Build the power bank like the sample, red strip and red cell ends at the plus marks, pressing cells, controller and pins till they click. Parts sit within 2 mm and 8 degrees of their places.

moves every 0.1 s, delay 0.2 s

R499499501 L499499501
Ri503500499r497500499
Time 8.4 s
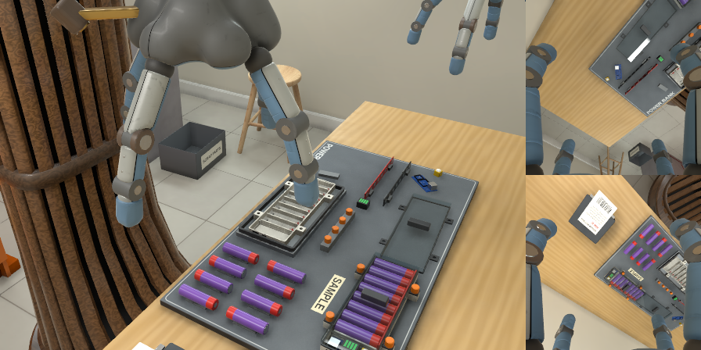C532 R490564359500600500555500584196t500390679i609500679m500609679r391500679e390507335 L595570468500600500445500416195t500610679i610500679m500390679r390500679e567511569

Ri513500494r487500494
Ri523500489r477500489
Ri526500486r474500486
Ri521500486r479500486
Ri514500489r486500489
Ri505500495r495500495
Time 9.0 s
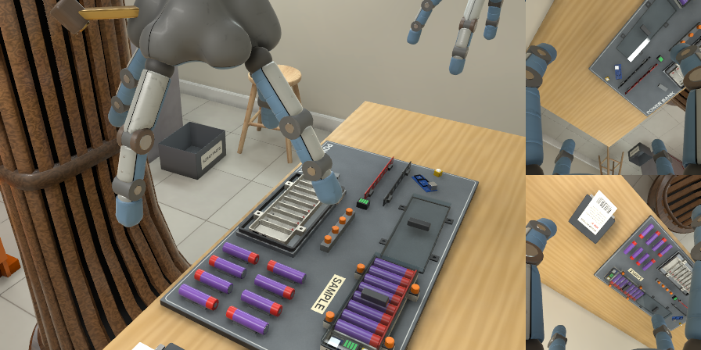C532 R490563359500600500555500584196t500390679i636500666m500609679r364500666e390507335 L595570468500600500445500416195t500610679i610500679m500390679r390500679e567511569

Ri506500494r494500494
Ri505500496r495500496
Li503500499r497500499
Li513500495r487500495
Ri504500496r496500496 Li523500489r477500489
Li529500483r471500483
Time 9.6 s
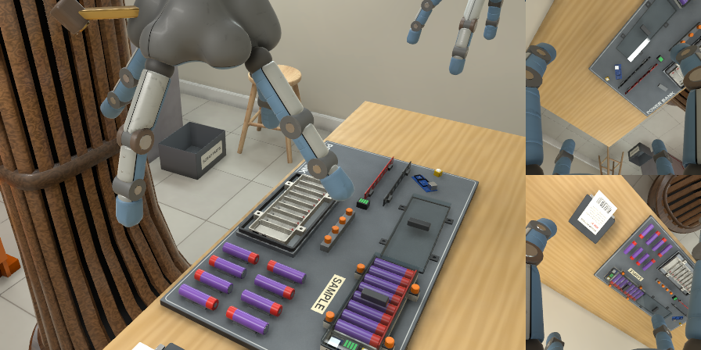C532 R490563359500600500555500584196t500390679i643500660m500609679r357500660e390507335 L595570468500600500445500416195t500610679i612500678m500390679r388500678e567511569

Ri503500497r497500497 Li522500484r478500484
Ri505500496r495500496 Li512500491r488500491
Ri503500497r497500497 Li505500496r495500496
hold
Rt500501500 Li504500496r496500496
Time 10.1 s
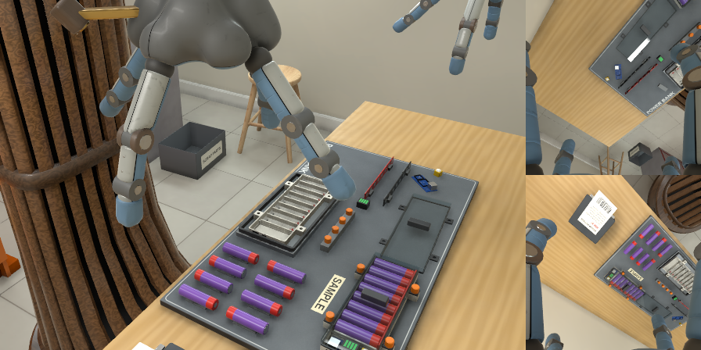C532 R490563359500600500555500584196t500390679i645500659m500609679r355500659e390507335 L595570468500600500445500416195t500610679i641500662m500390679r359500662e567511569

R501499504500501500500t500506500m500494500 L500499502t500494500i502500498m500506500r498500498
R503499508500502500500t500512500m500489500 L501499505t500488500m500512500
R510499519500506500500t500511500m500489500 L504500513t500489500m500511500
R518499533500511500500t500509500m500489500 L508500523t500491500m500511500
R525499544499515500500t500506500m500489500e541492503 L513500534t500494500m500511500
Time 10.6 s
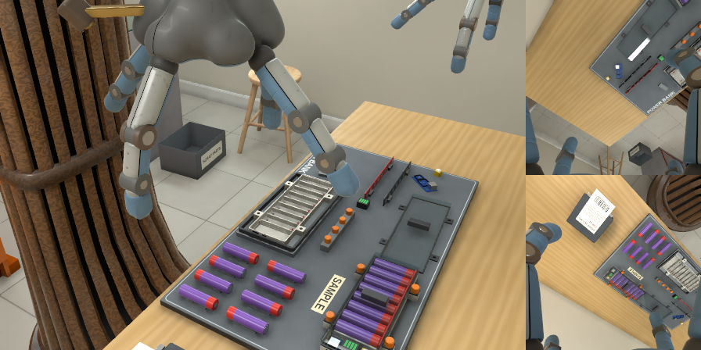C532 R492563362500600500557500582181t500400679i646500658m500600679r354500658e391507335 L595570470500600500445500416181t500600679i646500658m500400679r354500658e567511570

R529499549499517499500t500505500m500489500e547489506 L516500542t500495500m500511500
R530499552500517499500t500505500m500489500e549491508 L517499546t500495500m500511500
R529499552500517499500t500507500m500489500e551492511 L517499546t500493500m500511500
R528499550500518499500t500508500m500489500e552493514 L517499545t500492500m500511500e489501527
R529499549500518499500t500508500m500489500e552494517 L517499545t500492500m500511500e489500526
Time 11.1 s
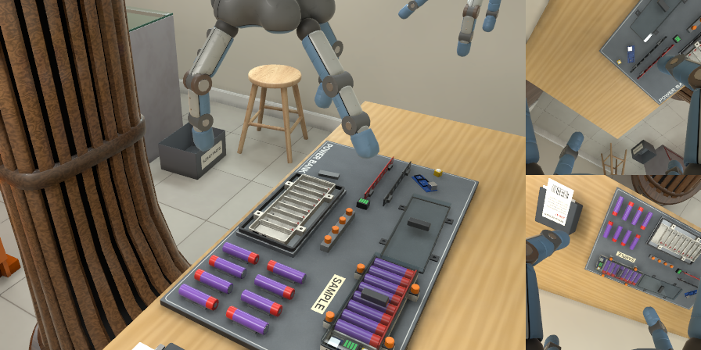C532 R507563387500600499579501561154t500410679i646500658m500584679r354500658e413502337 L604570490500600500445500416154t500590679i646500658m500416679r354500658e563512584

R529499549501517499500t500508500m500489500e552494520 L517499545t500492500m500511500e488501524
R528500550501517499500t500508500m500489500e551495523 L517499544t500492500m500512500e489502522
R528500550500517499500t500508500m500488500e550495526 L515499540t500492500m500512500e491502518
R528499550500517499500t500508500m500488500e549495530 L512499533t500492500m500512500e494501513
R528499549500518499500t500508500m500488500e547496532 L507499522t500492500m500512500e496501507
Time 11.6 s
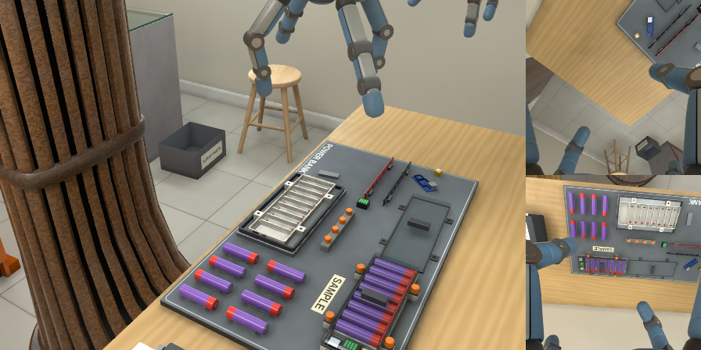C532 R524564415500600498595501530124t500424679i646500658m500567679r354500658e441497348 L614571516500600500445499416124t500577679i646500658m500434679r354500658e556512601

R528499548500518499500t500511500m500487500e545497535 L503498511t500489500m500513500e500501503
R528499548500517499500t500512500m500487500e544498538 L501498504t500488500m500513500e501500499
R528499549500517499500t500512500m500487500e542499540 Lt500488500m500513500
R528499550500517499500t500513500m500487500e540499543 Lt500487500m500513500
R528499550500517499500t500513499m500487499e537500545 Lt500487500m500513500
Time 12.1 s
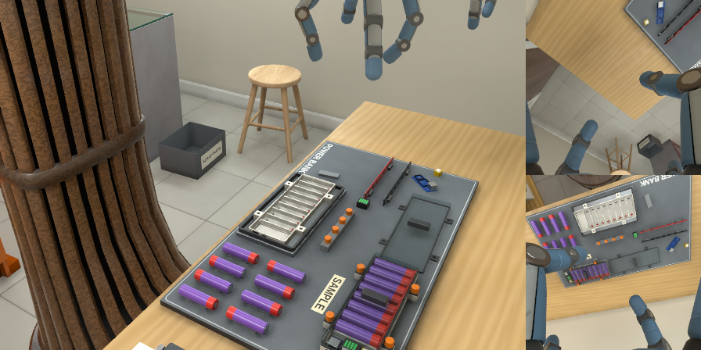C532 R540564444499600497600501495089t500440679i646500658m500548679r354500658e467494367 L618571525500600500445500416089t500561679i646500658m500452679r354500658e553513606

R528500549500518499500t500513499m500486499e534501547 Lt500487499m500513499
R528499549500518499500t500513500m500487500e532504549 Lt500487499m500514499
R526505545500516499500t500511500m500488500e528507547 Lt500487500m500512500
R522515539500513498500t500512500m500487500e523512541 Lt500489500m500505500
R515526526500509498500t500512500m500494499e516517528 Lt500488500m500504500
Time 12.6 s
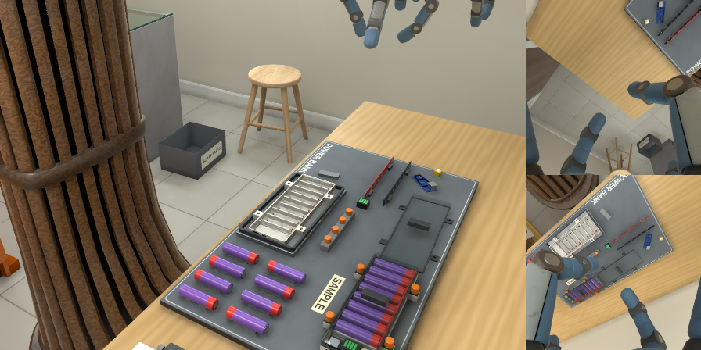C532 R557564472497600496592501461048t500461679i646500658m500528679r354500658e487493394 L618571525500600500445500416048t500540679i646500658m500472679r354500658e553512606

R507535512501505499500t500512500m500494499e510521514 Lt500491500
R502539502t500512500e506523504 Lt500491496i497500503m500517492r503500503
R498540499t500504498i499500501m500492497r501500501e504525500 Lt500498500i500500499m500501500r500500499
R498540499t500514491i495500505m500475485r505500505e504523502 Lt500496498i499500500m500505497r501500500
R498540500t500502500i501500500m500499500r499500500 Lt500486493i497500502m500516489r503500502
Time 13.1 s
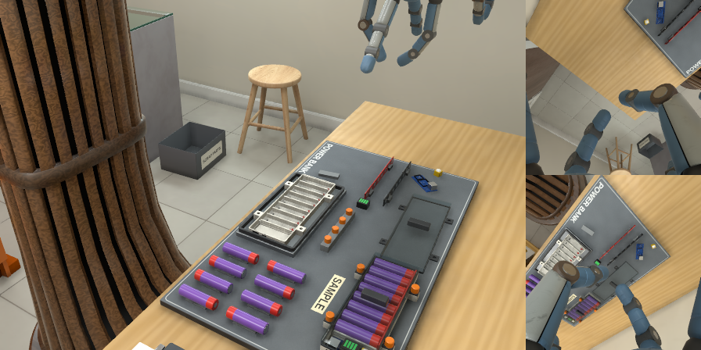C532 R563581482498600497587501450019t500479679i646500658m500518679r354500658e495501407 L618570524500600500445500416019t500523677i645500658m500485676r355500658e553512606

R498539500t500511496i497500502m500489493r503500502 Lt500500501i503500497m500495502r497500497
R498539499t500519489i496500503m500479483r504500503 Lt500501501i505500496m500499501r495500496
R499539498t500497503i502500498m500511505r497500498e503522505 Lt500495497i503500498m500507496r497500498
R498539499i505500496m500514508r495500496e503521506 Lt500503503i505500496m500492504r495500496e502502497
R498539500500500499500t500493504i505500496e502524506 Lt500505504i504500496r496500496
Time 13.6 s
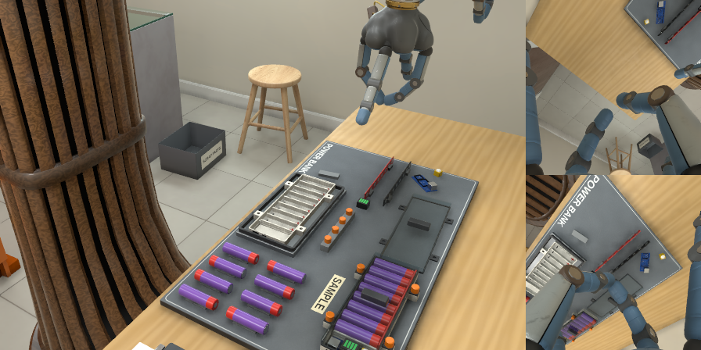C532 R563604482498600497587501450000t500490674i638500665m500503671r362500665e497515407 L618571525500600500445500416014t500519676i641500662m500486675r359500662e553512606

R498540500i505500496r495500496e501525506
R499539499t500499501i504500496e501525507 Li503500497r497500497
R499538499e501523508 Li505500496r495500496
R498533500i504500497
R499521500i505500496 Li503500497r497500497
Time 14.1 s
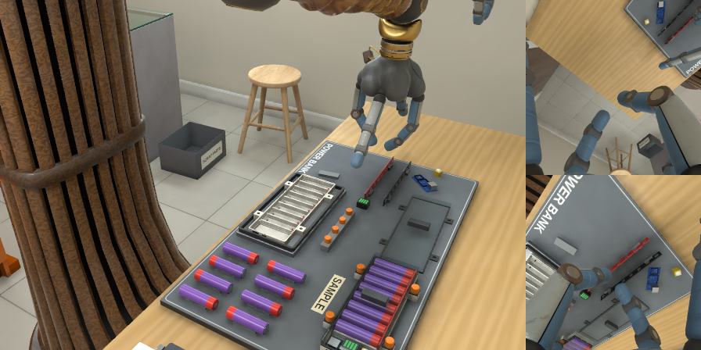C532 R564627482498600497587500450015t500482679i643500660m500517679r356500659e497526409 L618571524500600500445500416024t500522679i643500661m500478679r357500661e553512606

R498511499i503500497
hold
hold
Ri503500497
R499499500
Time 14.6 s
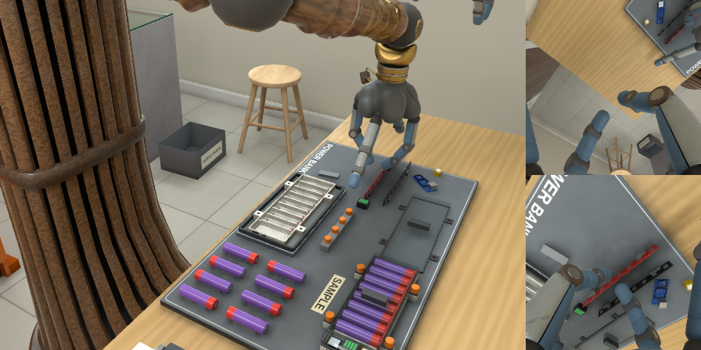C532 R563636482498600497587500450015t500482679i644500660m500517679r356500659e497533411 L618571524500600500445500416025t500522679i646500657m500478679r354500657e553512606

R498499500
L497498499
R498498500
L497498500
hold
hold
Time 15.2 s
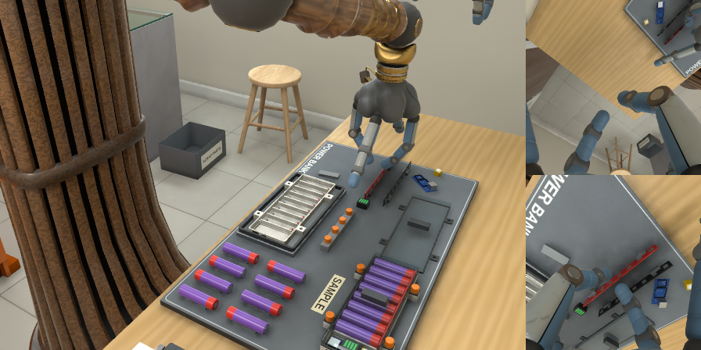C532 R563636482498600497587500450015t500482679i643500660m500517679r356500659e497533411 L617570524500600500445500416025t500522679i646500657m500478679r354500657e553512606

R500499499500501500500
R502500499
R502503499500501500500
R500507499
R499510499
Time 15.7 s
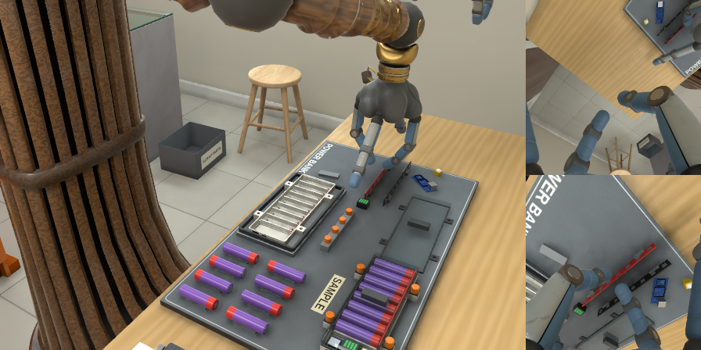C532 R564636482498600497586500449015t500482679i643500660m500517679r356500659e497533411 L617570524500600500445500416025t500522679i646500657m500478679r354500657e553512606

R499512500
R498509500
R498505500t500503500i503500498m500497500
Rt500506500m500495500
Rm500495500
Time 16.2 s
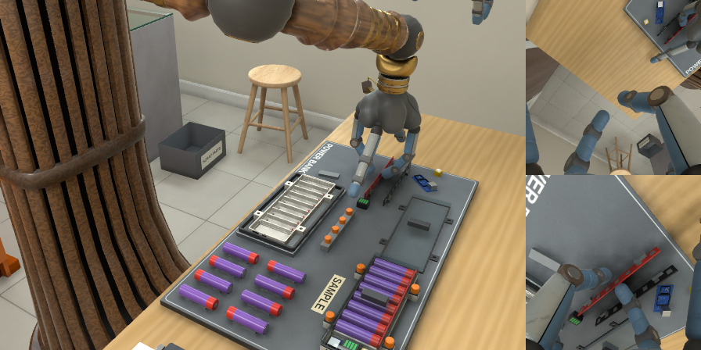C532 R564642482498600497586500449015t500483679i644500660m500517679r356500659e497537412 L617570524500600500445500416025t500522679i646500657m500478679r354500657e553512606

Rt500506500m500499500
R498499500t500506499m500500499
Rt500503499m500497498
R498498500t500502498i497500502m500492497r500500499
R498491500t500502497i492500506m500490495r504500503e502494503
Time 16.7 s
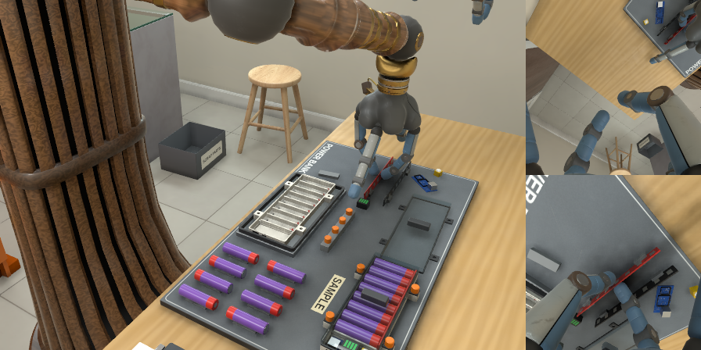C532 R565642482498600497586500449004t500492679i646500657m500515679r356500659e497537412 L617570524500600500445500416025t500522679i646500657m500478679r354500657e553512606

R498483500i492500506m500490495r506500505
R496478498t500502499i493500505r505500504
R492477494t500500501i494500505m500497499r503500502
R482485485m500498499r499500499e493490479
R471495476t500501502i510500492m500498502r487500489e488492469
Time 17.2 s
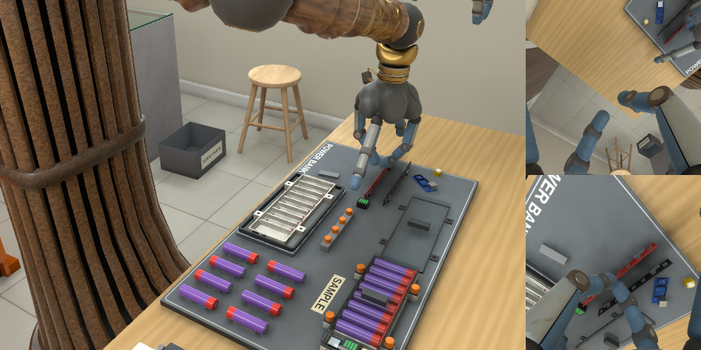C532 R564635481498600497586500449000t500493677i637500664m500510677r366500667e497533411 L617570525500600500445500416025t500522679i646500657m500478679r354500657e553512606

R462499468i511500491m500497501e482495460
R457499465m500495500e478496457
R455500463t500504498i503500498m500494497r494500494e476495458
R455501463i498500502m500494497r498500498e475495461
R458503466i496500504r499500499e474498464
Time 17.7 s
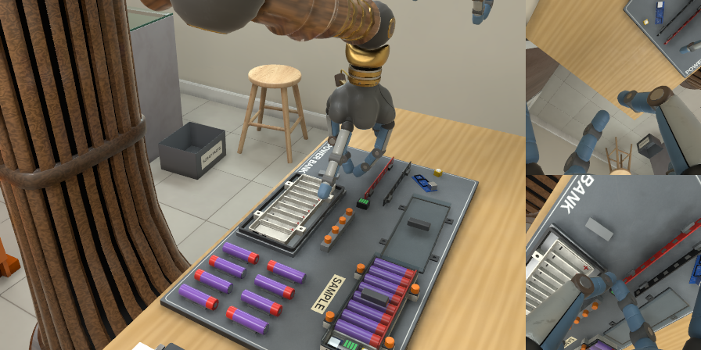C532 R545632466499600497586499449000t500493680i645500658m500509680r359500662e489528391 L617570524500600500445500416025t500522679i646500657m500478679r354500657e553512606

R464506471i493500506m500494497r499500499e477501471
R475506481i494500505r499500499e484502481
R486504490e493501492
R494502496t500503498i497500502r498500498
Ri497500502
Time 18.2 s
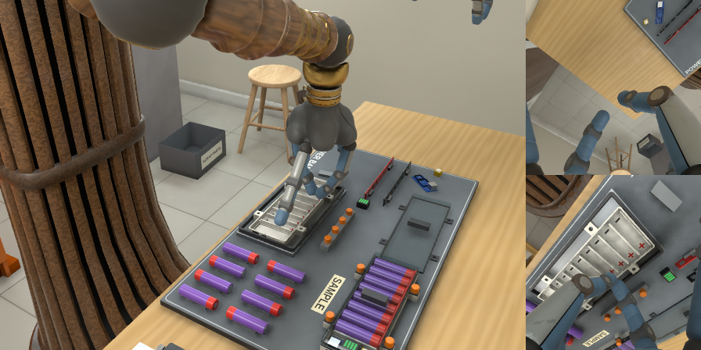C532 R527634451499600497586499449000t500493679i639500664m500509680r362500665e475526372 L617570524500600500445500416025t500522679i646500657m500478679r354500657e553512606

hold
Ri498500501m500494496r496500497
Ri498500502r497500497
Ri498500502m500495497r497500498
R500497501500499500500t500502498i499500501m500496497
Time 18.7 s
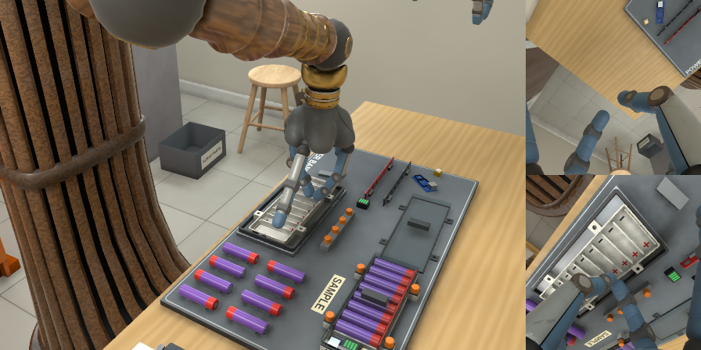C532 R527635450498600497586500449000t500493679i635500666m500509680r363500666e475526371 L617570524500600500445500416025t500522679i646500657m500478679r354500657e553512606

R504494504t500497499i504500497m500501498r496500497
R512493510t500491500i510500492m500507499r494500495
R523495519t500489500i511500491m500509500r494500494
R533497527i508500493e524506531
R539499533r497500497e529506541
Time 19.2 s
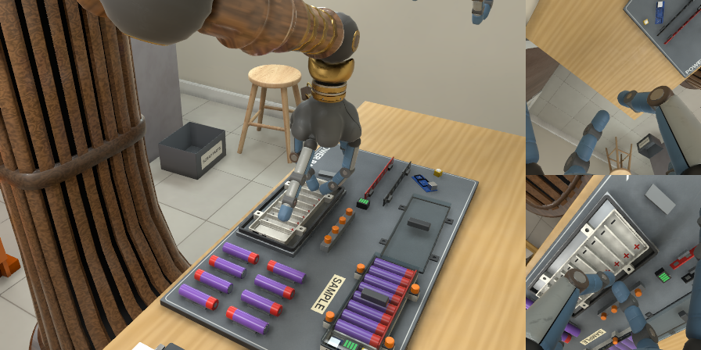C532 R531633453498600497587500450005t500487678i640500663m500512678r357500661e477525374 L617570524500600500445500416025t500522679i646500657m500478679r354500657e553512606

R542499535r497500497e528507544
R543499535t500500501r497500497e525509545
R541500533r497500497e523511547
R537505530t500501500m500499500r497500497e519512546
R529507524r497500497e514510539
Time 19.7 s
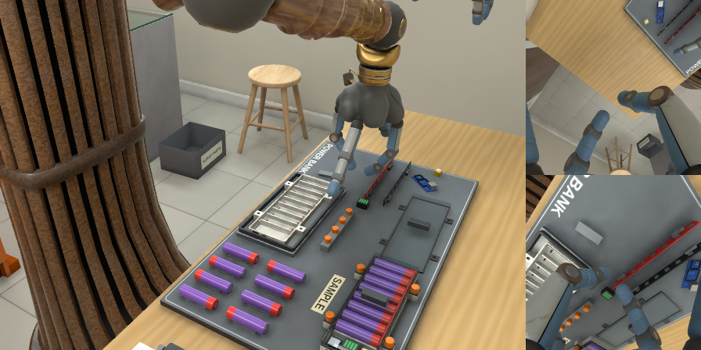C532 R554633472497600497586501450017t500481679i646500657m500518679r360500662e491529396 L617571525500600500445500416025t500522679i646500657m500478679r354500657e553512606

R517504514r497500497
R507502505r497500497
R501500500r496500497
R498499500501499499500
hold
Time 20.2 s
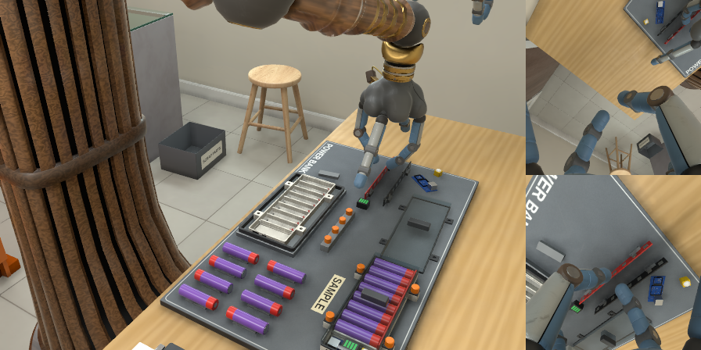C532 R566635482497600497586501450016t500482679i646500657m500517679r362500665e498533412 L617570524500600500445500416025t500522679i646500657m500478679r354500657e553512606

Rr495500496
R499500499r495500496
R499503499500501499500r496500496
R499508499
R499513500r497500497
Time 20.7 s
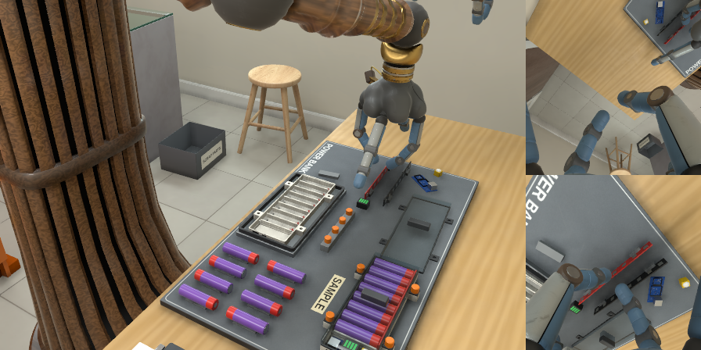C532 R566636482498600497587500450015t500482679i646500657m500517679r356500659e497533412 L617570524500600500445500416025t500522679i646500657m500478679r354500657e553512606

R499514500
R499510500
R499505500t500505500m500495500r497500497
hold
Rt500505500m500495500
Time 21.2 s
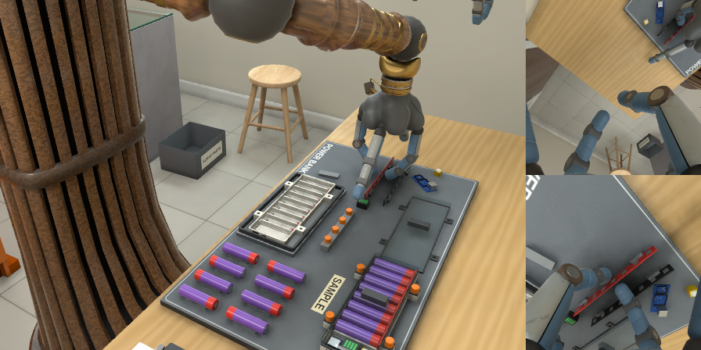C532 R566642482498600497587500450015t500483679i646500657m500517679r357500660e497537413 L617570524500600500445500416025t500522679i646500657m500478679r354500657e553512606

Rt500505500m500495500
R498499499t500505500m500495500
Rt500505500m500494500
R498495500t500502499m500496498r497500497
R499488500t500504497i495500505m500492495r499500499
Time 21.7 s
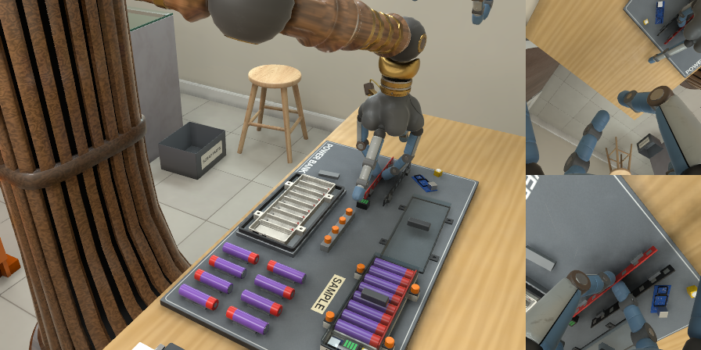C532 R566642482499600497587500450000t500491679i646500657m500510680r358500661e497538413 L617570524500600500445500416025t500522679i646500657m500478679r354500657e553512606

R498481499i493500506m500492494r503500503e502489500
R495477497t500506497i492500506m500491495r505500504e501485496
R488480491i492500506m500492496r506500504
R477489481i492500506r505500504
R467497473i492500505m500491495r506500504e487496467
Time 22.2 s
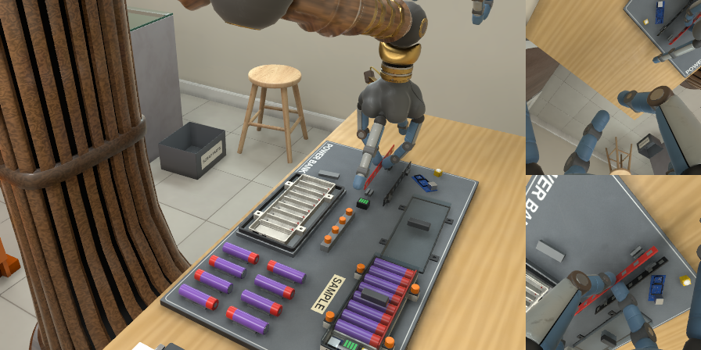C532 R565634481499600497587499450000t500492679i638500664m500509679r363500665e497532411 L617570524500600500445500416025t500522679i646500657m500478679r354500657e553512606

R460500467i492500505r506500504e482496461
R456499464i492500505r503500502e478496458
R454500463i492500505r504500502e476495459
R456502465e474496461
R460505468e476499468
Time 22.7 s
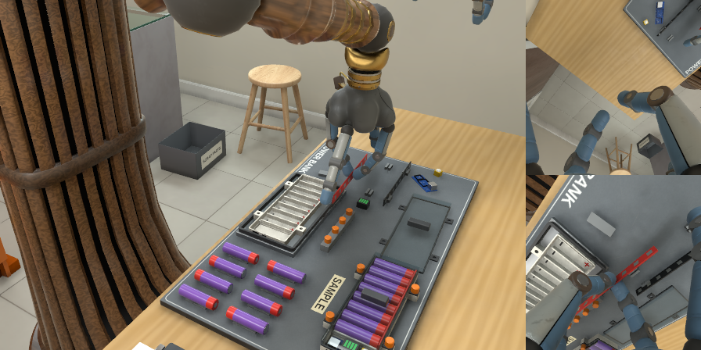C532 R545633464500600497587499450000t500492679i626500672m500509679r370500670e488528389 L617570524500600500445500416025t500522679i646500657m500478679r354500657e553512606

R468507475r504500502e481502477
R481505485i499500500r505500502e489501487
R490502493e497502497
hold
hold
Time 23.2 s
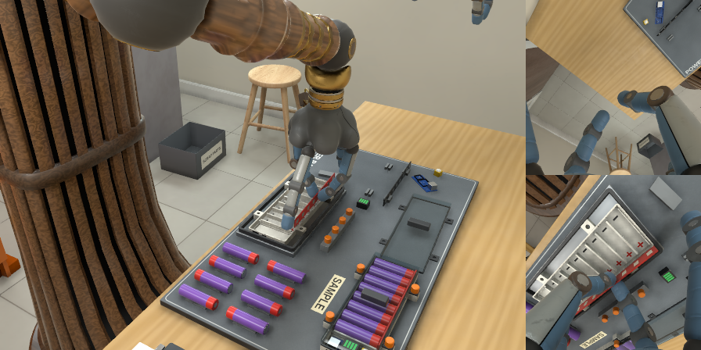C532 R529636450499600498587499450000t500492679i621500675m500509679r377500674e475526372 L617570524500600500445500416025t500522679i646500657m500478679r354500657e553513606

hold
hold
hold
R499500498500501500500
R499501498500501501500
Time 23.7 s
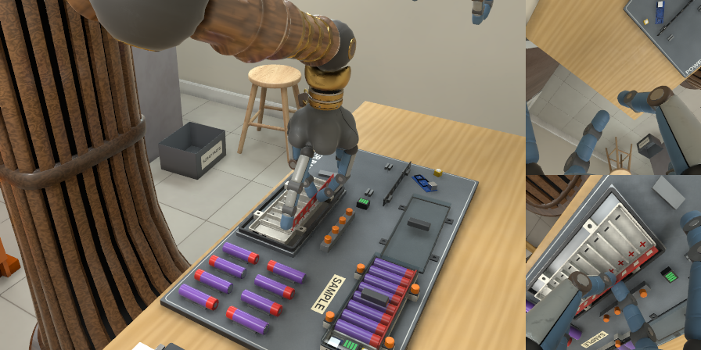C532 R529635450499600497587500450000t500492679i621500674m500509679r379500674e475526372 L617570524500600500445500416025t500522679i646500657m500478679r354500657e553512606

R499504499
R499506499
R498505499
R498503500
hold
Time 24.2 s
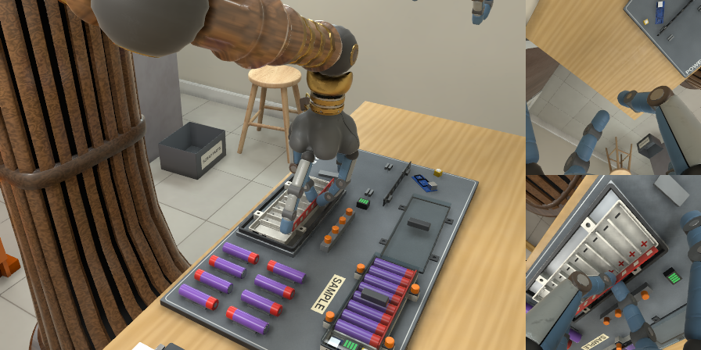C532 R529638450497600497586501449000t500492679i621500674m500509679r379500674e475528372 L617570524500600500445500416025t500522679i646500657m500478679r354500657e553512606

R499500500
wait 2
Rt500509495i502500499m500486492r498500500
R499500501t500520487i505500498m500470479r496500498
Rt500531475i503500498m500455460r498500499
Rt500528479i499500500m500460466r501500500
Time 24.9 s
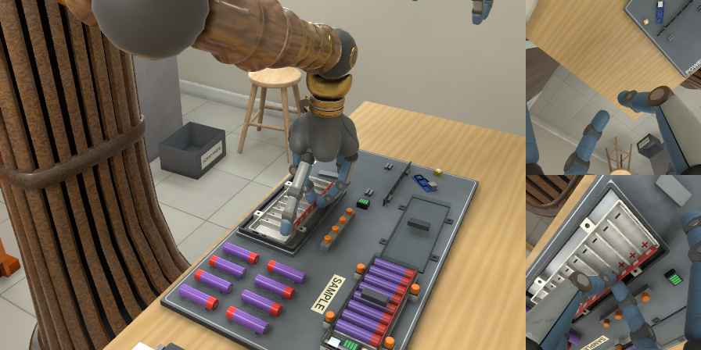C532 R529639450497600497586501449000t500492679i621500674m500509679r378500674e475528372 L617570524500600500445500416025t500522679i646500657m500478679r354500657e553512606

Rt500509494m500485491r501500501
Rt500498501m500501501
Rt500498500m500502500
Rt500498500m500503500
Rt500498500m500503500
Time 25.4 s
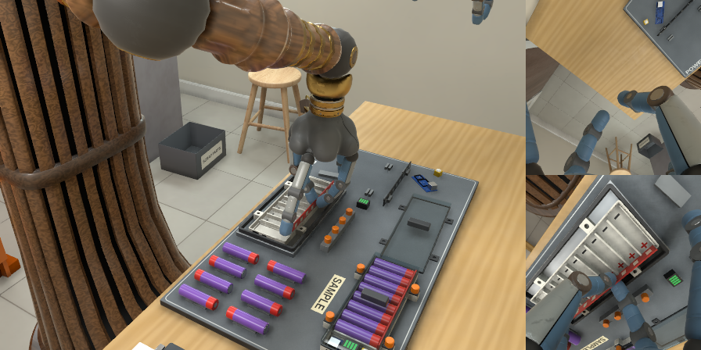C532 R529639450498600497586501449000t500492679i622500673m500509679r376500673e475529372 L617570524500600500445500416025t500522679i646500657m500478679r354500657e553512606

Rt500496500m500504500
Rm500504500
Ri509500495m500502500r492500495
Ri513500492r485500490
R499498500i515500491r484500489
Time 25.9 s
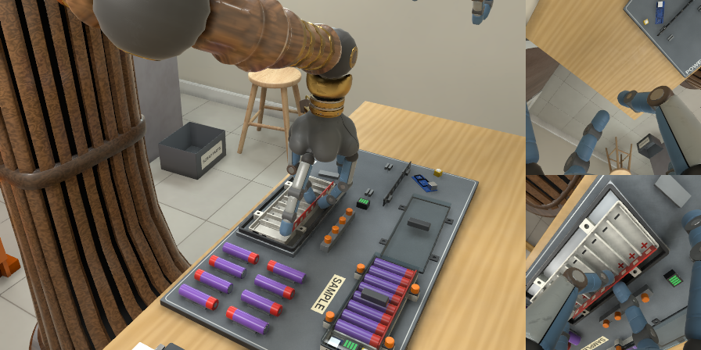C532 R529639450498600497586501449007t500487679i622500673m500513679r377500674e475529372 L617570524500600500445500416025t500522679i646500657m500478679r354500657e553512606

R499492500i512500491r487500490
R499486500t500497500i510500492m500502500r491500493
R504486503i507500494m500503500
R512489507t500497500r497500498e511494512
R526494515e519500523
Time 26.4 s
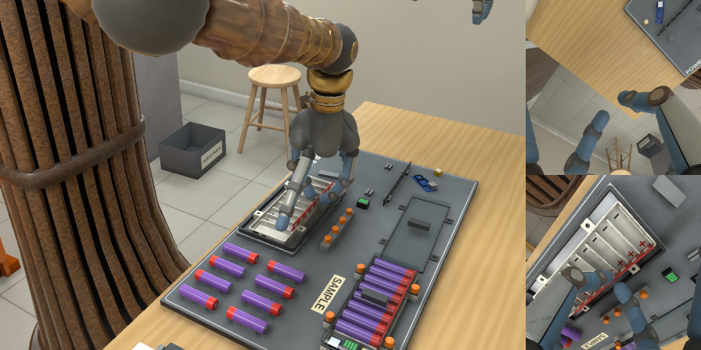C532 R529636450498600497586501449009t500486679i641500662m500515679r357500660e475527372 L617570524500600500445500416025t500522679i646500657m500478679r354500657e553512606

R539497522i501500499e524506531
R545499526r498500498e527508538
R547499527e528509544
R548499527e526509547
R547500527e523511548
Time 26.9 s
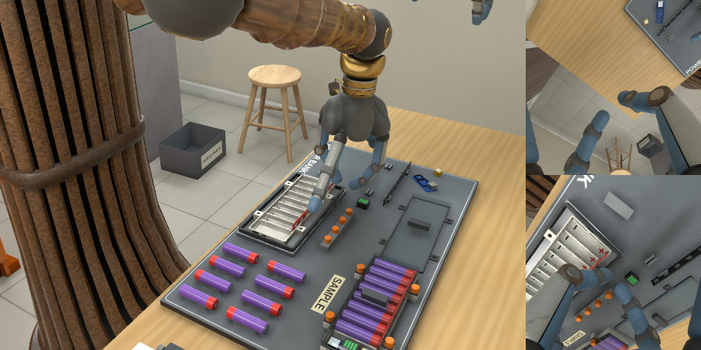C532 R546633460497600497586501449015t500483679i645500658m500517679r356500659e485527385 L617571524500600500445500416025t500522679i646500657m500478679r354500657e553513606

R543504525500500498500e520513548
R538506521e516513545
R524505514
R511503507
R504500501
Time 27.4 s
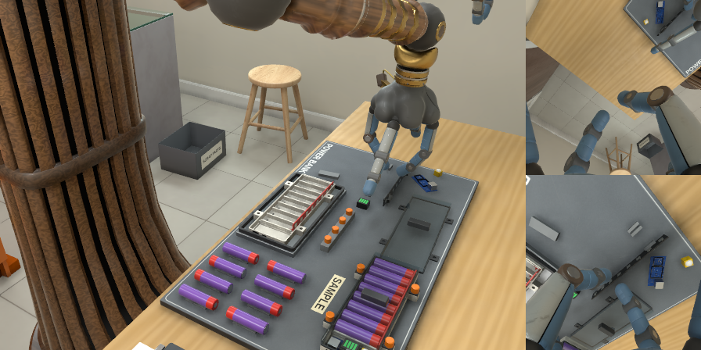C532 R571634474496600497586502449015t500483679i646500658m500517679r356500659e497533411 L617570524500600500445500416025t500522679i646500657m500478679r354500657e553512606

hold
hold
hold
R499502501500499499500
R499505502
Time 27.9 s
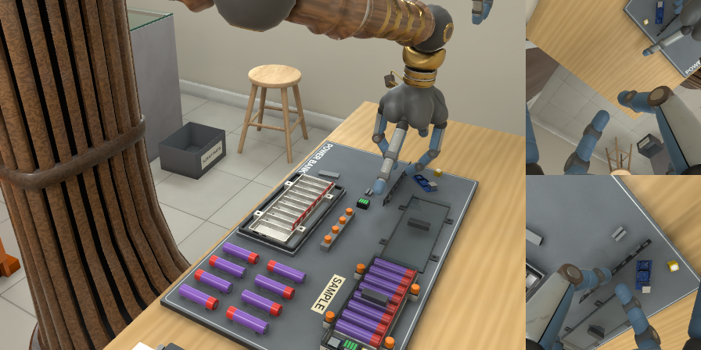C532 R575635476498600497586501449015t500483679i646500658m500517679r356500659e498534415 L617570524500600500445500416025t500522679i646500657m500478679r354500657e553512606

R498511502
R498515500
R498512499
R499506500t500502500m500497499r498500498
Rt500504500m500494499
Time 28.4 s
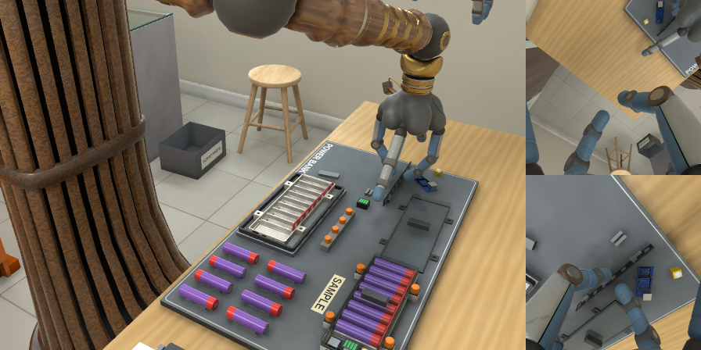C532 R575640477498600497587500450015t500483679i646500658m500517679r356500659e498537416 L617570524500600500445500416025t500522679i646500657m500478679r354500657e553512606

R498500500t500504500m500495500
Rt500505500m500495500
Rt500504500m500495500
Rt500505500m500495500
R498498500t500505500m500495500
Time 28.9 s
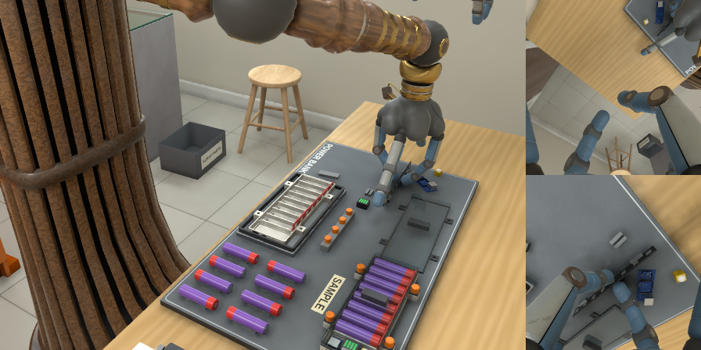C532 R575642477498600497587500450005t500487679i646500658m500512679r357500660e498539416 L617570524500600500445500416025t500522679i646500657m500478679r354500657e553512606

R498491500t500501499m500497498
R497483499t500503497i497500503m500492495r500500499e502490500
R493474498t500504496i493500506m500491494r504500503e501483494
R486469496t500506497i492500506r506500505
R472479492i492500506m500493496r505500504
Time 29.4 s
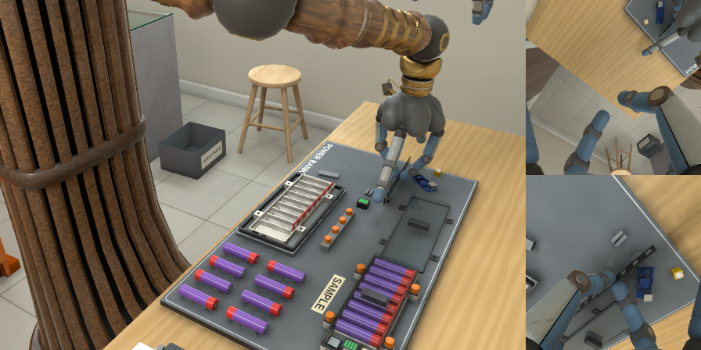C532 R574639477499600497587500450000t500490679i645500658m500508679r357500661e498536415 L617570524500600500445500416025t500522679i646500657m500478679r354500657e553512606

R458492488i492500506r503500502
R450498485i492500505e485493464
R446499484i492500505m500492496r501500500e483492464
R445500484i492500505e482495466
R445500484i493500504r497500498e481497468
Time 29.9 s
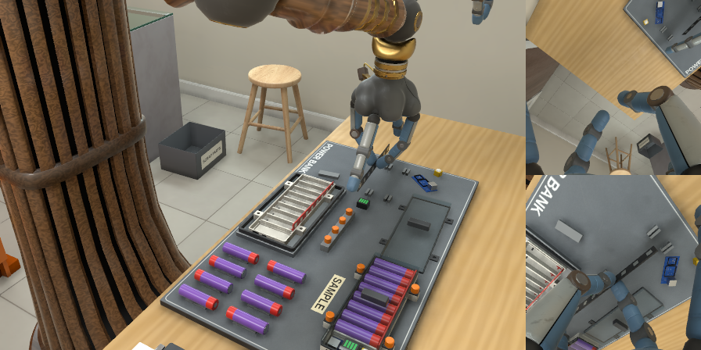C532 R558630471500600497587499450000t500491679i633500668m500508679r369500670e492528398 L617570524500600500445500416025t500522679i646500657m500478679r354500657e553512606

R444500485i493500504e481497471
R445501485e480498472
R449507486e481501475
R456512488e485505482
R471511492
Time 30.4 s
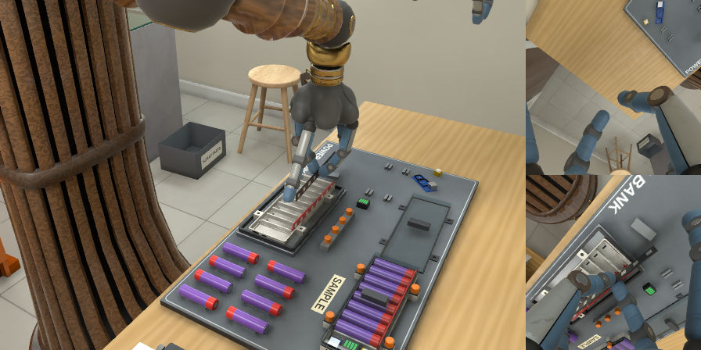C532 R528630463500600497587499450000t500491679i622500674m500508679r370500671e481524378 L617570524500600500445500416025t500522679i646500657m500478679r354500657e553512606

R484508496
R493505498
hold
hold
hold
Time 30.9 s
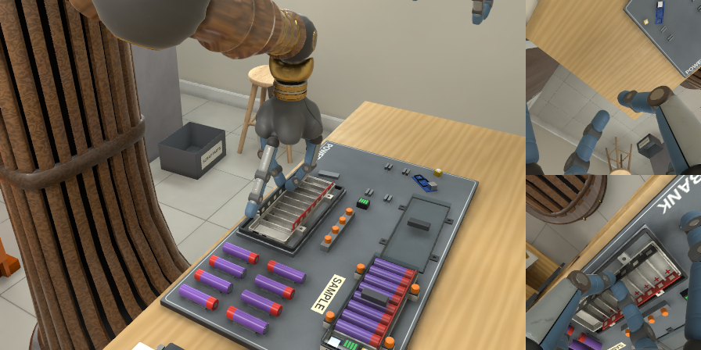C532 R514636459499600497587500450000t500491679i621500674m500508679r370500670e476526372 L617570524500600500445500416025t500522679i646500657m500478679r354500657e553512606

R499500500500500501500
R499501499
R498503499
R498506500
R499505500
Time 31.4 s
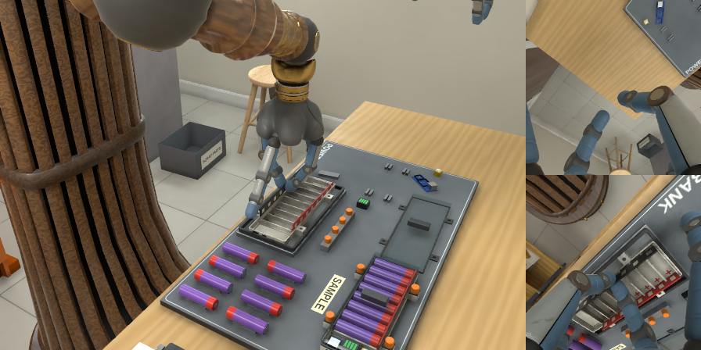C532 R514636459498600497587501450000t500491679i621500674m500508679r370500670e476527372 L617570524500600500445500416025t500522679i646500657m500478679r354500657e553512606

R499503500
hold
hold
hold
Rt500502499m500496498r499500499
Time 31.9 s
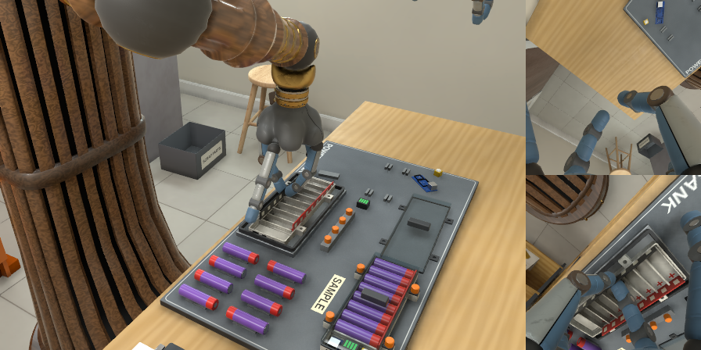C532 R514638459498600497587501450000t500491679i621500674m500508679r370500670e476528373 L617570524500600500445500416025t500522679i646500657m500478679r354500657e553512606

Rt500501500m500499500r499500500
Rt500499500m500501500
Rt500498500m500502500r499500499
Rt500498499m500502499
Rt500497499m500503499r502500502
Rt500497500i507500496m500504500r496500497
Ri515500491r490500493
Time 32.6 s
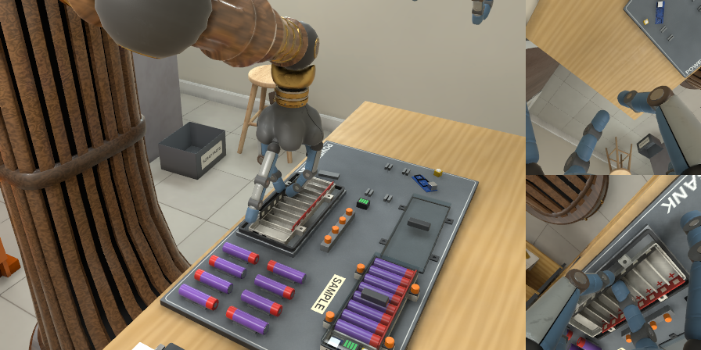C532 R514638459498600497587501450002t500489679i621500674m500510679r370500670e476528373 L617570524500600500445500416025t500522679i646500657m500478679r354500657e553512606

Ri519500488r488500491
Ri516500489m500501500r489500491
R498495499i510500492r493500494
R498487499
R495482492t500495500i502500498m500505500r497500498e494488492
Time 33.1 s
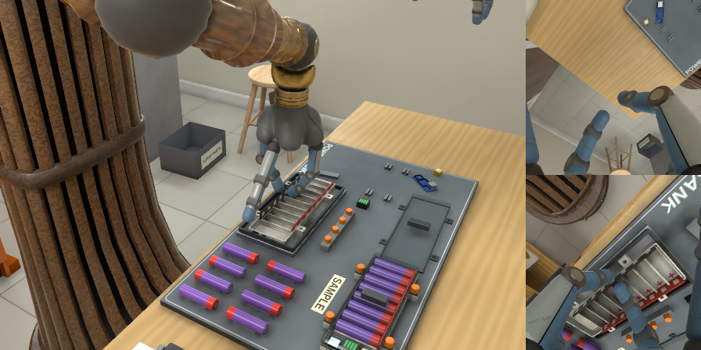C532 R514638459498600497587501450009t500486679i640500663m500514679r359500662e476528373 L617570524500600500445500416025t500522679i646500657m500478679r354500657e553512606

R489482481501500499500t500489500i505500496m500511500e485483483
R483486468t500485500m500516500
R477493455502500499500t500483500i503500497m500518500
R473499448502500499500t500483500m500519500r499500499e452491461
R472500447502500499500t500485500m500516500e449490464
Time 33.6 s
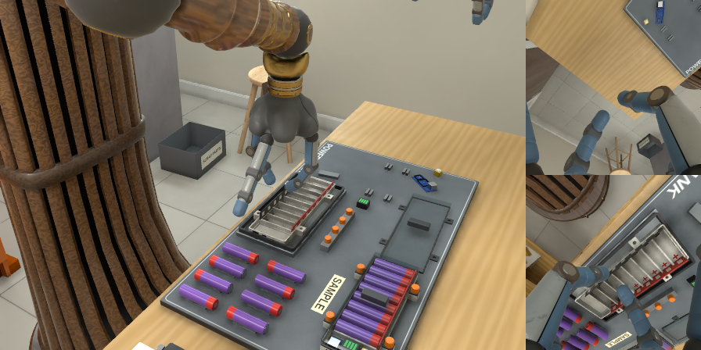C532 R510630451499600498587500450028t500475679i645500658m500523679r355500659e468521365 L617570525500600500445500416025t500522679i646500657m500478679r354500657e553513606

R474503450502500499500t500491500e448493468
R475509453502500499500r498500498e451495474
R480511463
R488510478
R495507491500501500500
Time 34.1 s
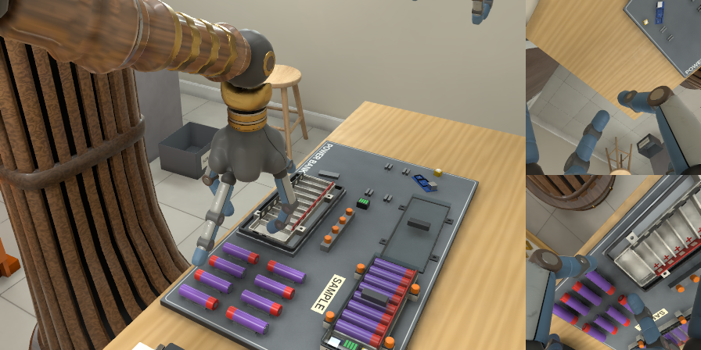C532 R496632422502600503587500450069t500456679i646500657m500544679r356500659e439517345 L617570524500600500445500416025t500522679i646500657m500478679r354500657e553512606

R498503497
hold
hold
R498502500
R498506500
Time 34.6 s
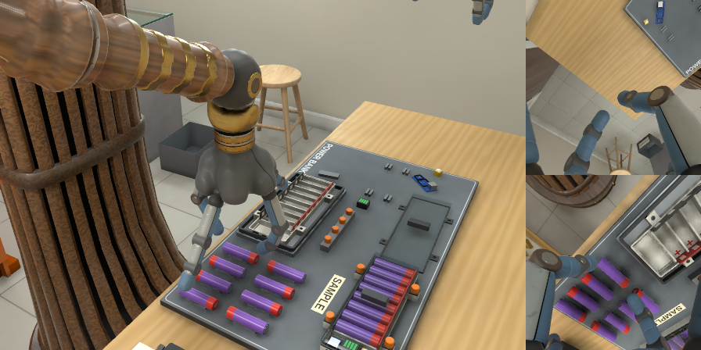C532 R493635416502600503586500450070t500455679i646500657m500545679r356500659e433518342 L617570524500600500445500416025t500522679i646500657m500478679r354500657e553513606

R499511500
R499515500
R499513500
R499507499t500503500m500498500r498500498
Rt500505500m500496500
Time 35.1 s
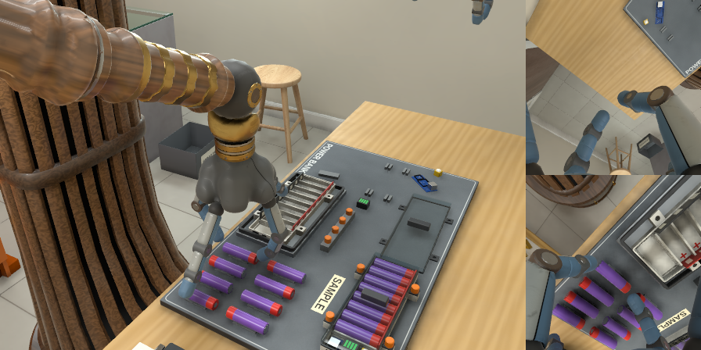C532 R493640416501600503586500449070t500455679i646500657m500545679r356500659e434522342 L617570524500600500445500416025t500522679i646500657m500478679r354500657e553512606

R498501500t500505500m500497501
Rt500505500m500497501
Rt500501499i499500501m500498499
Rt500502499i495500505m500496498r501500500
R499499500t500504499i493500506m500494498r502500502
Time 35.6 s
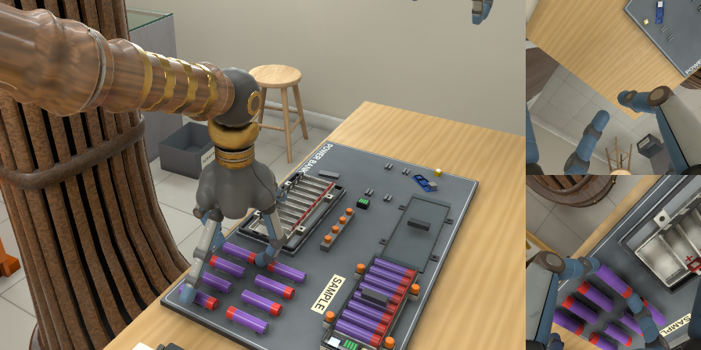C532 R493642416502600503586500449062t500460679i646500657m500542679r357500660e434523342 L617570524500600500445500416025t500522679i646500657m500478679r354500657e553512606

R499491500i493500506r502500502e503491501
R499482501i495500504r501500500
R502474505i496500503r501500500
R507471512r502500501
R517480525i497500502r506500504e529492513
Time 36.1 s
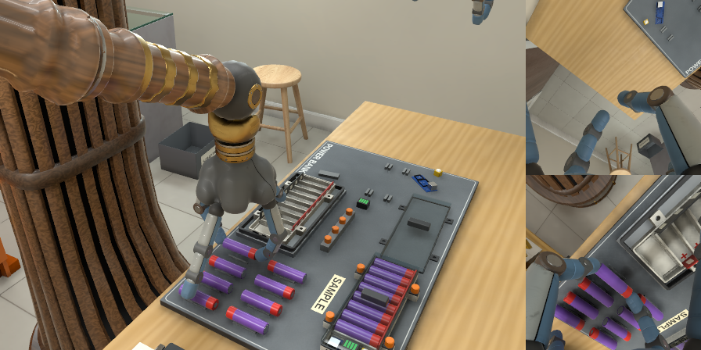C532 R493638416502600503586500449061t500460679i638500664m500541679r361500664e434520342 L617570524500600500445500416025t500522679i646500657m500478679r354500657e553513606

R525493537499499501500
R530500544i497500502
R531500547e550512531
R531499547499500500500i497500502e549509535 Le502504496
R531498547e546509537
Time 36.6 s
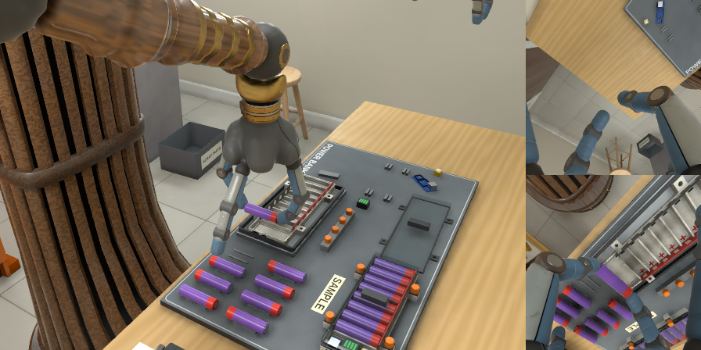C532 R504630432500600502587501450061t500460679i634500667m500541679r367500668e451519351 L617571524500600500445500416025t500522679i646500657m500478679r354500657e553512606

R530498547e542511539
R529500546e539511541
R527503540500500500500e533511538
R523504533e526509533
R513507520500500499500e515510521
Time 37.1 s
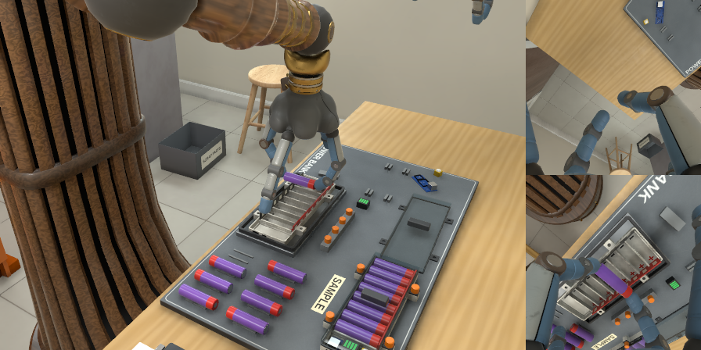C532 R522630459499600501587501450061t500460679i632500669m500541679r368500668e476524372 L617570524500600500445500416025t500522679i646500657m500478679r354500657e553512606

R504509508
R499506501
hold
hold
R499499500
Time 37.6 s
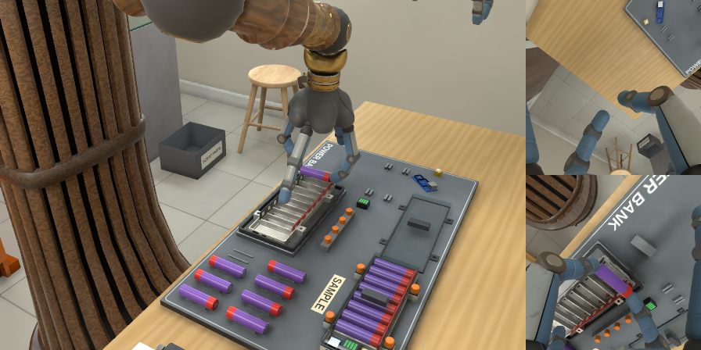C532 R529634469499600500587501450061t500460679i632500669m500541679r368500668e483528383 L617570524500600500445500416025t500522679i646500657m500478679r354500657e553512606

hold
R500499500500500499500
R500500499
R499503499
R499505500
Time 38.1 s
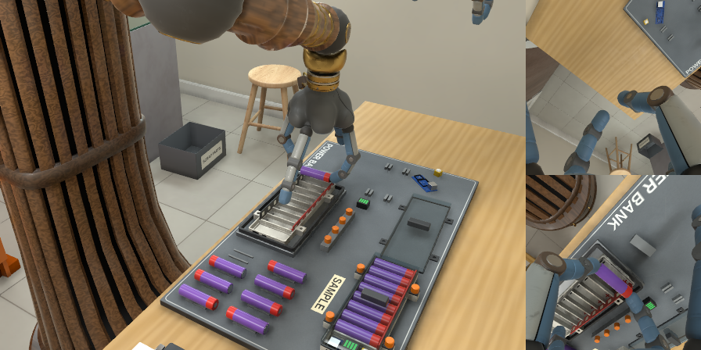C532 R530634469500600500587500450061t500460679i632500669m500541679r368500668e483528382 L617570525500600500445500416025t500522679i646500657m500478679r354500657e553512606

R499504500
R498503500t500503499m500496499
Rt500501500m500499500
Rt500499500m500501500
R499499499t500498500m500501500
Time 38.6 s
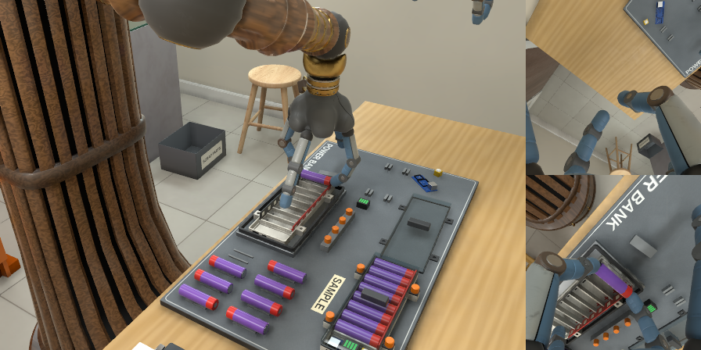C532 R530637469500600500587500450061t500460679i632500669m500541679r368500668e483529383 L617570524500600500445500416025t500522679i646500657m500478679r354500657e553512606

Rt500498500m500502500
Rt500498500m500502500
Rt500498500
Rt500498500i507500495r493500495
Ri510500492r490500493
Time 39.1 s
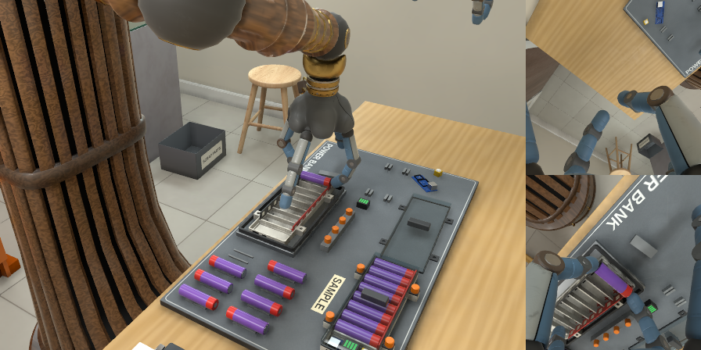C532 R530637469500600500587500450067t500458679i632500669m500544679r368500668e483529383 L617570524500600500445500416025t500522679i646500657m500478679r354500657e553512606

Ri511500492r489500492
R498498500t500500499i508500494r493500494
R498494500i505500496r496500497
R498490500
R497490501
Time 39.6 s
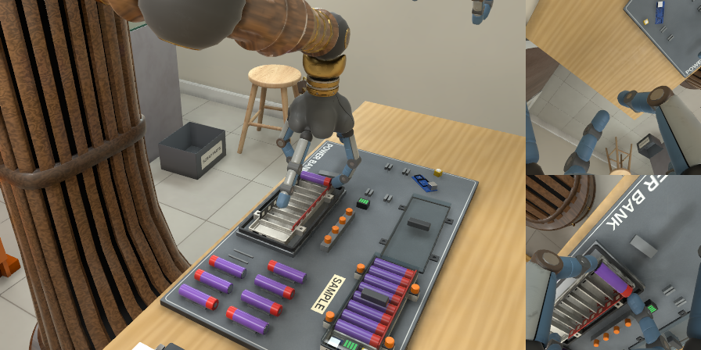C532 R530637469500600500587500450069t500456679i644500659m500544679r356500660e483529382 L617570524500600500445500416025t500522679i646500657m500478679r354500657e553512606

R493493503i501500499e502495502
R485496508e503497504
R479498512e502501503
R480499512i502500498e502502503
R485500508
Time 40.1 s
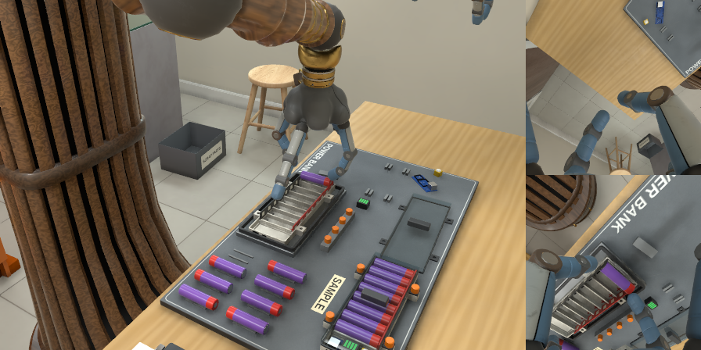C532 R526633471500600500587500450069t500456679i644500659m500545679r354500658e483527382 L617570524500600500445500416025t500522679i646500657m500478679r354500657e553512606

R491501504
R496503501
R499506499
R499509499
R498509500
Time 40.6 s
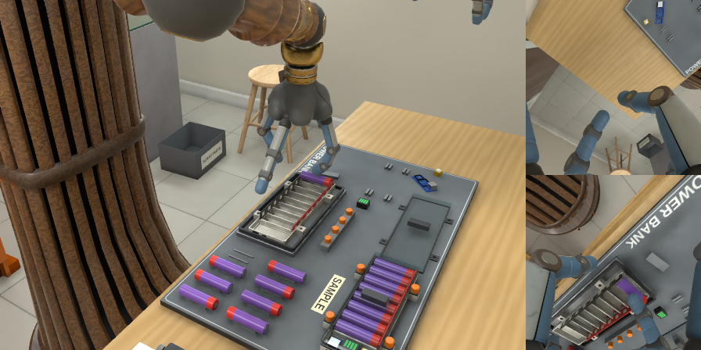C532 R520634475500600500587500450069t500456679i644500659m500544679r354500658e484528383 L617570524500600500445500416025t500522679i646500657m500478679r354500657e553512606

R498508500
R497506500
Rm500503502
hold
Rm500504502
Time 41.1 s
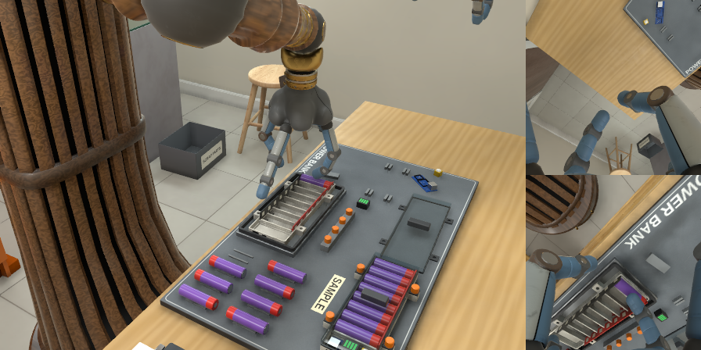C532 R521636474502600500586498450067t500456679i644500660m500542677r354500658e484529384 L617570524500600500445500416025t500522679i646500657m500478679r354500657e553512606

R497504500
R497499500m500504503
R497494499m500505503e500495499
R498491497e499495498
R498491494t500499500m499500500e497495495
R497495482m500498499
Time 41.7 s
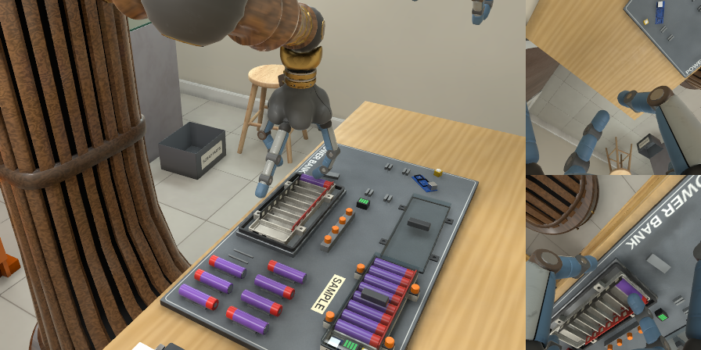C532 R520635474501600500587499450071t500456679i644500660m500546680r354500658e484528383 L617570524500600500445500416025t500522679i646500657m500478679r354500657e553512606

R495498469
R494499457e476495470
R493499449e472492468
R493500446e468491466
R493500446e467493469
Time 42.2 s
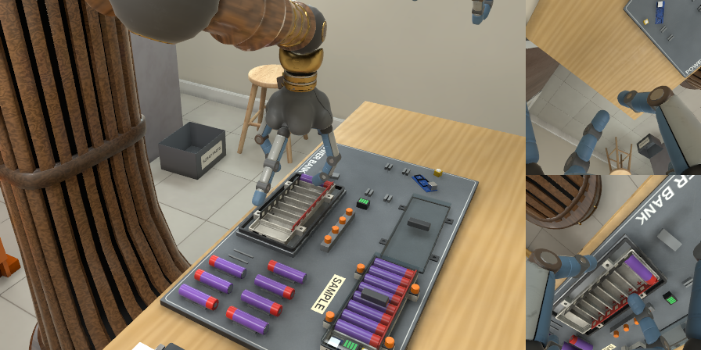C532 R519633461500600500587500450071t500455679i644500660m500545679r354500658e476525373 L617570524500600500445500416025t500522679i646500657m500478679r354500657e553512606

R493499446e467493472
R493499445e467491474
R492500445e467492476
R493500447e468495479
R494504451e471498482
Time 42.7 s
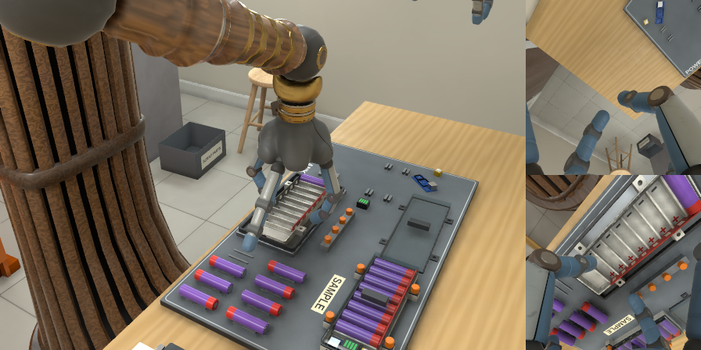C532 R516633431500600500587500450071t500455679i644500660m500545679r354500658e457520355 L617570524500600500445500416025t500522679i646500657m500478679r354500657e553513606

R494508457e477502487
R496506472e487501493
R497503486
R498500495
hold
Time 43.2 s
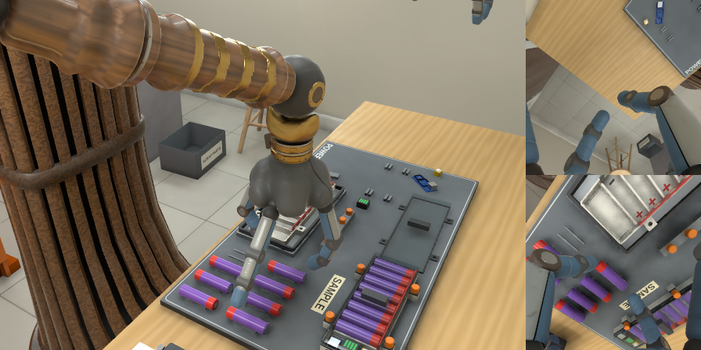C532 R513635406500600501587500450071t500455679i644500660m500545679r354500658e441518346 L617570524500600500445500416025t500522679i646500657m500478679r354500657e553512606

hold
hold
R498502500
R498506500
R498511500
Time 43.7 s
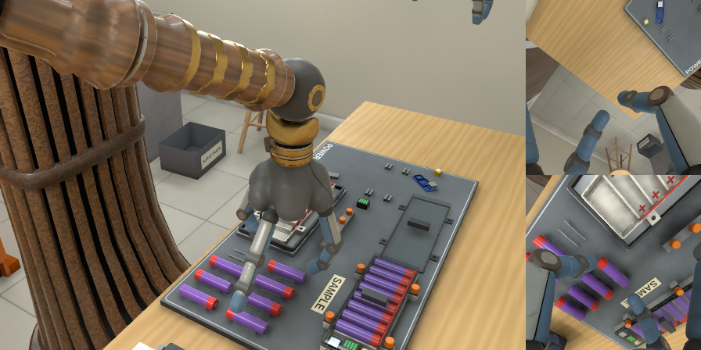C532 R513635405500600500587500450071t500455679i644500660m500545679r354500658e441518345 L617570524500600500445500416025t500522679i646500657m500478679r354500657e553512606

R498515500
R499513500
R499507500t500502500i502500498m500496499
R499502500t500504500m500494499
Rt500504500m500494500
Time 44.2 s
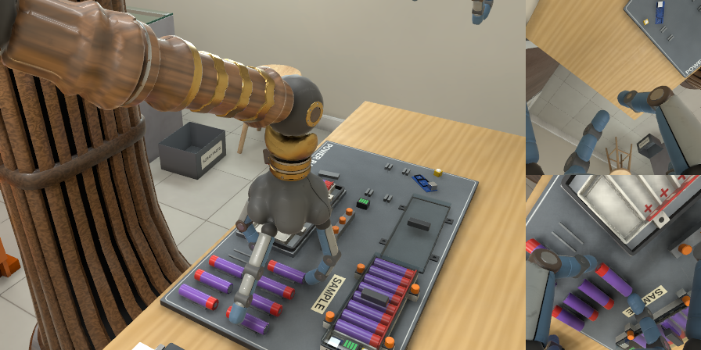C532 R513642405500600500587500450071t500455679i644500660m500545679r354500658e441522346 L617570524500600500445500416025t500522679i646500657m500478679r354500657e553512606

Rt500504500m500495500
Rt500501500m500499500
Rt500503499i501500499m500496498r502500502
R498499500i498500501r505500504
R498492500t500504499i497500502m500494498r505500505e502495501
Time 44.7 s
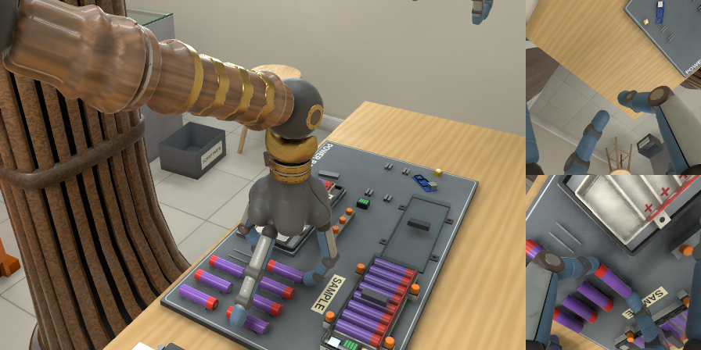C532 R513642405500600500587500450063t500459679i643500660m500541679r354500658e442523346 L617570524500600500445500416025t500522679i646500657m500478679r354500657e553512606

R499483500500499500500i498500501r505500504e501488500
R500474503500495500500i501500499r506500505
R501470507500489500500
R502479515500477500500e511486506
R504493522500466500500i504500497r501500500e519493510
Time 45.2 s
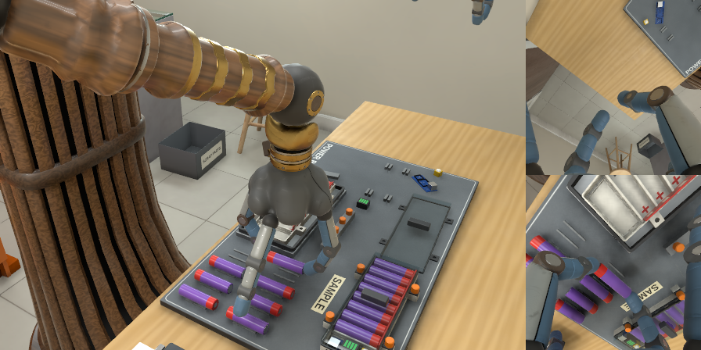C532 R513636406500600500588500453061t500459679i634500667m500540679r361500664e441518346 L617570524500600500445500416025t500522679i646500657m500478679r354500657e553512606

R505499526500460500500e525498514
R506499528500457500500e524500514
R505499529500456500500m500495499r503500502e525500515
R505499529500457500500e525498516
R506499528500457500500e525497517
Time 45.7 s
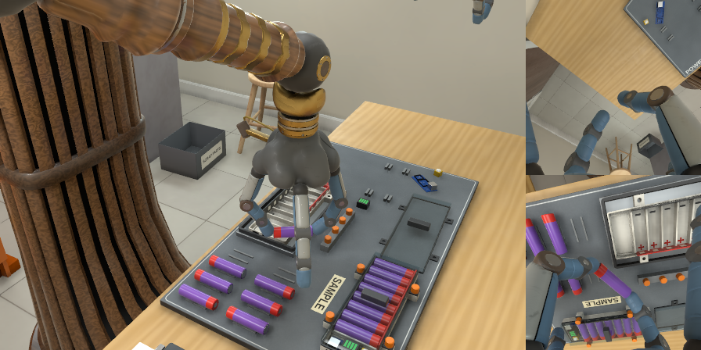C532 R516630418500600500599500516061t500459679i636500666m500540679r365500666e451513351 L617570524500600500445500416025t500522679i646500657m500478679r354500657e553512606

R505501529501456500500e522502516
R506499529501456500500e521501516
R506499528500457499500e523501520
R505499528500457499500e523500521
R505499528500456500500e520501518
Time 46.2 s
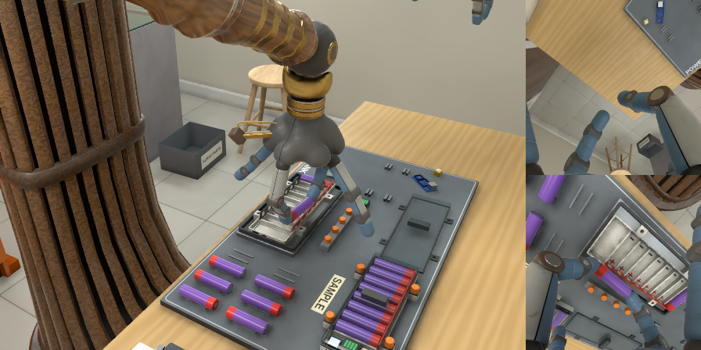C532 R520630434499600500552500585062t500459679i636500666m500540679r368500668e463512360 L617570524500600500445500416025t500522679i646500657m500478679r354500657e553512606

R506498528500456499500e521501521
R505500528501457499500e520502521
R505498528500457500500e520502522
R505499527500457500500e519504522
R504505526501460499500e517508521
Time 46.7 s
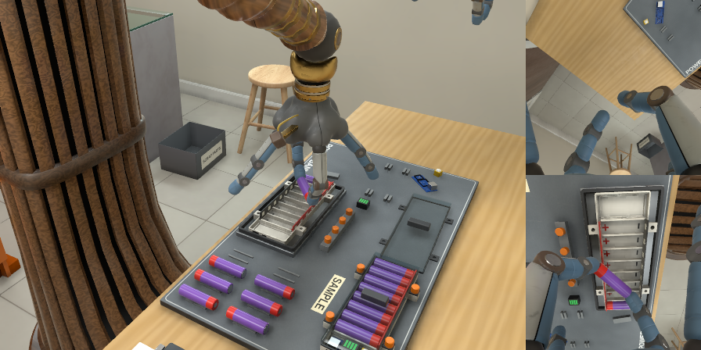C532 R523630450500600500470500595062t500459679i636500666m500540679r368500668e475511371 L617570524500600500445500416025t500522679i646500657m500478679r354500657e553512606

R504509523501465499500e515508519
R502508515500476499500e510509513
R500505507500488499500e506506508
R499502502e503504504
hold
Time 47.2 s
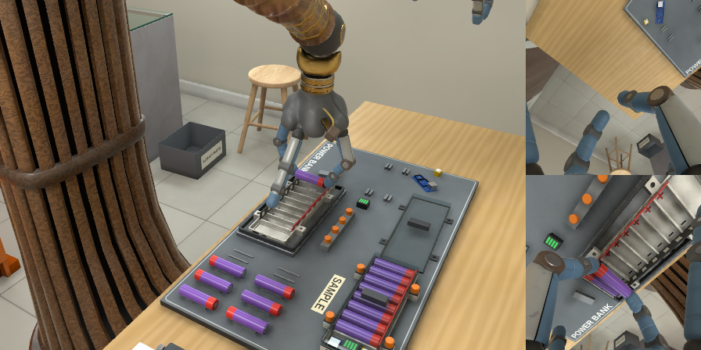C532 R526634464500600500416500554062t500459679i636500666m500540679r368500668e483514382 L617570524500600500445500416025t500522679i646500657m500478679r354500657e553512606

R498500499500500500500
hold
hold
R500499500
R501500499500499500500
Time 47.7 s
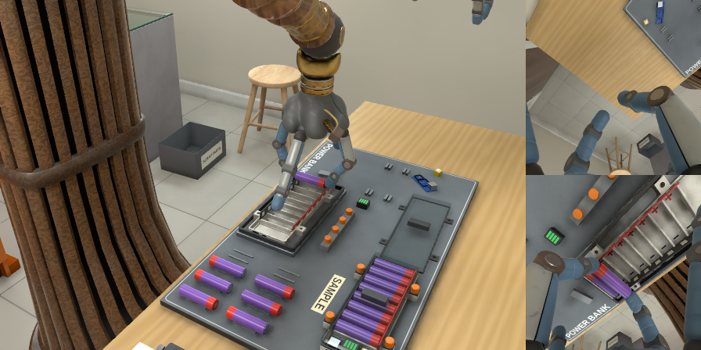C532 R527634464500600500414500550062t500459679i636500666m500540679r368500668e484514382 L617570524500600500445500416025t500522679i646500657m500478679r354500657e553512606

R500502499
R498504500
R498504500
R499504500t500502499i501500499m500496498
Rt500501500m500499500
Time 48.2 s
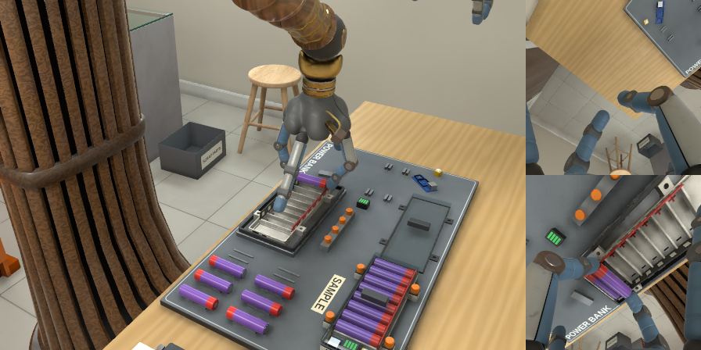C532 R527635464500600500413500550061t500459679i636500666m500540679r368500668e484515383 L617570524500600500445500416025t500522679i646500657m500478679r354500657e553512606

Rt500499500i501500500m500501500
Rt500498500m500501500
Rt500498500m500501500
Rt500497500m500502500
Rt500498500i499500501
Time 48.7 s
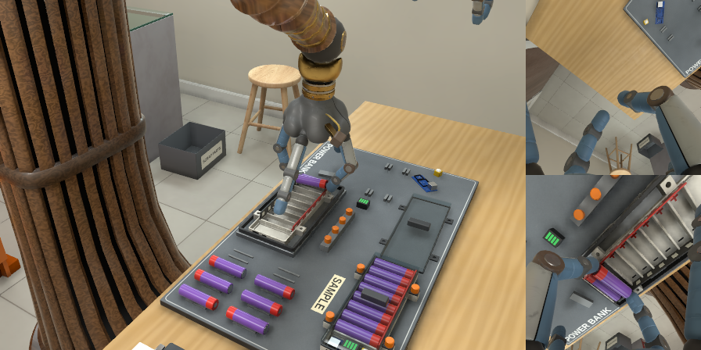C532 R527637464500600500413500550065t500458679i635500667m500542679r368500668e484516383 L617570524500600500445500416025t500522679i646500657m500478679r354500657e553512606

Ri501500500m500502500
Ri503500498r496500497
R498494500i506500495r491500494
R499490499r490500492
R501490498i505500495r492500493
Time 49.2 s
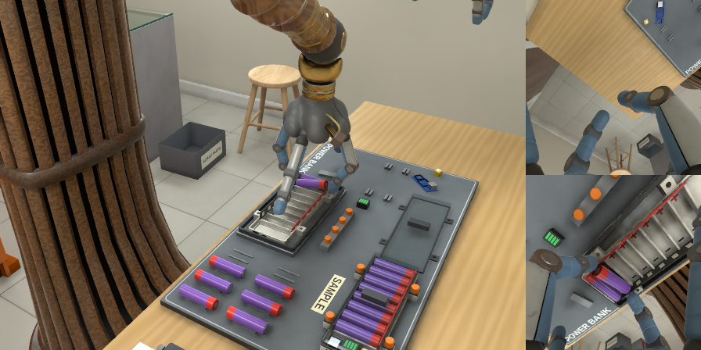C532 R527637464500600500413500550069t500456679i637500666m500544679r367500668e484516383 L617570524500600500445500416025t500522679i646500657m500478679r354500657e553512606

R504493496i505500496m500500499r496500496
R512496492i505500496r495500496
R520499488e500502500
R519500488i504500496r495500496e502502503
R513499492r496500496
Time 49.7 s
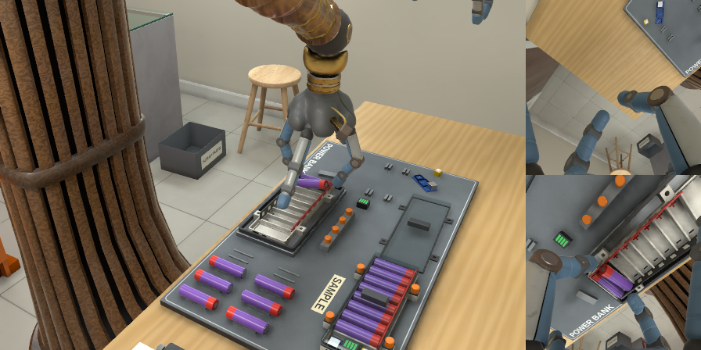C532 R530633462500600500413500550069t500456679i641500662m500544679r360500663e483514382 L617570524500600500445500416025t500522679i646500657m500478679r354500657e553512606

R506500496i502500498r498500498
R500503499
R498506500
R498509499m500500501
R499511498
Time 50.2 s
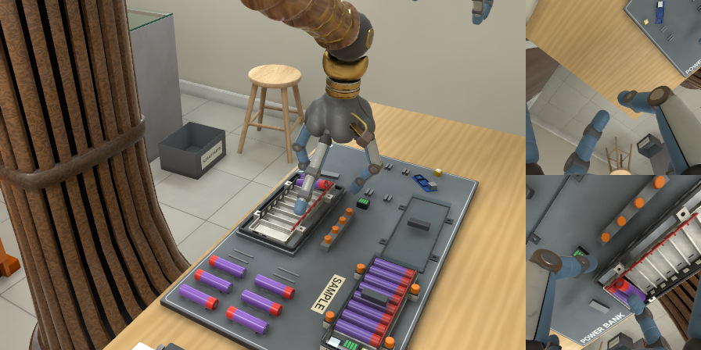C532 R537633458499600500413500550069t500456679i646500658m500544678r355500658e484515382 L617570524500600500445500416025t500522679i646500657m500478679r354500657e553512606

R500512498m499502503
Rm499503504
Rm498504505
Rm498505506
hold
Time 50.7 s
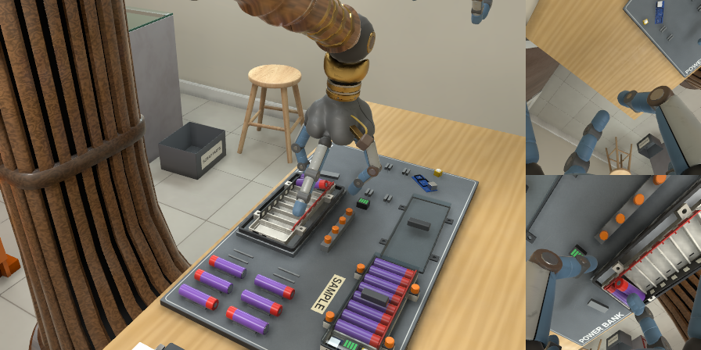C532 R536634459498600501413497550067t500456679i646500657m501542676r354500658e484517382 L617570525500600500445500416025t500522679i646500657m500478679r354500657e553512606

Rm498506506
R499505497m497506506
R500499497m497507506
R500496498m498507505e502493503
R500494498
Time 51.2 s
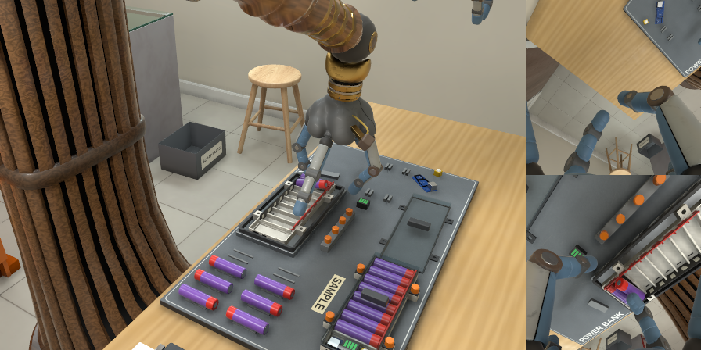C532 R537634459497600502413497550067t500456679i646500657m500542678r354500658e484517382 L617570524500600500445500416025t500522679i646500657m500478679r354500657e553513606

R503495497
R506497496m501497498
R504499497500500499500m501496496
R500502499
R499505499m501499498
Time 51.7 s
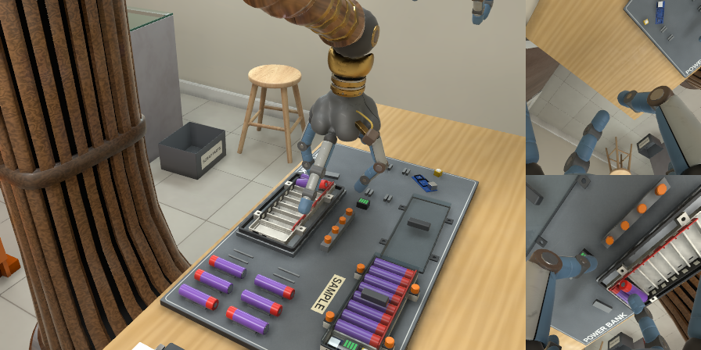C532 R539632457500600500413500550073t500456679i646500657m499548682r354500658e483514382 L617570524500600500445500416025t500522679i646500657m500478679r354500657e553512606

R499507500
R499510499
R499513498
R500513498m500501503
R500514497
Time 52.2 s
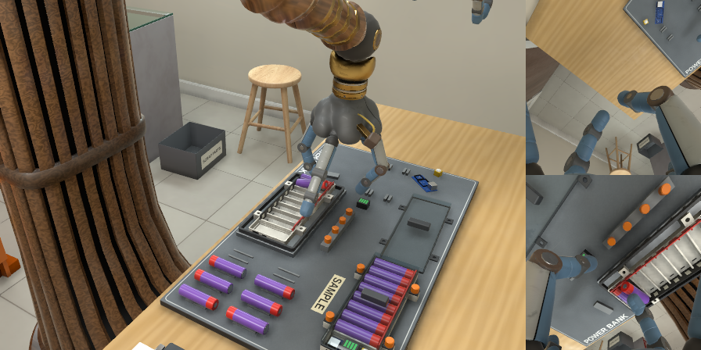C532 R540633457499600501413499550068t500456679i646500657m501543676r354500658e484516382 L617570525500600500445500416025t500522679i646500657m500478679r354500657e553512606

Rm499503505e503504504
Rm498504506
Rm498504507
Rm497505508
Rm497506508
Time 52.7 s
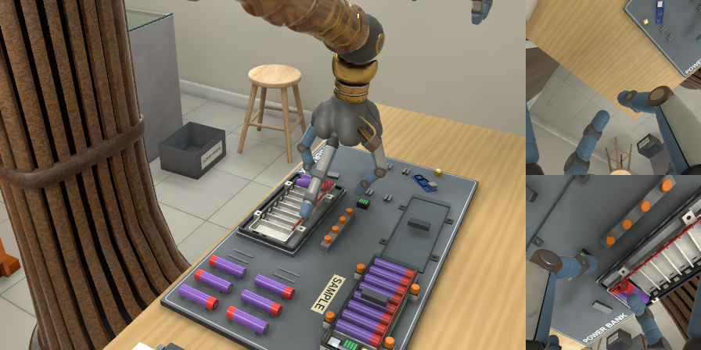C532 R539634458497600502413496549067t500456679i646500657m501542675r354500658e484517382 L617570524500600500445500416025t500522679i646500657m500478679r354500657e553512606

R500512496
R500509496m497507507
R500504496m496508507
R499499497
R498498499m497507504
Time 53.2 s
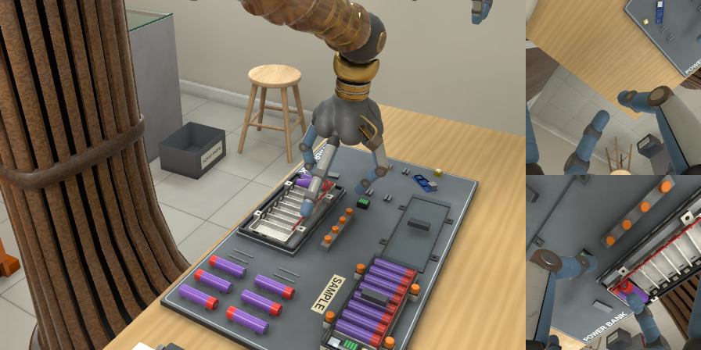C532 R540633457496600502413496549067t500456679i646500657m501542679r354500658e484517382 L617570524500600500445500416025t500522679i646500657m500478679r354500657e553512606

R497498500m498506502
R497498500m499505500
Rm500502499
Rm502496496
Rm502495496
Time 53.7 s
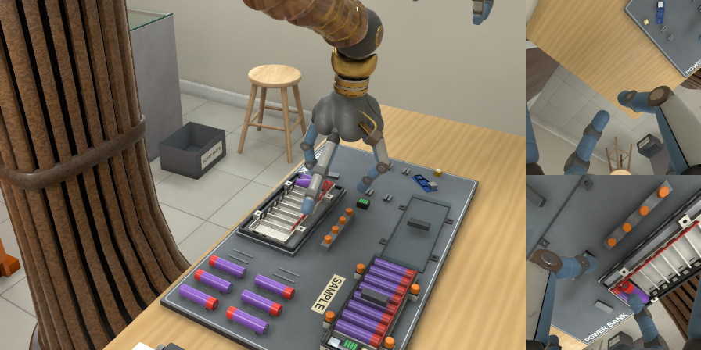C532 R540631457499600501413499550074t500456679i646500657m498549684r354500658e483515381 L617570524500600500445500416025t500522679i646500657m500478679r354500657e553512606

R499499500t500503500m502488497
R499495500t500508500m501485499
R498492500501503500500t500512500m500487499e499495499
R495493500503511501500t500512500m500487500
R493496501504519501500t500512500m500488500
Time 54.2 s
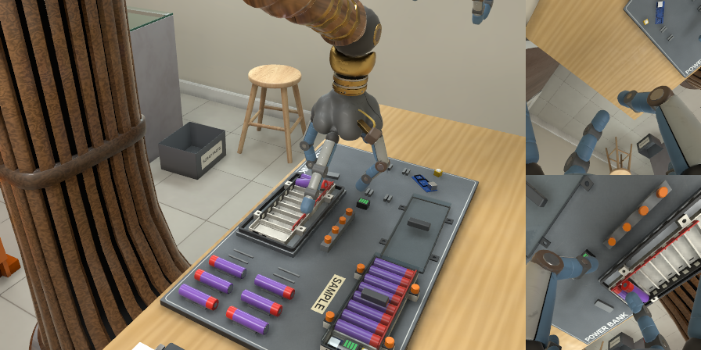C532 R540630457500600500413500550060t500459679i646500657m500538679r354500658e483514381 L617570524500600500445500416025t500522679i646500657m500478679r354500657e553512606

R492499501506527501500t500507500m500499500e492507489
R490500501508532500500t500511495i497500503m500485492r503500502e486507482
R489501502509533499500t500502500i500500501m500496500r500500499e485508482
R489501502509533498500t500504498m500494497r499500500
R489500502508534497500t500516492i497500502m500479487r503500503
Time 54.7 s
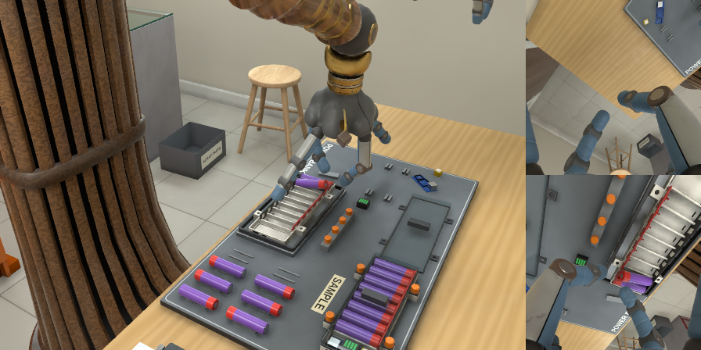C532 R537629458501600510441493580028t500476678i646500658m500524678r355500658e478514375 L617570524500600500445500416025t500522679i646500657m500478679r354500657e553512606

R489500502507533496500t500499501i501500499m500502502r499500499
R487502503507532495500t500501500i501500499m500498500r500500501e478532480 Le502502497
R488502503506532495500t500491506i505500496m500513508r497500498e474549479
R489502503505532494500t500504498i502500498m500495497r501500501
R489502503504530493500t500497503i503500497m500507504r499500499
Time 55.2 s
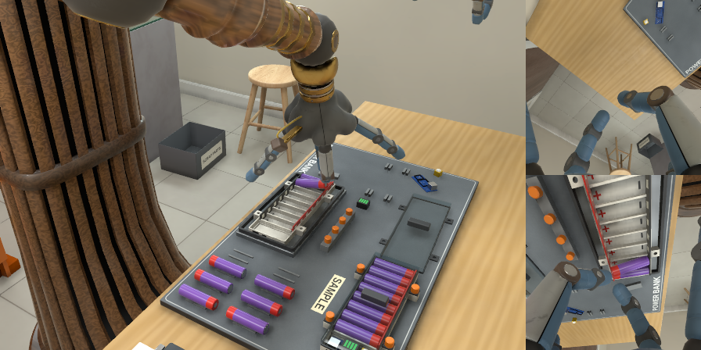C532 R532629459517597519499481598012t500482676i642500661m500514675r356500659e468522364 L617570525500600500445500416025t500522679i646500657m500478679r354500657e553513606

R492501503503522494500t500498502e488533497
R495500502501513497500e492528500
R497500501500506499500e497514501
Rm500501500
hold
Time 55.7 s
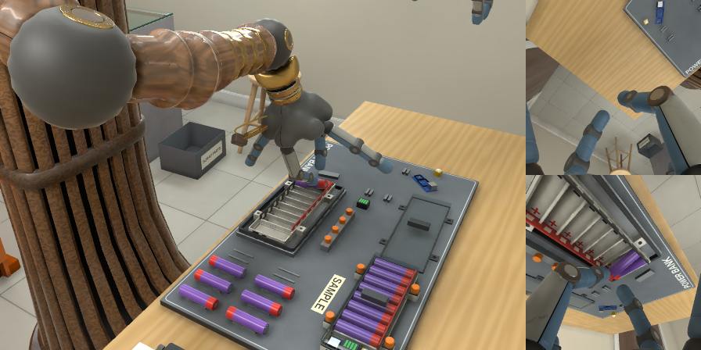C532 R528630461535593514541472587022t500479679i646500658m500520679r354500658e459542360 L617570524500600500445500416025t500522679i646500657m500478679r354500657e553513606

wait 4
R498500500
hold
hold
R499502500
R499506500500500499500
R500508500
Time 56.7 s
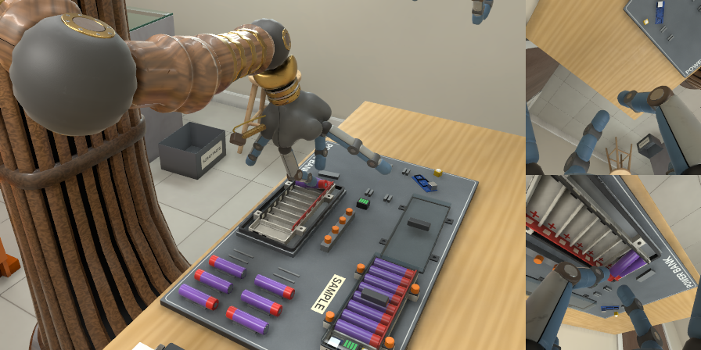C532 R528630461535593513542472586023t500479679i646500657m500521679r354500657e459543360 L617570524500600500445500416025t500522679i646500657m500478679r354500657e553513606

R501508500
R502508500500500499500
R502508501
R501506501
R500504501
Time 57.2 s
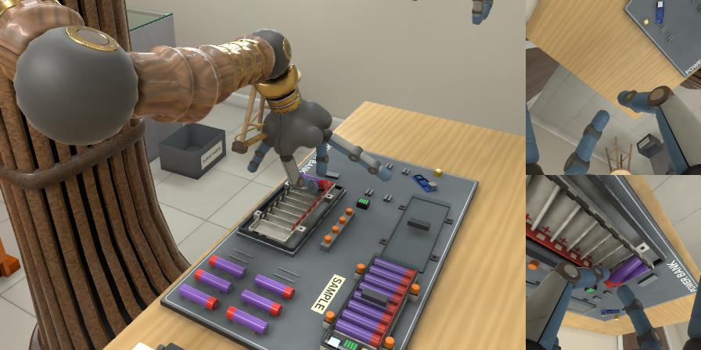C532 R529635461536592513542472586023t500479679i646500657m500521679r354500657e459546361 L617570524500600500445500416025t500522679i646500657m500478679r354500657e553513606

hold
R499500500
Rt500504499m500498500
Rt500506499m500496500
Rt500505500m500496500
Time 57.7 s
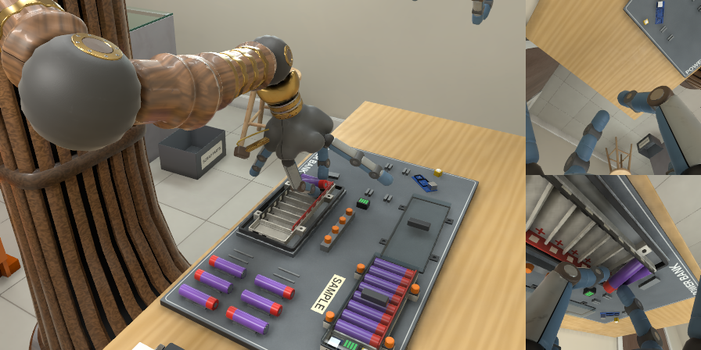C532 R530637461536592513542471586022t500479679i646500657m500521679r354500657e459548361 L617570524500600500445500416025t500522679i646500657m500478679r354500657e553513606

Rt500504500m500495500
Rt500501499m500497499r500500501
Rt500504497i496500503m500493496r504500503
Rt500507495i493500506m500489493r507500506
Ri492500506r510500508
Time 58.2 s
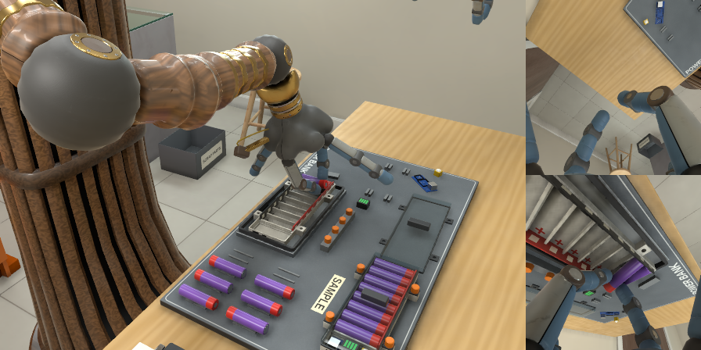C532 R530637461536592513542471586015t500484679i646500658m500518679r353500657e459548361 L617570524500600500445500416025t500522679i646500657m500478679r354500657e553513606

Rt500505497i492500506m500494496r507500505
R499497500t500502499i492500506m500497499
R499495500i492500505r497500498
R498492499i493500505
R498491499t500503499i495500503e503492500
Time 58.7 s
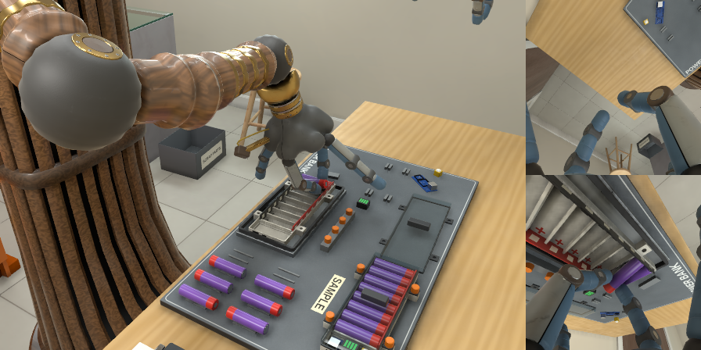C532 R530636461536592513542471586015t500484678i634500667m500518678r372500671e459548361 L617570524500600500445500416025t500522679i646500657m500478679r354500657e553513606

R499492500501500501500
R499494500502500503500r498500498
R500497499504500507500
R501500498506499510500t500504498i501500500m499495497
R502502498507499511500
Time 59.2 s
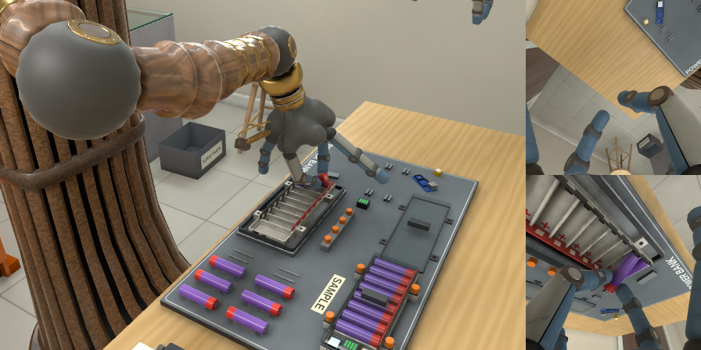C532 R530633461533593515543471585014t500484679i628500671m500518679r367500668e459544361 L617570524500600500445500416025t500522679i646500657m500478679r354500657e553513606

R502501498507500510500
R500500499505500508500i499500500m499496498
R499500500503500505500
hold
hold
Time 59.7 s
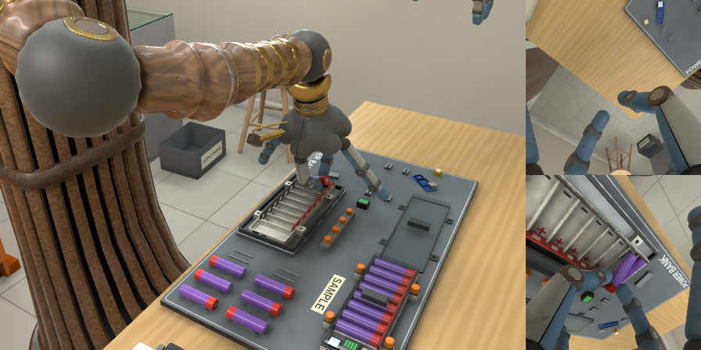C532 R530634461515596525548471583013t500484678i628500671m500517678r370500670e460544361 L617570524500600500445500416025t500522679i646500657m500478679r354500657e553513606

hold
R499498500497500502500
R500496501493500504500e522484514
R501494502488500506500
R500492503485500508500
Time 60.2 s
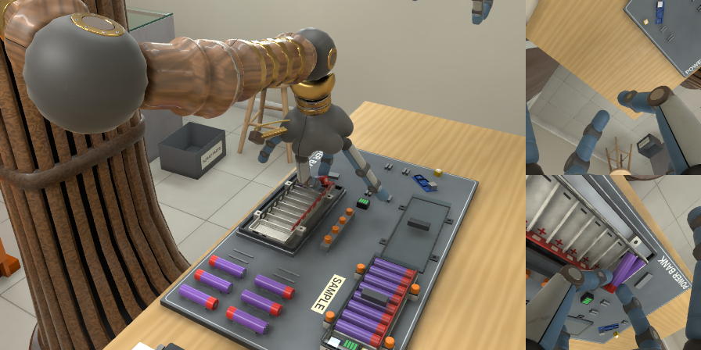C532 R530634461512597523549474583013t500484678i628500670m500517678r370500670e461543362 L617570524500600500445500416025t500522679i646500657m500478679r354500657e553513606

R500487503487500508500t500505497i498500501m500494497r496500497
R500483502490500506500i496500503m500493496r497500498
R499481500494500503500t500504498i494500503m500494497r498500499
R497482499t500502499i498500502m500496498r497500498
R497486498i501500499r497500497
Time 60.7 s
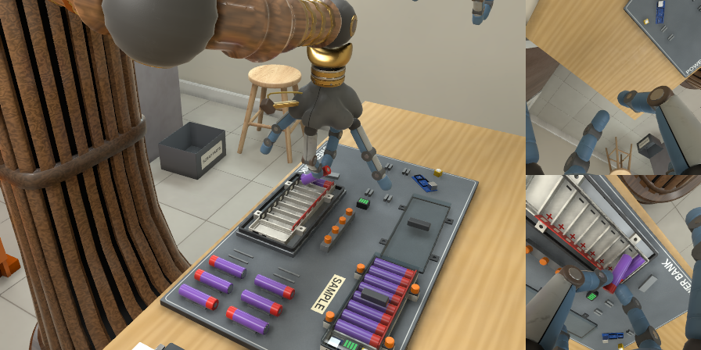C532 R531628462500600501551499586012t500486678i625500672m499517678r369500670e477531374 L617570525500600500445500416025t500522679i646500657m500478679r354500657e553513606

R495490496i503500498r497500498e499493498
R489495491t500504498i501500499m501495498r498500499e495494494
R482498486t500504498i498500501m501493497r499500499
R474500480i495500503m500494497r502500501
R471500476t500497503i521500485m500504503r487500489
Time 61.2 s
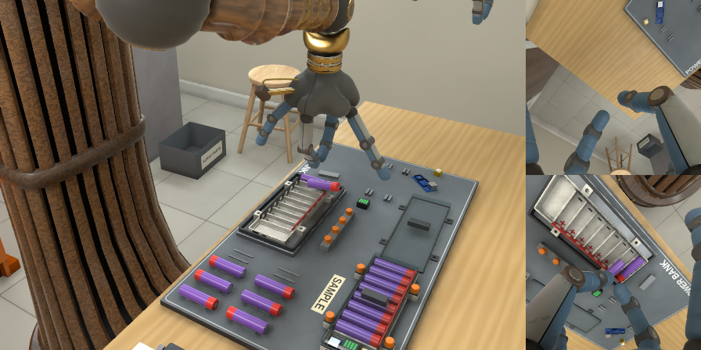C532 R528622459500600500550500586006t500488676i625500672m500513676r367500668e476526373 L617570524500600500445500416025t500522679i646500657m500478679r354500657e553513606

R480499484t500499503m500502504
R493499495t500501502
Rt500505500m500497501
R499500501500500500500t500505500m500495500
Rt500505500m500494500
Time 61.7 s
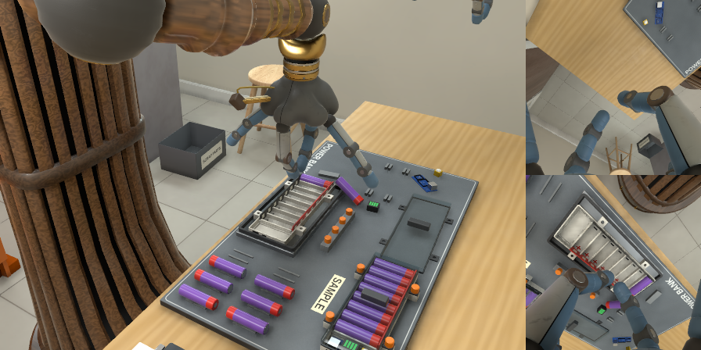C532 R519622451501600500550499586005t500489679i645500658m500513679r355500658e467526363 L617570524500600500445500416025t500522679i646500657m500478679r354500657e553513606

R498499499t500501500m500498499
Rt500505498i499500502m500493496r502500502
Ri496500504r506500505
Ri493500506m500493497r508500506
Ri493500506m500494497r507500506
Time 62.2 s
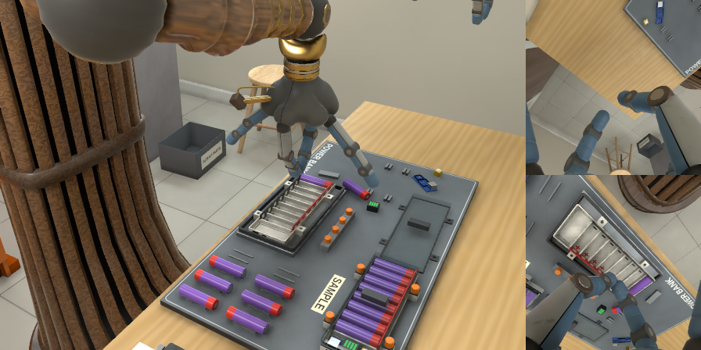C532 R519622451501600501550499586000t500493679i646500658m500509679r355500658e467526363 L617570524500600500445500416025t500522679i646500657m500478679r354500657e553513606

R501499501500498500500t500498500i497500503m500500499r502500502
R505499502500494500500t500482501i502500498m500517501r497500498
R515499507500483500500t500469501i506500495m500532501r493500494
R527499513500471501500t500469500i506500494m500533500r493500494
R534499518500464501500t500479498e528497529
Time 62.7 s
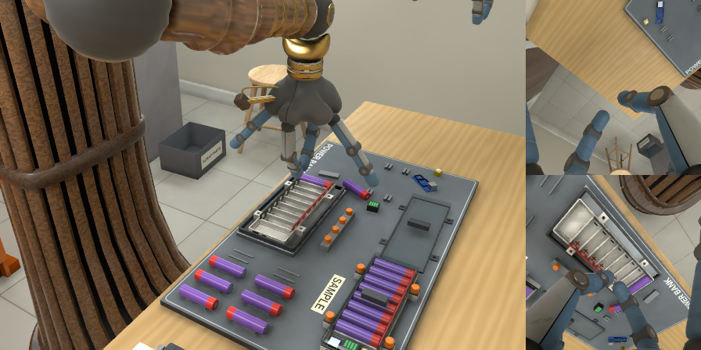C532 R521622452500600501543499590014t500483680i640500663m500517679r360500663e468526364 L617570524500600500445500416025t500522679i646500657m500478679r354500657e553513606

R538500519500461501500e528497531
R538501519500460501500i503500497e527500533
R536503519500461500500t500499500i503500497e525505534
R531511516500466500500i503500497e522508533
R522525511500476499500e516515527
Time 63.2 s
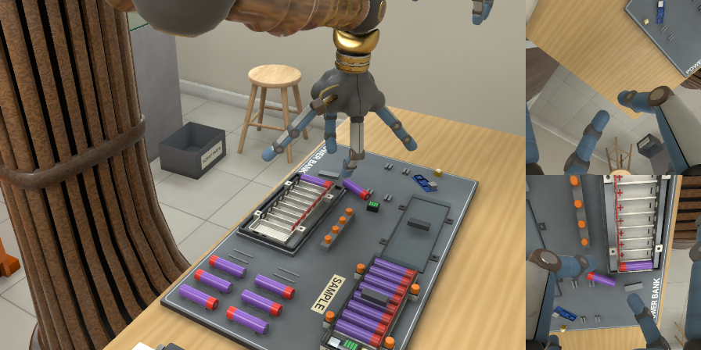C532 R541623462496600499473500596070t500456678i641500662m500545679r354500658e482525380 L617571525500600500445500416025t500522679i646500657m500478679r354500657e553513606

R512530506500486499500i503500497
R504523502500494499500i503500498
R499513500
R497506499i505500496
R498501499i506500495
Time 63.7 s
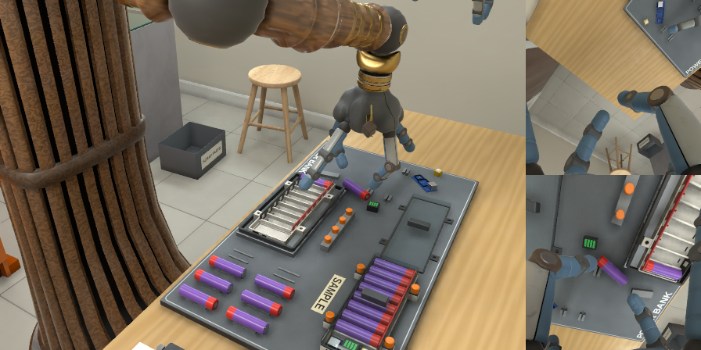C532 R551634467496600498443499582070t500455679i640500663m500545679r354500658e489532392 L617570524500600500445500416025t500522679i646500657m500478679r354500657e553513606

R499499499500500499500
hold
R499500500
R500502500
R500507500500500499500
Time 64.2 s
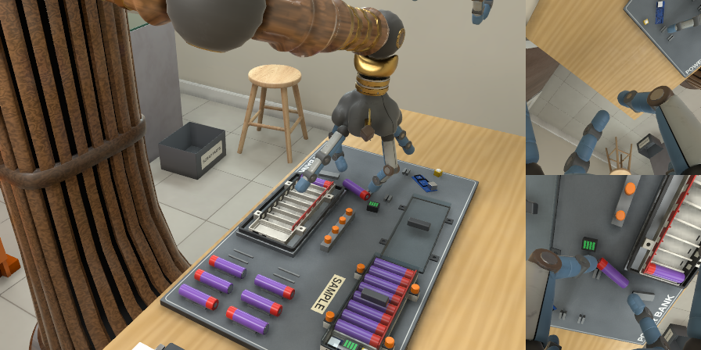C532 R550636467497600498443500582070t500455679i646500658m500545679r354500658e488533391 L617570524500600500445500416025t500522679i646500657m500478679r354500657e553513606

R499513500
R499514500
R499509500
R498504500t500504500m500495500e502501504
hold
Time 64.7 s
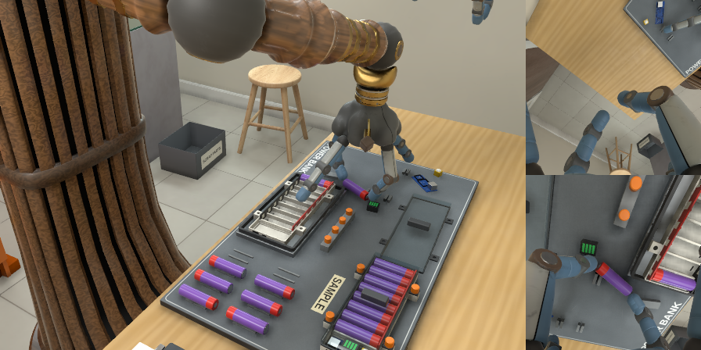C532 R551641467497600498443500582070t500455679i646500657m500545679r354500658e488536393 L617570524500600500445500416025t500522679i646500657m500478679r354500657e553513606

Rt500504500m500495500
Rt500504500m500495500
Rt500502499i499500501m500496498r501500501
Rt500502499i496500503m500495498r506500505
R499496500i494500505r507500506
R499489500t500504499i494500505m500495499r507500506
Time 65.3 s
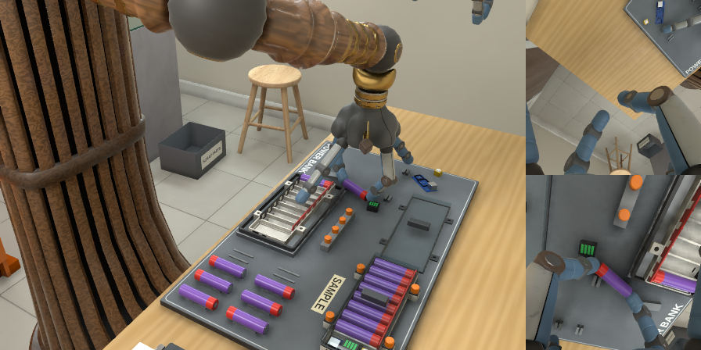C532 R551642467498600498443500582062t500459679i646500657m500541679r354500658e489536393 L617570524500600500445500416025t500522679i646500657m500478679r354500657e553513606

R497478499i492500506r506500505
R493466499500498500500
R484466498500492500500i495500504r501500501e495479487
R469480496500484499500i496500503e490484481
R458495494501479499500e486494478
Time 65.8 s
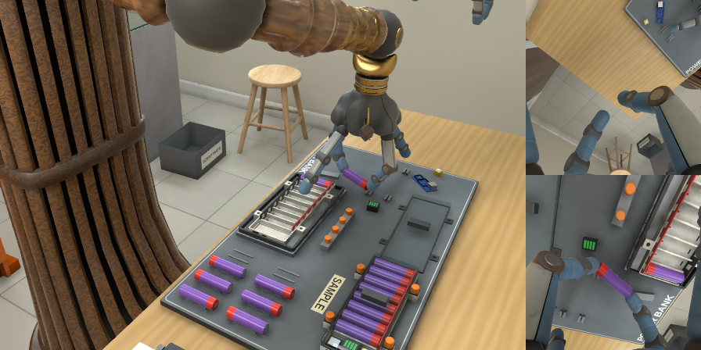C532 R550633467498600498442500582062t500459679i636500666m500540679r364500666e488532390 L617570524500600500445500416025t500522679i646500657m500478679r354500657e553513606

R454507494502477500500i499500500r499500499e484499477 L498498499
R460513495501480500500i499500500
R474514497500487500500
R488510499501494500500
R495505500
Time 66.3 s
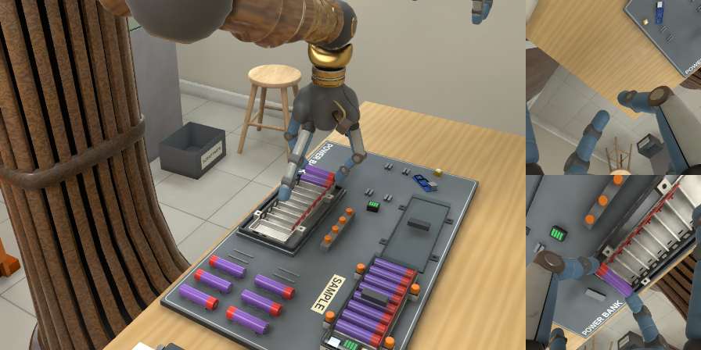C532 R530631464501600499417501555062t500460679i632500668m500540679r364500666e481527378 L617570524500600500445500416025t500522679i646500657m500478679r354500657e553513606

R498500500500500501500
hold
R499499499
hold
R499500501
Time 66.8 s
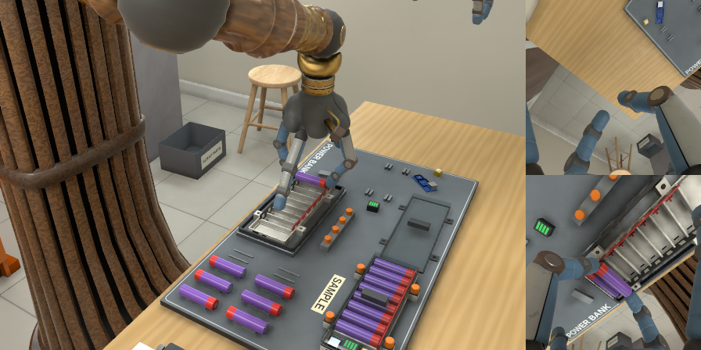C532 R527634464500600500414500550062t500460679i632500668m500541679r366500667e480529377 L617570524500600500445500416025t500522679i646500657m500478679r354500657e553513606

R500501501
R499503501
R499505501
R498504500
R498503499t500502500m500497499r498500499
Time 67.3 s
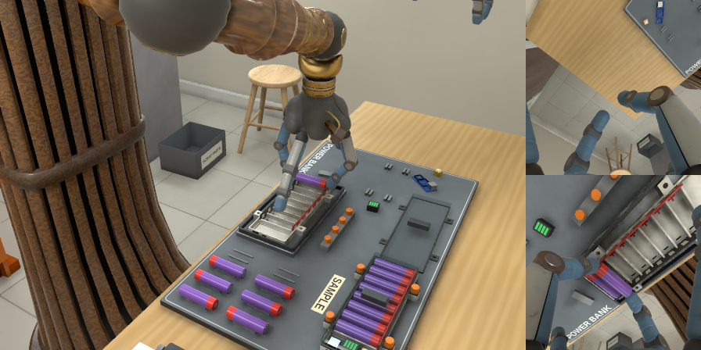C532 R527635464500600500414500550061t500460679i632500668m500541679r366500667e480529378 L617570524500600500445500416025t500522679i646500657m500478679r354500657e553513606

Rt500501500m500499500r499500500
Rt500499500m500501500
Rt500498500m500501500
Rt500497500m500502500
R499499500t500497500
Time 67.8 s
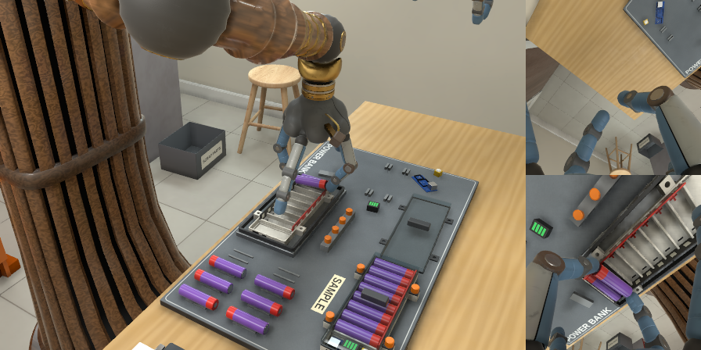C532 R527636464500600500414500550064t500459679i632500668m500542680r366500667e480530378 L617570524500600500445500416025t500522679i646500657m500478679r354500657e553513606

Rt500499500i504500497m500502500r496500497
Ri509500494m500501499r493500494
R499497500i510500493r494500495
R499492500i509500493r495500496
R499490499i506500495r494500495
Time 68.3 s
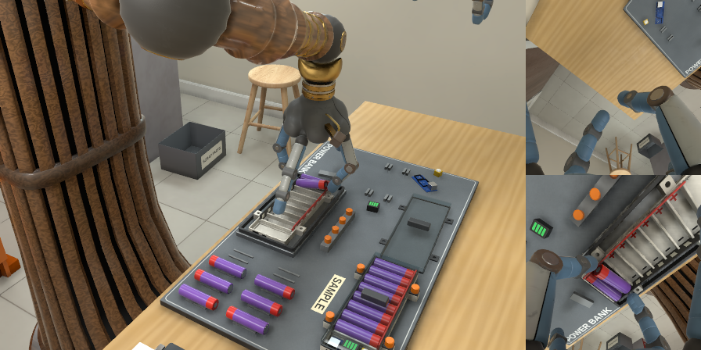C532 R527636464500600500414500550068t500456679i638500664m500544679r364500666e480530378 L617570524500600500445500416025t500522679i646500657m500478679r354500657e553513606

R502492498t500499500r495500496
R508495494i502500498r495500496
R516498489r495500496e501498501
R519499487r495500496e501498501
R515499489e501499501
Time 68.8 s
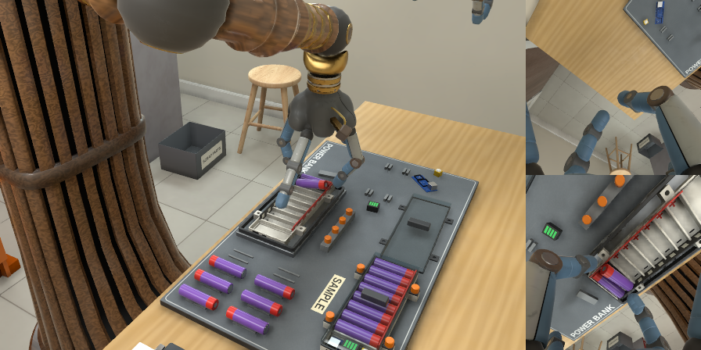C532 R530633462500600500414500550069t500456679i645500658m500544679r358500662e480529377 L617570524500600500445500416025t500522679i646500657m500478679r354500657e553513606

R509500493r498500498
R503501497r498500498
R499504499
R498508500r497500497
R499509500
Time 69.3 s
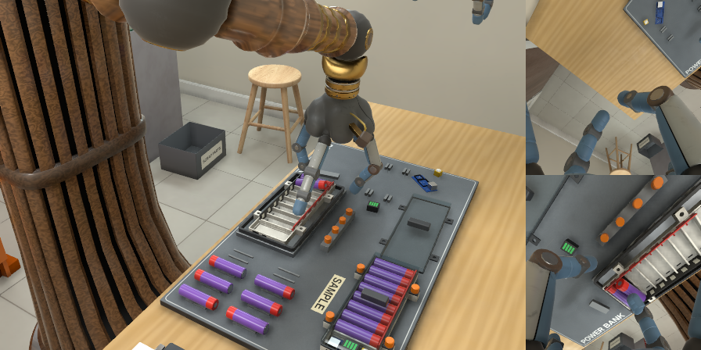C532 R537633458500600500414500550069t500455679i646500658m500544679r356500660e480528378 L617570524500600500445500416025t500522679i646500657m500478679r354500657e553513606

R499510499
R499508499m500503502
hold
R498504499m500504503
Rm500505504
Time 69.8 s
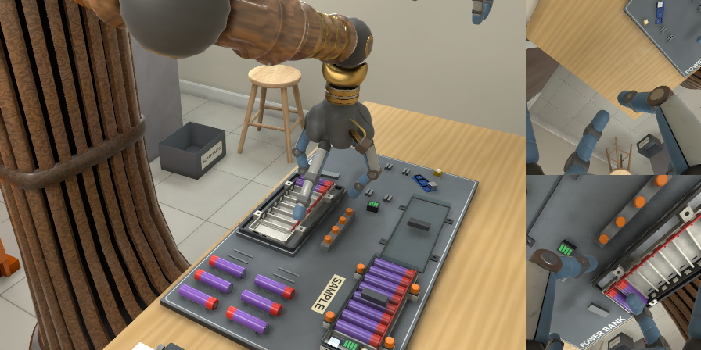C532 R537636458499600501414499550067t500455679i646500658m500542677r357500660e480530378 L617570524500600500445500416025t500522679i646500657m500478679r354500657e553513606

hold
R499502499m500507504
R499497499
R498493498m500508504
R496491498m500506502
R491492493m500499499
R482495483m500497498e487495484
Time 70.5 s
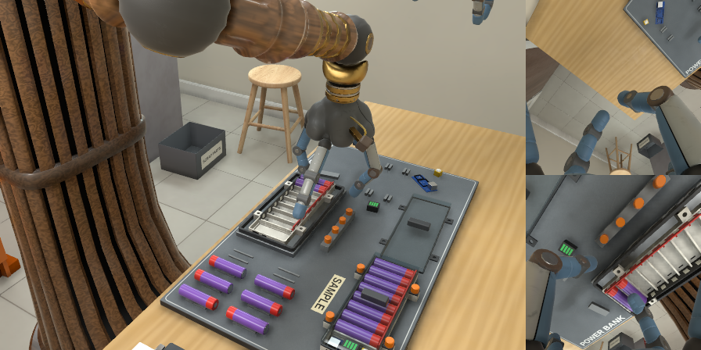C532 R537635458499600500414499550072t500455679i646500658m500547681r357500660e480529378 L617570524500600500445500416025t500522679i646500657m500478679r354500657e553513606

R473498473501500499500m500497498e478495475
R465500465e469493467
R461500461m500499499
R461499460
R461499461501500500500e458492468
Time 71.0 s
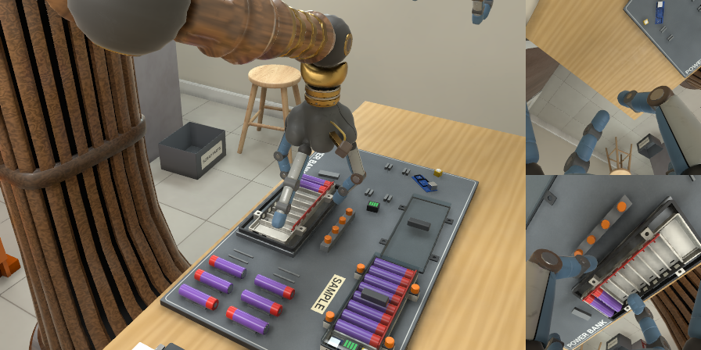C532 R526633447501600501414501550070t500455679i646500658m500545679r357500660e469525366 L617570524500600500445500416025t500522679i646500657m500478679r354500657e553513606

R461500461
R460500460
R460500461
R462502462501500500500e453491479
R466506465e457492483
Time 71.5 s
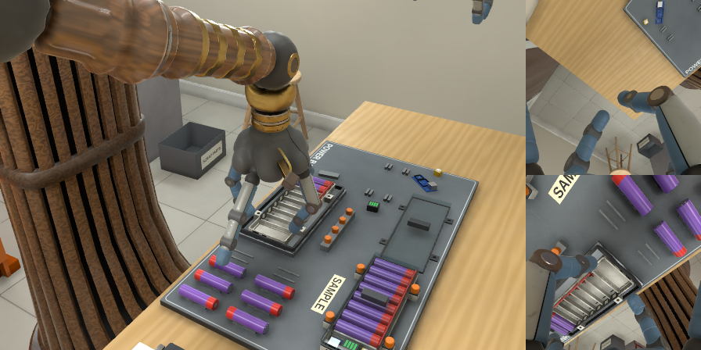C532 R504633424502600502414501550070t500455679i646500658m500545679r357500660e444521347 L617570524500600500445500416025t500522679i646500657m500478679r354500657e553513606

R473507473
R484504484
R492502493
R497501498
hold
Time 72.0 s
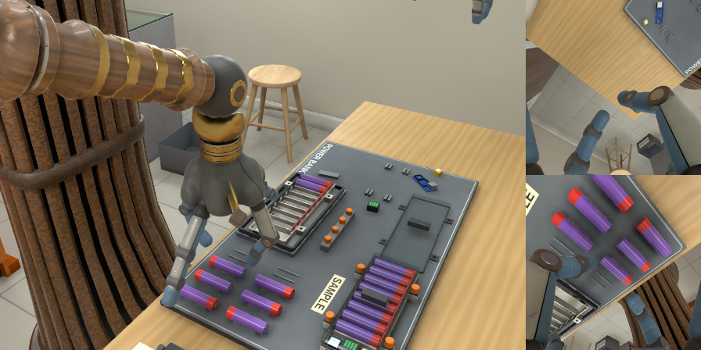C532 R489635408502600503414500550070t500455679i646500658m500545679r357500660e423518338 L617570524500600500445500416025t500522679i646500657m500478679r354500657e553513606

hold
hold
R499502500
R500505500
R500511500
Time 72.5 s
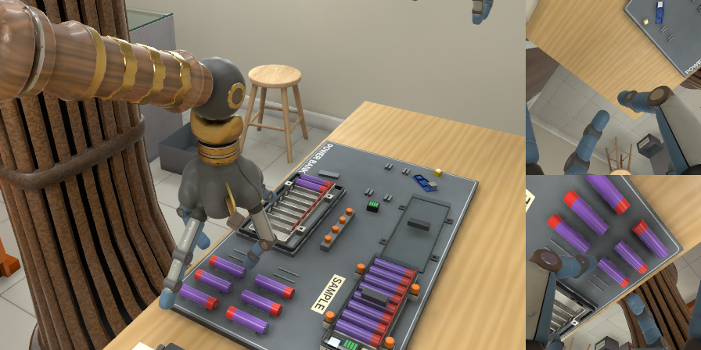C532 R488636407502600503414500550070t500455679i646500658m500545679r357500660e422518338 L617570524500600500445500416025t500522679i646500657m500478679r354500657e553513606

R499515500
R499512500
R499507500t500503500m500498500r497500497
Rt500505500m500495500
Rt500505500
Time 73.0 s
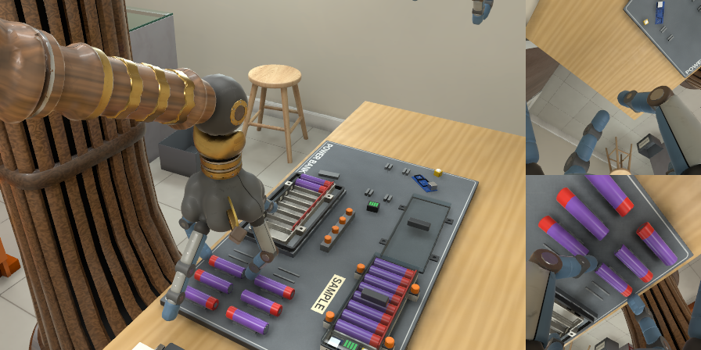C532 R489642407502600503414500550070t500456679i646500658m500545679r357500660e423523339 L617570524500600500445500416025t500522679i646500657m500478679r354500657e553513606

Rt500505500m500495500r497500497
Rt500502499m500498499
Rt500503498i496500504m500495498r500500499
R498499500t500504498i494500505m500494498r502500501
R498492500i492500506r502500501
R499483500500501500500i493500506r499500500
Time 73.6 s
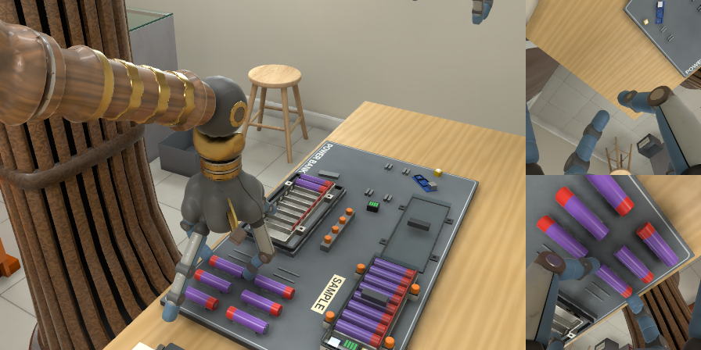C532 R489642407502600503414500550062t500460679i645500658m500541679r359500662e423523339 L617570524500600500445500416025t500522679i646500657m500478679r354500657e553513606

R501474502500505500500i493500505r498500498
R504471506500511500500e503485501 Le502501497
R508480513500523500500i498500501r502500501e511497503
R513492519500534500500i499500501r505500503e517514505
R514499522500538501500e522524508
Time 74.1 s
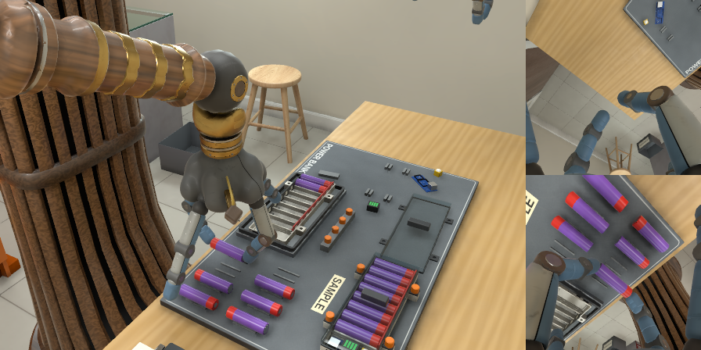C532 R490632409502600503418500558061t500460679i633500668m500541679r363500665e423517338 L617570524500600500445500416025t500522679i646500657m500478679r354500657e553513606

R515500523500539501500e525523510
R515500523500541500500e524524511
R515500524500542500500e524524512
R516499524500541500500
R515500524500541500500
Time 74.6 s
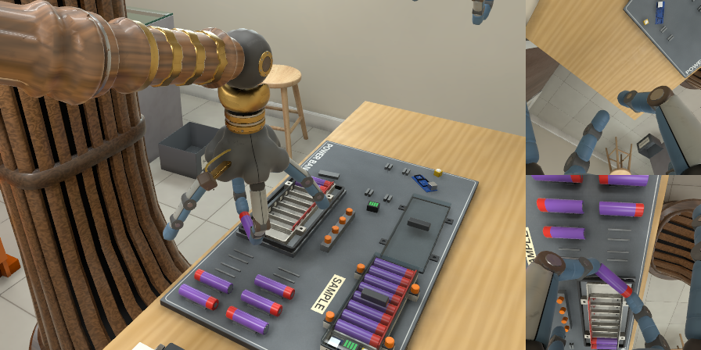C532 R498630421502600501478500598061t500460679i632500668m500541679r367500667e434528343 L617570524500600500445500416025t500522679i646500657m500478679r354500657e553514606

R515500524500542500500
R516499524500543500500e523523517
R517499525500544500500e524521519
R517499525501544500500e521524520
R516500525501543500500e520524521
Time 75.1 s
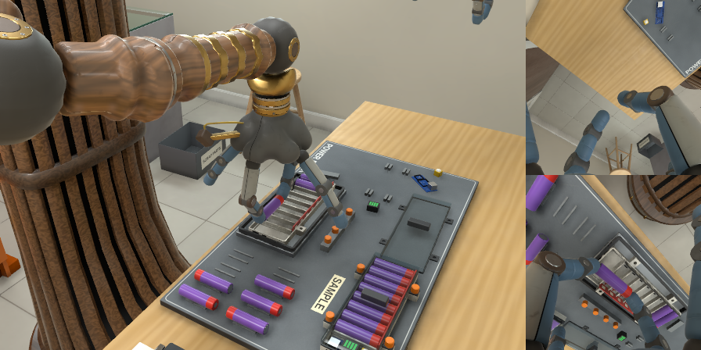C532 R507630434501600499557500582061t500460679i632500668m500541679r367500667e447541351 L617570524500600500445500416025t500522679i646500657m500478679r354500657e553513606

R516500525500543500500e520523522
R516499525500544499500e519522523
R516499524501544499500e517521523
R515503523501541499500e515521523
R514508521500538499500e513522523
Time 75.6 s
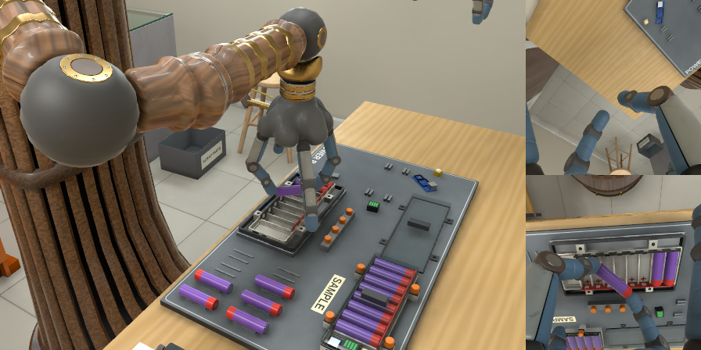C532 R517630449500600499599500511061t500460679i632500668m500541679r367500668e458554364 L617570524500600500445500416025t500522679i646500657m500478679r354500657e553513606

R509509515500529499500e509518519
R505507509501516499500e504511510
R501503504501506499500
hold
R498499499500500499500
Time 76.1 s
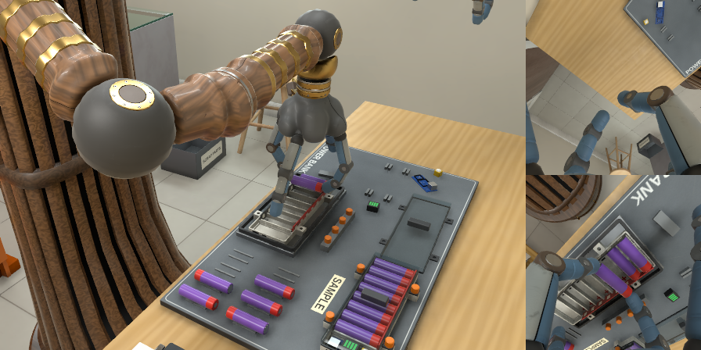C532 R525634459500600500587500451061t500460679i632500668m500541679r367500668e464564374 L617570524500600500445500416025t500522679i646500657m500478679r354500657e553513606

hold
R499499500500500500500
hold
R497500500500501500500
R497502500
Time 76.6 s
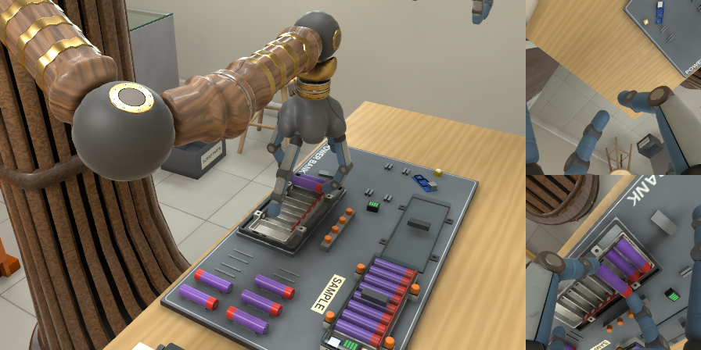C532 R525634459500600500586500450061t500460679i632500668m500541679r367500668e464564374 L617570524500600500445500416025t500522679i646500657m500478679r354500657e553513606

R497505500
R498505500
R499504500m500494498r501500501
R499502500500501501500t500502500m500497499
Rt500499500m500501500r500500499
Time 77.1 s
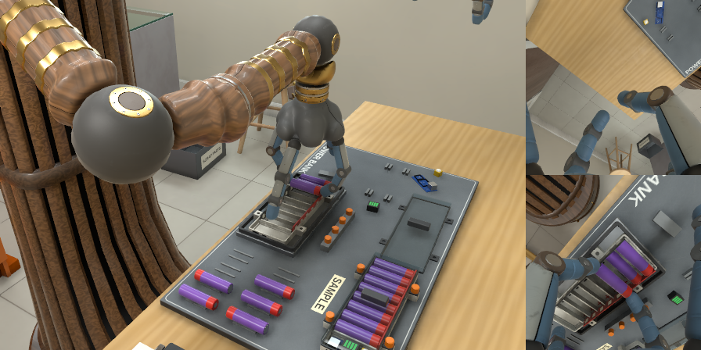C532 R524636459500600500586500449061t500460679i632500668m500541679r367500668e463565374 L617570524500600500445500416025t500522679i646500657m500478679r354500657e553513606

Rr500500499
Rt500498500m500502500r499500499
Rt500498500m500502500
hold
Rt500498500i506500496r494500496
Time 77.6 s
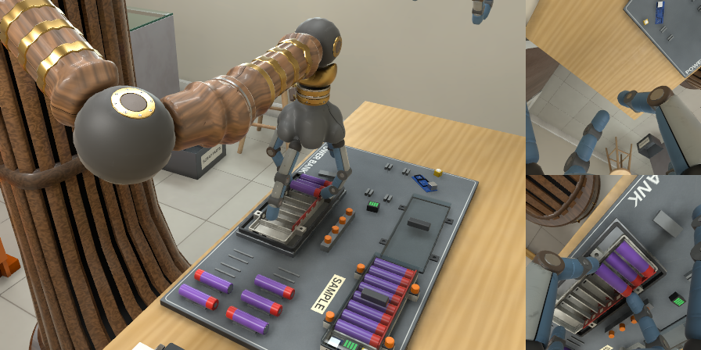C532 R524637459499600500586501448065t500459679i632500668m500543679r368500667e463566374 L617570524500600500445500416025t500522679i646500657m500478679r354500657e553513606

Ri510500493r492500495
R499497500i510500492r492500494
R499492500r493500494
R497490500i505500496r495500496
R494491502i505500496r496500497
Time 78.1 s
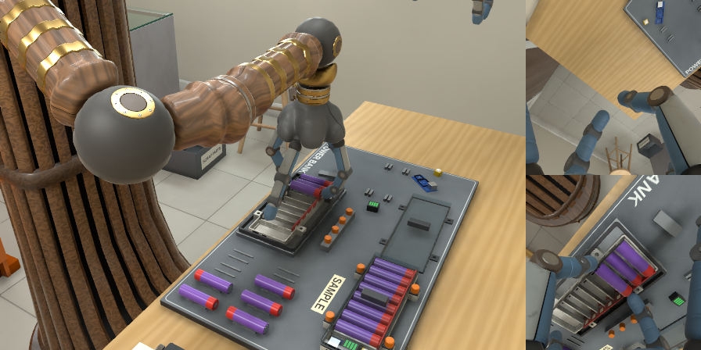C532 R524636459499600500586501448069t500456679i640500663m500544679r360500662e464566374 L617570524500600500445500416025t500522679i646500657m500478679r354500657e553513606

R488494506
R481498511e499501500
R479500512i502500498
R482499510
R489500506
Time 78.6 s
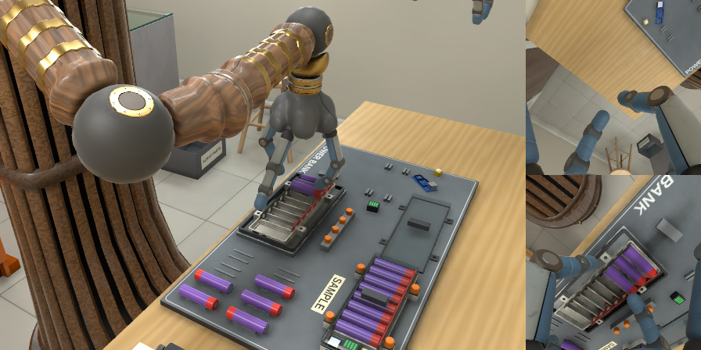C532 R519633462499600500586501448069t500456679i644500659m500544679r354500658e463565374 L617570524500600500445500416025t500522679i646500657m500478679r354500657e553513606

R495502502
R498505500
R499508500
R498509500
R497509500
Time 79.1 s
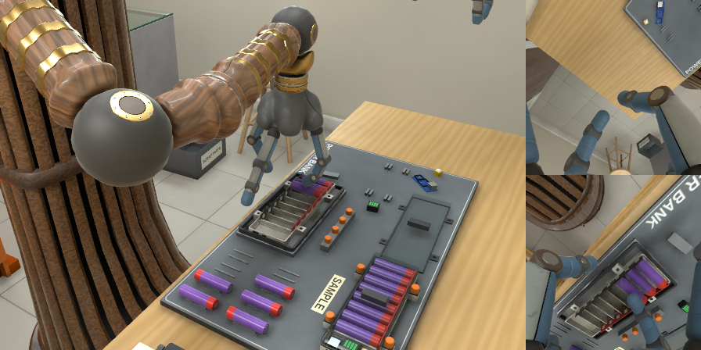C532 R515634465499600500586501448068t500456679i644500659m500544679r354500658e463567375 L617570524500600500445500416025t500522679i646500657m500478679r354500657e553513606

R498507500
Rm499502502
hold
hold
R497497500m499503503
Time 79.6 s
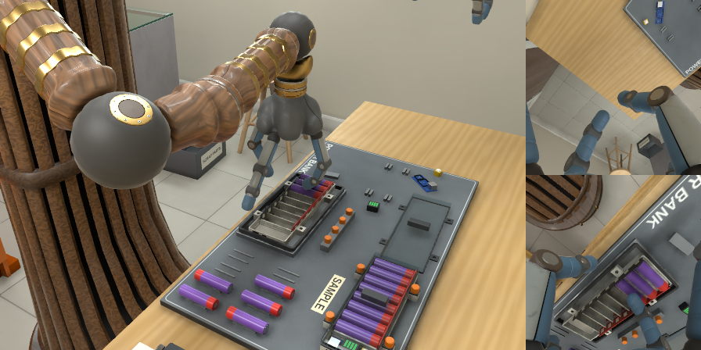C532 R515636465501600499586499448067t500456679i644500659m500543677r354500658e462568375 L617570524500600500445500416025t500522679i646500657m500478679r354500657e553513606

R497489499t500499500m499504503
R498485493501500501500m499502501e500491494
R497486484m500499499
R495491468
R494497453
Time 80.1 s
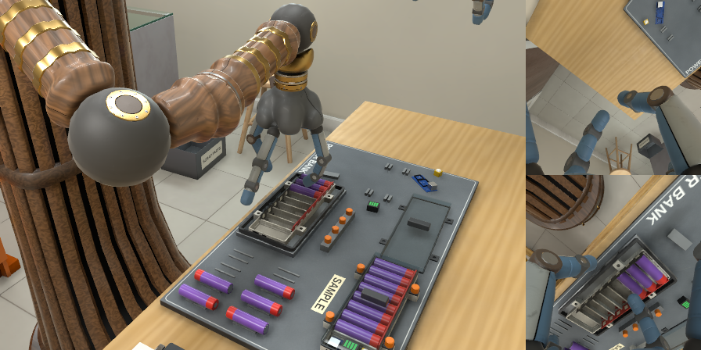C532 R514631463500600500586500448072t500455679i644500659m500546680r354500658e462566373 L617570524500600500445500416025t500522679i646500657m500478679r354500657e553513606

R493499445e465491469
R492500442500499500500e463488469
R492500441e462489472
R493499442e462489475
R493499442e463489479
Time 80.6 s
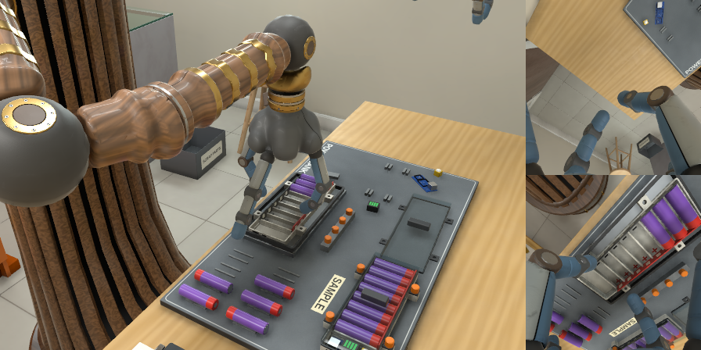C532 R511630435500600501586500449070t500455679i644500659m500545679r354500658e445562358 L617570524500600500445500416025t500522679i646500657m500478679r354500657e553513606

R493500442e464491482
R492506445e468493486
R493511452e473496490
R495511467
R497509483
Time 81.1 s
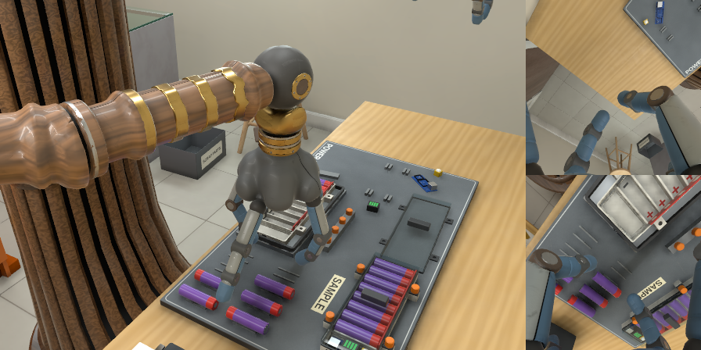C532 R508632403500600501586501449070t500455679i644500659m500545679r354500658e423557346 L617570524500600500445500416025t500522679i646500657m500478679r354500657e553513606

R499505494
R499501499
hold
hold
R498502500
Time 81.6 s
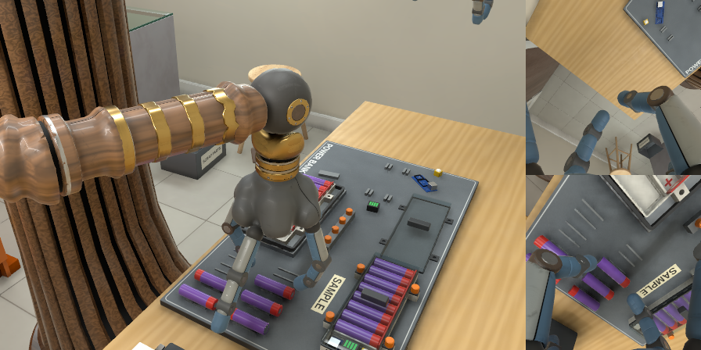C532 R508636396499600500586501449070t500455679i644500659m500545679r354500658e417557344 L617570524500600500445500416025t500522679i646500657m500478679r354500657e553513606

R498505500
R499510500
R499514500
R499512500
R498507500t500503500i502500498m500497500
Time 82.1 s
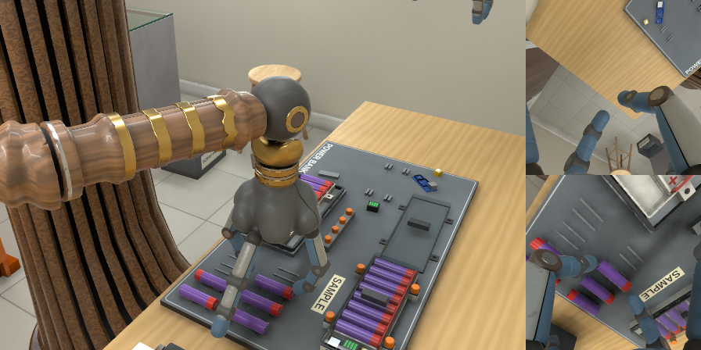C532 R508639396499600500586501449070t500455679i644500659m500545679r354500658e417558345 L617570524500600500445500416025t500522679i646500657m500478679r354500657e553513606

Rt500505500m500495500
R499500500t500505500m500495500
Rt500505500m501500500
Rt500502499i502500498m500496498r501500501
Rt500502499i499500501m500495498r506500505
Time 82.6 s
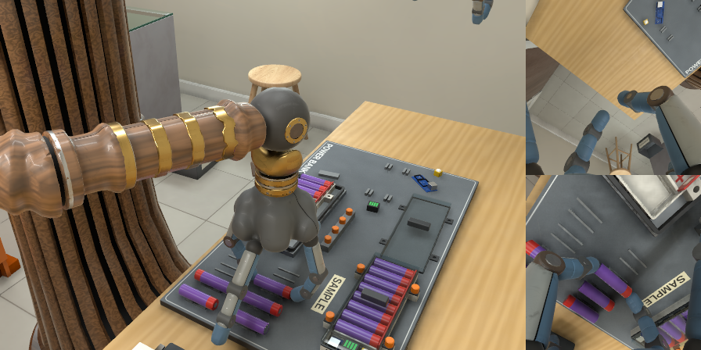C532 R507642397499600500586501449063t500459679i643500660m500542679r354500658e417560345 L617570524500600500445500416025t500522679i646500657m500478679r354500657e553513606

R499498499t500503499i498500502m500492498r508500506
R498491500t500504499i497500502m500494499r508500506
R498482500i497500502r507500505e503489496
R499474501i498500502r505500504
R500471505i495500504r504500503
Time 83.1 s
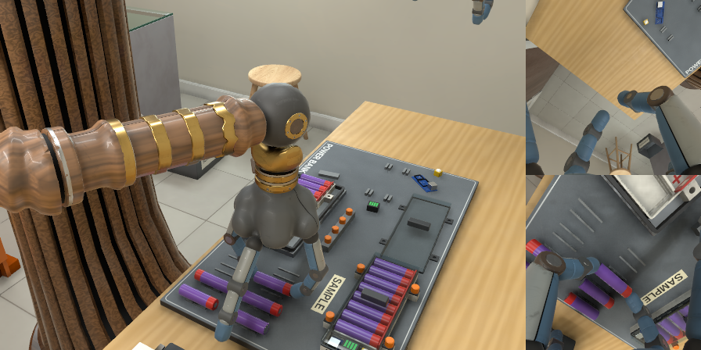C532 R507639397500600500586500449061t500460679i639500663m500541679r363500664e417560345 L617570524500600500445500416025t500522679i646500657m500478679r354500657e553513606

R503481518
R507493532500499500500i498500501r502500501
R510499545e535505513
R512500553i499500500e542506518
R512500557i497500502e544509522
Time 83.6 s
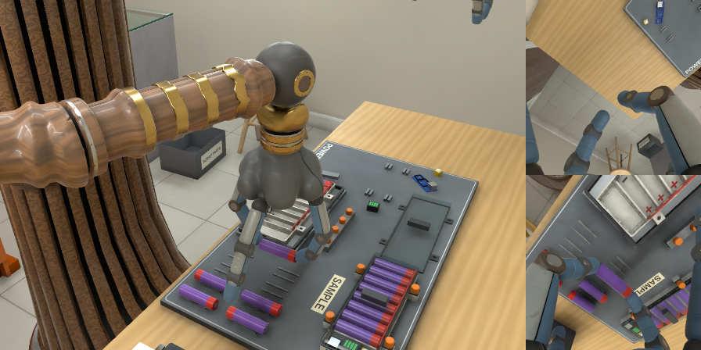C532 R510630407500600500586500450061t500460679i634500667m500541679r368500668e423556346 L617570524500600500445500416025t500522679i646500657m500478679r354500657e553513606

R512499557e543510525
R512499556e543508528
R512500555e542507530
R510502549e536508529
R508504541e528508526
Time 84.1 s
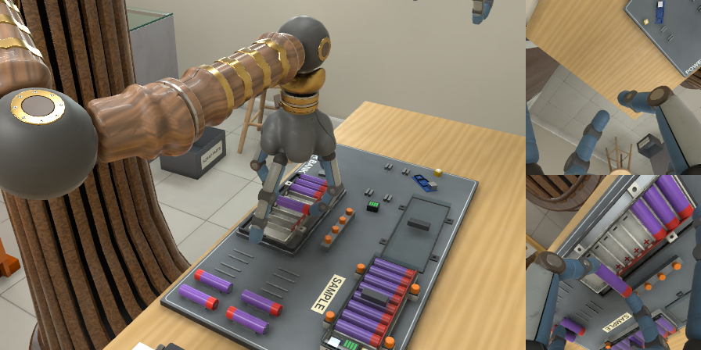C532 R518630439499600500586500450061t500460679i632500668m500541679r368500668e447560358 L617570524500600500445500416025t500522679i646500657m500478679r354500657e553513606

R505507525e516507517
R501509511e506506508
R498506503
hold
hold
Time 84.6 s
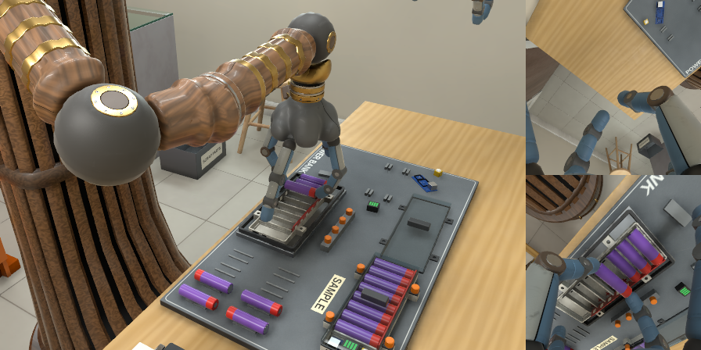C532 R521634455499600500586500450061t500460679i632500668m500541679r368500668e460564370 L617570524500600500445500416025t500522679i646500657m500478679r354500657e553513606

hold
R500500499500501499500
R501501499
R500503499
R499505499
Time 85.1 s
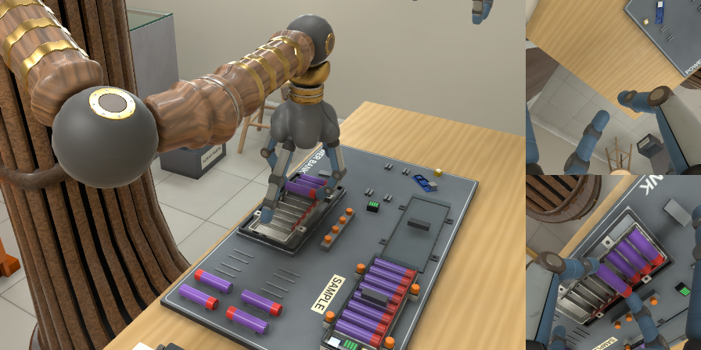C532 R521634454500600500586500449061t500460679i632500668m500541679r368500668e460564370 L617570524500600500445500416025t500522679i646500657m500478679r354500657e553513606

R498505499
R498504500t500503499m499496499
Rt500501500m500499500
Rt500499500m500501500
Rm500501500
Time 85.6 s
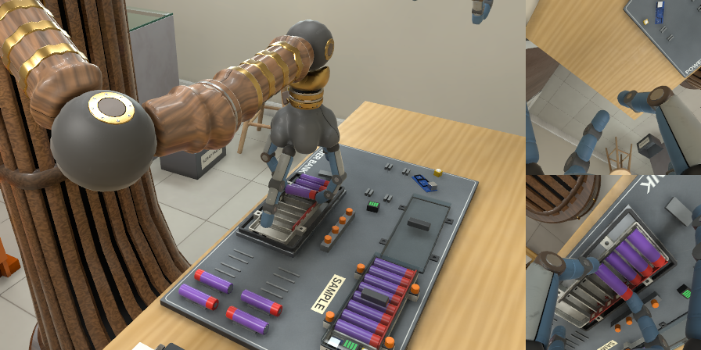C532 R521636454501600500586499449062t500459679i632500668m499541679r368500668e459565370 L617570524500600500445500416025t500522679i646500657m500478679r354500657e553513606

R499500499t500498500m500502500
Rt500498500m500503500
Rt500497500m500503500
Rt500498499i501500499r499500499
Ri503500498r497500498
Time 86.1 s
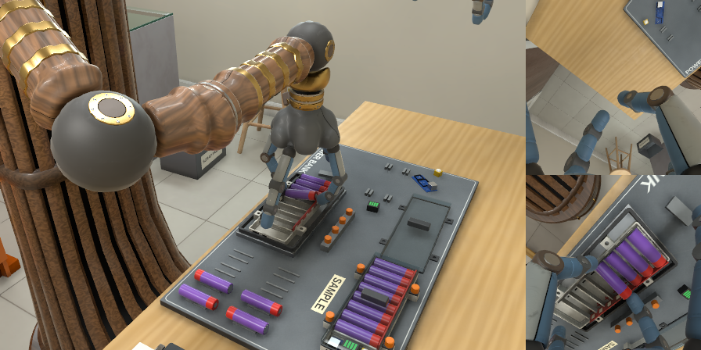C532 R521637454500600500586500449068t500456680i632500668m500544679r368500668e459565370 L617570524500600500445500416025t500522679i646500657m500478679r354500657e553513606

Rt500500499i508500494r492500494
Rt500501500i510500492m500499500r491500494
R498494500i509500493r492500494
R498490500i506500495r493500495
R496490501i504500497
R493493504r497500498
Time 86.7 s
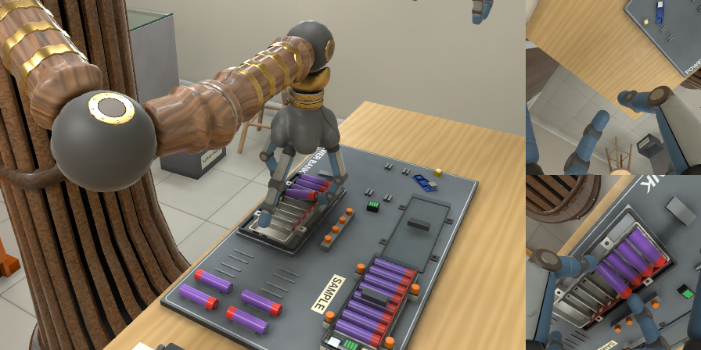C532 R521636454501600500586500449069t500456679i642500661m500544679r359500662e459565370 L617570524500600500445500416025t500522679i646500657m500478679r354500657e553513606

R485496509
R478498512e500502502
R479500512
R483501510m500490497
R488503507m500481495
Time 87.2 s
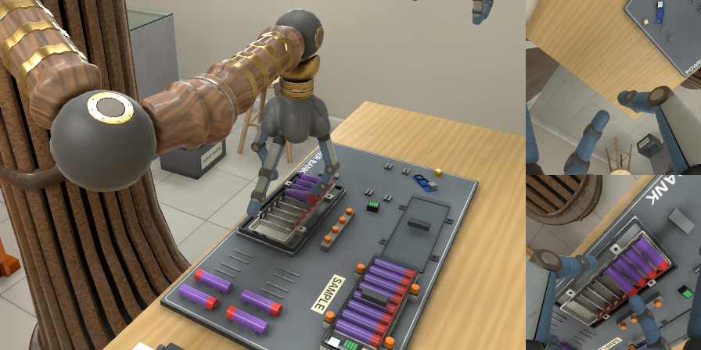C532 R516632457501600500586499449078t500456679i646500658m500553681r354500658e459565370 L617570524500600500445500416025t500522679i646500657m500478679r354500657e553513606

R492505504501500502500m501473494
R494508503m501467492
R494511503m500463491
R493511503m500459489
R493508504m500456487
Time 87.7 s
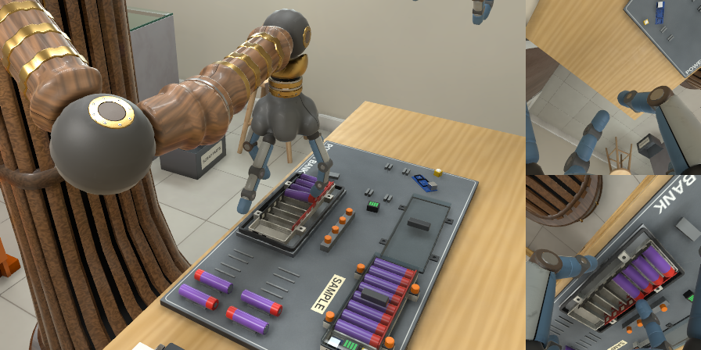C532 R513634459502600499586498448091t500456679i646500658m500566682r354500658e458566370 L617570524500600500445500416025t500522679i646500657m500478679r354500657e553513606

R492506505m500453485
Rm500450484
R491505505m500448482
Rm500445480
Rm499443478
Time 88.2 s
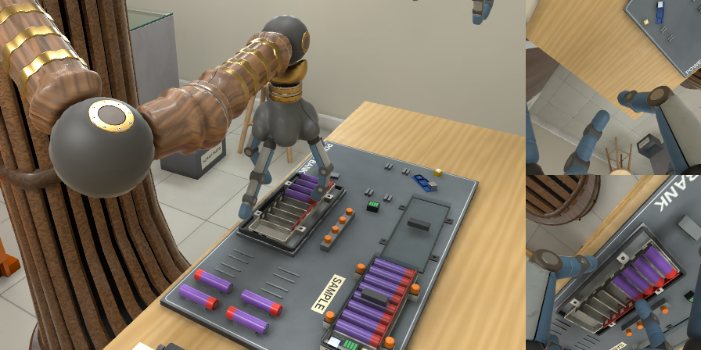C532 R514636458504600498585496448089t500456679i646500658m500564682r354500658e458567370 L617570524500600500445500416025t500522679i646500657m500478679r354500657e553513606

Rm499442477
R489501506
R489495507m499451481
R489492506t500510497i498500501m499467489r502500502
R488493503t500524490i495500504m499455482r505500504e501496499
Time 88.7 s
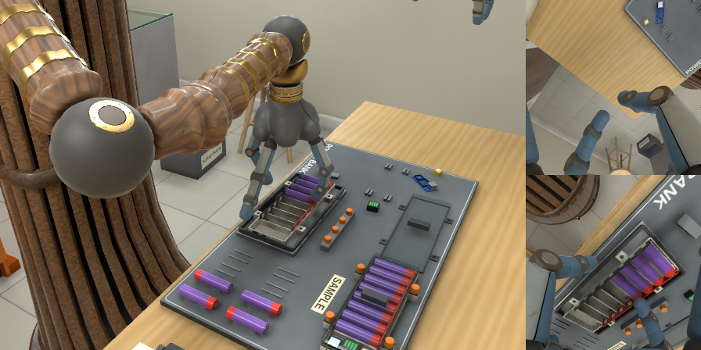C532 R514636458504600498585495448086t500456679i646500658m501561682r354500658e458567370 L617570524500600500445500416025t500522679i646500657m500478679r354500657e553513606

R488496492t500534481i492500506m499438468r508500506
R488499476t500527484i492500506m498434465r508500506
R485502462t500511494i492500506m496440469r508500506
R484504453t500466517i508500494m497502504r492500494e465494473
R491500444t500465517i509500493m500533520e463488471
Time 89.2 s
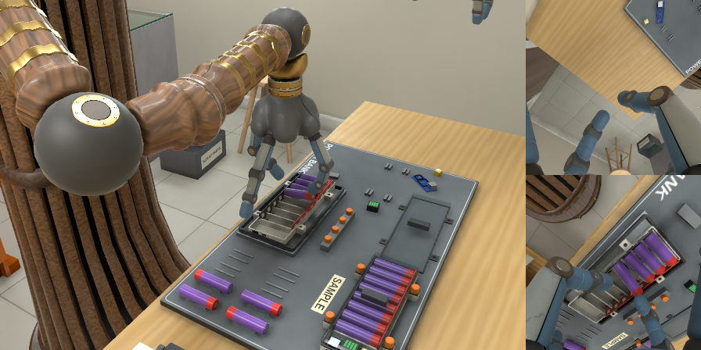C532 R513632452503600499585496448033t500490662i638500664m503542675r362500664e454564365 L617570525500600500445500416025t500522679i646500657m500478679r354500657e553513606

R492500442t500472511i508500493m500534518e462488474
R493501443i503500497m500515505e462489477
R493500444e463489480
R491499444e464488483
R491499444499499500500e466488485
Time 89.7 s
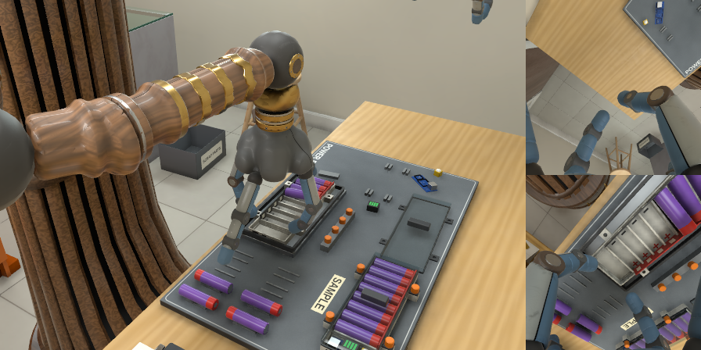C532 R507633423500600501586500449067t500456679i645500658m500542678r355500658e432560350 L617570524500600500445500416025t500522679i646500657m500478679r354500657e553513606

R492502447e469491488
R492506452e474494492
R494507464e482496495
R496505480
R498502492
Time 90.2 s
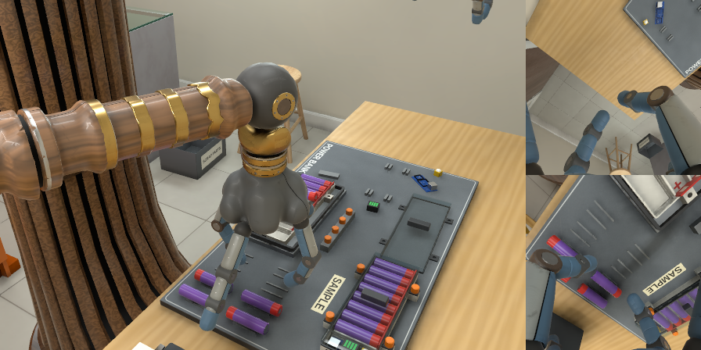C532 R503634393500600500587500450070t500455679i645500658m500545679r354500658e412554342 L617570524500600500445500416025t500522679i646500657m500478679r354500657e553513606

R499500498
hold
hold
R498502501
R497505501
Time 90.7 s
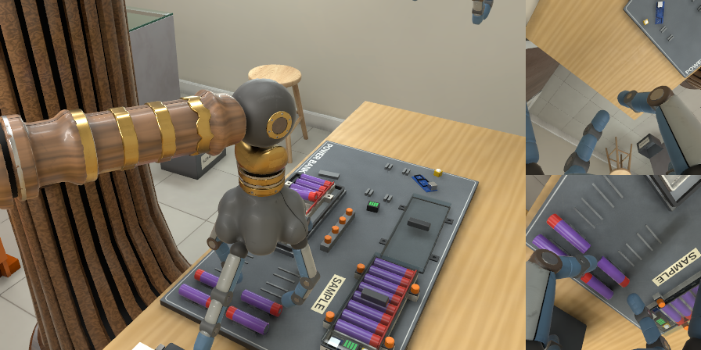C532 R503636387500600500586500450070t500455679i645500658m500545679r354500658e409554341 L617570524500600500445500416025t500522679i646500657m500478679r354500657e553513606

R498510500
R499514500501500500500
R499512500
R499507500t500503500m500497500
Rt500505500m500495500
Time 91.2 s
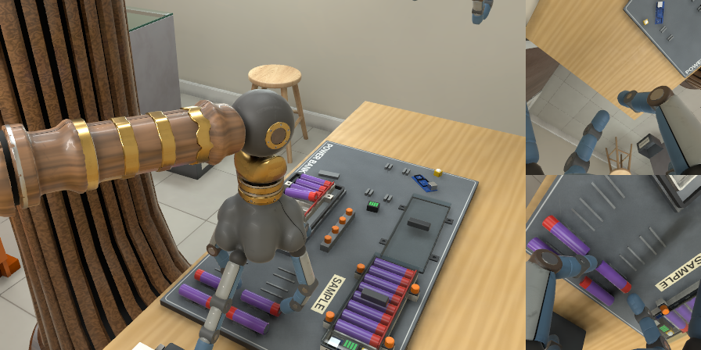C532 R503640388500600500586500450070t500455679i645500658m500545679r354500658e409556342 L617570524500600500445500416025t500522679i646500657m500478679r354500657e553513606

Rt500505500m500495500
Rt500505500m500495500
Rt500502499i500500501m500497499
Rt500503498i495500504m500495498r503500503
R498499500t500505498i493500506m500493497r505500504
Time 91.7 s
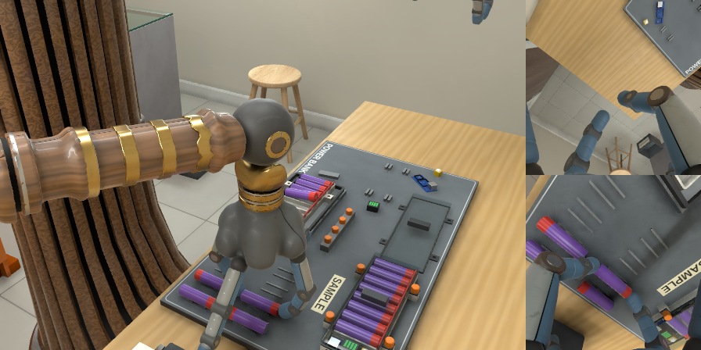C532 R503642388500600501586500450062t500460680i646500658m500541680r354500658e409557343 L617570524500600500445500416025t500522679i646500657m500478679r354500657e553513606

R498492500m500493498r506500505
R499483501r505500504
R501474506i502500498r506500504e507486496
R503470513
R506480529r505500503
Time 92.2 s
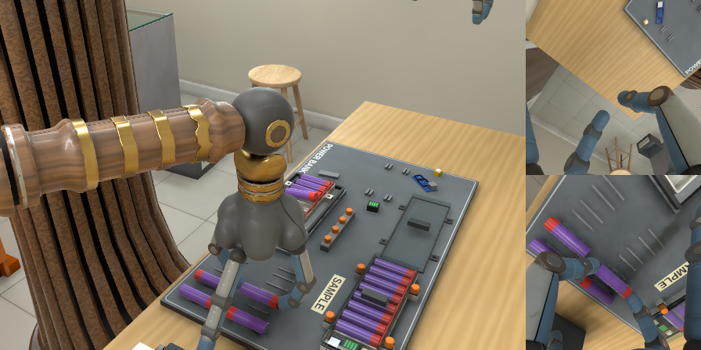C532 R503637388500600501586500450061t500460679i635500667m500541679r361500663e409556342 L617570524500600500445500416025t500522679i646500657m500478679r354500657e553513606

R511493543i504500497r504500503
R513499552e542508514
R514499555e545507517
R513499556500500500500e545509520
R513499555e545510523
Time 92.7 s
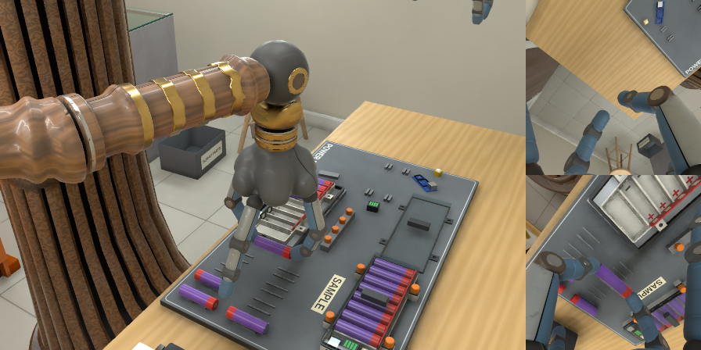C532 R508630410500600500586500450061t500460679i635500667m500541679r368500668e423555345 L617570524500600500445500416025t500522679i646500657m500478679r354500657e553513606

R513499555e544509525
R512500554e543508528
R511502548e537508527
R509504539e529508524
R505507523
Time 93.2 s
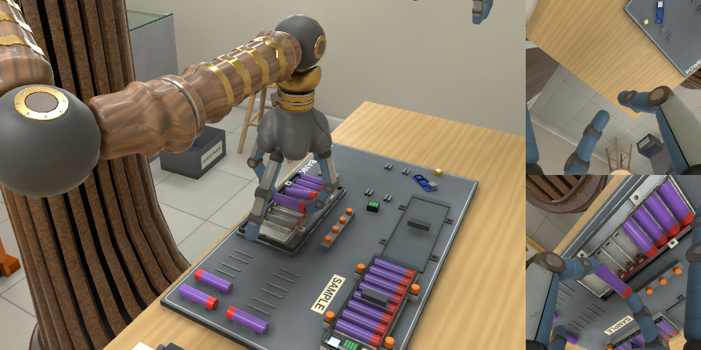C532 R516630440499600500586501449061t500460679i635500667m500541679r368500669e448559358 L617570524500600500445500416025t500522679i646500657m500478679r354500657e553513606

R501509510
R498506502
R498501500
hold
hold
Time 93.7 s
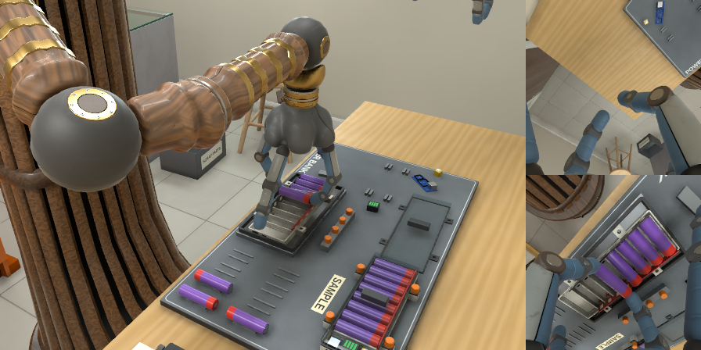C532 R518634450500600500586500450061t500460679i635500667m500541679r369500669e456563366 L617570524500600500445500416025t500522679i646500657m500478679r354500657e553513606

hold
hold
R497499496
R494499491
R490499484
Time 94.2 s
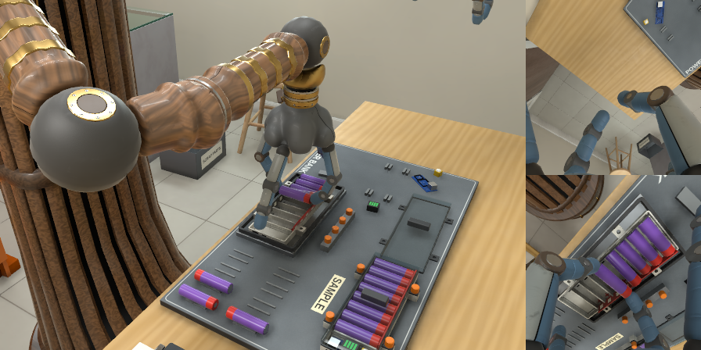C532 R518634450500600500586500450061t500460679i635500667m500541679r369500669e456563366 L617570524500600500445500416025t500522679i646500657m500478679r354500657e553513606

R486499478
R485500476e480496485
R486500477e482494486
R489499483
R493499490
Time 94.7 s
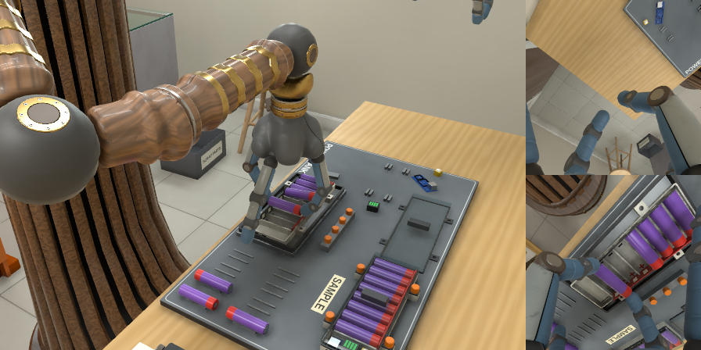C532 R513634439500600501586500450061t500460679i635500667m500541679r369500669e447562359 L617570524500600500445500416025t500522679i646500657m500478679r354500657e553513606

R496499496
R498500499
hold
hold
R498499499501501503500
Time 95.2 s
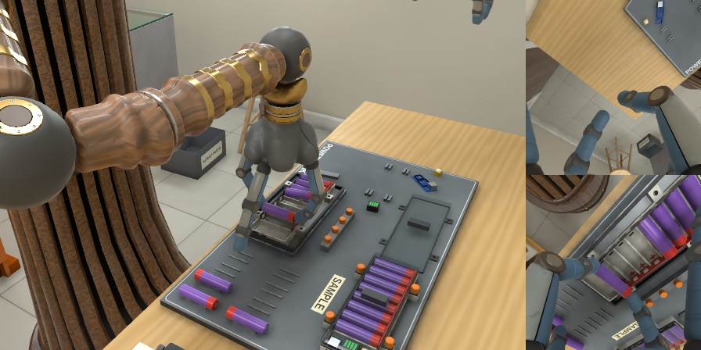C532 R510634435500600501586500450061t500460679i635500667m500541679r369500669e442561356 L617570524500600500445500416025t500522679i646500657m500478679r354500657e553513606

R497499499503501506500
R498500500
R499502500501500501500
R500502500
R501500499
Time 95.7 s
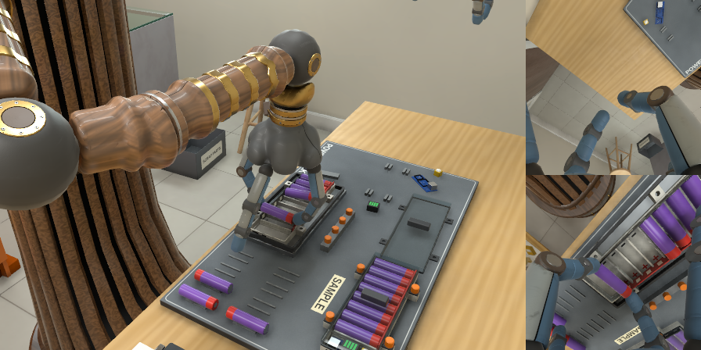C532 R510634435494600503586507449061t500460679i635500667m500541679r369500669e443562356 L617570524500600500445500416025t500522679i646500657m500478679r354500657e553513606

R500501499498500497500
R497503500496500494500
R496503501497500495500
R498503500
hold
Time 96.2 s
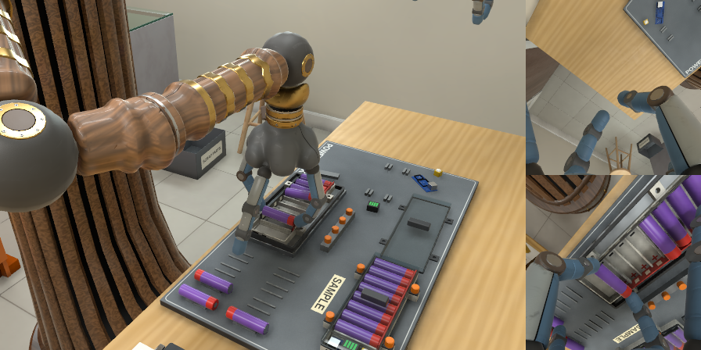C532 R510636435499600500586501449061t500460679i635500667m500541679r369500669e442562356 L617570524500600500445500416025t500522679i646500657m500478679r354500657e553513606

R499500500
hold
hold
Rt500503499m500495498
Rt500501500i501500499m500498500
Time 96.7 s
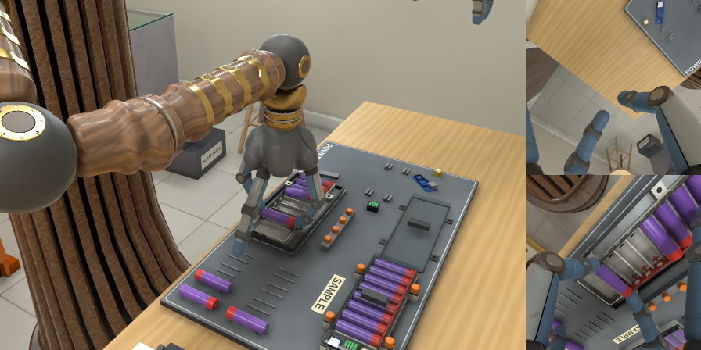C532 R510637435500600500586500449061t500460679i635500667m500541679r369500669e442563356 L617570524500600500445500416025t500522679i646500657m500478679r354500657e553513606

Rt500499500i501500500m500501500
Rt500499500i501500500m500501500
Rt500498500m500502500
Rt500498500m500502500
Rt500497500m500503500
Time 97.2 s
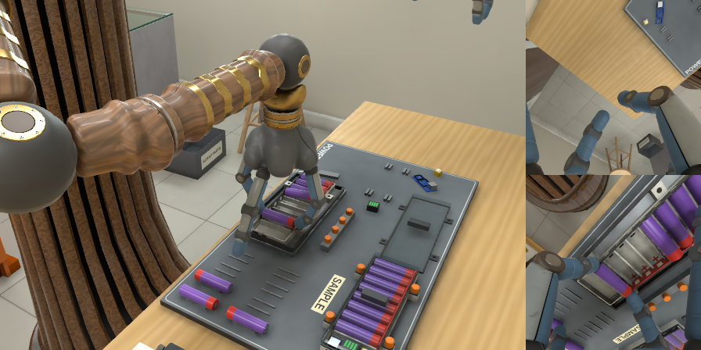C532 R510637435500600500586500449064t500459679i636500666m500542679r369500669e442563356 L617570524500600500445500416025t500522679i646500657m500478679r354500657e553513606

Ri505500496m500502500r494500496
Ri507500495m500501499r490500493
Rm500500499r489500492
Ri506500495r492500493
R498494500i506500494
R498490500r496500496
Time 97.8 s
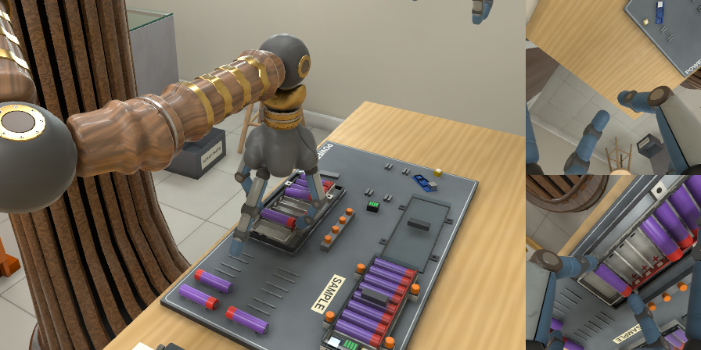C532 R510637435500600500586500449070t500455679i639500663m500545679r359500662e442563356 L617570524500600500445500416025t500522679i646500657m500478679r354500657e553513606

R496491501i503500497e502495499
R491494504r495500496e501496499
R483497509r495500496e498502500
R477499512e496505500
R480499511r499500499e498504501
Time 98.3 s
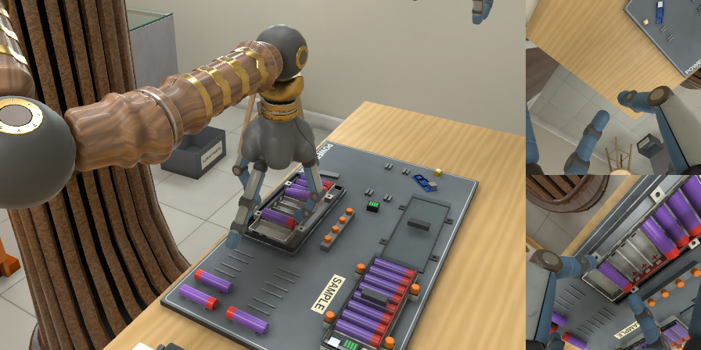C532 R509633436500600500586500449070t500455679i646500658m500545679r357500661e442561356 L617570524500600500445500416025t500522679i646500657m500478679r354500657e553513606

R487499507r499500499e499502500
R493500503
hold
Rr498500498
hold
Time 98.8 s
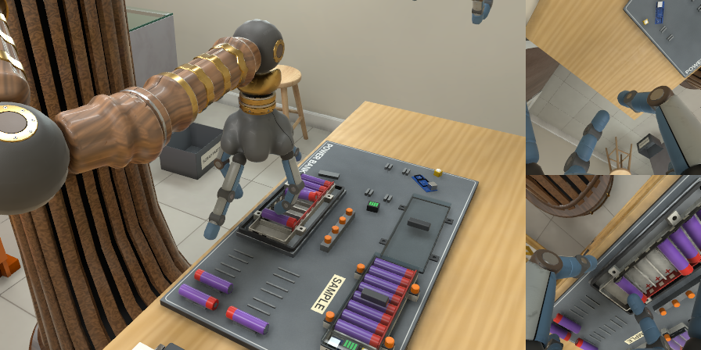C532 R500633441500600500586499449070t500455679i646500657m500545679r356500659e440563356 L617570524500600500445500416025t500522679i646500657m500478679r354500657e553513606

hold
R498501500
R498504500
R499507500r497500497
R499509500m500500501
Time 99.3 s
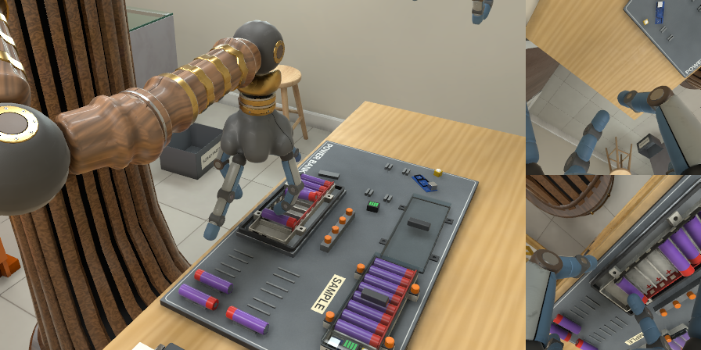C532 R500634441500600500586500449070t500455679i646500657m500545679r356500660e440563356 L617570524500600500445500416025t500522679i646500657m500478679r354500657e553513606

R498509500
R498509500
Rm501503503
hold
R497506501m501505504
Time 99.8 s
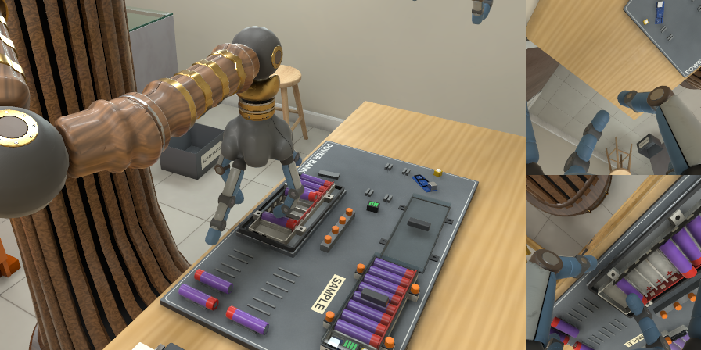C532 R501636440502600499586498449067t500455679i646500658m500541677r356500660e440564356 L617570524500600500445500416025t500522679i646500657m500478679r354500657e553513606

hold
Rm501506504
Rm501506504
R497507501m501507504
R497509501
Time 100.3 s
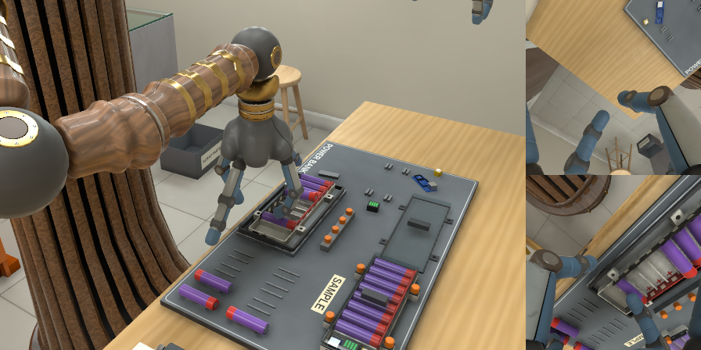C532 R501636440502600498586497449067t500455679i646500658m500542678r356500660e440564356 L617570524500600500445500416025t500522679i646500657m500478679r354500657e553513606

R497509500m502507504
Rm502508505
R497509501502500503500m502509505
hold
Rm502510505
R497505501m502511505
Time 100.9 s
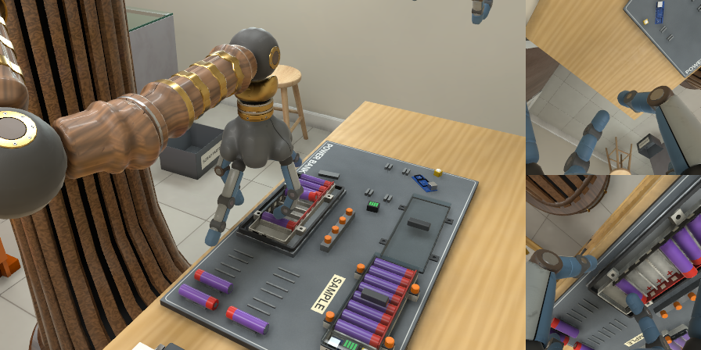C532 R501636440503600498586496448067t500455679i646500658m500542678r356500660e440564356 L617570524500600500445500416025t500522679i646500657m500478679r354500657e553513606

R497500501
R498494501m502511505
R499487500
R504488505m500501500e511493503
R509494512m499494497
R515498517m499492496
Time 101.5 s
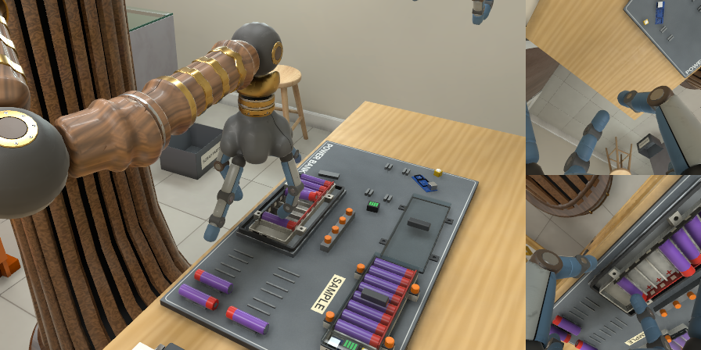C532 R501633441501600499586499449077t500455679i646500658m502552683r356500660e440564356 L617570524500600500445500416025t500522679i646500657m500478679r354500657e553513606

R520499522
R522500524e530501521
R522500524e529499521
R517499519
R510499513
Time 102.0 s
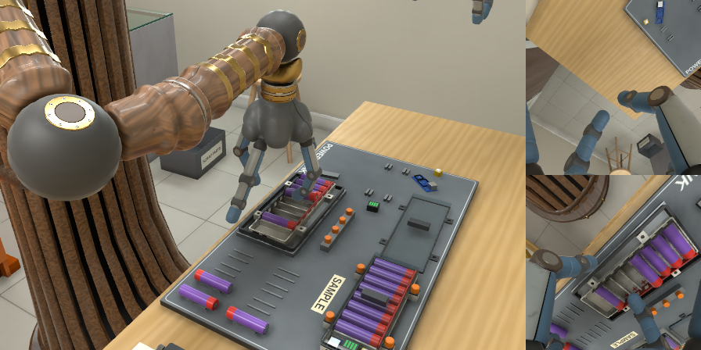C532 R510632451499600500586500449070t500455679i646500658m501545679r356500660e453563364 L617570524500600500445500416025t500522679i646500657m500478679r354500657e553513606

R504500506m499500500
hold
hold
hold
R496501502
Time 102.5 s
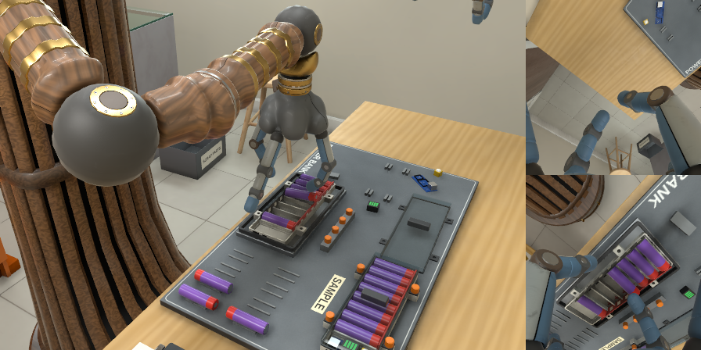C532 R516632457500600500586500449070t500455679i646500658m500545679r356500660e460563370 L617570524500600500445500416025t500522679i646500657m500478679r354500657e553513606

R493502504
R491502505
R492502504
R495503502
R497505501
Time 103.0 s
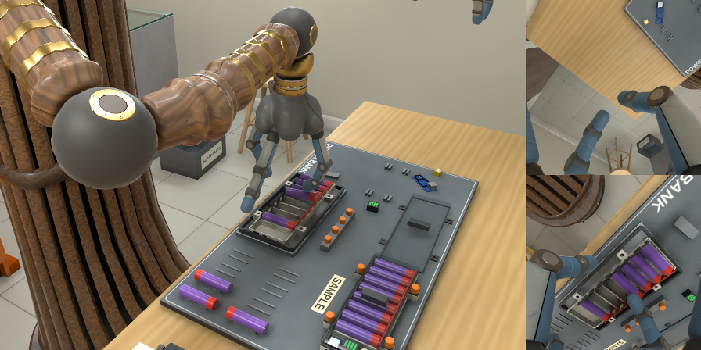C532 R514632459500600500586500449070t500455679i646500658m500545679r356500660e459565370 L617570524500600500445500416025t500522679i646500657m500478679r354500657e553513606

R499508500
R499510500
R498511500m501499500
R497509500501500501500e499502500
hold
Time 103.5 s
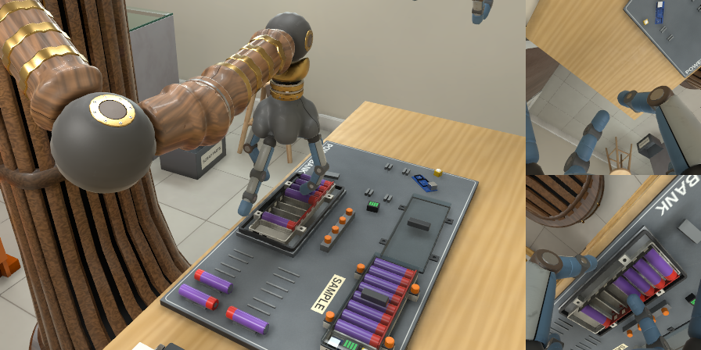C532 R513635459501600499586499449070t500455679i646500658m499545678r356500660e459566370 L617570524500600500445500416025t500522679i646500657m500478679r354500657e553513606

Rm501500502
Rm501500503
hold
R497505501
R497499501m502501503
R496491499m502501503
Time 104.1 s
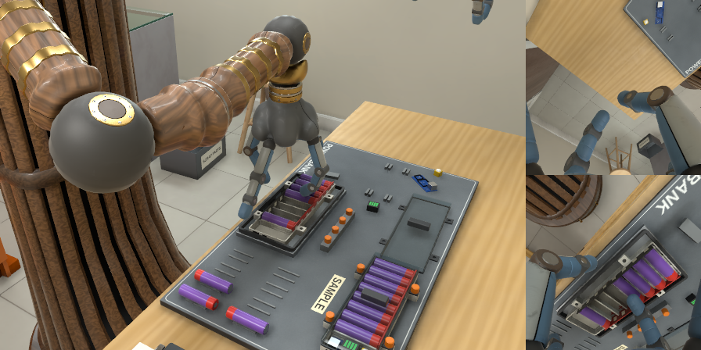C532 R513636459502600499586497448069t500455679i646500658m499544677r356500660e459566370 L617570524500600500445500416025t500522679i646500657m500478679r354500657e553513606

R495486495
R493484488m500500499
R486490474501500500500e478493479
R478496459502500500500m499500499e461494469
R474499451502499499500e450495466
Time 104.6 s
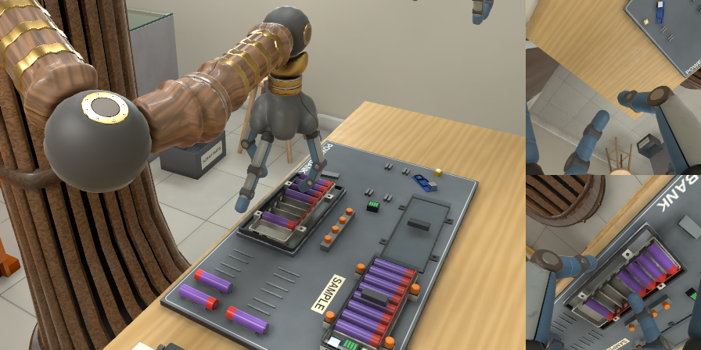C532 R512631457500600500586500448070t500455679i646500658m501545680r356500660e457564368 L617570524500600500445500416025t500522679i646500657m500478679r354500657e553513606

R473500448e446494467
R473500447501500500500e444491470
R473500448502500500500e442489474
R472500448e442488478
R473500448501500500500e443488483
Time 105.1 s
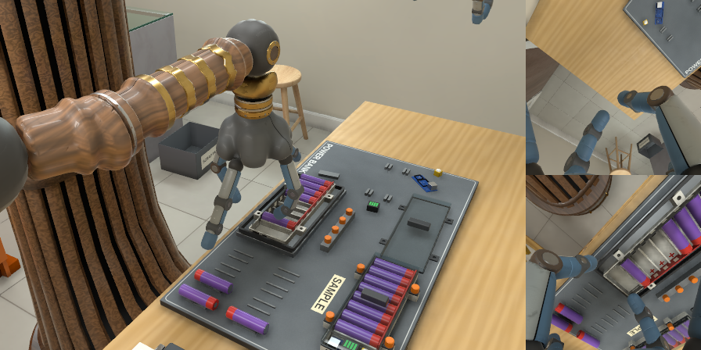C532 R499630430502600503586500449070t500455679i646500658m500545679r356500660e429561349 L617570524500600500445500416025t500522679i646500657m500478679r354500657e553513606

R475506451501500499500e444491488
R477511457e452494493
R484511471500500500500
R492509485
R497506494
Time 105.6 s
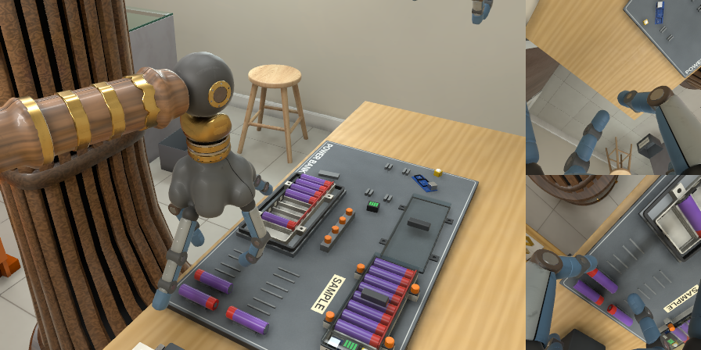C532 R485633403504600506586500450070t500455679i646500658m500545679r356500660e396555340 L617570524500600500445500416025t500522679i646500657m500478679r354500657e553513606

hold
R499499501500500500500
hold
R498500500
R499502500
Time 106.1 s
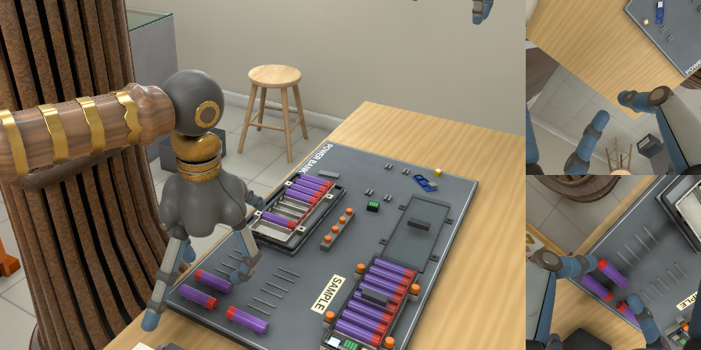C532 R483636399503600506587500450070t500455679i646500658m500545679r356500660e392556340 L617570524500600500445500416025t500522679i646500657m500478679r354500657e553513606

R499505500
R499511500
R499514500
R498511500
R498507500t500504500m500496500r498500498
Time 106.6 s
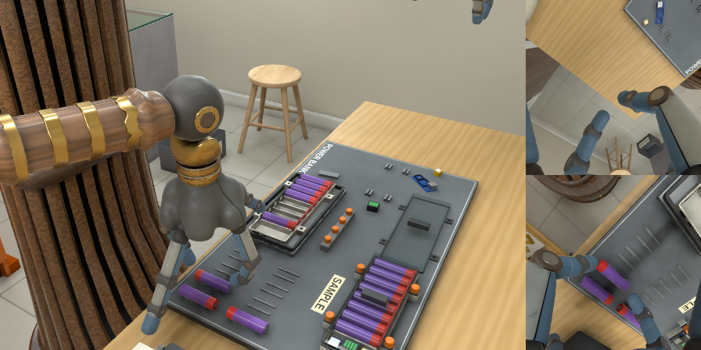C532 R483638399503600506586500450070t500455679i646500658m500545679r356500660e392557341 L617570524500600500445500416025t500522679i646500657m500478679r354500657e553513606

R499503500t500506500m500494500
Rt500506500m500494500
Rt500502499m500498499
Rt500503498i496500503m500495498r499500499
Ri494500505r501500501
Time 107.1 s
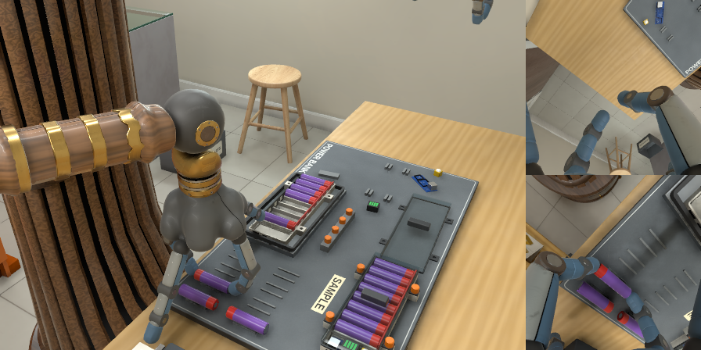C532 R483642399503600506587500450062t500460680i646500658m500542680r357500661e391559342 L617570524500600500445500416025t500522679i646500657m500478679r354500657e553513606

R499498500t500505499i494500505m500494498r502500502
R499492500i495500504r502500502
R499483500t500504499i494500505r502500502
R500474502500495500500i494500504e509483494
R503471507500488500500i494500504r501500501
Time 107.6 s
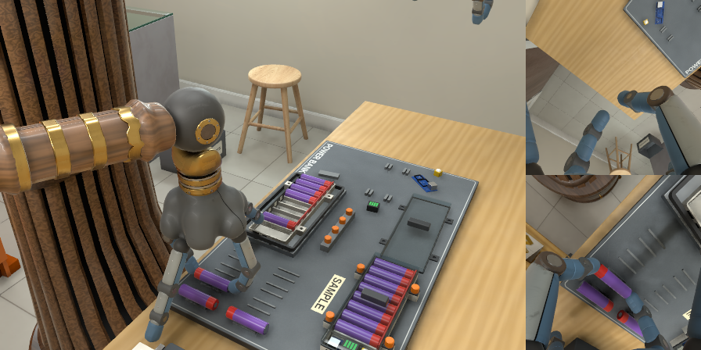C532 R483641399504600506586500450061t500461679i639500663m500541679r360500663e392559342 L617570524500600500445500416025t500522679i646500657m500478679r354500657e553513606

R509480513500477500500
R513493519499466500500
R516499523499460500500e545483500
R516500524499457500500
R516499524499456500500
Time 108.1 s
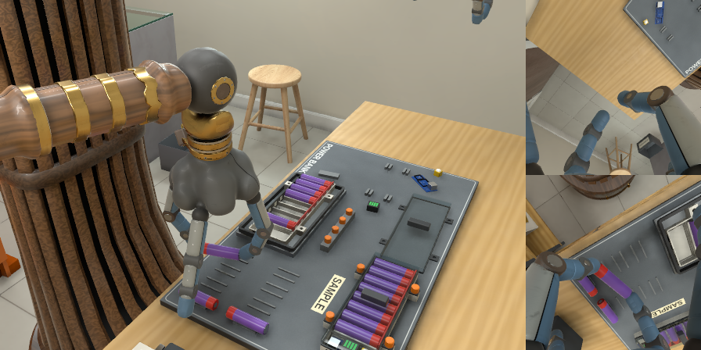C532 R487630405501600506598500482061t500461679i632500668m500541679r361500664e402549339 L617570524500600500445500416025t500522679i646500657m500478679r354500657e553514606

R516499525500456500500
R516499524500457499500e543487510
R516499524500457498500e541485511
R516499524500456498500e540486513
R515499524500456498500e538489515
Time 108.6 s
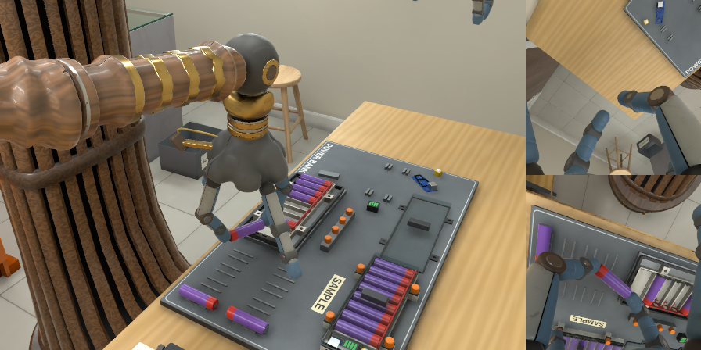C532 R497630418497600504578500563061t500461679i632500668m500541679r362500664e427541342 L617570524500600500445500416025t500522679i646500657m500478679r354500657e553513606

R515499524500457498500e536489516
R516499524500457498500
R516499525500456499500
R516499524500456499500
R515499524501456498500e529490519
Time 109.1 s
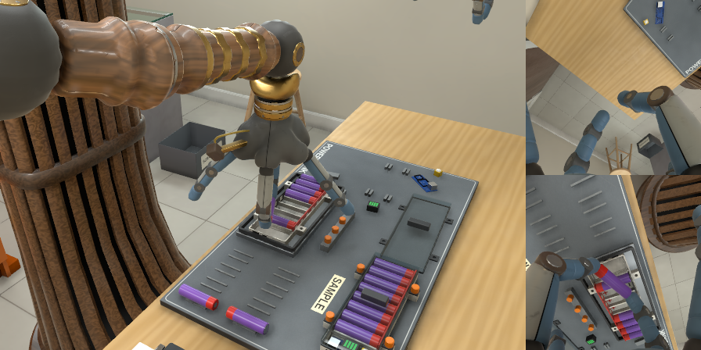C532 R506630432497600500504500600061t500461679i632500668m500541679r362500664e448534351 L617570524500600500445500416025t500522679i646500657m500478679r354500657e553513606

R515500524501457498500e526492518
R514504522501460498500e524497519
R512509519501466499500e520499516
R507508512501477499500
R503505506501488499500
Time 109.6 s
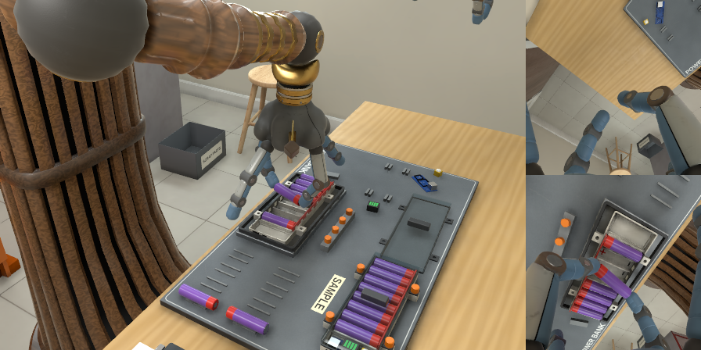C532 R516631446499600499428500569061t500461679i632500668m500541679r362500664e464529361 L617570524500600500445500416025t500522679i646500657m500478679r354500657e553513606

R500502502501495499500
hold
hold
hold
R500499499501501503500
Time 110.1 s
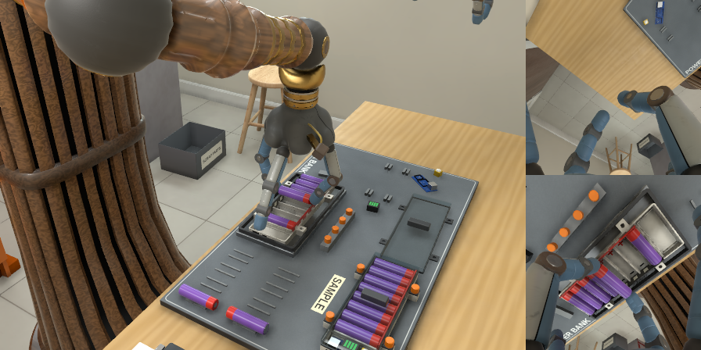C532 R518634449500600500413500550061t500461679i632500668m500541679r362500664e468530364 L617570524500600500445500416025t500522679i646500657m500478679r354500657e553513606

R501499499503501506500
R500501499503500504500
R499502499
R500501499500500500500
R501500499
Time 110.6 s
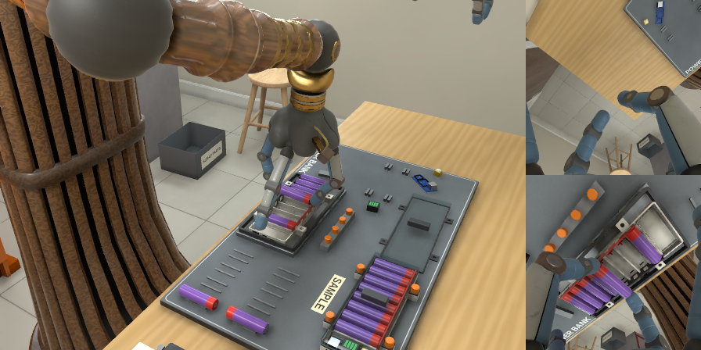C532 R519634449494600504414493550061t500460679i632500668m500541679r362500664e467531365 L617570524500600500445500416025t500522679i646500657m500478679r354500657e553513606

R499501499498500497500
R497503500496500494500
R497503501497500495500
R498503500
hold
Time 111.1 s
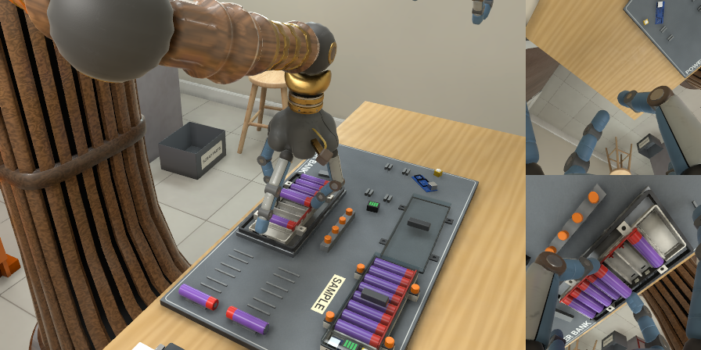C532 R519636449498600501414498550061t500461679i632500668m500541679r362500664e468531365 L617570524500600500445500416025t500522679i646500657m500478679r354500657e553513606

hold
hold
R499500500t500502499m500497499
Rt500499500m500499500
Rm500501500
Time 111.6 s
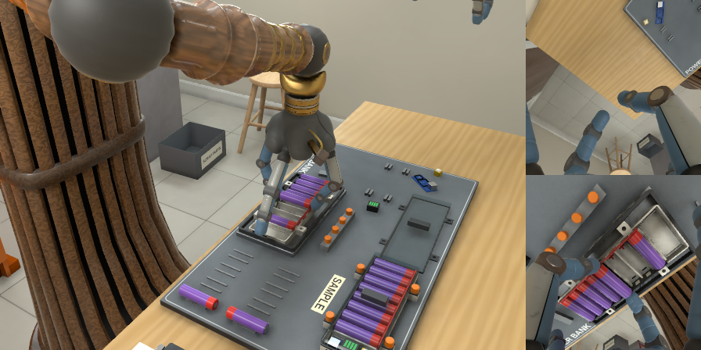C532 R519637449500600500414500550061t500461679i632500668m500541679r362500664e468532365 L617570524500600500445500416025t500522679i646500657m500478679r354500657e553513606

Rt500498500m500502500
Rt500498500m500503500
Rt500497500m500503500
hold
R498499500t500498500i506500496m500500499r497500497
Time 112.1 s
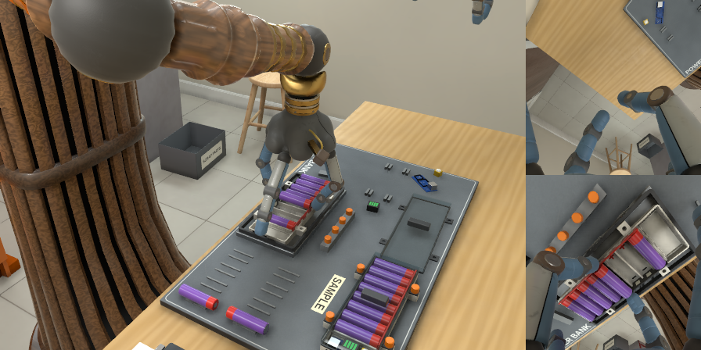C532 R519637449500600500414500550066t500458679i632500668m500544679r362500664e468532365 L617570524500600500445500416025t500522679i646500657m500478679r354500657e553513606

R498496500i510500493r495500495
R498491500i510500493m500499500e502493501
R500490499i508500494r491500492
R504492497r492500494
R510495494i502500498r493500494
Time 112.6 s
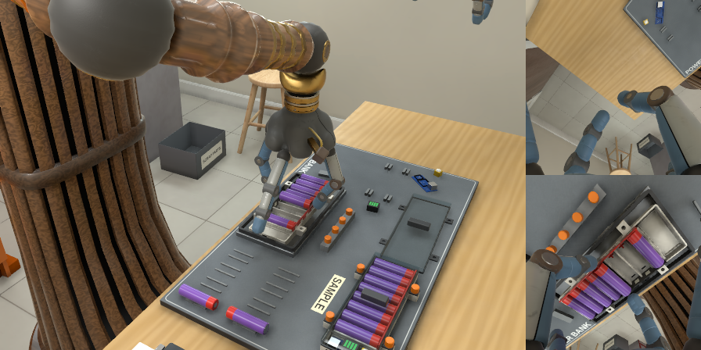C532 R519635449500600500414500550070t500455679i641500662m500545679r362500665e468530365 L617570524500600500445500416025t500522679i646500657m500478679r354500657e553513606

R518497489i501500499
R519499488i501500499r498500498
R514499491i503500497
R507501495
R502503498
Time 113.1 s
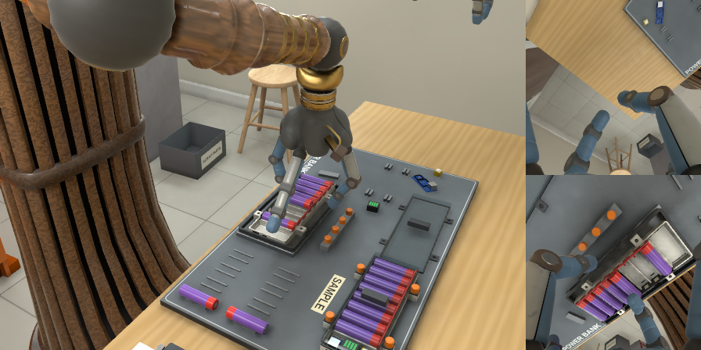C532 R526633445500600500414500550070t500455679i644500660m500545679r355500658e468529365 L617570524500600500445500416025t500522679i646500657m500478679r354500657e553513606

R499506500
R498509500e503502503
R498510499e503505504
R499509499e502506503
R499508498
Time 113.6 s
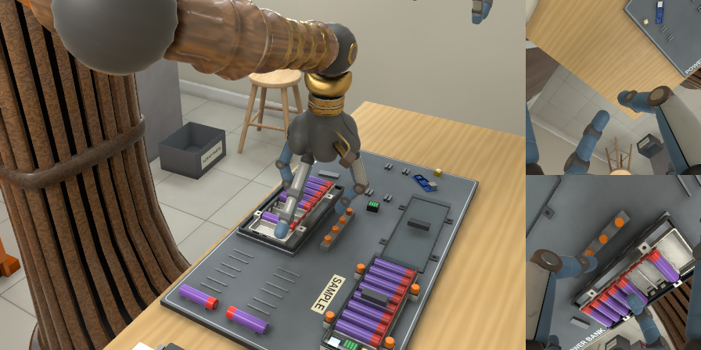C532 R528635444499600500414499550068t500455679i643500660m500543678r354500658e469530366 L617570524500600500445500416025t500522679i646500657m500478679r354500657e553513606

Rm500502502
Rm500503503
hold
hold
R500500498m500504504
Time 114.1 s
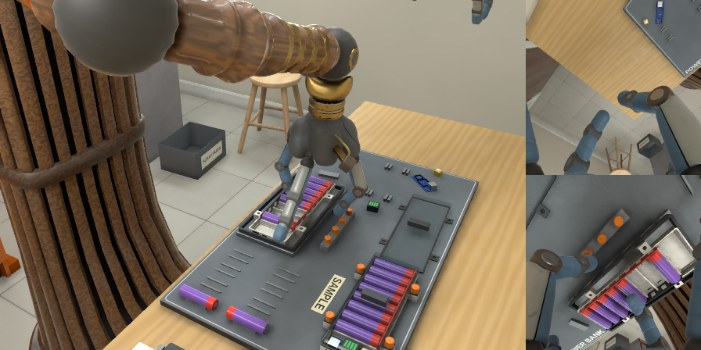C532 R528636444498600501414498550068t500455679i643500660m500543677r354500658e469530366 L617570524500600500445500416025t500522679i646500657m500478679r354500657e553513606

R499494498
R497491497
R494490495
R485493487m500499499
R475497476m500498498
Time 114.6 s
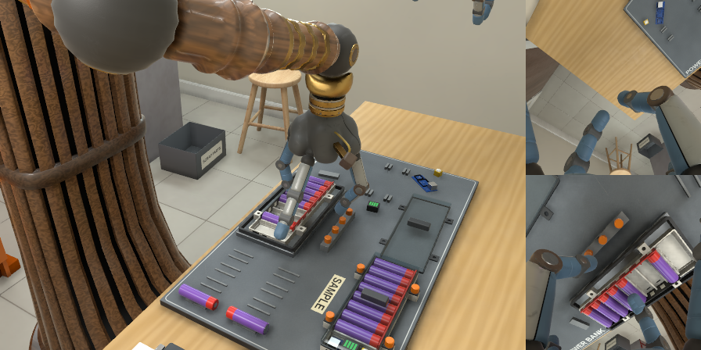C532 R528634443499600500414499550072t500455679i643500660m500546681r354500658e468529365 L617570524500600500445500416025t500522679i646500657m500478679r354500657e553513606

R467499466e468493474
R462500460e461489471
R460500458e457491472
R459499459e454493474
R459499459e452491476
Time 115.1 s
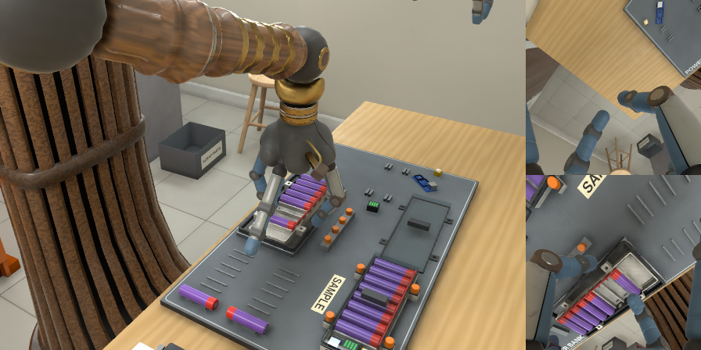C532 R515633429500600500414501550070t500455679i643500660m500545679r354500658e453525353 L617570524500600500445500416025t500522679i646500657m500478679r354500657e553513606

R460499459e451490479
R460500459e451487482
R460501459
R463503462
R467507467
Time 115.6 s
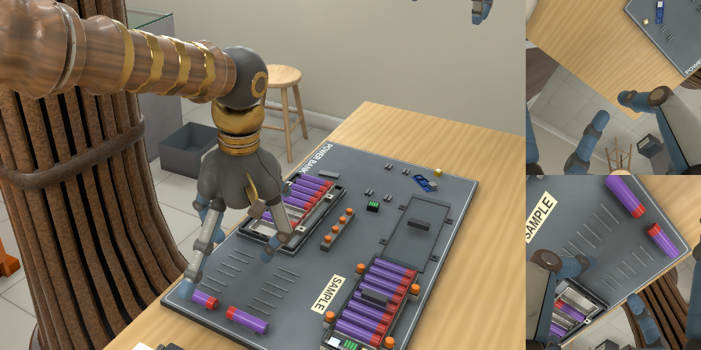C532 R493633405500600500414500550070t500455679i643500660m500545679r354500658e424519339 L617570524500600500445500416025t500522679i646500657m500478679r354500657e553514606

R478506478
R489504489
R496502496
hold
hold
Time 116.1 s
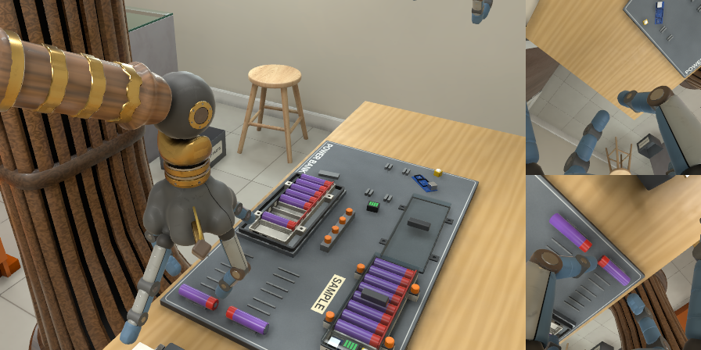C532 R478635390500600500414500550070t500455679i643500660m500545679r354500658e405516335 L617570524500600500445500416025t500522679i646500657m500478679r354500657e553513606

hold
R499502500
R499505500
R499511500
R499515500
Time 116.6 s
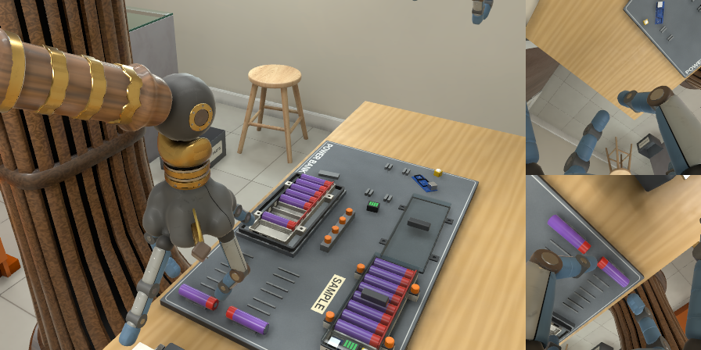C532 R478636390500600500414500550070t500455679i643500660m500545679r354500658e405516335 L617570524500600500445500416025t500522679i646500657m500478679r354500657e553513606

R500513500
R499507500t500504500i503500498m500497500
R498503501t500506500m500495500
Rt500506500
Rt500502500m500495500
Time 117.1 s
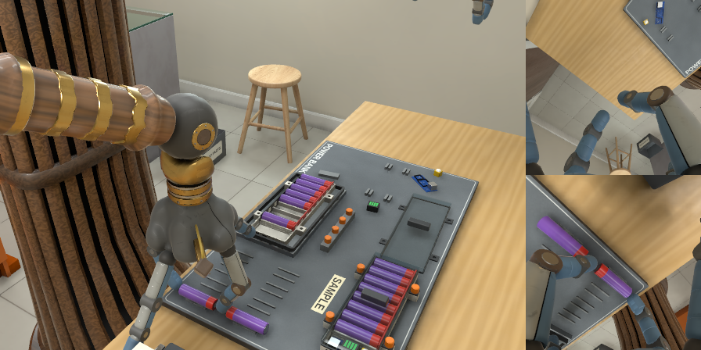C532 R479642390500600500414500550068t500456679i644500659m500544679r354500658e406521335 L617570524500600500445500416025t500522679i646500657m500478679r354500657e553513606

Rt500503498i499500501m500496498r501500501
Rt500504498i494500505m500495498r506500505
R499498499t500506498i493500506m500495498r508500506
R499491500i492500506r508500506e502492500
R500482501t500505499i492500506r507500505e503486500
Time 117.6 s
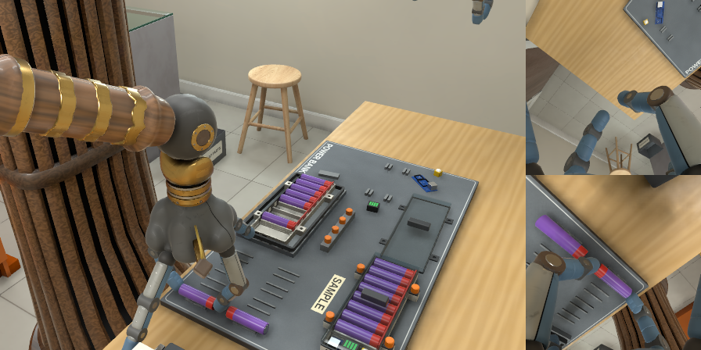C532 R478642390500600500414500550062t500460679i644500659m500541679r356500659e406521335 L617570524500600500445500416025t500522679i646500657m500478679r354500657e553513606

R503474506e505483501
R508471513t500504499i496500503r505500503e512484502
R517480527e530495505
R526492538
R531500545
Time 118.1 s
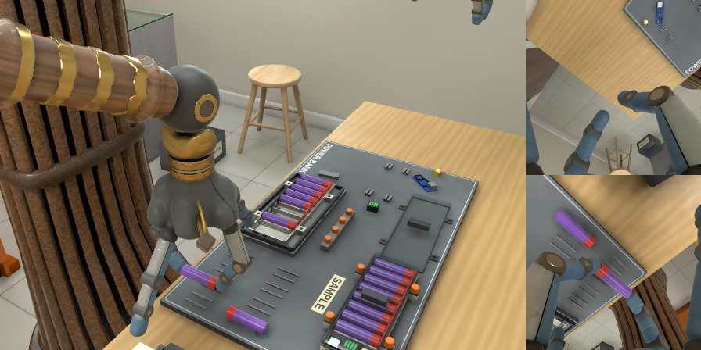C532 R480632393500600500414500550061t500461679i633500667m500541679r366500667e408514335 L617570524500600500445500416025t500522679i646500657m500478679r354500657e553514606

R533500547
R532500548e558514522
R532500548e554512523
R531499548e552513527
R531499547e548512528
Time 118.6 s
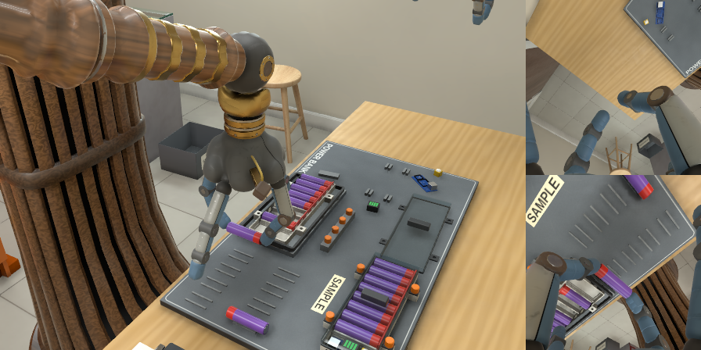C532 R498630418499600500414500551061t500461679i633500668m500541679r368500668e437520344 L617570524500600500445500416025t500522679i646500657m500478679r354500657e553513606

R528502541e542511528
R523504534
R514507521
R505509509
R500506502
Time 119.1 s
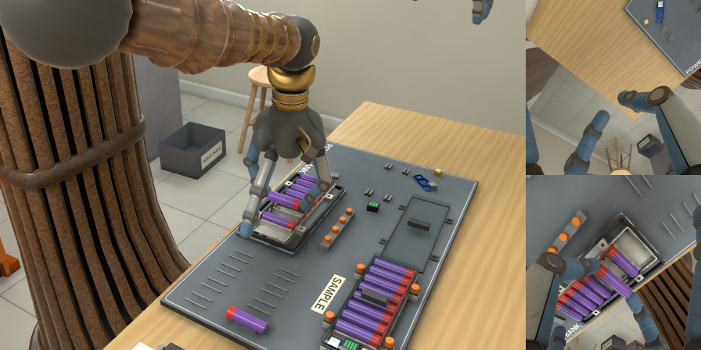C532 R514631442499600499414500550061t500461679i633500668m500541679r368500668e462526359 L617570524500600500445500416025t500522679i646500657m500478679r354500657e553513606

hold
hold
hold
hold
hold
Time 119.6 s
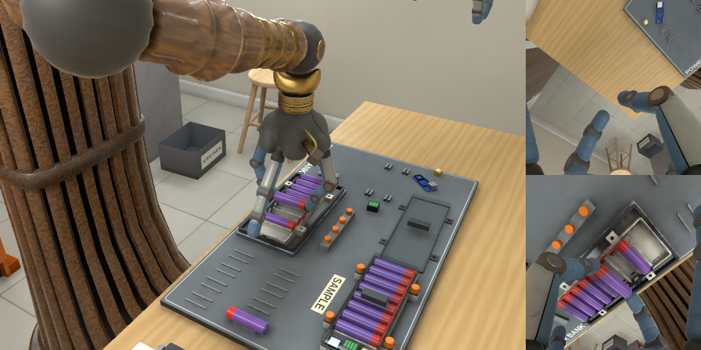C532 R516634444500600500414500550061t500461679i633500668m500541679r368500668e464529361 L617570524500600500445500416025t500522679i646500657m500478679r354500657e553513606

R498499500502500503500
R498499500504500506500
R499501500
R500503500501500501500
R500501499
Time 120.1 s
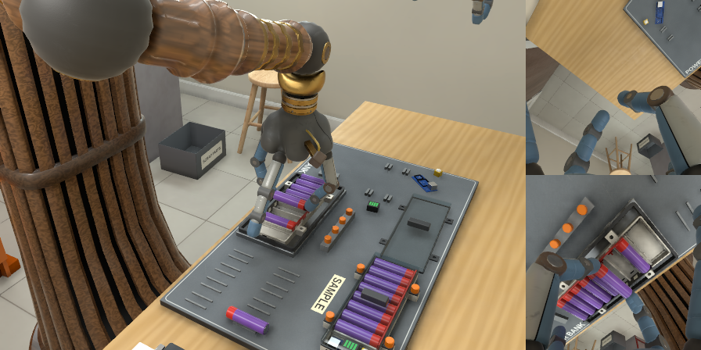C532 R516634445495600503414494550061t500461679i633500668m500541679r368500668e464530361 L617570524500600500445500416025t500522679i646500657m500478679r354500657e553513606

R500500499
R499501499498500497500
R497503500496500494500
R497503501497500495500
R498503500e502500502
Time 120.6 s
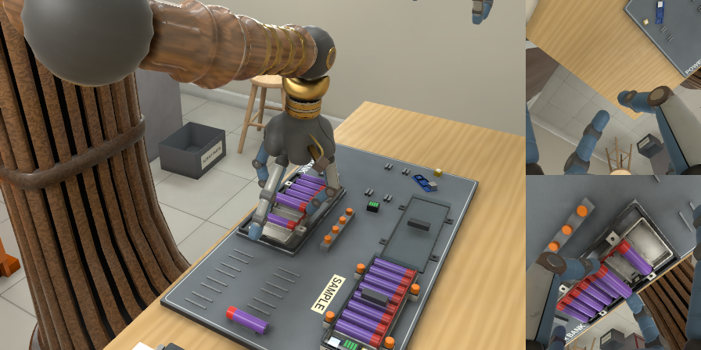C532 R516635444496600502414495550061t500461679i633500668m500541679r368500668e464531361 L617570524500600500445500416025t500522679i646500657m500478679r354500657e553513606

R499502500e502498501
Re501501501
hold
hold
hold
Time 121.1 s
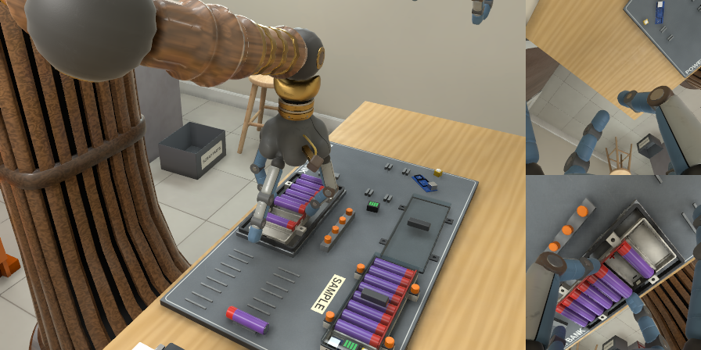C532 R516637445500600500414500550061t500461679i633500668m500542679r368500668e464530362 L617570524500600500445500416025t500522679i646500657m500478679r354500657e553513606

hold
Rt500503499i499500501r500500501
Rt500501499i499500500m500498499
Rt500499500i500500499m500501500r501500500
Rt500499500i501500499m500501500r501500500
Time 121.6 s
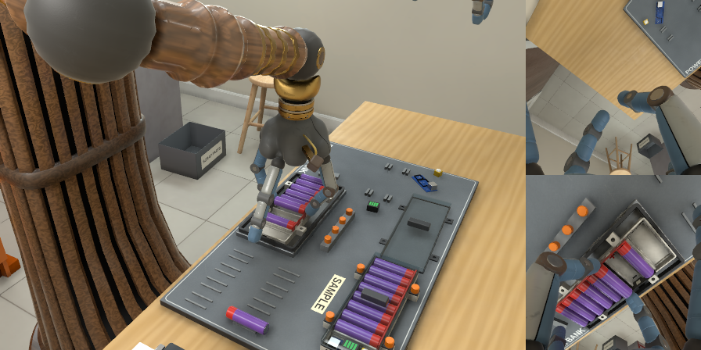C532 R516637445500600500414500550061t500461679i632500668m500542679r368500668e464530362 L617570524500600500445500416025t500522679i646500657m500478679r354500657e553513606

Rt500498500m500502500
Rt500498500m500502500
Rt500497500m500503500
Rt500497500i503500498m500501500r496500497
Ri508500495m500499500r491500494
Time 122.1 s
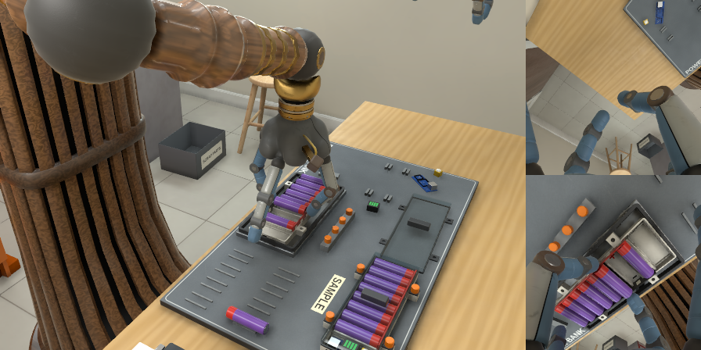C532 R516637445500600500414500550067t500458679i633500667m500544679r369500668e464530362 L617570524500600500445500416025t500522679i646500657m500478679r354500657e553513606

R498495500i510500493m500499500r489500492
R499490499i508500494r491500493
R501490498i504500496r494500495
R504493497i503500497r496500497
R512496492i504500497
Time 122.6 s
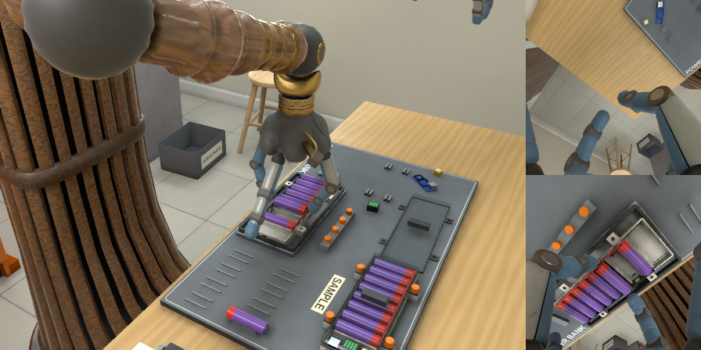C532 R517634444500600500414500550070t500455679i643500660m500545679r358500660e464529361 L617570524500600500445500416025t500522679i646500657m500478679r354500657e553513606

R520498488i503500497e503498502
R518499489i503500497e503498502
R512499492e502499501
R505501496
R501503498
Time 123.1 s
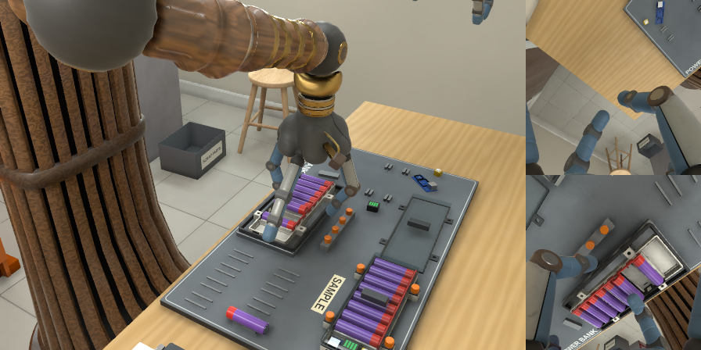C532 R525633440500600500414500550070t500455679i645500658m500545679r354500658e465528362 L617570524500600500445500416025t500522679i646500657m500478679r354500657e553513606

R499506499
R498510500
R499511500
R499511499m500501501
hold
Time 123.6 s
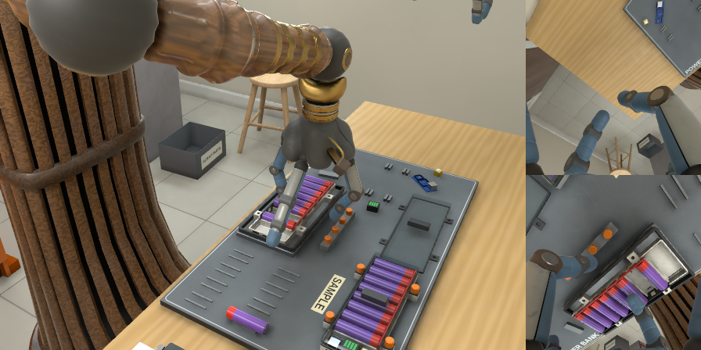C532 R525635439499600500414499550068t500455679i646500658m500543678r354500658e465529362 L617570524500600500445500416025t500522679i646500657m500478679r354500657e553513606

hold
R500499498499500498500m499501503
R499491497t500504500
R496485495499503498500t500509500m500495501
R493483489499509499500t500513499m500489499e491488491
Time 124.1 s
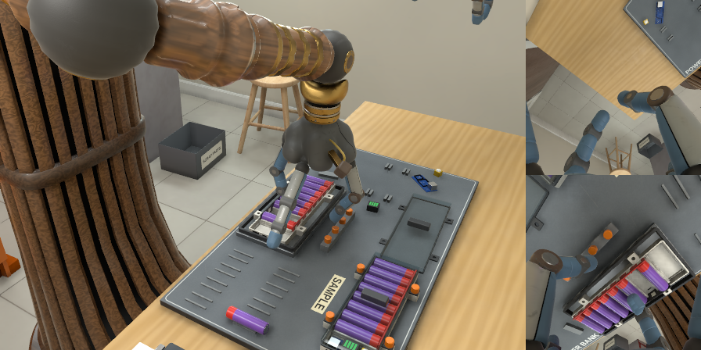C532 R526635439499600501414498550070t500456679i646500658m500545679r354500658e465530362 L617570524500600500445500416025t500522679i646500657m500478679r354500657e553514606

R486489475500519499500t500513499m500486499e479492483
R480496461500529500500t500513500m500487500e466499475
R475500451500536500500t500510500m500488500e459501473
R474501448500539500500t500505500m500494500
R474500447500539500500t500503500m500494499
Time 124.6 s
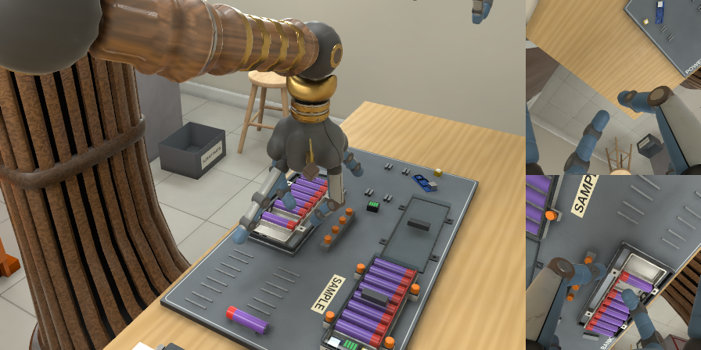C532 R519630425500600500437500578036t500474679i646500658m500530679r354500658e455526354 L617570524500600500445500416025t500522679i646500657m500478679r354500657e553513606

R474499448500539501500t500504498i500500501m500494497e452503479
R475499448500539501500t500512494i495500504m500482491r505500504e453499482
R475501448500538500500t500501499i499500500m500498499r499500500e455500486
R476506451499536500500t500506497i498500501m500491495r503500503
R478510457499532501500t500493504i506500495m500507505r497500498
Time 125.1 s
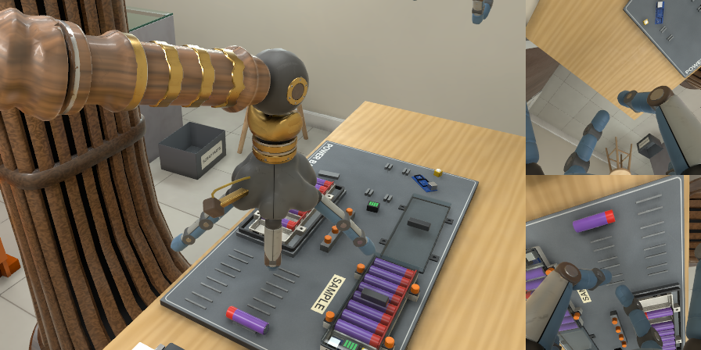C532 R506630396500600501509499600010t500485675i642500661m500515674r357500659e427526340 L617570524500600500445500416025t500522679i646500657m500478679r354500657e553513606

R485512471500521501500t500501500i505500496m500498500r501500501
R492510485500511500500t500508496i501500499m500489494r505500504
R497505495t500496502i503500497m500505503r499500499
hold
R499499501499500500500
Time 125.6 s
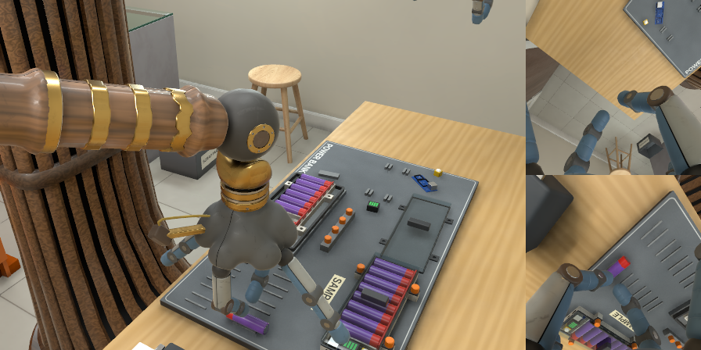C532 R498635379500600501550499587002t500488674i642500661m500510673r358500661e408530336 L617570524500600500445500416025t500522679i646500657m500478679r354500657e553513606

hold
hold
R498503500
R498507500
R498512500
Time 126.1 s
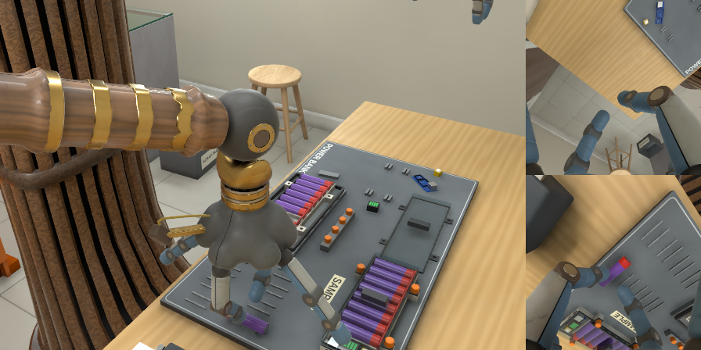C532 R498635379500600500550500587023t500478679i646500658m500521679r354500658e409530336 L617570524500600500445500416025t500522679i646500657m500478679r354500657e553513606

R499516500
R499514500500500500500
R499508500e505502501
R499503500e505500501
hold
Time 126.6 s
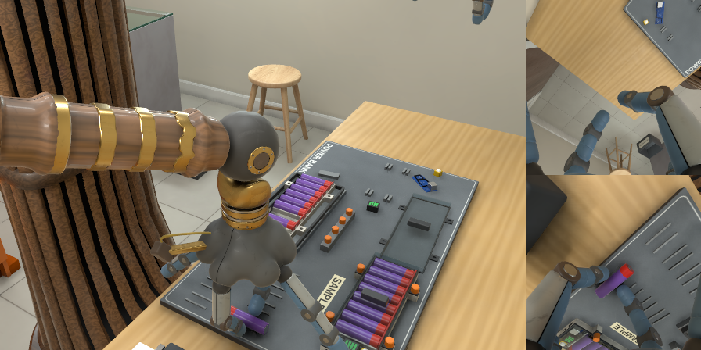C532 R498643379500600500550500587024t500478679i646500658m500521679r354500658e409535337 L617570524500600500445500416025t500522679i646500657m500478679r354500657e553513606

hold
Rt500504500m500497500
Rt500506500m500494500
hold
Rt500506499m500493499
Rt500502499m500496498
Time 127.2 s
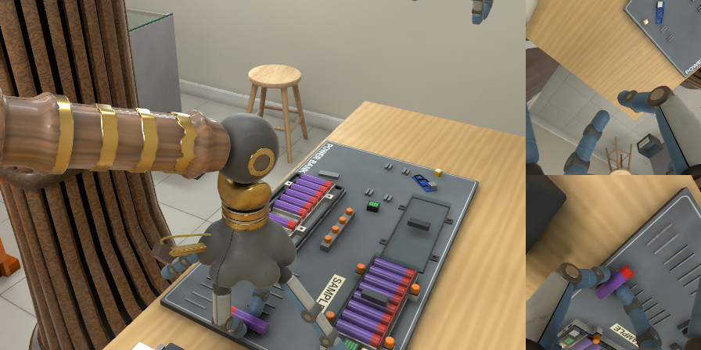C532 R498643379500600500550500587019t500482679i646500658m500520680r354500658e410534337 L617570524500600500445500416025t500522679i646500657m500478679r354500657e553513606

Rt500505497i497500503m500492496r503500503
R498500499i492500506m500492495r507500506
R498493499t500506497r507500506
R498484500i492500506m500492496r506500505
R497477502i492500505r506500504
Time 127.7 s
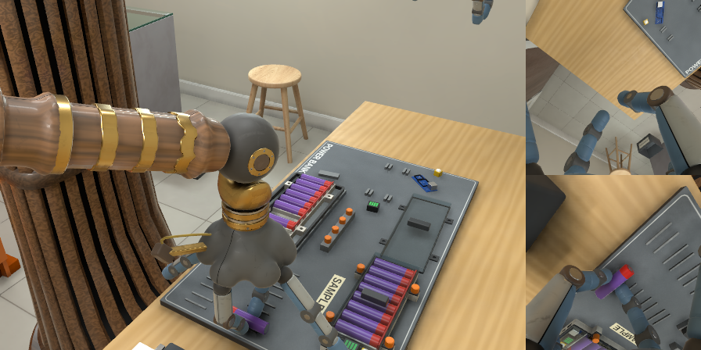C532 R498643379500600500550500587014t500484679i643500660m500517680r357500660e410535337 L617570524500600500445500416025t500522679i646500657m500478679r354500657e553513606

R493475504
R481483510i493500504r504500503e491490498
R469495517t500505498i496500503r506500504e486494498
R463506521
R463512520i497500502r503500502
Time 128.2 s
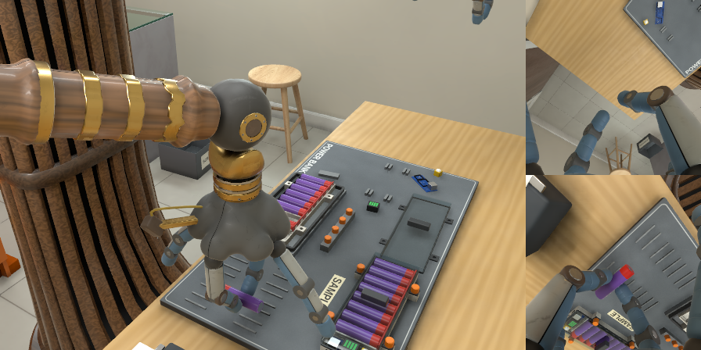C532 R494633381500600500550500587014t500484679i631500668m500517680r366500667e406528335 L617570524500600500445500416025t500522679i646500657m500478679r354500657e553513606

R473514515t500505497r502500501
R486512508
R494507503
Rr502500501
hold
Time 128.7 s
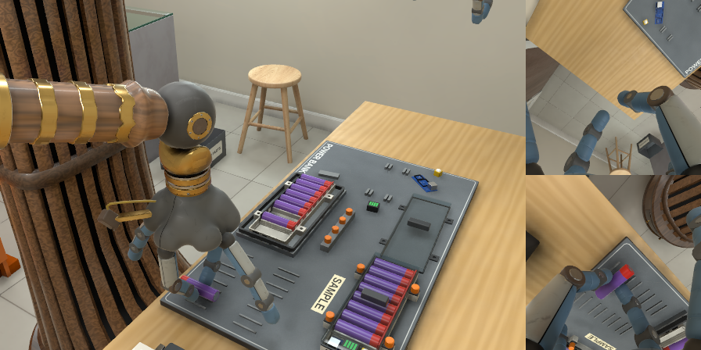C532 R478638390500600500550500587014t500484679i627500671m500517680r372500671e397532335 L617570524500600500445500416025t500522679i646500657m500478679r354500657e553513606

hold
R499503500
R499507500
R499508500500499500500
R499507500
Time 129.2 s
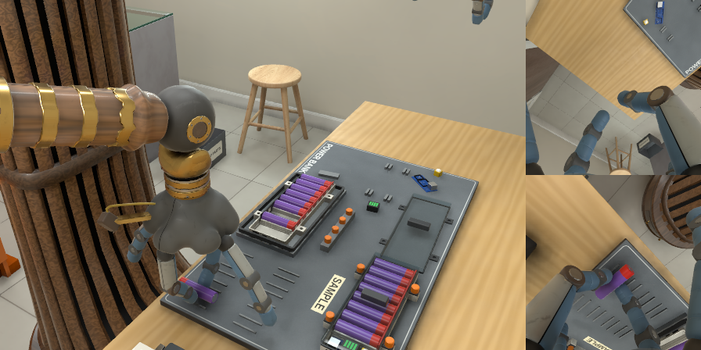C532 R478640390500600500550500587014t500484679i627500671m500517680r373500672e397533335 L617570524500600500445500416025t500522679i646500657m500478679r354500657e553513606

R499504500
hold
hold
Rt500504498m500494497
Rt500501499m500498499
Rt500499500m500501500
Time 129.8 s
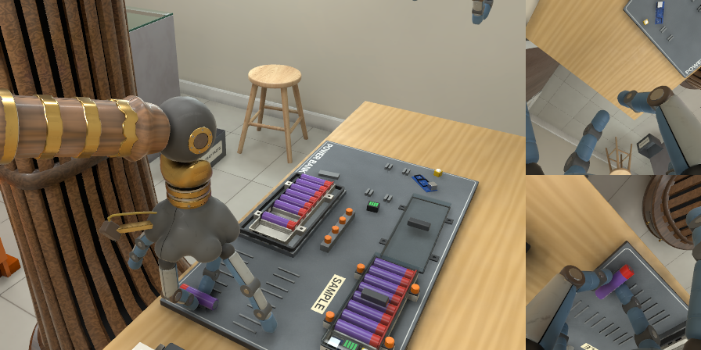C532 R478643390500600500549500587014t500484679i627500671m500517680r374500672e398535335 L617570524500600500445500416025t500522679i646500657m500478679r354500657e553513606

Rt500499500m500501500
Rt500498500m500502500
Rt500498500m500502500
Rt500497500m500503500
Ri508500495r492500495
Ri512500492m500501499r487500491
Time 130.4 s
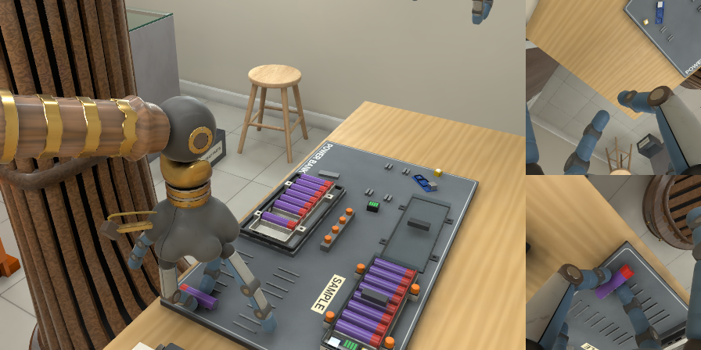C532 R478643390500600500549500587019t500482679i627500671m500520680r374500672e398535335 L617570524500600500445500416025t500522679i646500657m500478679r354500657e553513606

Ri515500490r485500489
R499498500m500499499r489500491
R499491500i507500494r493500494
R499483500500498500500t500497500m500502500r496500497
R499478500500492500500t500492500i503500497m500508500
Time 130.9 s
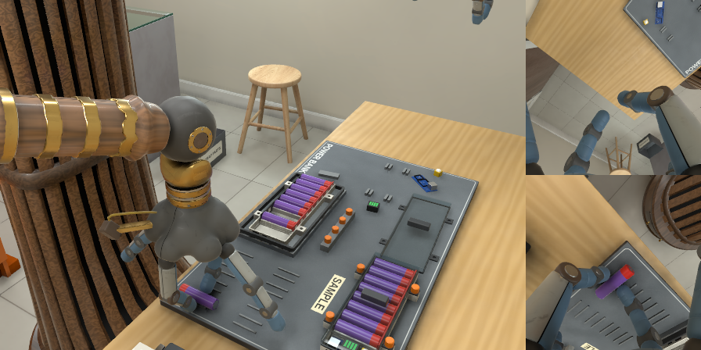C532 R478642390500600500549500587022t500479679i642500661m500521679r359500661e398535335 L617570524500600500445500416025t500522679i646500657m500478679r354500657e553513606

R499478501500483500500t500487499m500513500r499500499e507475498
R499486500501471500500t500484499m500517500
R499495500501461500500t500484500m500517500
R499499500500456500500
R499500500500455500500e513482500
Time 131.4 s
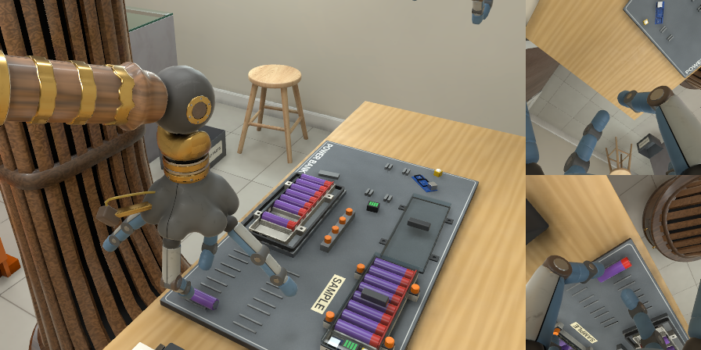C532 R478633390500600500524500597047t500466678i646500658m500533678r355500658e399524334 L617570524500600500445500416025t500522679i646500657m500478679r354500657e553513606

R499500499500455500500
R499500500500455500500
R498503500501458500500e512486502
R498506500501463499500
R499506500500475499500
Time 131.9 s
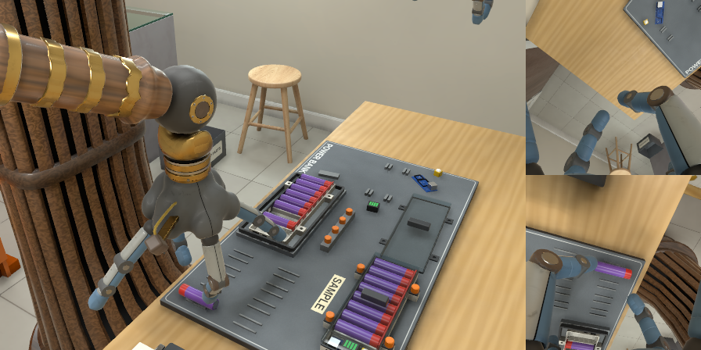C532 R478633390499600500441500581069t500456679i646500658m500544679r354500657e405514335 L617570524500600500445500416025t500522679i646500657m500478679r354500657e553513606

R499503500500487500500
hold
R498500500
hold
hold
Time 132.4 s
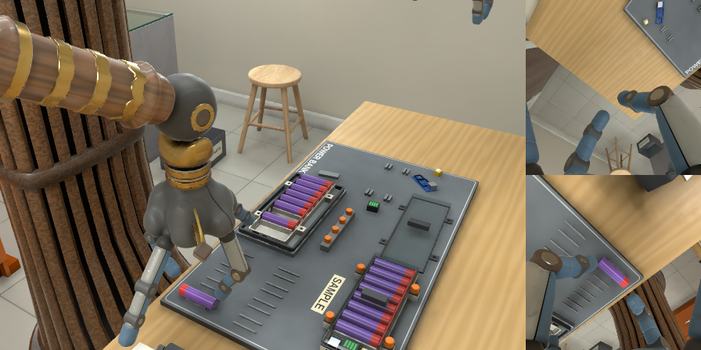C532 R478635390499600500413499550069t500456679i646500658m500545679r354500657e408511335 L617570524500600500445500416025t500522679i646500657m500478679r354500657e553513606

R499502500500500499500
R500506500
R500511500
R499515500
R499512500
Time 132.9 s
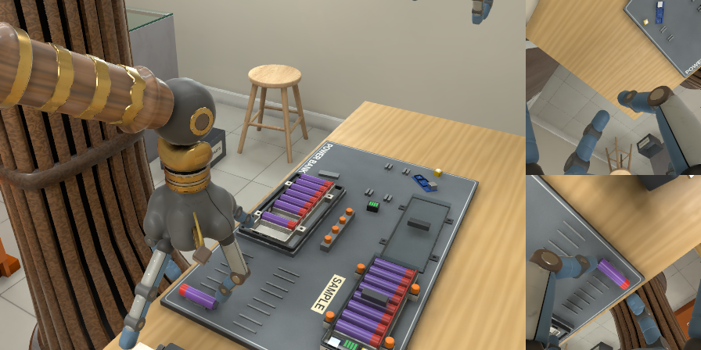C532 R479637390500600500413500550069t500456679i646500658m500545679r354500657e407513335 L617570524500600500445500416025t500522679i646500657m500478679r354500657e553513606

R499507500t500503500m500498500
Rt500505500m500496500
Rt500505500m500496500
R499500500t500505500m500496500
Rt500502499m500498499
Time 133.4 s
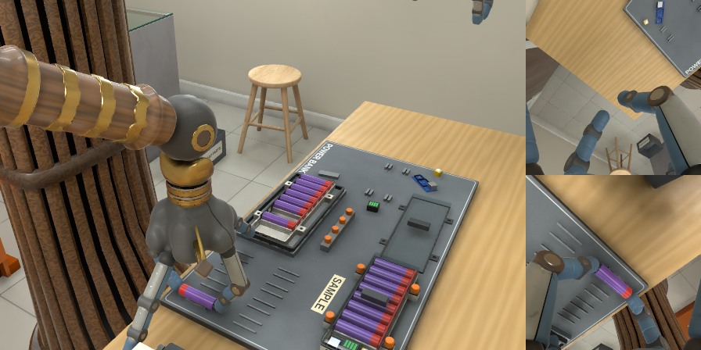C532 R479642390500600500413500550064t500459679i646500658m500542679r354500657e408517335 L617570524500600500445500416025t500522679i646500657m500478679r354500657e553513606

Rt500503498i495500504m500495498r504500504
R498498500i494500505r505500505
R498491500t500504499i493500505m500494499r507500506
R499483500500501500500i494500505r506500505
R501474503500506500500e501484501
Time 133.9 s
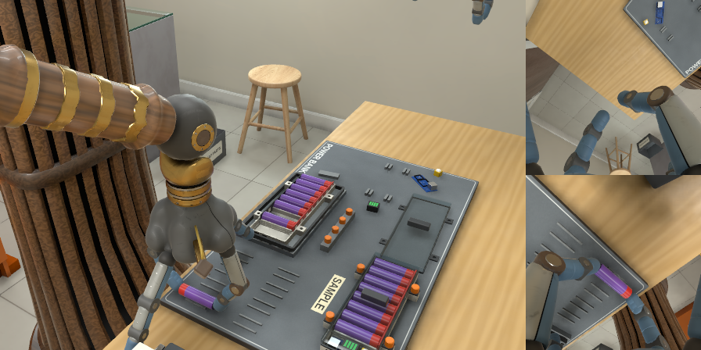C532 R478641390500600500413500550062t500461678i641500661m500542678r358500661e408517335 L617570524500600500445500416025t500522679i646500657m500478679r354500657e553513606

R504470507500512500500i496500503r504500503e503482501
R508480513500524500500i495500504
R513493519500535500500
R515500522500539500500
R515501522500540500500i498500501r502500501e522523504
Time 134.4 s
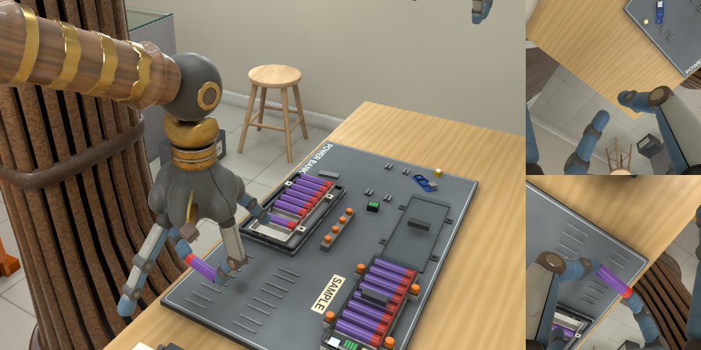C532 R481630395500600500431500573061t500461679i634500667m500542679r364500666e409511336 L617570524500600500445500416025t500522679i646500657m500478679r354500657e553513606

R514500522500540500500e522522505
R514499522500540500500r502500501e520523505
R515499523500541500500r502500501e519525505
R515499523500542500500e522525508
R515500523500542500500e522525509
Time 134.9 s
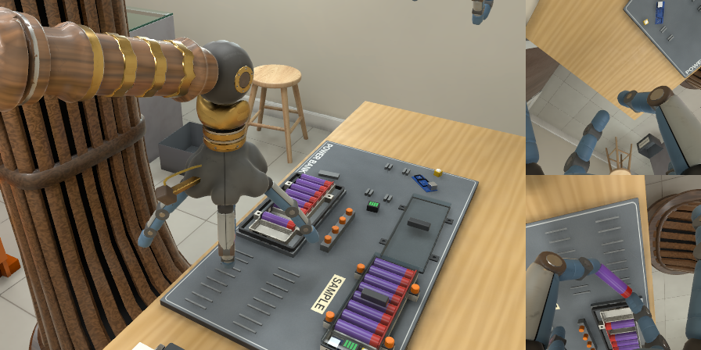C532 R490630407500600500503500600061t500461679i631500669m500542679r367500668e419524338 L617570524500600500445500416025t500522679i646500657m500478679r354500657e553513606

R516500523500542499500e521525510
R516500523500542499500e520526511
R515499523500542500500e522524513
R515499523500543500500e521523513
R515500523500544499500e520525515
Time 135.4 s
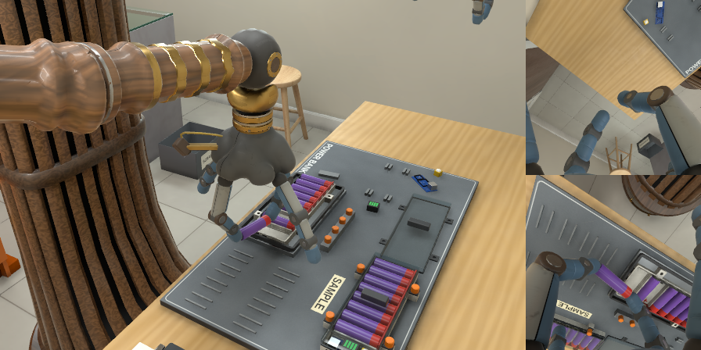C532 R500630420500600500576500566061t500461679i631500668m500542679r369500668e431538343 L617570524500600500445500416025t500522679i646500657m500478679r354500657e553513606

R516500524500544499500e520527517
R516499524501544499500e520526519
R515500523501542500500e519524519
R513503520500537500500e517522518
R510505516500529499500e513518515
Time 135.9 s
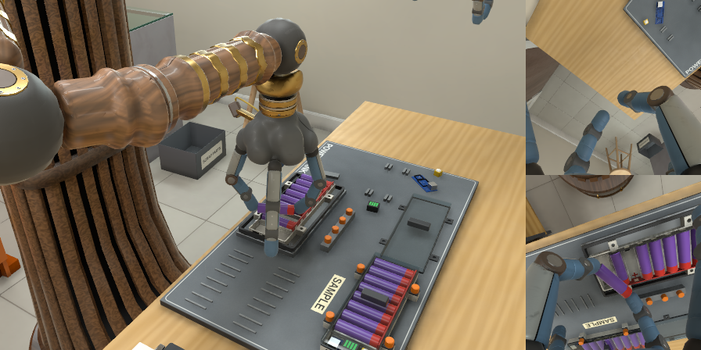C532 R509630434500600500599500486061t500461679i631500668m500542679r369500668e442551352 L617570524500600500445500416025t500522679i646500657m500478679r354500657e553513606

R504508509500516499500
R500508503500506499500
R499505500
hold
R499499499500500500500
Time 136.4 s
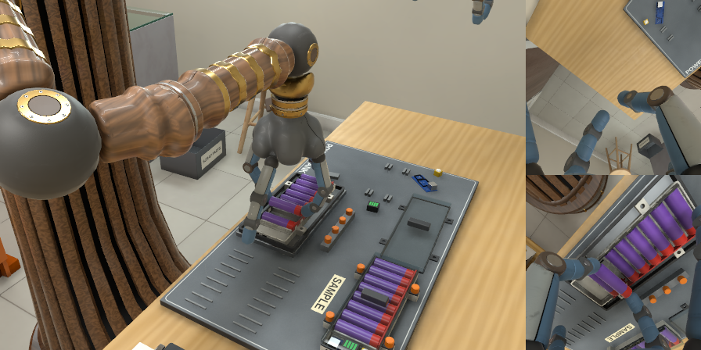C532 R513634440500600500587500450061t500461679i631500668m500542679r369500668e448560359 L617570524500600500445500416025t500522679i646500657m500478679r354500657e553513606

hold
R498499500501500501500
R497499501503501504500
R497499500504501506500
R498501500
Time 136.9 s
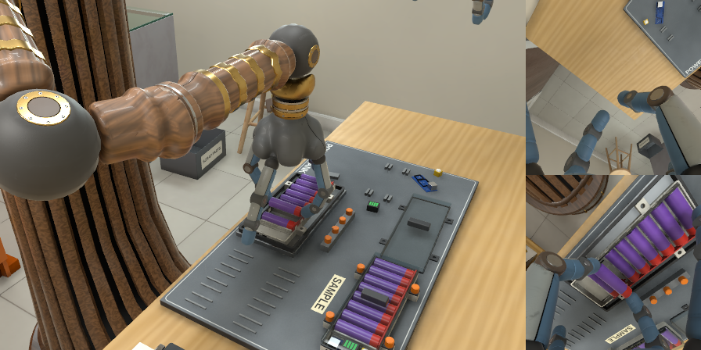C532 R513634440498600501587502450061t500461679i631500668m500542679r369500668e448560359 L617570524500600500445500416025t500522679i646500657m500478679r354500657e553513606

R499502499
R500501499
R500500499499500499500
R499502500497500496500
R497503501496500494500
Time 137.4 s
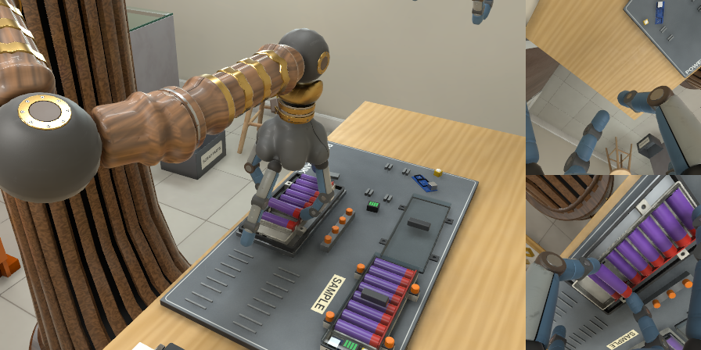C532 R513635440494600504586507450061t500461679i631500668m500542679r369500668e448562359 L617570524500600500445500416025t500522679i646500657m500478679r354500657e553513606

R497503501
R498503500
hold
hold
hold
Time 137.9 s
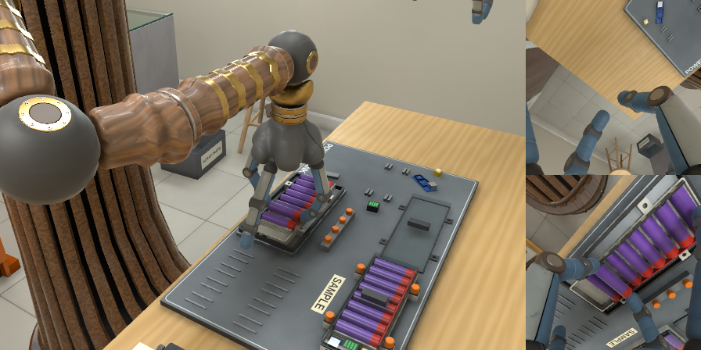C532 R513637440500600500586500449061t500461679i631500668m500542679r369500668e447562359 L617570524500600500445500416025t500522679i646500657m500478679r354500657e553513606

hold
Rt500502499m500496498
Rt500501500m500499500
Rt500499500m500501500
Rt500499500m500502500
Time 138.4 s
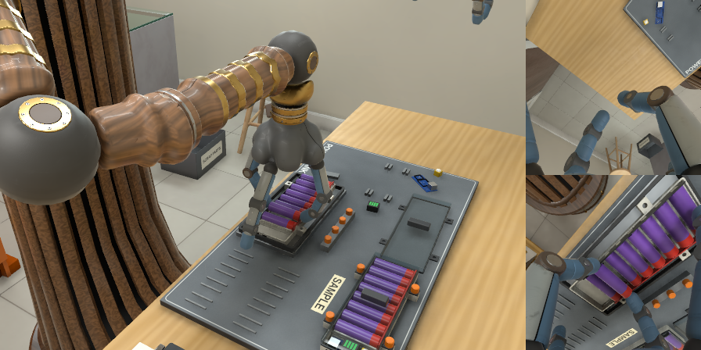C532 R513637440500600500586500449062t500460679i631500668m500541679r369500668e447562359 L617570524500600500445500416025t500522679i646500657m500478679r354500657e553513606

Rt500498500m500502500
Rt500498500m500503500
Rt500498500m500502500
Rt500498500i502500499m500501500r498500499
R499498500i508500495r492500495
R499493500i510500492m500499500r490500492
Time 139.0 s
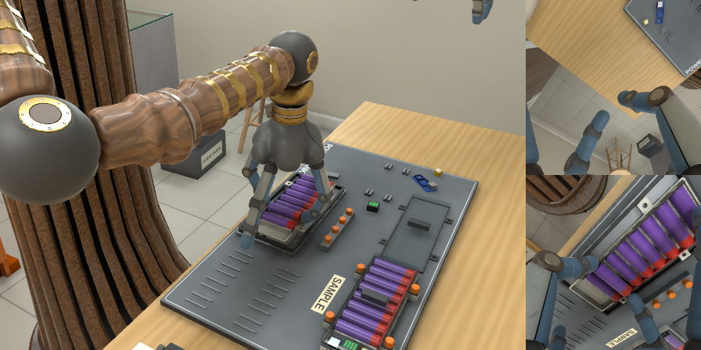C532 R513637440500600500586500449069t500457679i631500668m500545679r369500668e447562359 L617570524500600500445500416025t500522679i646500657m500478679r354500657e553513606

R497490500i509500493r491500493
R494491502i505500496r493500494e501494498
R490494505
R482497510i504500496
R477499512r499500499
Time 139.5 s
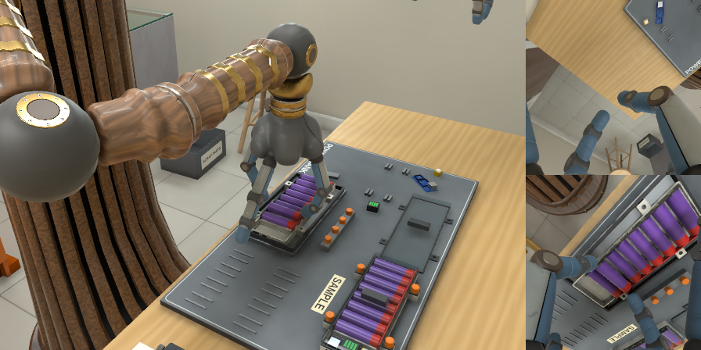C532 R512633440500600500586500450069t500456679i642500662m500544679r356500660e447560359 L617570524500600500445500416025t500522679i646500657m500478679r354500657e553513606

R481499510i504500496
R488500506i503500497
R494503503
R498505501
R499508500i503500497e501501500
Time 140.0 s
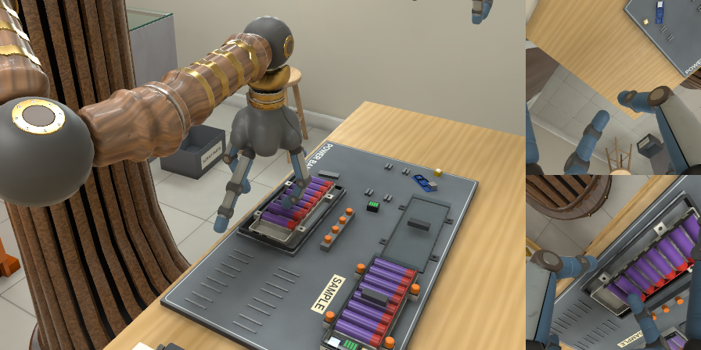C532 R504633445500600500586500449069t500456679i642500661m500544679r355500658e446563359 L617570524500600500445500416025t500522679i646500657m500478679r354500657e553513606

R498510500
R498510500i503500497
R498509500i503500497m501502501
Ri503500497
Ri503500497
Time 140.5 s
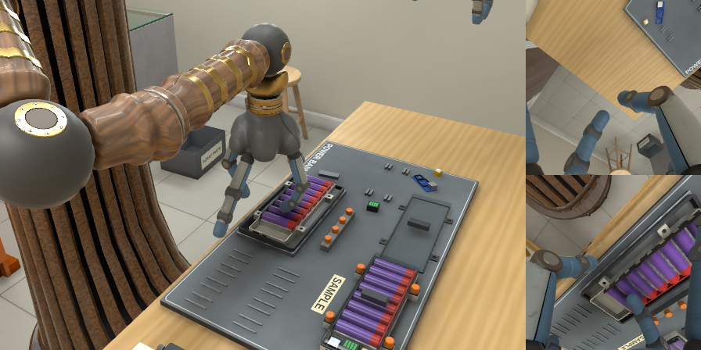C532 R504636445501600499586499449068t500456679i640500663m499543678r354500658e446563359 L617570524500600500445500416025t500522679i646500657m500478679r354500657e553513606

Rm501503503
Ri505500496
R497504500i506500495m502504504
R497500500
R498493500i505500496m502505504
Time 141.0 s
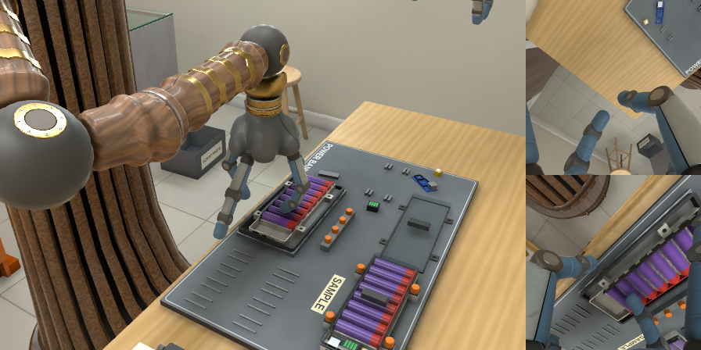C532 R504636445502600499586498449067t500456679i638500664m499543677r354500658e445564359 L617570524500600500445500416025t500522679i646500657m500478679r354500657e553514606

R499480500i505500496m501504503
R499471500i505500496m499500500e506486497
R498477500i503500497m499498498e505488498
R498487500m499497498e503494499
R499494500
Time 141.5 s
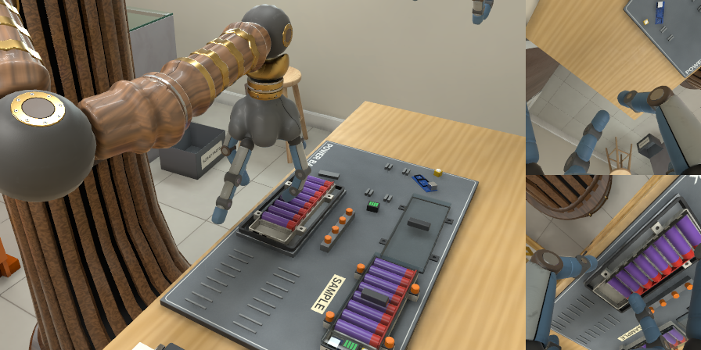C532 R503627445500600500586500449071t500456679i644500659m501546681r354500658e447560358 L617570524500600500445500416025t500522679i646500657m500478679r354500657e553513606

hold
hold
hold
Rt500499500m500501500
Rt500487503m500513503
Rt500466505m500535505
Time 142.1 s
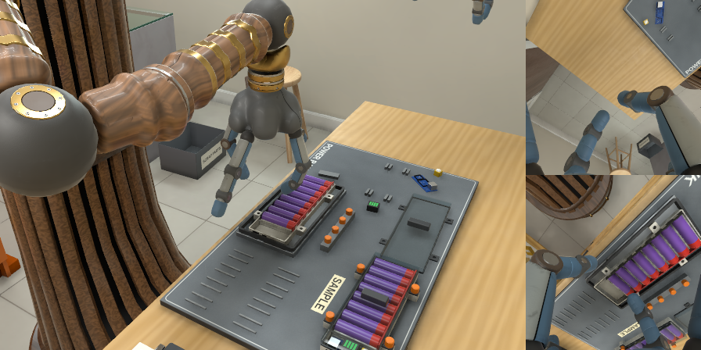C532 R503625445500600500586500449069t500456679i646500658m500544679r354500658e448559358 L617570524500600500445500416025t500522679i646500657m500478679r354500657e553513606

Rt500445501m500553501
Rt500452496m500551496
Rt500471495
Rt500487496
hold
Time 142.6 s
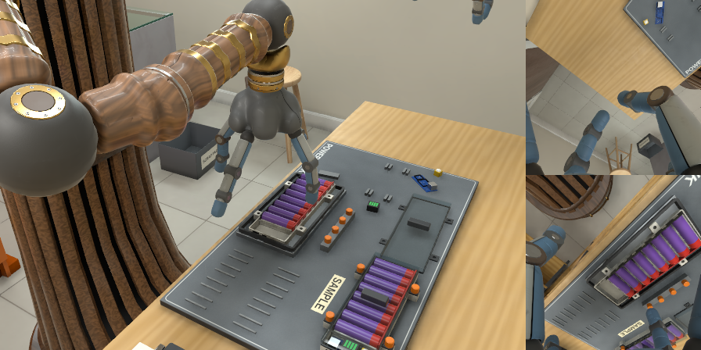C532 R503625445500600500586500449185t500397681i646500658m500601681r354500658e448559358 L617570524500600500445500416025t500522679i646500657m500478679r354500657e553513606

hold
Rt500501500
Rt500504501m500499500
R496498497t500511501m500494500 L496499497
R493496494t500513500m500488500 L493499494
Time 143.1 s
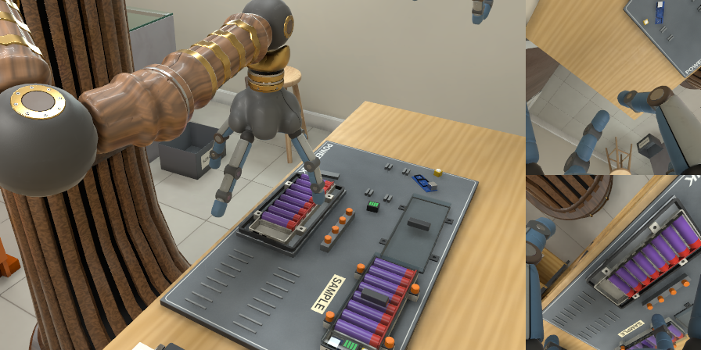C532 R503625445500600500586500449196t500390679i646500658m500609679r354500658e448559358 L617570524500600500445500416025t500522679i646500657m500478679r354500657e553513606

R483492484m500489500 L485499484500501500500e504498493
R471487472t500506499m500489499 L475498471500502500500
R462482463t500505500m500489500e453487473 L466498462500503500500
R458480459t500505500m500489500e446483472 L462498457500503500500
R457479458t500506500m500488500e441482475 L462499457500502500500
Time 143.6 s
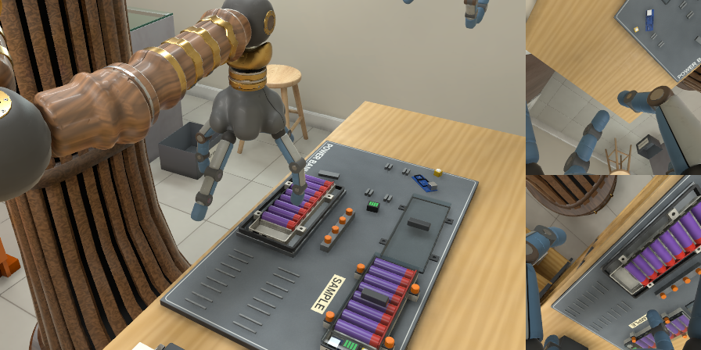C532 R494621436500600500586500450168t500405679i646500658m500593679r354500658e438557352 L609570515500600500444500417025t500522679i646500657m500478679r354500657e554513604

R457479459t500507500m500489500e438481479 L463499457500502500500
R458479459t500508500m500488500e433479482 L463499457500503500500
R457480458t500508500m500488500e429479488 L462499457499503501500
R456480458t500508500m500488500e427478494 L462499457499503501500
R457479458t500508500m500488500e427477500 L462499457500503500500
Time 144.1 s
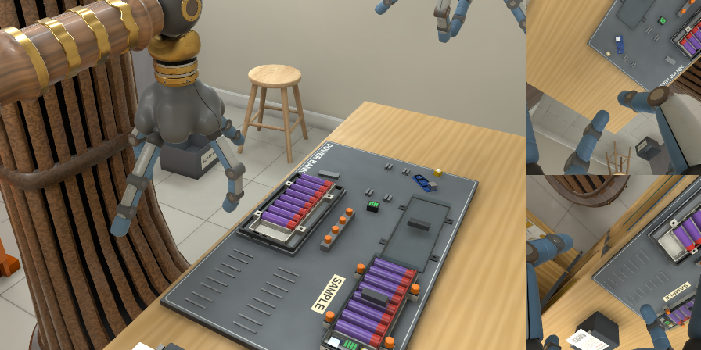C532 R471609413501600500586500450140t500416679i646500658m500575679r354500658e403547338 L589570490501600501440501420025t500522679i646500657m500478679r354500657e560512592

R461480459t500508500m500488500e430477505 L462499457500503500500
R469484466500501501500t500508500m500488500 L463499458
R484492482t500510500m500488500 L475500472499501500500
R496498496500500501500t500512500m500488500 L490500490
Rt500512500m500488496 L500500501499501501500
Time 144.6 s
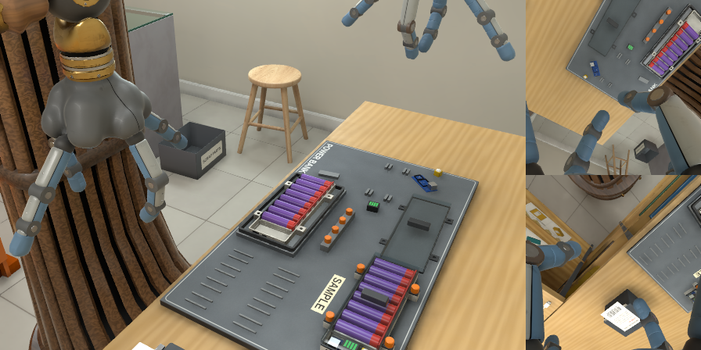C532 R451600392500600501586500449108t500429679i646500658m500557679r354500658e363535339 L569570466501600501436501423025t500522679i646500657m500478679r354500657e567511572

Rt500512500m500487491
Rt500512500m500490490
Rt500512499m500489488
Rt500512493m500489492
Rt500512489m500489495 L499499502
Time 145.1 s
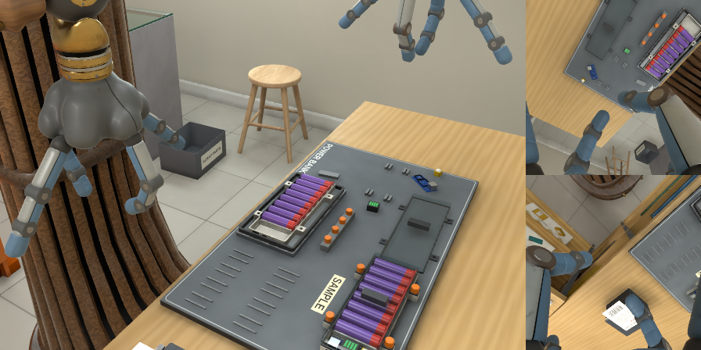C532 R451599392499600501586501449070t500449679i646500658m500538669r354500658e361535340 L568570465500600500435500424025t500522679i646500657m500478679r354500657e567512569

Rt500510488m500491499
Rt500512491m500489500
Rt500510495m500495500
Rt500507498m500494500
Rt500504499m500497499
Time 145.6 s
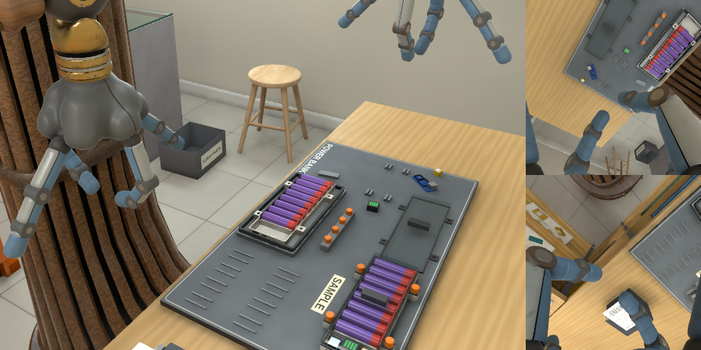C532 R451600392499600501586501449034t500469664i646500658m500522664r354500658e361535340 L568570465500600500435500424025t500522679i646500657m500478679r354500657e567512569

Rt500504500
Rt500504500 Lt500502500m500498500
Rt500506500 L499500500500503500500m500497500
Rt500506500 L497500498500508500500t500502500
Rt500502498m500497498 L493499494500519500500e502500489
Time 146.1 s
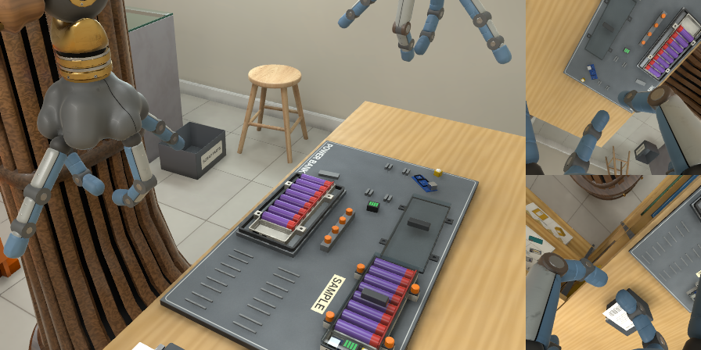C532 R451600392499600501586501449023t500477663i646500658m500519663r354500658e361535340 L568570465500600500435500424027t500523679i646500657m500477679r354500657e567512569

Rt500505496i495500504m500490494r505500504 L490499490500531500500e502499487
Rt500501500i501500500m500500501r499500500 L487500486500540500500e503503482
L486499485500544500500e503505480
Rm500505503 L486499484500544500500e503504479
L487504485500543500500e502506480
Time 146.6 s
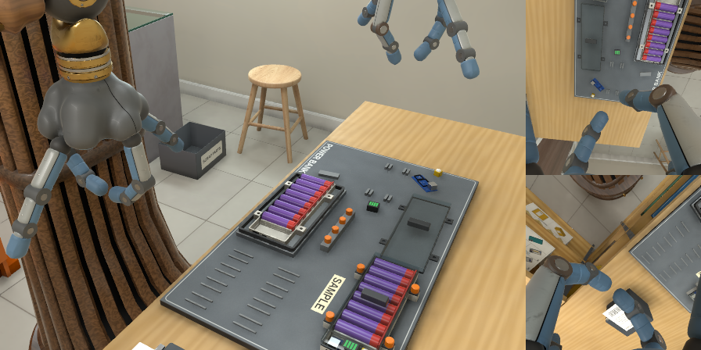C532 R451599392499600501586501449012t500482661i644500659m500514661r356500659e361535340 L563570460500600500405500469030t500525679i646500657m500475679r354500657e568512564

L489513488500536500500
L491525492500526500500
L495533496499515500500
L498539500e499522500
L499540502499501500500e499521502
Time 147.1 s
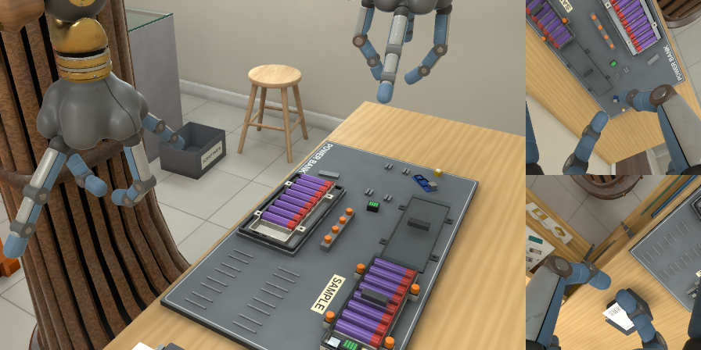C532 R451599391499600501586501449017t500482663i646500657m500518663r354500658e361535339 L557578452500600501406500535030t500525679i646500657m500475679r354500657e569517555

L500540502e499521502
L500540502
L500537501
L499539501
L499539502e496522497
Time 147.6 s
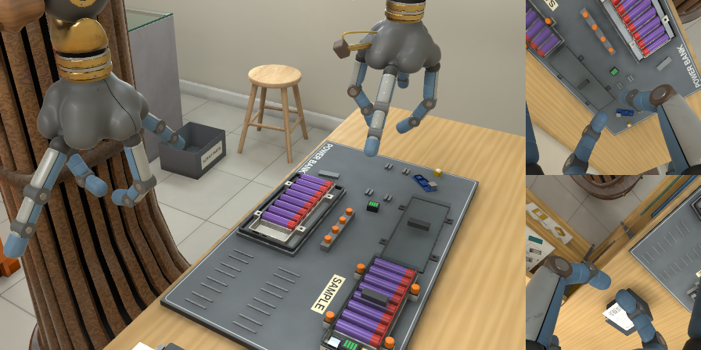C532 R451599391499600501586501449017t500482663i646500657m500518663r354500657e361535339 L558601452500600500407500537030t500525679i646500657m500475679r354500657e569529556

L499539502e496519498
L500539502e496520498
L500540501e496521497
L499538501
L499529502
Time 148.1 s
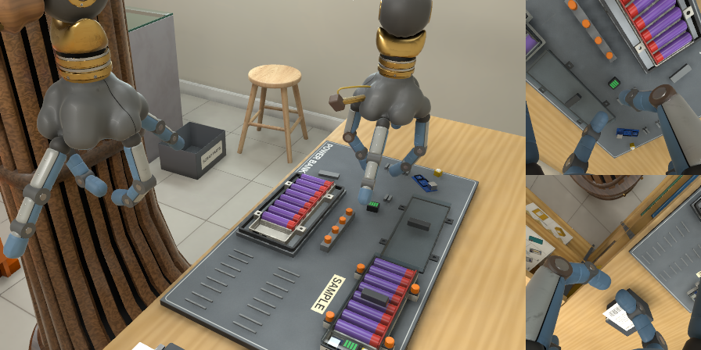C532 R451600392499600501586501449017t500482663i646500657m500518663r354500657e361535340 L557624452500600500407500537030t500525679i646500657m500475679r354500657e567541556

L499518501
L500508501
hold
hold
hold
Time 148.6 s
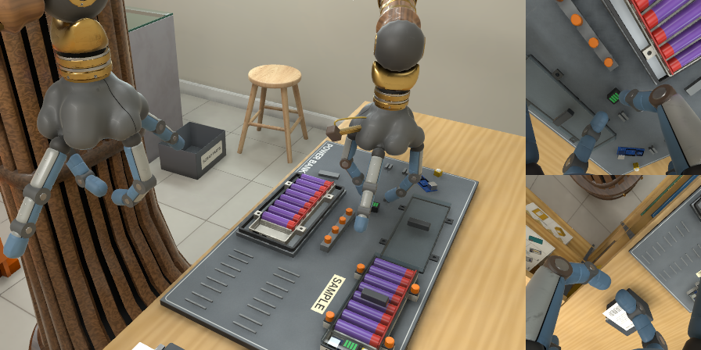C532 R451600392499600501586501449017t500482663i646500657m500518663r354500657e361535340 L557636452500600500407500537030t500525679i646500657m500475679r354500657e565549555

hold
hold
L501500502
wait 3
L498499501500501500500
L496500501501502500500
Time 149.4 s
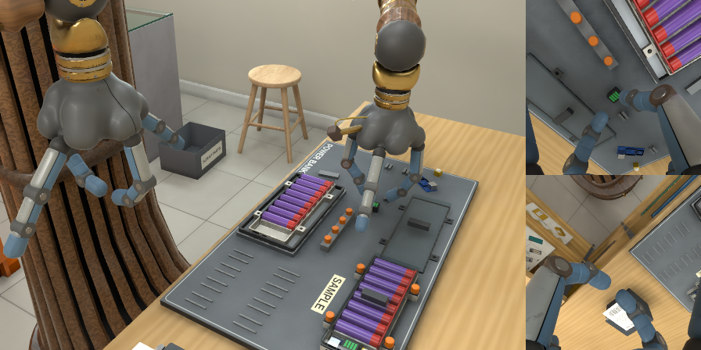C532 R451600392499600501586501449017t500482663i646500657m500518663r354500657e361535340 L558636453500600500407500537030t500525679i646500657m500475679r354500657e565549556

L496505501
L498509502
L500513502
L500515501e498506498
L499511501
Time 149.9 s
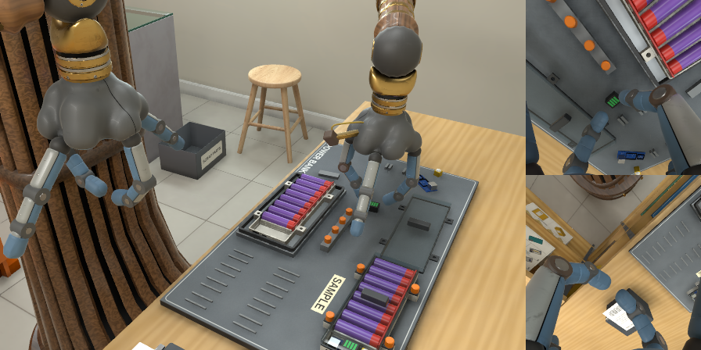C532 R451600391499600501586501449017t500482663i646500657m500518663r354500657e361535340 L557639453500600501408500539030t500525679i646500657m500475679r354500657e565550555

L499505501t500497500m500503500
L499502501t500491500m500509500
Lt500494499i499500501m500505499r501500501
Lt500496498i496500504m500507497r504500504
Lt500497498i493500506m500506497r507500506
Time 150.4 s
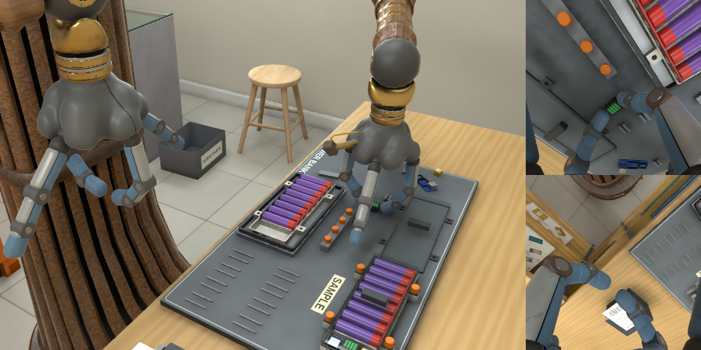C532 R451600392499600501586501449017t500482663i646500657m500518663r354500657e361535340 L557643453500600501408500539021t500519679i646500657m500478680r354500657e564552554

Li493500506r507500506
L500498502
L500493502i495500504r505500504
L500485501
L500478502500499500500
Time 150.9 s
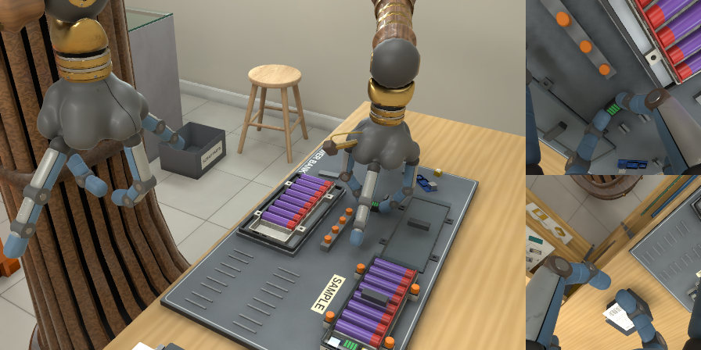C532 R451600391499600501586501449017t500482663i646500657m500518663r354500657e361535340 L557643453500600501408500539019t500518679i639500664m500480679r361500664e564553555

L502475503500496500500e503489503
L508483508500488500500e502492508
L514493515500479500500e499500514
L520498521500470501500e496507521
L526499526500462500500e494510524
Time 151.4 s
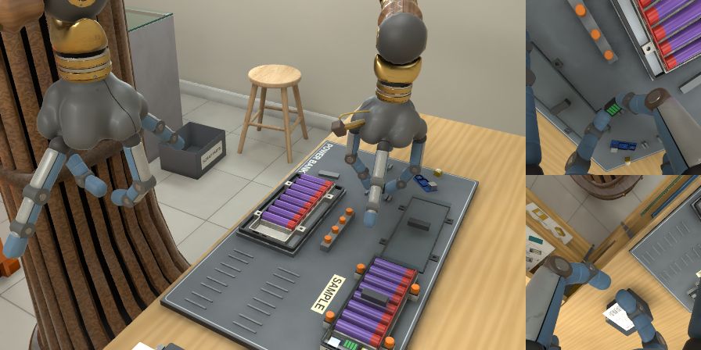C532 R451600391499600501586501449017t500482663i646500657m500518663r354500657e361535340 L559633455500600501403500526019t500519679i636500666m500480679r364500666e565548557

L528500528500459500500e492512525
L527501527500460500500e492511523
L524507524500464499500e492512518
L520513520500469499500e492514514
L513514514500480500500e494512507
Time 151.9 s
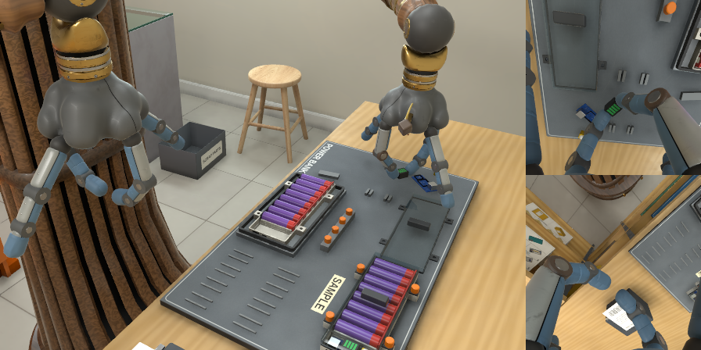C532 R451599392499600501586501449017t500482663i646500657m500518663r354500657e361535340 L574633469499600500411499454019t500518679i636500666m500480679r364500666e561553571

L506511508500490499500e496508502
L501506503500496499500
hold
hold
hold
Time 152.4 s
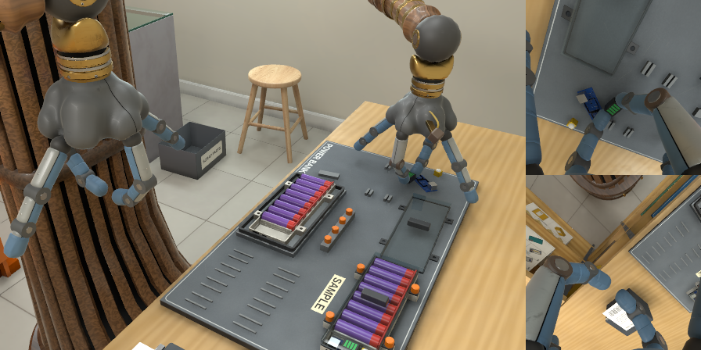C532 R451600392499600501586501449017t500482663i646500657m500518663r354500657e361535340 L579639474499600500427500432019t500518679i636500666m500480679r364500666e558558576

L500503500
L501506500
L500507500500501500500
L499506500
L499504501500501499500
hold
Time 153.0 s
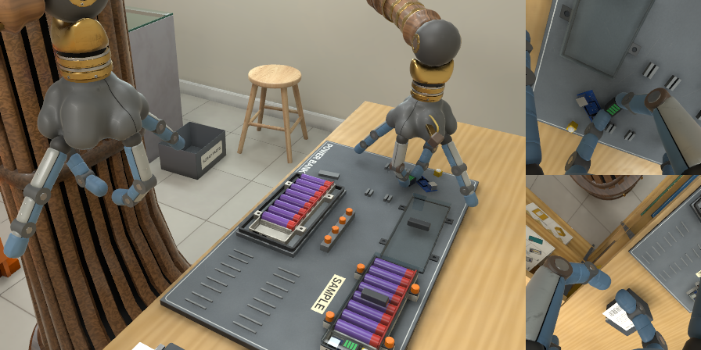C532 R451600392499600501586501449017t500482663i646500657m500518663r354500657e361535340 L579642474500600500426500432019t500518679i636500666m500480679r364500666e558560575

hold
hold
Lt500498499m500502499
Lt500501500m500501500
Lm500499500
Lt500502500m500498500
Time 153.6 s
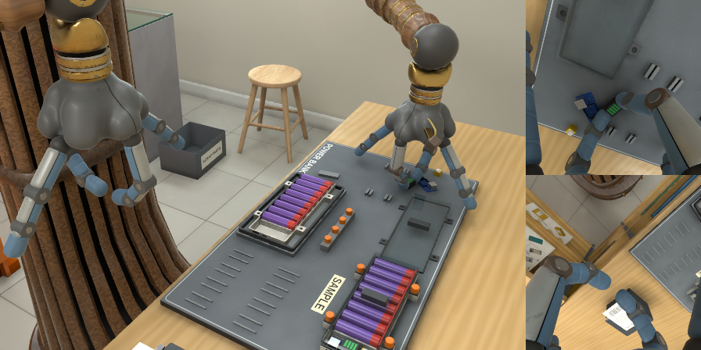C532 R451600392499600501586501449017t500482663i646500657m500518663r354500657e361535340 L579643474500600500426500433019t500519679i636500666m500480679r364500666e558560575

Lt500502500m500497500
Lt500503500m500497500
Li504500497r496500497
Lt500502500i507500495r493500495
L500495501500501500500t500499500i506500495m500501500r494500495
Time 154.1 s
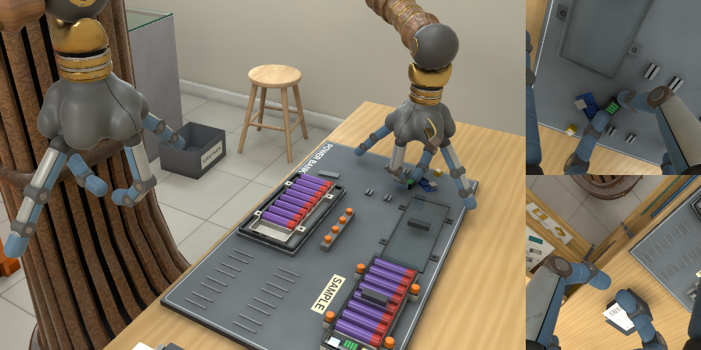C532 R451600392499600501586501449017t500482663i646500657m500518663r354500657e361535340 L579643474500600500426500433026t500522679i636500666m500477679r364500666e558560575

L500488501500503500500t500499500
L499481500500509500500i504500496r496500496
L499476500500520500500e508479499
L500479501500530500500e509476498
L500490501500537500500e507482498
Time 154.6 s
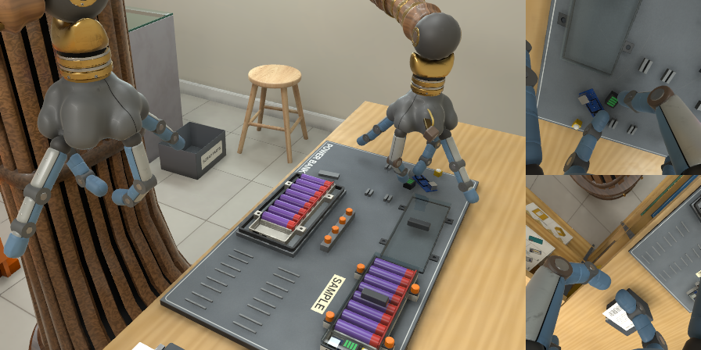C532 R451600392499600501586501449017t500482663i646500657m500518663r354500657e361535340 L579637474500600500419501442025t500522679i640500663m500478679r360500663e559558576

L499498501500541501500e505487497
L499499501500542501500
L500499501500542500500e505486496
L499500502500542500500
L499501501500540500500
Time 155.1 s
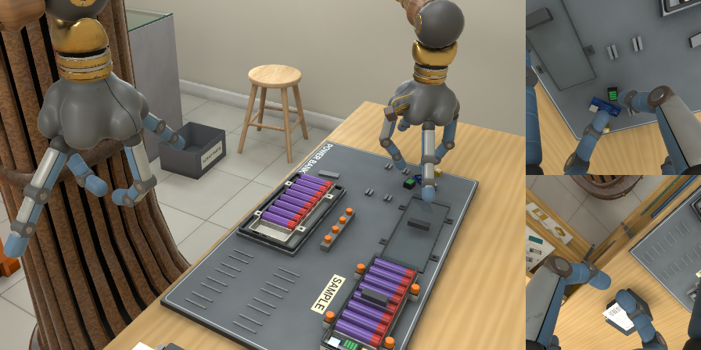C532 R451600392499600501586501449017t500482663i646500657m500518663r354500657e361535340 L579633474500600500401500513025t500522679i640500663m500478679r360500663e562547576

L499505501500536500500e503492495
L500507501500527500500
L500504501500516500500r492500493
L499502501500507500500
L499500501500502500500r495500496
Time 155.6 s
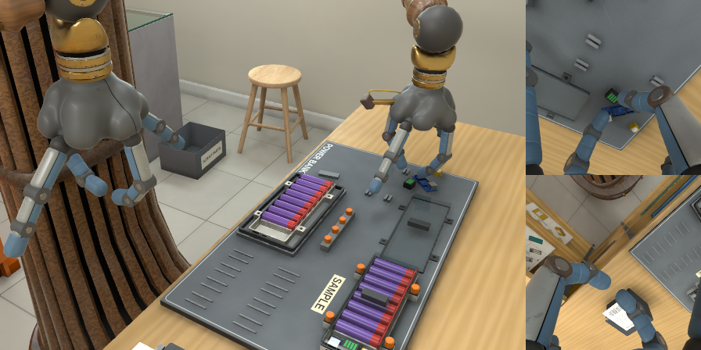C532 R451600392499600501586501449017t500482663i646500657m500518663r354500657e361535340 L579635474500600500430500571025t500522679i640500663m500478679r360500663e564542575

hold
hold
L500502500500494500500
L501506500500490500500
L500513500500493500500
L500517501500497500500
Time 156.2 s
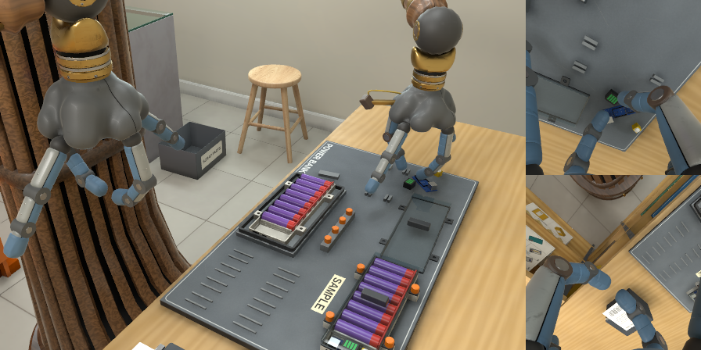C532 R451599392499600501586501449017t500482663i646500657m500518663r354500657e361535340 L579636474500600500430500571025t500522679i640500663m500478679r354500658e564543575

L499513501
L499507501t500497500i506500495m500503500
L499503501t500495500m500505500
Lt500495500m500505500
Lt500495500m500506500
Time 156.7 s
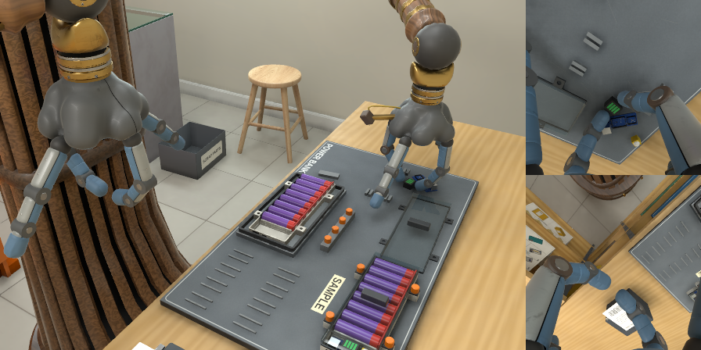C532 R451600392499600501586501449017t500482663i646500657m500518663r354500657e361535340 L579643474500600501425499566024t500521679i641500662m500478679r354500658e563547574

Lt500495500m500506499
Lt500498499m500505498r501500501
L499500501t500498497i497500503m500506496r504500503
L499492501i495500504r506500505e502494498
L500482501500498500500t500497498i494500505m500504497r506500505e503489500
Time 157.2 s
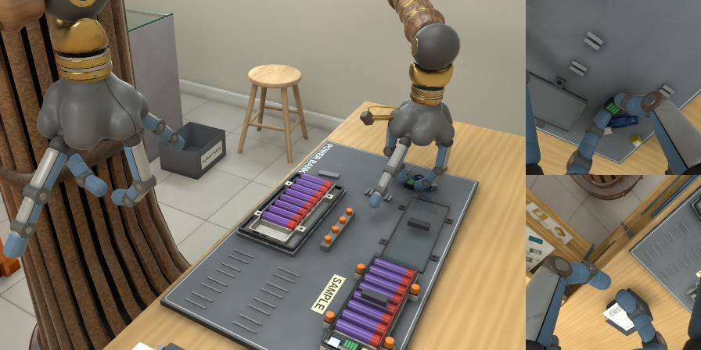C532 R451600392499600501586501449017t500482663i646500657m500518663r354500657e361535340 L579643474500600500425500566015t500516680i646500658m500482680r354500658e563547574

L502476502499492500500i495500504m500503498r508500506e501491505
L504477503497483500500i494500504e499495509
L508485505495471498500e496502512
L510495506494461497500i495500503r504500502e492514514
L510500505494456496500i496500503m500504498r503500502e491519512
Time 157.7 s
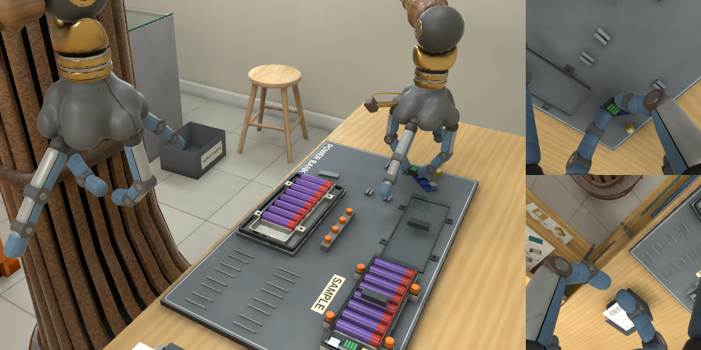C532 R451600392499600501586501449017t500482663i646500657m500518663r354500657e361535340 L580634474500600498417501555015t500517678i638500664m500482679r364500666e563543577

L511501505495456495500e492518508
L508507504496465496500e494516503
L505514503498476497500
L502516502499487498500
L500514501
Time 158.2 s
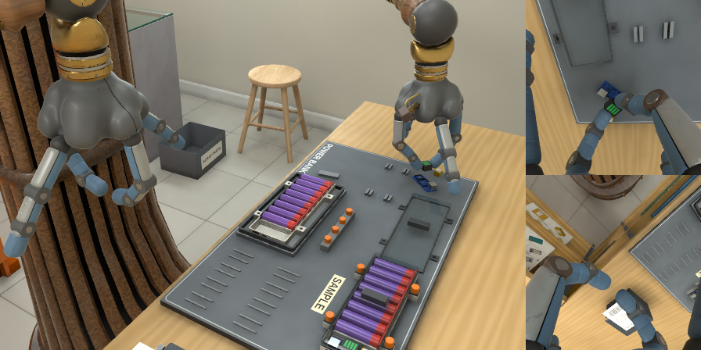C532 R451599392499600501586501449017t500482663i646500657m500518663r354500657e361535340 L587634476512599493402510482015t500516678i632500668m500482679r368500668e558552583

L499509501500499499500
L500502501500500499500
hold
hold
L499500501
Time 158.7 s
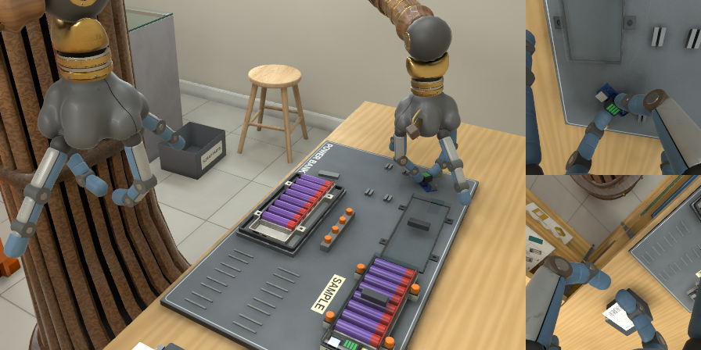C532 R451599392499600501586501449017t500482663i646500657m500518663r354500657e361535340 L588641477514599494405512470015t500516678i631500669m500482679r368500668e557557583

L499500501500501500500
L499501500500502500500
L500502500500502500500
L500502501500502500500
L499501501
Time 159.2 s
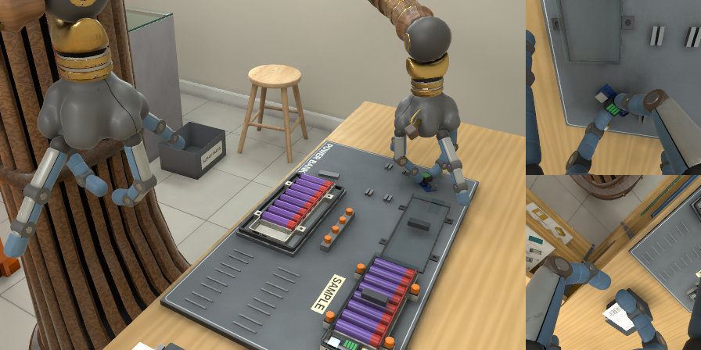C532 R451599392499600501586501449017t500482663i646500657m500518663r354500657e361535340 L588641477514599494405512472015t500516678i631500669m500482679r368500668e557557583

L498500501
hold
L498499502
L497499502
L499500501502501504500
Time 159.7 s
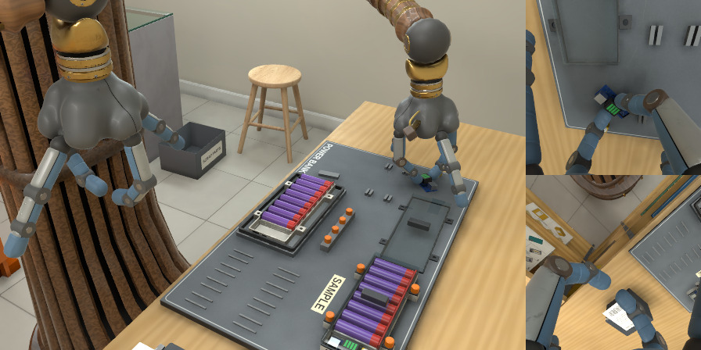C532 R451599392499600501586501449017t500482663i646500657m500518663r354500657e361535340 L587642477514599493404512473015t500516678i631500669m500482679r368500668e557557583

L501501500505501508500
L503501498506500510500
L503501498505500509500e508494479
L501500500503500505500
hold
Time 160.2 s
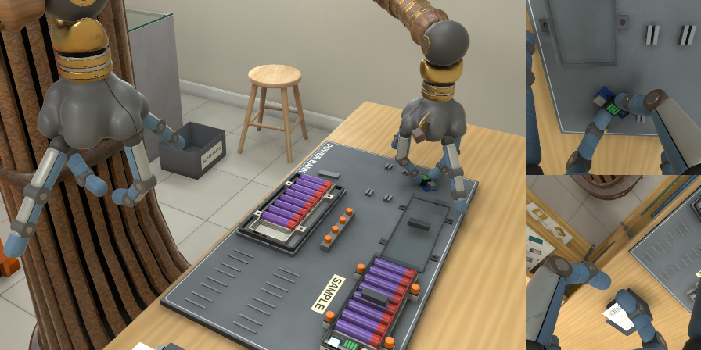C532 R451600392499600501586501449017t500482663i646500657m500518663r354500657e361535340 L588642477502600500403502474015t500516678i631500669m500482679r368500668e559556577

hold
hold
hold
hold
L499499500
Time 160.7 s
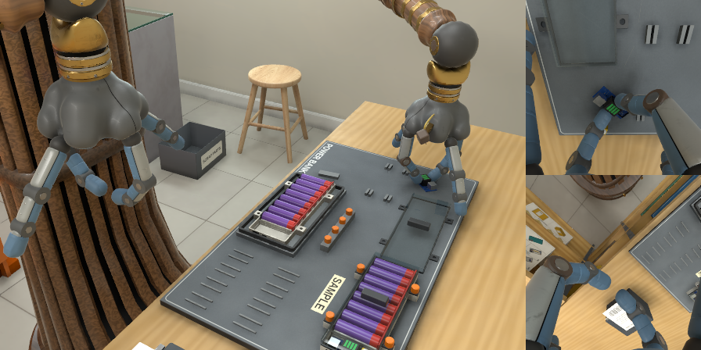C532 R451599392499600501586501449017t500482663i646500657m500518663r354500657e361535340 L588642477500600502403500474015t500516678i631500669m500482679r368500668e560555575

L499497500
L499495501
L499494501
L500494501
L500496501
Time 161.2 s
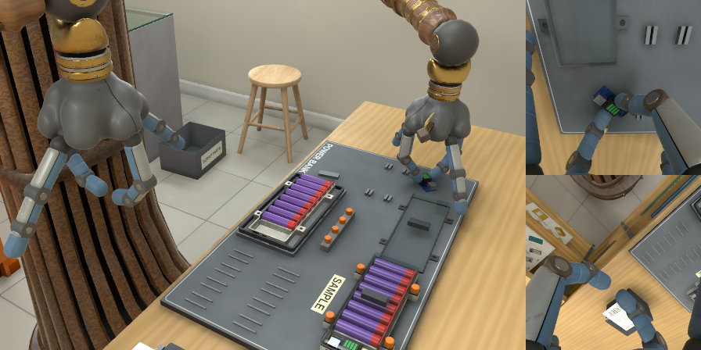C532 R451600392499600501586501449017t500482663i646500657m500518663r354500657e361535340 L588641477500600502403500474015t500516678i631500669m500482679r368500668e560554575

hold
hold
L499500501499500498500
L498501501497500496500
L497502502496500493500
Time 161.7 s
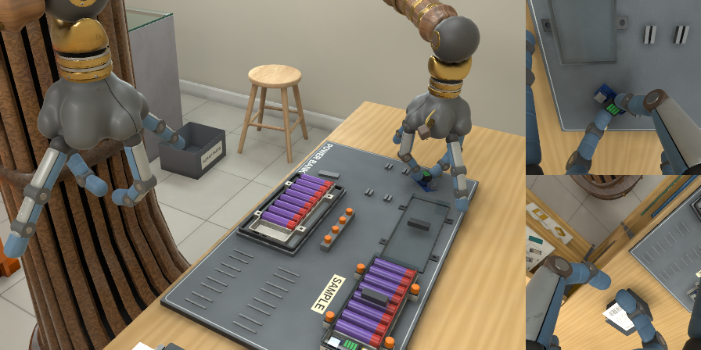C532 R451600392499600501586501449017t500482663i646500657m500518663r354500657e361535340 L588640477500600502403500474015t500516678i631500669m500482679r368500668e560554575

L497503502495500492500
L498503502495500493500
L498502501496500494500
hold
L498500501
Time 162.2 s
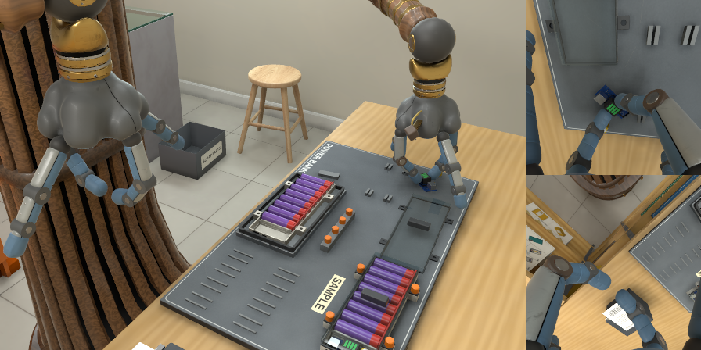C532 R451599392499600501586501449017t500482663i646500657m500518663r354500657e361535340 L587642477512599494404510474015t500516678i631500669m500482679r368500668e557557582

L497499502
L497499502500500501500e502497498
L500500501502500504500
L502501500505500508500
L503501498506500510500
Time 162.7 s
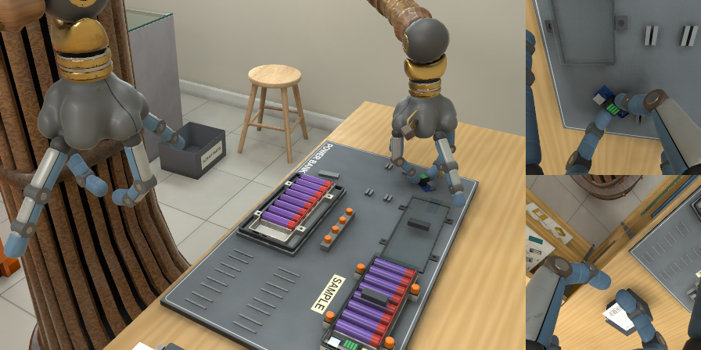C532 R451600392499600501586501449017t500482663i646500657m500518663r354500657e361535340 L587642477513599493404511474015t500516678i631500669m500482679r368500668e556557583

L503500498505501509500
L500500500503501505500
L499499501
hold
hold
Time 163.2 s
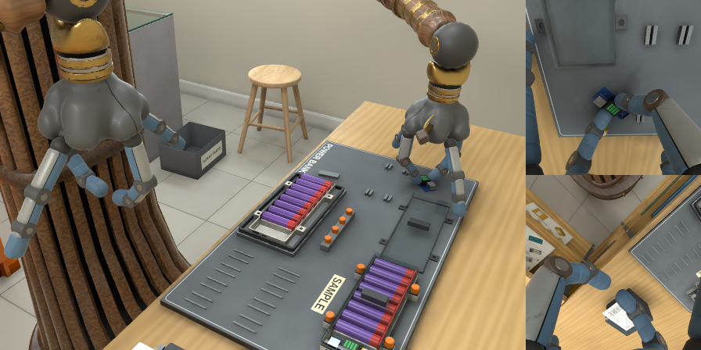C532 R451600391499600501586501449017t500482663i646500657m500518663r354500657e361535340 L587643477499600501403499475015t500516678i631500669m500482679r368500668e560555575

hold
hold
Lt500498499m500502499
Lt500501500m500501500
Lm500499500
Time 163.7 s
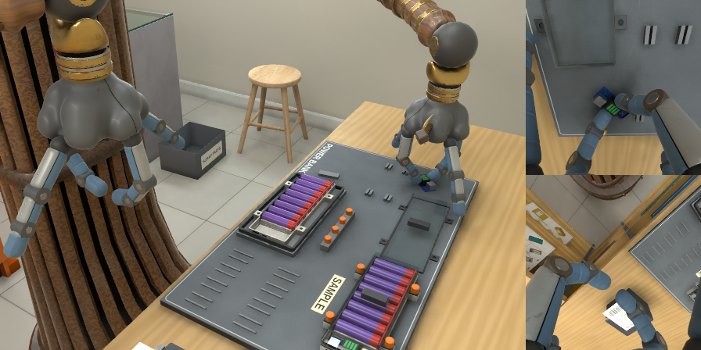C532 R451600392499600501586501449017t500482663i646500657m500518663r354500657e361535340 L587643477499600501403500475015t500516678i631500669m500482679r368500668e560555575

Lt500502500m500498500
hold
hold
L500496501t500501500i506500495r494500496
L499489501t500501500i510500492r490500493
L499477501i511500492r489500492e505487499
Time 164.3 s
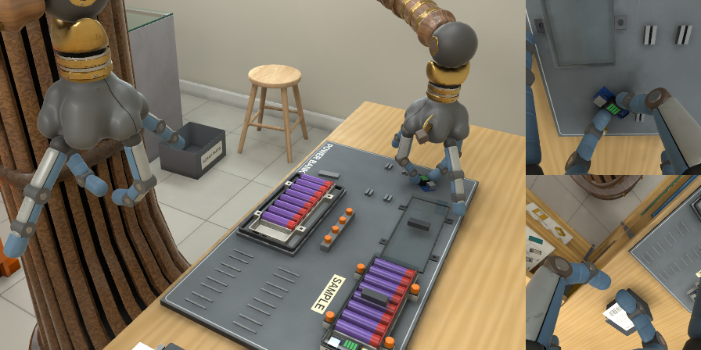C532 R451600392499600501586501449017t500482663i646500657m500518663r354500657e361535340 L587643477499600501403500475019t500519679i631500669m500480679r368500668e560555575

L500465500i508500494r492500494e506481500
L500464500i505500496r496500496e506481499
L499474501r498500498e504488498
L499485501r496500497
Li501500499r497500497
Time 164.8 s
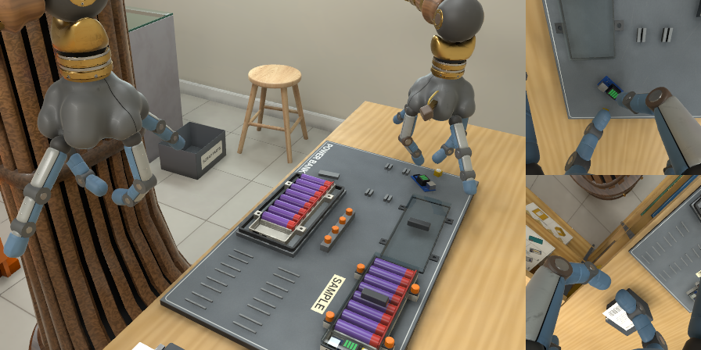C532 R451599392499600501586501449017t500482663i646500657m500518663r354500657e361535340 L587629477500600501403500475020t500520679i644500659m500480679r357500660e562548577

Lr497500497
hold
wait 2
Lt500501501m500499500
Lt500514505m500487504
Lt500542509m500458508
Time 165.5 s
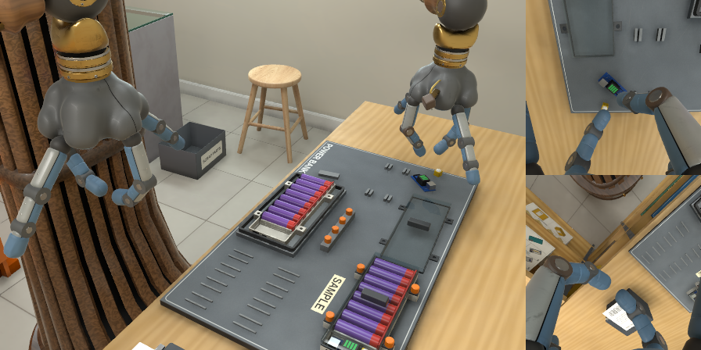C532 R451600392499600501586501449017t500482663i646500657m500518663r354500657e361535340 L587626477499600501403500475020t500520679i646500658m500480679r354500657e562546577

Lt500567504m500430504
Lt500562498m500427496
Lt500549491m500449492
Lm500475493
Lt500513496
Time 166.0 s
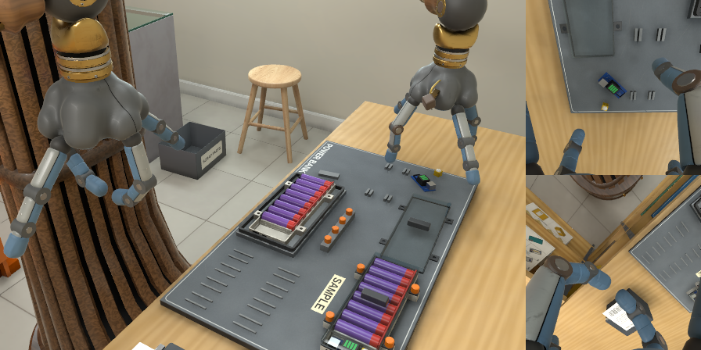C532 R451600392499600501586501449017t500482663i646500657m500518663r354500657e361535340 L587626477499600501403500475168t500593684i646500658m500405684r354500657e562546577

hold
Lt500500499
L500499500t500486500m500505500
L501500498t500486500m500511500
L502503495t500488500m500511500
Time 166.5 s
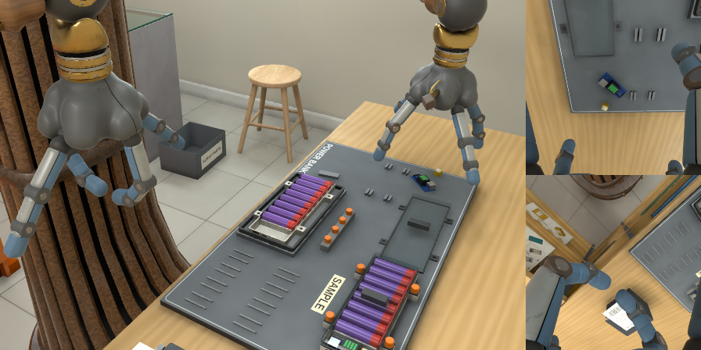C532 R451600392499600501586501449017t500482663i646500657m500518663r354500657e361535340 L587626477499600501403500475195t500610679i646500658m500391679r354500657e562546577

L504508491499499500500t500493500m500510500
L506509490t500495500m500510500
L504506493499500499500t500496500m500510500
L502502496t500495500m500510500
Lt500493500m500510500
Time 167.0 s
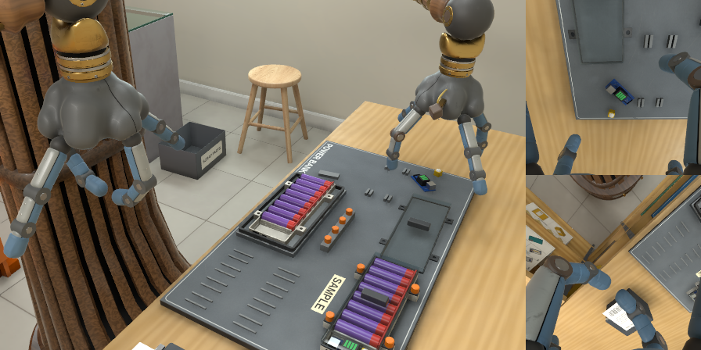C532 R451600392499600501586501449017t500482663i646500657m500518663r354500657e361535340 L590629472499600501403499474165t500593679i646500658m500408679r354500657e562548573

Lt500492500m500510500
Lt500492500m500511500
Lt500493500m500511500
Lt500493500m500511500
Lt500493500m500511500
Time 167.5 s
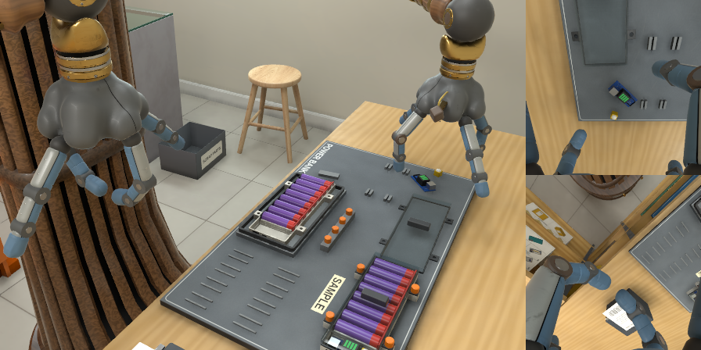C532 R451599392499600501586501449017t500482663i646500657m500518663r354500657e361535340 L590629472500600500403500474138t500582679i646500658m500424679r354500657e563549572

Lt500492500m500512500
Lt500492500m500512500
Lt500490500m500513500
Lt500488500m500513500
Lt500488500m500513496
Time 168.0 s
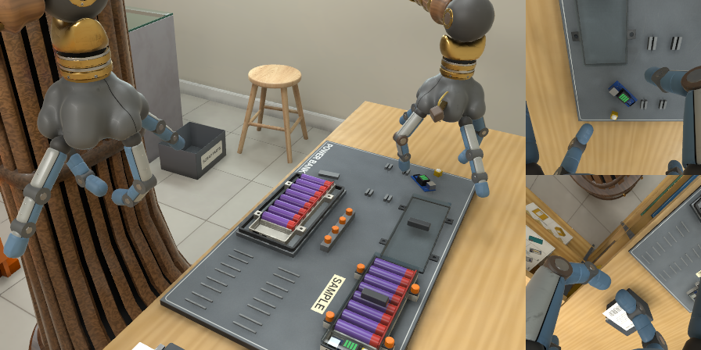C532 R451600392499600501586501449017t500482663i646500657m500518663r354500657e361535340 L590629472500600500403500474108t500569679i646500658m500441679r354500657e563549572

Lt500488499m500513490
Lt500487500m500511489
Lt500488497m500511488
Lt500488492m500512492
Lt500489489m500511496
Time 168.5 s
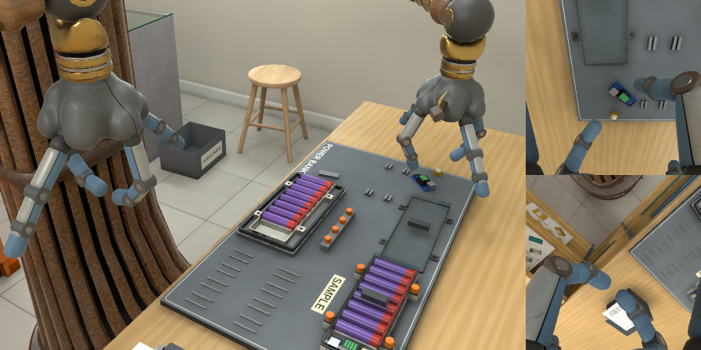C532 R451600392499600501586501449017t500482663i646500657m500518663r354500657e361535340 L590629472500600500403500474068t500549679i646500658m500462669r354500657e563549572

Lt500488488m500510499
Lt500488492m500511500
Lm500506500
Lt500495498m500505499
Lt500496499
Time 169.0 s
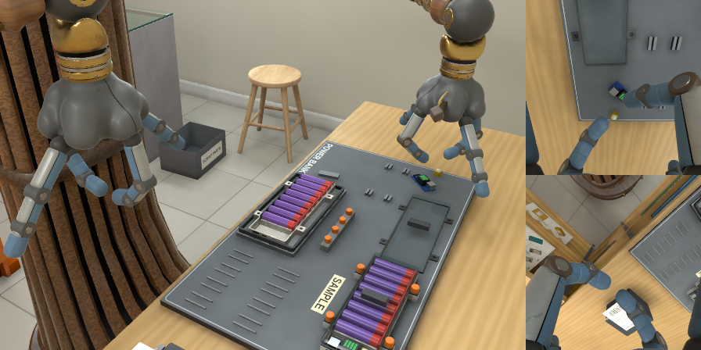C532 R451600392499600501586501449017t500482663i646500657m500518663r354500657e361535340 L590629472500600500403500474032t500529664i646500658m500478664r354500657e563549572

Lt500496500
Lt500495500
Lt500495500
Lt500495500
Lt500498498i499500501m500505497r501500501
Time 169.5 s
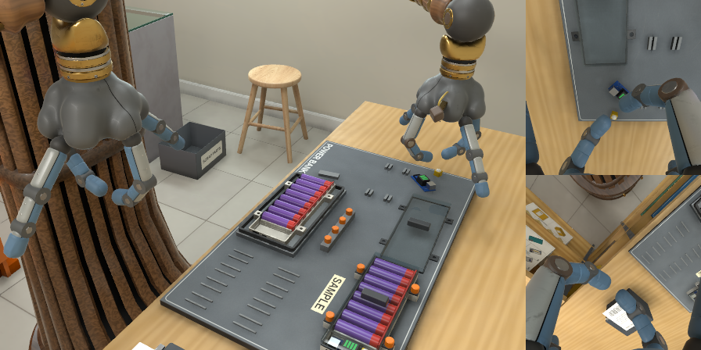C532 R451600392499600501586501449017t500482663i646500657m500518663r354500657e361535340 L590629472500600500403500474021t500522663i646500658m500481663r354500657e563549572

Lt500499500i501500500m500501500r499500500
Lt500499501m500499501
L499501501
L499504501r501500501
L499510501
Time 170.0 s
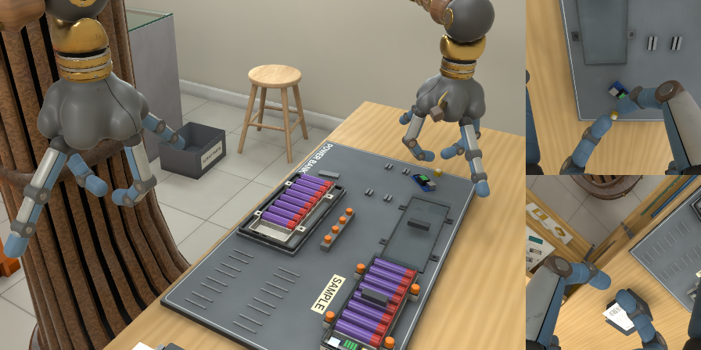C532 R451600392499600501586501449017t500482663i646500657m500518663r354500657e361535340 L590629472500600500403500474016t500519663i646500657m500483663r354500657e563549572

L499516501e499507496
L499519501e499507495
L499519501
L499519500
L499518501
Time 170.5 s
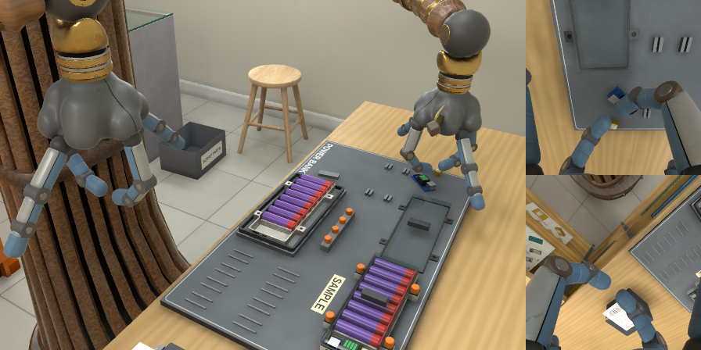C532 R451599392499600501586501449017t500482663i646500657m500518663r354500657e361535340 L590637472500600500403500474017t500518663i645500658m500482663r354500658e562552571

L499514501
L500508501
L500503501
L499500501t500498500m500502500
Lt500495500m500505500
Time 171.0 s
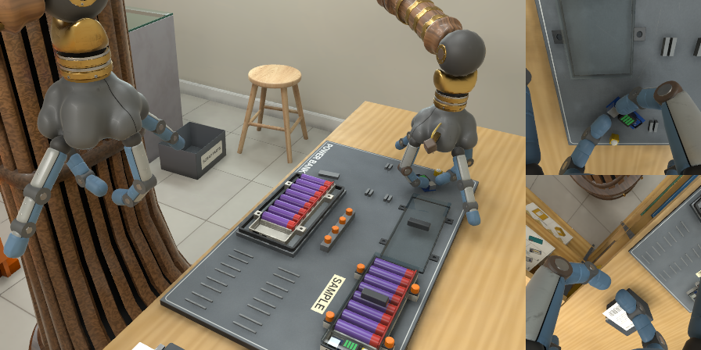C532 R451600392499600501586501449017t500482663i646500657m500518663r354500657e361535340 L590645472500600500403500474017t500518663i645500658m500482663r354500658e560556570

Lt500495500m500505500
Lt500495500m500505500
Lt500499499m500501499
Lt500498498i499500501m500504497r501500501
Lt500497497i496500504m500505496r505500504
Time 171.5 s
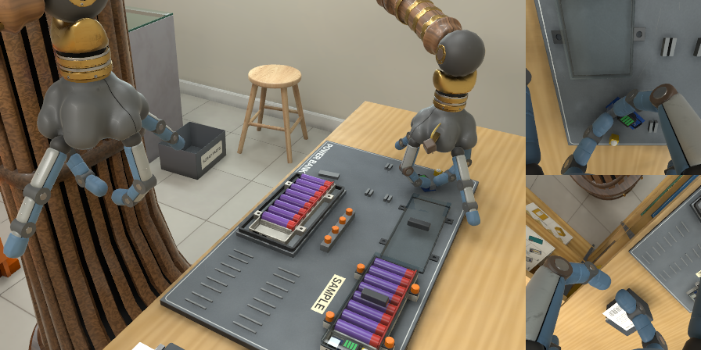C532 R451599392499600501586501449017t500482663i646500657m500518663r354500657e361535340 L590645472500600500403500474008t500513664i645500658m500486664r354500658e560557570

L499498501i493500506r507500506
L499496501i493500506r507500506
L500494500i495500504r507500506
L500492500i496500503r505500503
L497482500500502500500e504489500
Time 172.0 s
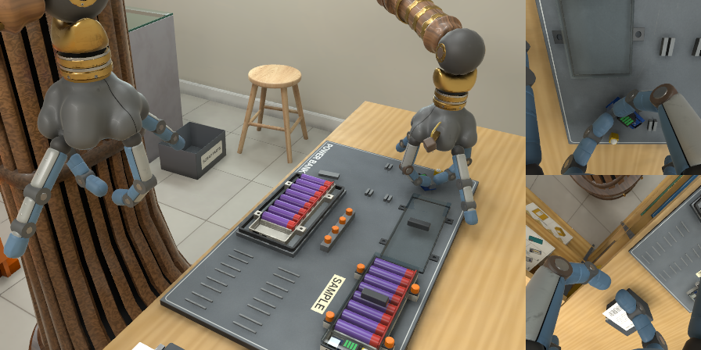C532 R451600392499600501586501449017t500482663i646500657m500518663r354500657e361535340 L590644472500600500403500474007t500513663i638500664m500486663r361500664e560556571

L494471499500504500500i498500502r502500501e506482501
L483474494499512501500i497500502r506500504
L470485488499522501500i499500501r507500505
L460494482500530501500
L453498478500535501500e505495480
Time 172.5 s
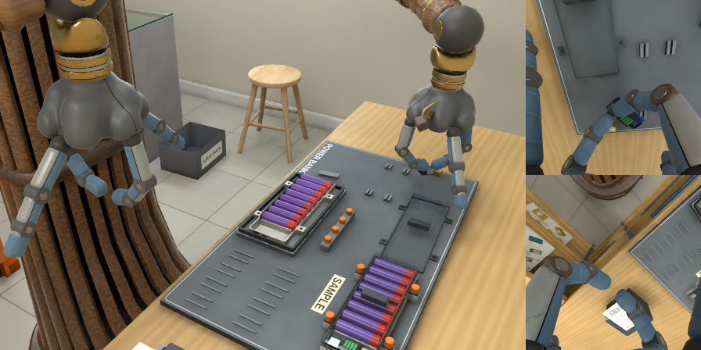C532 R451599392499600501586501449017t500482663i646500657m500518663r354500657e361535340 L585634469499600499401499488007t500513663i632500669m500486663r369500669e562551571

L450499477500538502500e506493477
L449499478500538502500e505496474
L449499478500537502500e504498471
L449500478500537502500e504496467
L450500478500538502500e503496463
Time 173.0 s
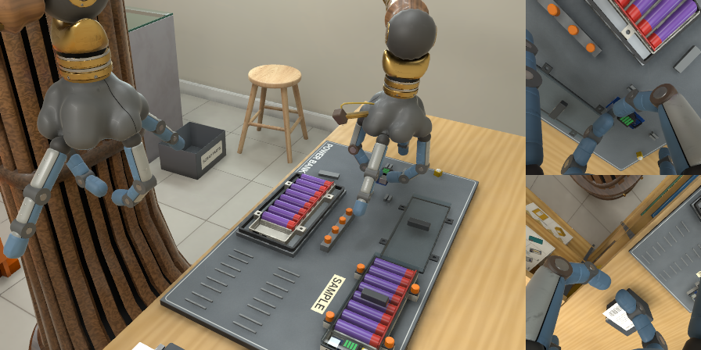C532 R451600392499600501586501449017t500482663i646500657m500518663r354500657e361535340 L558633457497600500417498555007t500513663i634500668m500486663r373500672e565548561

L450499478501538502500e502496460
L450499478501537502500e500496457
L450499478501537502500e497497454
L449499478501537502500e495496452
L449499479501537501500e492495449
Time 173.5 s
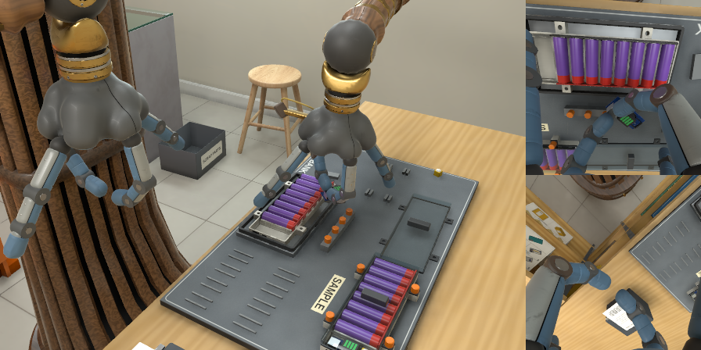C532 R451600391499600501586501449017t500482663i646500657m500518663r354500657e361535339 L530633444496600505476495597007t500513663i634500668m500486663r373500672e566545540

L452499480501536501500e490496452
L457499481500533501500e488497456
R500499502 L468502487500524500500
L481507493500514500500
L492510498500506501500
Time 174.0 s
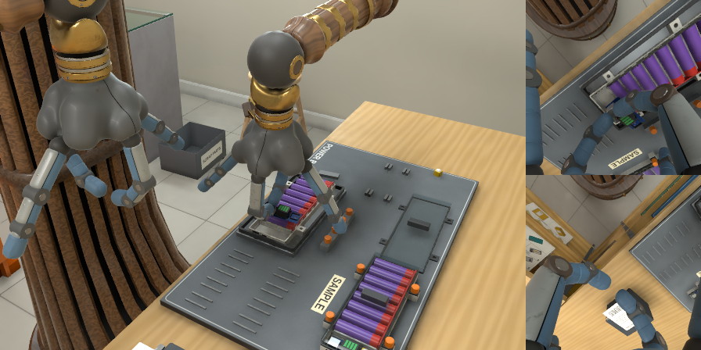C532 R451600391499600501586501449017t500482663i646500657m500518663r354500657e361535339 L504633432499600509542493590007t500513663i634500668m500486663r373500672e562542513

L498511501
L500507501
hold
hold
L498499504499500499500
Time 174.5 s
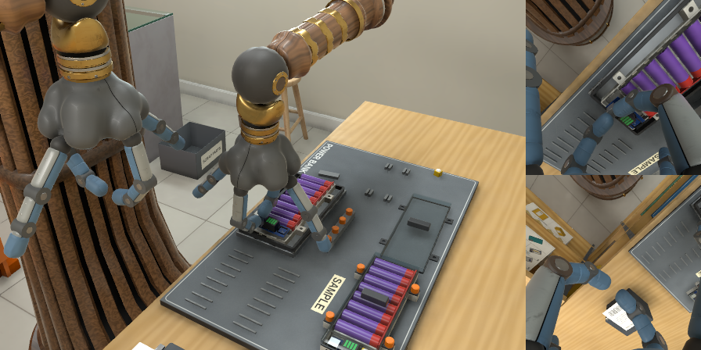C532 R451599392499600501586501449017t500482663i646500657m500518663r354500657e362535339 L501638430500600509550492586007t500513663i634500668m500486663r373500672e559545508

L498500505498500498500t500495497i501500499m500507495r499500499
L499503504498500498500t500493495i500500499m500511492r501500500
L500505503t500492494i498500501m500512491r503500502
L500506502i499500501r506500503
L500505501i501500499r506500503
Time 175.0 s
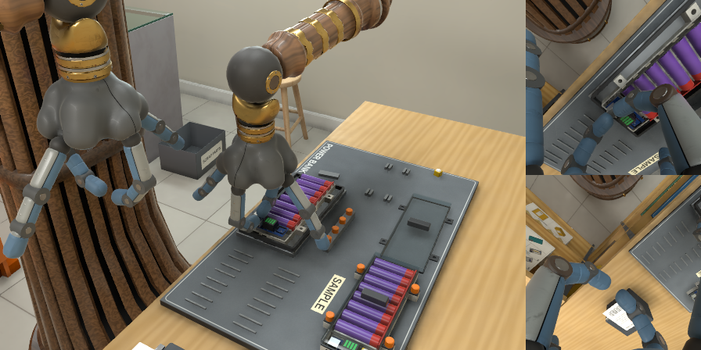C532 R451599392499600501586501449017t500482663i646500657m500518663r354500657e361535339 L501639431502600507550493586007t500513663i630500670m500486663r374500672e559545508

L500503501i502500499
Lr505500502
L500499500
L500499499
L500499499
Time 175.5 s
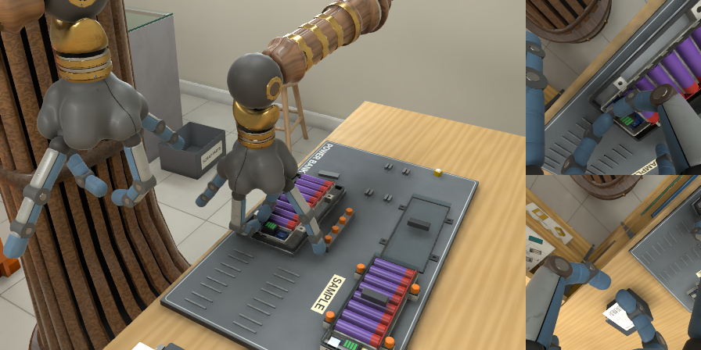C532 R451600391499600501586501449017t500482663i646500657m500518663r354500657e361535339 L501641431502600507550493586007t500513663i627500672m500486663r382500676e559547508

hold
L500500501498500500500
L500501502496500500500e502499505
L499501503496500500500
L499500503496500500500
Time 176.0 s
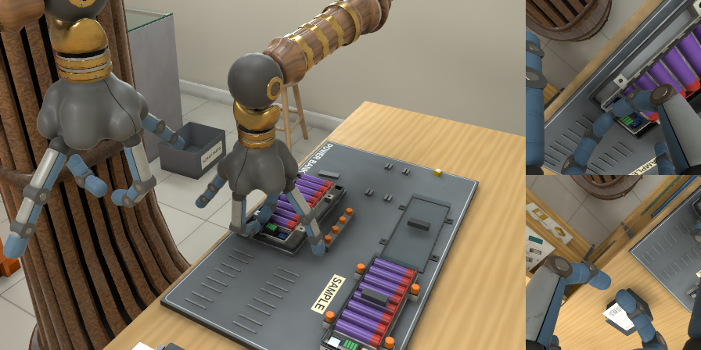C532 R451600391499600501586501449017t500482663i646500657m500518663r354500657e361535339 L501641430502600505550495587007t500513663i628500672m500486663r383500676e559547509

L499500502
hold
hold
Lt500496497i501500500m500506496
Lt500499500m500501500
Lt500501500m500499500
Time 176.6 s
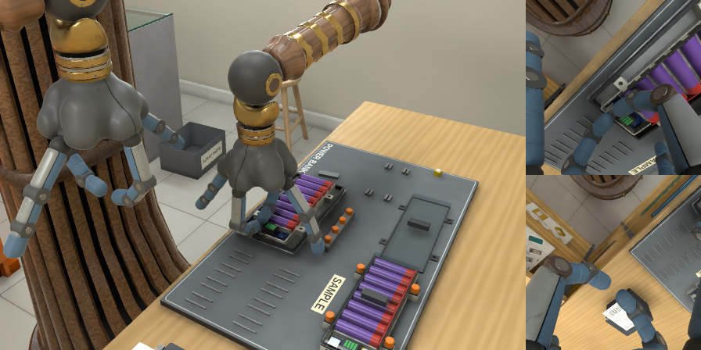C532 R451600391499600501586501449017t500482663i646500657m500518663r354500657e361535339 L501641431502600501550498587007t500513663i628500672m500486663r383500676e560547511

Lt500502500i500500501m500498500
Lt500503500i498500502m500497500
Lt500503500i499500501
Lt500503500m500498500
Lt500503501
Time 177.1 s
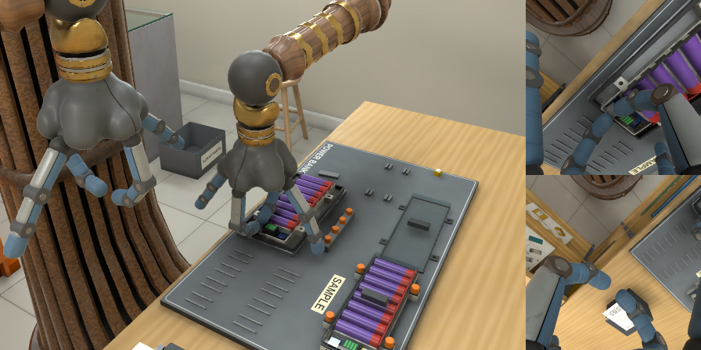C532 R451600391499600501586501449017t500482663i646500657m500518663r354500657e361535339 L501641431502600501550498587010t500514663i628500672m500485663r383500676e560547511

L500498502t500503501
L500496501
L501495501t500496500i518500485m500505500r471500481
L501495501
L504497500499500500500t500495500m500505500
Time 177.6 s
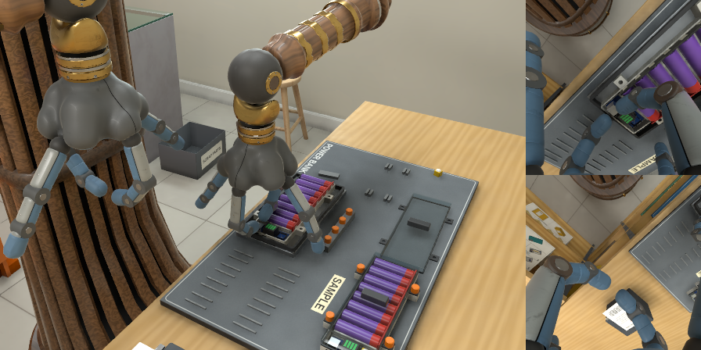C532 R451600391499600501586501449017t500482663i646500657m500518663r354500657e361535339 L501640431502600501550498587016t500518663i628500672m500483663r382500676e560546511

L510498498499500501500t500495500m500505500
L512499498t500495500m500505500
L510500499499500501500t500495500m500506500
L505500500t500499499m500502498
Lt500497497i504500496m500506495r502500502
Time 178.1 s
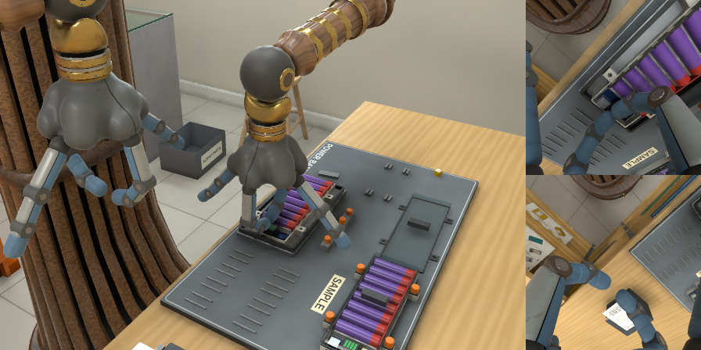C532 R451600391499600501586501449017t500482663i646500657m500518663r354500657e361535339 L505639429501600500550499587000t500509663i640500663m500491664r355500658e561545514

L500500501t500497498i501500499m500504497r506500505
L500503501i499500500m500504498r507500506
L500507501r508500506
L500509501i501500499r507500506
L500511502t500497498i504500497m500505497
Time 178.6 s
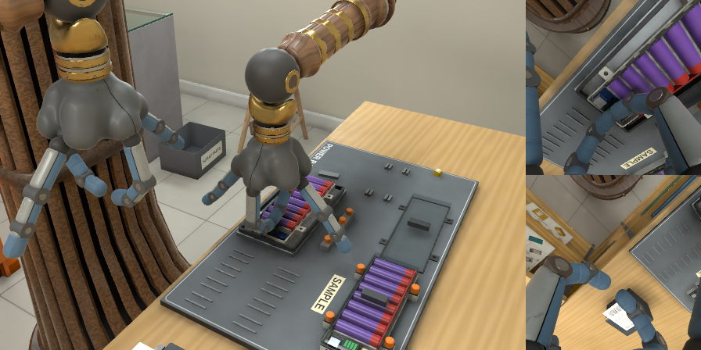C532 R451600391499600501586501449017t500482663i646500657m500518663r354500657e361535339 L506640429500600500550500587000t500508663i636500666m500492663r360500663e561546515

L500513502t500495497i503500498m500509494r506500504
L500513502t500493496i500500499m500512493r504500502
Li497500502r505500503
Li495500503r508500505
Li492500505r508500505
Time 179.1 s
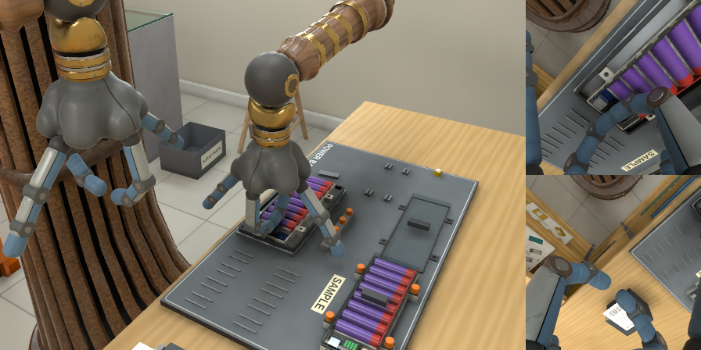C532 R451599392499600501586501449017t500482663i646500657m500518663r354500657e361535339 L506642429500600499550501587000t500507660i634500667m500493660r369500669e561547515

Li492500505r508500504
L500508503i492500505r505500503e499501498
L500500503i493500504r505500502e500497498
L501489503e502493500
L501476503r503500501e504486501
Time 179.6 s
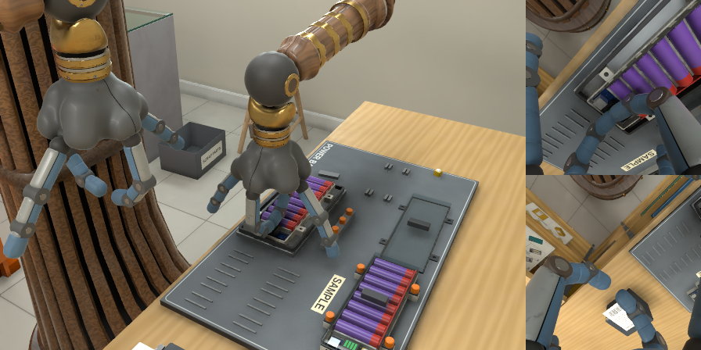C532 R451600392499600501586501449017t500482663i646500657m500518663r354500657e361535339 L506641429500600499550500587000t500507661i624500674m500493661r379500675e561547514

L507474507500501500500t500495495i502500499m500509492r498500499
L517485513500502500500t500501498i512500493m500501496r487500493
L529496520500503500500t500508500i520500486m500492499r477500486
L540500525500504500500t500510501i517500488m500489501r477500484
L546500528500505500500i513500490r485500488e510488541
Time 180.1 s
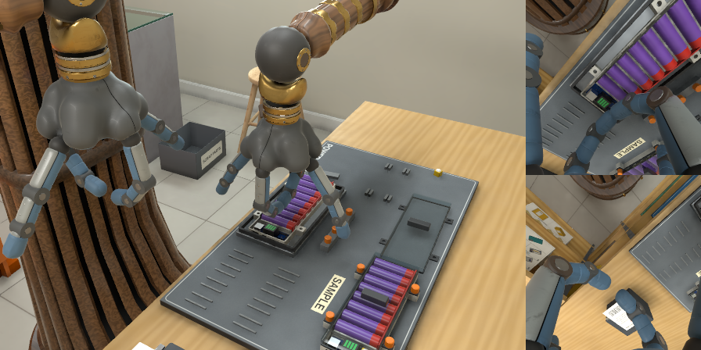C532 R451599391499600501586501449017t500482663i646500657m500518663r354500657e361535339 L512633433500600499552500586000t500509661i628500671m500492661r374500672e564541519

L548499530500505499500i508500493m500495502r492500493e508487541
L547499530500505499500e506489542
L547499530500505499500e504488540
L547499530500505499500e502489538
L548500530500505499500e500492537
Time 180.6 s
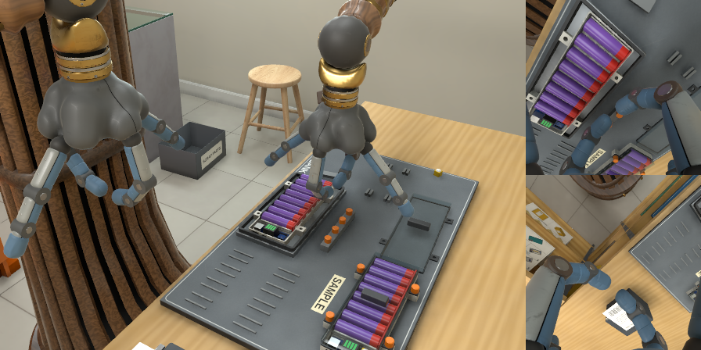C532 R451599392499600501586501449017t500482663i646500657m500518663r354500657e361535340 L538633448501600499560500580016t500518662i645500658m500483663r354500657e568535542

L548500530500505499500e499491536
L547500530499505500500e497493532
L547500530500505499500e497492528
L547499530500505499500e496495526
L547499529500505499500e496496523
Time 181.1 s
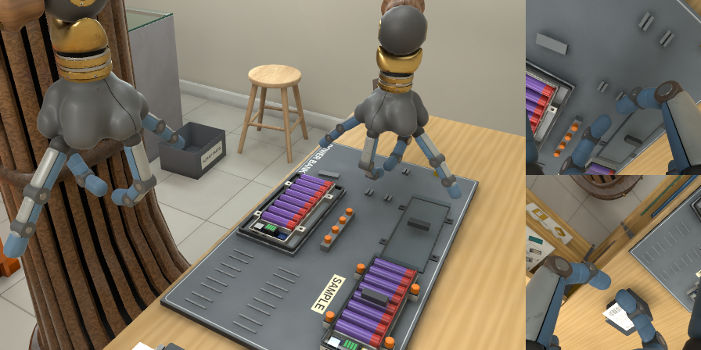C532 R451599392499600501586501449017t500482663i646500657m500518663r354500657e361535340 L565633465501600498568501573016t500518663i646500657m500483663r354500657e568530564

L547499529499505499500e496495520
L544502528499504499500
L541505526500504499500
L531507520500503499500
L517505511500502499500
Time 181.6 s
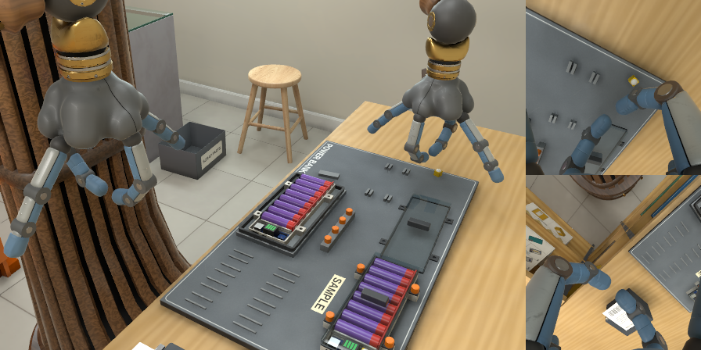C532 R451599392499600501586501449017t500482663i646500657m500518663r354500657e361535340 L590634481502600497575501567016t500518663i646500657m500483663r354500657e565527577

L506502505
L501500502
hold
L499499500
hold
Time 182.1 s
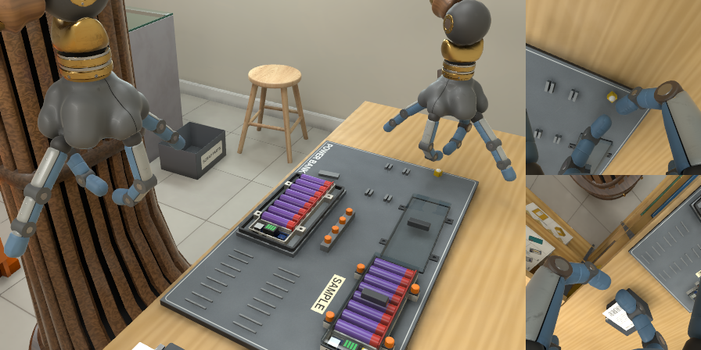C532 R451599392499600501586501449017t500482663i646500657m500518663r354500657e361535340 L598636485502600497577500564016t500518663i646500657m500483663r354500657e564529580

hold
hold
hold
L498499500
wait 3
L500502500500501500500
L499505500500503500500e502500493
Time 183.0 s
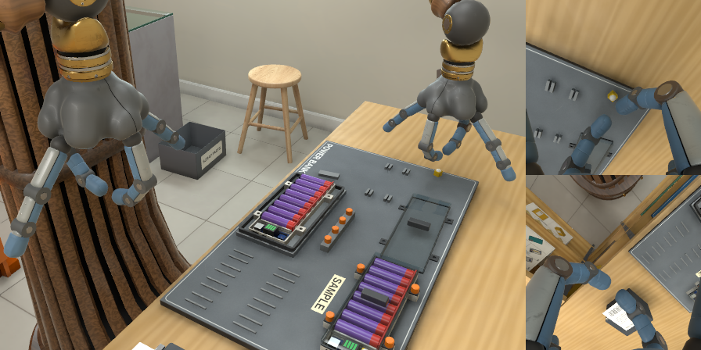C532 R451599392499600501586501449017t500482663i646500657m500518663r354500657e361535339 L598636485502600497576500564016t500518663i646500657m500483663r354500657e564529580

L499510500e501503495
L499513500
L499516501
L500515501
L499511500
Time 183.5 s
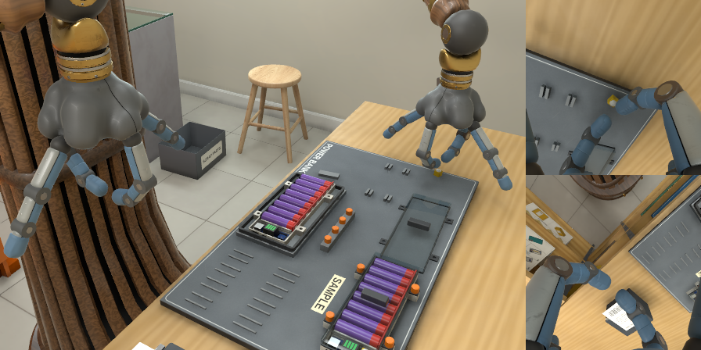C532 R451599392499600501586501449017t500482663i646500657m500518663r354500657e361535340 L597641485502600497578500562016t500518663i646500657m500483663r354500657e564531579

L499506500
hold
L499500501t500498500m500503500
L499499501t500495500m500505500
Lm500505500
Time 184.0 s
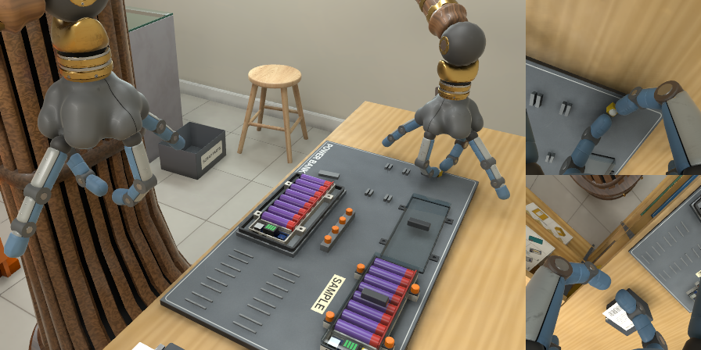C532 R451599392499600501586501449017t500482663i646500657m500518663r354500657e361535340 L598646485502600497578500562016t500518663i646500657m500483663r354500657e564534578

Lt500495500m500505500
Lt500500499m500501499
Lt500499498i497500503m500503497r503500503
Li496500504r506500505
L499498501t500498499i494500505r508500506
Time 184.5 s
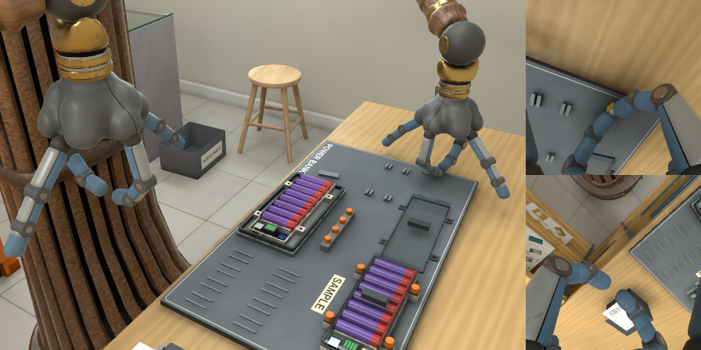C532 R451599392499600501586501449017t500482663i646500657m500518663r354500657e361535340 L598645485502600497578500562007t500514662i646500657m500487663r354500657e564534578

L499495501i492500506r508500506
L499493500i492500506r506500505
L499490500i494500505r504500504
L497479499i495500504m500503499r504500503e502487499
L493470496500499500500e502482500
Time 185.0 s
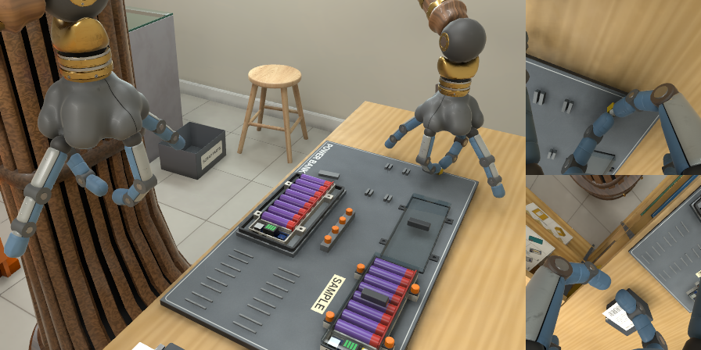C532 R451599392499600501586501449017t500482663i646500657m500518663r354500657e361535340 L597643485502600497578500562007t500513662i636500665m500487662r364500666e564533578

L482476490500498499500i498500501r500500499e503486494
L470487482500497499500r501500500
L461495475500495498500
L456499471500494497500
L453500470500495497500e506503472
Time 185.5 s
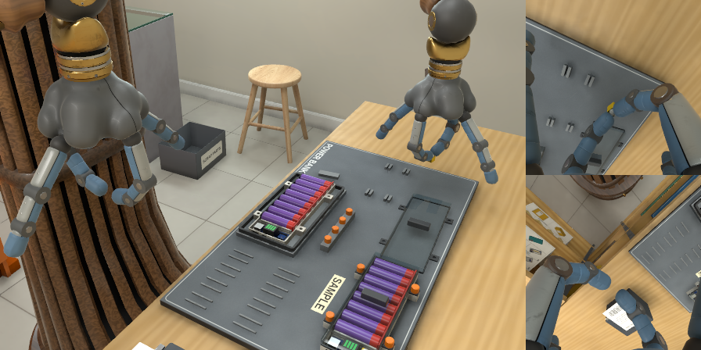C532 R451599392499600501586501449017t500482663i646500657m500518663r354500657e361535340 L588633479504600497575499566006t500513662i632500669m500487663r368500668e565526578

L452499470500495497500e506503468
L453499470500495498500e505507465
L453500470500495498500e504508462
L453500470500494498500
L453499470500494497500
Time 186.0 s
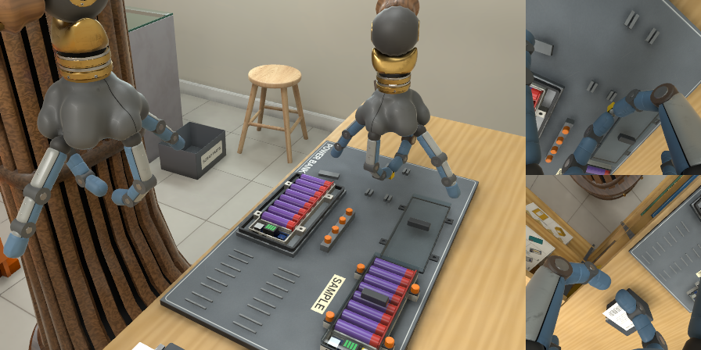C532 R451599392499600501586501449017t500482663i646500657m500518663r354500657e361535339 L563633461510599498568494573006t500513662i632500668m500487663r368500668e568528562

L453499470500495497500
L453500470500495498500e496510450
L454500471500494497500e493509447
L454499471500494497500e490510447
L453500471500495498500
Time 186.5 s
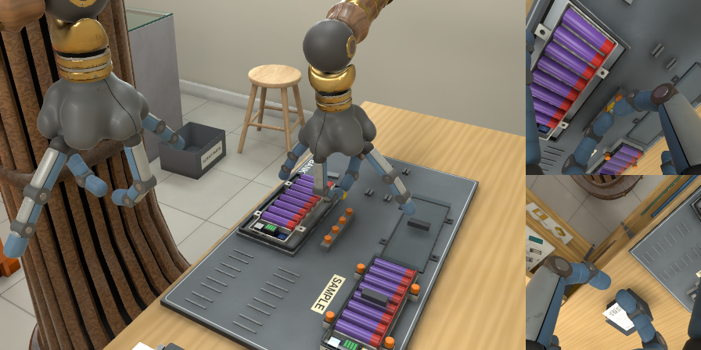C532 R451600392499600501586501449017t500482663i646500657m500518663r354500657e361535339 L537633443516599500558490581006t500513662i632500668m500487663r368500668e568534537

L455500472500495498500
L462503476500496498500
L471508482500497498500e484510464
L484510491500498499500
L493511498500499500500
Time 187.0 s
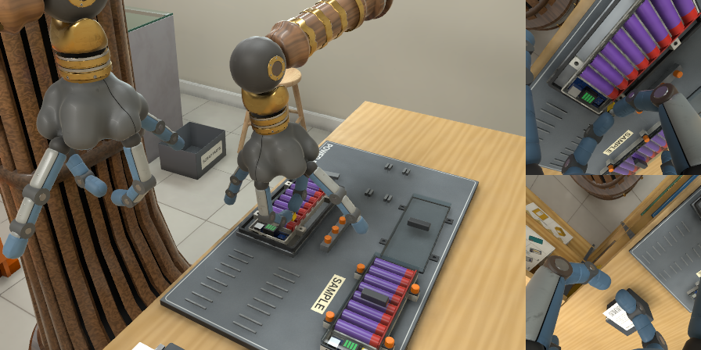C532 R451600391499600501586501449017t500482663i646500657m500518663r354500657e361535339 L514634428521598503550487586006t500513662i632500668m500487663r368500668e561541509

hold
L500501502
hold
hold
L500500501496501501500t500498499m500504497
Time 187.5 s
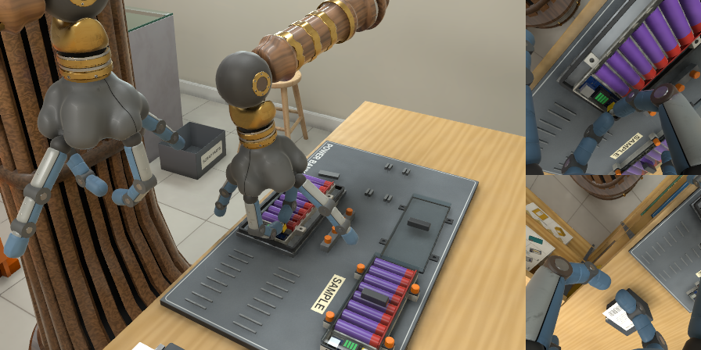C532 R451599392499600501586501449017t500482663i646500657m500518663r354500657e362535339 L511638426521598504548486587006t500513662i632500668m500487663r368500668e558544503

L501500502492503502500t500495497i498500501m500508494r502500502
L502502504494502502500t500493495i494500504m500512491r506500504
L501505503497501501500i492500505r508500505
L500506501t500492495i492500505r508500505
L499504500i493500504r508500504
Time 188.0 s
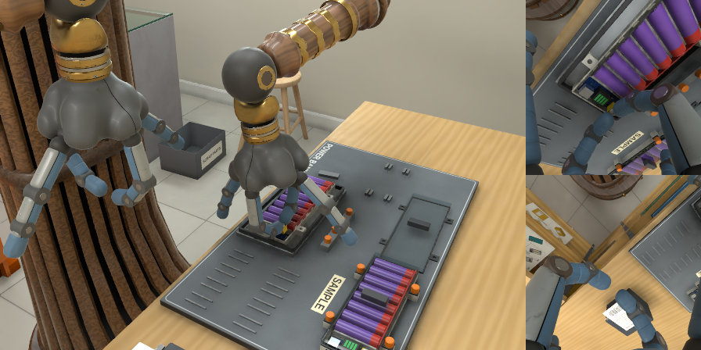C532 R451599392499600501586501449017t500482663i646500657m500518663r354500657e361535339 L511639426519598496551494586006t500513663i628500671m500488663r372500670e560545509

L498502500i494500503r507500503
hold
L497500501i497500501r504500502
L497500501t500492493i497500501
L497499501
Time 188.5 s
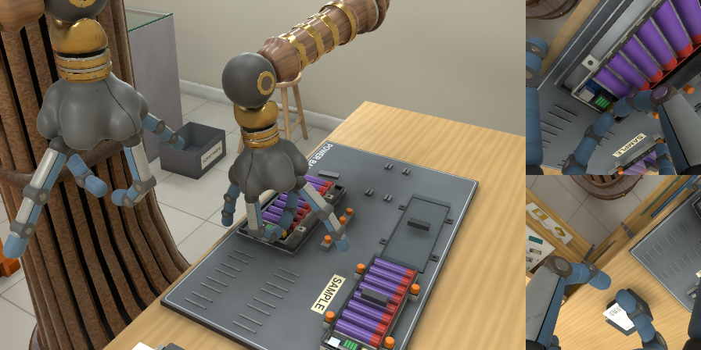C532 R451600391499600501586501449017t500482663i646500657m500518663r354500657e361535339 L511641426519598495551494586006t500513664i619500676m500488663r382500676e559546509

hold
hold
L499499501500500501500
L500500501500500505500
L502500501501500509500
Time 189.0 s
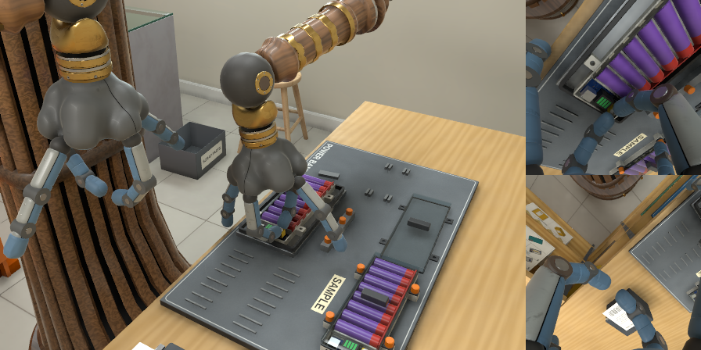C532 R451600391499600501586501449017t500482663i646500657m500518663r354500657e361535339 L510640426519598495551494586006t500513663i616500677m500488663r384500677e559546509

L503501501501500510500e504504514
L503501501500500509500
L502501502500500505500
L501501502500500502500
hold
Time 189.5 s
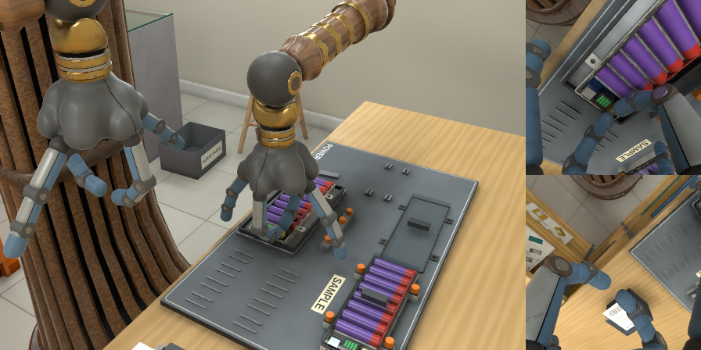C532 R451599392499600501586501449017t500482663i646500657m500518663r354500657e361535339 L511641426504600496551501586006t500513663i616500677m500488663r384500677e561548515

hold
L500499501
L500498501
L500494502
L499491502
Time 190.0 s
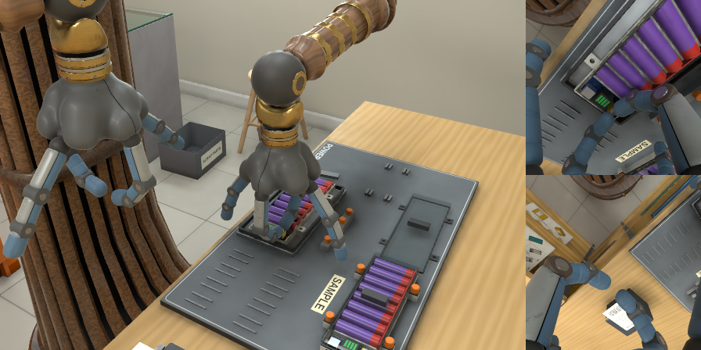C532 R451600391499600501586501449017t500482663i646500657m500518663r354500657e361535339 L511641426503600496551501586006t500513663i616500677m500488663r384500677e561548516

L499492501
L499495501
hold
hold
hold
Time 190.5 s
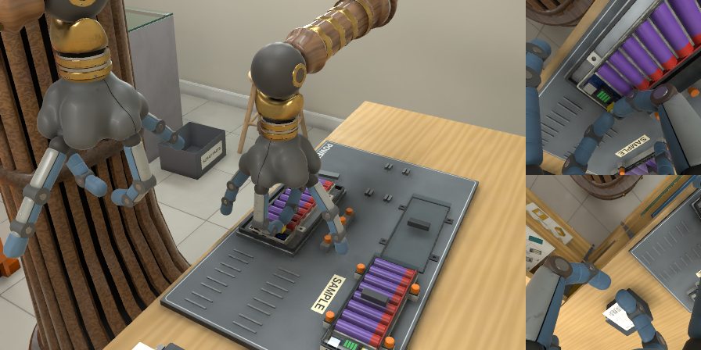C532 R451599391499600501586501449017t500482663i646500657m500518663r354500657e361535339 L511638426503600496551501586006t500513663i616500677m500488663r384500677e561547516

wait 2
L500499502
hold
L501500502
Lt500491493i499500500m500511492
hold
L499499501500500498500
L498499502501501491500
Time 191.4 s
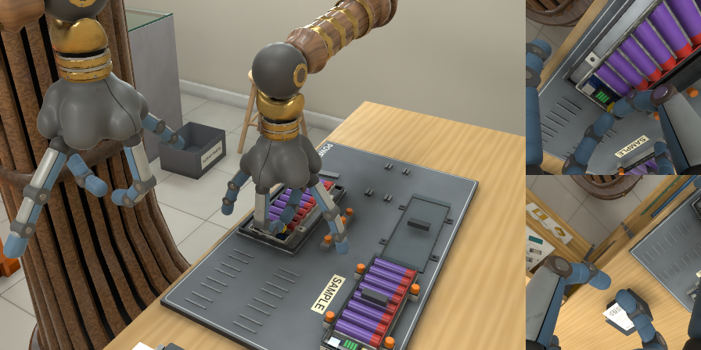C532 R451600391499600501586501449017t500482663i646500657m500518663r354500657e361535339 L511638426503600496551501586006t500513663i615500677m500488663r384500677e561547516

L498500502501502484500e493486470
L499502501501501486500
L499504501501500492500
L500506502
L500506502
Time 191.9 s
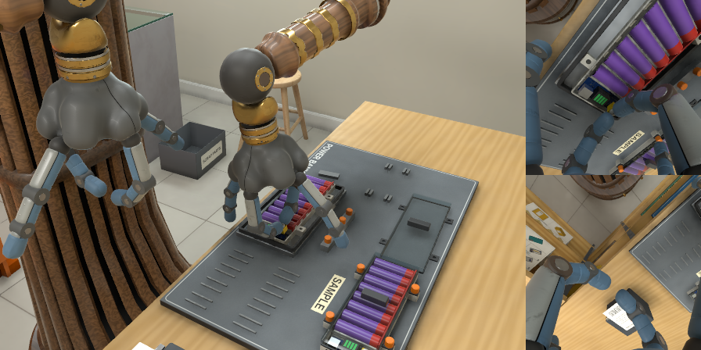C532 R451600391499600501586501449017t500482663i646500657m500518663r354500657e361535339 L511638426522598498552490585006t500513663i615500677m500487663r384500677e559543507

L500503502
L498500501
L497499500
L496499500
hold
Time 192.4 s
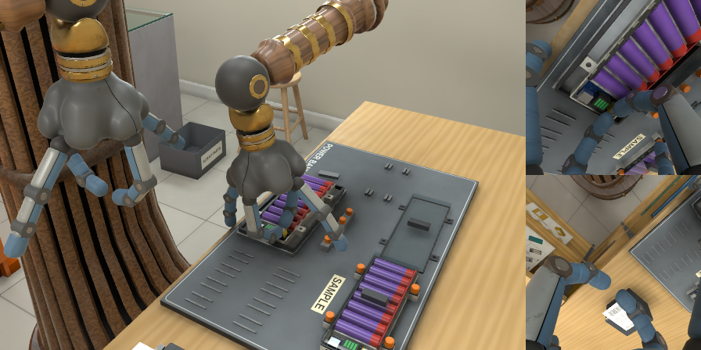C532 R451599392499600501586501449017t500482663i646500657m500518663r354500657e361535339 L511641426523597498552489585006t500513663i615500677m500487663r384500677e558544505

hold
hold
hold
L500500502500500503500
L502500502500500507500
L502500502500501509500
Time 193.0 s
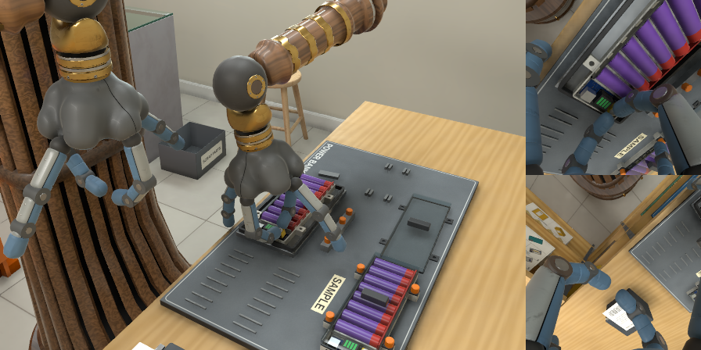C532 R451600391499600501586501449017t500482663i646500657m500518663r354500657e361535339 L510641426523597498552489585006t500513663i615500677m500487664r384500677e558545505

L502501501499501508500
L501500501
L500499501500500501500
hold
hold
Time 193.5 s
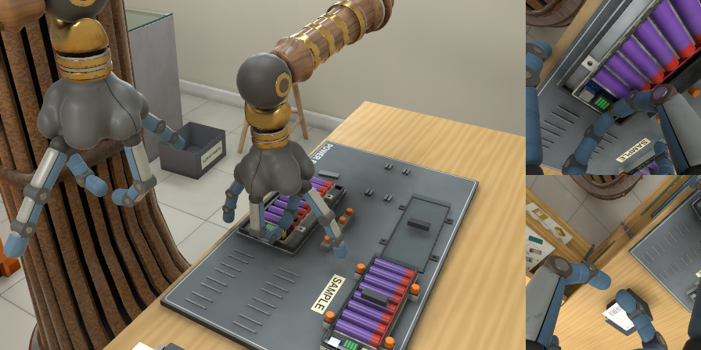C532 R451599392499600501586501449017t500482663i646500657m500518663r354500657e361535339 L511641426511599498553496585006t500513663i615500677m500487664r384500677e560547512

L500498502
L500496502t500493494m501512490
L500494501
L500492501
L500493501e501494498
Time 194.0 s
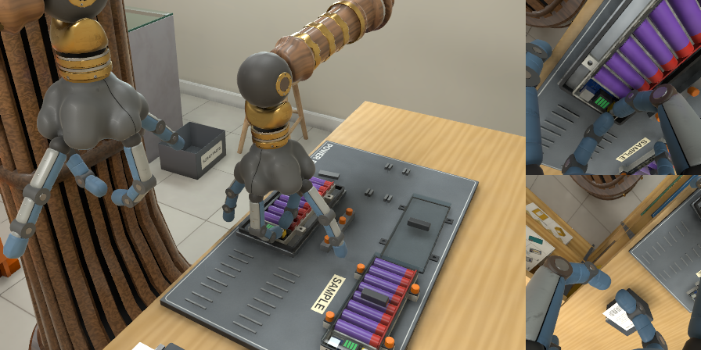C532 R451600391499600501586501449017t500482663i646500657m500518663r354500657e361535339 L511640426511599498553496585006t500513663i615500677m500487664r384500677e560546512

L500495501
hold
hold
L500499502
hold
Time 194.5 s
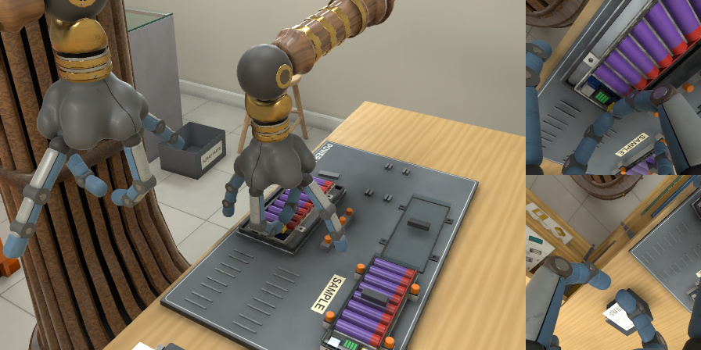C532 R451600391499600501586501449017t500482663i646500657m500518663r354500657e361535339 L511638426511599498553496585006t500513663i615500677m500487664r384500677e561544511

hold
L499500502497499497500
L499500502494499494500
L499503503
L500506502498500498500
L500506501
L500505501
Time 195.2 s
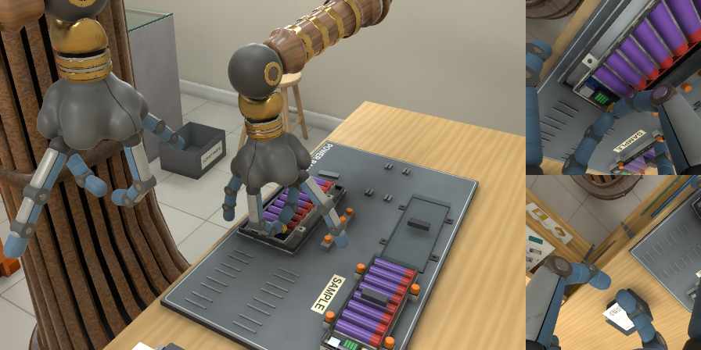C532 R451599392499600501586501449017t500482663i646500657m500518663r354500657e361535339 L511638426516598493552498585006t500513663i615500677m500487664r384500677e561545512

L499503502
L498500502
L497499501
L497499500
hold
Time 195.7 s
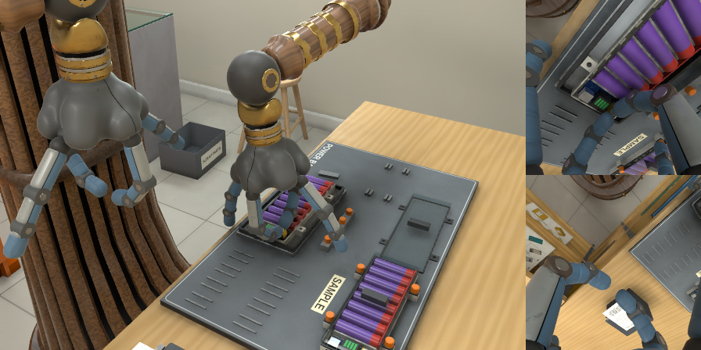C532 R451600391499600501586501449017t500482663i646500657m500518663r354500657e361535339 L511641426517598492552498585006t500513663i615500677m500487664r384500677e560546512

L498499501
hold
L499499501500500501500
L500500501501500505500
L501500501501501509500
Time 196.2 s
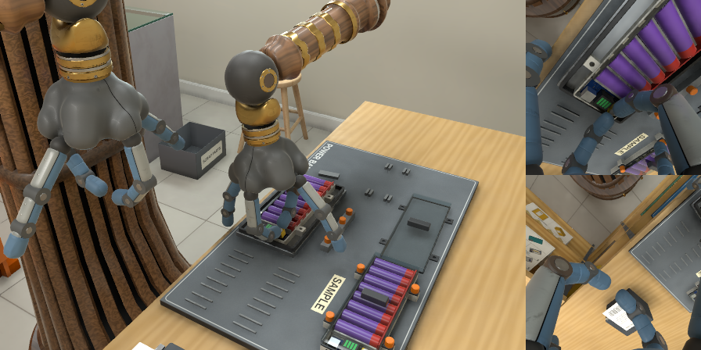C532 R451600392499600501586501449017t500482663i646500657m500518663r354500657e361535339 L510641426517598492552498585006t500513662i615500677m500487664r384500677e560546511

L502500501500501510500
L502501501500500509500
L501501501500500505500t500493495m502513490e502500506
L501501501500500502500e501498501
Le500500500
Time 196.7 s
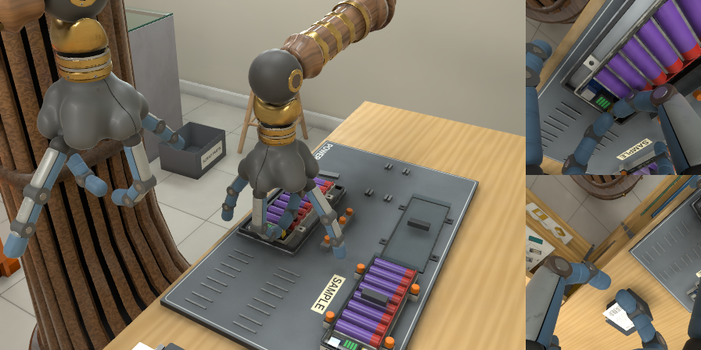C532 R451599392499600501586501449017t500482663i646500657m500518663r354500657e361535339 L510641426503600494553504585006t500512662i615500677m500487664r384500677e561548518

hold
L500499501
Lt500494496m502514488
hold
hold
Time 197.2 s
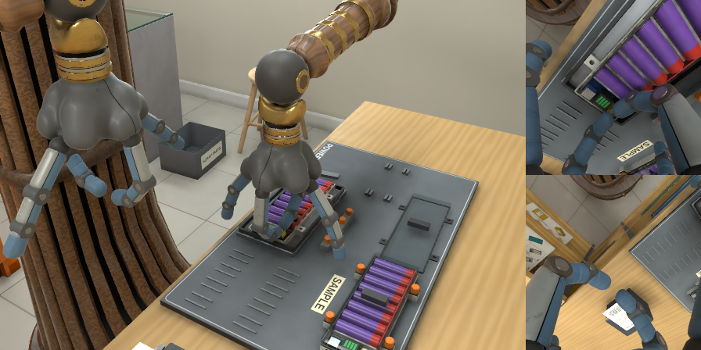C532 R451600391499600501586501449017t500482663i646500657m500518663r354500657e361535339 L510641426501600494553505585006t500512662i615500677m500487664r384500677e562547518

Lt500495497m501512491
Lt500498498m501505496
Lt500500499m500499500
Lt500501499m500498500
L500500502t500502500m500497500
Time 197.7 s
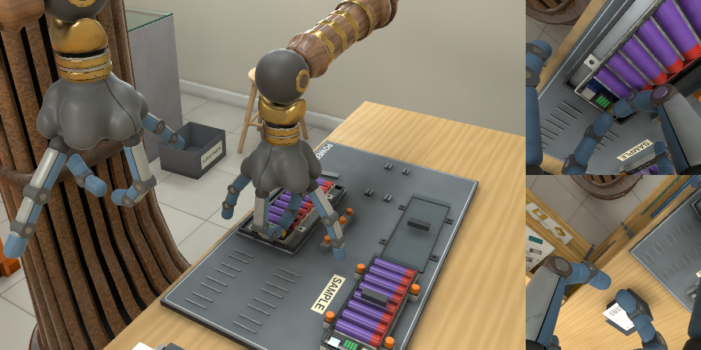C532 R451599391499600501586501449017t500482663i646500657m500518663r354500657e361535339 L511641426501600494553505585006t500513663i615500677m500487663r384500677e562547518

Lt500503500
Lt500503501i502500499m500498500r498500499
L500494501
L500486501
L500482501t500500501i512500494r488500494
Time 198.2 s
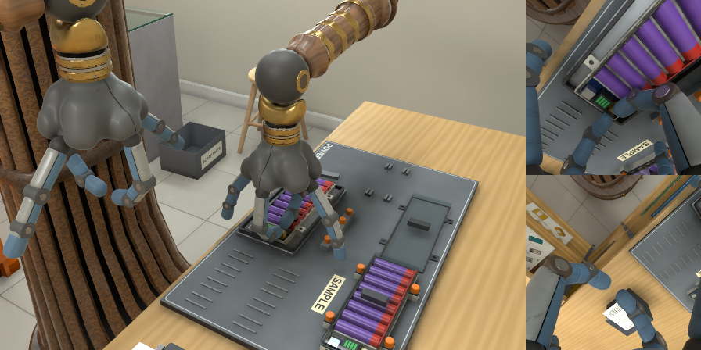C532 R451600391499600501586501449017t500482663i646500657m500518663r354500657e361535339 L511641426501600494553505585011t500515661i616500677m500484663r384500677e562547518

L500481501i519500489r481500489
L499487502i517500490r481500488
Li513500491r484500489
Li510500493r489500491
Li508500494r493500494
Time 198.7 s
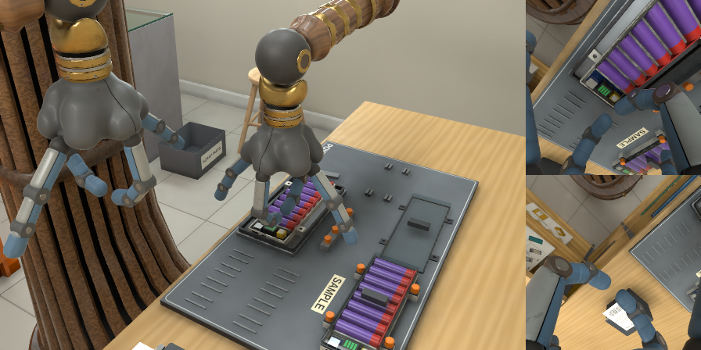C532 R451599392499600501586501449017t500482663i646500657m500518663r354500657e361535339 L511633426501600494553505585013t500516663i633500667m500484663r367500667e563544519

L500499501i506500495
L500494501i504500497r497500497
L500487502r497500497
R503499503500499500500 L502482508e504488505
R508499505500497500500 L505479515r497500497e506484511
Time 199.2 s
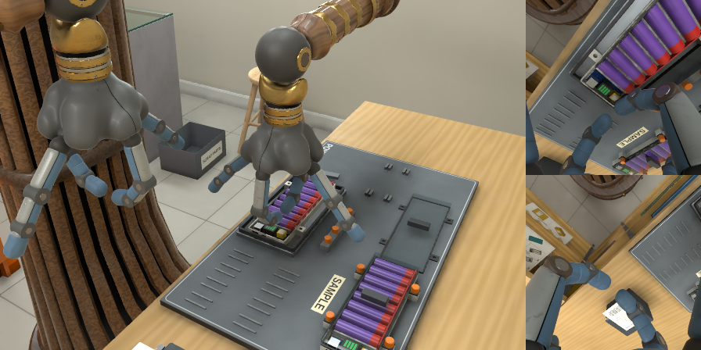C532 R451600391499600501586501449017t500482663i646500657m500518663r354500657e361535339 L511632426501600494553505585013t500516663i645500658m500484663r359500662e563543518

R520499509500492500500 L511481528501500500500r497500497
R534499513500487500500 L517485542r494500494
R545499517499484500500 L520487550501500501500
R550500520499482500500 L522487553e507485555
R551500520500481500500 L522486554501500500500
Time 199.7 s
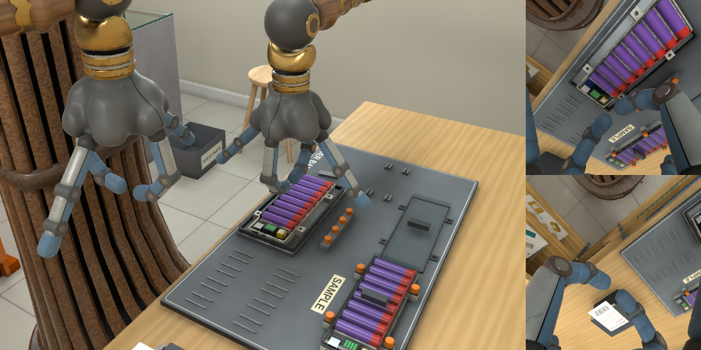C532 R460599395499600501592501460017t500482663i646500657m500518663r354500657e375535337 L515622438502600494553504585013t500516663i646500658m500484663r361500664e567536531

R551499519500480499500e562496502 L520486554502500500500
R551498519500480499500e561495506 L520486554
R551499519500481499500e559497510 L521486554502500500500
R552500519500481498500e556499514 L521486554
R552499519500481498500e553497516 L521486553502500501500
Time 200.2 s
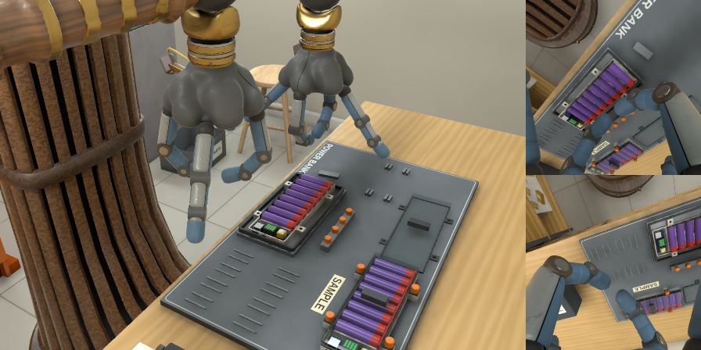C532 R489599405498600500600502497017t500482663i646500657m500518663r354500657e412533337 L527615467501600495553503585013t500516663i646500658m500484663r360500663e568528565

R551499519500481499500e551496518 L521486552
R551500518500481499500e548497520 L521486552502500500500
R551499517500481498500e545497522 L521486553
R551499517500480498500e545495525 L520486553502499500500
R550499517500480498500 L519486552
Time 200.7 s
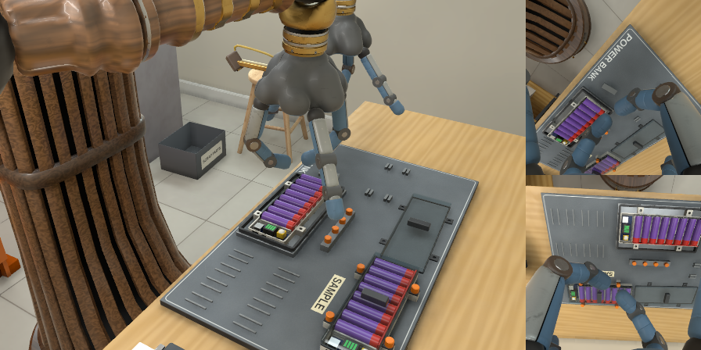C532 R518600416498600500594502534017t500482663i646500657m500518663r354500657e442531347 L539607498500600497553502585013t500516663i646500658m500484663r360500663e556517600

R550499517500481498500 L520486551502500500500
R551500517500481498500 L519487548
R551500516500481498500e539496534 L516489542e468486529
R551500516499481498500e537494536 L511492529
R550502515499481498500e537497540 L505494515
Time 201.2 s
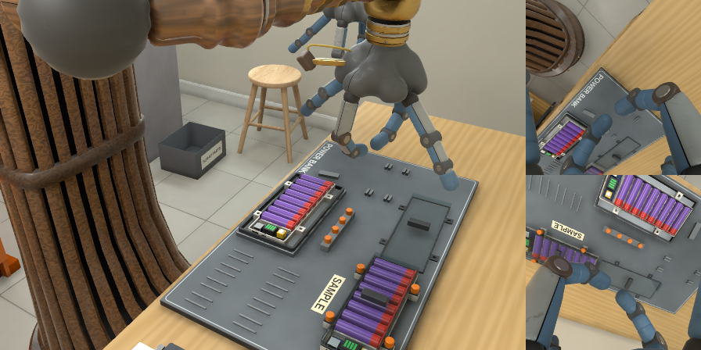C532 R548600427498600500574501567017t500482663i646500657m500518663r354500657e466529363 L551600527500600499553501585013t500516663i646500658m500484663r360500663e535508628

R542512513500484498500e530503536 L501497505501500500500
R532523509500488498500
R518531504500493498500
R506536500 L498499499
R499538498
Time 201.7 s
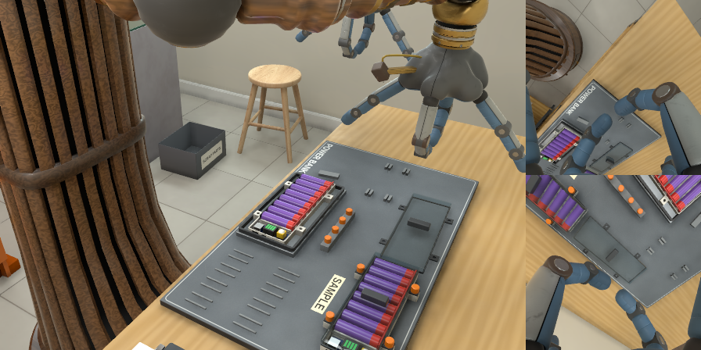C532 R573605436498600500549501587017t500482663i646500657m500518663r354500657e484529383 L555597536500600500553500585013t500516663i646500658m500484663r360500663e528504634

R497538498e501518506
R498538498
R499536499
R498529499
R498518499
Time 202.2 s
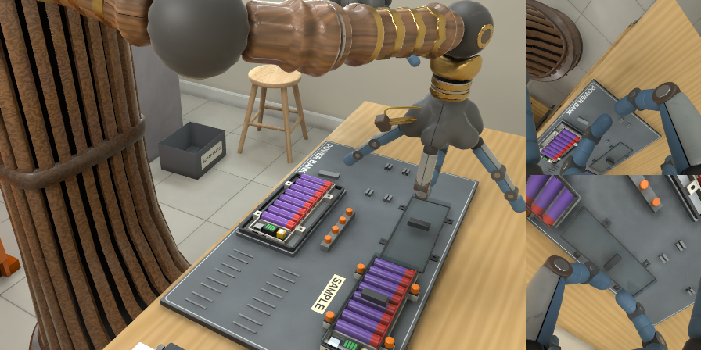C532 R575626436499600500547500588017t500482663i646500657m500518663r354500657e484540387 L554597535500600500553500585013t500516663i646500658m500484663r360500663e528504634

R498508500
R498502499
hold
hold
hold
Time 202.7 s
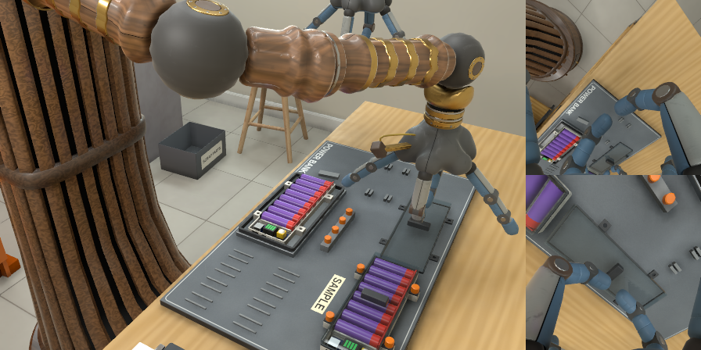C532 R575636436500600500547500588017t500482663i646500657m500518663r354500657e484546388 L555597535500600500553500585013t500516663i646500658m500484663r360500663e528504634

hold
R499498500 L498499499
L497499498
R499498499
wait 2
R497501499
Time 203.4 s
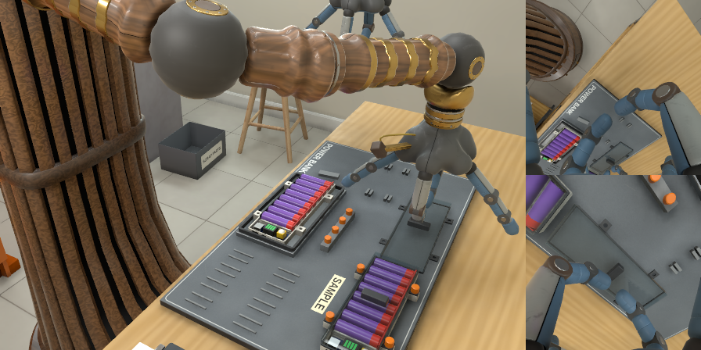C532 R575636436500600500547500588017t500482663i646500657m500518663r354500657e484546388 L554597535500600500553500585013t500516663i646500658m500484663r360500663e528504633

R496503498
R497507498
R498512499
R498514500e501507506
R498513500e502504506
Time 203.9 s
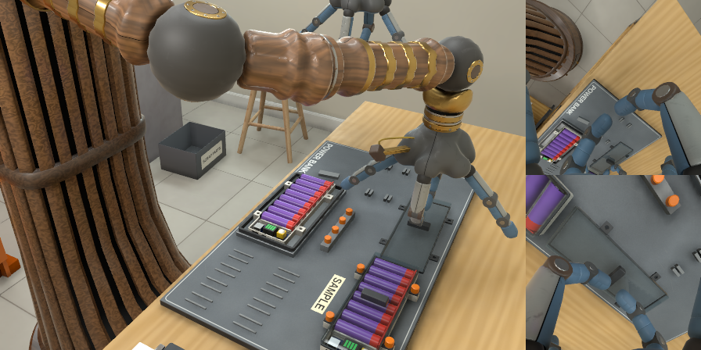C532 R575637435500600500547500588017t500482663i646500657m500518663r354500657e483547388 L554597535500600500553500585013t500516663i646500658m500484663r360500663e528504633

R498509500
R498504500
hold
Rt500503500m500497500
Rt500505500m500495500
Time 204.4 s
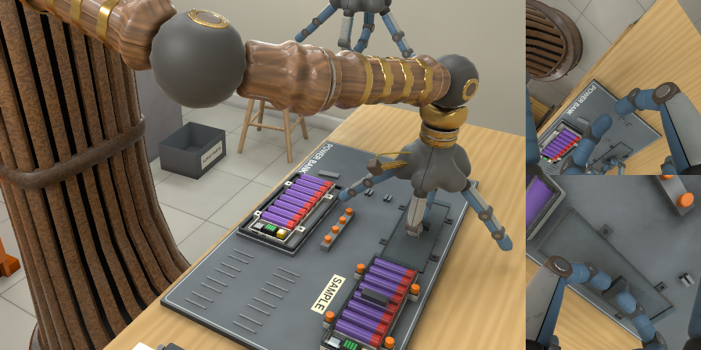C532 R574644435500600500547500588017t500482663i646500657m500518663r354500657e483549389 L554598535500600500553500585013t500516663i646500658m500484663r360500663e528504633

Rt500505500m500498500
Rt500502500m500501500
Rt500501498i499500501m500497497r502500501
R499500500t500502497i493500506m500493495r507500506
R499498500m500493496r508500506
R499491500i492500506m500495497r508500506
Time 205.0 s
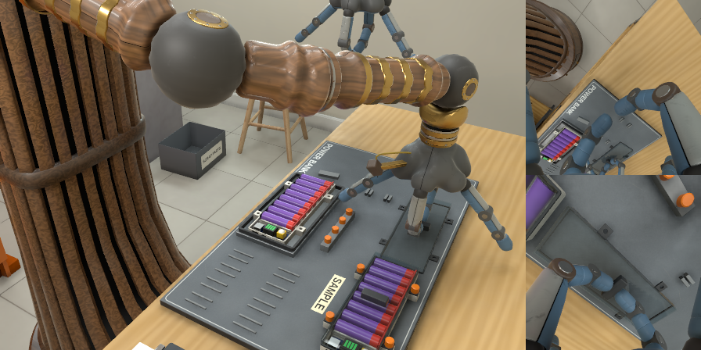C532 R574644435500600500547500588012t500486663i646500658m500517663r355500658e483549389 L554597535500600500553500585013t500516663i646500658m500484663r360500663e528504633

R498483500i492500506m500496498r508500506
R497475500i492500506r507500505
R493472501i492500505r508500505
R482481503i492500505r508500505e495491488
R469492507i492500505r507500504e489497483
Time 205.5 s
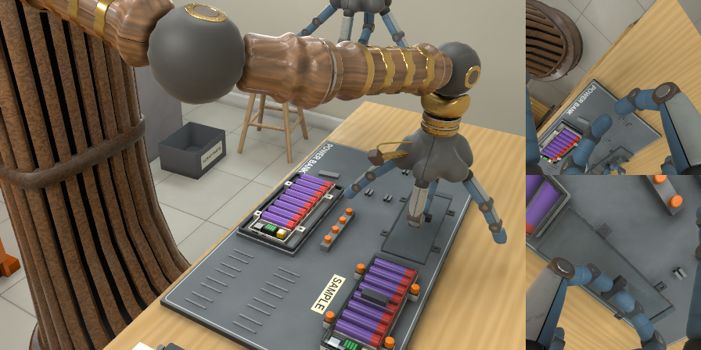C532 R574637435500600500547500588010t500485662i634500667m500515662r367500667e483546387 L554598535500600500553500585013t500516663i646500658m500484663r360500663e528504633

R456498510i492500504r506500504e482504478
R448500512500501501500r505500503e478506476
R444500513e479505478
R444499513500501501500e480504480
R444499513501501501500e480506482 L499499500
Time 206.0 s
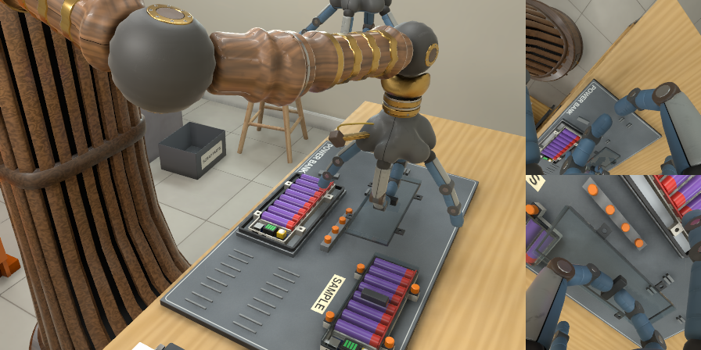C532 R556632439501600499548500588010t500485662i621500674m500515663r377500673e474545375 L554597535500600500553500585013t500516663i646500658m500484663r360500663e528504633

R444500513501501501500e481508485
R448501513e484506488
R455502511500501501500e487506491
R470504507e492507496
R484505504e497505499
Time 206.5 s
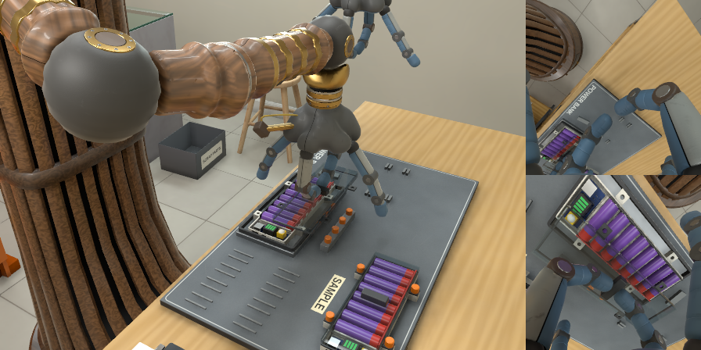C532 R526632446501600500550500587010t500485662i621500674m500515663r378500674e462548364 L554597535500600500553500585013t500516663i646500658m500484663r360500663e528504633

R493503501
hold
R499500499500500501500
hold
R498499500
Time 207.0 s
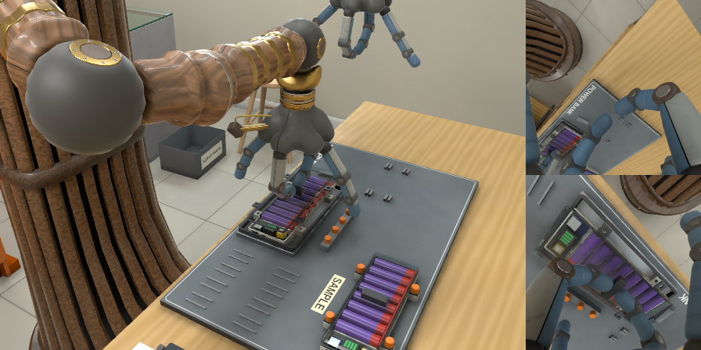C532 R517634448501600500550500586010t500485662i621500674m500515663r378500674e460550363 L554597535500600500553500585013t500516663i646500658m500484663r360500663e528504633

R499499500501500500500
R500500499
R500503499
R500505500
R499506500
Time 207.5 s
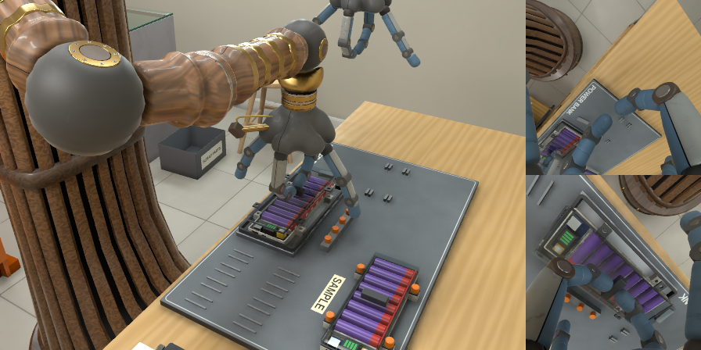C532 R518635448500600500550500586010t500485662i621500674m500515663r378500674e459550363 L554597535500600500553500585013t500516663i646500658m500484663r360500663e528504633

R499507499
R498505499
R498503500
hold
R499500500
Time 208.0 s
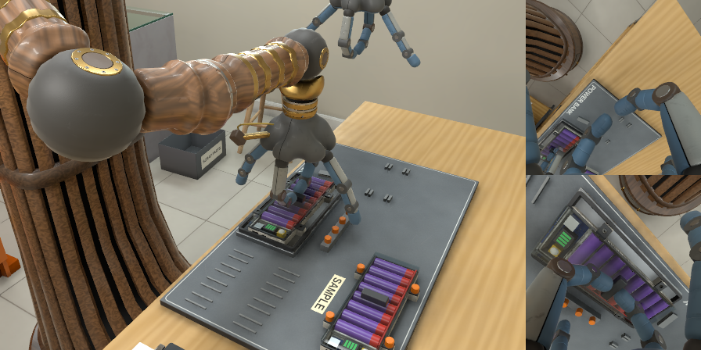C532 R518638448500600500550500586010t500485662i621500674m500515663r378500674e459552363 L554597535500600500553500585013t500516663i646500658m500484663r360500663e528504633

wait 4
R499500500
hold
hold
R498500500t500502499m500497498
Rt500501500m500499500
Rt500499500m500501500
Rt500498500
Rt500498500m500502500
hold
R499498500
R499491500500501500500i508500496m500501500r492500496
R501484499500503500500t500499500i516500490r485500491
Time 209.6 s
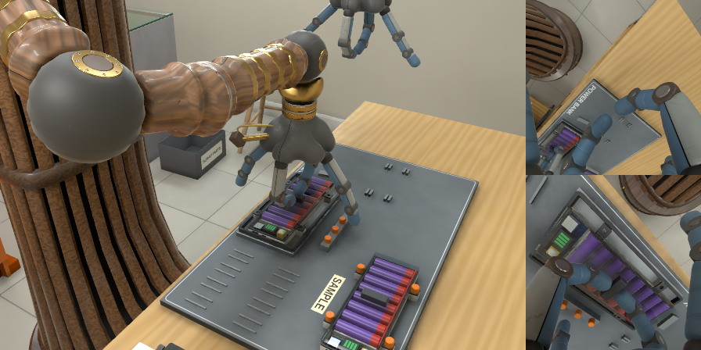C532 R518639448500600500550500586014t500483662i621500674m500517663r378500674e459552363 L554597535500600500553500585013t500516663i646500658m500484663r360500663e528504633

R506481498500510501500i519500488m500501500r484500489
R513482497501520501500i515500489r486500489e506496504
R522489496501531501500i509500493r490500492e507502507
R528496495501540502500i505500496r493500495e507510510
R531500495502543501500i503500497r496500497e507514512
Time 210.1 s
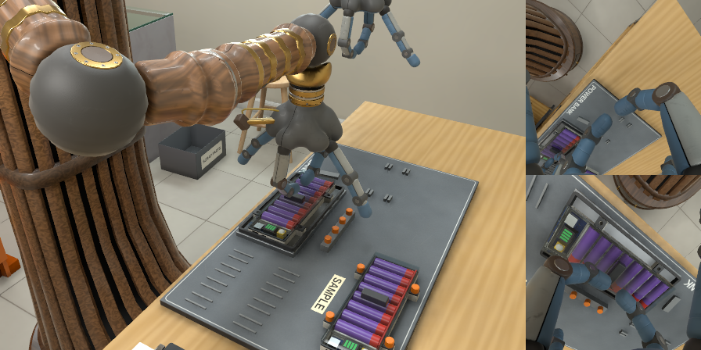C532 R521631448499600501564500577016t500482662i640500662m500518663r362500663e460550364 L554597535500600500553500585013t500516663i646500658m500484663r360500663e528504633

R531501495502544500500i502500498e506514511
R528505495502541500500e504515511
R524510495502536500500e503516511
R516511497501525499500
R507510498500512499500
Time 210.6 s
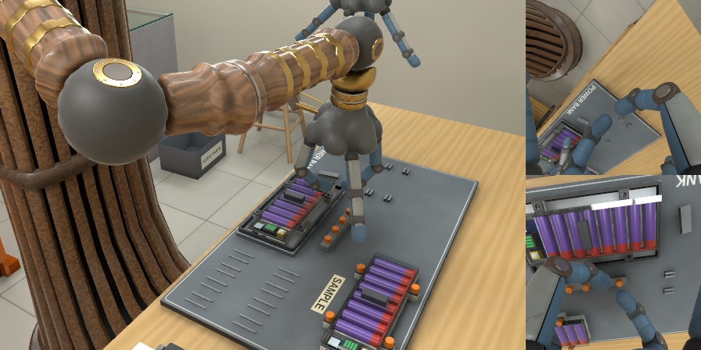C532 R538632445498600506600501506017t500482662i645500658m500518663r354500658e464557369 L554597535500600500553500585013t500516663i646500658m500484663r360500663e528504633

R502505499500504499500
hold
R498499500500500499500
hold
hold
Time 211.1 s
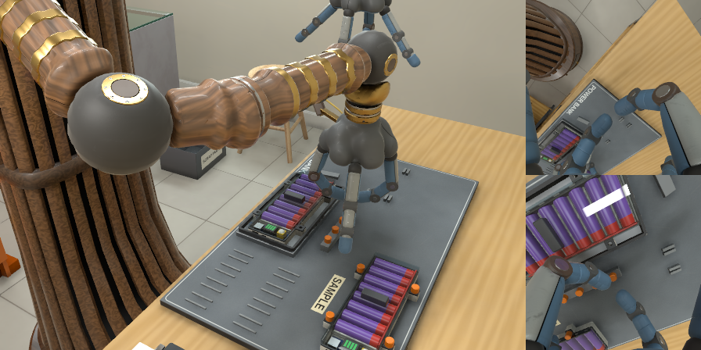C532 R543636444500600507598502481017t500482662i645500658m500518663r354500658e464561372 L554597535500600500553500585013t500516663i646500658m500484663r360500663e528504633

R499501500500500499500
R499503500500500498500
R499507500
R499512500
R498515500
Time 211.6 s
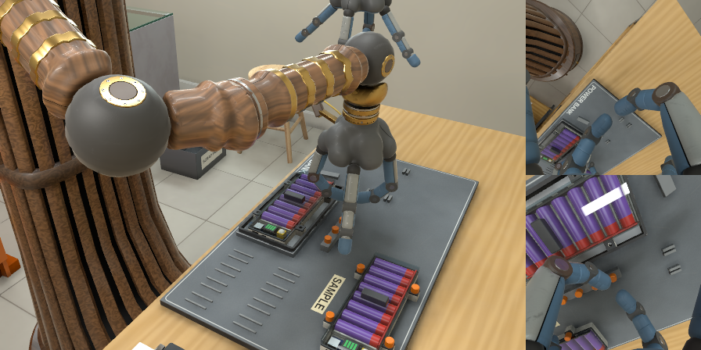C532 R543637445502600507598500481017t500482662i645500658m500518663r354500658e463562372 L554597535500600500553500585013t500516663i646500658m500484663r360500663e528504633

R498514500
R499509499
R499504499
R499501500
Rt500502500m500497500
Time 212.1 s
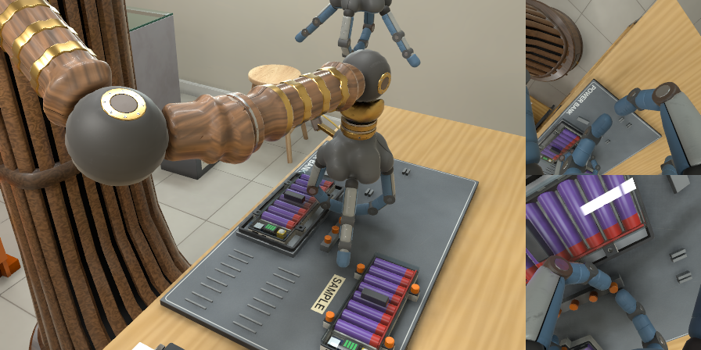C532 R544644445502600507598500481017t500482662i645500658m500518663r354500658e462566373 L554597535500600500553500585013t500516663i646500658m500484663r360500663e528504633

Rt500504500m500495500
Rt500504500
Rt500500501m500495500
Rt500501499i499500501m500497498r501500501
Rt500502498i497500503m500497497r506500505
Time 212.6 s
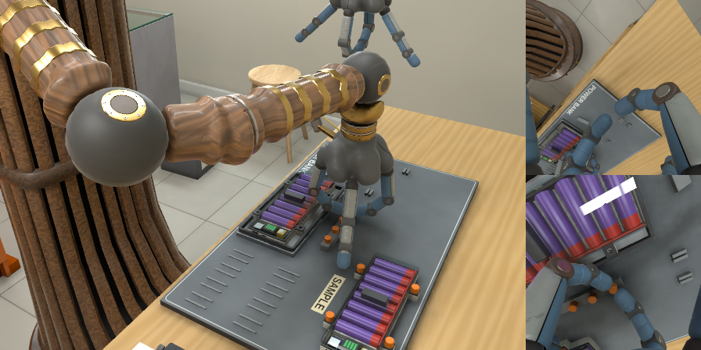C532 R544644445502600507598499481012t500484663i645500658m500515663r354500658e462566373 L554597535500600500553500585013t500516663i646500658m500484663r360500663e528504633

R498499500i496500504r507500506e503496500
R498491500500499500500t500503498i494500505m500498499r507500506
R498481500500497500500i492500506r506500505
R496471502500490500500i492500506r504500503
R494465506500480500500i494500505r501500501
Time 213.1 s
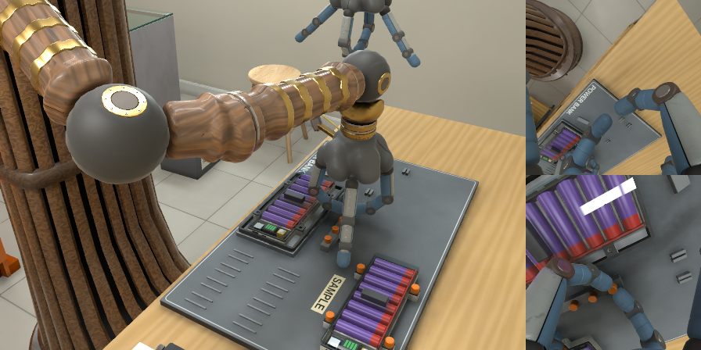C532 R543643445502600507598500482009t500485663i641500661m500514662r361500663e463564372 L554597535500600500553500585013t500516663i646500658m500484663r360500663e528504633

R491475510500469500500e511478499
R490490513500460500500e512482503
R489498514500456500500m500497498r499500499e512487506
R488500513500456500500e511490506
R489505512500459500500i501500499e510494507
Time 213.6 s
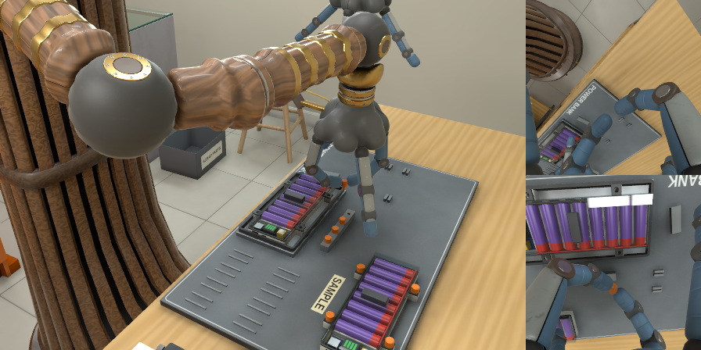C532 R540630449499600507596499528009t500485662i633500668m500514663r363500665e466555371 L554597535500600500553500585013t500516663i646500658m500484663r360500663e528504633

R490511511500464500500e510496509
R493514508500475500500
R496514504500487500500i498500501
R497508501
hold
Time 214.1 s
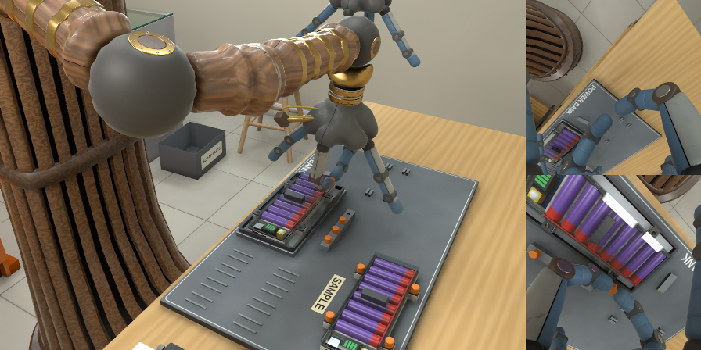C532 R535635455495600504554500584009t500485662i634500667m500514663r365500667e471551374 L554597535500600500553500585013t500516663i646500658m500484663r360500663e528504633

R499499499500500500500
R499499500
hold
Rt500503498i501500499m500495497
R499500500t500508495m500489492
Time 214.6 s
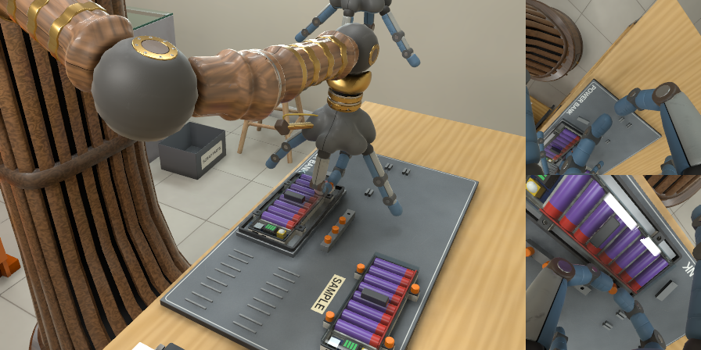C532 R535637455494600504550500586009t500485662i631500669m500514663r365500667e471552375 L554597535500600500553500585013t500516663i646500658m500484663r360500663e528504633

R498501501t500512491i497500502m500481485r499500499
R498504501t500514489i492500505m500479482r501500501
R499506500i492500505r503500502
R499506500i492500505
R498505500i492500504r502500501
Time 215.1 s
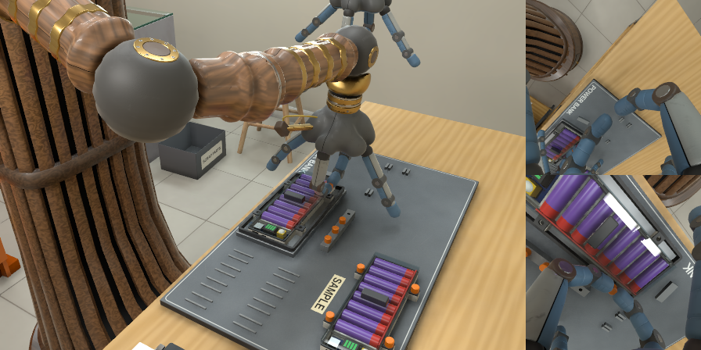C532 R535638456494600504550500586006t500487662i627500671m500513662r367500669e471553375 L554597535500600500553500585013t500516663i646500658m500484663r360500663e528504633

R498506500m500480484r504500502
R498508499i496500502r505500503
R498509500i497500501r506500503
R498509500t500512492r506500503
hold
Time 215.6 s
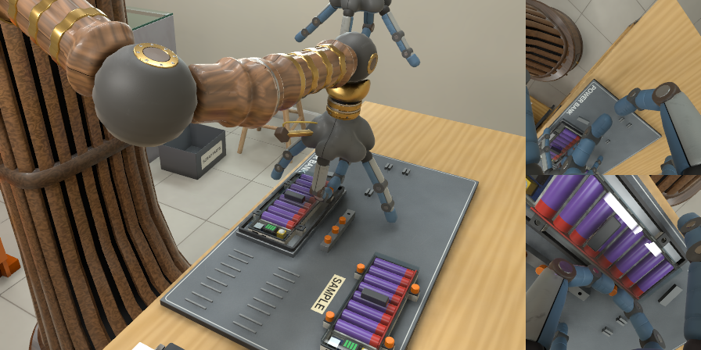C532 R535641456494600504550500586005t500488660i618500676m500512660r373500672e471555376 L554597535500600500553500585013t500516663i646500658m500484663r360500663e528504633

Rt500512492r505500503
Rr505500502
hold
hold
R497502501r502500501
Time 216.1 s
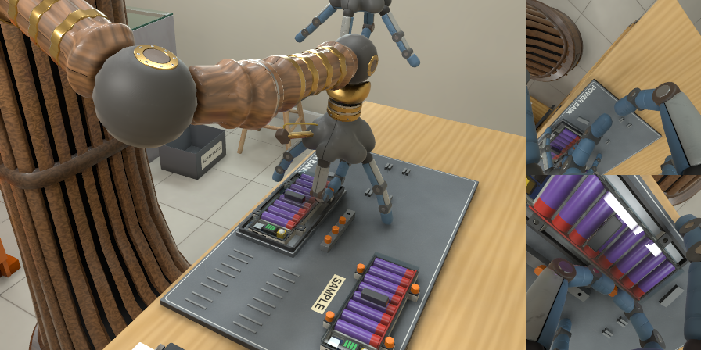C532 R535641456494600504550499586005t500488659i616500677m500512660r383500676e471555376 L554597535500600500553500585013t500516663i646500658m500484663r360500663e528504633

R497499501t500509494m500484489
R497499501t500503498m500494497r501500500
Rt500500499m500500499r499500499
Rt500499499m500501499
Rt500499499m500501499
Rt500498499
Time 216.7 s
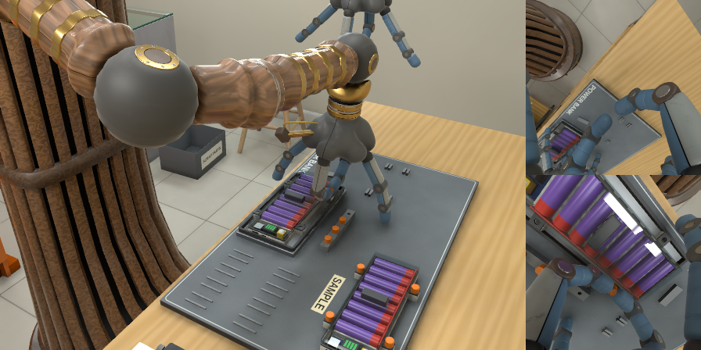C532 R535641456494600504550500586008t500486660i616500677m499513661r384500677e471555376 L554597535500600500553500585013t500516663i646500658m500484663r360500663e528504633

hold
R498496500t500499500
R498493500m501500500
R498491500e504493500
R498492500t500500501i509500496m500502500r492500496
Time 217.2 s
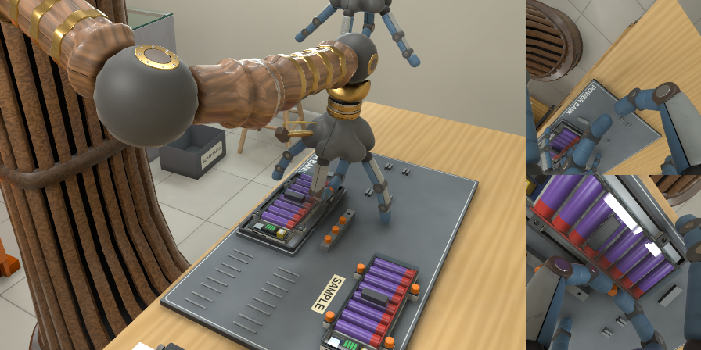C532 R535640456494600504550500586011t500484659i616500677m499515660r383500676e471555376 L554597535500600500553500585013t500516663i646500658m500484663r360500663e528504633

R499495499t500499502i519500490m500503501r485500492
R499497499t500498503i520500488m500503502r478500487
Rt500498502i516500489r482500488
Rt500501502i514500489m500500502r486500489
Rt500504501m500496501
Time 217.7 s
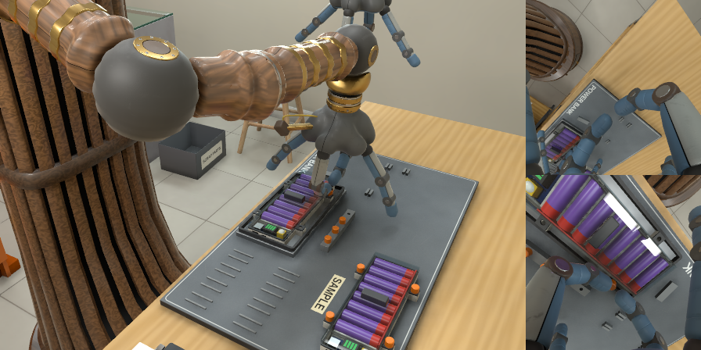C532 R535637456494600504550500586014t500483661i632500668m500517661r368500668e471552375 L554597535500600500553500585013t500516663i646500658m500484663r360500663e528504633

hold
Rt500505500m500495500
Rt500505500m500495500
Rt500505500m500495500
Rt500505500m500495500
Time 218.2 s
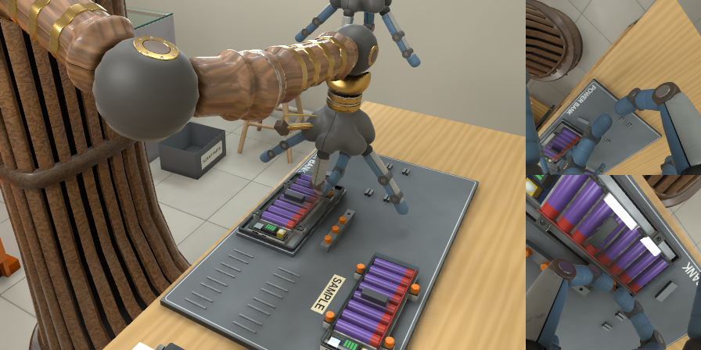C532 R535637456494600504550500586007t500487663i646500658m500514663r354500658e471552375 L554597535500600500553500585013t500516663i646500658m500484663r360500663e528504633

Rt500502498m500496497r500500501
Rt500501497i496500503m500496496r504500503
R499502500t500503497i495500505m500494496r505500505
R499503500t500504498i494500505r506500505
R498505500t500505498i494500505m500494497r506500505
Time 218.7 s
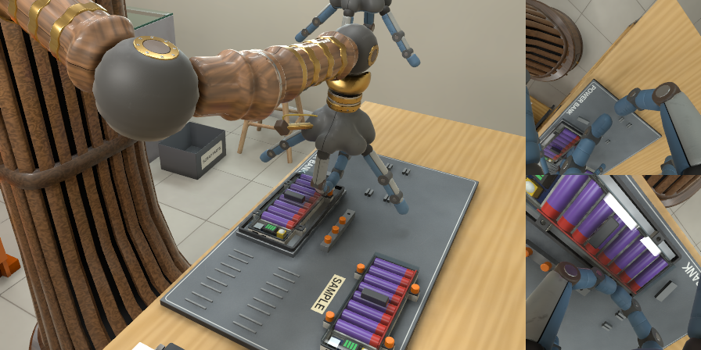C532 R535637456494600504550500586000t500492662i645500659m500508662r355500658e471552375 L554597535500600500553500585013t500516663i646500658m500484663r360500663e528504633

R498509499m500493496r504500503
R498512499i496500503r505500503
R498513499t500505498i496500502m500492496r505500503
R499512499499501500500t500505498i496500502m500491495r504500503
R499513499i496500502r503500502
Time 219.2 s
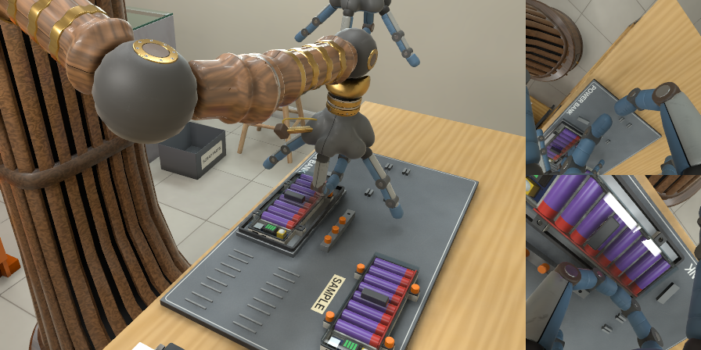C532 R535639456494600504550499586000t500494660i637500665m500508660r363500665e471554375 L554597535500600500553500585013t500516663i646500658m500484663r360500663e528504633

Rt500506497i497500502m500490494r503500502
Ri497500502m500489494r503500502
Ri497500502m500488493r503500502
Rt500507497i497500502r503500502
Ri497500502m500487493r503500502
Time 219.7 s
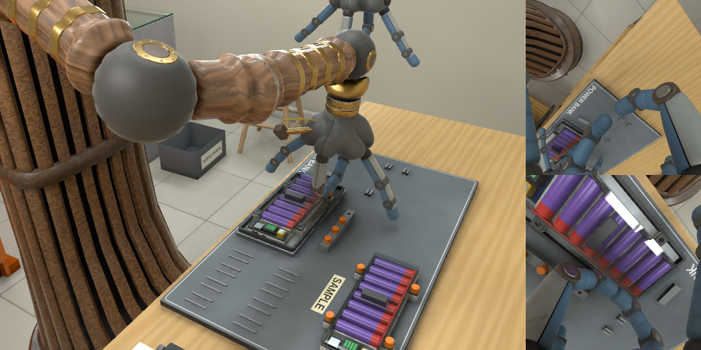C532 R535640456495600503551500586000t500494659i631500668m500508659r369500669e471554376 L554597535500600500553500585013t500516663i646500658m500484663r360500663e528505633

R498507499i497500502r503500502
R498503499t500508497i497500502m500486492r503500502
R498499499t500508496i497500502m500485491r503500502
R498495499t500508495m500485490r502500501
R499490498500502500500t500503497i504500498m500491493r496500497
R499486497500507499500t500495500i514500491m500502498r486500490
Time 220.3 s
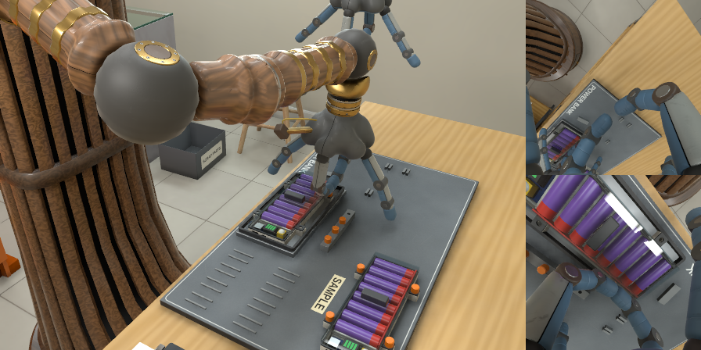C532 R535639456494600503551500586000t500494660i626500672m500508661r374500672e471554375 L554598535500600500553500585013t500516663i646500658m500484663r360500663e528505633

R500486492499517498500t500489501i518500487m500510501r482500487e496494494
R502487486498527498500t500490502i515500488m500511502r484500488e494496492
R503492481497534498500r492500494e491502492
R503498479496539497500r496500497e491507494
R504500479496541498500i502500499e493508497
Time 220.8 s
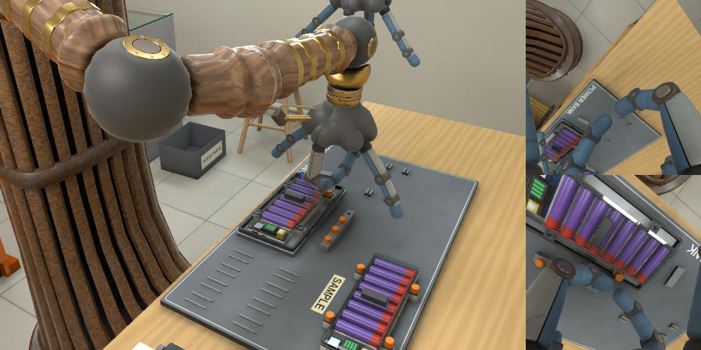C532 R536633452497600503571500570011t500484662i642500661m500515662r358500660e469552372 L554597535500600500553500585013t500516663i646500658m500484663r360500663e528504633

R503501479496540499500e495509499
R503504481496537499500e497509502
R503507484496531499500e499509504
R501506490497520500500
R499503495498510500500
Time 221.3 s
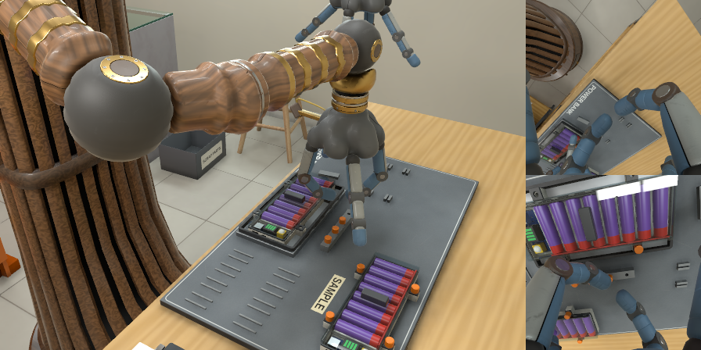C532 R539634440500600496600500502017t500482663i647500657m500518663r354500657e464556370 L554597535500600500553500585013t500516663i646500658m500484663r360500663e528504633

R499500497499504500500
hold
hold
R499501501
R500504501
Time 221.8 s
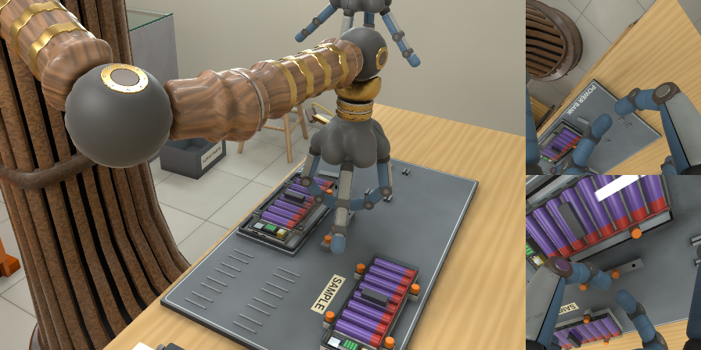C532 R539635437498600493598500481017t500482663i646500657m500518663r354500657e464558371 L554597535500600500553500585013t500516663i646500658m500484663r360500663e528504633

R499509500501499500500
R499513500
R499515500500500499500
R498515500
R498510500
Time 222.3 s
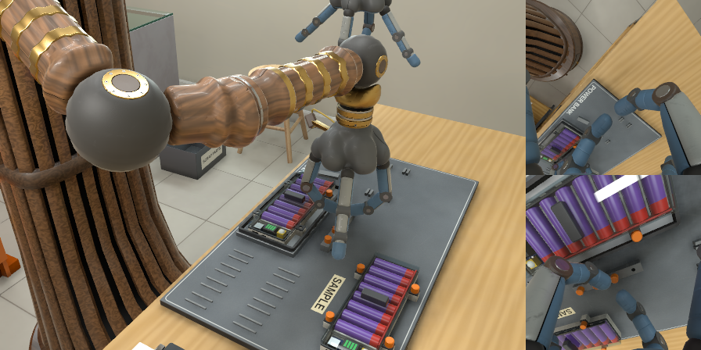C532 R540639437498600494598501482017t500482663i646500657m500518663r354500657e464560372 L554597535500600500553500585013t500516663i646500658m500484663r360500663e528504633

R499505500
hold
Rt500503500m500497500
Rt500505500m500495500
Rt500505500
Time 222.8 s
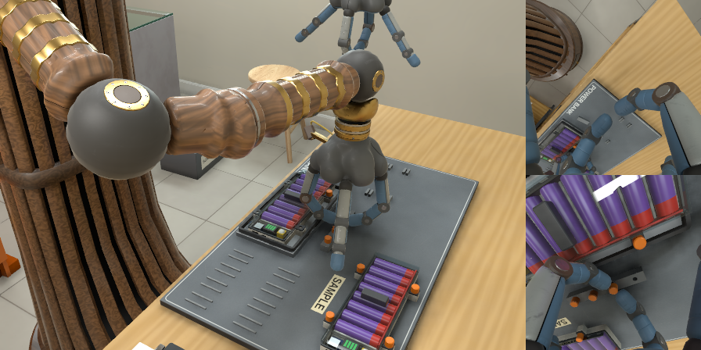C532 R540644438499600493598500481017t500482663i646500658m500518663r354500657e463563372 L554597535500600500553500585013t500516663i646500658m500484663r360500663e528504633

Rt500501498m500498498r501500501
R499499499t500502497i497500503m500496496r504500504e503496500
R499492499i495500505r506500505
R497482499500499500500t500503498i494500505m501495497
R491474500500494500500i495500504m500497499r503500503
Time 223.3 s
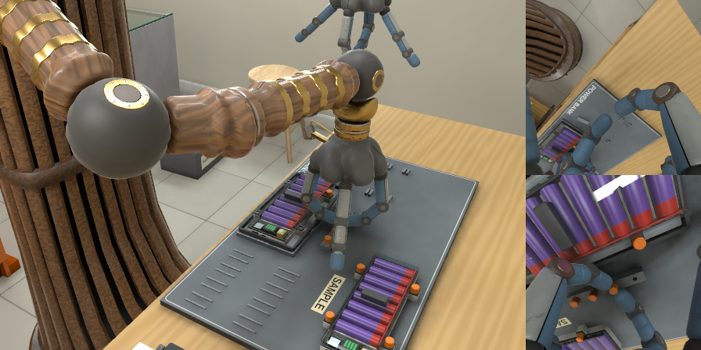C532 R540644438499600493598500481014t500484663i646500658m500517664r355500658e463562372 L554597535500600500553500585013t500516663i646500658m500484663r360500663e528504633

R484472501500487500500m500499500
R480481502500483500500t500503501i508500493m500498502r491500492
R487494501500489501500m500497502e498492494
Rt500504501i509500492
Rt500504500m500495500
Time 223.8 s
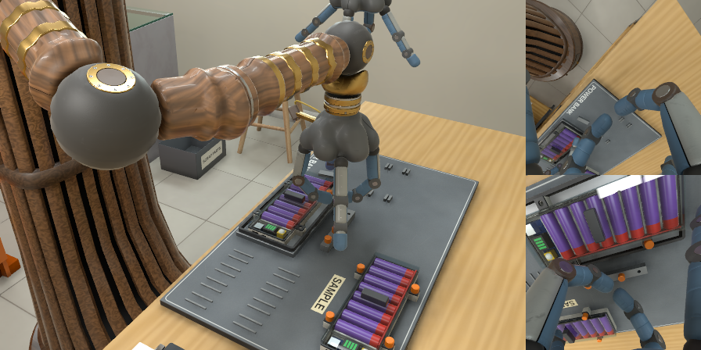C532 R534633438501600493600499499006t500487662i637500665m500513662r360500663e461557367 L554597535500600500553500585013t500516663i646500658m500484663r360500663e528504633

R500499500500501500500t500495500i505500496m500505500
R501499499500502499500t500491500m500509500
R504500499500506500500
R510504498500511500500
R513507498500513500500
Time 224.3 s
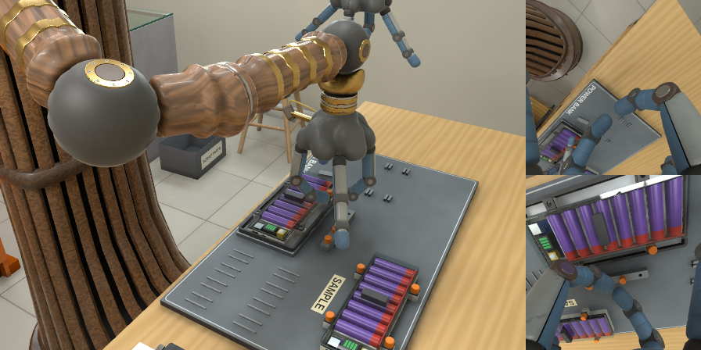C532 R534633438501600493600499500008t500486663i645500659m500514663r354500657e462556367 L554597535500600500553500585013t500516663i646500658m500484663r360500663e528504633

R510506499500510500500
R505502499500506500500
R502499499
hold
hold
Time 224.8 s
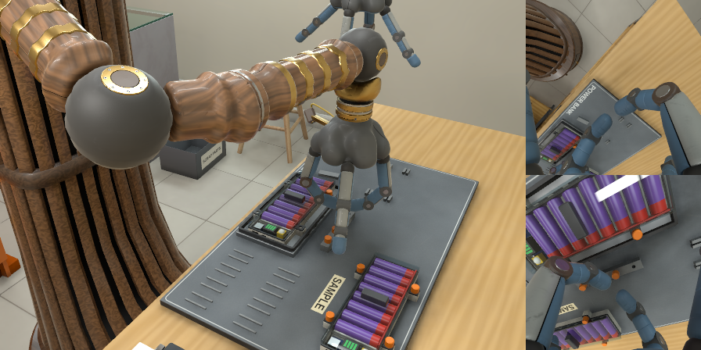C532 R539636437498600493598501481017t500482663i646500657m500519663r354500657e464559371 L554598535500600500553500585013t500516663i646500658m500484663r360500663e528504633

hold
R498501500
R498504501
R499509500
R499513500
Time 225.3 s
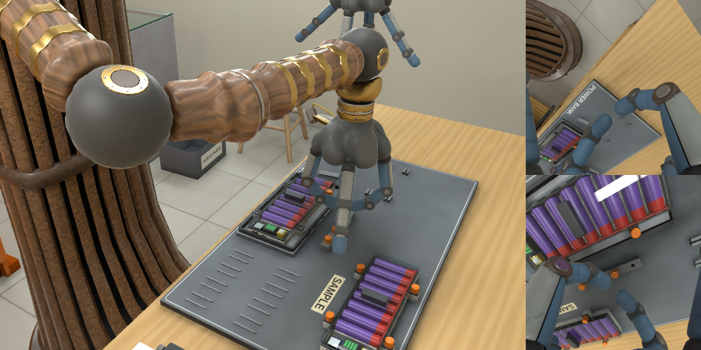C532 R540636437498600493598500481017t500482663i646500657m500519663r354500657e464559371 L554597535500600500553500585013t500516663i646500658m500484663r360500663e528504633

R498515500e500505503
R498514500e501504503
R499509500
R499505500
hold
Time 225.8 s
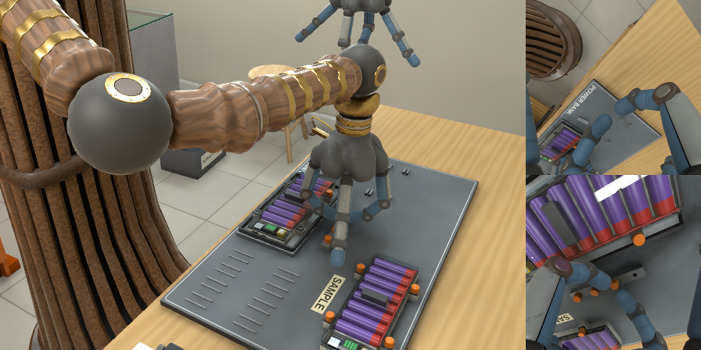C532 R540643437498600493598500481017t500482663i646500657m500519663r354500657e464561372 L554597535500600500553500585013t500516663i646500658m500484663r360500663e528504633

Rt500503500m500497500
Rt500505500m500495500
Rt500505500m500495500
Rt500502500m500499499
Rt500502498i498500502m500496496r502500502
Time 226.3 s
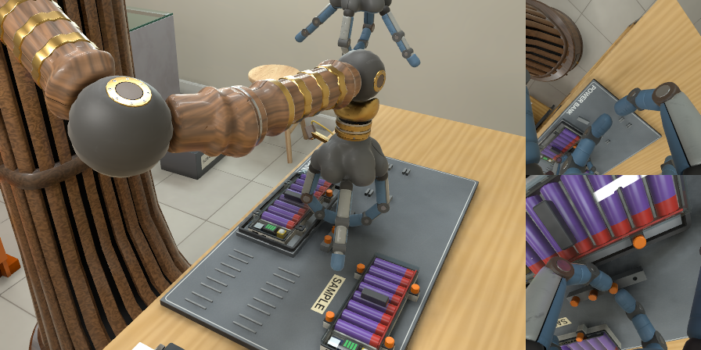C532 R540644437498600493598500481012t500485663i646500657m500517664r354500657e464562372 L554597535500600500553500585013t500516663i646500658m500484663r360500663e528504633

Ri495500504m500495496r507500506
R499499500t500501498i494500505r508500506
R498491500t500501500i495500505r507500506
R497482500500499500500t500501500i493500505r507500505
R492474500500494499500i495500504r506500504
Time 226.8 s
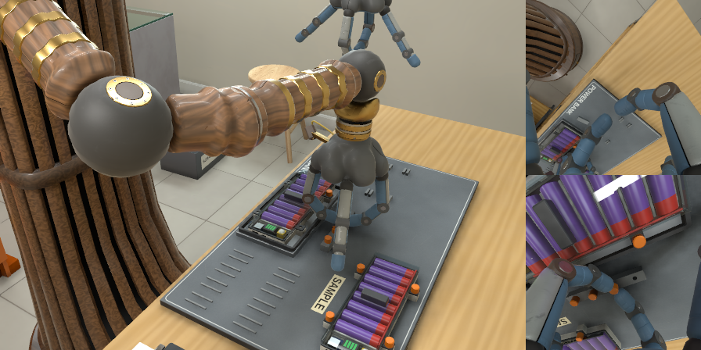C532 R540644437498600493598500481010t500486662i641500661m500516663r360500662e464562372 L554597535500600500553500585013t500516663i646500658m500484663r360500663e528504633

R484472501500487499500i499500501m501498499r503500502e497483489
R470481502500475500500r502500501e491484484
R459493503500464501500e484488481
R452499503500458501500e481487479
R450500504500456500500e480485479
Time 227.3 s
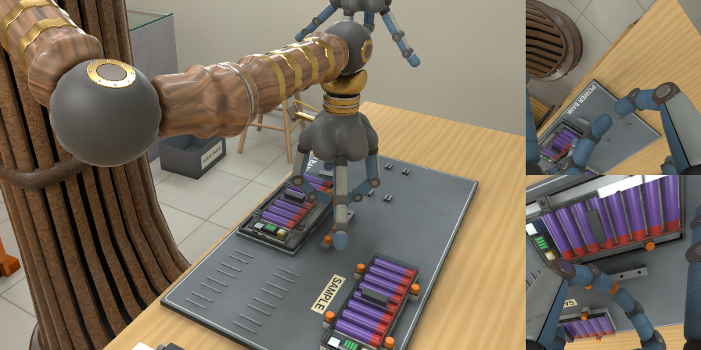C532 R533633438501600493600499504009t500486663i636500666m500515663r367500667e461555366 L554597535500600500553500585013t500516663i646500658m500484663r360500663e528504633

R450500504500457500500e480486481
R453500504500459501500e483485484
R464503503500469501500
R477505502500480501500
R489508500500491501500
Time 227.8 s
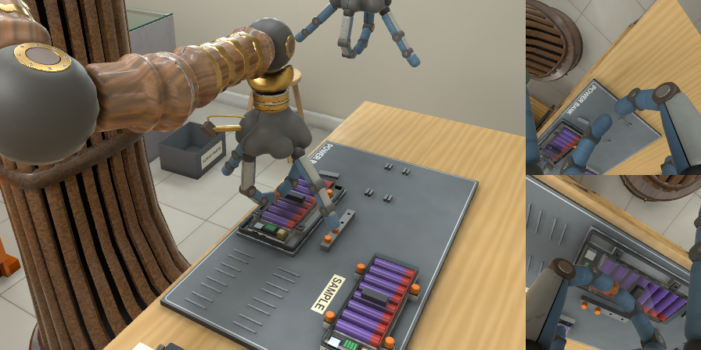C532 R506633440507600495565499576009t500486663i638500665m500515663r368500668e450547355 L554597535500600500553500585013t500516663i646500658m500484663r360500663e528504633

R496510500501498501500t500502498m499498499
R499507500
R499502500
hold
hold
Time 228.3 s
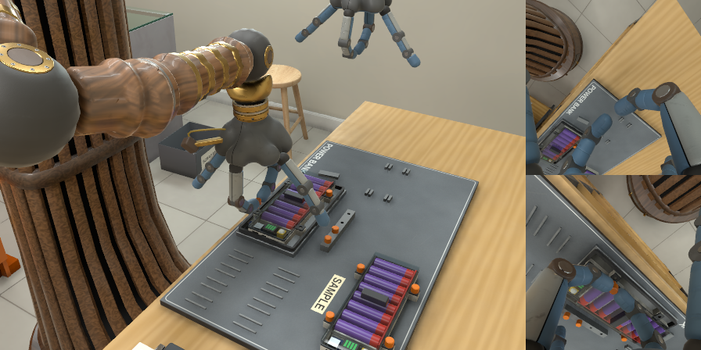C532 R501637441506600497550499587009t500486662i638500665m500515663r368500668e447548353 L554597535500600500553500585013t500516663i646500658m500484663r360500663e528504633

R500500500499500500500t500502499m500496498
R500501501t500504497i499500501m500493495r502500502
R499504501t500507496i496500503m500490493r507500504
R499507500i494500504r508500505
R499506499t500506496i494500504r508500505
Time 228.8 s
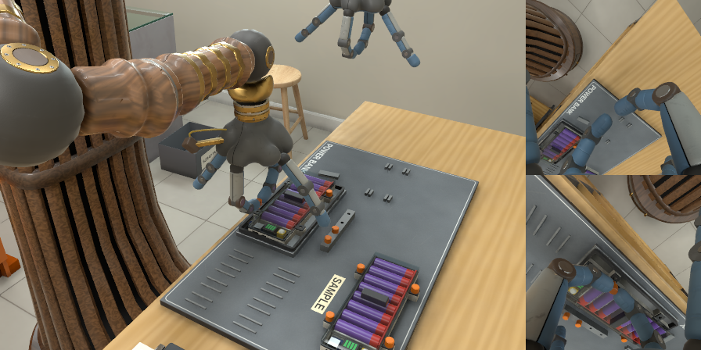C532 R501637441506600496550500587008t500487662i638500665m499515663r368500668e448548354 L554597535500600500553500585013t500516663i646500658m500484663r360500663e528504633

R498505499i495500504m501490494r509500504
R498507499t500506495i493500504m501489493
R497509499t500508494m501488492r505500502
R497511499t500509494m501485490r502500501
R497512499500500501500t500510494i495500502m501483489
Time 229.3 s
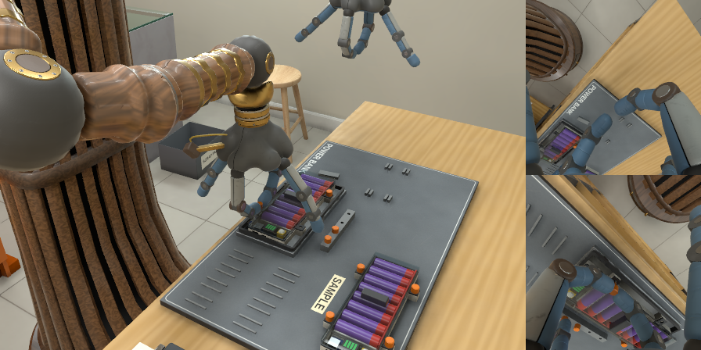C532 R501640441507600496550500587006t500488661i629500671m499514661r382500676e447549354 L554597535500600500553500585013t500516663i646500658m500484663r360500663e528504633

Rt500511494i495500503m501481488r501500501
Rt500512493i495500503m502480487
Ri495500502
Ri498500500
Rt500510494i499500500m502481489r501500500
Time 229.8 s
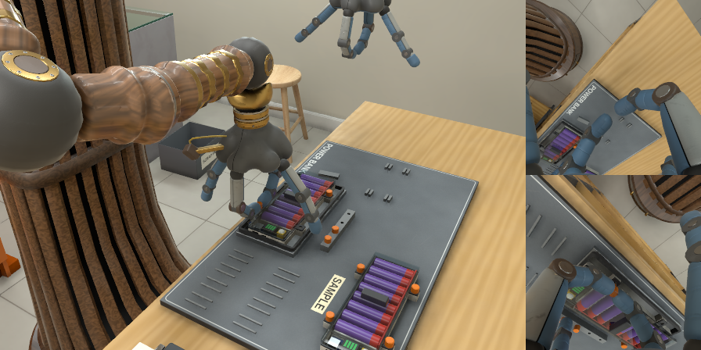C532 R501640441507600496550500587005t500488659i620500675m498513659r384500677e447550354 L554597535500600500553500585013t500516663i646500658m500484663r360500663e528505633

Rt500508496i498500501m502485492
R498508499t500507498m502487494
R498504499t500506498m502489495
R497499499t500505499m501490496
R498495500m501491496e503494500
R498492500t500505497
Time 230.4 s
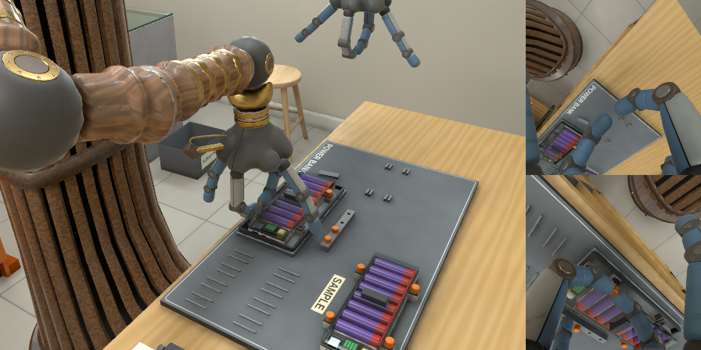C532 R501640441506600496550500587006t500488660i615500677m499514660r385500677e447550354 L554598535500600500553500585013t500516663i646500658m500484663r360500663e528505633

R498492500t500504498i499500500m501493496r501500500
R498495500t500502499i501500499m501496498r499500500
Ri506500497r494500497
R499499500i509500496m501496498r491500496
Rt500502498i509500496r491500496
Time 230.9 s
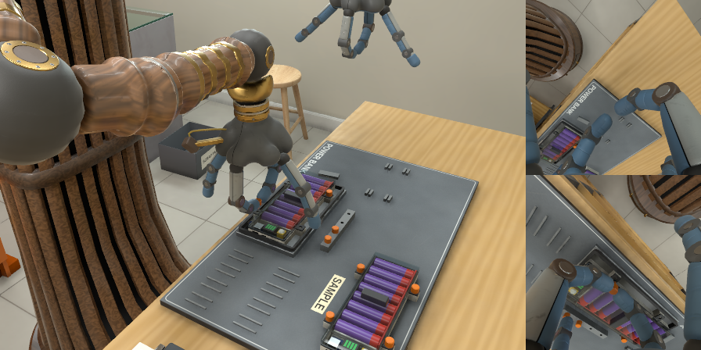C532 R501637441506600496550500587008t500487663i615500677m499514662r384500677e448547354 L554597535500600500553500585013t500516663i646500658m500484663r360500663e528504633

Ri507500496r493500497
Rt500503498i505500497m500495496r495500497
R499500500t500505496i502500499m500491493r499500499
R499502500t500507495i496500502m500489492r504500502
R499505500i493500504r507500504
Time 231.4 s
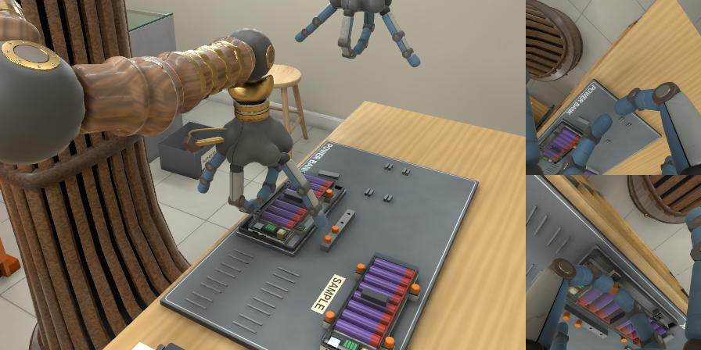C532 R501637441506600496550500587008t500487662i627500671m499514662r373500672e448547354 L554597535500600500553500585013t500516663i646500658m500484663r360500663e528504633

R499507499i493500504r508500504
R499506499i494500503r506500503
R498505500i495500502r504500502
R498507500t500507495m500489492r503500501
R498509500t500508495m500487491
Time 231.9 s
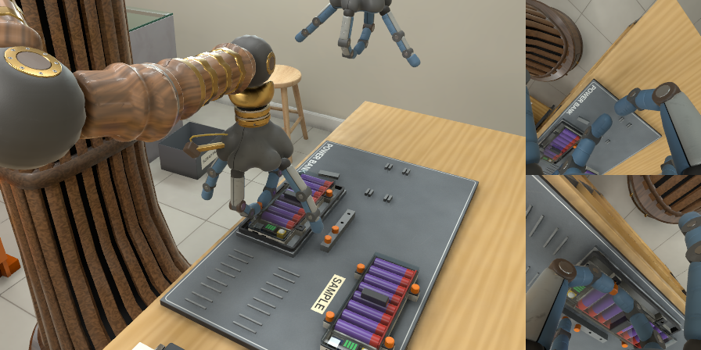C532 R501639441506600496550500586007t500487661i619500676m499514661r382500676e448549354 L554597535500600500553500585013t500516663i646500658m500484663r360500663e528504633

R498511500t500509494m501485490
R498512500t500510494m502483489
Rt500511493m502481488
R498512499501500501500t500512493m502480487
Ri499500500
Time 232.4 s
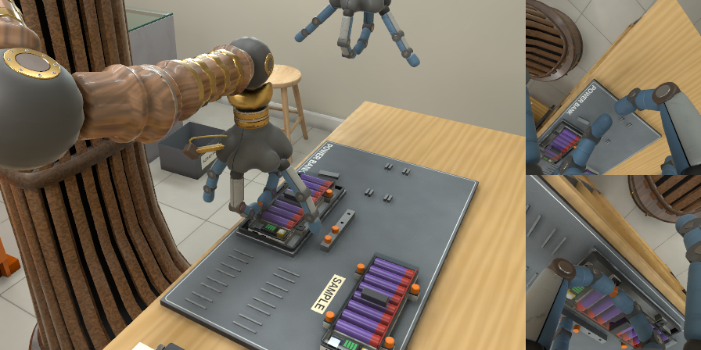C532 R501640441507600496550500587006t500488659i616500677m498513659r384500677e448549354 L554597535500600500553500585013t500516663i646500658m500484663r360500663e528504633

hold
R498511499t500511495m502482489
R498510499t500508496m502485492r501500501
R498508499t500507498m502487494
R498504499t500506499m502489496
R498499499t500505499m502490496
R498495500m501491496
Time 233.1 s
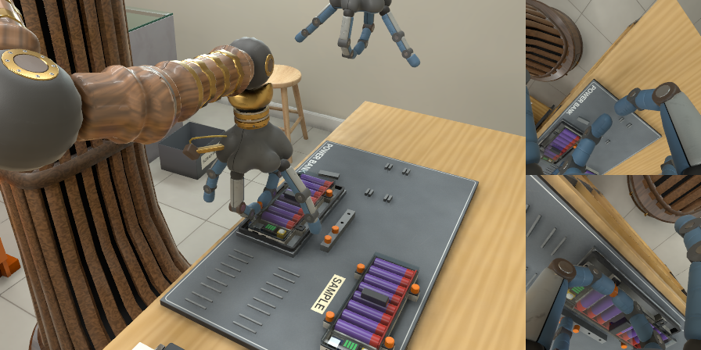C532 R501640441506600496550500587006t500488659i615500677m498513659r385500677e447549354 L554597535500600500553500585013t500516663i646500658m500484663r360500663e528505633

R498492500t500505497
R498492500t500504497i499500501m501493495
R498495500t500502499i501500500m501496498r498500499
Ri506500498m501497498r494500497
Rt500502499i509500496r491500495
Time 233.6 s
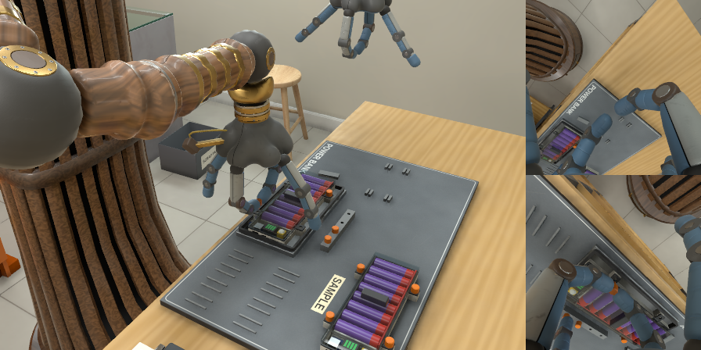C532 R501637441506600497550500587007t500487662i615500677m499514662r385500677e447548353 L554597535500600500553500585013t500516663i646500658m500484663r360500663e528504633

Ri509500495m500496498r491500495
Ri507500496r493500496
Rt500503498i505500497m500495497r495500497
R499500500t500505496i501500499m500491494r499500500
R500501500t500507495i496500502m500489492r504500502
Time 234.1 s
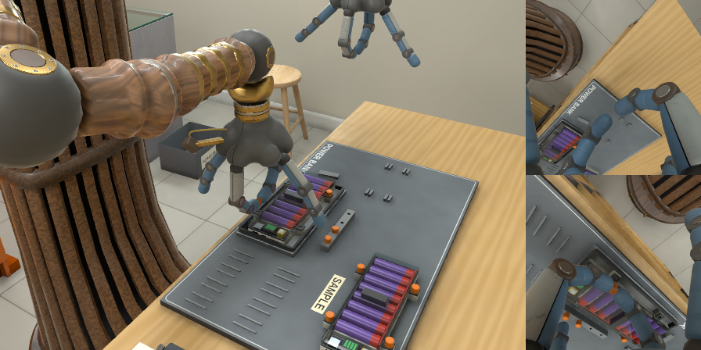C532 R501637441506600497550500587008t500486663i626500672m499514663r374500672e447548353 L554597535500600500553500585013t500516663i646500658m500484663r360500663e528504633

R500504500i493500504r507500504
R499507500t500507495i493500504r508500504
R498507500i494500503r506500503
R498506500i496500502r504500502
R498507500t500507495i497500501m500488492r503500501
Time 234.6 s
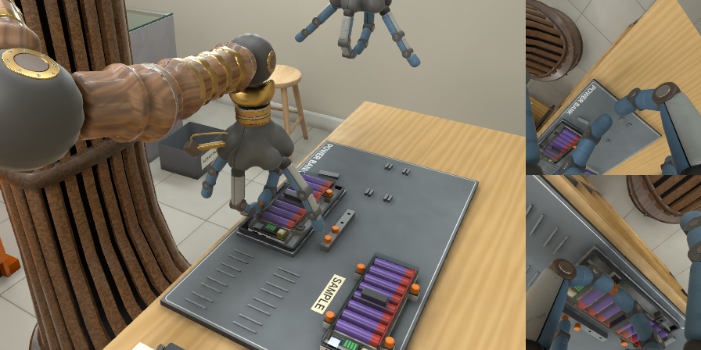C532 R501639441506600497550500587007t500487662i620500675m499514662r380500675e447549354 L554597535500600500553500585013t500516663i646500658m500484663r360500663e528504633

R498510500t500508495i498500501m500487491r502500501
R498512500500500500500t500509494m501485490e502503502
R498513499t500510494m502483489
R498513499t500511494m502481488
Rt500513493m502480487
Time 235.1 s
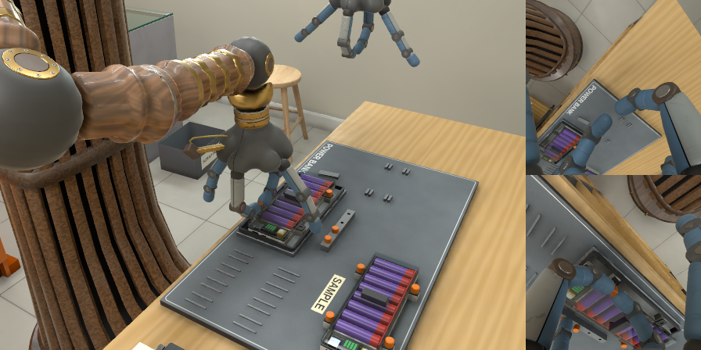C532 R501640441507600496550500587006t500488659i616500677m498513659r384500677e447549354 L554597535500600500553500585013t500516663i646500658m500484663r360500663e528504633

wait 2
R498510499
R498508499
R498503499
R498499500
R498496500
R498494500t500513490i499500500m501478483
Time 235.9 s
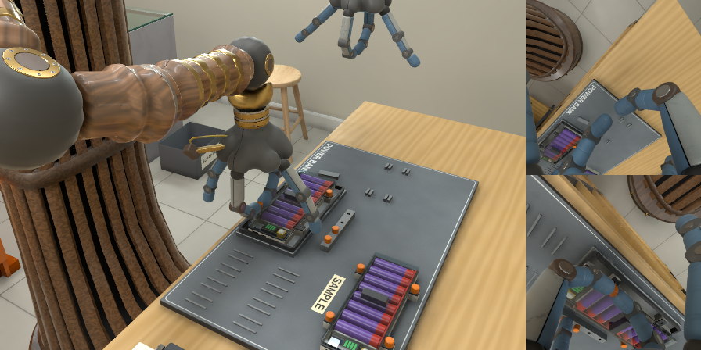C532 R501640441507600496550500587005t500488660i616500677m498513660r384500677e447549354 L554598535500600500553500585013t500516663i646500658m500484663r360500663e528505633

R497495500t500510492i498500501m501483487r502500501
R497498499t500507495i497500501m501488492r504500502
Rt500506496i498500501m501490494r502500501
Ri499500500m501490493
Ri501500500r499500499
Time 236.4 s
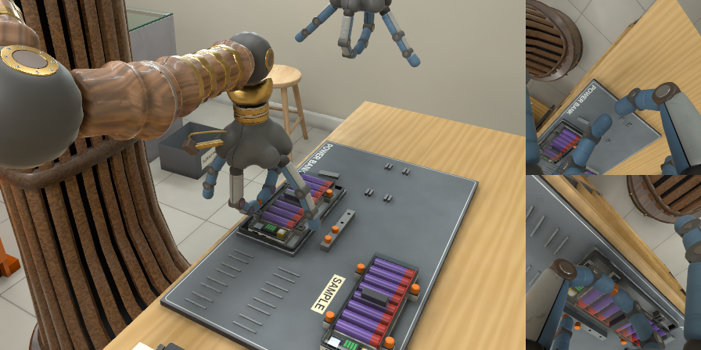C532 R500638441506600497550500587006t500488662i614500677m499513662r386500678e447548353 L554597535500600500553500585013t500516663i646500658m500484663r360500663e528504633

hold
hold
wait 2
R498501500
R499502500
R499503500
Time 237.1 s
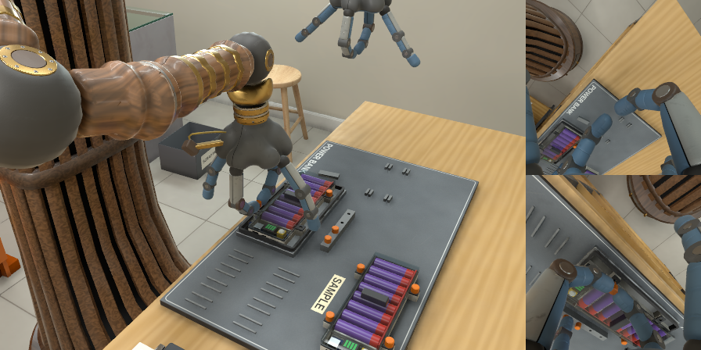C532 R500638441506600497550500587007t500487662i615500678m499514662r386500677e447548353 L554597535500600500553500585013t500516663i646500658m500484663r360500663e528504633

R498503500
R498504500
R499505500
R499507500t500508494i501500499m501488492r499500500
R498509500t500510492m501486491
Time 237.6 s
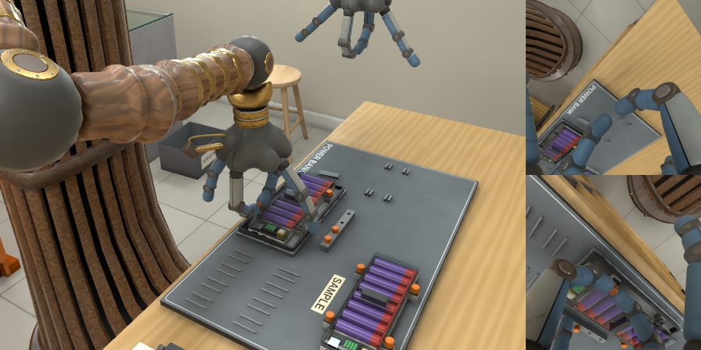C532 R501640441506600497550500587006t500487662i615500678m499513661r386500677e447549354 L554597535500600500553500585013t500516663i646500658m500484663r360500663e528504633

R498510499t500511491m501485491r499500500
R499511499t500512491m502483489
R499511498t500513491m503481488
Rt500514491m503481488
hold
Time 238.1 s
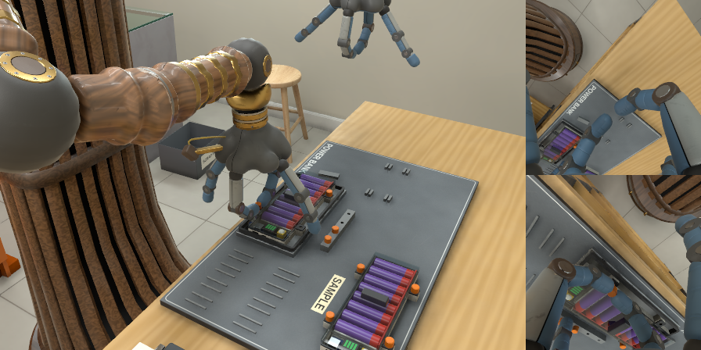C532 R501641441507600497550499587005t500487660i616500677m497512658r384500677e447550354 L554597535500600500553500585013t500516663i646500658m500484663r360500663e528504633

hold
Rt500517486m501486493
hold
Rt500518484m500487495
hold
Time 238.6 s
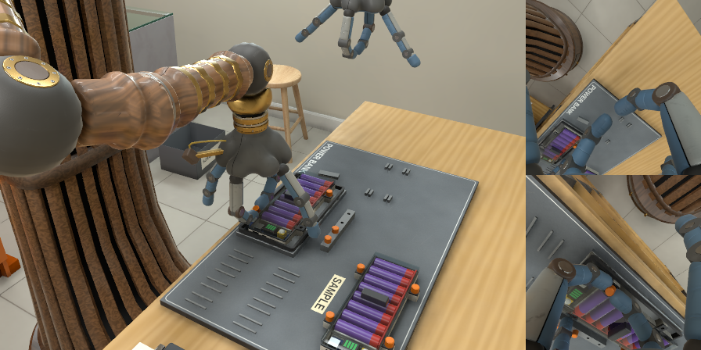C532 R500642441506600497550500587004t500484665i616500677m499508655r384500677e447551354 L554597535500600500553500585013t500516663i646500658m500484663r360500663e528504633

hold
hold
Rt500519483m500488495
hold
hold
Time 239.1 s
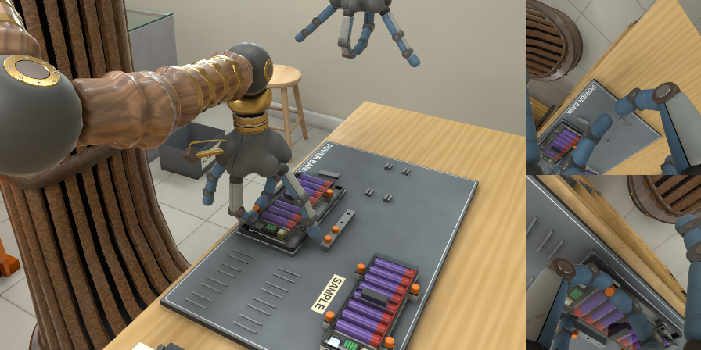C532 R500642441506600497550500587005t500484665i616500677m499509656r384500677e447551354 L554597535500600500553500585013t500516663i646500658m500484663r360500663e528504633

hold
hold
hold
Rt500518483m498486492
hold
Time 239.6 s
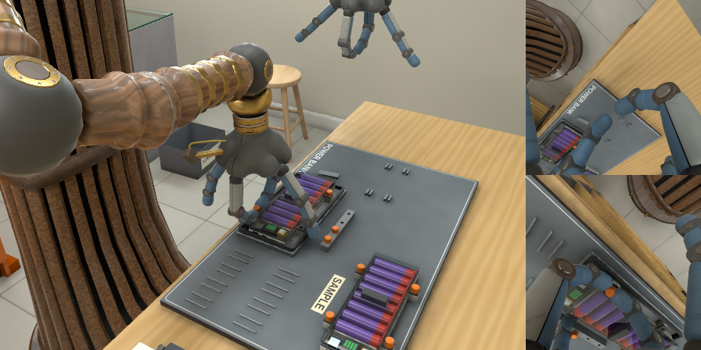C532 R500643441506600497550500587005t500485664i616500677m500510657r384500677e447551354 L554597535500600500553500585013t500516663i646500658m500484663r360500663e528504633

hold
hold
hold
hold
hold
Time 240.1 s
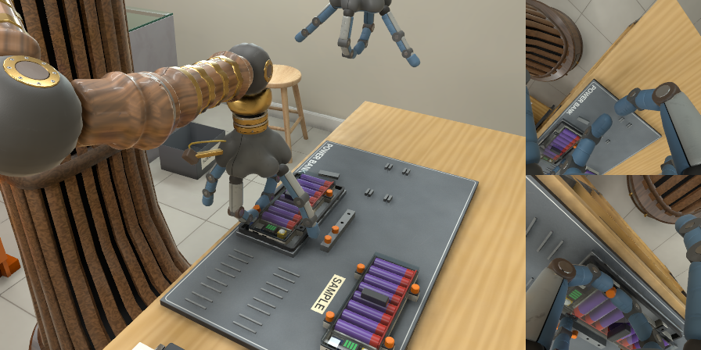C532 R500643441506600497550500587005t500486663i616500677m499510658r384500677e447551354 L554597535500600500553500585013t500516663i646500658m500484663r360500663e528504633

hold
hold
hold
hold
hold
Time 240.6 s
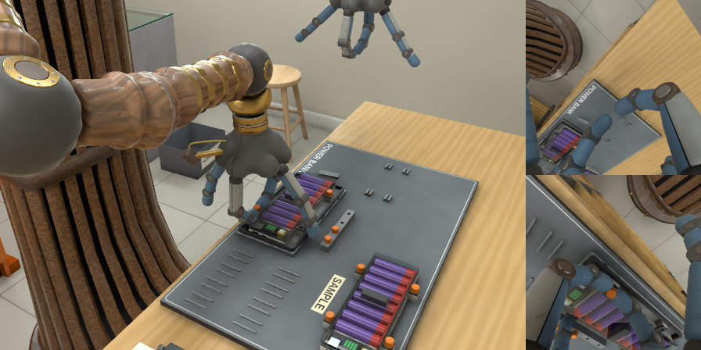C532 R500642441506600497550500587005t500486662i616500677m499511658r384500677e447551354 L554597535500600500553500585013t500516663i646500658m500484663r360500663e528504633

hold
R499502499t501516486m499484490
R499501499
R499500499
R499498500
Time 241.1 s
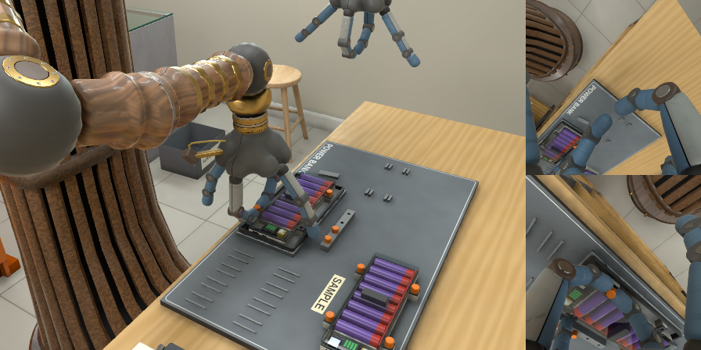C532 R500642441506600497550500587005t500486662i616500677m498511658r384500677e447551354 L554597535500600500553500585013t500516663i646500658m500484663r360500663e528504633

R499498500
R499498499t501516486m499483488
R499498499
Rt501516486m499482486
hold
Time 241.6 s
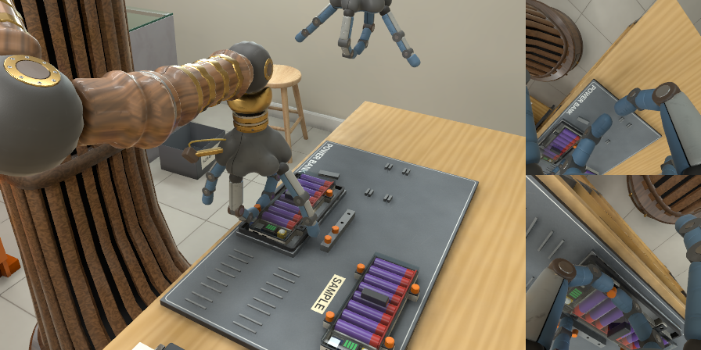C532 R500642441506600497550500587006t500487662i616500677m498512660r384500677e447550354 L554597535500600500553500585013t500516663i646500658m500484663r360500663e528504633

hold
Rt501512490i499500501m499486490r501500500
Rt501509493m499490494
Rt501507494m499493496
Rt501506495m498495497
R499498500t501505496m499496498
R499497500t501504497i502500499m499497499r498500500
R499496500t501503497i505500498r495500498
R499496500t501503497i508500496m500497498r493500497
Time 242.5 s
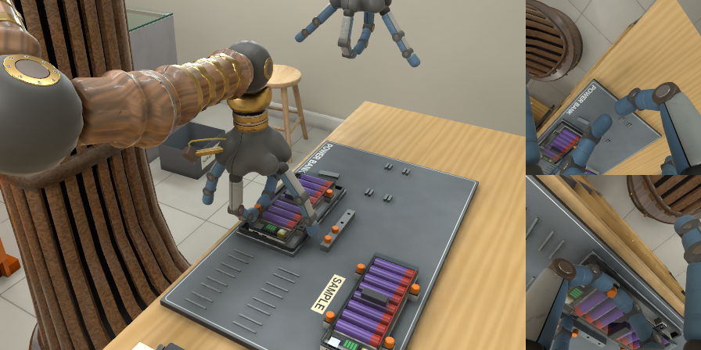C532 R500642441506600497550500587007t500486663i615500678m498513661r386500677e447550354 L554597535500600500553500585013t500516663i646500658m500484663r360500663e528504633

Rt500503498i509500495m500497498r491500496
R499498500t500502498i509500495r491500495
Ri508500495m500497498r492500495
Rt500502498i507500496r493500496
R499499500t500503498i506500497m500496497r494500496
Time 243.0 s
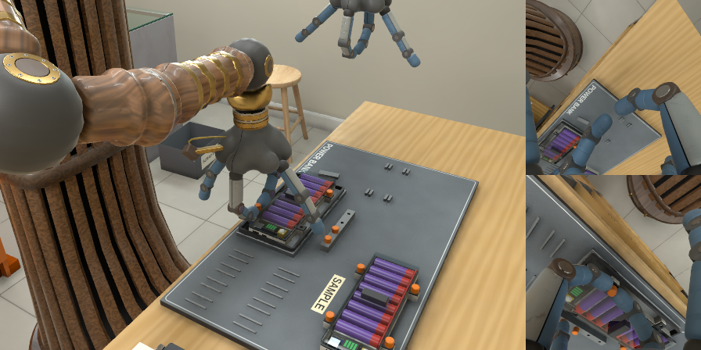C532 R500641441506600497550500587009t500485664i625500672m498513662r375500673e447550354 L554597535500600500553500585013t500516663i646500658m500484663r360500663e528504633

R498499500499500498500t500504497i499500501m499493495r501500500
R498499500497500495500t500505497i494500503m499493494r505500503
R498499501496500494500i495500503r508500505
R498499501497500494500t501504498i494500503m500494495r508500505
R498498500498500496500t500502498i495500503m500496497r505500503
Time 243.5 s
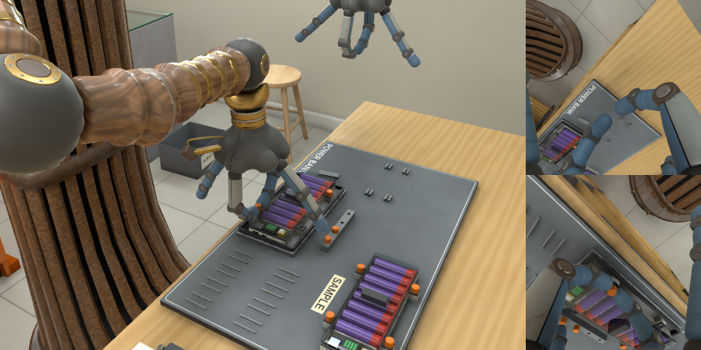C532 R500641441509599495550500587008t500485664i629500671m499513662r371500670e447550354 L554597535500600500553500585013t500516663i646500658m500484663r360500663e528504633

R498497500t500503498i497500501r501500500e503495500
R498495500m500495496
R499493500t500504497i499500500m500494495r501500500
R499493500i497500502m500493494r503500502
R498493500i495500503r505500502
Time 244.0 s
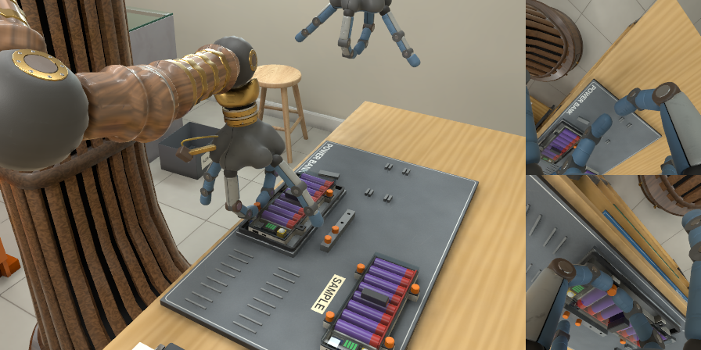C532 R500640441515598491550500587008t500485664i623500673m498513662r377500674e448549355 L554597535500600500553500585013t500516663i646500658m500484663r360500663e528504633

R498493499i495500503r505500502
R499494499i496500502m500493495r504500502
R499495500501500502500
R499496500502500504500
R499496499503500505500
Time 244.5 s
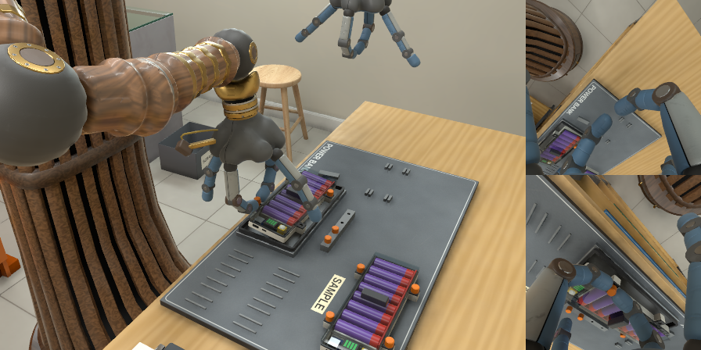C532 R500637441515598491550500587008t500485664i618500676m498512661r383500676e448548354 L554597535500600500553500585013t500516663i646500658m500484663r360500663e528504633

R499496499504500506500
R499498499503500504500
hold
hold
hold
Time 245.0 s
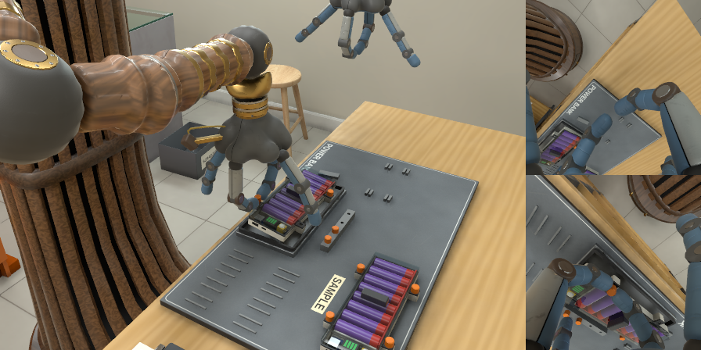C532 R500636441506600496550500587008t500485664i617500677m498512661r384500677e448547353 L554597535500600500553500585013t500516663i646500658m500484663r360500663e528504633

R499500500
R499502500
R498505500
R498507500
R499507499
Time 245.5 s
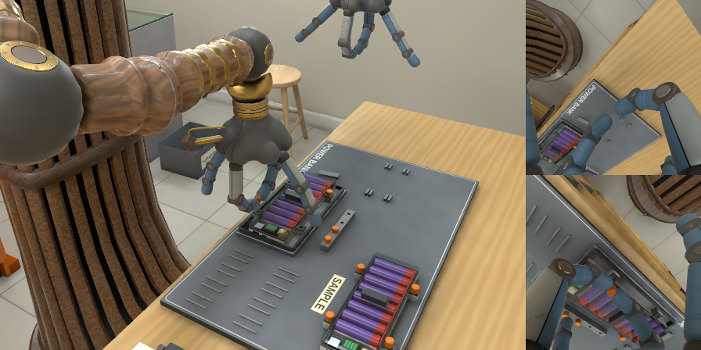C532 R500636441506600497550500587008t500485664i617500677m498512661r384500677e448547354 L554597535500600500553500585013t500516663i646500658m500484663r360500663e528504633

R499506499
R498503500
R498502500m501495496
R499503500t500503498i504500498m501497498r496500498
R499503500i508500496m501497499r491500496
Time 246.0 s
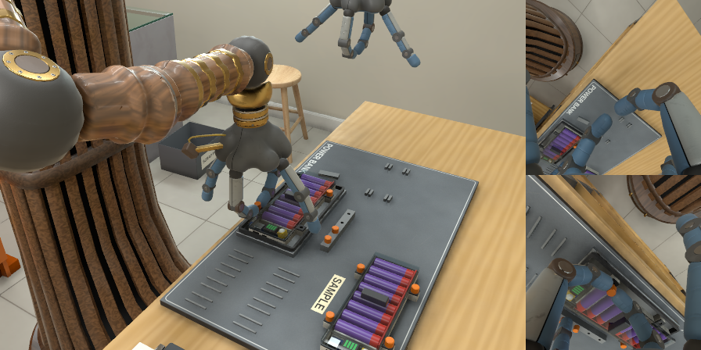C532 R500640441506600497550500587008t500485664i617500677m498512661r384500677e447549354 L554597535500600500553500585013t500516663i646500658m500484663r360500663e528504633

R499503500i510500495r489500494
Ri509500495r491500495
R499502500i505500497m500496498
Ri501500499m500495497r499500500
Rt500504498i497500502m500494497r503500502
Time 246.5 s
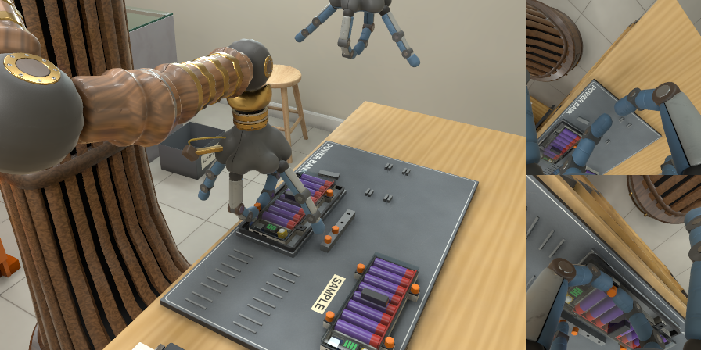C532 R500641441506600497550500587008t500485664i626500672m499512661r373500672e447550354 L554597535500600500553500585013t500516663i646500658m500484663r360500663e528504633

Ri494500503m500494496r505500503
Rt500504497i492500504r505500503
Ri493500503m500494496r505500503
Ri494500503r504500502
hold
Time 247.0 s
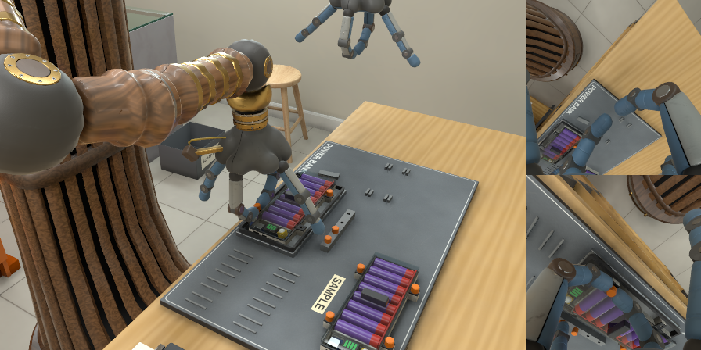C532 R500641441506600496550500587007t500485664i622500674m499512660r376500673e447550354 L554597535500600500553500585013t500516663i646500658m500484663r360500663e528504633

Rt500506497i500500501m499492495
R499501501t500511493i504500498m499486489r499500499
R500501501t501515489i503500499m500479483r500500499
R500502501i499500500m500479483r502500501
R500502501i497500501r503500502
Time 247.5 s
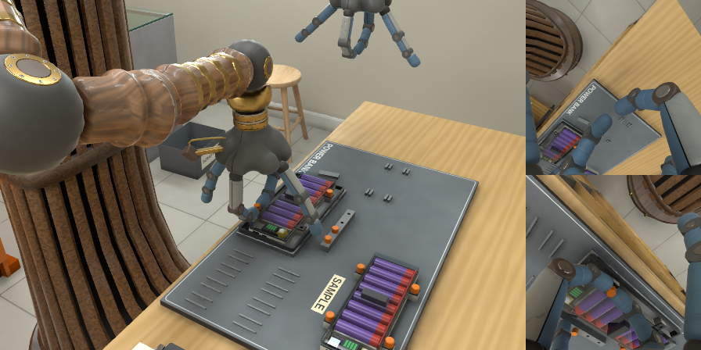C532 R500641441506600496550500587006t500486663i619500676m498511659r380500675e447550354 L554597535500600500553500585013t500516663i646500658m500484663r360500663e528504633

R500503501i496500501m501481484r503500502
R500505501i498500501r503500501
R500506501
R500505500t500517487m501485490
hold
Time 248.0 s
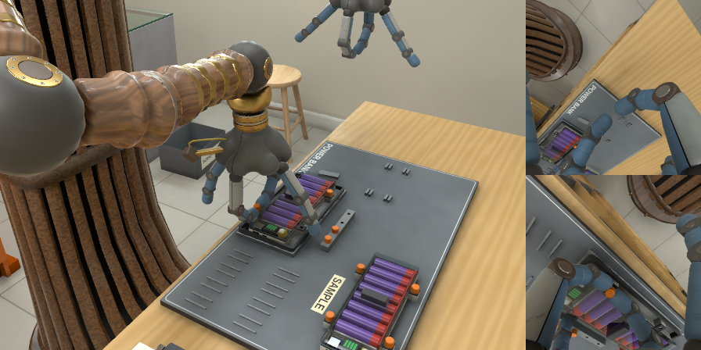C532 R500642442506600496550500587003t500485664i616500676m497507655r383500677e447551355 L554597535500600500553500585013t500516663i646500658m500484663r360500663e528504633

hold
Ri499500500m501486491r501500500
hold
Rm501487492
hold
Rt500513490m501490494
R500502500t500504497m500496498
R500501499t500499500m500500501
R499500499t500499500m500501500
R499499499
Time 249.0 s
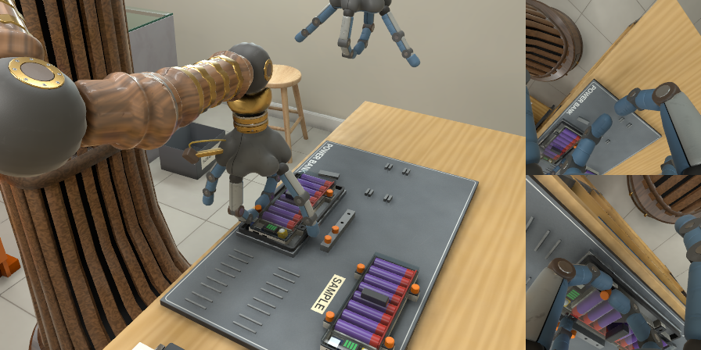C532 R500643442506600496550500587003t500485664i615500677m497507655r385500677e448551355 L554597535500600500553500585013t500516663i646500658m500484663r360500663e528504633

R499499499
R499499499i502500499r498500499
R499498499t500501499m500500501e503495500
R499497499e503495500
R499496499
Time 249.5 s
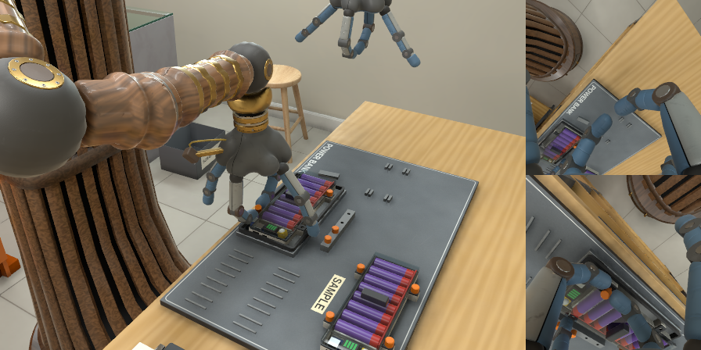C532 R500642442506600497550500587007t500483665i616500677m497509655r385500677e447551355 L554597535500600500553500585013t500516663i646500658m500484663r360500663e528504633

R499496499
R498495500t500501498
R498495500m500499499
R499496500
R499497499t500502499m500498499
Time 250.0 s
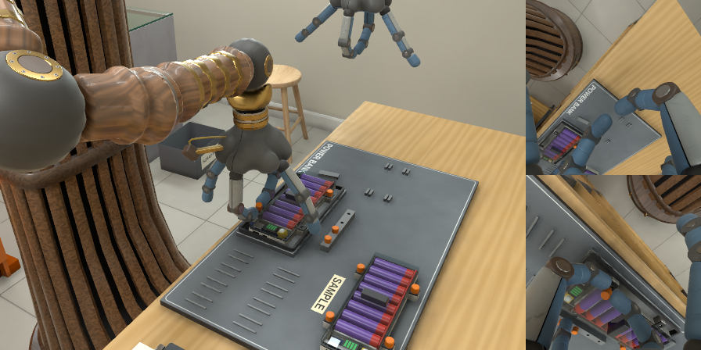C532 R500641441506600497550500587007t500483664i617500676m497509656r383500676e448549354 L554597535500600500553500585013t500516663i646500658m500484663r360500663e528504633

Rt500502498i529500482m503506506r471500482
Rt500505497i526500485m503503504r474500485
R498500500t500507495i511500493m502497499r489500493
Rt500499501i508500493m501504503r492500493
hold
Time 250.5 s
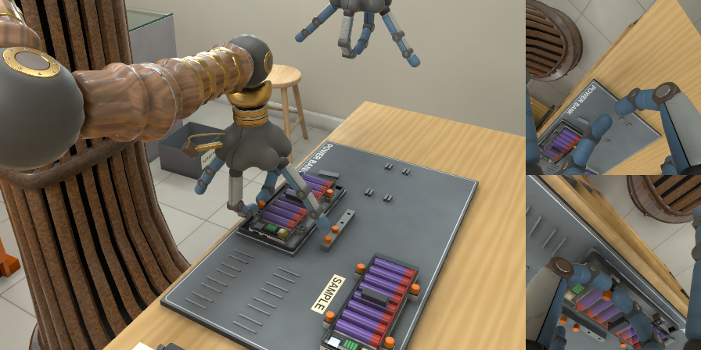C532 R500639441506600497550500587008t500485662i638500664m499512660r362500664e447549354 L554597535500600500553500585013t500516663i646500658m500484663r360500663e528504633

Rr493500494
hold
Rt500496501m500504501
R498498499
R498497499t500497500m500503500
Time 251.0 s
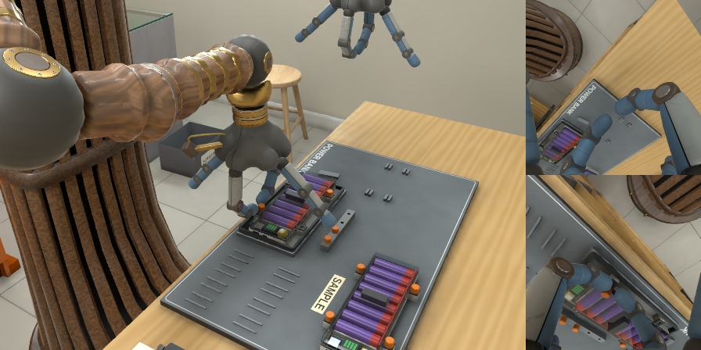C532 R500639441506600497550500587012t500484662i646500658m500516662r355500658e447549354 L554597535500600500553500585013t500516663i646500658m500484663r360500663e528504633

R498497499
R498498498
R500498498
R502499497
R503500497
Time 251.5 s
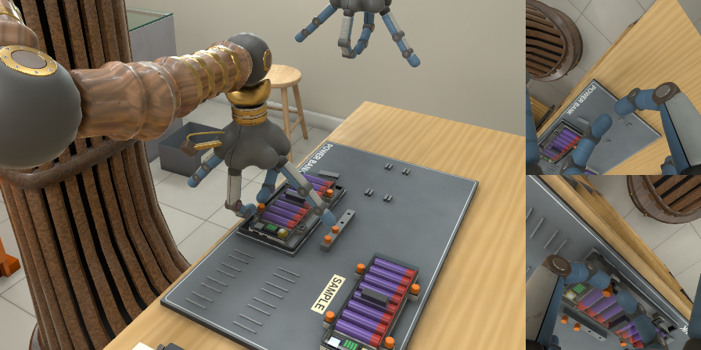C532 R500638441506600497550500587020t500480663i646500657m500519663r354500657e447548353 L554597535500600500553500585013t500516663i646500658m500484663r360500663e528504633

R503500497
R503500497
R502499498
R500499499
hold
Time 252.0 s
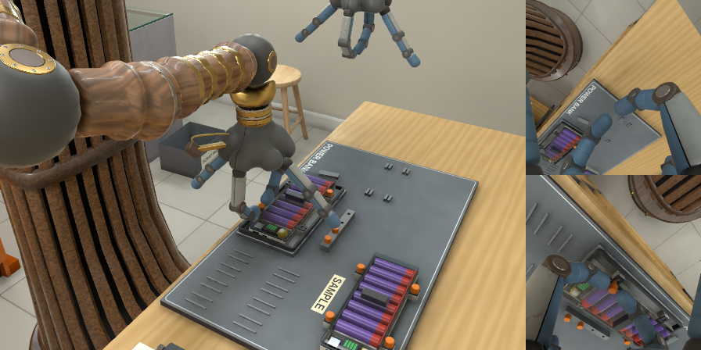C532 R502639439506600497550500587020t500480663i646500657m500519663r354500657e447548353 L554597535500600500553500585013t500516663i646500658m500484663r360500663e528504633

hold
R498500500
R498501500
hold
hold
Rt500503500m500497500
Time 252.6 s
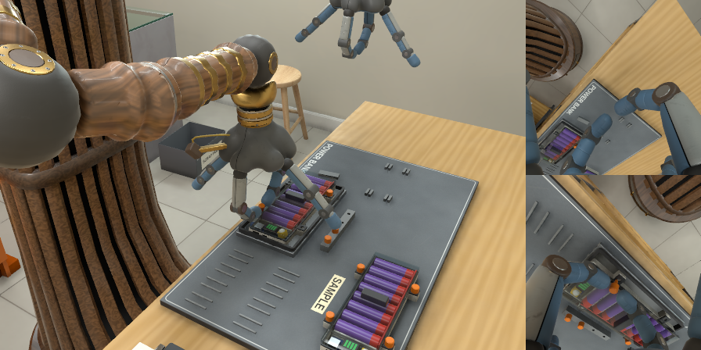C532 R502639439506600497550500587020t500480663i646500657m500519663r354500657e447548353 L554597535500600500553500585013t500516663i646500658m500484663r360500663e528504633

Rt500505500m500495500
Rt500505500
Rt500505500m500495500
Rt500505500m500495500
Rt500501499i499500501m500498498r501500501
Rt500501497i494500505m500496496r505500505
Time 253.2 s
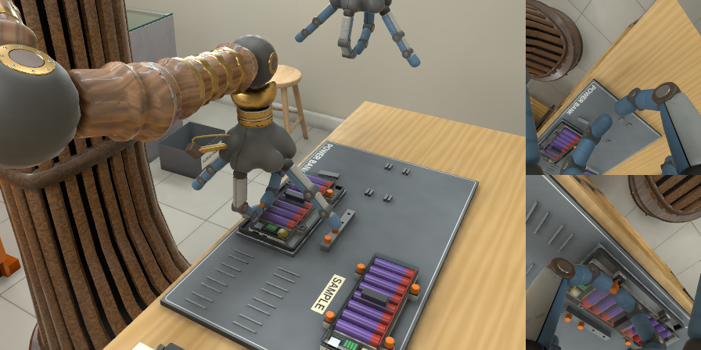C532 R502639439506600497550500587010t500486663i646500657m500515663r354500657e447548353 L554597535500600500553500585013t500516663i646500658m500484663r360500663e528504633

Ri493500506r507500506
Rt500504498i492500506m500495497r508500506
R499497500i492500506r507500505
R499496500i492500506r508500506
R498496500499500499500i492500505r508500505
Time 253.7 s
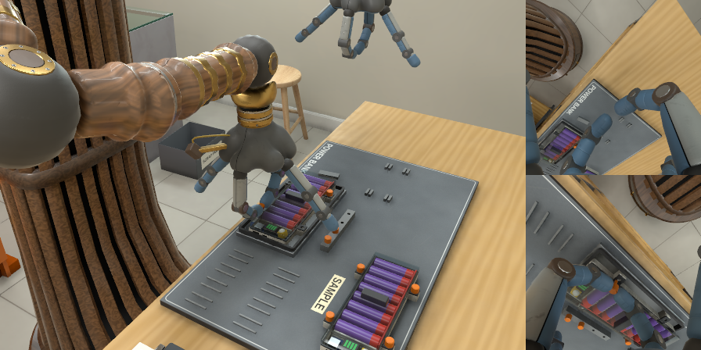C532 R502639439506600497550500587009t500486662i639500663m500514662r361500664e447548353 L554597535500600500553500585013t500516663i646500658m500484663r360500663e528504633

R497497501498500497500i493500504r507500505
R497498502497500494500
R496499502495500492500i497500502r503500502
R496500502494500491500
R496500503495500491500
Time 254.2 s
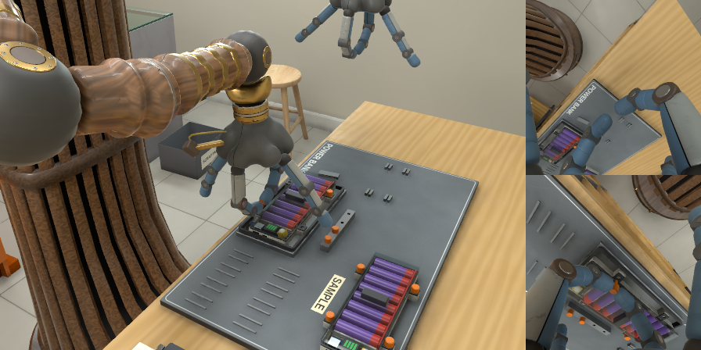C532 R502637440511599494550500587008t500487663i628500670m500514663r371500670e447547353 L554597535500600500553500585013t500516663i646500658m500484663r360500663e528504633

R496500502496500493500
R497500501497500495500
R498500500498500497500
hold
hold
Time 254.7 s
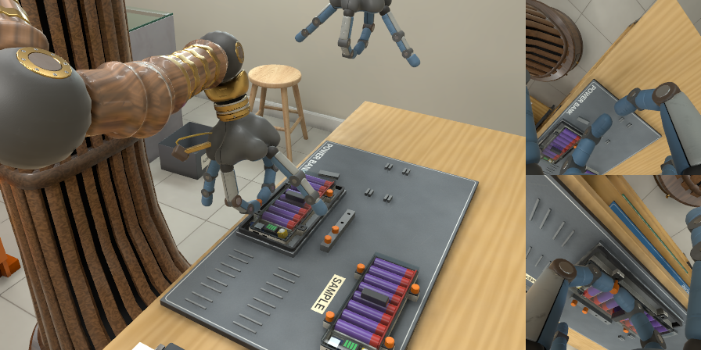C532 R501637440525596485550500587008t500487663i626500672m500514663r373500672e449549355 L554597535500600500553500585013t500516663i646500658m500484663r360500663e528504633

R499500500t500504497i501500499m500493496r499500499
R499502500t500508494m500487491
R499503500t500512491i498500501m500481486r502500501
R499503500t500513490i494500503m500481485r506500503
R499503500i493500504r508500504
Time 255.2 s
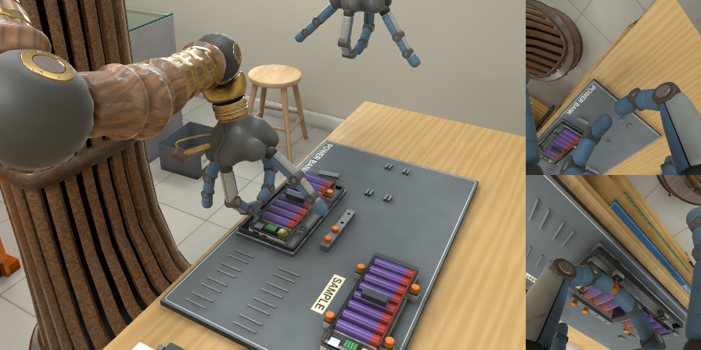C532 R501638440526595485550500587007t500487662i627500671m500513662r373500671e449550355 L554597535500600500553500585013t500516663i646500658m500484663r360500663e528504633

R499503500i493500504r507500504
R499502500t500512491i495500503r505500503
R498502500i496500502r504500502e501499500
Re501498500
hold
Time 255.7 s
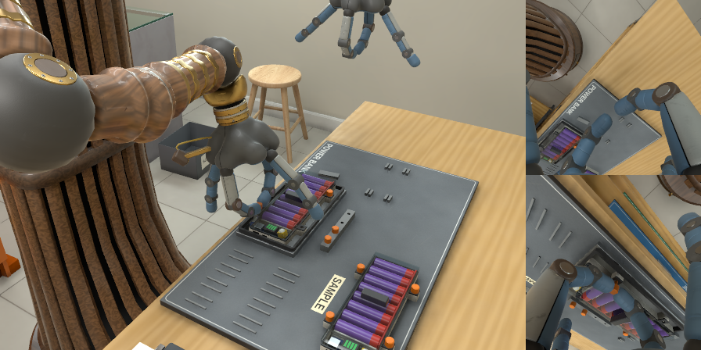C532 R501639441526595485550500587006t500488662i618500676m500513662r382500676e449550356 L554597535500600500553500585013t500516663i646500658m500484663r360500663e528504633

R499501499
hold
hold
R499502499t500513489i499500500m500479483
R499504499t500514489m500478482
R499506499
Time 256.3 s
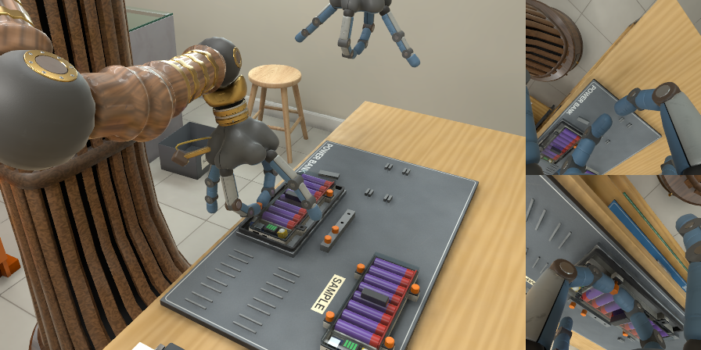C532 R501640441526595485550500587006t500488662i616500677m500513662r384500677e449550356 L554597535500600500553500585013t500516663i646500658m500484663r360500663e528504633

R499507499m500478483
R499508499
R499508498m501479485
R499508498
hold
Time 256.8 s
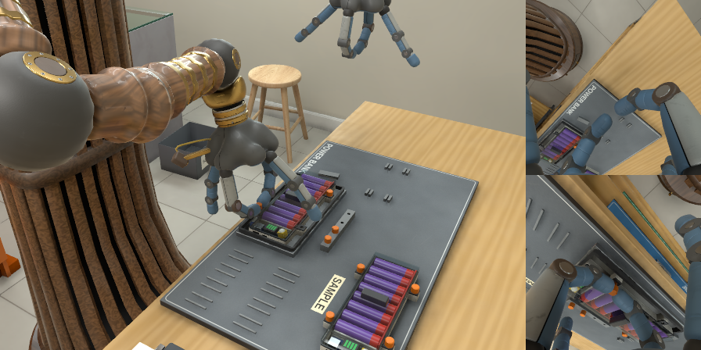C532 R501640441527595485550500587005t500488661i615500677m499512660r384500677e449550356 L554597535500600500553500585013t500516663i646500658m500484663r360500663e528504633

hold
R500506499
R500507499
R501507498
R501508498
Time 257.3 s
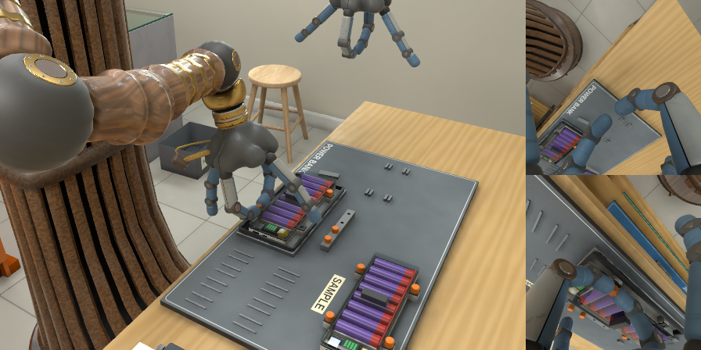C532 R501641441526595485550500587005t500488661i615500677m500513660r384500677e449551356 L554597535500600500553500585013t500516663i646500658m500484663r360500663e528504633

hold
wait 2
R500503499
R499500499t500510493m500483489
R499500499t500504497m500494496
Rt500500499m500499499
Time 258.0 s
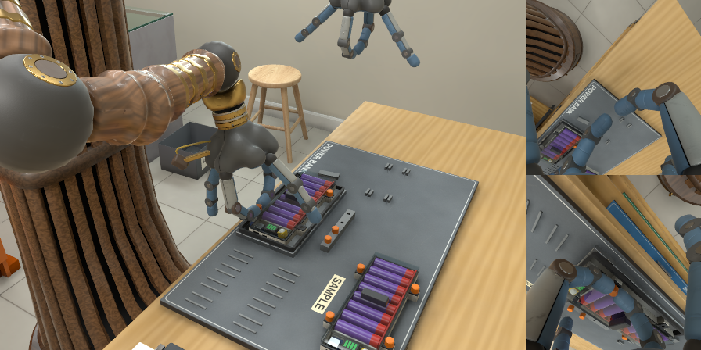C532 R501641441526595485550500587005t500488661i615500677m500513661r384500677e449551356 L554597535500600500553500585013t500516663i646500658m500484663r360500663e528505633

Rt500499499m500500499
Rt500498499m500501499
Rm500501499
R500500499501500501500t500499500
R500496499503500505500t500499500m500501500
R500492499506500510500
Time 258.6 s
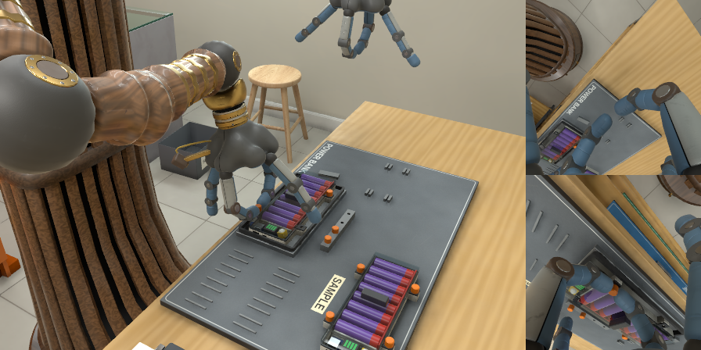C532 R501641441526595485550500587010t500485660i615500677m500515660r384500677e449551356 L554597535500600500553500585013t500516663i646500658m500484663r360500663e528504633

R500491499508500513500t500499500
R500491499508500512500t500499501i509500496m500501501r491500496e500489497
R499494500505500507500t500498502i516500491m500502502r483500491e501492498
Ri517500490r483500490e501498500
Ri516500490r484500489
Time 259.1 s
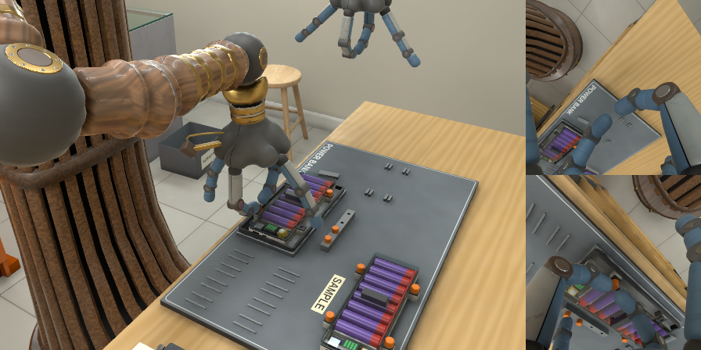C532 R501638441508600495550500587012t500484660i617500676m500516660r382500676e448547354 L554597535500600500553500585013t500516663i646500658m500484663r360500663e528504633

R499500500500500500500t500501501i517500488m500499501r484500488
Rt500504501m500496501
hold
Rt500505500m500495500
Rt500505500m500495500
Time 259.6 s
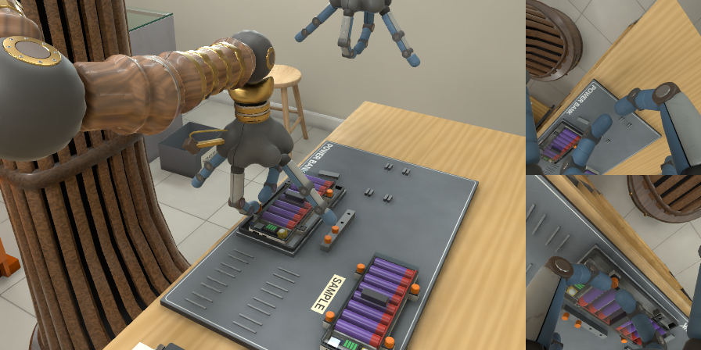C532 R501638441506600496550500587013t500484663i644500659m500516663r355500659e448546354 L554597535500600500553500585013t500516663i646500658m500484663r360500663e528504633

Rt500505500m500495500
Rt500500499m500499499
Rt500501498i498500502m500496496r501500501
Rt500501498i496500504r502500502
R498501499t500504498m500495497r503500503
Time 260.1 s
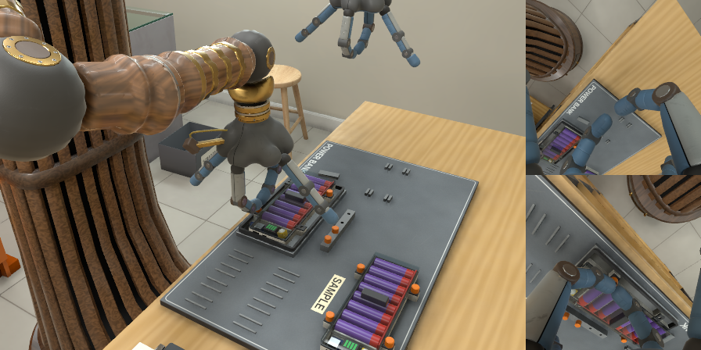C532 R501637441506600497550500587000t500491663i646500658m500510663r354500658e448546354 L554597535500600500553500585013t500516663i646500658m500484663r360500663e528504633

R498503500m500495498r504500503
R499505500t500503502i503500497m500498503r498500498
R499508500t500502499i503500497m500496498r498500498
R499511499t500507495i498500501m500488491r504500503
R499514499t500513489i492500506m500480482r508500506
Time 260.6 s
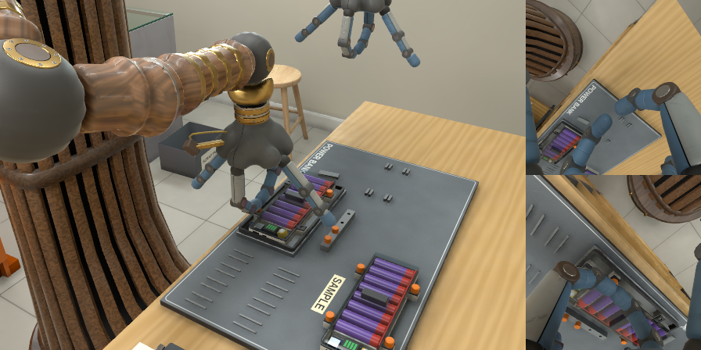C532 R501638441506600497550500587000t500492661i642500661m500507661r358500661e448547354 L554597535500600500553500585013t500516663i646500658m500484663r360500663e528504633

R498512499t500512491m500480484r508500506
R498512499i492500506r508500506
Ri492500505m500480485r508500505
Ri492500505r508500505
Ri492500505r508500505
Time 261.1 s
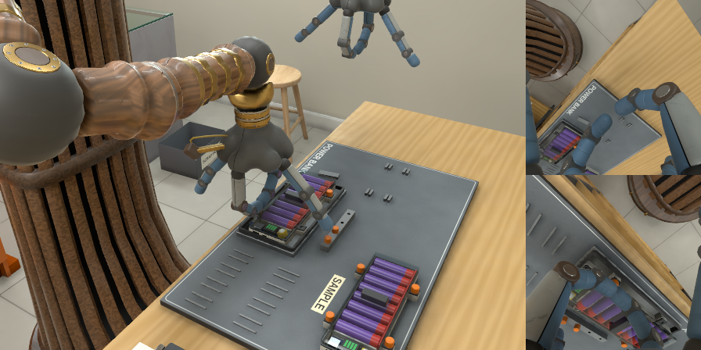C532 R501640441507600497550500587000t500493659i636500665m500507659r365500666e448548354 L554597535500600500553500585013t500516663i646500658m500484663r360500663e528505633

R498512499i492500505r508500505
Ri492500505r509500505
R498508499i491500504r508500504
R498503499i492500504
R498498500r504500502
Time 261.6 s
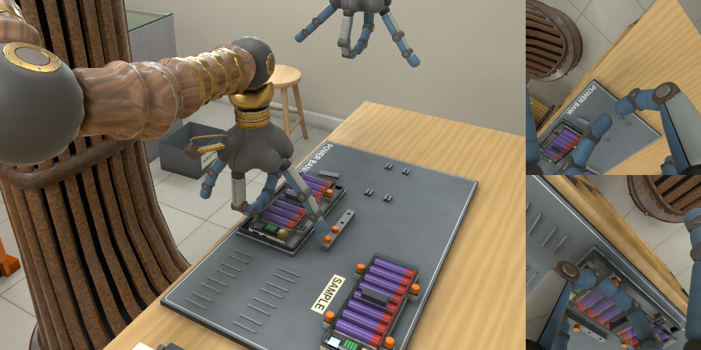C532 R501640441506600497550500587000t500493659i624500673m500507659r378500674e448548354 L554597535500600500553500585013t500516663i646500658m500484663r360500663e528505633

R498494499500499500500i498500501m500481485r502500501
R502488498500496500500t500507494i507500497m500488489r494500497
R508484497500492500500t500497499i517500491m500501497r483500491
R522487494500480500500t500490502i522500487m500510502r478500486
R536490489500469499500t500490502i518500488m500511503r480500486
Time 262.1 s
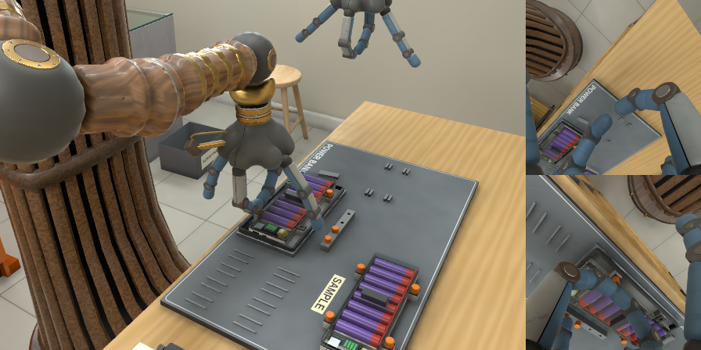C532 R502637440506600497548500588000t500493661i618500676m500507661r383500676e448546353 L554597535500600500553500585013t500516663i646500658m500484663r360500663e528504633

R541495486500465500500t500493502i513500490r486500489e516471504
R540498486500465500500i508500493r491500493e519469507
R540501486500465499500e516480508
R538505487501465499500e514492509
R532506489501471499500
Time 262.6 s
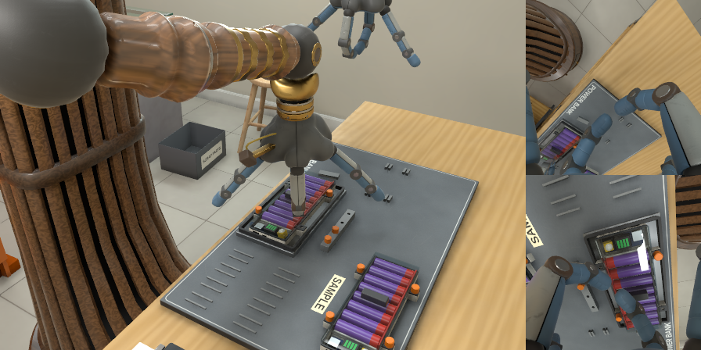C532 R521633435506600500494500600016t500482662i643500660m500517663r355500659e456532355 L554597535500600500553500585013t500516663i646500658m500484663r360500663e528504633

R520504493500482499500
R508502496500491499500
R501501499
hold
hold
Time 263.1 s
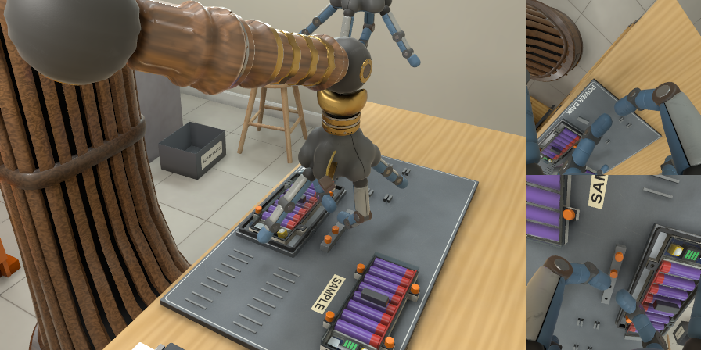C532 R536635430505600504451499587016t500482662i645500658m500518663r354500657e461530359 L554597535500600500553500585013t500516663i646500658m500484663r360500663e528504633

hold
R499502499
R499504499499501499500
R498508499
R498512500
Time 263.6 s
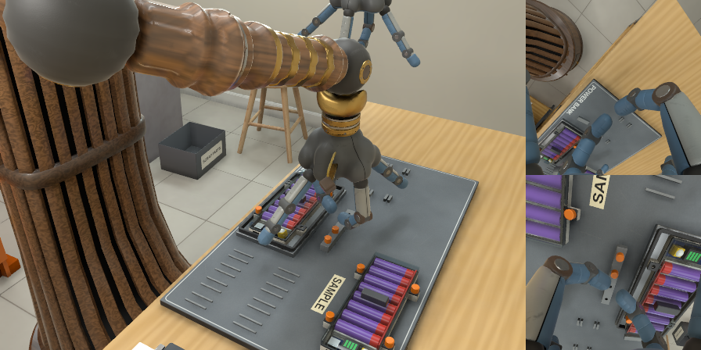C532 R536636430506600504451500587016t500482662i646500658m500518663r354500657e461530359 L554597535500600500553500585013t500516663i646500658m500484663r360500663e528504633

R499515500
R499515500
R499510499e502506503
R499504499e502501502
R498501500e501501501
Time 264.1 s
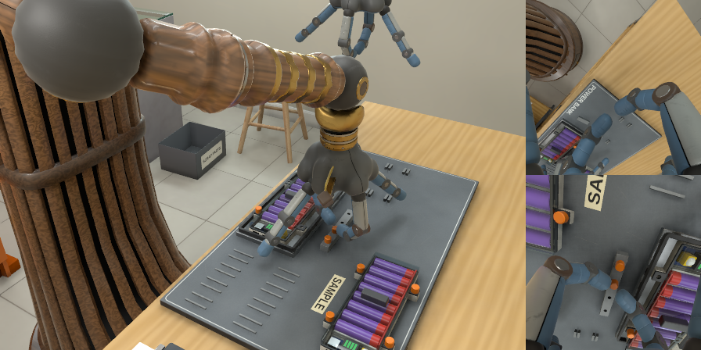C532 R536643430506600503452501588016t500482662i646500658m500518663r354500657e462535360 L554597535500600500553500585013t500516663i646500658m500484663r360500663e528504633

Rt500502500m500497500e501501501
Rt500504500m500495500
Rt500499500
Rt500501499m500499499
R499499500t500502498i495500504m500500498r504500503
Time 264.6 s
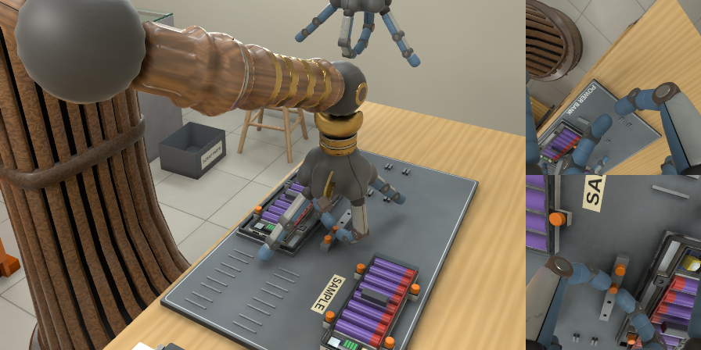C532 R536644430507600503452501588013t500483663i646500658m500515663r354500657e462535360 L554597535500600500553500585013t500516663i646500658m500484663r360500663e528504633

R499492500t500504498i492500506m500499499r506500505
R498484501i492500506r506500505
R496475505500504500500i494500505r508500506
R492472512500510500500i496500503m500498499
R485481525500520500500t500501500i495500504r506500504e500517503
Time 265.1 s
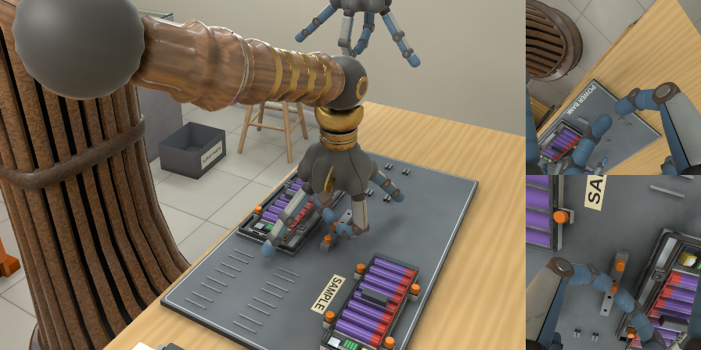C532 R536641431507600503452501588010t500485662i639500663m500514662r359500662e462533360 L554597535500600500553500585013t500516663i646500658m500484663r360500663e528504633

R479493537500529500500r504500503e499544508
R477499542500533500500i497500502e504544514
R477500542500534500500e511532519
R476501542500534500500m500498498e515524521
R476501542500534500500e516523524
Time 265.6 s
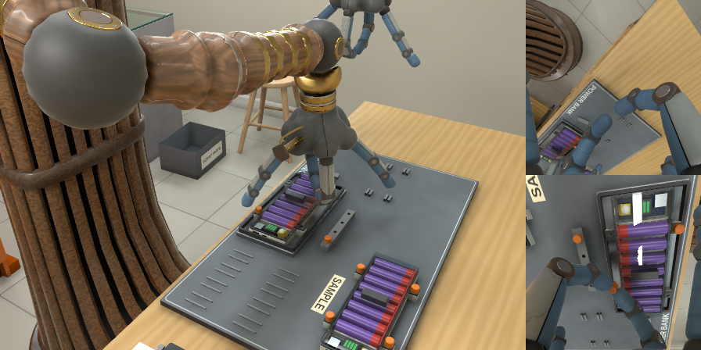C532 R528632446508600500493500600009t500485662i633500668m500514662r367500668e462544363 L554597535500600500553500585013t500516663i646500658m500484663r360500663e528504633

R480501536500528500500m500498499e514522523
R486504525500519500500e509517517
R491508513501511500500e504512510
R496510504
R498508500
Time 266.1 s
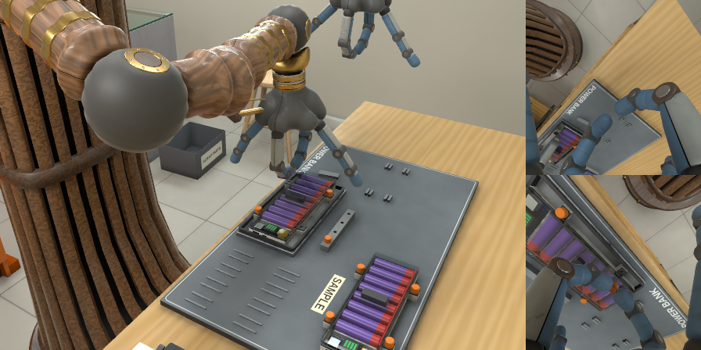C532 R517634466507600496547501588009t500485662i632500668m500514662r368500668e469556374 L554597535500600500553500585013t500516663i646500658m500484663r360500663e528504633

hold
R499500500
R499499500500500500500
hold
R499500500499500501500t500503498i499500501m500495497r501500501
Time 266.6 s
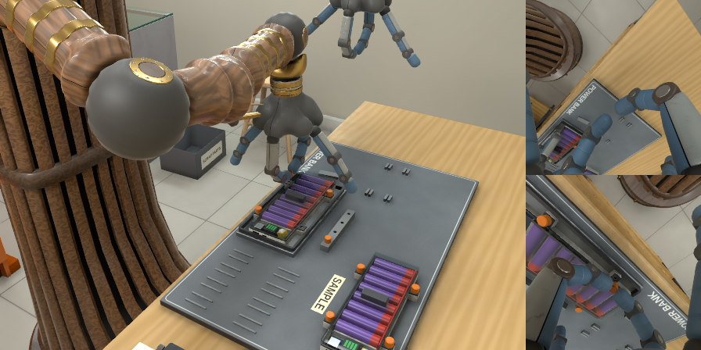C532 R516637467507600496550500587009t500485662i632500668m500513662r368500668e468558375 L554597535500600500553500585013t500516663i646500658m500484663r360500663e528504633

R499500500498500502500t500505497i495500503m500492495r504500502
R499500500496501502500t500506496i492500505m500492494r506500504
R499501500495501503500i492500505m500492494r507500504
R499501501495500504500i491500505m500491494r507500504
R499500501495500503500
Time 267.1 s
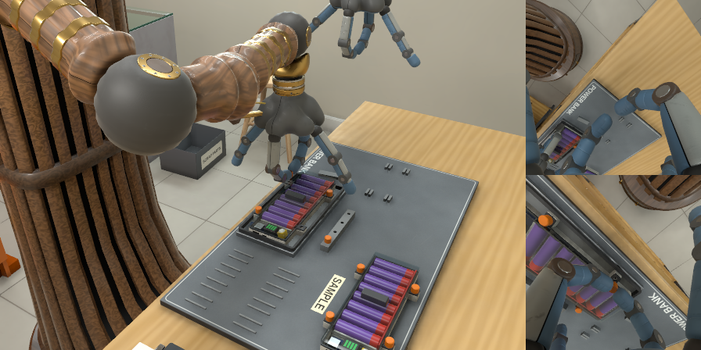C532 R516637467504600493551504586007t500486662i627500671m500513662r371500671e471557377 L554597535500600500553500585013t500516663i646500658m500484663r360500663e528504633

Ri495500502r505500503
Ri496500501r505500502
hold
hold
Ri499500501r502500501
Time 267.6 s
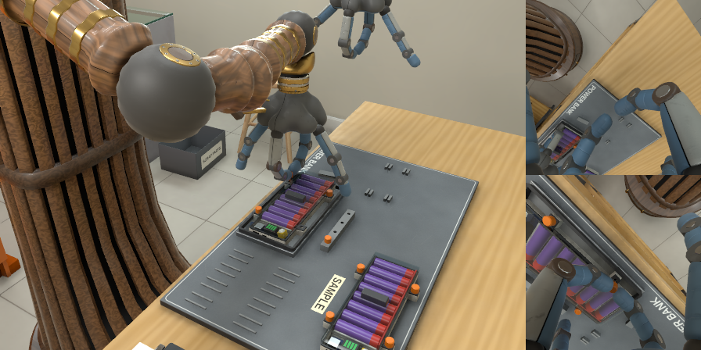C532 R516638467500599487551512585007t500486662i617500676m500513662r380500676e475556381 L554597535500600500553500585013t500516663i646500658m500484663r360500663e528504633

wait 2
Rm500490493
R499500501t500506496r501500500
hold
R498501500
R498503500
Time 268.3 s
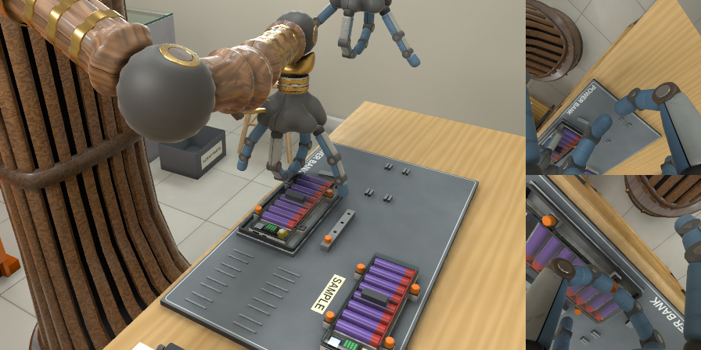C532 R516638467500599487550512586007t500486662i615500677m500513662r385500677e475556381 L554597535500600500553500585013t500516663i646500658m500484663r360500663e528504633

R499504500
R499503499
Rm500489492
R498502500t500508495m500487490
Rt500509494m500485488
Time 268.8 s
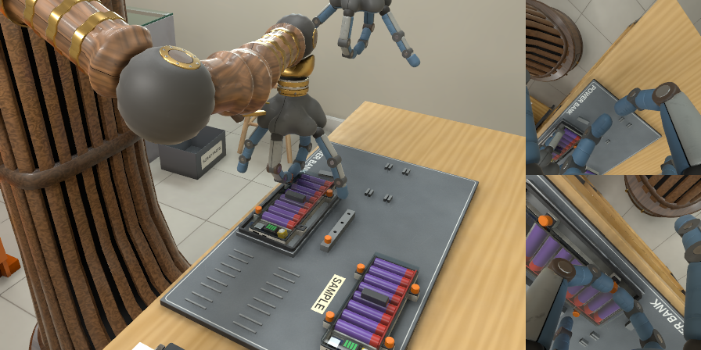C532 R516639467500599487551512586007t500486661i615500677m500513662r385500677e475557382 L554597535500600500553500585013t500516663i646500658m500484663r360500663e528504633

Rt500510493m500483486
Rt500511492m500481484
Rt500513491m500479482
R498501499502500499500
R498502499504500498500
R498502498506500497500
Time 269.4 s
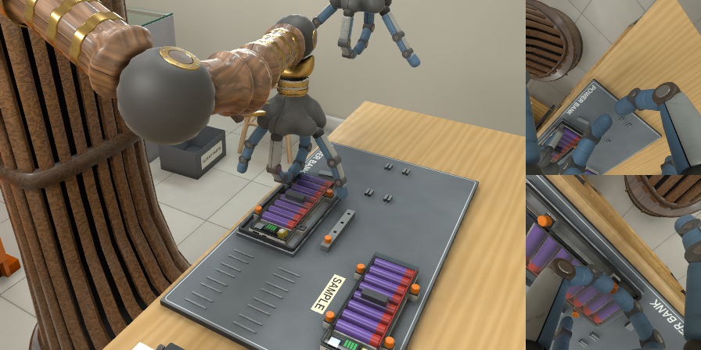C532 R516639467500599487551512586006t500487661i615500677m500512661r385500677e475557382 L554597535500600500553500585013t500516663i646500658m500484663r360500663e528504633

R498502499506499496500
R498504499505499497500
R498505499
R499506500
R499508500
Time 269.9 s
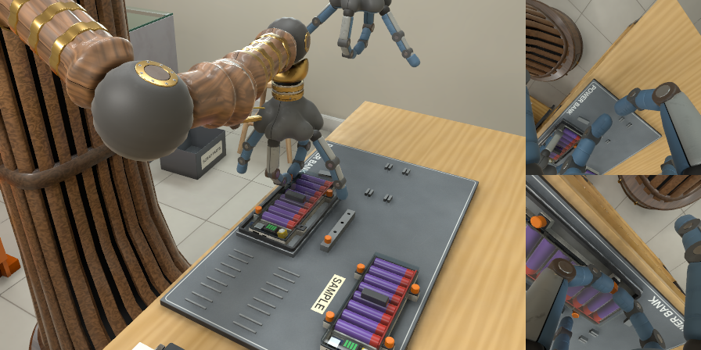C532 R516640467505600496550501587006t500487661i615500677m500513661r385500677e469560376 L554597535500600500553500585013t500516663i646500658m500484663r360500663e528504633

R499508500
R499508500
R499508499
R499508499t500513490m500479484
hold
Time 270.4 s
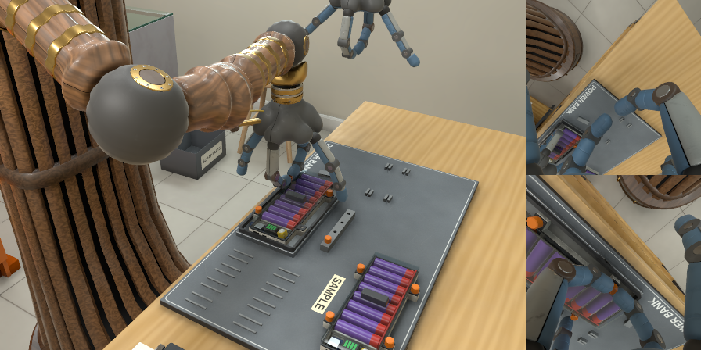C532 R516641467506600496550501587007t500487661i615500677m500513661r385500677e468561376 L554597535500600500553500585013t500516663i646500658m500484663r360500663e528505633

hold
R499503499
R499500499t500510494m500484489
R499499499t500503497m500494496e501497500
Rt500499500m500500499e501497500
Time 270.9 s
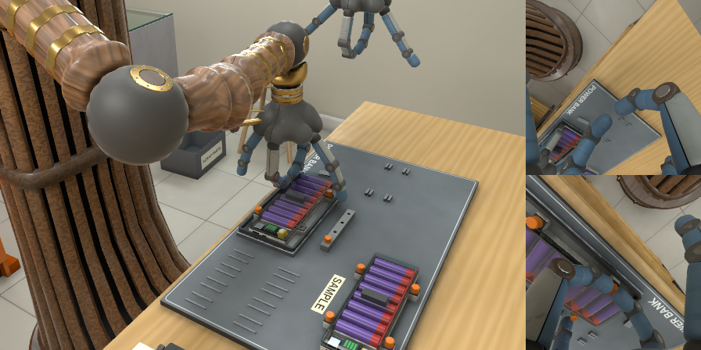C532 R516641467505600496550501587007t500487661i615500677m500513661r385500677e468561376 L554598535500600500553500585013t500516663i646500658m500484663r360500663e528505633

Rt500498500m500501500
Rt500498500m500502500
Rt500498500
hold
R499497500
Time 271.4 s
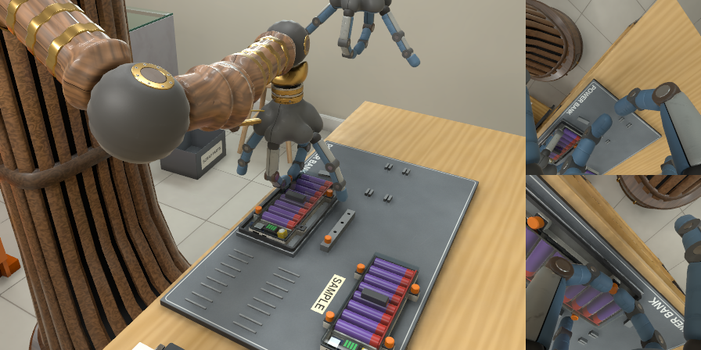C532 R516641467505600496550501587010t500484660i615500677m500514661r385500677e468560376 L554597535500600500553500585013t500516663i646500658m500484663r360500663e528504633

R499493500m499501500
R498491500
R498492500t500499501i515500492m500502501r486500493
R499495500t500499502i520500489m500503502r483500491
Rt500498502i523500485r483500490
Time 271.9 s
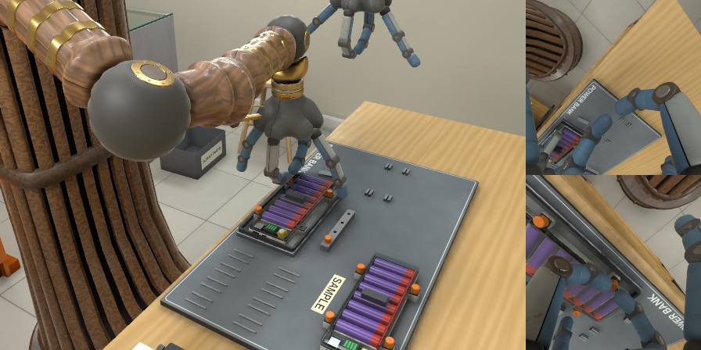C532 R516638467505600496550501587012t500483660i616500677m500515661r384500677e469559375 L554597535500600500553500585013t500516663i646500658m500484663r360500663e528504633

Ri516500489m500502501r484500489
Rt500502501i512500490m500498501r485500488
Rt500504501m500496501
Rt500505500i502500498m500495500
Rt500505500m500494500
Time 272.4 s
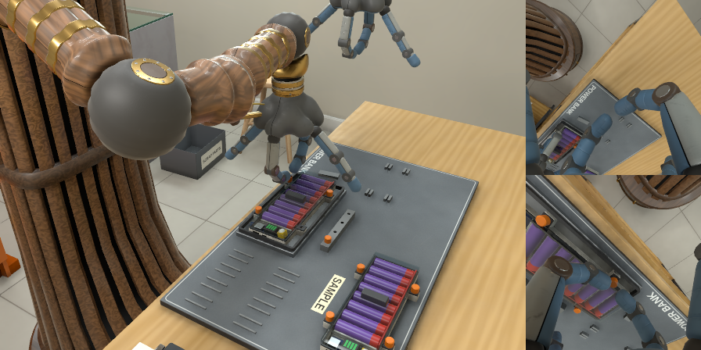C532 R516637467505600496550501587015t500483663i644500660m500517663r358500660e469559375 L554597535500600500553500585013t500516663i646500658m500484663r360500663e528504633

Rt500505500m500494500r499500500
Rt500505500m500495500
Rt500505500m500495499
R498501499t500501499m500497498
R498504499t500501497i501500499m500495496r503500502
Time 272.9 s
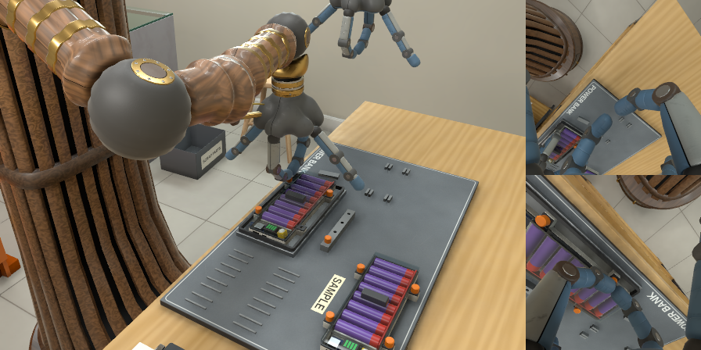C532 R516637467505600496550501587000t500491663i643500660m500509663r353500657e469559375 L554597535500600500553500585013t500516663i646500658m500484663r360500663e528504633

R499507499t500503497i499500500m500494496r503500503
R499509499i499500501r504500504
R499511500r506500504
R499513499t500503500i501500499m500494498r503500502
R499515499m500494498
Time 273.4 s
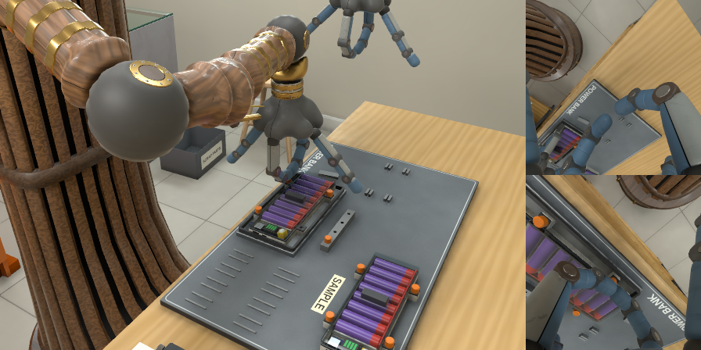C532 R516638467505600496550500587000t500492660i640500663m500507660r357500660e468559376 L554597535500600500553500585013t500516663i646500658m500484663r360500663e528504633

R498515498m500495499
Ri499500501
R497511497i498500502m500493498
Ri498500501m500492497r495500496
Rt500501502i499500500m500490496
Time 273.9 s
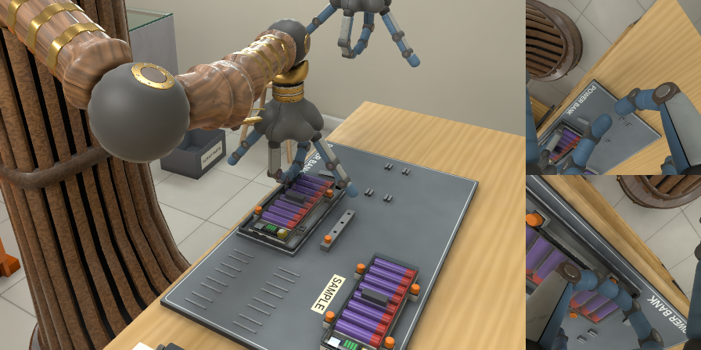C532 R516640468505600496550501587000t500495658i640500663m500510661r365500667e468560376 L554597535500600500553500585013t500516663i646500658m500484663r360500663e529504633

R497510497r496500497
R497506497t500502501i496500503m500489494r497500498
R497502497i494500504m500488494
R497499498i494500504r500500499e501497499
R498495498r501500500e501495498
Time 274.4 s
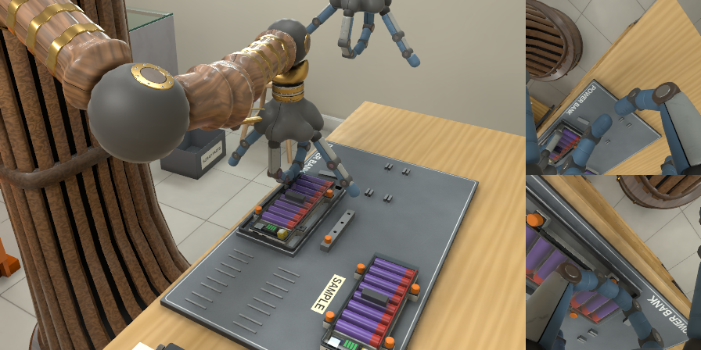C532 R516640467505600496550501587000t500496658i636500665m500510662r362500664e468560376 L554598535500600500553500585013t500516663i646500658m500484663r360500663e529504633

R499489496t500499500i502500499m500493495r498500498e501493497
R500483492500497499500t500492501i509500494m500502497r494500495
R504484481501491500500t500489502i512500491m500509500r492500494
R510489468501486501500t500490502i510500492m500510501r494500495
R514495457500482501500
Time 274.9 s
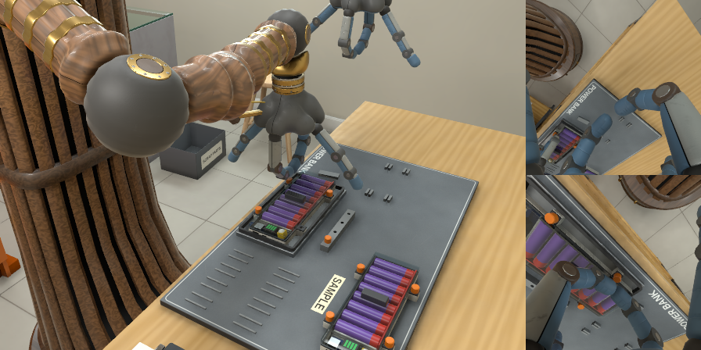C532 R517635465506600497546500589000t500489661i638500664m500509661r359500662e468557374 L554597535500600500553500585013t500516663i646500658m500484663r360500663e528504633

R516498450500479501500e481479475
R517499448501477501500r496500497e481479477
R517500448500477501500e482483480
R515504452500479501500r497500497e486488486
R513507460500482500500
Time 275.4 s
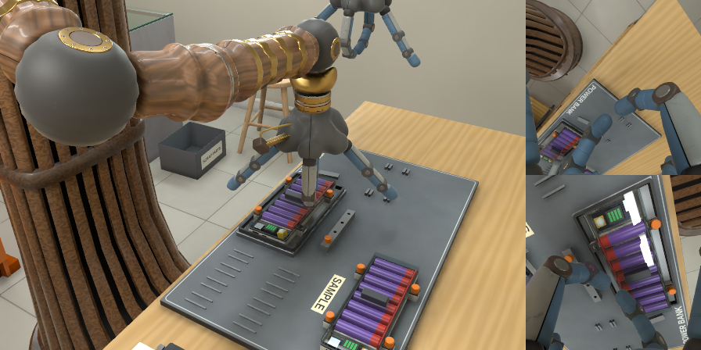C532 R526633439504600500509500600017t500482663i646500658m500518663r356500659e459546361 L554597535500600500553500585013t500516663i646500658m500484663r360500663e528504633

R508506473500488500500
R503503486500494500500
hold
R499500499499500499500
hold
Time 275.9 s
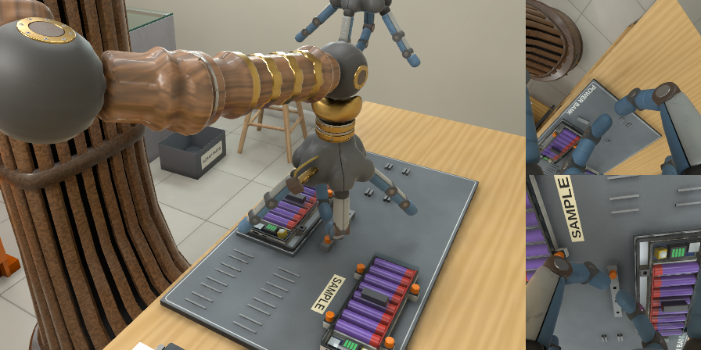C532 R531635423502600501485499599017t500482663i646500658m500518663r354500657e453543356 L554597535500600500553500585013t500516663i646500658m500484663r360500663e528504633

hold
R499501499
R500503499500499500500
R499508499
R499513500
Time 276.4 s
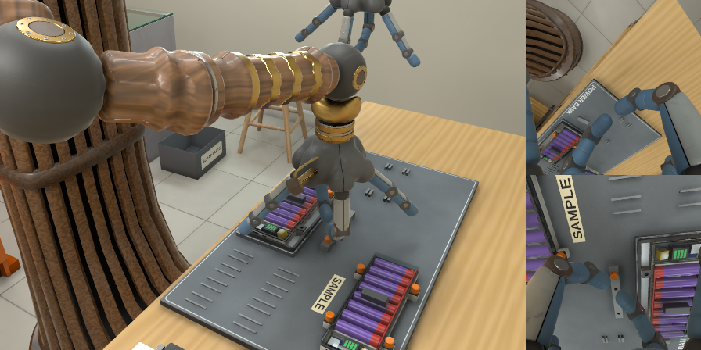C532 R532636423503600500484500599017t500482663i646500658m500518663r354500657e453543356 L554597535500600500553500585013t500516663i646500658m500484663r360500663e528504633

R499515500
R499514500
R498510500
R498505500
hold
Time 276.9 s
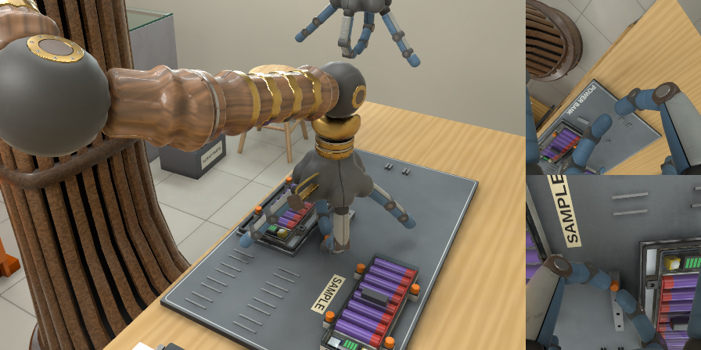C532 R532643423503600501484500599017t500482663i646500658m500518663r354500657e453547357 L554597535500600500553500585013t500516663i646500658m500484663r360500663e528504633

Rt500503500m500497500
R499499499t500505500m500495500
Rt500505500m500495500
Rt500505500m500495500
Rt500501499m500498498r501500501
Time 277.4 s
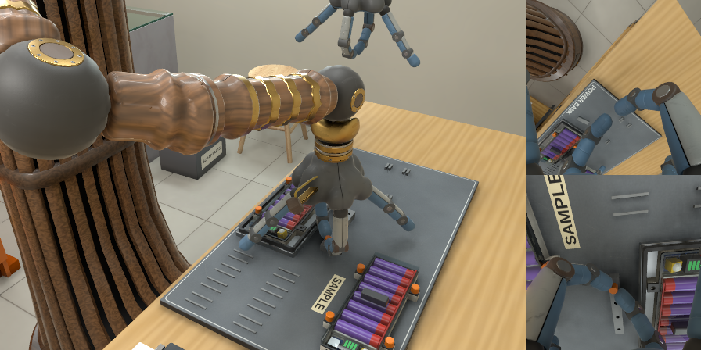C532 R532644423503600500484500599011t500485663i646500658m500515663r354500657e453548357 L554597535500600500553500585013t500516663i646500658m500484663r360500663e528504633

Rt500501498i496500503m500497497r506500505
R499499500i494500505r507500506
R499492500i493500506r508500506e502493499
R498484500500501500500i492500506r508500506
R496475502500505500500
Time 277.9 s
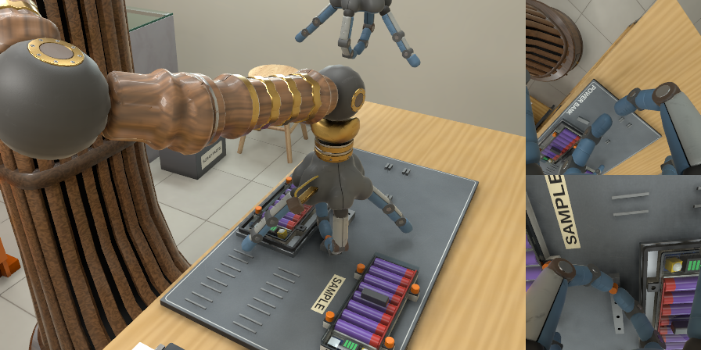C532 R532644423503600500484500599009t500486663i641500661m500514663r359500662e453548357 L554597535500600500553500585013t500516663i646500658m500484663r360500663e528504633

R492472504500511500500r505500503
R486480506500521500500i497500502r503500502
R480493510500531500500e494507498
R479504512500535500500e495514501
R481510511500532500500e495519503
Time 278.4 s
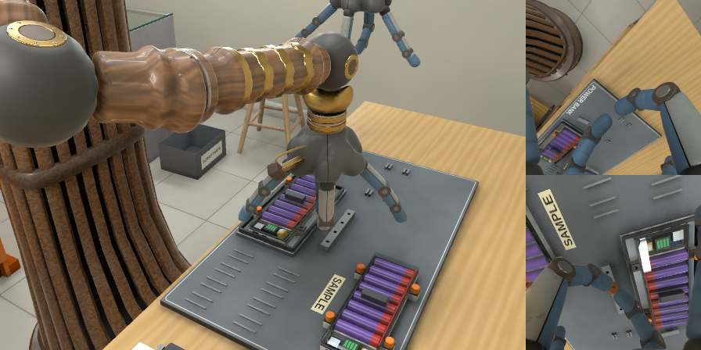C532 R527632425503600500509500600009t500486663i633500667m500514663r368500668e451543355 L554597535500600500553500585013t500516663i646500658m500484663r360500663e528504633

R487510508500522500500e496515502
R493506503500511501500e499509502
R496503501500504501500
hold
hold
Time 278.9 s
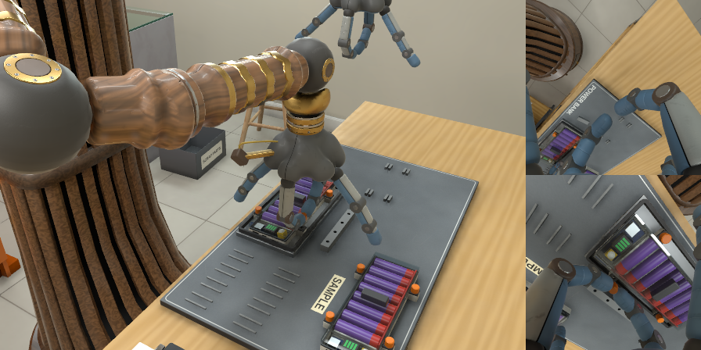C532 R521637430503600498550500587009t500486663i632500668m500514663r368500668e449550355 L554597535500600500553500585013t500516663i646500658m500484663r360500663e528504633

hold
Rt500505496m500493495
R498500500501499499500t500510492i497500502m500485489r502500501
R498501500501498499500t500514488i493500504m500479483r507500504
R498501500500497500500i492500505r508500505
R498501500500497500500t500513490i492500505r508500505
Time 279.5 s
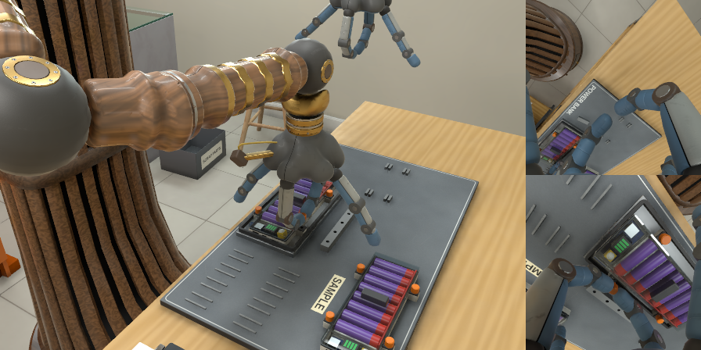C532 R520637430503600499549500587007t500487661i631500669m500513662r369500669e448551355 L554597535500600500553500585013t500516663i646500658m500484663r360500663e528504633

R498501500500498500500i492500504r508500504
R498501499500498500500i494500503r507500504
Ri495500502r506500503
Ri496500502
hold
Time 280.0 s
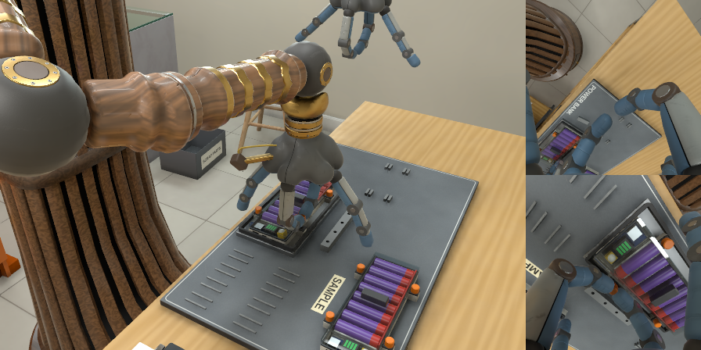C532 R520638429503600499545500589006t500488661i619500675m500513661r381500676e448551355 L554597535500600500553500585013t500516663i646500658m500484663r360500663e528504633

hold
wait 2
R499500500499499500500
R499501500498500501500
R499501500497500501500
R499501500497500501500
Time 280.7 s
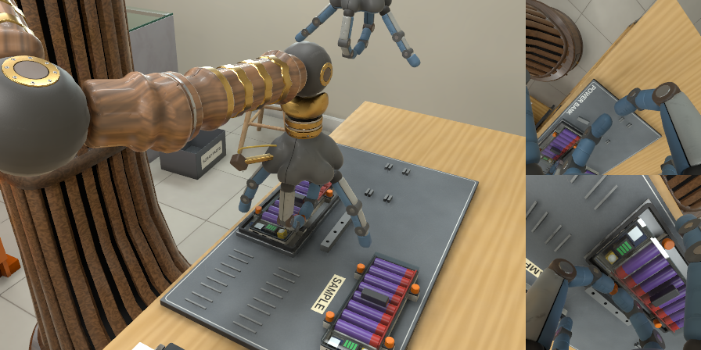C532 R520638429503600498545500590006t500488661i616500677m499513661r384500677e448551355 L554597535500600500553500585013t500516663i646500658m500484663r360500663e528504633

R498501500498500501500
R498501500
R499502499
R499503499
R499503500
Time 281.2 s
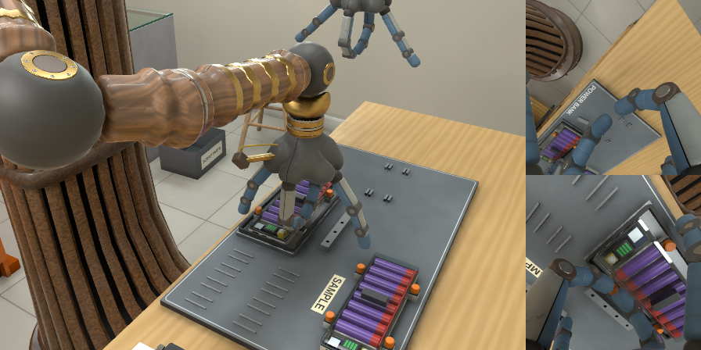C532 R520639430501600494545505589006t500488661i616500677m499513661r384500677e451550357 L554597535500600500553500585013t500516663i646500658m500484663r360500663e528504633

R499503500
hold
hold
R498503500
R498505500
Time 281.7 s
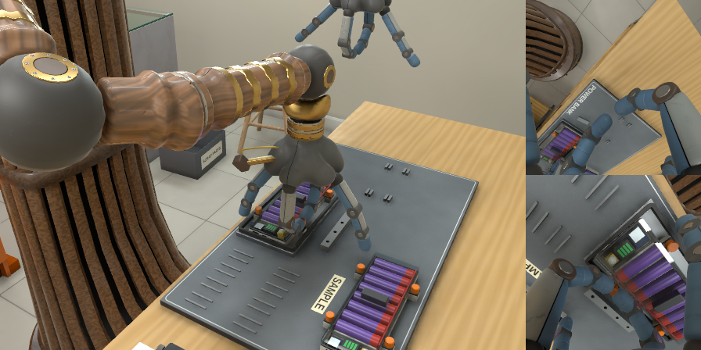C532 R520640429501600494545505589006t500487661i616500677m499513661r384500677e451551357 L554597535500600500553500585013t500516663i646500658m500484663r360500663e528504633

R498506500
R498507500m502481485r501500500
R498508500
R498508500
R497508500m501480485
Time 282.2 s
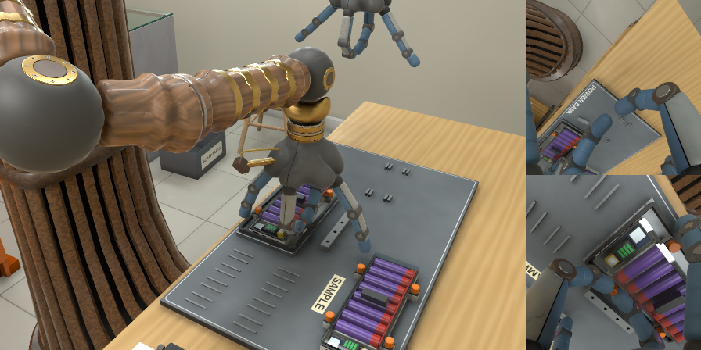C532 R520641429501600494545504589005t500487660i616500677m499512660r384500677e451552357 L554597535500600500553500585013t500516663i646500658m500484663r360500663e528504633

hold
hold
hold
R497503501
R497500501t500510494m502485490
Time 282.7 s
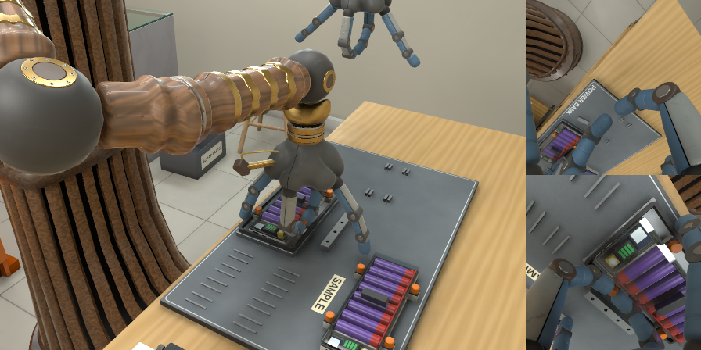C532 R521642429501600495545504589005t500488660i616500677m498512660r385500677e451552357 L554597535500600500553500585013t500516663i646500658m500484663r360500663e528505633

R497500501t500503498m501494497
Rt500500499m500500499
Rt500499499m500500499
R497501500t500498499m500501499
hold
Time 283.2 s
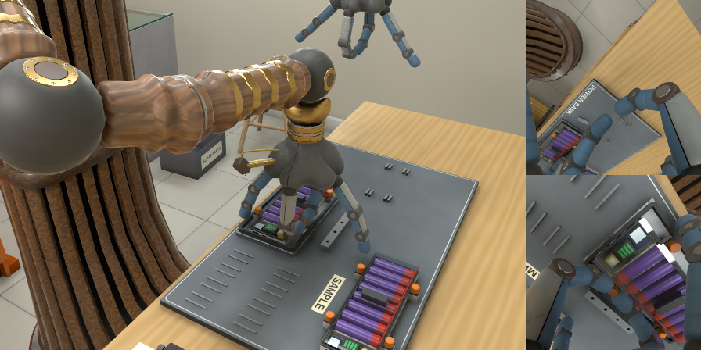C532 R520641429501600494545505589007t500486661i616500677m497513661r385500677e451552357 L554597535500600500553500585013t500516663i646500658m500484663r360500663e528504633

R498500500m501501500
R498496500501500499500m501501500
R498493500502500497500
R499491500502500496500e494494494
R500491499502500496500t500499501i509500496m501501501r491500496e495495495
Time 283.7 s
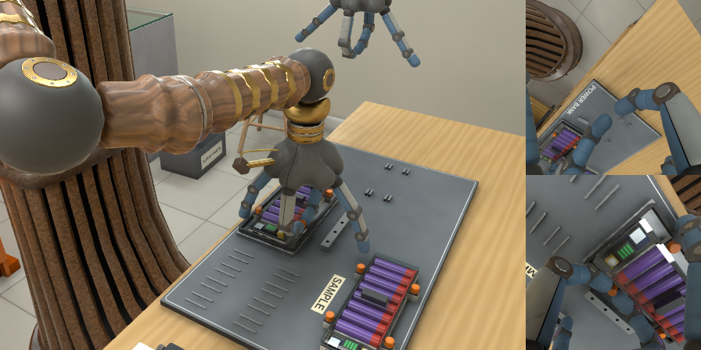C532 R520641429501600495545504589011t500484660i616500677m497515660r385500677e450552357 L554597535500600500553500585013t500516663i646500658m500484663r360500663e528504633

Rt500498502i517500491m501502502r481500490
Ri518500489m501503502r480500488
R499499500t500498502i515500490m501503502r483500488
Rt500503501i515500488m501497501r485500489
Rt500504501i511500491
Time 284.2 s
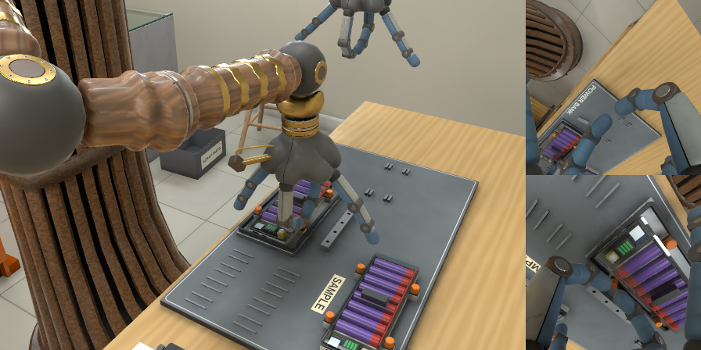C532 R520638429506600497545499589014t500483662i631500670m499517661r369500669e447550354 L554597535500600500553500585013t500516663i646500658m500484663r360500663e528504633

Rt500505500m501496500
Rt500505500m500495500
Rt500505500
Rt500505500m500495500
Rt500505500m500495500
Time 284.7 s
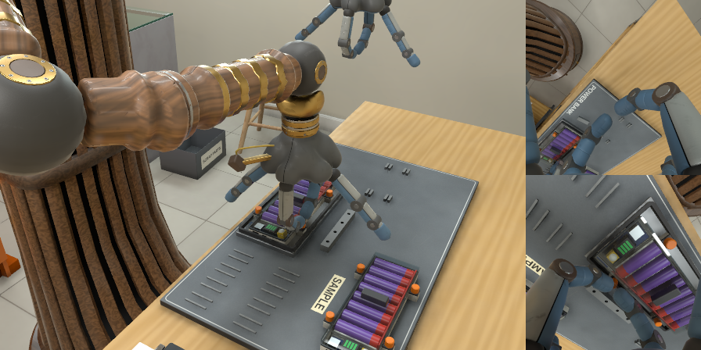C532 R520638429506600498545499589006t500488663i645500658m500513663r354500657e447550354 L554597535500600500553500585013t500516663i646500658m500484663r360500663e528504633

Rt500502498i498500502m500495496r502500502
R499501500i496500504r504500503
R499503500t500503498i494500505m500494496r504500503
R499504500t500504498i496500503m500494497r504500503
R498507499i498500502m500494497r506500504
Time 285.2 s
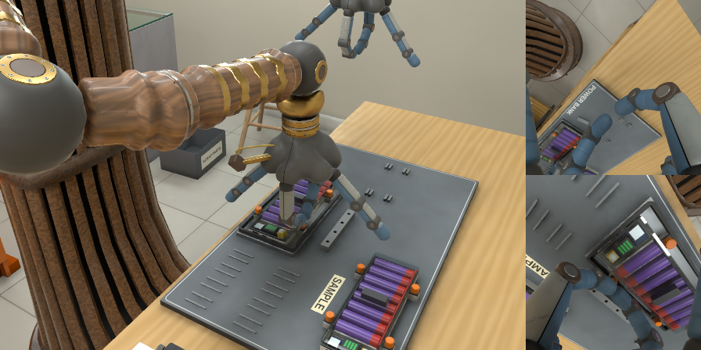C532 R521638429506600497545499589000t500492662i644500659m500509662r356500659e447550354 L554597535500600500553500585013t500516663i646500658m500484663r360500663e528504633

R498511499t500504498i496500503m500493496r506500505
R499513499t500504498i495500504m500493496r505500504
R499512499i497500502m500492496r504500503
R499513500t500505498i497500502m500491495r504500503
R498513500i497500502r504500503
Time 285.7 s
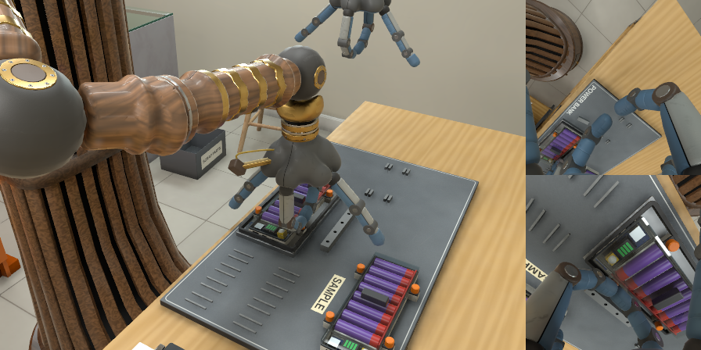C532 R521640429506600497545499589000t500494660i637500665m500508660r363500665e447552355 L554597535500600500553500585013t500516663i646500658m500484663r360500663e528505633

Rt500506498i496500503m500490495r504500502
Ri495500503m500489495r503500502
R498513500t500507498m500488494r503500502
Rt500507497i497500502
R498511500i497500502m500487493r503500502
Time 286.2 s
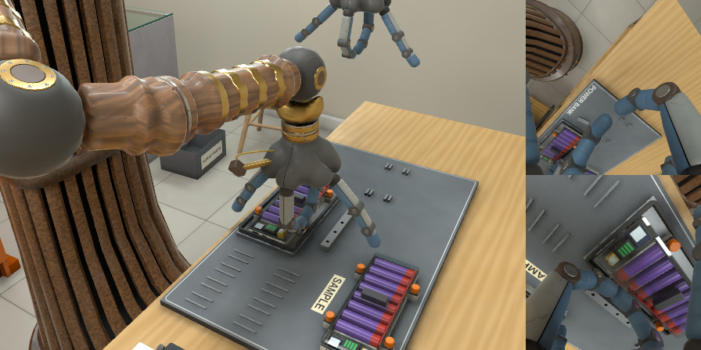C532 R521640429507600497545499589000t500494659i632500668m500508659r370500669e447552355 L554597535500600500553500585013t500516663i646500658m500484663r360500663e528505633

R498507500t500508496i497500502m500486492r503500502
R498502500i496500502m500485492r503500502
R498497500t500509495m500485490r503500501
R498494499t500505498i500500499m500489494r500500499
R498491500t500488508i509500494m500509506r491500494
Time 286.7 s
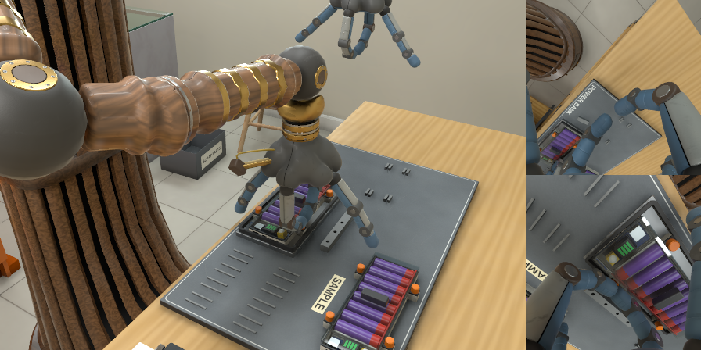C532 R521639429506600498545499589000t500494661i626500672m500507661r374500672e447552355 L554598535500600500553500585013t500516663i646500658m500484663r360500663e528505633

R497483499t500468515i518500488m500533515r482500488
R495472497t500467515i517500488m500542516r483500488e500483495
R490467492t500472508i511500492r489500491
R482468485501500501500i505500495m500516504r494500495
R474470479501500502500
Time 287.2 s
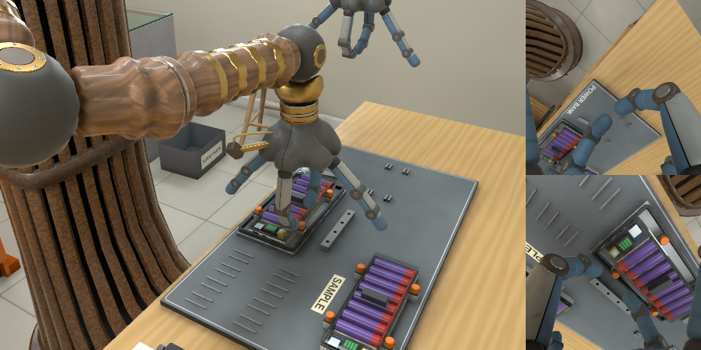C532 R519629428507600497545499589059t500462677i642500661m500540677r358500661e447547353 L554597535500600500553500585013t500516663i646500658m500484663r360500663e528504633

R470470476501500503500i501500499
R468471474501500503500t500497501e467481482
R468472474501500503500t500498501e466478483
R469473475501500503500
R472475478501500502500
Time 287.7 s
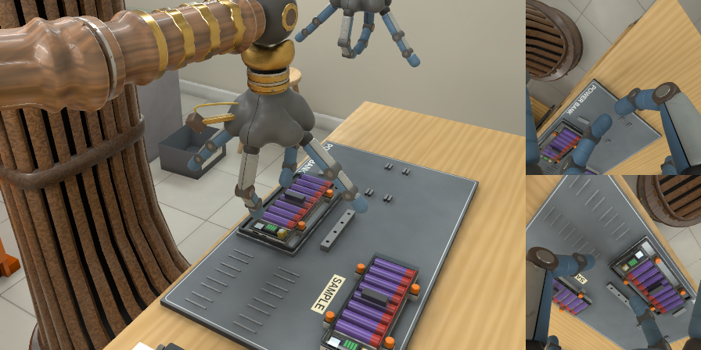C532 R505613416503600499545499589079t500451679i646500657m500549679r354500657e432537343 L554597535500600500553500585013t500516663i646500658m500484663r360500663e528504633

R479482483501500502500
R488490490
R494496496
hold
hold
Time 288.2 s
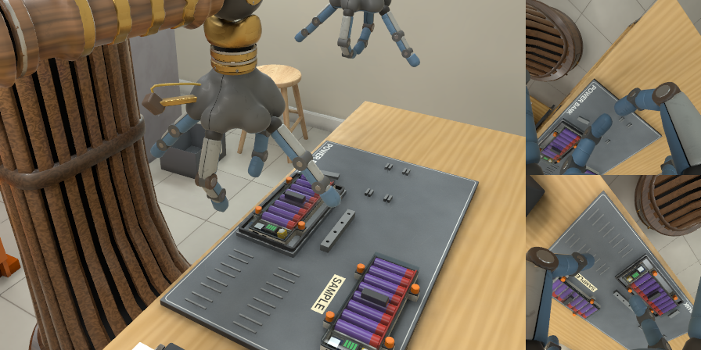C532 R494603407501600501545499589079t500450679i646500657m500549679r354500657e416530337 L554597535500600500553500585013t500516663i646500658m500484663r360500663e528505633

hold
hold
R501499503t500506498m500495498
R506499508t500511491m500489490
R516500519t500511489m500489489
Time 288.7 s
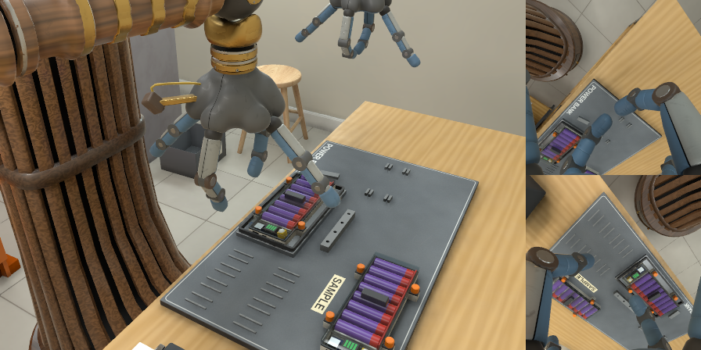C532 R494603407500600500545500589079t500451679i646500657m500549679r354500657e416530337 L554597535500600500553500585013t500516663i646500658m500484663r360500663e528504633

R526500531500501500500t500510488m500489487e546501514
R533499538t500511492m500488492e554501519
R536499542500501500500m500489496e556501523
R536500543500502500500m500490499e555503527
R536499542500502499500t500503500m500495500e552503530
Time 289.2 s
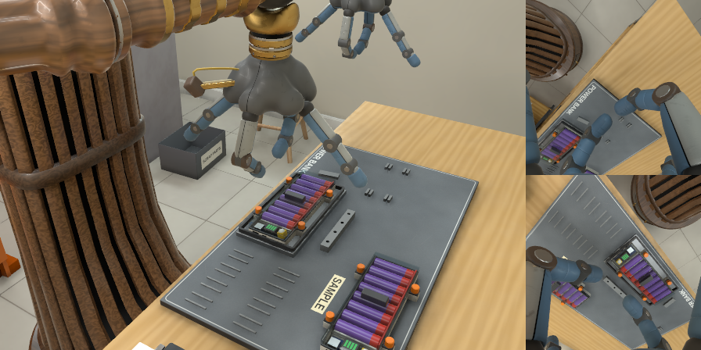C532 R507603422500600500546500589042t500469664i646500657m500531663r354500657e434530343 L554597535500600500553500585013t500516663i646500658m500484663r360500663e528504633

R536499542t500503500m500495500e548503532
R535500542500501499500t500504500m500495500e545501533
R533505539t500504500m500496500e540503533
R529513533501501498500m500499500e531510530
R519525522501501498500t500504497i498500502m500494496r503500502e518516521
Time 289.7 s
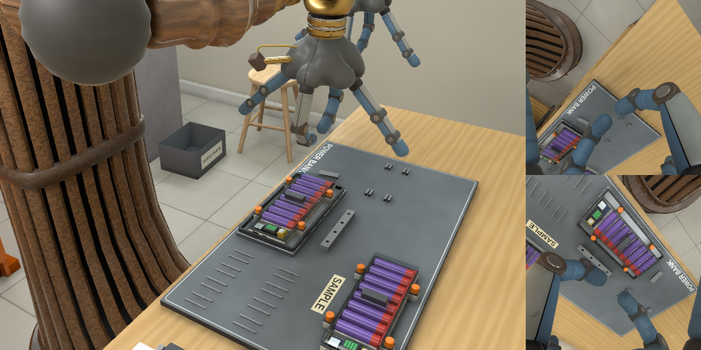C532 R528603446499600500549501587026t500475663i646500657m500521663r354500657e464531361 L554597535500600500553500585013t500516663i646500658m500484663r360500663e528504633

R509535511t500502500i501500500m500499500r501500500e508520513
R502539503t500503498i499500501m500495497r501500501e501523507
R499539499t500507496i495500504m500490493r504500503e498523504
R498539498t500500501i500500499m501500500r499500500e497523504
R498537499t500499503i505500496m500506504e498520505
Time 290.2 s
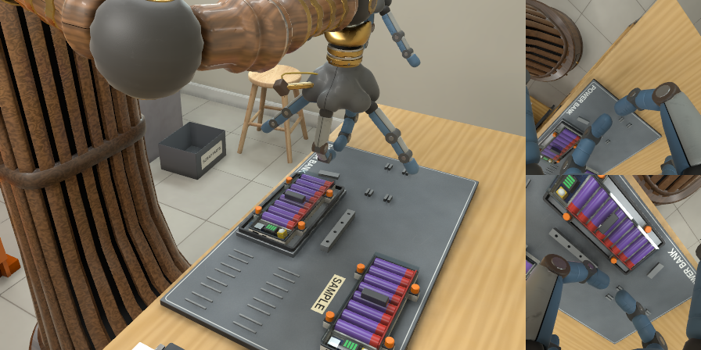C532 R536620455499600500549500587017t500480661i644500659m500516661r355500658e473539372 L554597535500600500553500585013t500516663i646500658m500484663r360500663e528504633

R498527500t500497503i507500494r497500498
R498517500i503500497
R499507500i503500497
R498502499
hold
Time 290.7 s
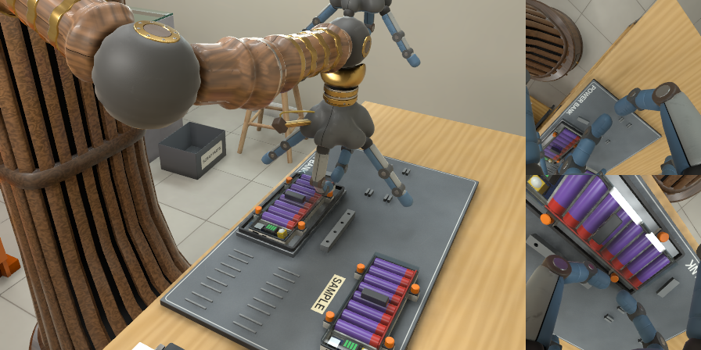C532 R536636455500600501549500587020t500480663i644500659m500520663r354500658e472548374 L554597535500600500553500585013t500516663i646500658m500484663r360500663e528504633

hold
R499499500
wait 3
R498502500
R498505500
R499508500
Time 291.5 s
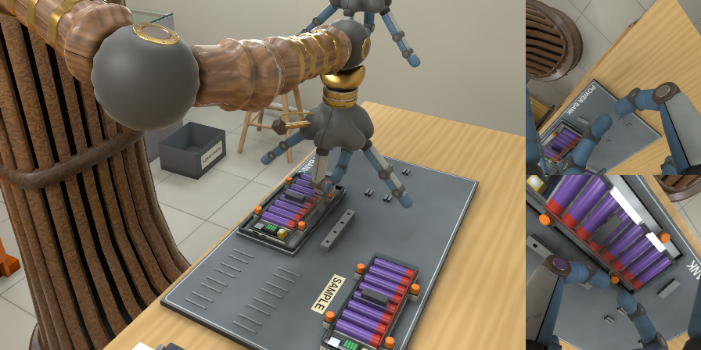C532 R536636455500600501549499587020t500480663i646500657m500520663r354500658e472549374 L554597535500600500553500585013t500516663i646500658m500484663r360500663e528504633

R499510499
R499509499
R499506500
hold
R498500500
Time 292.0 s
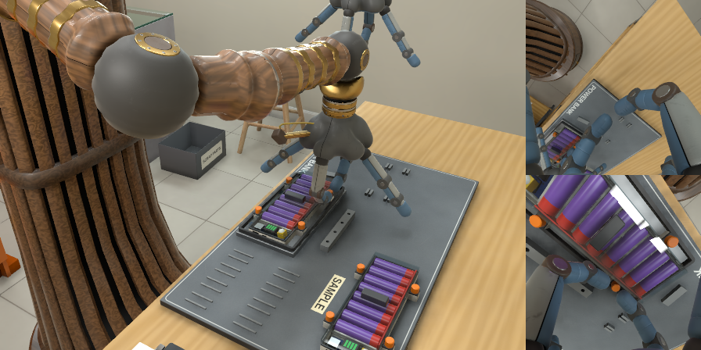C532 R536641455500600501549500587020t500480663i646500657m500520663r354500658e471551375 L554597535500600500553500585013t500516663i646500658m500484663r360500663e528504633

Rt500503500m500497500
Rt500505500m500495500
Rt500505500m500495500
Rt500505500m500495500
Rt500505500m500499499
Rt500501500m500499499
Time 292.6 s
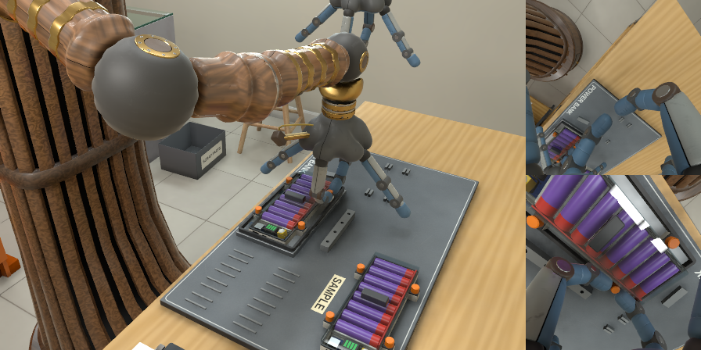C532 R536641455500600501549499587012t500485663i646500657m500516663r354500658e471552375 L554597535500600500553500585013t500516663i646500658m500484663r360500663e528504633

Rt500502497i498500502m500494495r501500501
Rt500505495i493500506m500488492r505500504
Rt500508493m500485489r508500507
Ri492500506m500486490r508500506
Ri492500506r508500506
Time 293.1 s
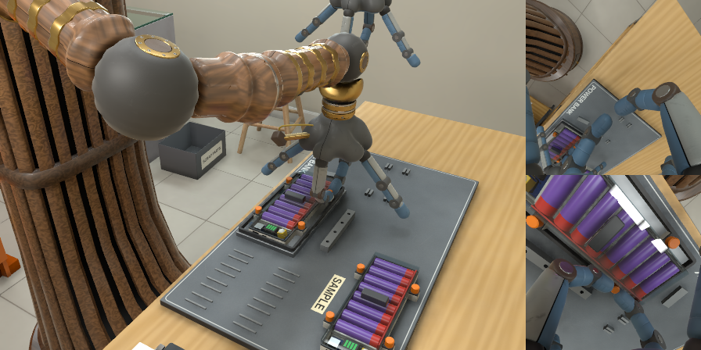C532 R536642455500600501549499587008t500487662i642500661m500514663r357500660e471552375 L554597535500600500553500585013t500516663i646500658m500484663r360500663e528504633

Ri492500506r508500506
Ri492500505r508500505
Ri492500505r508500505
Ri492500505r508500505
Ri492500505r508500505
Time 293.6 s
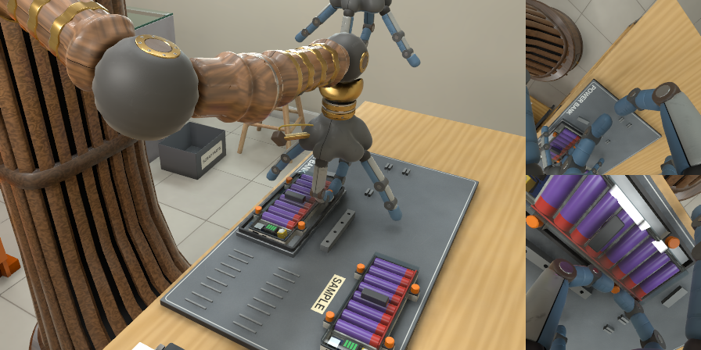C532 R536642455500600501549499587008t500487662i630500670m500514663r370500670e471552375 L554597535500600500553500585013t500516663i646500658m500484663r360500663e528504633

R498497500i492500504
R498496500
R498495500
R498494500i496500501
R498494500
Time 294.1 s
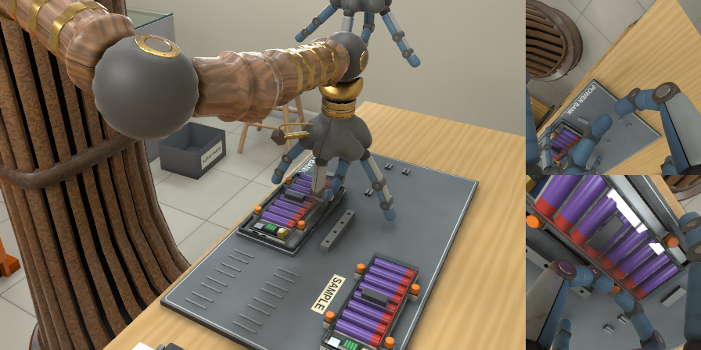C532 R536641455500600501549499587008t500487662i619500676m500514663r379500675e471552375 L554597535500600500553500585013t500516663i646500658m500484663r360500663e528504633

R498495500
R499495500
hold
hold
hold
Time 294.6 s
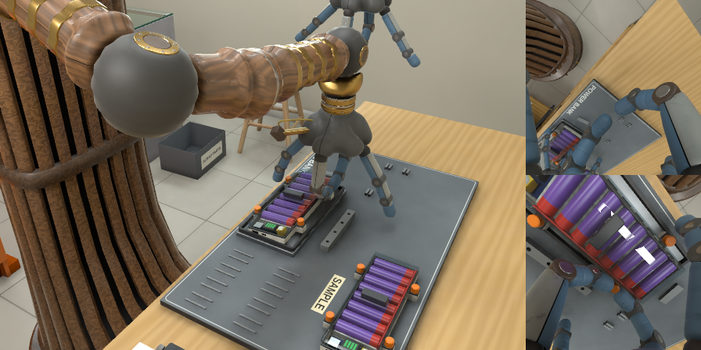C532 R535639455500600501549499587008t500487662i615500677m500514663r379500676e471551374 L554597535500600500553500585013t500516663i646500658m500484663r360500663e528504633

R498497500
R498496500
R498495500
R498494500
R497493500e503494501
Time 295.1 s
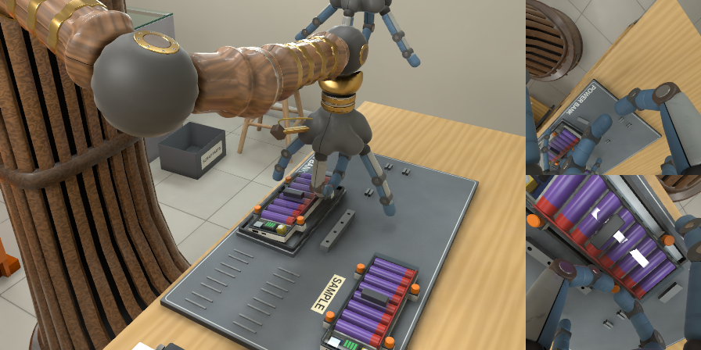C532 R535638455500600501549499587008t500487662i615500677m500514663r379500676e471551374 L554597535500600500553500585013t500516663i646500658m500484663r360500663e528504633

R496492501
R496491501
R496491501
R496492501
R496493501
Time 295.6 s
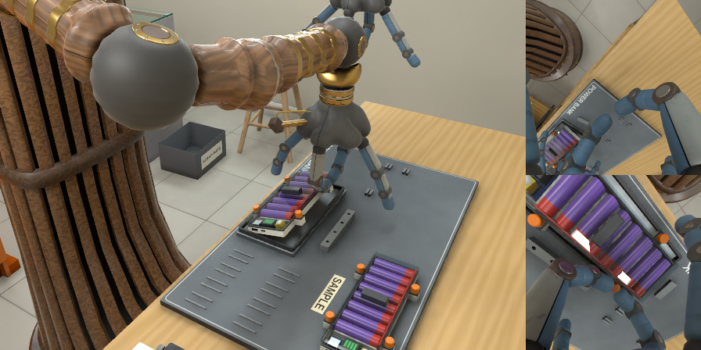C532 R534635456500600501549499587007t500487662i615500677m500514663r379500676e471549374 L554597535500600500553500585013t500516663i646500658m500484663r360500663e528504633

R496493501
R496494501
R497495501
hold
R498497500
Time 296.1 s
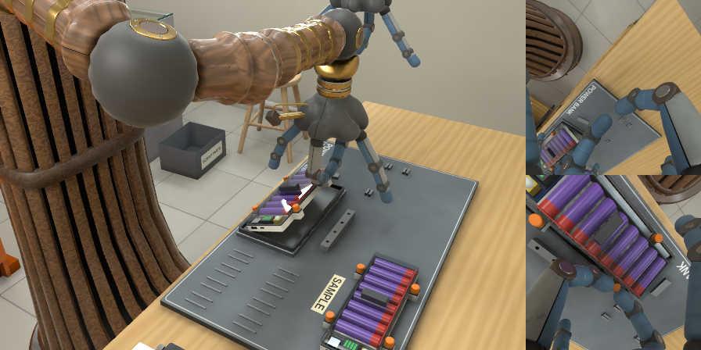C532 R533632457500600501549499587007t500487662i615500677m500514663r379500676e471547373 L554597535500600500553500585013t500516663i646500658m500484663r360500663e528504633

R498498500
hold
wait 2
R498499500
R499500500
R499501499
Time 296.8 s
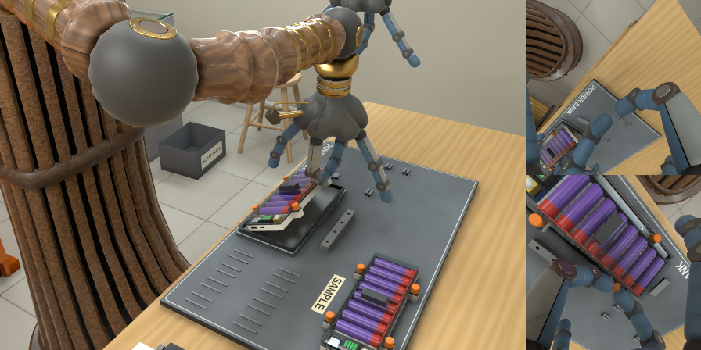C532 R533632457500600501549499587007t500487662i615500677m500514663r379500676e471547373 L554597535500600500553500585013t500516663i646500658m500484663r360500663e528504633

R499501499
R499502499
R500503499
R500503499
R500503499
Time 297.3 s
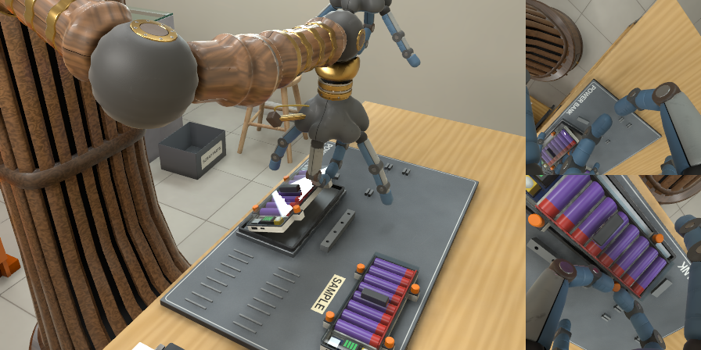C532 R534633456500600501549499587007t500487662i615500677m500514663r379500676e471548373 L554597535500600500553500585013t500516663i646500658m500484663r360500663e528504633

R500503499
R500503499
R500504498
R500504498
R500504499t500508494m502487491
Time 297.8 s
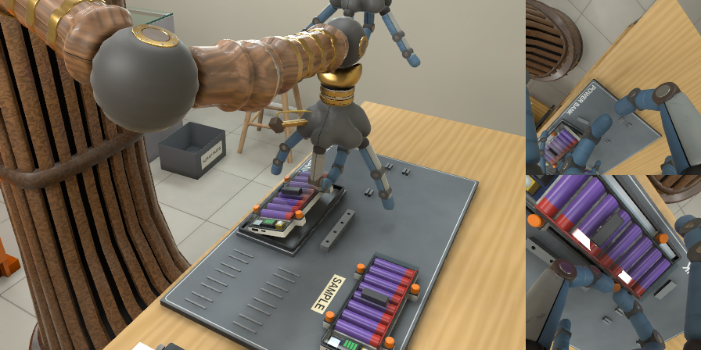C532 R535636456500600501549499587006t500488662i615500677m499513663r379500676e471549374 L554597535500600500553500585013t500516663i646500658m500484663r360500663e528504633

R499504499
R499503499e502500502
R499503499e503500503
R499503499e502501502
R499503499
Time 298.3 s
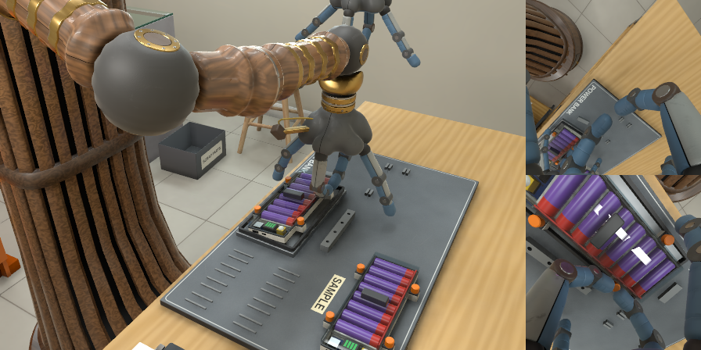C532 R535639455500600501549500587006t500488662i615500677m500513663r379500676e471550374 L554597535500600500553500585013t500516663i646500658m500484663r360500663e528504633

R499502500
R499501500
R498501500
hold
R498501500
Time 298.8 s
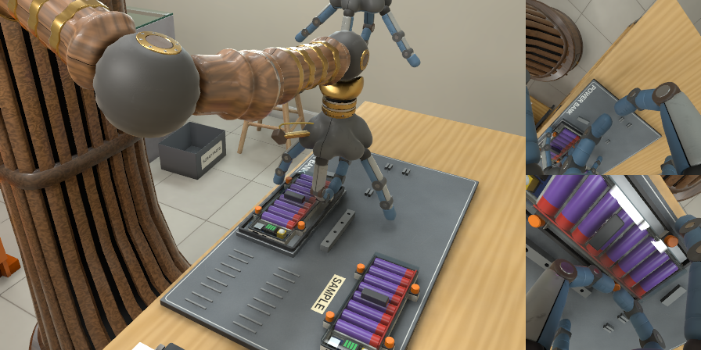C532 R536641455500600501549499587006t500488662i615500677m500513663r379500676e471551375 L554597535500600500553500585013t500516663i646500658m500484663r360500663e528504633

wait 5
R499501499t500504497m501493495
Rt500501500m500499500
Rt500499500m500501500
Rt500498500m500502500
Rt500497500m500502500
R498499500t500496500i502500499m500503500r498500499
R498493500t500492501i514500493m500509500r488500492
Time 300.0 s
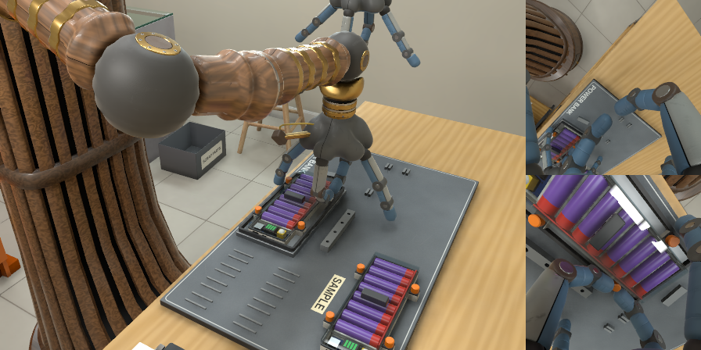C532 R536641455500600501549499587008t500487662i615500677m500515663r379500676e471551375 L554597535500600500553500585013t500516663i646500658m500484663r360500663e528504633

R499485500t500497501i516500492m500503500r486500491
R499474499t500494501i520500488m500506500r483500488
R498466498t500490500i517500489m500509500r486500490e503481496
R492467493t500486501i512500491m500514501r490500492
R485471486t500486506i507500494m500517509r494500495
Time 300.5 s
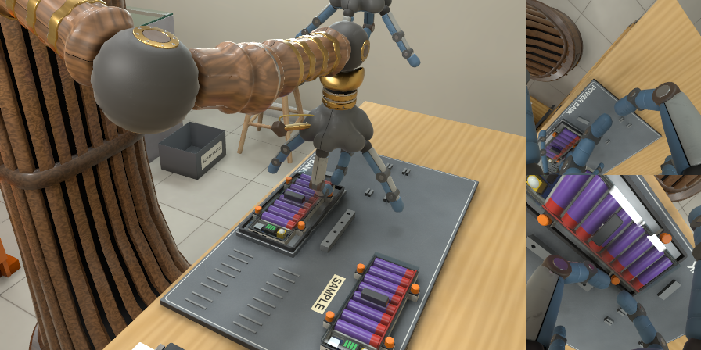C532 R536635455500600501549499587022t500480663i631500668m500521663r365500667e471549373 L554597535500600500553500585013t500516663i646500658m500484663r360500663e528504633

R475477475t500486514i503500497m500518515
R467481467t500486513m500516513e470489470
R463483462e464488468
R462483461i505500496e460489469
R462482462e458488471
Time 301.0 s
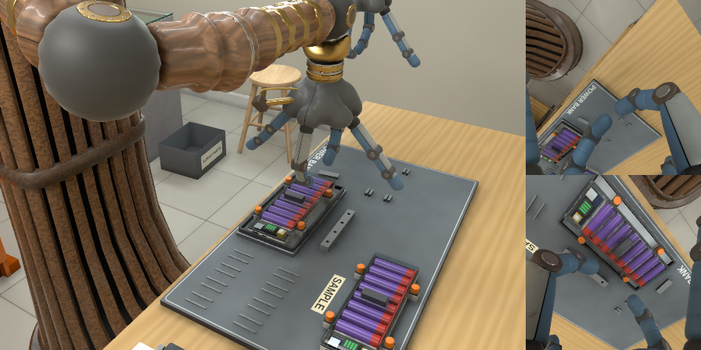C532 R526620445501600501549499587070t500457676i641500662m499546677r354500658e462540362 L554597535500600500553500585013t500516663i646500658m500484663r360500663e528504633

R462482462t500497500e456487473
R462483462e453488475
R463483461e450488477
R462482461e448487480
R462482462e449485484
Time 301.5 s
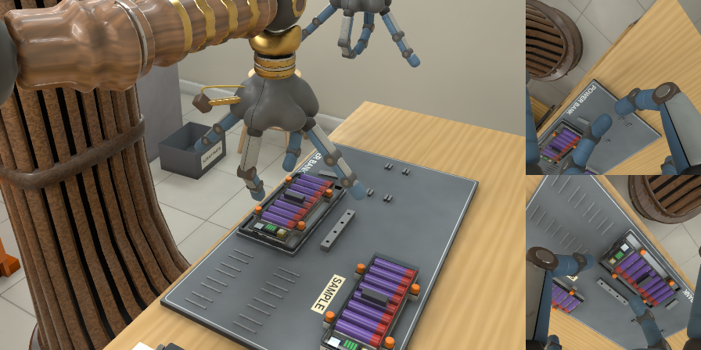C532 R505610423501600501549499587079t500451678i646500658m499549679r354500658e436533344 L554597535500600500553500585013t500516663i646500658m500484663r360500663e528504633

R465484465e450486487
R470487470e457490492
R480491480e471492495
R490495490
R497498496
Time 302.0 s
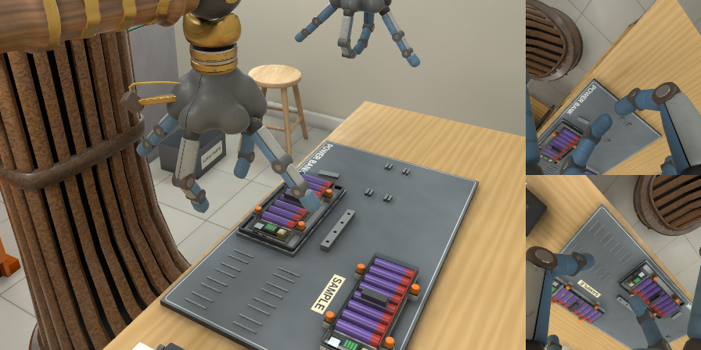C532 R486601403501600501549499587080t500450678i646500657m499549679r354500658e407526335 L554597535500600500553500585013t500516663i646500658m500484663r360500663e528504633

hold
R499500500
hold
hold
hold
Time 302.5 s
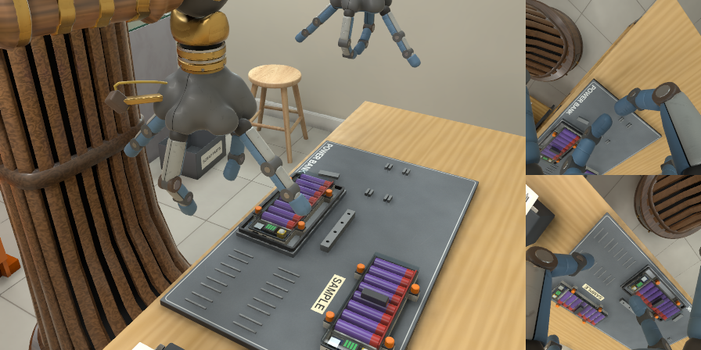C532 R484600401500600501549499587080t500450678i646500657m499549679r354500658e403525335 L554597535500600500553500585013t500516663i646500658m500484663r360500663e528504633

hold
hold
hold
hold
hold
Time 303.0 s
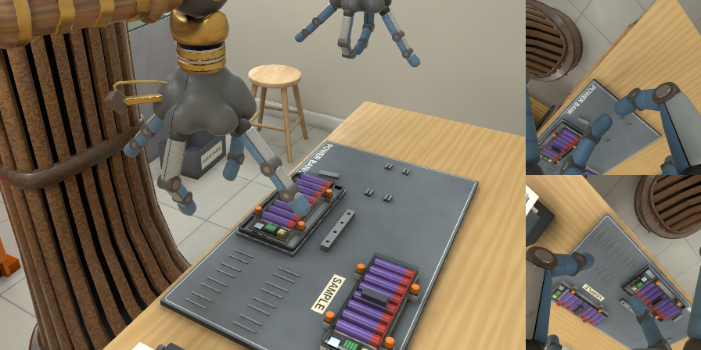C532 R484600401500600501549499587080t500450678i646500657m499549679r354500658e403525335 L554597535500600500553500585013t500516663i646500658m500484663r360500663e528504633

hold
hold
hold
hold
hold
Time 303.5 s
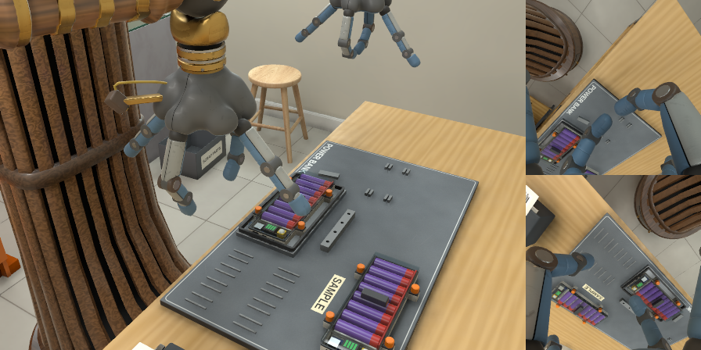C532 R484600401500600501549499587080t500450678i646500657m499549679r354500658e403525335 L554597535500600500553500585013t500516663i646500658m500484663r360500663e528504633

done
